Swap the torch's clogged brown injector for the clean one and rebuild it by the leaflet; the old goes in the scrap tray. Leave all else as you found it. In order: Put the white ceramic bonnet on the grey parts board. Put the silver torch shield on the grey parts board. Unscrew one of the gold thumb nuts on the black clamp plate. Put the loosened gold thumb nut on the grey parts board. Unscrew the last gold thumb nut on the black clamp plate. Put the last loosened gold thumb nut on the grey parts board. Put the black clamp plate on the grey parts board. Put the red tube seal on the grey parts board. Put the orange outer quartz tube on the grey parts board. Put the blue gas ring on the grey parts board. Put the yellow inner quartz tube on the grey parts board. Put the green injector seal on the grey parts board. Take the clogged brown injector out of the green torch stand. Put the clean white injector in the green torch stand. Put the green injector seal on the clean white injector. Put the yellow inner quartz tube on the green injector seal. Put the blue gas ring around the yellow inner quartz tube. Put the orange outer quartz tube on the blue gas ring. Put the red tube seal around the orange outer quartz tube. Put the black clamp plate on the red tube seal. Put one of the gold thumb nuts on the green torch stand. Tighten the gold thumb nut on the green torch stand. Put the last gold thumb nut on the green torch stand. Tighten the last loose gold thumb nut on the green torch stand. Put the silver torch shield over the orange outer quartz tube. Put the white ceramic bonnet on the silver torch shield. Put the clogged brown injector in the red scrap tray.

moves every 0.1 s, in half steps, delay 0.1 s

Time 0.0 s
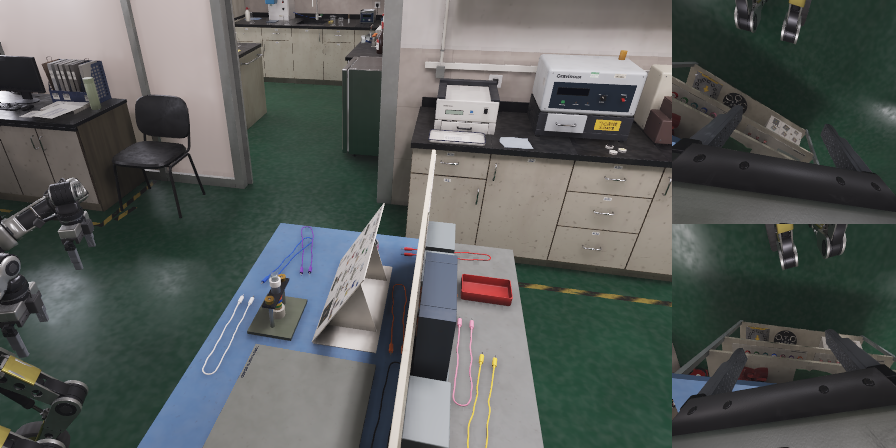C532 R312708457500600500487500599110e295685394 L307705538500600500487500599110e276679596

hold
R500494500 L500494500
R500482500e500482500 L500482500e500482500
R500466500e500464500 L500466500e500464500
R500454500e500454500 L500454500e500454500
R500448500e501452503 L500448500e501452498
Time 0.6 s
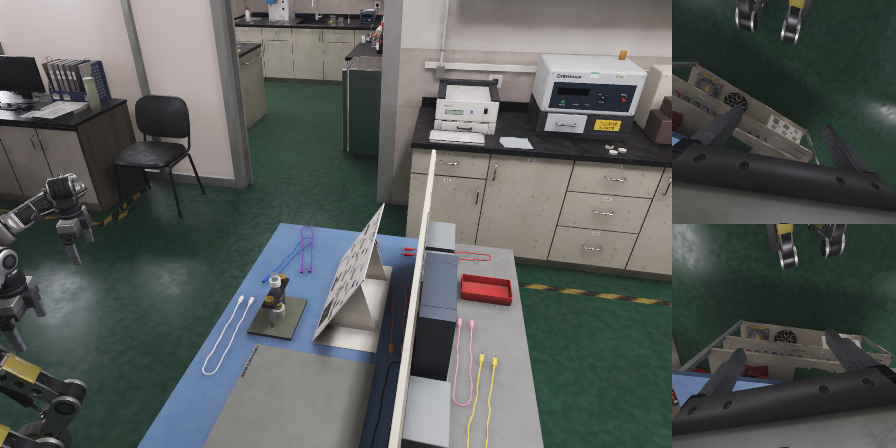C532 R312702457500600500487500599110e295681394 L307699538500600500487500599110e276675596

R500448500e501454503 L500450500e501454498
R500456500e500458500 L500456500e500458500
R500468500e499462497 L500466500e499462502
R500482500e500472496 L500480500e498472504
R500494500
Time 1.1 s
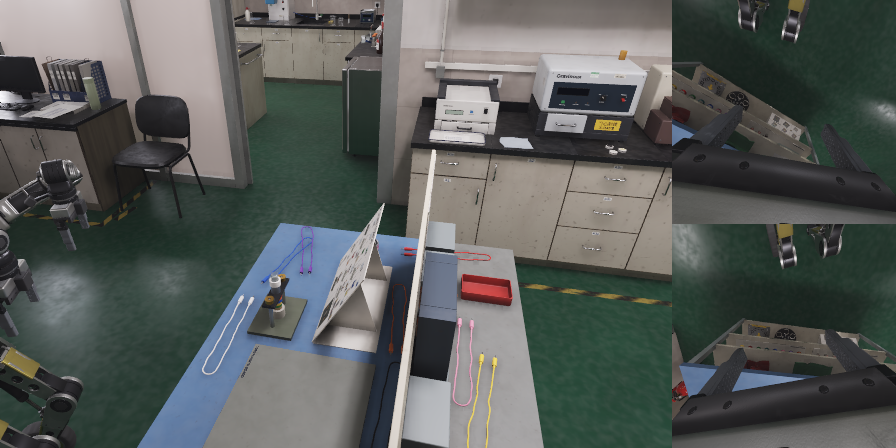C532 R312690457500600500487500599110e295669395 L307687538500600500487500599110e276663595

hold
hold
hold
hold
B500500503
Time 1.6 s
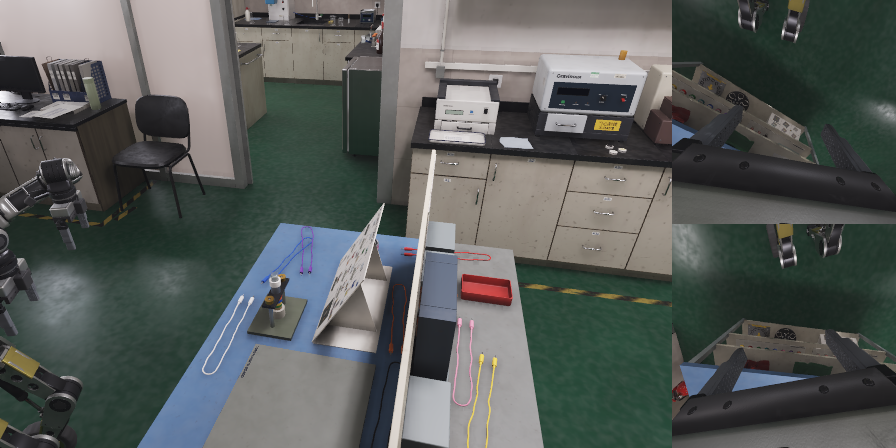C532 R312690457500600500487500599110e295667394 L307687538500600500487500599110e276661596

B500500513
B500500528
L499500502 B500500542
R501500503 B500500553
L499500502 B500500562
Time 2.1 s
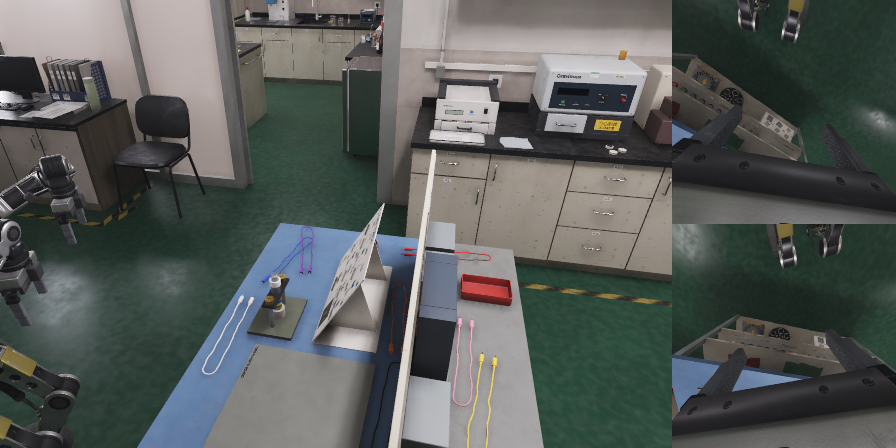C532 R315690466500600500477500597110e302667401 L302687546500600500477500597110e267661600

R499500502 B500500568
B500500571
B500500571
B500500567
B500500561
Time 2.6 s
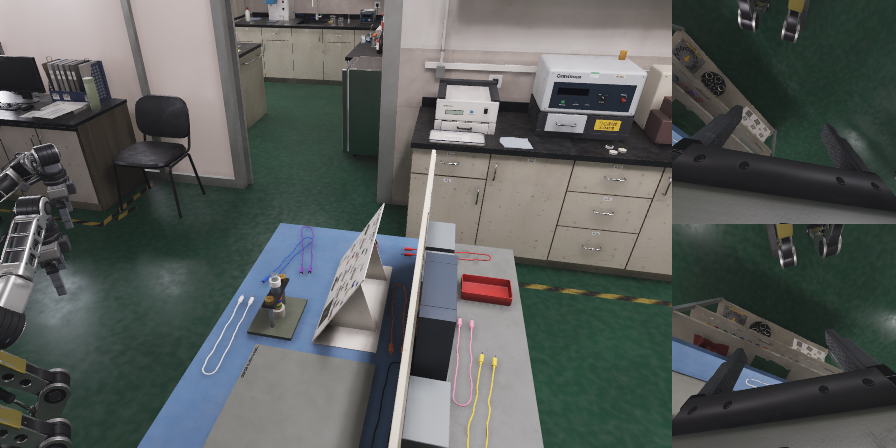C532 R318690493500600500453500588110e323667426 L285687567500600500452500588110e238661609

B500500552
B500500540
B500500526
R501500498 B500500512
L501500498
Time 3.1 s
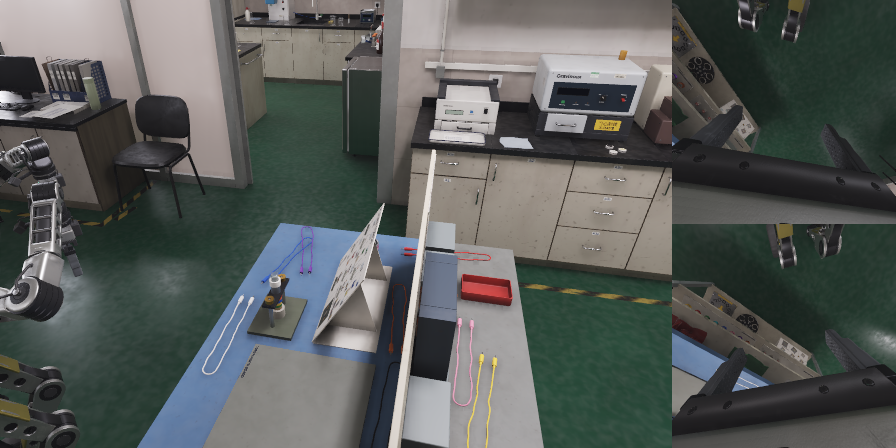C532 R317690509500600500439500580110e333667446 L272687577500600500439500579110e217661611

R501500498
hold
hold
hold
B503500498
B510500494
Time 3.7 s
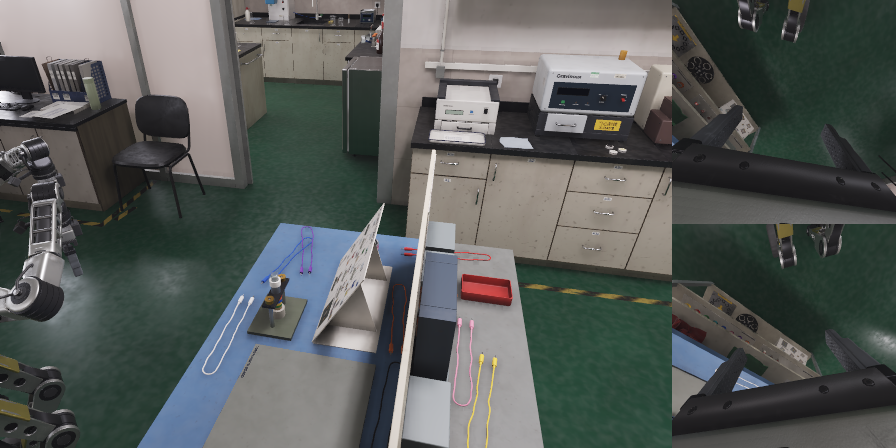C532 R317690508500600500439500580110e333667446 L273687576500600500439500579110e216661611

B520500489
B529500485
B537499480
B543499476
B550499473
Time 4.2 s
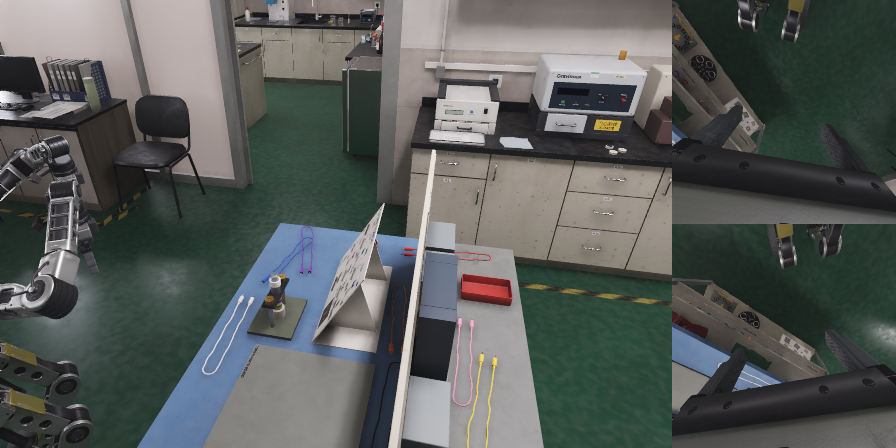C532 R330690511500600500444500583110e341667448 L289687582500600500444500583110e232661618

B556498470
B560498467
B564498464
R501500498 L501500498 B567498463
B568498462
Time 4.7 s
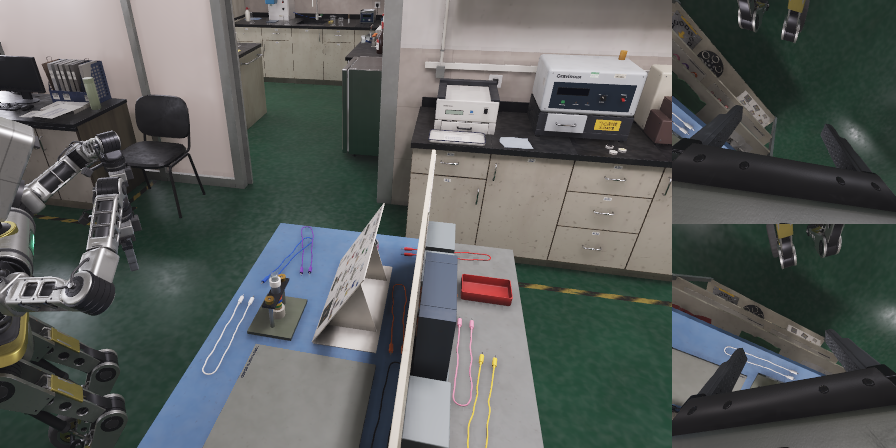C532 R358690515500600500455500589110e361667451 L327687590500600500455500589110e273661633

B568497462
B568497462
B566498464
B563498465
B559498467
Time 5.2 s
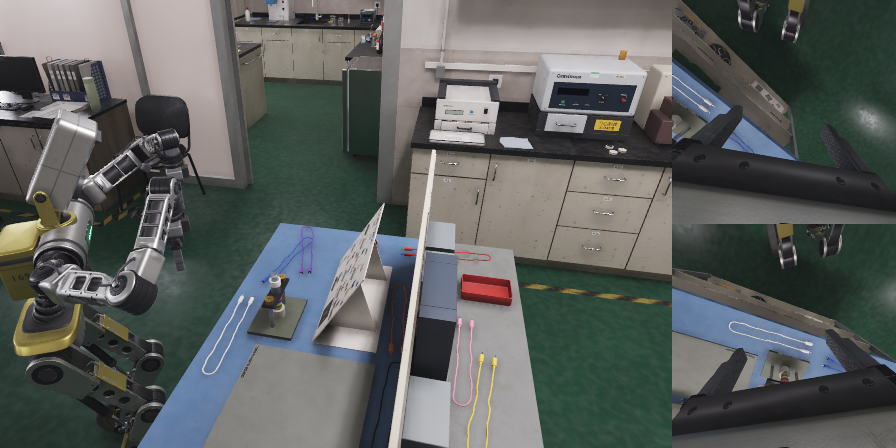C532 R392690515500600500468500595110e385667451 L372687594500600500468500595110e324661644

B554498470
B548499474
B541499477
B534500481
R497500501 L497498501 B526500486
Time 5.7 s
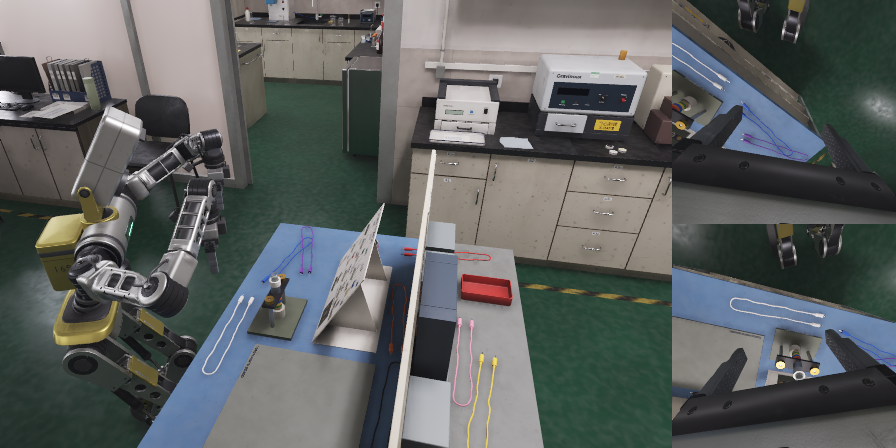C532 R416690512500600500478500598110e403667449 L404687592500600500478500598110e364661647

B517500491
B509500495
hold
hold
hold
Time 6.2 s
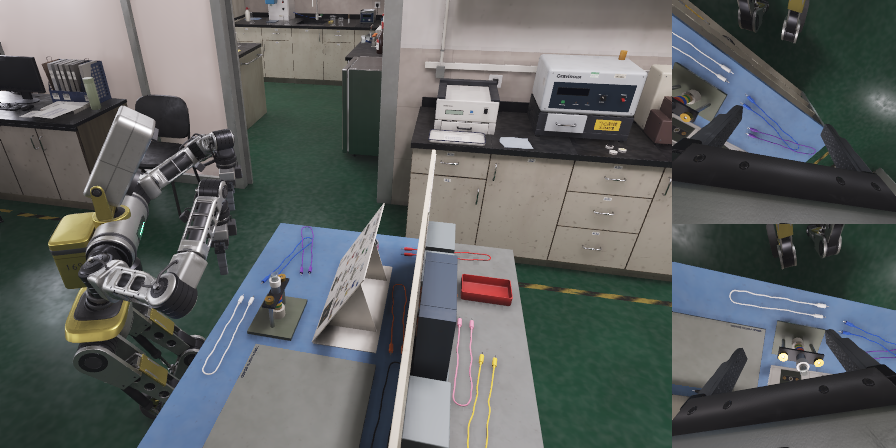C532 R421690511500600500481500598110e408667448 L411687592500600500480500598110e376661648

hold
R502500501500502500500 L502502501500498500500
R511504500500516500500e493486495 L512506503500484500500e491484501
R519508502500534500500e486470492 L523510508500466500500e482468501
R522508501500558500500e478456491 L530512511500440500500e477454497
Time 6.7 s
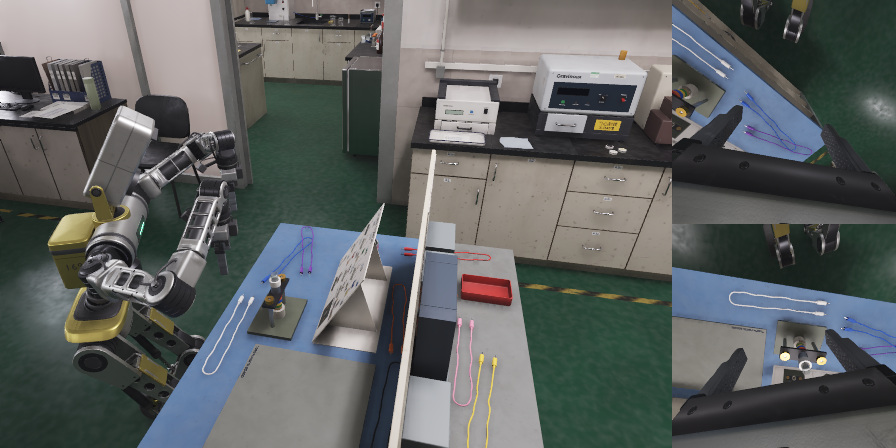C532 R423691511500600500489500599110e408666448 L413688592500600500472500596110e375660648

R523508501500580500500e475450493 L536514511500418500500e485464494
R523508501502590501500e484464497 L538514512497408501500e497484492
R523508501502592501500e493484501 L536516511497406503500e505496493
R525508502503592503500e498492504 L536516511495406502500e504500495
R524508504505592504500e499494502 L537516509493406501500e503500497
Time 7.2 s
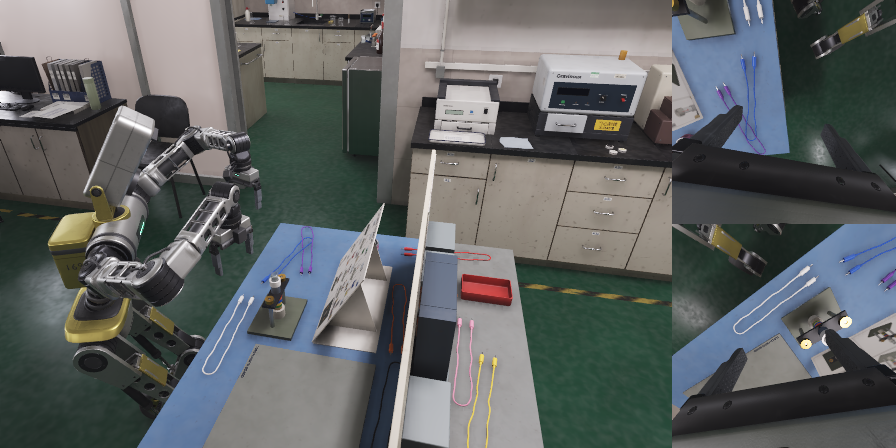C532 R429693512499600501563500578110e403657447 L423692596498600498411500546110e373653646

R522508505507592503500 L537514509488406502500e502502501
R522508505509592504500 L538516508485408500500e497506507
R524508504512592503500 L540516508480408496500e491514516
R526508505515590500500 L543514507478408491500e486518522
R525506507519590497500 L544512508476410485500
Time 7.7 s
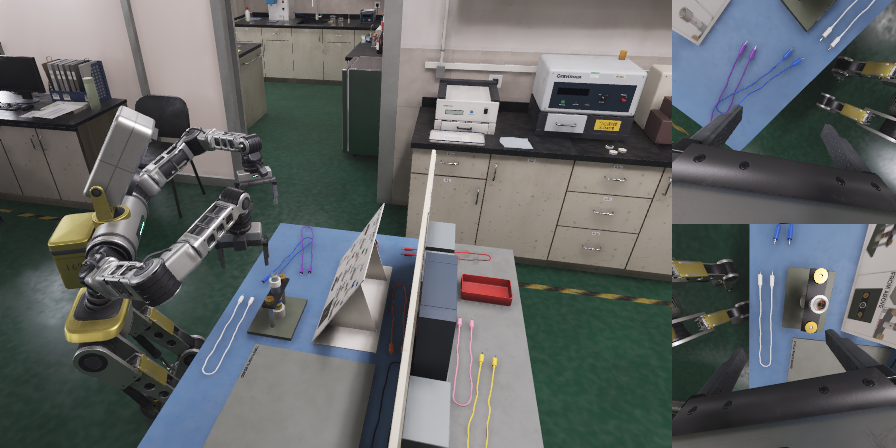C532 R436695513500599511600500501110e402656446 L434696598507599485408500460110e372655647

R528506506523588492500 L544512508475412478500
R531506504525588487500 L545512513476414470500
R532506503525586482500 L545508513478418465500
R530504502523582477500 L544506514483422458500
R530504500520576474500 L540506517487428455500
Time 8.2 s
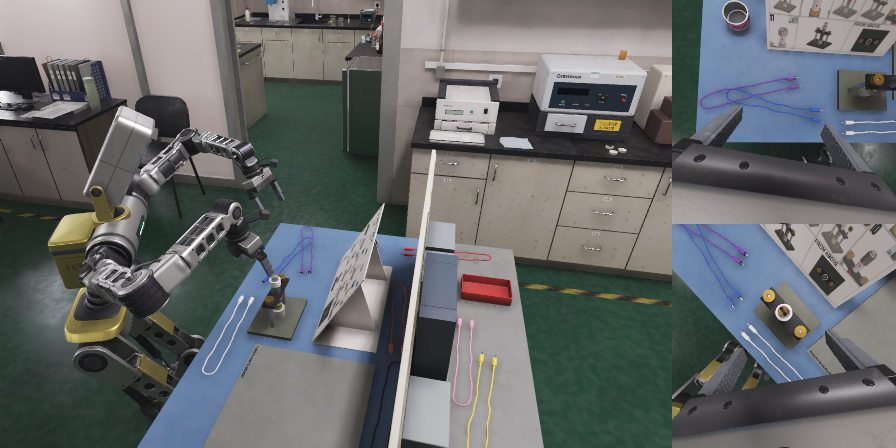C532 R444697514526594523568499427110e398658439 L446699601547587485467501406110e365658655

R529504499517560477500 L535504515491444461500
R526504500512542481500 L531504513497460472500
R520504500505524489500 L520504509500478485500e510494491
L507502503501492494500e502494496
R500500500500502500500
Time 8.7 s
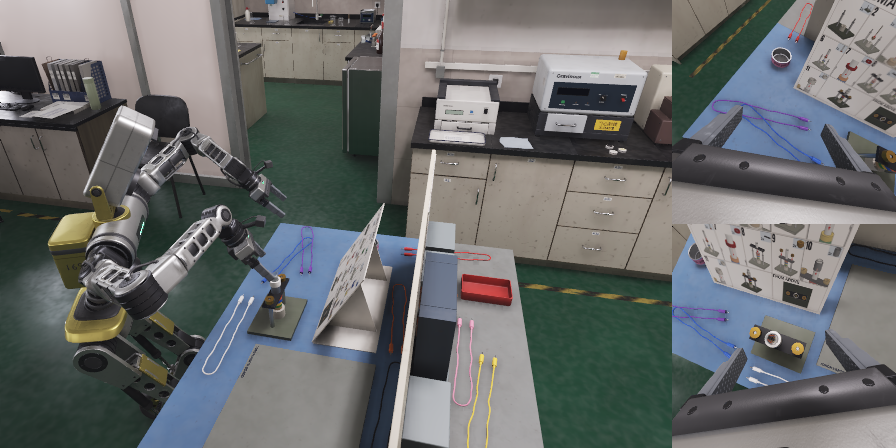C532 R451698514550585517532500405110e397658438 L454701605570571504506500400110e365657654

hold
hold
R502510510500506500500
R507520520499514502460
R512530529498520504460
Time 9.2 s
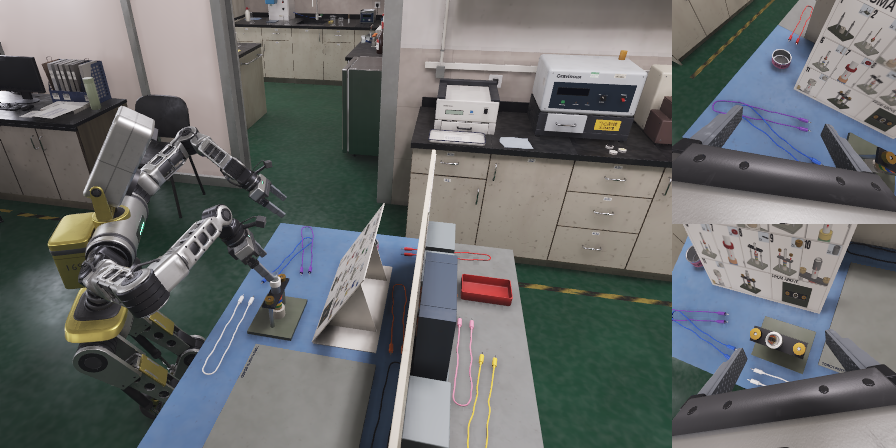C532 R451700516550585515528500404110e397658439 L454701604571571504506500400110e365657654

R512534533498522504460
R512530529499520502471
R508522521499514502500
hold
R501502503500502500500
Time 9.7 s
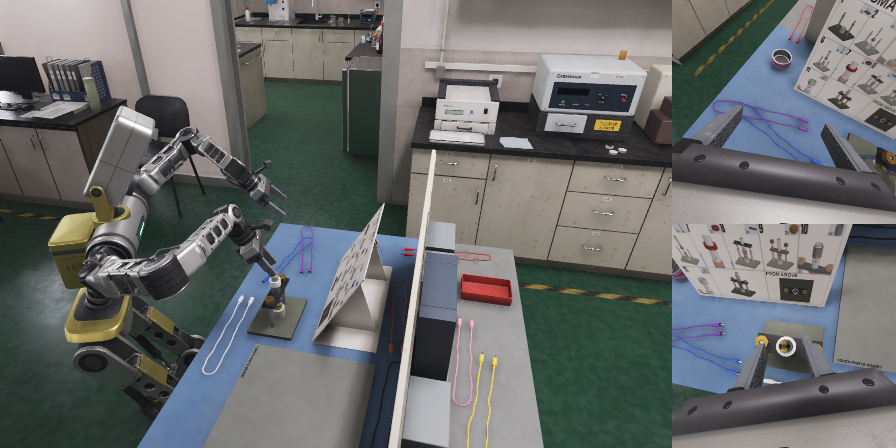C532 R453707523550587506512500401048e405656450 L454701605570571504506500400110e365657654

hold
hold
hold
R498518499
R498536499502500501500
R500544500e504510500
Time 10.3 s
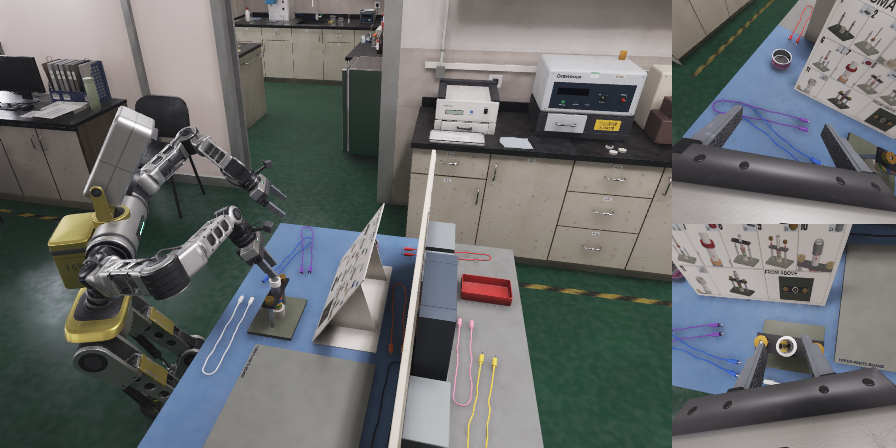C532 R453710523550587505511500401048e406656451 L454701605571571504506500400110e365657654

R500540500
R499528502
R500520500
R500512500
R500510500
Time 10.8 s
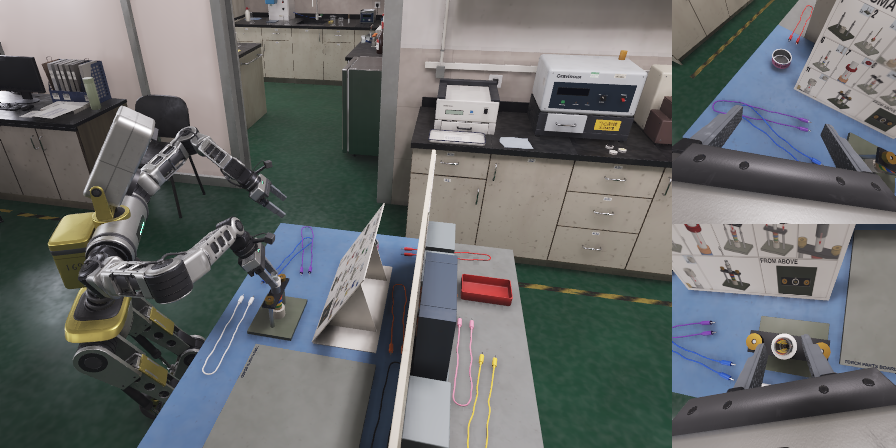C532 R453718523550587506511500401048e407659451 L454701605570571504506500400110e365657654

hold
hold
R500500500500500500478
hold
hold
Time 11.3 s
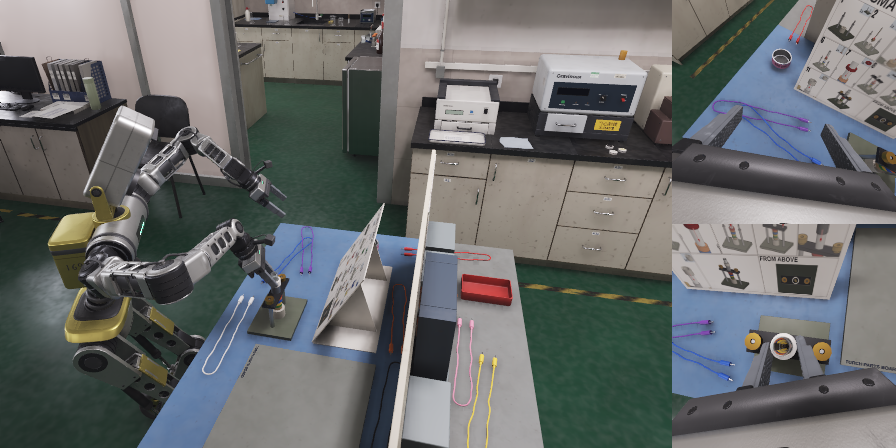C532 R453719523550587506511500401033e408660451 L454701605570571504506500400110e365657654

hold
R500500500500500500492
hold
R500498500
R500490500
R500478500
R500464500
R500452500
R500454500
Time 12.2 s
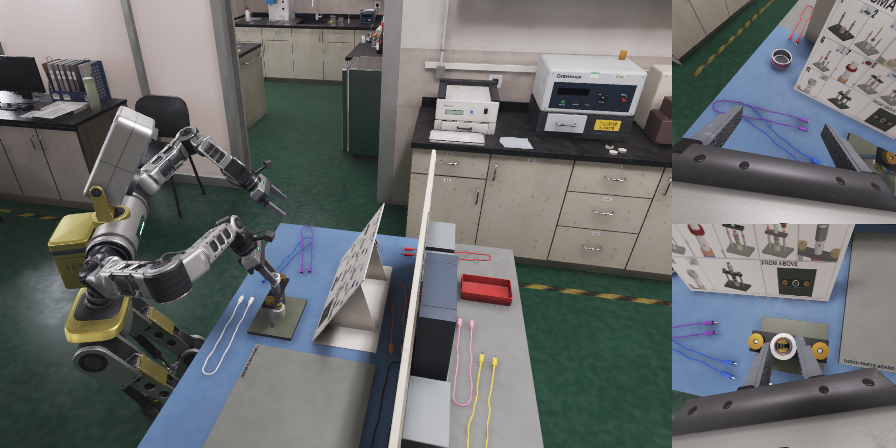C532 R453714523550587506511501401032e407658451 L454701605571571504506500400110e365657654

R500466500
R500482500
R500494500
hold
hold
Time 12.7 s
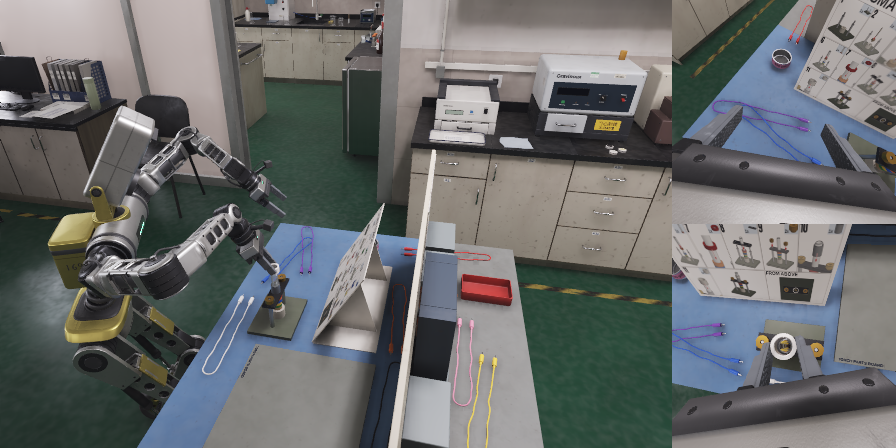C532 R453707523550587506511500401032e406656450 L454701605570571504506500400110e365657654

hold
R505482493
R512470483
R527490464
R542520442e486520468
R550544430e484530461
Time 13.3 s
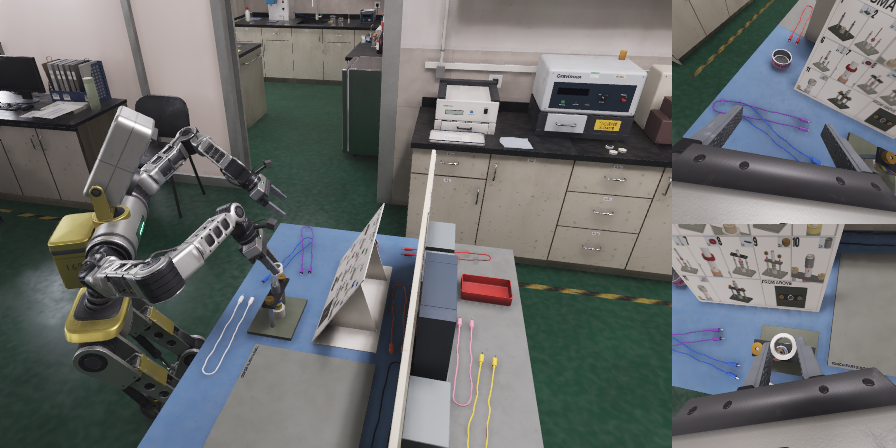C532 R459705515549587506511500401032e403657446 L454701605571571504506500400110e365657654

R550554428e487538464
R551562426e487538468
R551562426
R551560426
R551560426
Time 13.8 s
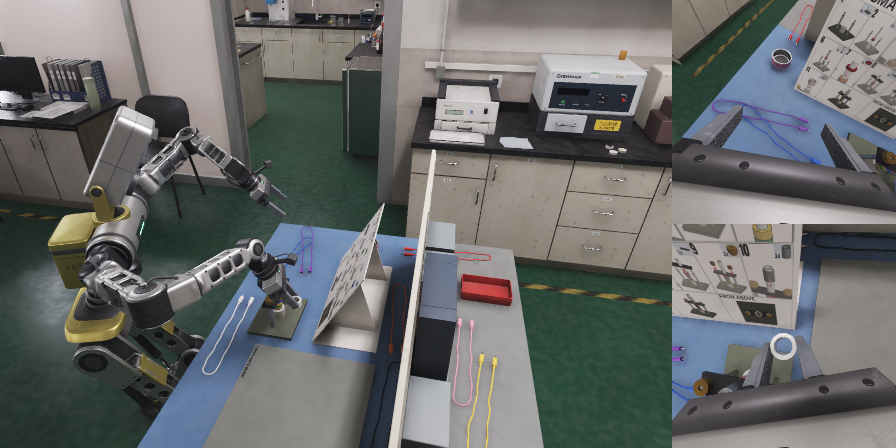C532 R472720497549587506511501401032e400666438 L454701605570571504506500400110e365657654

R553560427
R552562429
R548566434
R540570441
R528566460
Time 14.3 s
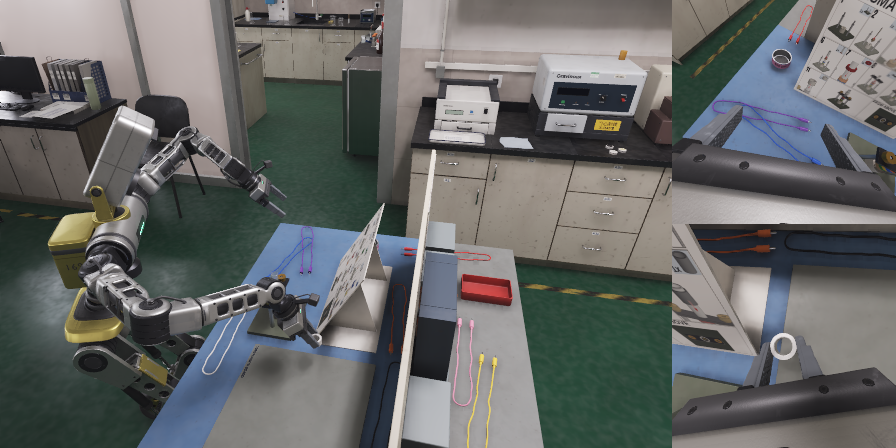C532 R486738478549587506511500401032e400675435 L454701605571571504506500400110e365657654

R518556479e509514508
R508540492
R501528498
R500520500
R500512500
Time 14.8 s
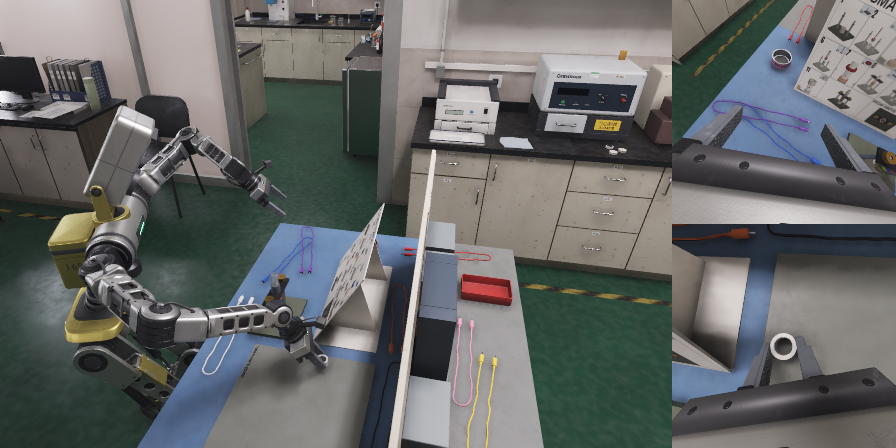C532 R489750473550587506511500401032e402679437 L454701605571571504506500400110e365657654

hold
R499502502
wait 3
R500502500499500502516
hold
hold
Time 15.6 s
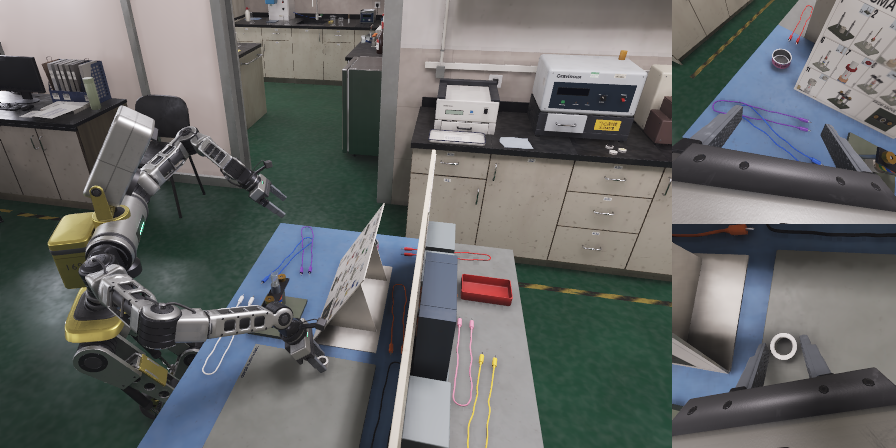C532 R489751473549587506511500401048e402680437 L454701605570571504506500400110e365657654

R500500500
R500486500
R499464502
R490442513
R475428533
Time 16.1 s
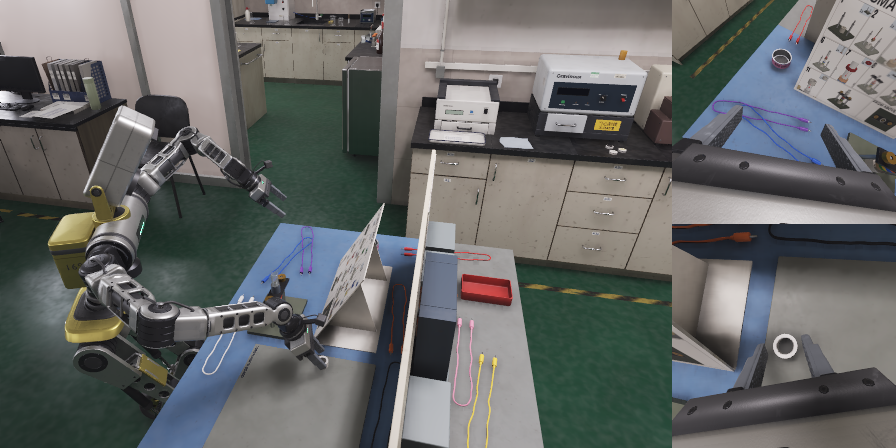C532 R489746473549587506511500401048e402679437 L454701605570571504506500400110e365657654

R465424552
R455428564
R453434569500500500494e498466506
R451436568
R450436570
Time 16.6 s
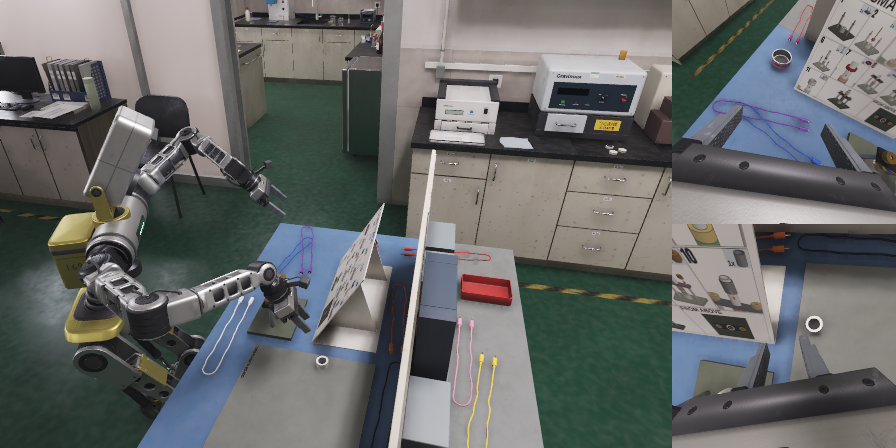C532 R478726489550587506511500401042e399671436 L454701605570571504506500400110e365657654

R450436570
R453436569
R453434569
R450438570e510456533
R450442572e511452540
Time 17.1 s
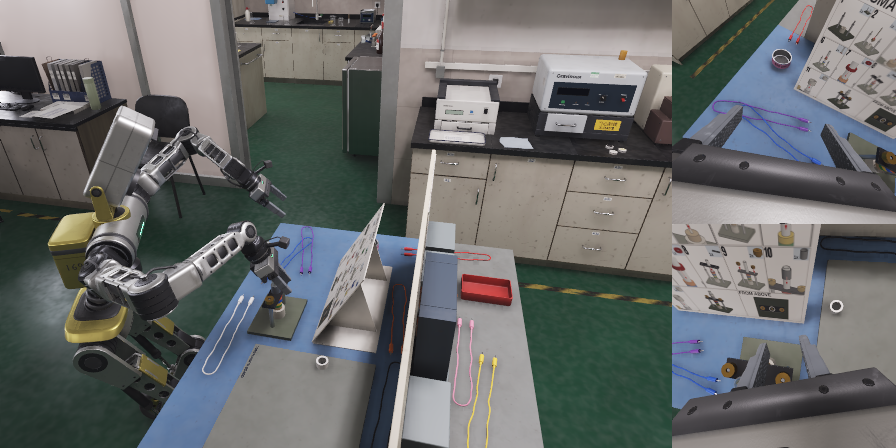C532 R464708508550587506511500401042e401662441 L454701605571571504506500400110e365657654

R454460567
R461492555
R473518536
R488530519 L500500500
R495526507
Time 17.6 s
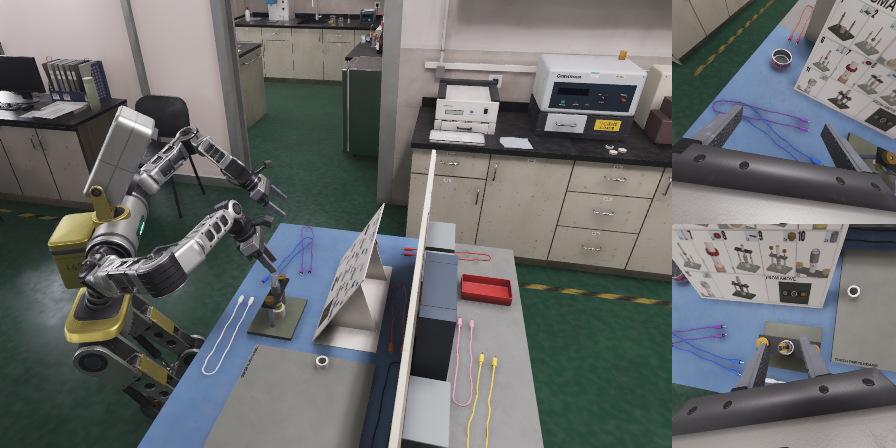C532 R454704522550587505511500401042e405654450 L454701605570571504506500400110e365657654

R497514501
hold
hold
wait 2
R502524501
R502550501
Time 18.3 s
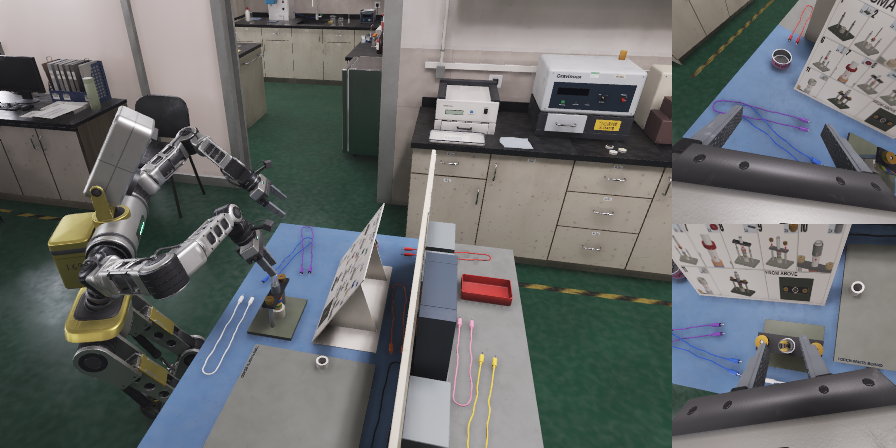C532 R453707523549587506511500401042e406656451 L454701605571571504506500400110e365657654

R500564500
R500564500e510520502
R500550500e507514503
R500532500e504510500
R500520500
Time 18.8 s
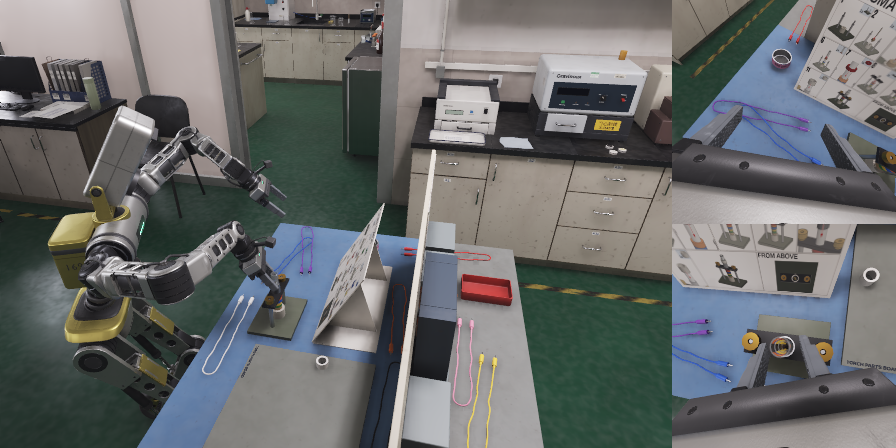C532 R454722523549587506511500401042e408661451 L454701605570571504506500400110e365657654

R500512500
hold
hold
R500500500500500500479
hold
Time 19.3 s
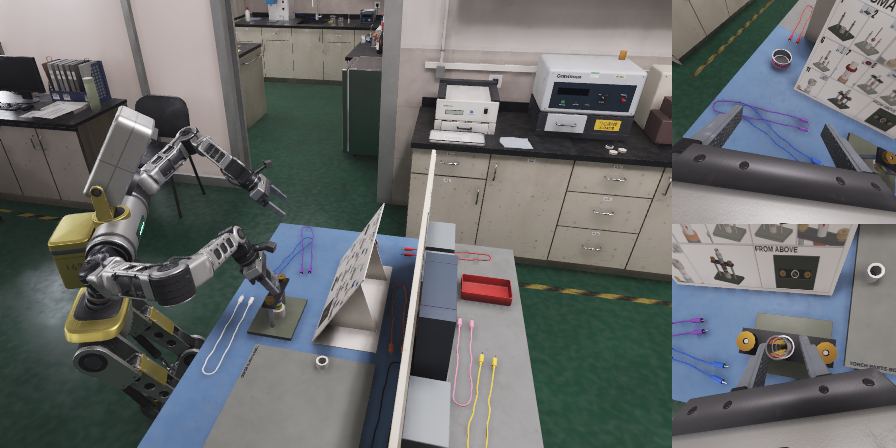C532 R453725523549587506511500401042e409662451 L454701605571571504506500400110e365657654

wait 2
R500500500500500500493
R500500500500500500504
R500498500
R500490500
R500480500
R500464500
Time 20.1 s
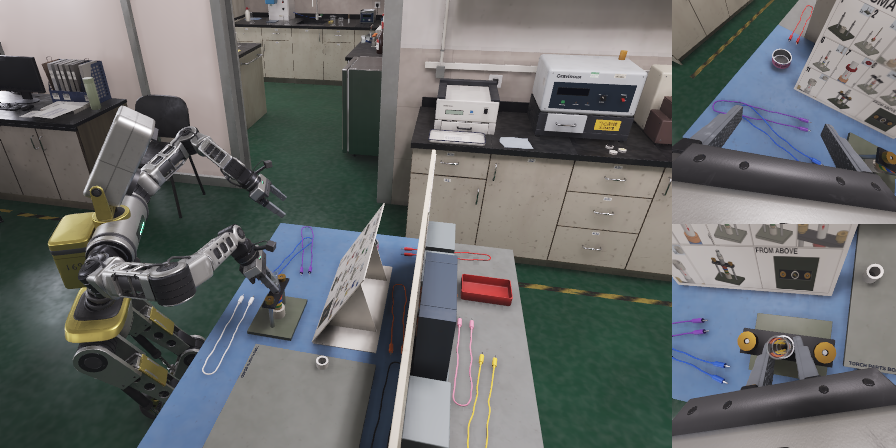C532 R453723523549587506511500401027e409662451 L454701605570571504506500400110e365657654

R500450500
R500440500
R500438500
R500450500
R500466500e491480501
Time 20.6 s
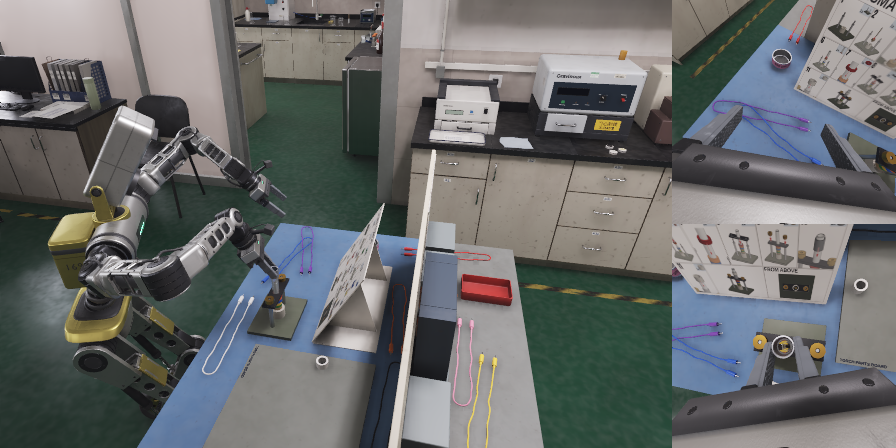C532 R453709523549587506511500401027e406657451 L454701605571571504506500400110e365657654

R500482500
hold
hold
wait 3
R501484492
R504472480
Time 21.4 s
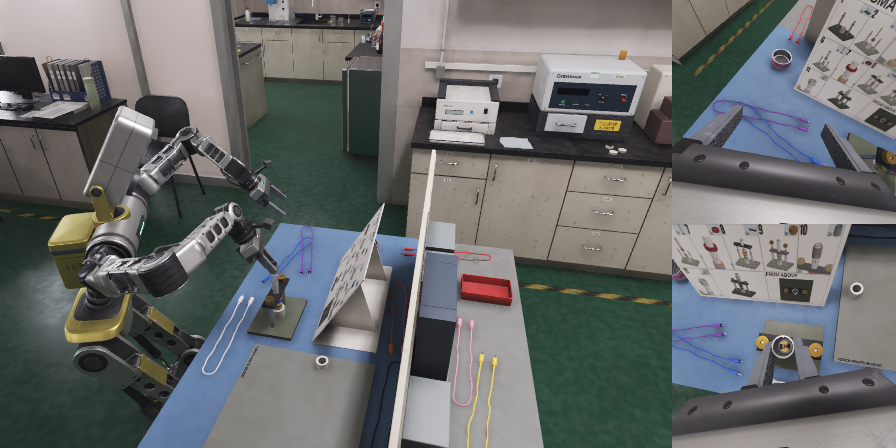C532 R453706523549587506511500401027e405654451 L454701605571571504506500400110e365657654

R509488454500502500500
R513518429500504500500
R510544415500506500500
R507558412500506500500
R504564410500504500500
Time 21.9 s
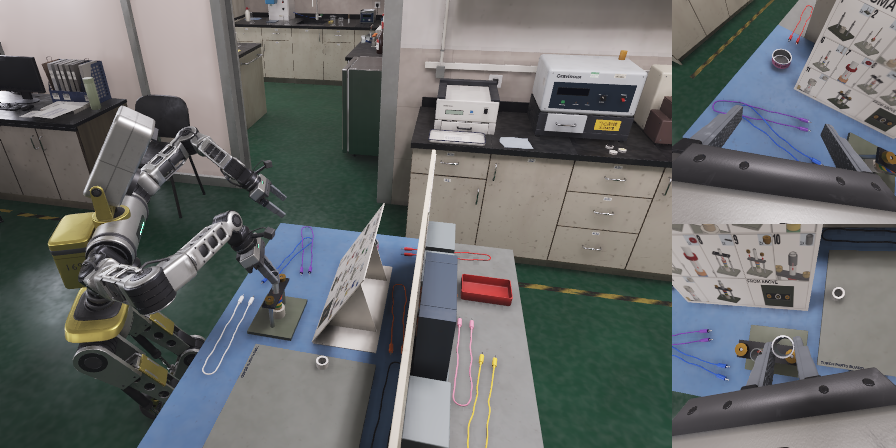C532 R456707508549587504508500400027e399660440 L454701605571571504506500400110e365657654

R499564410500504500500e450544444
R495564411500506500500
R492562412498506499500
R488564412498506499500
R482562414500506500500
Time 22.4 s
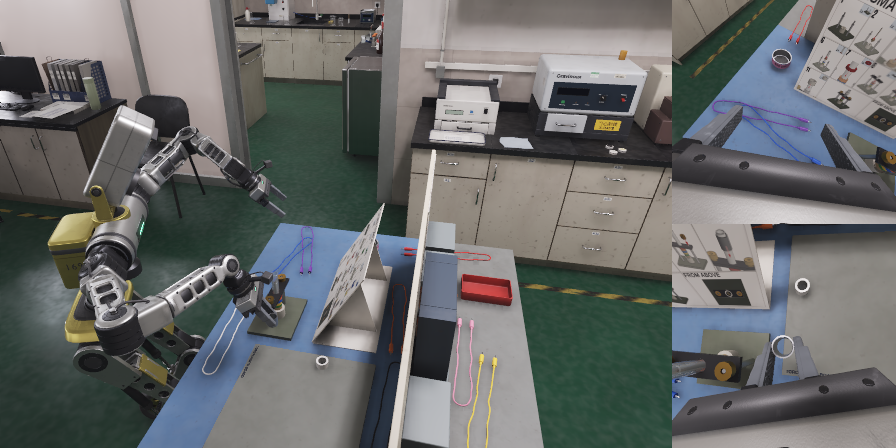C532 R456725484550587502504500400027e385673425 L454701605571571504506500400110e365657654

R480564415500506500500
R477564421500506500500
R480560439
R486552461
R493540482
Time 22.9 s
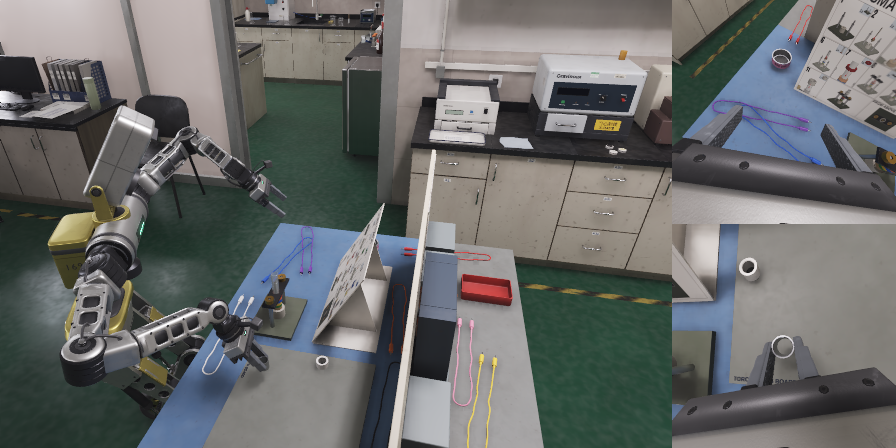C532 R450742462550587500499500400027e368684416 L454701605571571504506500400110e365657654

R498530495
R500520500
R500512500
hold
hold
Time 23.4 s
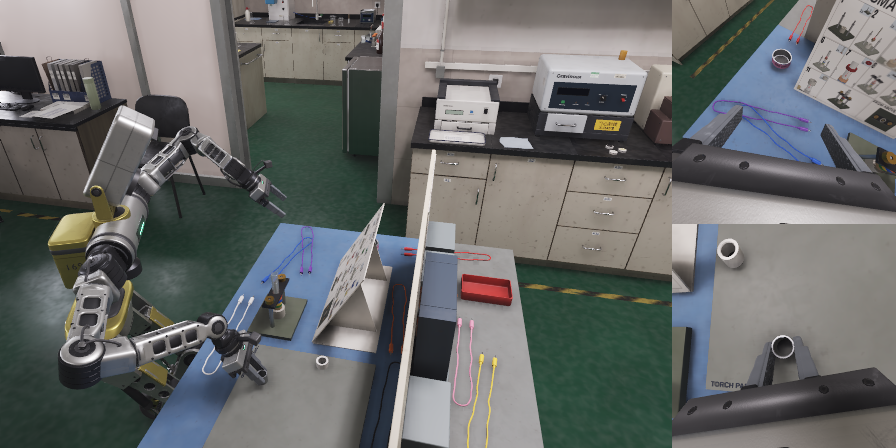C532 R449750460550587500499500400027e367685416 L454701605570571504506500400110e365657654

hold
hold
hold
R500502500500500500515
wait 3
R500486500
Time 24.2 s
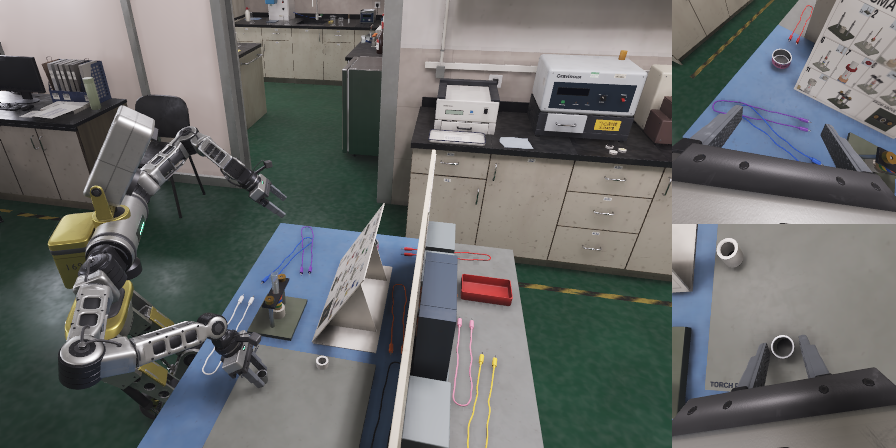C532 R449750460550587500499500400042e367685416 L454701605570571504506500400110e365657654

R500462500
R502434510500502500500
R504414526501506503500
R504412545501514509500
R507422566501524513500
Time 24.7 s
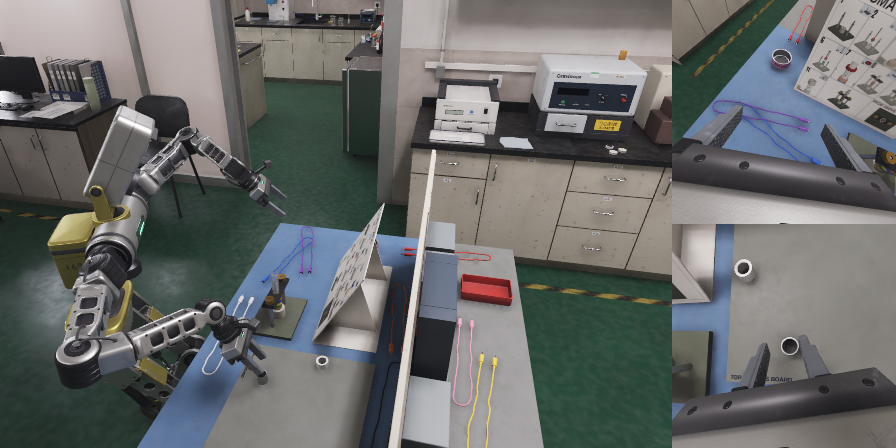C532 R450737462549587499497501400042e368684416 L454701605571571504506500400110e365657654

R507434579502530516500
R508446584503534519500e597436559
R509452586504534517494
R509454586504534515500
R507456586506534516500
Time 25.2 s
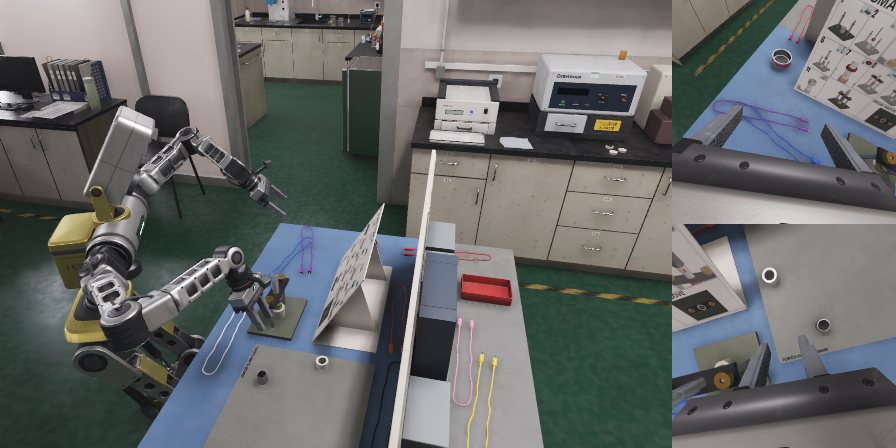C532 R452718486533594489466500406036e396667434 L454701605570571504506500400110e365657654

R509456585508534517500
R509456585510534517500
R507458586511534516500e541464581
R507458586512532514500
R509458585512532512500
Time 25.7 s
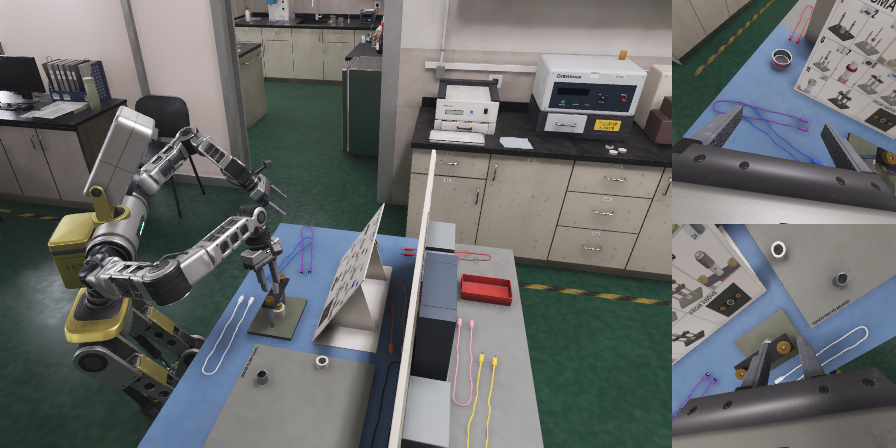C532 R454707507515598488440500420036e408658452 L454701605570571504506500400110e365657654

R509466585512532512500
R508476584512534512500
R506498577511530509500
R505526563511522505500
R505542544507514503500
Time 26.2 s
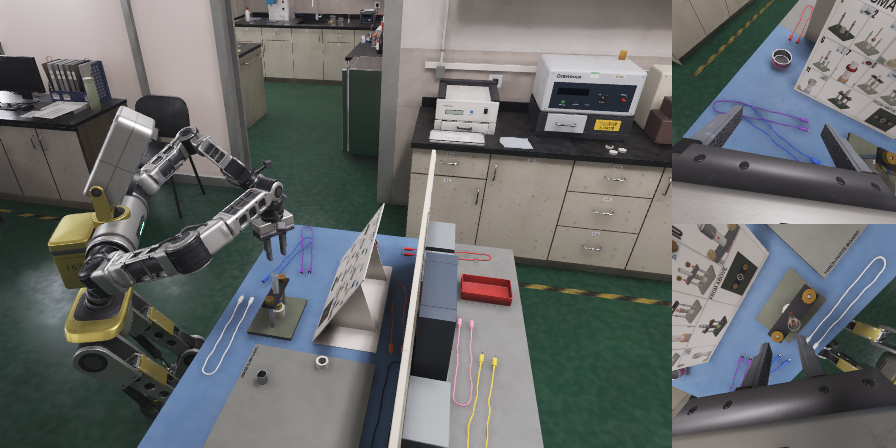C532 R455700530501600497418499442036e415655473 L454701605571571504506500400110e365657654

R502542520
R501528507
R500512500
hold
hold
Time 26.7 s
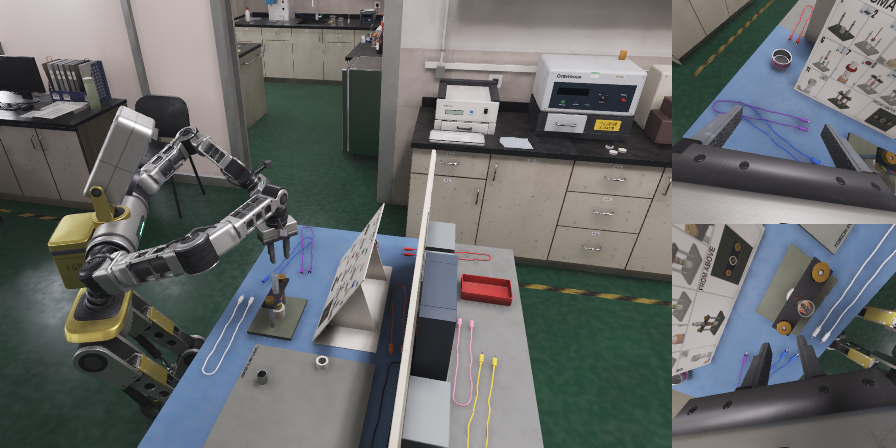C532 R456708536500600500415500447036e417659476 L454701605571571504506500400110e365657654

hold
hold
R500504500500508500500
R500508500500518500500
R500512500500526500500
R500516500500532500500
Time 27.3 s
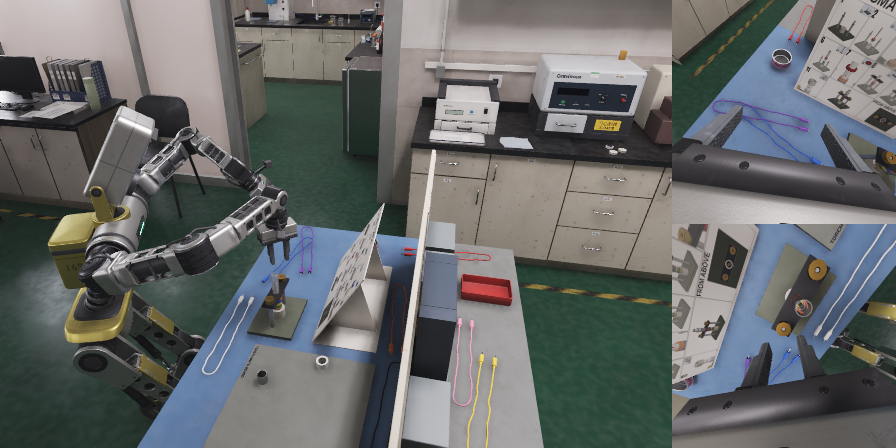C532 R456709536500600500411500455036e417659476 L454701605570571504506500400110e365657654

R500520500500536500500
R501524498500536500500
R501528498500536500500
R500534500500534500500
R500542500500524500500
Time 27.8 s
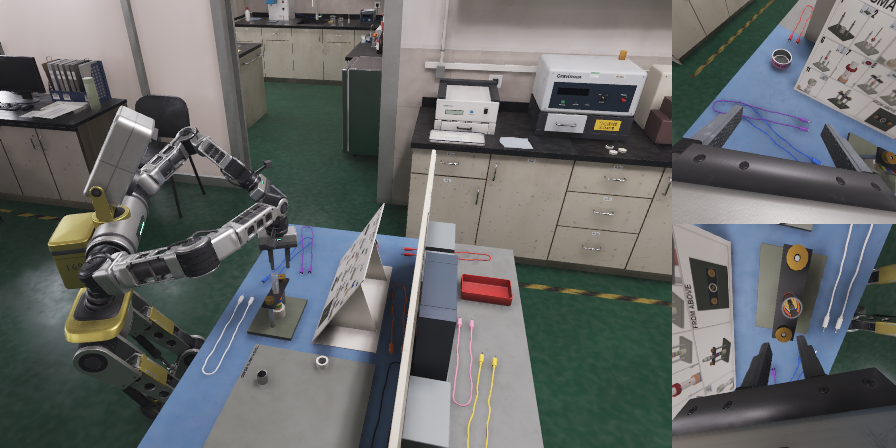C532 R456716536500600500401500487036e417661475 L454701605571571504506500400110e365657654

R500546500500512500500
R500538500500506500500
R500526500
R500516500
R500510500
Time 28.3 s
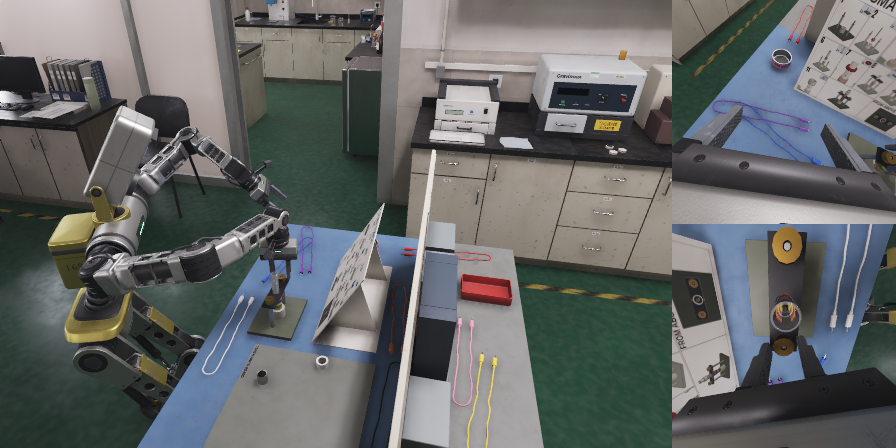C532 R456726536500600500400500497036e418665475 L454701605571571504506500400110e365657654

hold
hold
R502500501500500500486
hold
hold
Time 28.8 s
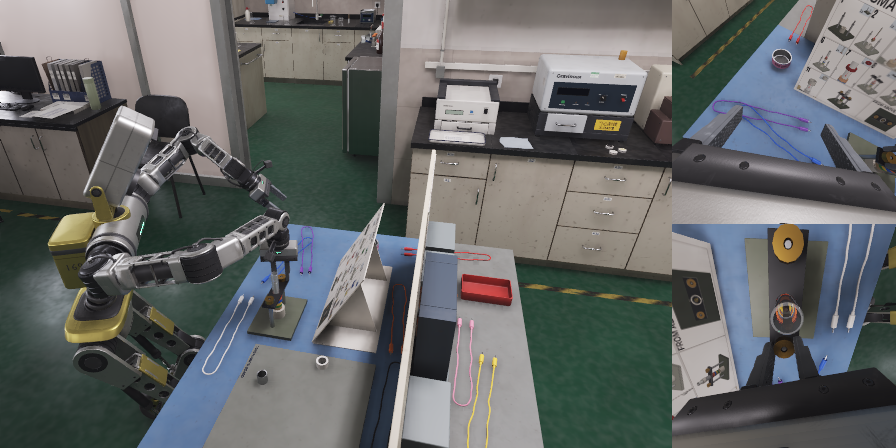C532 R456727536500600500400500497027e419665475 L454701605571571504506500400110e365657654

R500500500
R500500500500492500495
R500500500500452500500
R500500500500412500500e499500497
R500500500500394500500
R500500500500392500500
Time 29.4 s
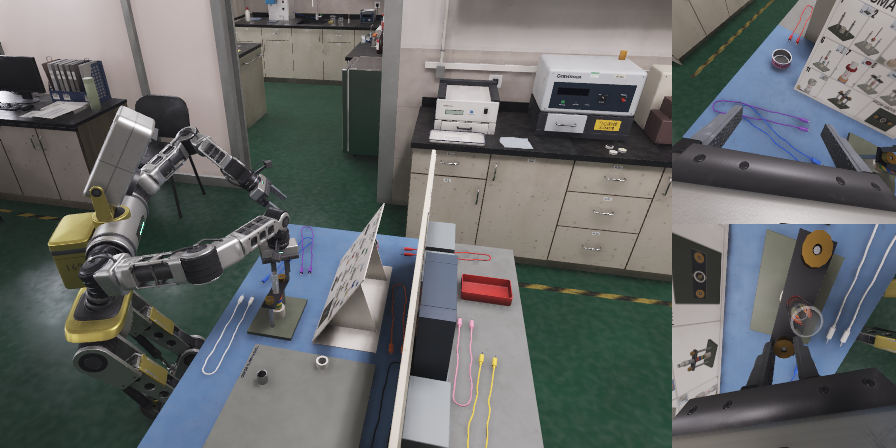C532 R456727536500600500407500463027e419666475 L454701605571571504506500400110e365657654

R500500500502392501500
R500500500502390501500
R500500500500390500504
R500500500500392500500
R500500500500392500500
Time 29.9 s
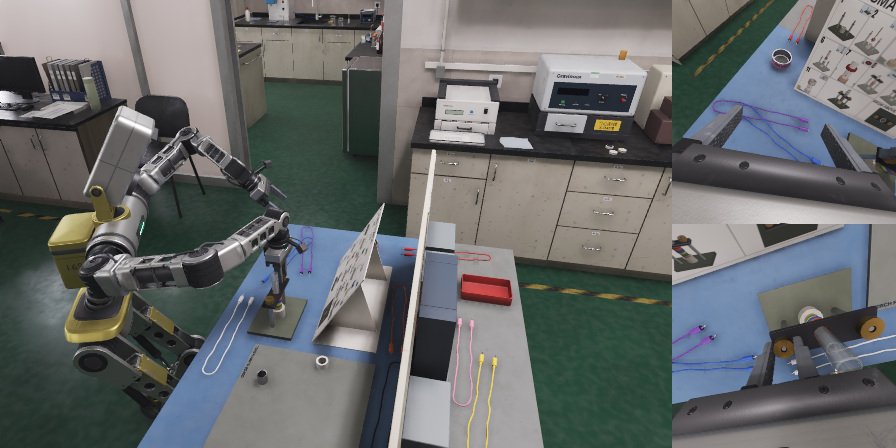C532 R456726536500600500495500400027e419669474 L454701605570571504506500400110e365657654

R500500500502390501500
R500500500502390501500
R500500500502390501500e499500497
R500500500502392501500
R500500500500392500500
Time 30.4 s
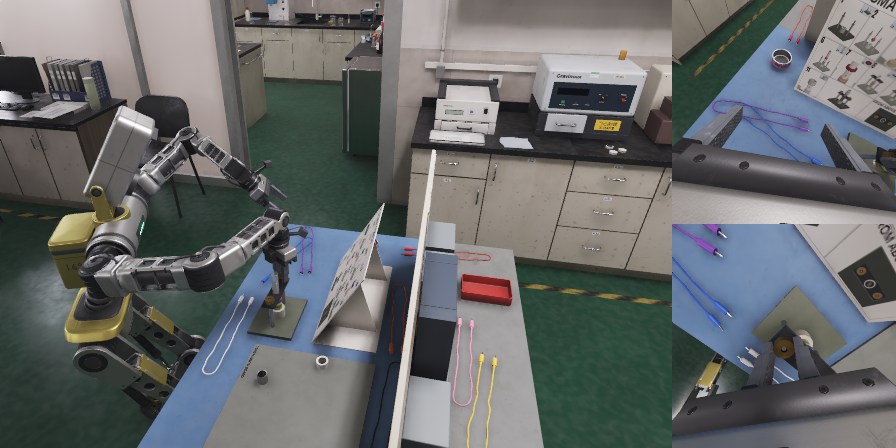C532 R456726536500600500577500437027e420670474 L454701605570571504506500400110e365657654

R500500500500390500500
R500500500502390501500
R500500500502392501500
R500500500500392500500
R500500500500390500500
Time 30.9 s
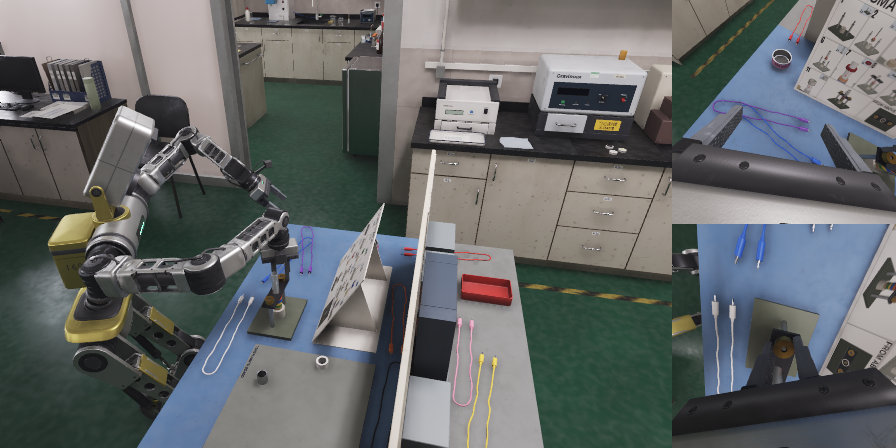C532 R456726536500600500594500534027e420673474 L454701605571571504506500400110e365657654

R500500500500390500500
R500500500500390500500
R500500500500390500500
R500500500500392500500e500500500
R500500500500394500500
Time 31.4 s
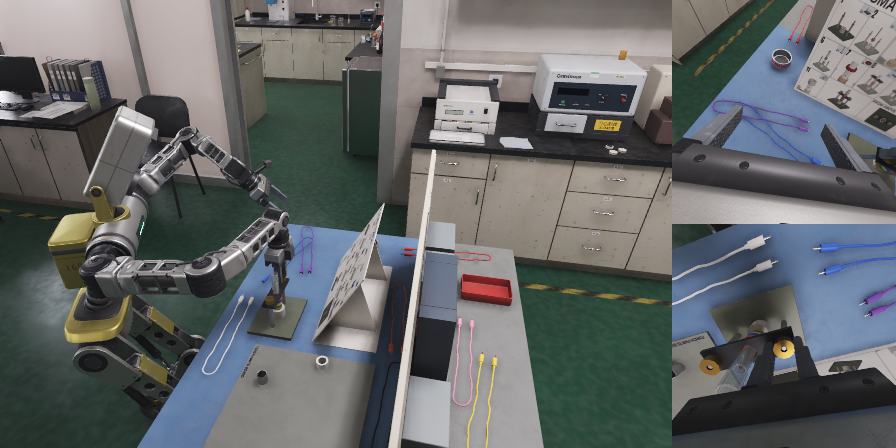C532 R456726536500600500518500598027e420675473 L454701605571571504506500400110e365657654

R500500500500408500500
R500500500500430500500
R500500500500462500500
R500500500500488500500
hold
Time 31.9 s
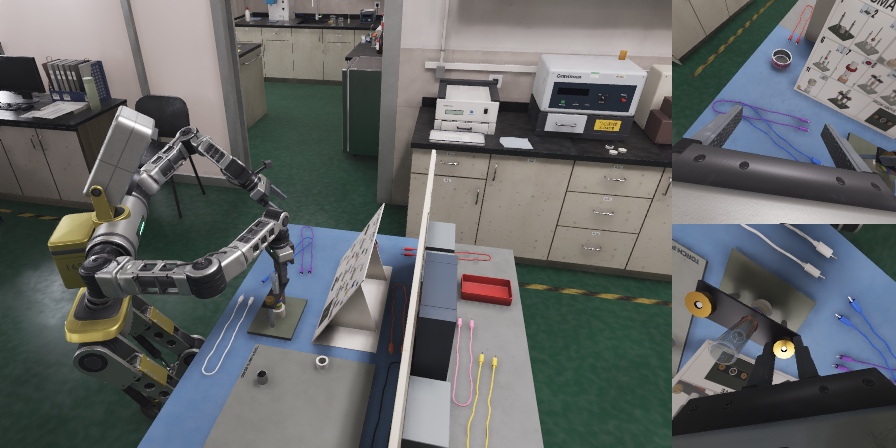C532 R456726536500600500448500585027e420675473 L454701605570571504506500400110e365657654

hold
R500500500500500500515
R500500500500500500509
hold
hold
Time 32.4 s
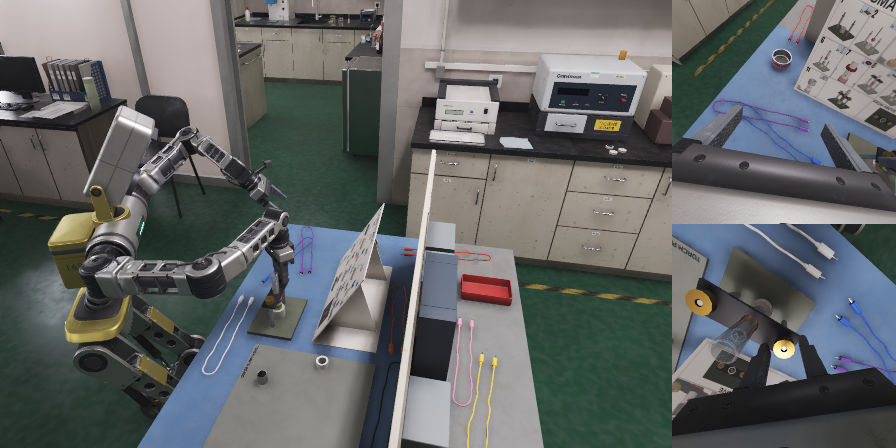C532 R456726536500600500447500585036e420675473 L454701605570571504506500400110e365657654

R500500500500524500500
R500500500500568500500
R500500500500600500500
R500500500500608500500e498490499
R500500500500608500500
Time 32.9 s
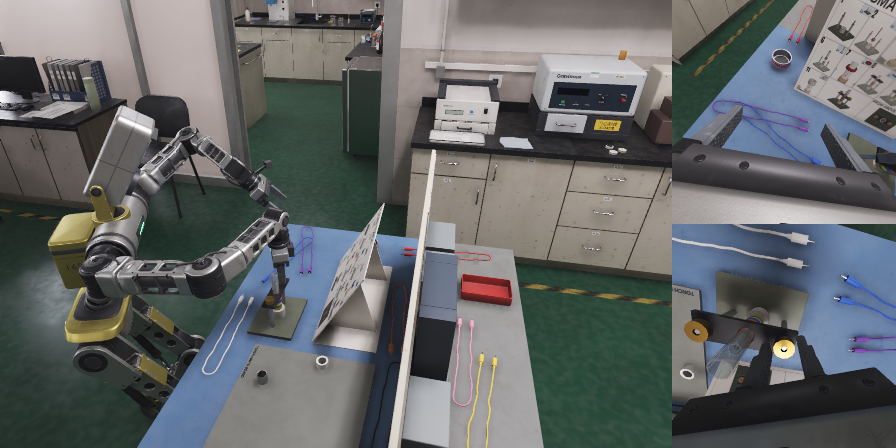C532 R456726536500600500489500599036e420675473 L454701605571571504506500400110e365657654

R500500500500608500500
R500500500500610500500
R500500500500610500500
R500500500500608500500
R500500500500608500500
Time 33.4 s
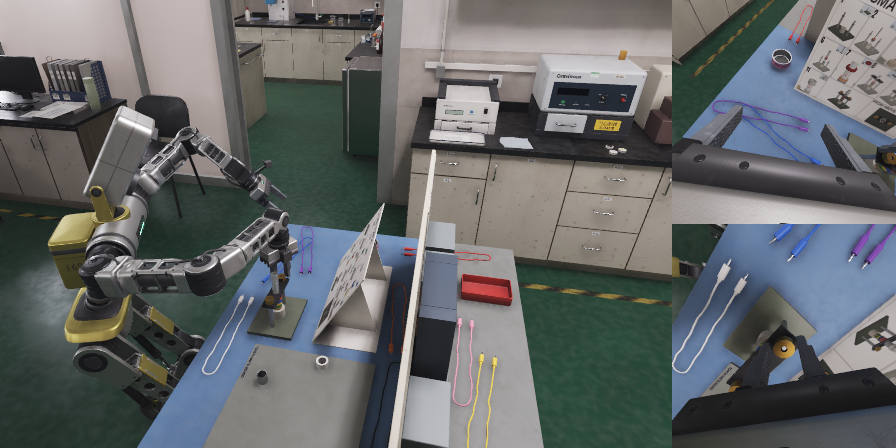C532 R456726536500600500586500552036e420673474 L454701605571571504506500400110e365657654

R500500500500610500500e498490499
R500500500500610500500
R500500500500608500500
R500500500500608500500
R500500500500610500500
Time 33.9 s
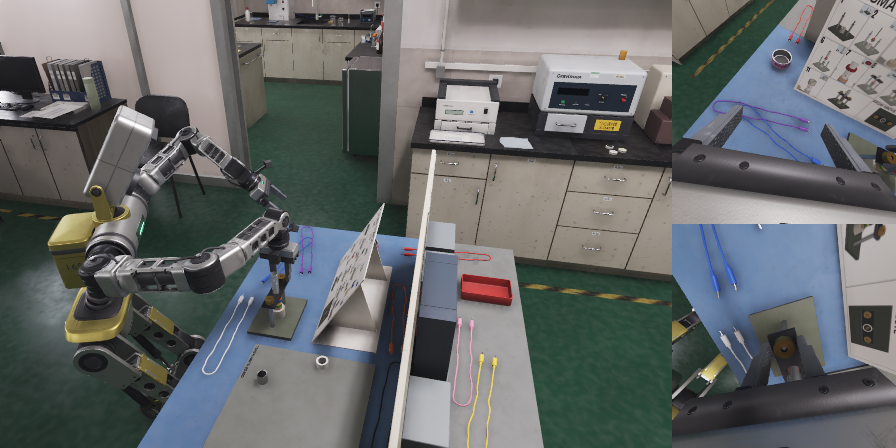C532 R456726536500600500592500462036e420671474 L454701605571571504506500400110e365657654

R500500500500610500500e497486501
R500500500500608500500
R500498500500608500500
R500500500500610500500
R500500500500610500500
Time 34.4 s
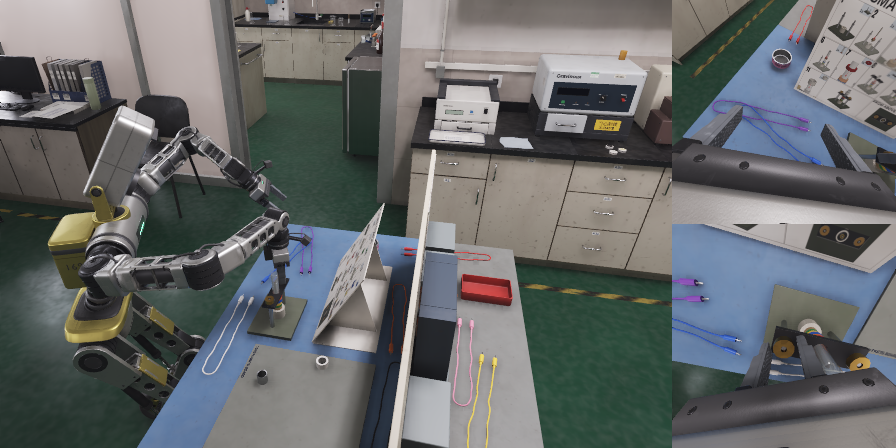C532 R456726536500600500514500401036e419669474 L454701605570571504506500400110e365657654

R500500500500608500500
R500500500500608500500
R500500500499608502500
R500500500499608502500e498486506
R500500500500600500500
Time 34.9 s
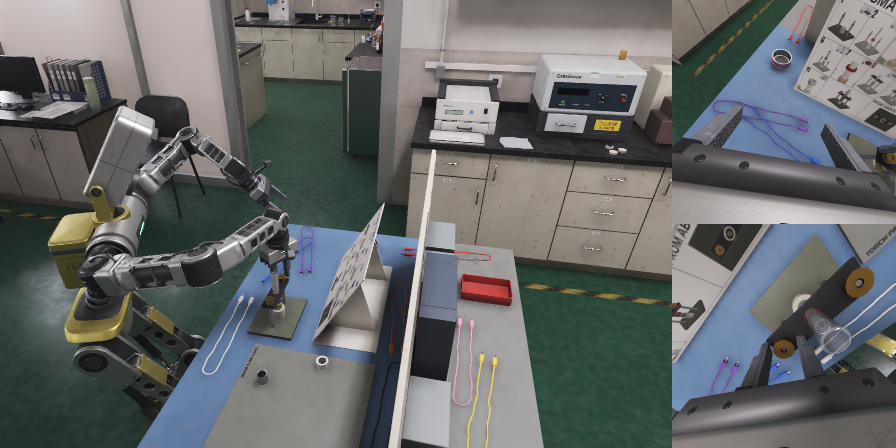C532 R456726536500600500416500446036e419666474 L454701605571571504506500400110e365657654

R500500500500582500500
R500500500500554500500
R500500500500524500500
R499500502500506500500
R500500500
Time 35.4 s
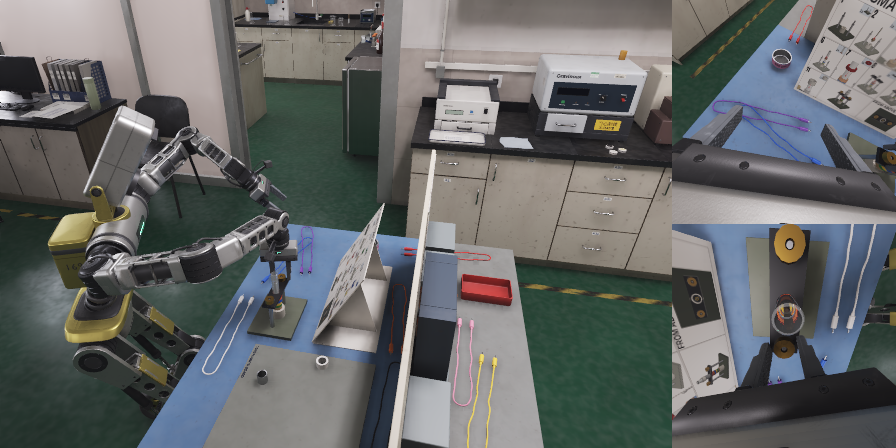C532 R456726536500600500400500496036e418665474 L454701605571571504506500400110e365657654

R500500500500500500486
hold
hold
hold
R500500500500474500500
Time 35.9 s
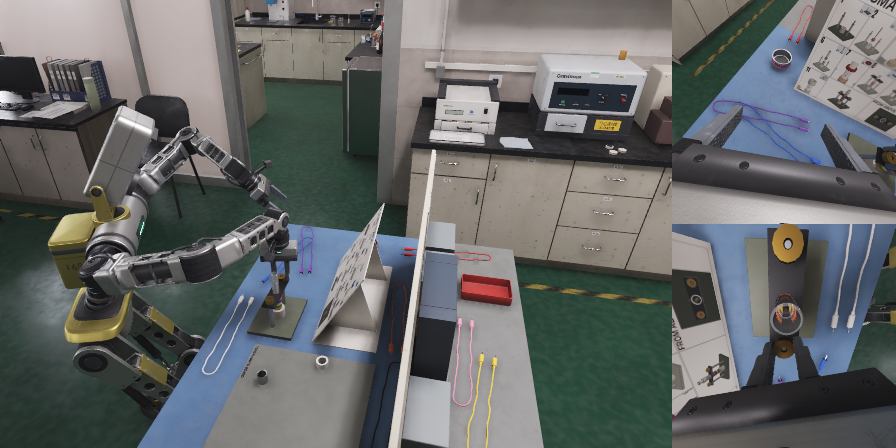C532 R456726536500600500400500497027e418665475 L454701605570571504506500400110e365657654

R500500500500430500494
R500500500500402500500
R500500500500392500500
R500500500500390500500
R500500500500392500500
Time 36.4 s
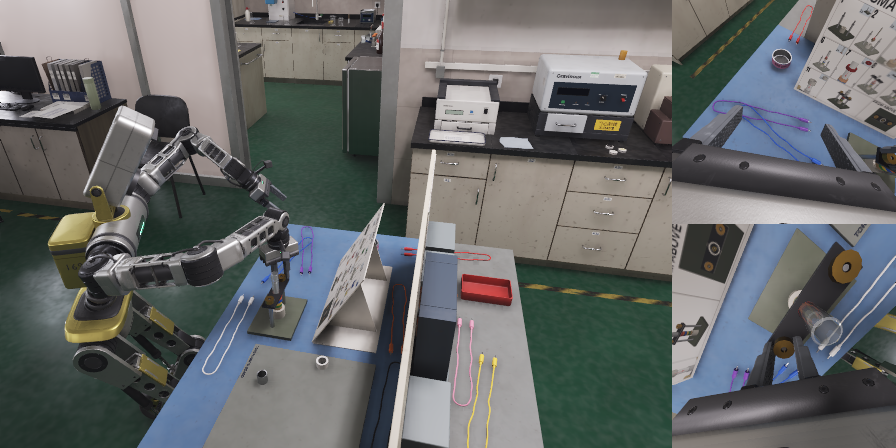C532 R456726536500600500423500436027e419667474 L454701605570571504506500400110e365657654

R500500500500392500500
R500500500500390500500e499502497
R500500500500390500500
R500500500500392500500
R500500500500392500500
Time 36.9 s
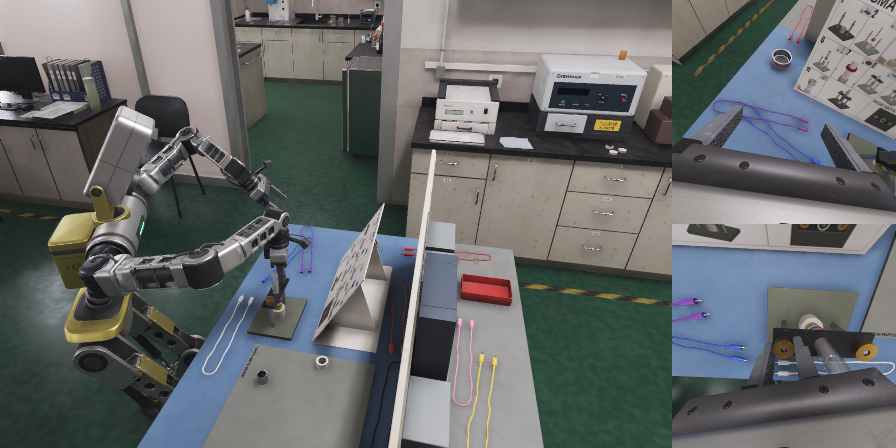C532 R456726536500600500516500401027e419669474 L454701605570571504506500400110e365657654

R500500500500390500500
R500500500500390500500
R500500500500392500500
R500498500500392500500
R500498500502390501500
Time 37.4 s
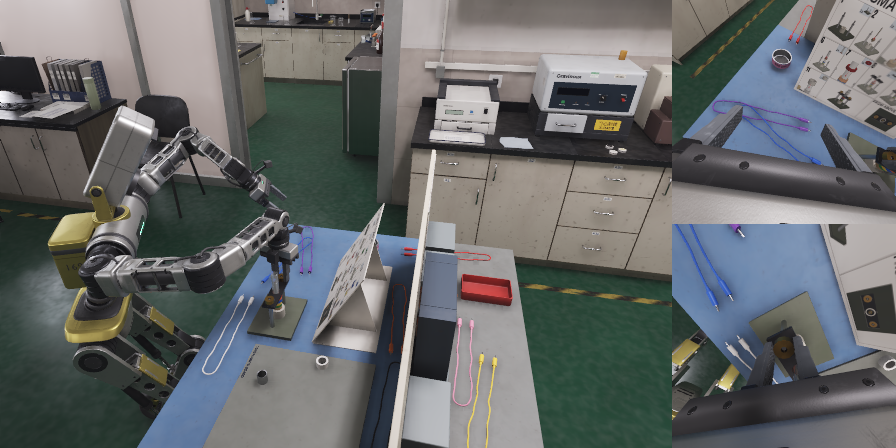C532 R456726536500600500593500463027e420672474 L454701605571571504506500400110e365657654

R500500500502390501500e499500497
R500500500500390500500
R500500500500392500500
R501500498500392500500
R501500498500390500500
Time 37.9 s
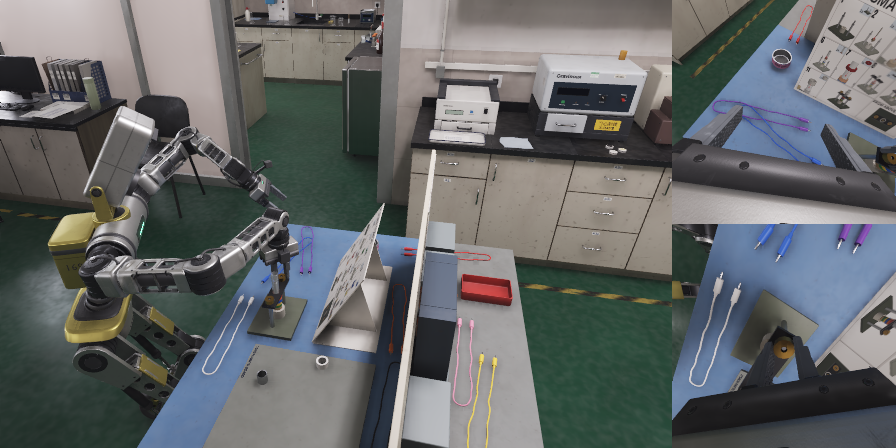C532 R456726536500600500579500561027e420673474 L454701605570571504506500400110e365657654

R500500500500390500500
R500500500500392500500
R500500500500392500500
R500500500500400500500
R500500500500418500500
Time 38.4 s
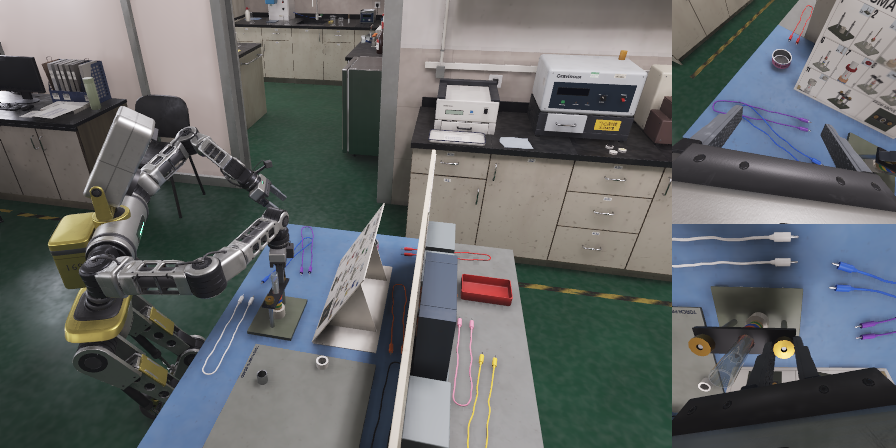C532 R456726536500600500488500599027e420675473 L454701605571571504506500400110e365657654

R500500500500444500500
R500500500500474500500
hold
hold
R500500500500502500515
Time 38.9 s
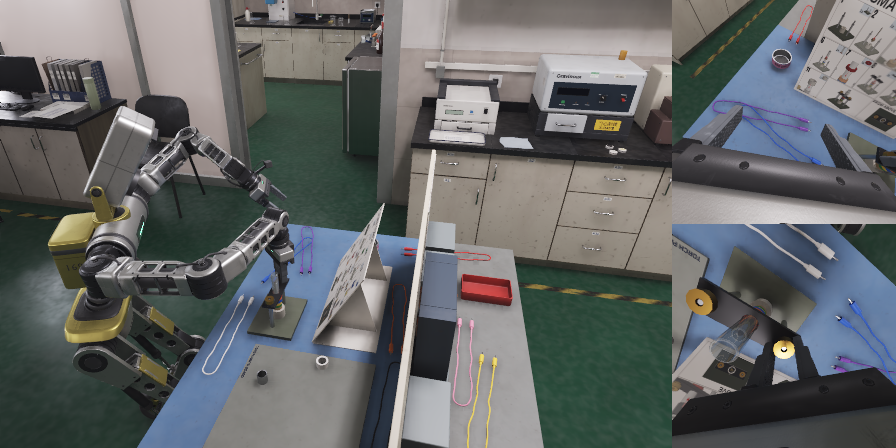C532 R456726536500600500447500585027e420676473 L454701605571571504506500400110e365657654

R500500500500502500509
R500500500500508500500
R500500500500546500500e498488499
R500500500500586500500
R500498500500604500500
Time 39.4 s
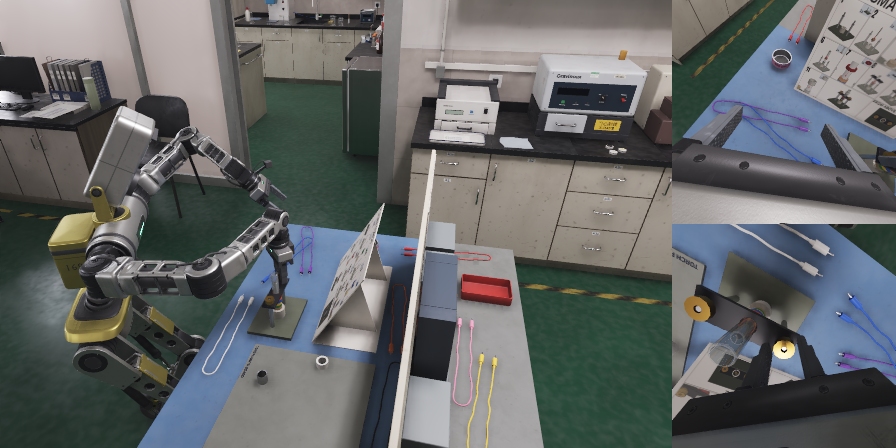C532 R456726536500600500461500592036e420675473 L454701605571571504506500400110e365657654

R500500500500608500500
R500500500500610500500
R500500500500610500500
R500500500500610500500
R500500500500608500500
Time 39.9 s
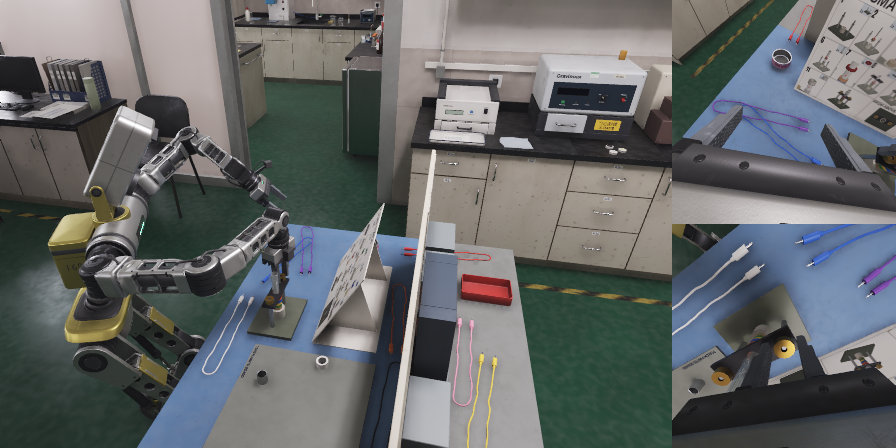C532 R456726536500600500558500582036e420673474 L454701605570571504506500400110e365657654

R500500500500608500500
R500500500500610500500
R500500500500610500500e498490499
R500500500500608500500
R500500500500608500500
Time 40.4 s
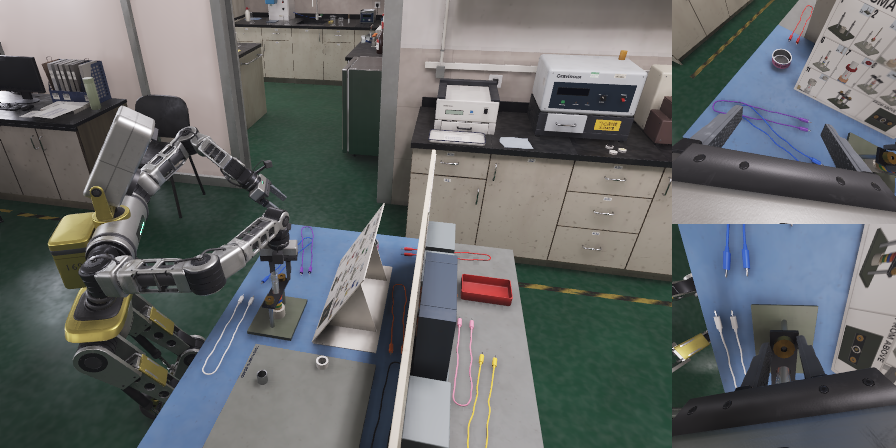C532 R456726536500600500600500492036e420672474 L454701605571571504506500400110e365657654

R500500500500610500500
R500500500500610500500
R500500500500608500500e497486501
R500500500500608500500
R500498500500608500500
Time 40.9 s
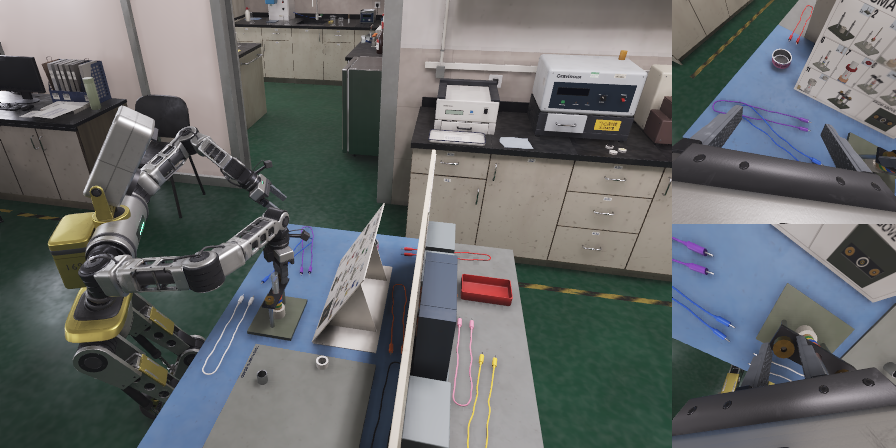C532 R456726536500600500544501410036e419670474 L454701605570571504506500400110e365657654

R500500500500610500500
R500500500500610500500
R500500500500608500500
R500500500499608502500
R500500500499608502500
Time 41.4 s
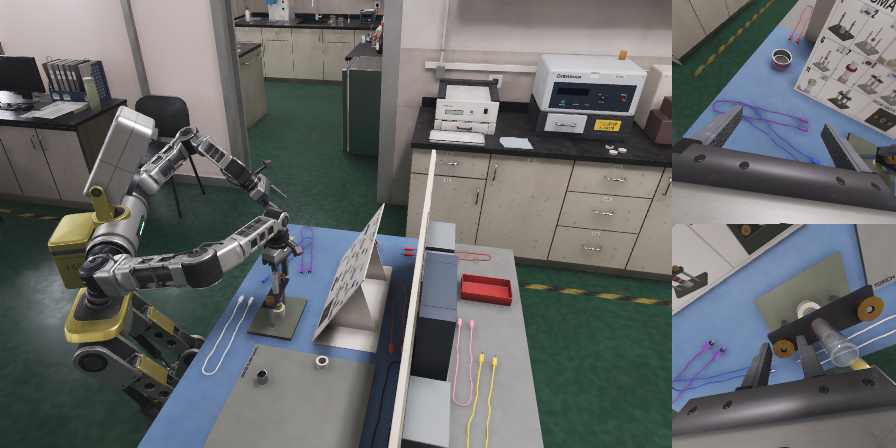C532 R456726536500600501445501417036e419668474 L454701605571571504506500400110e365657654

R500500500500606500500
R500500500500592500500e497484503
R500500500500570500500
R499500502500538500500
R500500500500512500500
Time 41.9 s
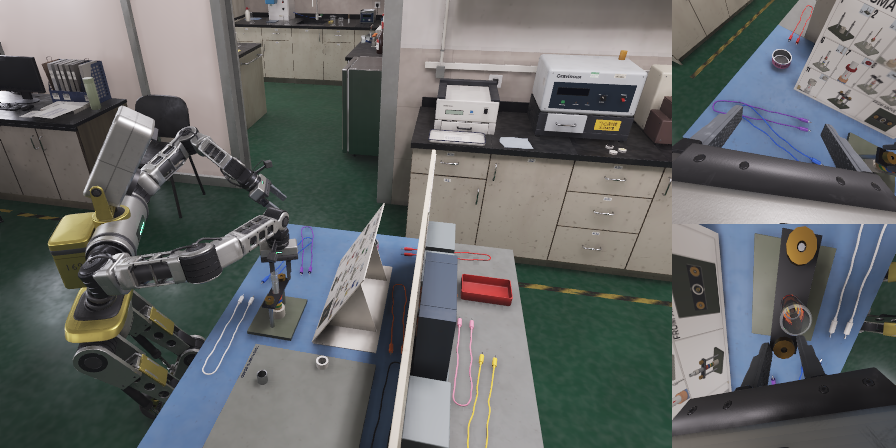C532 R456726536500600500400500491036e418665474 L454701605571571504506500400110e365657654

hold
R500500500500500500487
hold
hold
hold
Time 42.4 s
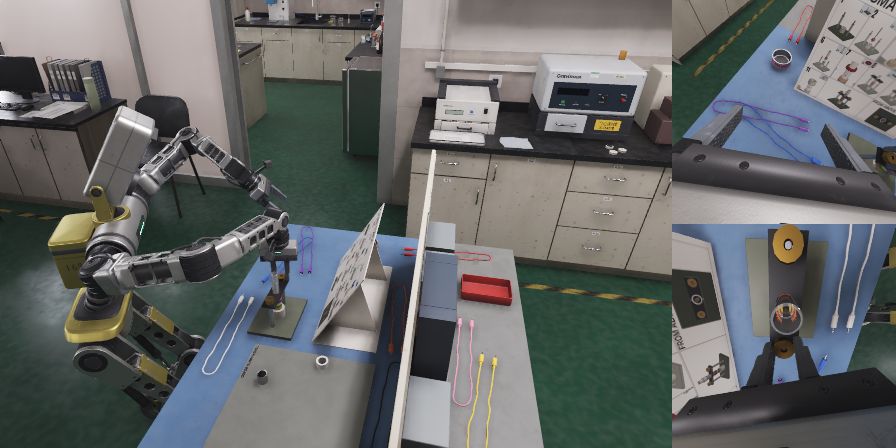C532 R456726536500600500400500497027e418664474 L454701605570571504506500400110e365657654

R500500500500492500500
R500500500500454500494
R500500500500412500500
R500500500500394500500
R500500500500392500500
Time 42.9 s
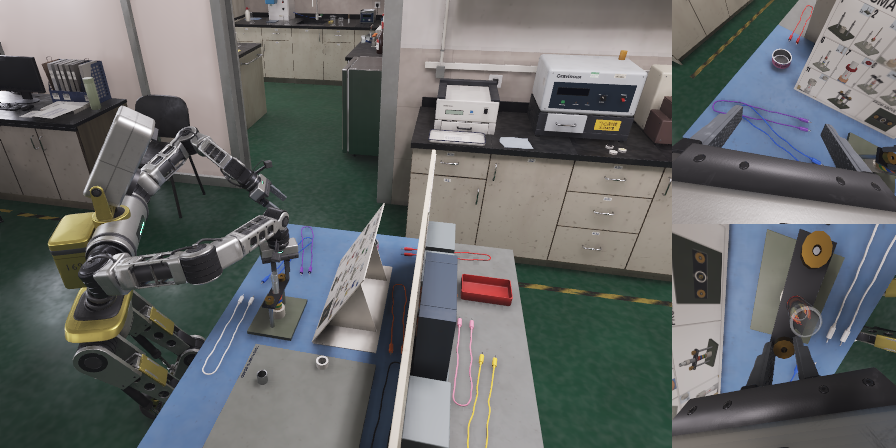C532 R456726536500600500407500463027e419666474 L454701605570571504506500400110e365657654

R500500500500392500500
R500500500500392500500
R500500500500390500500
R500500500500390500500
R498500499500392500500
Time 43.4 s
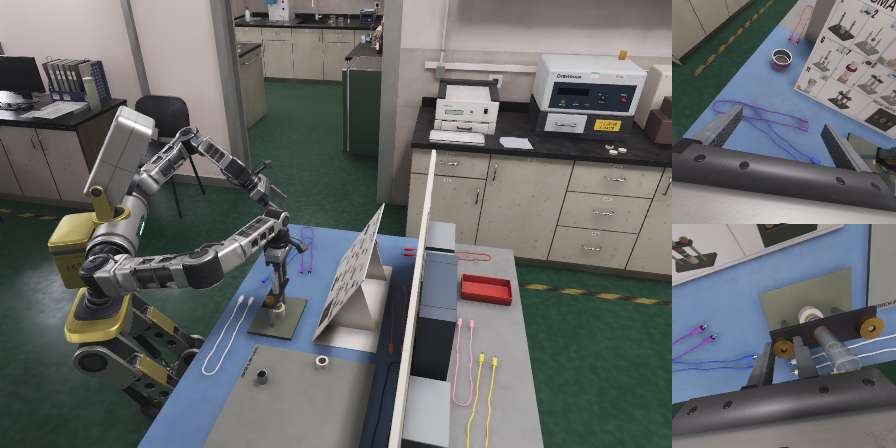C532 R456726536500600500485500401027e419669474 L454701605570571504506500400110e365657654

R498500499500392500500e499500497
R498500499500390500500
R498500499500390500500
R498500499500390500500
R500500500500392500500
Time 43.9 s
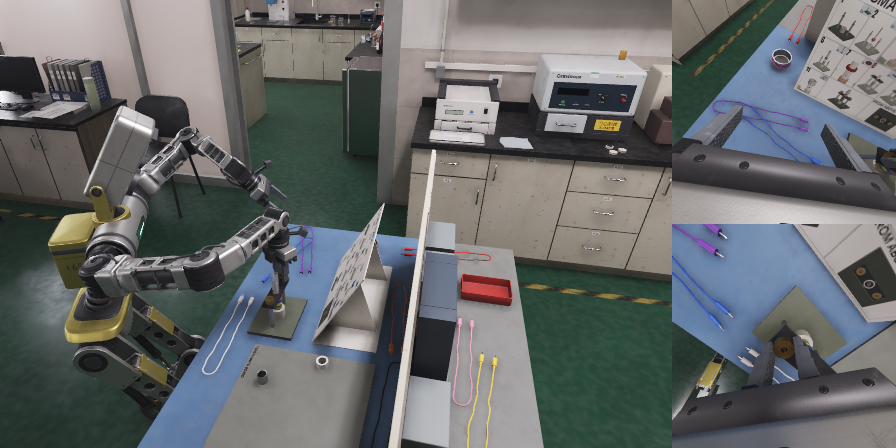C532 R456726536500600500583500445027e420671474 L454701605570571504506500400110e365657654

R501500498500392500500
R501500498500390500500
R501500498500390500500
R501500498500392500500
R501500498500392500500
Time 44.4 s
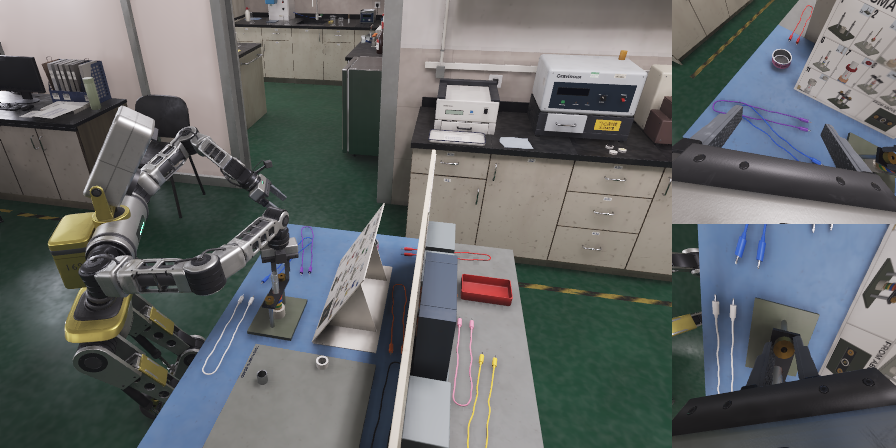C532 R456726536500600500594500534027e420673474 L454701605571571504506500400110e365657654

R501500498500390500500e499500497
R501500498500390500500
R501500498500392500500
R501500498500392500500
R500500500500394500500
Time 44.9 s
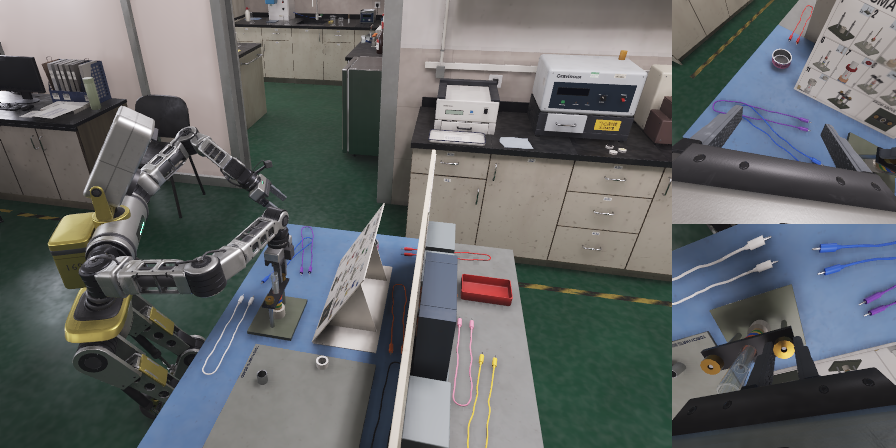C532 R456726536500600500518500598027e420674473 L454701605571571504506500400110e365657654

R500500500500408500500
R500500500500430500500
R500500500500460500500
hold
hold
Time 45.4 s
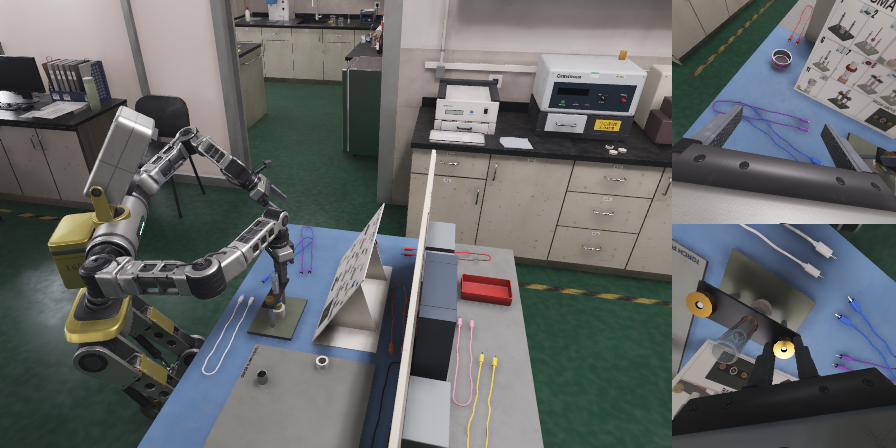C532 R456726536500600500448500585027e420675473 L454701605571571504506500400110e365657654

hold
R500500500500500500514
R500500500500500500509
hold
hold
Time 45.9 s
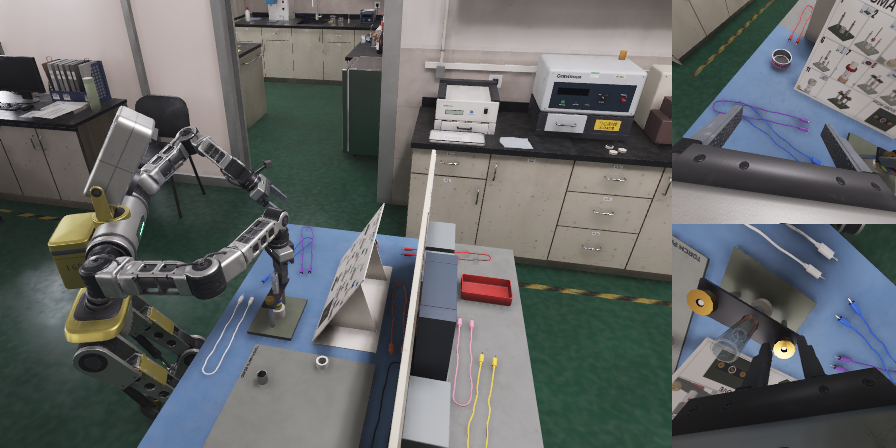C532 R456726536500600500447500585036e420675473 L454701605571571504506500400110e365657654

R500500500500526500500
R500500500500570500500
R500500500500598500500e499488502
R500500500500606500500
R502498501502608501500
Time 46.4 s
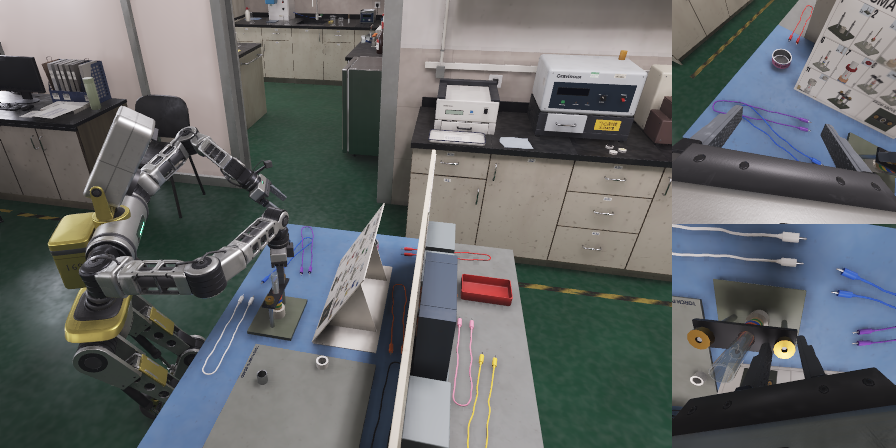C532 R456726536500600500509500600036e420674473 L454701605571571504506500400110e365657654

R500500500502610501500
R500500500500610500500
R500500500500610500500
R500500500500608500500
R500500500500608500500
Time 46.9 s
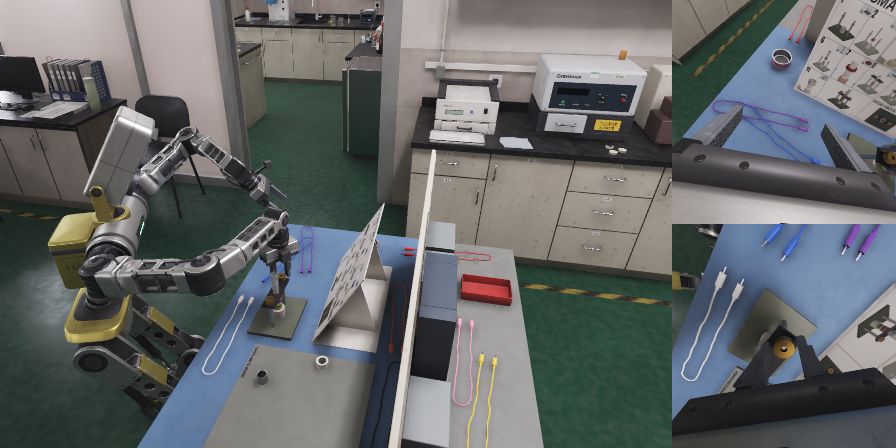C532 R456726536500600500591500542036e420673473 L454701605571571504506500400110e365657654

R500500500500610500500e499488502
R500500500500610500500
R500500500500608500500
R500500500500608500500
R500500500500610500500
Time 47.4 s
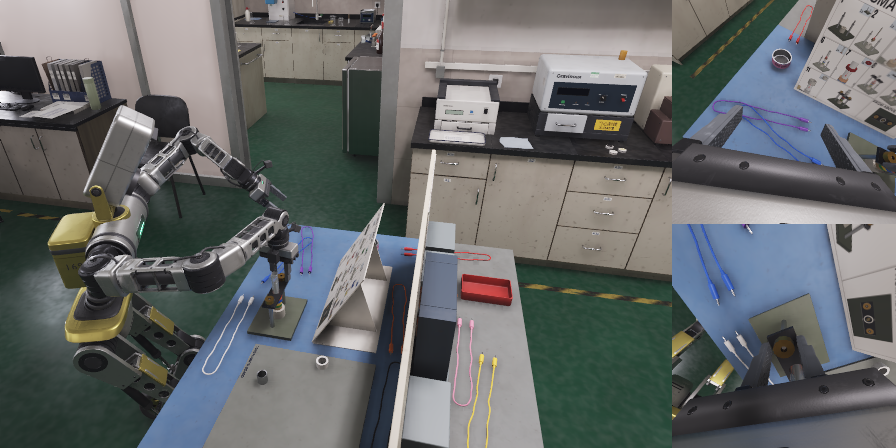C532 R456726536500600500588500452036e420671474 L454701605570571504506500400110e365657654

R500500500500610500500
R500500500500608500500
R500500500500608500500e497488501
R500500500500608500500
R500500500500610500500
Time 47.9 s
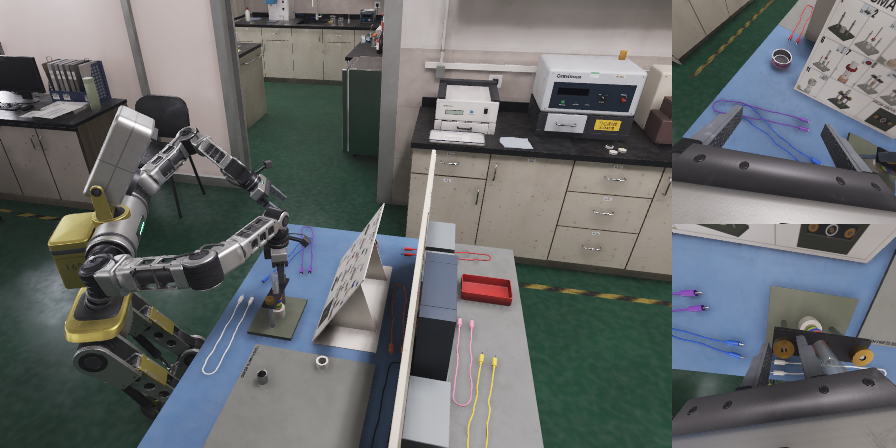C532 R456726536500600500504500400036e419669474 L454701605570571504506500400110e365657654

R500500500500610500500
R500500500500608500500
R500500500500608500500
R500500500500608500500e497484503
R500500500500600500500
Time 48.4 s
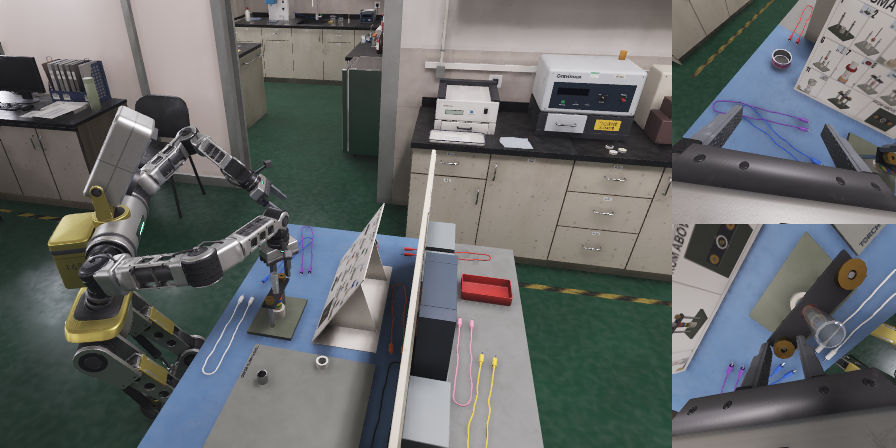C532 R456726536500600500416500446036e419667474 L454701605571571504506500400110e365657654

R499498502500582500500
R500500500500554500500
R500500500500524500500
hold
R500500500
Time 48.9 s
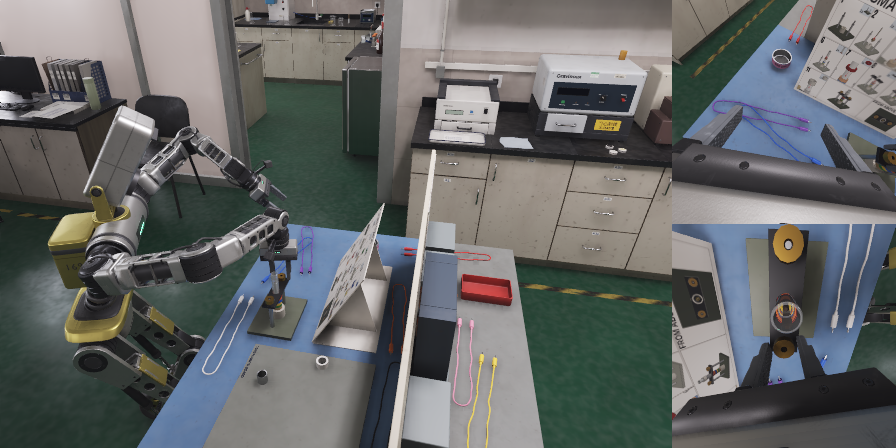C532 R456726536500600500400500497036e418665475 L454701605571571504506500400110e365657654

R500500500500500500486
hold
hold
hold
R500500500500474500500
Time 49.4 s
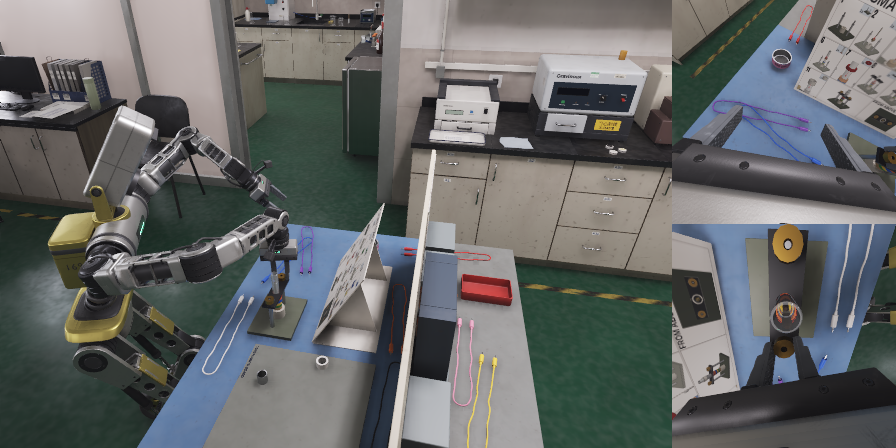C532 R456726536500600500400500497027e418665475 L454701605570571504506500400110e365657654

R500500500500430500494
R500500500500402500500
R500500500500394500500
R500500500500390500500
R500500500500390500500
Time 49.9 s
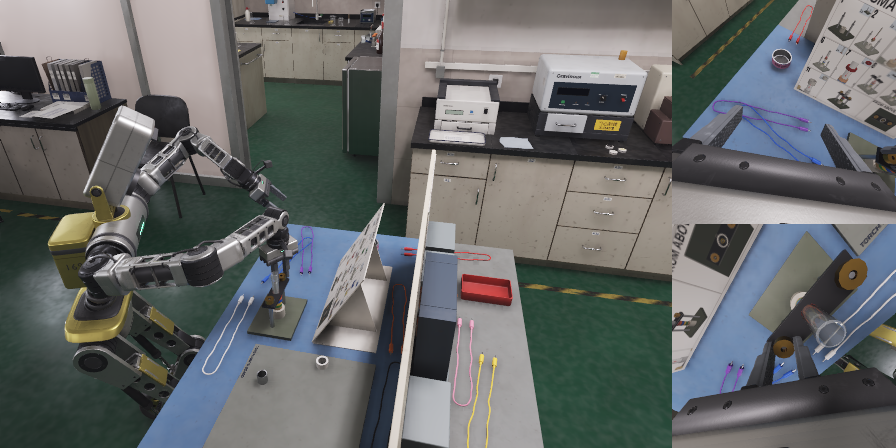C532 R456726536500600500430500429027e419667474 L454701605571571504506500400110e365657654

R500500500500392500500
R500500500500392500500
R500500500500390500500e500502500
R500500500500390500500
R500500500500390500500
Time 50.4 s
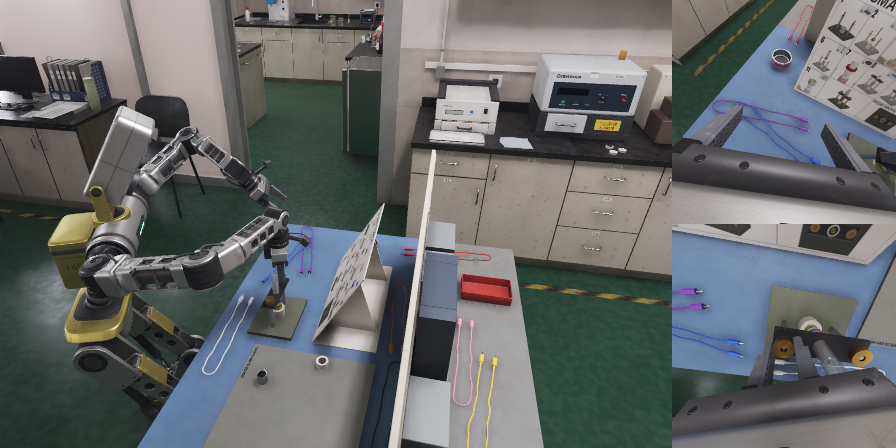C532 R456726536500600500526500403027e419669474 L454701605570571504506500400110e365657654

R500500500500392500500
R500500500500392500500
R500500500500390500500
R500500500500390500500
R500500500500392500500
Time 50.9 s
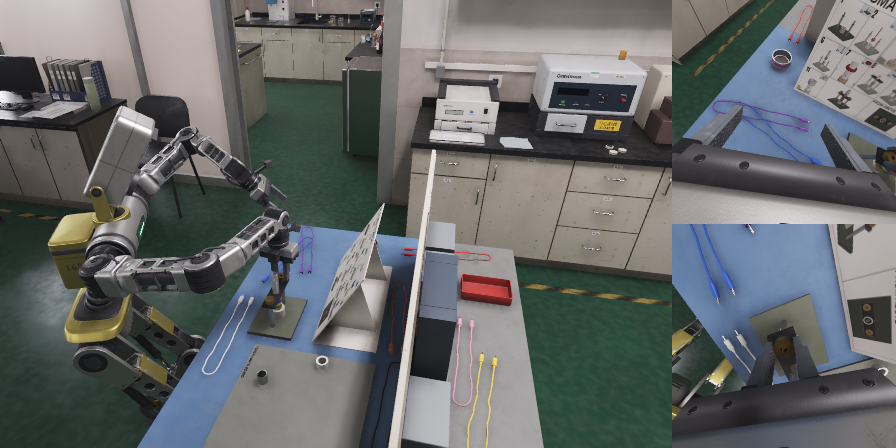C532 R456726536500600500596500473027e420672474 L454701605571571504506500400110e365657654

R500500500500392500500
R500500500500390500500e499500497
R500500500500390500500
R500500500500390500500
R500500500500390500500
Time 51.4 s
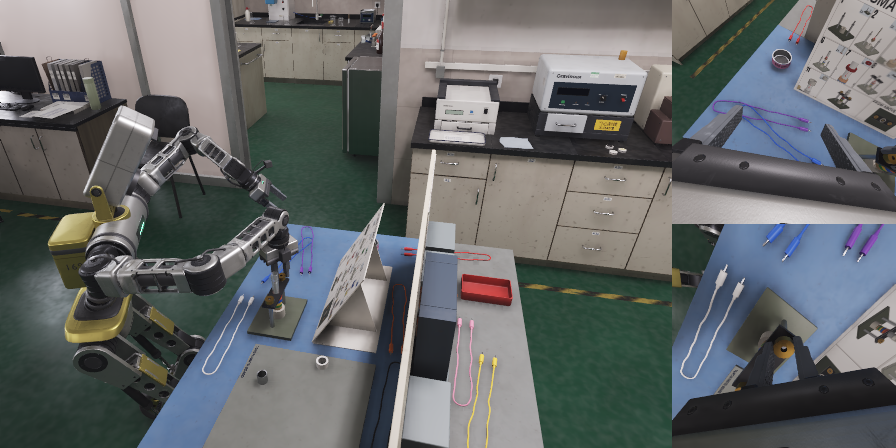C532 R456726536500600500572500569027e420673474 L454701605571571504506500400110e365657654

R500500500500392500500
R500500500500392500500
R500500500500390500500
R500500500500400500500
R500500500500418500500
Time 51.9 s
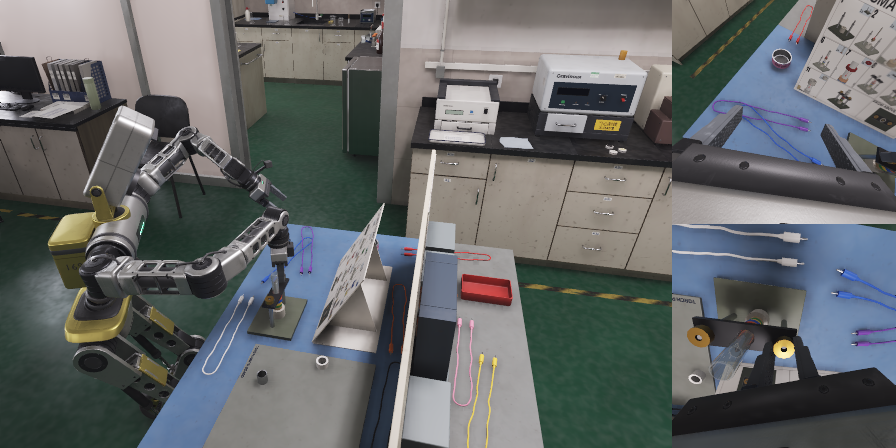C532 R456726536500600500478500597027e420675474 L454701605570571504506500400110e365657654

R500500500500446500500
R500500500500476500500
hold
hold
R500500500500500500515
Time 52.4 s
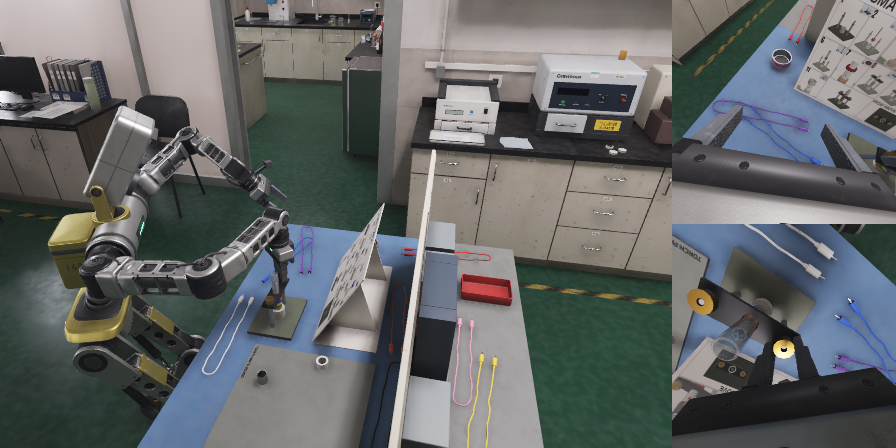C532 R456726536500600500447500585027e420676474 L454701605571571504506500400110e365657654

R500500500500500500509
hold
hold
R500500500500508500500
R500500500500546500500e498490499
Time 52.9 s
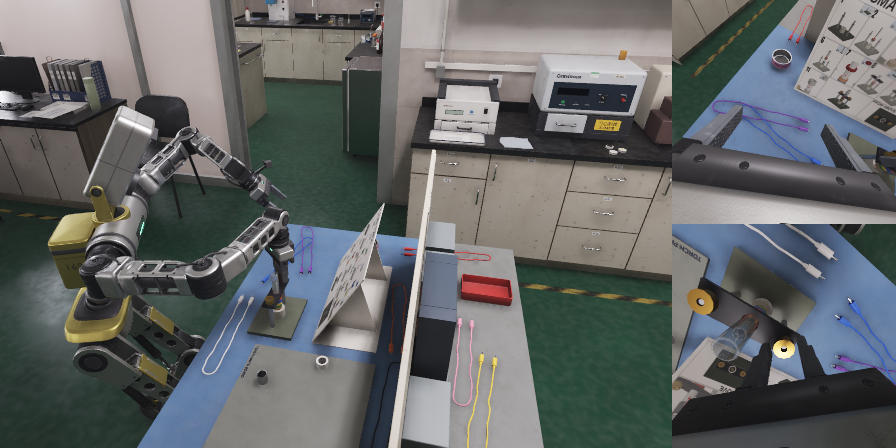C532 R456726536500600500448500585036e420676474 L454701605571571504506500400110e365657654

R500500500500586500500
R500500500500606500500
R500500500502610501500
R500500500502608501500
R500500500500608500500
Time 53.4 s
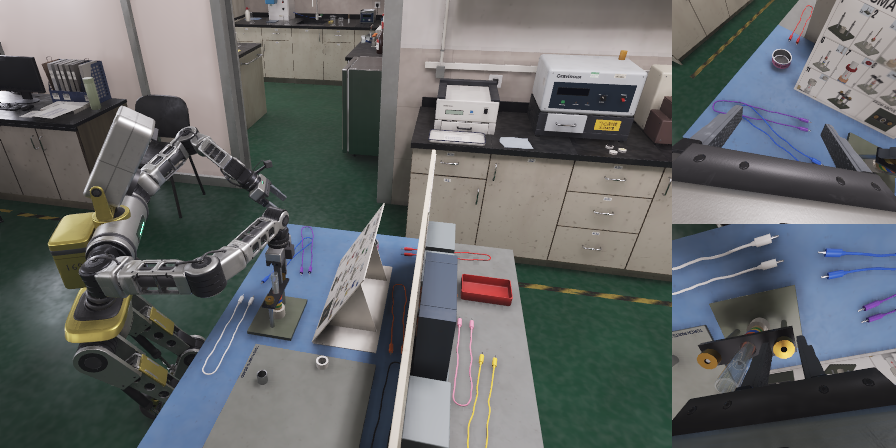C532 R456726536500600500530500595036e420674473 L454701605571571504506500400110e365657654

R500498500500610500500
R500498500500610500500
R500500500500608500500e499488502
R500502500500608500500
R500500500500610500500
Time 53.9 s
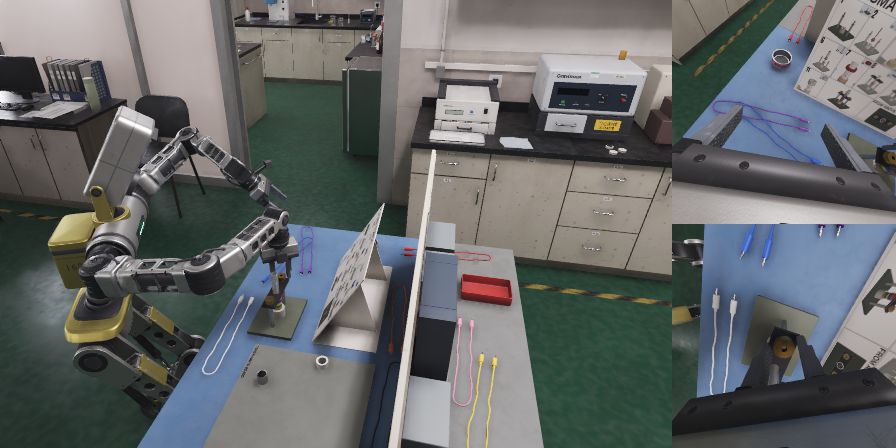C532 R456725536500600500597500523036e420672473 L454701605571571504506500400110e365657654

R500500500500610500500
R500500500500608500500
R500500500500608500500
R500500500500610500500
R500500500500610500500e497488501
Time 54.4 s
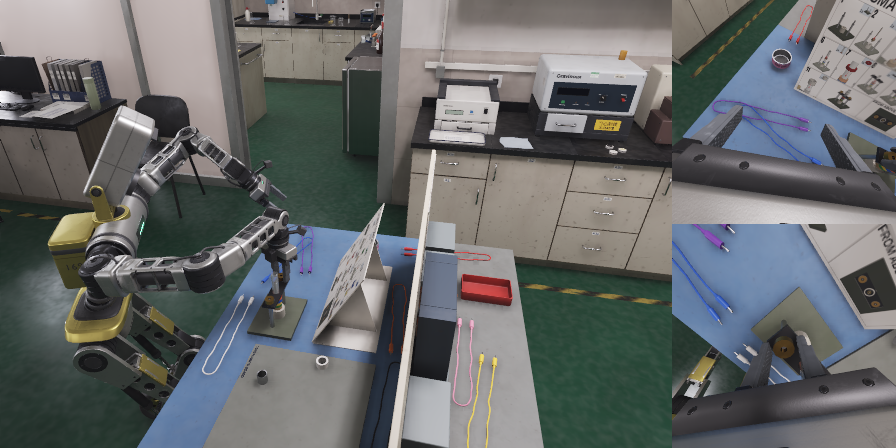C532 R456726536500600500569500428036e420671474 L454701605570571504506500400110e365657654

R500500500500608500500
R500498500500608500500
R500500500500608500500
R500500500500610500500
R500500500500610500500
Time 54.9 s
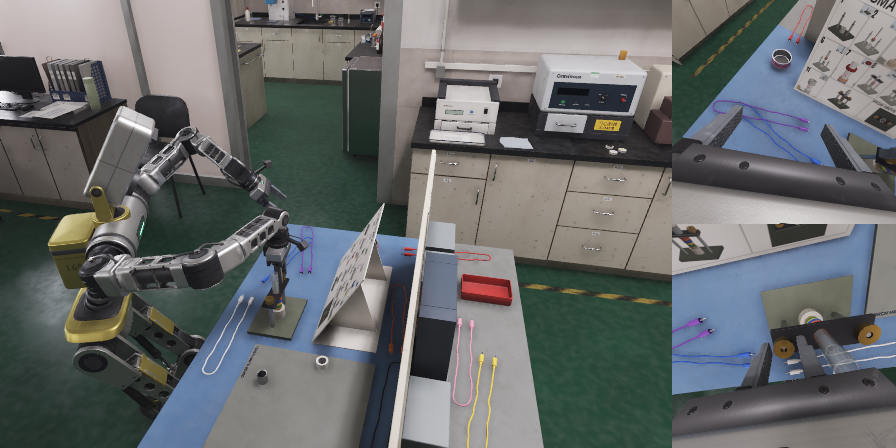C532 R456726536500600500473500404036e419669474 L454701605571571504506500400110e365657654

R500500500500608500500e497488501
R500500500500608500500
R500500500500606500500
R500500500500592500500
R500500500502570501500
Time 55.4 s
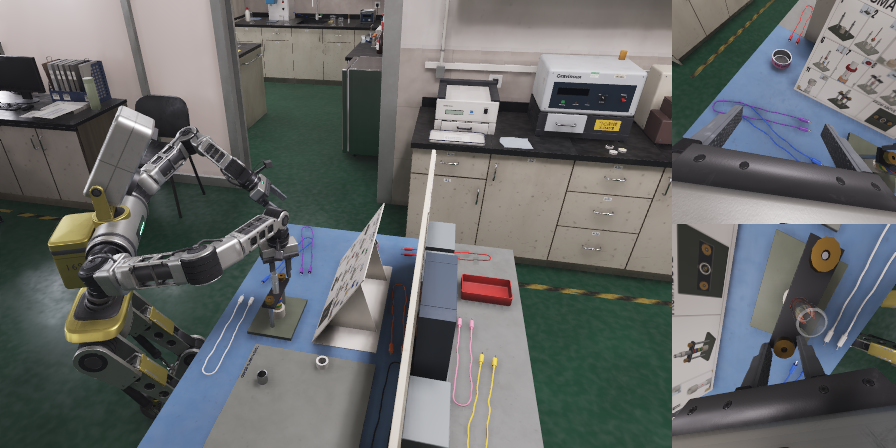C532 R456725536500600500404500472036e419666474 L454701605571571504506500400110e365657654

R500500500502538501500
R500500500500512500500
hold
R500500500500500500486
hold
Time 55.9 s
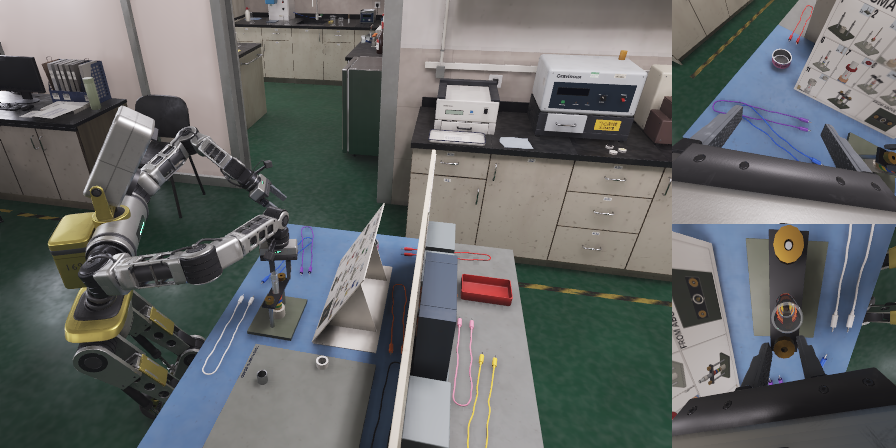C532 R456726536500600500400500497036e418665474 L454701605570571504506500400110e365657654

hold
R500500500
R500500500500492500500
R500500500500454500494
R500500500500412500500
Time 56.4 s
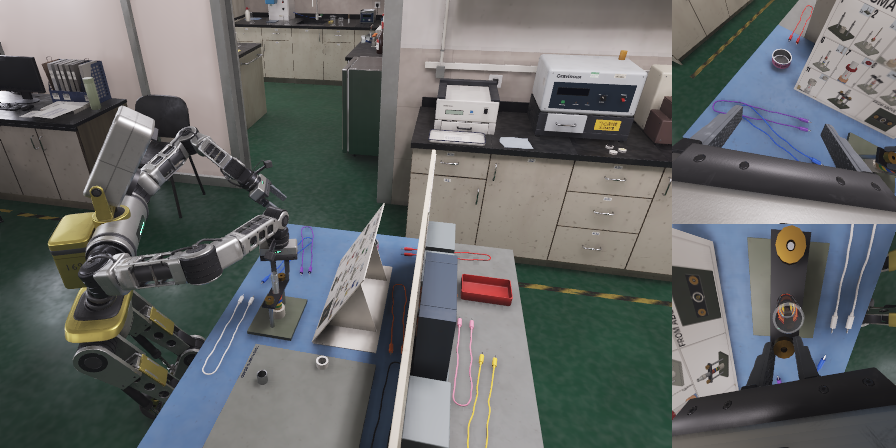C532 R456726536500600500401500490027e419665474 L454701605571571504506500400110e365657654

R500500500500394500500e502504501
R500500500500392500500
R500500500500392500500
R500498500500390500500
R500498500500390500500
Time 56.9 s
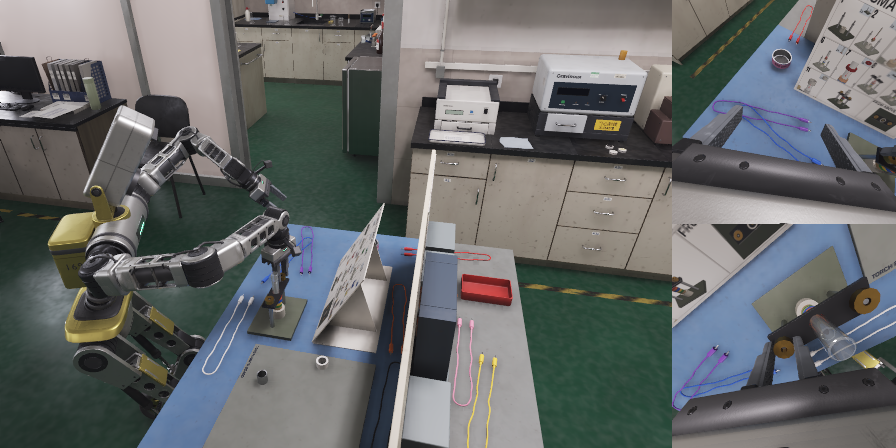C532 R456725536500600500455500411027e419667474 L454701605570571504506500400110e365657654

R500498500500392500500
R500498500500392500500
R500498500500390500500
R500498500501390498500
R500498500501392498500e499500497
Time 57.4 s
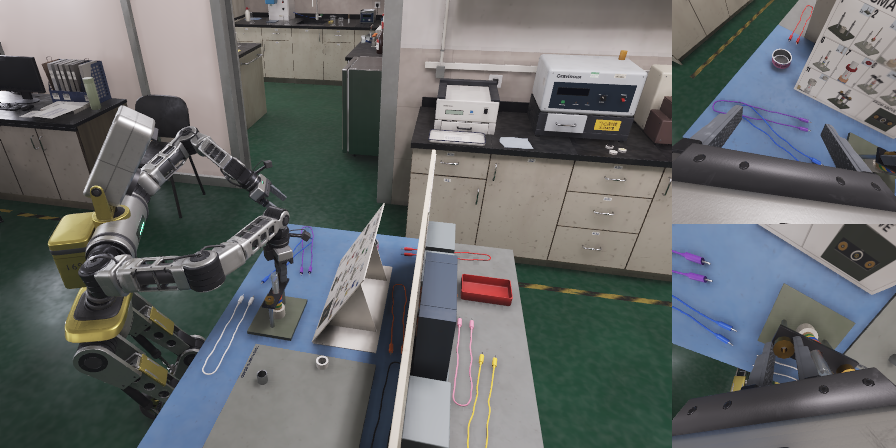C532 R456725536500600500554500416027e420670474 L454701605570571504506500400110e365657654

R500498500500392500500
R500498500500390500500
R501498498500390500500
R501498498500392500500
R501496498500392500500
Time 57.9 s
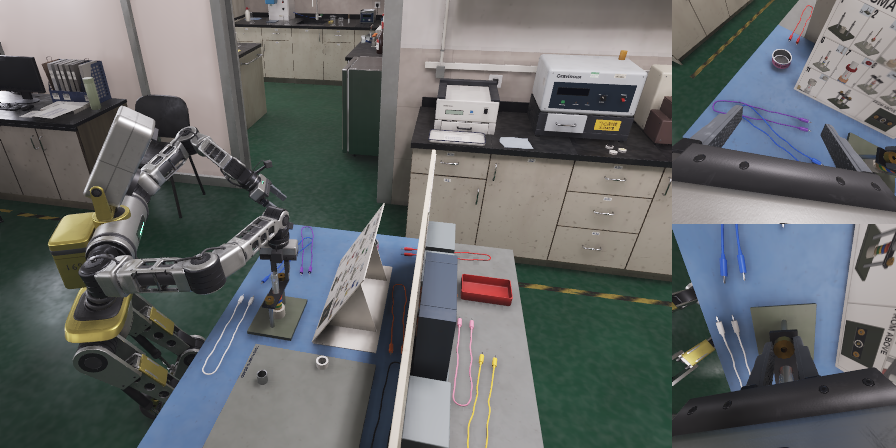C532 R456725536500600500600500504027e420672474 L454701605571571504506500400110e365657654

R501496498500390500500
R501496498500390500500
R501496498500392500500
R501496498500392500500e500498500
R501496498500390500500
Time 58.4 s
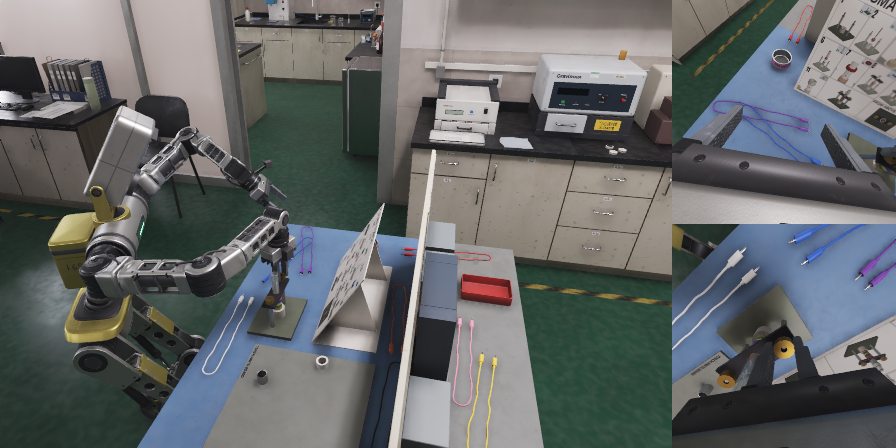C532 R456725536500600500548500588027e420674474 L454701605571571504506500400110e365657654

R501496498500390500500
R500500500500394500500
R500500500500410500500
R500500500500430500500
R500500500500460500500
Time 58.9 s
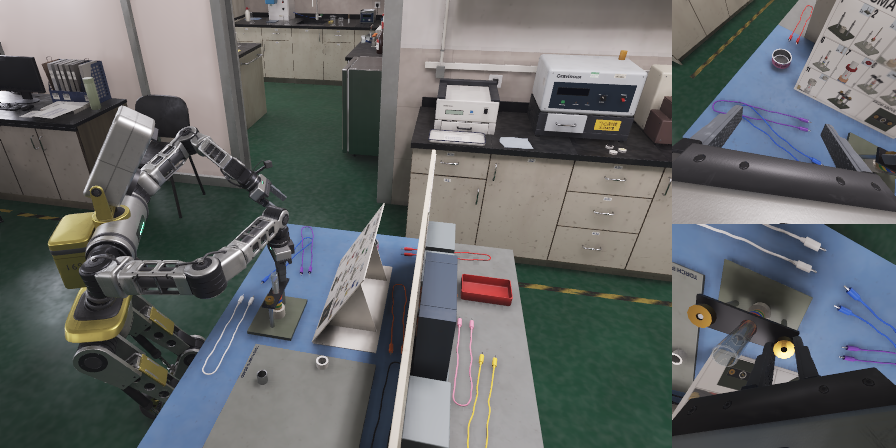C532 R456725536500600500457500590027e420675473 L454701605570571504506500400110e365657654

hold
hold
hold
hold
R500482500
R500460500
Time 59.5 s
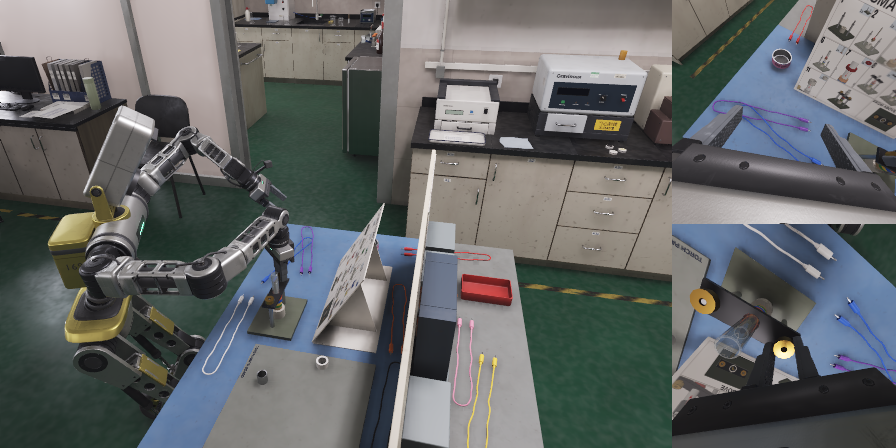C532 R456723536500600500447500585027e420675473 L454701605570571504506500400110e365657654

R500430500
R500412496500504500500
R499416476500526500500
R499436456500554500500e484462471
R499464441500578500500
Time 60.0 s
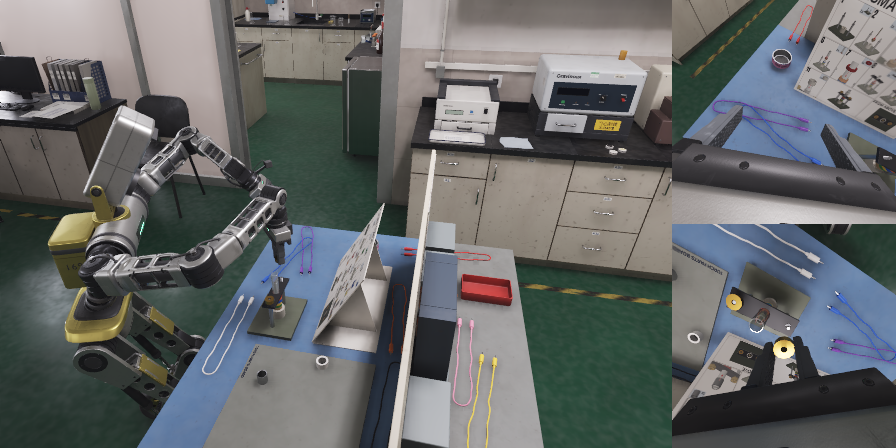C532 R456705532500600500460500592027e419667474 L454701605571571504506500400110e365657654

R499488436499592502500
R499506436499596502500
R499514436500598500500
R500520435500600500500
R500522435500600500500
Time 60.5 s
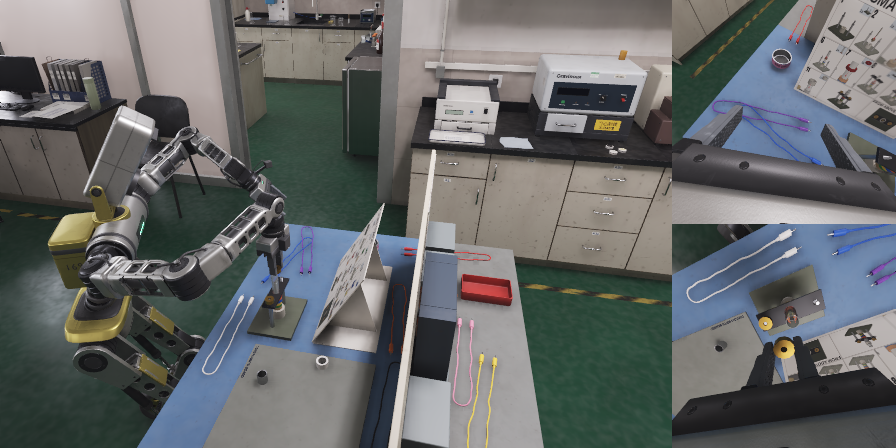C532 R456705513500600500554500584027e413665457 L454701605571571504506500400110e365657654

R499526436499598502500
R499528436499598502500e474508454
R499532436500598500500e472508453
R499536436500598500500e471512455
R499544436500600500500
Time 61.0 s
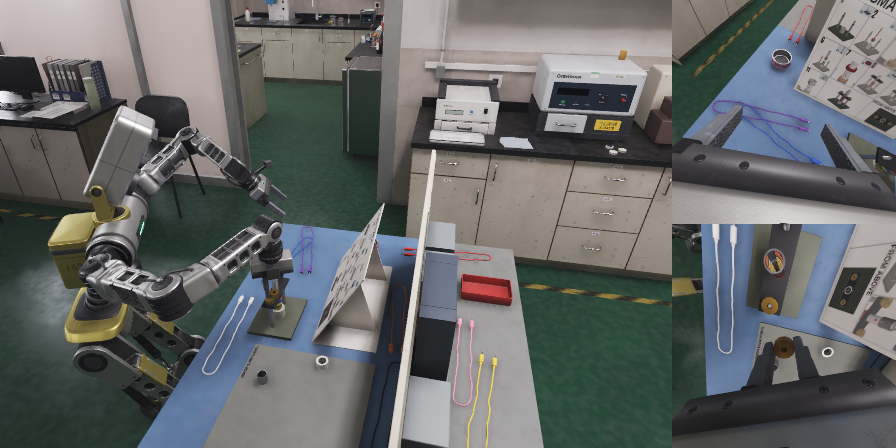C532 R456712497500600500599500516027e407668447 L454700605571571504506500400110e365657654

R501552437498598499500
R499570441500588500500
R500586450500570500500
R499596467500540500500
R499598487500514500500
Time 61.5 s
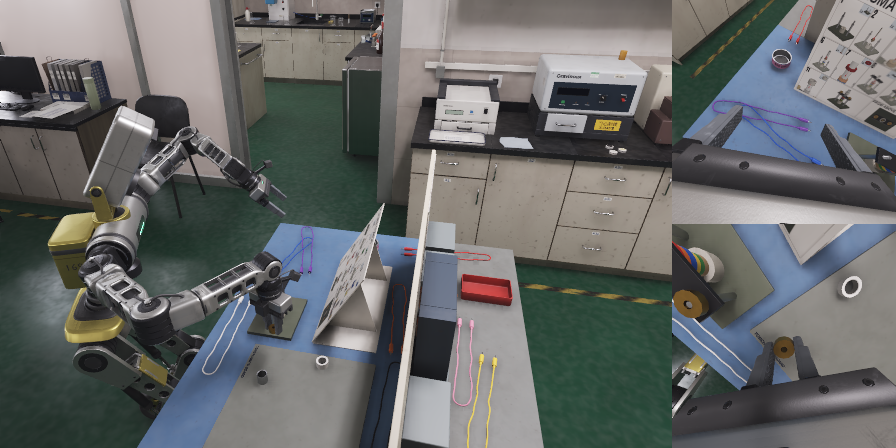C532 R456731482500600500581500441027e401675436 L454701605571571504506500400110e365657654

R500584496
R500564500
R499544502e505508504
R500528500
R502516501
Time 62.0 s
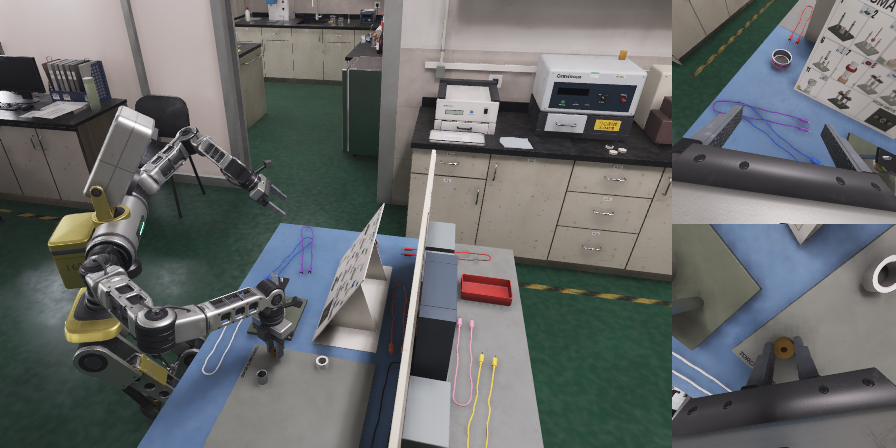C532 R456750481500600500579500439027e401682436 L454701605571571504506500400110e365657654

R500512500
hold
hold
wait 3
R500502500500500500514
R500502500500500500509
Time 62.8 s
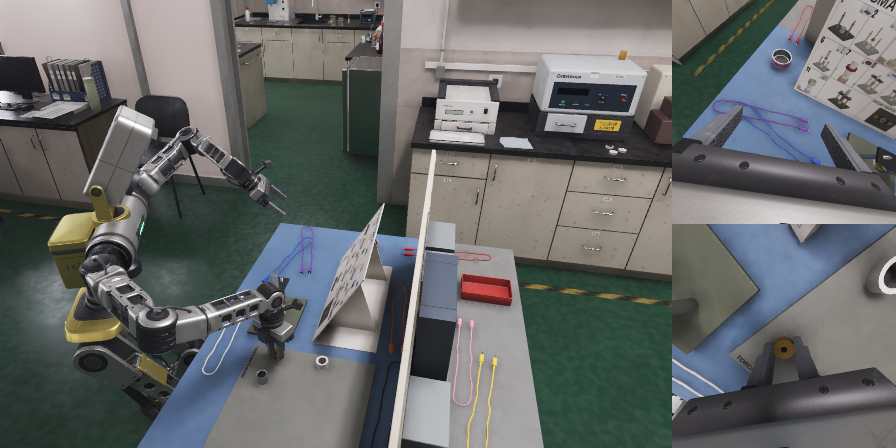C532 R456752481500600500579500439027e401682436 L454701605571571504506500400110e365657654

R500502500
hold
R500488500
R500466500
R500438504500504500500
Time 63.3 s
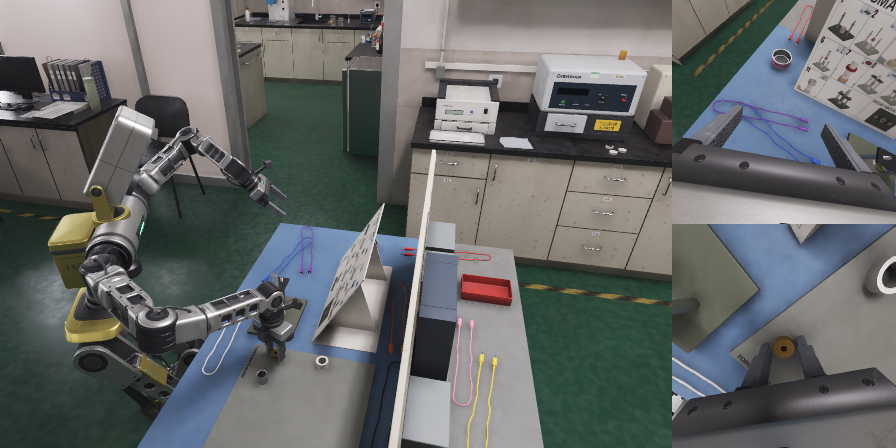C532 R456750481500600500579500439036e401682436 L454701605570571504506500400110e365657654

R498416514500510500500
R495410526500532500500
R491416535500564500500
R491430542499586502500e515466522
R492442544499594502500e516466524
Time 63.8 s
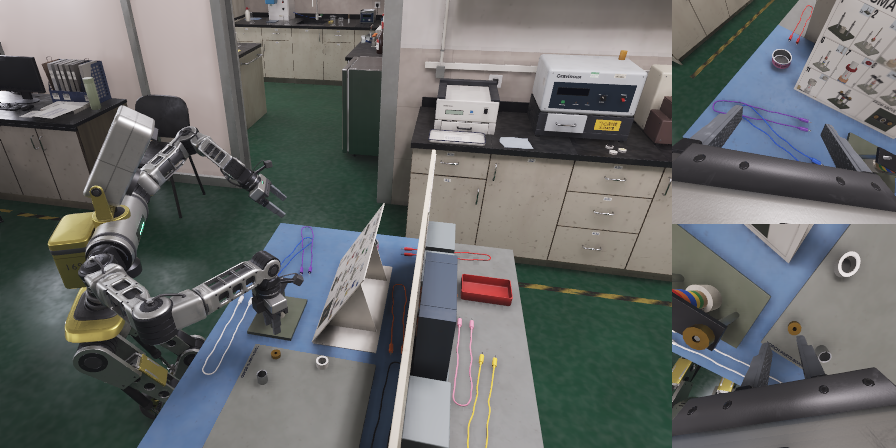C532 R454728487500600501553500415036e401676437 L454701605571571504506500400110e365657654

R492450544500596500500e514470523
R490458544500594500500
R492462544500594500500
R492464544500596500500
R493468543500594500500
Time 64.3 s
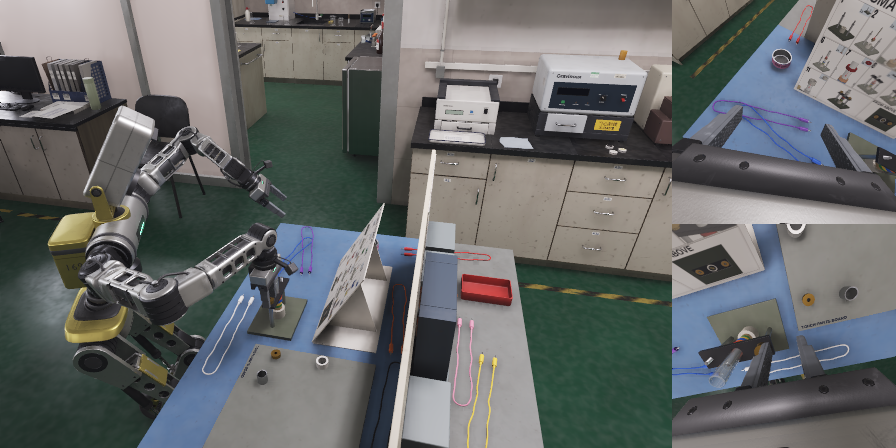C532 R452715499500600500467500406036e405668443 L454701605570571504506500400110e365657654

R493470543500590500500
R492474538502574501500
R494480530502548501500e507480520
R496486520500526500500e503482514
hold
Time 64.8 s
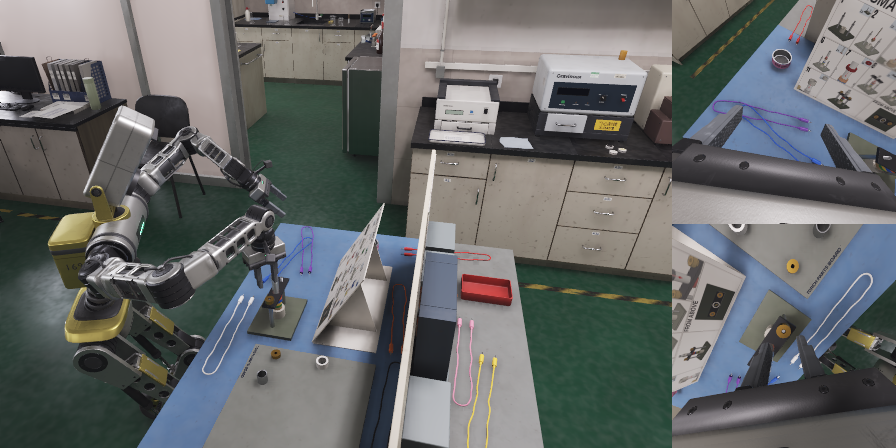C532 R450708509500600500416500446036e408662450 L454701605571571504506500400110e365657654

hold
hold
hold
hold
R500504500500508500500
R500508500500518500500
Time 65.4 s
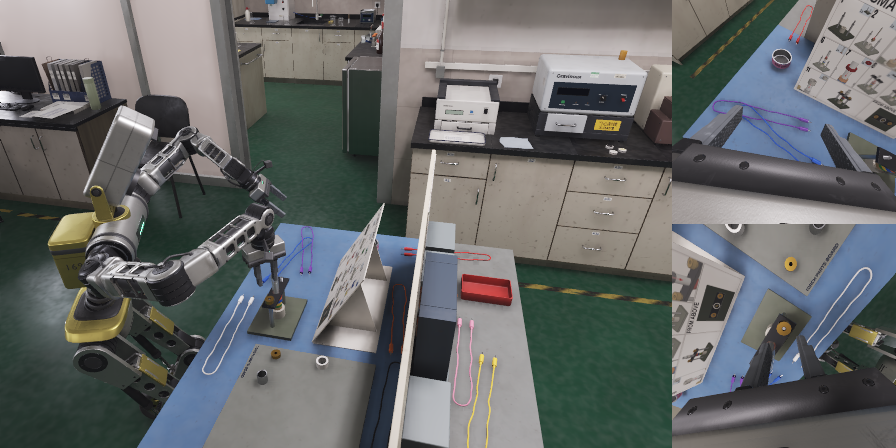C532 R450708510500600500415500447036e408661451 L454701605570571504506500400110e365657654

R500512500500526500500
R500516500500532500500
R501520498500534500500
R501524498500536500500
R500530500500536500500
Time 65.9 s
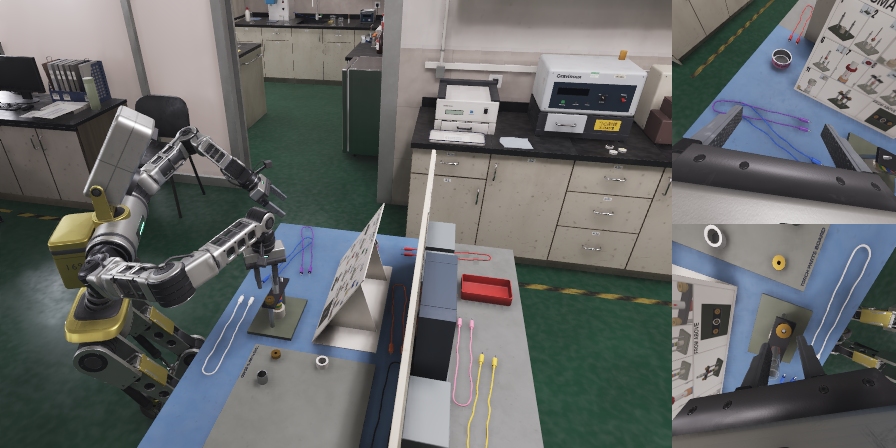C532 R450712510500600500404500470036e408662451 L454701605570571504506500400110e365657654

R500534500500532500500
R500542500502522501500
R500546500502512501500
R500538500499506502500
R500526500
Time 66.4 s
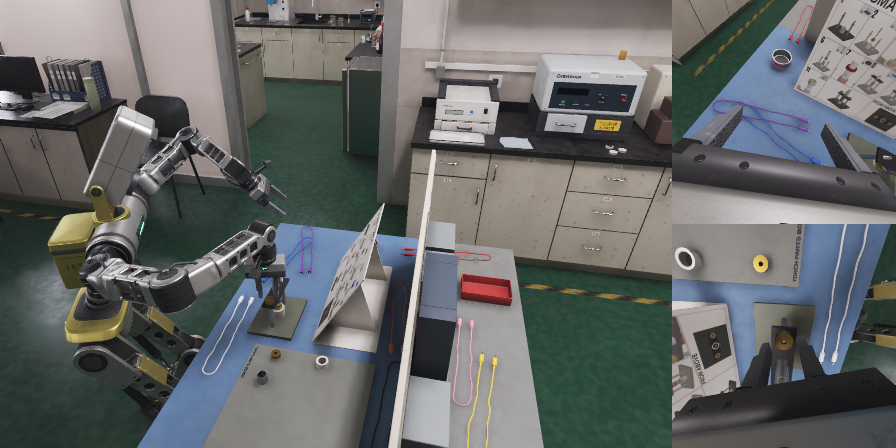C532 R450722509500600501400500495036e409666450 L454701605571571504506500400110e365657654

R499516502
R500510500
hold
hold
R500500500500500500486
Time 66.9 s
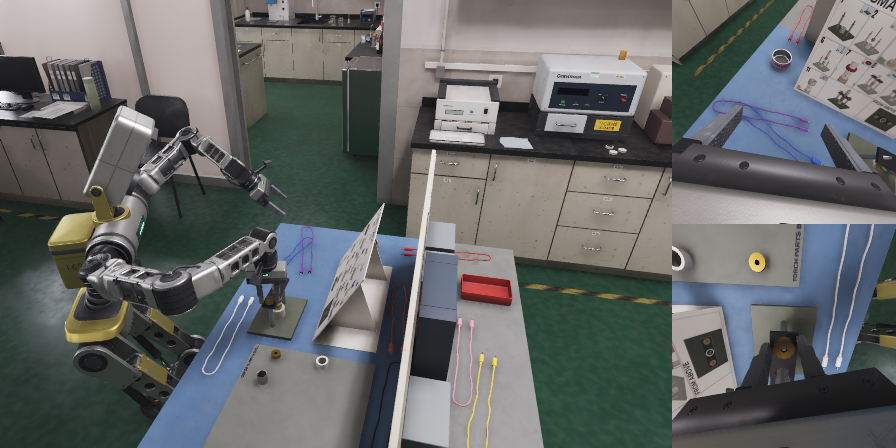C532 R450727510499600500400499496036e410667450 L454701605571571504506500400110e365657654

hold
hold
hold
R500500500500492500494
R500500500500454500500
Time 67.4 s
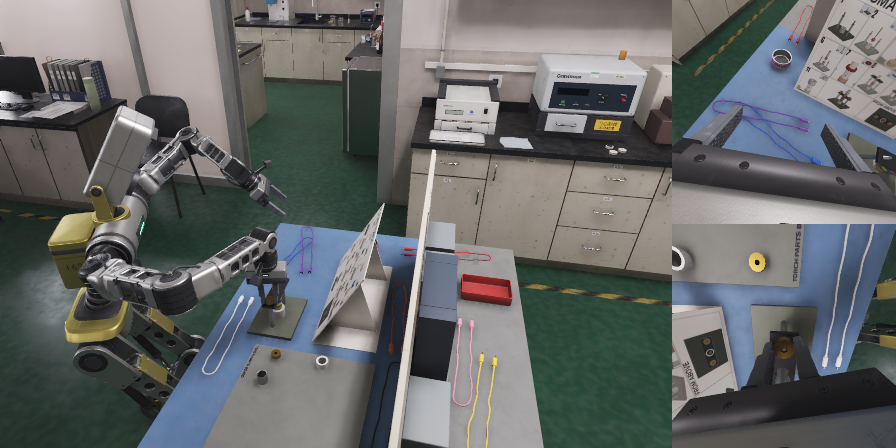C532 R450727510499600500400499495027e410667450 L454701605571571504506500400110e365657654

R500500500501412498500e500500500
R500500500501394498500
R500500500500392500500
R500500500500390500500
R500500500502390501500
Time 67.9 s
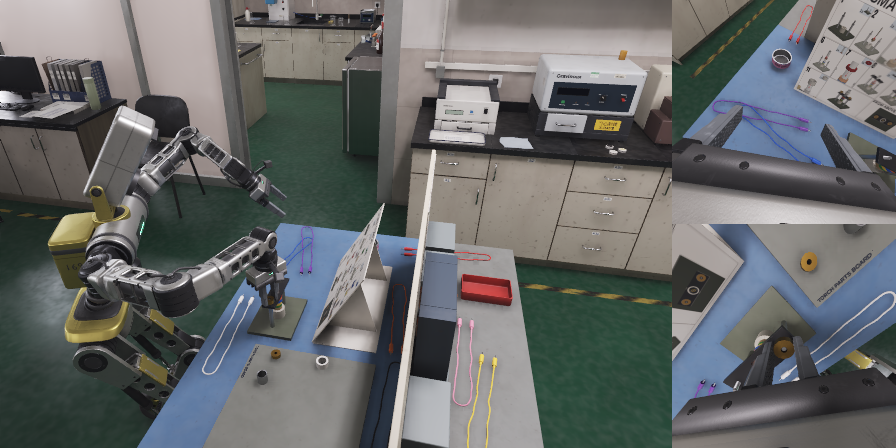C532 R450727510500600500438500422027e410668450 L454701605570571504506500400110e365657654

R500500500502392501500
R500500500500392500500e499502497
R500500500501390498500
R500500500502390501500
R498500499502392501500
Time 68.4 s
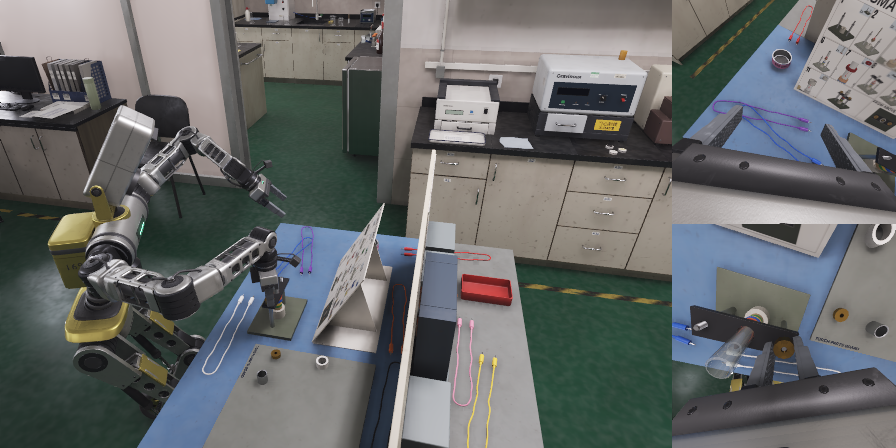C532 R450727510500600500546500411027e410671450 L454701605571571504506500400110e365657654

R498500499502392501500
R498500499500390500500e499504497
R500500500500390500500
R501500498502390501500
R501500498502392501500e499502497
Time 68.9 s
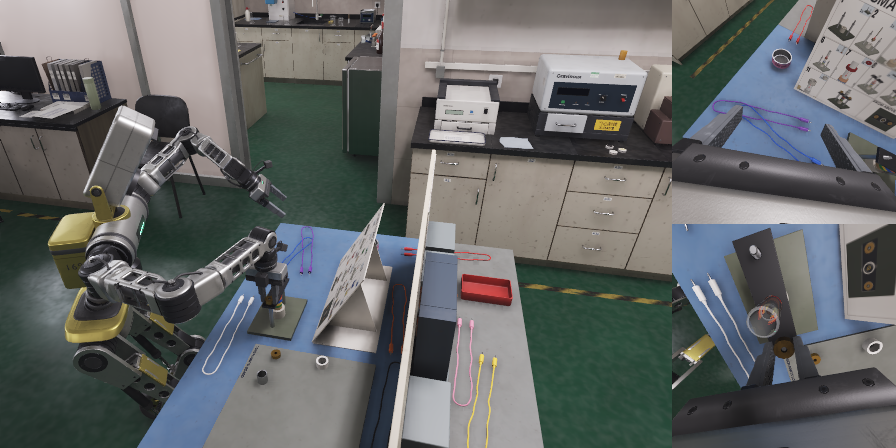C532 R450726510500600500599500484027e410672449 L454701605570571504506500400110e365657654

R501500498500392500500
R501500498500390500500
R501500498500390500500
R501500498500392500500
R501500498500392500500e500502500
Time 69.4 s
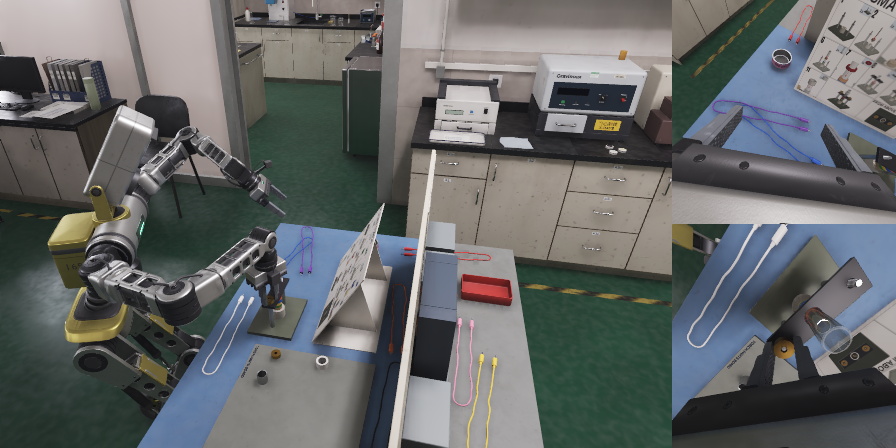C532 R450726510500600500564500577027e411674449 L454701605571571504506500400110e365657654

R501500498500392500500
R501500498500390500500
R501500498500394500500
R500500500500410500500e500500500
R500500500502430501500
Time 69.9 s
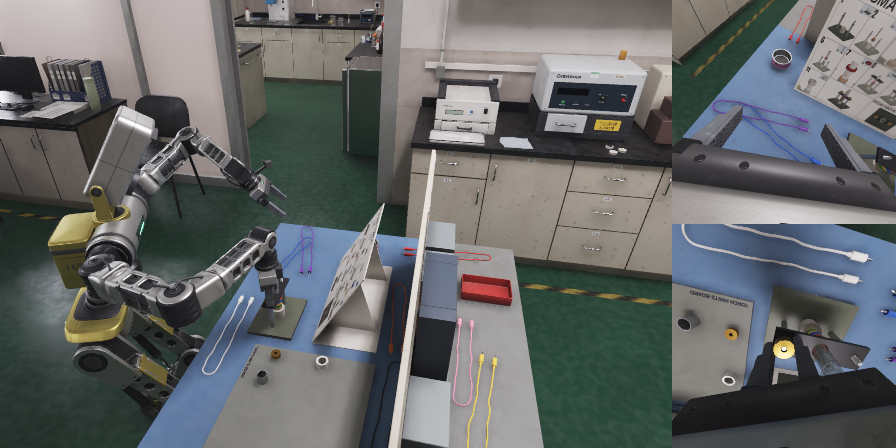C532 R450726510500600500469500595027e411675449 L454701605571571504506500400110e365657654

R502500501502460501500
R500500500500486500500
hold
hold
R500500500500500500514
R500500500500500500509
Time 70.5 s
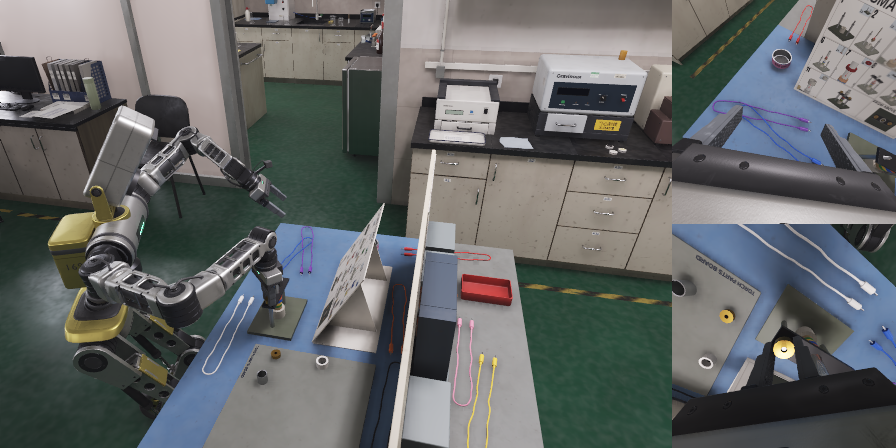C532 R450726510500600500446500584027e411675449 L454701605571571504506500400110e365657654

hold
hold
R500500500500526500500
R500500500500570500500
R500500500500598500500
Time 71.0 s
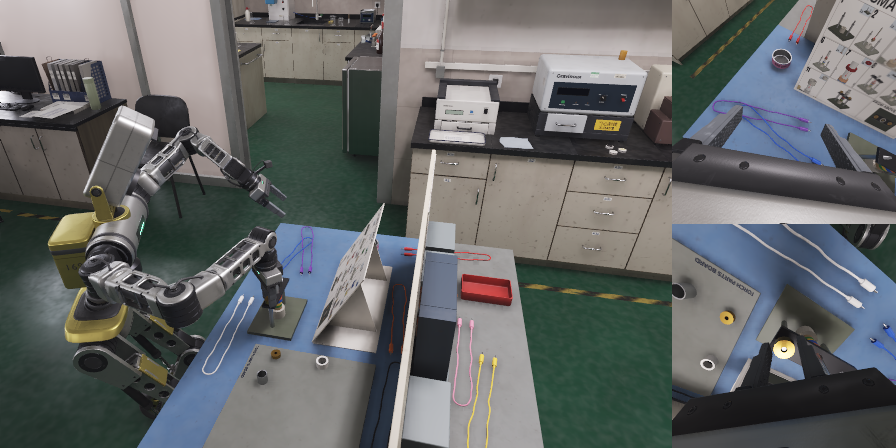C532 R450726510500600500453500588036e411675449 L454701605571571504506500400110e365657654

R500500500500608500500e498490499
R500500500500610500500
R502500501500608500500
R500500500500608500500
R500500500500610500500
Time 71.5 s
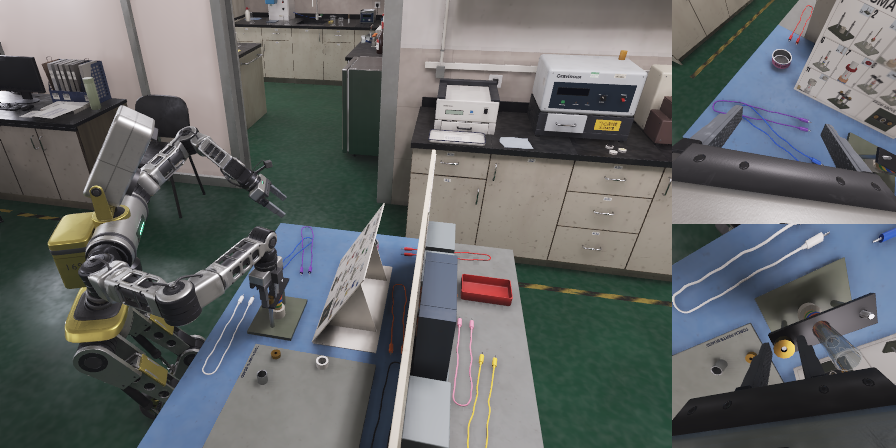C532 R450726510500600500548500588036e411674449 L454701605571571504506500400110e365657654

R500500500500610500500e498492499
R500500500500608500500
R500500500500608500500
R500500500500610500500
R500500500500610500500e499490502
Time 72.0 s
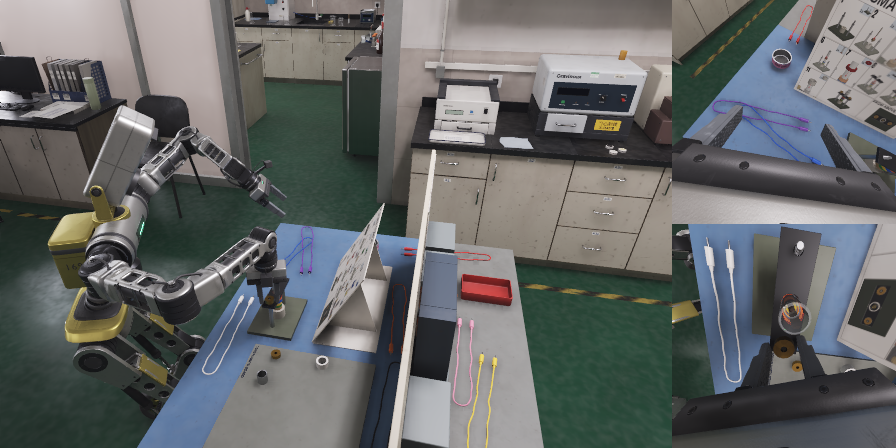C532 R450726510500600500600500503036e410673449 L454701605570571504506500400110e365657654

R500500500500608500500
R500498500500608500500
R500500500500610500500
R500500500500610500500
R500500500500608500500e500488504
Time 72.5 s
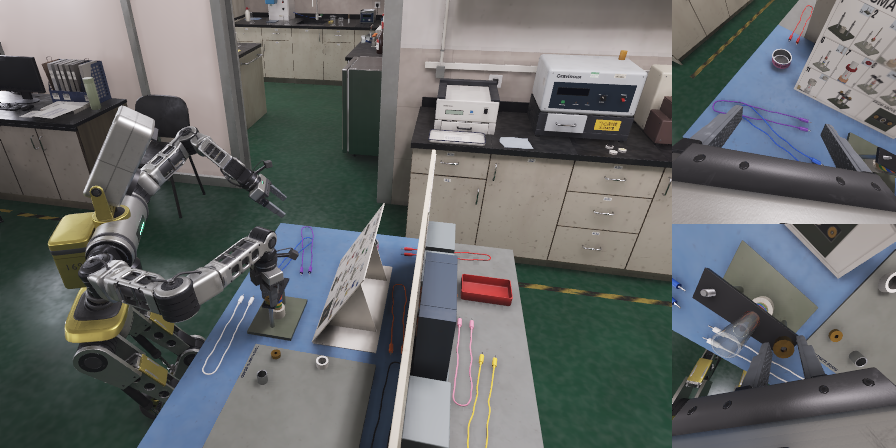C532 R450726510500600500544500410036e410671449 L454701605571571504506500400110e365657654

R500500500500608500500
R500500500499610502500
R500500500499610502500
R500500500500608500500
R500500500500608500500e497488501
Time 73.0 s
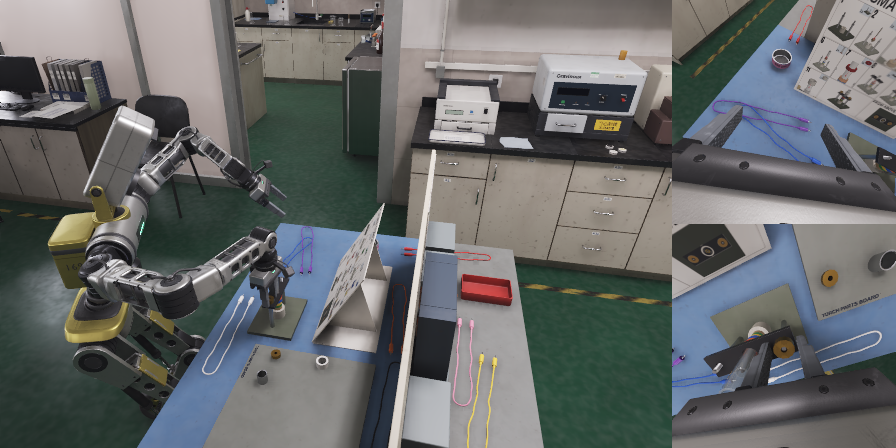C532 R450726510500600500454500411036e410669450 L454701605571571504506500400110e365657654

R500500500500610500500
R500500500500600500500
R498500499499582502500
R500500500499554502500
R500500500500524500500
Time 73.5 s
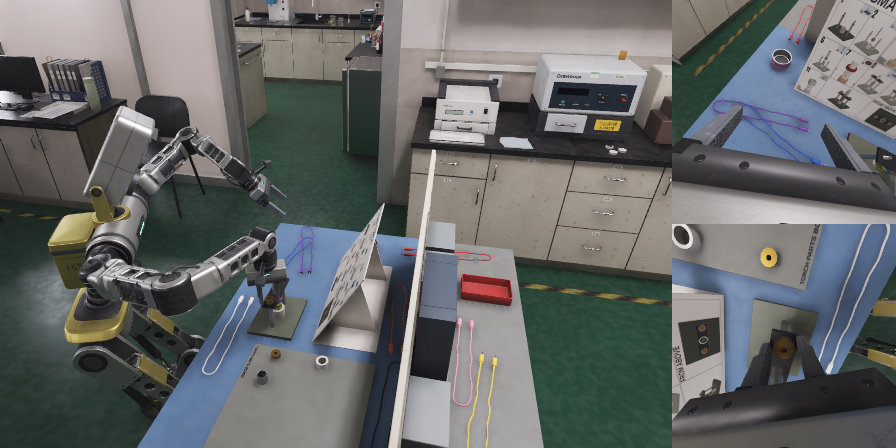C532 R450726510500600500400500490036e410667450 L454701605571571504506500400110e365657654

R500500500
hold
R500500500500498500486
hold
R500500500
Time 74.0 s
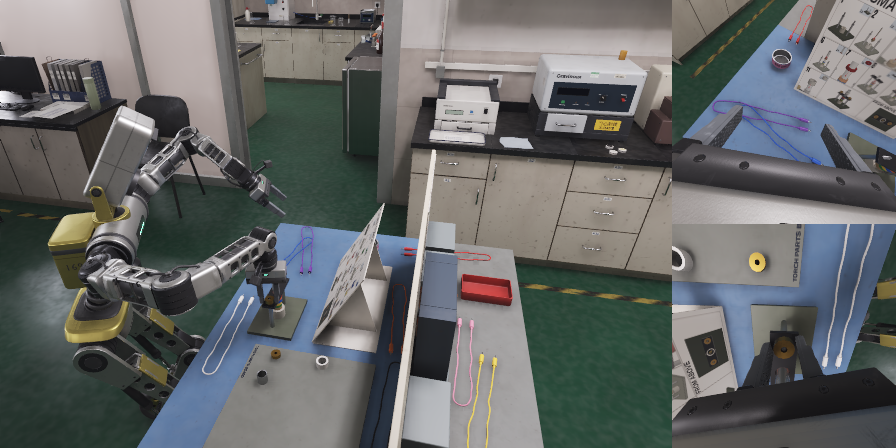C532 R450726510500600500400500496027e409667450 L454701605571571504506500400110e365657654

hold
R500500500500476500494
R500500500500432500500
R500500500500402500500
R500500500500392500500e499502497
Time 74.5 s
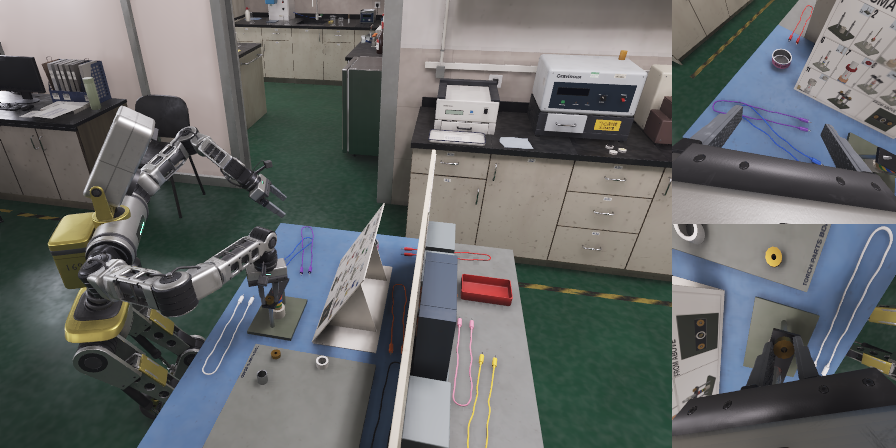C532 R450726510500600500407500463027e410668450 L454701605570571504506500400110e365657654

R500500500500390500500
R500500500500390500500
R500500500501392498500
R500500500501392498500
R500500500500390500500
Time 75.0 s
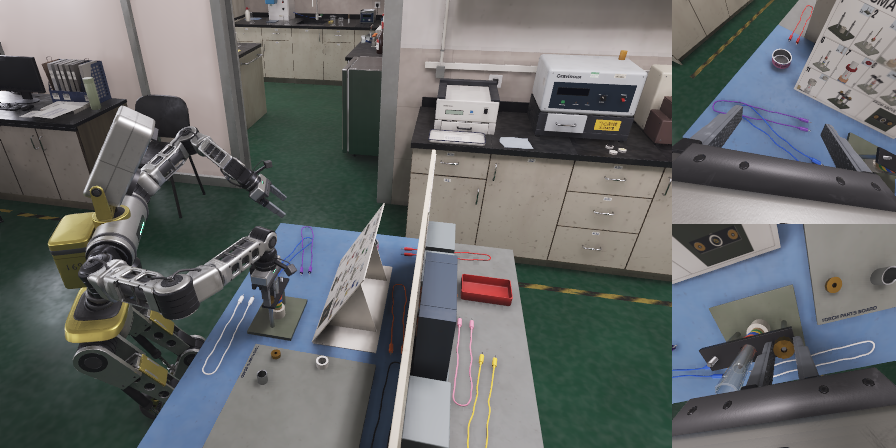C532 R450726510500600500485500401027e410670450 L454701605570571504506500400110e365657654

R500500500500390500500e500502500
R500500500500392500500
R500500500500392500500
R500500500500390500500
R500500500500390500500
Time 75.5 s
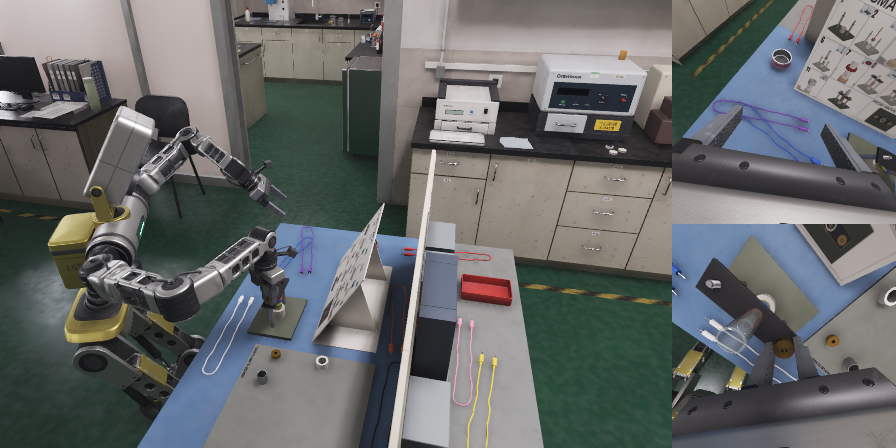C532 R450726510500600500577500437027e410671450 L454701605570571504506500400110e365657654

R501500498500390500500e499502497
R501500498500392500500
R501500498500392500500
R501500498500390500500
R501500498500390500500e500500500
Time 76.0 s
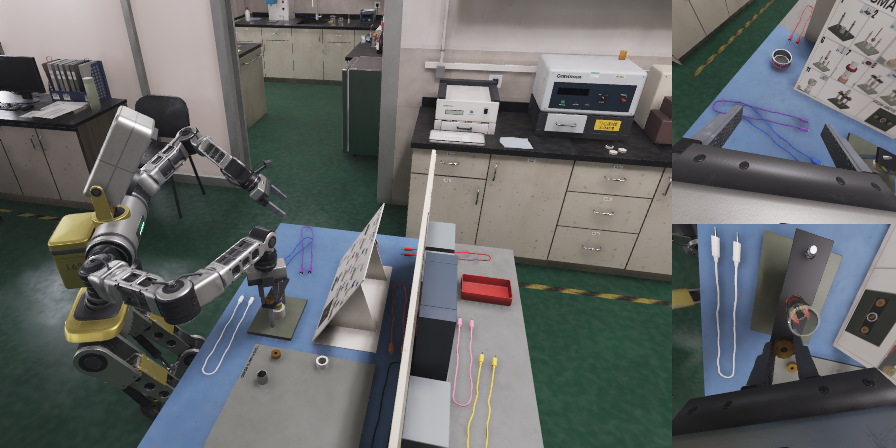C532 R450726510500600500594500535027e410673449 L454701605571571504506500400110e365657654

R501500498500392500500
R501500498500392500500
R501500498500390500500
R501500498500390500500
R501500498500392500500
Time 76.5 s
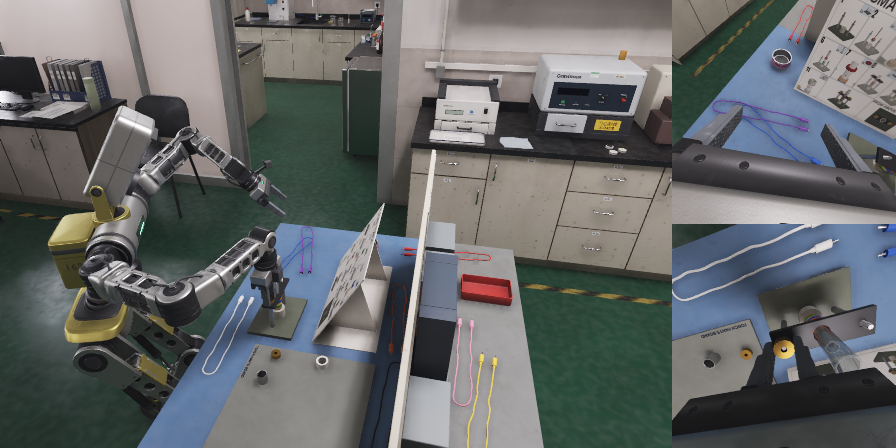C532 R450726510500600500517500599027e411674449 L454701605571571504506500400110e365657654

R500500500500402500500e500500500
R500500500500418500500
R500500500500444500500
R500500500500476500500
R500500500500494500500
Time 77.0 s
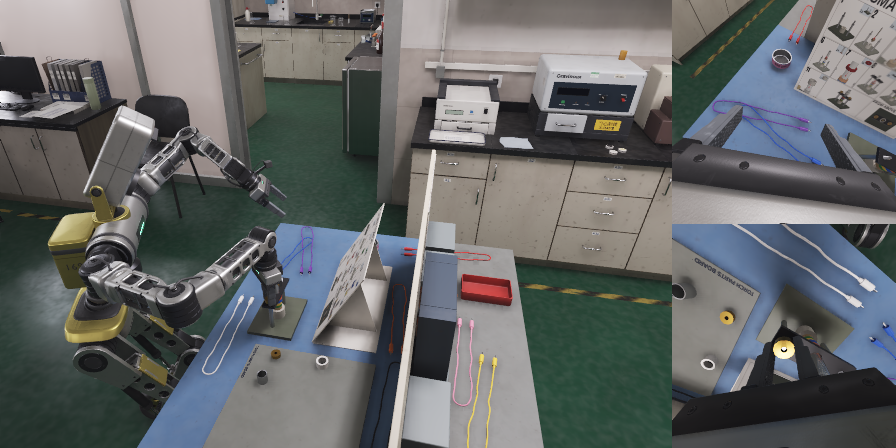C532 R450726510500600500447500585027e411675449 L454701605571571504506500400110e365657654

hold
hold
R500500500500500500514
R500500500500500500509
hold
hold
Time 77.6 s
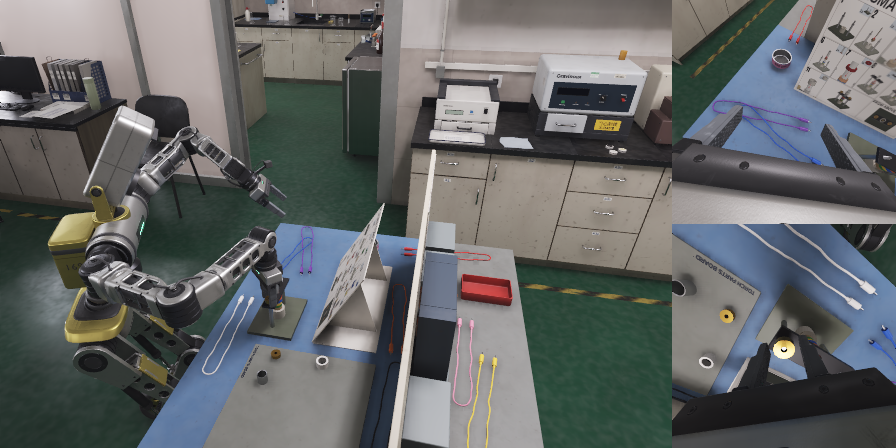C532 R450726510500600500446500584039e411675449 L454701605571571504506500400110e365657654

R500500500500526500500
R500500500500570500500
R500500500500598500500e498492499
R500500500500608500500
R500500500500610500500
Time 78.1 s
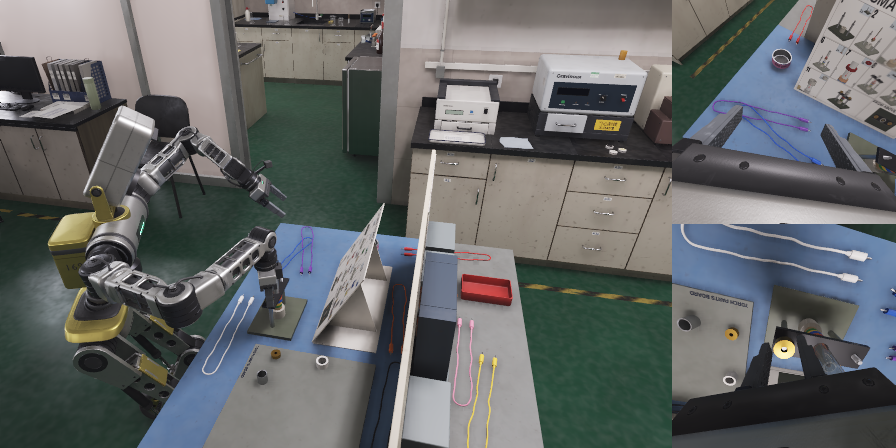C532 R450726510500600500488500599036e411675449 L454701605570571504506500400110e365657654

R502500501500608500500
R502500501500608500500
R500500500500610500500e498490499
R498500499500610500500
R500500500500608500500
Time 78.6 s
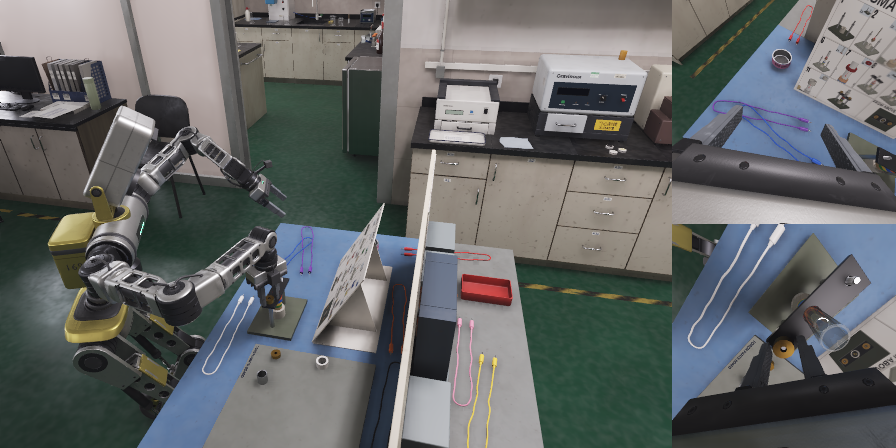C532 R450726510500600500580500560036e411673449 L454701605571571504506500400110e365657654

R500500500500608500500
R500500500500608500500
R500500500500610500500e499490502
R500500500500610500500
R500498500500608500500
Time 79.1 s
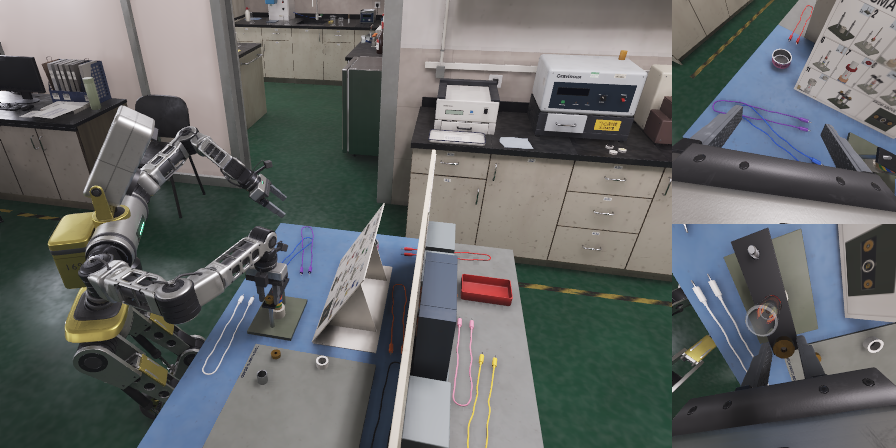C532 R450726510500600500593500462036e410672449 L454701605570571504506500400110e365657654

R500500500500608500500
R500500500500610500500e499490502
R500500500500610500500
R500500500500608500500
R500500500500608500500
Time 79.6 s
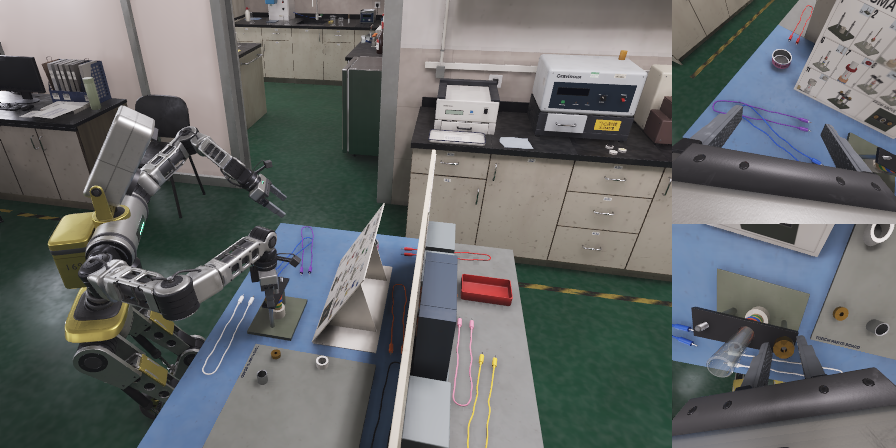C532 R450726510500600500514500401036e410670449 L454701605571571504506500400110e365657654

R500500500500610500500
R500500500499610502500e500490504
R500500500499608502500
R500500500500608500500
R500500500500598500500
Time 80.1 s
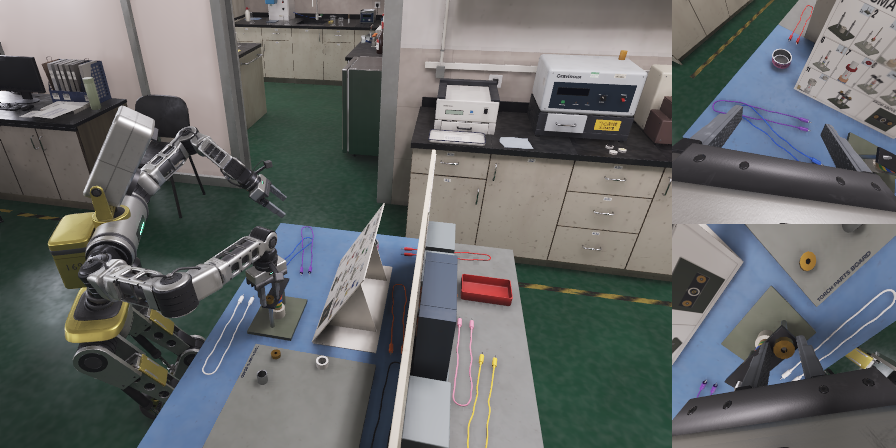C532 R450726510499600500422500437036e410668450 L454701605570571504506500400110e365657654

R500500500500582500500
R500500500500556500500e500490504
R498500499500524500500
hold
R500500500500500500500
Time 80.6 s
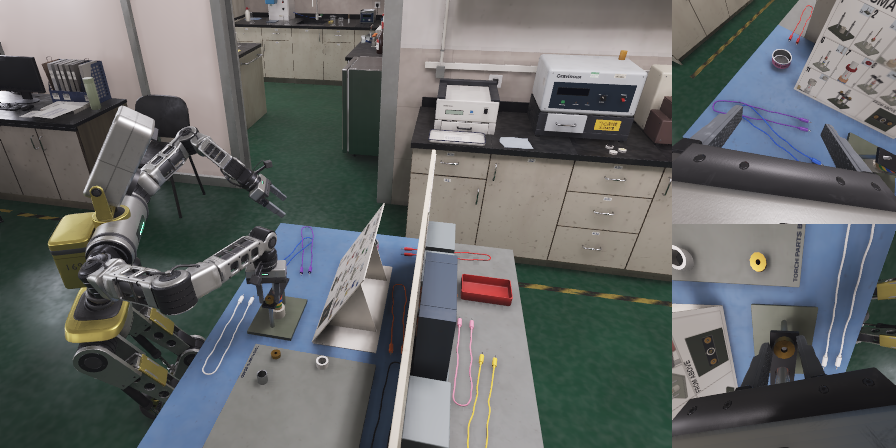C532 R450726510500600500400500496036e409667450 L454701605571571504506500400110e365657654

R502500501500500500486
hold
hold
hold
R500500500500474500500
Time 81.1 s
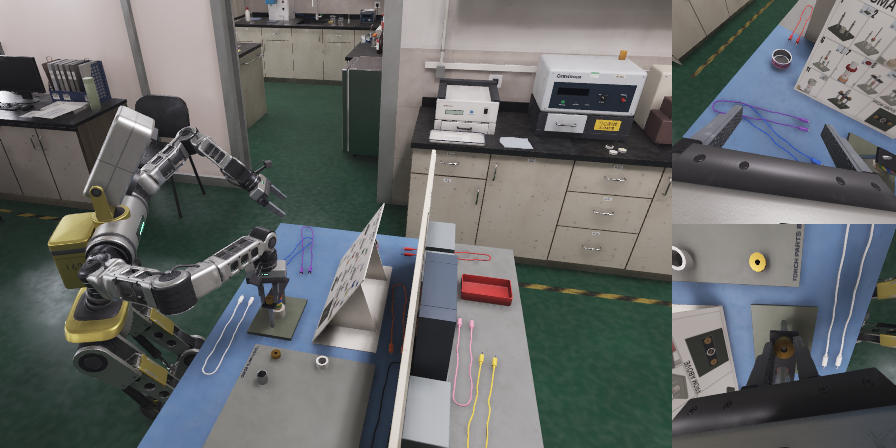C532 R450726510500600500400500496027e409667450 L454701605571571504506500400110e365657654

R500500500500430500494
R500500500500402500500
R500500500500394500500
R500500500500392500500
R500500500500390500500e500502500
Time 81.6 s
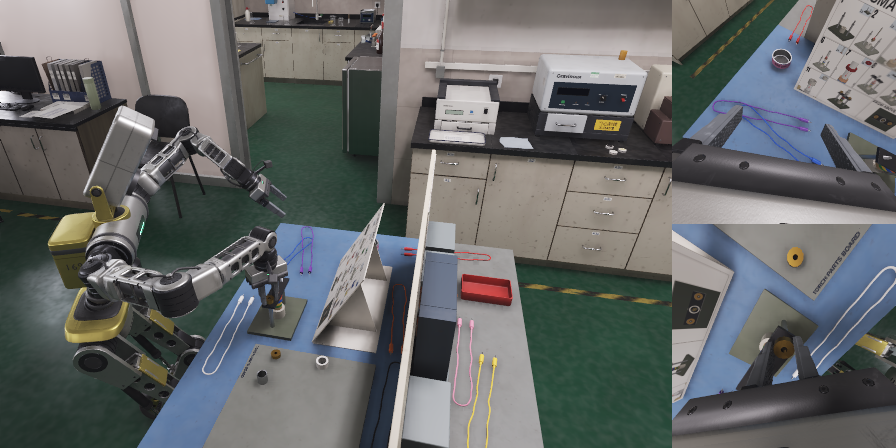C532 R450726510500600500423500436027e410669450 L454701605570571504506500400110e365657654

R500500500500390500500
R500500500500390500500
R500500500500390500500
R500500500500392500500
R500500500500392500500e499502497
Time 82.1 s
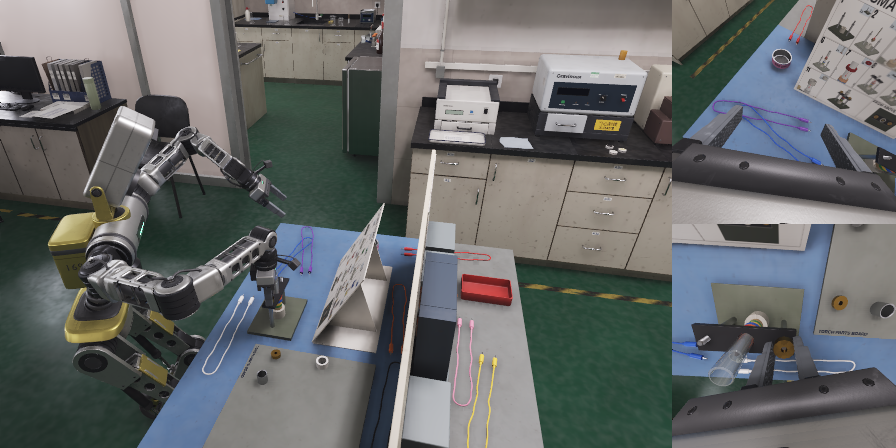C532 R450726510500600500516500401027e410671450 L454701605571571504506500400110e365657654

R500500500500390500500
R500500500502390501500
R500500500502392501500
R500500500500392500500
R500500500500390500500e500500500
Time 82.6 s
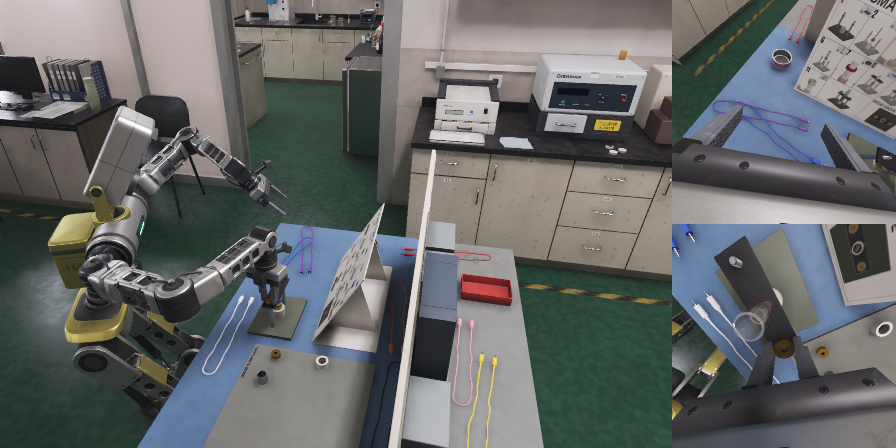C532 R450726510500600500593500464027e410672450 L454701605571571504506500400110e365657654

R501500498502390501500
R501500498502392501500
R501500498500392500500
R501500498500390500500
R501500498500390500500e500500500
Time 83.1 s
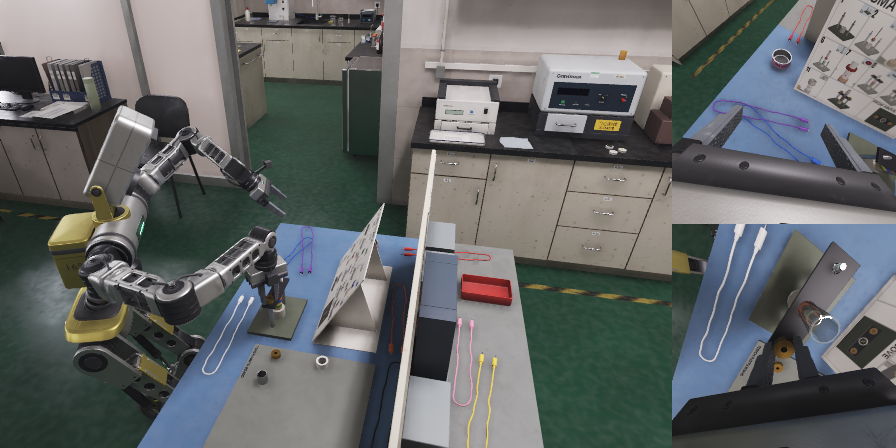C532 R450726510500600500579500562027e411674449 L454701605570571504506500400110e365657654

R501500498500392500500
R500500500500392500500
R500500500500390500500
R500500500500400500500
R500500500500418500500
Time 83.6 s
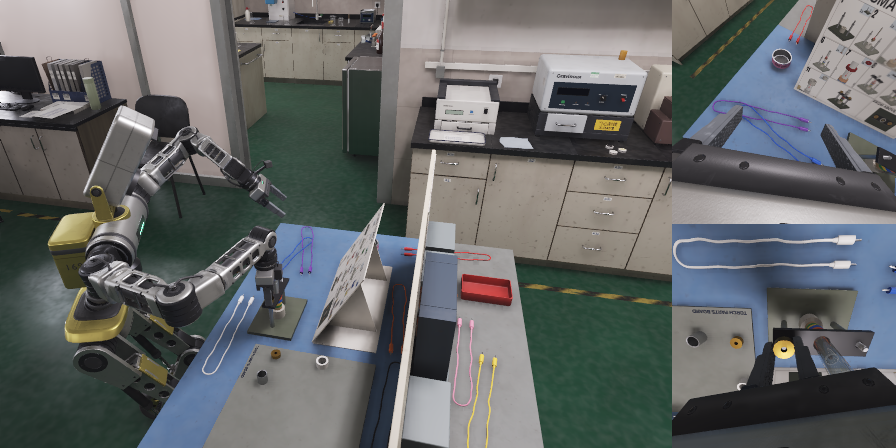C532 R450726510500600500487500599027e411675449 L454701605570571504506500400110e365657654

R500500500500444500500
hold
R500500500500494500500
hold
hold
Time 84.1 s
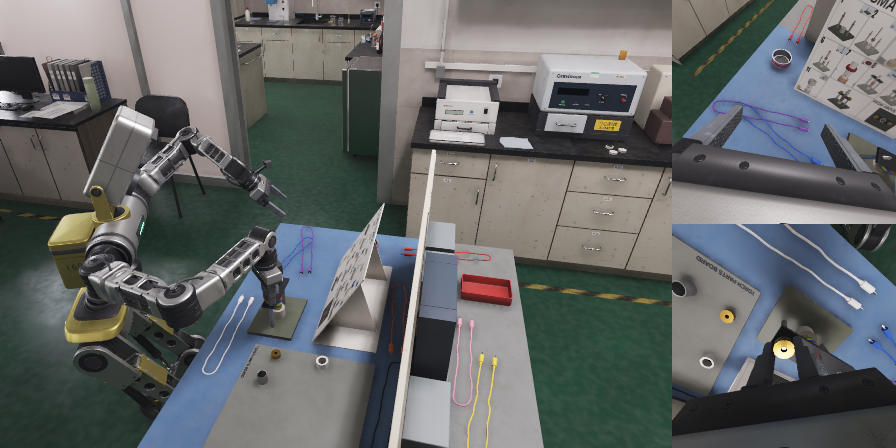C532 R450726510500600500446500584027e411676449 L454701605571571504506500400110e365657654

R500500500500500500514
R500500500500500500509
hold
hold
R500500500500526500500e498492499
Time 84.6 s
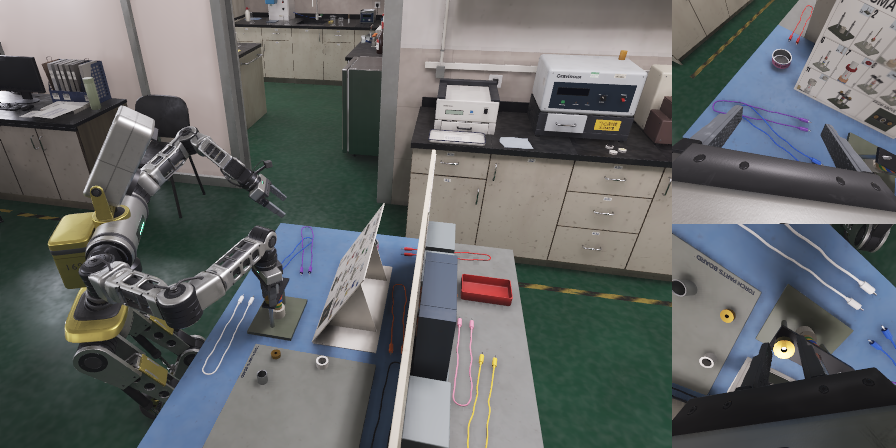C532 R450726510500600500446500584036e411676449 L454701605571571504506500400110e365657654

R500500500500570500500
R500500500500598500500
R500500500500608500500
R500500500500610500500
R500500500500608500500e498490499
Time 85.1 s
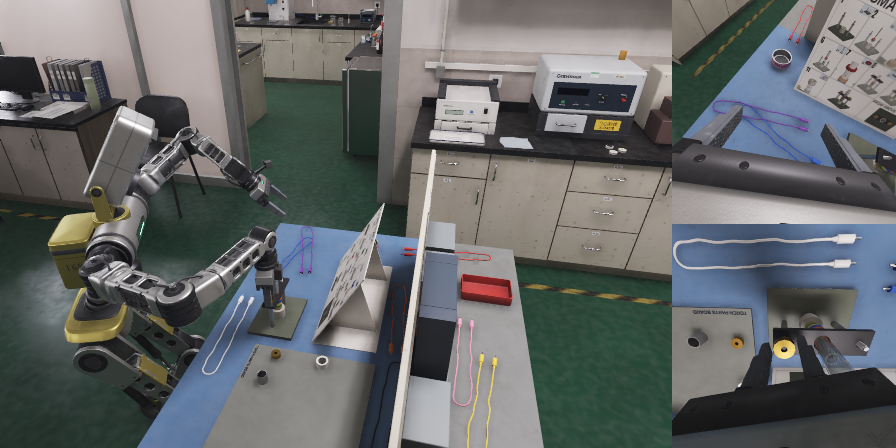C532 R450726510500600500509500600036e411675449 L454701605571571504506500400110e365657654

R500500500500608500500
R502498501500610500500
R500500500500610500500
R500500500500608500500
R500500500500608500500e498492499
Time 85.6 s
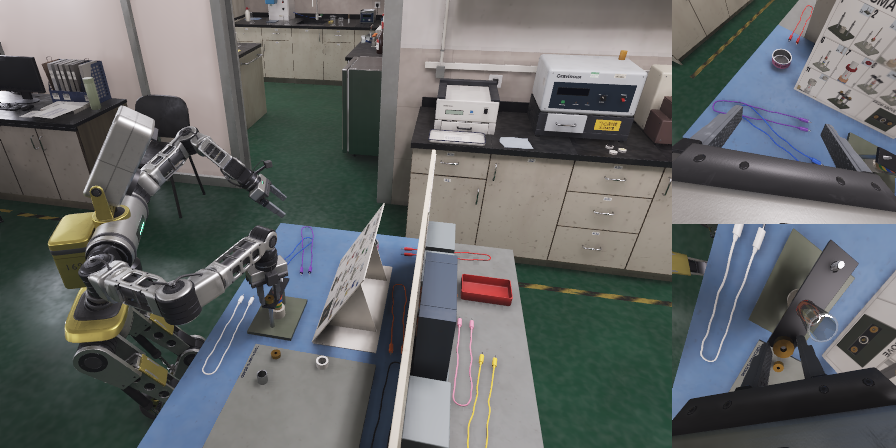C532 R450726510500600500590500543036e411673449 L454701605570571504506500400110e365657654

R500500500500610500500
R500500500500610500500
R500500500500608500500
R500500500500608500500e499490502
R500500500500610500500
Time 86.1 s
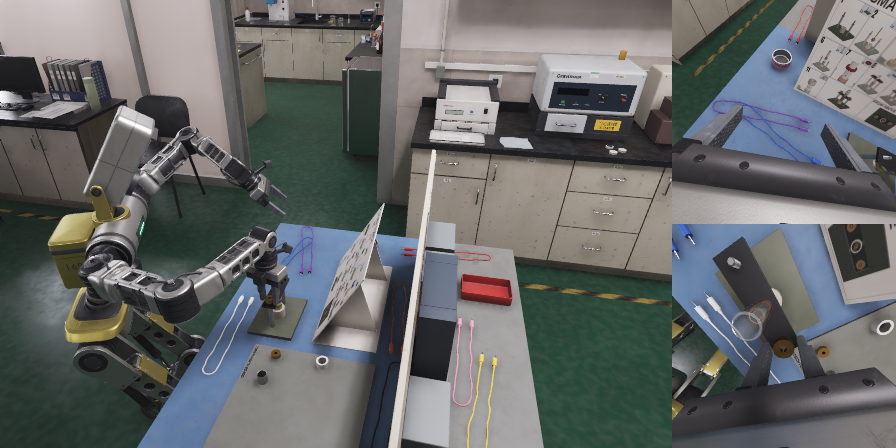C532 R450726510500600500583500444036e410672449 L454701605570571504506500400110e365657654

R500500500498610499500
R500500500500608500500
R500500500500608500500e499492502
R500500500500610500500
R500500500500610500500
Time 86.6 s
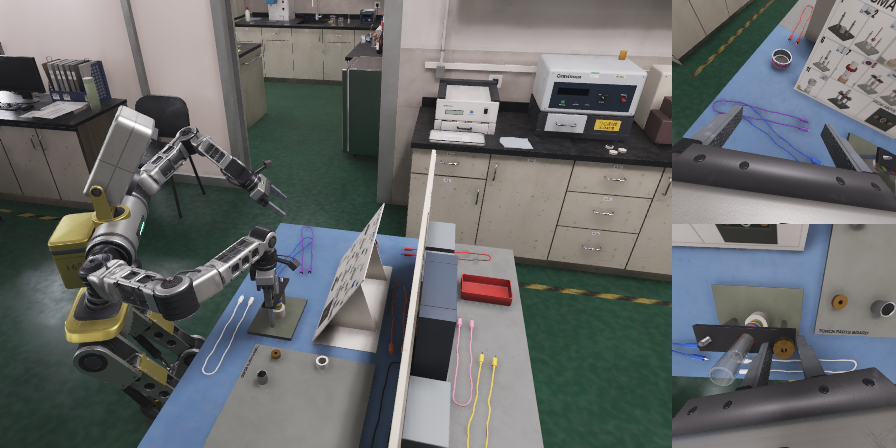C532 R450726510500600500494500400036e410670449 L454701605570571504506500400110e365657654

R500500500499608502500
R500500500499608502500e497488501
R500500500500608500500
R500498500500600500500
R498500499500582500500
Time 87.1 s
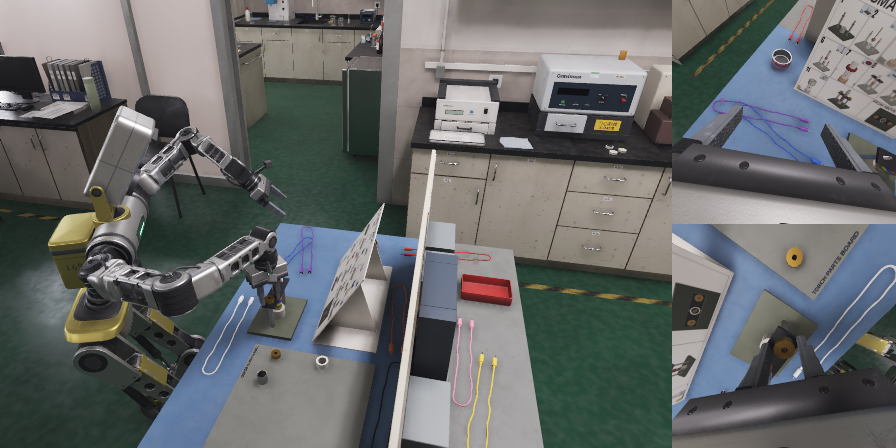C532 R450726510500600500411500454036e410668450 L454701605570571504506500400110e365657654

R500500500500554500500
R500500500500524500500
hold
hold
R500500500500500500487
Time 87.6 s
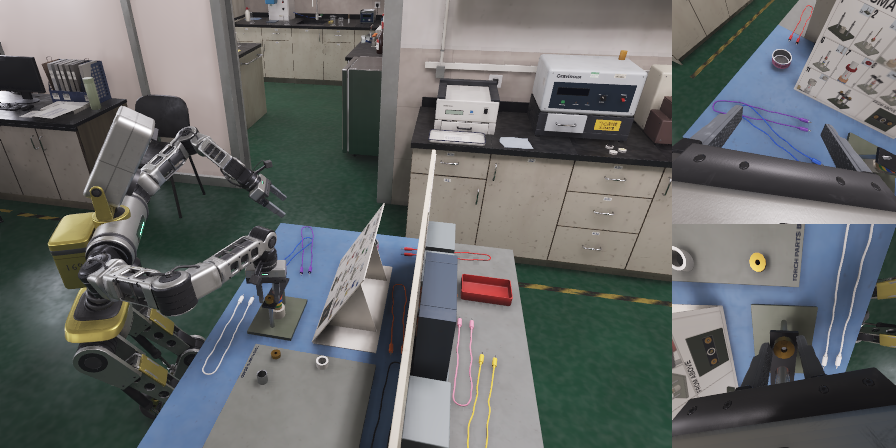C532 R450726510500600500400500496036e409667450 L454701605571571504506500400110e365657654

hold
hold
hold
R500500500500474500500
R500500500500430500494
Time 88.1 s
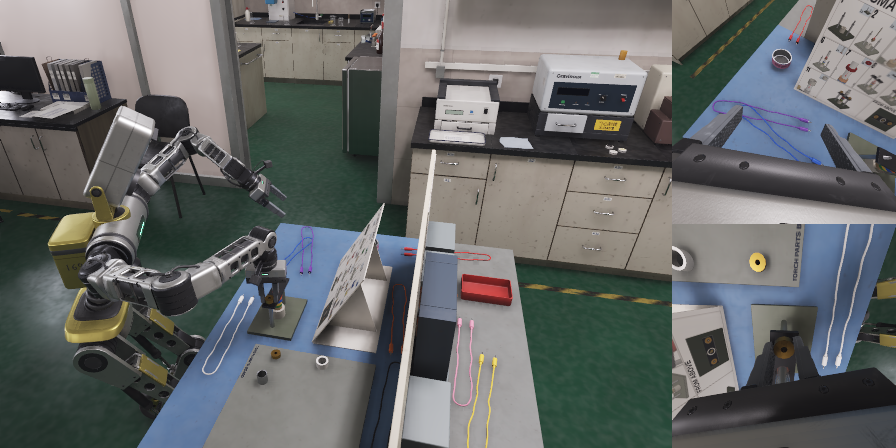C532 R450726510500600500400500496027e409667450 L454701605571571504506500400110e365657654

R500500500500402500500e502502501
R500500500500394500500
R500500500500390500500
R500500500500390500500
R500500500500392500500
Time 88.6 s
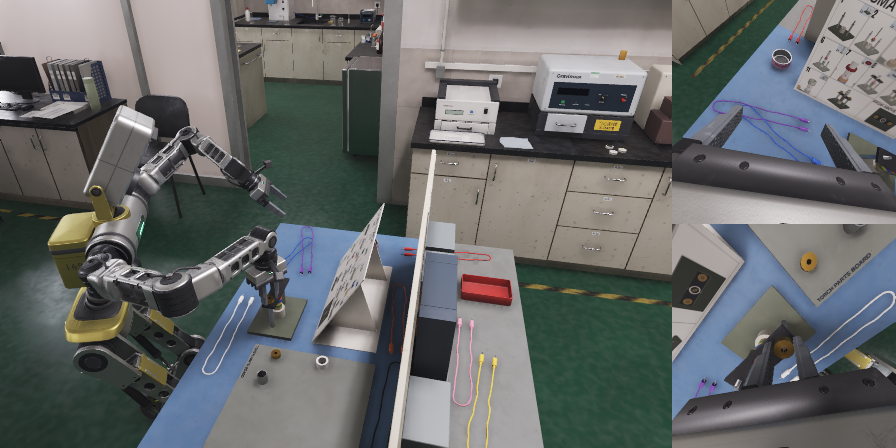C532 R450726510500600500438500422027e410669450 L454701605570571504506500400110e365657654

R500500500500392500500e500502500
R500500500500390500500
R500500500500390500500
R500500500500390500500
R500500500500390500500
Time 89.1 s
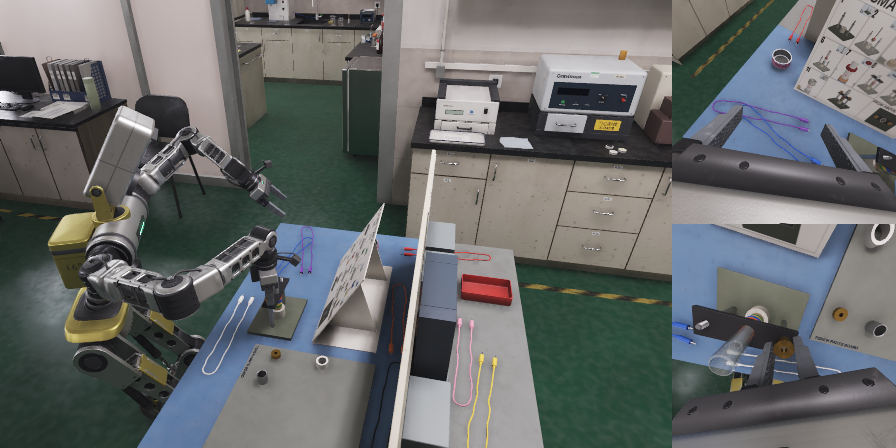C532 R450726510500600500536500407027e410671450 L454701605570571504506500400110e365657654

R500500500502392501500e499502497
R500500500502392501500
R500500500500390500500
R501500498500390500500
R501500498502392501500
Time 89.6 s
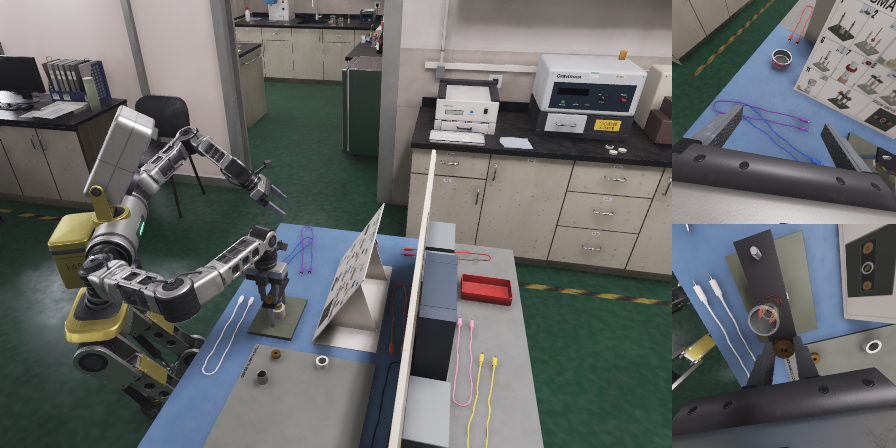C532 R450726510500600500600500494027e410673449 L454701605571571504506500400110e365657654

R501500498500392500500e499504497
R501500498500390500500
R501500498500390500500
R501500498500392500500
R501500498500392500500e500500500
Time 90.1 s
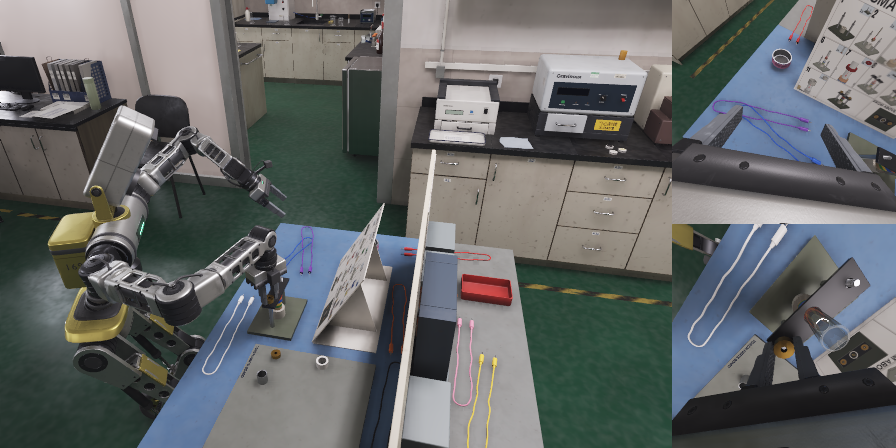C532 R450726510500600500564500577027e411674449 L454701605570571504506500400110e365657654

R501500498500392500500
R500500500500390500500
R500500500500400500500
R500500500500418500500
R500500500500444500500
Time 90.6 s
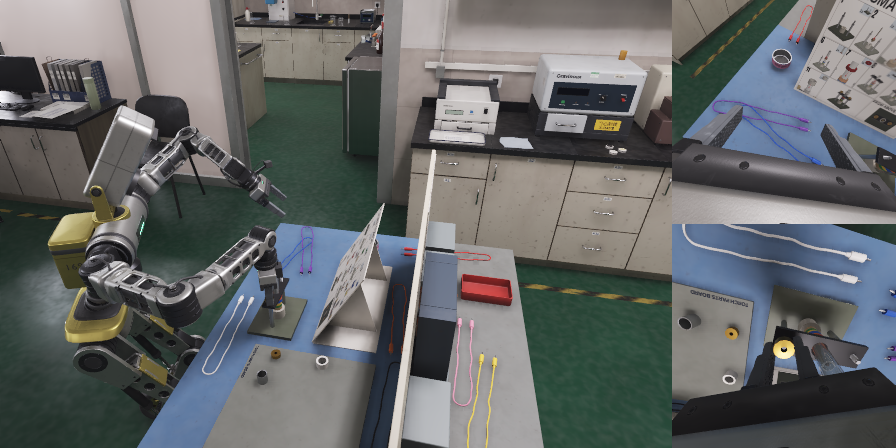C532 R450726510500600500462500593027e411676449 L454701605571571504506500400110e365657654

hold
R500500500500494500500
hold
hold
R500500500500502500514
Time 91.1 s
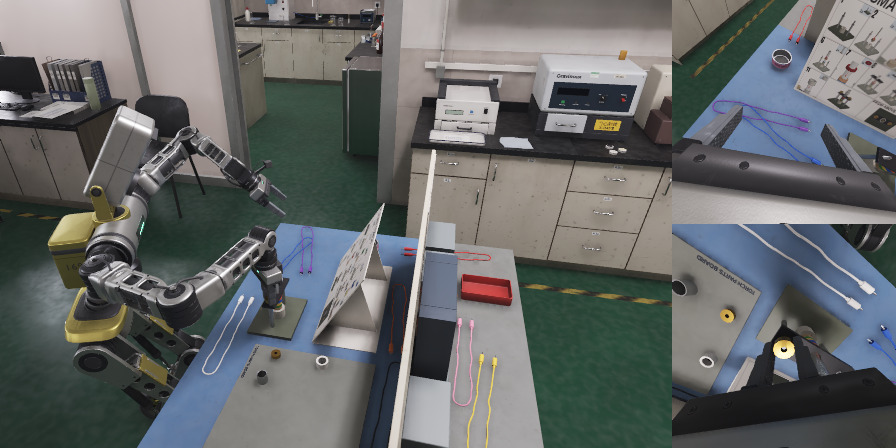C532 R450726510500600500446500584027e411676449 L454701605571571504506500400110e365657654

R500500500500500500509
hold
hold
R500500500500526500500e498492499
R500500500500570500500
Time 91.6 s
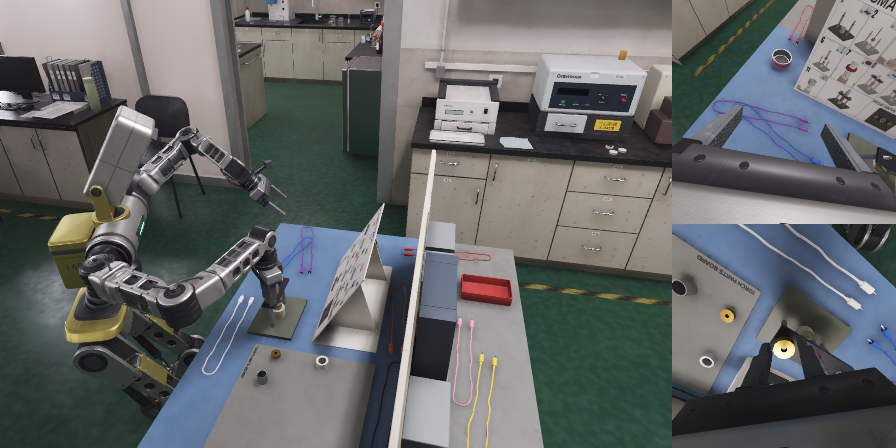C532 R450726510500600500446500584036e411676449 L454701605571571504506500400110e365657654

R500500500500598500500
R500500500502608501500
R500500500500610500500
R500500500500610500500e498490499
R502500501500608500500
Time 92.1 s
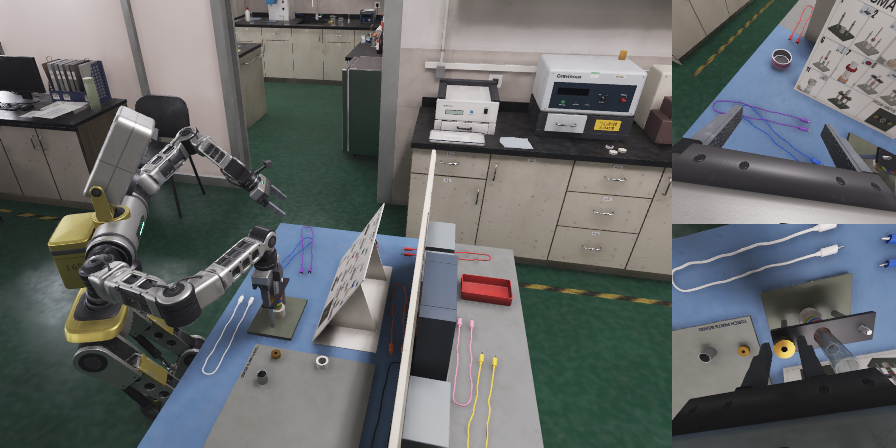C532 R450726510500600500529500596036e411675449 L454701605571571504506500400110e365657654

R500500500500608500500
R500500500500610500500
R500500500500610500500
R500500500500608500500e499490502
R500500500500608500500
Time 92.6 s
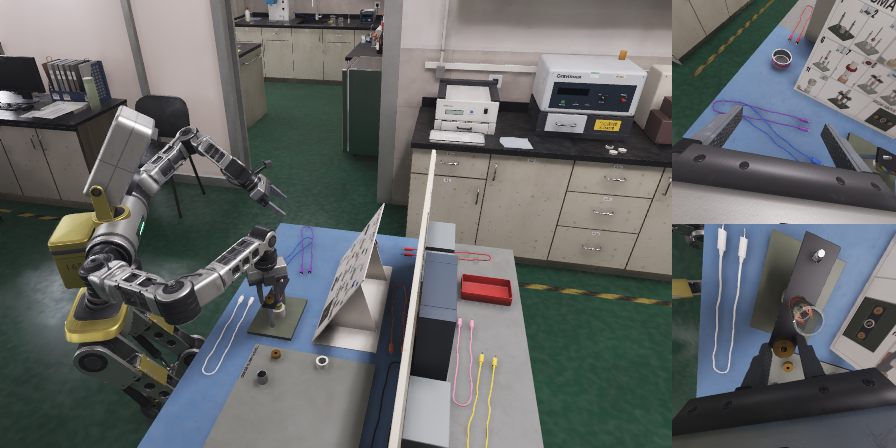C532 R450726510500600500597500523036e410673449 L454701605570571504506500400110e365657654

R500498500500608500500
R500500500500610500500
R500500500500610500500
R500500500500608500500e499490502
R500500500500608500500
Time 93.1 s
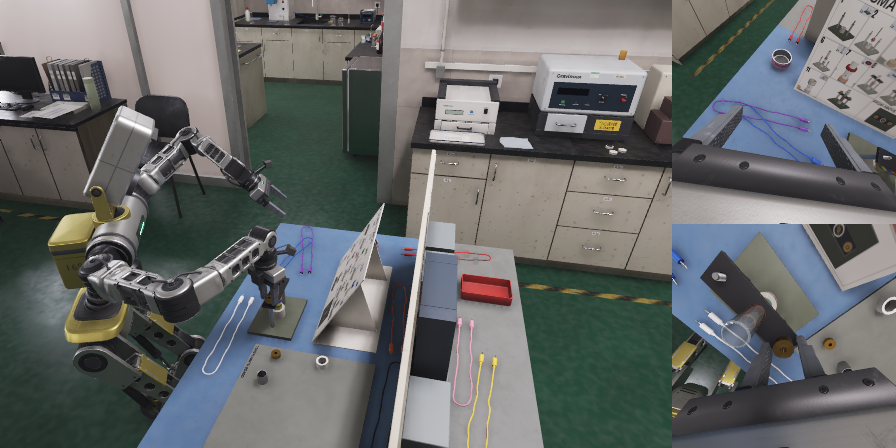C532 R450726510500600500569500428036e410672449 L454701605571571504506500400110e365657654

R500500500500610500500
R500500500500610500500
R500500500500608500500e499490502
R500500500500608500500
R500500500500608500500
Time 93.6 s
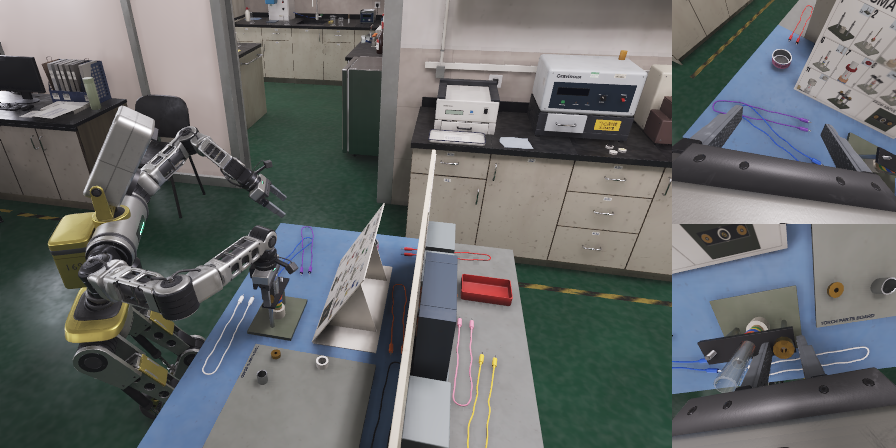C532 R450726510500600500473500404036e410669450 L454701605571571504506500400110e365657654

R500502500499610502500
R500500500499610502500e498488504
R500498500500598500500
R500498500500582500500
R500500500500556500500
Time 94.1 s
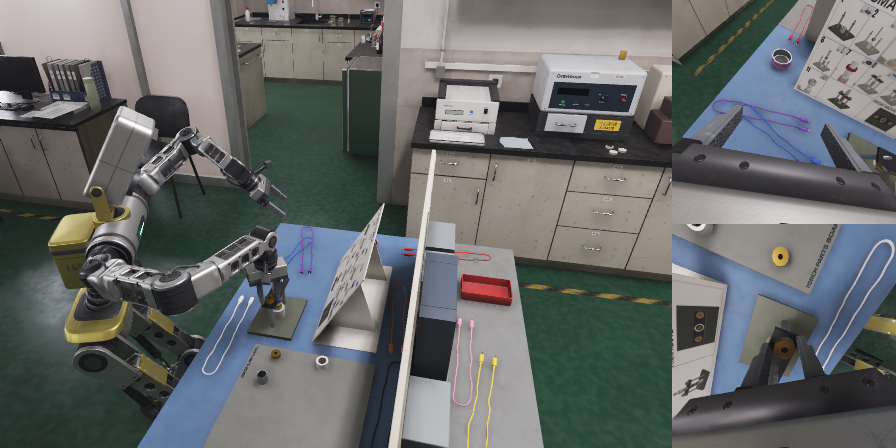C532 R450726510500600500404500471036e409667450 L454701605570571504506500400110e365657654

R500502500500524500500
hold
hold
R500500500500500500486
hold
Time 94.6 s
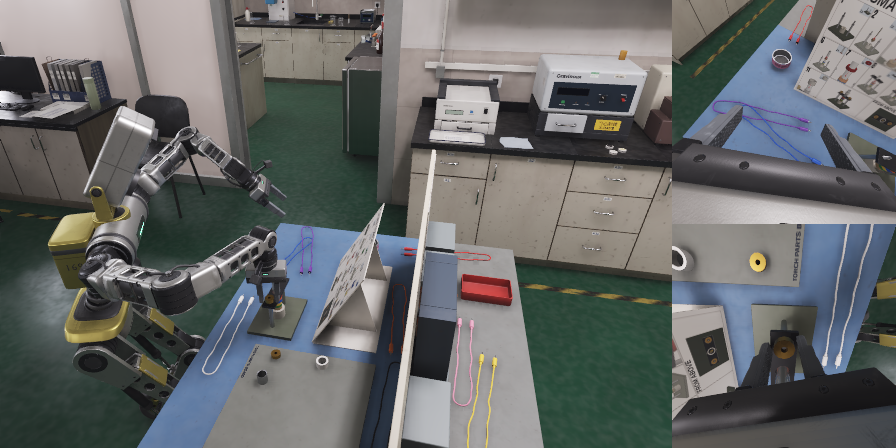C532 R450726510500600500400500496036e409667450 L454701605571571504506500400110e365657654

hold
hold
R500498500500474500494
R500498500500430500500
R500498500500402500500
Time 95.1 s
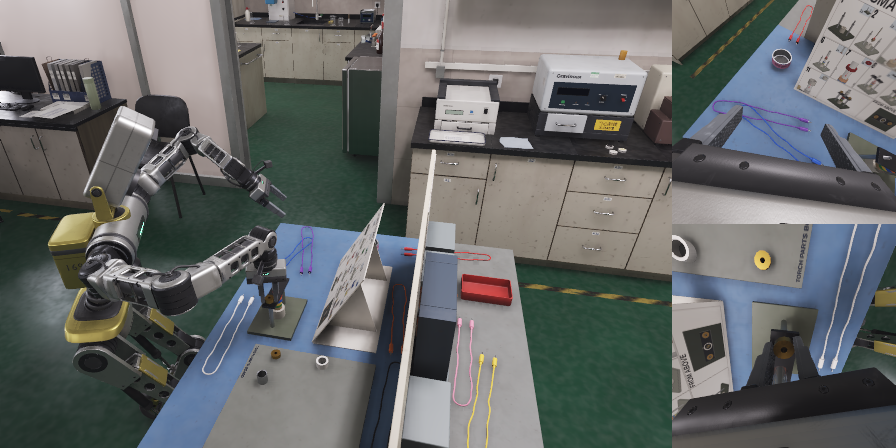C532 R450726510500600500402500481027e409667450 L454701605570571504506500400110e365657654

R500498500500392500500
R500498500500390500500e502504501
R500498500500392500500
R500498500500392500500
R500498500500390500500
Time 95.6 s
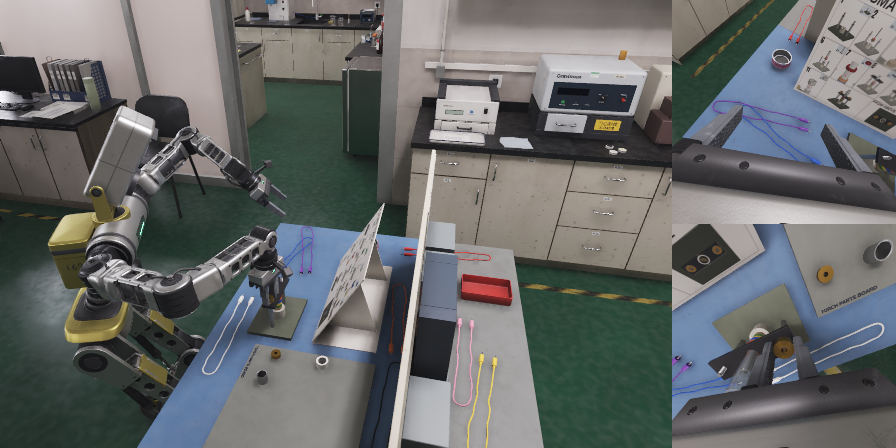C532 R450726510499600500465500406027e410669450 L454701605571571504506500400110e365657654

R500498500500390500500e499502497
R500498500500392500500
R500496500500392500500
R500496500502390501500
R500496500502390501500e499502497
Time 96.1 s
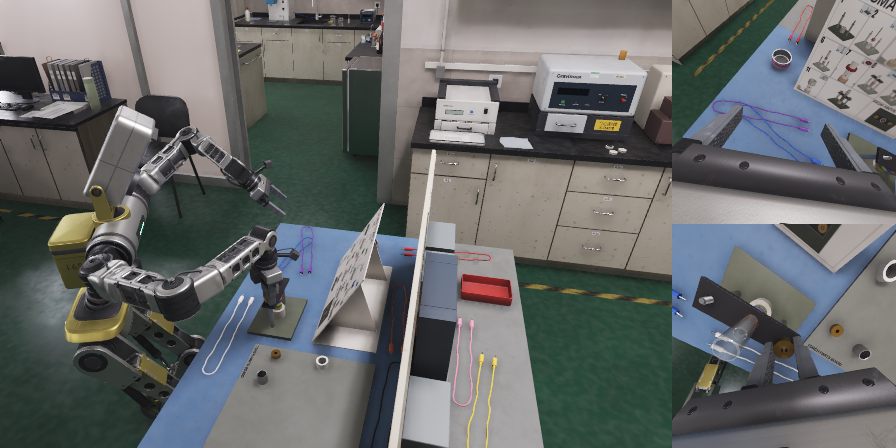C532 R450726510500600500563500422027e410671450 L454701605570571504506500400110e365657654

R500496500502392501500
R500496500502392501500
R500496500502390501500
R501496498500390500500
R501496498500392500500e497498497
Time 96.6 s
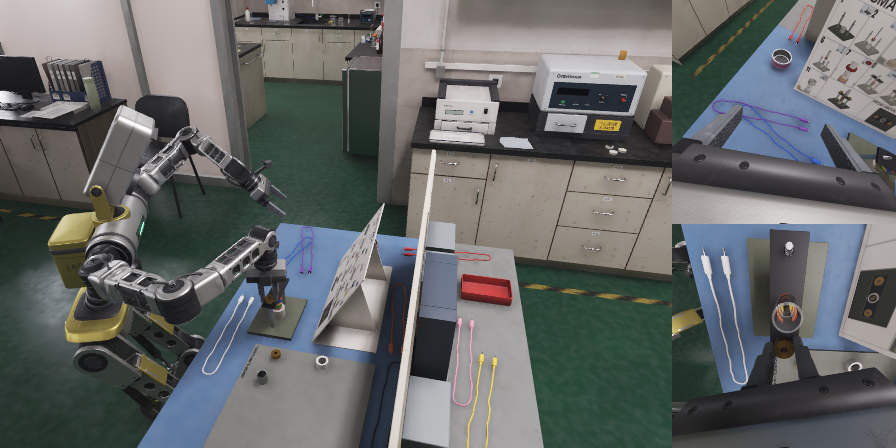C532 R450726510500600500597500525027e411673449 L454701605570571504506500400110e365657654

R501496498500392500500
R501496498500390500500
R500494500500390500500
R500494500500392500500
R500494500500392500500
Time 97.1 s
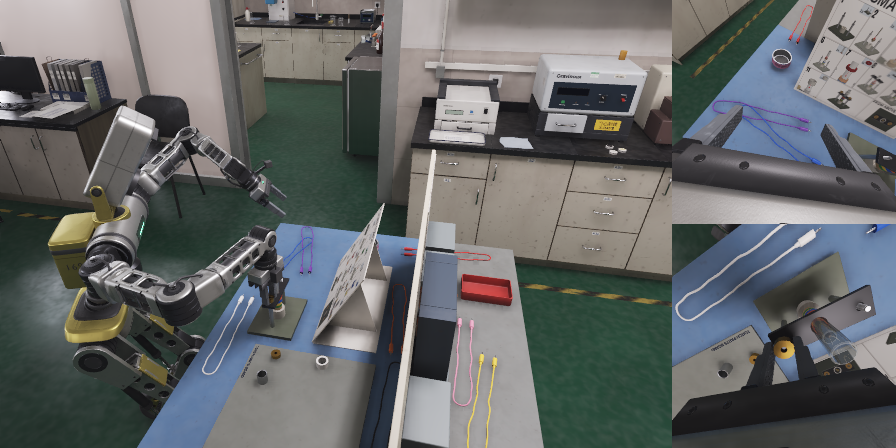C532 R450725510500600500537500593027e411674449 L454701605570571504506500400110e365657654

R500498500500390500500e500500500
R500502500500400500500
R500500500500418500500
R500500500500444500500
R500500500500476500500
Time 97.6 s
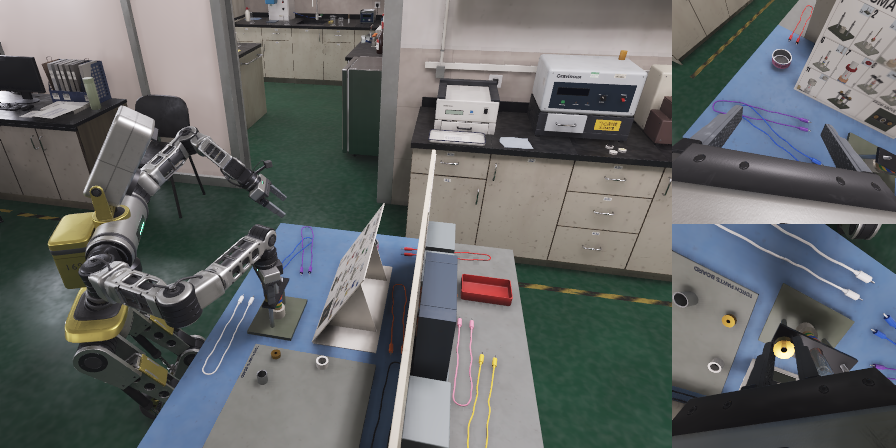C532 R450725510500600500451500587027e411675449 L454701605571571504506500400110e365657654

hold
hold
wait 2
R499484497
R498470495500504500500
R496474483500526500500
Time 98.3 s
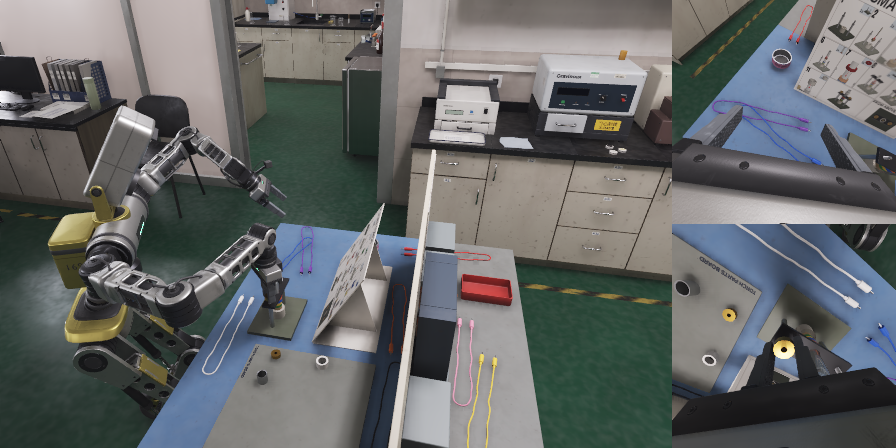C532 R450722509500600500447500585027e411675449 L454701605570571504506500400110e365657654

R493488471500552500500
R492502464500574500500e480496472
R492510462499590502500e478496471
R491514461499598502500
R491516461500600500500
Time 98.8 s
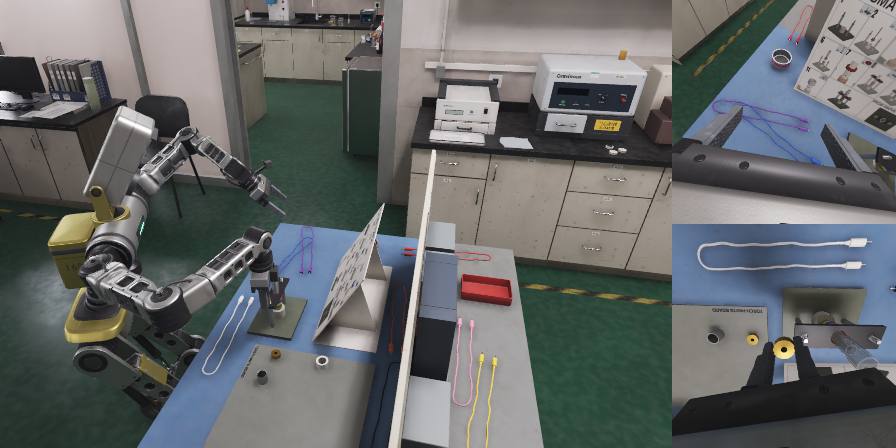C532 R448721501500600500508500600027e406673443 L454701605570571504506500400110e365657654

R491518461500598500500
R491518461500598500500
R491518461500600500500
R491518459500600500500e472500473
R491522459499598502500
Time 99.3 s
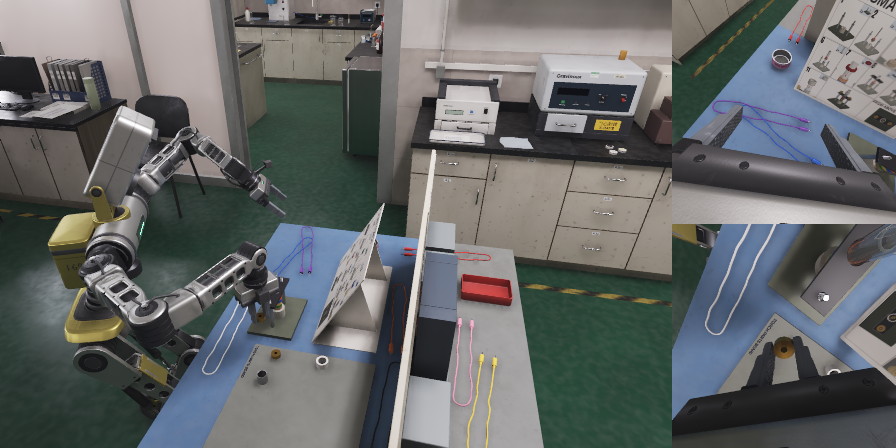C532 R445727490500600500585500552027e400676435 L454701605571571504506500400110e365657654

R492524462500598500500
R491530461500600500500
R491536459500598500500
R491550459500594500500
R492562464500582500500
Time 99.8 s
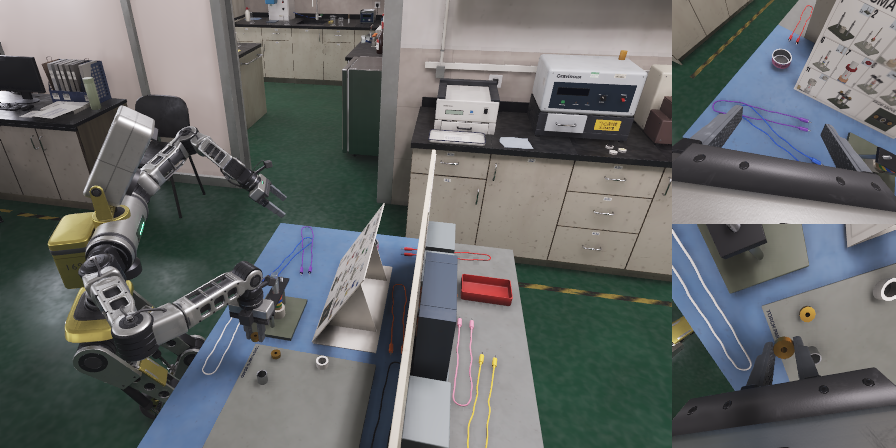C532 R443737478500600500589500454027e391680427 L454701605570571504506500400110e365657654

R493562475500550500500
R497556486
R499542493
R499528497
R500518500
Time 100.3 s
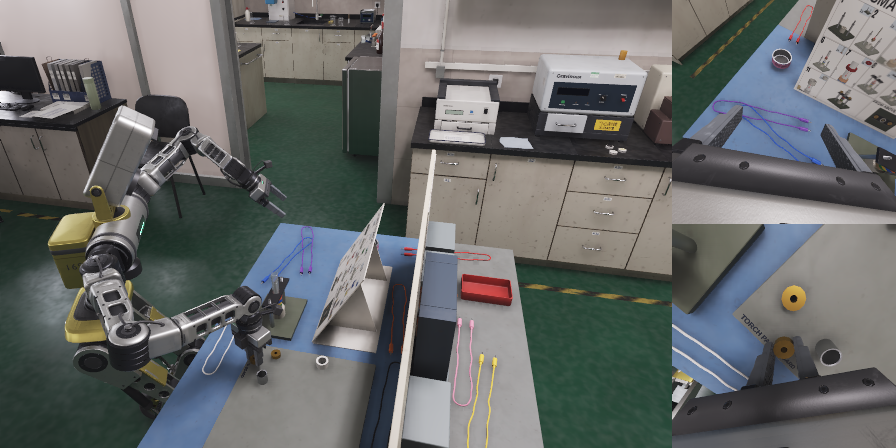C532 R442750474500600500577500436027e389683426 L454701605570571504506500400110e365657654

R499512502
hold
hold
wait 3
R500502500500502500514
R500502500500502500509
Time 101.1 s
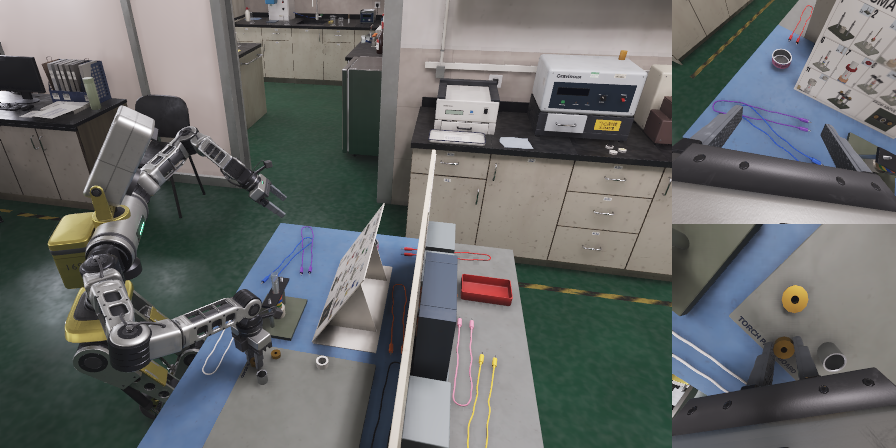C532 R442752474500600500577500436027e389684426 L454701605571571504506500400110e365657654

hold
hold
R502488501
R502466501e497486501
R504446515500496500500e505478504
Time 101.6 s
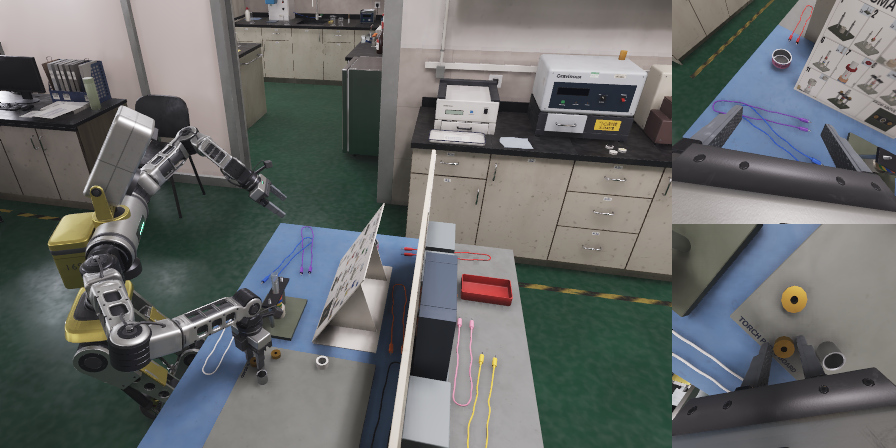C532 R442750474500600500576500435036e389684426 L454701605570571504506500400110e365657654

R508432538500490500500
R512428559499484502520
R516432570499480502500
R518438575500480500500
R519438578500478500500
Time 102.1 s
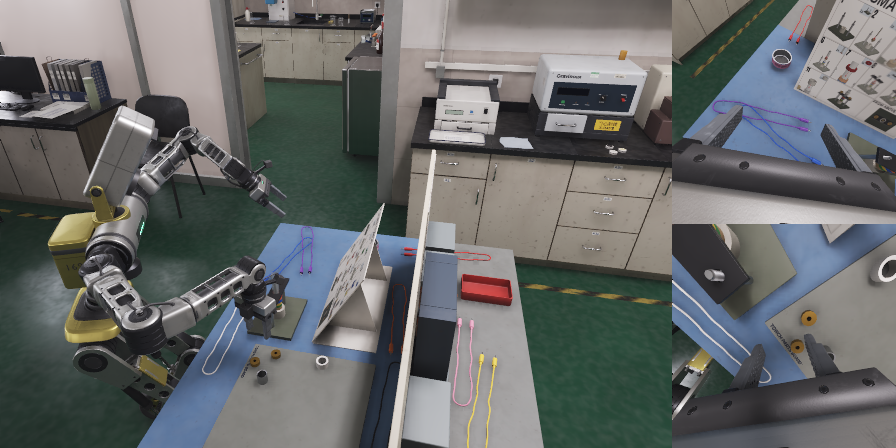C532 R445732487500600500584500446056e396678432 L454701605571571504506500400110e365657654

R517436577500478500500
R517436577500478500500
R517438577500478500500
R519438578500478500500e534462567
R517444572500478500500
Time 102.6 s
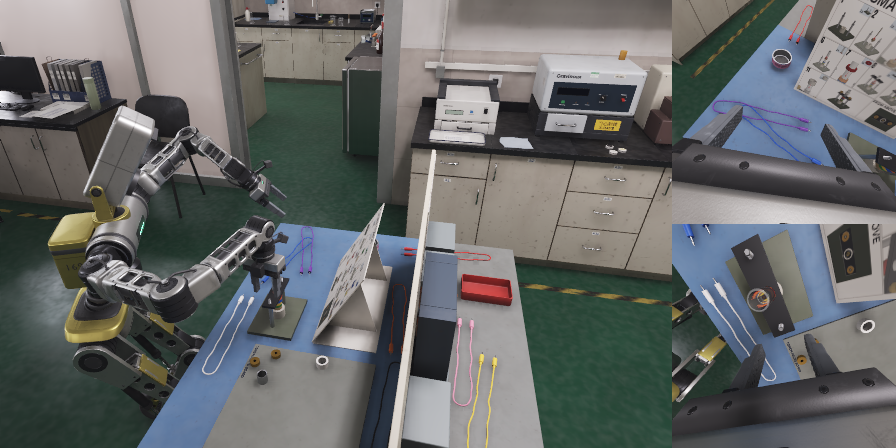C532 R450714509499600500594500465056e409670448 L454701605571571504506500400110e365657654

R514452565500480500500
R511474550501486498500
R508502532
R504514515502498501500
hold
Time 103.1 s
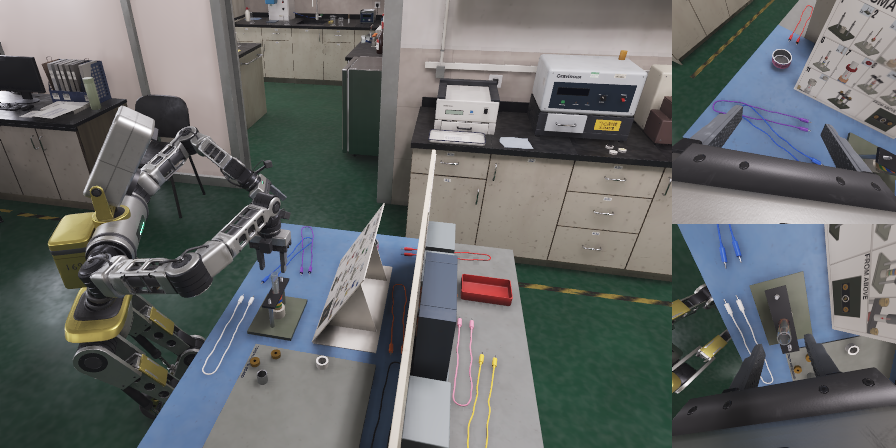C532 R453707523500600500597500477056e415664462 L454701605571571504506500400110e365657654

R500502500
hold
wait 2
R500520500
R500542500
R502560501
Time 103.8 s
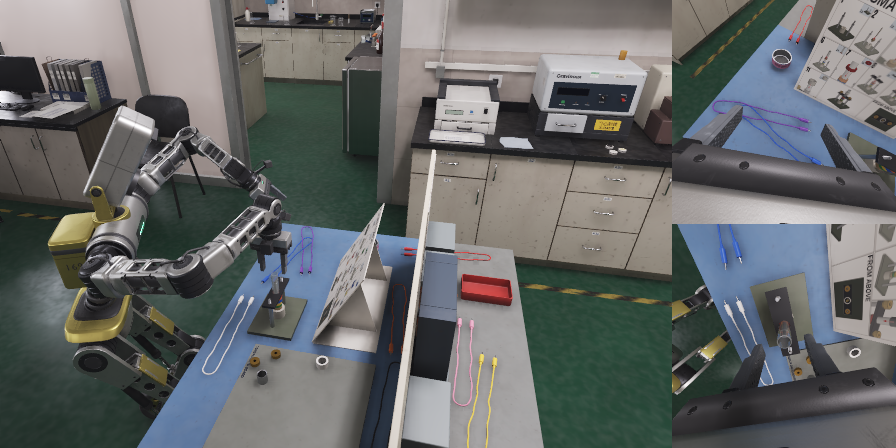C532 R453710523499600500597501477056e415666462 L454701605571571504506500400110e365657654

R500568500
R500562500
R500548500
R500534500
R500524500
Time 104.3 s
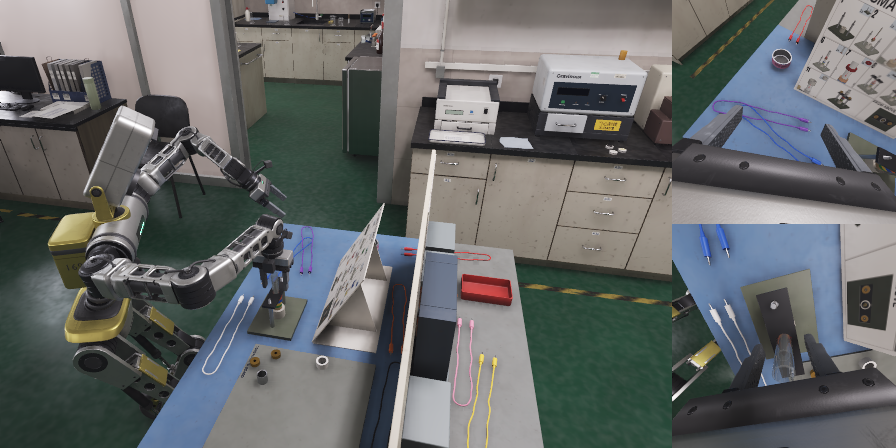C532 R453726523499600500597501477056e416673461 L454701605570571504506500400110e365657654

R500514500
R500508500
hold
hold
R500500500500500500477
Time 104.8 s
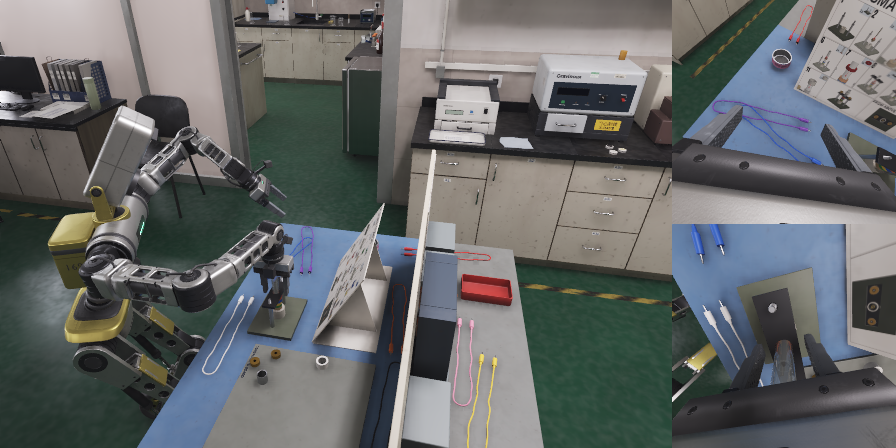C532 R453729523499600500597501477056e416675461 L454701605571571504506500400110e365657654

hold
hold
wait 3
R500498500500500500490
R500490500
R500478500
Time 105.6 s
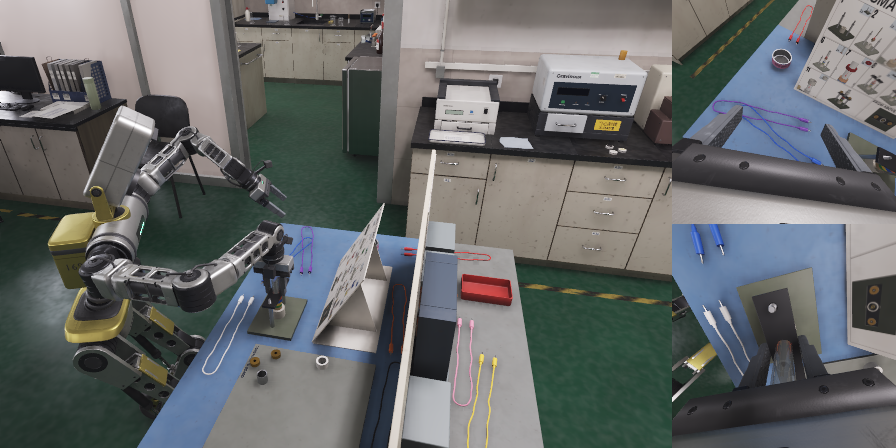C532 R453729523499600500597501477039e416675461 L454701605570571504506500400110e365657654

R500458500
R500442500
R500432500
R500432500e495464507
R499446502
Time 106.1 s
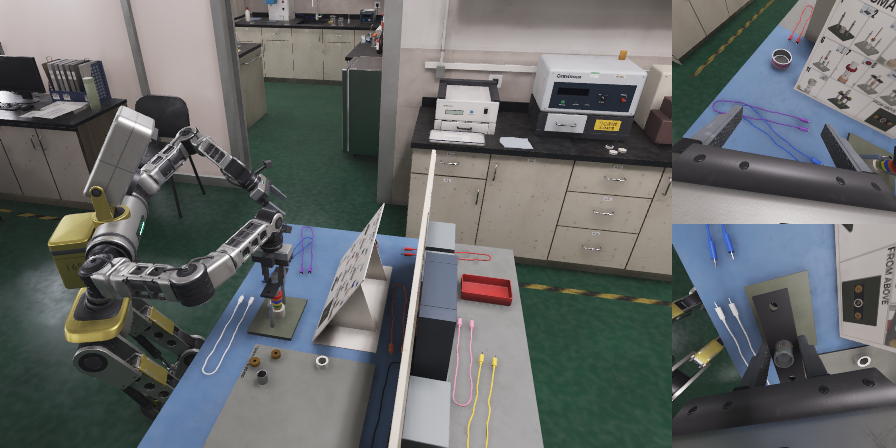C532 R453717523500600500597500477039e416670461 L454701605571571504506500400110e365657654

R500462500
R501480498
hold
hold
hold
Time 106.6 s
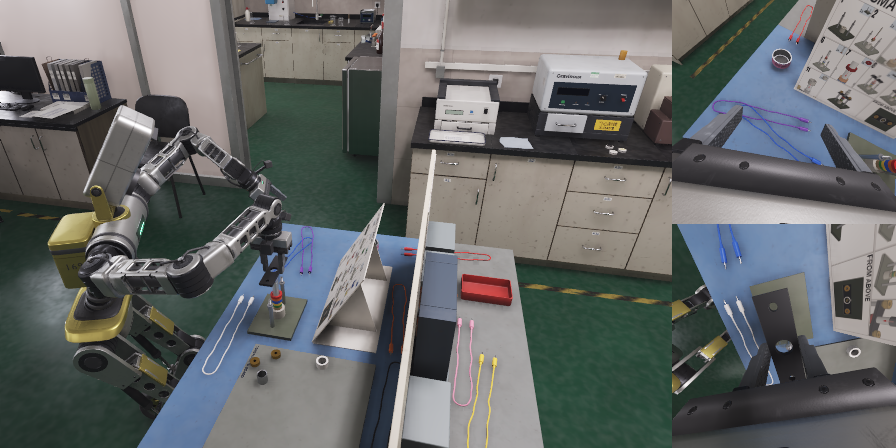C532 R453708523499600500597501477039e415665463 L454701605570571504506500400110e365657654

hold
R502476496
R504454486
R509456463
R517476435
R523504416
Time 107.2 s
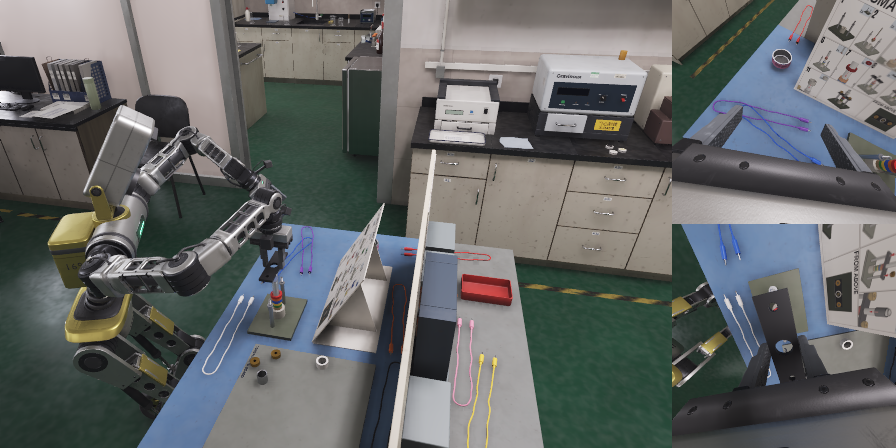C532 R455701517500600500597501477039e414662461 L454701605571571504506500400110e365657654

R523528410
R524544408
R523550410
R523554412498500499500
R524554414
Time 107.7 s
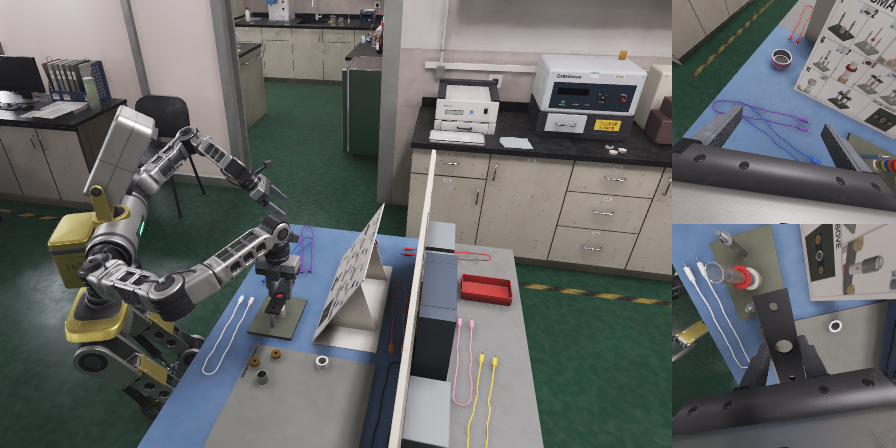C532 R461710492499600501597501477039e408669447 L454701605571571504506500400110e365657654

R523558416e477522466
R521566420e481522472
R517574429
R515580439
R513586455
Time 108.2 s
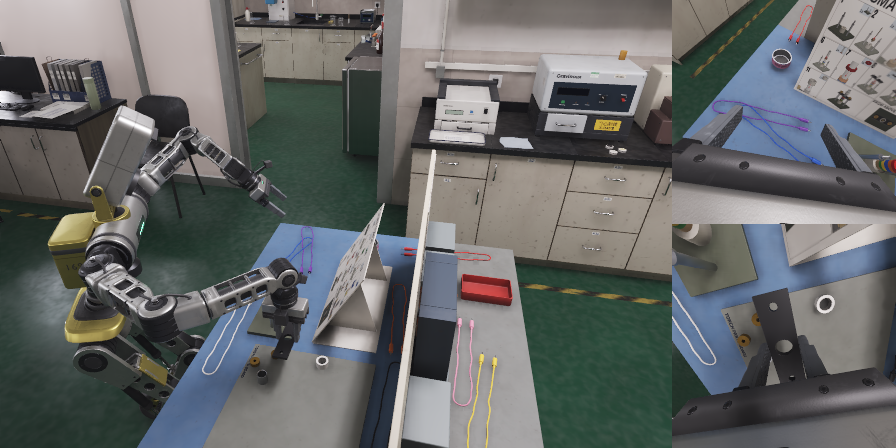C532 R467729471499600500597501477039e403676439 L454701605571571504506500400110e365657654

R508590471
R504576486
R502558496
R499538502
R499526502
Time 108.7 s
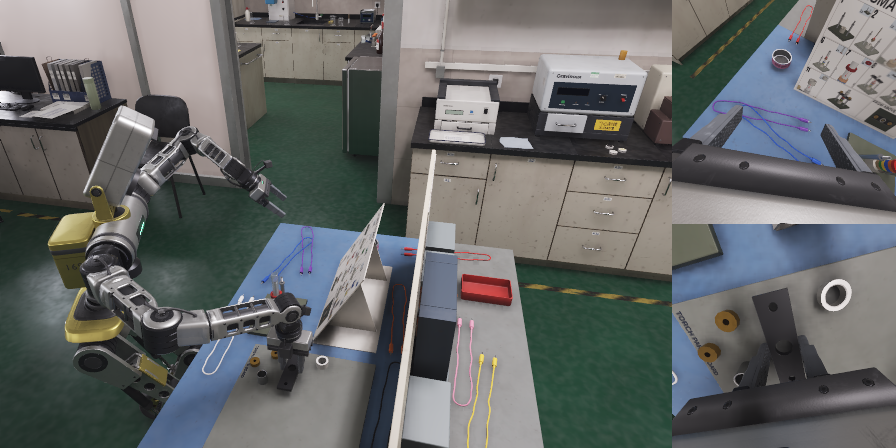C532 R469749465499600500597500477039e403684438 L454701605571571504506500400110e365657654

R500516500
R500510500
hold
hold
R500502500
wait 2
R500502500500500500517
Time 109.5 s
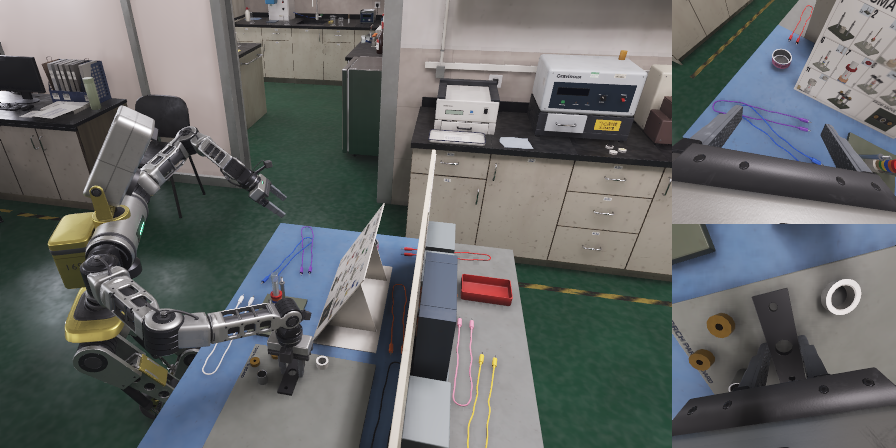C532 R469753465500600500597500477039e403686438 L454701605571571504506500400110e365657654

hold
hold
hold
R500486500
R499464502
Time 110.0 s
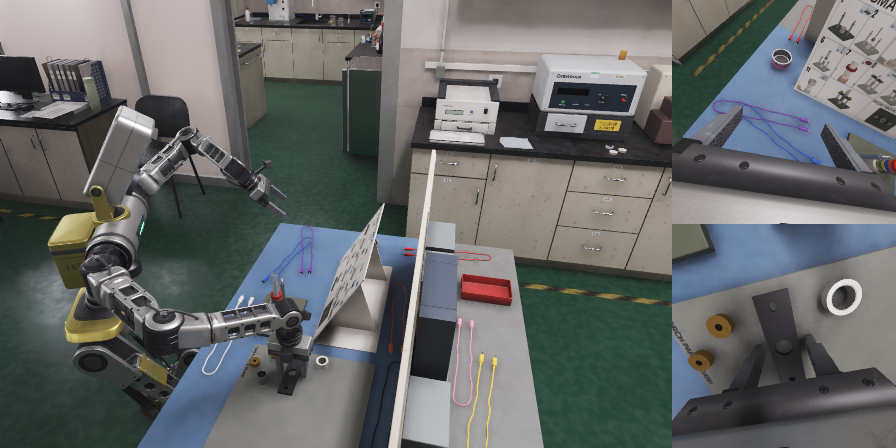C532 R469753465500600500597500477056e403686438 L454701605570571504506500400110e365657654

R496438514503504499500
R493418532505514498500
R489412550511528496500e493466495
R487416566516540494500
R483424575518548493492
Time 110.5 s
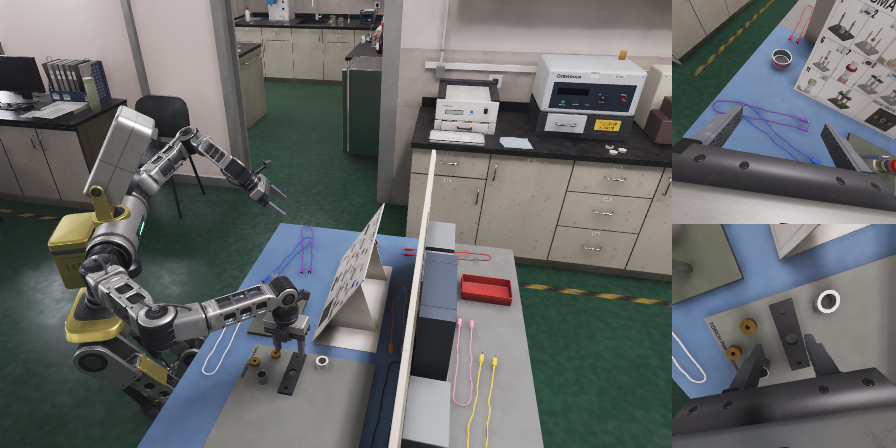C532 R467735472502600504594500466056e402680437 L454701605571571504506500400110e365657654

R482432582520552489500
R481436585519554486500
R479436585518556484500
R479436585516556483500
R480436583514554482500
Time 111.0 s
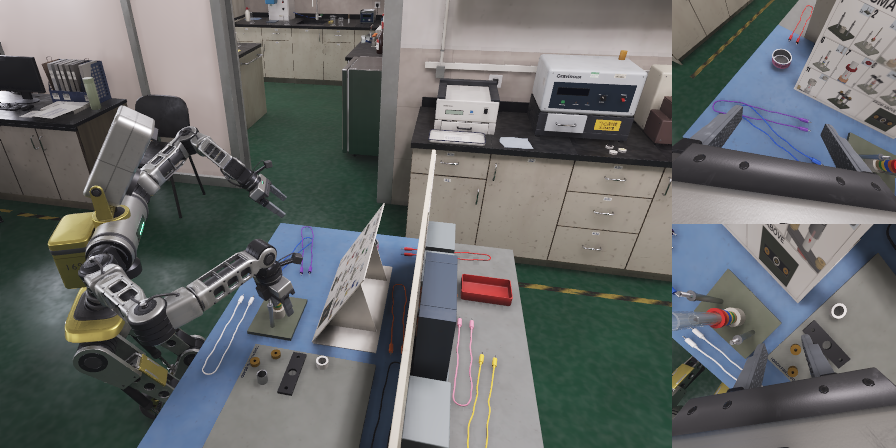C532 R462716494520597517567499426048e400674436 L454701605570571504506500400110e365657654

R482440583512554481500e518462529
R479446585511556479500e525454543
R479466578509550480500
R483496565504538485500
R491520542502524490500
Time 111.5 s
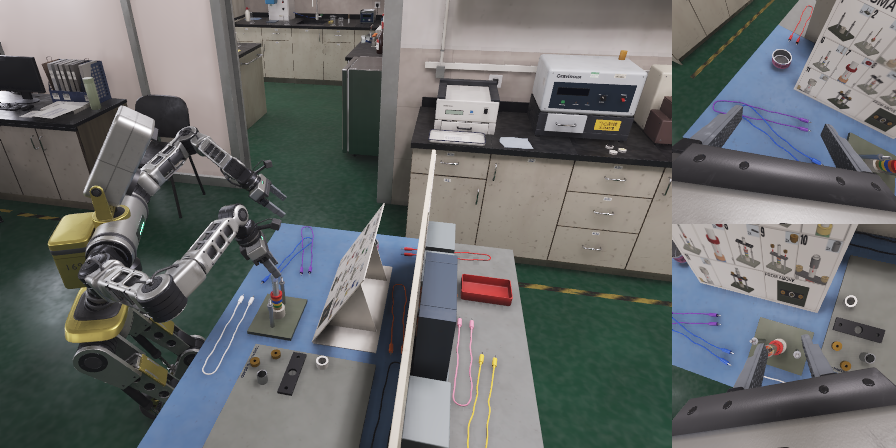C532 R456701517545589510523500403048e405665445 L454701605571571504506500400110e365657654

R496532520502512496500
R497528507
hold
R500502500
hold
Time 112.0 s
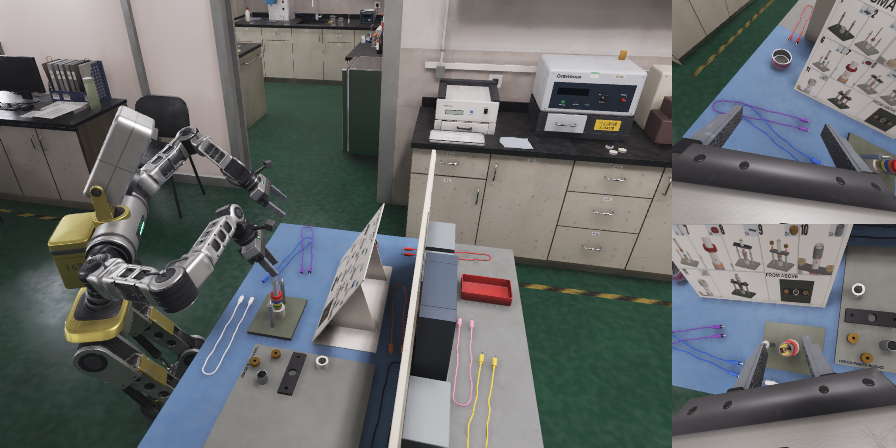C532 R454707523550587506511500401048e409665450 L454701605570571504506500400110e365657654

hold
hold
R500522500
R500546500
R500564500
R500574500
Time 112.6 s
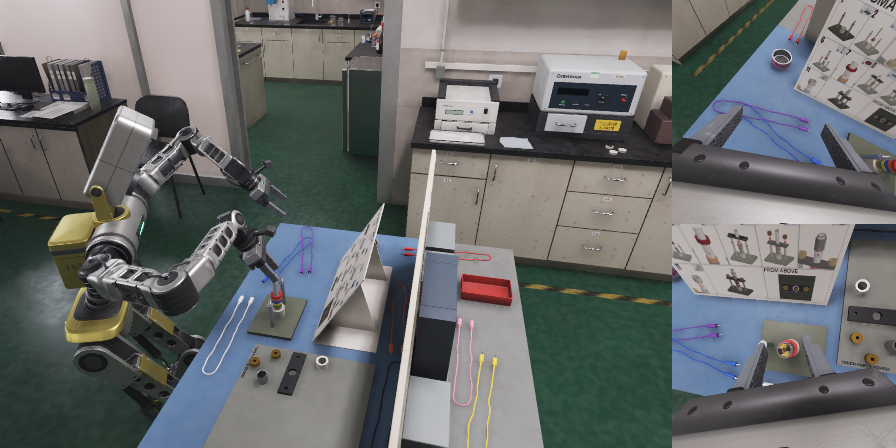C532 R455716523550587506511500401048e410669450 L454701605570571504506500400110e365657654

R500568500
R500554500e503516499
R500538500
R500524500
R498516499
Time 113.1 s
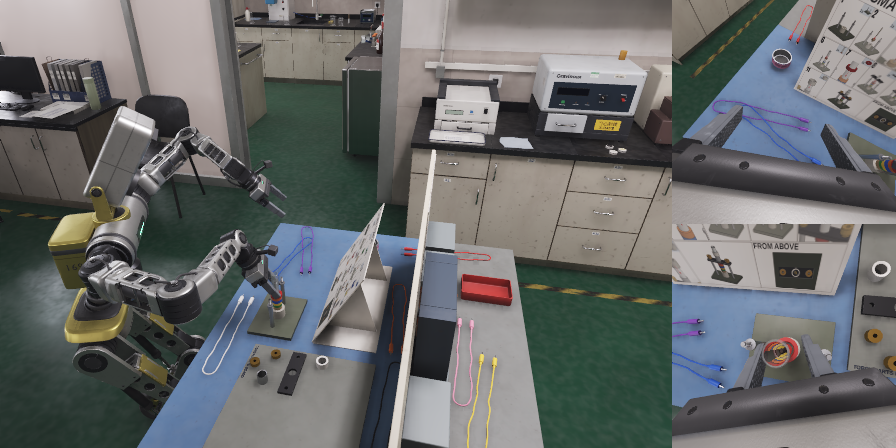C532 R455729523550587506511500401048e411673450 L454701605571571504506500400110e365657654

R500510500
R500506500
R500502500
hold
R500498500500500500480
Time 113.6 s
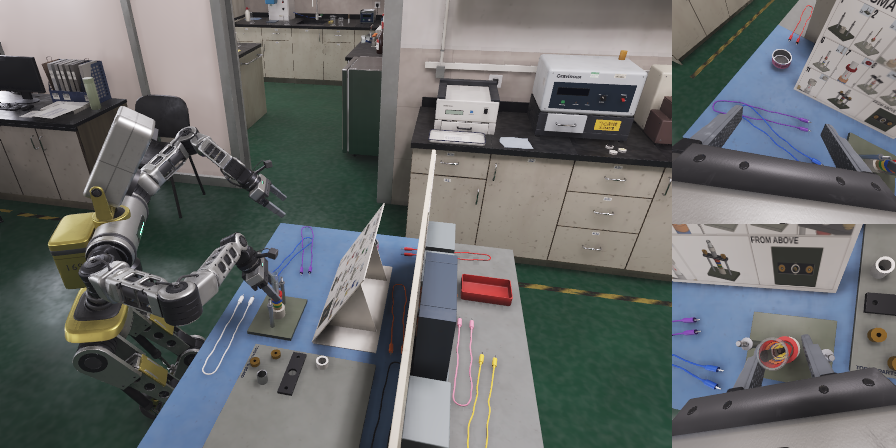C532 R454731523550587506511500401048e411675450 L454701605571571504506500400110e365657654

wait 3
R500500500500500500492
hold
hold
R500490500
R500476500
R500454500
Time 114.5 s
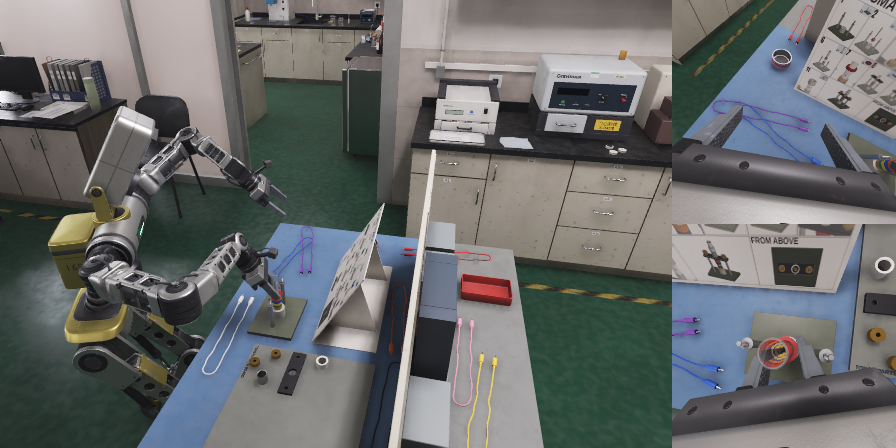C532 R454730523550587506511500401034e411674450 L454701605570571504506500400110e365657654

R501438498
R500428500
R500428500
R500440500
R500458500e495474502
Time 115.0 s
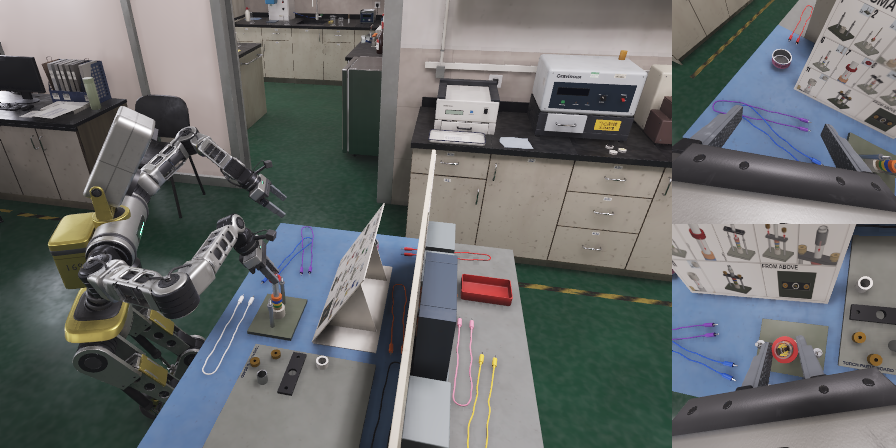C532 R455711523550587506511500401034e409667450 L454701605571571504506500400110e365657654

R500478500e497482503
hold
R502500501
hold
hold
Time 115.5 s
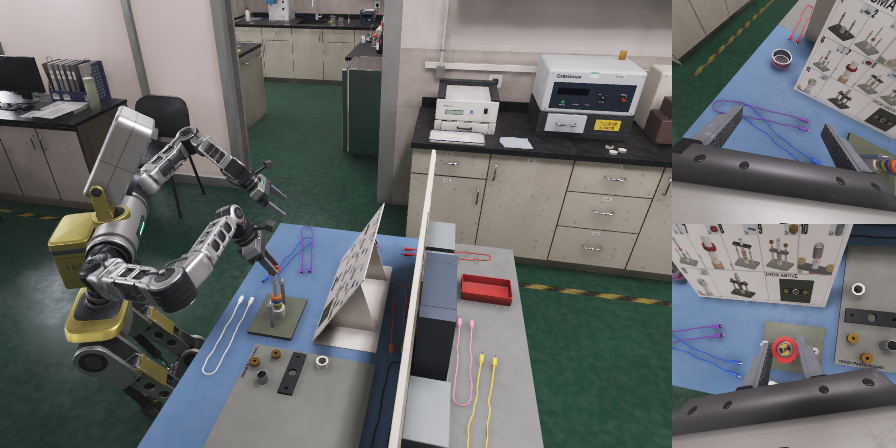C532 R455707523550587506511500401034e409665450 L454701605570571504506500400110e365657654

hold
R503484493
R508470482
R518486458
R530514435500502500500
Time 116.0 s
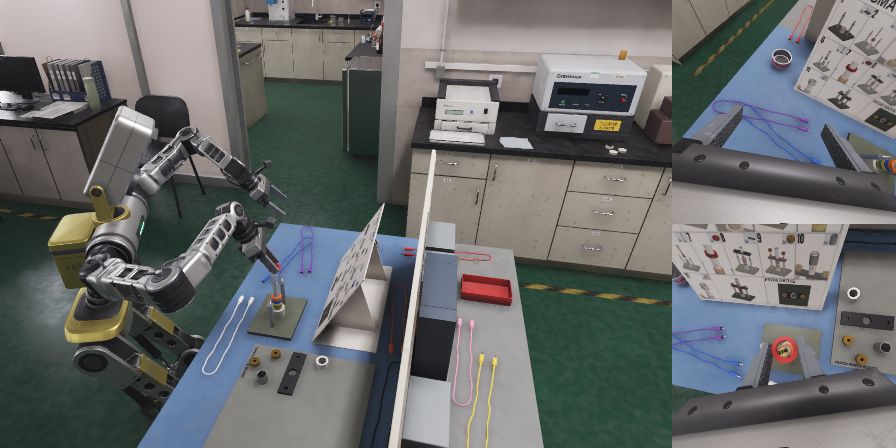C532 R456703520550587506511500401034e408664449 L454701605571571504506500400110e365657654

R538538423500504500500
R539550419500504500500
R537556418
R538556416500504500500
R538556416
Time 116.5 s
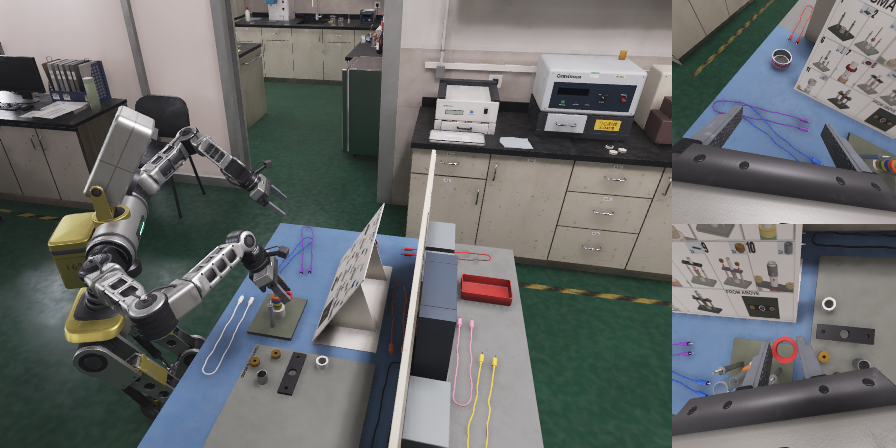C532 R466715498549587505509500400034e401672437 L454701605571571504506500400110e365657654

R537554418e472518473
R537554418498504499500
R537554418
R537558418500504500500
R537556418
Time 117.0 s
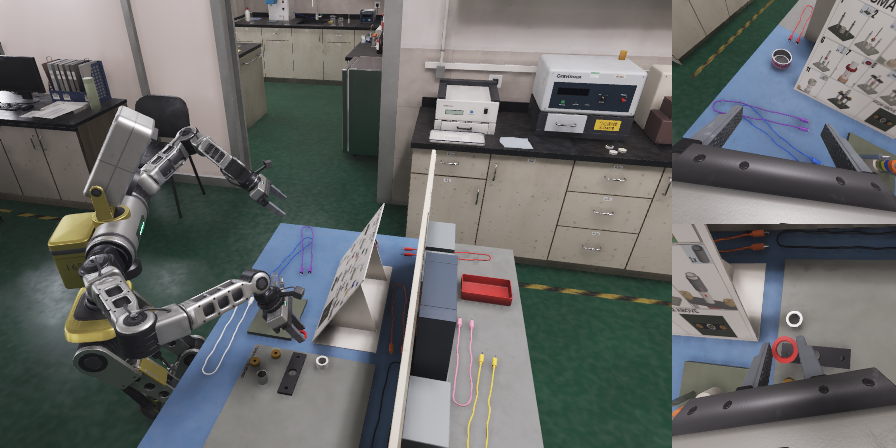C532 R477731476549587503506500400034e394679430 L454701605571571504506500400110e365657654

R537554420501504498500
R535554424
R526552444
R517548466
R507538483498502499500
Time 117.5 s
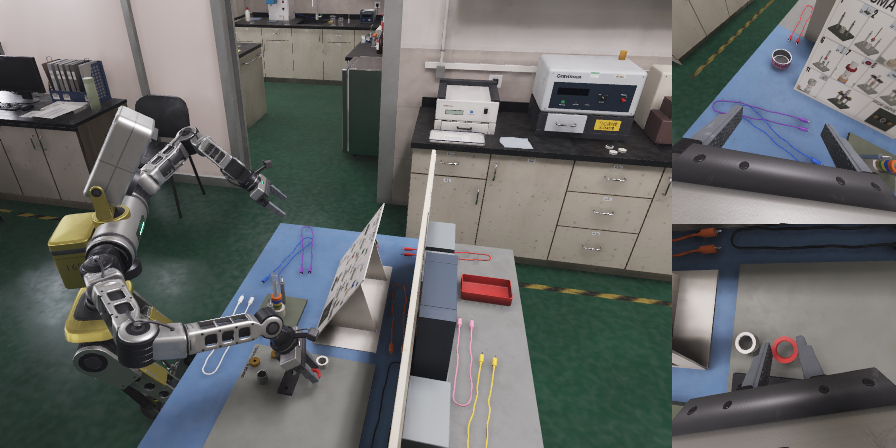C532 R486746457550587502503500400034e393684428 L454701605571571504506500400110e365657654

R502526494
R500518500500500500500
R499512502
R499506502
hold
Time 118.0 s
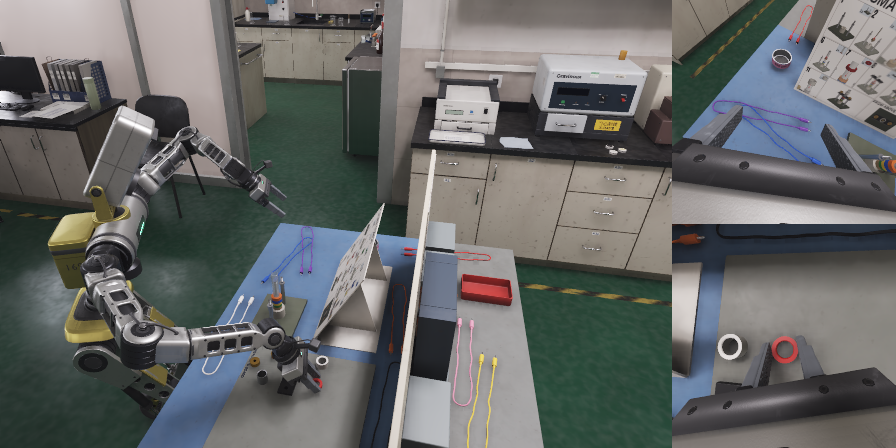C532 R486751455550587501503500400034e394686429 L454701605571571504506500400110e365657654

hold
hold
hold
R500502500500500500514
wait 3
R499488502
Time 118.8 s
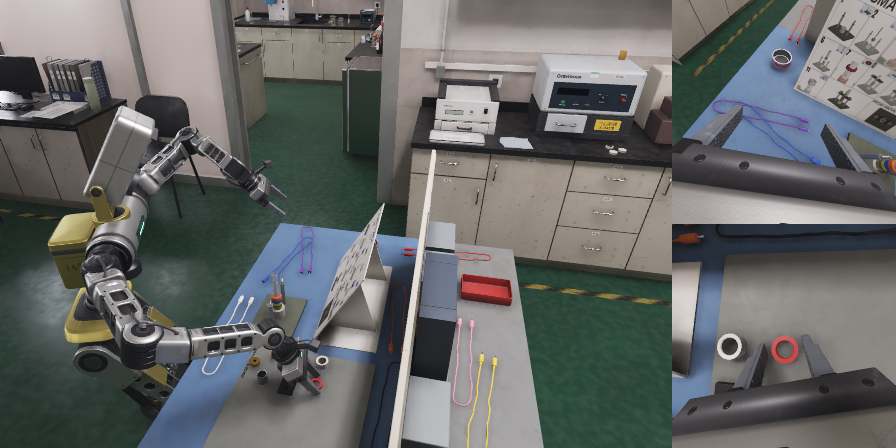C532 R486752455550587501503500400048e394686429 L454701605570571504506500400110e365657654

R498466506
R491444520e495478496 Le500500500
R478434545500498500500
R467434566
R463440576499498502500
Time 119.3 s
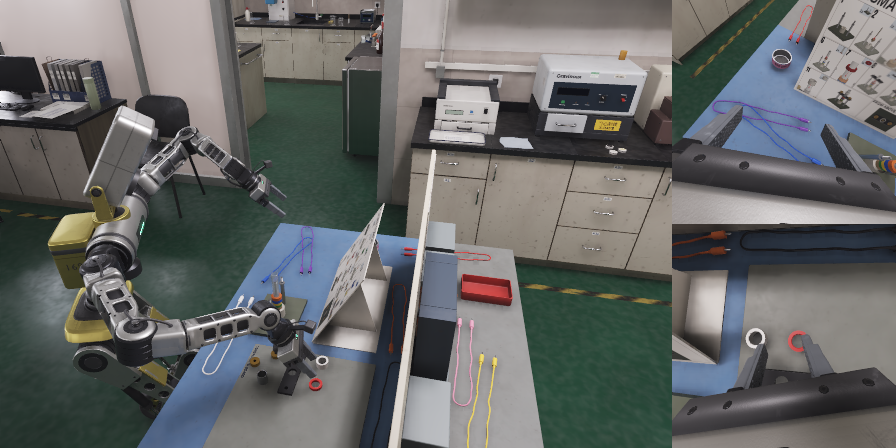C532 R482737465550586502504500400048e392682428 L454701605571571504506500400110e365657654

R464442578499496502494
R463442580
R462442579502496501500
R462442579e520474519
R463442580500496500500e523470523
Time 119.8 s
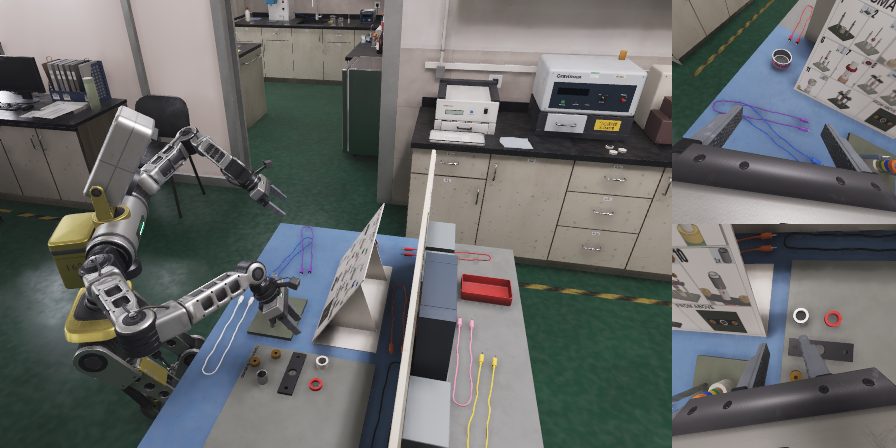C532 R472723484550587504507500400042e394678430 L454701605570571504506500400110e365657654

R463442580e527468529
R462444579500498500500
R462442579500496500500
R461444581
R461450581501496503500
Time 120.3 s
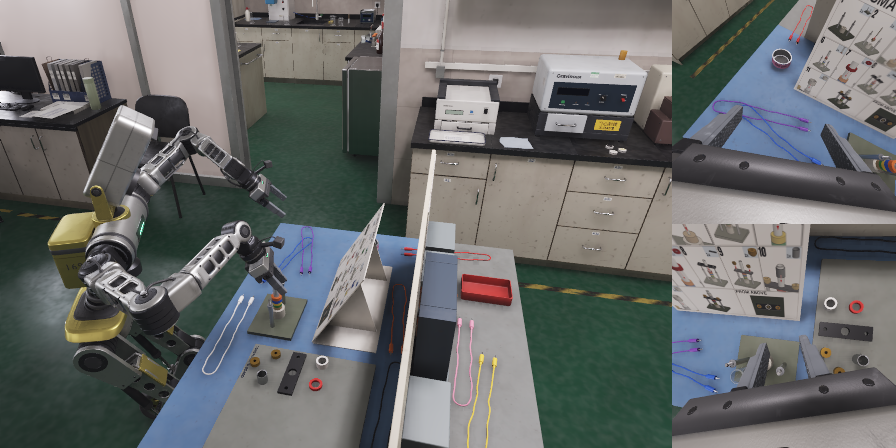C532 R462707506550586505510500400042e401669438 L454701605570571504506500400110e365657654

R465470576
R471498562500498500500e522480540
R480520541500498500500e515494526
R489532521e509506510
R497528507
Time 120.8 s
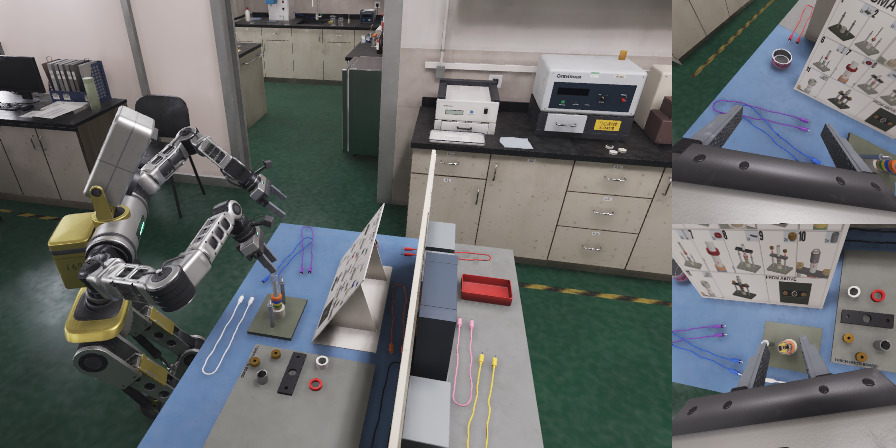C532 R454704522549587506512500401042e408663449 L454701605570571504506500400110e365657654

hold
R500502500
hold
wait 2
R500520500
R500544500
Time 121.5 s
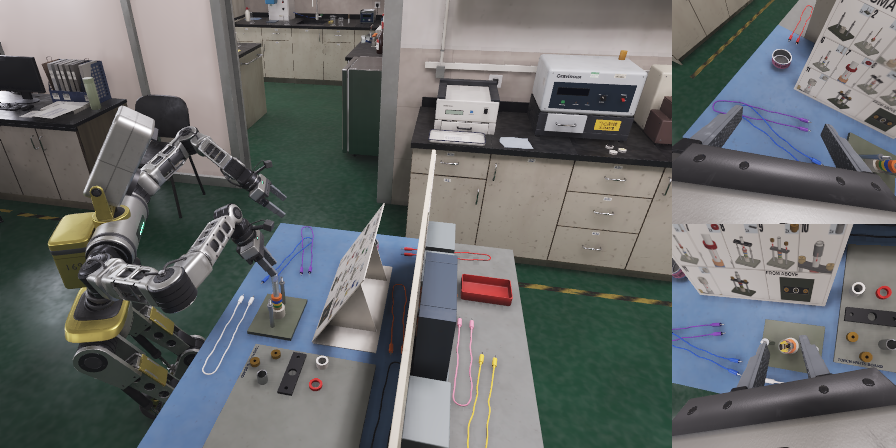C532 R453707523549587506512500401042e409665450 L454701605571571504506500400110e365657654

R500564500
R500572500
R500566500
R501552498
R500536500
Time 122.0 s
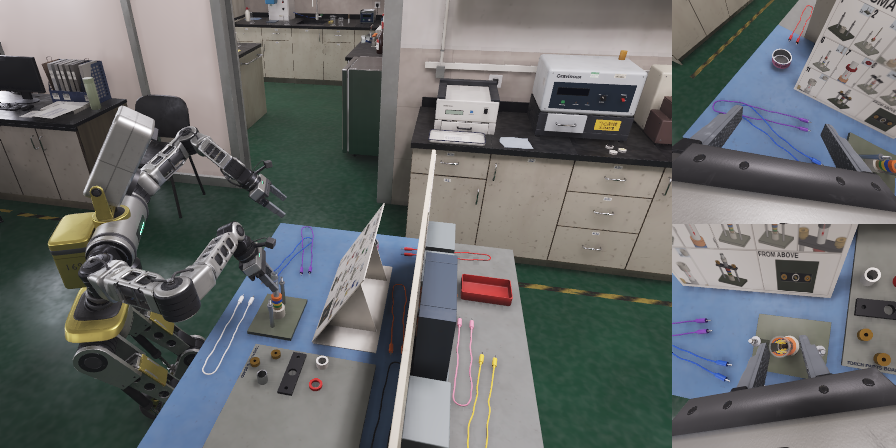C532 R453723523549587506512500401042e410672449 L454701605570571504506500400110e365657654

R498526499
R500516500
R500510500e500496500
hold
hold
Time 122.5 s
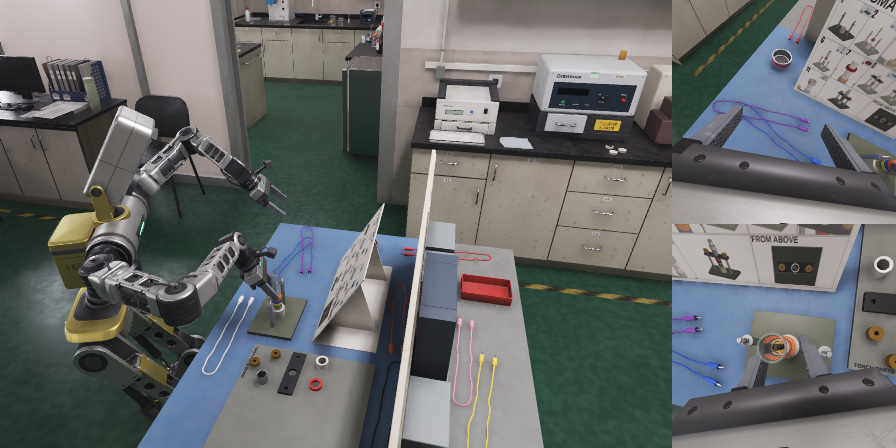C532 R453730523549587506512500401042e411674449 L454701605571571504506500400110e365657654

hold
R500500500500500500474
hold
hold
hold
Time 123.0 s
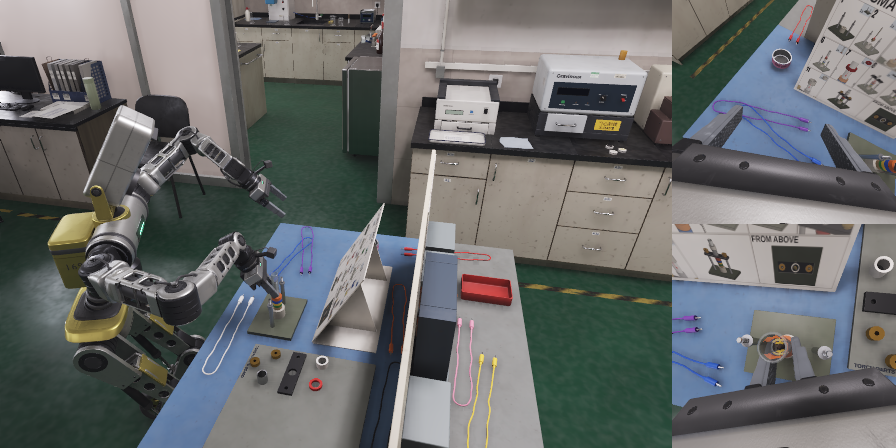C532 R453730523549587506512500401021e411674449 L454701605570571504506500400110e365657654

hold
R500500500500500500495
R500494500
R500488500
R500474500
R500458500
R500446500
R500442500
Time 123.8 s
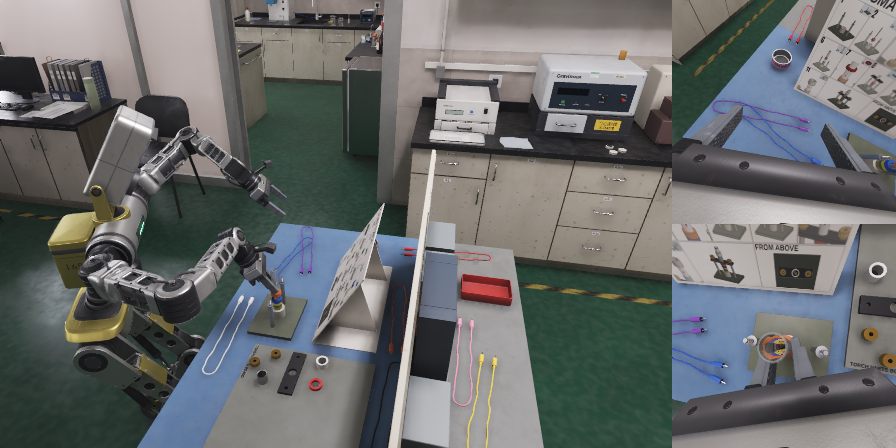C532 R453724523549587506512500401021e410672449 L454701605570571504506500400110e365657654

R500448500
R500460500
R500474500
hold
hold
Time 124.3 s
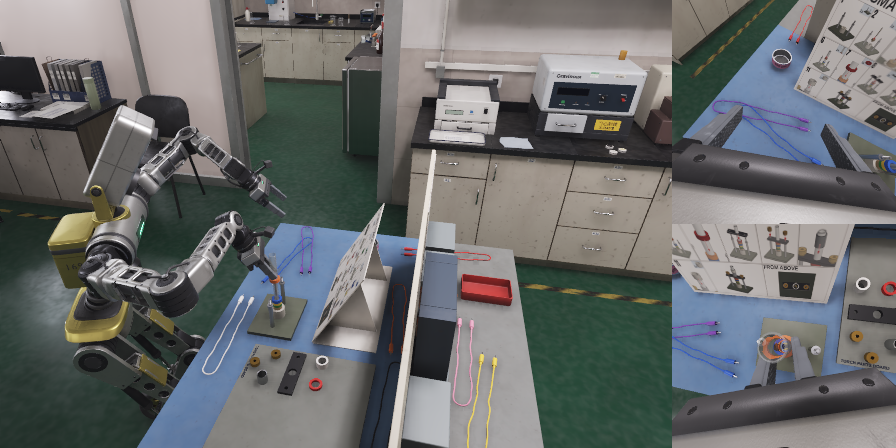C532 R453712523549587506512500401021e409667449 L454701605571571504506500400110e365657654

hold
hold
hold
R505488489
R509480473500502500500
R517496446500506500500
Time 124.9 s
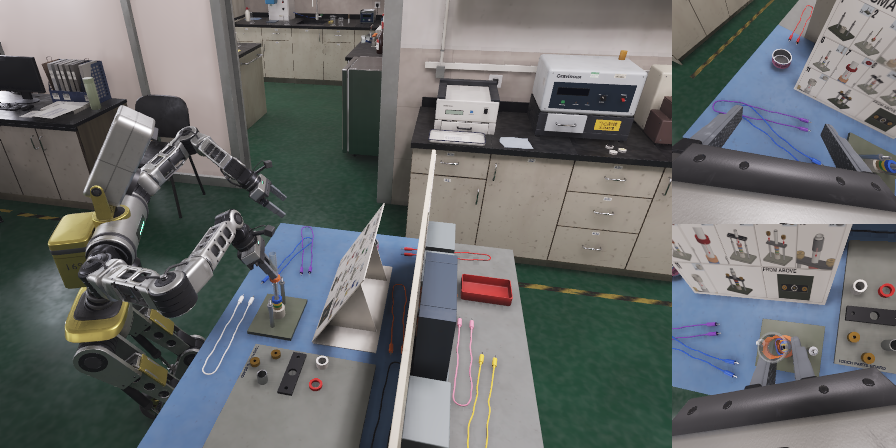C532 R454710521549587506512500401021e409667449 L454701605570571504506500400110e365657654

R525522422500508500500e464514447
R525536406500510500500e457524442
R520538402500510500500e455532443
R514542402500510500500e451532446
R510542400499510497500e444526448
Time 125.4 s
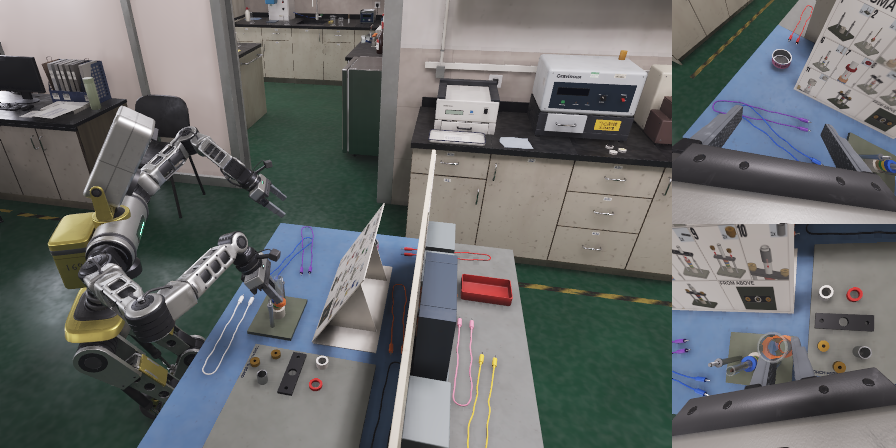C532 R460717498549587502504500400021e399672435 L454700605571571504506500400110e365657654

R506542400498510499500
R501540400500510500500
R495540400500510500500
R489540399500510500500
R486540400500512500500
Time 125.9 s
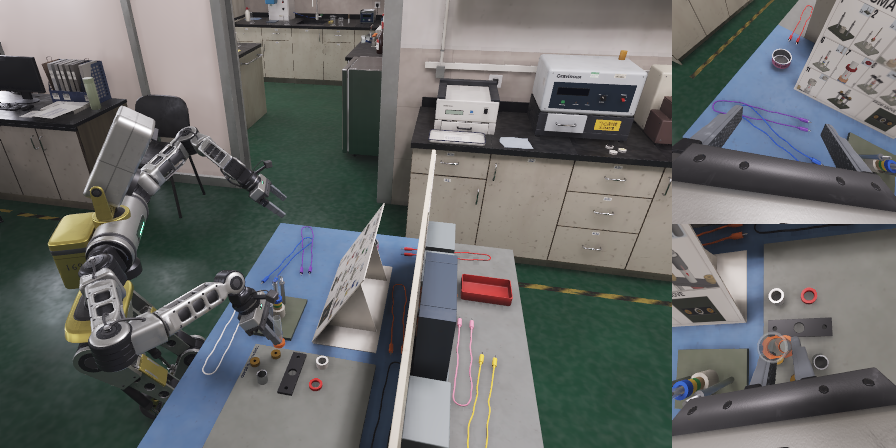C532 R460729470550587497494500400021e383680422 L454701605571571504506500400110e365657654

R481540403500512500500
R476540403500510500500
R474542408500508500500
R477544431498506499500
R484542456498504499500
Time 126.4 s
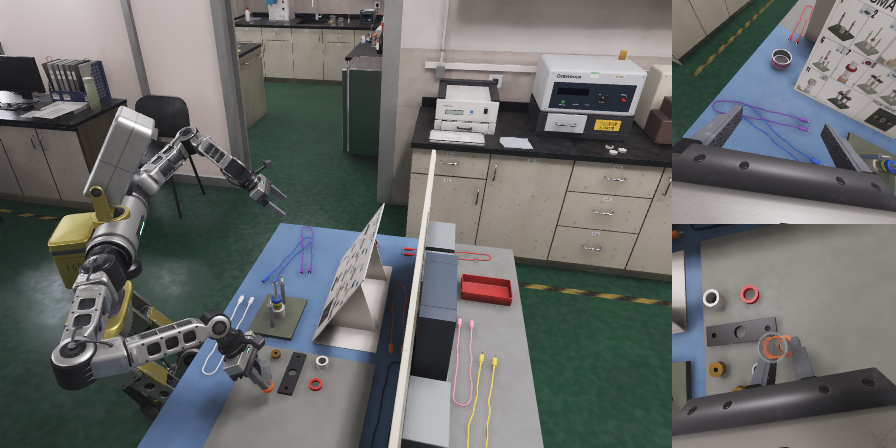C532 R455740444549587493485500401021e365685415 L454701605571571504506500400110e365657654

R492536479
R496528494
R500518500
R502512501
hold
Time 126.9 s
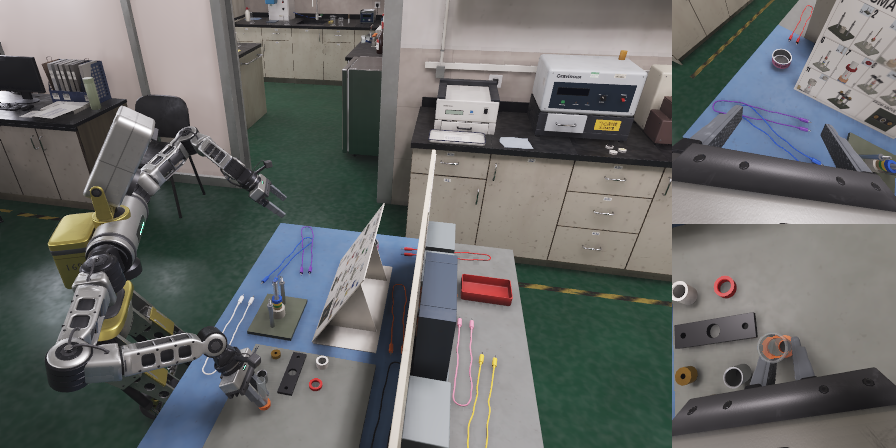C532 R453748440550586492484500401021e362685415 L454701605570571504506500400110e365657654

hold
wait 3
R500502500502500501521
hold
hold
hold
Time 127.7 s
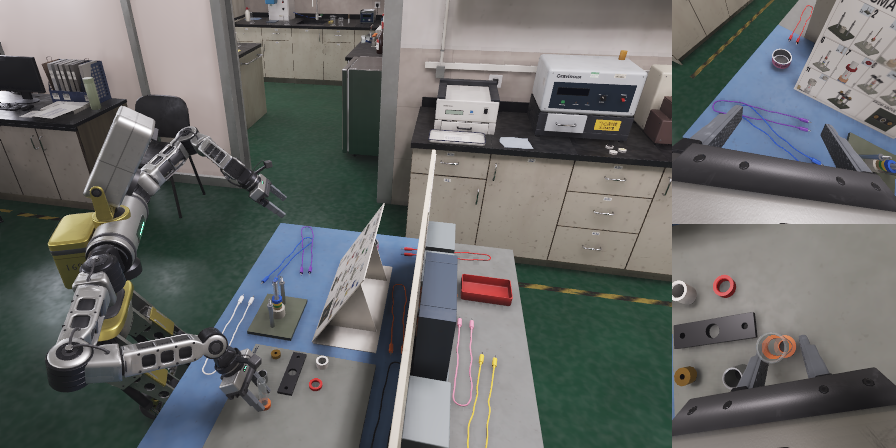C532 R453749440549587492484501401042e362685415 L454701605570571504506500400110e365657654

R500488500
R500466500
R500438500
R500414500
R504402511
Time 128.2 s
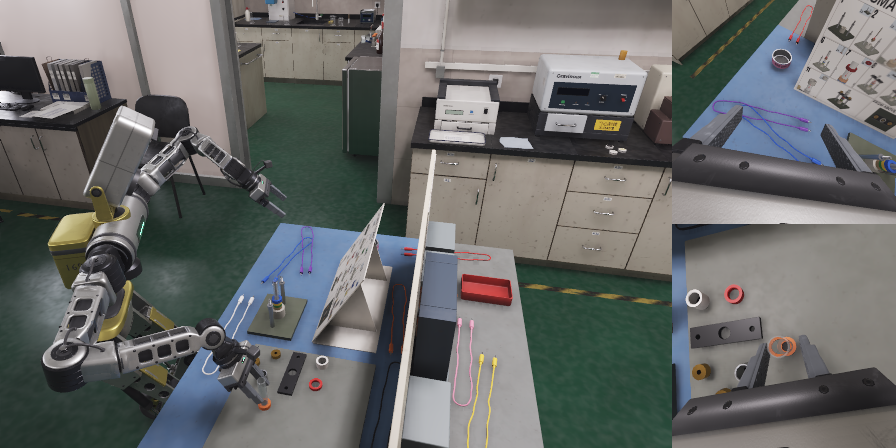C532 R453736440550587492484501401042e360685414 L454701605571571504506500400110e365657654

R510404528
R519418552499496502500
R526438572499492502500
R527456588500490500504
R524472597500490500500e565474526
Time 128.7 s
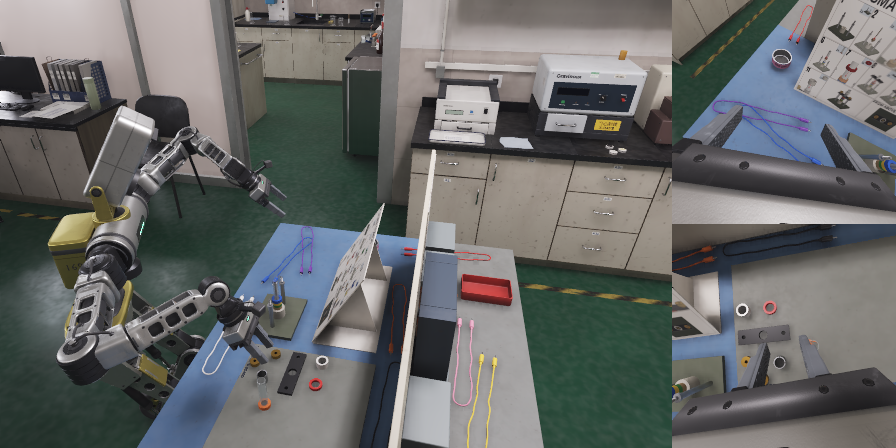C532 R457717453549587494488500401042e369683417 L454701605570571504506500400110e365657654

R519482602500490500500e565470530
R515488602500490500500e564472534
R510494604500490500500
R504494606501488498500
R498494606501488498500
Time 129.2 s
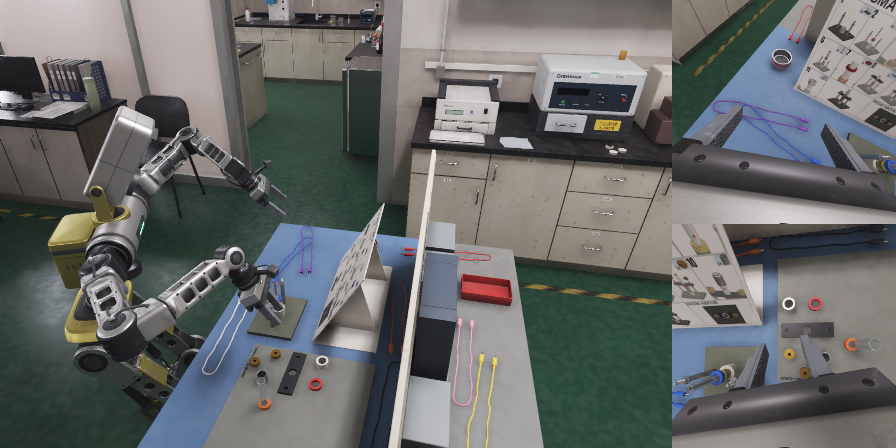C532 R461712482550587499498500400046e388676426 L454701605571571504506500400110e365657654

R493492603500490500500
R488492604500490500500e553476553
R484494604500488500500e548472555
R480496598500488500500e544478556
R476502587502490501500
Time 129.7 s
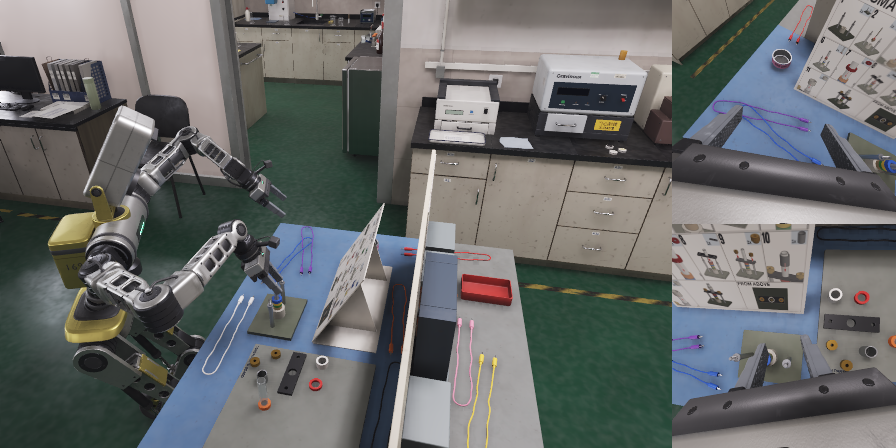C532 R458711510550587504508500400046e403670440 L454701605571571504506500400110e365657654

R480512567502494501500
R488524538
R496522515
R498510504
hold
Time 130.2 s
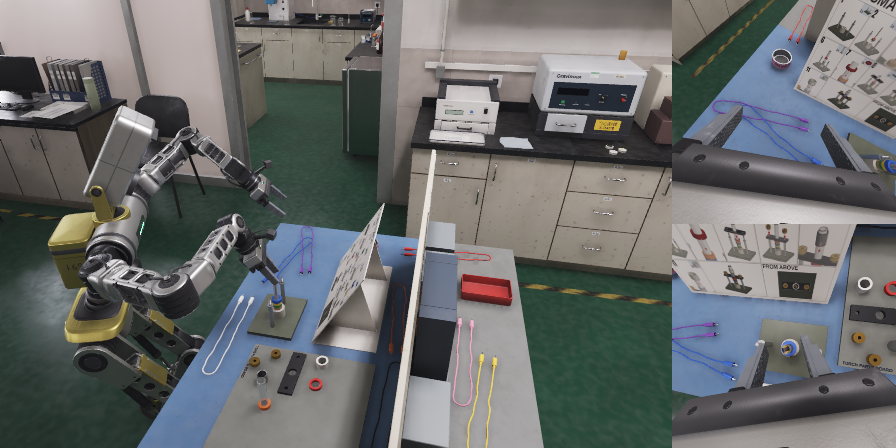C532 R455715523549587506512500401046e410669450 L454701605570571504506500400110e365657654

hold
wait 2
R500520500
R500542500
R500560500
R500566500
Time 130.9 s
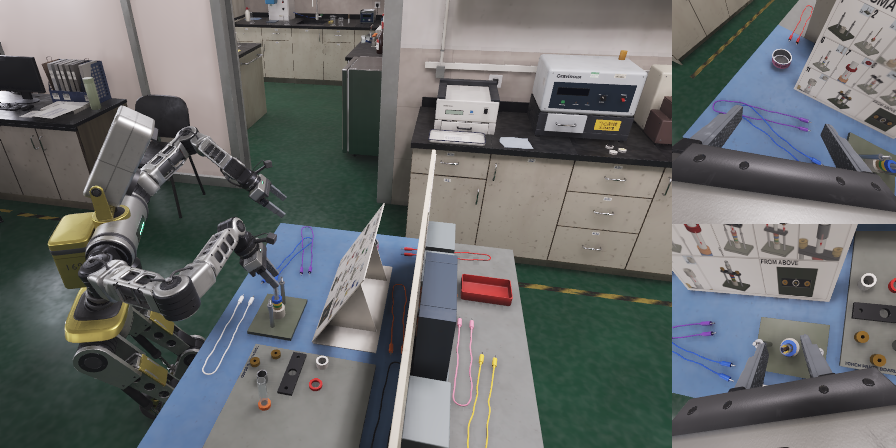C532 R454719523549587506512500401046e410671449 L454701605571571504506500400110e365657654

R500560500
R500546500
R500532500
R500520500
R500514500
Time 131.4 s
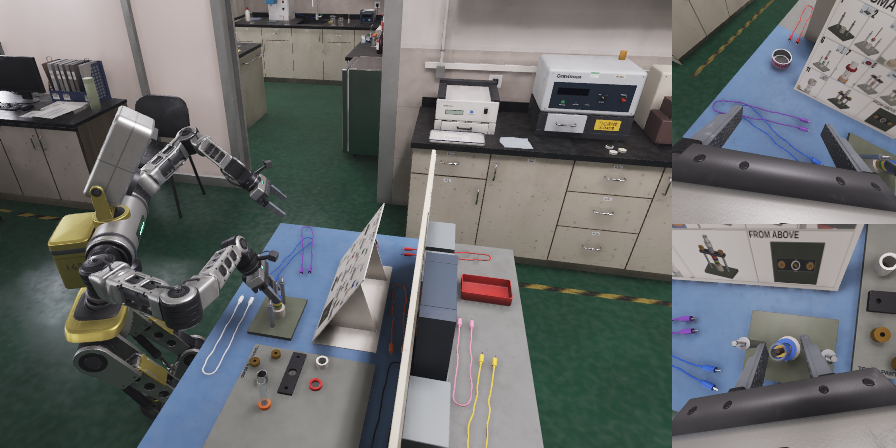C532 R455733523549587506512500401046e411678450 L454701605570571504506500400110e365657654

R500508500
R500504500
hold
hold
R500500500500500500478
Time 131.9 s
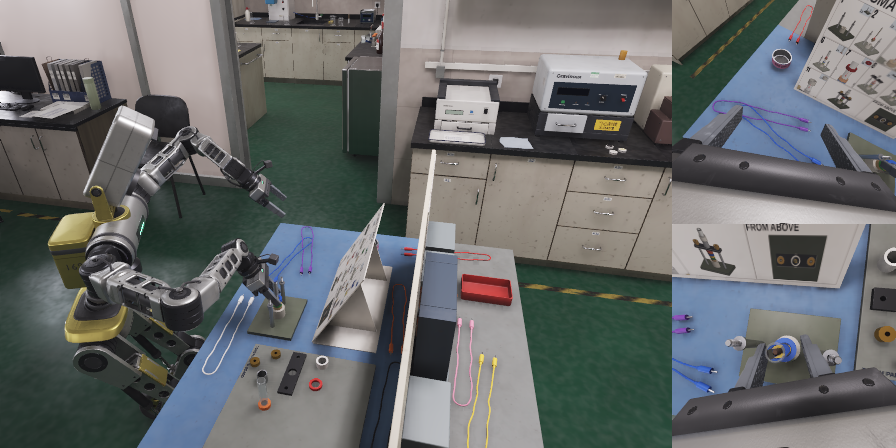C532 R454735523549587506512500401046e411679450 L454701605571571504506500400110e365657654

hold
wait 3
R500500500500500500492
R500498500
R500490500e499486502
R500478500e498484499
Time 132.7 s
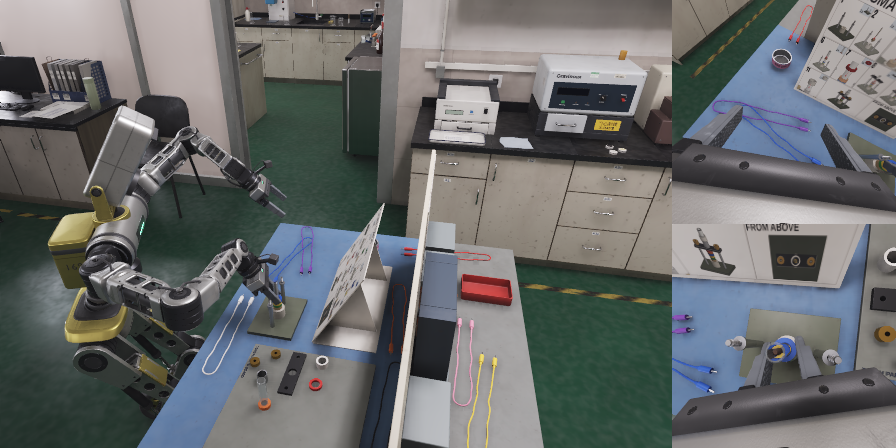C532 R454735523549587506512500401031e411679450 L454701605570571504506500400110e365657654

R500460500e496482498
R500446500e496478498
R500436500e496472500
R500434500
R500448500
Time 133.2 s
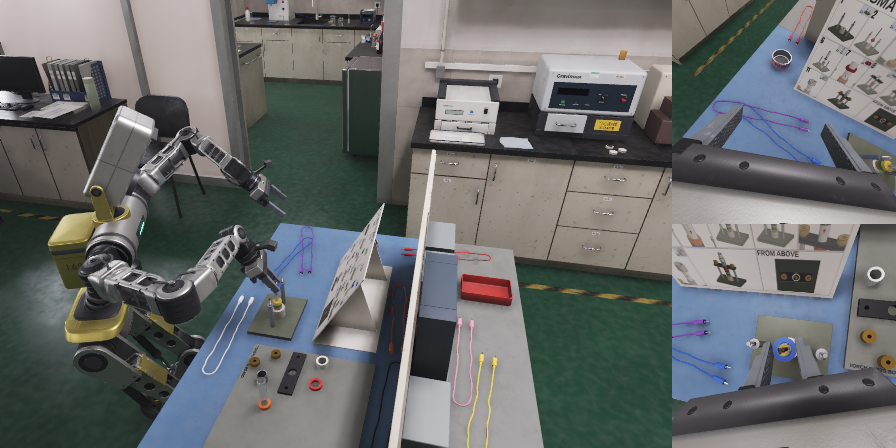C532 R454722523550587506512500401031e410673449 L454701605571571504506500400110e365657654

R500464500
R500482500
R500494500
hold
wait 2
R510486491
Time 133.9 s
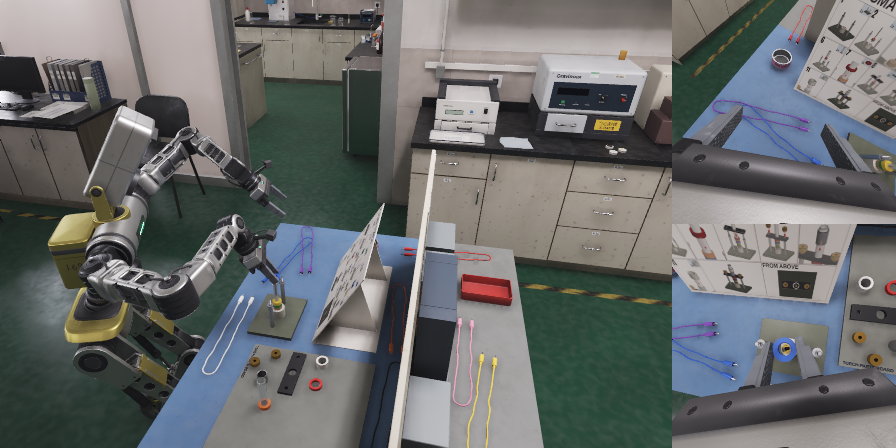C532 R454715523549587506512500401031e410669449 L454701605570571504506500400110e365657654

R523474477
R544484454
R563502434
R573514422
R573518420e481514472
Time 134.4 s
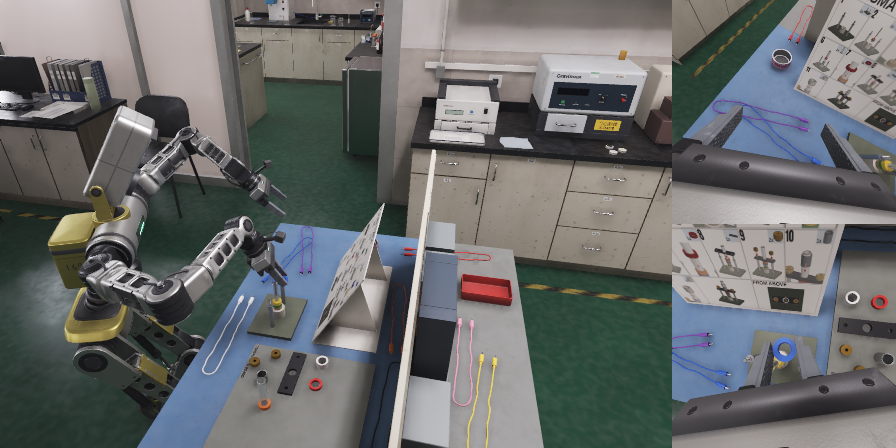C532 R464712514549587506512500401031e407671445 L454701605571571504506500400110e365657654

R575518421e486510481
R575516421
R574518423
R574518423
R574524423
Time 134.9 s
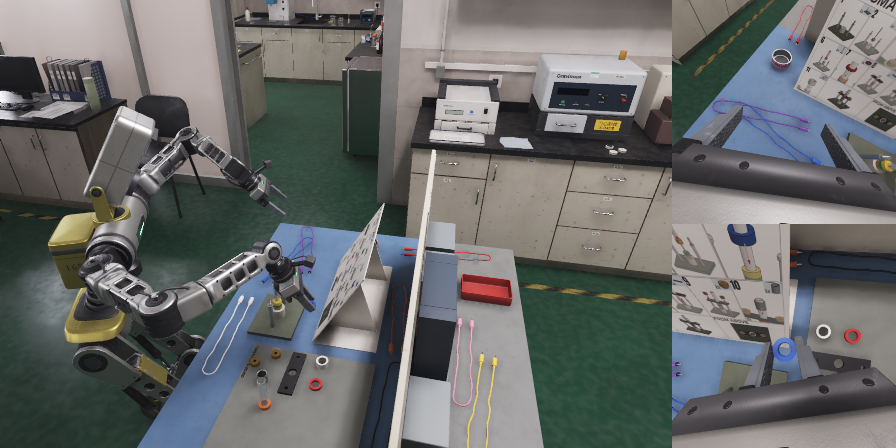C532 R484717492549587506512501401031e404675440 L454701605571571504506500400110e365657654

R571534426
R566550433
R558566442
R541584461
R522594479499502497500
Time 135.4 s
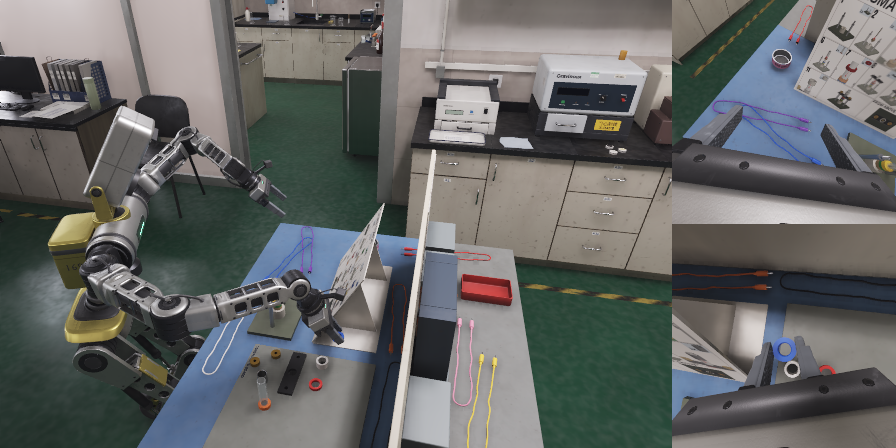C532 R503729472549587506512501401031e408681445 L454701605571571504506500400110e365657654

R509584493
R502566501
R499546502
R499530502
R499518502
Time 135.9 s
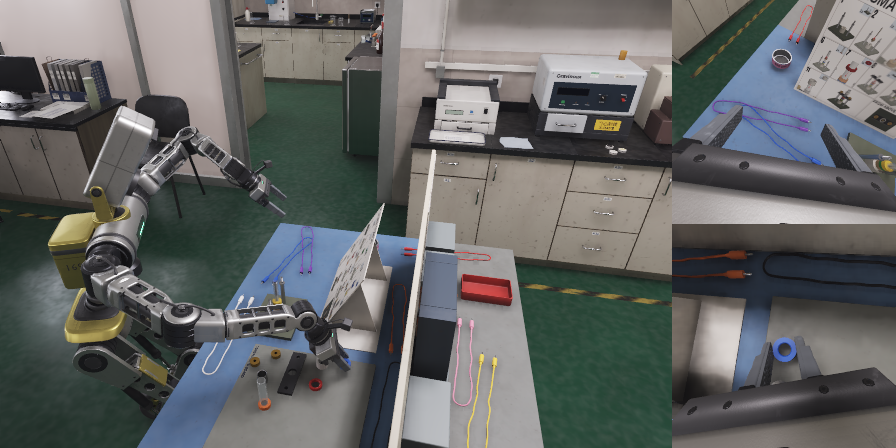C532 R506749469550586506511500401031e410690447 L454701605571571504506500400110e365657654

R500512500
R500506500
hold
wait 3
R500502500500500500516
hold
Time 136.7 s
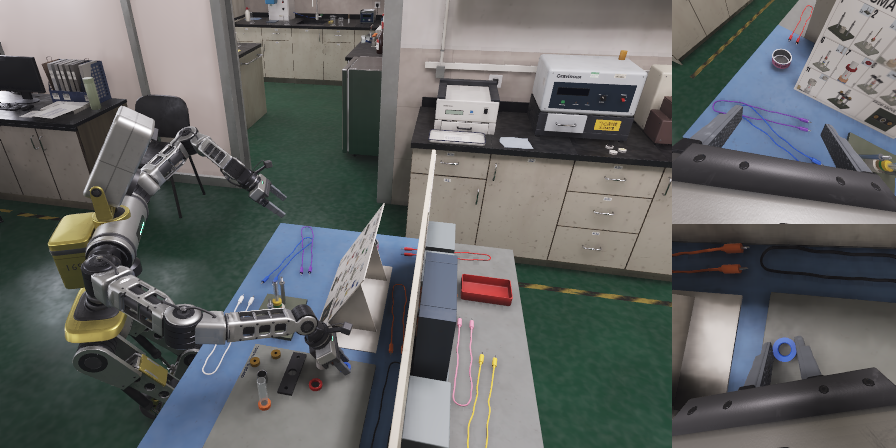C532 R506752469550586506511500401032e410691448 L454701605571571504506500400110e365657654

hold
hold
R500488500
R500466500
R500436500e501466494
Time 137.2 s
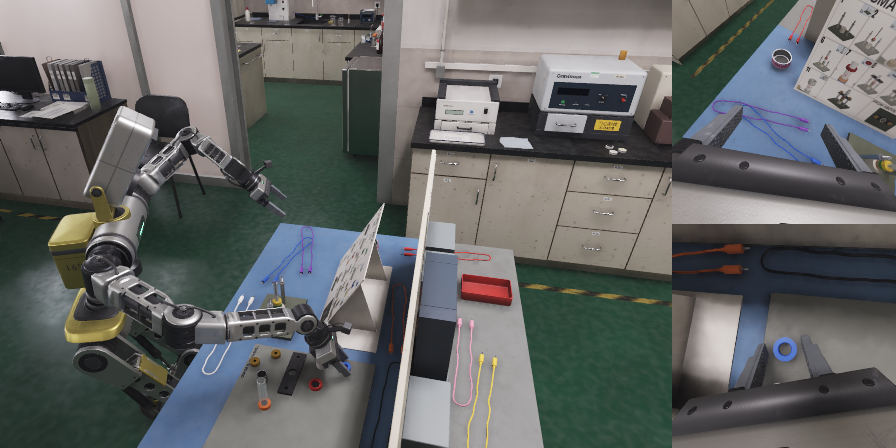C532 R506750469550586505511500401047e410691448 L454701605570571504506500400110e365657654

R500412500
R499400502
R498398504
R488402512
R472412529
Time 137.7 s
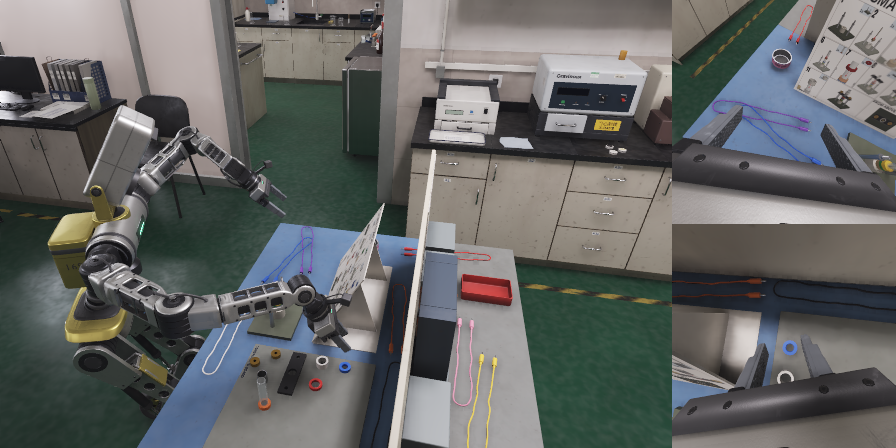C532 R506725470550586506511500401047e409680446 L454701605570571504506500400110e365657654

R453430547
R441452562
R433472569499498502494
R430488572
R427496573e491488492
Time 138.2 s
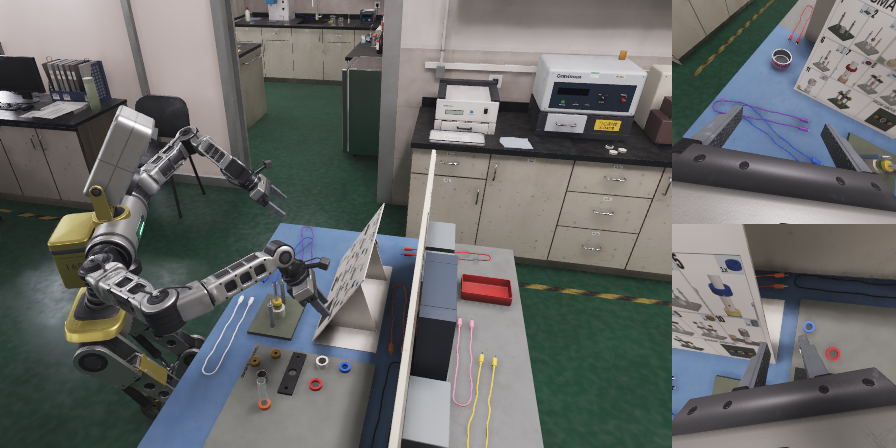C532 R491710485550586506512500401041e405673441 L454701605570571504506500400110e365657654

R426500575e494486498
R426500575
R428502576
R427502578
R428502576
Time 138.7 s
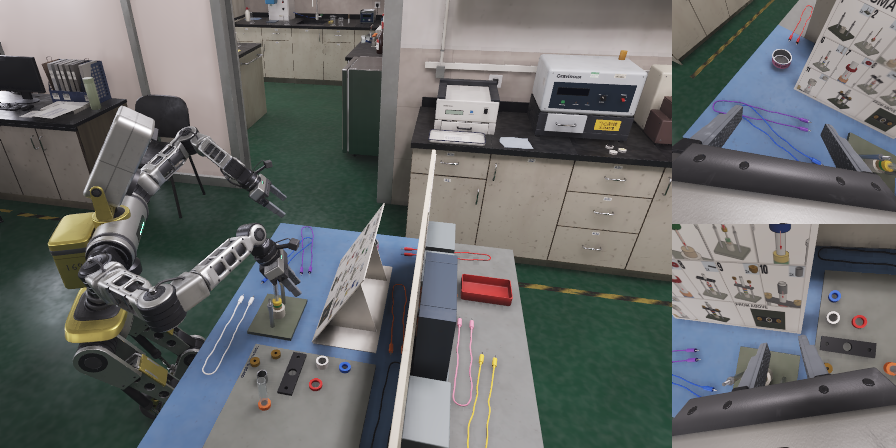C532 R470710506550586505512500401041e404670441 L454701605571571504506500400110e365657654

R432504571
R437508565
R453516549e514488523
R473526528
R488524512
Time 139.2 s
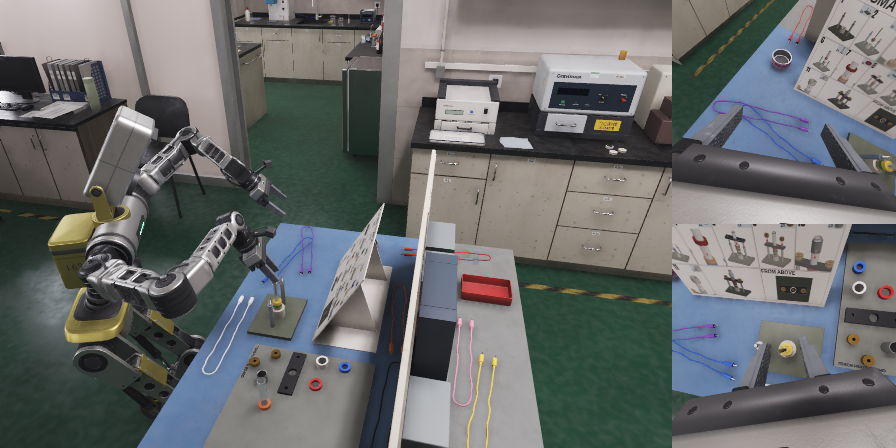C532 R454712522550586506512500401041e409668448 L454701605571571504506500400110e365657654

hold
hold
hold
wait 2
R500520500
R500540500
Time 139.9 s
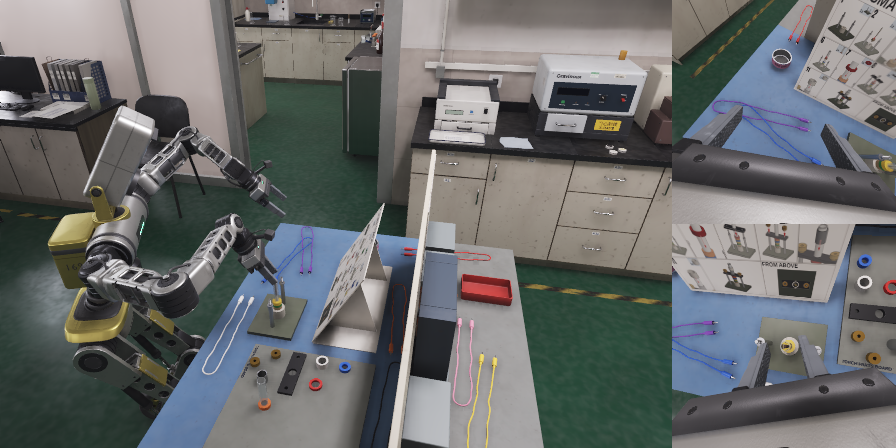C532 R453715523550587506512500401041e409668449 L454701605570571504506500400110e365657654

R500558500
R500564500
R500558500
R500544500
R500530500
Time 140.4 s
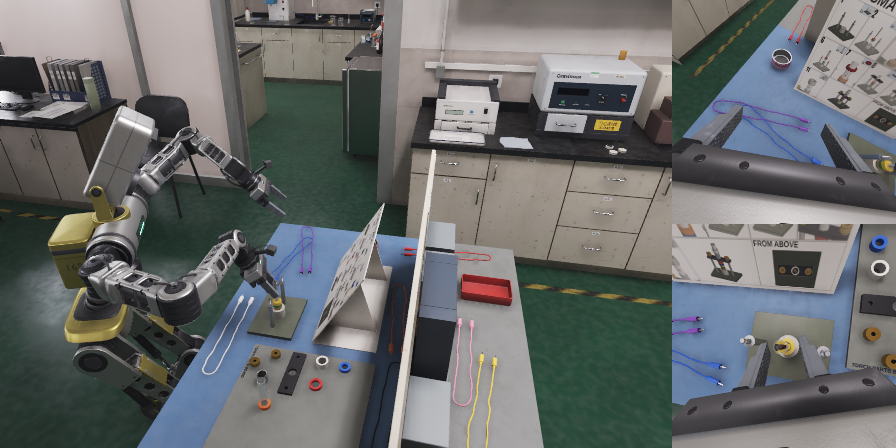C532 R454730523549587506512500401041e411676450 L454701605570571504506500400110e365657654

R498520499
R498514499
R500508500
R502504501
hold
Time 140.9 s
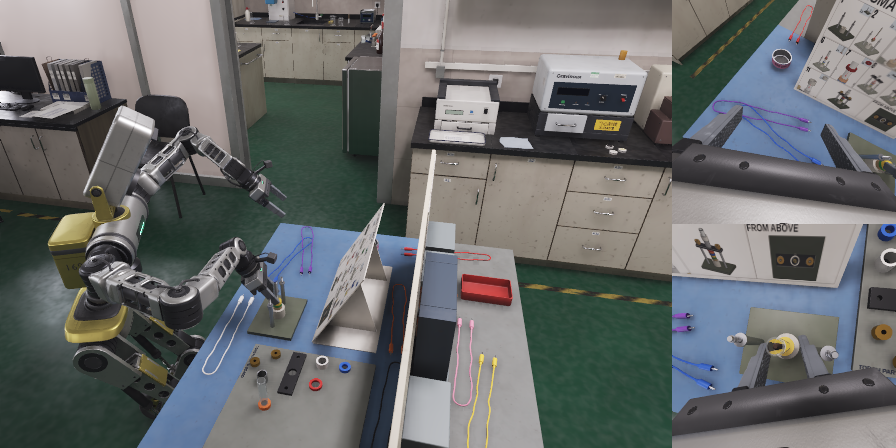C532 R453734523550587506512500401041e411677450 L454701605571571504506500400110e365657654

hold
R498500499500500500470
hold
R500500500
hold
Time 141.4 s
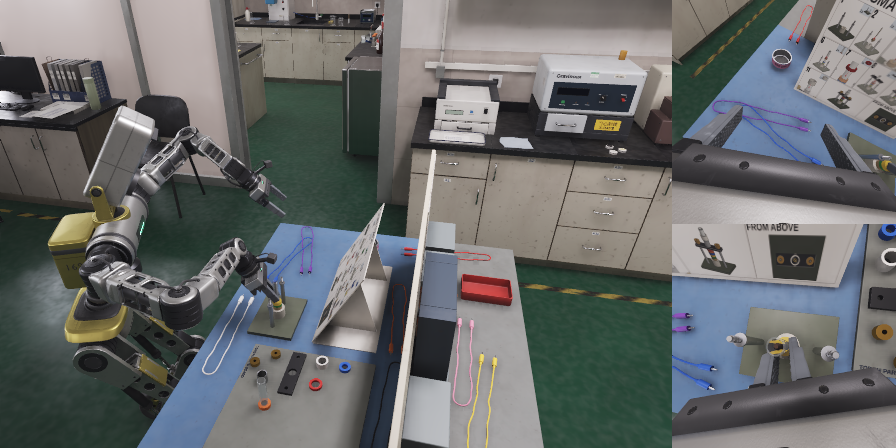C532 R453735523550587506512500401015e411678450 L454701605571571504506500400110e365657654

hold
R500500500500500500495
R500498500
R500490500
R500476500
R500456500e495476496
R500438500e494468498
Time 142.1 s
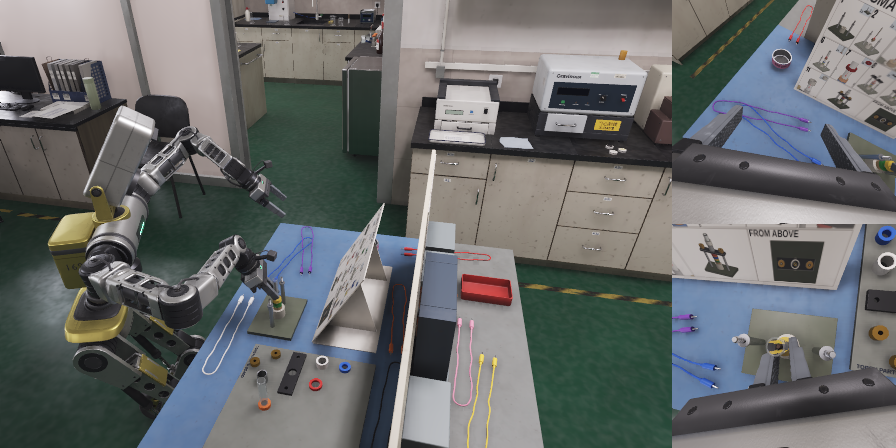C532 R453731523549587506512500401015e411677449 L454701605570571504506500400110e365657654

R500430500e494466499
R500430500
R500442500
R500460500
R500480500
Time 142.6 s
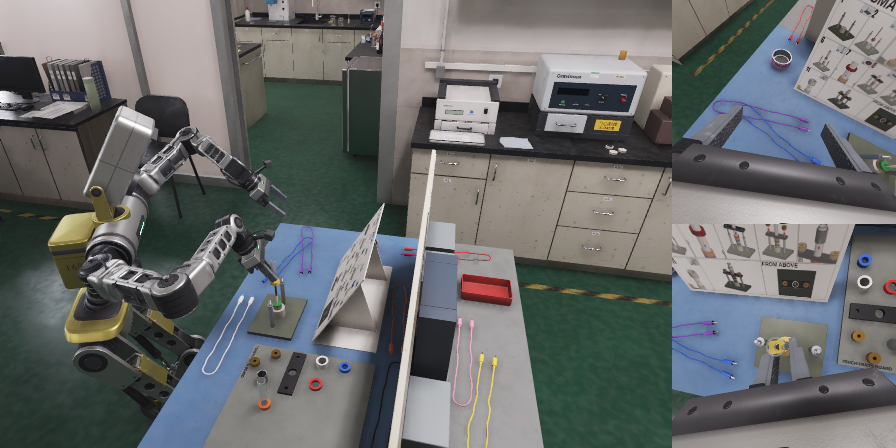C532 R453714523550587506512500401015e409669449 L454701605571571504506500400110e365657654

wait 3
R500500500
hold
hold
R508488491
R517480477
R531496454
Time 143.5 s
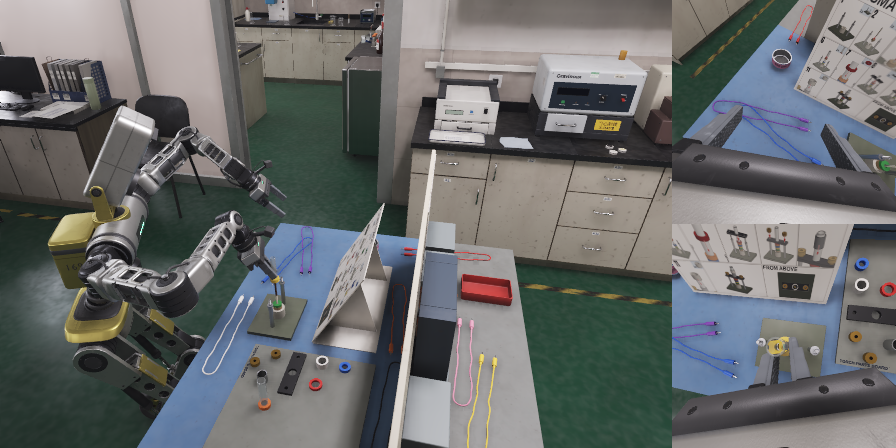C532 R454711522550587506512500401015e409667449 L454701605571571504506500400110e365657654

R546520433500502500500
R555536422
R557540418501502498500e473522462
R555540417501504498500
R555538417
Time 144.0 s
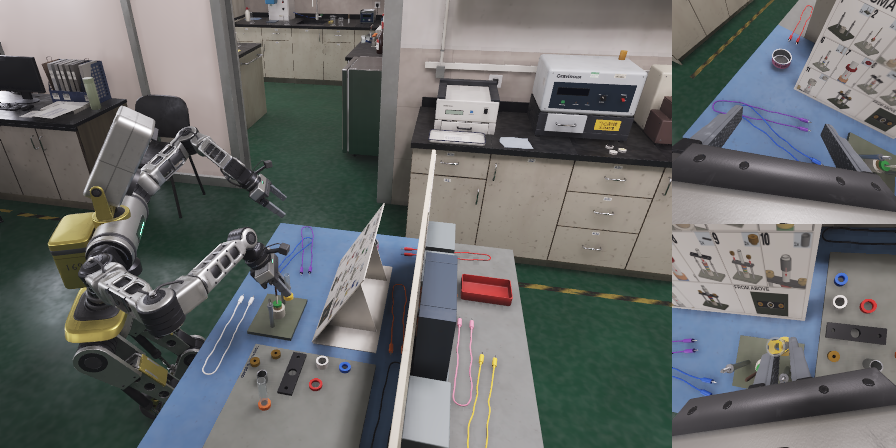C532 R467717504549587505511500401015e403673439 L454701605570571504506500400110e365657654

R557540418500504500500
R557540418
R557540418
R555540417500504500500
R555538417
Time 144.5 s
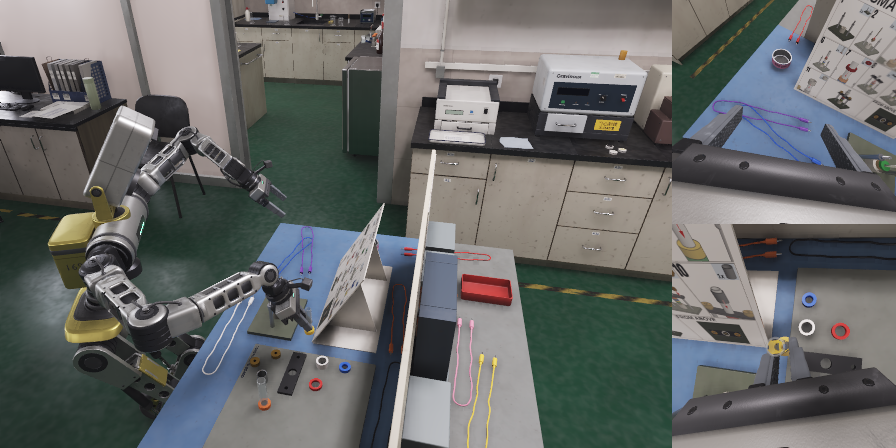C532 R482728481550587504508500400015e399679434 L454701605571571504506500400110e365657654

R556538420499502497500
R556540420499504497500e514514513
R554540425e521514522
R542542442e521516522
R527544464
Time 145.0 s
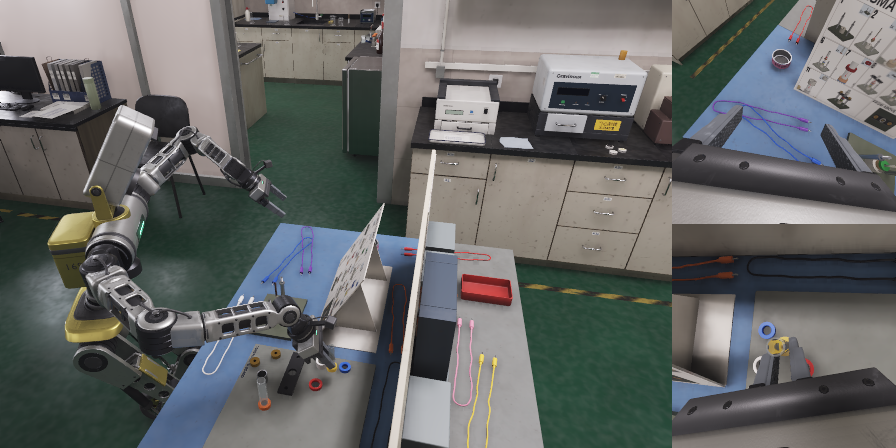C532 R498739459550587503505500400015e402683437 L454701605571571504506500400110e365657654

R513536484
R504526495500502500500
R500518500
R499512502
hold
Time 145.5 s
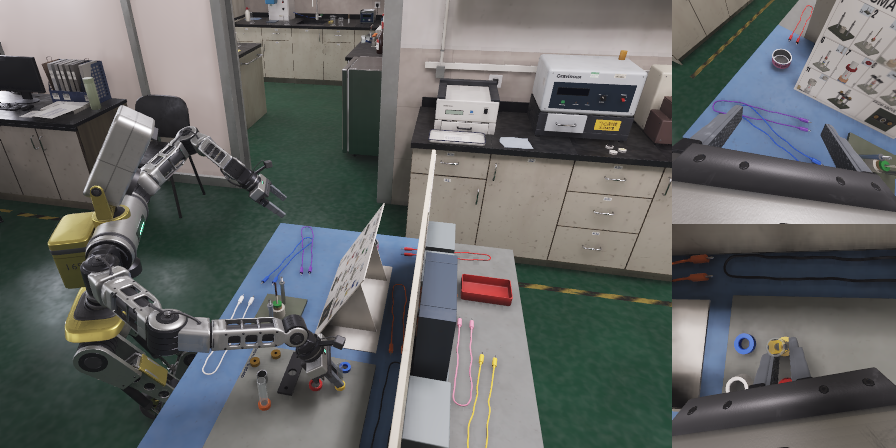C532 R501748454550587502504500400015e404687439 L454701605570571504506500400110e365657654

hold
hold
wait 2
R500502500500500500525
hold
hold
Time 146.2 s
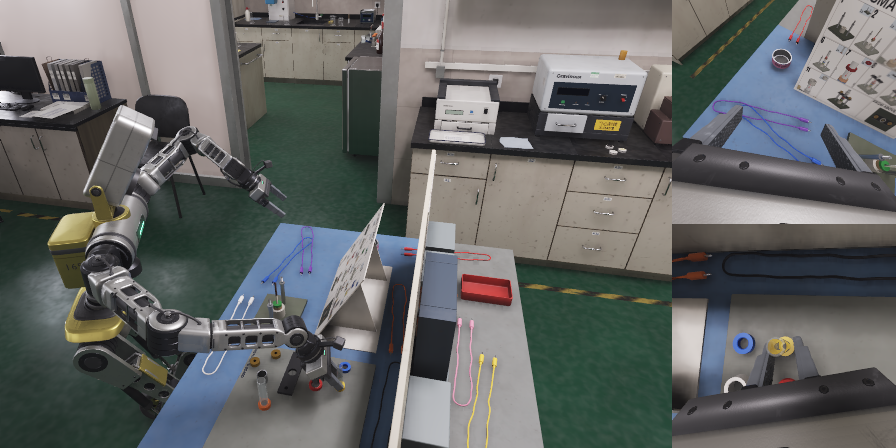C532 R501748454550587502504500400039e404687440 L454701605570571504506500400110e365657654

hold
R500488500
R500466500
R499438502
R498412504
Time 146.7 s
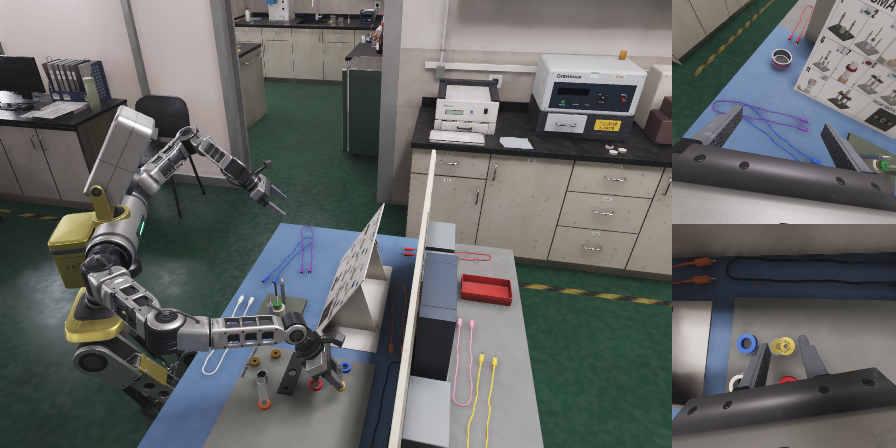C532 R501744454550587502504500400040e404686439 L454701605570571504506500400110e365657654

R492404514
R477410534500498500500
R465426552
R456442568500498500500
R449458578
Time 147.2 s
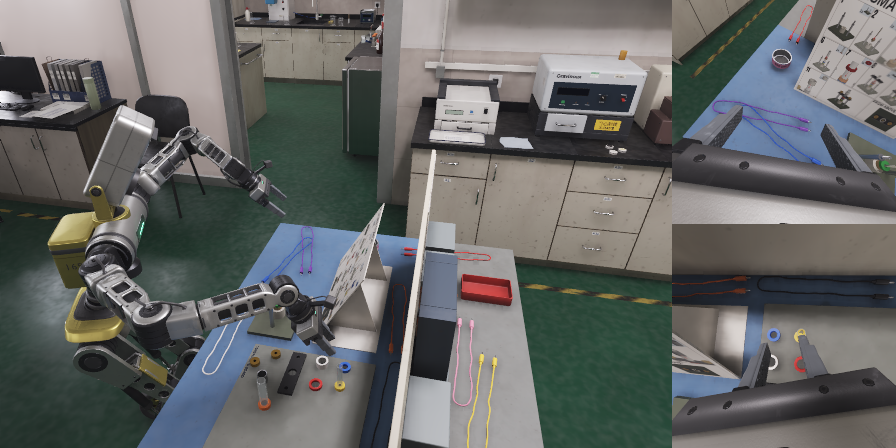C532 R494719465551586502505500400040e400677435 L454701605571571504506500400110e365657654

R446472581501496503500e493478497
R445480583e497480501
R443484587500496500500
R443486587
R441486586
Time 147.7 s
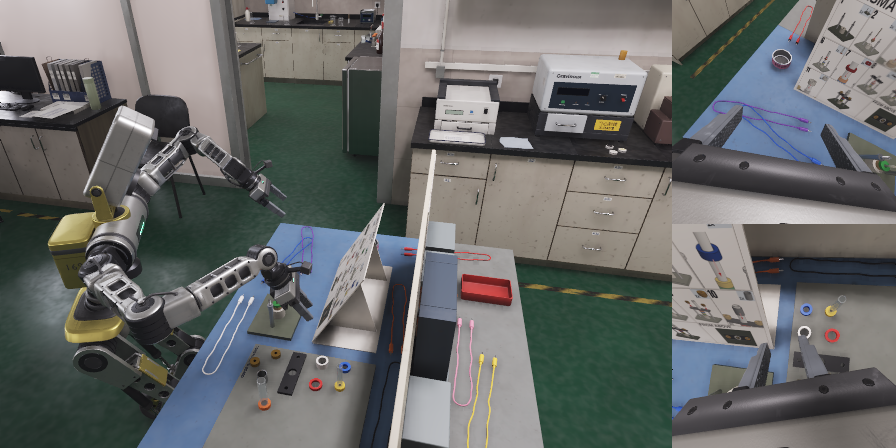C532 R480713486550586504508500400040e399673435 L454701605571571504506500400110e365657654

R443484587501496503500
R443486587
R443486587500496500500
R443486587500496500500e524474536
R446496579
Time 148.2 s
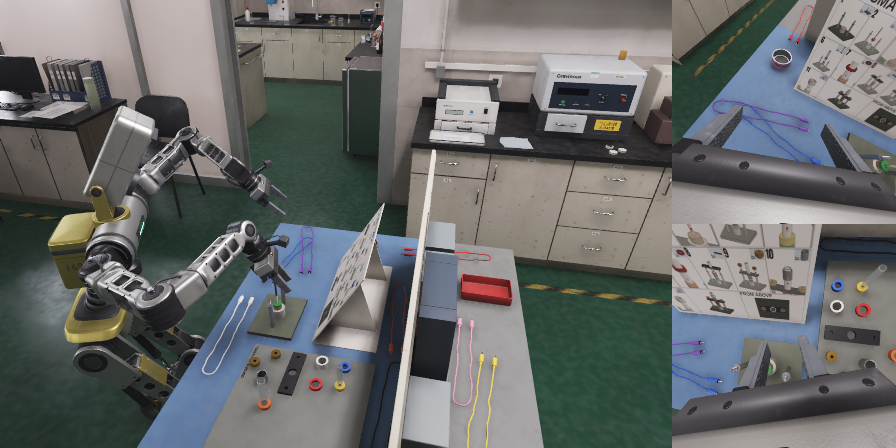C532 R464709509550586505511500401040e404670441 L454701605570571504506500400110e365657654

R454516567499498502500
R468530549
R484534526
R493526510
hold
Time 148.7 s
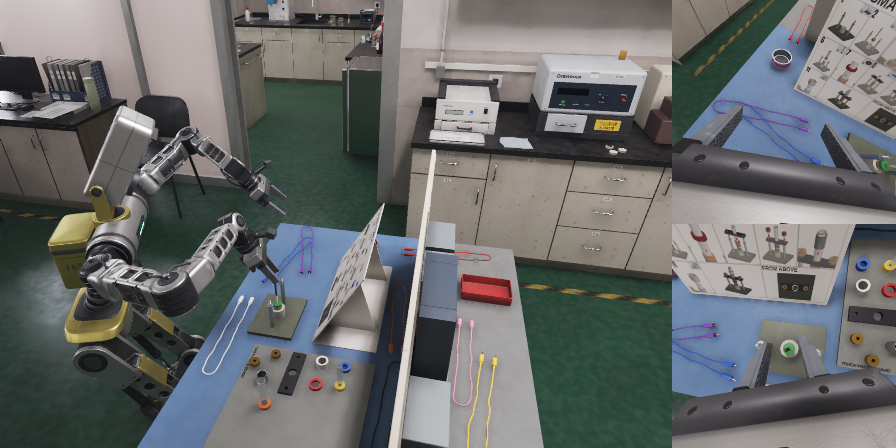C532 R455714523550587505512499401040e410668450 L454701605570571504506500400110e365657654

R500502500
hold
hold
R500500500
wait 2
R500522500
R500548500
R500568500
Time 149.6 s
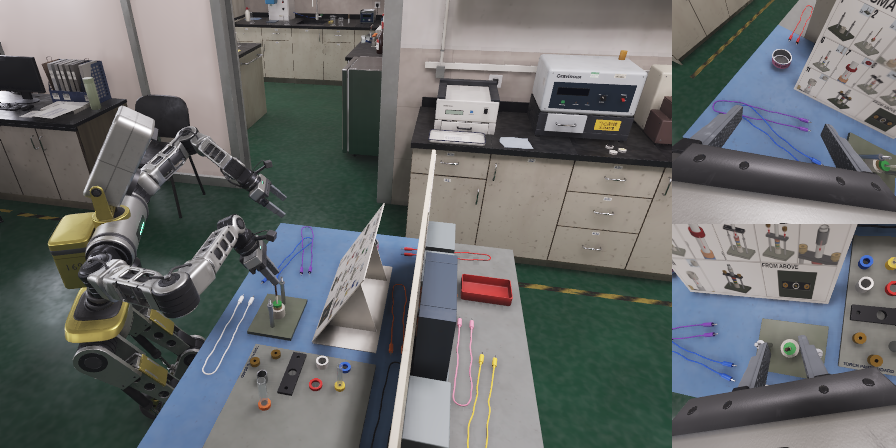C532 R455717523550587506512500401040e410669450 L454701605571571504506500400110e365657654

R500576500e505530498
R498572499e504524500
R500558500
R500540500
R500528500
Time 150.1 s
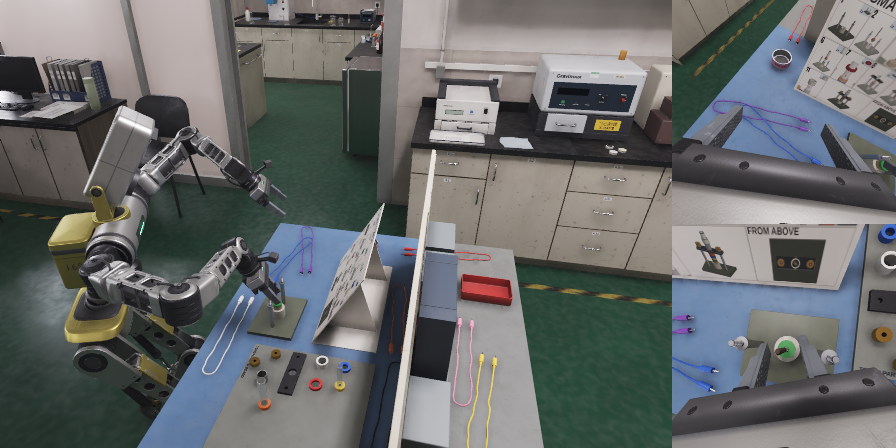C532 R455735523550587506512500401040e412676450 L454701605571571504506500400110e365657654

R499516502
R500510500
R500504500
hold
R500500500500500500480
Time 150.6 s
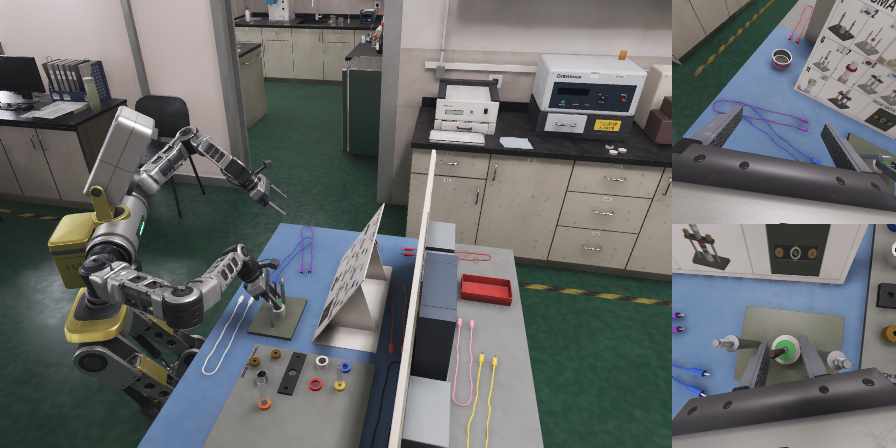C532 R455740523550587506512500401040e412679451 L454701605570571504506500400110e365657654

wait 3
R500500500500500500492
hold
R500498500
R500488500
R500474500
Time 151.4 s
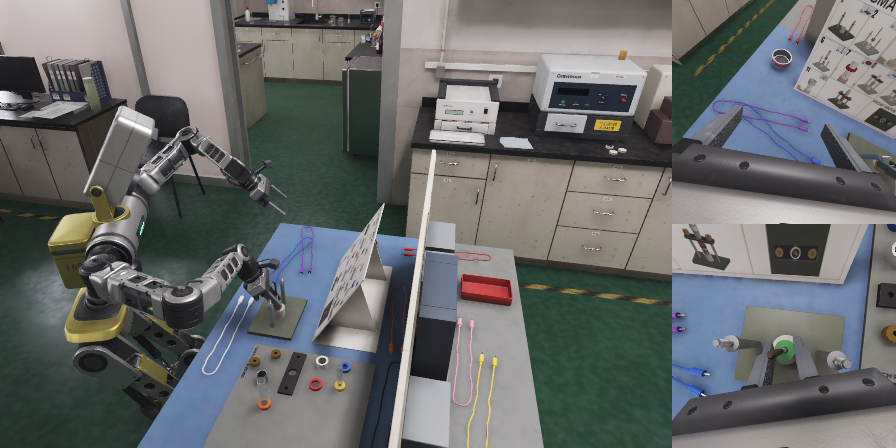C532 R455740523550587506512500401027e412679451 L454701605570571504506500400110e365657654

R500452500
R500434500
R500424500e492462494
R500424500e492464494
R500438500500500500500e494472499
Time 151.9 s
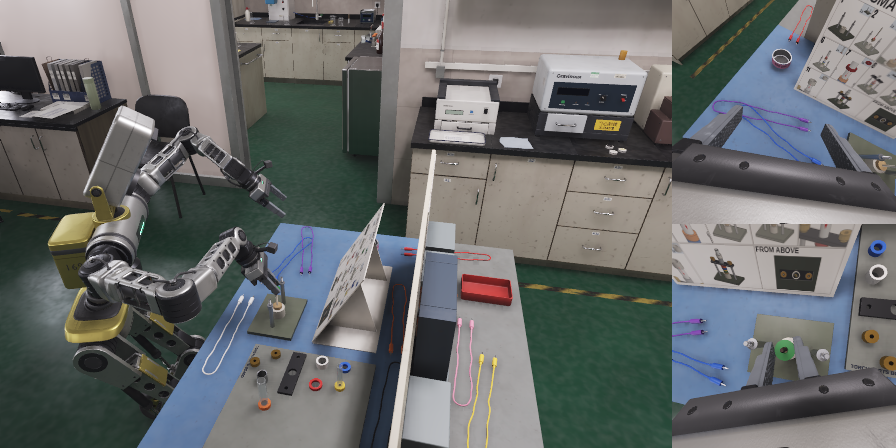C532 R455723523550587506512500401027e411672450 L454701605571571504506500400110e365657654

R500456500
R500476500
hold
hold
hold
hold
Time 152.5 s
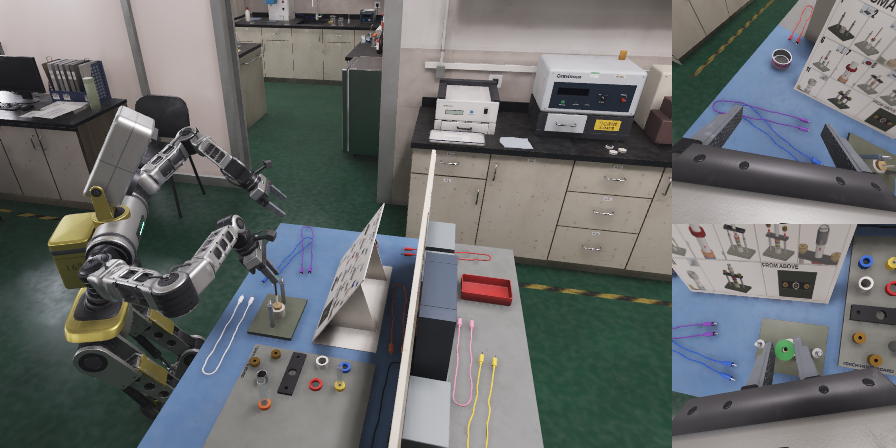C532 R454715523550587506512500401027e410668450 L454701605570571504506500400110e365657654

R503488488 L497506477499504497500
R505480474 L495512450500508496500
R507494444500504500500 L491518424501516494500
R507518418500508500500 L489524404499522491460
R505532407500510500500 L489526395500524489460e540502467
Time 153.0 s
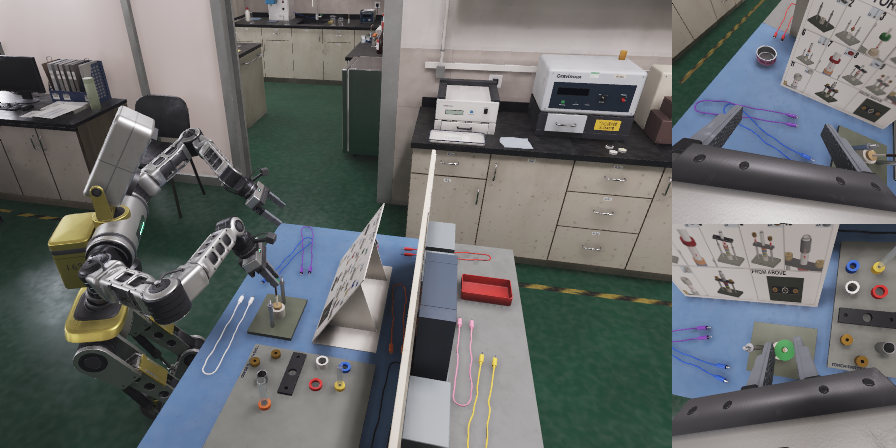C532 R456714514550587505510500401027e406668445 L452704592573568498497500400110e369657652

R501536402500512500500 L489526395500524489460e543502462
R494536402500512500500 L488526397498524490460e543510460
R490538402500510500500 L489526395496524489460e546516454
R487538403500510500500 L487524394496524489500
R480538404500510500500 L487524394496524489500
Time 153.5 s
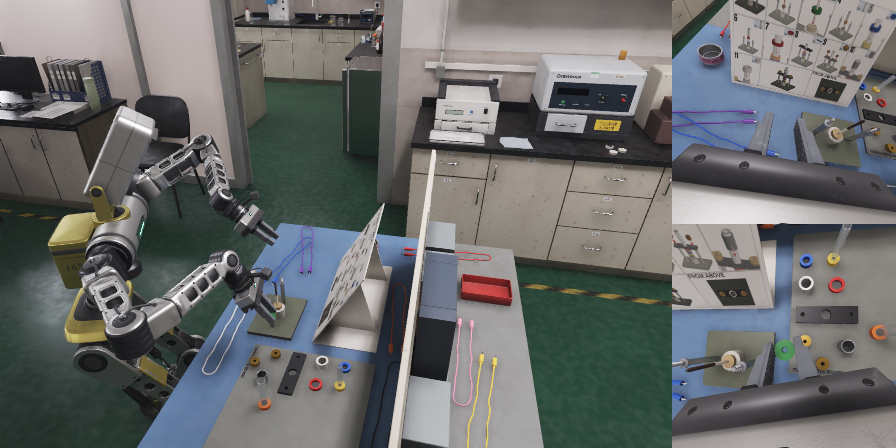C532 R455724487550587500500500400027e390677427 L449711563577560480475500403030e381659641

R475538406499510502500 L488526397496524489500e543526446
R470538407499510502500 L488526397496524489500
R466538407500512500500 L489522404498522490500
R464540413498512499500 L490520417497520492500
R460546420500510500500 L492514438496514494500e519518460
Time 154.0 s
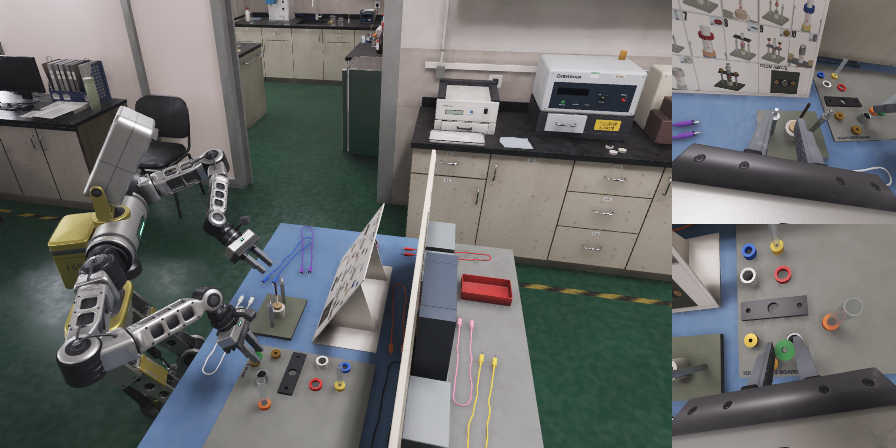C532 R447735461550587495490500401027e368684416 L446718535576552461454500411030e393668626

R462554431500508500500 L494510458497508497500e512508472
R472554453500506500500 L498504480e506506487
R486548477
R495536491
R497528497
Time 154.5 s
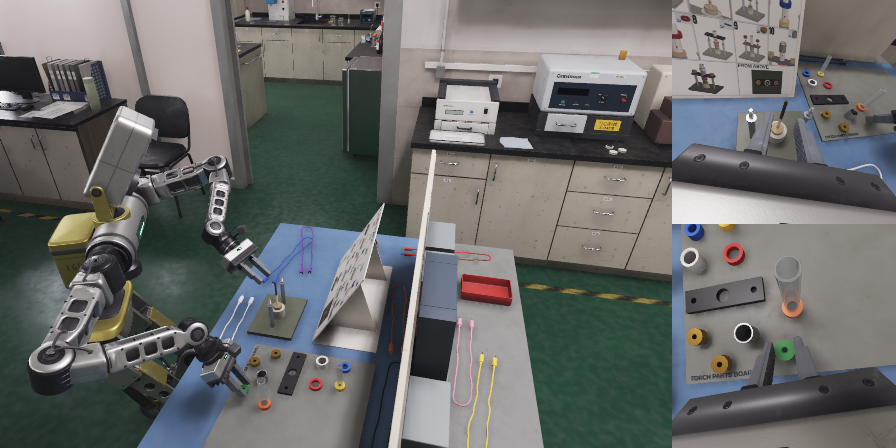C532 R440748448549587492484500401027e353686414 L445719527575550457450500414030e396671620

R498518499
R500510500
R502504501
hold
hold
hold
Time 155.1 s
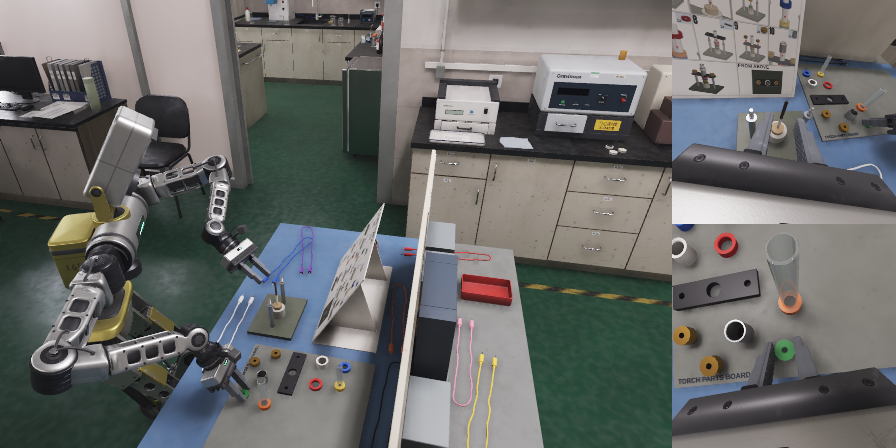C532 R440751447549587492484500401027e354686414 L445719528575550456450500414030e396671620

hold
R500502500500500500516 L510508491
R500498500 L522518485
R502478496 L527522483
R499456487e477506499 L529520484
R496448455500506500500e461512499 L527520483
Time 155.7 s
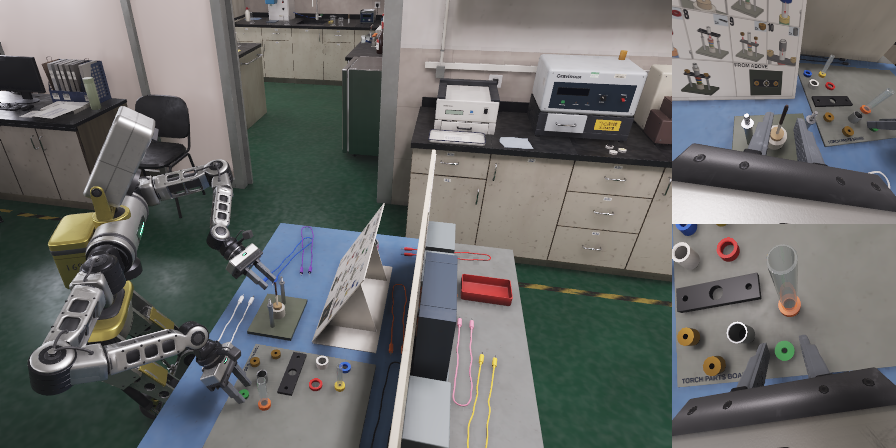C532 R440748447549587492484500401043e353686414 L450723525575550457450500413030e397674617

R493450421500514500500e454510500 L524516484
R492456403500520500500e458508502 L515510491
R492462397500522500500e464510502 L503504497500500500470
R493462395500522500500
R490464396500520500500
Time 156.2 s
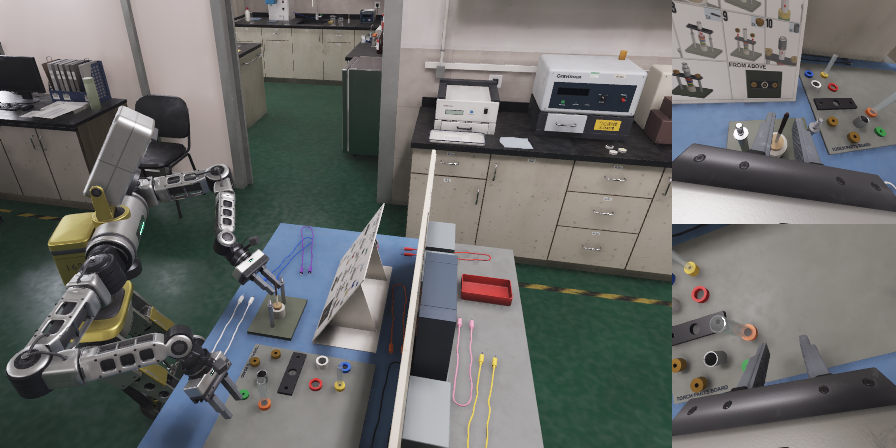C532 R438735420547587484467500406043e341689414 L454726522575550457450500413005e398676613

R490464396500520500500
R489462393500522500500e497506501 L500498500
R490462396498522499500 L500486500
R490464396498522499500 L500474500
R490464396499522502500 L500466500
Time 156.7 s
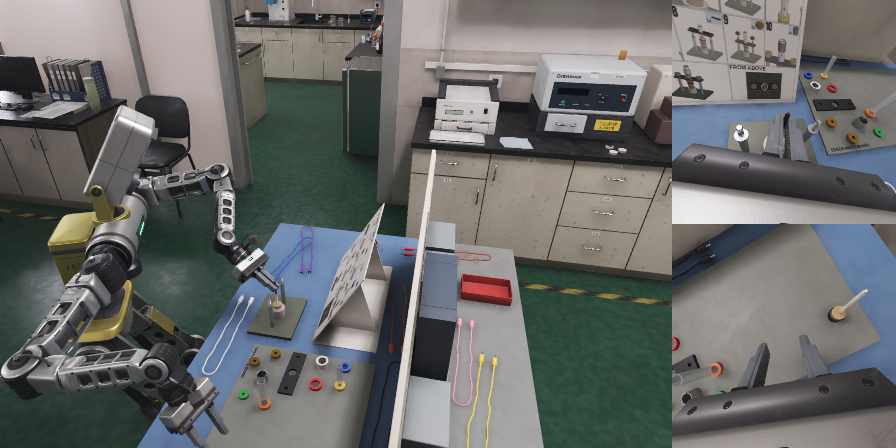C532 R435725394544587476451501413043e340690414 L454724522575550456450500414004e398676613

R492464397499520502500 L500466500
R492468401498520499500e529496497 L500478500e496476498
R492478412498518499500e529498499 Le498488499
R496498439498512499500 L500500500
R498516469
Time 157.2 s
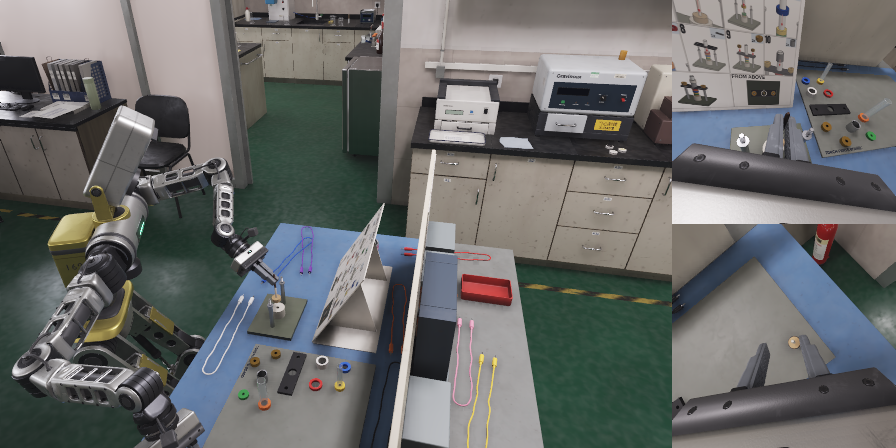C532 R433718368539587469436501423043e347688414 L454718522575550457450500413004e397670613

R499516487
hold
hold
hold
hold
R502524501 L500474500
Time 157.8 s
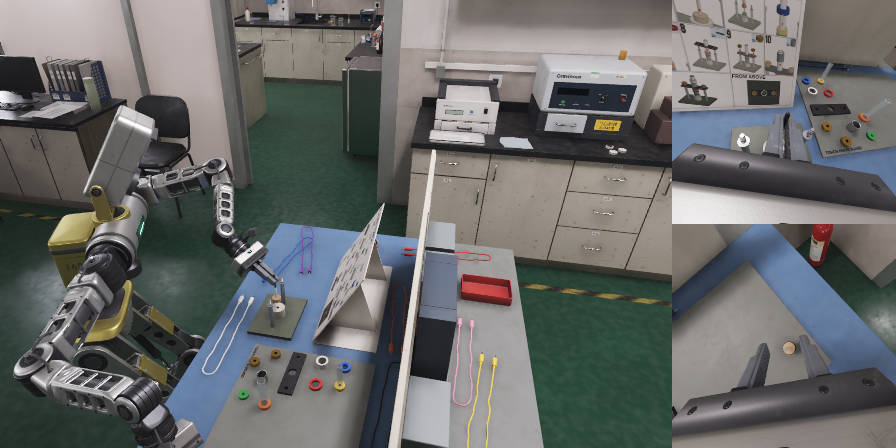C532 R433720366538587468436500424043e348688414 L454719522575550457450500413004e397671614

R502552501 L501446503
R502572501 L501424518501498503500e480440515
R501580503 L500414539501494503500e471430527
R499576502 L500428570502488505500
R499566502 L500454596505480509500
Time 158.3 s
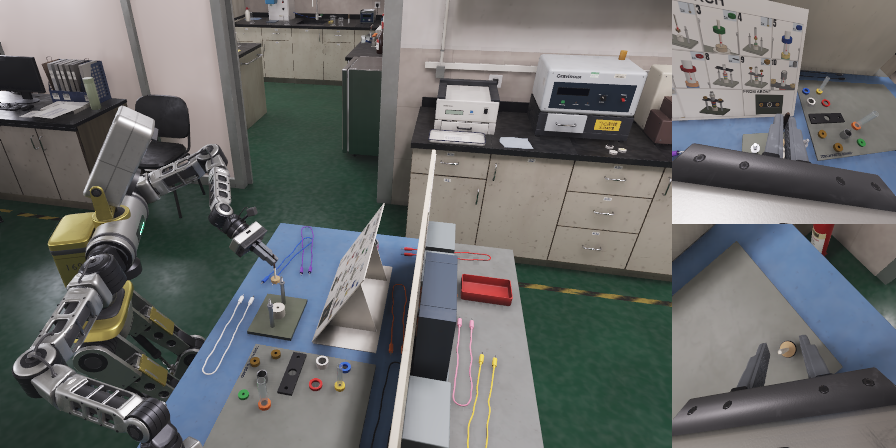C532 R433737366538587468435500424043e347688414 L454701528576551459453500412004e393659617

R502548501 L503478610505476509500e463474560
R500530500 L503494615504476511500e461482561
R500518500 L500504616504476511500e461490560
R500510500 L500508617504474511500e460496557
R500504500 L500508616503474512500e461502555
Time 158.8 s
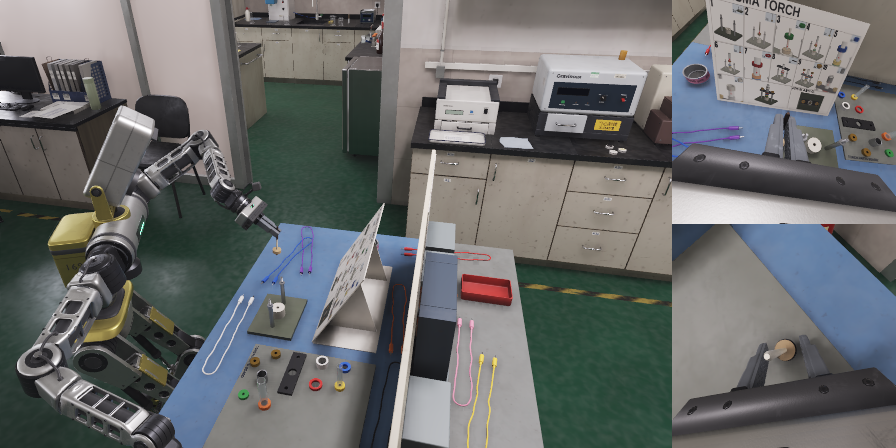C532 R433747366538587468435500424043e347688414 L454697559577559478473500404004e383653634

R498502499500500500478 L500508616503476512500e460504552
L500508616502476510500e457504549
L499510613502476510500e459508545
L498508606502476512500e462508538
R500498500 L499506593501478509500e467508531
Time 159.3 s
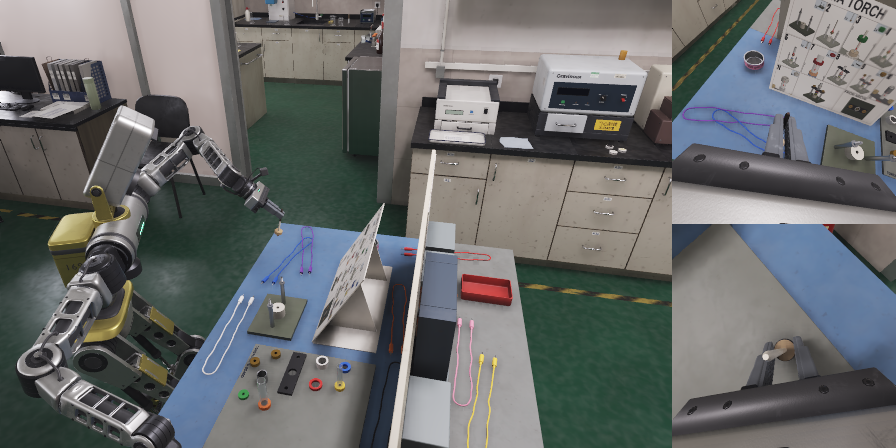C532 R433747366538587468435500424027e347688414 L454700591573568497496500400004e371654648

R500484500500500500492 L500506570499486506500
R500468500 L502504546500492504500
R500466500 L501502524
R500472500 L499500506500498500500
R502484501
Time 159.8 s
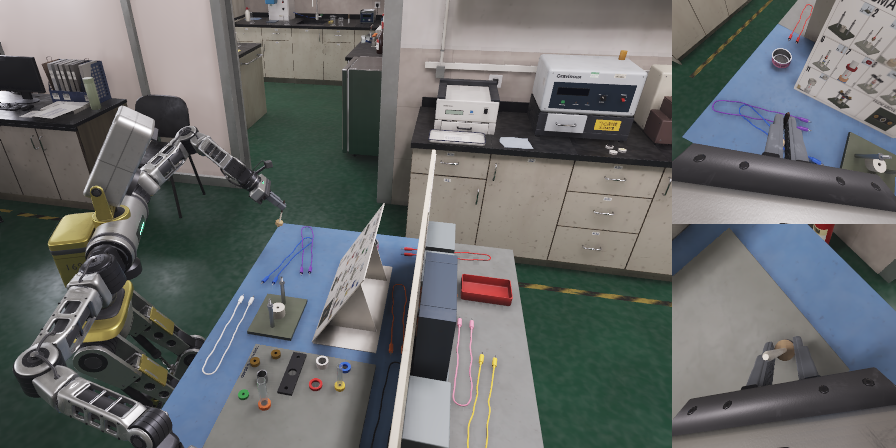C532 R433741366538587468435500424026e347688414 L454701605570571504506500400004e365656654

R502494501
hold
R500500500
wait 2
R516496518500498500500e509504499
R535492539500496500500e517506501
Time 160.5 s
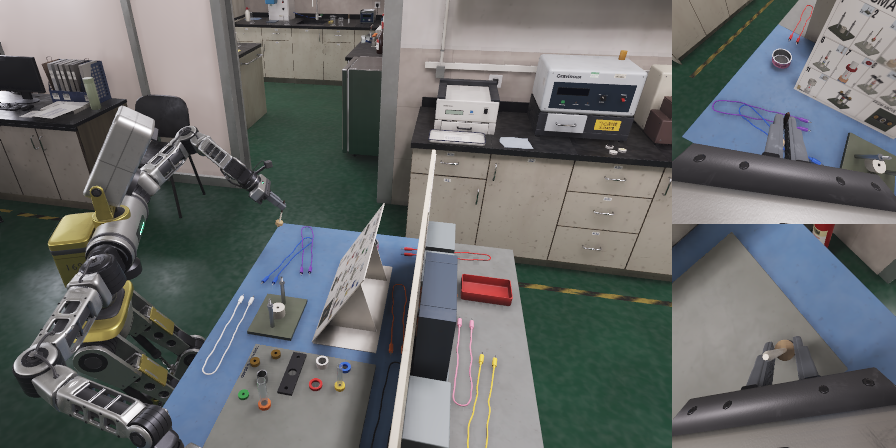C532 R433740366538587468435500424026e347688413 L454701605570571504506500400004e365656654

R553490560500492500500
R562488574500488500500
R564488584499486502500
R562486588500486500500
R558484588500486500500
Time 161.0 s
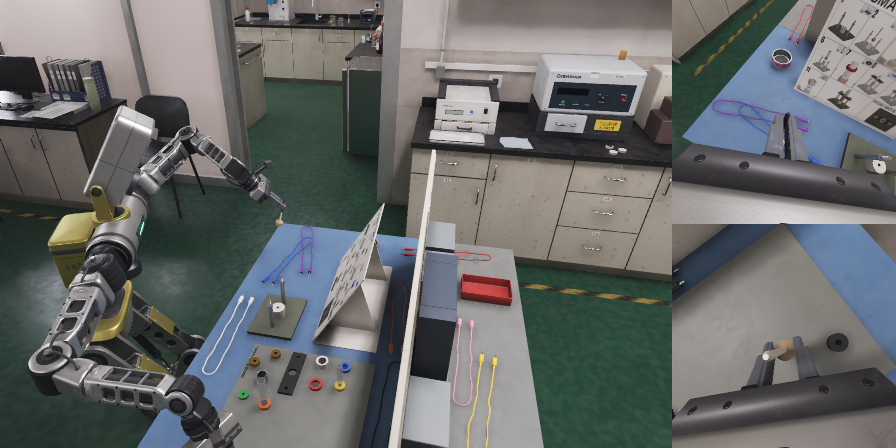C532 R449737385541587472443500418026e354687414 L454701605570571504506500400004e365656654

R555484591500486500500
R551486594500486500500
R546486596500486500500
R541486598502484501500
R538484599503484499500
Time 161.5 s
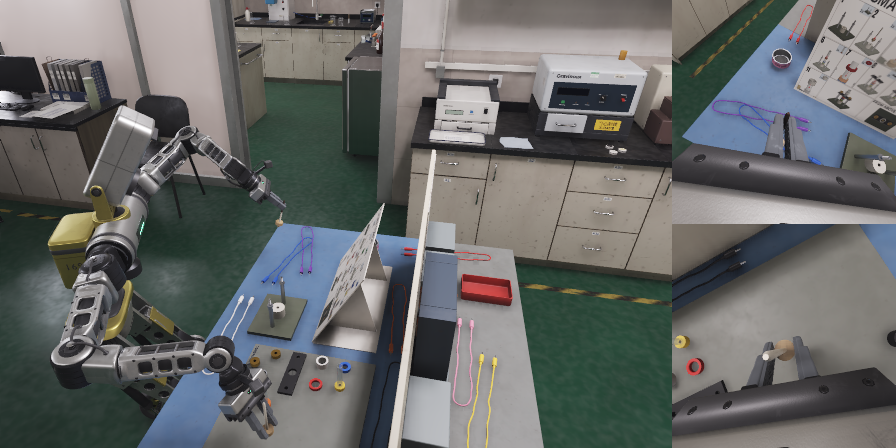C532 R464732414545587478456500410026e368684416 L454701605570571504506500400004e365656654

R533484601500486500500
R529484604500486500500
R525486604500484500500
R520484605500484500500e541486520
R514484604500486500500e541484520
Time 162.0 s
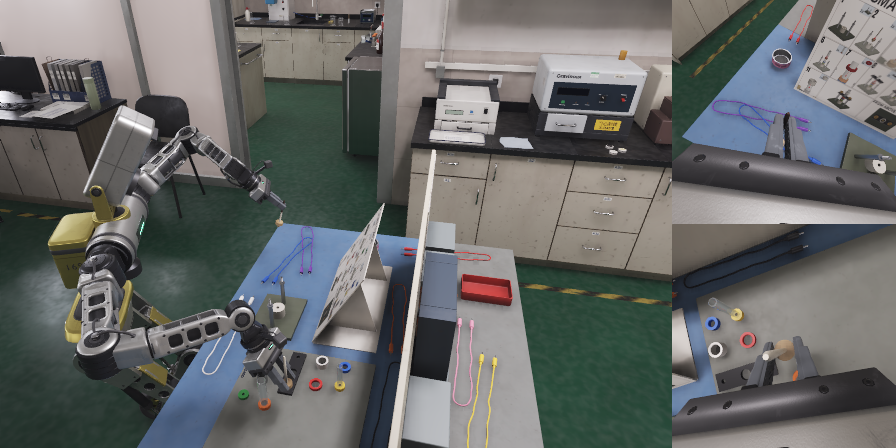C532 R471728443548587485470500405026e380681421 L454701605570571504506500400004e365656654

R510484604500486500500e541486522
R504486606502484501500e540486524
R500484607502484501500e539482526
R494482606500484500500
R489482606500484500500
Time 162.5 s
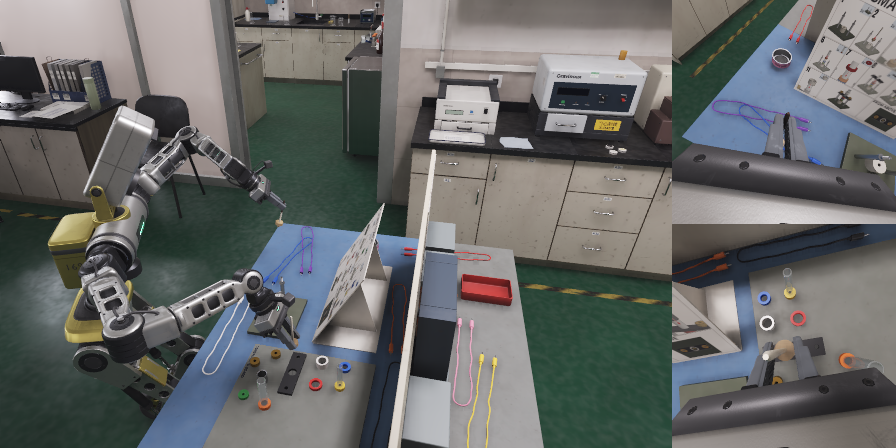C532 R472724469549587491482500402026e389678426 L454701605570571504506500400004e365656654

R485484605500484500500
R479486604500484500500
R473484604502484501500
R469484602502484501500e536478542
R466490601500482500500
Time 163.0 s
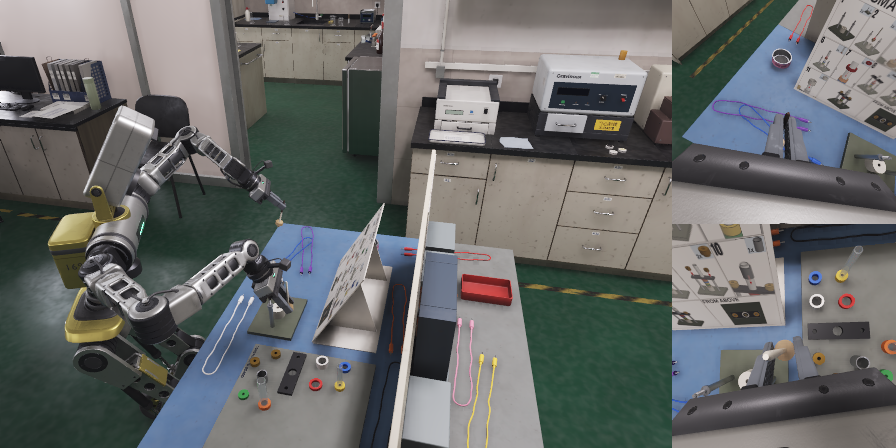C532 R466719498550587499497500400026e400674436 L454701605570571504506500400004e365656654

R460498598500482500500
R458520587500484500500
R460544572500486500500
R473566547
R488574523
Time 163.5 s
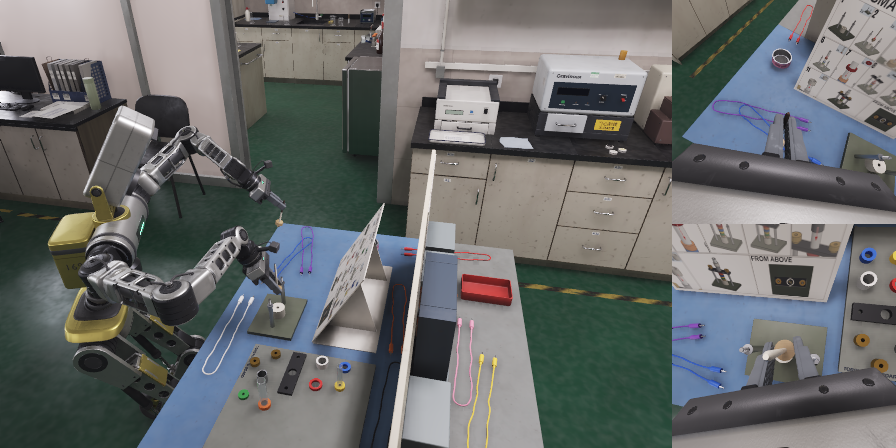C532 R456725521550587506512500401026e409672448 L454701605570571504506500400004e365656654

R495562507
R497542501e503510503
R500520500e501500503
Re501502503
hold
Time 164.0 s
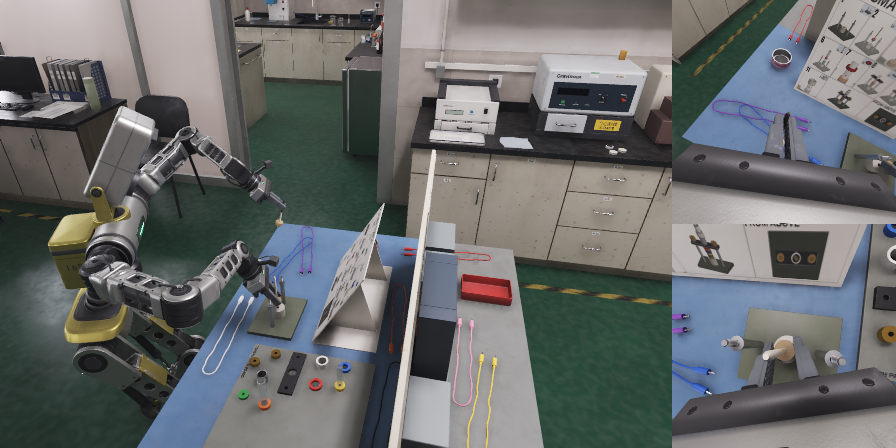C532 R455737523550587506512500401026e412677450 L454701605570571504506500400004e365656654

hold
hold
R500510500
R498516499
R498516499
R500512500
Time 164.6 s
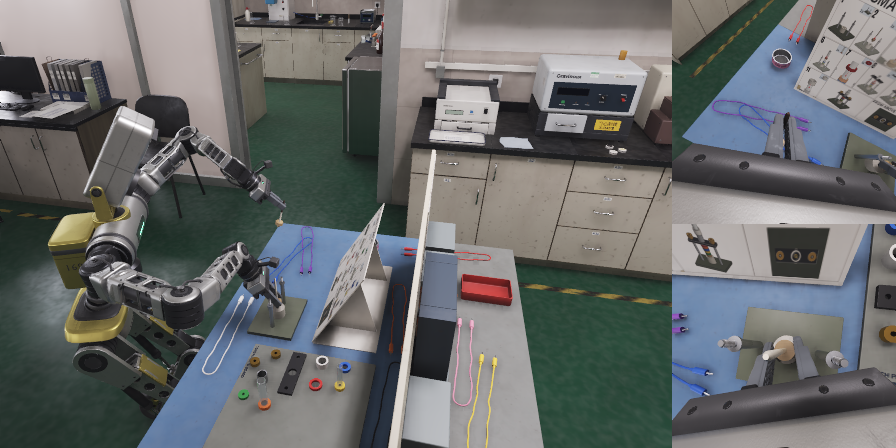C532 R455739523550587506512500401026e412679450 L454701605570571504506500400004e365656654

R502512501
R500512500
R500510500
R500508500
hold
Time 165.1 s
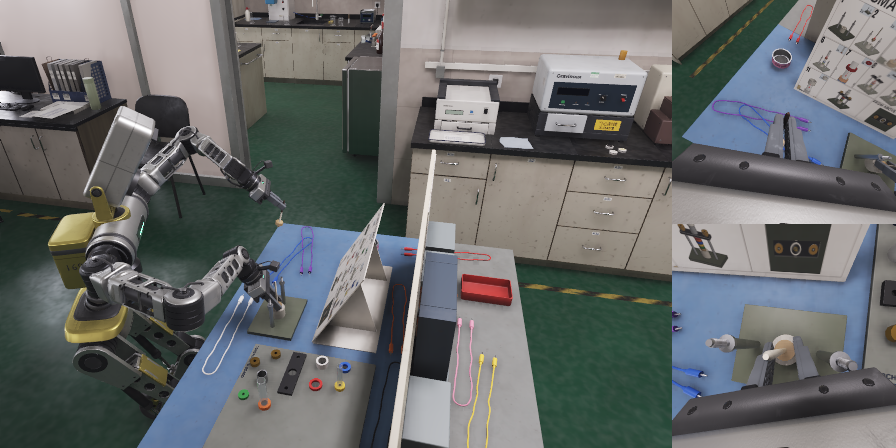C532 R455742523550587506512500401026e412680451 L454701605570571504506500400004e365656654

hold
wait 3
R500502500500500500516
hold
hold
hold
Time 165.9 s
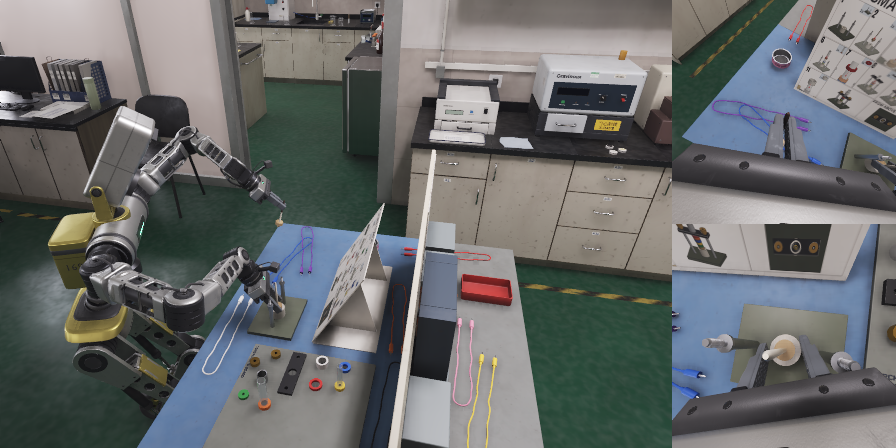C532 R455743523550587506512500401042e412681451 L454701605570571504506500400004e365656654

R500486500
R500464500
R500436500
R500412500e492454494
R501402494
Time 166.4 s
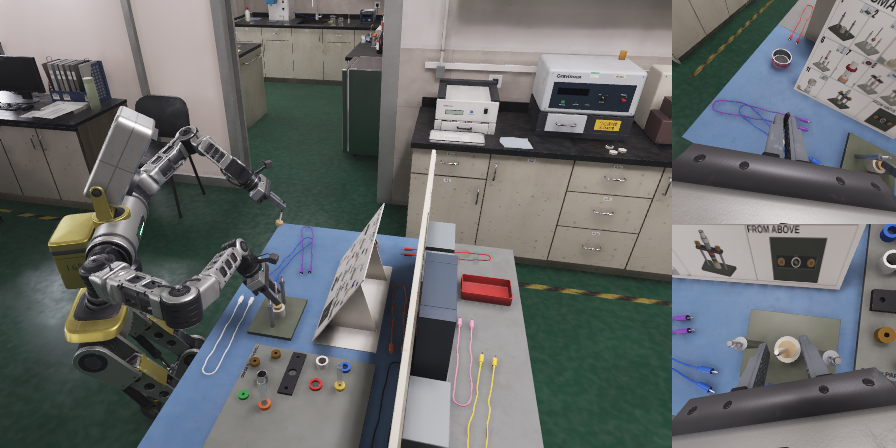C532 R455733523550587506512500401042e411677450 L454701605570571504506500400004e365656654

R502402486
R505422463500502500500
R509454434500506500500
R507486412499510502500
R503512401500510500500
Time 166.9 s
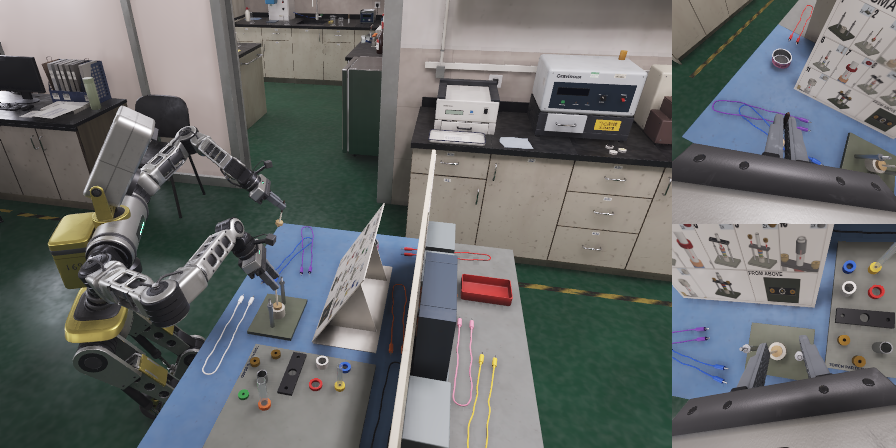C532 R456713512550587505509500400042e405669443 L454701605570571504506500400004e365656654

R498532399500510500500
R494542402500510500500
R489544404500510500500e433524447
R485544404500510500500
R479544406500510500500
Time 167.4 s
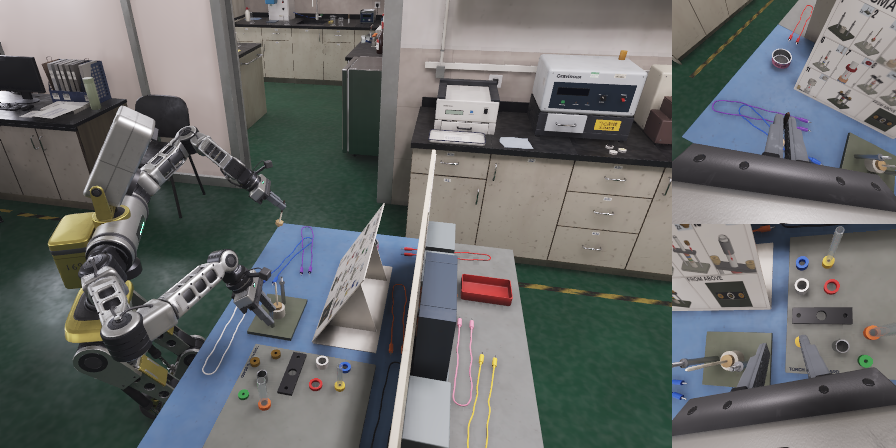C532 R455722485550587500499501400042e389677426 L454701605570571504506500400004e365656654

R472548408499512502500
R470546409498512499500
R466544411498510499500
R461544418500510500500
R463540425500510500500
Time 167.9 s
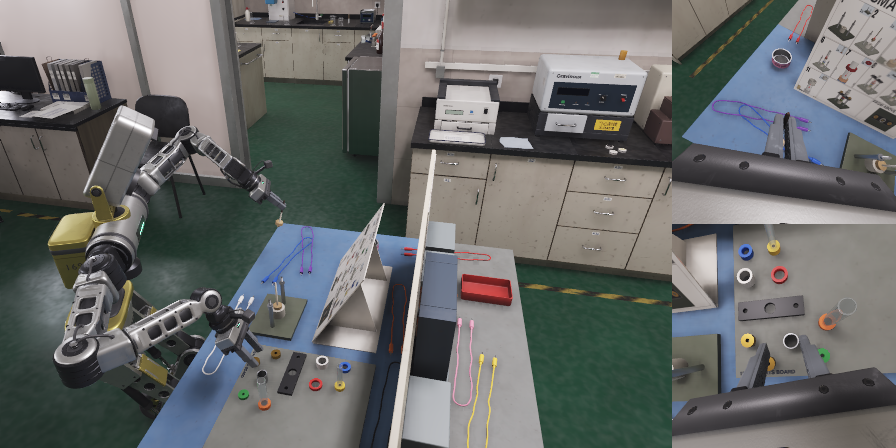C532 R446735460550587495489500401042e367684416 L454701605570571504506500400004e365656654

R467532440500508500500
R474524458
R484514476
hold
hold
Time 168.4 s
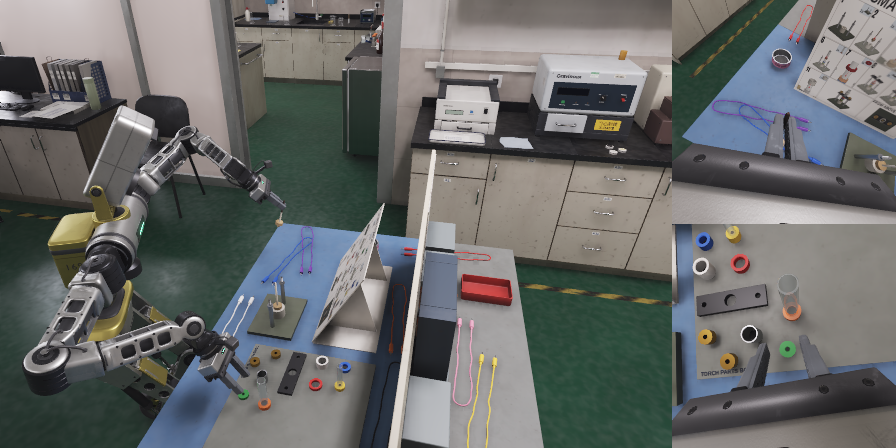C532 R439741447550586493485500401042e351686414 L454701605570571504506500400004e365656654

hold
hold
R500500500
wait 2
R500516500
R500532500e506506502
R500536500
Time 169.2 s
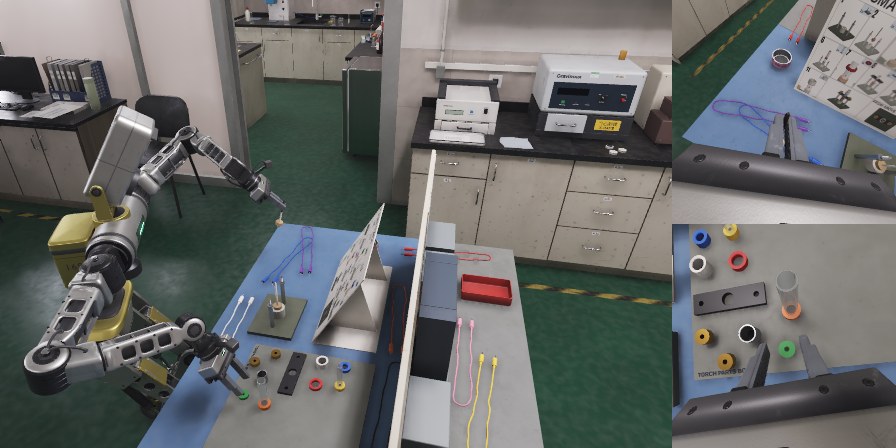C532 R439745447549587492485500401042e352687414 L454701605570571504506500400004e365656654

R500530500
R500524500
R500518500
R500512500
R500508500
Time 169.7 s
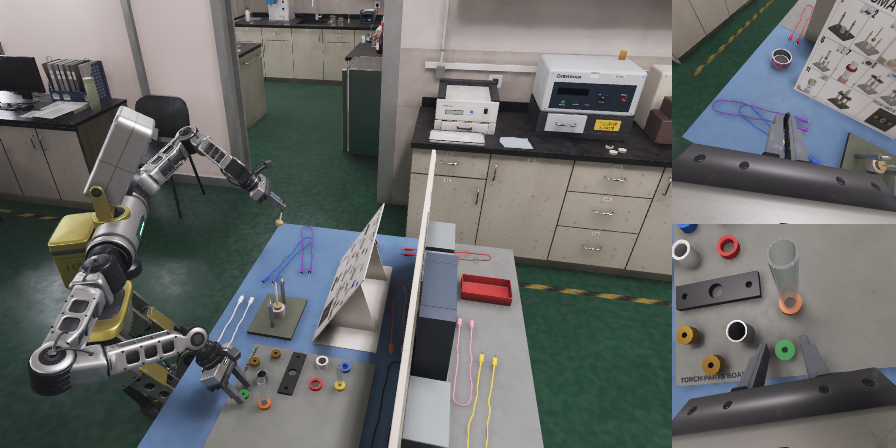C532 R440751447550587493485500401042e353687414 L454701605570571504506500400004e365656654

hold
hold
R500500500500500500478
hold
hold
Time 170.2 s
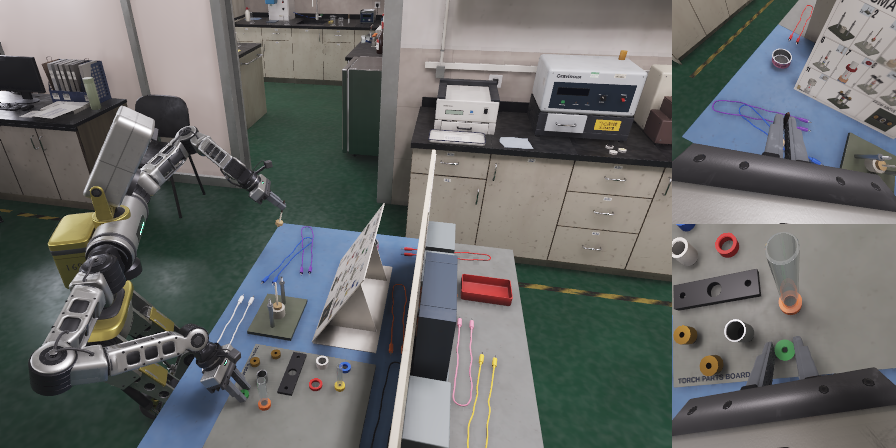C532 R440752447550586493485500401027e353687414 L454701605570571504506500400004e365656654

hold
R500500500500500500492
hold
R500496500
R500484500
R500470500
R500466500
R500470500
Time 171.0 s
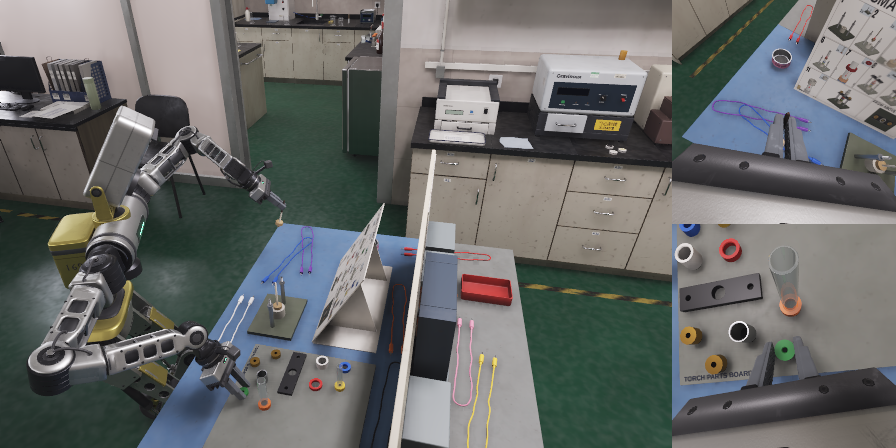C532 R440748447550586493485500401027e352687414 L454701605570571504506500400004e365656654

R500482500
hold
hold
hold
hold
R505480509
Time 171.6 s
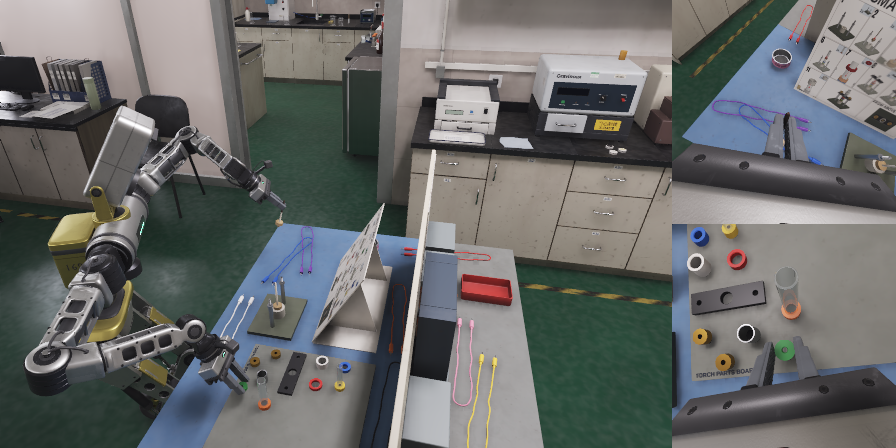C532 R440744447550586493485500401027e352687414 L454701605570571504506500400004e365656654

R513460521
R528454547499496502500
R539458571499490502500
R542460584500490500500
R540462589501490498500
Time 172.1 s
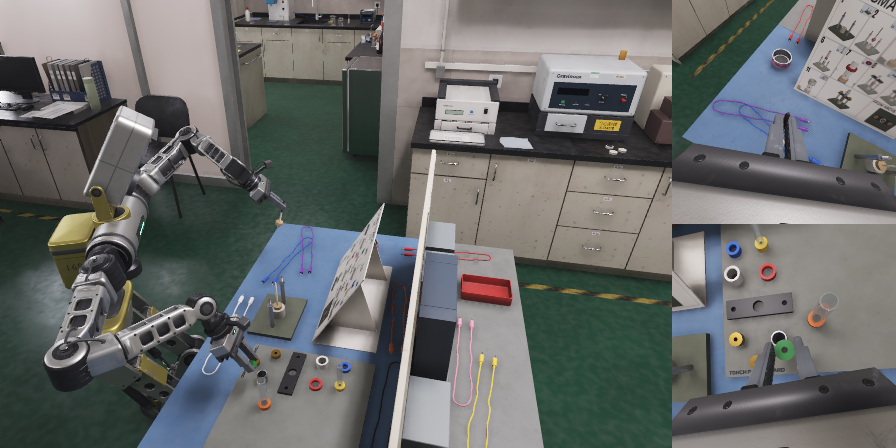C532 R446734460549587495489500401027e362685415 L454701605570571504506500400004e365656654

R534464593500490500500
R530464593500488500500e582470537
R526464596501488498500
R520462596501490498500
R515466598500490500500
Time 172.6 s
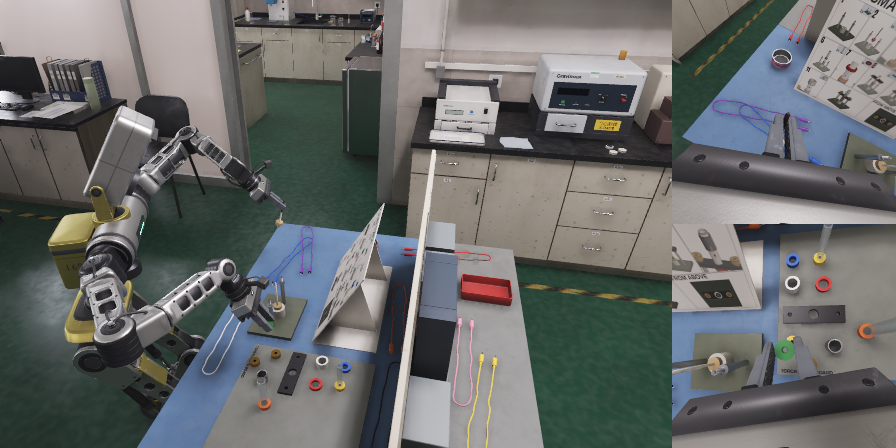C532 R455724486550586500499500400027e385678424 L454701605570571504506500400004e365656654

R510464598500490500500
R503464599500490500500
R499466598500490500500e554466562
R495474592500490500500e546468561
R494482580502490501500
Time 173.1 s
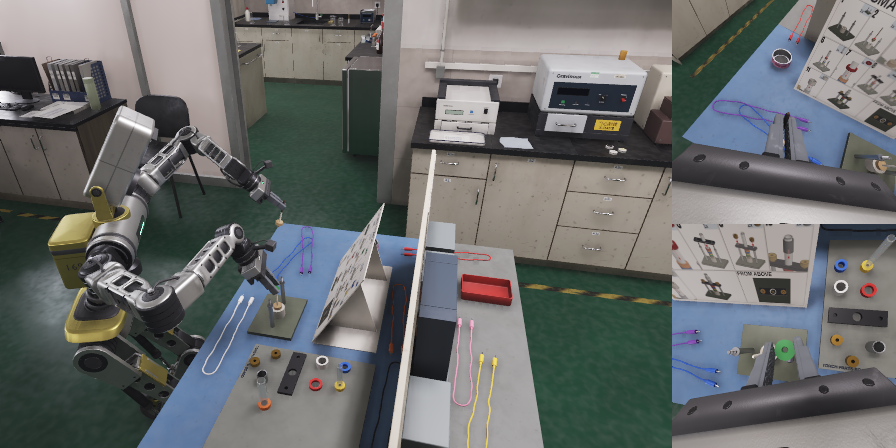C532 R456714513550587504509499400027e403670440 L454701605570571504506500400004e365656654

R494502554
R496518529
R498516510
hold
R500500500
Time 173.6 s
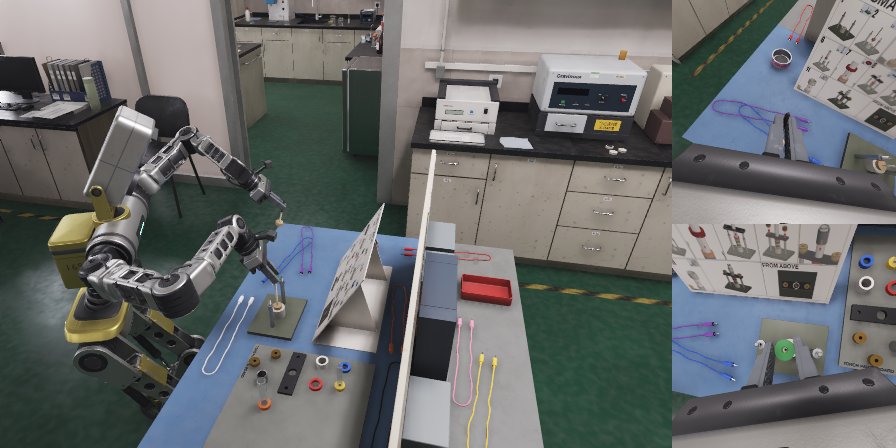C532 R455715523549587506512500401027e410669450 L454701605570571504506500400004e365656654

hold
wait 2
R500508500
R500516500
R500518500
R500514500
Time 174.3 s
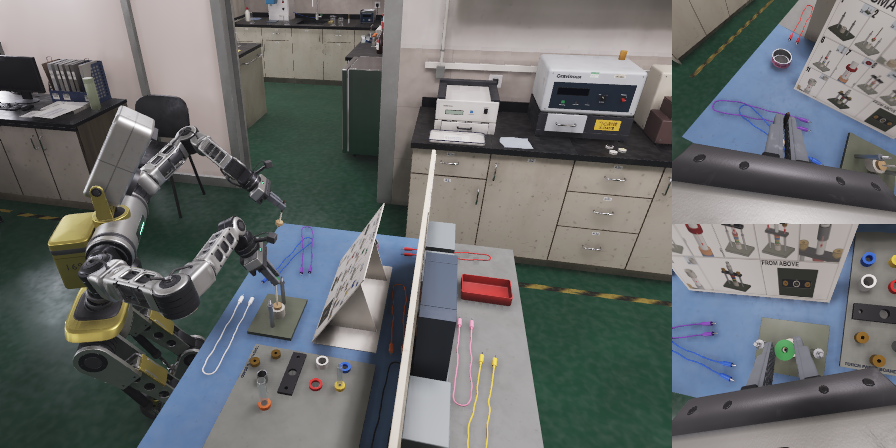C532 R455718523549587506512500401027e410669450 L454701605570571504506500400004e365656654

R500518500
R500530500
R500548500
R500562500
R498566499e505520504
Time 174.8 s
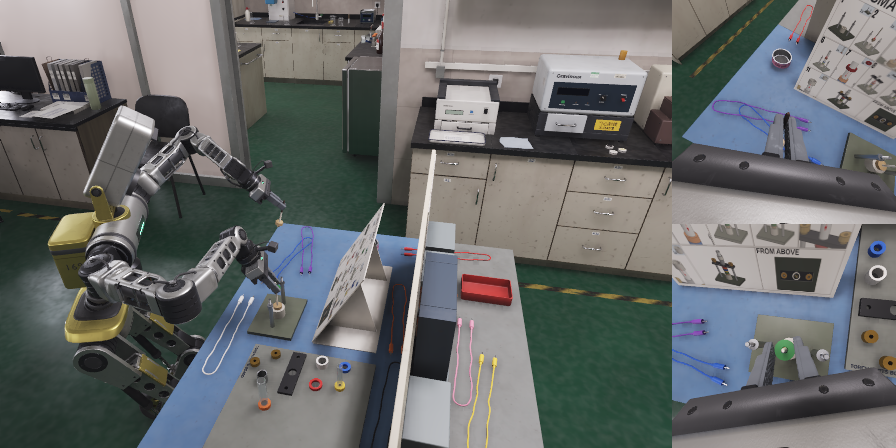C532 R455727523549587506512500401027e411673450 L454701605570571504506500400004e365656654

R498560499e504520502
R500542500
R500530500
R500518500
R500510500
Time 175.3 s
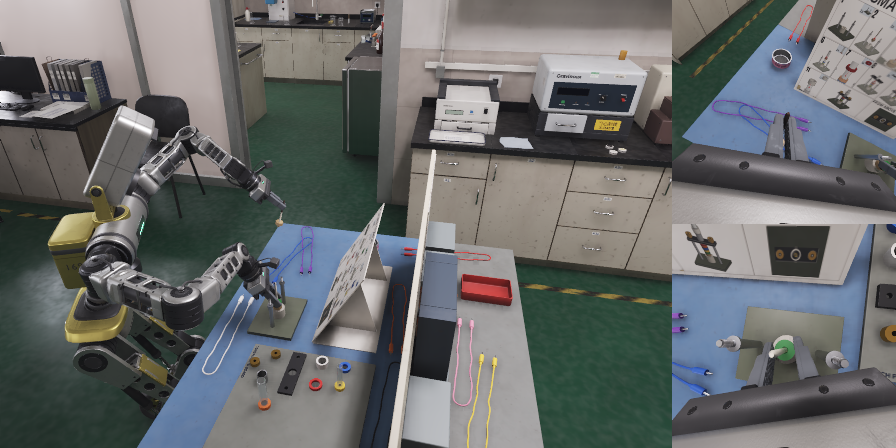C532 R455739523549587506512500401027e412679450 L454701605570571504506500400004e365656654

R500504500
hold
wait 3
R500502500500500500516
hold
hold
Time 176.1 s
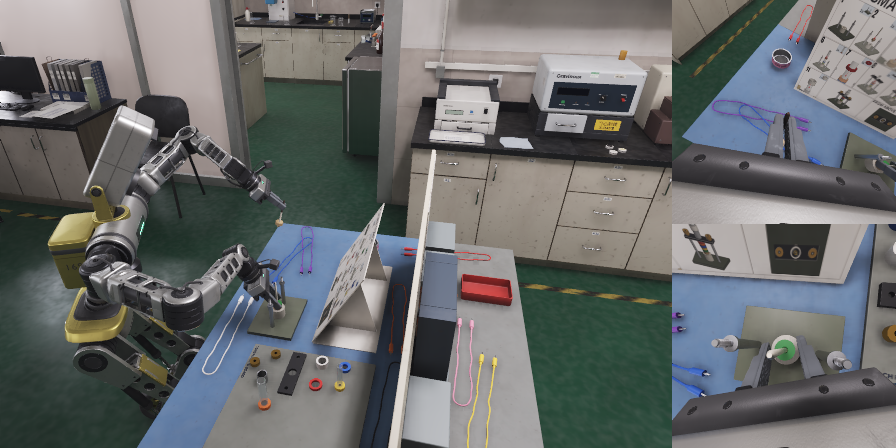C532 R455740523550587506512500401043e412679450 L454701605570571504506500400004e365656654

hold
R499486502
R500464500
R500436500
R500412500
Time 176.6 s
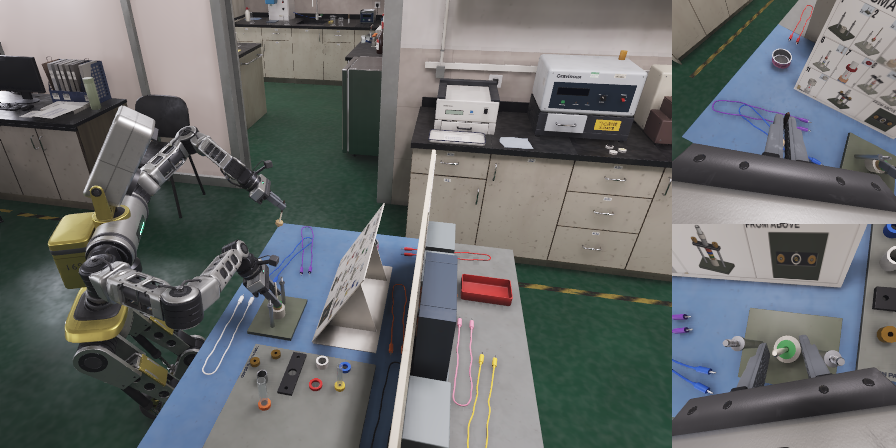C532 R455735523550587506512500401043e412678450 L454701605570571504506500400004e365656654

R507402490e487456490
R519406471e479456482
R535426450
R548452429500502500500
R555480417500504500500
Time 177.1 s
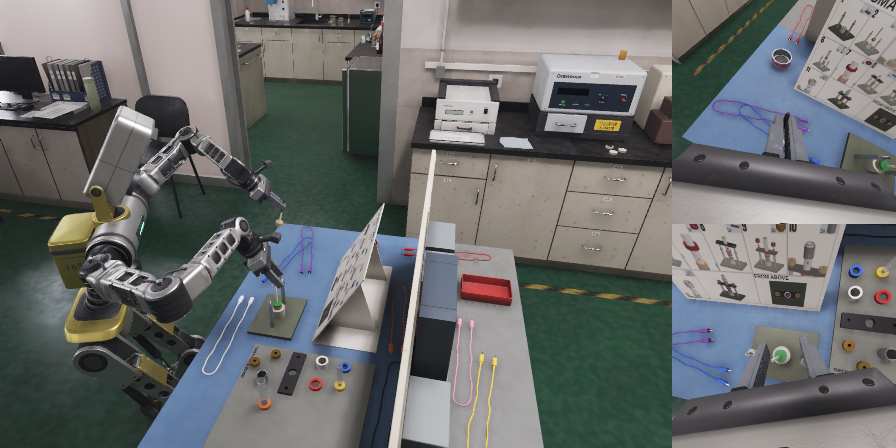C532 R460712515550587506512500401043e407668446 L454701605570571504506500400004e365656654

R559498414
R559510412498504499500
R559514412
R559516412500504500500
R558516412
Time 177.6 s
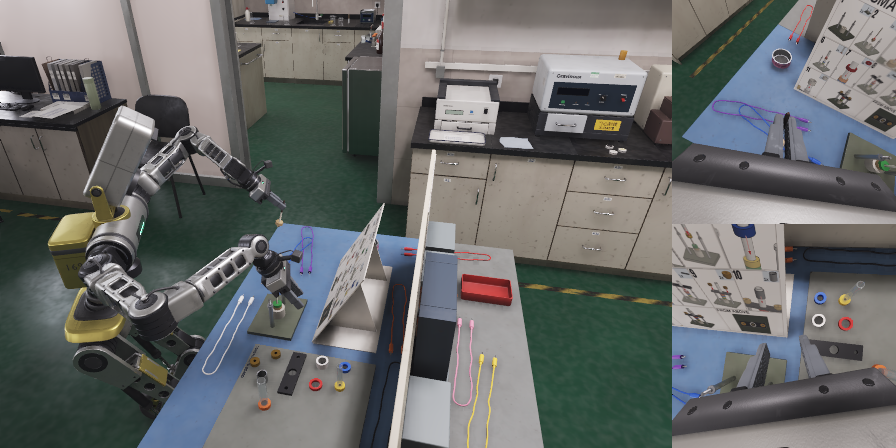C532 R476712491550587504509500400043e401672437 L454701605570571504506500400004e365656654

R558516412e490506489
R558516412499504497500
R559516412
R559520414500504500500
R553528423
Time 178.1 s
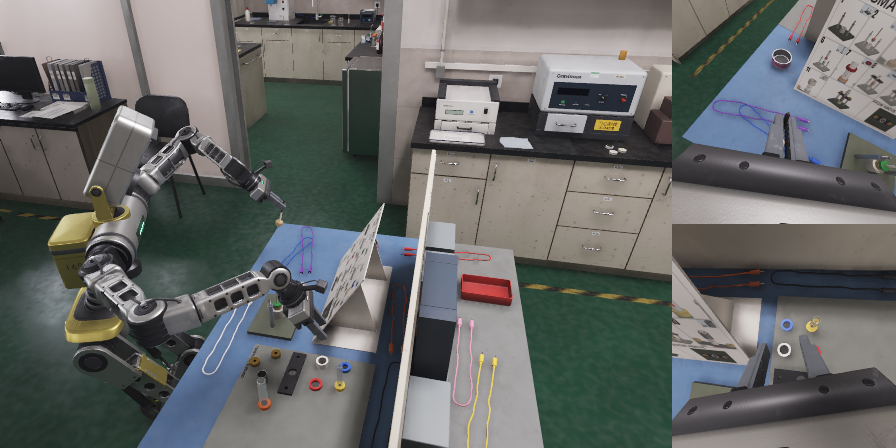C532 R493717467550587503506500400043e399675435 L454701605570571504506500400004e365656654

R544538434
R531544454498502499500
R516542478
R507528494
R503512499
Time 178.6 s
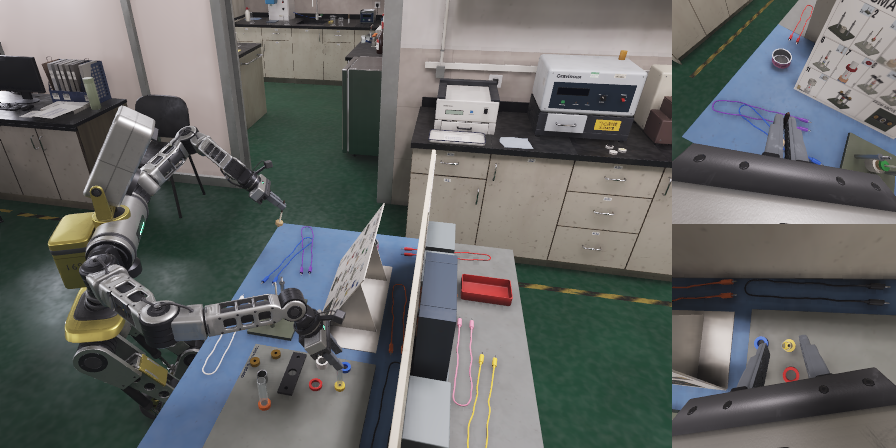C532 R501728454550587502504500400043e403680438 L454701605570571504506500400004e365656654

hold
hold
hold
hold
R500518500
R499538502
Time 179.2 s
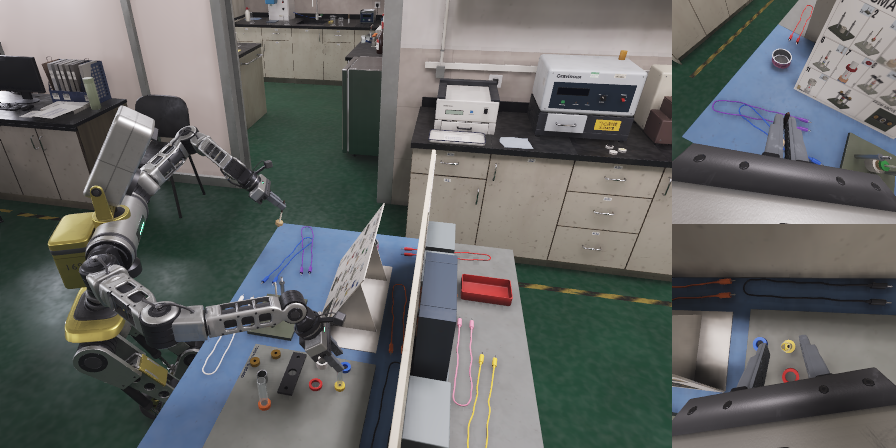C532 R502728454550587502504500400043e403680439 L454701605570571504506500400004e365656654

R499558502
R500566500
R500558500
R500544500
R500530500
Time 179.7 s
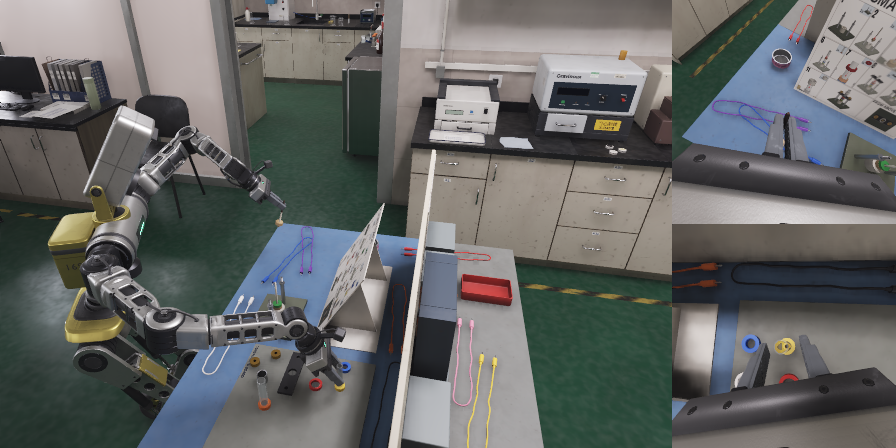C532 R502744454550587502504500400043e404687439 L454701605570571504506500400004e365656654

R500520500
R499512502
R500508500
R500504500
hold
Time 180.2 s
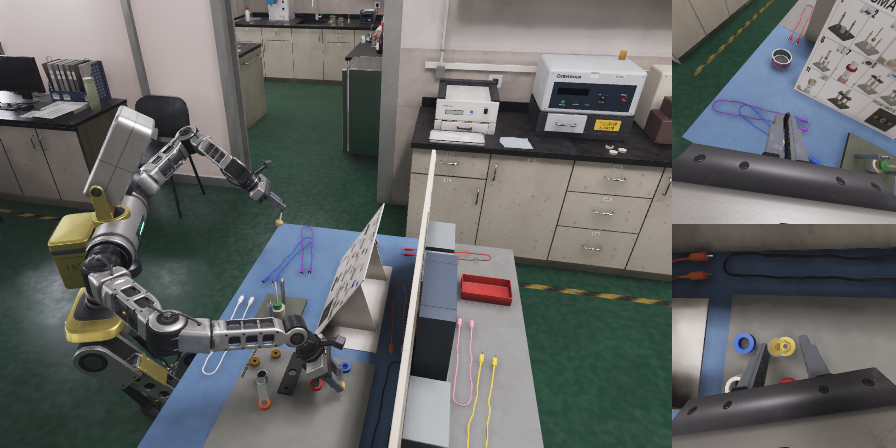C532 R501748454550587502504500400043e404688440 L454701605570571504506500400004e365656654

R500500500500500500468
hold
hold
hold
hold
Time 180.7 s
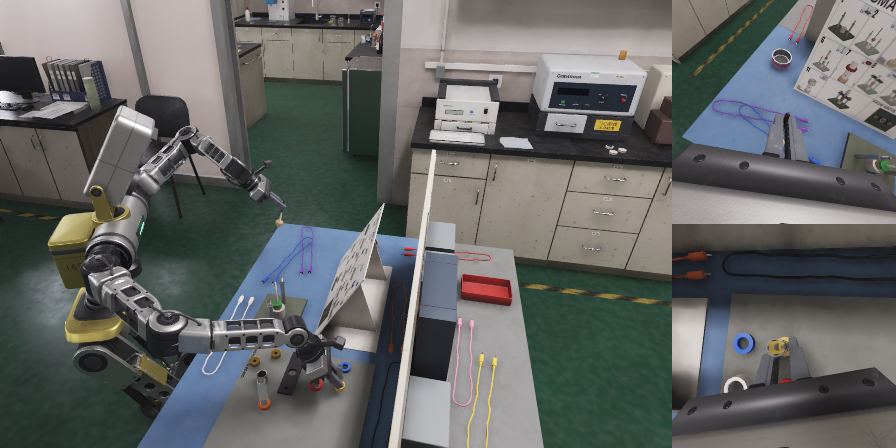C532 R501748454550587502504500400015e404688440 L454701605570571504506500400004e365656654

R500500500500500500495
R500496500
R500482500
R500468500
R500466500
R500472500
R500482500
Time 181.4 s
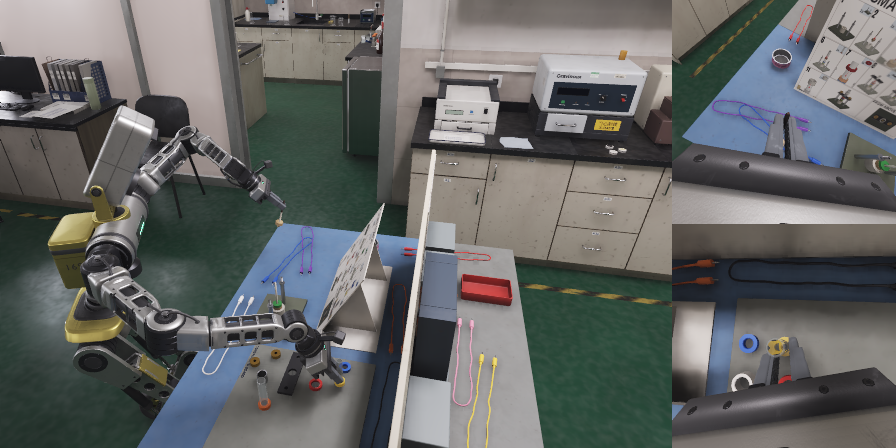C532 R502742454550587502504500400015e404686439 L454701605570571504506500400004e365656654

hold
hold
hold
hold
R488492519e491488490
R472480540e485480485
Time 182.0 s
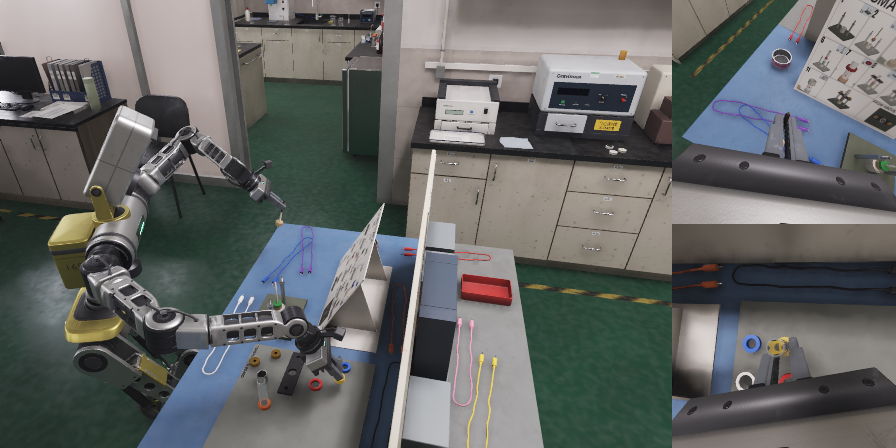C532 R501741454550587502504500400015e404685439 L454701605570571504506500400004e365656654

R456468562500498500500
R448464576
R446462581500496500500
R443460582
R442460584502498501500
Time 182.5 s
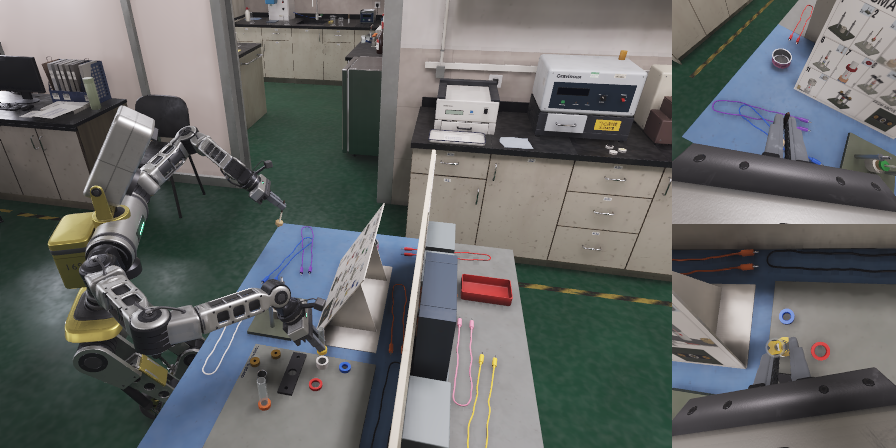C532 R488731473550586503506499400015e399680434 L454701605570571504506500400004e365656654

R444460585501496503500
R444460585e507474509
R444460585500498500500
R443460582500496500500
R443460582
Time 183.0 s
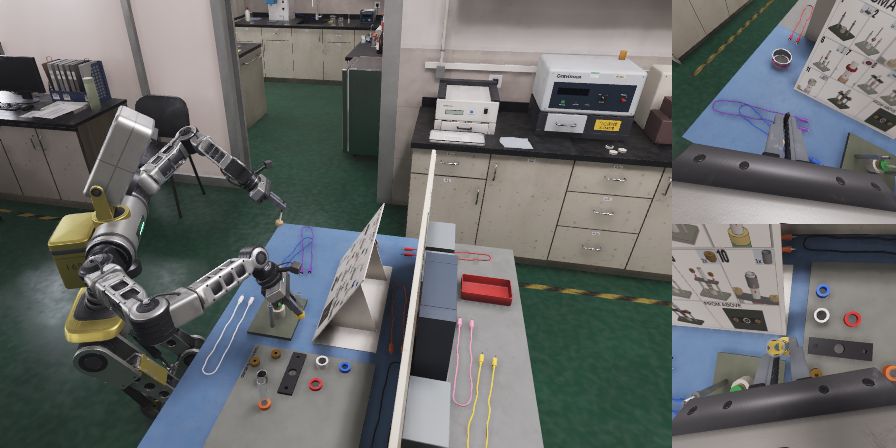C532 R472720496550586504509500400015e400675436 L454701605570571504506500400004e365656654

R445460583
R445462583500496500500
R447466577
R454476567e522472540
R469498548
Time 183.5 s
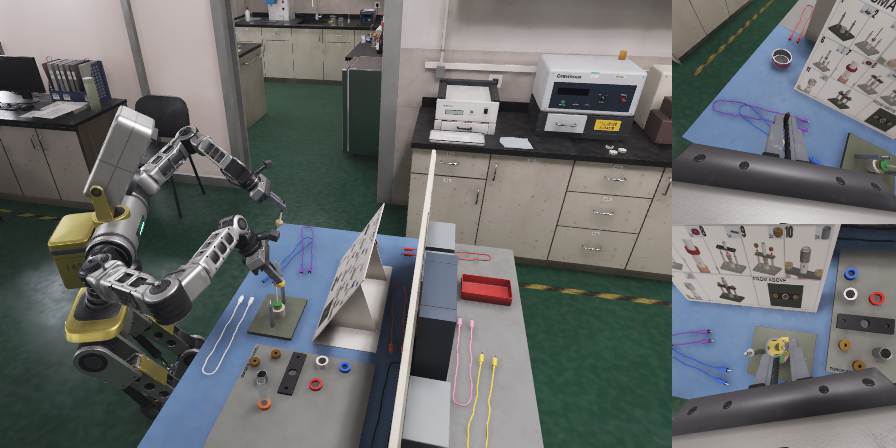C532 R457710518550586506511500401015e407669445 L454701605570571504506500400004e365656654

R482518527499498502500
R493516510
hold
R500502500502500501500
hold
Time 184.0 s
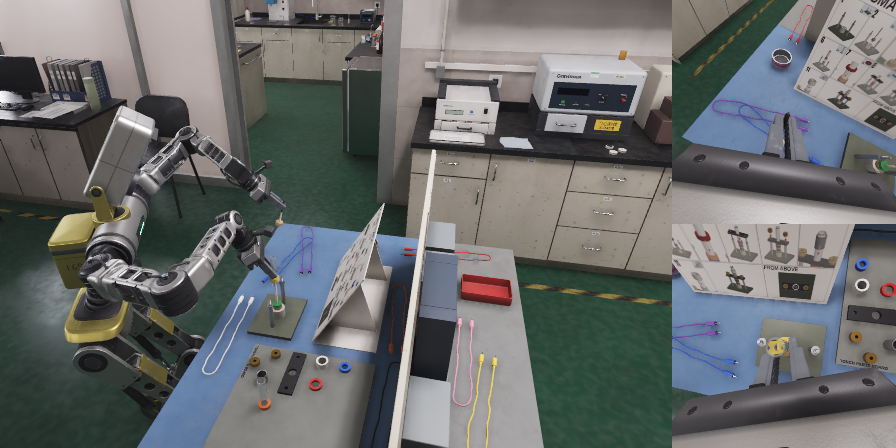C532 R453712523550587506512500401015e409667450 L454701605570571504506500400004e365656654

hold
hold
R498506499
R500514500
R500516500
R500514500
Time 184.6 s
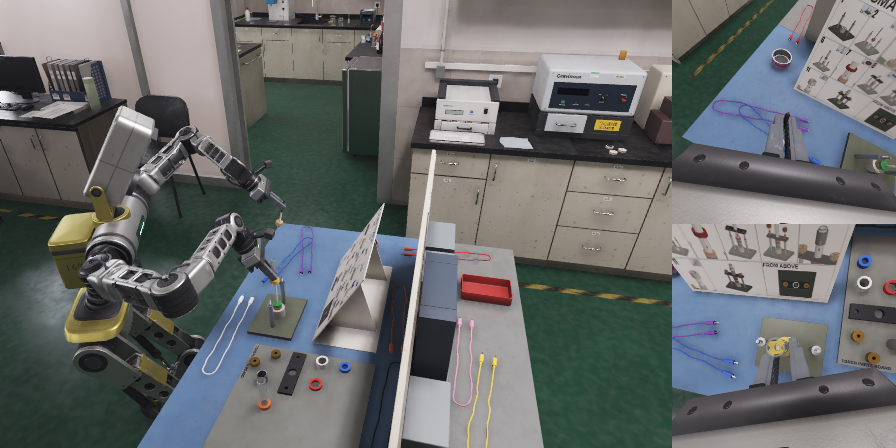C532 R453714523549587506512500401015e409668449 L454701605570571504506500400004e365656654

R500516500
R500526500
R500544500
R500556500
R500560500
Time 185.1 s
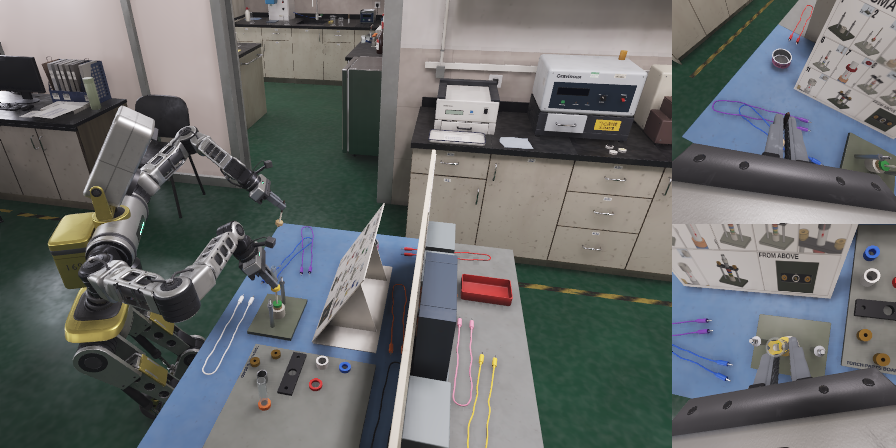C532 R453723523549587506512500401015e410671449 L454701605570571504506500400004e365656654

R500554500
R500540500
R500526500e502502505
R500516500e502500505
R500510500
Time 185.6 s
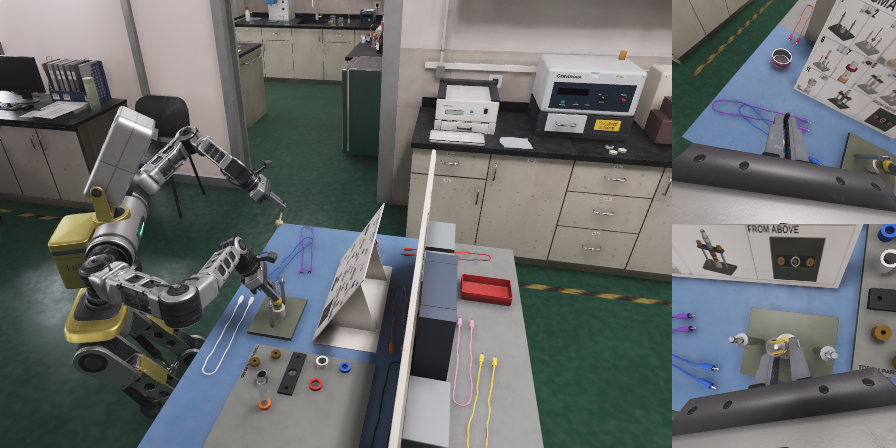C532 R453734523549587506512500401015e411676450 L454701605570571504506500400004e365656654

hold
hold
hold
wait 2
R500502500500500500525
hold
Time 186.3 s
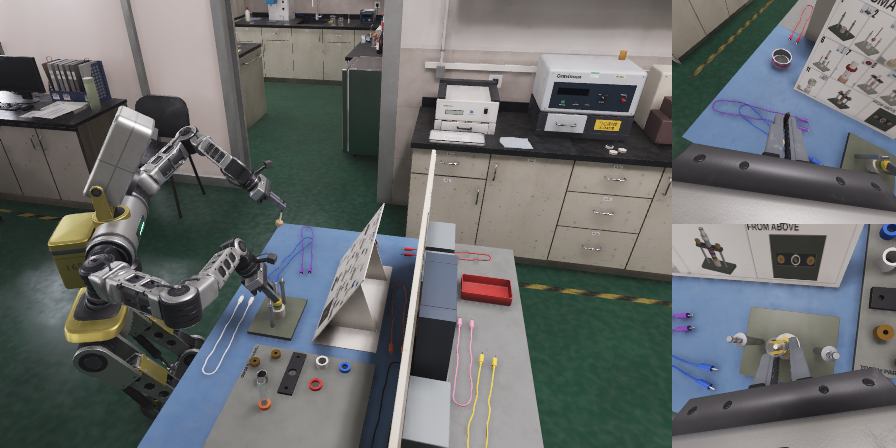C532 R453735523550587506512500401018e411677450 L454701605570571504506500400004e365656654

hold
hold
R500486500
R500464500
R500438500
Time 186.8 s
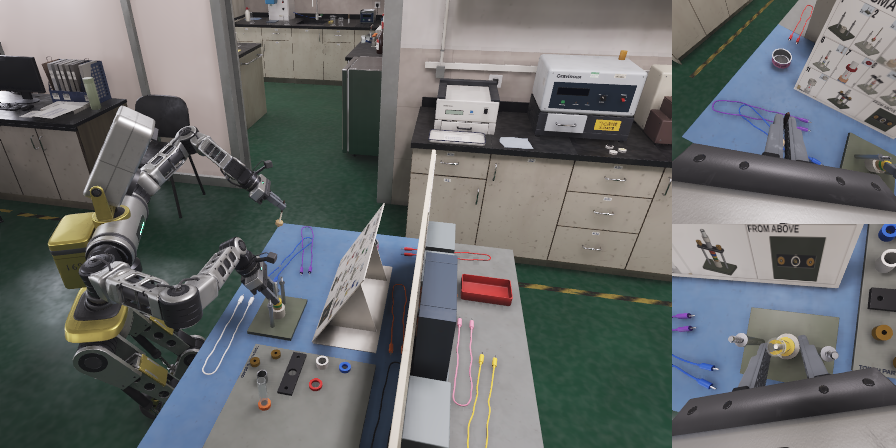C532 R453733523550587506512500401040e411677449 L454701605570571504506500400004e365656654

R500414500
R503402497
R511402490e488458497
R527418472e484466491
R547444453
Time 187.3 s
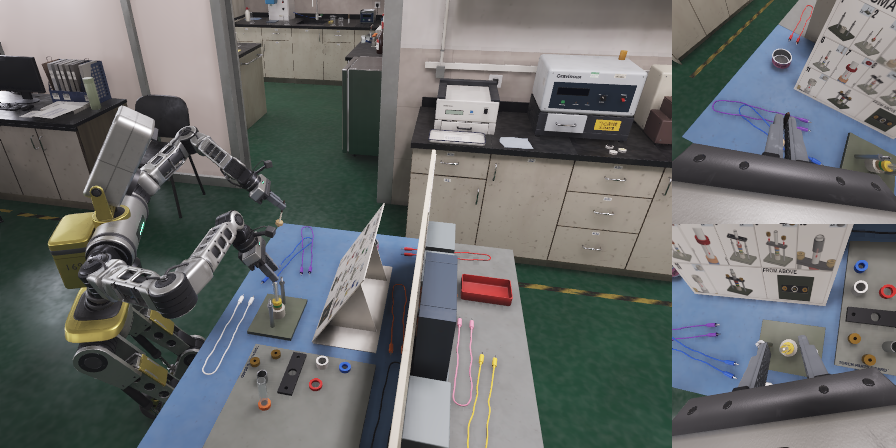C532 R455709521550587506512500401040e409667449 L454701605570571504506500400004e365656654

R562472437500500500506
R570496428
R573512427
R571522426
R570526428
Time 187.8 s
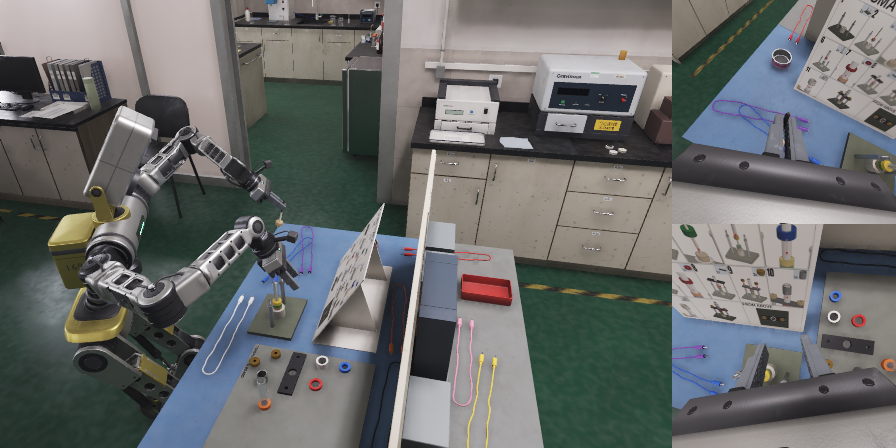C532 R475706501549587506512500401046e404670441 L454701605570571504506500400004e365656654

R570526428
R569528430e501510498
R569530430
R567536431
R565544434
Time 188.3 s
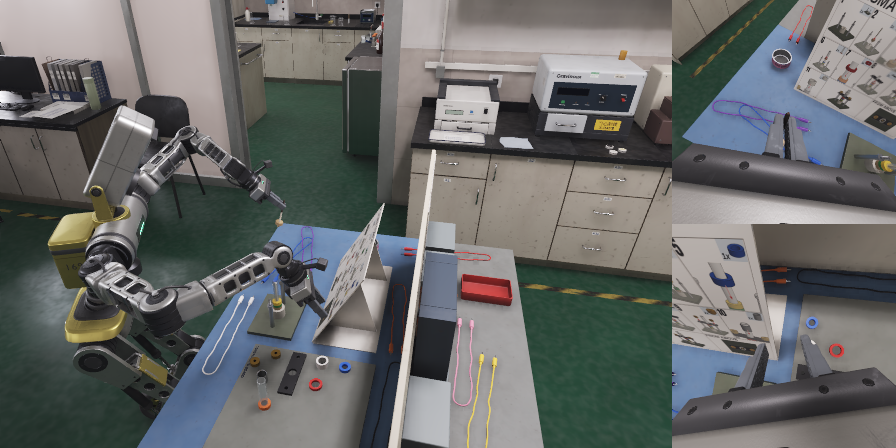C532 R494714481549587506512500401046e405674442 L454701605570571504506500400004e365656654

R558556442498502499500
R549572451
R537580466
R520582483501500498500
R509570495
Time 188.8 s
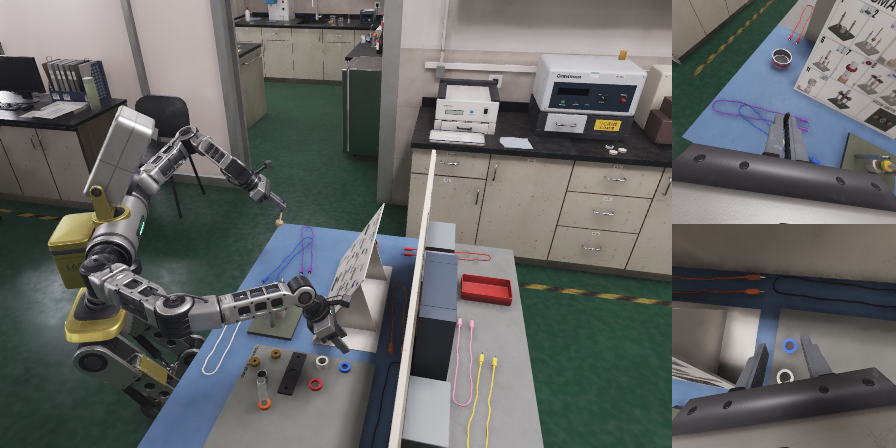C532 R506732470549587505512500401046e409681446 L454701605570571504506500400004e365656654

R502552501
R499530502
R499512502
hold
hold
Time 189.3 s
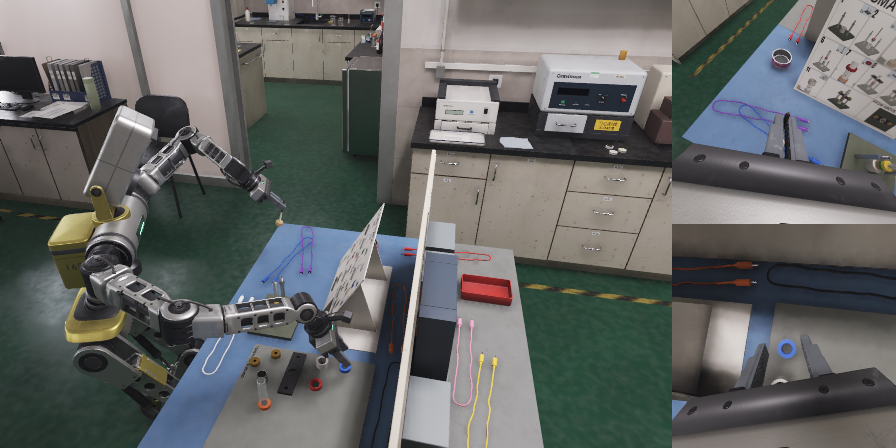C532 R506741469550587506512500401046e410686447 L454701605570571504506500400004e365656654

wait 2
R500516500
R500530500
R500536500
R500532500
R500524500
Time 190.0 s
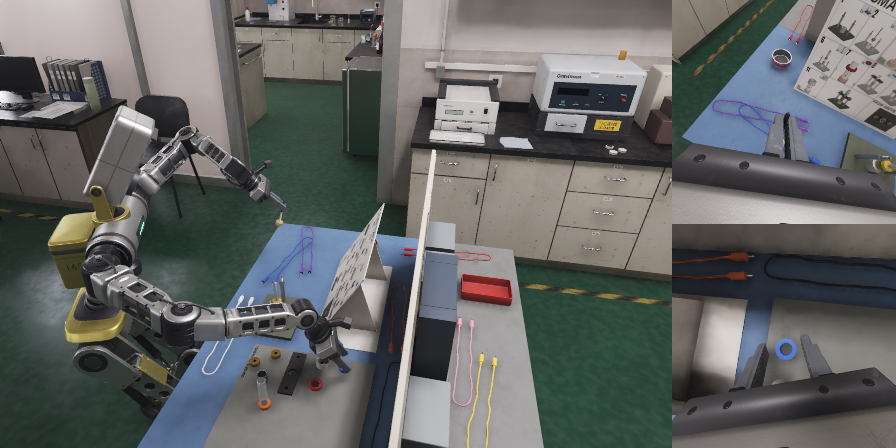C532 R506748469550587506512500401046e410688447 L454701605570571504506500400004e365656654

R500518500
R500512500
R500508500
hold
hold
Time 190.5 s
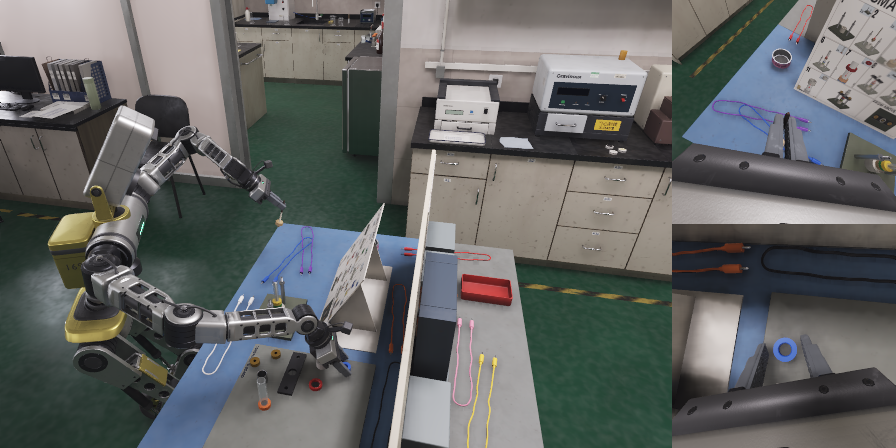C532 R506751470550587506512500401046e410690448 L454701605570571504506500400004e365656654

R500500500500500500478
hold
hold
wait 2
R500500500500500500492
R500496500
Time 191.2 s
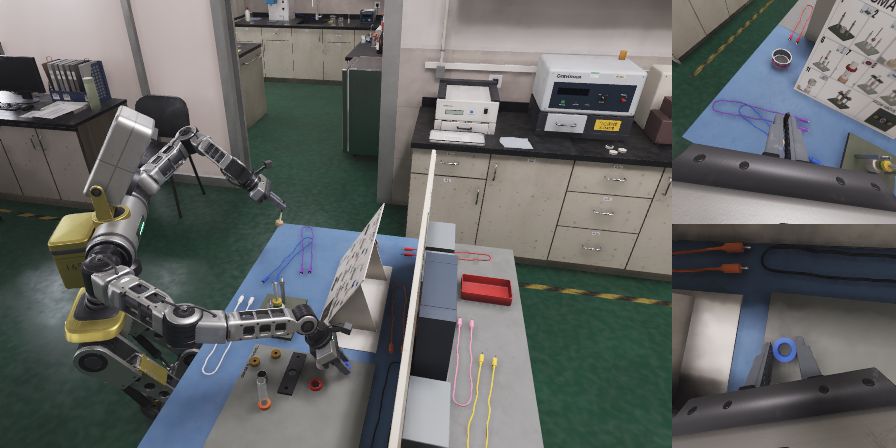C532 R506751470550587506512500401031e410690448 L454701605570571504506500400004e365656654

R500482500
R498468499
R498466499
R500472500
R502482501
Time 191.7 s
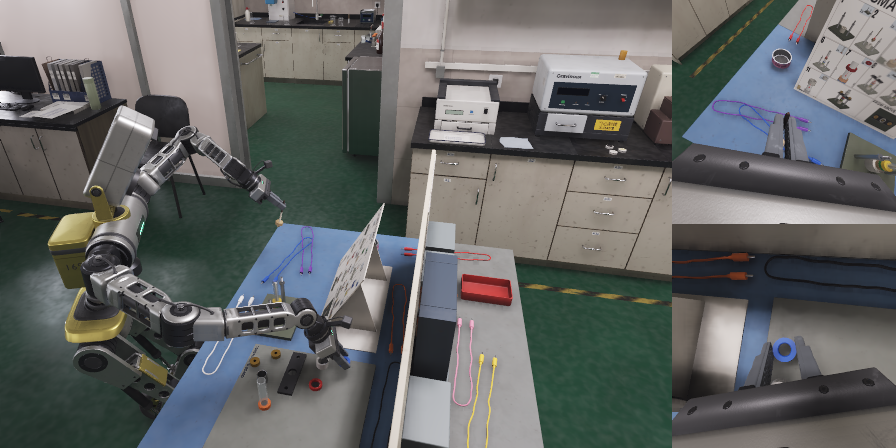C532 R506745469550587506512500401031e410688447 L454701605570571504506500400004e365656654

hold
hold
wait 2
R500478500
R497452503
R486430513
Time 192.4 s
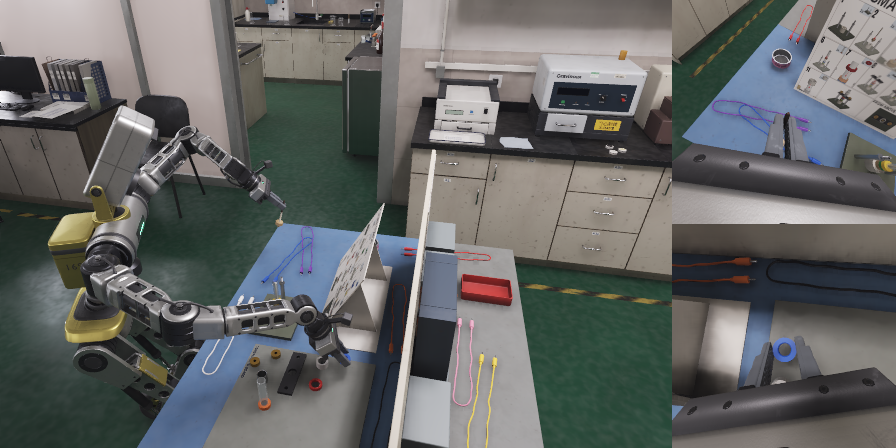C532 R506742470550587506512500401031e410687447 L454701605570571504506500400004e365656654

R473420528e489456484
R460422542e486456483
R448434554e486470483
R441450562e482480481
R437458566e488480488
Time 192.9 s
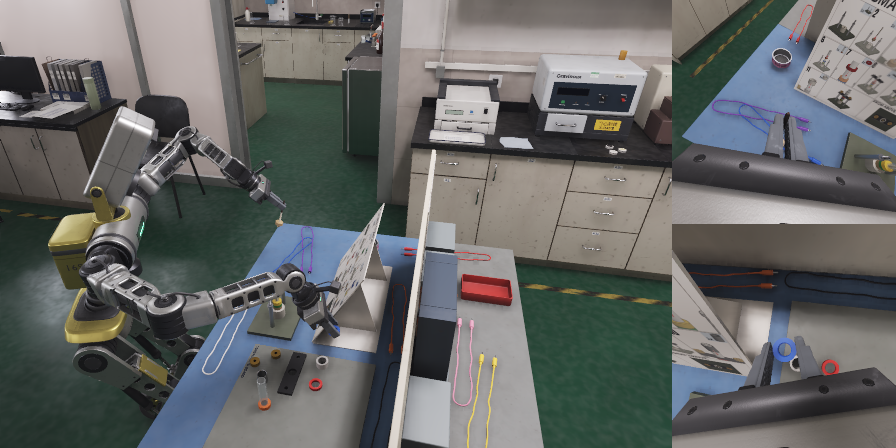C532 R497722478550586505512500401031e406677442 L454701605570571504506500400004e365656654

R433466569e493482495
R432470571e494482498
R432472571
R432472571
R434472572
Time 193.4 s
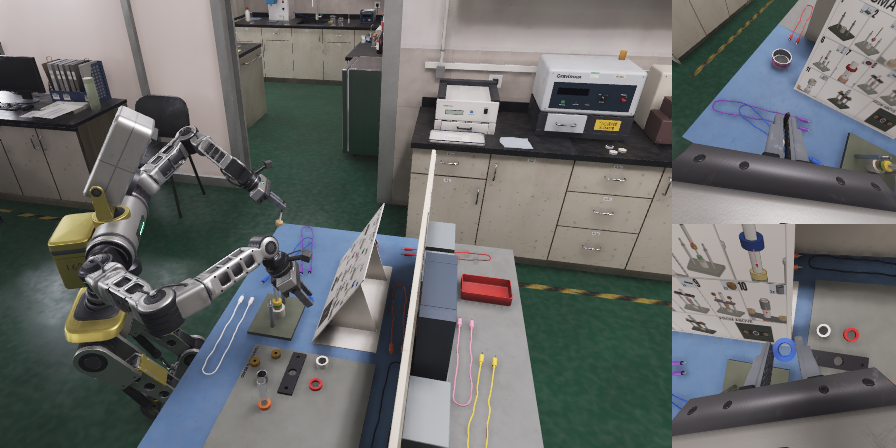C532 R479713497550586505511500401031e404672440 L454701605570571504506500400004e365656654

R433474574
R432482573
R432490571
R444514559e515486526
R460534544
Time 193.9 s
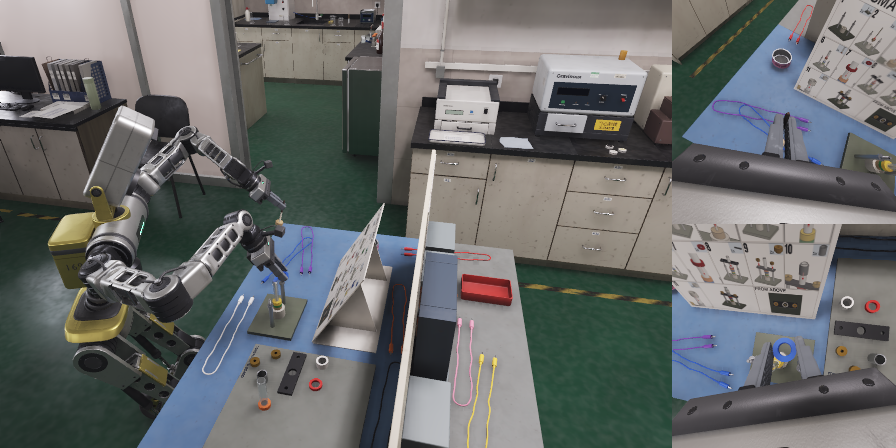C532 R460707517550586506511500401031e407667447 L454701605570571504506500400004e365656654

R478538525
R492534509
R497520501
R500506500
hold
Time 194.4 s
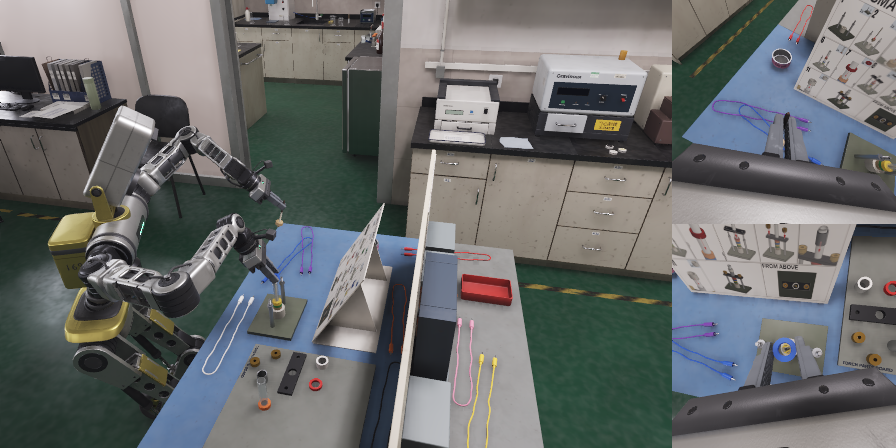C532 R454715523550587506512500401031e410668450 L454701605570571504506500400004e365656654

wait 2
R500506500
R500514500
R500516500
R500514500
R500516500
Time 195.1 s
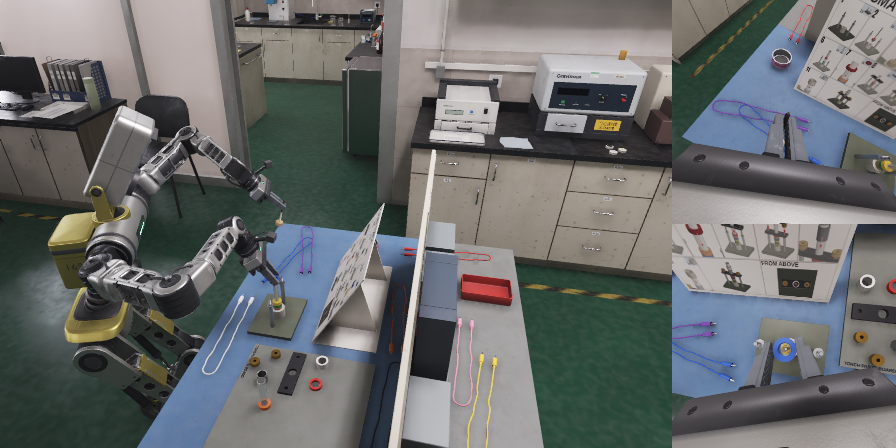C532 R454717523550587506512500401031e410669450 L454701605570571504506500400004e365656654

R500522500
R500538500
R500552500
R500554500
R498550499
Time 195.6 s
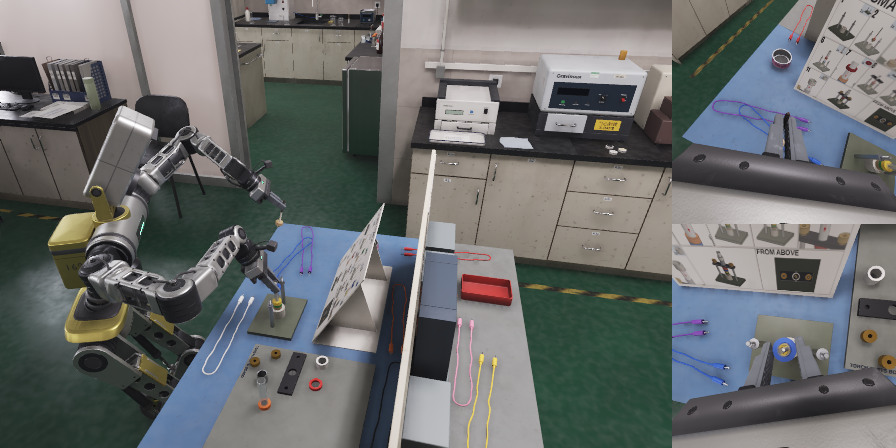C532 R454726523550587506512500401031e411673450 L454701605570571504506500400004e365656654

R500538500
R500524500
R500514500
R500510500
hold
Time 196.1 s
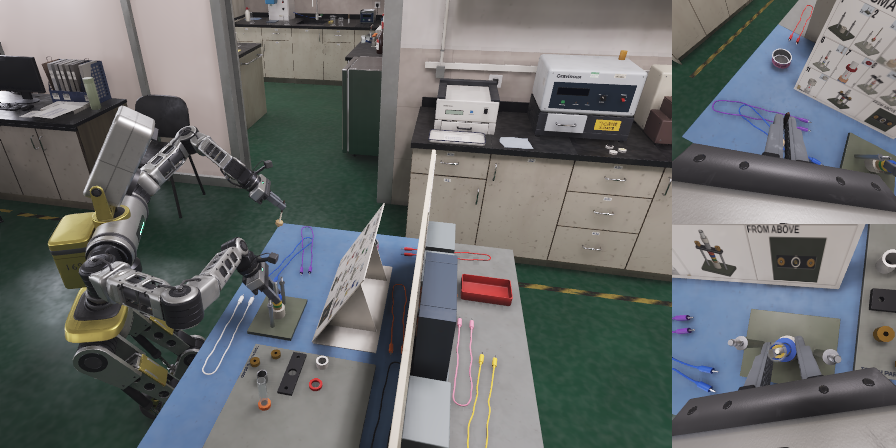C532 R454735523550587506512500401031e412678450 L454701605570571504506500400004e365656654

hold
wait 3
R500502500500498500516
hold
hold
hold
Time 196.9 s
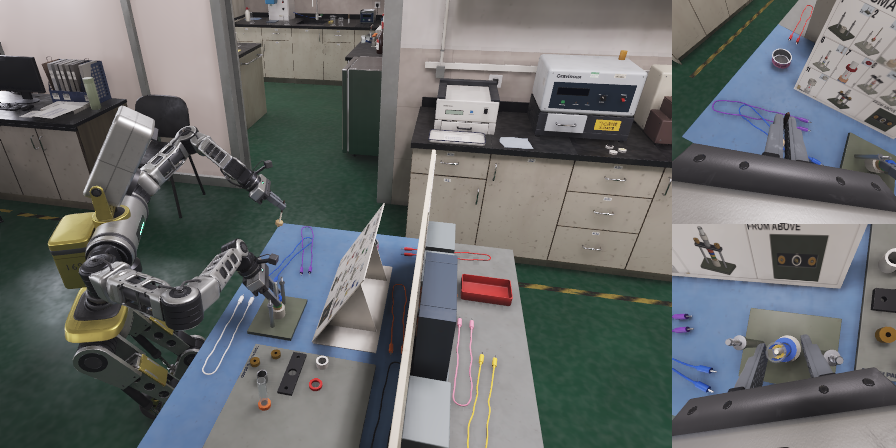C532 R454736523550587506513500401047e412678450 L454701605570571504506500400004e365656654

R500486500e499486502
R500464500
R500436500
R501412498
R505402489500502500500
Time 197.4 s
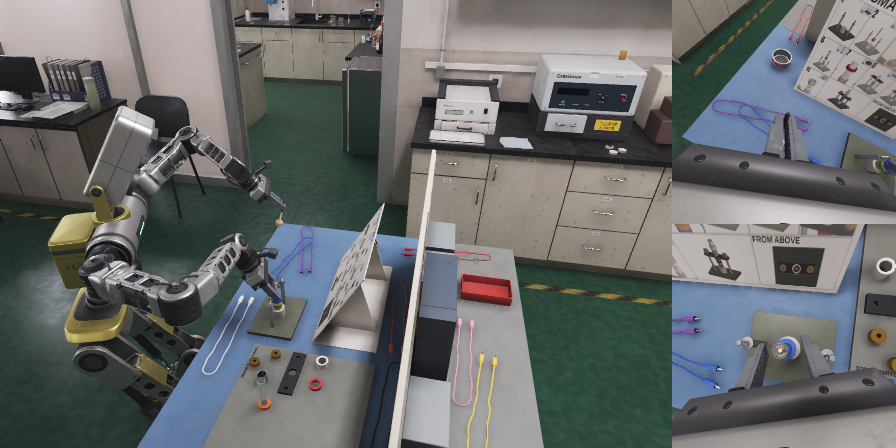C532 R454726523550587506513500401047e410672449 L454701605570571504506500400004e365656654

R509408473
R516428448500504500500
R521456420500508500500e461490453
R524484404500510500496
R521504396500512500500
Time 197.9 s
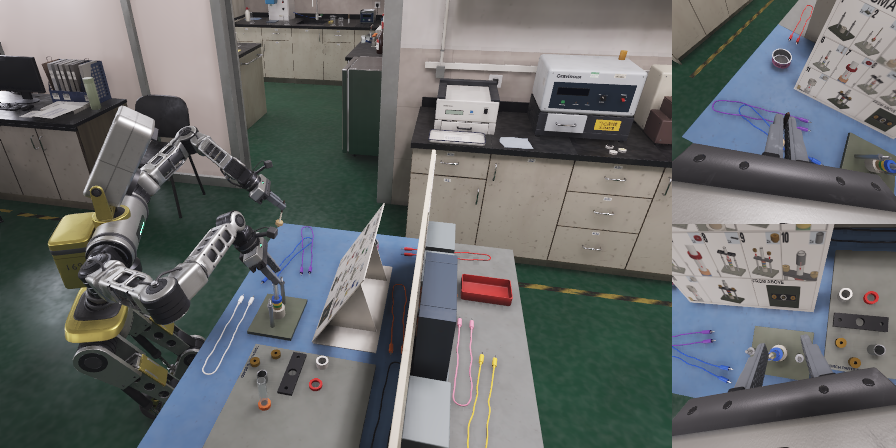C532 R458707512550586505509500400047e404667442 L454701605570571504506500400004e365656654

R515516395500512500500
R510522395500510500500
R503522397500510500500
R499522397498512499500
R494524397498512499500
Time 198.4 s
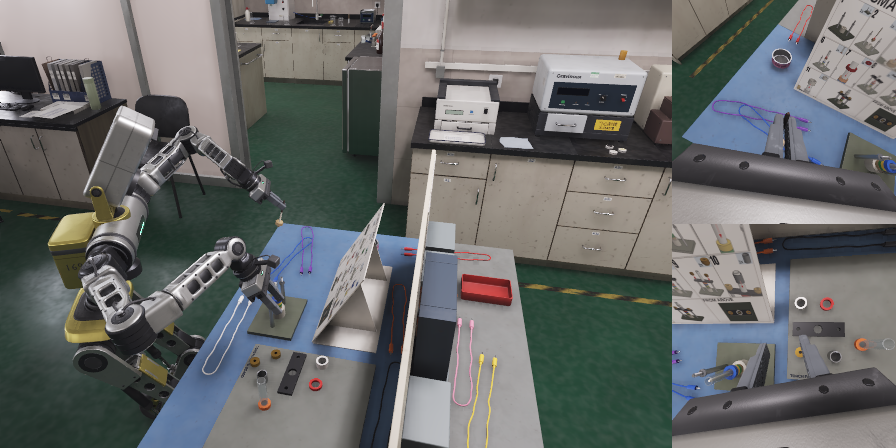C532 R461711483550587500499501400043e390675427 L454701605570571504506500400004e365656654

R488524397499510502500
R483522397500510500500
R478522399500512500500
R474526404500510500500
R474528415500508500500
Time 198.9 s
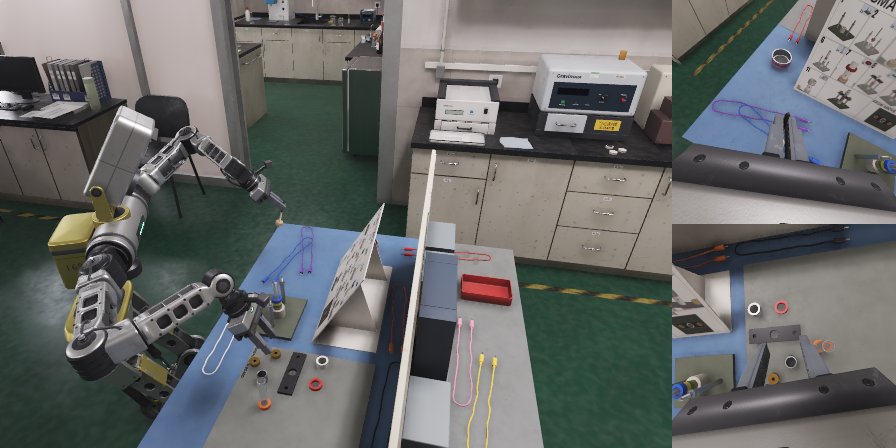C532 R458717455550587494488500401043e372682417 L454701605570571504506500400004e365656654

R479532439500506500500
R488534467
R495526487
R498512495
hold
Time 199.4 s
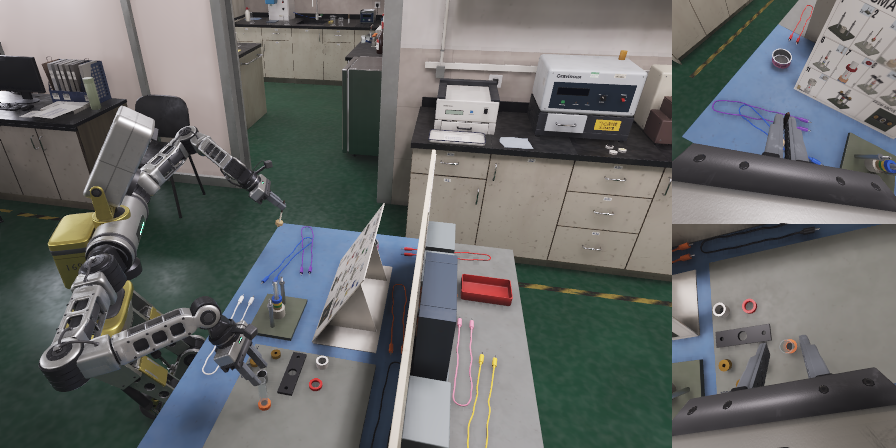C532 R453725440550587493484501401043e361685415 L454701605570571504506500400004e365656654

hold
hold
hold
R500520500
R500542500
R500562500
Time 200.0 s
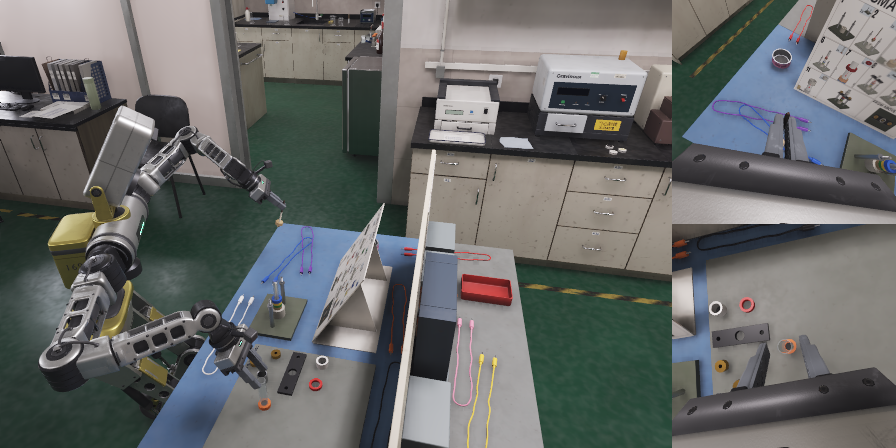C532 R453729440549587492484500401043e360685415 L454701605570571504506500400004e365656654

R500572500
R499566502
R499552502
R500536500
R500524500
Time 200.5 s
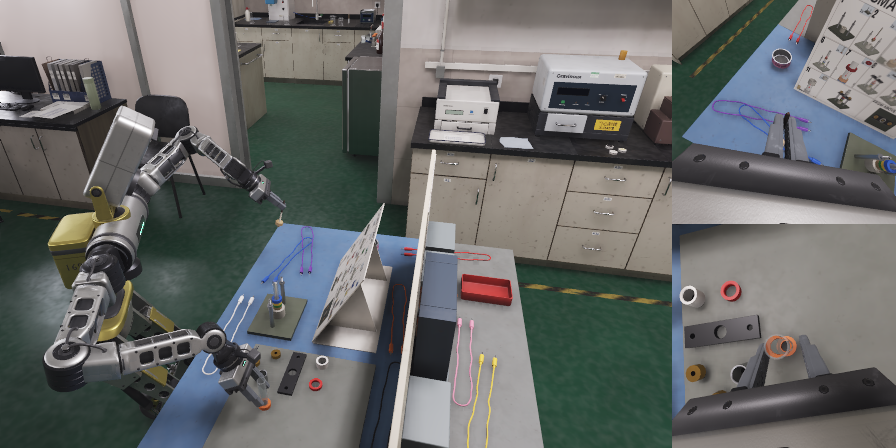C532 R453745440549587492484500401043e361685415 L454701605570571504506500400004e365656654

R498516499
R500508500
hold
R500502500
R500500500500502500474
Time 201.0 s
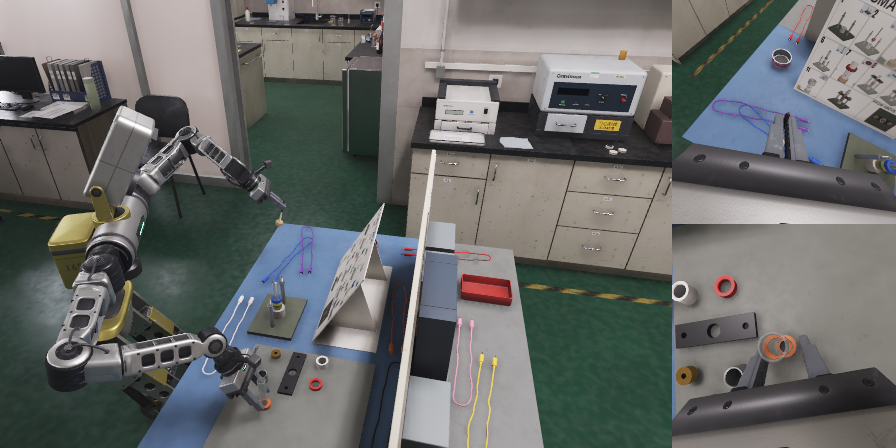C532 R453748440550587493484501401043e362685415 L454701605570571504506500400004e365656654

hold
R500500500
hold
hold
R500500500499500502495
R500498500
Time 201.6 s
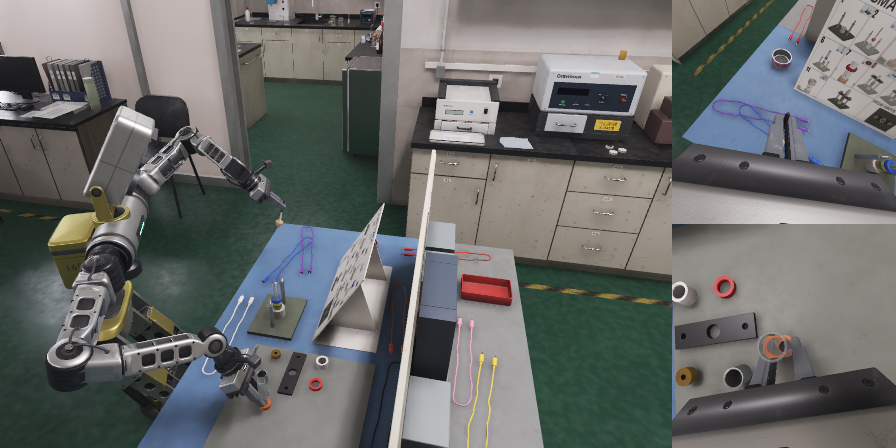C532 R453748440550586492483501401021e362685415 L454701605570571504506500400004e365656654

R500484500
R500468500
R500464500
R500470500
R500484500
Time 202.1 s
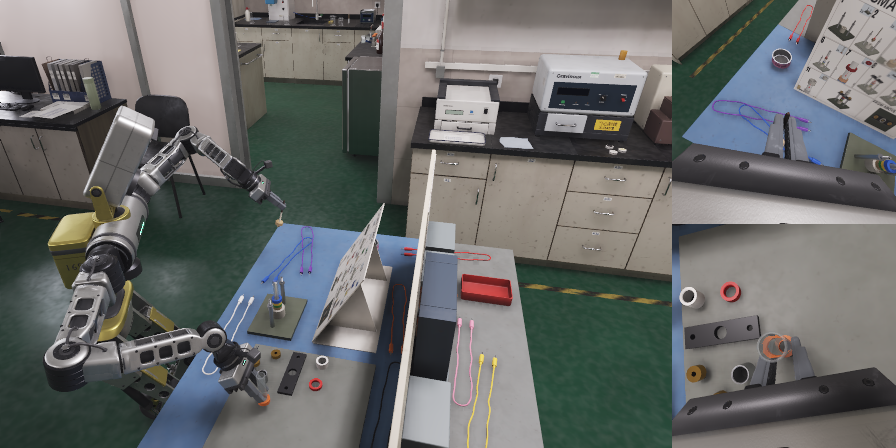C532 R453743440549587492483500401021e361685415 L454701605570571504506500400004e365656654

hold
hold
hold
hold
R508490521500498500500
R517480546500496500500
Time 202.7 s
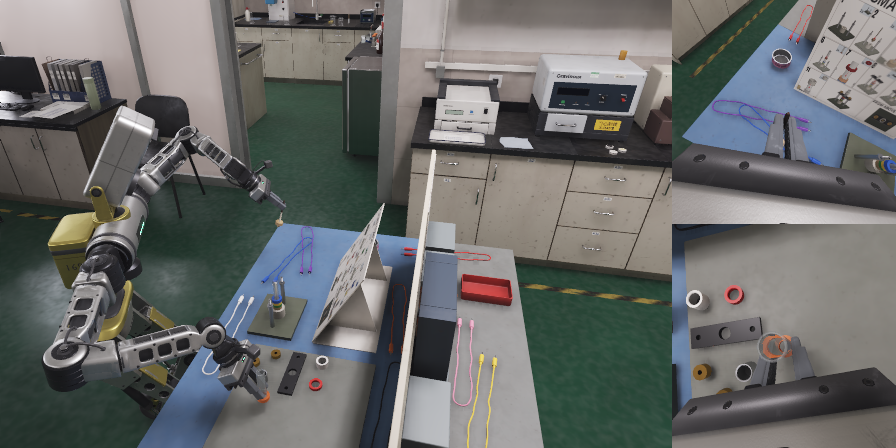C532 R453741441549587492483500401021e361685415 L454701605570571504506500400004e365656654

R524470571500492500500
R526462587500490500500
R524460597500490500500
R520460600501490498500
R514460600501490498500
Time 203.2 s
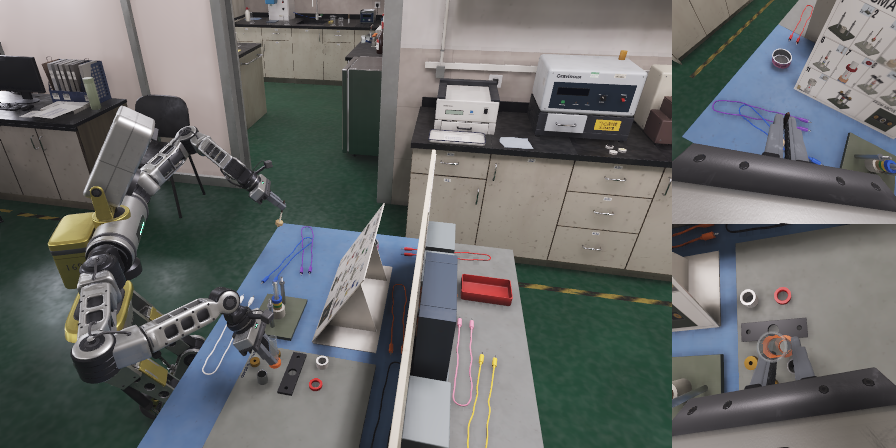C532 R459731463550587496491500400021e375684418 L454701605570571504506500400004e365656654

R509460600500490500500e567480537
R504458602500490500500
R500458602500490500500
R494460600500490500500
R490458600500490500500
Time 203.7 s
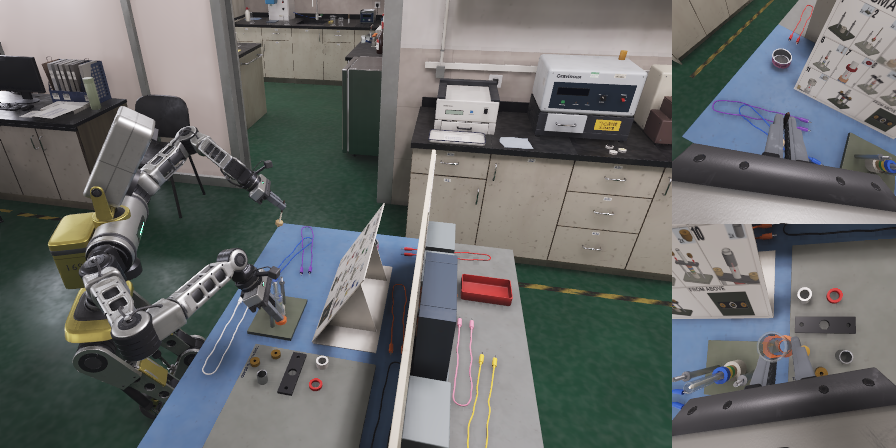C532 R461720491550587500501500400021e393679429 L454701605570571504506500400004e365656654

R483458600500490500500
R480460598500490500500e549470558
R478466591502490501500e541468557
R477476579502490501500
R483498554500494500500
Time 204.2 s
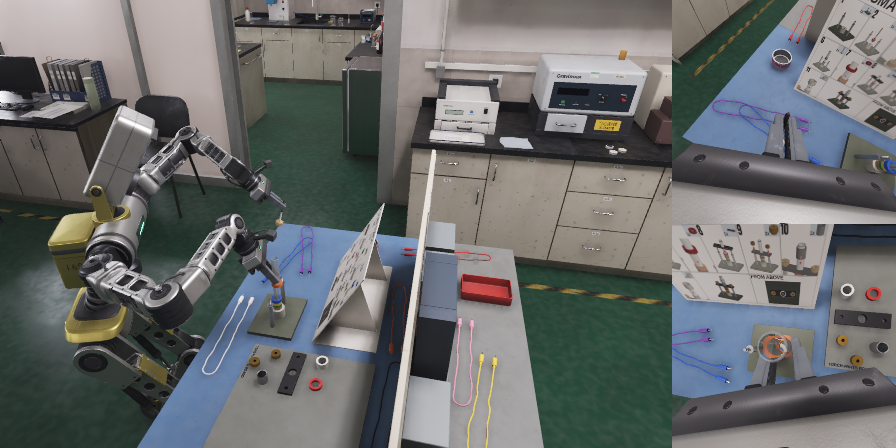C532 R455709517550587505510500401021e407671444 L454701605570571504506500400004e365656654

R490516528
R495516511
hold
hold
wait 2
R500508500
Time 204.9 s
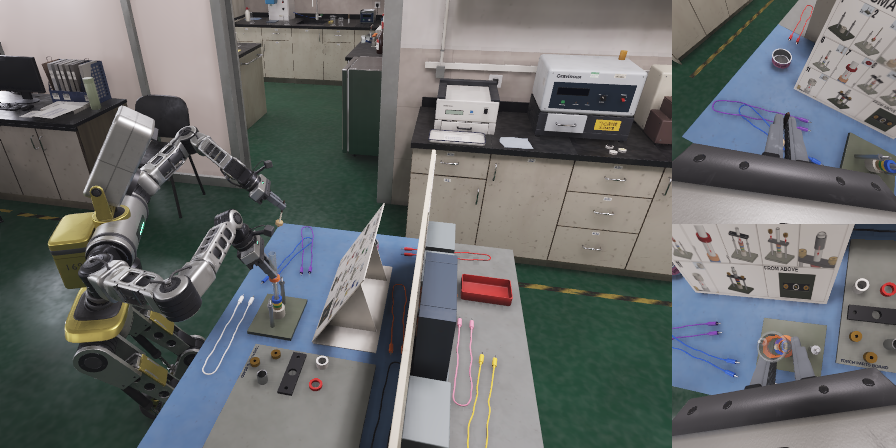C532 R453711523550587506512500401021e410671450 L454701605570571504506500400004e365656654

R500516500
R500518500
R500516500
R500522500
R500532500
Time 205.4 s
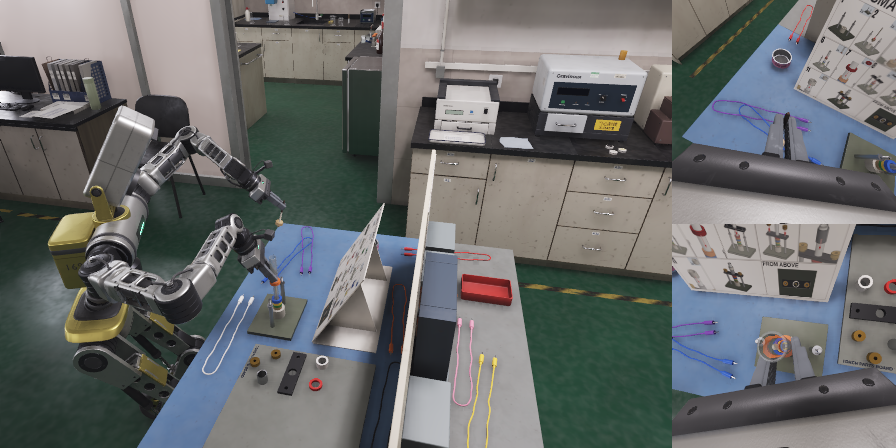C532 R453716523550587506512500401021e411673449 L454701605570571504506500400004e365656654

R500546500
R500554500
R500548500
R500532500
R500518500
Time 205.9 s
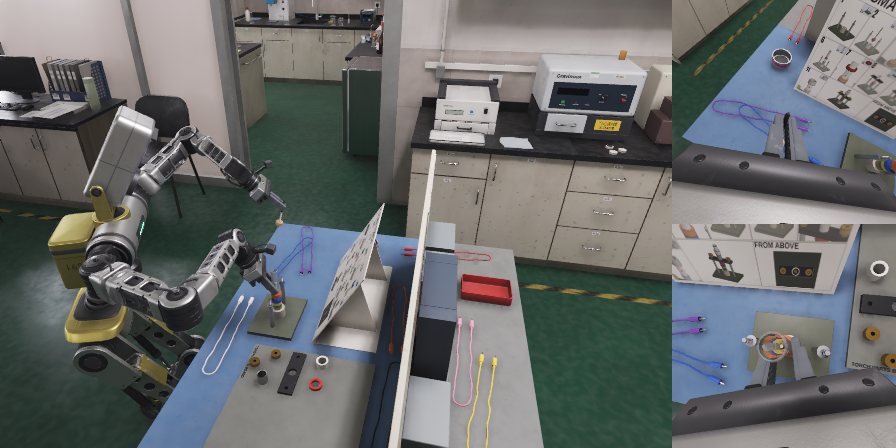C532 R453728523550587506512500401021e411678449 L454701605570571504506500400004e365656654

R500512500
hold
hold
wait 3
R500502500500500500521
hold
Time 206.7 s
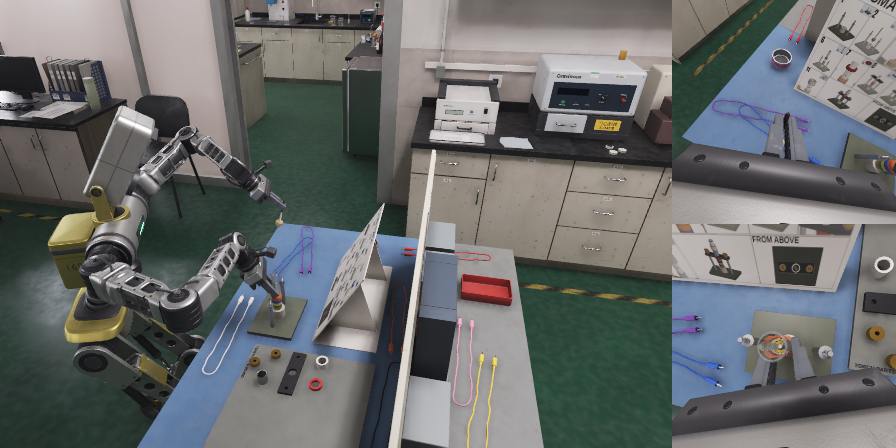C532 R453730523550587506512500401021e411680449 L454701605570571504506500400004e365656654

hold
hold
R500486500
R500462500e497476497
R500434500
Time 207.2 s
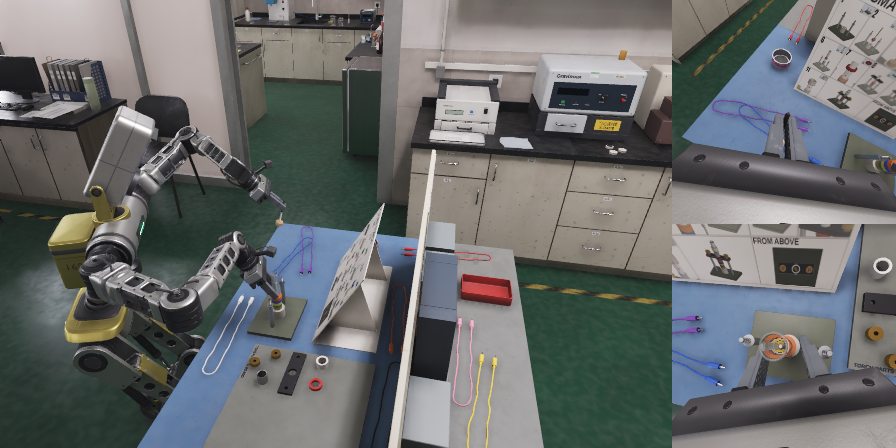C532 R453726523550587506512500401042e411677449 L454701605570571504506500400004e365656654

R500410500
R502402494
R506406485
R518434464
R531472437500502500500
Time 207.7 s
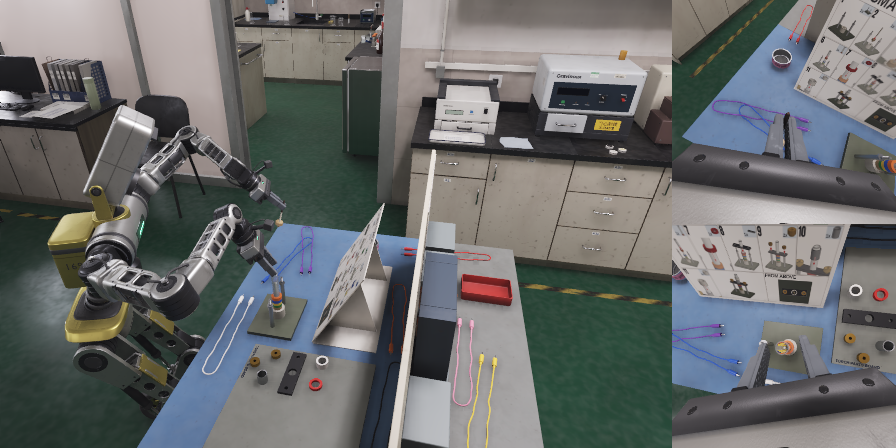C532 R454704521550586506512500401042e410669449 L454701605570571504506500400004e365656654

R539508419500504500506
R541534415500504500500
R541550415500504500500e463526454
R540558417500504500500e464524458
R539558419
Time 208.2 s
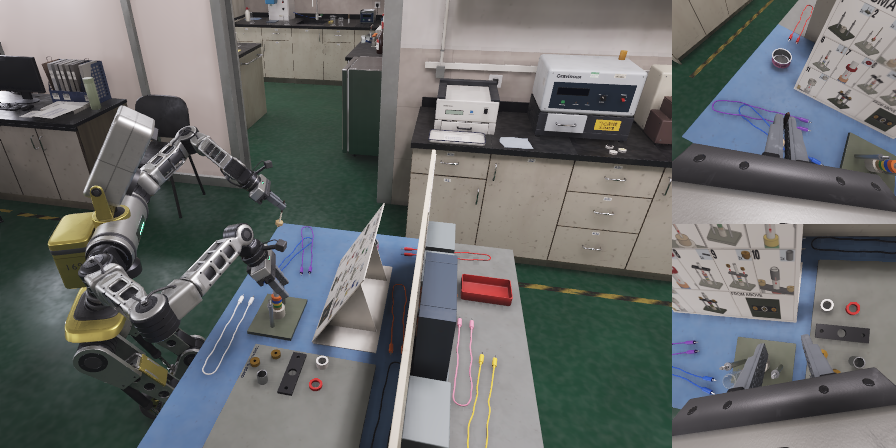C532 R465710499550587505509500400048e401674437 L454701605570571504506500400004e365656654

R539558419498504499500
R540558417
R539558419500504500500
R539558419
R539558419501504498500
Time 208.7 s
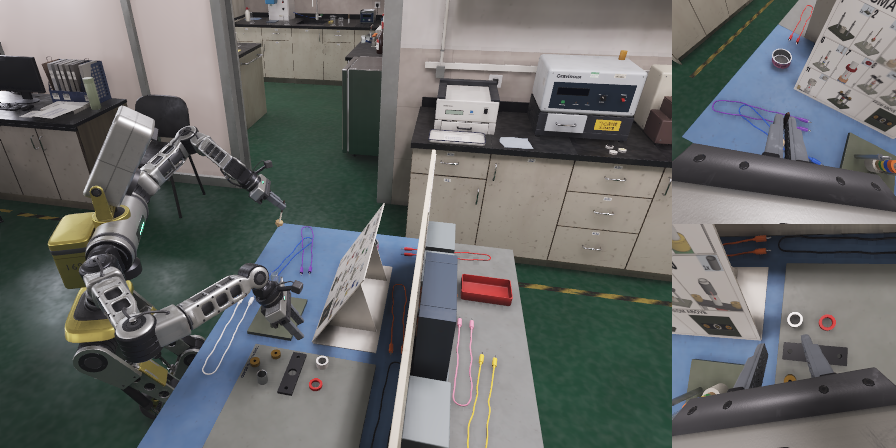C532 R476726476549587503506500400048e394681429 L454701605570571504506500400004e365656654

R538556423
R534550430500504500500
R527540442
R519528460
R512516477
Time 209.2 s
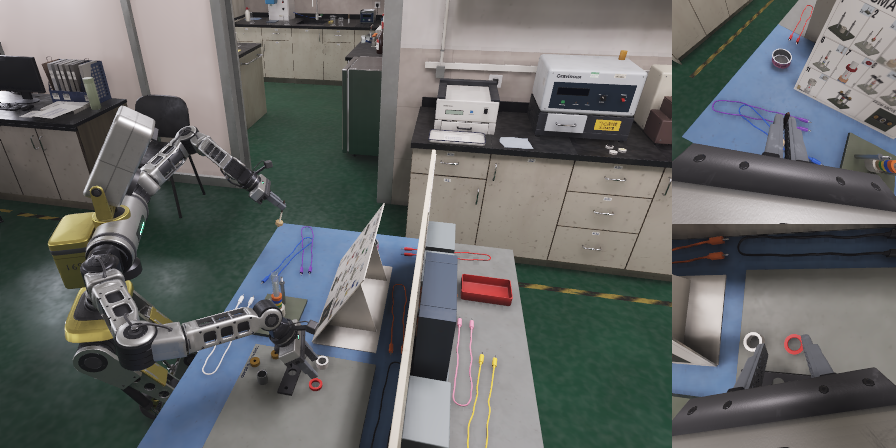C532 R485740457549587502503500400048e392685428 L454701605570571504506500400004e365656654

R506506492
hold
hold
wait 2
R498516499
R498530499
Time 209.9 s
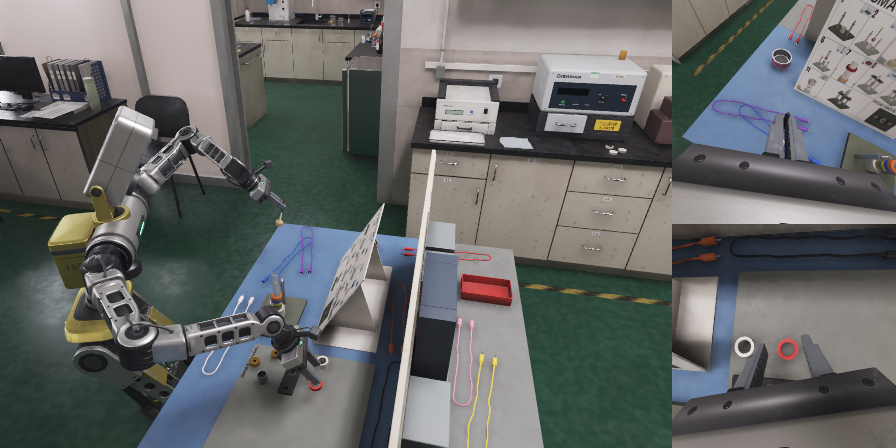C532 R487741455550587502503500400048e392686428 L454701605570571504506500400004e365656654

R501536498e504500502
R500532500e503502503
R500522500
R500518500
R500512500
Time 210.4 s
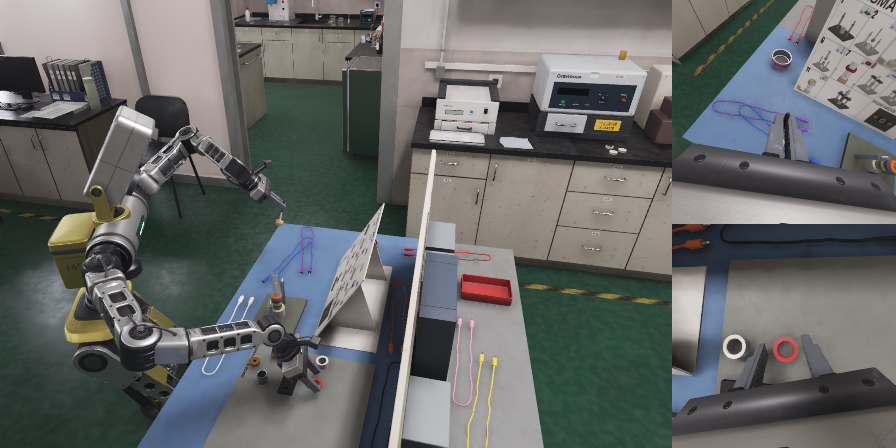C532 R486749455550587502503500400048e393687429 L454701605570571504506500400004e365656654

R500506500
R500502500
R500502500
R500500500500500500480
R500500500
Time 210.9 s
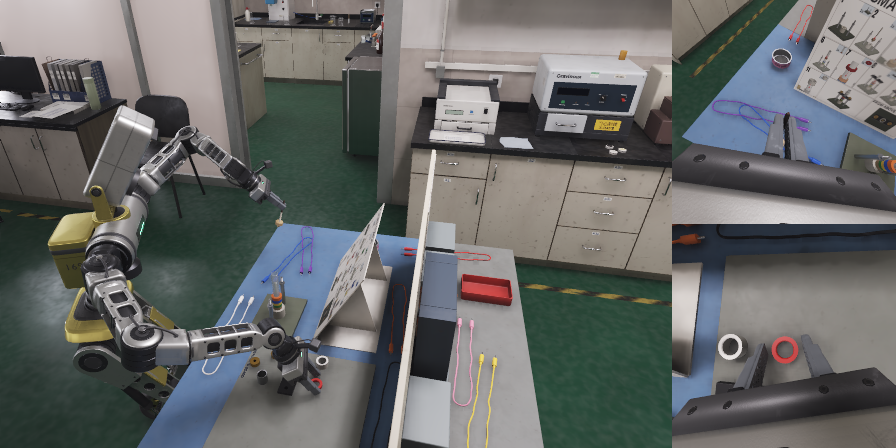C532 R486751455550587502503500400048e393688429 L454701605570571504506500400004e365656654

hold
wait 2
R500500500500500500492
R500496500
R500484500
R500470500
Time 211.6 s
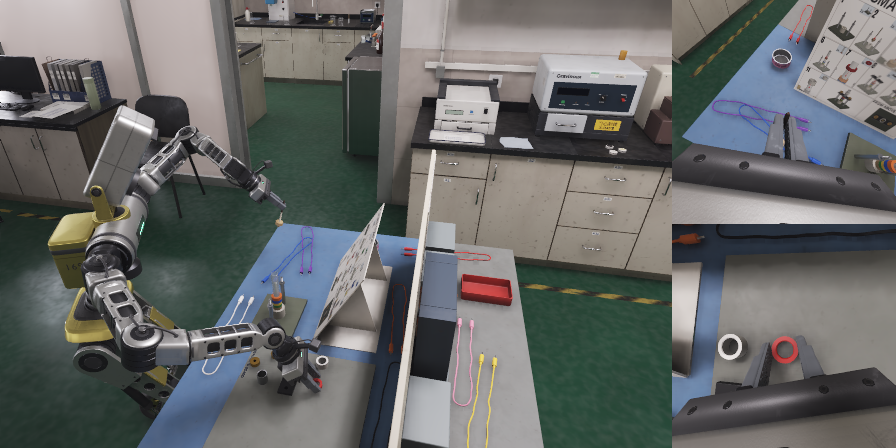C532 R486751455550587502503500400034e393688429 L454701605570571504506500400004e365656654

R500466500
R500470500
R500482500
hold
hold
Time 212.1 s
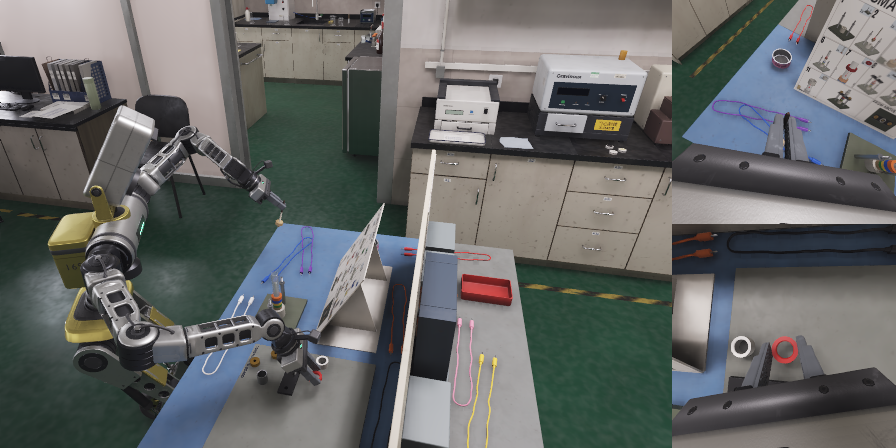C532 R486744455550587502503500400034e392686428 L454701605570571504506500400004e365656654

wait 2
R492488518
R481474540
R471458562500498500500
R465448576500496500500
R463446582500496500500
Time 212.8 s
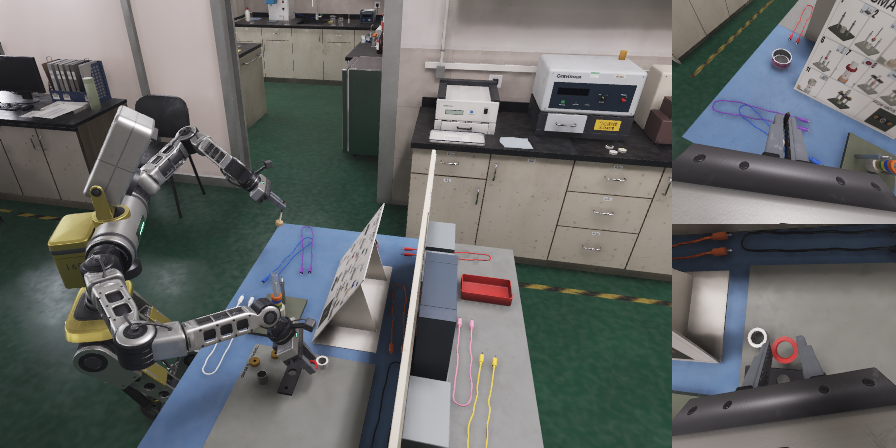C532 R483738463550587502504500400034e392685428 L454701605570571504506500400004e365656654

R462444584500496500500e511480509
R462446584e516476513
R463446582499496502500
R463446582
R462444584500496500500
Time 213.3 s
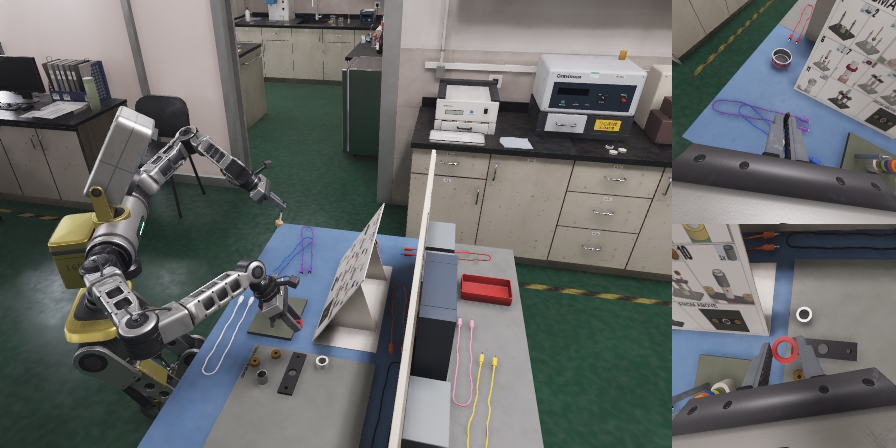C532 R472723486550587503507500400034e396680431 L454701605570571504506500400004e365656654

R460444583
R463444582502496501500
R463446582e533464545
R463450582500496500500
R466466575
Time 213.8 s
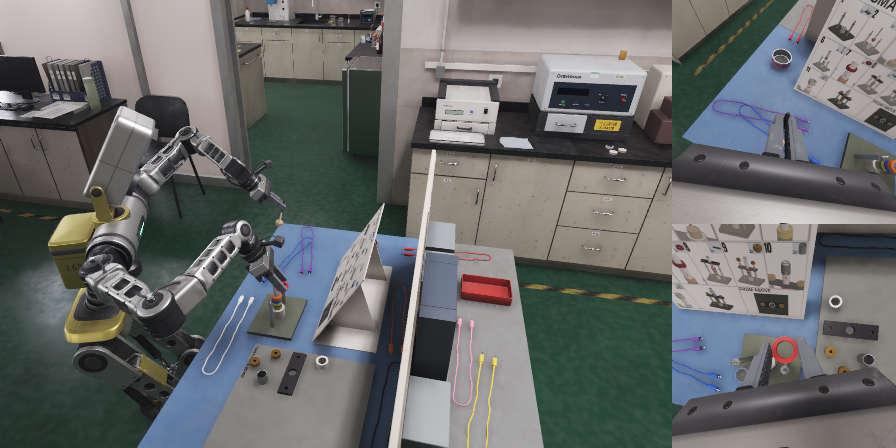C532 R461708509550587505510500401034e404672441 L454701605570571504506500400004e365656654

R471488564500498500500
R480510541
R491524520
R498520506
hold
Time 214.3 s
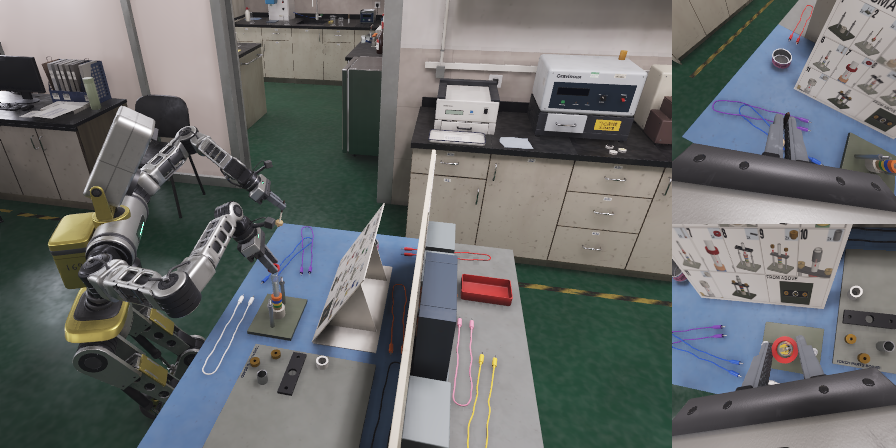C532 R454706523550586506512500401034e410669450 L454701605570571504506500400004e365656654

R500502500
hold
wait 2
R500508500
R500514500
R500516500
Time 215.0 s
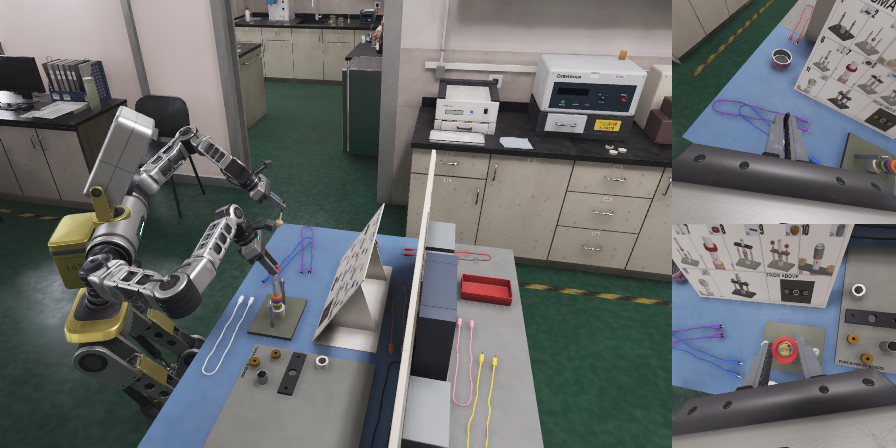C532 R454707523550586506512500401034e410670450 L454701605570571504506500400004e365656654

R500514500
R500518500
R500526500
R500544500
R501560498
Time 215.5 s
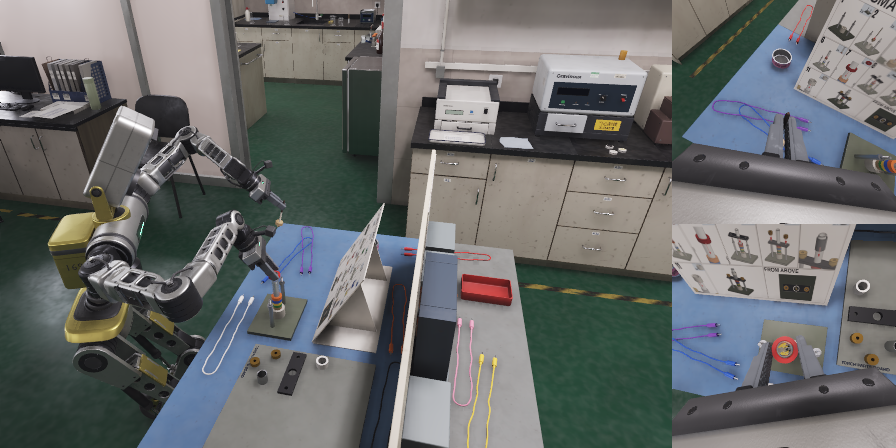C532 R454713523550586506512500401034e411672450 L454701605570571504506500400004e365656654

R501564498e501518498
R500556500e502516501
R500540500
R500528500
R500518500
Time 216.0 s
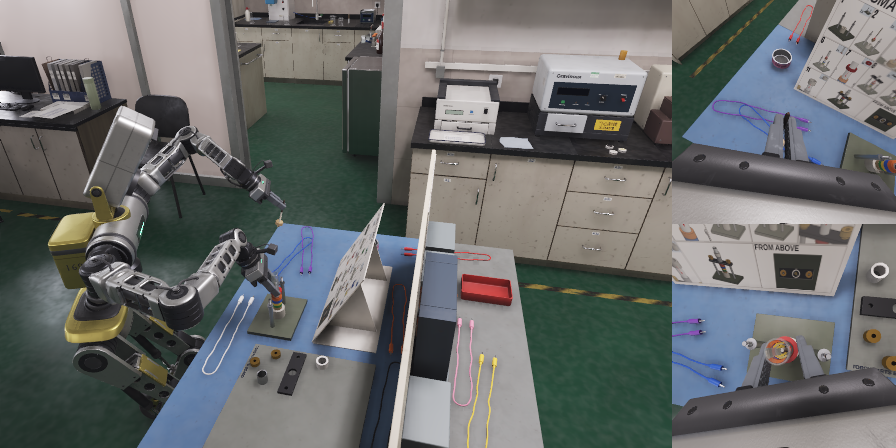C532 R455728523550586506512500401034e411678450 L454701605570571504506500400004e365656654

R500510500
hold
hold
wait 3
R500500500500500500514
hold
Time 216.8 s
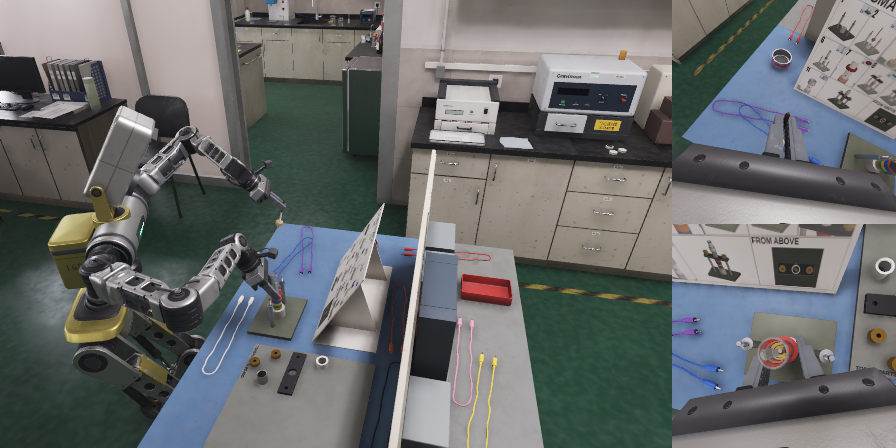C532 R455730523550586506512500401034e411679450 L454701605570571504506500400004e365656654

hold
hold
R500488500
R500464500
R500434500
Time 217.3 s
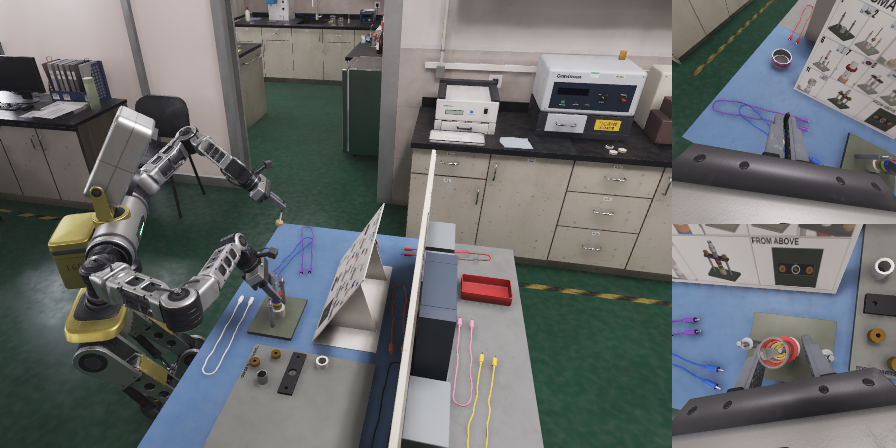C532 R455729523550586506512500401048e411679449 L454701605570571504506500400004e365656654

R500410500
R502406490499494502500
R506418472499486506500
R514446447497474512500
R520480424494454519500
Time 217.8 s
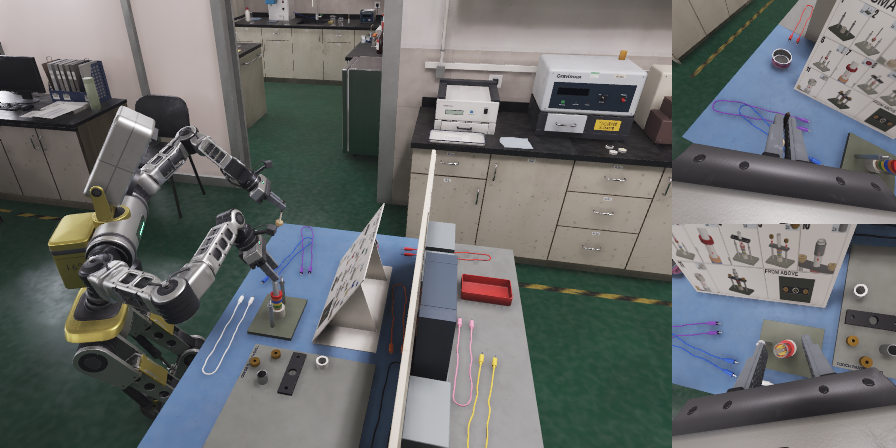C532 R455708520548587508517500401048e409671447 L454701605570571504506500400004e365656654

R523510410492442525508
R523530405488440523500e470516463
R523540405485440520500
R523544405483438519500
R522552407481438518500
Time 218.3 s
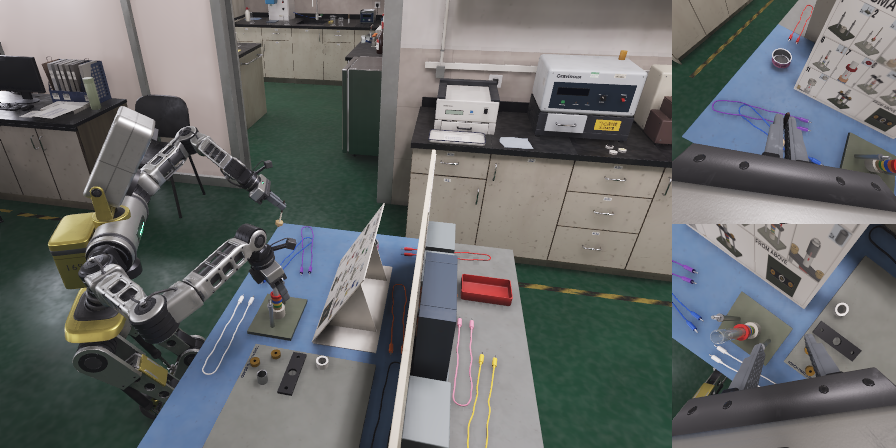C532 R462711494520597517567500426056e400676436 L454701605570571504506500400004e365656654

R522556409478440515500
R520562413477444512500
R519572421479448508500
R517578435482460505500
R513576455488474502500
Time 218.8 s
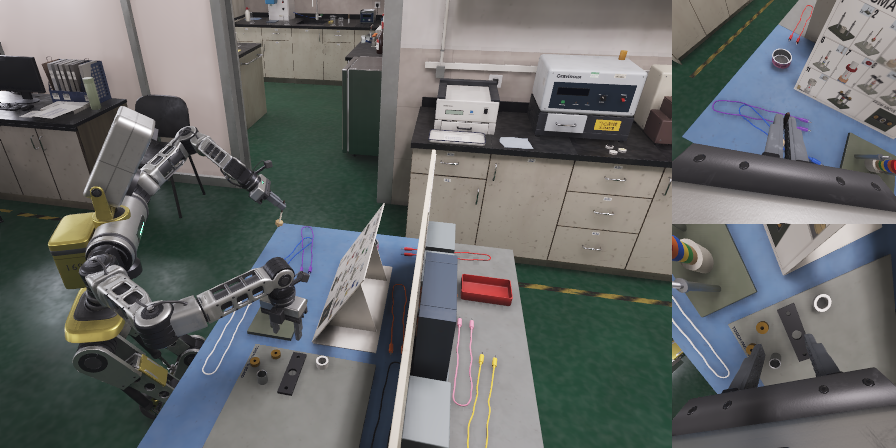C532 R467727472502600505594500466056e402680437 L454701605570571504506500400004e365656654

R507564475494488499500
R503548488498496499500
R502528496
R500512500500500500500
hold
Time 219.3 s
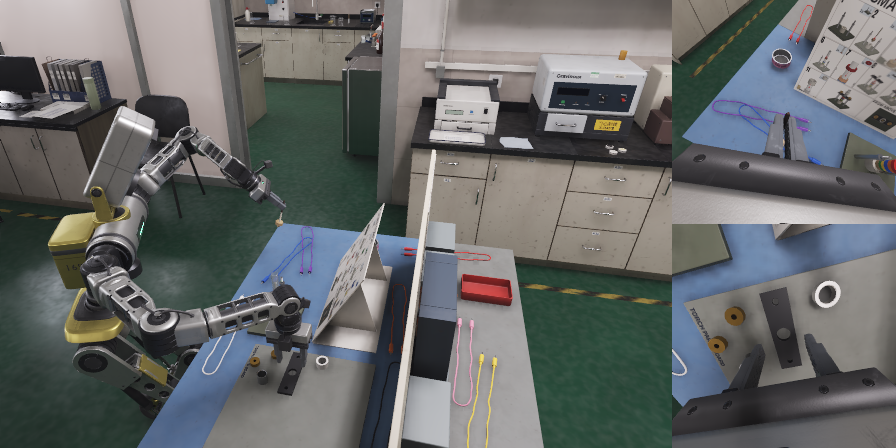C532 R469742465500600500597500478056e402685437 L454701605570571504506500400004e365656654

hold
hold
hold
R500514500
R500530500
R500536500
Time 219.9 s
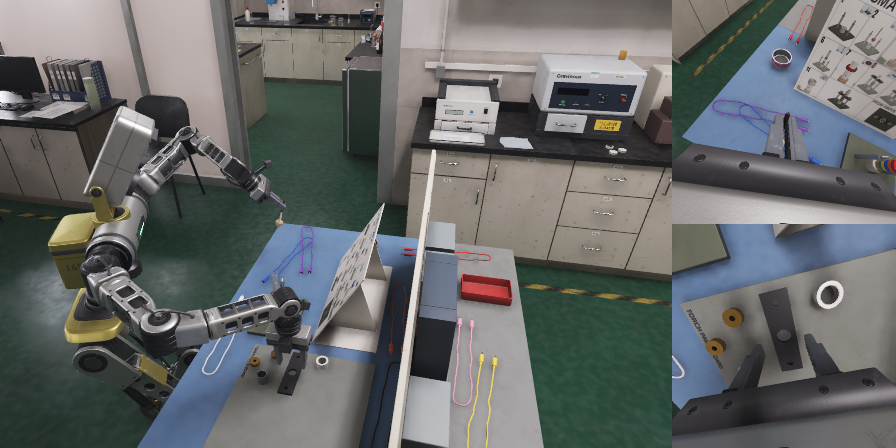C532 R469745465500600500597500477056e402685437 L454701605570571504506500400004e365656654

R500532500500502500500
R500524500e500500500
R498518499500500500500
R500510500
R500508500
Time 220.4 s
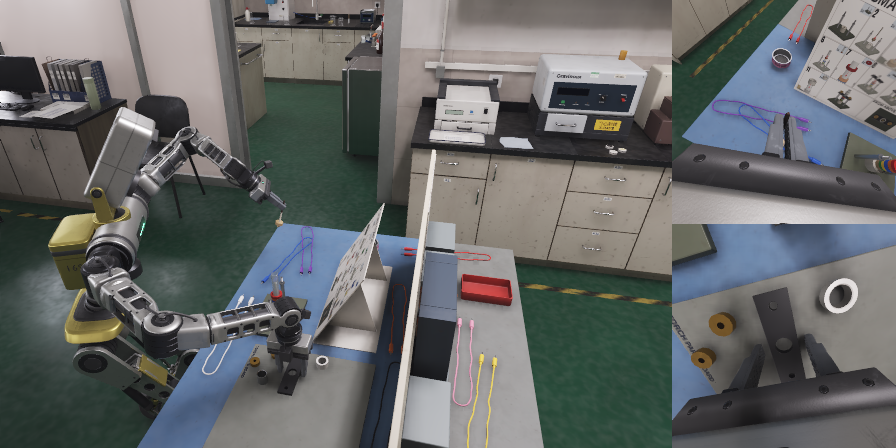C532 R469752465500600500597500477056e403687438 L454701605570571504506500400004e365657654

hold
hold
R500500500500500500476
hold
hold
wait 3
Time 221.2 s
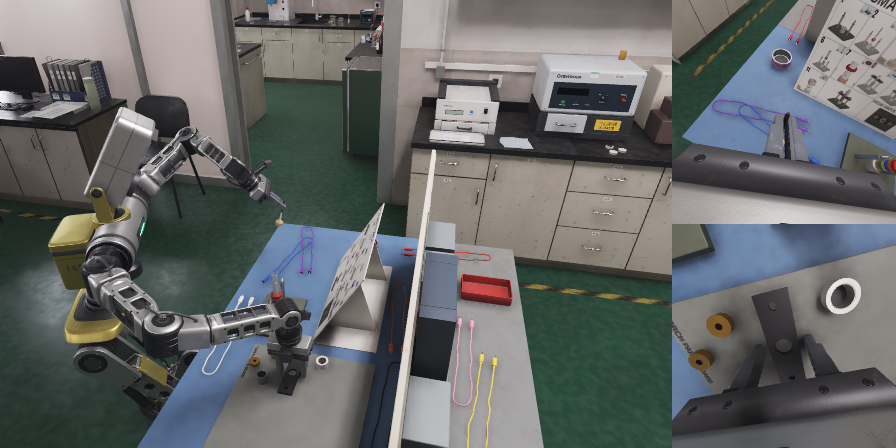C532 R469753465500600500597500477042e403687438 L454701605570571504506500400004e365657654

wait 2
R500496500
R500482500500500500490
R500468500
R499464502
R500470500
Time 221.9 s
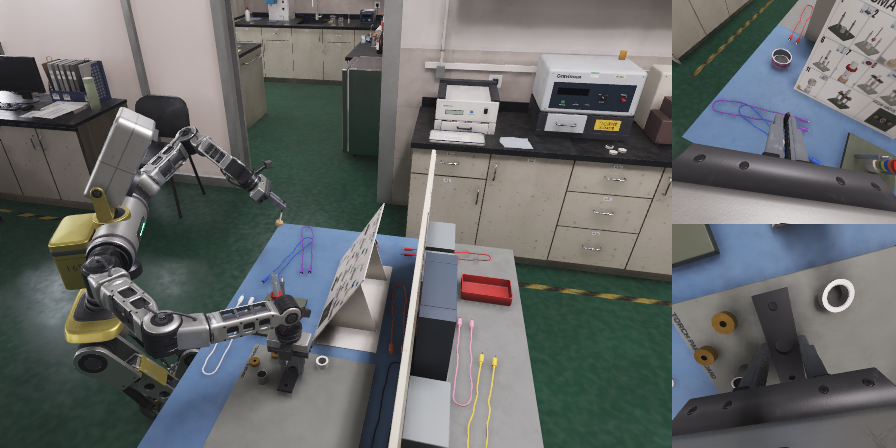C532 R469749465500600500597500477039e403686437 L454701605570571504506500400004e365657654

R500482500
hold
hold
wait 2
R498476504
R498448510
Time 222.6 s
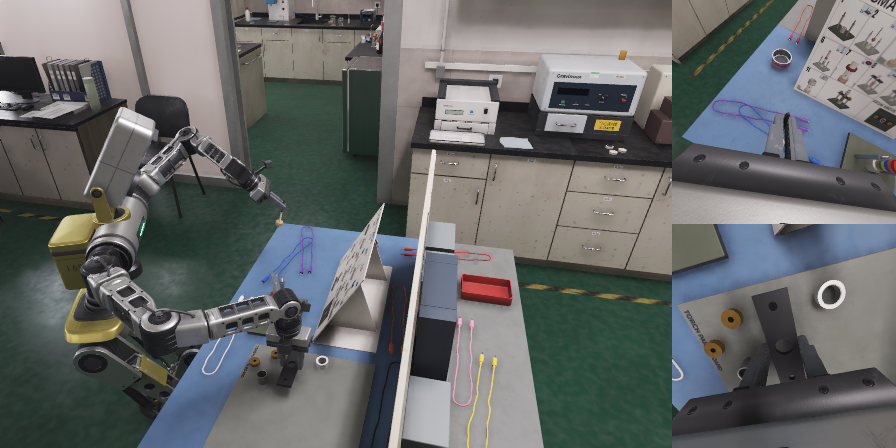C532 R469745465500600500597500477039e402685437 L454701605570571504506500400004e365657654

R494424524
R489416541
R484418556
R482424568
R478432576
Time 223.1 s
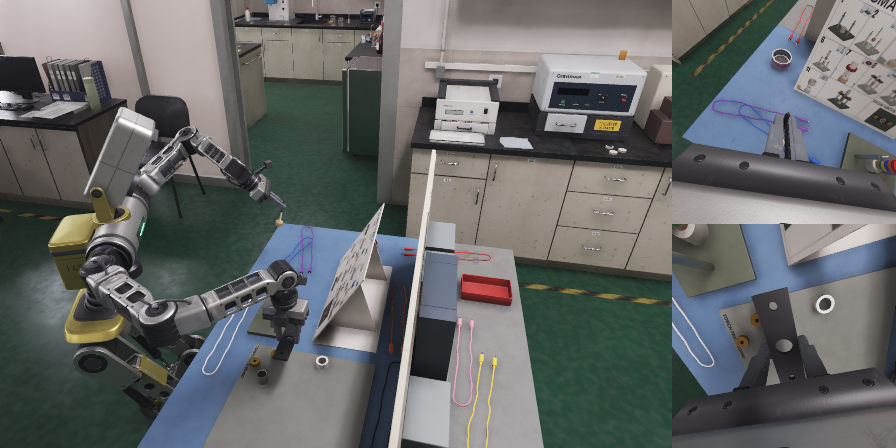C532 R466726474500600500597500477039e404678439 L454701605570571504506500400004e365657654

R478438582
R477442584
R476444586
R476446586e522466544
R477448588e524464551
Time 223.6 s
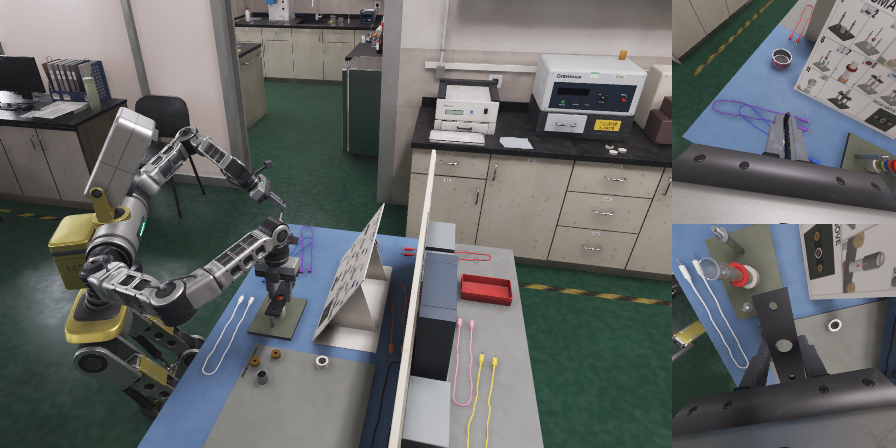C532 R460709496500600500597500477039e409671448 L454701605570571504506500400004e365657654

R477460590e518460554
R477476588e515464552
R481504570e513484540
R486530548
R493540525
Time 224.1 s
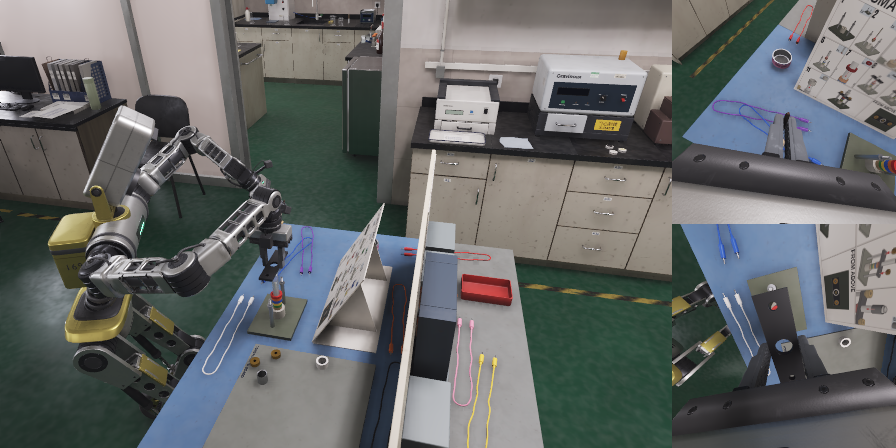C532 R454701519500600500597500477039e414663462 L454701605570571504506500400004e365656654

R499534508
R499520502
hold
hold
hold
hold
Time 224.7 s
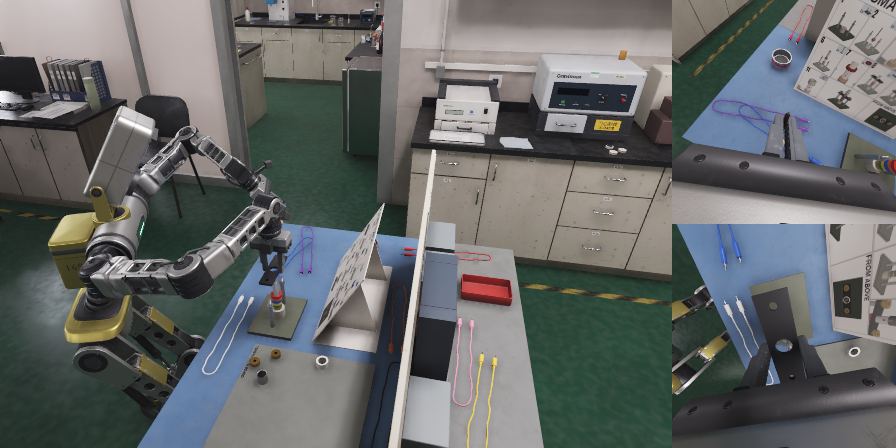C532 R453708523500600500597500477039e415666463 L454701605570571504506500400004e365656654

R501506498
R501514498
R500516500
R500514500
R500516500
R500522500
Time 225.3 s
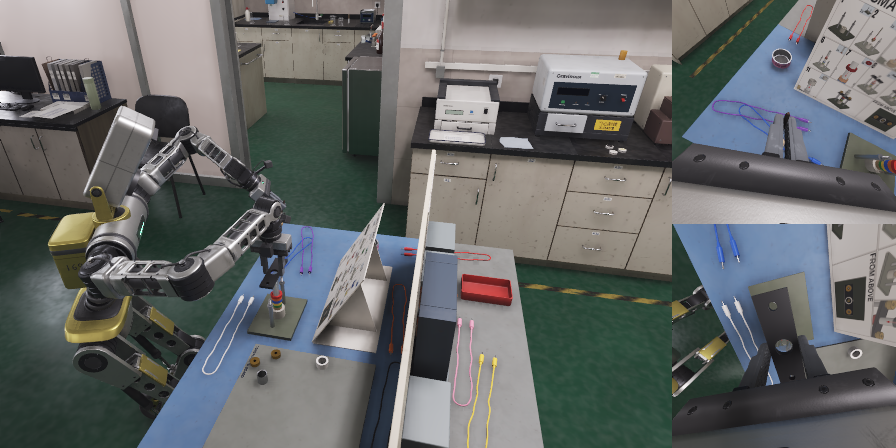C532 R453711523500600500597500477039e415667462 L454701605570571504506500400004e365656654

R500536500
R501548498
R500544500
R500530500
R500518500
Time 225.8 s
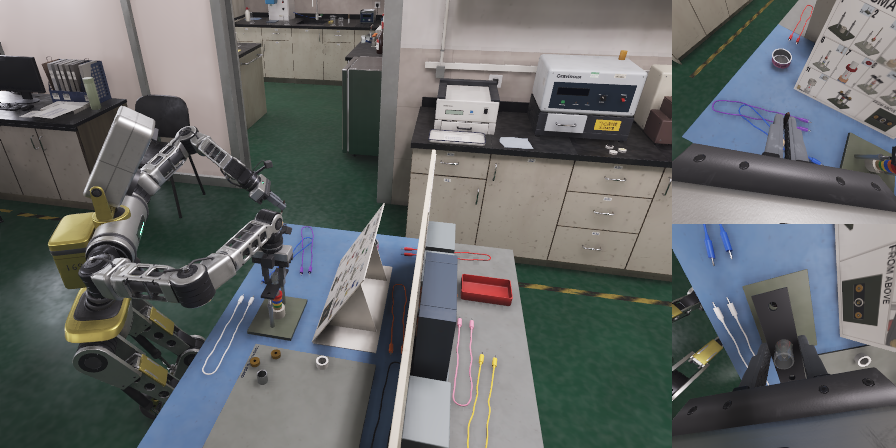C532 R453721523500600500597500477039e416672461 L454701605570571504506500400004e365656654

R500514500
R500514500
R500516500
R500518500
R500518500
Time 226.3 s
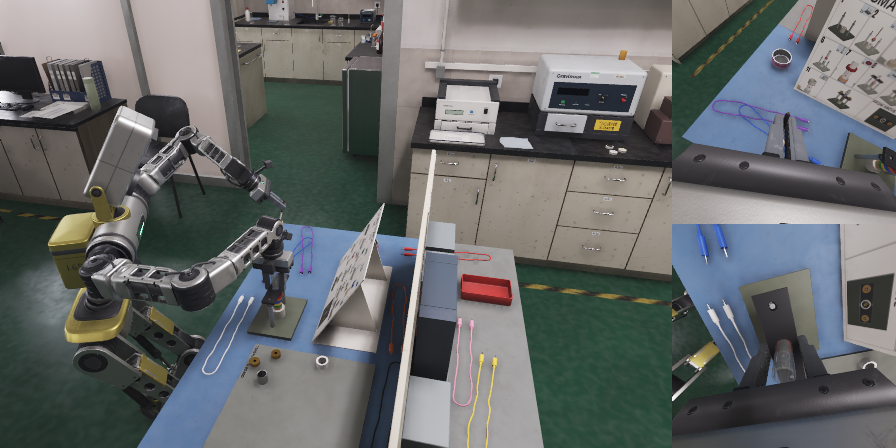C532 R453726523500600500597500477039e416674461 L454701605570571504506500400004e365656654

R500514500
R500508500
R500504500
hold
hold
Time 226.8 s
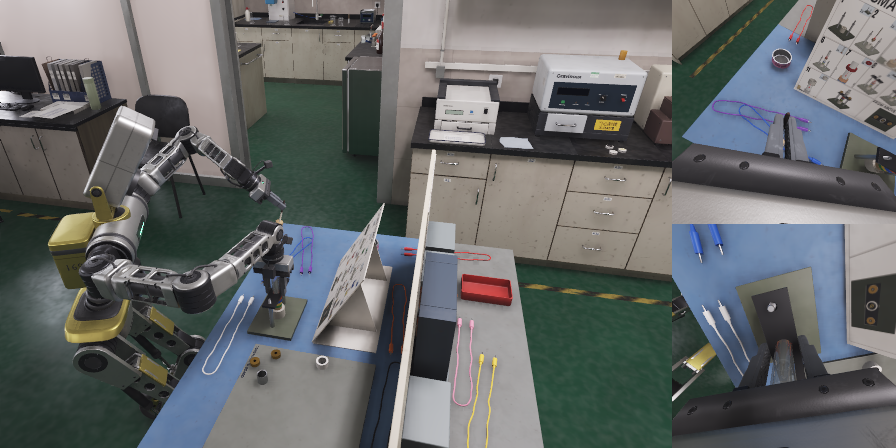C532 R453729523500600500597500477039e416675461 L454701605570571504506500400004e365656654

hold
hold
R500500500500500500517
hold
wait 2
R500486500
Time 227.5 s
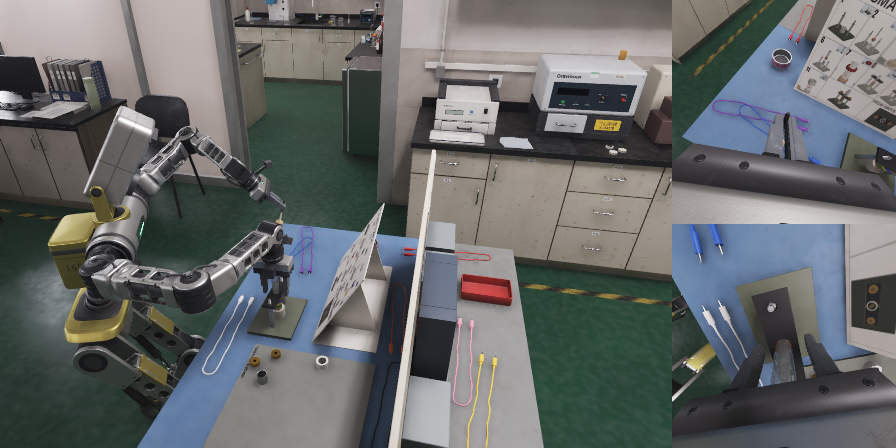C532 R453729523500600500597500477056e416675461 L454701605570571504506500400004e365656654

R500464500
R499440497
R496422489
R492432468500506500500e485466480
R486468442500516500500
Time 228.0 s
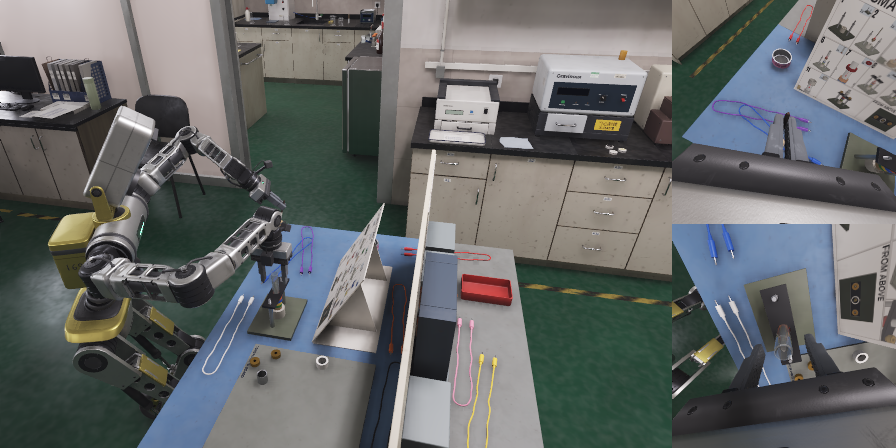C532 R453715521500600500597500476056e416670460 L454701605570571504506500400004e365656654

R483508423500522500480
R482536414500524500500
R481554413499524502500
R479562417499524502500
R479564417500524500500
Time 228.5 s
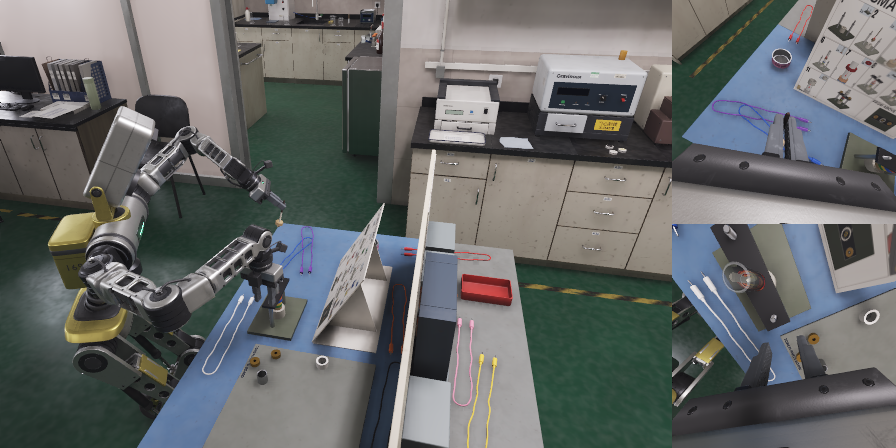C532 R448722499500600500590500456036e406673443 L454701605570571504506500400004e365656654

R481564418500524500500
R481562422500522500500
R482556429500520500500
R486544442500516500500
R492532457499510502500
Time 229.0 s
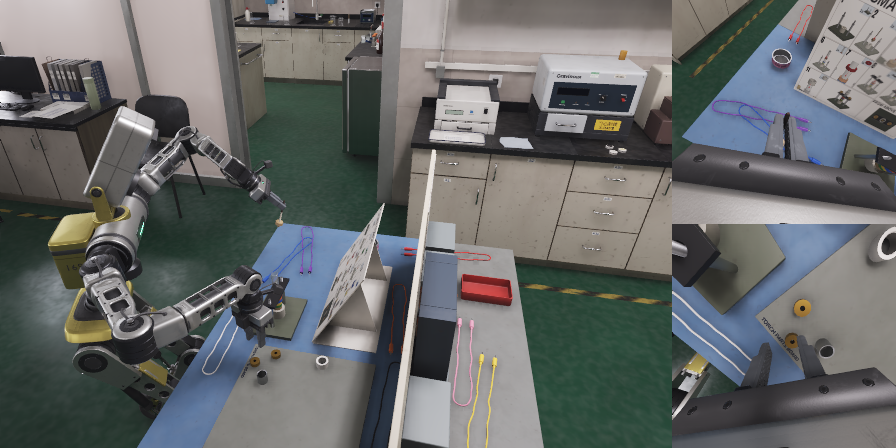C532 R443738478500600501579500438036e392681428 L454701605570571504506500400004e365656654

R495520476
R498508490
hold
hold
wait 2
R500516500
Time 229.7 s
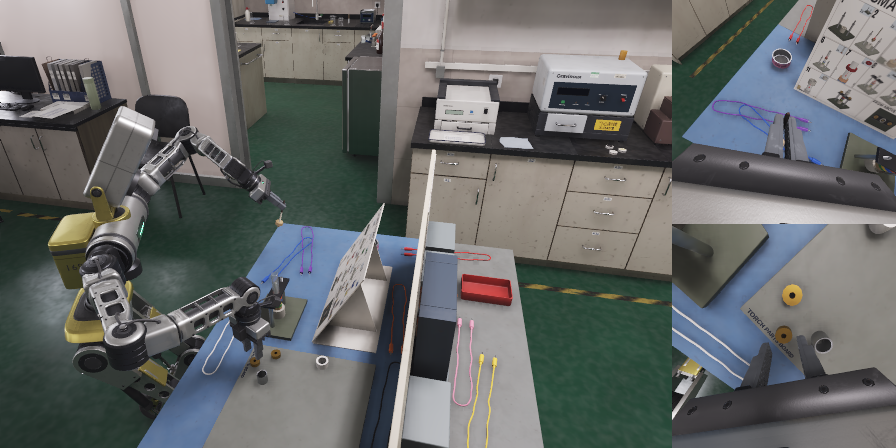C532 R442742473500600500577500436036e388682425 L454701605570571504506500400004e365656654

R500530500
R500536500e503502503
R499532502e504500502
R500524500
R500518500
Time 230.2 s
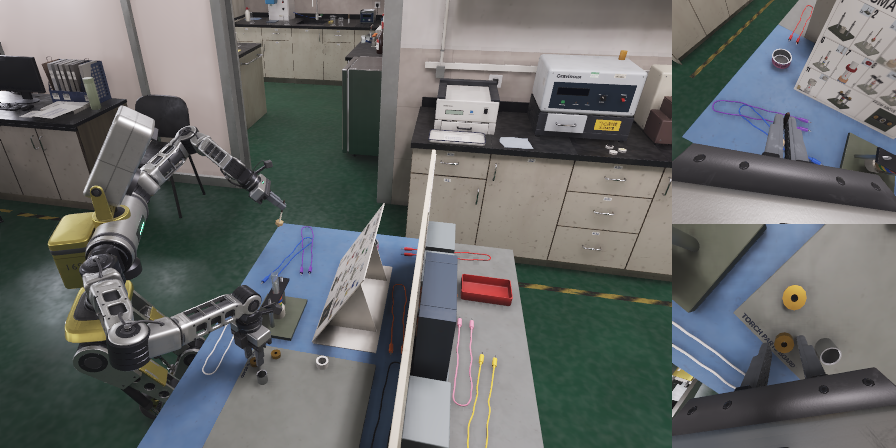C532 R442749474499600500577501436036e389683426 L454701605570571504506500400004e365656654

R500510500
R500506500
R500504500
hold
hold
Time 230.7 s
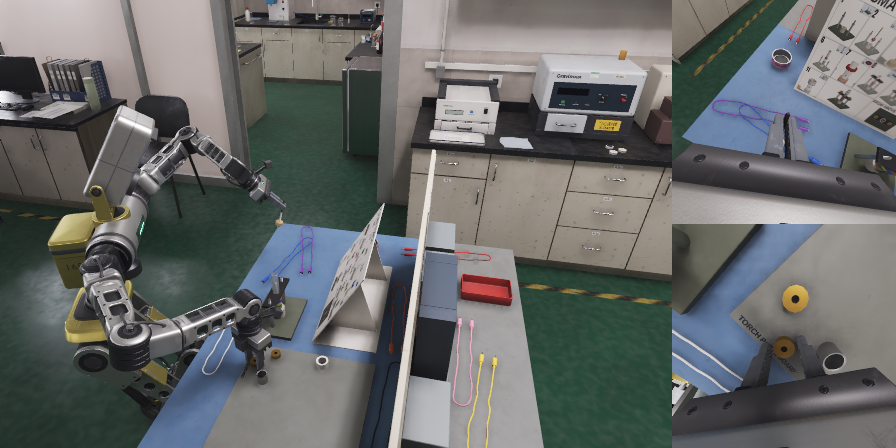C532 R442752474500600500577500436036e389684426 L454701605570571504506500400004e365656654

R500500500500500500486
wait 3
R500500500500500500494
hold
R500498500
R500484500
R500468500
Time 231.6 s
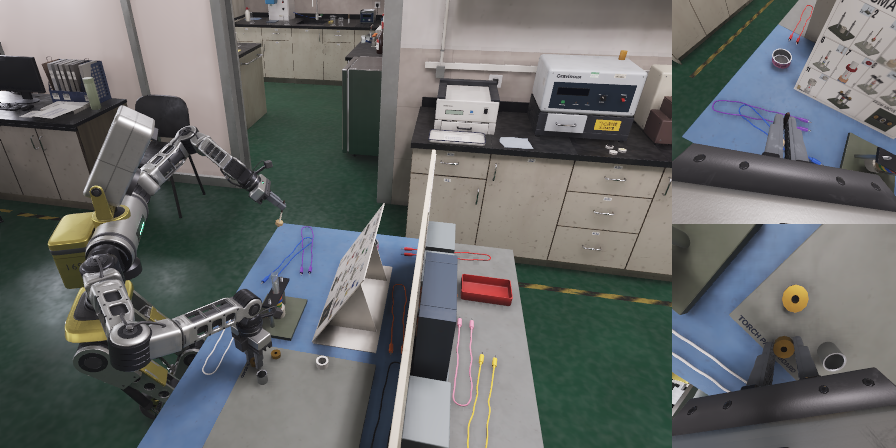C532 R442752474499600500577500436027e389684426 L454701605570571504506500400004e365656654

R500464500
R500470500
R500482500
hold
hold
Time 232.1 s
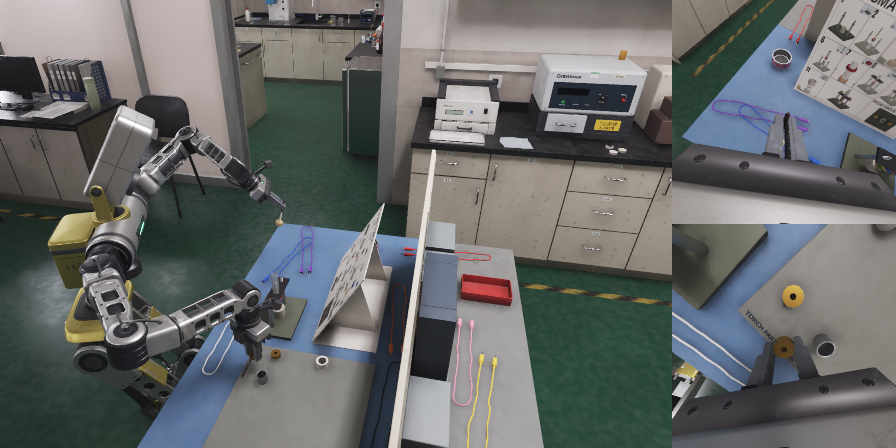C532 R442744474500600500577500436027e389682426 L454701605570571504506500400004e365656654

hold
hold
R503488512500484500500
R506474527501462498500
R509464539501436498500
R510458543500412500500
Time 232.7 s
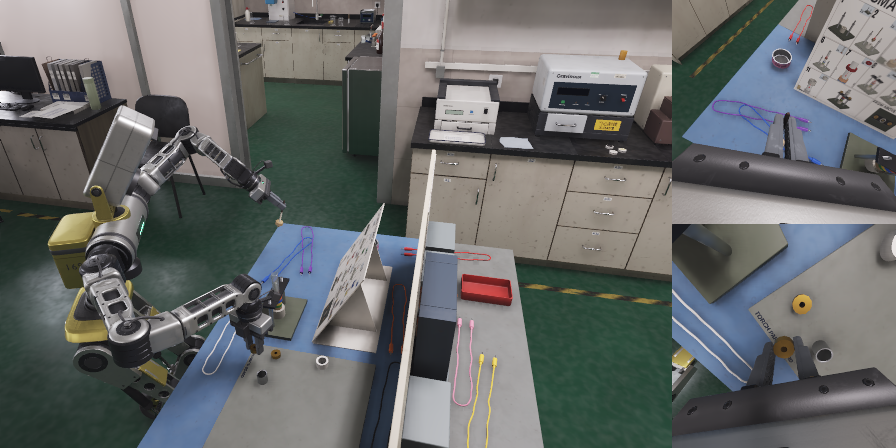C532 R443740477500600500588500453027e390682427 L454701605570571504506500400004e365656654

R511456546500402500500e532480527
R511456546500400500500e531474529
R509456545500400500500
R509456545500400500500
R512456544500400500500
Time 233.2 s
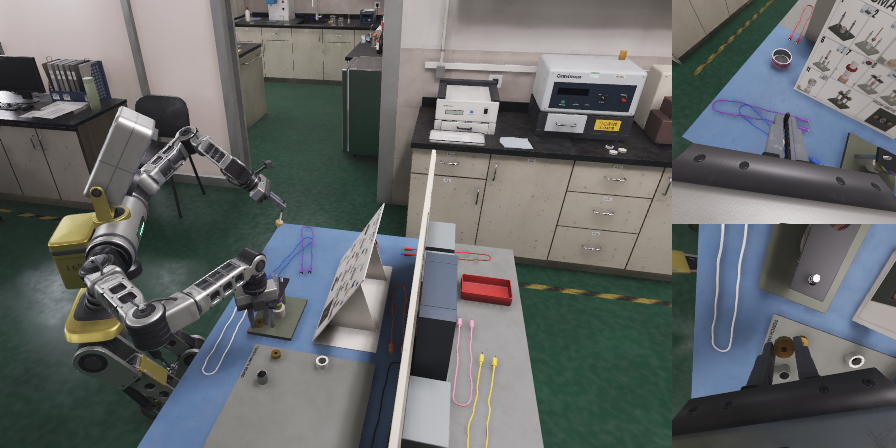C532 R446727491500600500586500552027e400676436 L454701605570571504506500400004e365656654

R511456546500400500500
R511458546500400500500
R512458544500402500500
R510458543500402500500e524478536
R508460543500408500500
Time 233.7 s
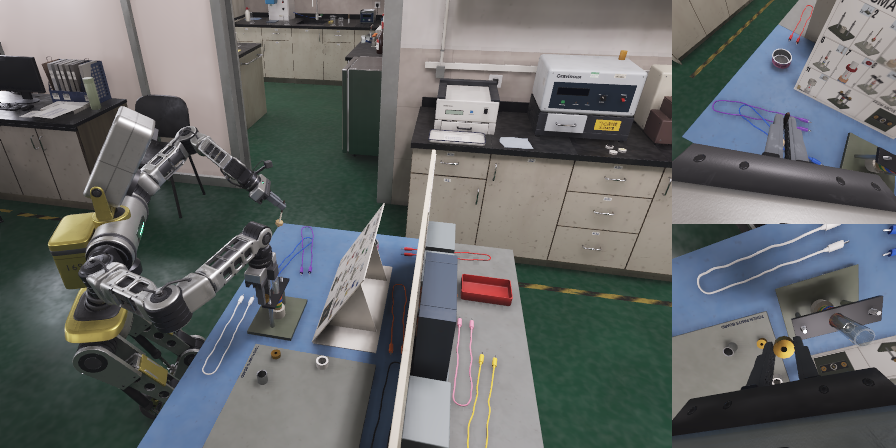C532 R448716503500600500518500598027e406673444 L454701605570571504506500400004e365656654

R508466536500434500500
R506476527500464500500
R503486512501484498500
hold
hold
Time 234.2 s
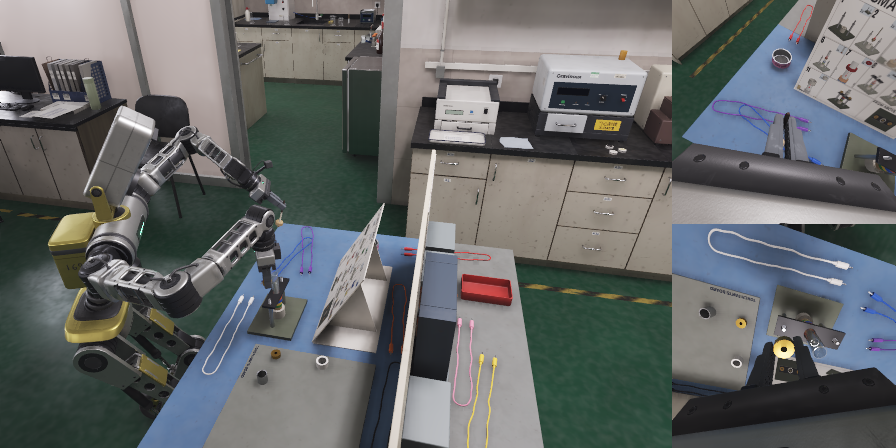C532 R450710510500600500474500597027e411669451 L454701605570571504506500400004e365656654

R500500500
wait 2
R500508500500494500500
R502518501500486500500
R502536501499484502500
R500550500500484500500
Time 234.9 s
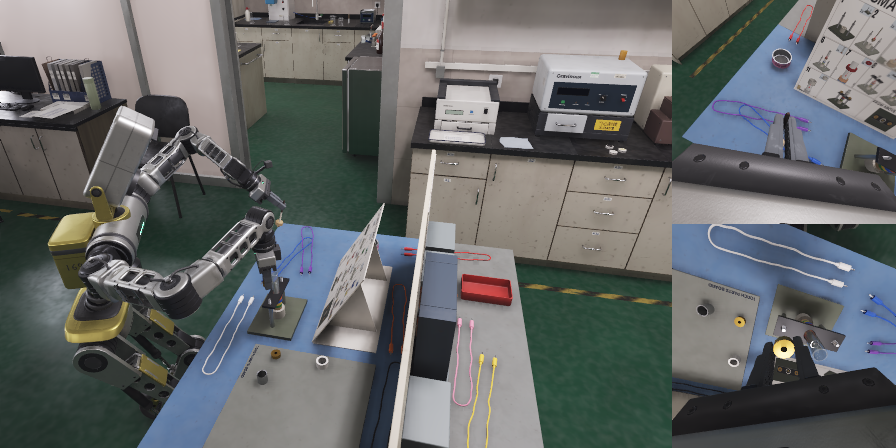C532 R450711510500600500469500595027e411670451 L454701605570571504506500400004e365656654

R501548498500490500500
R500538500
R500526500
R500516500
R500510500
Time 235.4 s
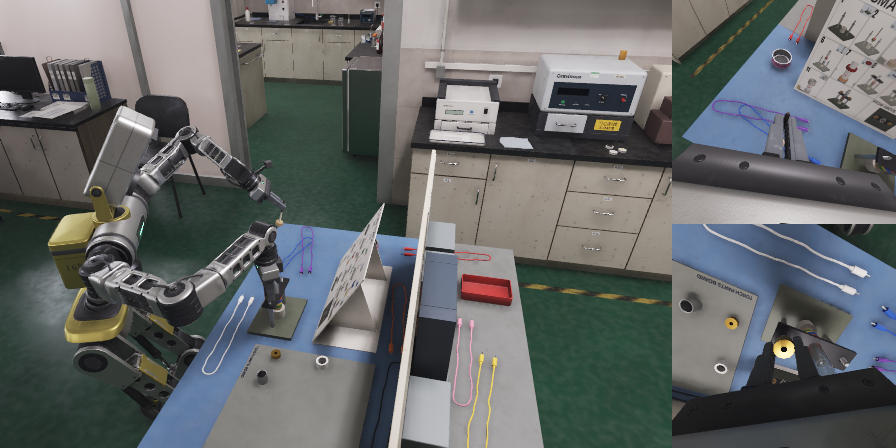C532 R450723510500600500462500593027e411675450 L454701605570571504506500400004e365656654

R500510500
R500510500
R500508500501508498500
R500504500501546498500
R500502500500586500500e498490499
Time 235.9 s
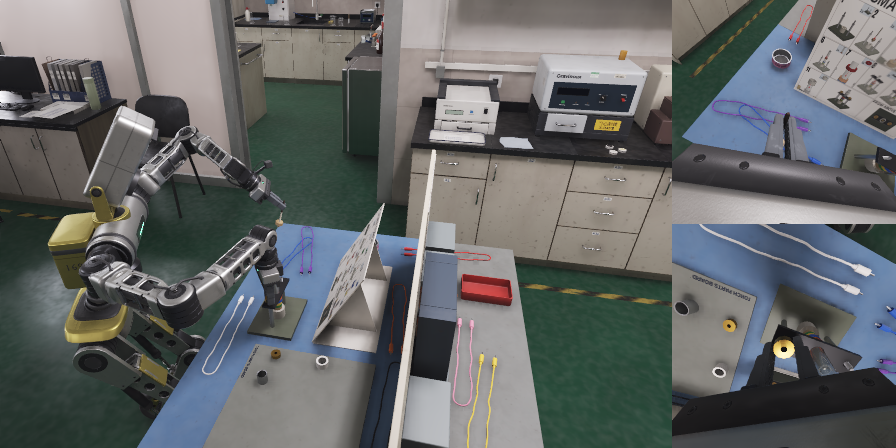C532 R450725510500600500465500593027e411676449 L454701605570571504506500400004e365656654

R500502500500604500500
R500502500500608500500
R500502500500610500500
R500502500500610500500
R500502500500610500500
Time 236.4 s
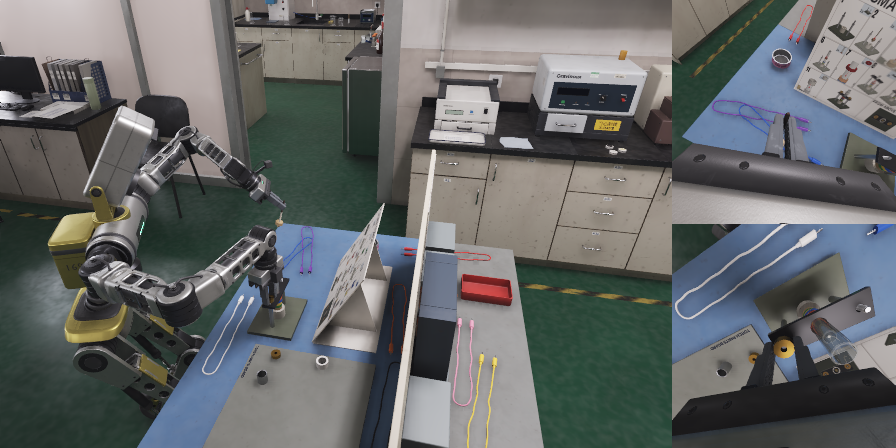C532 R450725510500600500554500584027e411675449 L454701605570571504506500400004e365656654

R500502500500608500500e498492499
R500502500500608500500
R500502500500610500500
R500502500500610500500
R500502500500608500500
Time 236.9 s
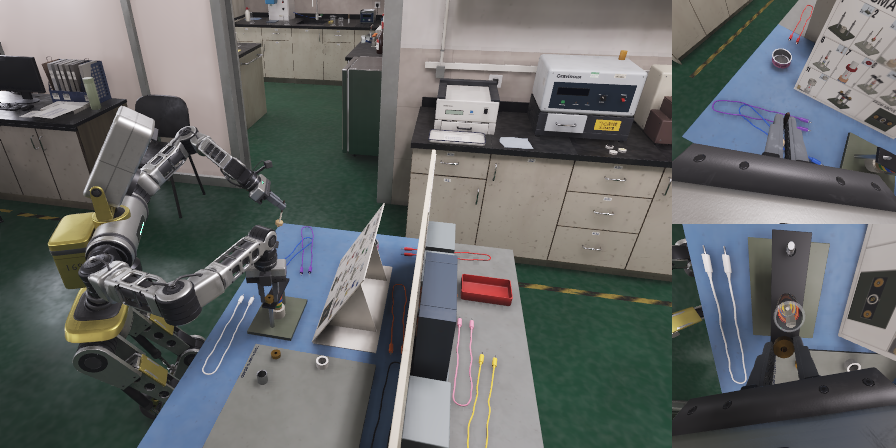C532 R450725510500600500600500496027e411674449 L454701605570571504506500400004e365656654

R500502500500608500500e498490499
R500502500500610500500
R500502500500610500500
R500502500500610500500
R500502500500610500500
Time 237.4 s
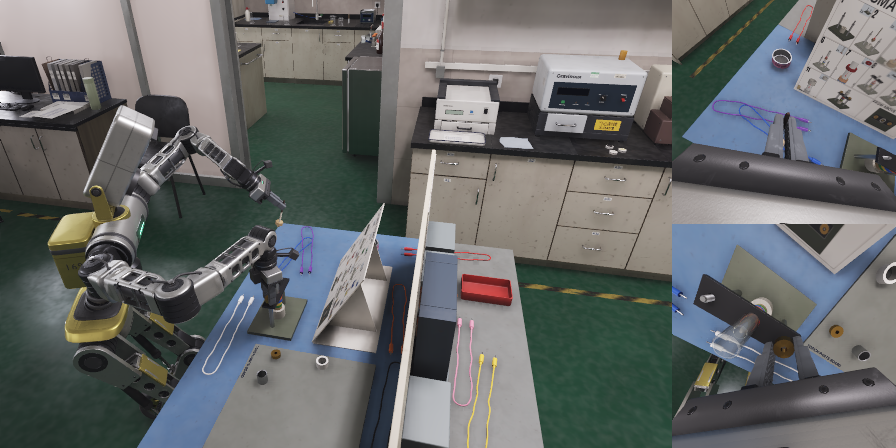C532 R450725510500600500547500412027e410672449 L454701605570571504506500400004e365656654

R500502500500608500500e499490502
R500502500500608500500
R500502500500610500500
R500502500500610500500
R502502501500608500500
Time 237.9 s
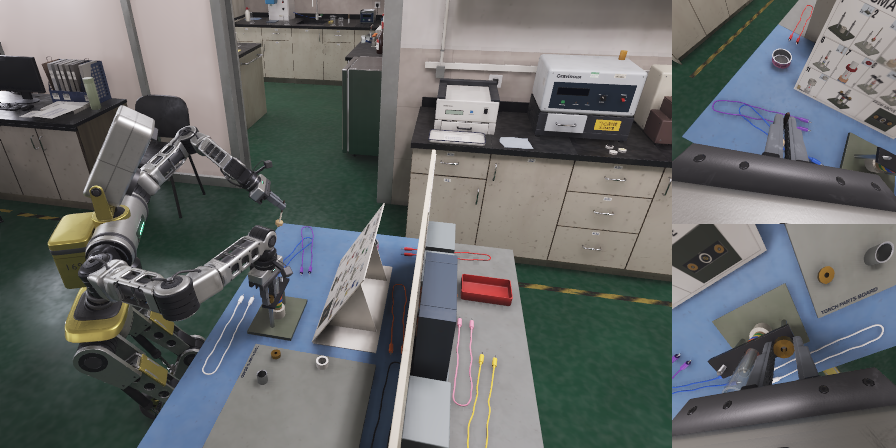C532 R450725510500600500448500415027e410670449 L454701605570571504506500400004e365656654

R502502501500608500500e500490504
R502502501500606500500
R502502501500592500500
R502502501500570500500
R502502501500540500500
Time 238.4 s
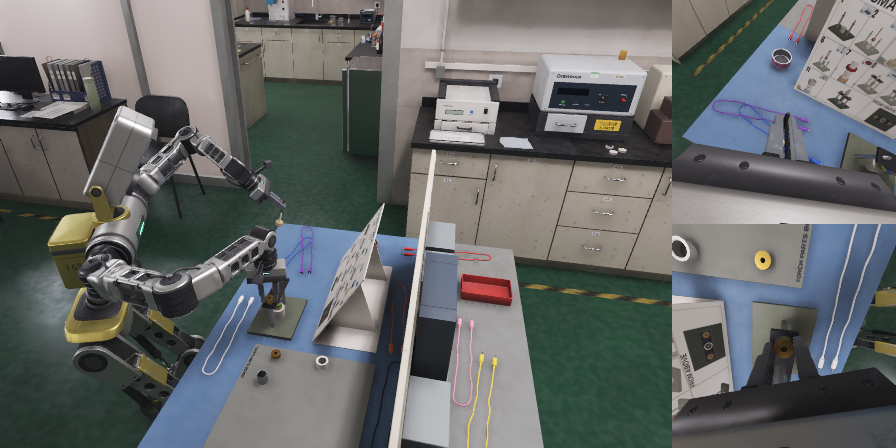C532 R450726510500600500400500496027e410669450 L454701605570571504506500400004e365656654

hold
hold
hold
R502502501500500500515
R502502501500500500509
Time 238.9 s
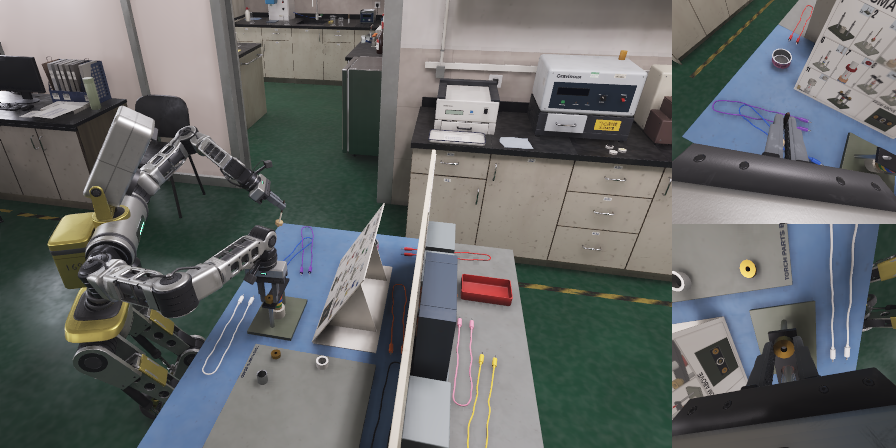C532 R450726510500600500401500514027e410669450 L454701605570571504506500400004e365656654

hold
hold
R500498500500474500500
R500498500500430500500
R500500500500400500500
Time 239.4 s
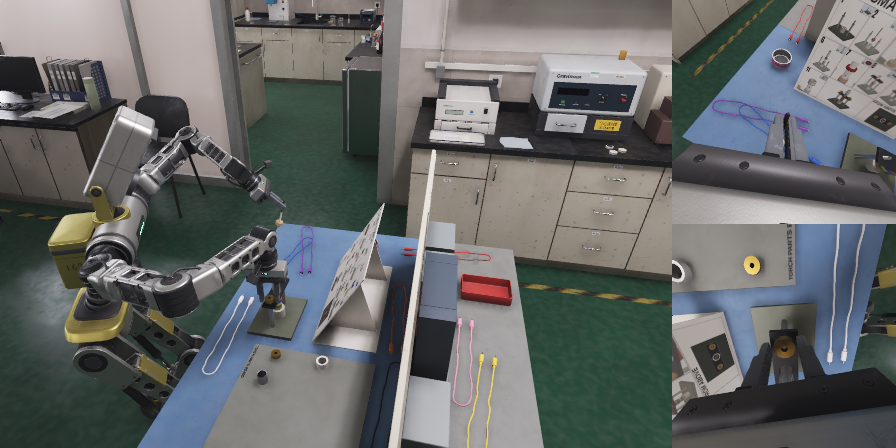C532 R450726510500600500400500499036e410669450 L454701605570571504506500400004e365656654

R498502499500392500500e500502500
R500500500500392500500
R500498500500390500500
R500500500500390500500
R500500500500392500500
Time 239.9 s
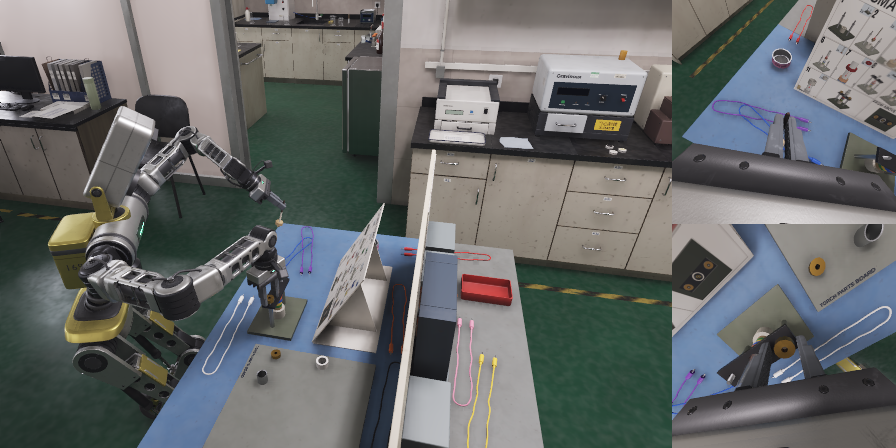C532 R450726510500600500449500414036e410670450 L454701605570571504506500400004e365656654

R500500500500392500500
R500502500500390500500e499502497
R500500500500390500500
R500500500500392500500
R500500500500392500500
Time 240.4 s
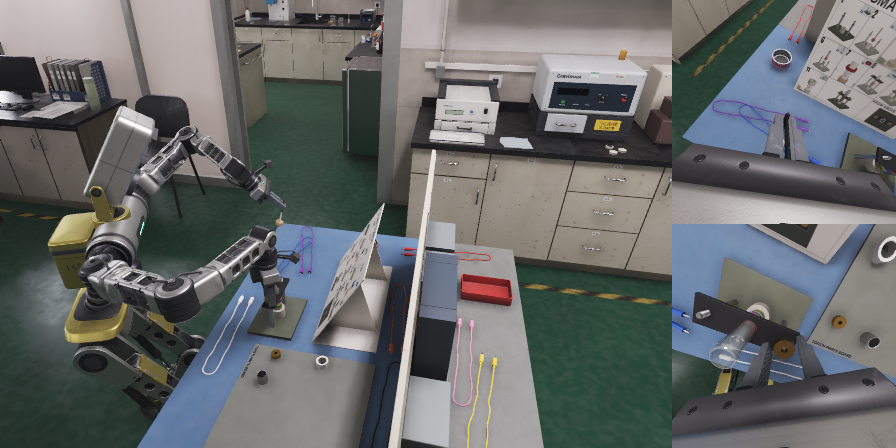C532 R450726510500600500549500413036e410672450 L454701605570571504506500400004e365656654

R500500500500392500500
R500500500500390500500e500500500
R500500500500390500500
R500500500500392500500
R500500500500392500500
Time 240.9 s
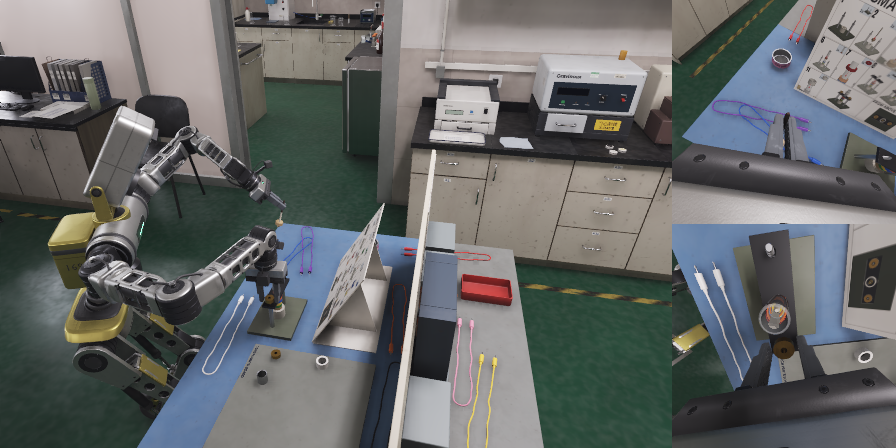C532 R450726510500600500600500497036e411673450 L454701605570571504506500400004e365656654

R500500500500390500500
R500500500499390502500
R498500499499392502500e500500500
R500500500500392500500
R500500500500390500500
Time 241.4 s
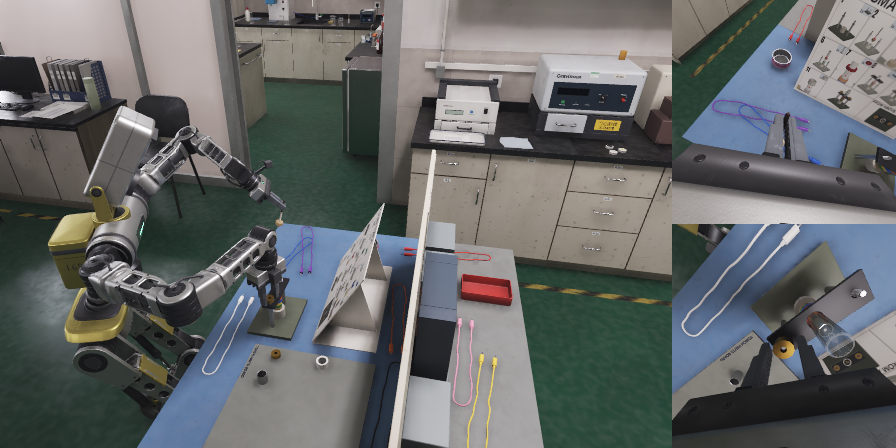C532 R450726510500600500553500585036e411675450 L454701605570571504506500400004e365656654

R500500500500390500500
R500500500500402500500
R500500500500420500500e500500500
R500500500500444500500
hold
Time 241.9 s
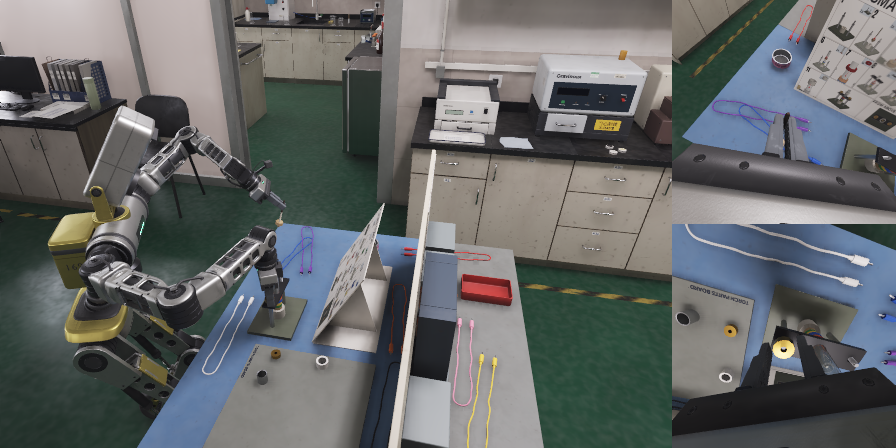C532 R450726510500600500468500595036e411676449 L454701605570571504506500400004e365656654

R500500500500494500500
R500500500500500500500
R500500500500502500487
hold
R500500500500500500500
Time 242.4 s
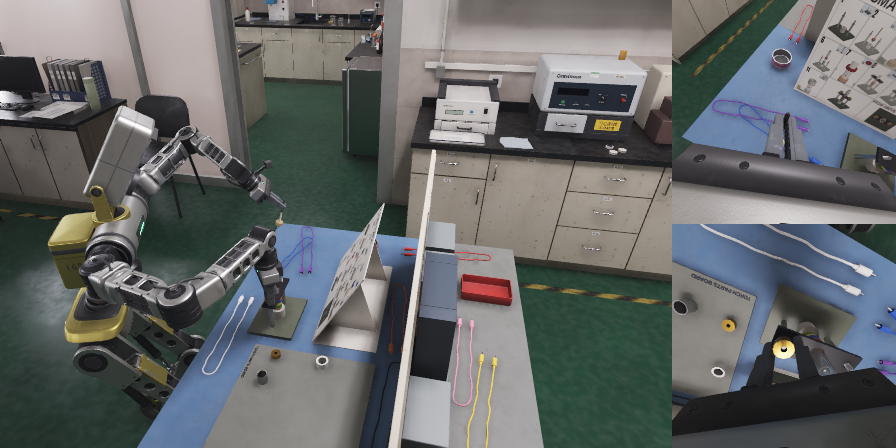C532 R450726510500600500462500593027e411676449 L454701605570571504506500400004e365656654

hold
R500500500500524500494
R500500500500568500500
R500500500500600500500e498492499
R500500500500608500500
R500500500500608500500
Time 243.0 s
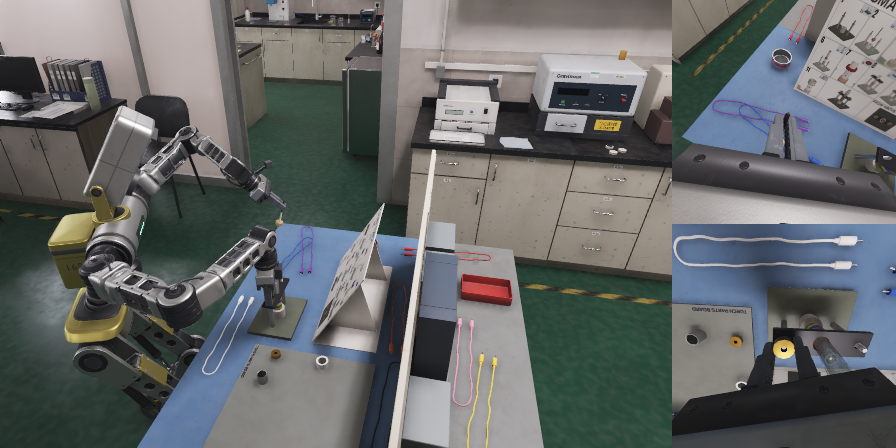C532 R450726510500600500506500600027e411675449 L454701605570571504506500400004e365656654

R500500500500610500500
R500500500500610500500
R500500500500608500500e498490499
R500500500500608500500
R500500500500610500500
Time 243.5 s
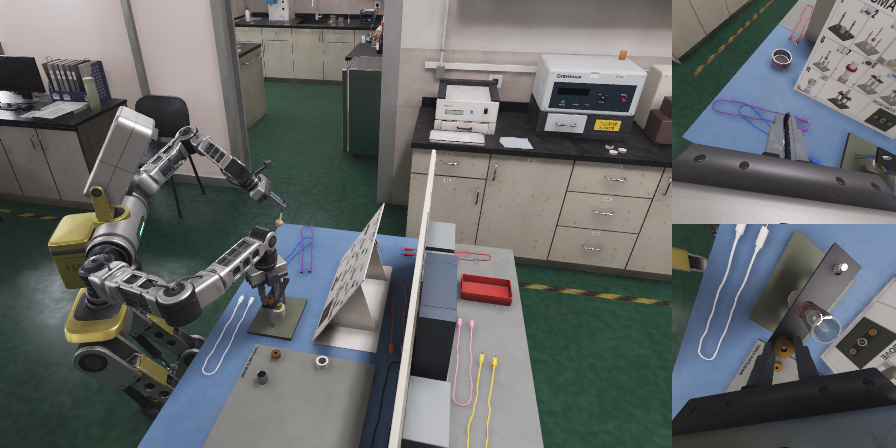C532 R450726510500600500589500546027e411674449 L454701605570571504506500400004e365656654

R500500500500610500500
R500500500500610500500
R500500500500610500500
R500500500500608500500e499490502
R500500500500608500500
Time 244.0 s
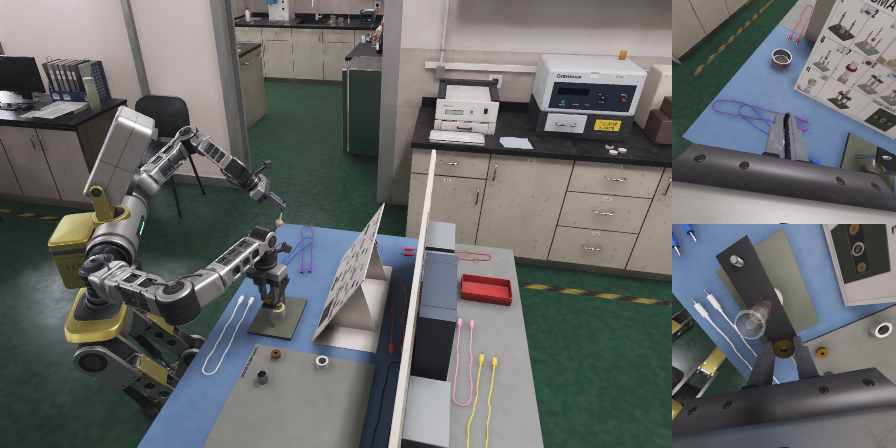C532 R450726510500600500584500446027e411674449 L454701605570571504506500400004e365656654

R500500500500610500500
R500500500500610500500
R500500500500608500500
R500500500500608500500e499490502
R500500500500610500500
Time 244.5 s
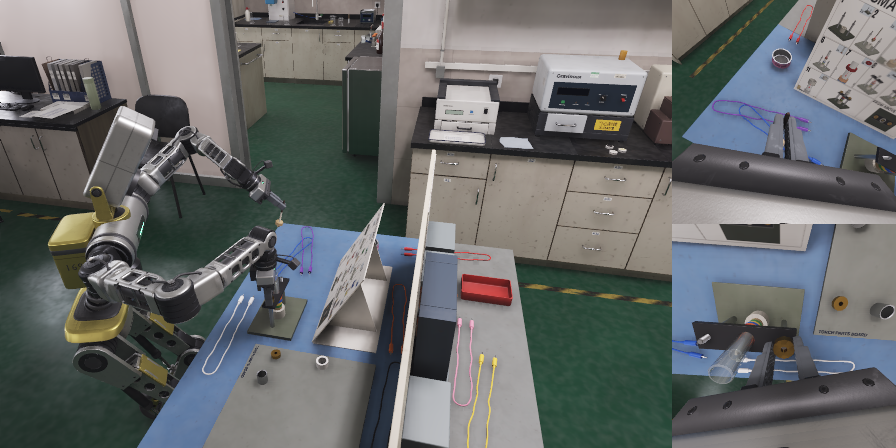C532 R450726510500600500497500400027e410672449 L454701605570571504506500400004e365656654

R500500500500610500500
R500500500500610500500
R500500500500608500500
R500500500500608500500e499490502
R500500500500600500500
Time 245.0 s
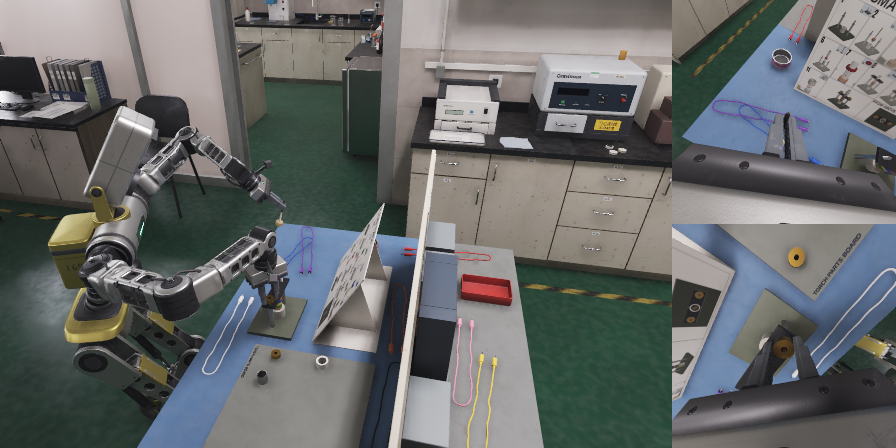C532 R450726510500600500412500452027e410670449 L454701605570571504506500400004e365656654

R500500500500582500500
R500500500500554500500
R500500500500524500500
R500500500500506500500
hold
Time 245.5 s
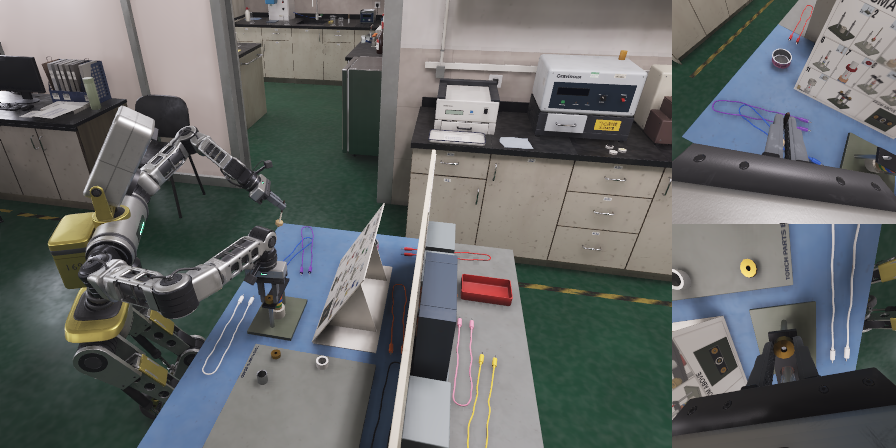C532 R450726510500600500401500513027e410669450 L454701605570571504506500400004e365656654

hold
R500500500500500500514
R500500500500500500509
hold
hold
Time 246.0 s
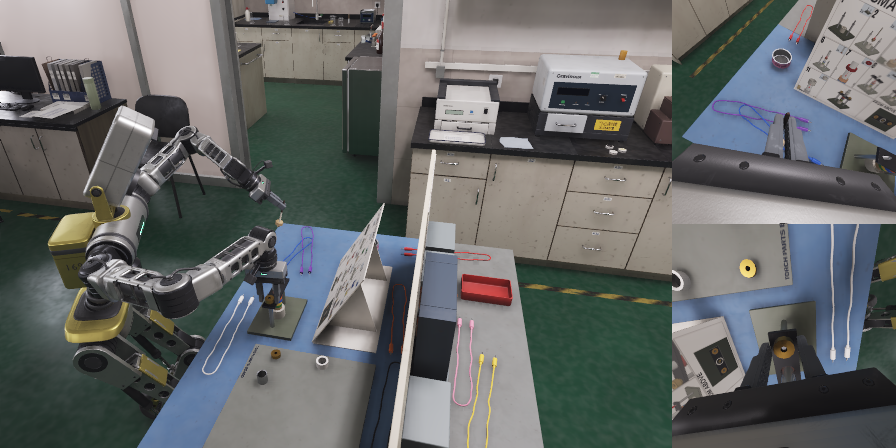C532 R450726510500600500401500513036e410669450 L454701605570571504506500400004e365656654

R500500500500476500500
R500500500500432500500
R500500500500402500500e500502500
R500500500500392500500
R500500500500390500500
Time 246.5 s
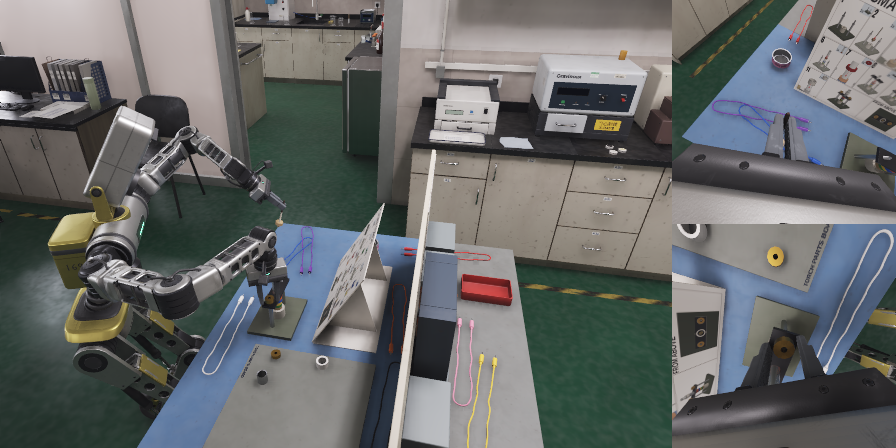C532 R450726510500600500408500460036e410670450 L454701605570571504506500400004e365656654

R500500500500390500500
R500500500500392500500
R500500500500392500500e500500500
R500500500500390500500
R500500500500390500500
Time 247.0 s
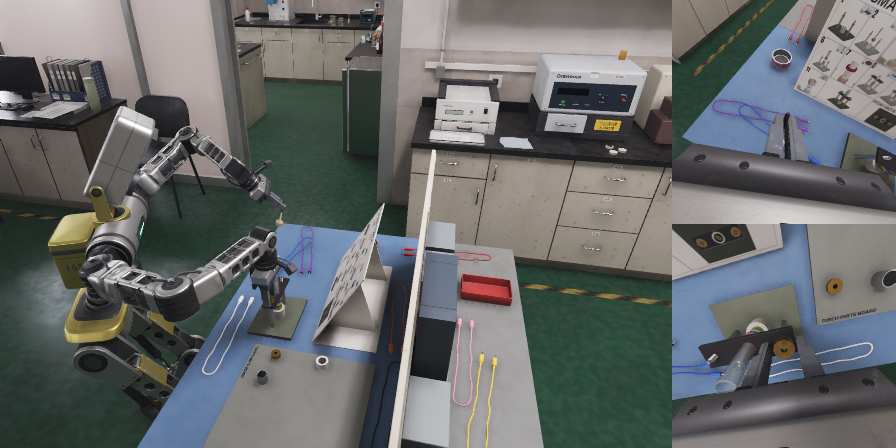C532 R450726510500600500488500401036e410671450 L454701605570571504506500400004e365656654

R500502500500392500500
R500500500500392500500
R500500500500390500500
R500500500500390500500e500500500
R500500500500392500500
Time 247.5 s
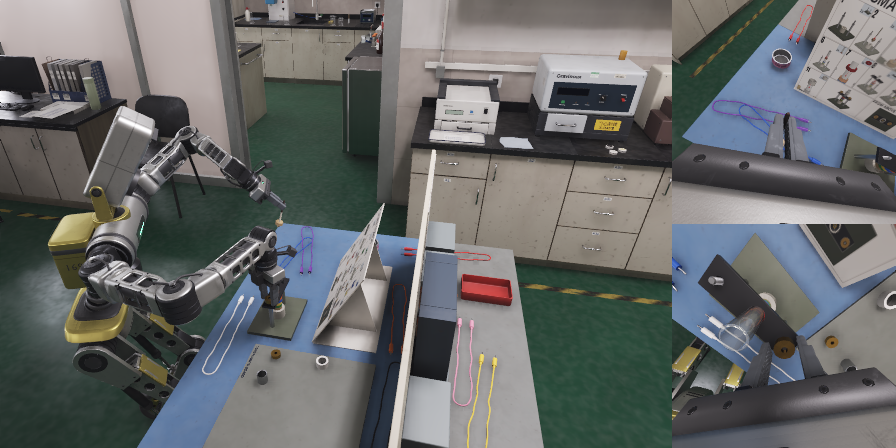C532 R450726510500600500580500440036e411673450 L454701605570571504506500400004e365656654

R500500500500392500500
R500500500500390500500
R500500500502390501500
R500500500502392501500
R501500498500392500500e500500500
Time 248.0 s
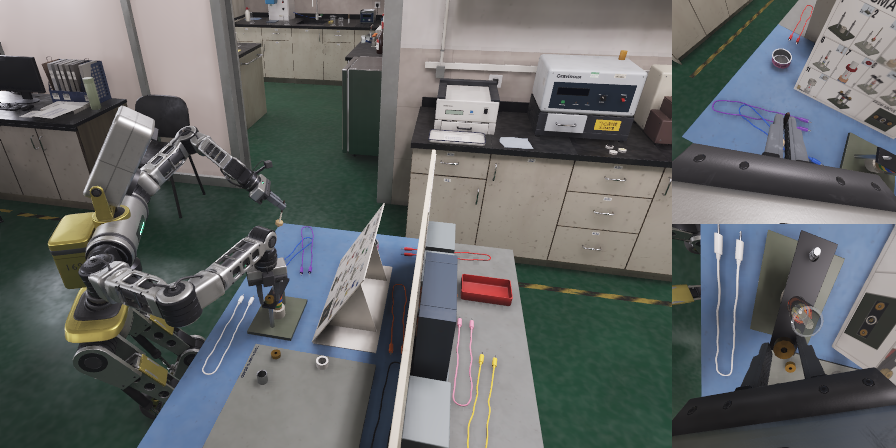C532 R450726510500600500593500538036e411675449 L454701605570571504506500400004e365656654

R500500500498390499500
R499500502500390500500
R500500500500392500500
R501500498500392500500
R500500500500400500500e500500500
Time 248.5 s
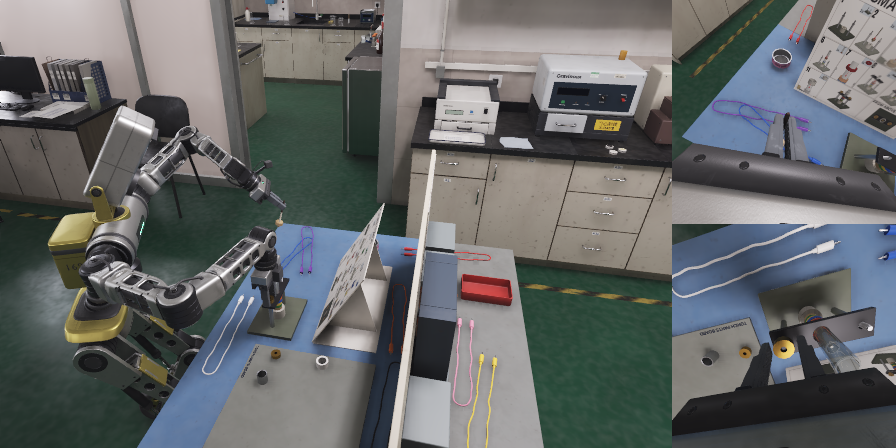C532 R450726510500600500515500599036e411676449 L454701605570571504506500400004e365656654

R500500500500418500500
R500500500500446500500
R500500500500476500500
hold
hold
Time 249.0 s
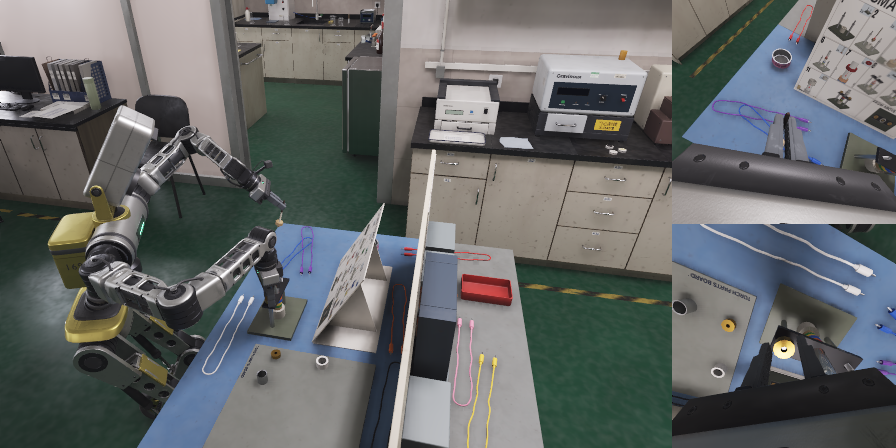C532 R450726510500600500462500592036e411676449 L454701605570571504506500400004e365656654

R500500500500500500486
hold
hold
hold
R500500500500526500495
R500500500500570500500
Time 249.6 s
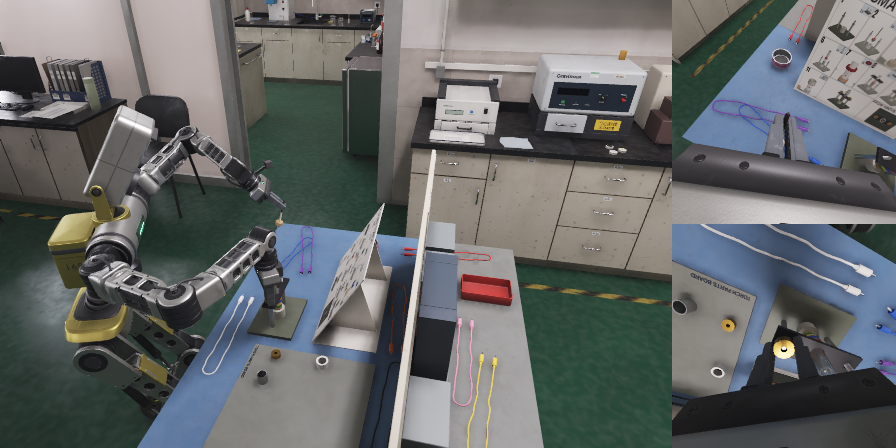C532 R450726510500600500462500592027e411676449 L454701605570571504506500400004e365656654

R500500500500598500500
R500500500500608500500e499488502
R500500500500610500500
R500500500500608500500
R500500500500608500500
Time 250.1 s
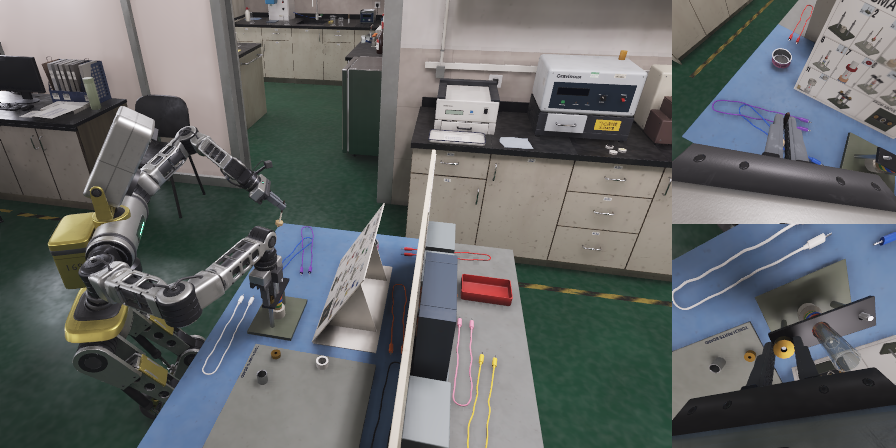C532 R450726510500600500546500589027e411675449 L454701605570571504506500400004e365656654

R500500500500610500500
R500500500500610500500
R500500500500608500500e501494503
R500500500500608500500
R500500500500610500500
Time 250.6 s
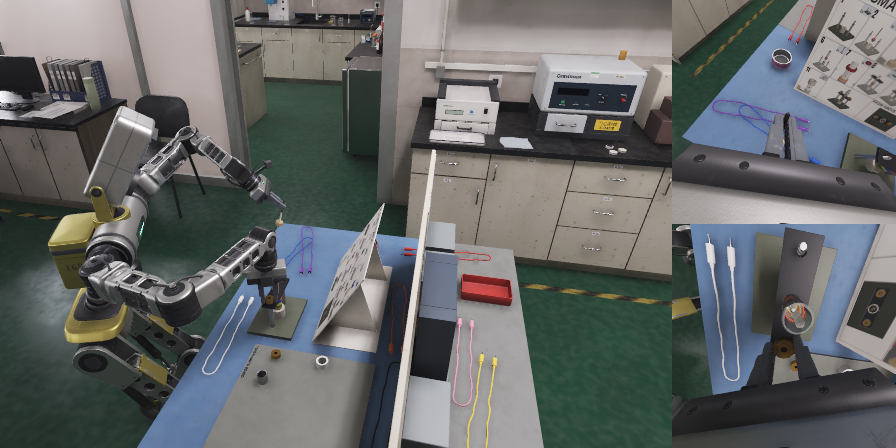C532 R450726510500600500600500506027e411674449 L454701605570571504506500400004e365656654

R500500500500610500500e498492499
R500500500500610500500
R500500500500608500500
R500500500500608500500
R500500500500610500500e499490502
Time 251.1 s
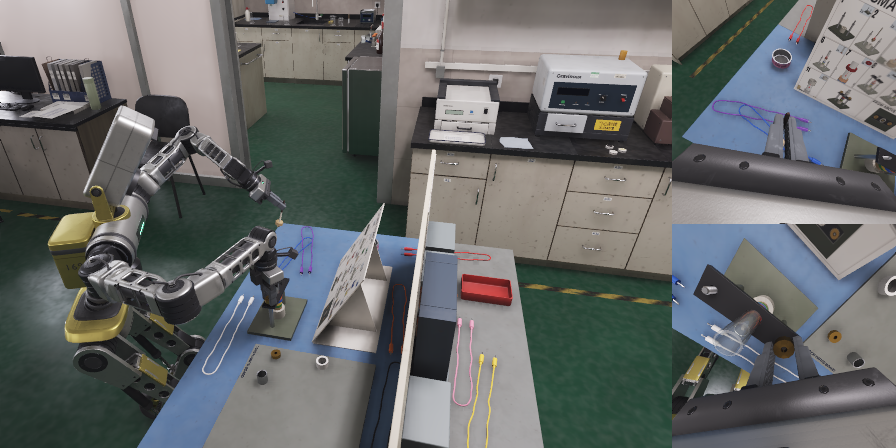C532 R450726510500600500556500417027e410673449 L454701605570571504506500400004e365656654

R500500500500610500500
R500500500500610500500
R500500500500608500500
R500500500500608500500
R500500500500610500500e499492502
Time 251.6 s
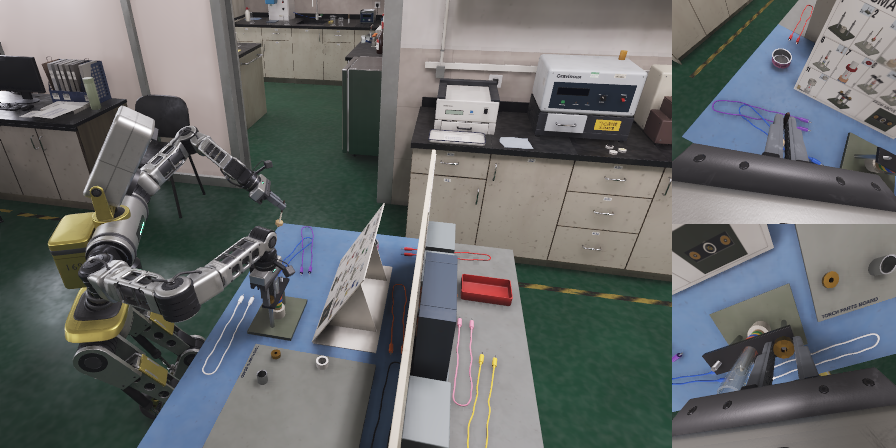C532 R450726510500600500457500410027e410671449 L454701605570571504506500400004e365656654

R500500500500610500500
R500500500500608500500
R500500500500600500500
R500500500500582500500
R500500500500554500500e499490502
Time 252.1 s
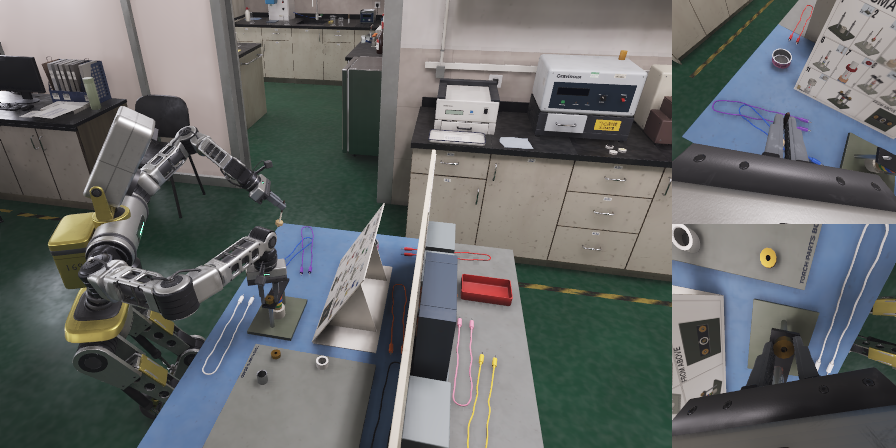C532 R450726510500600500401500489027e410670450 L454701605570571504506500400004e365656654

R500500500500524500500
hold
hold
hold
R500500500500500500515
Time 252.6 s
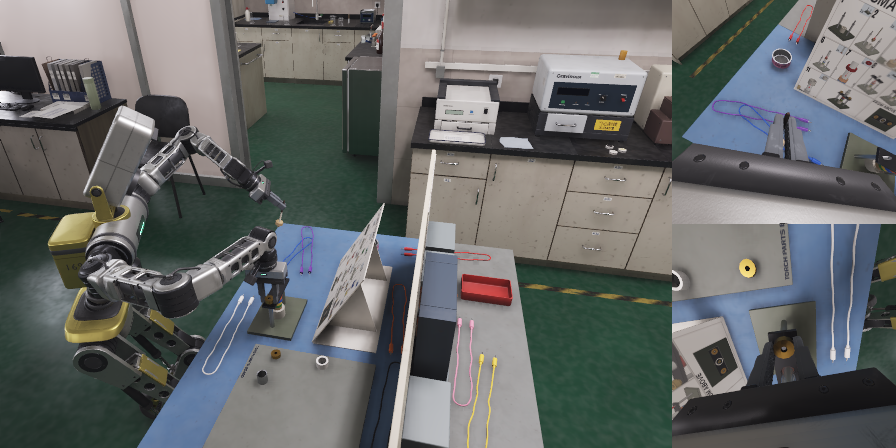C532 R450726510500600500401500513027e410669450 L454701605570571504506500400004e365656654

R500500500500500500509
hold
hold
R500500500500476500500
R500500500500432500500
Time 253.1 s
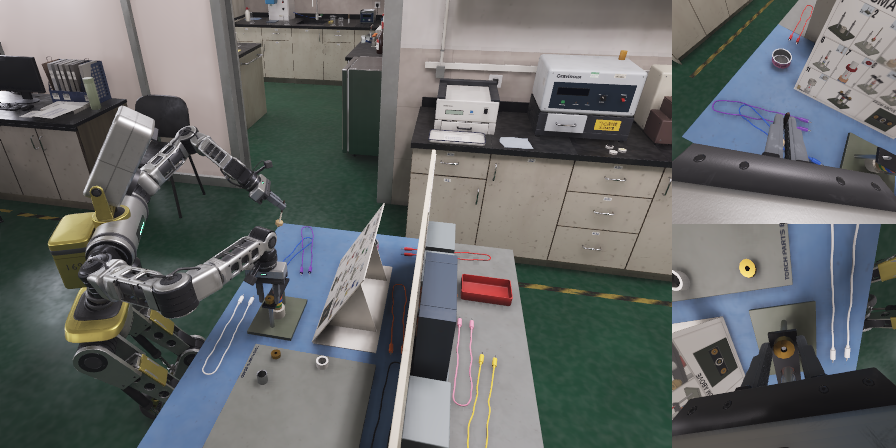C532 R450726510500600500401500511036e410669450 L454701605570571504506500400004e365656654

R500500500500402500500
R500500500500392500500
R500500500500390500500
R500500500500390500500
R500500500500392500500e500500500
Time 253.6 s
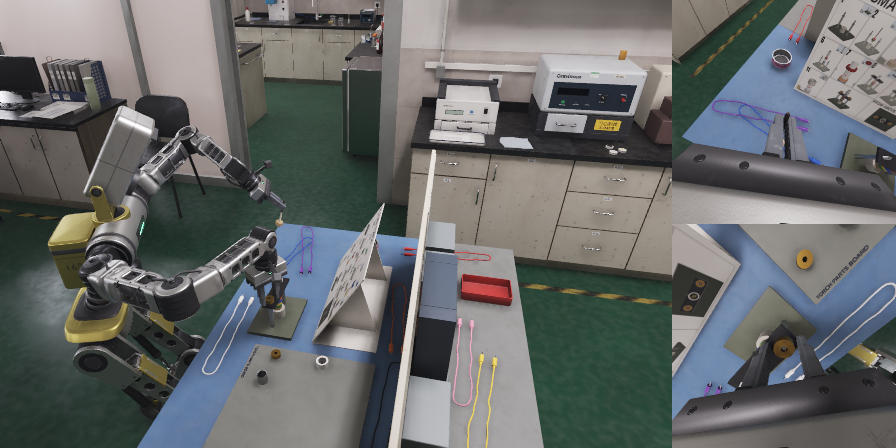C532 R450726510500600500433500426036e410671450 L454701605570571504506500400004e365656654

R501500498500392500500
R500500500501390498500
R500502500501390498500
R500500500500392500500
R500500500500392500500
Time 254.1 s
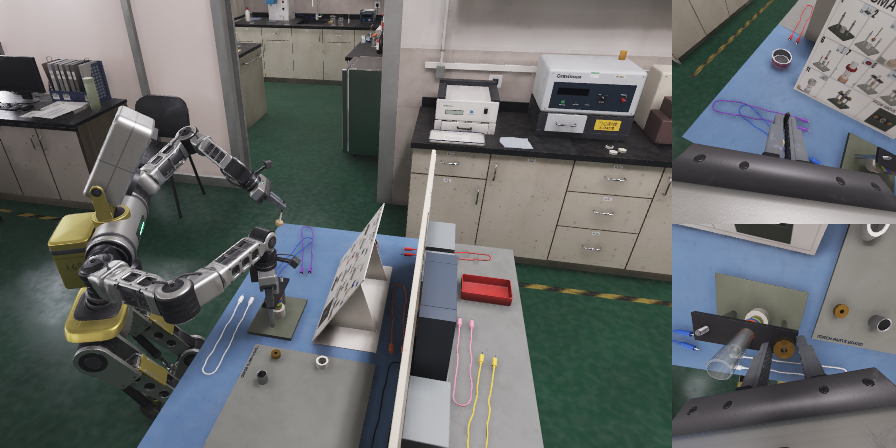C532 R450726510500600500529500404036e410672449 L454701605570571504506500400004e365656654

R500500500500390500500e500500500
R500500500500390500500
R500500500500392500500
R500500500500392500500
R500500500500390500500
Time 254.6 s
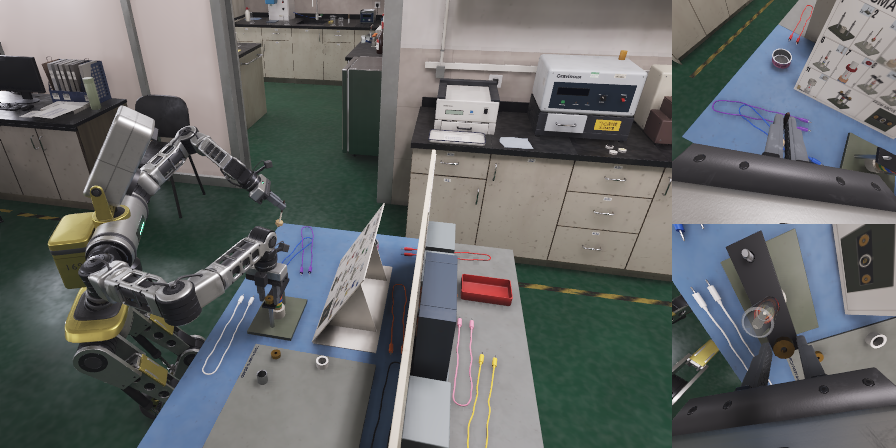C532 R450726510500600500597500476036e411674449 L454701605570571504506500400004e365656654

R500500500500390500500e500500500
R500500500500392500500
R500500500500392500500
R500500500500390500500
R500500500500390500500
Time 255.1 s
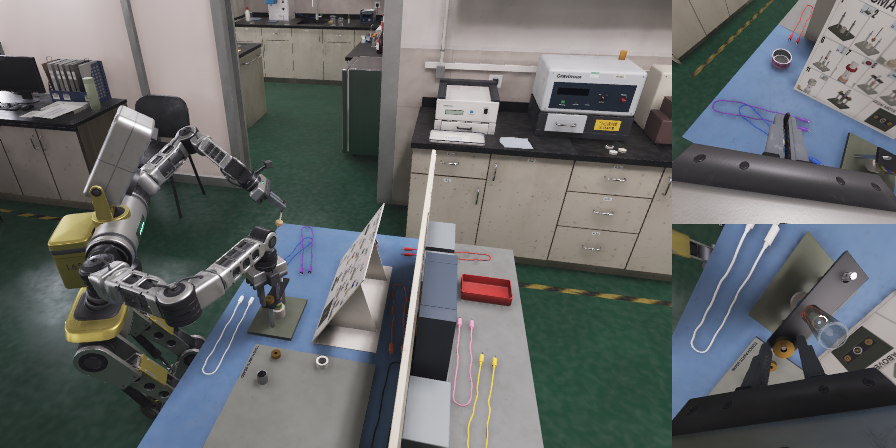C532 R450726510500600500569500572036e411675449 L454701605570571504506500400004e365656654

R500500500500392500500
R500500500500392500500e501498503
R500500500500400500500
R500500500500418500500
R500500500500446500500
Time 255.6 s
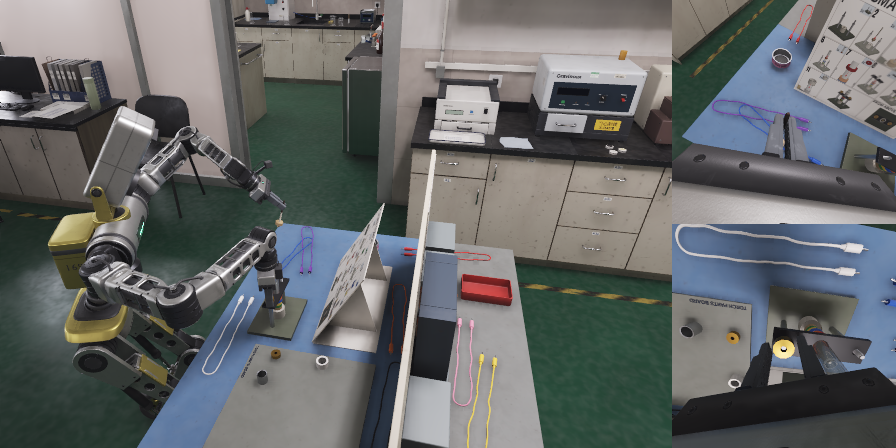C532 R450726510500600500479500598036e411676449 L454701605570571504506500400004e365656654

R500500500500476500500
hold
hold
R500500500498500499486
hold
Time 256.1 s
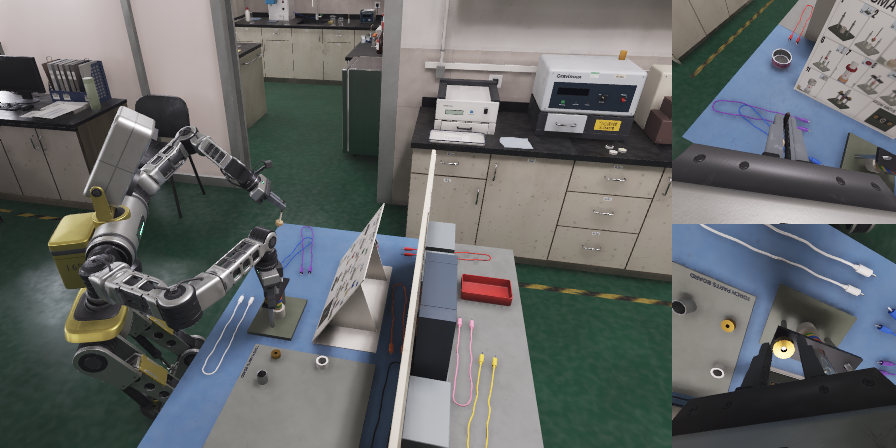C532 R450726510500600500462500593033e411676449 L454701605570571504506500400004e365656654

R500500500500500500500
hold
R500500500500526500494
R500500500500570500500
R500500500500598500500
R500500500500608500500e498490499
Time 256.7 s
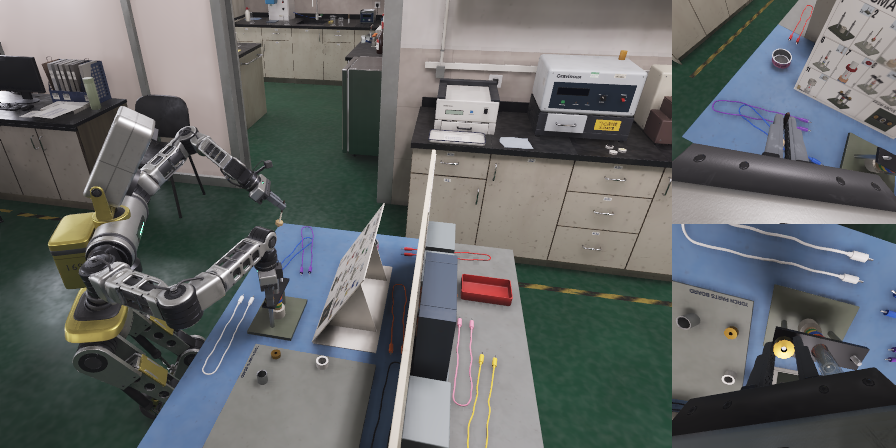C532 R450726510500600500486500599027e411676449 L454701605570571504506500400004e365656654

R500500500500610500500
R500500500500608500500
R500500500500608500500
R500500500500610500500
R500500500500610500500
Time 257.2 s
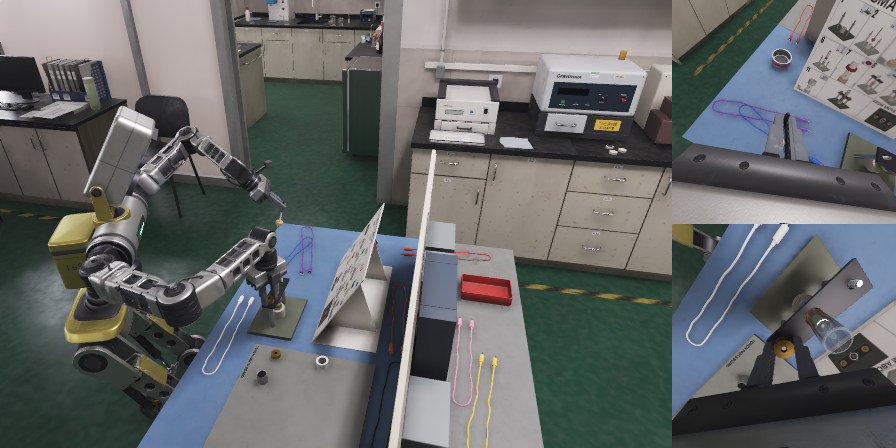C532 R450726510500600500577500563027e411675449 L454701605570571504506500400004e365656654

R500500500500610500500e498490499
R500500500500610500500
R500500500500608500500
R500500500500608500500
R500500500500610500500
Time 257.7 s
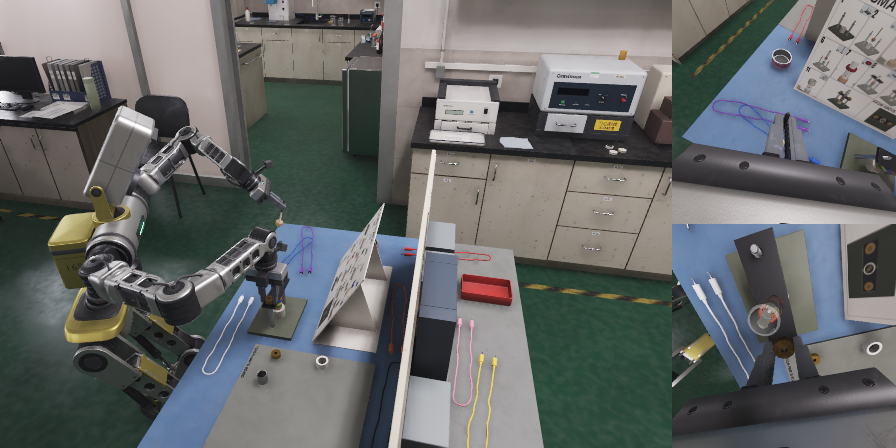C532 R450726510500600500594500465027e411674449 L454701605570571504506500400004e365656654

R500500500500610500500e499490502
R500500500500608500500
R500500500500608500500
R500500500500610500500
R500500500500610500500
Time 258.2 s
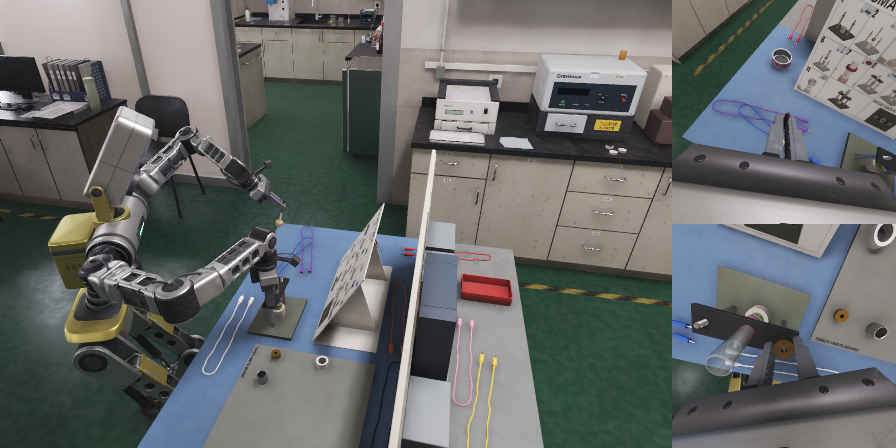C532 R450726510500600500518500402027e410672449 L454701605570571504506500400004e365656654

R500500500500608500500
R500500500500608500500e499488502
R500500500500610500500
R500500500500610500500
R500500500500610500500
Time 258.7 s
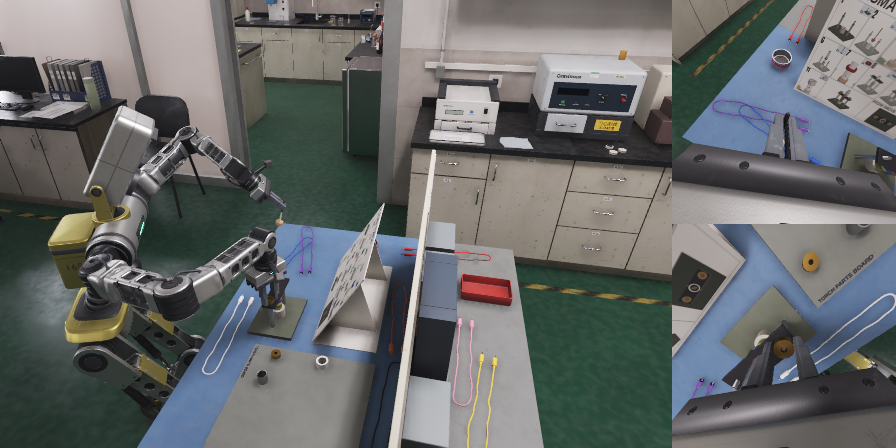C532 R450727510500600500418500443027e410670449 L454701605570571504506500400004e365656654

R500500500500600500500
R500500500500582500500
R500500500500554500500
R500500500500524500500e499492502
hold
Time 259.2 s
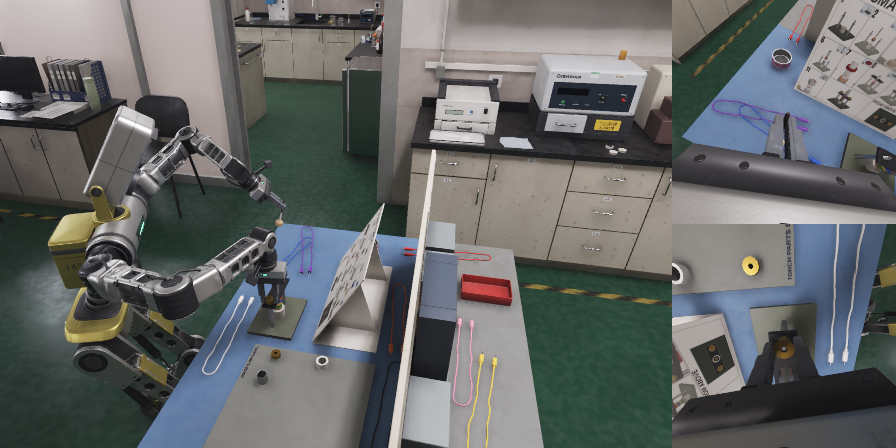C532 R450727510500600500401500511027e410670450 L454701605570571504506500400004e365656654

hold
R500500500500500500515
R500500500500500500509
hold
hold
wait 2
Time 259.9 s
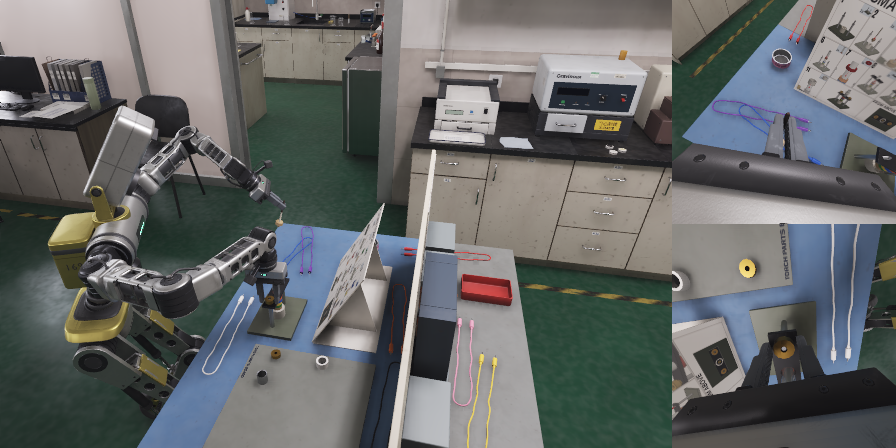C532 R450727510500600500401500514036e410669450 L454701605570571504506500400004e365656654

R500500500500492500500
R500500500500454500500
R500500500500412500500
R500500500500394500500
R500500500500392500500
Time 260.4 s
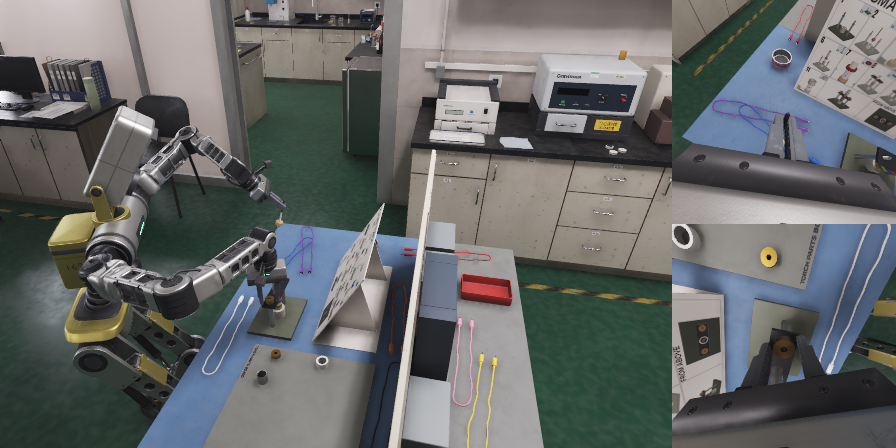C532 R450727510500600500405500469036e410670450 L454701605570571504506500400004e365656654

R500500500500392500500
R500500500500392500500e500500500
R501500498500390500500
R500500500500390500500
R500500500500392500500
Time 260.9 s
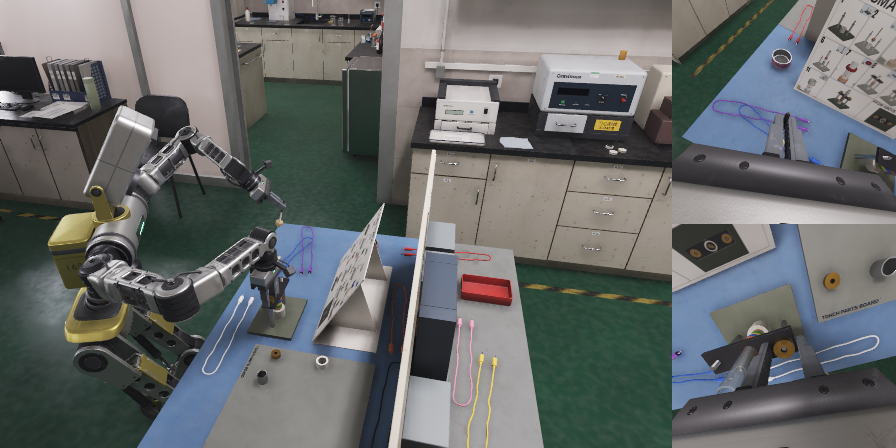C532 R450727510500600500478500402036e410671449 L454701605570571504506500400004e365656654

R500500500500392500500
R500500500500390500500
R500500500500390500500e500500500
R500500500500392500500
R500500500500392500500
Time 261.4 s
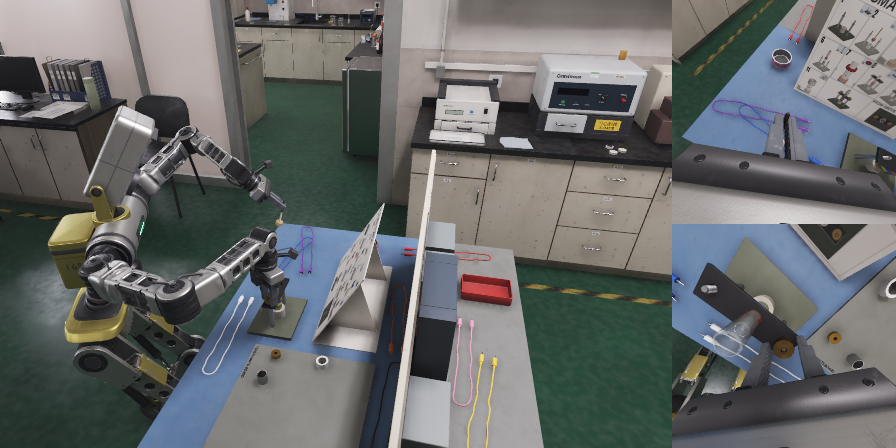C532 R450726510500600500573500432036e411673449 L454701605570571504506500400004e365656654

R500500500500390500500
R500500500500390500500
R500500500500392500500e500500500
R500500500502392501500
R500500500500390500500
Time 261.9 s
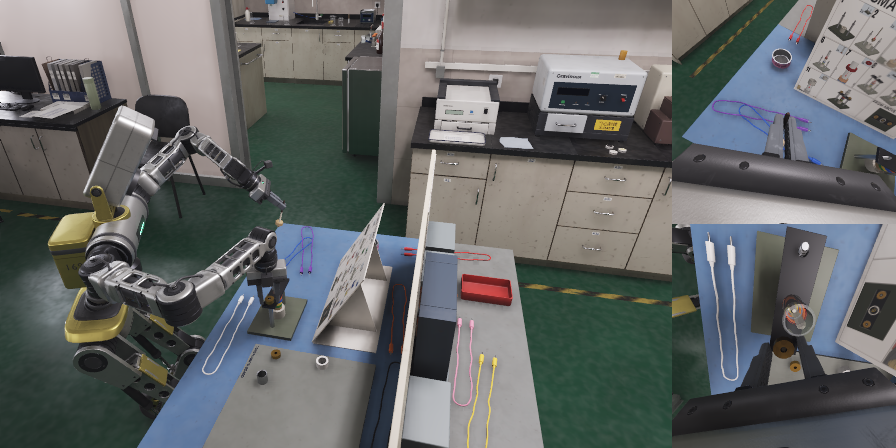C532 R450726510500600500596500528036e411674449 L454701605570571504506500400004e365656654

R500500500500390500500
R500500500500392500500
R500500500500392500500
R500500500500390500500e501498503
R500500500500394500500
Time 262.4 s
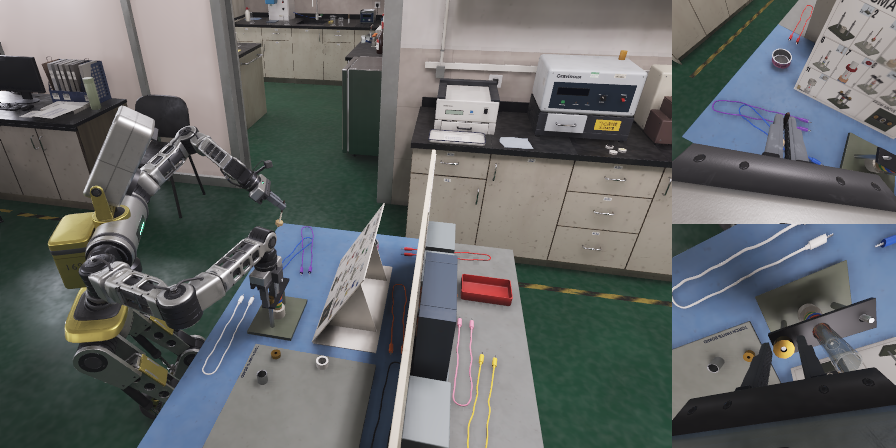C532 R450726510500600500525500597036e411676449 L454701605570571504506500400004e365656654

R500500500500410500500
R500500500500430500500
R500500500500460500500
hold
hold
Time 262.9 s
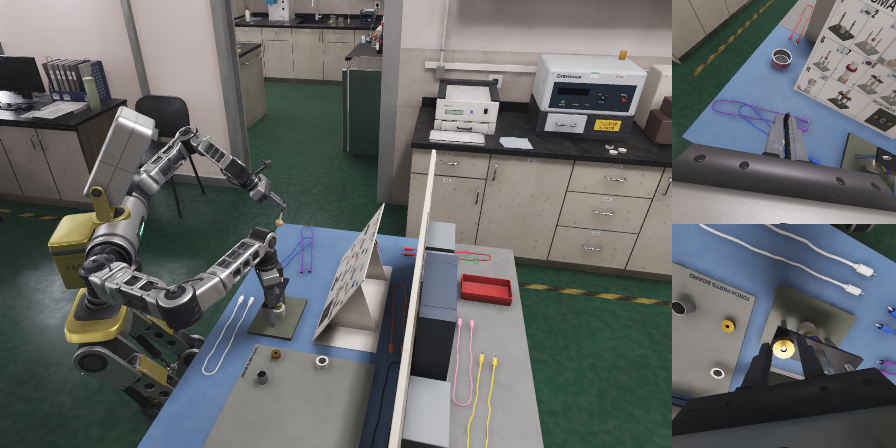C532 R450726510500600500462500592036e411677449 L454701605570571504506500400004e365656654

R500500500500500500486
hold
hold
hold
R500500500500508500494
R500500500500546500500
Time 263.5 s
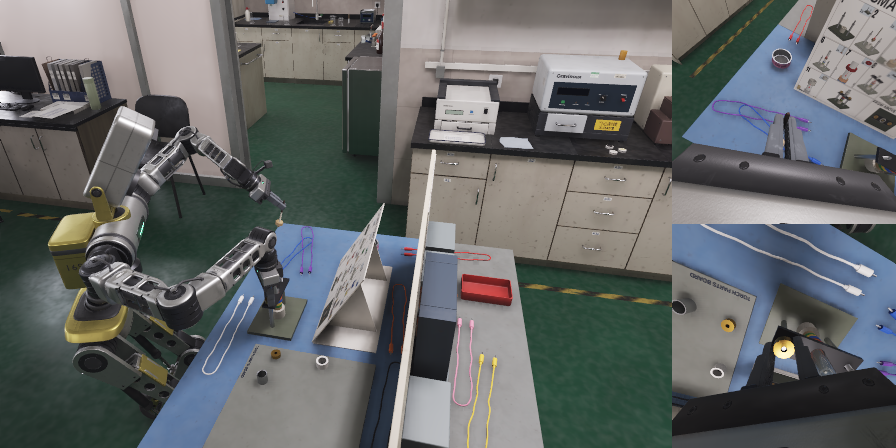C532 R450726510500600500462500592027e411677449 L454701605570571504506500400004e365656654

R500500500500588500500
R500500500500606500500e501492503
R500500500500608500500
R500500500500608500500
R500500500500608500500
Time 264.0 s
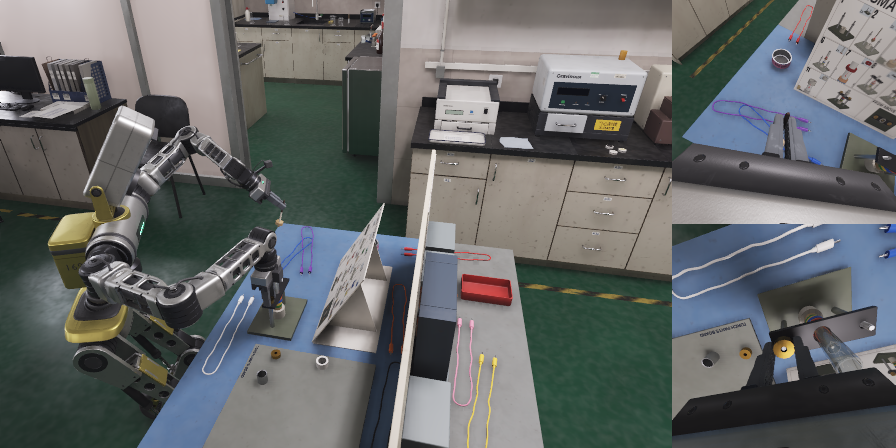C532 R450727510500600500536500593027e411676449 L454701605570571504506500400004e365656654

R500500500500608500500e498492499
R500500500500608500500
R500500500500608500500
R500500500500608500500
R500500500500610500500
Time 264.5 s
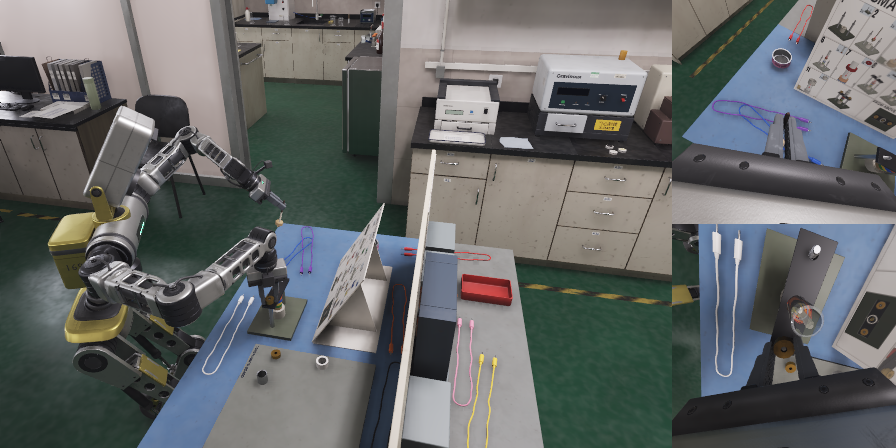C532 R450727510500600500598500518027e411675449 L454701605570571504506500400004e365656654

R500500500500610500500e499488502
R500500500500608500500
R500500500500608500500
R500500500500608500500
R500500500500608500500
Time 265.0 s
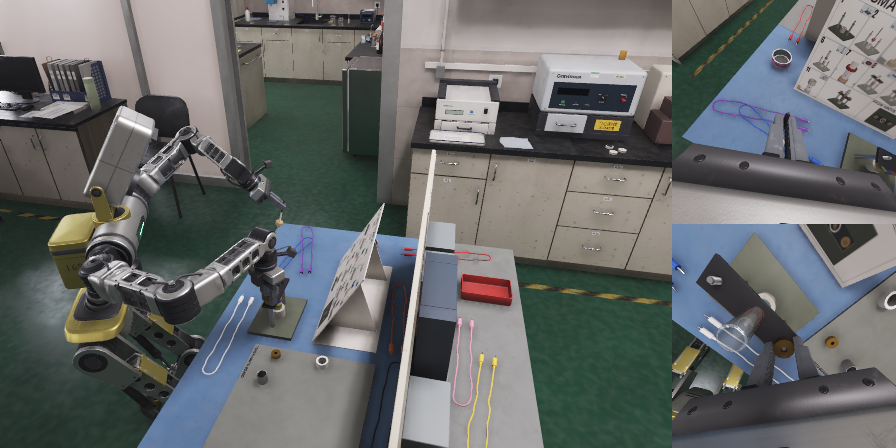C532 R450727510500600500565500424027e410673449 L454701605570571504506500400004e365656654

R500500500500608500500
R500500500500610500500e498492499
R500500500500610500500
R500500500500608500500
R500500500500608500500
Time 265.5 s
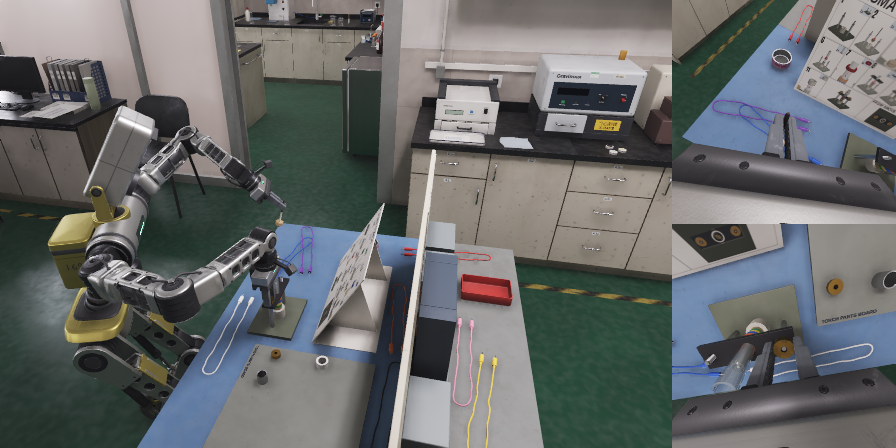C532 R450727510500600500468500405027e410672449 L454701605570571504506500400004e365656654

R500500500500604500500e499490502
R500500500500586500500
R500500500500562500500
R500500500500536500500
R500500500500514500504
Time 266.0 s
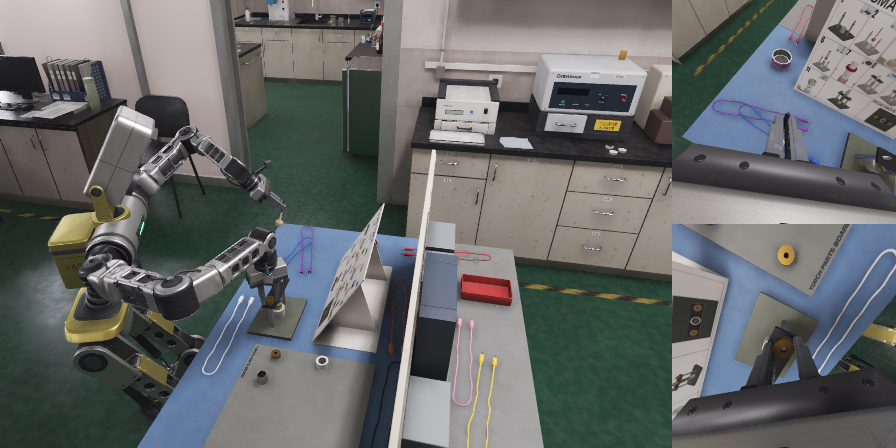C532 R450727510500600500408500460028e410670450 L454701605570571504506500400004e365656654

hold
hold
hold
hold
R500500500500500500515
R500500500500500500509
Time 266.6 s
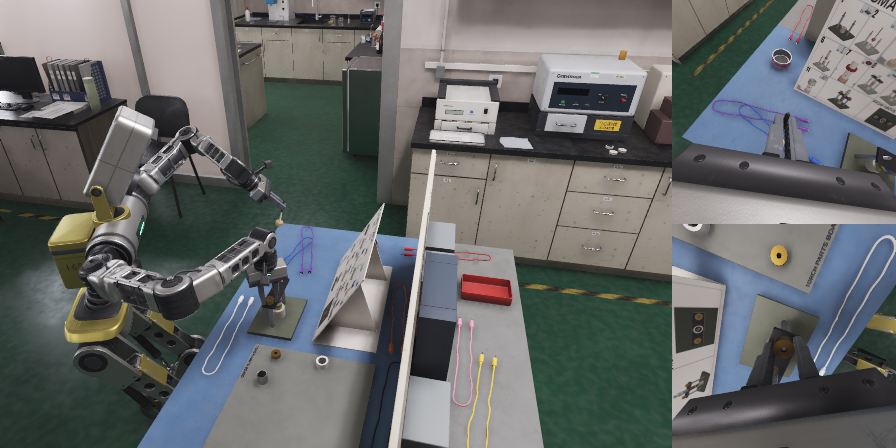C532 R450727510500600500406500465041e410670450 L454701605570571504506500400004e365656654

hold
hold
R501488498
R501464498
R502452490500486500500
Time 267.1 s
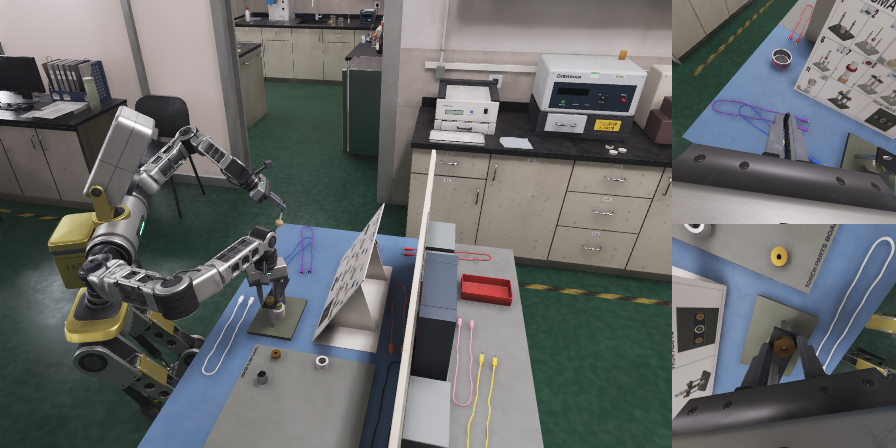C532 R450725509500600500406500465036e410670450 L454701605570571504506500400004e365656654

R504460476500460500500
R507474464500436500500
R508488460500416500500
R509500458500406500500
R509506458500402500500e485506478
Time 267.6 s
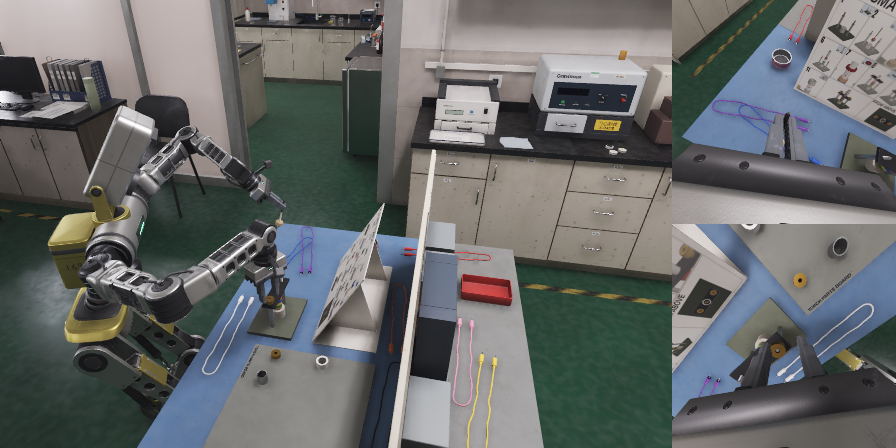C532 R452717502500600500438500422036e407669446 L454701605570571504506500400004e365656654

R507510457498402499500
R507510459498402499500
R507516459500400500500
R509522458500402500500
R509532458500402500500
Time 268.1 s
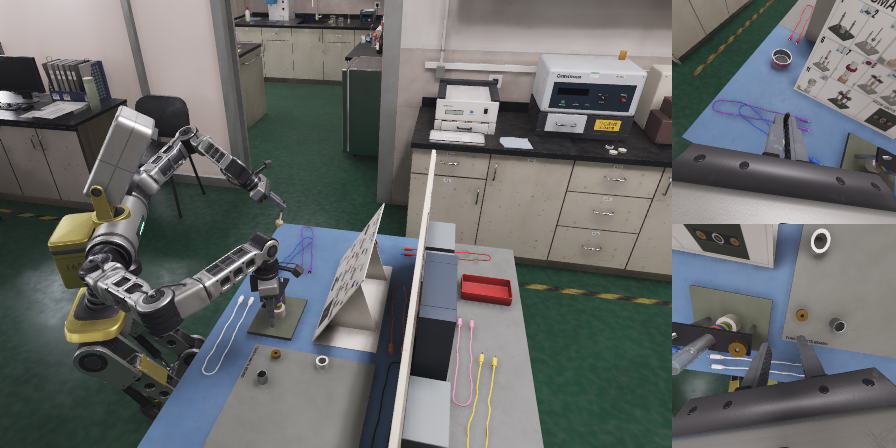C532 R454720490500600500526500404036e403672440 L454701605570571504506500400004e365656654

R508546460500402500500
R507562464500422500500
R505574474500460500500e488520486
R502570486500486500500
R501552494
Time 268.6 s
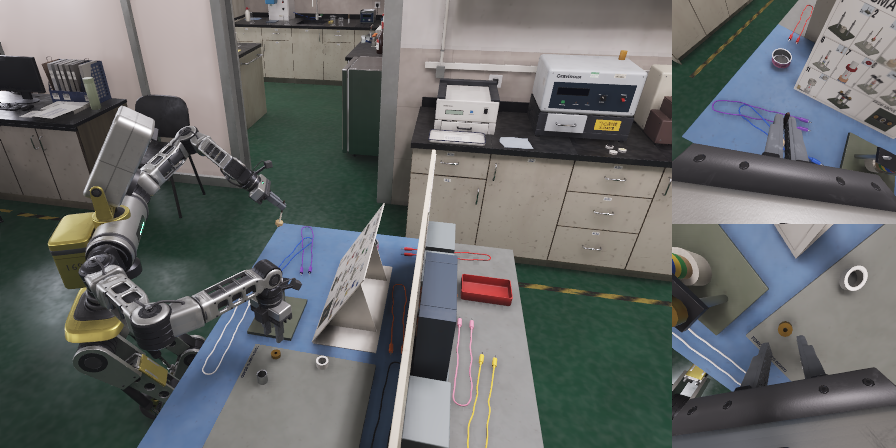C532 R456736481500600500579500439036e400678435 L454701605570571504506500400004e365656654

R500530500
R500512500
hold
R500500500
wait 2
R500516500
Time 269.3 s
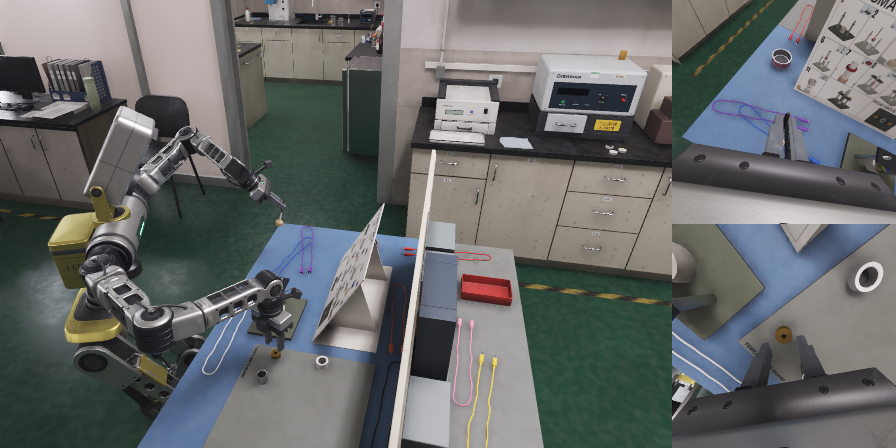C532 R456742480500600500580500439036e400681435 L454701605570571504506500400004e365656654

R500530500
R500536500
R500532500
R500524500
R500516500
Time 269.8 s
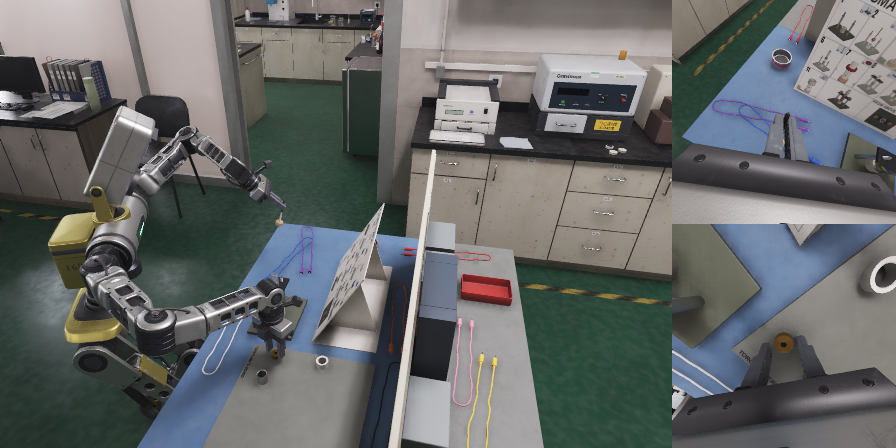C532 R456749480500600500579500439036e401683435 L454701605570571504506500400004e365656654

R500512500
R500508500
R500504500
hold
R500500500500500500486
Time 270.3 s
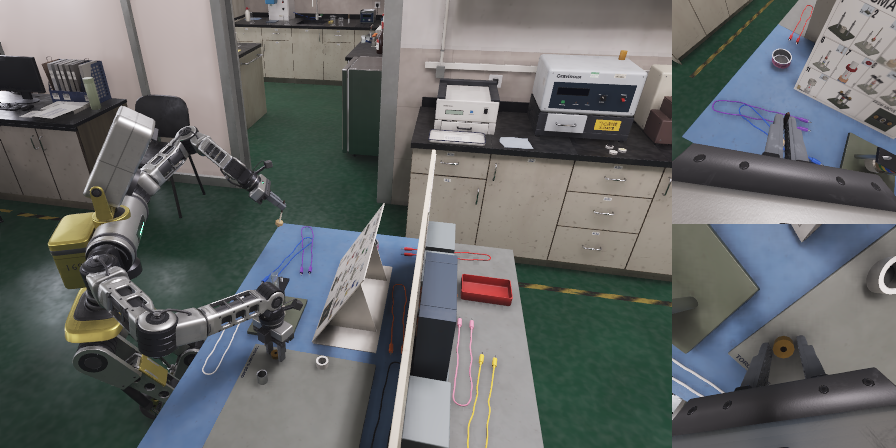C532 R456752480500600500580500439036e401684436 L454701605570571504506500400004e365656654

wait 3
R500500500500500500494
hold
R499496502
R499484502
R500468500
R500466500
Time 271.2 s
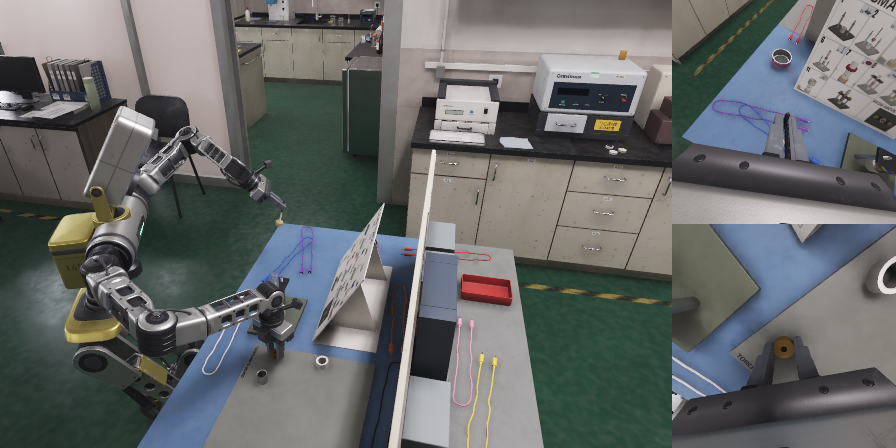C532 R456750481500600500580500439027e401684436 L454701605570571504506500400004e365656654

R500470500
R500482500
hold
hold
hold
hold
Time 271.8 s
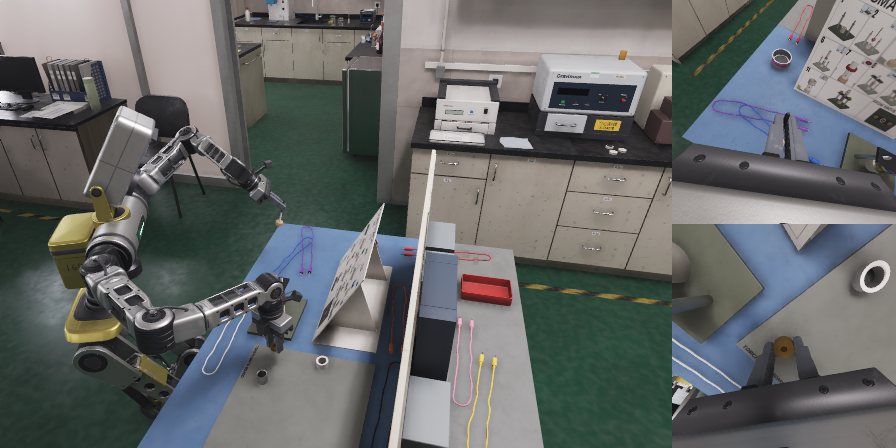C532 R456744481500600500580500439027e400682435 L454701605570571504506500400004e365656654

R500476500
R499450502
R501426509500496500500
R500412520500484500500e508464512
R500412539500454500500
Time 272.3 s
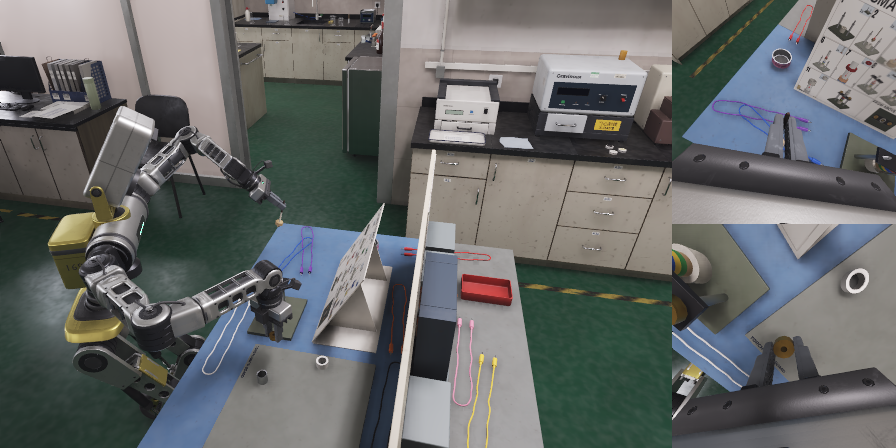C532 R456732482500600500581500442027e400679435 L454701605570571504506500400004e365656654

R500420555500426500500
R500436561500412500500
R502446562500408500500
R502456562500408500500
R501462564500408500500
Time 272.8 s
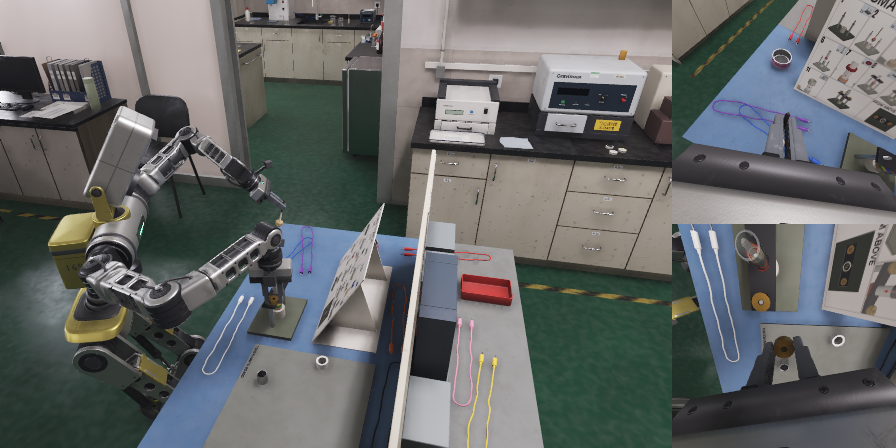C532 R456713497500600500599500512027e406671444 L454701605570571504506500400004e365656654

R499466563500406500500e522476544
R499468563500406500500e521478546
R501470564500408500500
R501472564500408500500
R502476562500408500500
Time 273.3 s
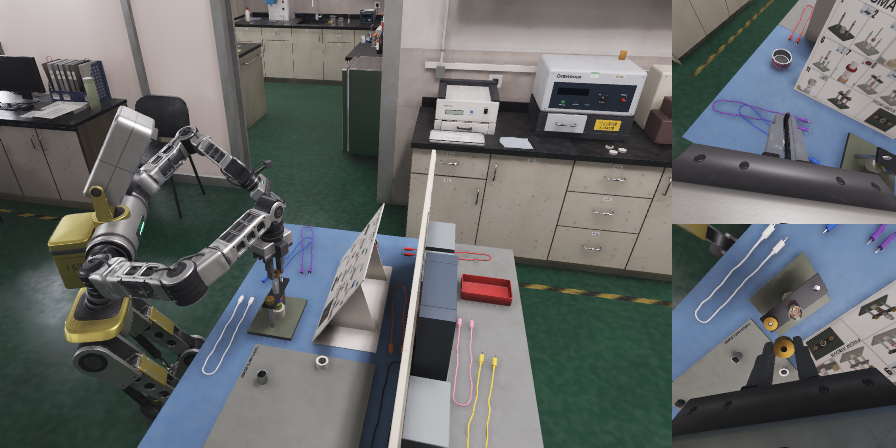C532 R456704515500600500553500585027e413666457 L454701605570571504506500400004e365656654

R502480562500406500500
R502490562500406500500
R500502561500410500500
R499522552500428500500
R500538541501450498500
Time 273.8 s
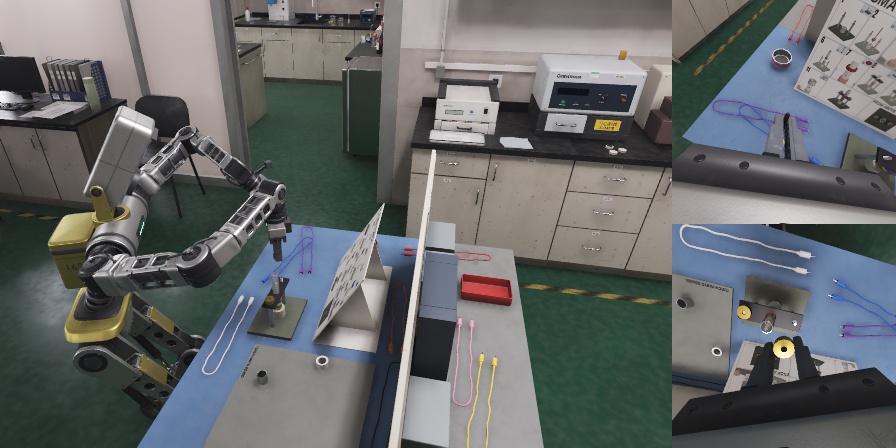C532 R456702532500600499470500596027e418665472 L454701605570571504506500400004e365656654

R501542524501474498500
R501534509
R499518502
hold
hold
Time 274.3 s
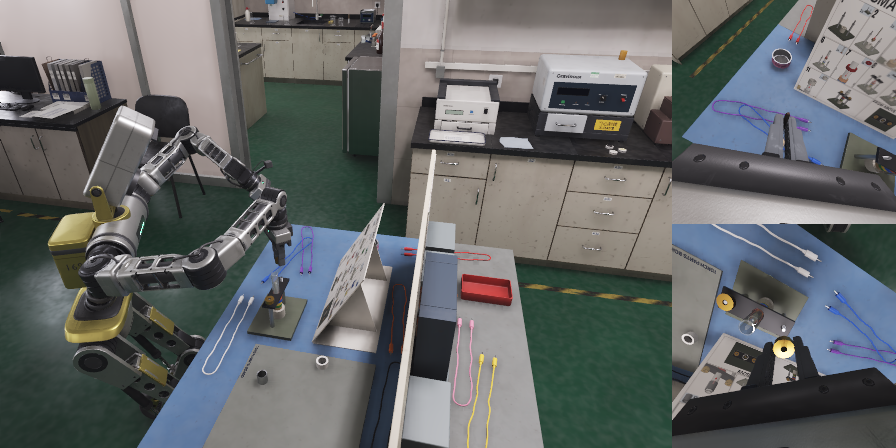C532 R456710536501600500455500589027e420669475 L454701605570571504506500400004e365656654

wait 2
R501522498
R501544498
R500554500
R499550502e501514494
R500538500e500508496
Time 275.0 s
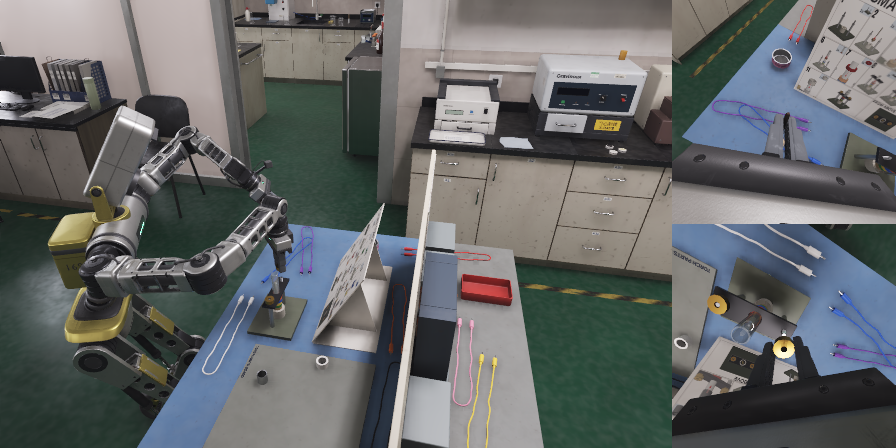C532 R456717536500600500455500589027e420673474 L454701605570571504506500400004e365656654

R501520498e501508498
R500514500
R500512500
R500510500
R500508500502506501500
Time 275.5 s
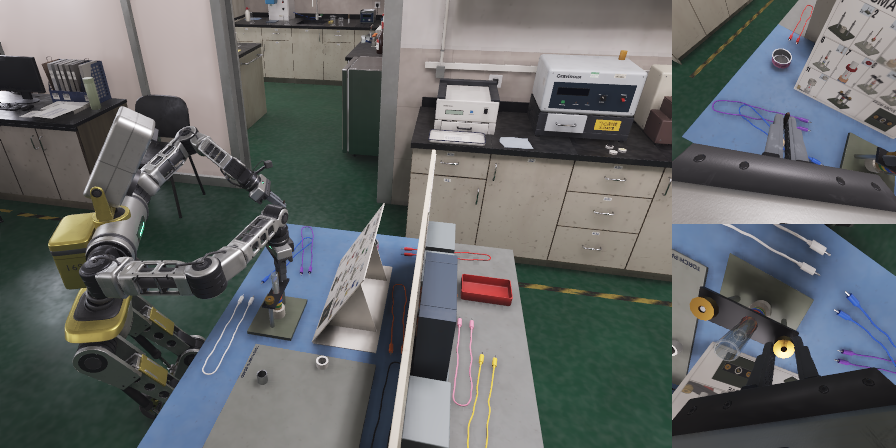C532 R456724536501600500455500589027e420675474 L454701605570571504506500400004e365656654

R500506500502546501500
R500502500500588500500
R500500500499604502500
R500500500499608502500
R500500500500610500500
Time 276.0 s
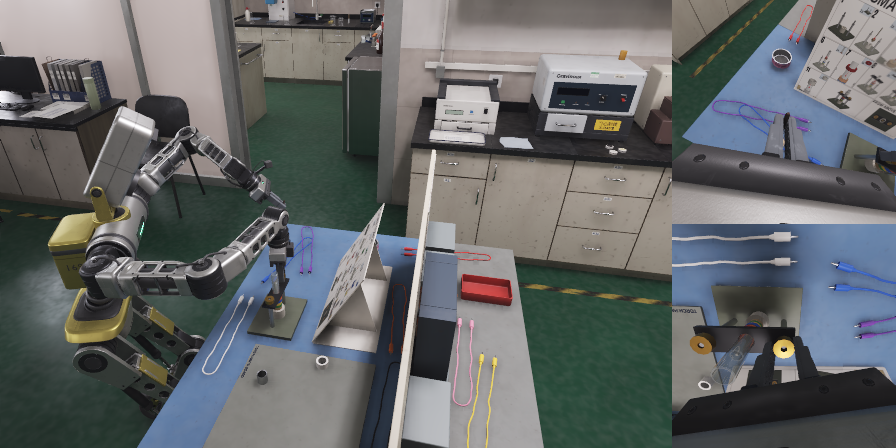C532 R456725536500600500508500600027e420676474 L454701605570571504506500400004e365656654

R500500500500610500500
R500500500500608500500
R500500500500608500500
R499500502500610500500e498488499
R499500502500610500500
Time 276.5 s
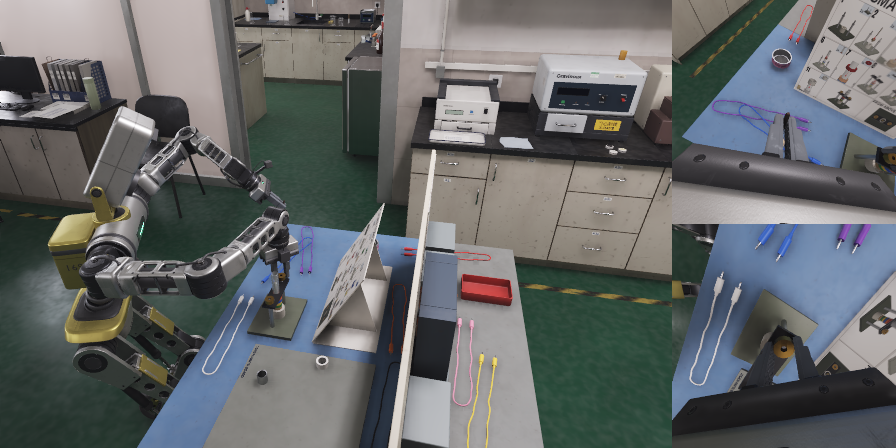C532 R456725536500600500590500544027e420675474 L454701605570571504506500400004e365656654

R500500500500608500500
R500500500500608500500
R500500500500610500500
R500500500500610500500
R502500501500608500500
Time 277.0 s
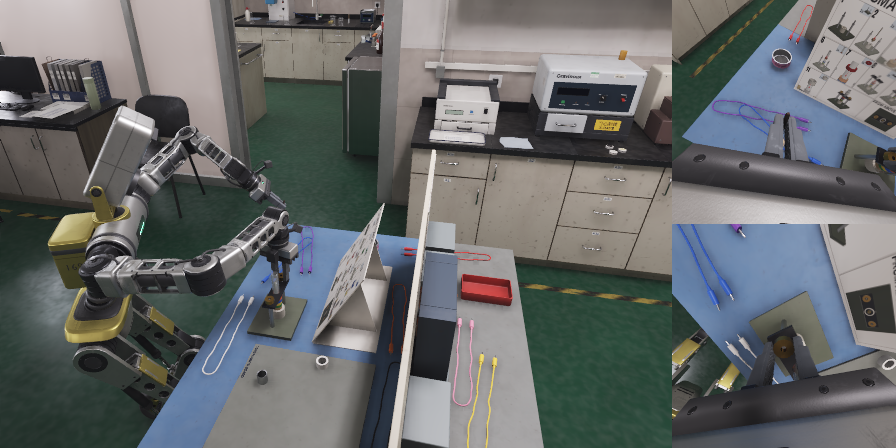C532 R456725536500600500583500445027e420673473 L454701605570571504506500400004e365656654

R502500501500608500500
R500500500500610500500
R500500500500610500500e499490502
R500500500500610500500
R500500500500610500500
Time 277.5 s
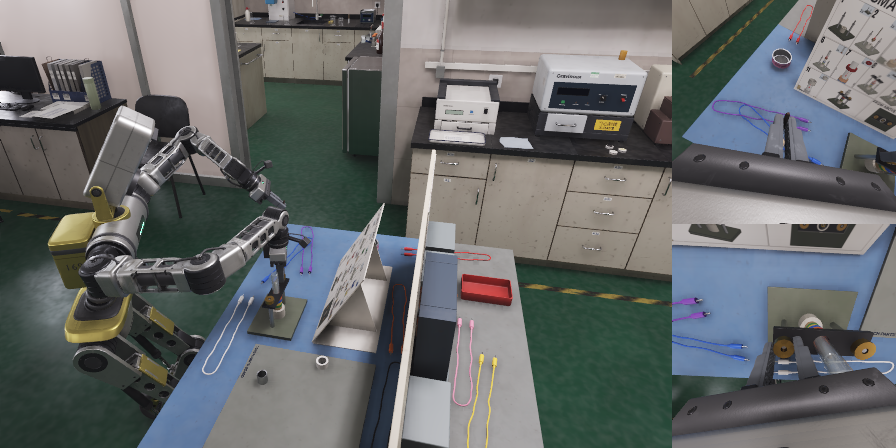C532 R456726536500600500495500400027e420672474 L454701605570571504506500400004e365656654

R500500500500608500500
R500500500500608500500
R500500500500610500500
R500500500500606500500e497486501
R500500500500590500500
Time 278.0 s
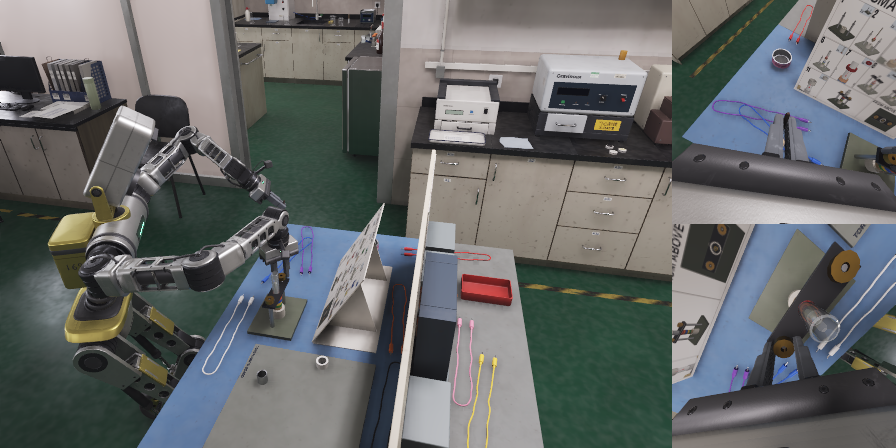C532 R456726536500600500411500454027e419670474 L454701605570571504506500400004e365656654

R500500500500570500500
R500500500500540500500
hold
hold
R500502500500500500514
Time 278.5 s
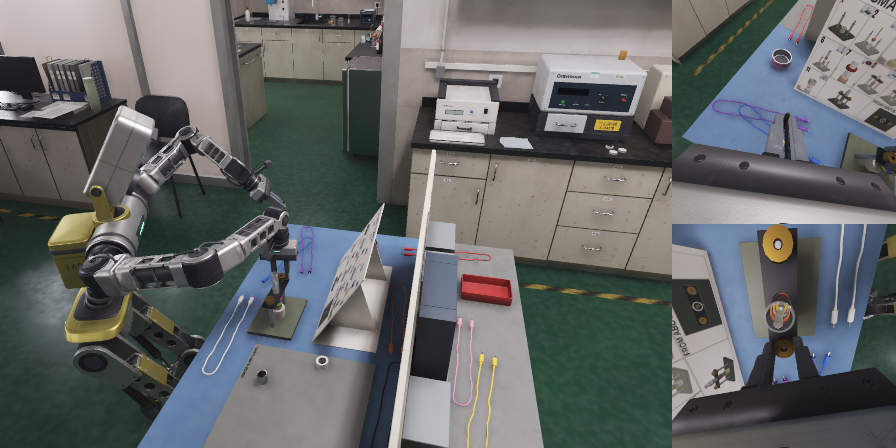C532 R456726536500600500400500505027e419668474 L454701605570571504506500400004e365656654

R500502500500500500509
R500500500
hold
R500500500500494500500
R500500500500454500500
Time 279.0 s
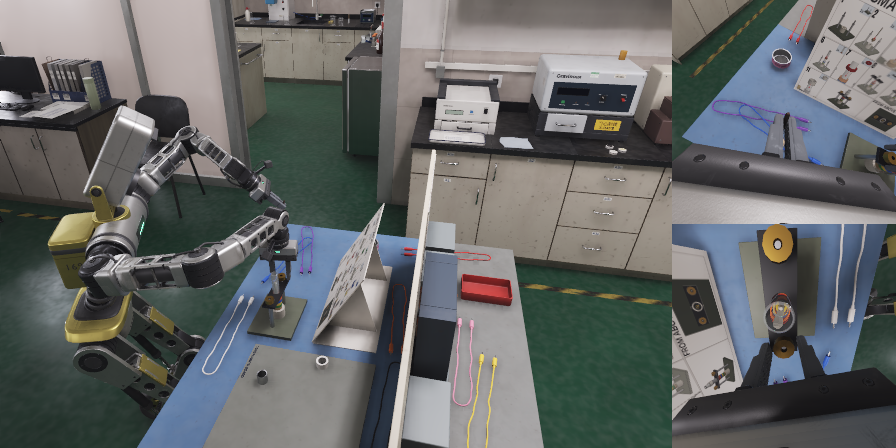C532 R456726536500600500400500504036e419668474 L454701605570571504506500400004e365656654

R500500500500412500500
R500500500500394500500
R500500500500392500500
R501500498500392500500
R501500498500392500500
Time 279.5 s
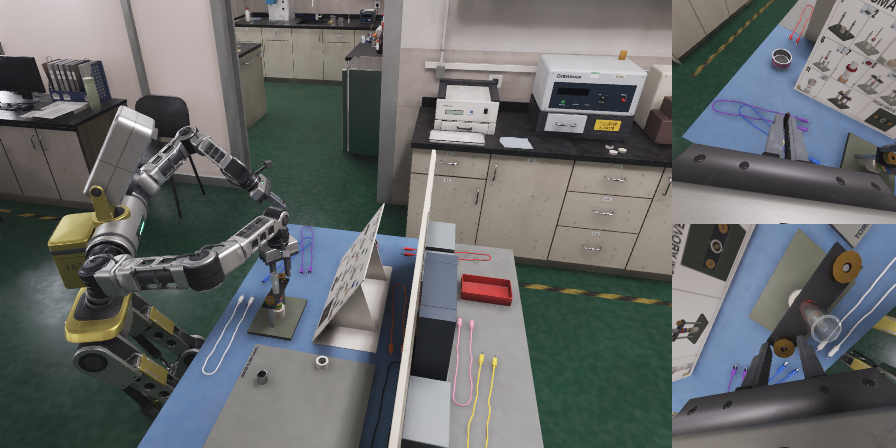C532 R456726536500600500431500428036e420671474 L454701605570571504506500400004e365656654

R500500500500390500500
R500500500500390500500
R500500500500392500500
R500500500500392500500e500502500
R500500500500390500500
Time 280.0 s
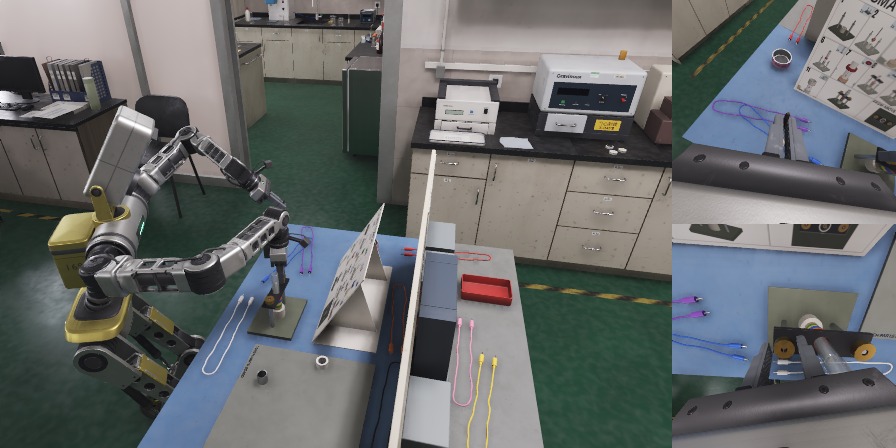C532 R456726536500600500517500401036e420672474 L454701605570571504506500400004e365656654

R500500500500390500500
R500500500500392500500
R500500500500392500500
R500500500500390500500
R500500500500390500500
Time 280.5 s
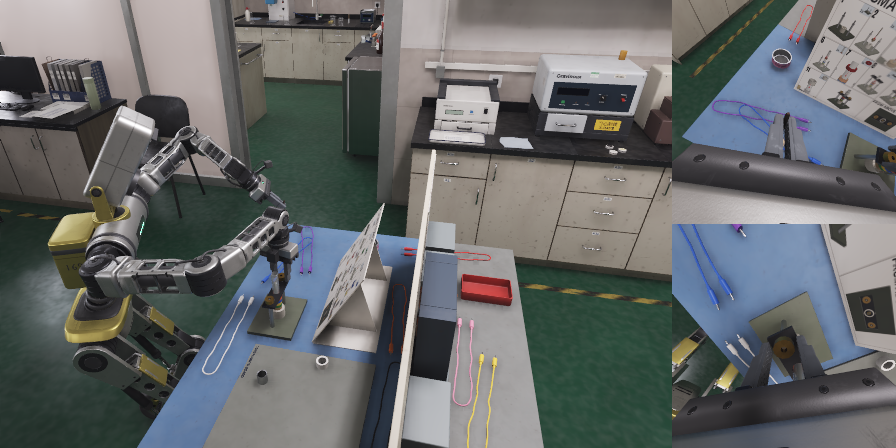C532 R456726536500600500597500475036e420674474 L454701605570571504506500400004e365656654

R500500500500392500500
R500500500500392500500e500498500
R500500500500392500500
R500500500500390500500
R500502500499390502500
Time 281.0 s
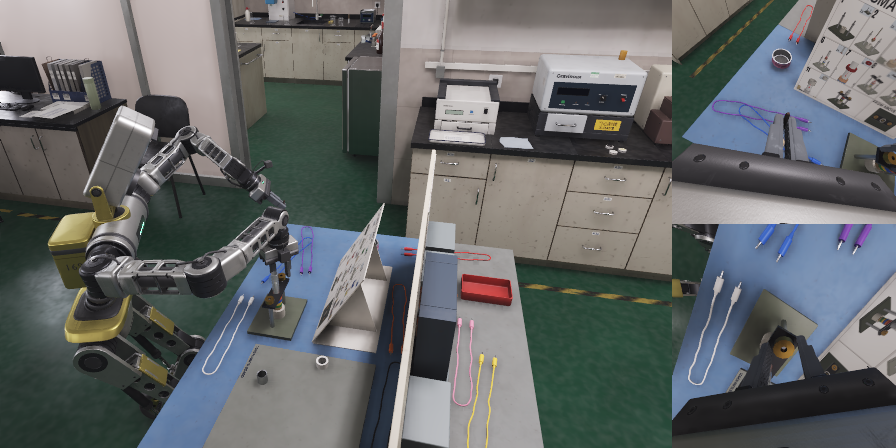C532 R456726536500600500578500562036e420675473 L454701605570571504506500400004e365656654

R500500500500392500500
R500500500500392500500
R500500500500394500500
R500500500500408500500
R500500500500430500500
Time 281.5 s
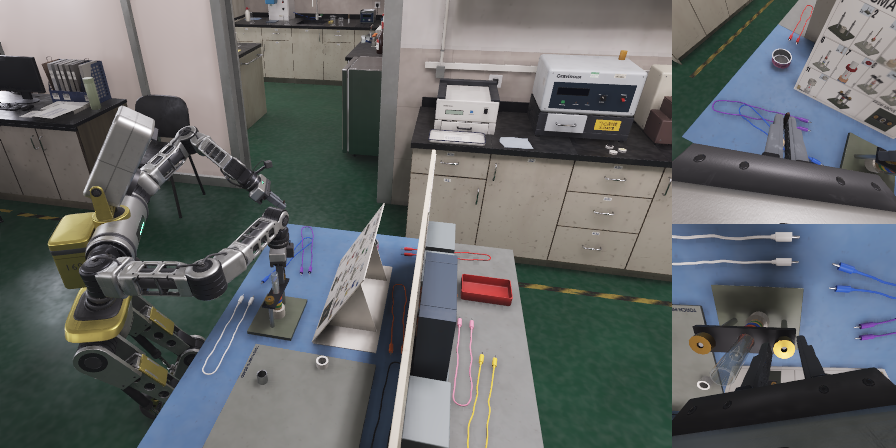C532 R456726536500600500487500599036e420676473 L454701605570571504506500400004e365656654

R500500500500462500500
R500500500500488500500
R500500500500498500500
R500500500500500500487
hold
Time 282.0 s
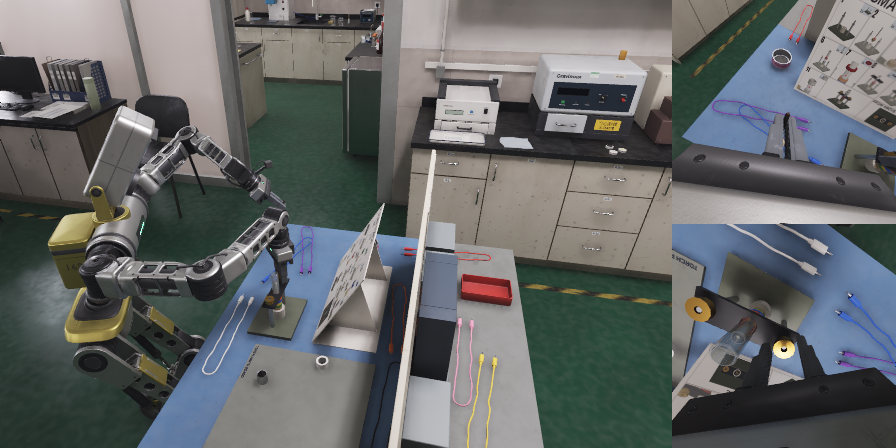C532 R456726536500600500454500589036e420677473 L454701605570571504506500400004e365656654

hold
hold
R500500500500508500494
R500500500500546500500
R500500500500588500500
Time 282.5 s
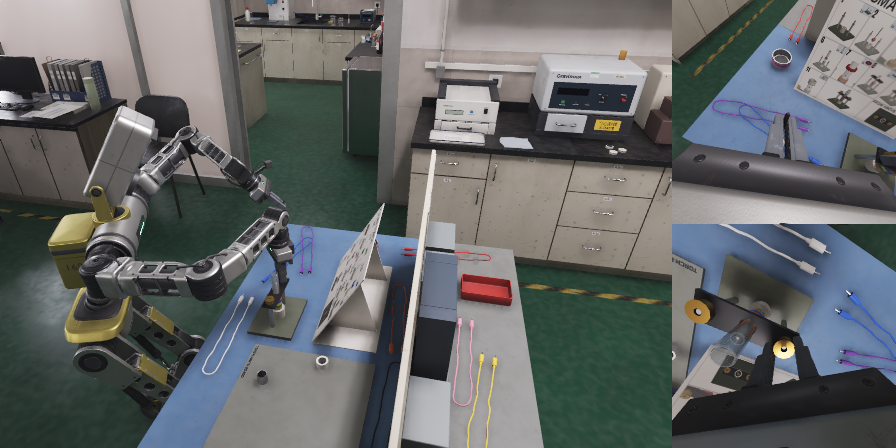C532 R456726536500600500461500592027e420677473 L454701605570571504506500400004e365656654

R500500500500606500500e499488502
R500500500500608500500
R500500500500608500500
R500500500500608500500
R500500500500610500500
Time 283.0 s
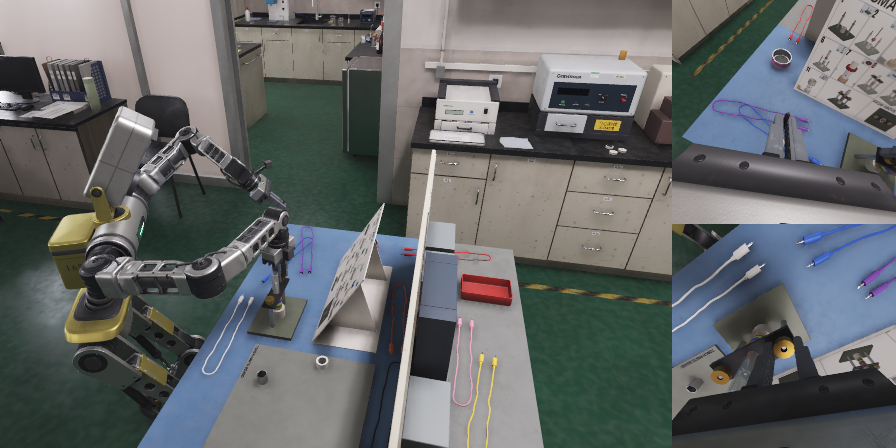C532 R456726536500600500556500583027e420675473 L454701605570571504506500400004e365656654

R500500500500610500500
R500500500500610500500
R500500500500610500500
R500500500500608500500
R500500500500608500500
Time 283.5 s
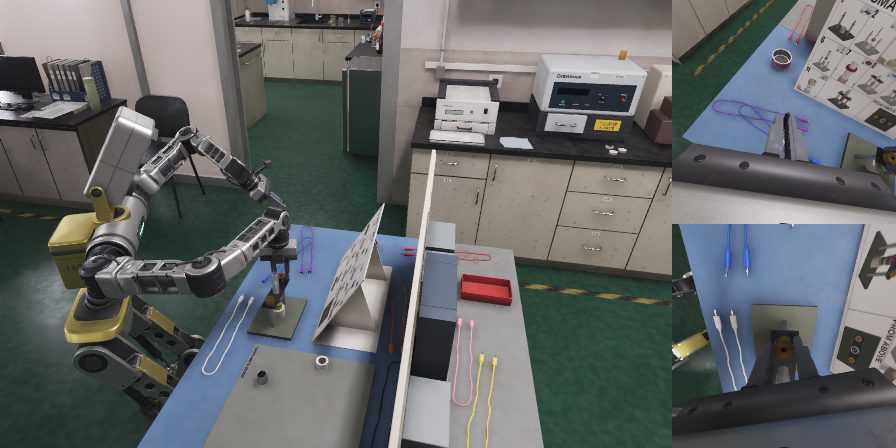C532 R456726536500600500600500493027e420674474 L454701605570571504506500400004e365656654

R500500500500610500500e499488502
R500500500500610500500
R500500500500608500500
R500500500500608500500
R500500500500610500500
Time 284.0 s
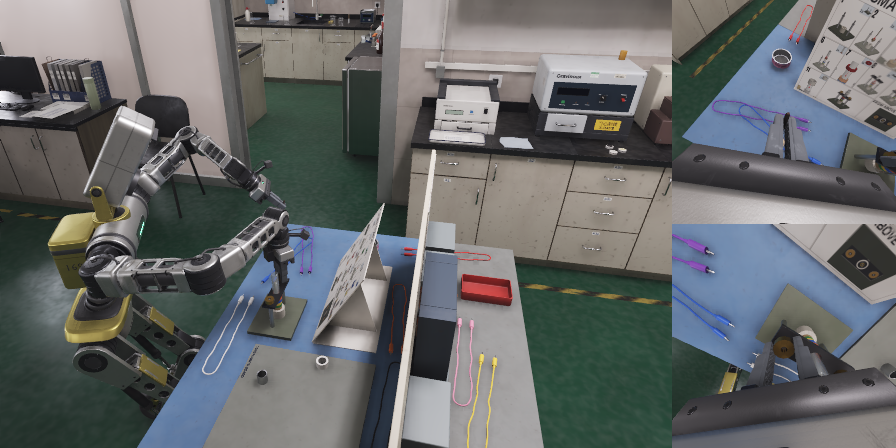C532 R456726536500600500545500411027e420672474 L454701605570571504506500400004e365656654

R500500500500610500500
R500500500500610500500
R500500500500608500500
R500500500500608500500
R500500500500610500500
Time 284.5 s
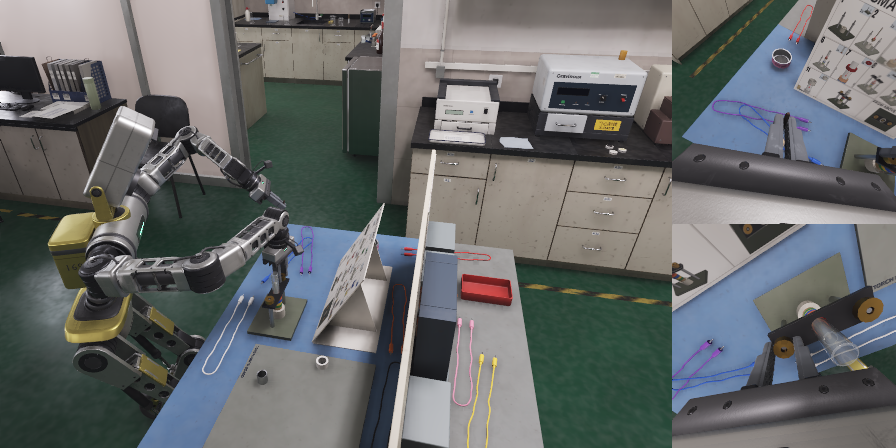C532 R456726536500600500446500416027e420671474 L454701605570571504506500400004e365656654

R500500500500610500500e497486501
R500500500500606500500
R500500500500590500500
R500500500500570500500
R500500500500540500500
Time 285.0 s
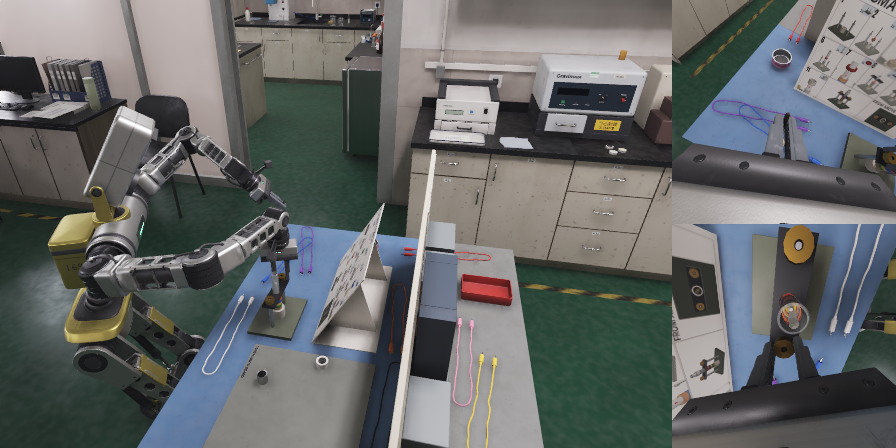C532 R456726536500600500400500494027e419669474 L454701605570571504506500400004e365656654

hold
hold
R500500500500500500515
R500500500500500500509
hold
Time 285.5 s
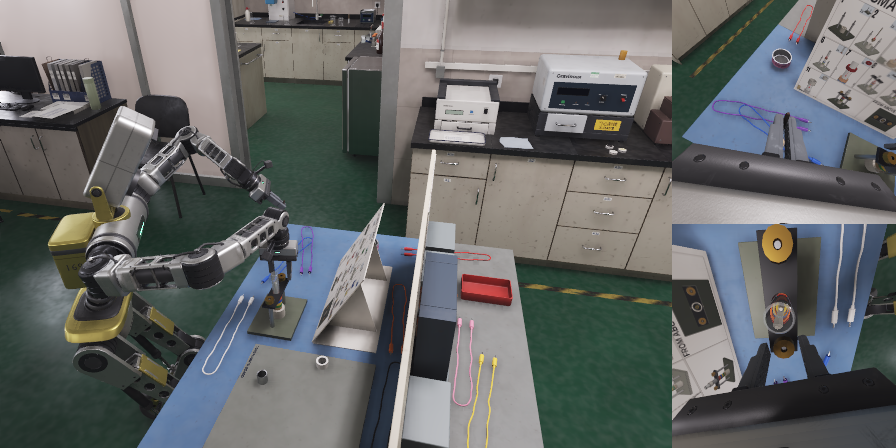C532 R456726536500600500400500505042e419668474 L454701605570571504506500400004e365656654

hold
R500500500500492500500
R500500500500454500500
R500500500500414500500
R500500500500394500500
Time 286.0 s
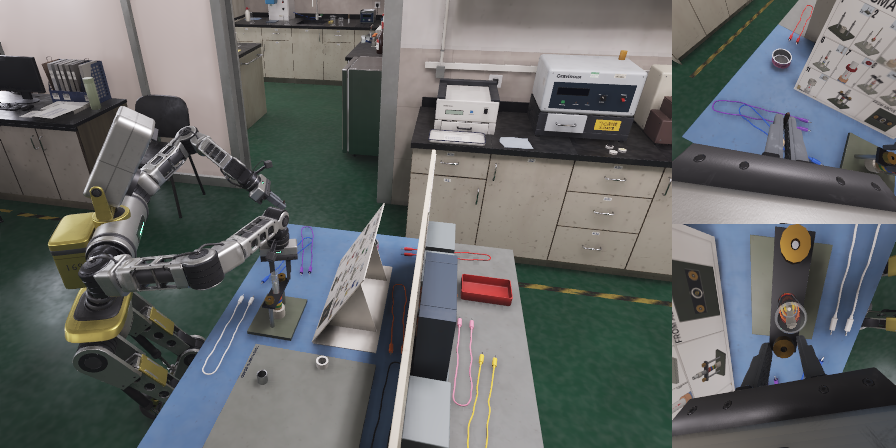C532 R456726536500600500402500481036e419669474 L454701605570571504506500400004e365656654

R500500500500390500500
R500502500500392500500
R500500500500392500500
R500500500500390500500
R501500498500390500500
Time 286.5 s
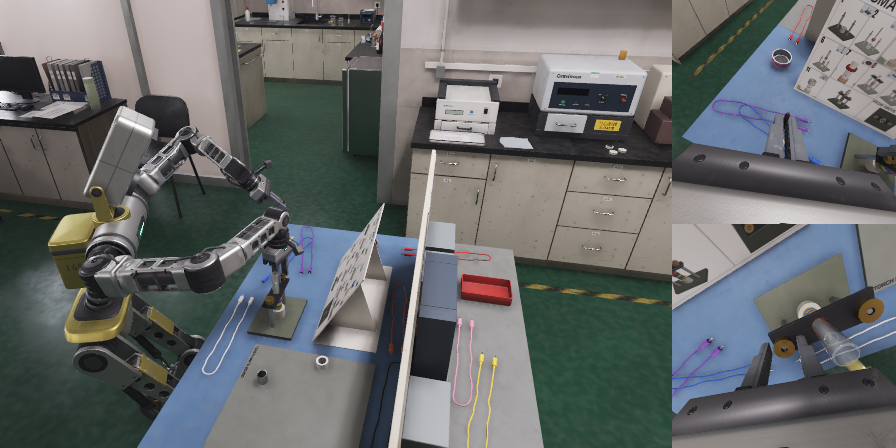C532 R456726536500600500466500406036e420672474 L454701605570571504506500400004e365656654

R501500498501392498500e501500498
R500500500501392498500
R499500502500392500500
R500500500500390500500
R500500500500390500500
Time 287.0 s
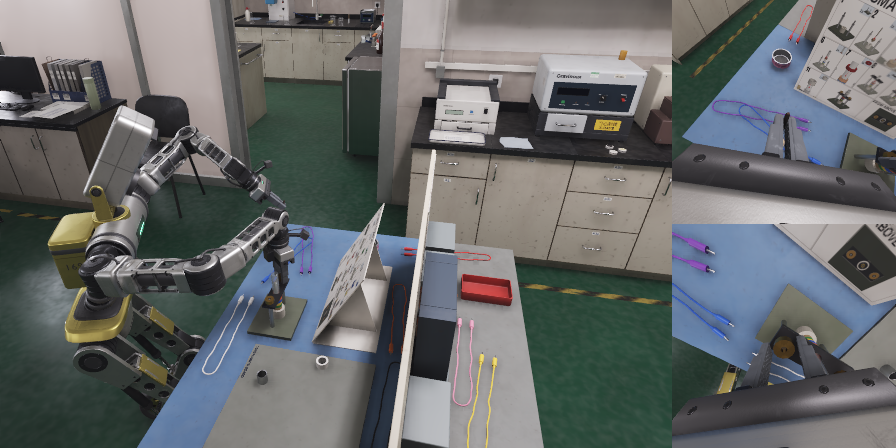C532 R456726536500600500564500423036e420673474 L454701605570571504506500400004e365656654

R500500500500392500500
R500500500500392500500
R500500500500390500500
R500500500500390500500
R500500500500392500500
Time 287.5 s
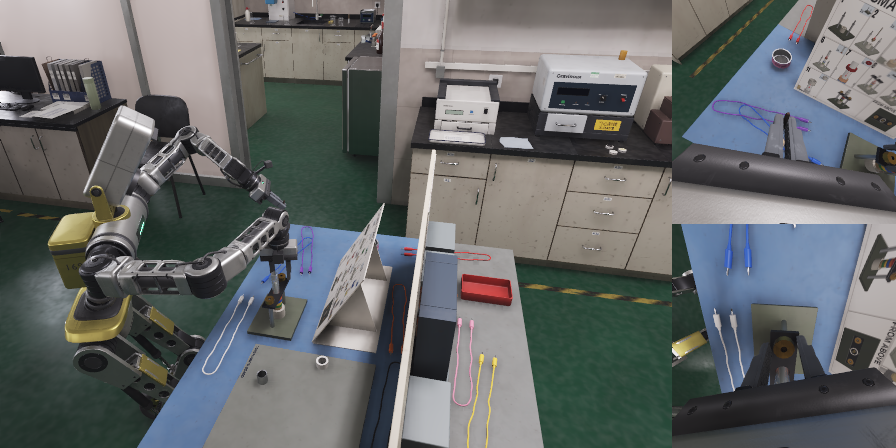C532 R456726536500600500599500516036e420675473 L454701605570571504506500400004e365656654

R500500500500392500500
R500500500500390500500e501498503
R500500500500390500500
R500500500500392500500
R500500500500392500500
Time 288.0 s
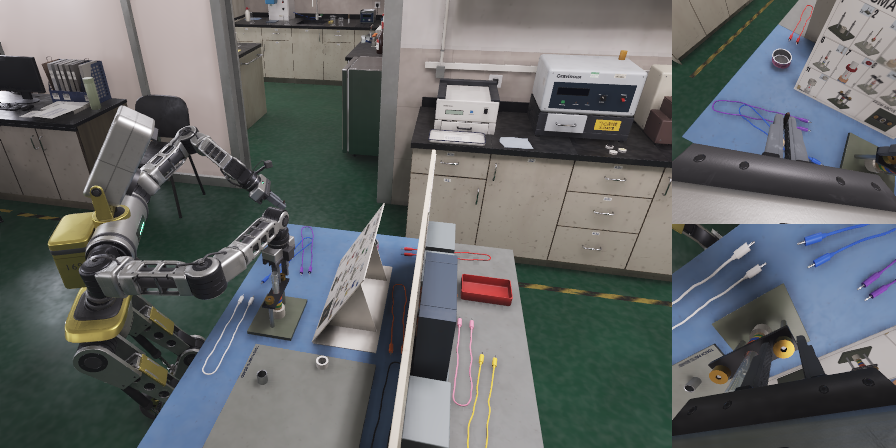C532 R456726536500600500536500593036e420675473 L454701605570571504506500400004e365656654

R500500500500394500500
R500500500500408500500
R500500500500430500500
R500500500500462500500
R500500500500488500500
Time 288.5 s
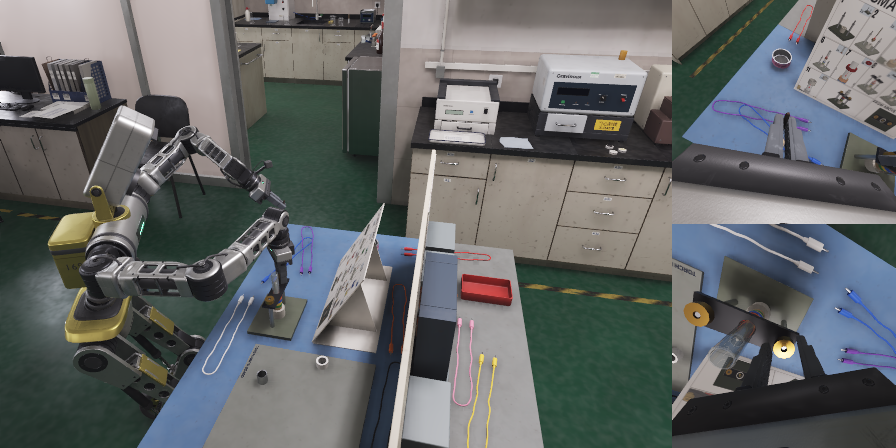C532 R456726536500600500455500590036e420677473 L454701605570571504506500400004e365656654

hold
R500500500500500500486
hold
hold
hold
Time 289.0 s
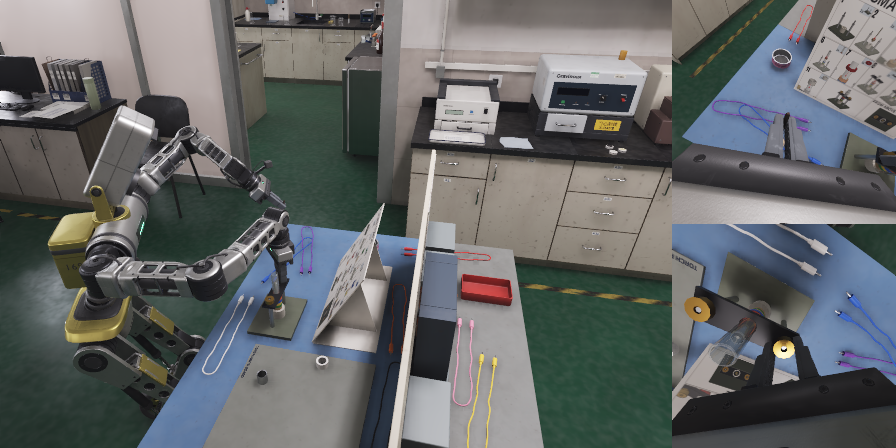C532 R456726536500600500454500589027e420677473 L454701605570571504506500400004e365656654

R500500500500508500500
R500502500500546500494
R500502500500588500500
R500502500500606500500
R500502500500608500500e498490499
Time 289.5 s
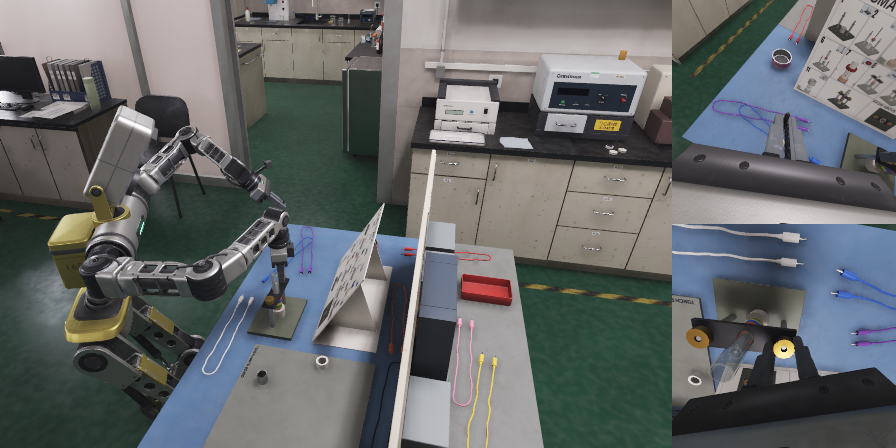C532 R456726536500600500498500600027e420677473 L454701605570571504506500400004e365656654

R500502500500608500500
R500502500500610500500
R500502500500610500500
R500502500500608500500
R500502500500608500500
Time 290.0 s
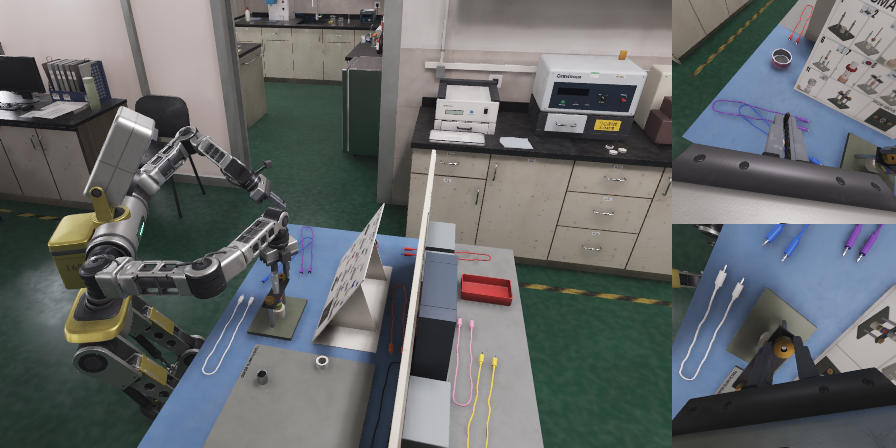C532 R456726536500600500585500553027e420675473 L454701605570571504506500400004e365656654

R500502500500610500500
R500502500500610500500
R500502500500608500500
R500502500500608500500e499488502
R500502500500610500500
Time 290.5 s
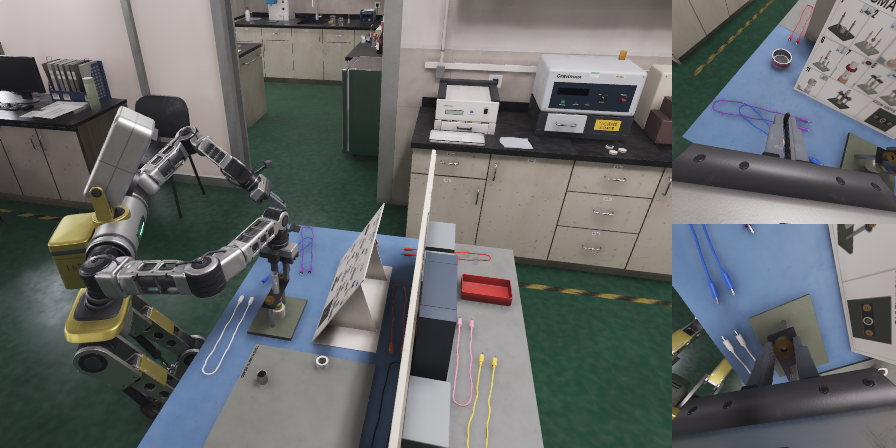C532 R456726536500600500589500454027e420674473 L454701605570571504506500400004e365656654

R500502500500610500500
R500502500500610500500
R500502500500610500500
R500502500500608500500
R500502500500608500500
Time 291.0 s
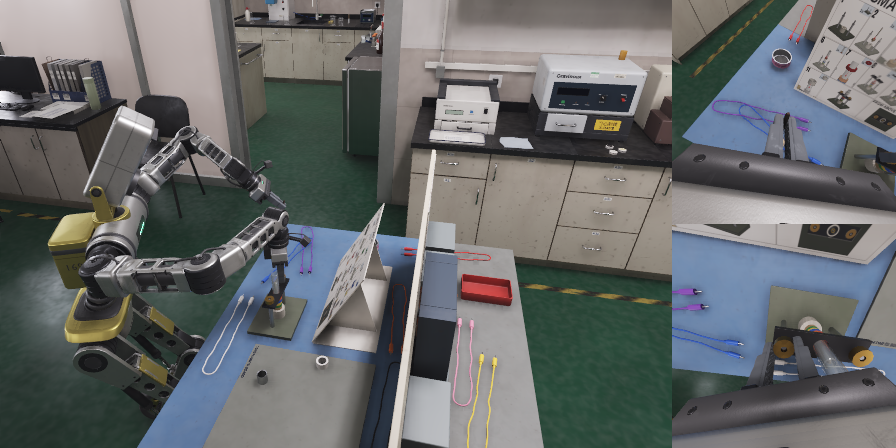C532 R456726536500600500505500400027e420672474 L454701605570571504506500400004e365656654

R500502500500610500500
R500502500500610500500
R500502500500608500500e496486498
R500502500500608500500
R500502500500606500500
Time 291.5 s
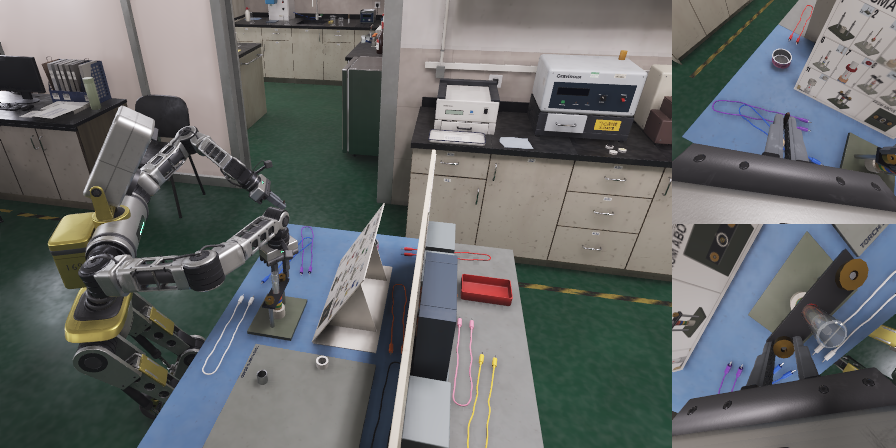C532 R456726536500600500417500445027e420670474 L454701605570571504506500400004e365656654

R500502500500592500500
R500502500500570500500
R500500500500540500500
hold
hold
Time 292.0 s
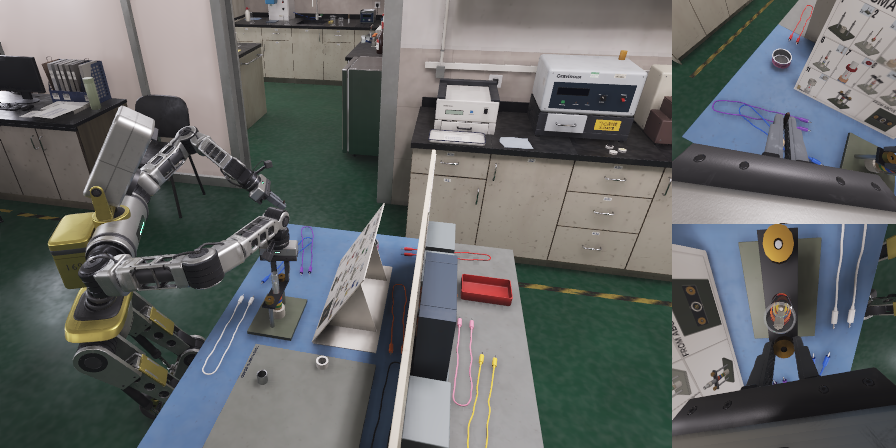C532 R456726536500600500400500505027e419669474 L454701605570571504506500400004e365656654

hold
R500500500500500500514
R500500500500500500509
hold
hold
R500500500500474500500
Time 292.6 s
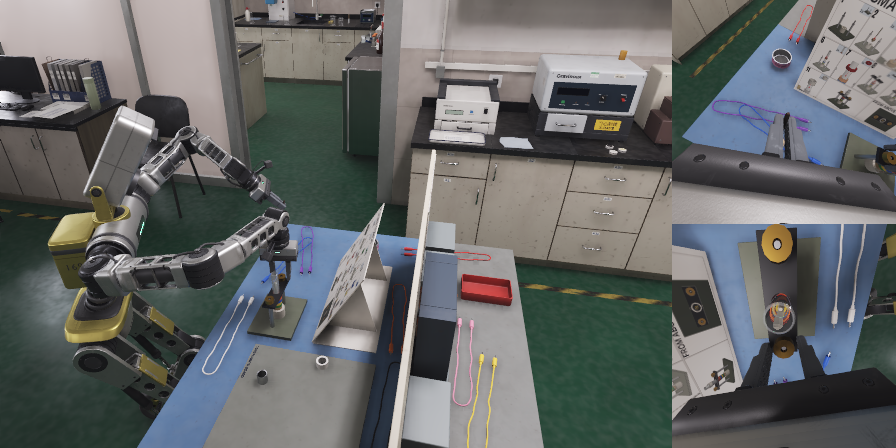C532 R456726536500600500400500505036e419669474 L454701605570571504506500400004e365656654

R500500500500430500500
R500500500500402500500
R500500500500394500500
R500500500500392500500
R500502500500390500500
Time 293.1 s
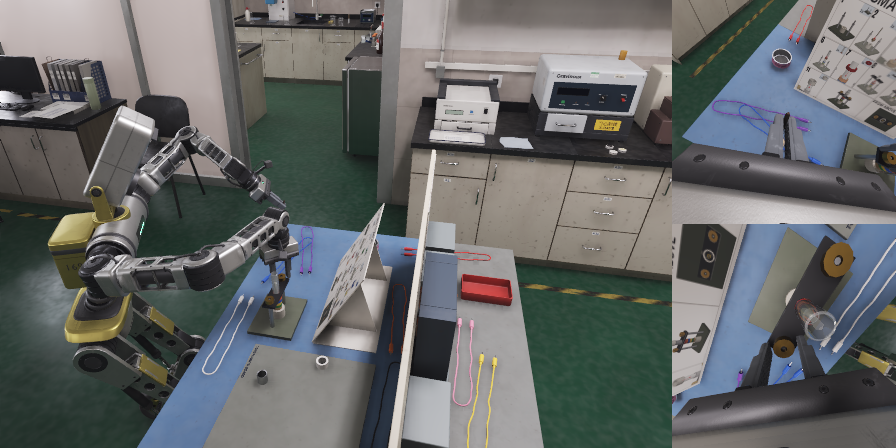C532 R456726536500600500417500444036e420670474 L454701605570571504506500400004e365656654

R500500500500390500500
R500500500500392500500
R500500500500392500500
R500500500500390500500
R500500500500390500500
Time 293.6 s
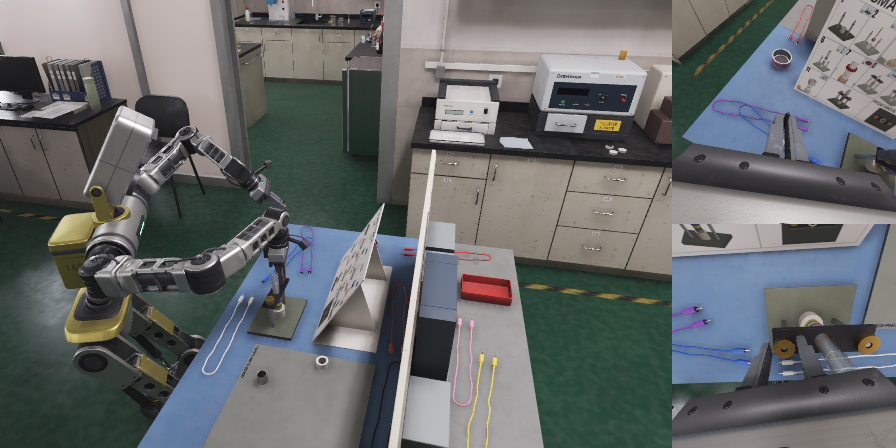C532 R456726536500600499517499401036e420673474 L454701605570571504506500400004e365656654

R500500500502392501500e499498497
R500500500500392500500
R501500498500390500500
R500500500500390500500
R500500500500392500500
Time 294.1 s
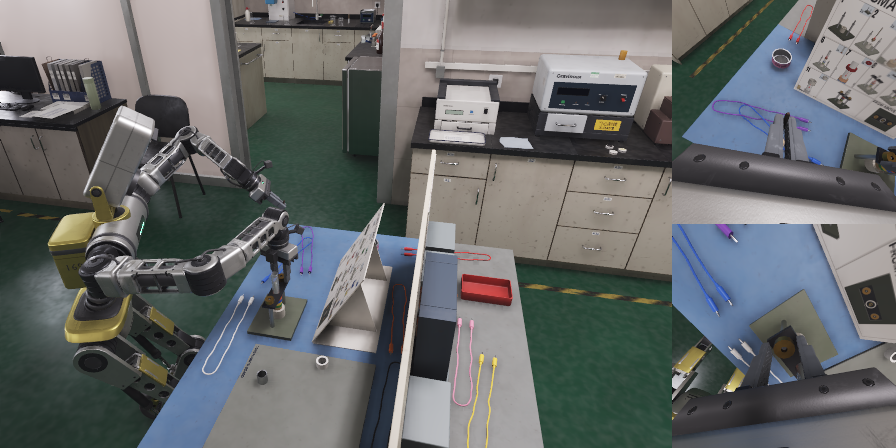C532 R456726536500600500589500455036e420673474 L454701605570571504506500400004e365656654

R500500500500392500500
R500500500500390500500
R500500500500390500500
R500502500500392500500
R500500500500392500500
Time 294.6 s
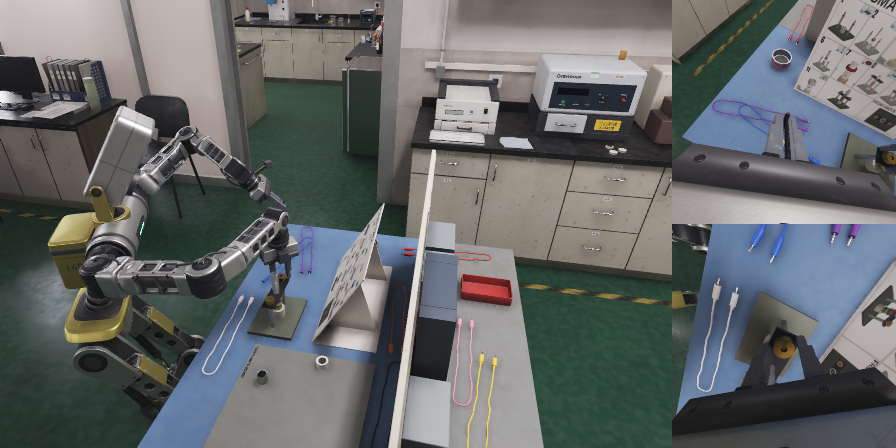C532 R456726536500600500578500563036e420676473 L454701605570571504506500400004e365656654

R500500500500390500500
R500500500500390500500
R500500500500392500500
R500500500500402500500
R500500500500418500500e501496503
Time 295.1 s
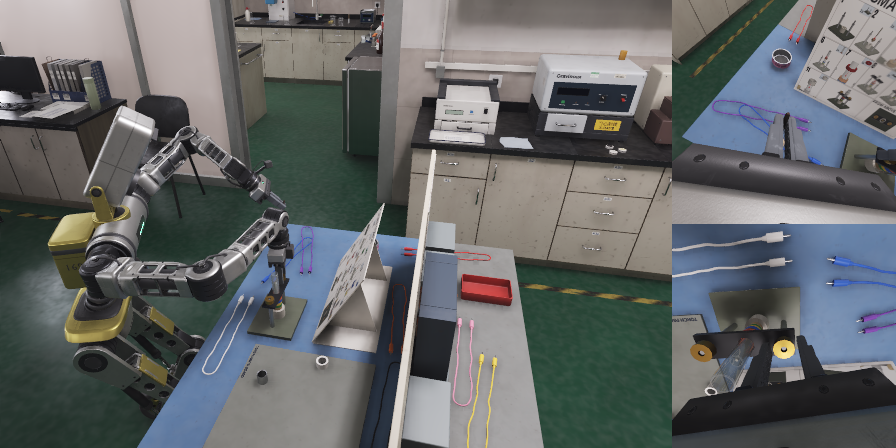C532 R456726536500600501496499600036e420677473 L454701605570571504506500400004e365656654

R500500500498444499500
R500500500498476499500
hold
hold
R500500500500500500486
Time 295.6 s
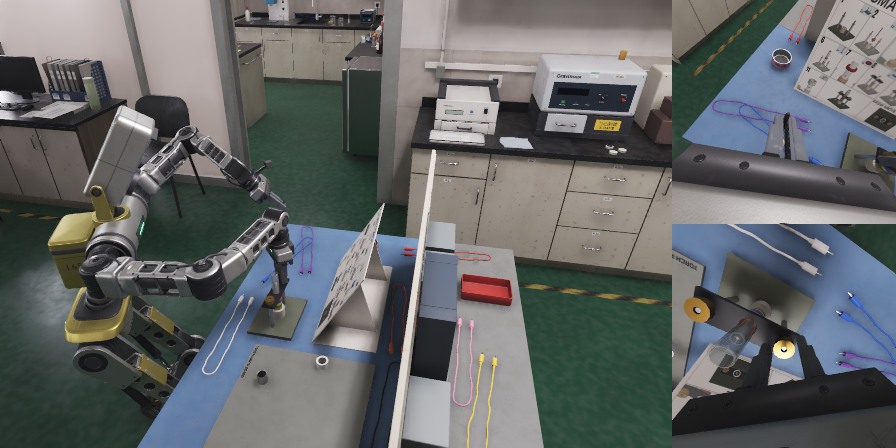C532 R456726536500600500455500589036e420677473 L454701605570571504506500400004e365656654

hold
hold
hold
R500500500500526500494
R500500500500570500500
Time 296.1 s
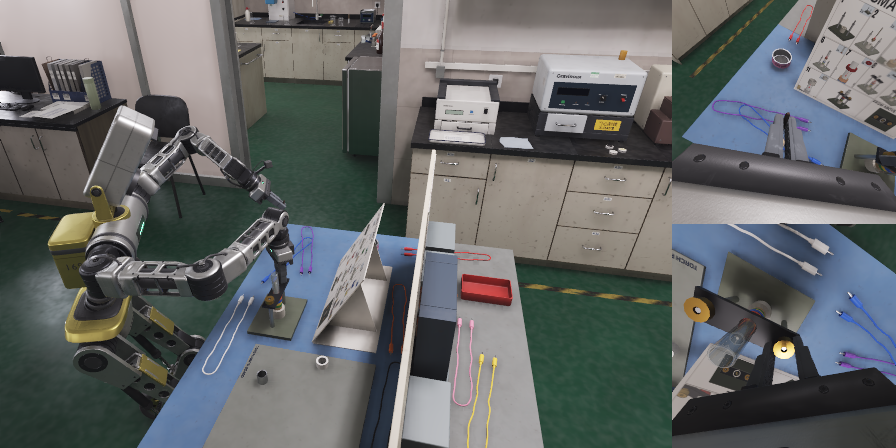C532 R456726536500600500457500590027e420677473 L454701605570571504506500400004e365656654

R500500500500598500500
R500500500500608500500
R500500500500610500500
R500500500500608500500
R500500500500608500500
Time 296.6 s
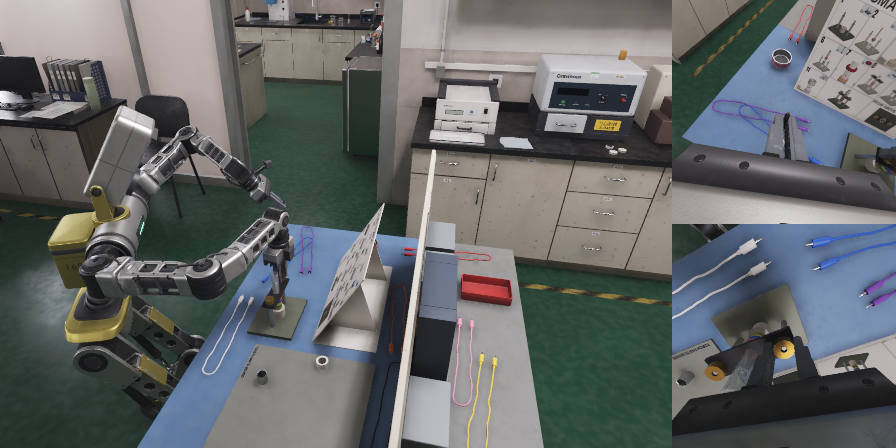C532 R456726536500600500548500588027e420676474 L454701605570571504506500400004e365656654

R500500500500610500500e498490499
R500500500500610500500
R500500500500608500500
R500500500500608500500
R500500500500610500500
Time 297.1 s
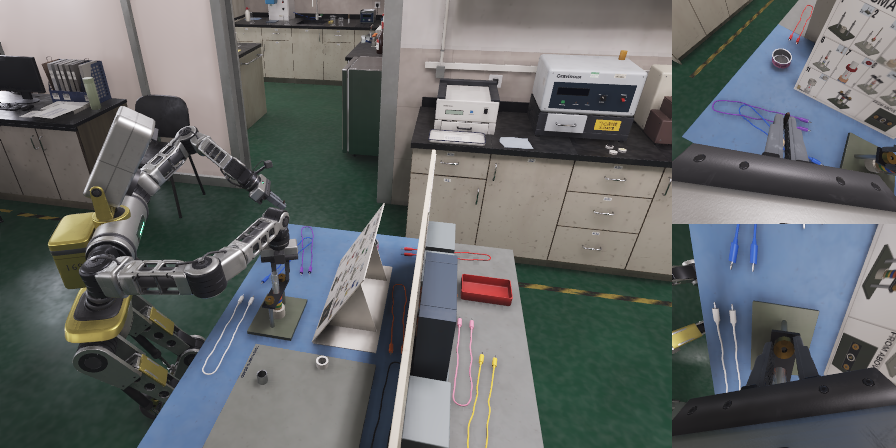C532 R456726536500600500600500504027e420675474 L454701605570571504506500400004e365656654

R500500500500610500500
R500500500500610500500
R500500500500610500500
R500500500498608499500e497486501
R500500500498608499500
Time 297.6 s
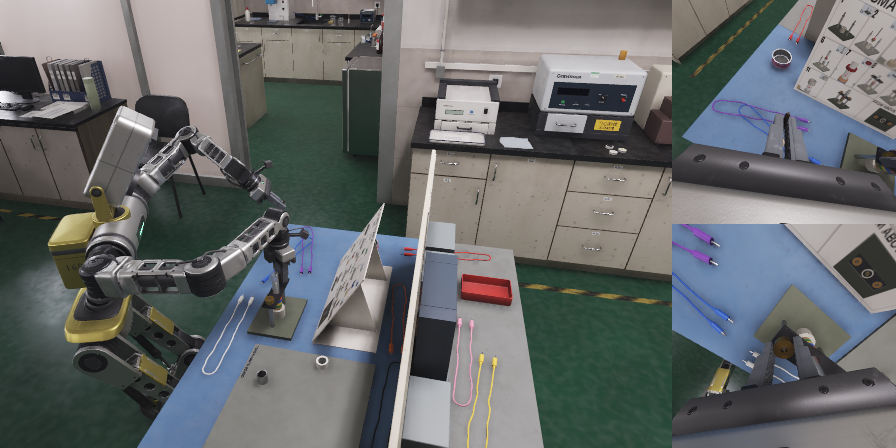C532 R456726536500600500554500416027e420674474 L454701605570571504506500400004e365656654

R500500500500610500500
R500500500500610500500
R500500500500608500500
R500500500500608500500
R500500500500610500500
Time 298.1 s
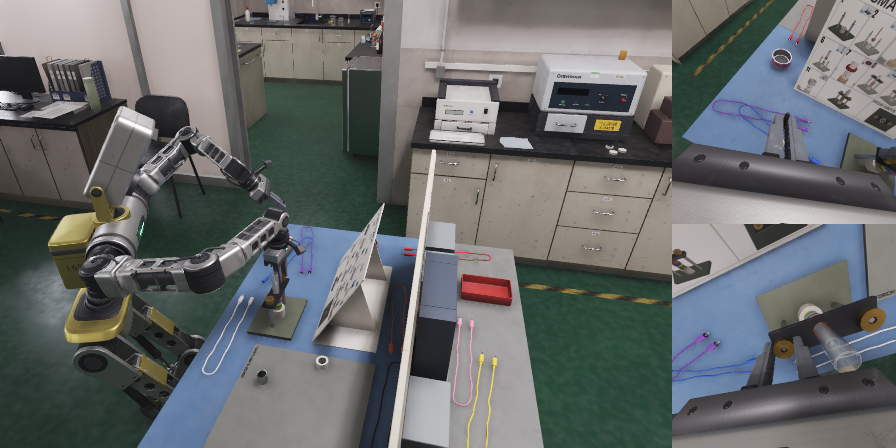C532 R456726536500600500455500411027e420672474 L454701605570571504506500400004e365656654

R500500500500610500500
R500500500500608500500
R500500500500598500500
R500500500500582500500
R500500500500556500500
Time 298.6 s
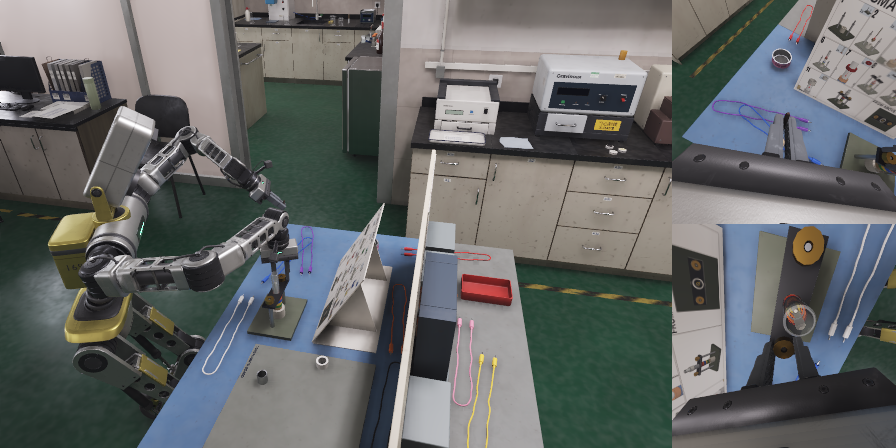C532 R456727536500600500401500487027e419670474 L454701605570571504506500400004e365656654

R500500500500526500500
hold
hold
R500500500500498500515
R500500500500498500509
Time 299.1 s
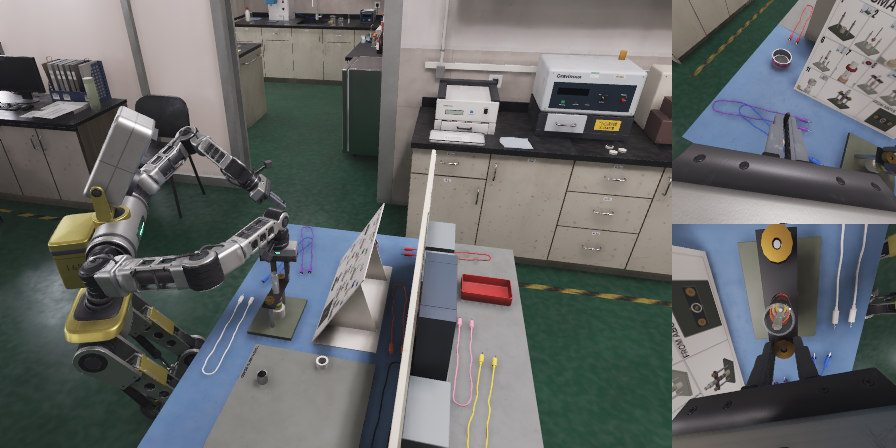C532 R456727536500600500400500506027e419670474 L454701605570571504506500400004e365656654

hold
hold
R500500500500494500500
R500500500500454500500e501498503
R500500500500412500500
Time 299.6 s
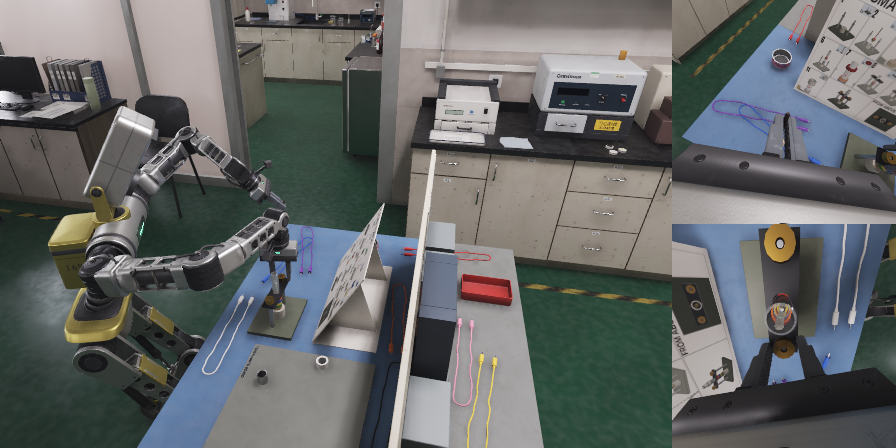C532 R456727536500600500400500499036e419670474 L454701605570571504506500400004e365656654

R500500500500394500500
R500500500500392500500
R500500500500392500500
R500500500500392500500
R500500500500390500500
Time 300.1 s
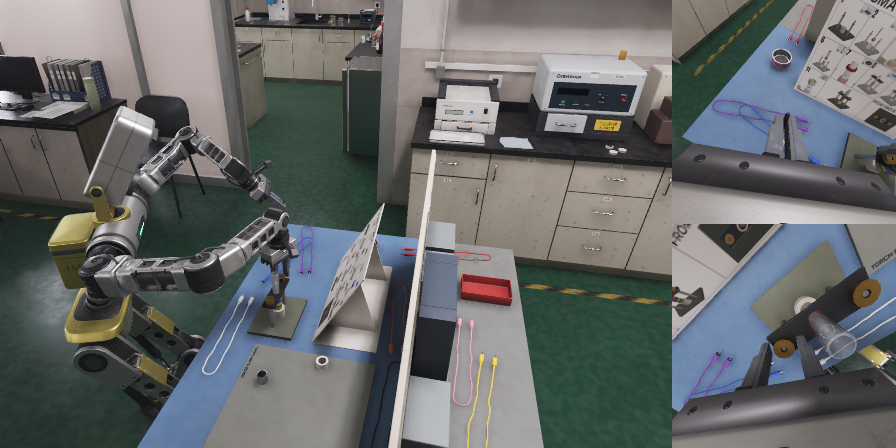C532 R456726536500600500447500415036e420671474 L454701605570571504506500400004e365656654

R500500500500390500500
R500500500500392500500
R500500500500392500500e500500500
R500500500500390500500
R500500500500390500500
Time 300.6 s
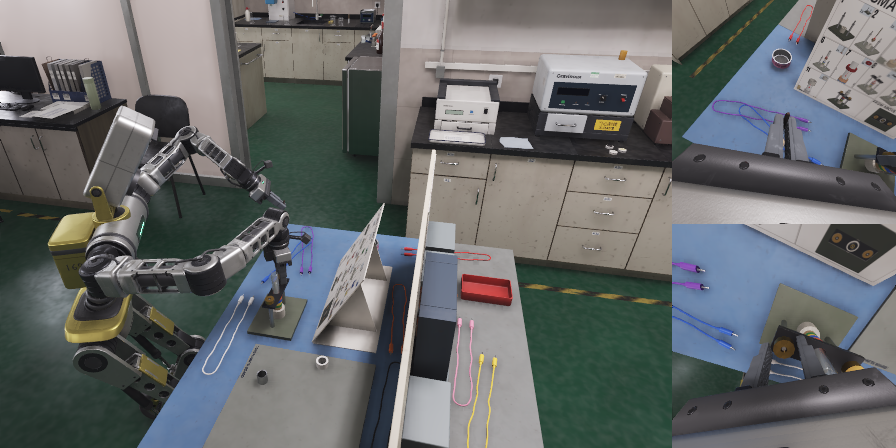C532 R456726536500600500546500411036e420673474 L454701605570571504506500400004e365656654

R500500500500392500500
R500500500500392500500
R500500500500390500500
R500500500500390500500
R500500500500392500500
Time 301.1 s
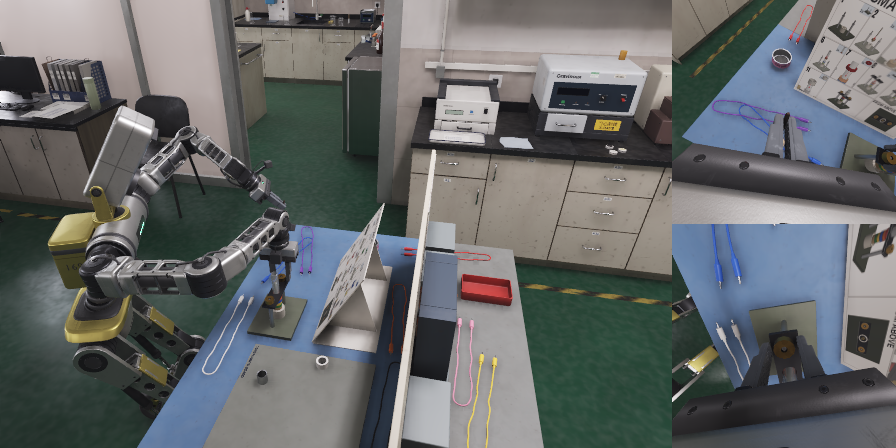C532 R456726536500600500600500495036e420675474 L454701605570571504506500400004e365656654

R500500500502392501500
R500500500502392501500
R500500500500392500500e501498503
R500500500498390499500
R500500500500390500500
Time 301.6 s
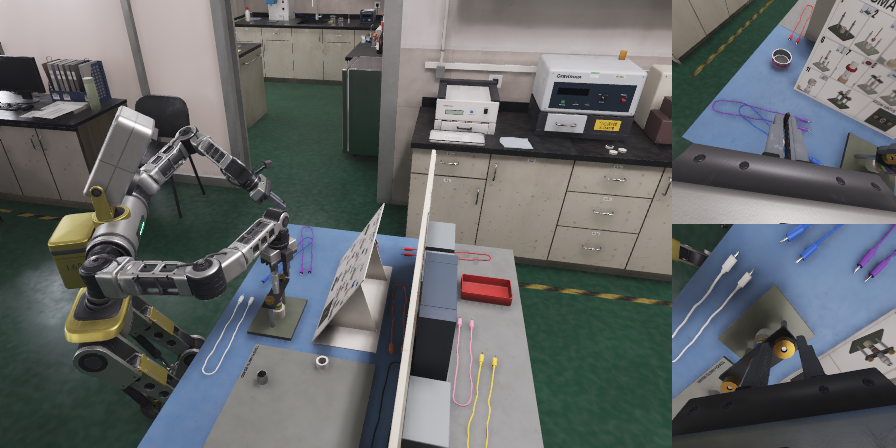C532 R456726536500600500555500583036e420676473 L454701605570571504506500400004e365656654

R500500500500390500500
R500500500500394500500
R500500500500410500500
R500500500500430500500
R500500500500460500500
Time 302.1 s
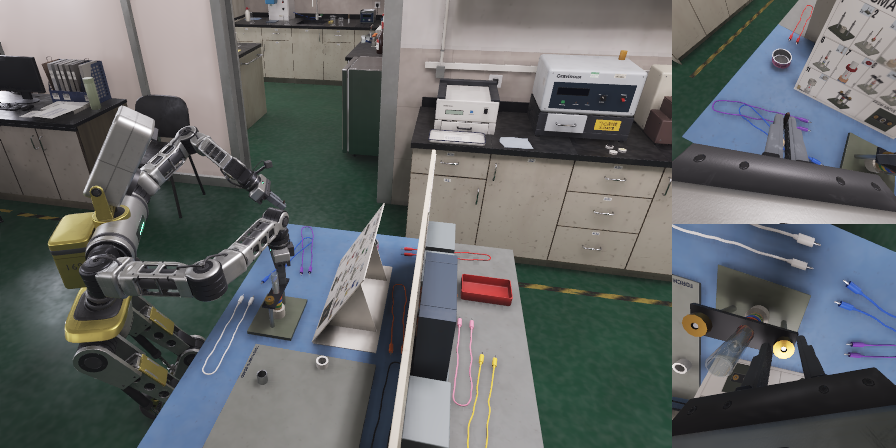C532 R456726536500600500465500594036e420677473 L454701605570571504506500400004e365656654

hold
hold
R500500500500502500487
hold
R500500500500500500500
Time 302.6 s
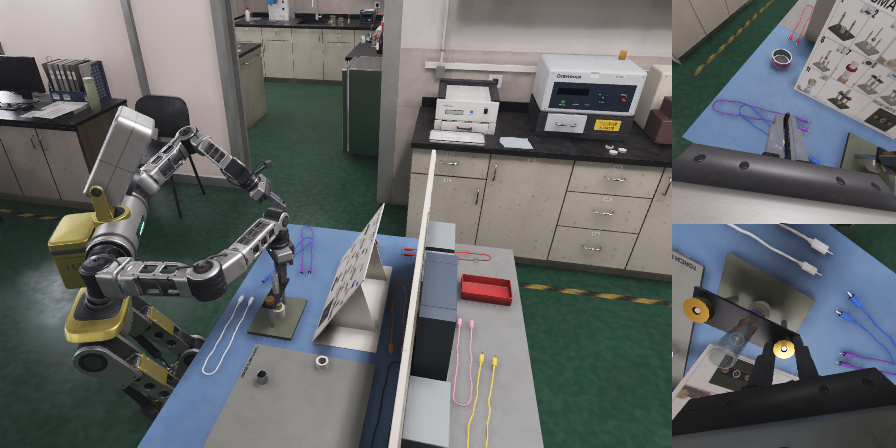C532 R456726536500600500455500589027e420677473 L454701605570571504506500400004e365656654

hold
R500500500500508500494
R500500500500546500500
R500500500500586500500
R500500500500604500500
R500500500500608500500e499488502
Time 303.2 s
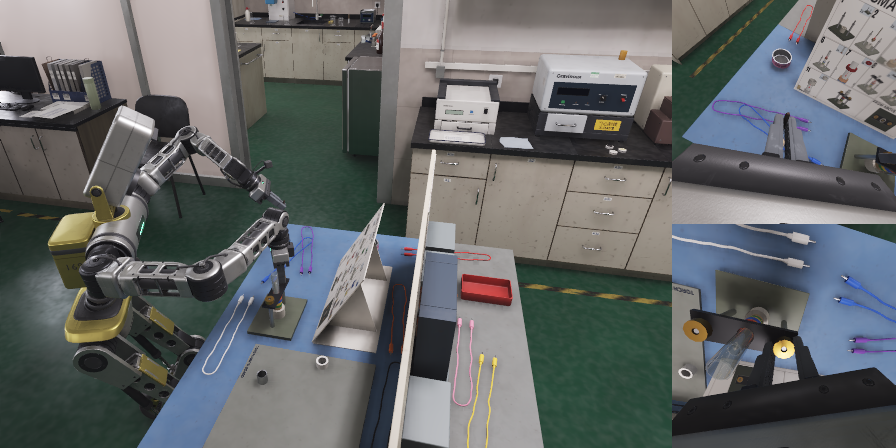C532 R456726536500600500487500599027e420677473 L454701605570571504506500400004e365656654

R500500500500608500500
R500500500500608500500
R500500500500608500500
R500500500500610500500
R500500500500610500500
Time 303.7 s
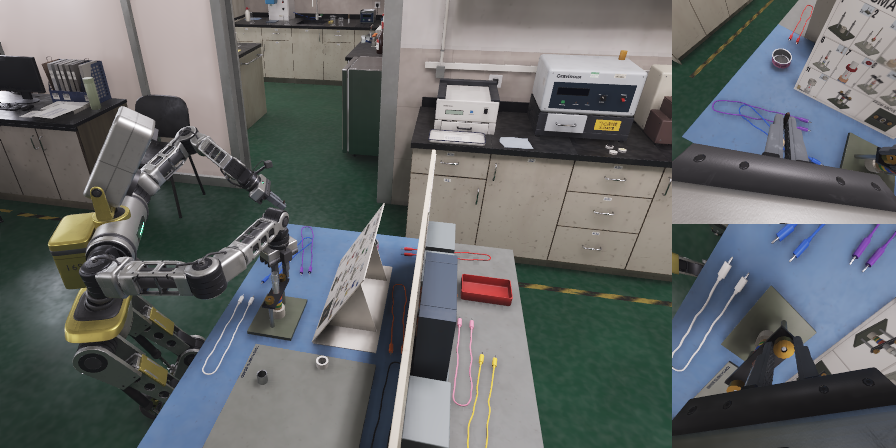C532 R456727536500600500578500562027e420675473 L454701605570571504506500400004e365656654

R500500500500608500500
R500500500500608500500
R500500500500608500500
R500500500500608500500
R500500500500608500500
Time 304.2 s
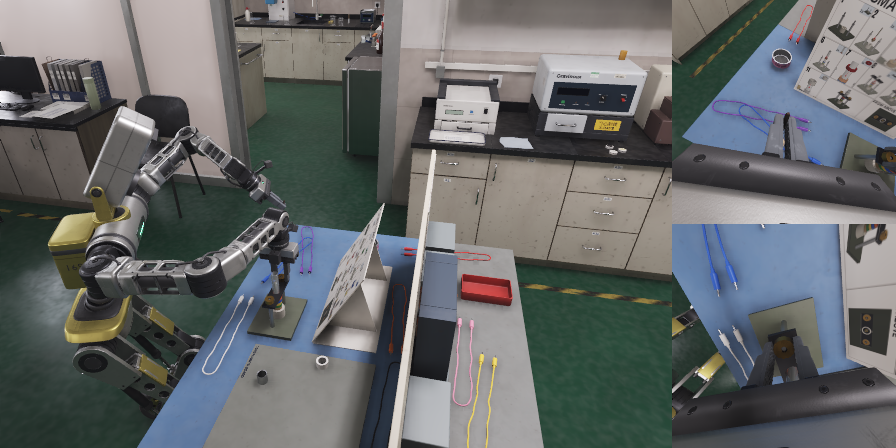C532 R456727536500600500594500465027e420675474 L454701605570571504506500400004e365656654

R500500500500608500500e499488502
R500500500500610500500
R500500500500610500500
R500500500500608500500
R500500500500608500500
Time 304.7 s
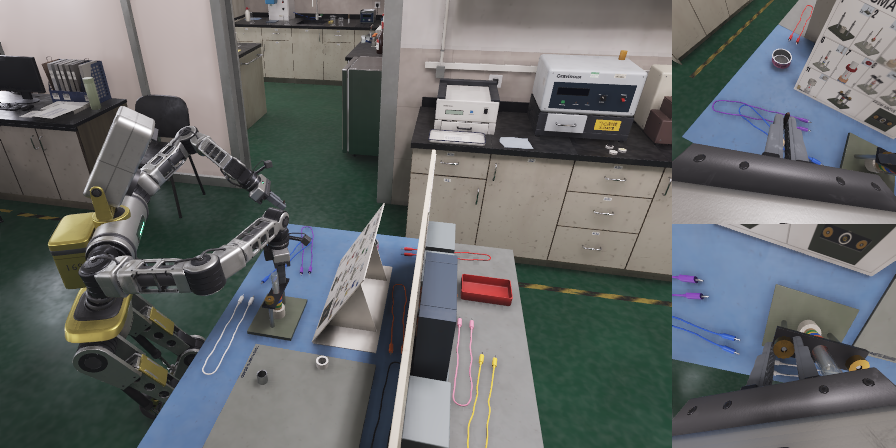C532 R456727536500600500517500401027e420673474 L454701605570571504506500400004e365656654

R500500500500608500500
R500500500500608500500
R500500500500604500500
R500500500500586500500
R500500500500564500500
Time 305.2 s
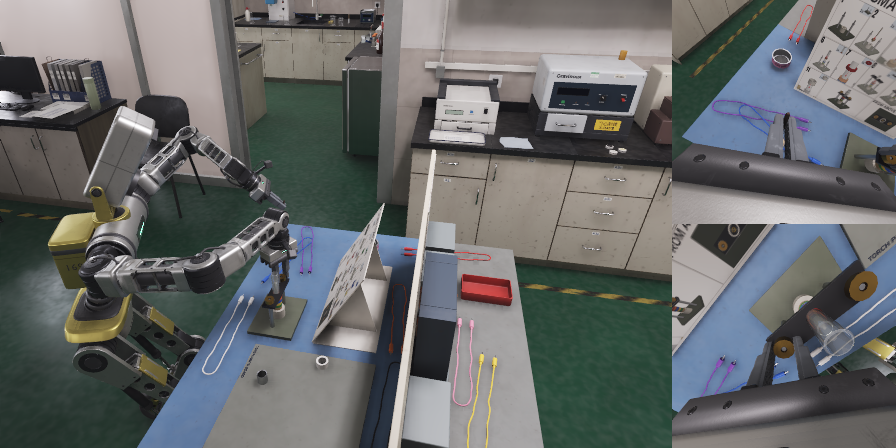C532 R456727536500600500426500433027e420671474 L454701605570571504506500400004e365656654

R500500500500536500500
R500500500500512500504
hold
R500500500500502500500
hold
hold
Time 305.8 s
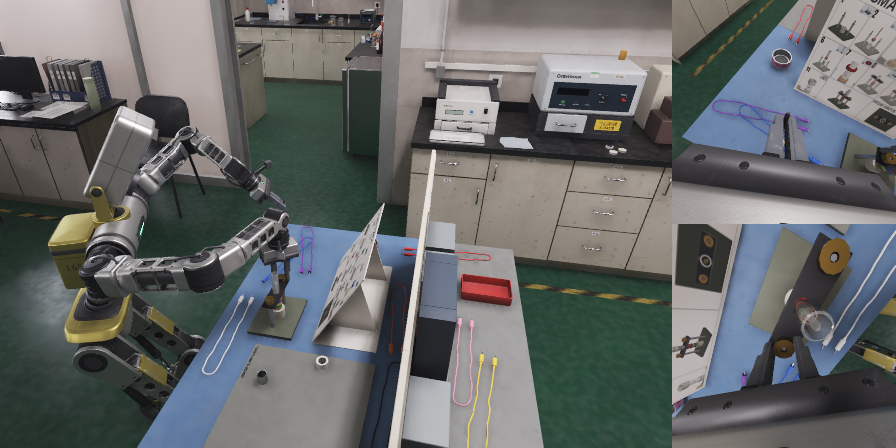C532 R456727536500600500410500457027e420671474 L454701605570571504506500400004e365656654

R500500500500502500514
R500500500500502500509
R500500500500500500500
hold
R500488500
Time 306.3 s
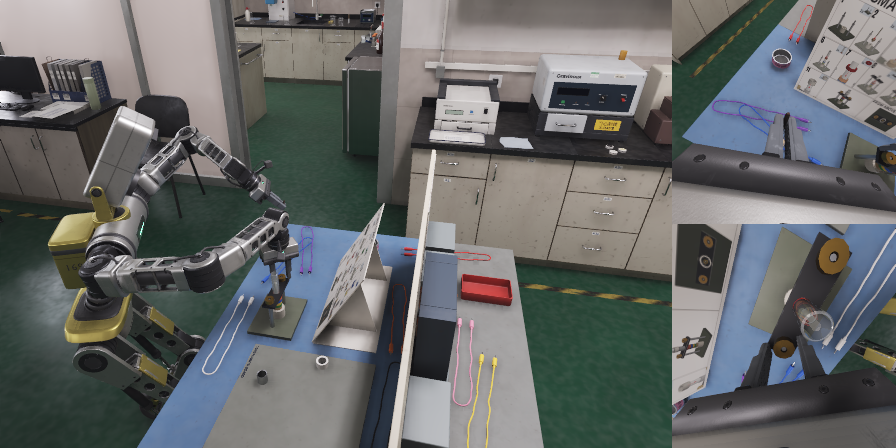C532 R456727536500600500409500458036e420671474 L454701605570571504506500400004e365656654

R500464500
R500436500e493462506
R499412497e491454507
R499410482496494498500
R497426455493484497500
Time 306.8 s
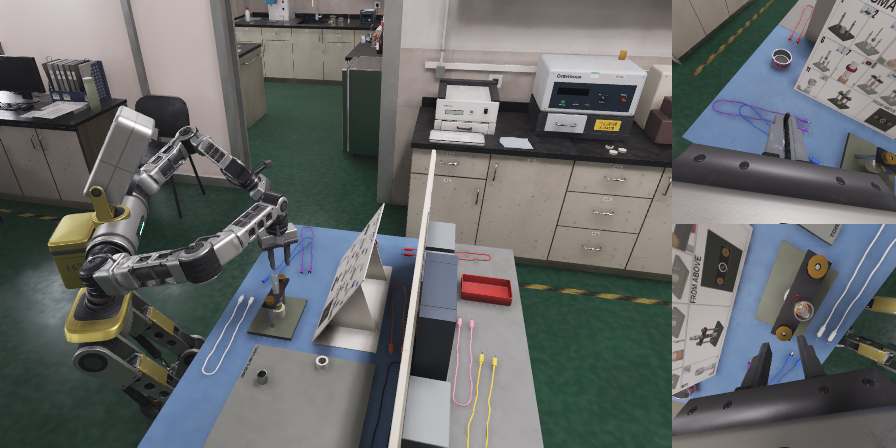C532 R456711535500600500410500457036e418664474 L454701605570571504506500400004e365656654

R494454428490472493500
R493488405485460489500
R492516397481454488506
R491532398484456487500
R491538400487456486500
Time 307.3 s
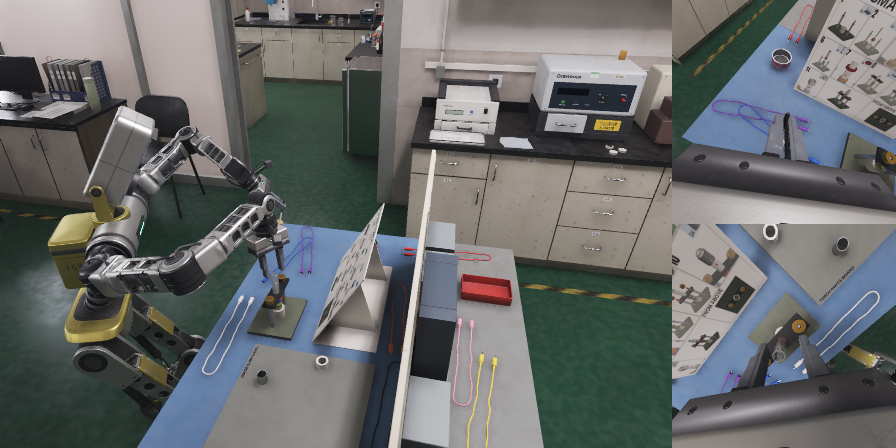C532 R454707510513598489431501427042e410662454 L454701605570571504506500400004e365656654

R491542400487456486500
R491542405487458484500
R491540405490458483500
R491540405492458483500
R490540407493460482500
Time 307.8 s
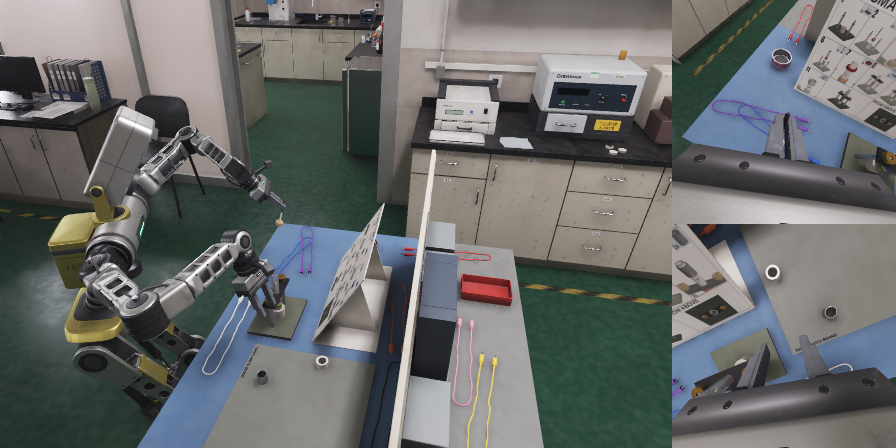C532 R452717485532594488463501407042e397670434 L454701605570571504506500400004e365656654

R490544411495462482500
R491552415496462483500
R492560427497468486500
R493564445498480490500
R497560466500490496500
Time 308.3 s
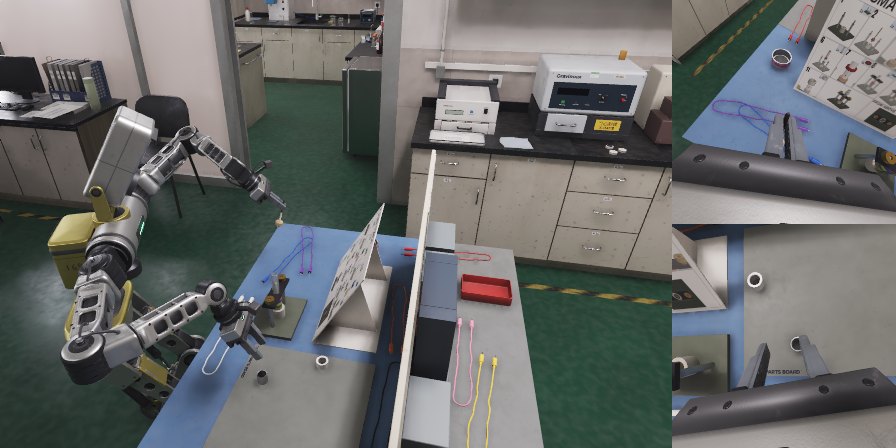C532 R450731463549587498496500400042e371683417 L454701604570571504506500400004e365656654

R498546484501496498500
R499530493
hold
R500502500
hold
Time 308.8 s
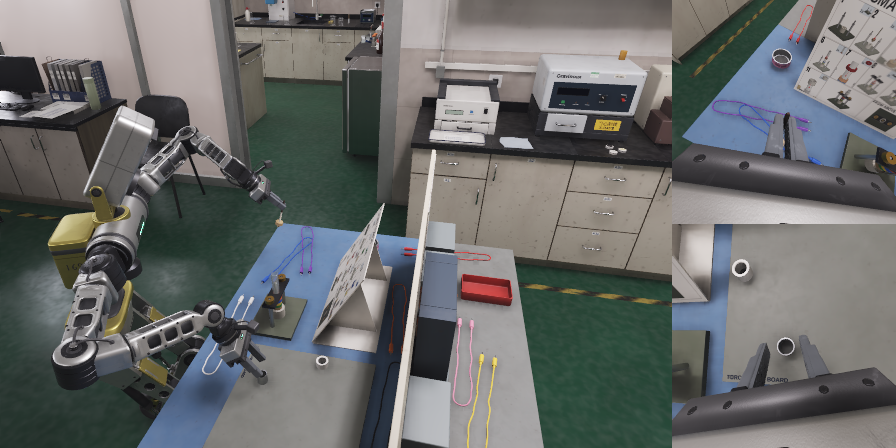C532 R449740460550587499499500400042e365685416 L454701605570571504506500400004e365656654

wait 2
R500516500
R500532500
R500536500
R502530501
R500524500
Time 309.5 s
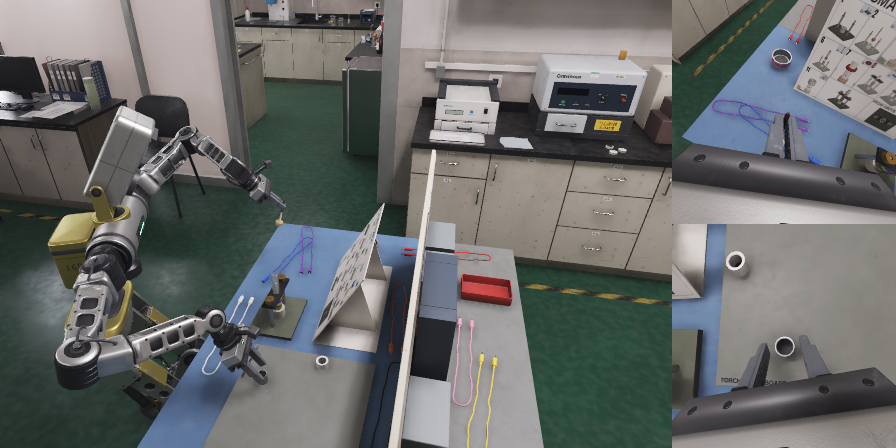C532 R449745460550587499499500400042e366685416 L454701605570571504506500400004e365656654

R500518500
R499512502
R500506500
R500502500
hold
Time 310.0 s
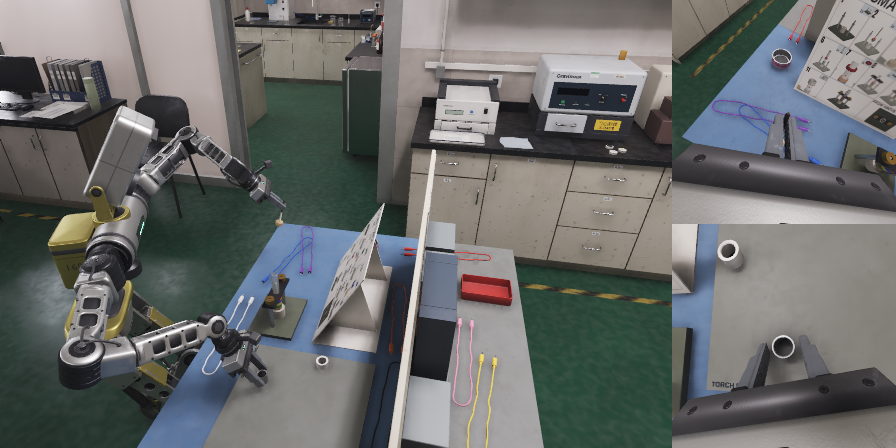C532 R449750460550587499499500400042e367685416 L454701605570571504506500400004e365656654

R500500500500500500479
hold
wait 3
R500500500500500500493
R500498500500500500504
R500484500
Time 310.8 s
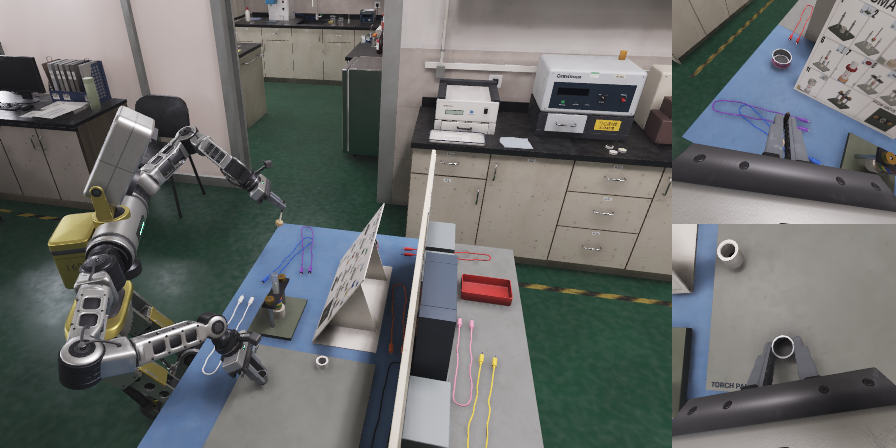C532 R449750460550587499499500400027e367685416 L454701605570571504506500400004e365656654

R500468500
R500464500
R500472500
R500484500
R500494500
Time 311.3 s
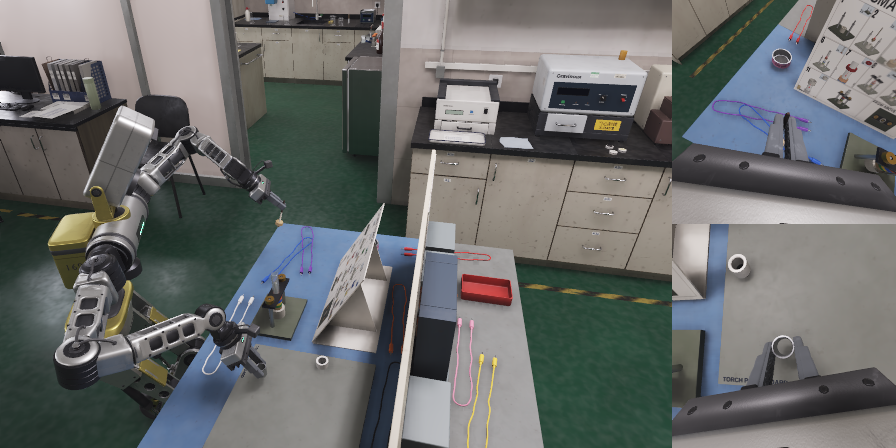C532 R449743460550587499499500400027e366685416 L454701605570571504506500400004e365656654

hold
hold
hold
R502476505
R506452516
R513438540500498500500
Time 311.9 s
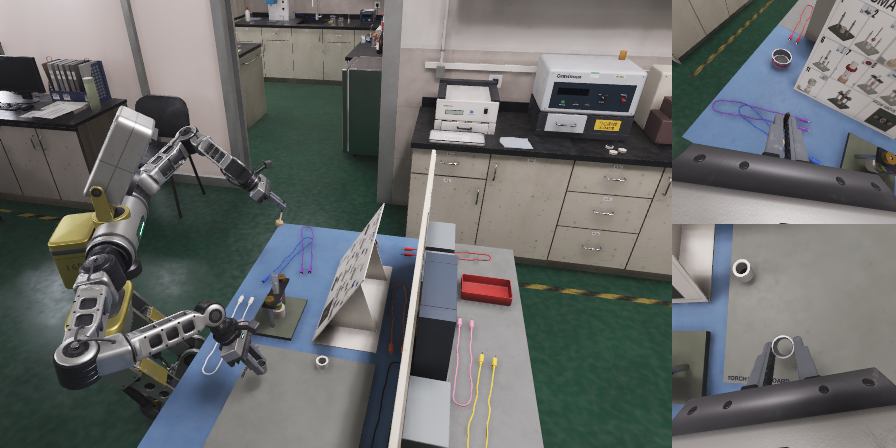C532 R450739461550587499499500400027e366685416 L454701605570571504506500400004e365656654

R520432565500494500500
R524436582500494500500e571466528 Le500500500
R522444590500494500500
R519448593500494500500
R511452596500494500500
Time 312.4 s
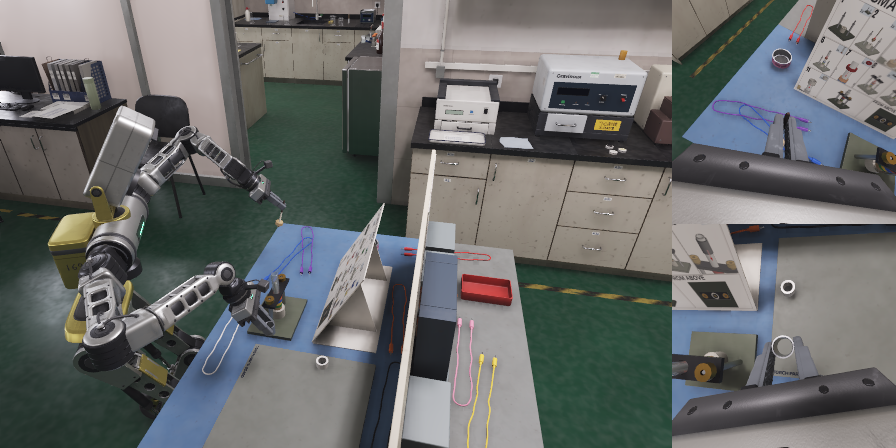C532 R455722481550587502503500400027e381678422 L454701605570571504506500400004e365656654

R506450596500494500500
R505450596500494500500
R500450596500494500500e555454560
R494452595501494498500e549454564
R490458589501494498500e540460563
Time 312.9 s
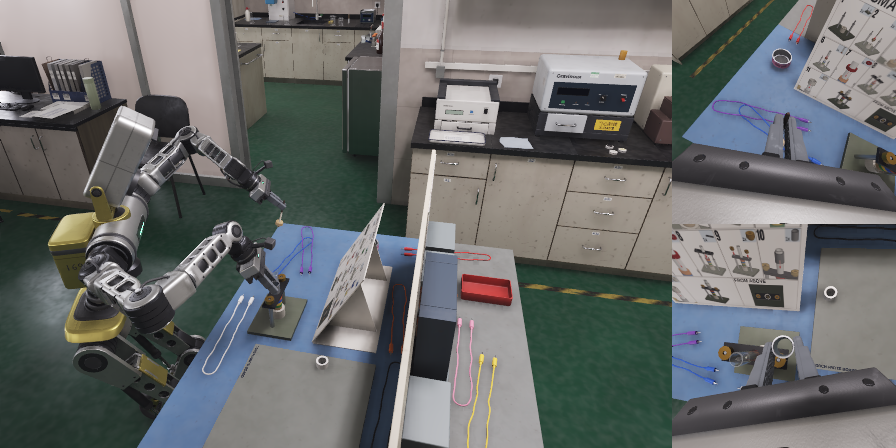C532 R456708507550587504509500400027e399667437 L454701605570571504506500400004e365656654

R488468580502494501500
R492492555
R494514530
R497516512
hold
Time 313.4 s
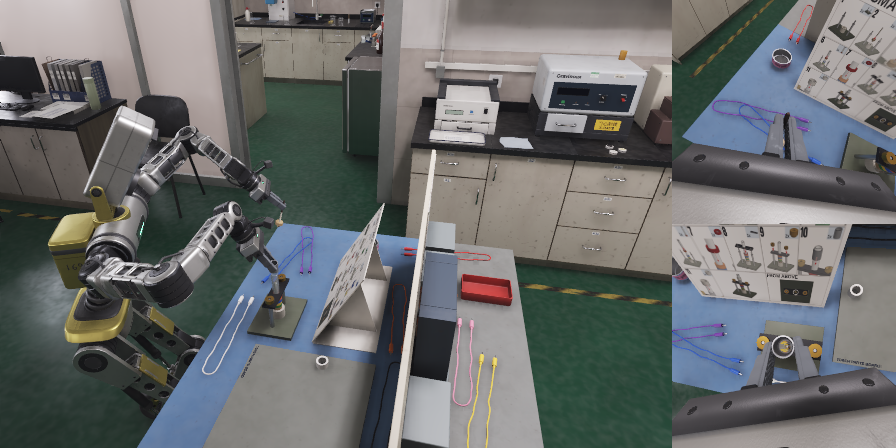C532 R453705523549587506512500401027e407661450 L454701605570571504506500400004e365656654

hold
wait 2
R500506500
R500514500
R500516500
R500512500
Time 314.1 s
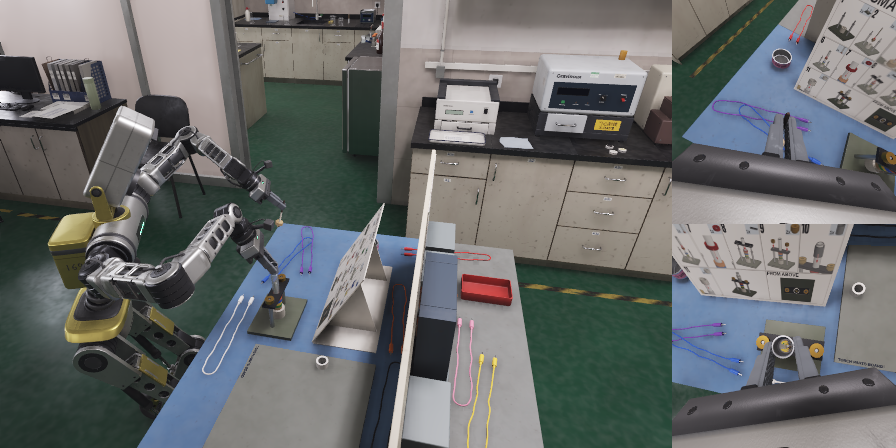C532 R453707523549587506512500401027e408662450 L454701605570571504506500400004e365656654

R500514500
R500520500
R501536498
R501548498
R500550500
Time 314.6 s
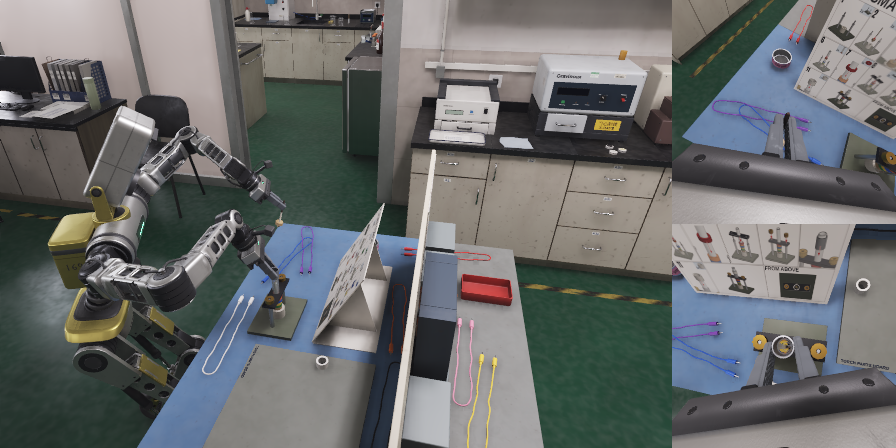C532 R454713523549587506512500401027e408664450 L454701605570571504506500400004e365656654

R500546500
R500534500
R498522499
R498514499
R500510500
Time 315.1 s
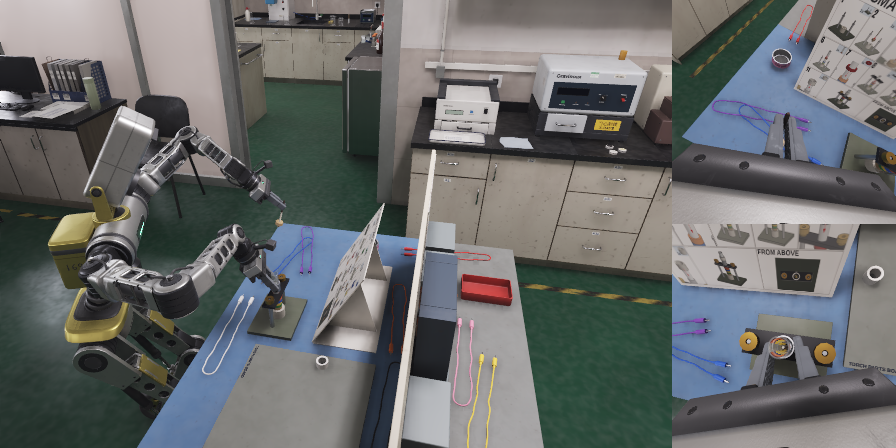C532 R454724523549587506512500401027e410669449 L454701605570571504506500400004e365656654

hold
hold
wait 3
R500502500500500500516
hold
hold
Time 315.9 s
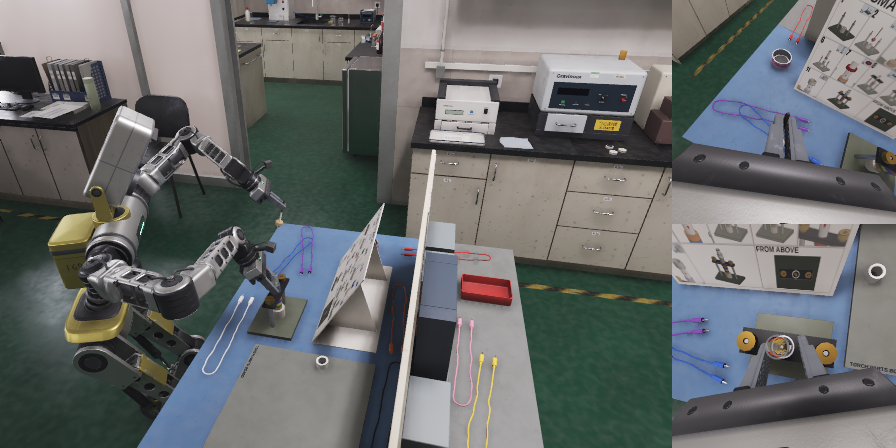C532 R454725523550587506512500401043e410670450 L454701605570571504506500400004e365656654

hold
R500486500e498488504
R500466500e495478502
R500440500
R501416498
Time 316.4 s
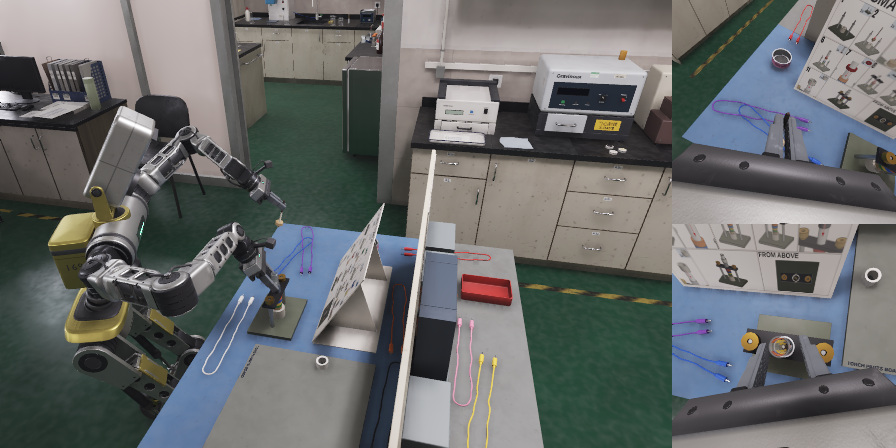C532 R453720523549587506512500401043e409668450 L454701605570571504506500400004e365656654

R511416485
R522436468
R537468449
R549502432
R555528423498500499505e479524463
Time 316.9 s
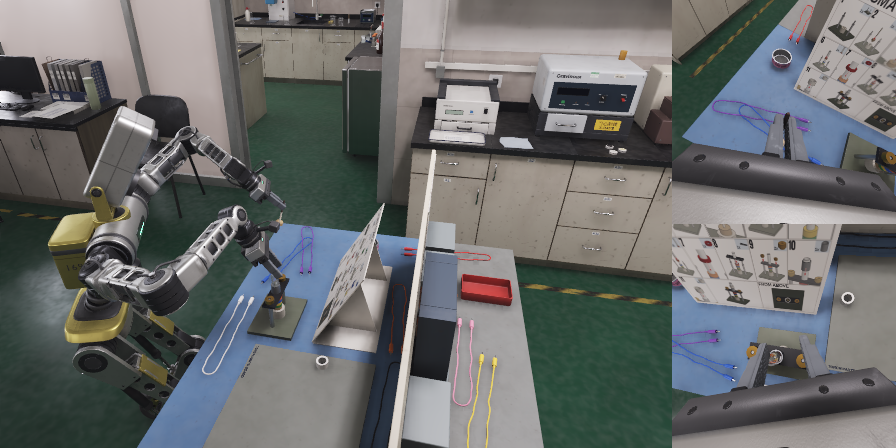C532 R460704514549587506512501401043e405663446 L454701605570571504506500400004e365656654

R555544423e480526465
R550550428e482528471
R550552428
R550552428
R550552428500502500500
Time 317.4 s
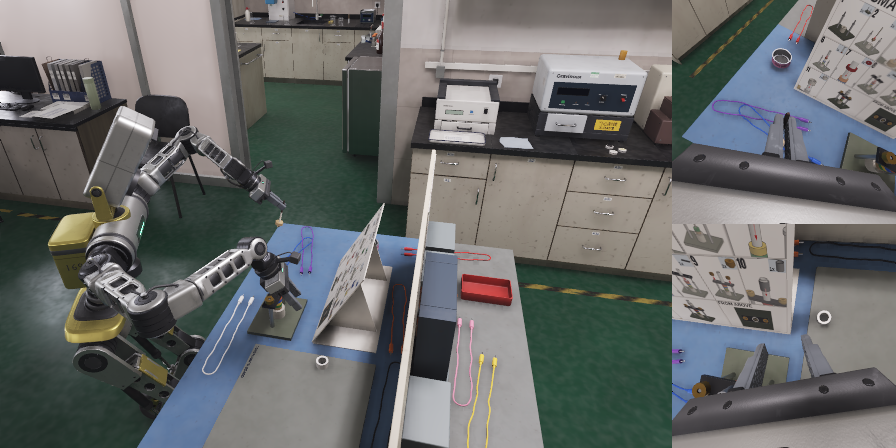C532 R475717494549587506512500401048e400671437 L454701605570571504506500400004e365656654

R550554430
R549558432
R541560439
R533562453
R522556470501500498500
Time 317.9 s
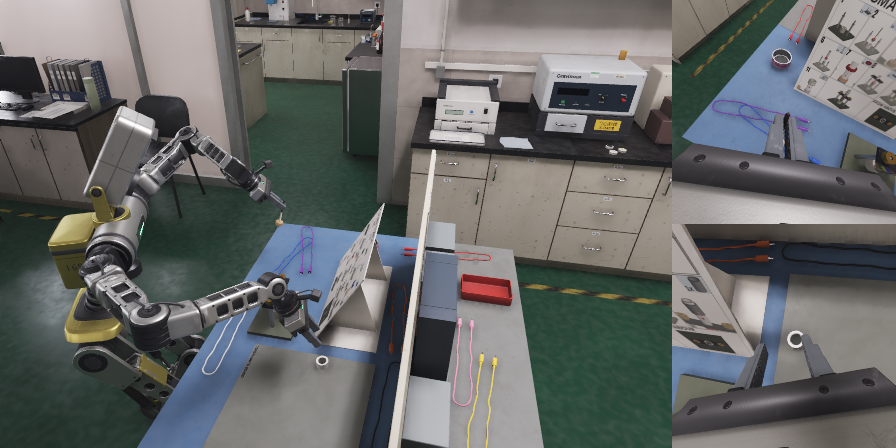C532 R487732476549587505511500401048e399678435 L454701605570571504506500400004e365656654

R510544487
R502526494e505500504
R500512500e500496500
hold
hold
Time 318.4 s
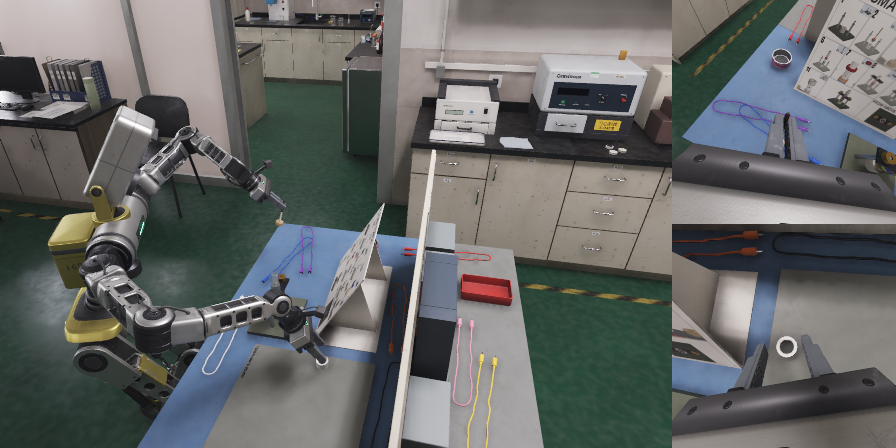C532 R489741473550587506512500401048e400681435 L454700605570571504506500400004e365656654

R500500500
hold
hold
hold
R500516500
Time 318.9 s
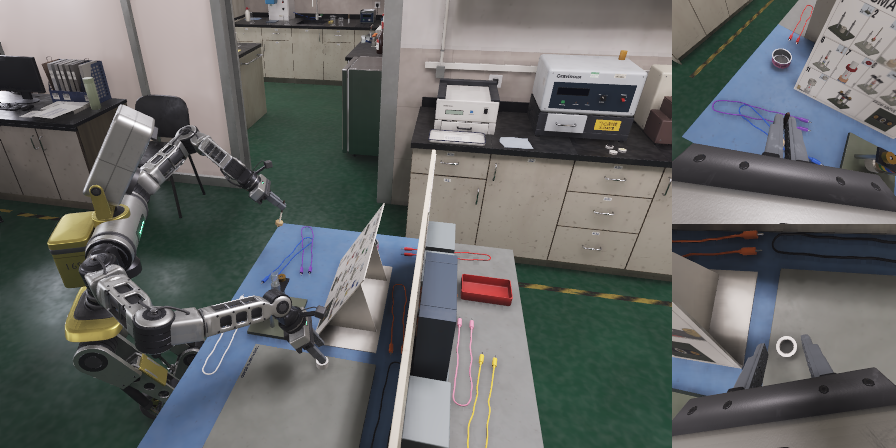C532 R489741473550587506511500401048e400681435 L454701605570571504506500400004e365656654

R500530500
R500536500
R500532500
R501524498
R500516500
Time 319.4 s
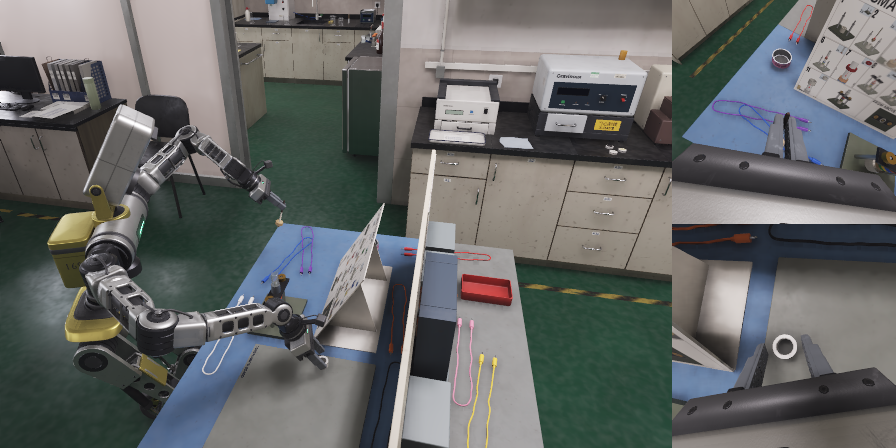C532 R489748473550587506511500401048e401683436 L454701605570571504506500400004e365656654

R500510500
R500506500
R500504500
hold
hold
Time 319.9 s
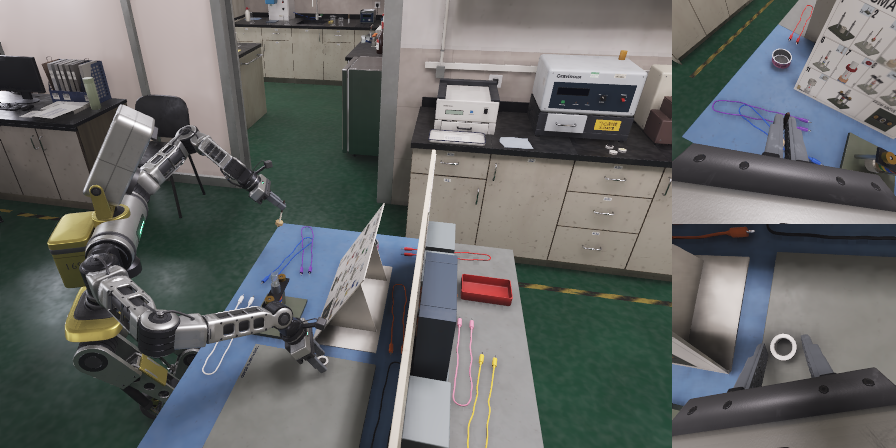C532 R490751473550587506511500401048e401684436 L454701605570571504506500400004e365656654

R500500500500500500478
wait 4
R500500500500500500492
R500498500
R500484500
R500468500
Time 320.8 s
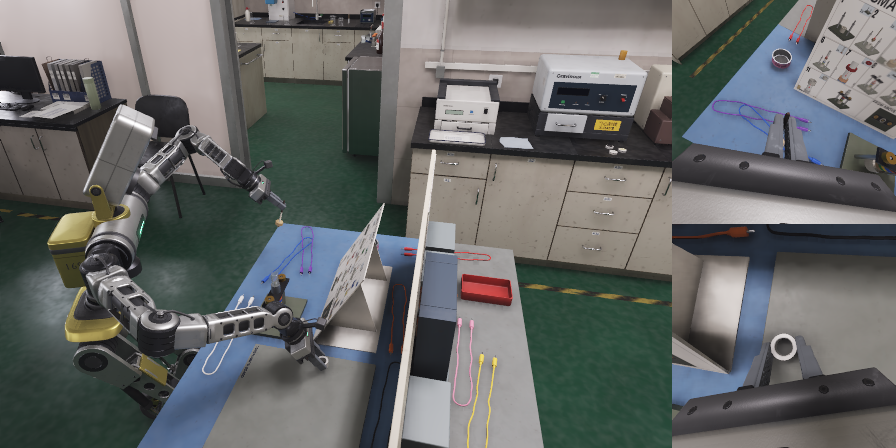C532 R490751473550587506511500401032e401684436 L454701605570571504506500400004e365656654

R499464502
R500470500
R501484498
R500494500
hold
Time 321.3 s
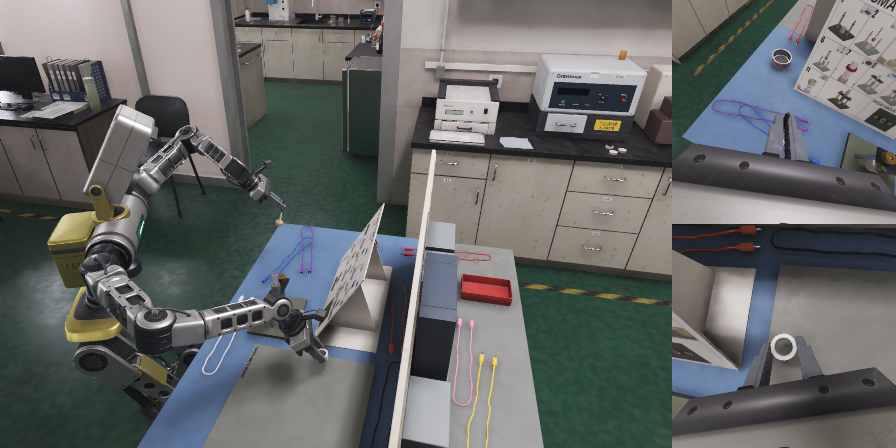C532 R489743473550587506511500401032e400682435 L454701605570571504506500400004e365656654

hold
hold
R495478507
R488454519
R472440540
R456438562e497470501
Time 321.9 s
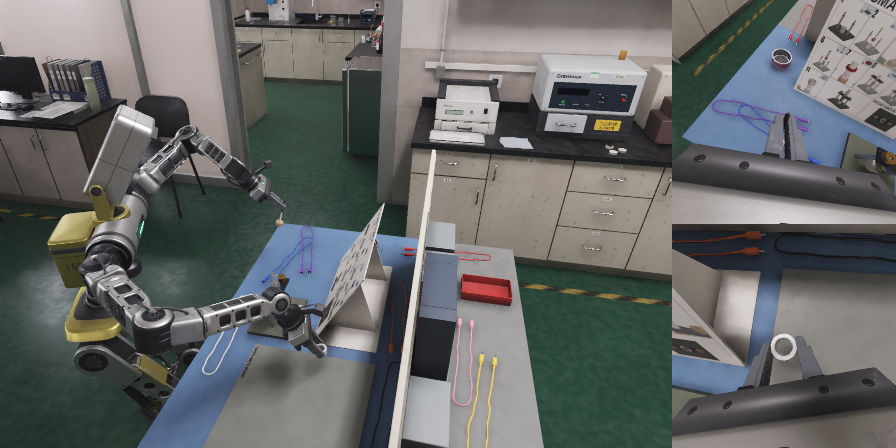C532 R488738475550586506511500401032e400680435 L454701605570571504506500400004e365656654

R450438572
R446440575
R446440575
R449440574
R448440576
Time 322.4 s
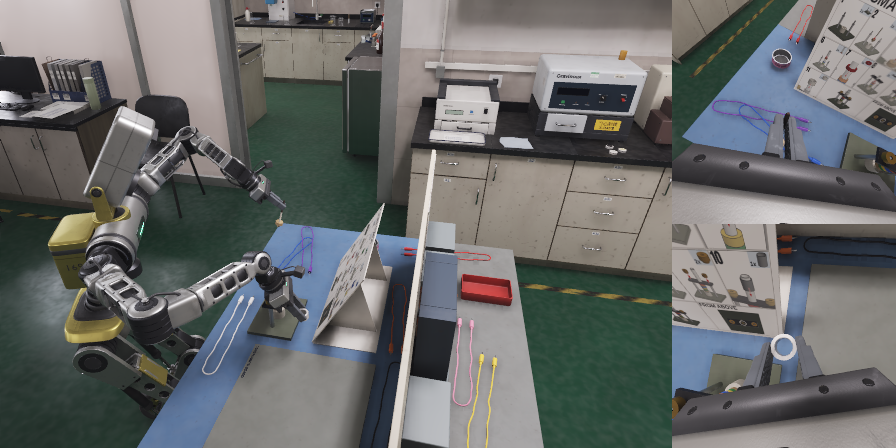C532 R475721493550586506511500401032e400673436 L454701605570571504506500400004e365656654

R448440576
R448440576499498502500e518458534
R447444573
R451462568
R460484559
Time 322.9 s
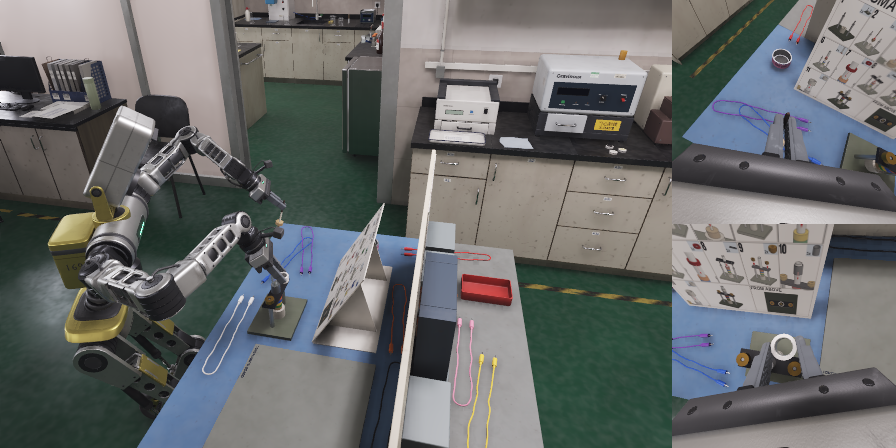C532 R460705514550587506512500401032e405663445 L454701605570571504506500400004e365656654

R475508537
R488524519
R495520507
hold
hold
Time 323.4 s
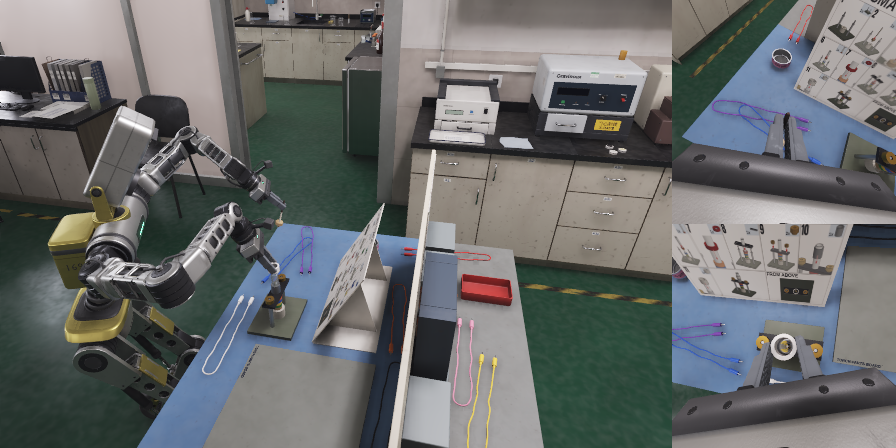C532 R453706523549587506512500401032e408662450 L454701605570571504506500400004e365656654

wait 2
R500508500
R500516500
R501516498
R500514500
R500514500
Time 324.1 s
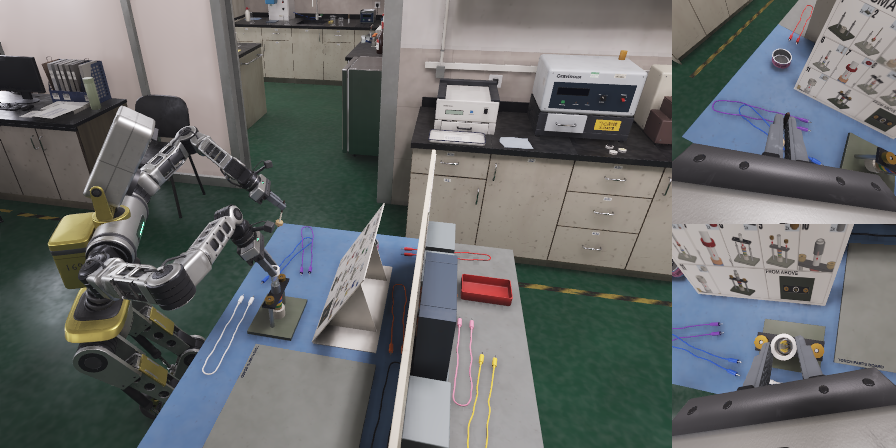C532 R454708523549587506512500401032e408663450 L454701605570571504506500400004e365656654

R500518500
R500526500
R500534500
R500530500e501506498
R500522500
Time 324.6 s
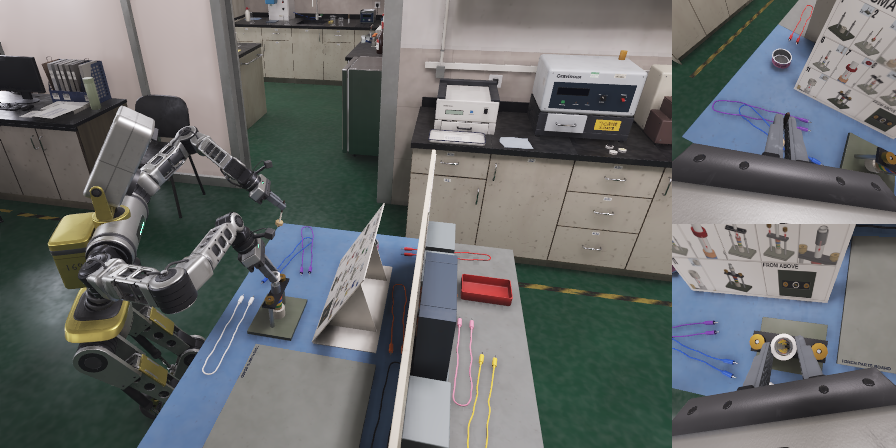C532 R454715523549587506512500401032e409666450 L454701605570571504506500400004e365656654

R500514500
R500510500
hold
hold
hold
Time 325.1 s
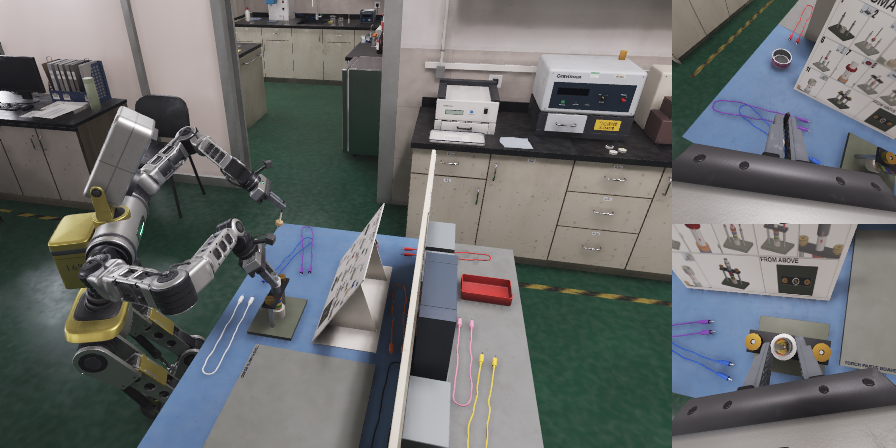C532 R454718523550587506512500401032e409666450 L454701605570571504506500400004e365656654

R500502500500500500500
hold
hold
R500502500500500500516
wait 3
R500486500
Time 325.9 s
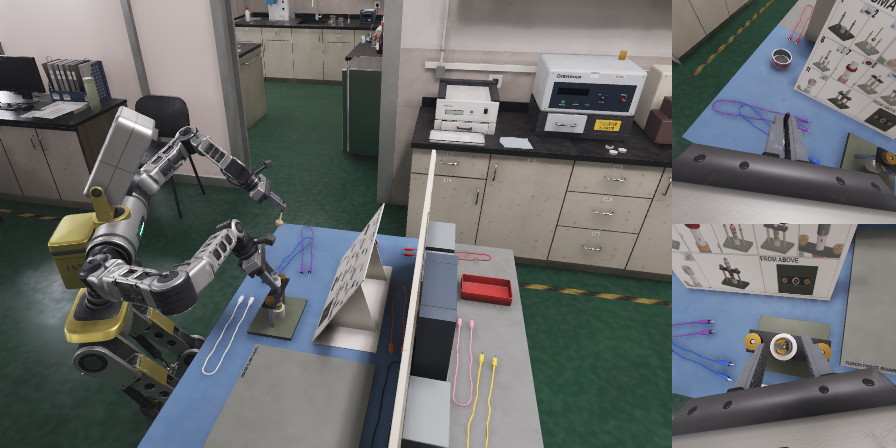C532 R454719523550587506512500401048e409667450 L454701605570571504506500400004e365656654

R500464500
R482444497500498504500
R453436493499496513500
R427436488497494518500
R413444484495492522500
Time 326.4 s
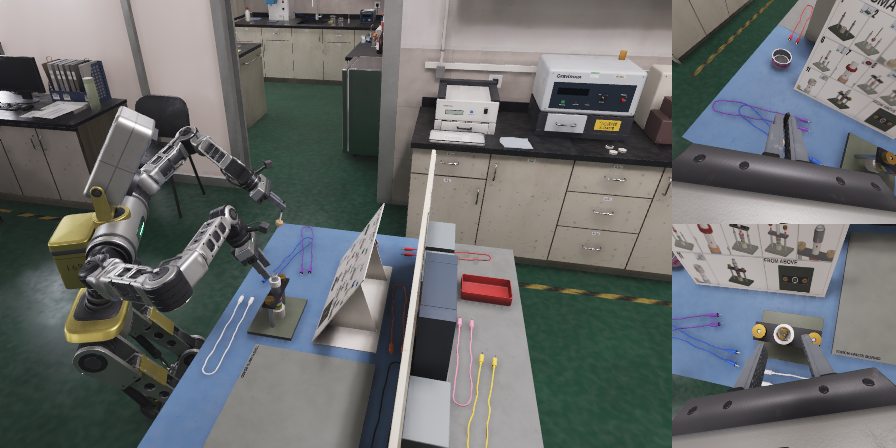C532 R444705521543590506515500401048e406661447 L454701605570571504506500400004e365656654

R417456486497492523500e478472486
R433466489497494518500
R456478492497496512500
hold
R496500498
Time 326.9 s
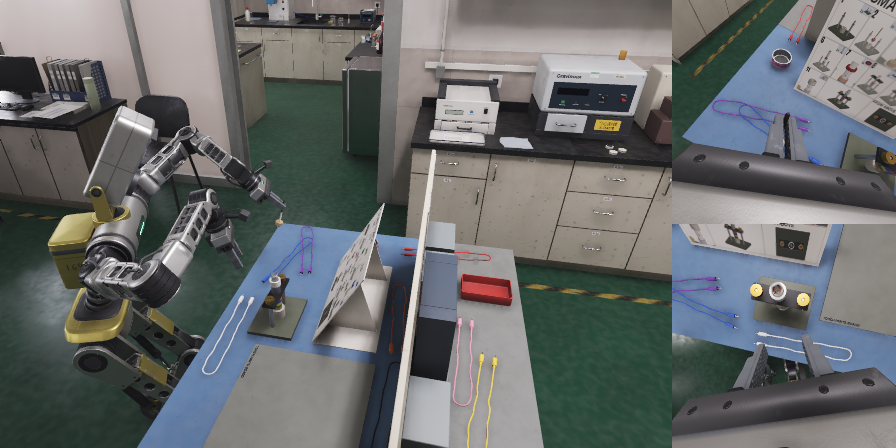C532 R429696519530595506520500402048e402656445 L454701605570571504506500400004e365656654

hold
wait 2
B500500503
B500500509
B500500516
B500500522
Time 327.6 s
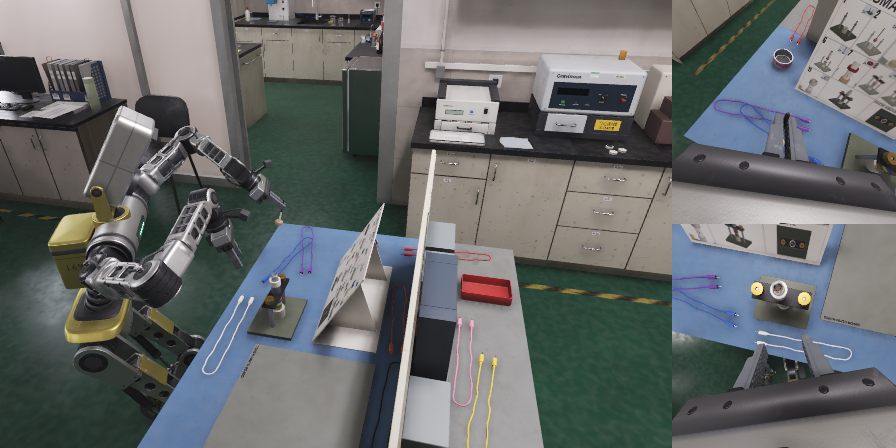C532 R430697520530595506521500402048e403656446 L453701606570571505507500400004e364656655

R501500503 L499500502 B500500528
B500500534
B500500539
B500500545
B500500550
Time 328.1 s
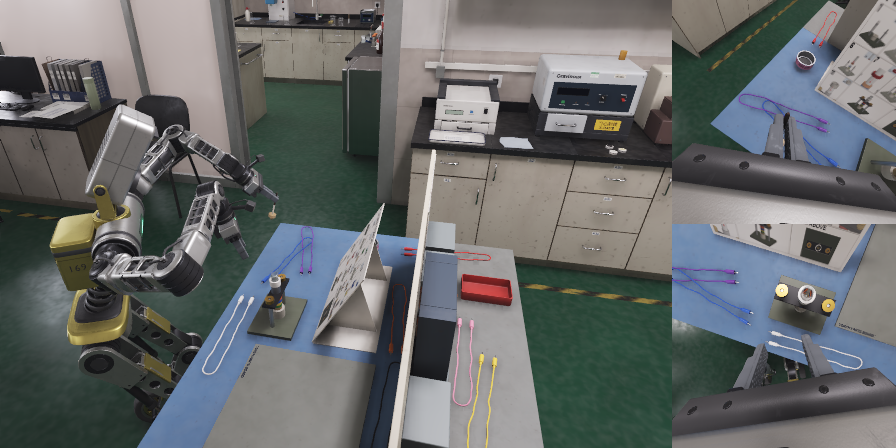C532 R431697532529595510532500405048e413656456 L444701621569571513519500402004e350656658

L499500502 B500500555
B500500560
B500500564
B500500568
R499500502 B500500571
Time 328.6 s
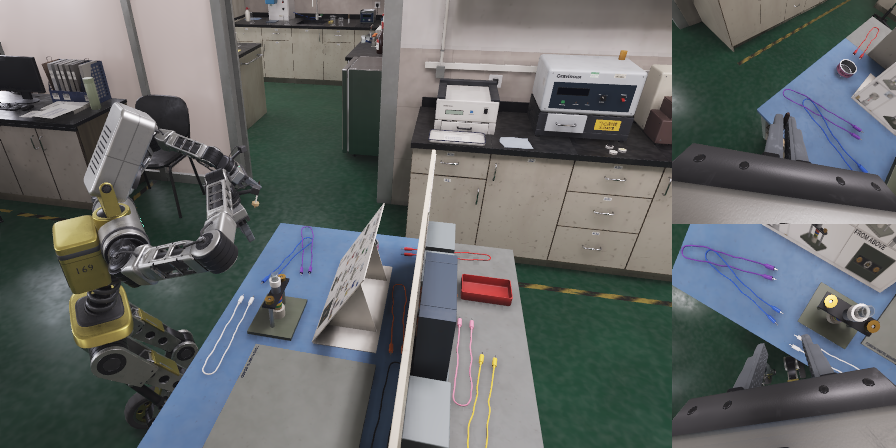C532 R430697556526595516552500415048e430656477 L424701645565571528540500408004e323656661

B500500575
L497500501 B500500577
B500500579
B500500581
B500500583
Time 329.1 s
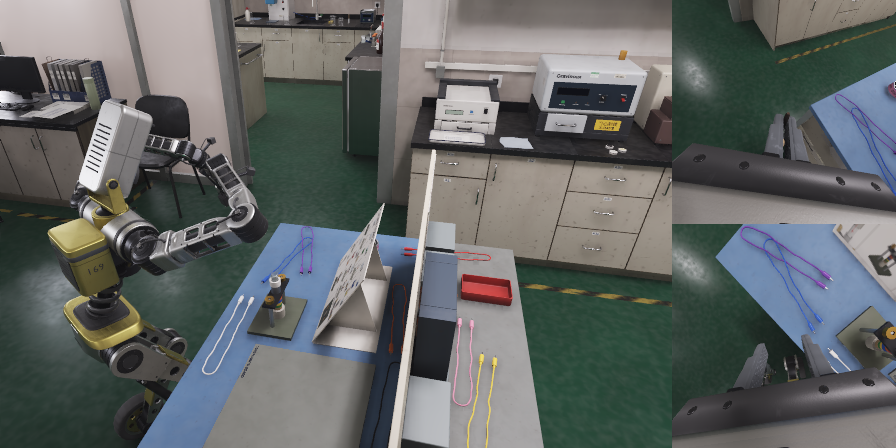C532 R421697586520595523574500433048e443656510 L389701669554571545564500423004e288656656

B500500584
B500500584
B500500583
B500500582
B500500581
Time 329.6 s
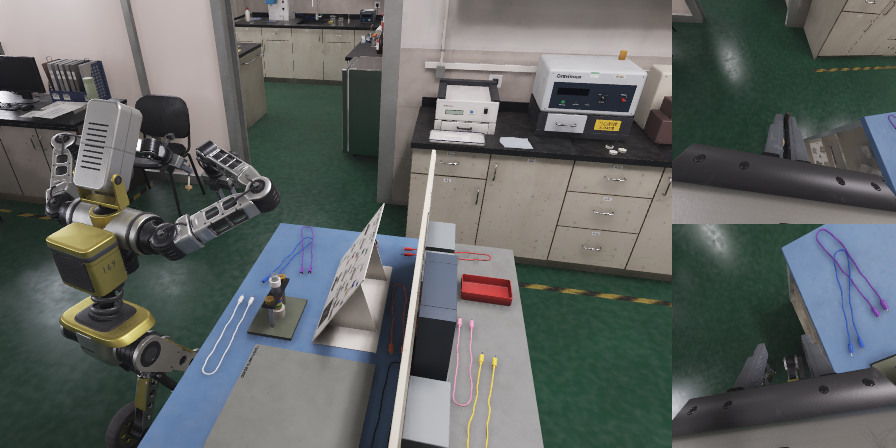C532 R402697614512595528592500460048e447656550 L345701683537571560585500448004e253656638

B500500580
B500500578
B500500575
B500500572
B500500569
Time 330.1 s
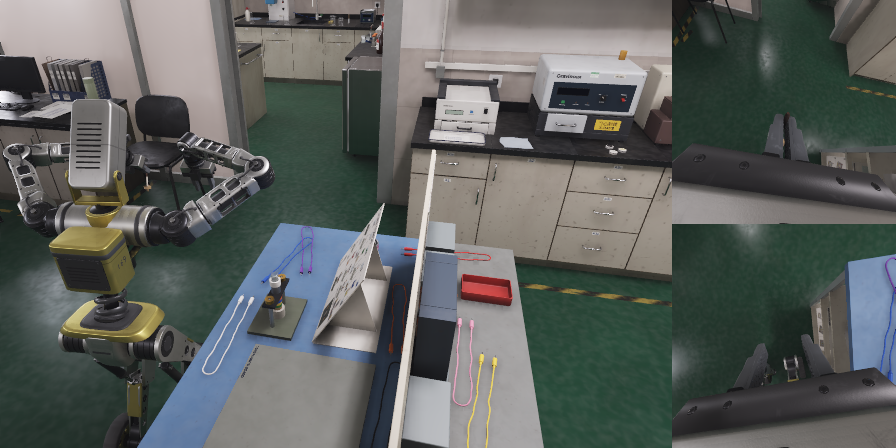C532 R376697634503595530599500489048e438656586 L301701683517571568597500476004e227656612

L502500501 B500500565
B500500560
B500500556
B500500551
B500500546
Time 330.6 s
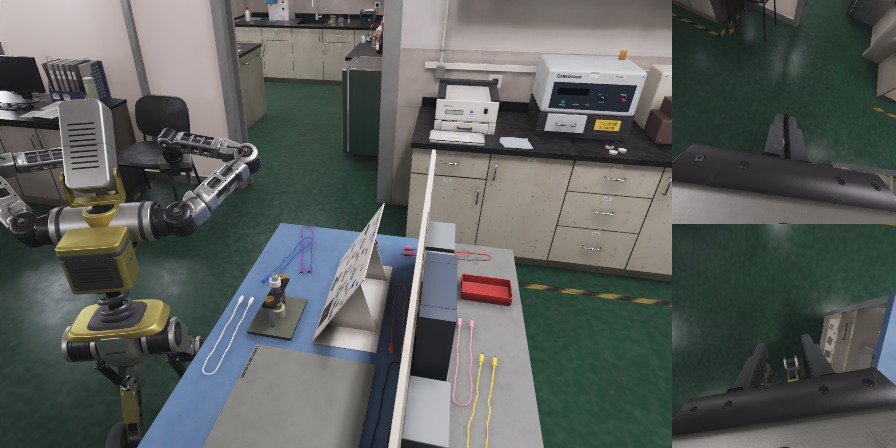C532 R352697644496595530599500514048e424656612 L267701673500571571600500500004e213656587

R503500499 B500500540
L502500501 B500500535
B500500529
B500500522
B500500516
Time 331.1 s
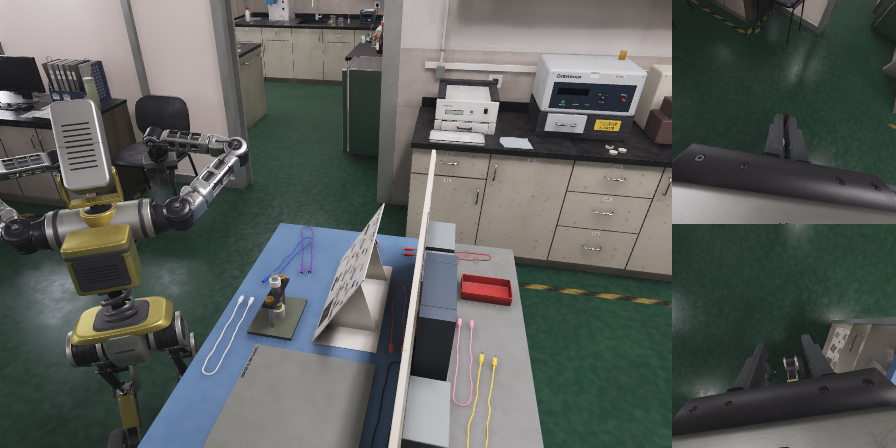C532 R336697646491595529596500528048e412656626 L248701663490571570599500515004e207656570

R502500501 L502500501 B500500510
hold
hold
hold
hold
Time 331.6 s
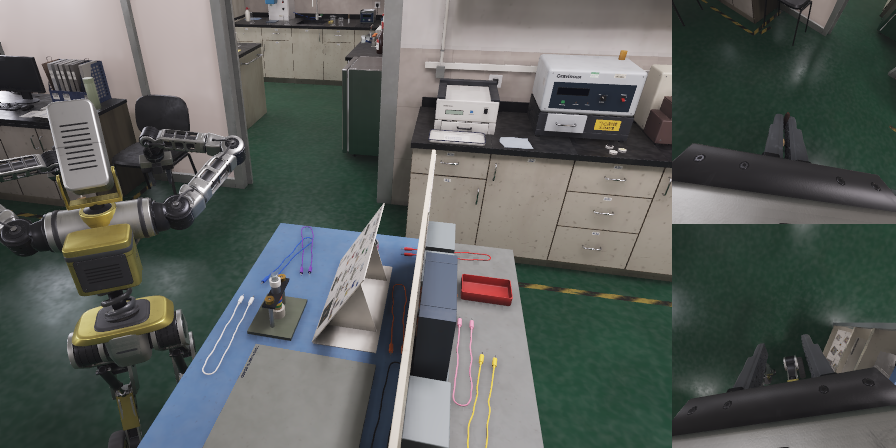C532 R333697647490595529595500532048e409656628 L245701660487571569598500518004e206656566

hold
B502500499
B505500496
B508500493
B512500490
B516500487
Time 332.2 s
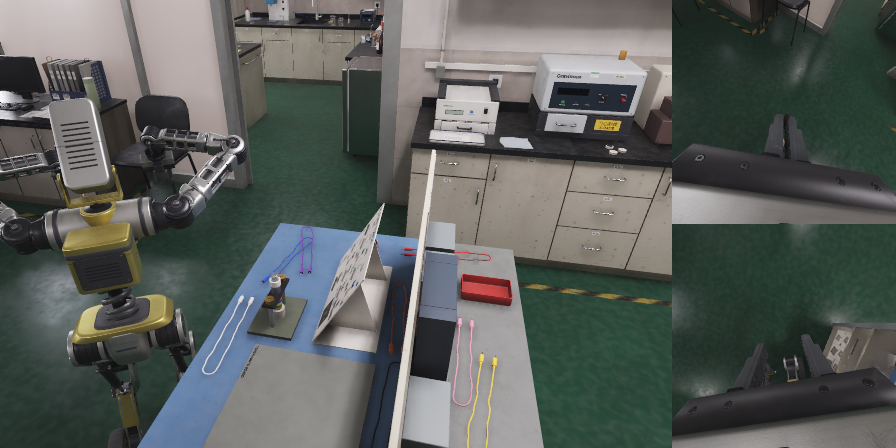C532 R334697649491595529595500530048e410657629 L246701664488571570599500517004e206656569

B519500485
B522499482
B525499479
L502500501 B528499477
B532500474
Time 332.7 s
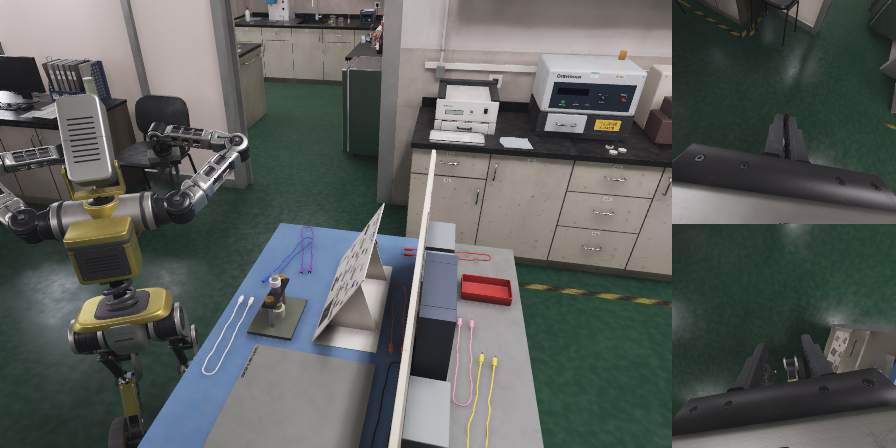C532 R338697660493595530597500523048e412657634 L251701681493571570600500510004e205656588

B535500471
B538499469
R502500501 B541498467
L502500501 B544498464
B546498462
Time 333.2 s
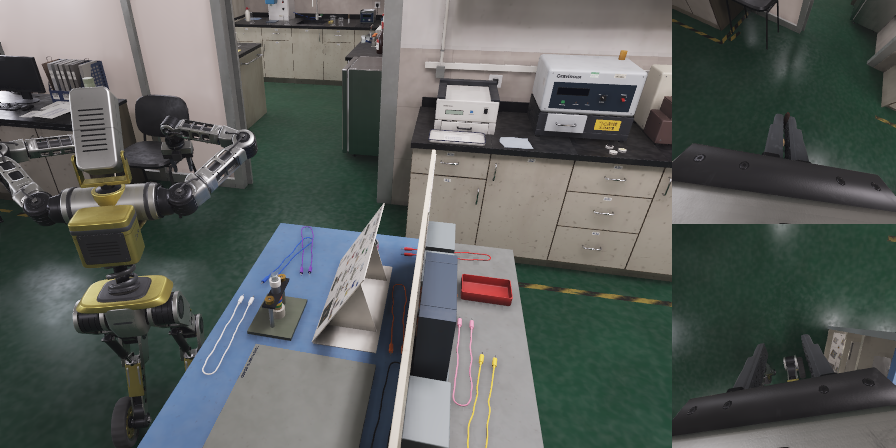C532 R347697677496595531599500512048e417657643 L263701708501571571600500498004e206656620

B549498460
B551498458
B554498455
B557498453
B559498452
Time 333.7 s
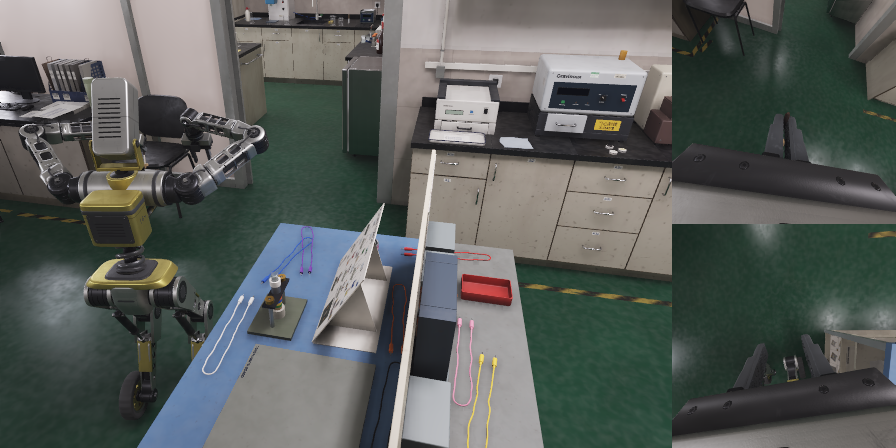C532 R362697699501595531600500496048e426657654 L285701744513571569598500482004e214656665

B561497450
L502500501 B562497449
B564497447
B566497446
B568496444
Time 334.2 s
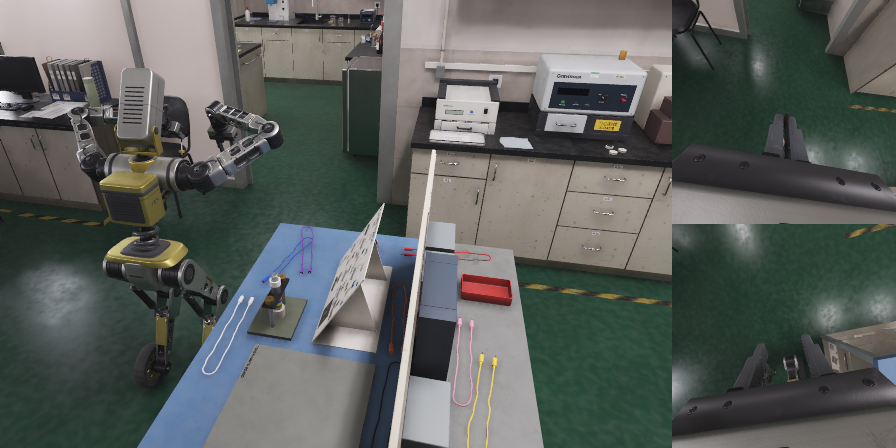C532 R385697723507595530597500476048e439657665 L318701781526571565593500463004e233656717

B570496443
B571496442
B571496441
R501500498 B572496440
B573496440
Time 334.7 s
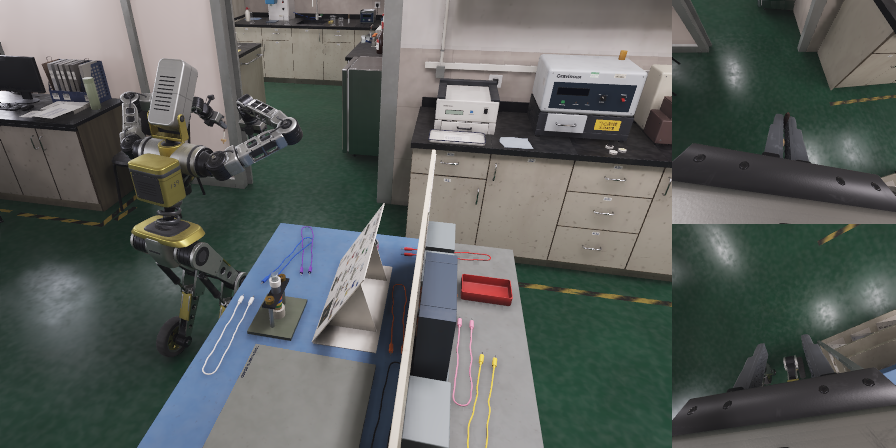C532 R416697743514595527589500455048e456657675 L364701815540571558582500443004e266656771

B574496439
B575496439
B575496439
B575496438
B575496438
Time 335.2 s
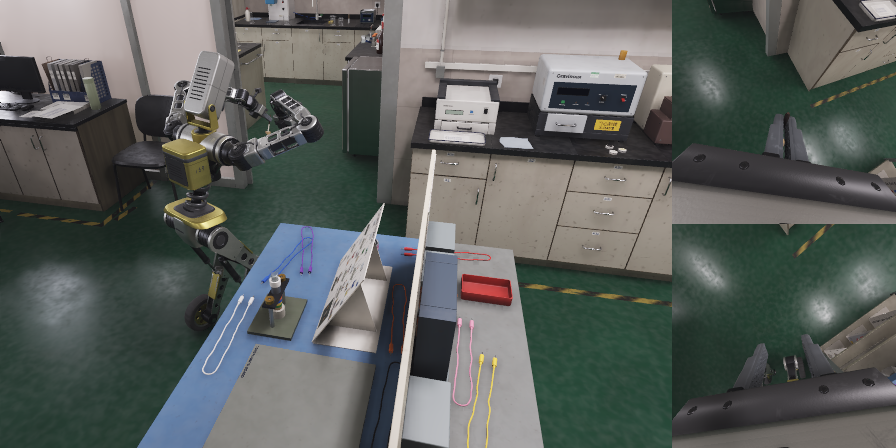C532 R453697756520595523576500435048e475657681 L419701839553571547567500425004e314656818

B575496438
B574496439
B574496439
B574496440
B573496440
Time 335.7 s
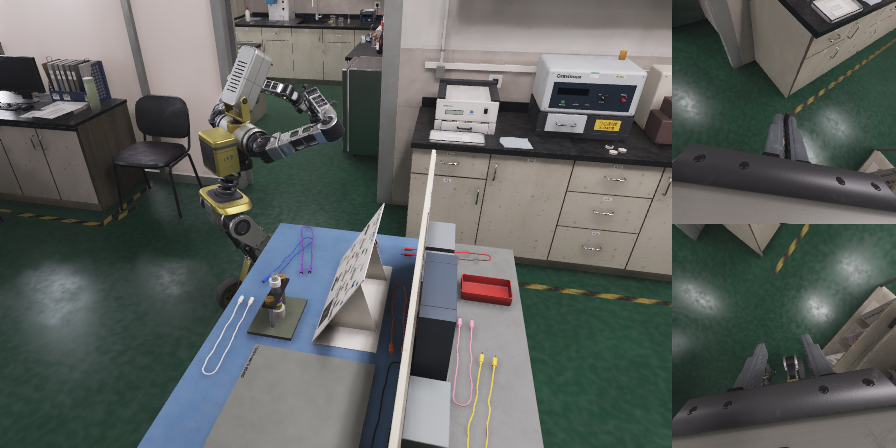C532 R492697760525595518559500419048e496657682 L479701849562571533547500412004e372656854

B572496441
B570496442
B569496443
B568496444
B567497445
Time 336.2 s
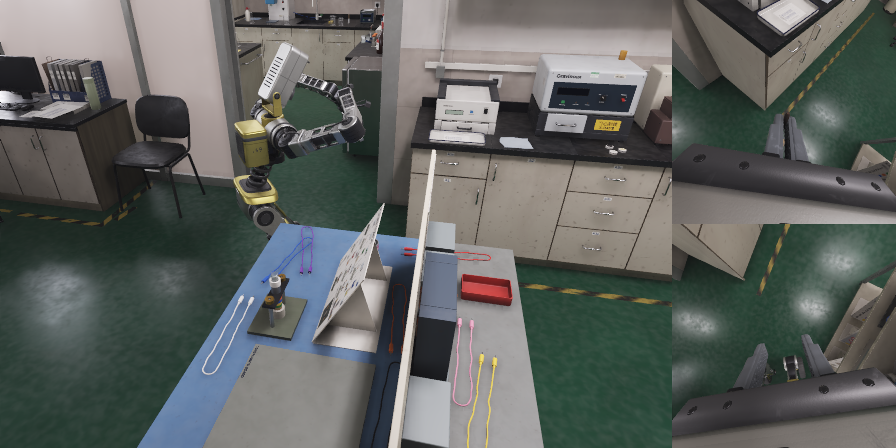C532 R529697755528595512539500408048e515657678 L536701845568571518526500404004e433656874

B565497447
B563497448
B561497450
B559498452
B557498454
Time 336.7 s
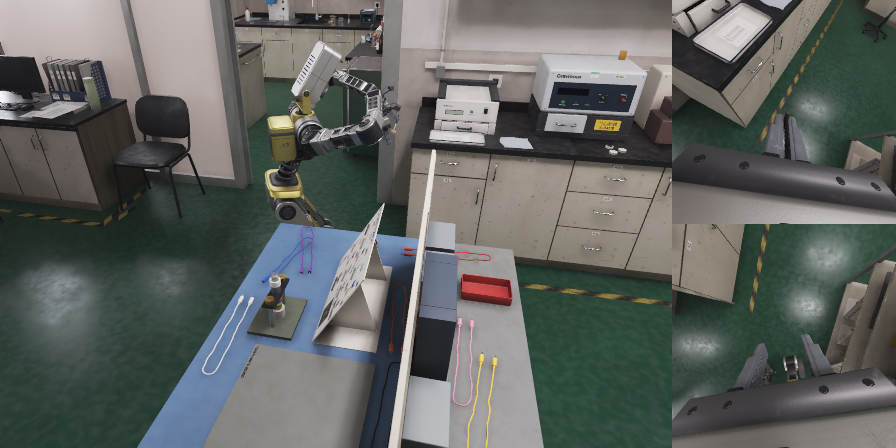C532 R561697744530595506520500402048e532657671 L585701830570571504506500400004e491656880

B554498455
B552498457
R500500500 B549498459
B547498461
B544498464
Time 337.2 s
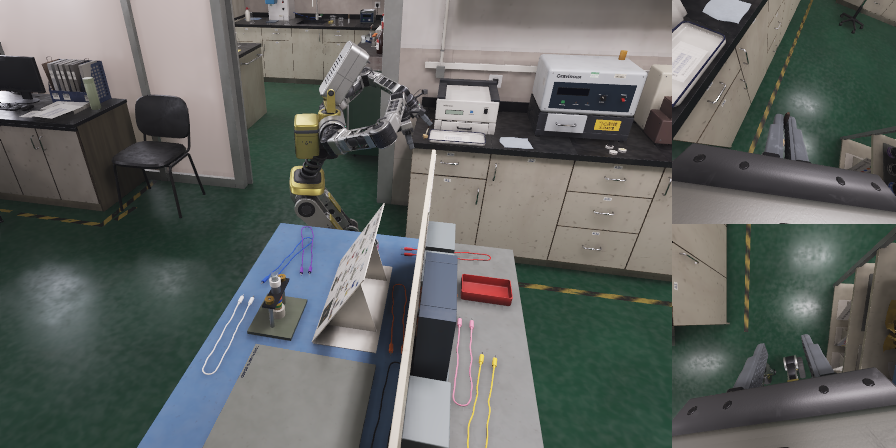C532 R585697731531595501503500400048e544657663 L623701811570571493490500401004e540656876

B541499466
L499500502 B538499469
B536499471
B533499474
B529500476
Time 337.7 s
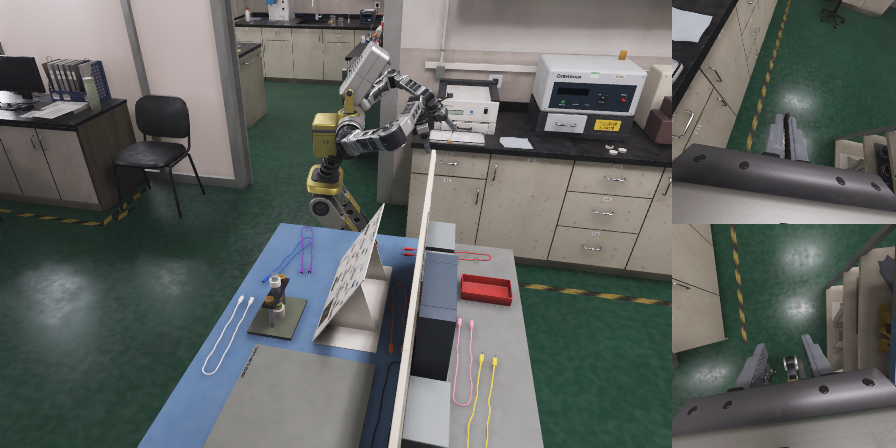C532 R601697718531595497491500400048e553657656 L649701794569571484478500403004e575656867

B525500479
L497498501 B522500481
R499500502 B519499484
B516500487
B513500490
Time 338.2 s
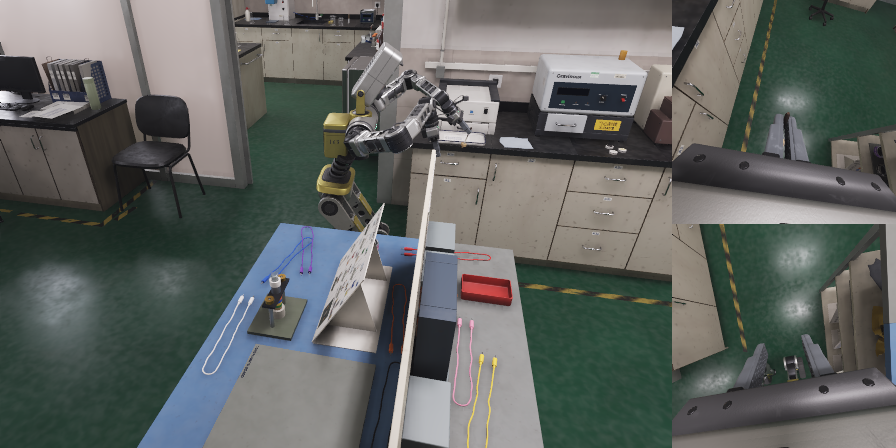C532 R610697710530595495484500401048e557657651 L663701781567571479470500404004e596656860

B509500493
B505500496
hold
L499500502
hold
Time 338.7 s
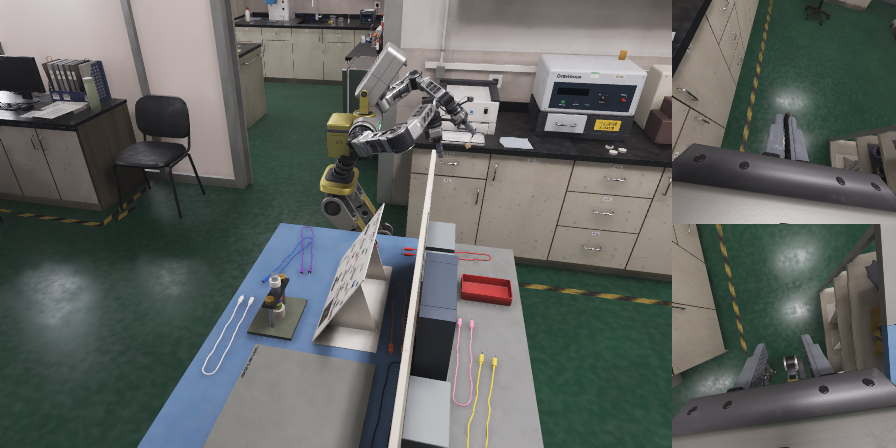C532 R612697708530595495482500402048e559657649 L666701778567571478469500405004e602656857

hold
L500500500
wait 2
B502500500
B507500500
B514500499
B522500499
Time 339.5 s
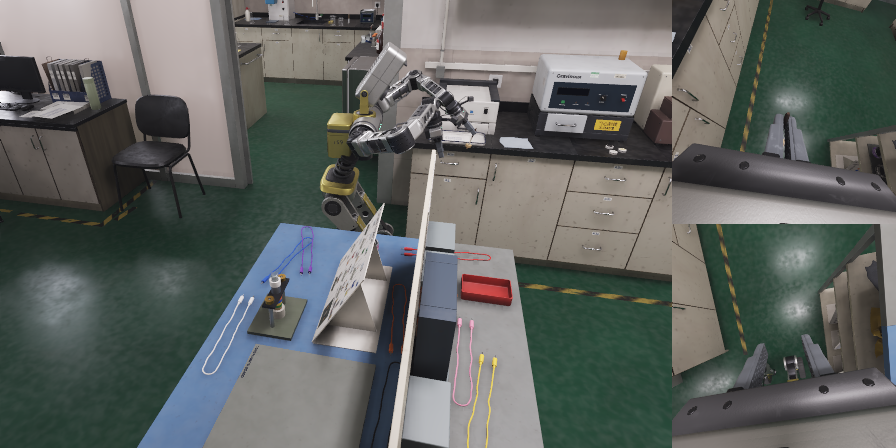C532 R613697708530595494482500402048e560656649 L667701778567571478469500405004e603656857

B530500499
B537500499
B543500499
B548500498
B553500498
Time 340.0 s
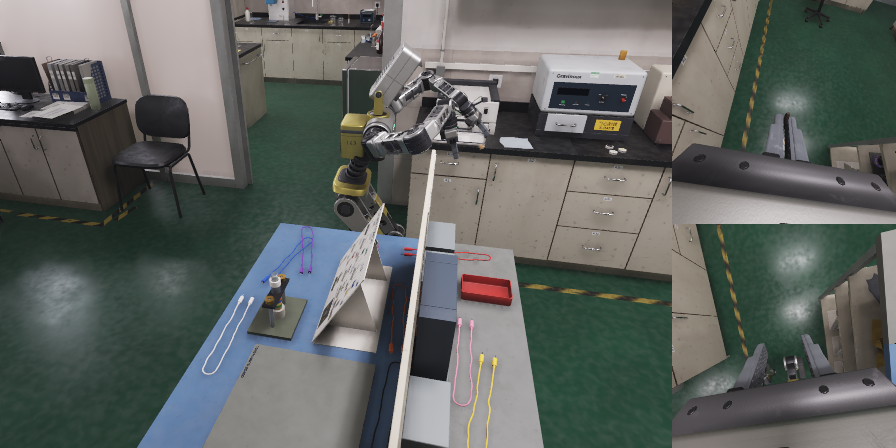C532 R630697704530595494482500402048e577656646 L684701775567571478468500405004e621656854

B558500498
B562500498
B566500497
B568500497
B569499498
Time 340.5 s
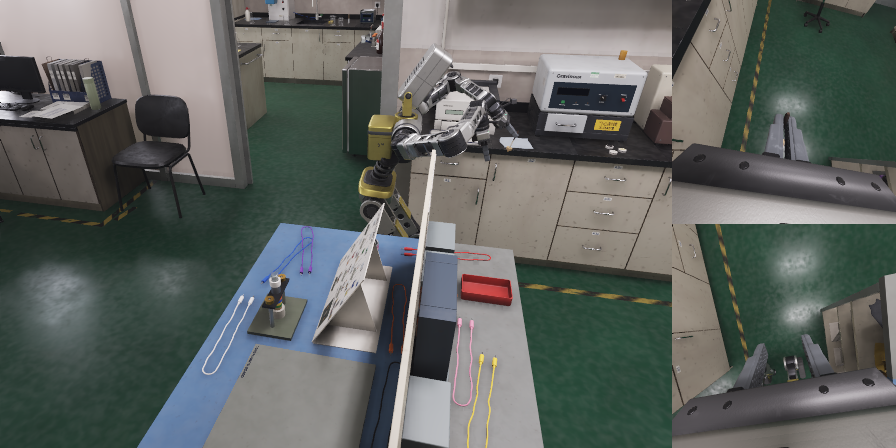C532 R665697696530595494481500402048e615657638 L721701766567571477467500405004e662656845

B570499498
B570500497
B569500497
B568500498
B565500498
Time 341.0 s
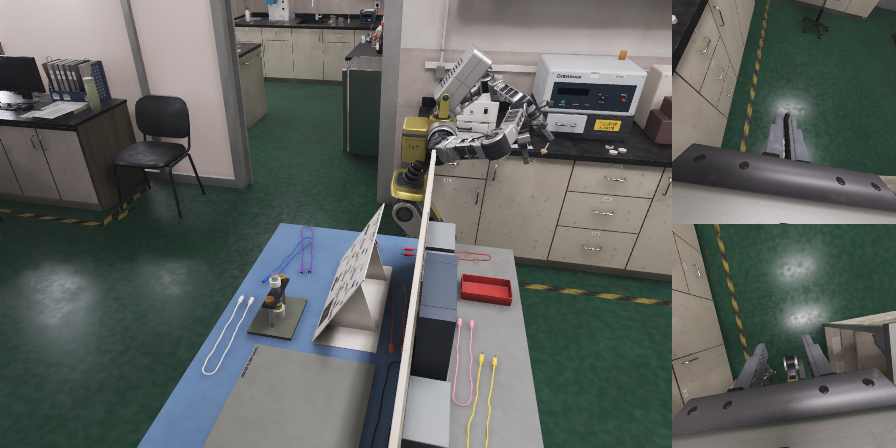C532 R699697688530595494480500402048e645657631 L755701758566571476467500406004e693656838

B561500498
B557500498
B553500498
B548500498
B542500498
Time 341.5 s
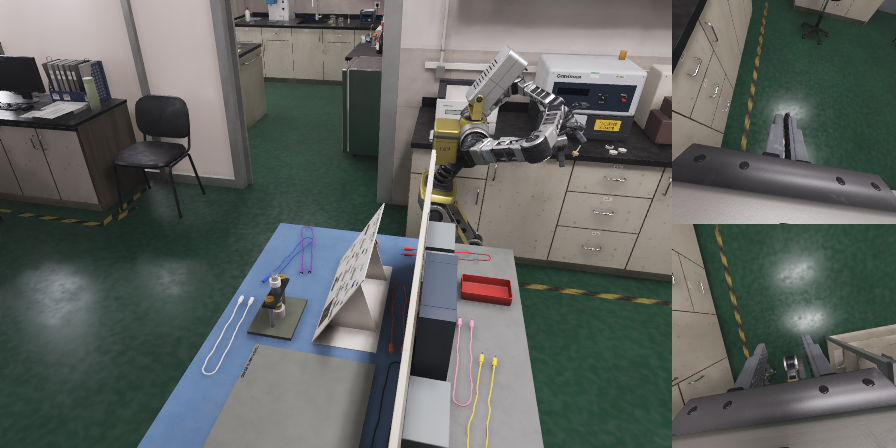C532 R731697681530595494479500402048e676657624 L788701750566571476466500406004e726656830

B535500499
B528500499
B521500499
B513500499
B506500500
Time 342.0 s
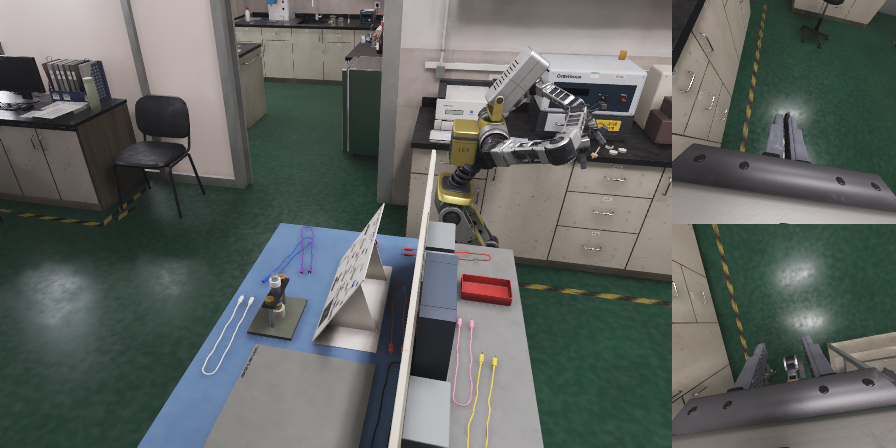C532 R749697676530595493479500402048e694657620 L806701745566571475465500406004e744656826

B501500498
B501500493
B502500487
B504500482
B505500476
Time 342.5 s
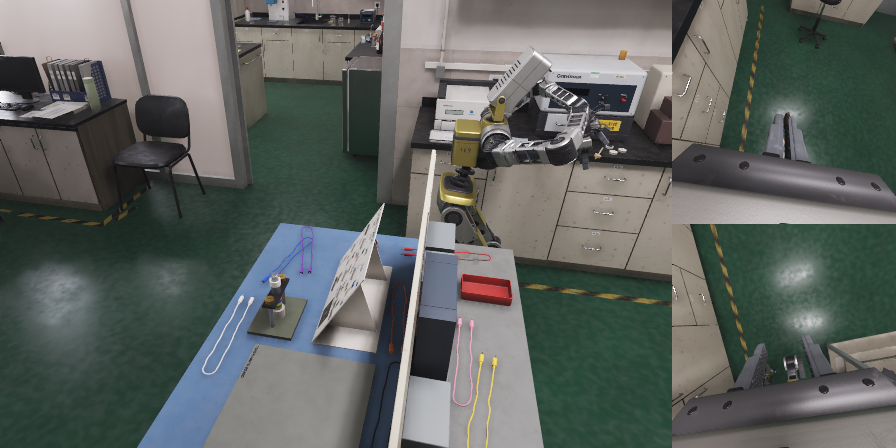C532 R749697674530595493476500403048e693656619 L807701742566571474463500407004e748656824

L501500498 B505500471
B506500465
R498500499 B507499460
B508499455
L499500497 B509500450
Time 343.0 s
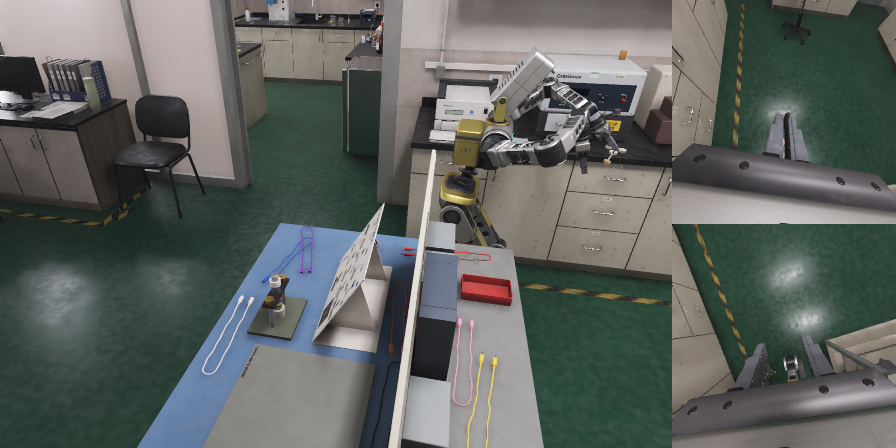C532 R743697663529595489465500406048e681657615 L810701723562571466452500412004e761656812

B510500446
B510499442
R499500497 B510499438
B511499433
B512500430
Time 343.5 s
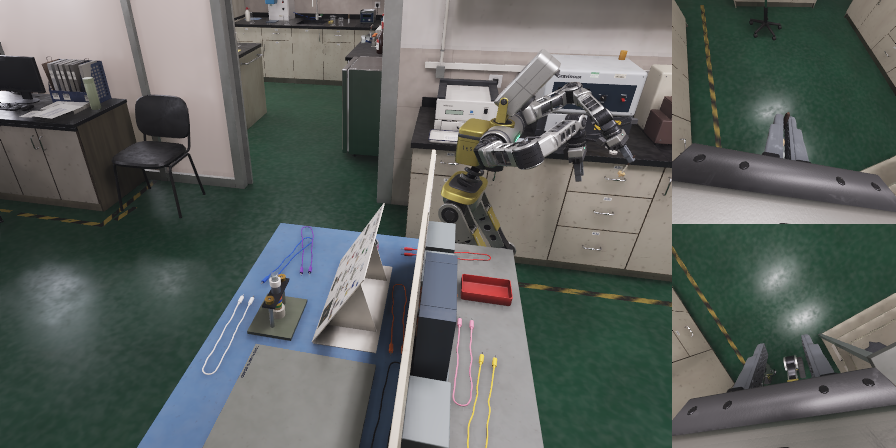C532 R731697646526595483446500416048e659657612 L808701690553571454435500424004e779656787

B513500427
B513499425
L498500499 B513498422
B514499420
B514499419
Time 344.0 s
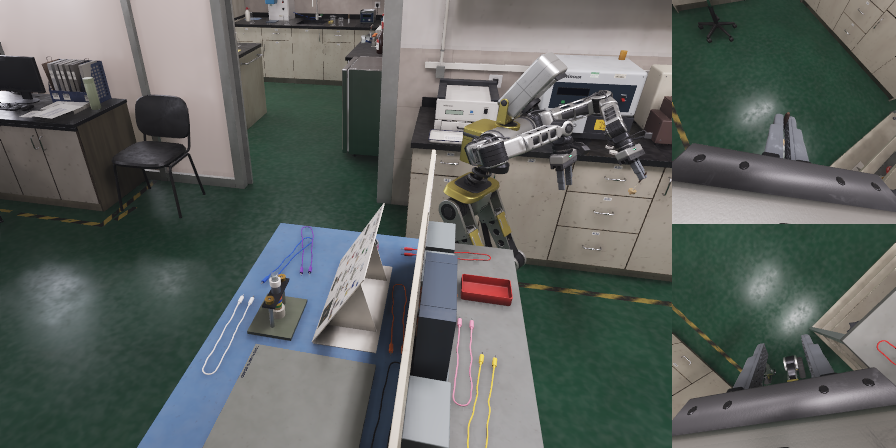C532 R708697628520595477424500435048e631657616 L795701649538571441416500446004e795656750

B514499417
B514499416
B515499416
B515499416
B515499416
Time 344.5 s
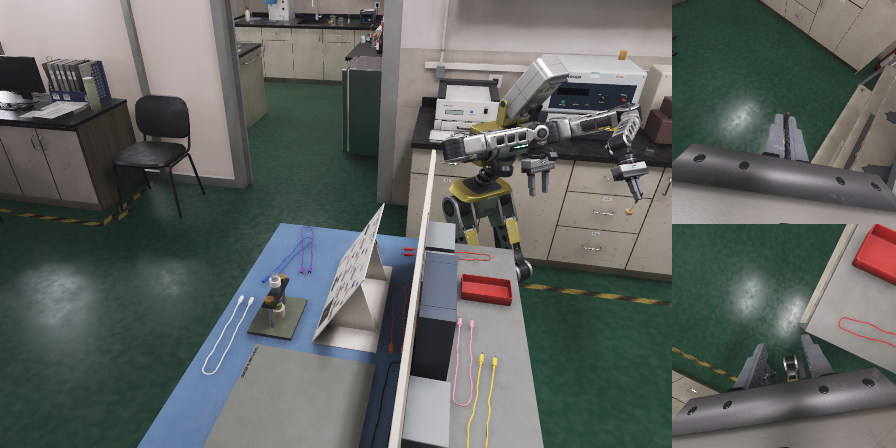C532 R679697616512595472408500462048e601657629 L768701608518571432403500475004e799656704

B514499416
B514499418
B514499419
B514499421
B513499423
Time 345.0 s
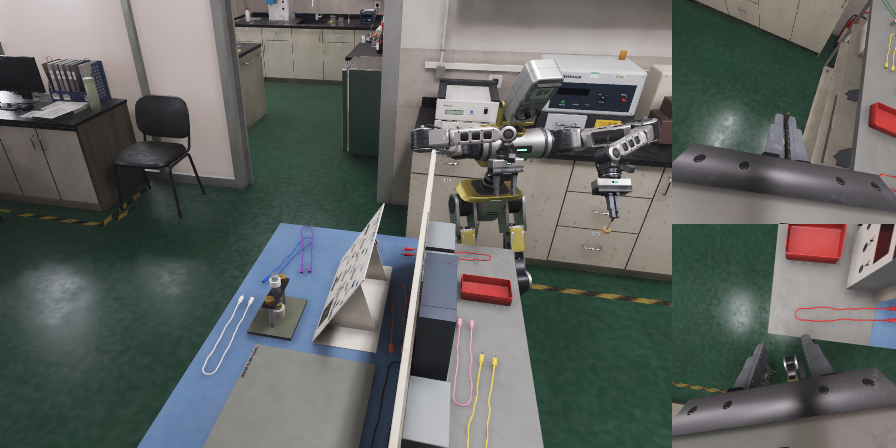C532 R647697614502595469400500493048e577657651 L729701579495571430400500507004e789656660

B512499426
B512499429
B512499432
B512499435
B511500439
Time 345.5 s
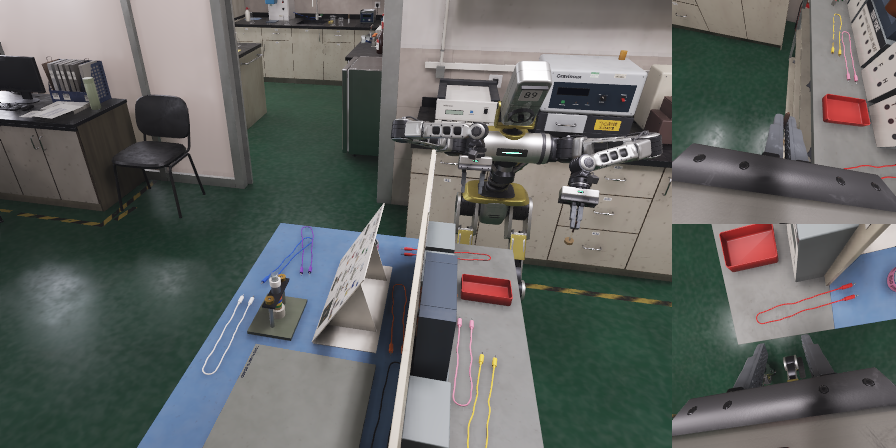C532 R619697621494595470402500521048e563657676 L688701564476571434406500534004e769656625

B509500443
B508499448
L502498501 B508499453
B508500457
B507500462
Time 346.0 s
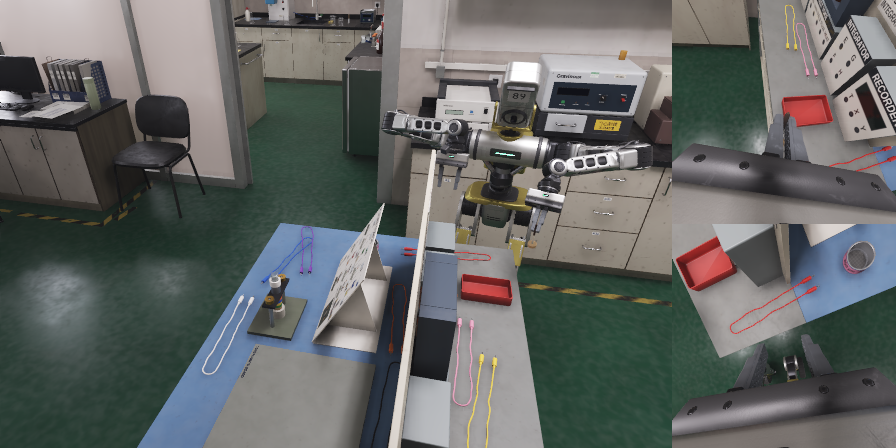C532 R601697631487595472409500541048e557657697 L656701561462571440415500553004e748656604

R503500499 B506500468
L500500500 B504500473
B503500478
L503500499 B503500484
R501500498 L503500499 B502500490
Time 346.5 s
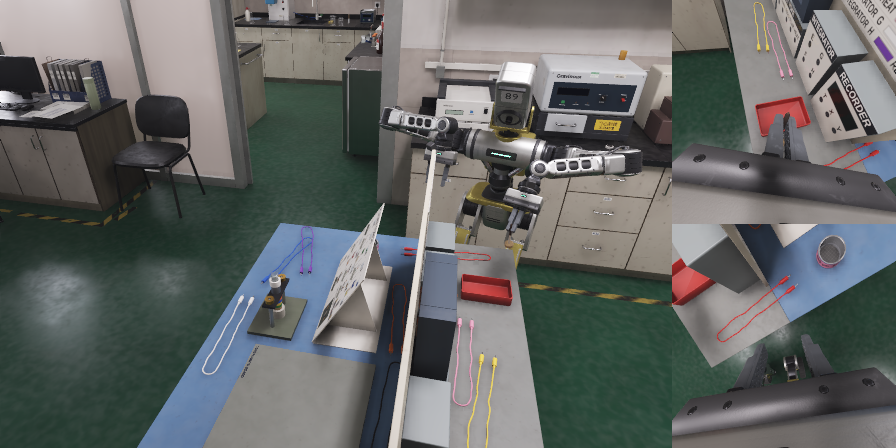C532 R592697638484595474415500552048e556657708 L638701562455571445422500563004e734656594

hold
hold
hold
hold
L497518492504492495500
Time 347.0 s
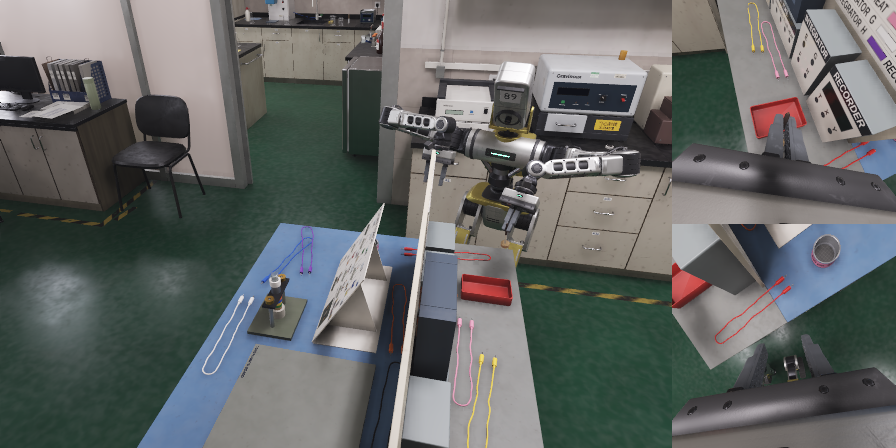C532 R590697639484595474415500553048e556657710 L636701562454571446424500564004e733656592

L496534485512480492500
L495544481526456485500
L498546480542434479500
L496544483550426480500
L496544485554424486500
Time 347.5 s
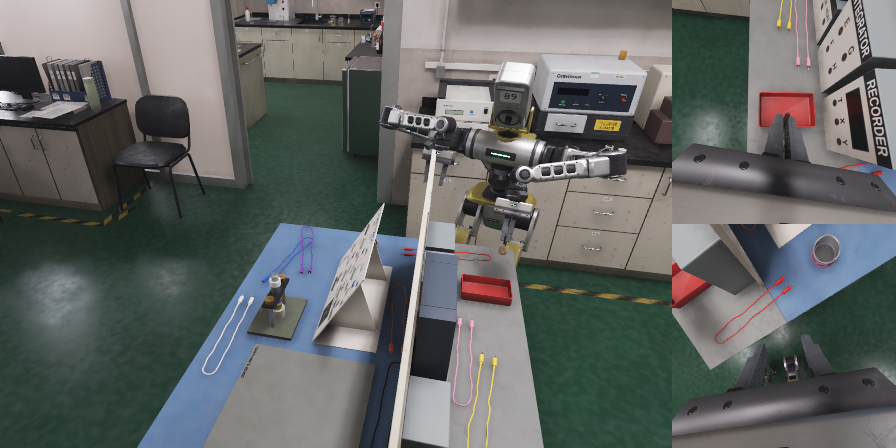C532 R590697639484595474415500553048e556656710 L635710558479585451407499537004e718656591

L496546483554424495500
L495546482552424505500
L493544482551424513500
L493544480550424519500
L493544480546424529500
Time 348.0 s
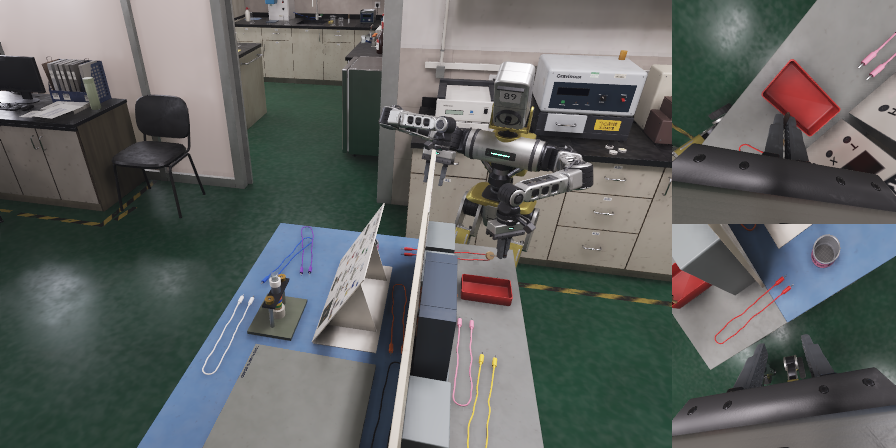C532 R590697639484595474415500553048e556656710 L633722554500600497406499465004e696668591

L492542479541424535500
L492540479535428539500
L493538482528436536500
L495534482516458524500
L496528485506482511500
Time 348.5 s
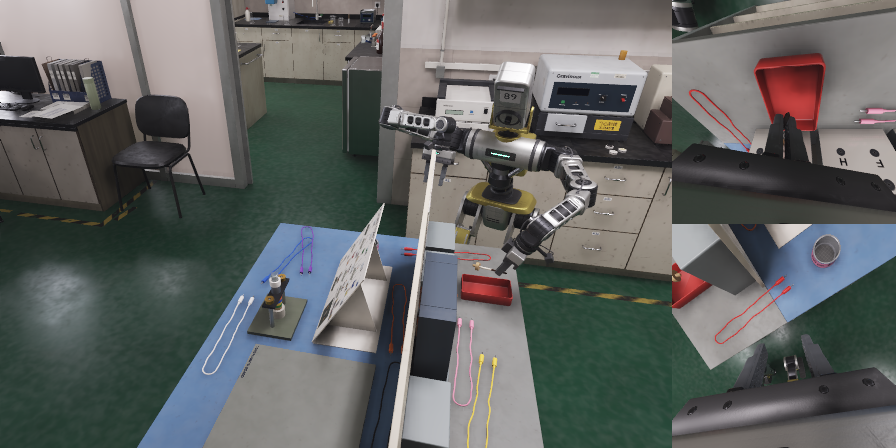C532 R590697639484595474415500553048e556657710 L631734549461589522451500413004e705682587

L495518491
hold
hold
hold
hold
L501520498
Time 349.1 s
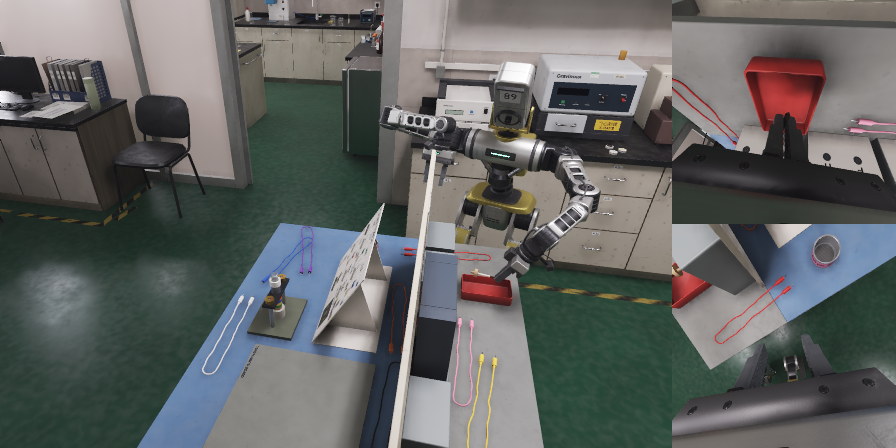C532 R590697639484595474415500553048e556657710 L630738547455587521458500409004e706685586

L499540497
L499550497
L498546499
L500534500
L500524500499500502500
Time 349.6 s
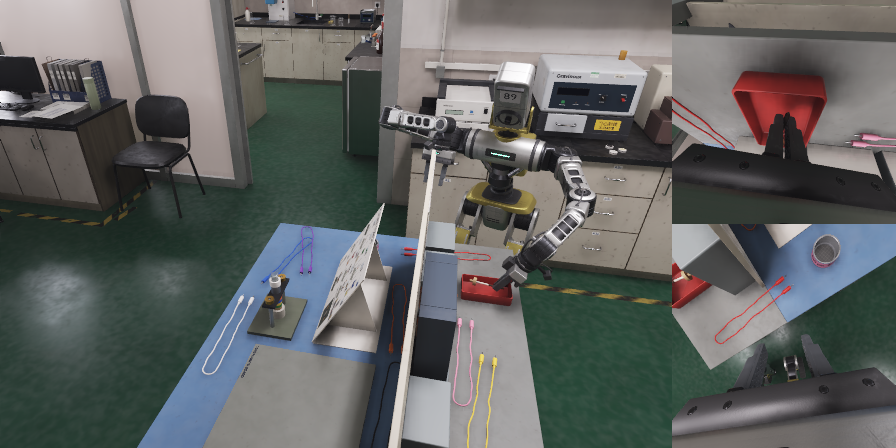C532 R590697639484595474415500553048e556657710 L630748546455587521457500409004e704690587

L500516500
L500510500
L500504500
hold
hold
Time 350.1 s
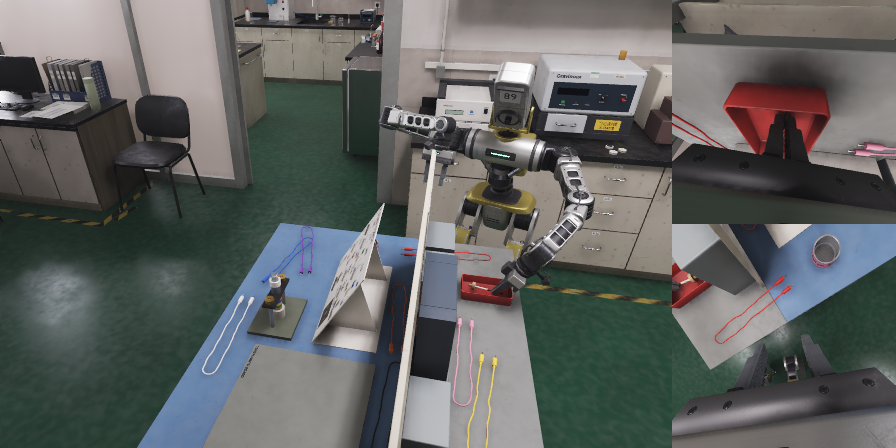C532 R590697639484595474415500553048e556657710 L630752547454586521457500410004e703692587

L500500500501500498519
hold
L500500500
hold
L500486500
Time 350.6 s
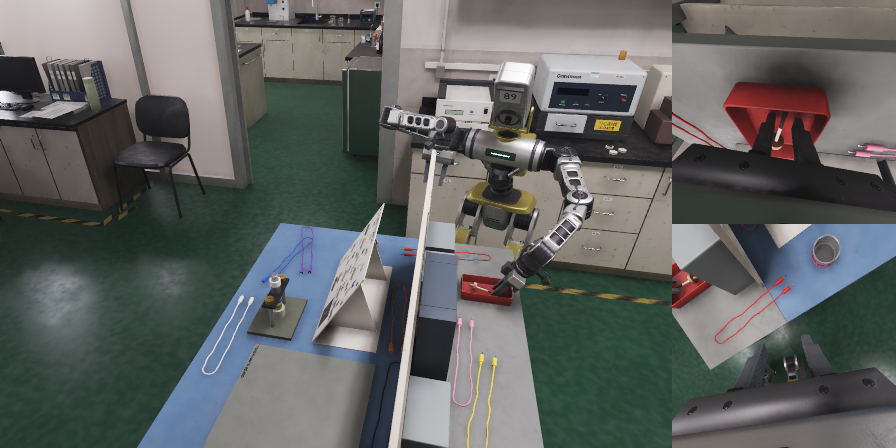C532 R590697639484595474415500553048e556657710 L630752547455587521457500410023e703692587

L500464500
L507438503494508489536
L524420510482518466500
L538416518470526448500e486406507
L551424524464528443500e496408509
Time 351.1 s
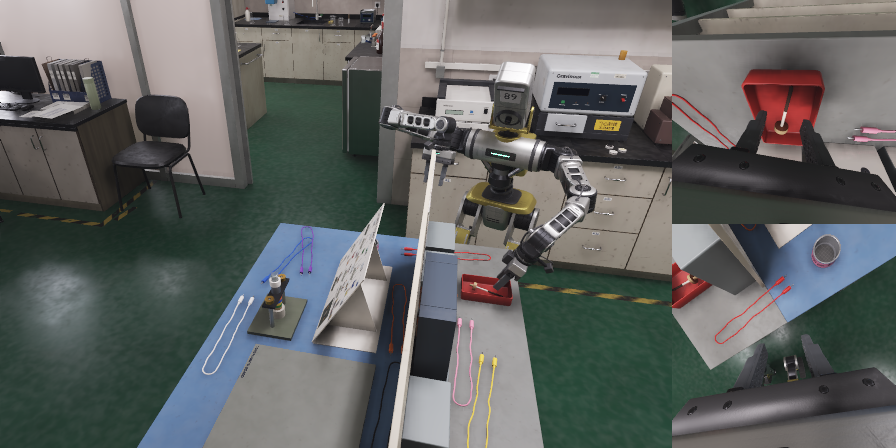C532 R590697639484595474415500553048e556657710 L633737548472595516449500414059e702678587

L550440521467524451500e504430511
L539458517474518465500e503452508
L521478511485512478500e503472508
L509490504e498486504
L502498501499500497500
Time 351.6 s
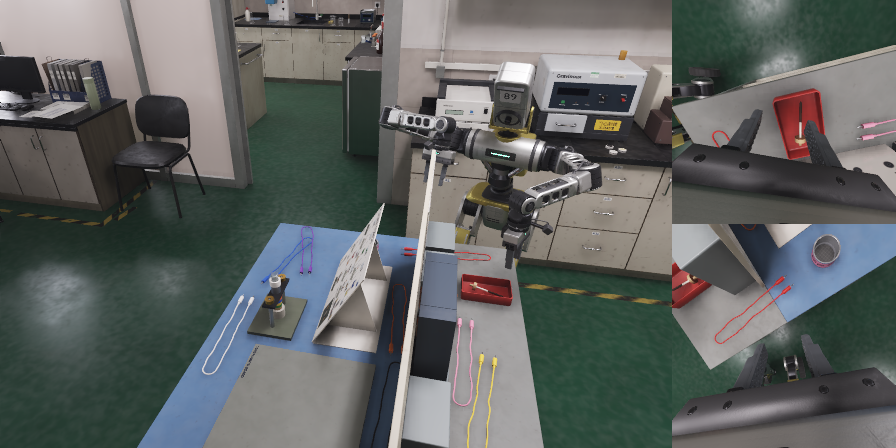C532 R590697639484595474415500553048e556657710 L643725552506600495436500424059e703666589

hold
hold
hold
hold
hold
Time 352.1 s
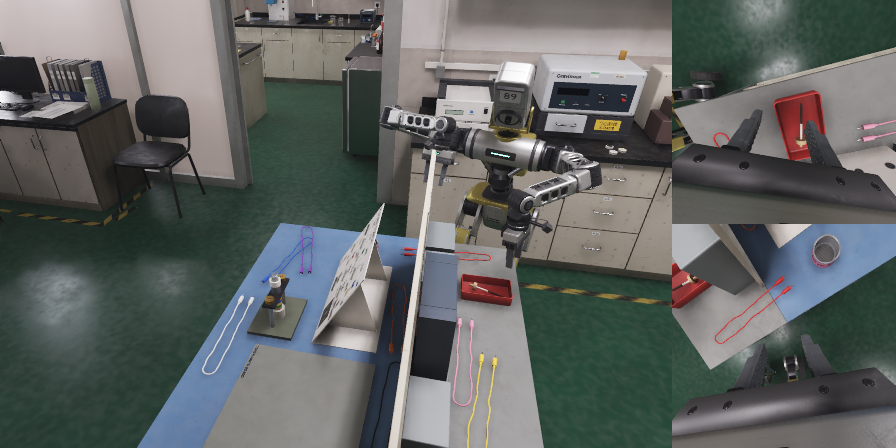C532 R590697639484595474415500553048e556656710 L643725552507600494436500424059e703665589

hold
hold
hold
hold
hold
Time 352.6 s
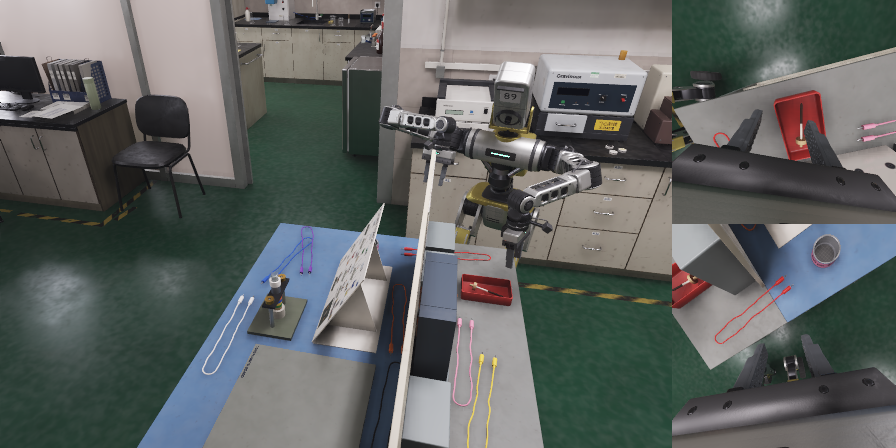C532 R590697639484595474415500553048e556656710 L643725552507600494436500424059e703665589

done
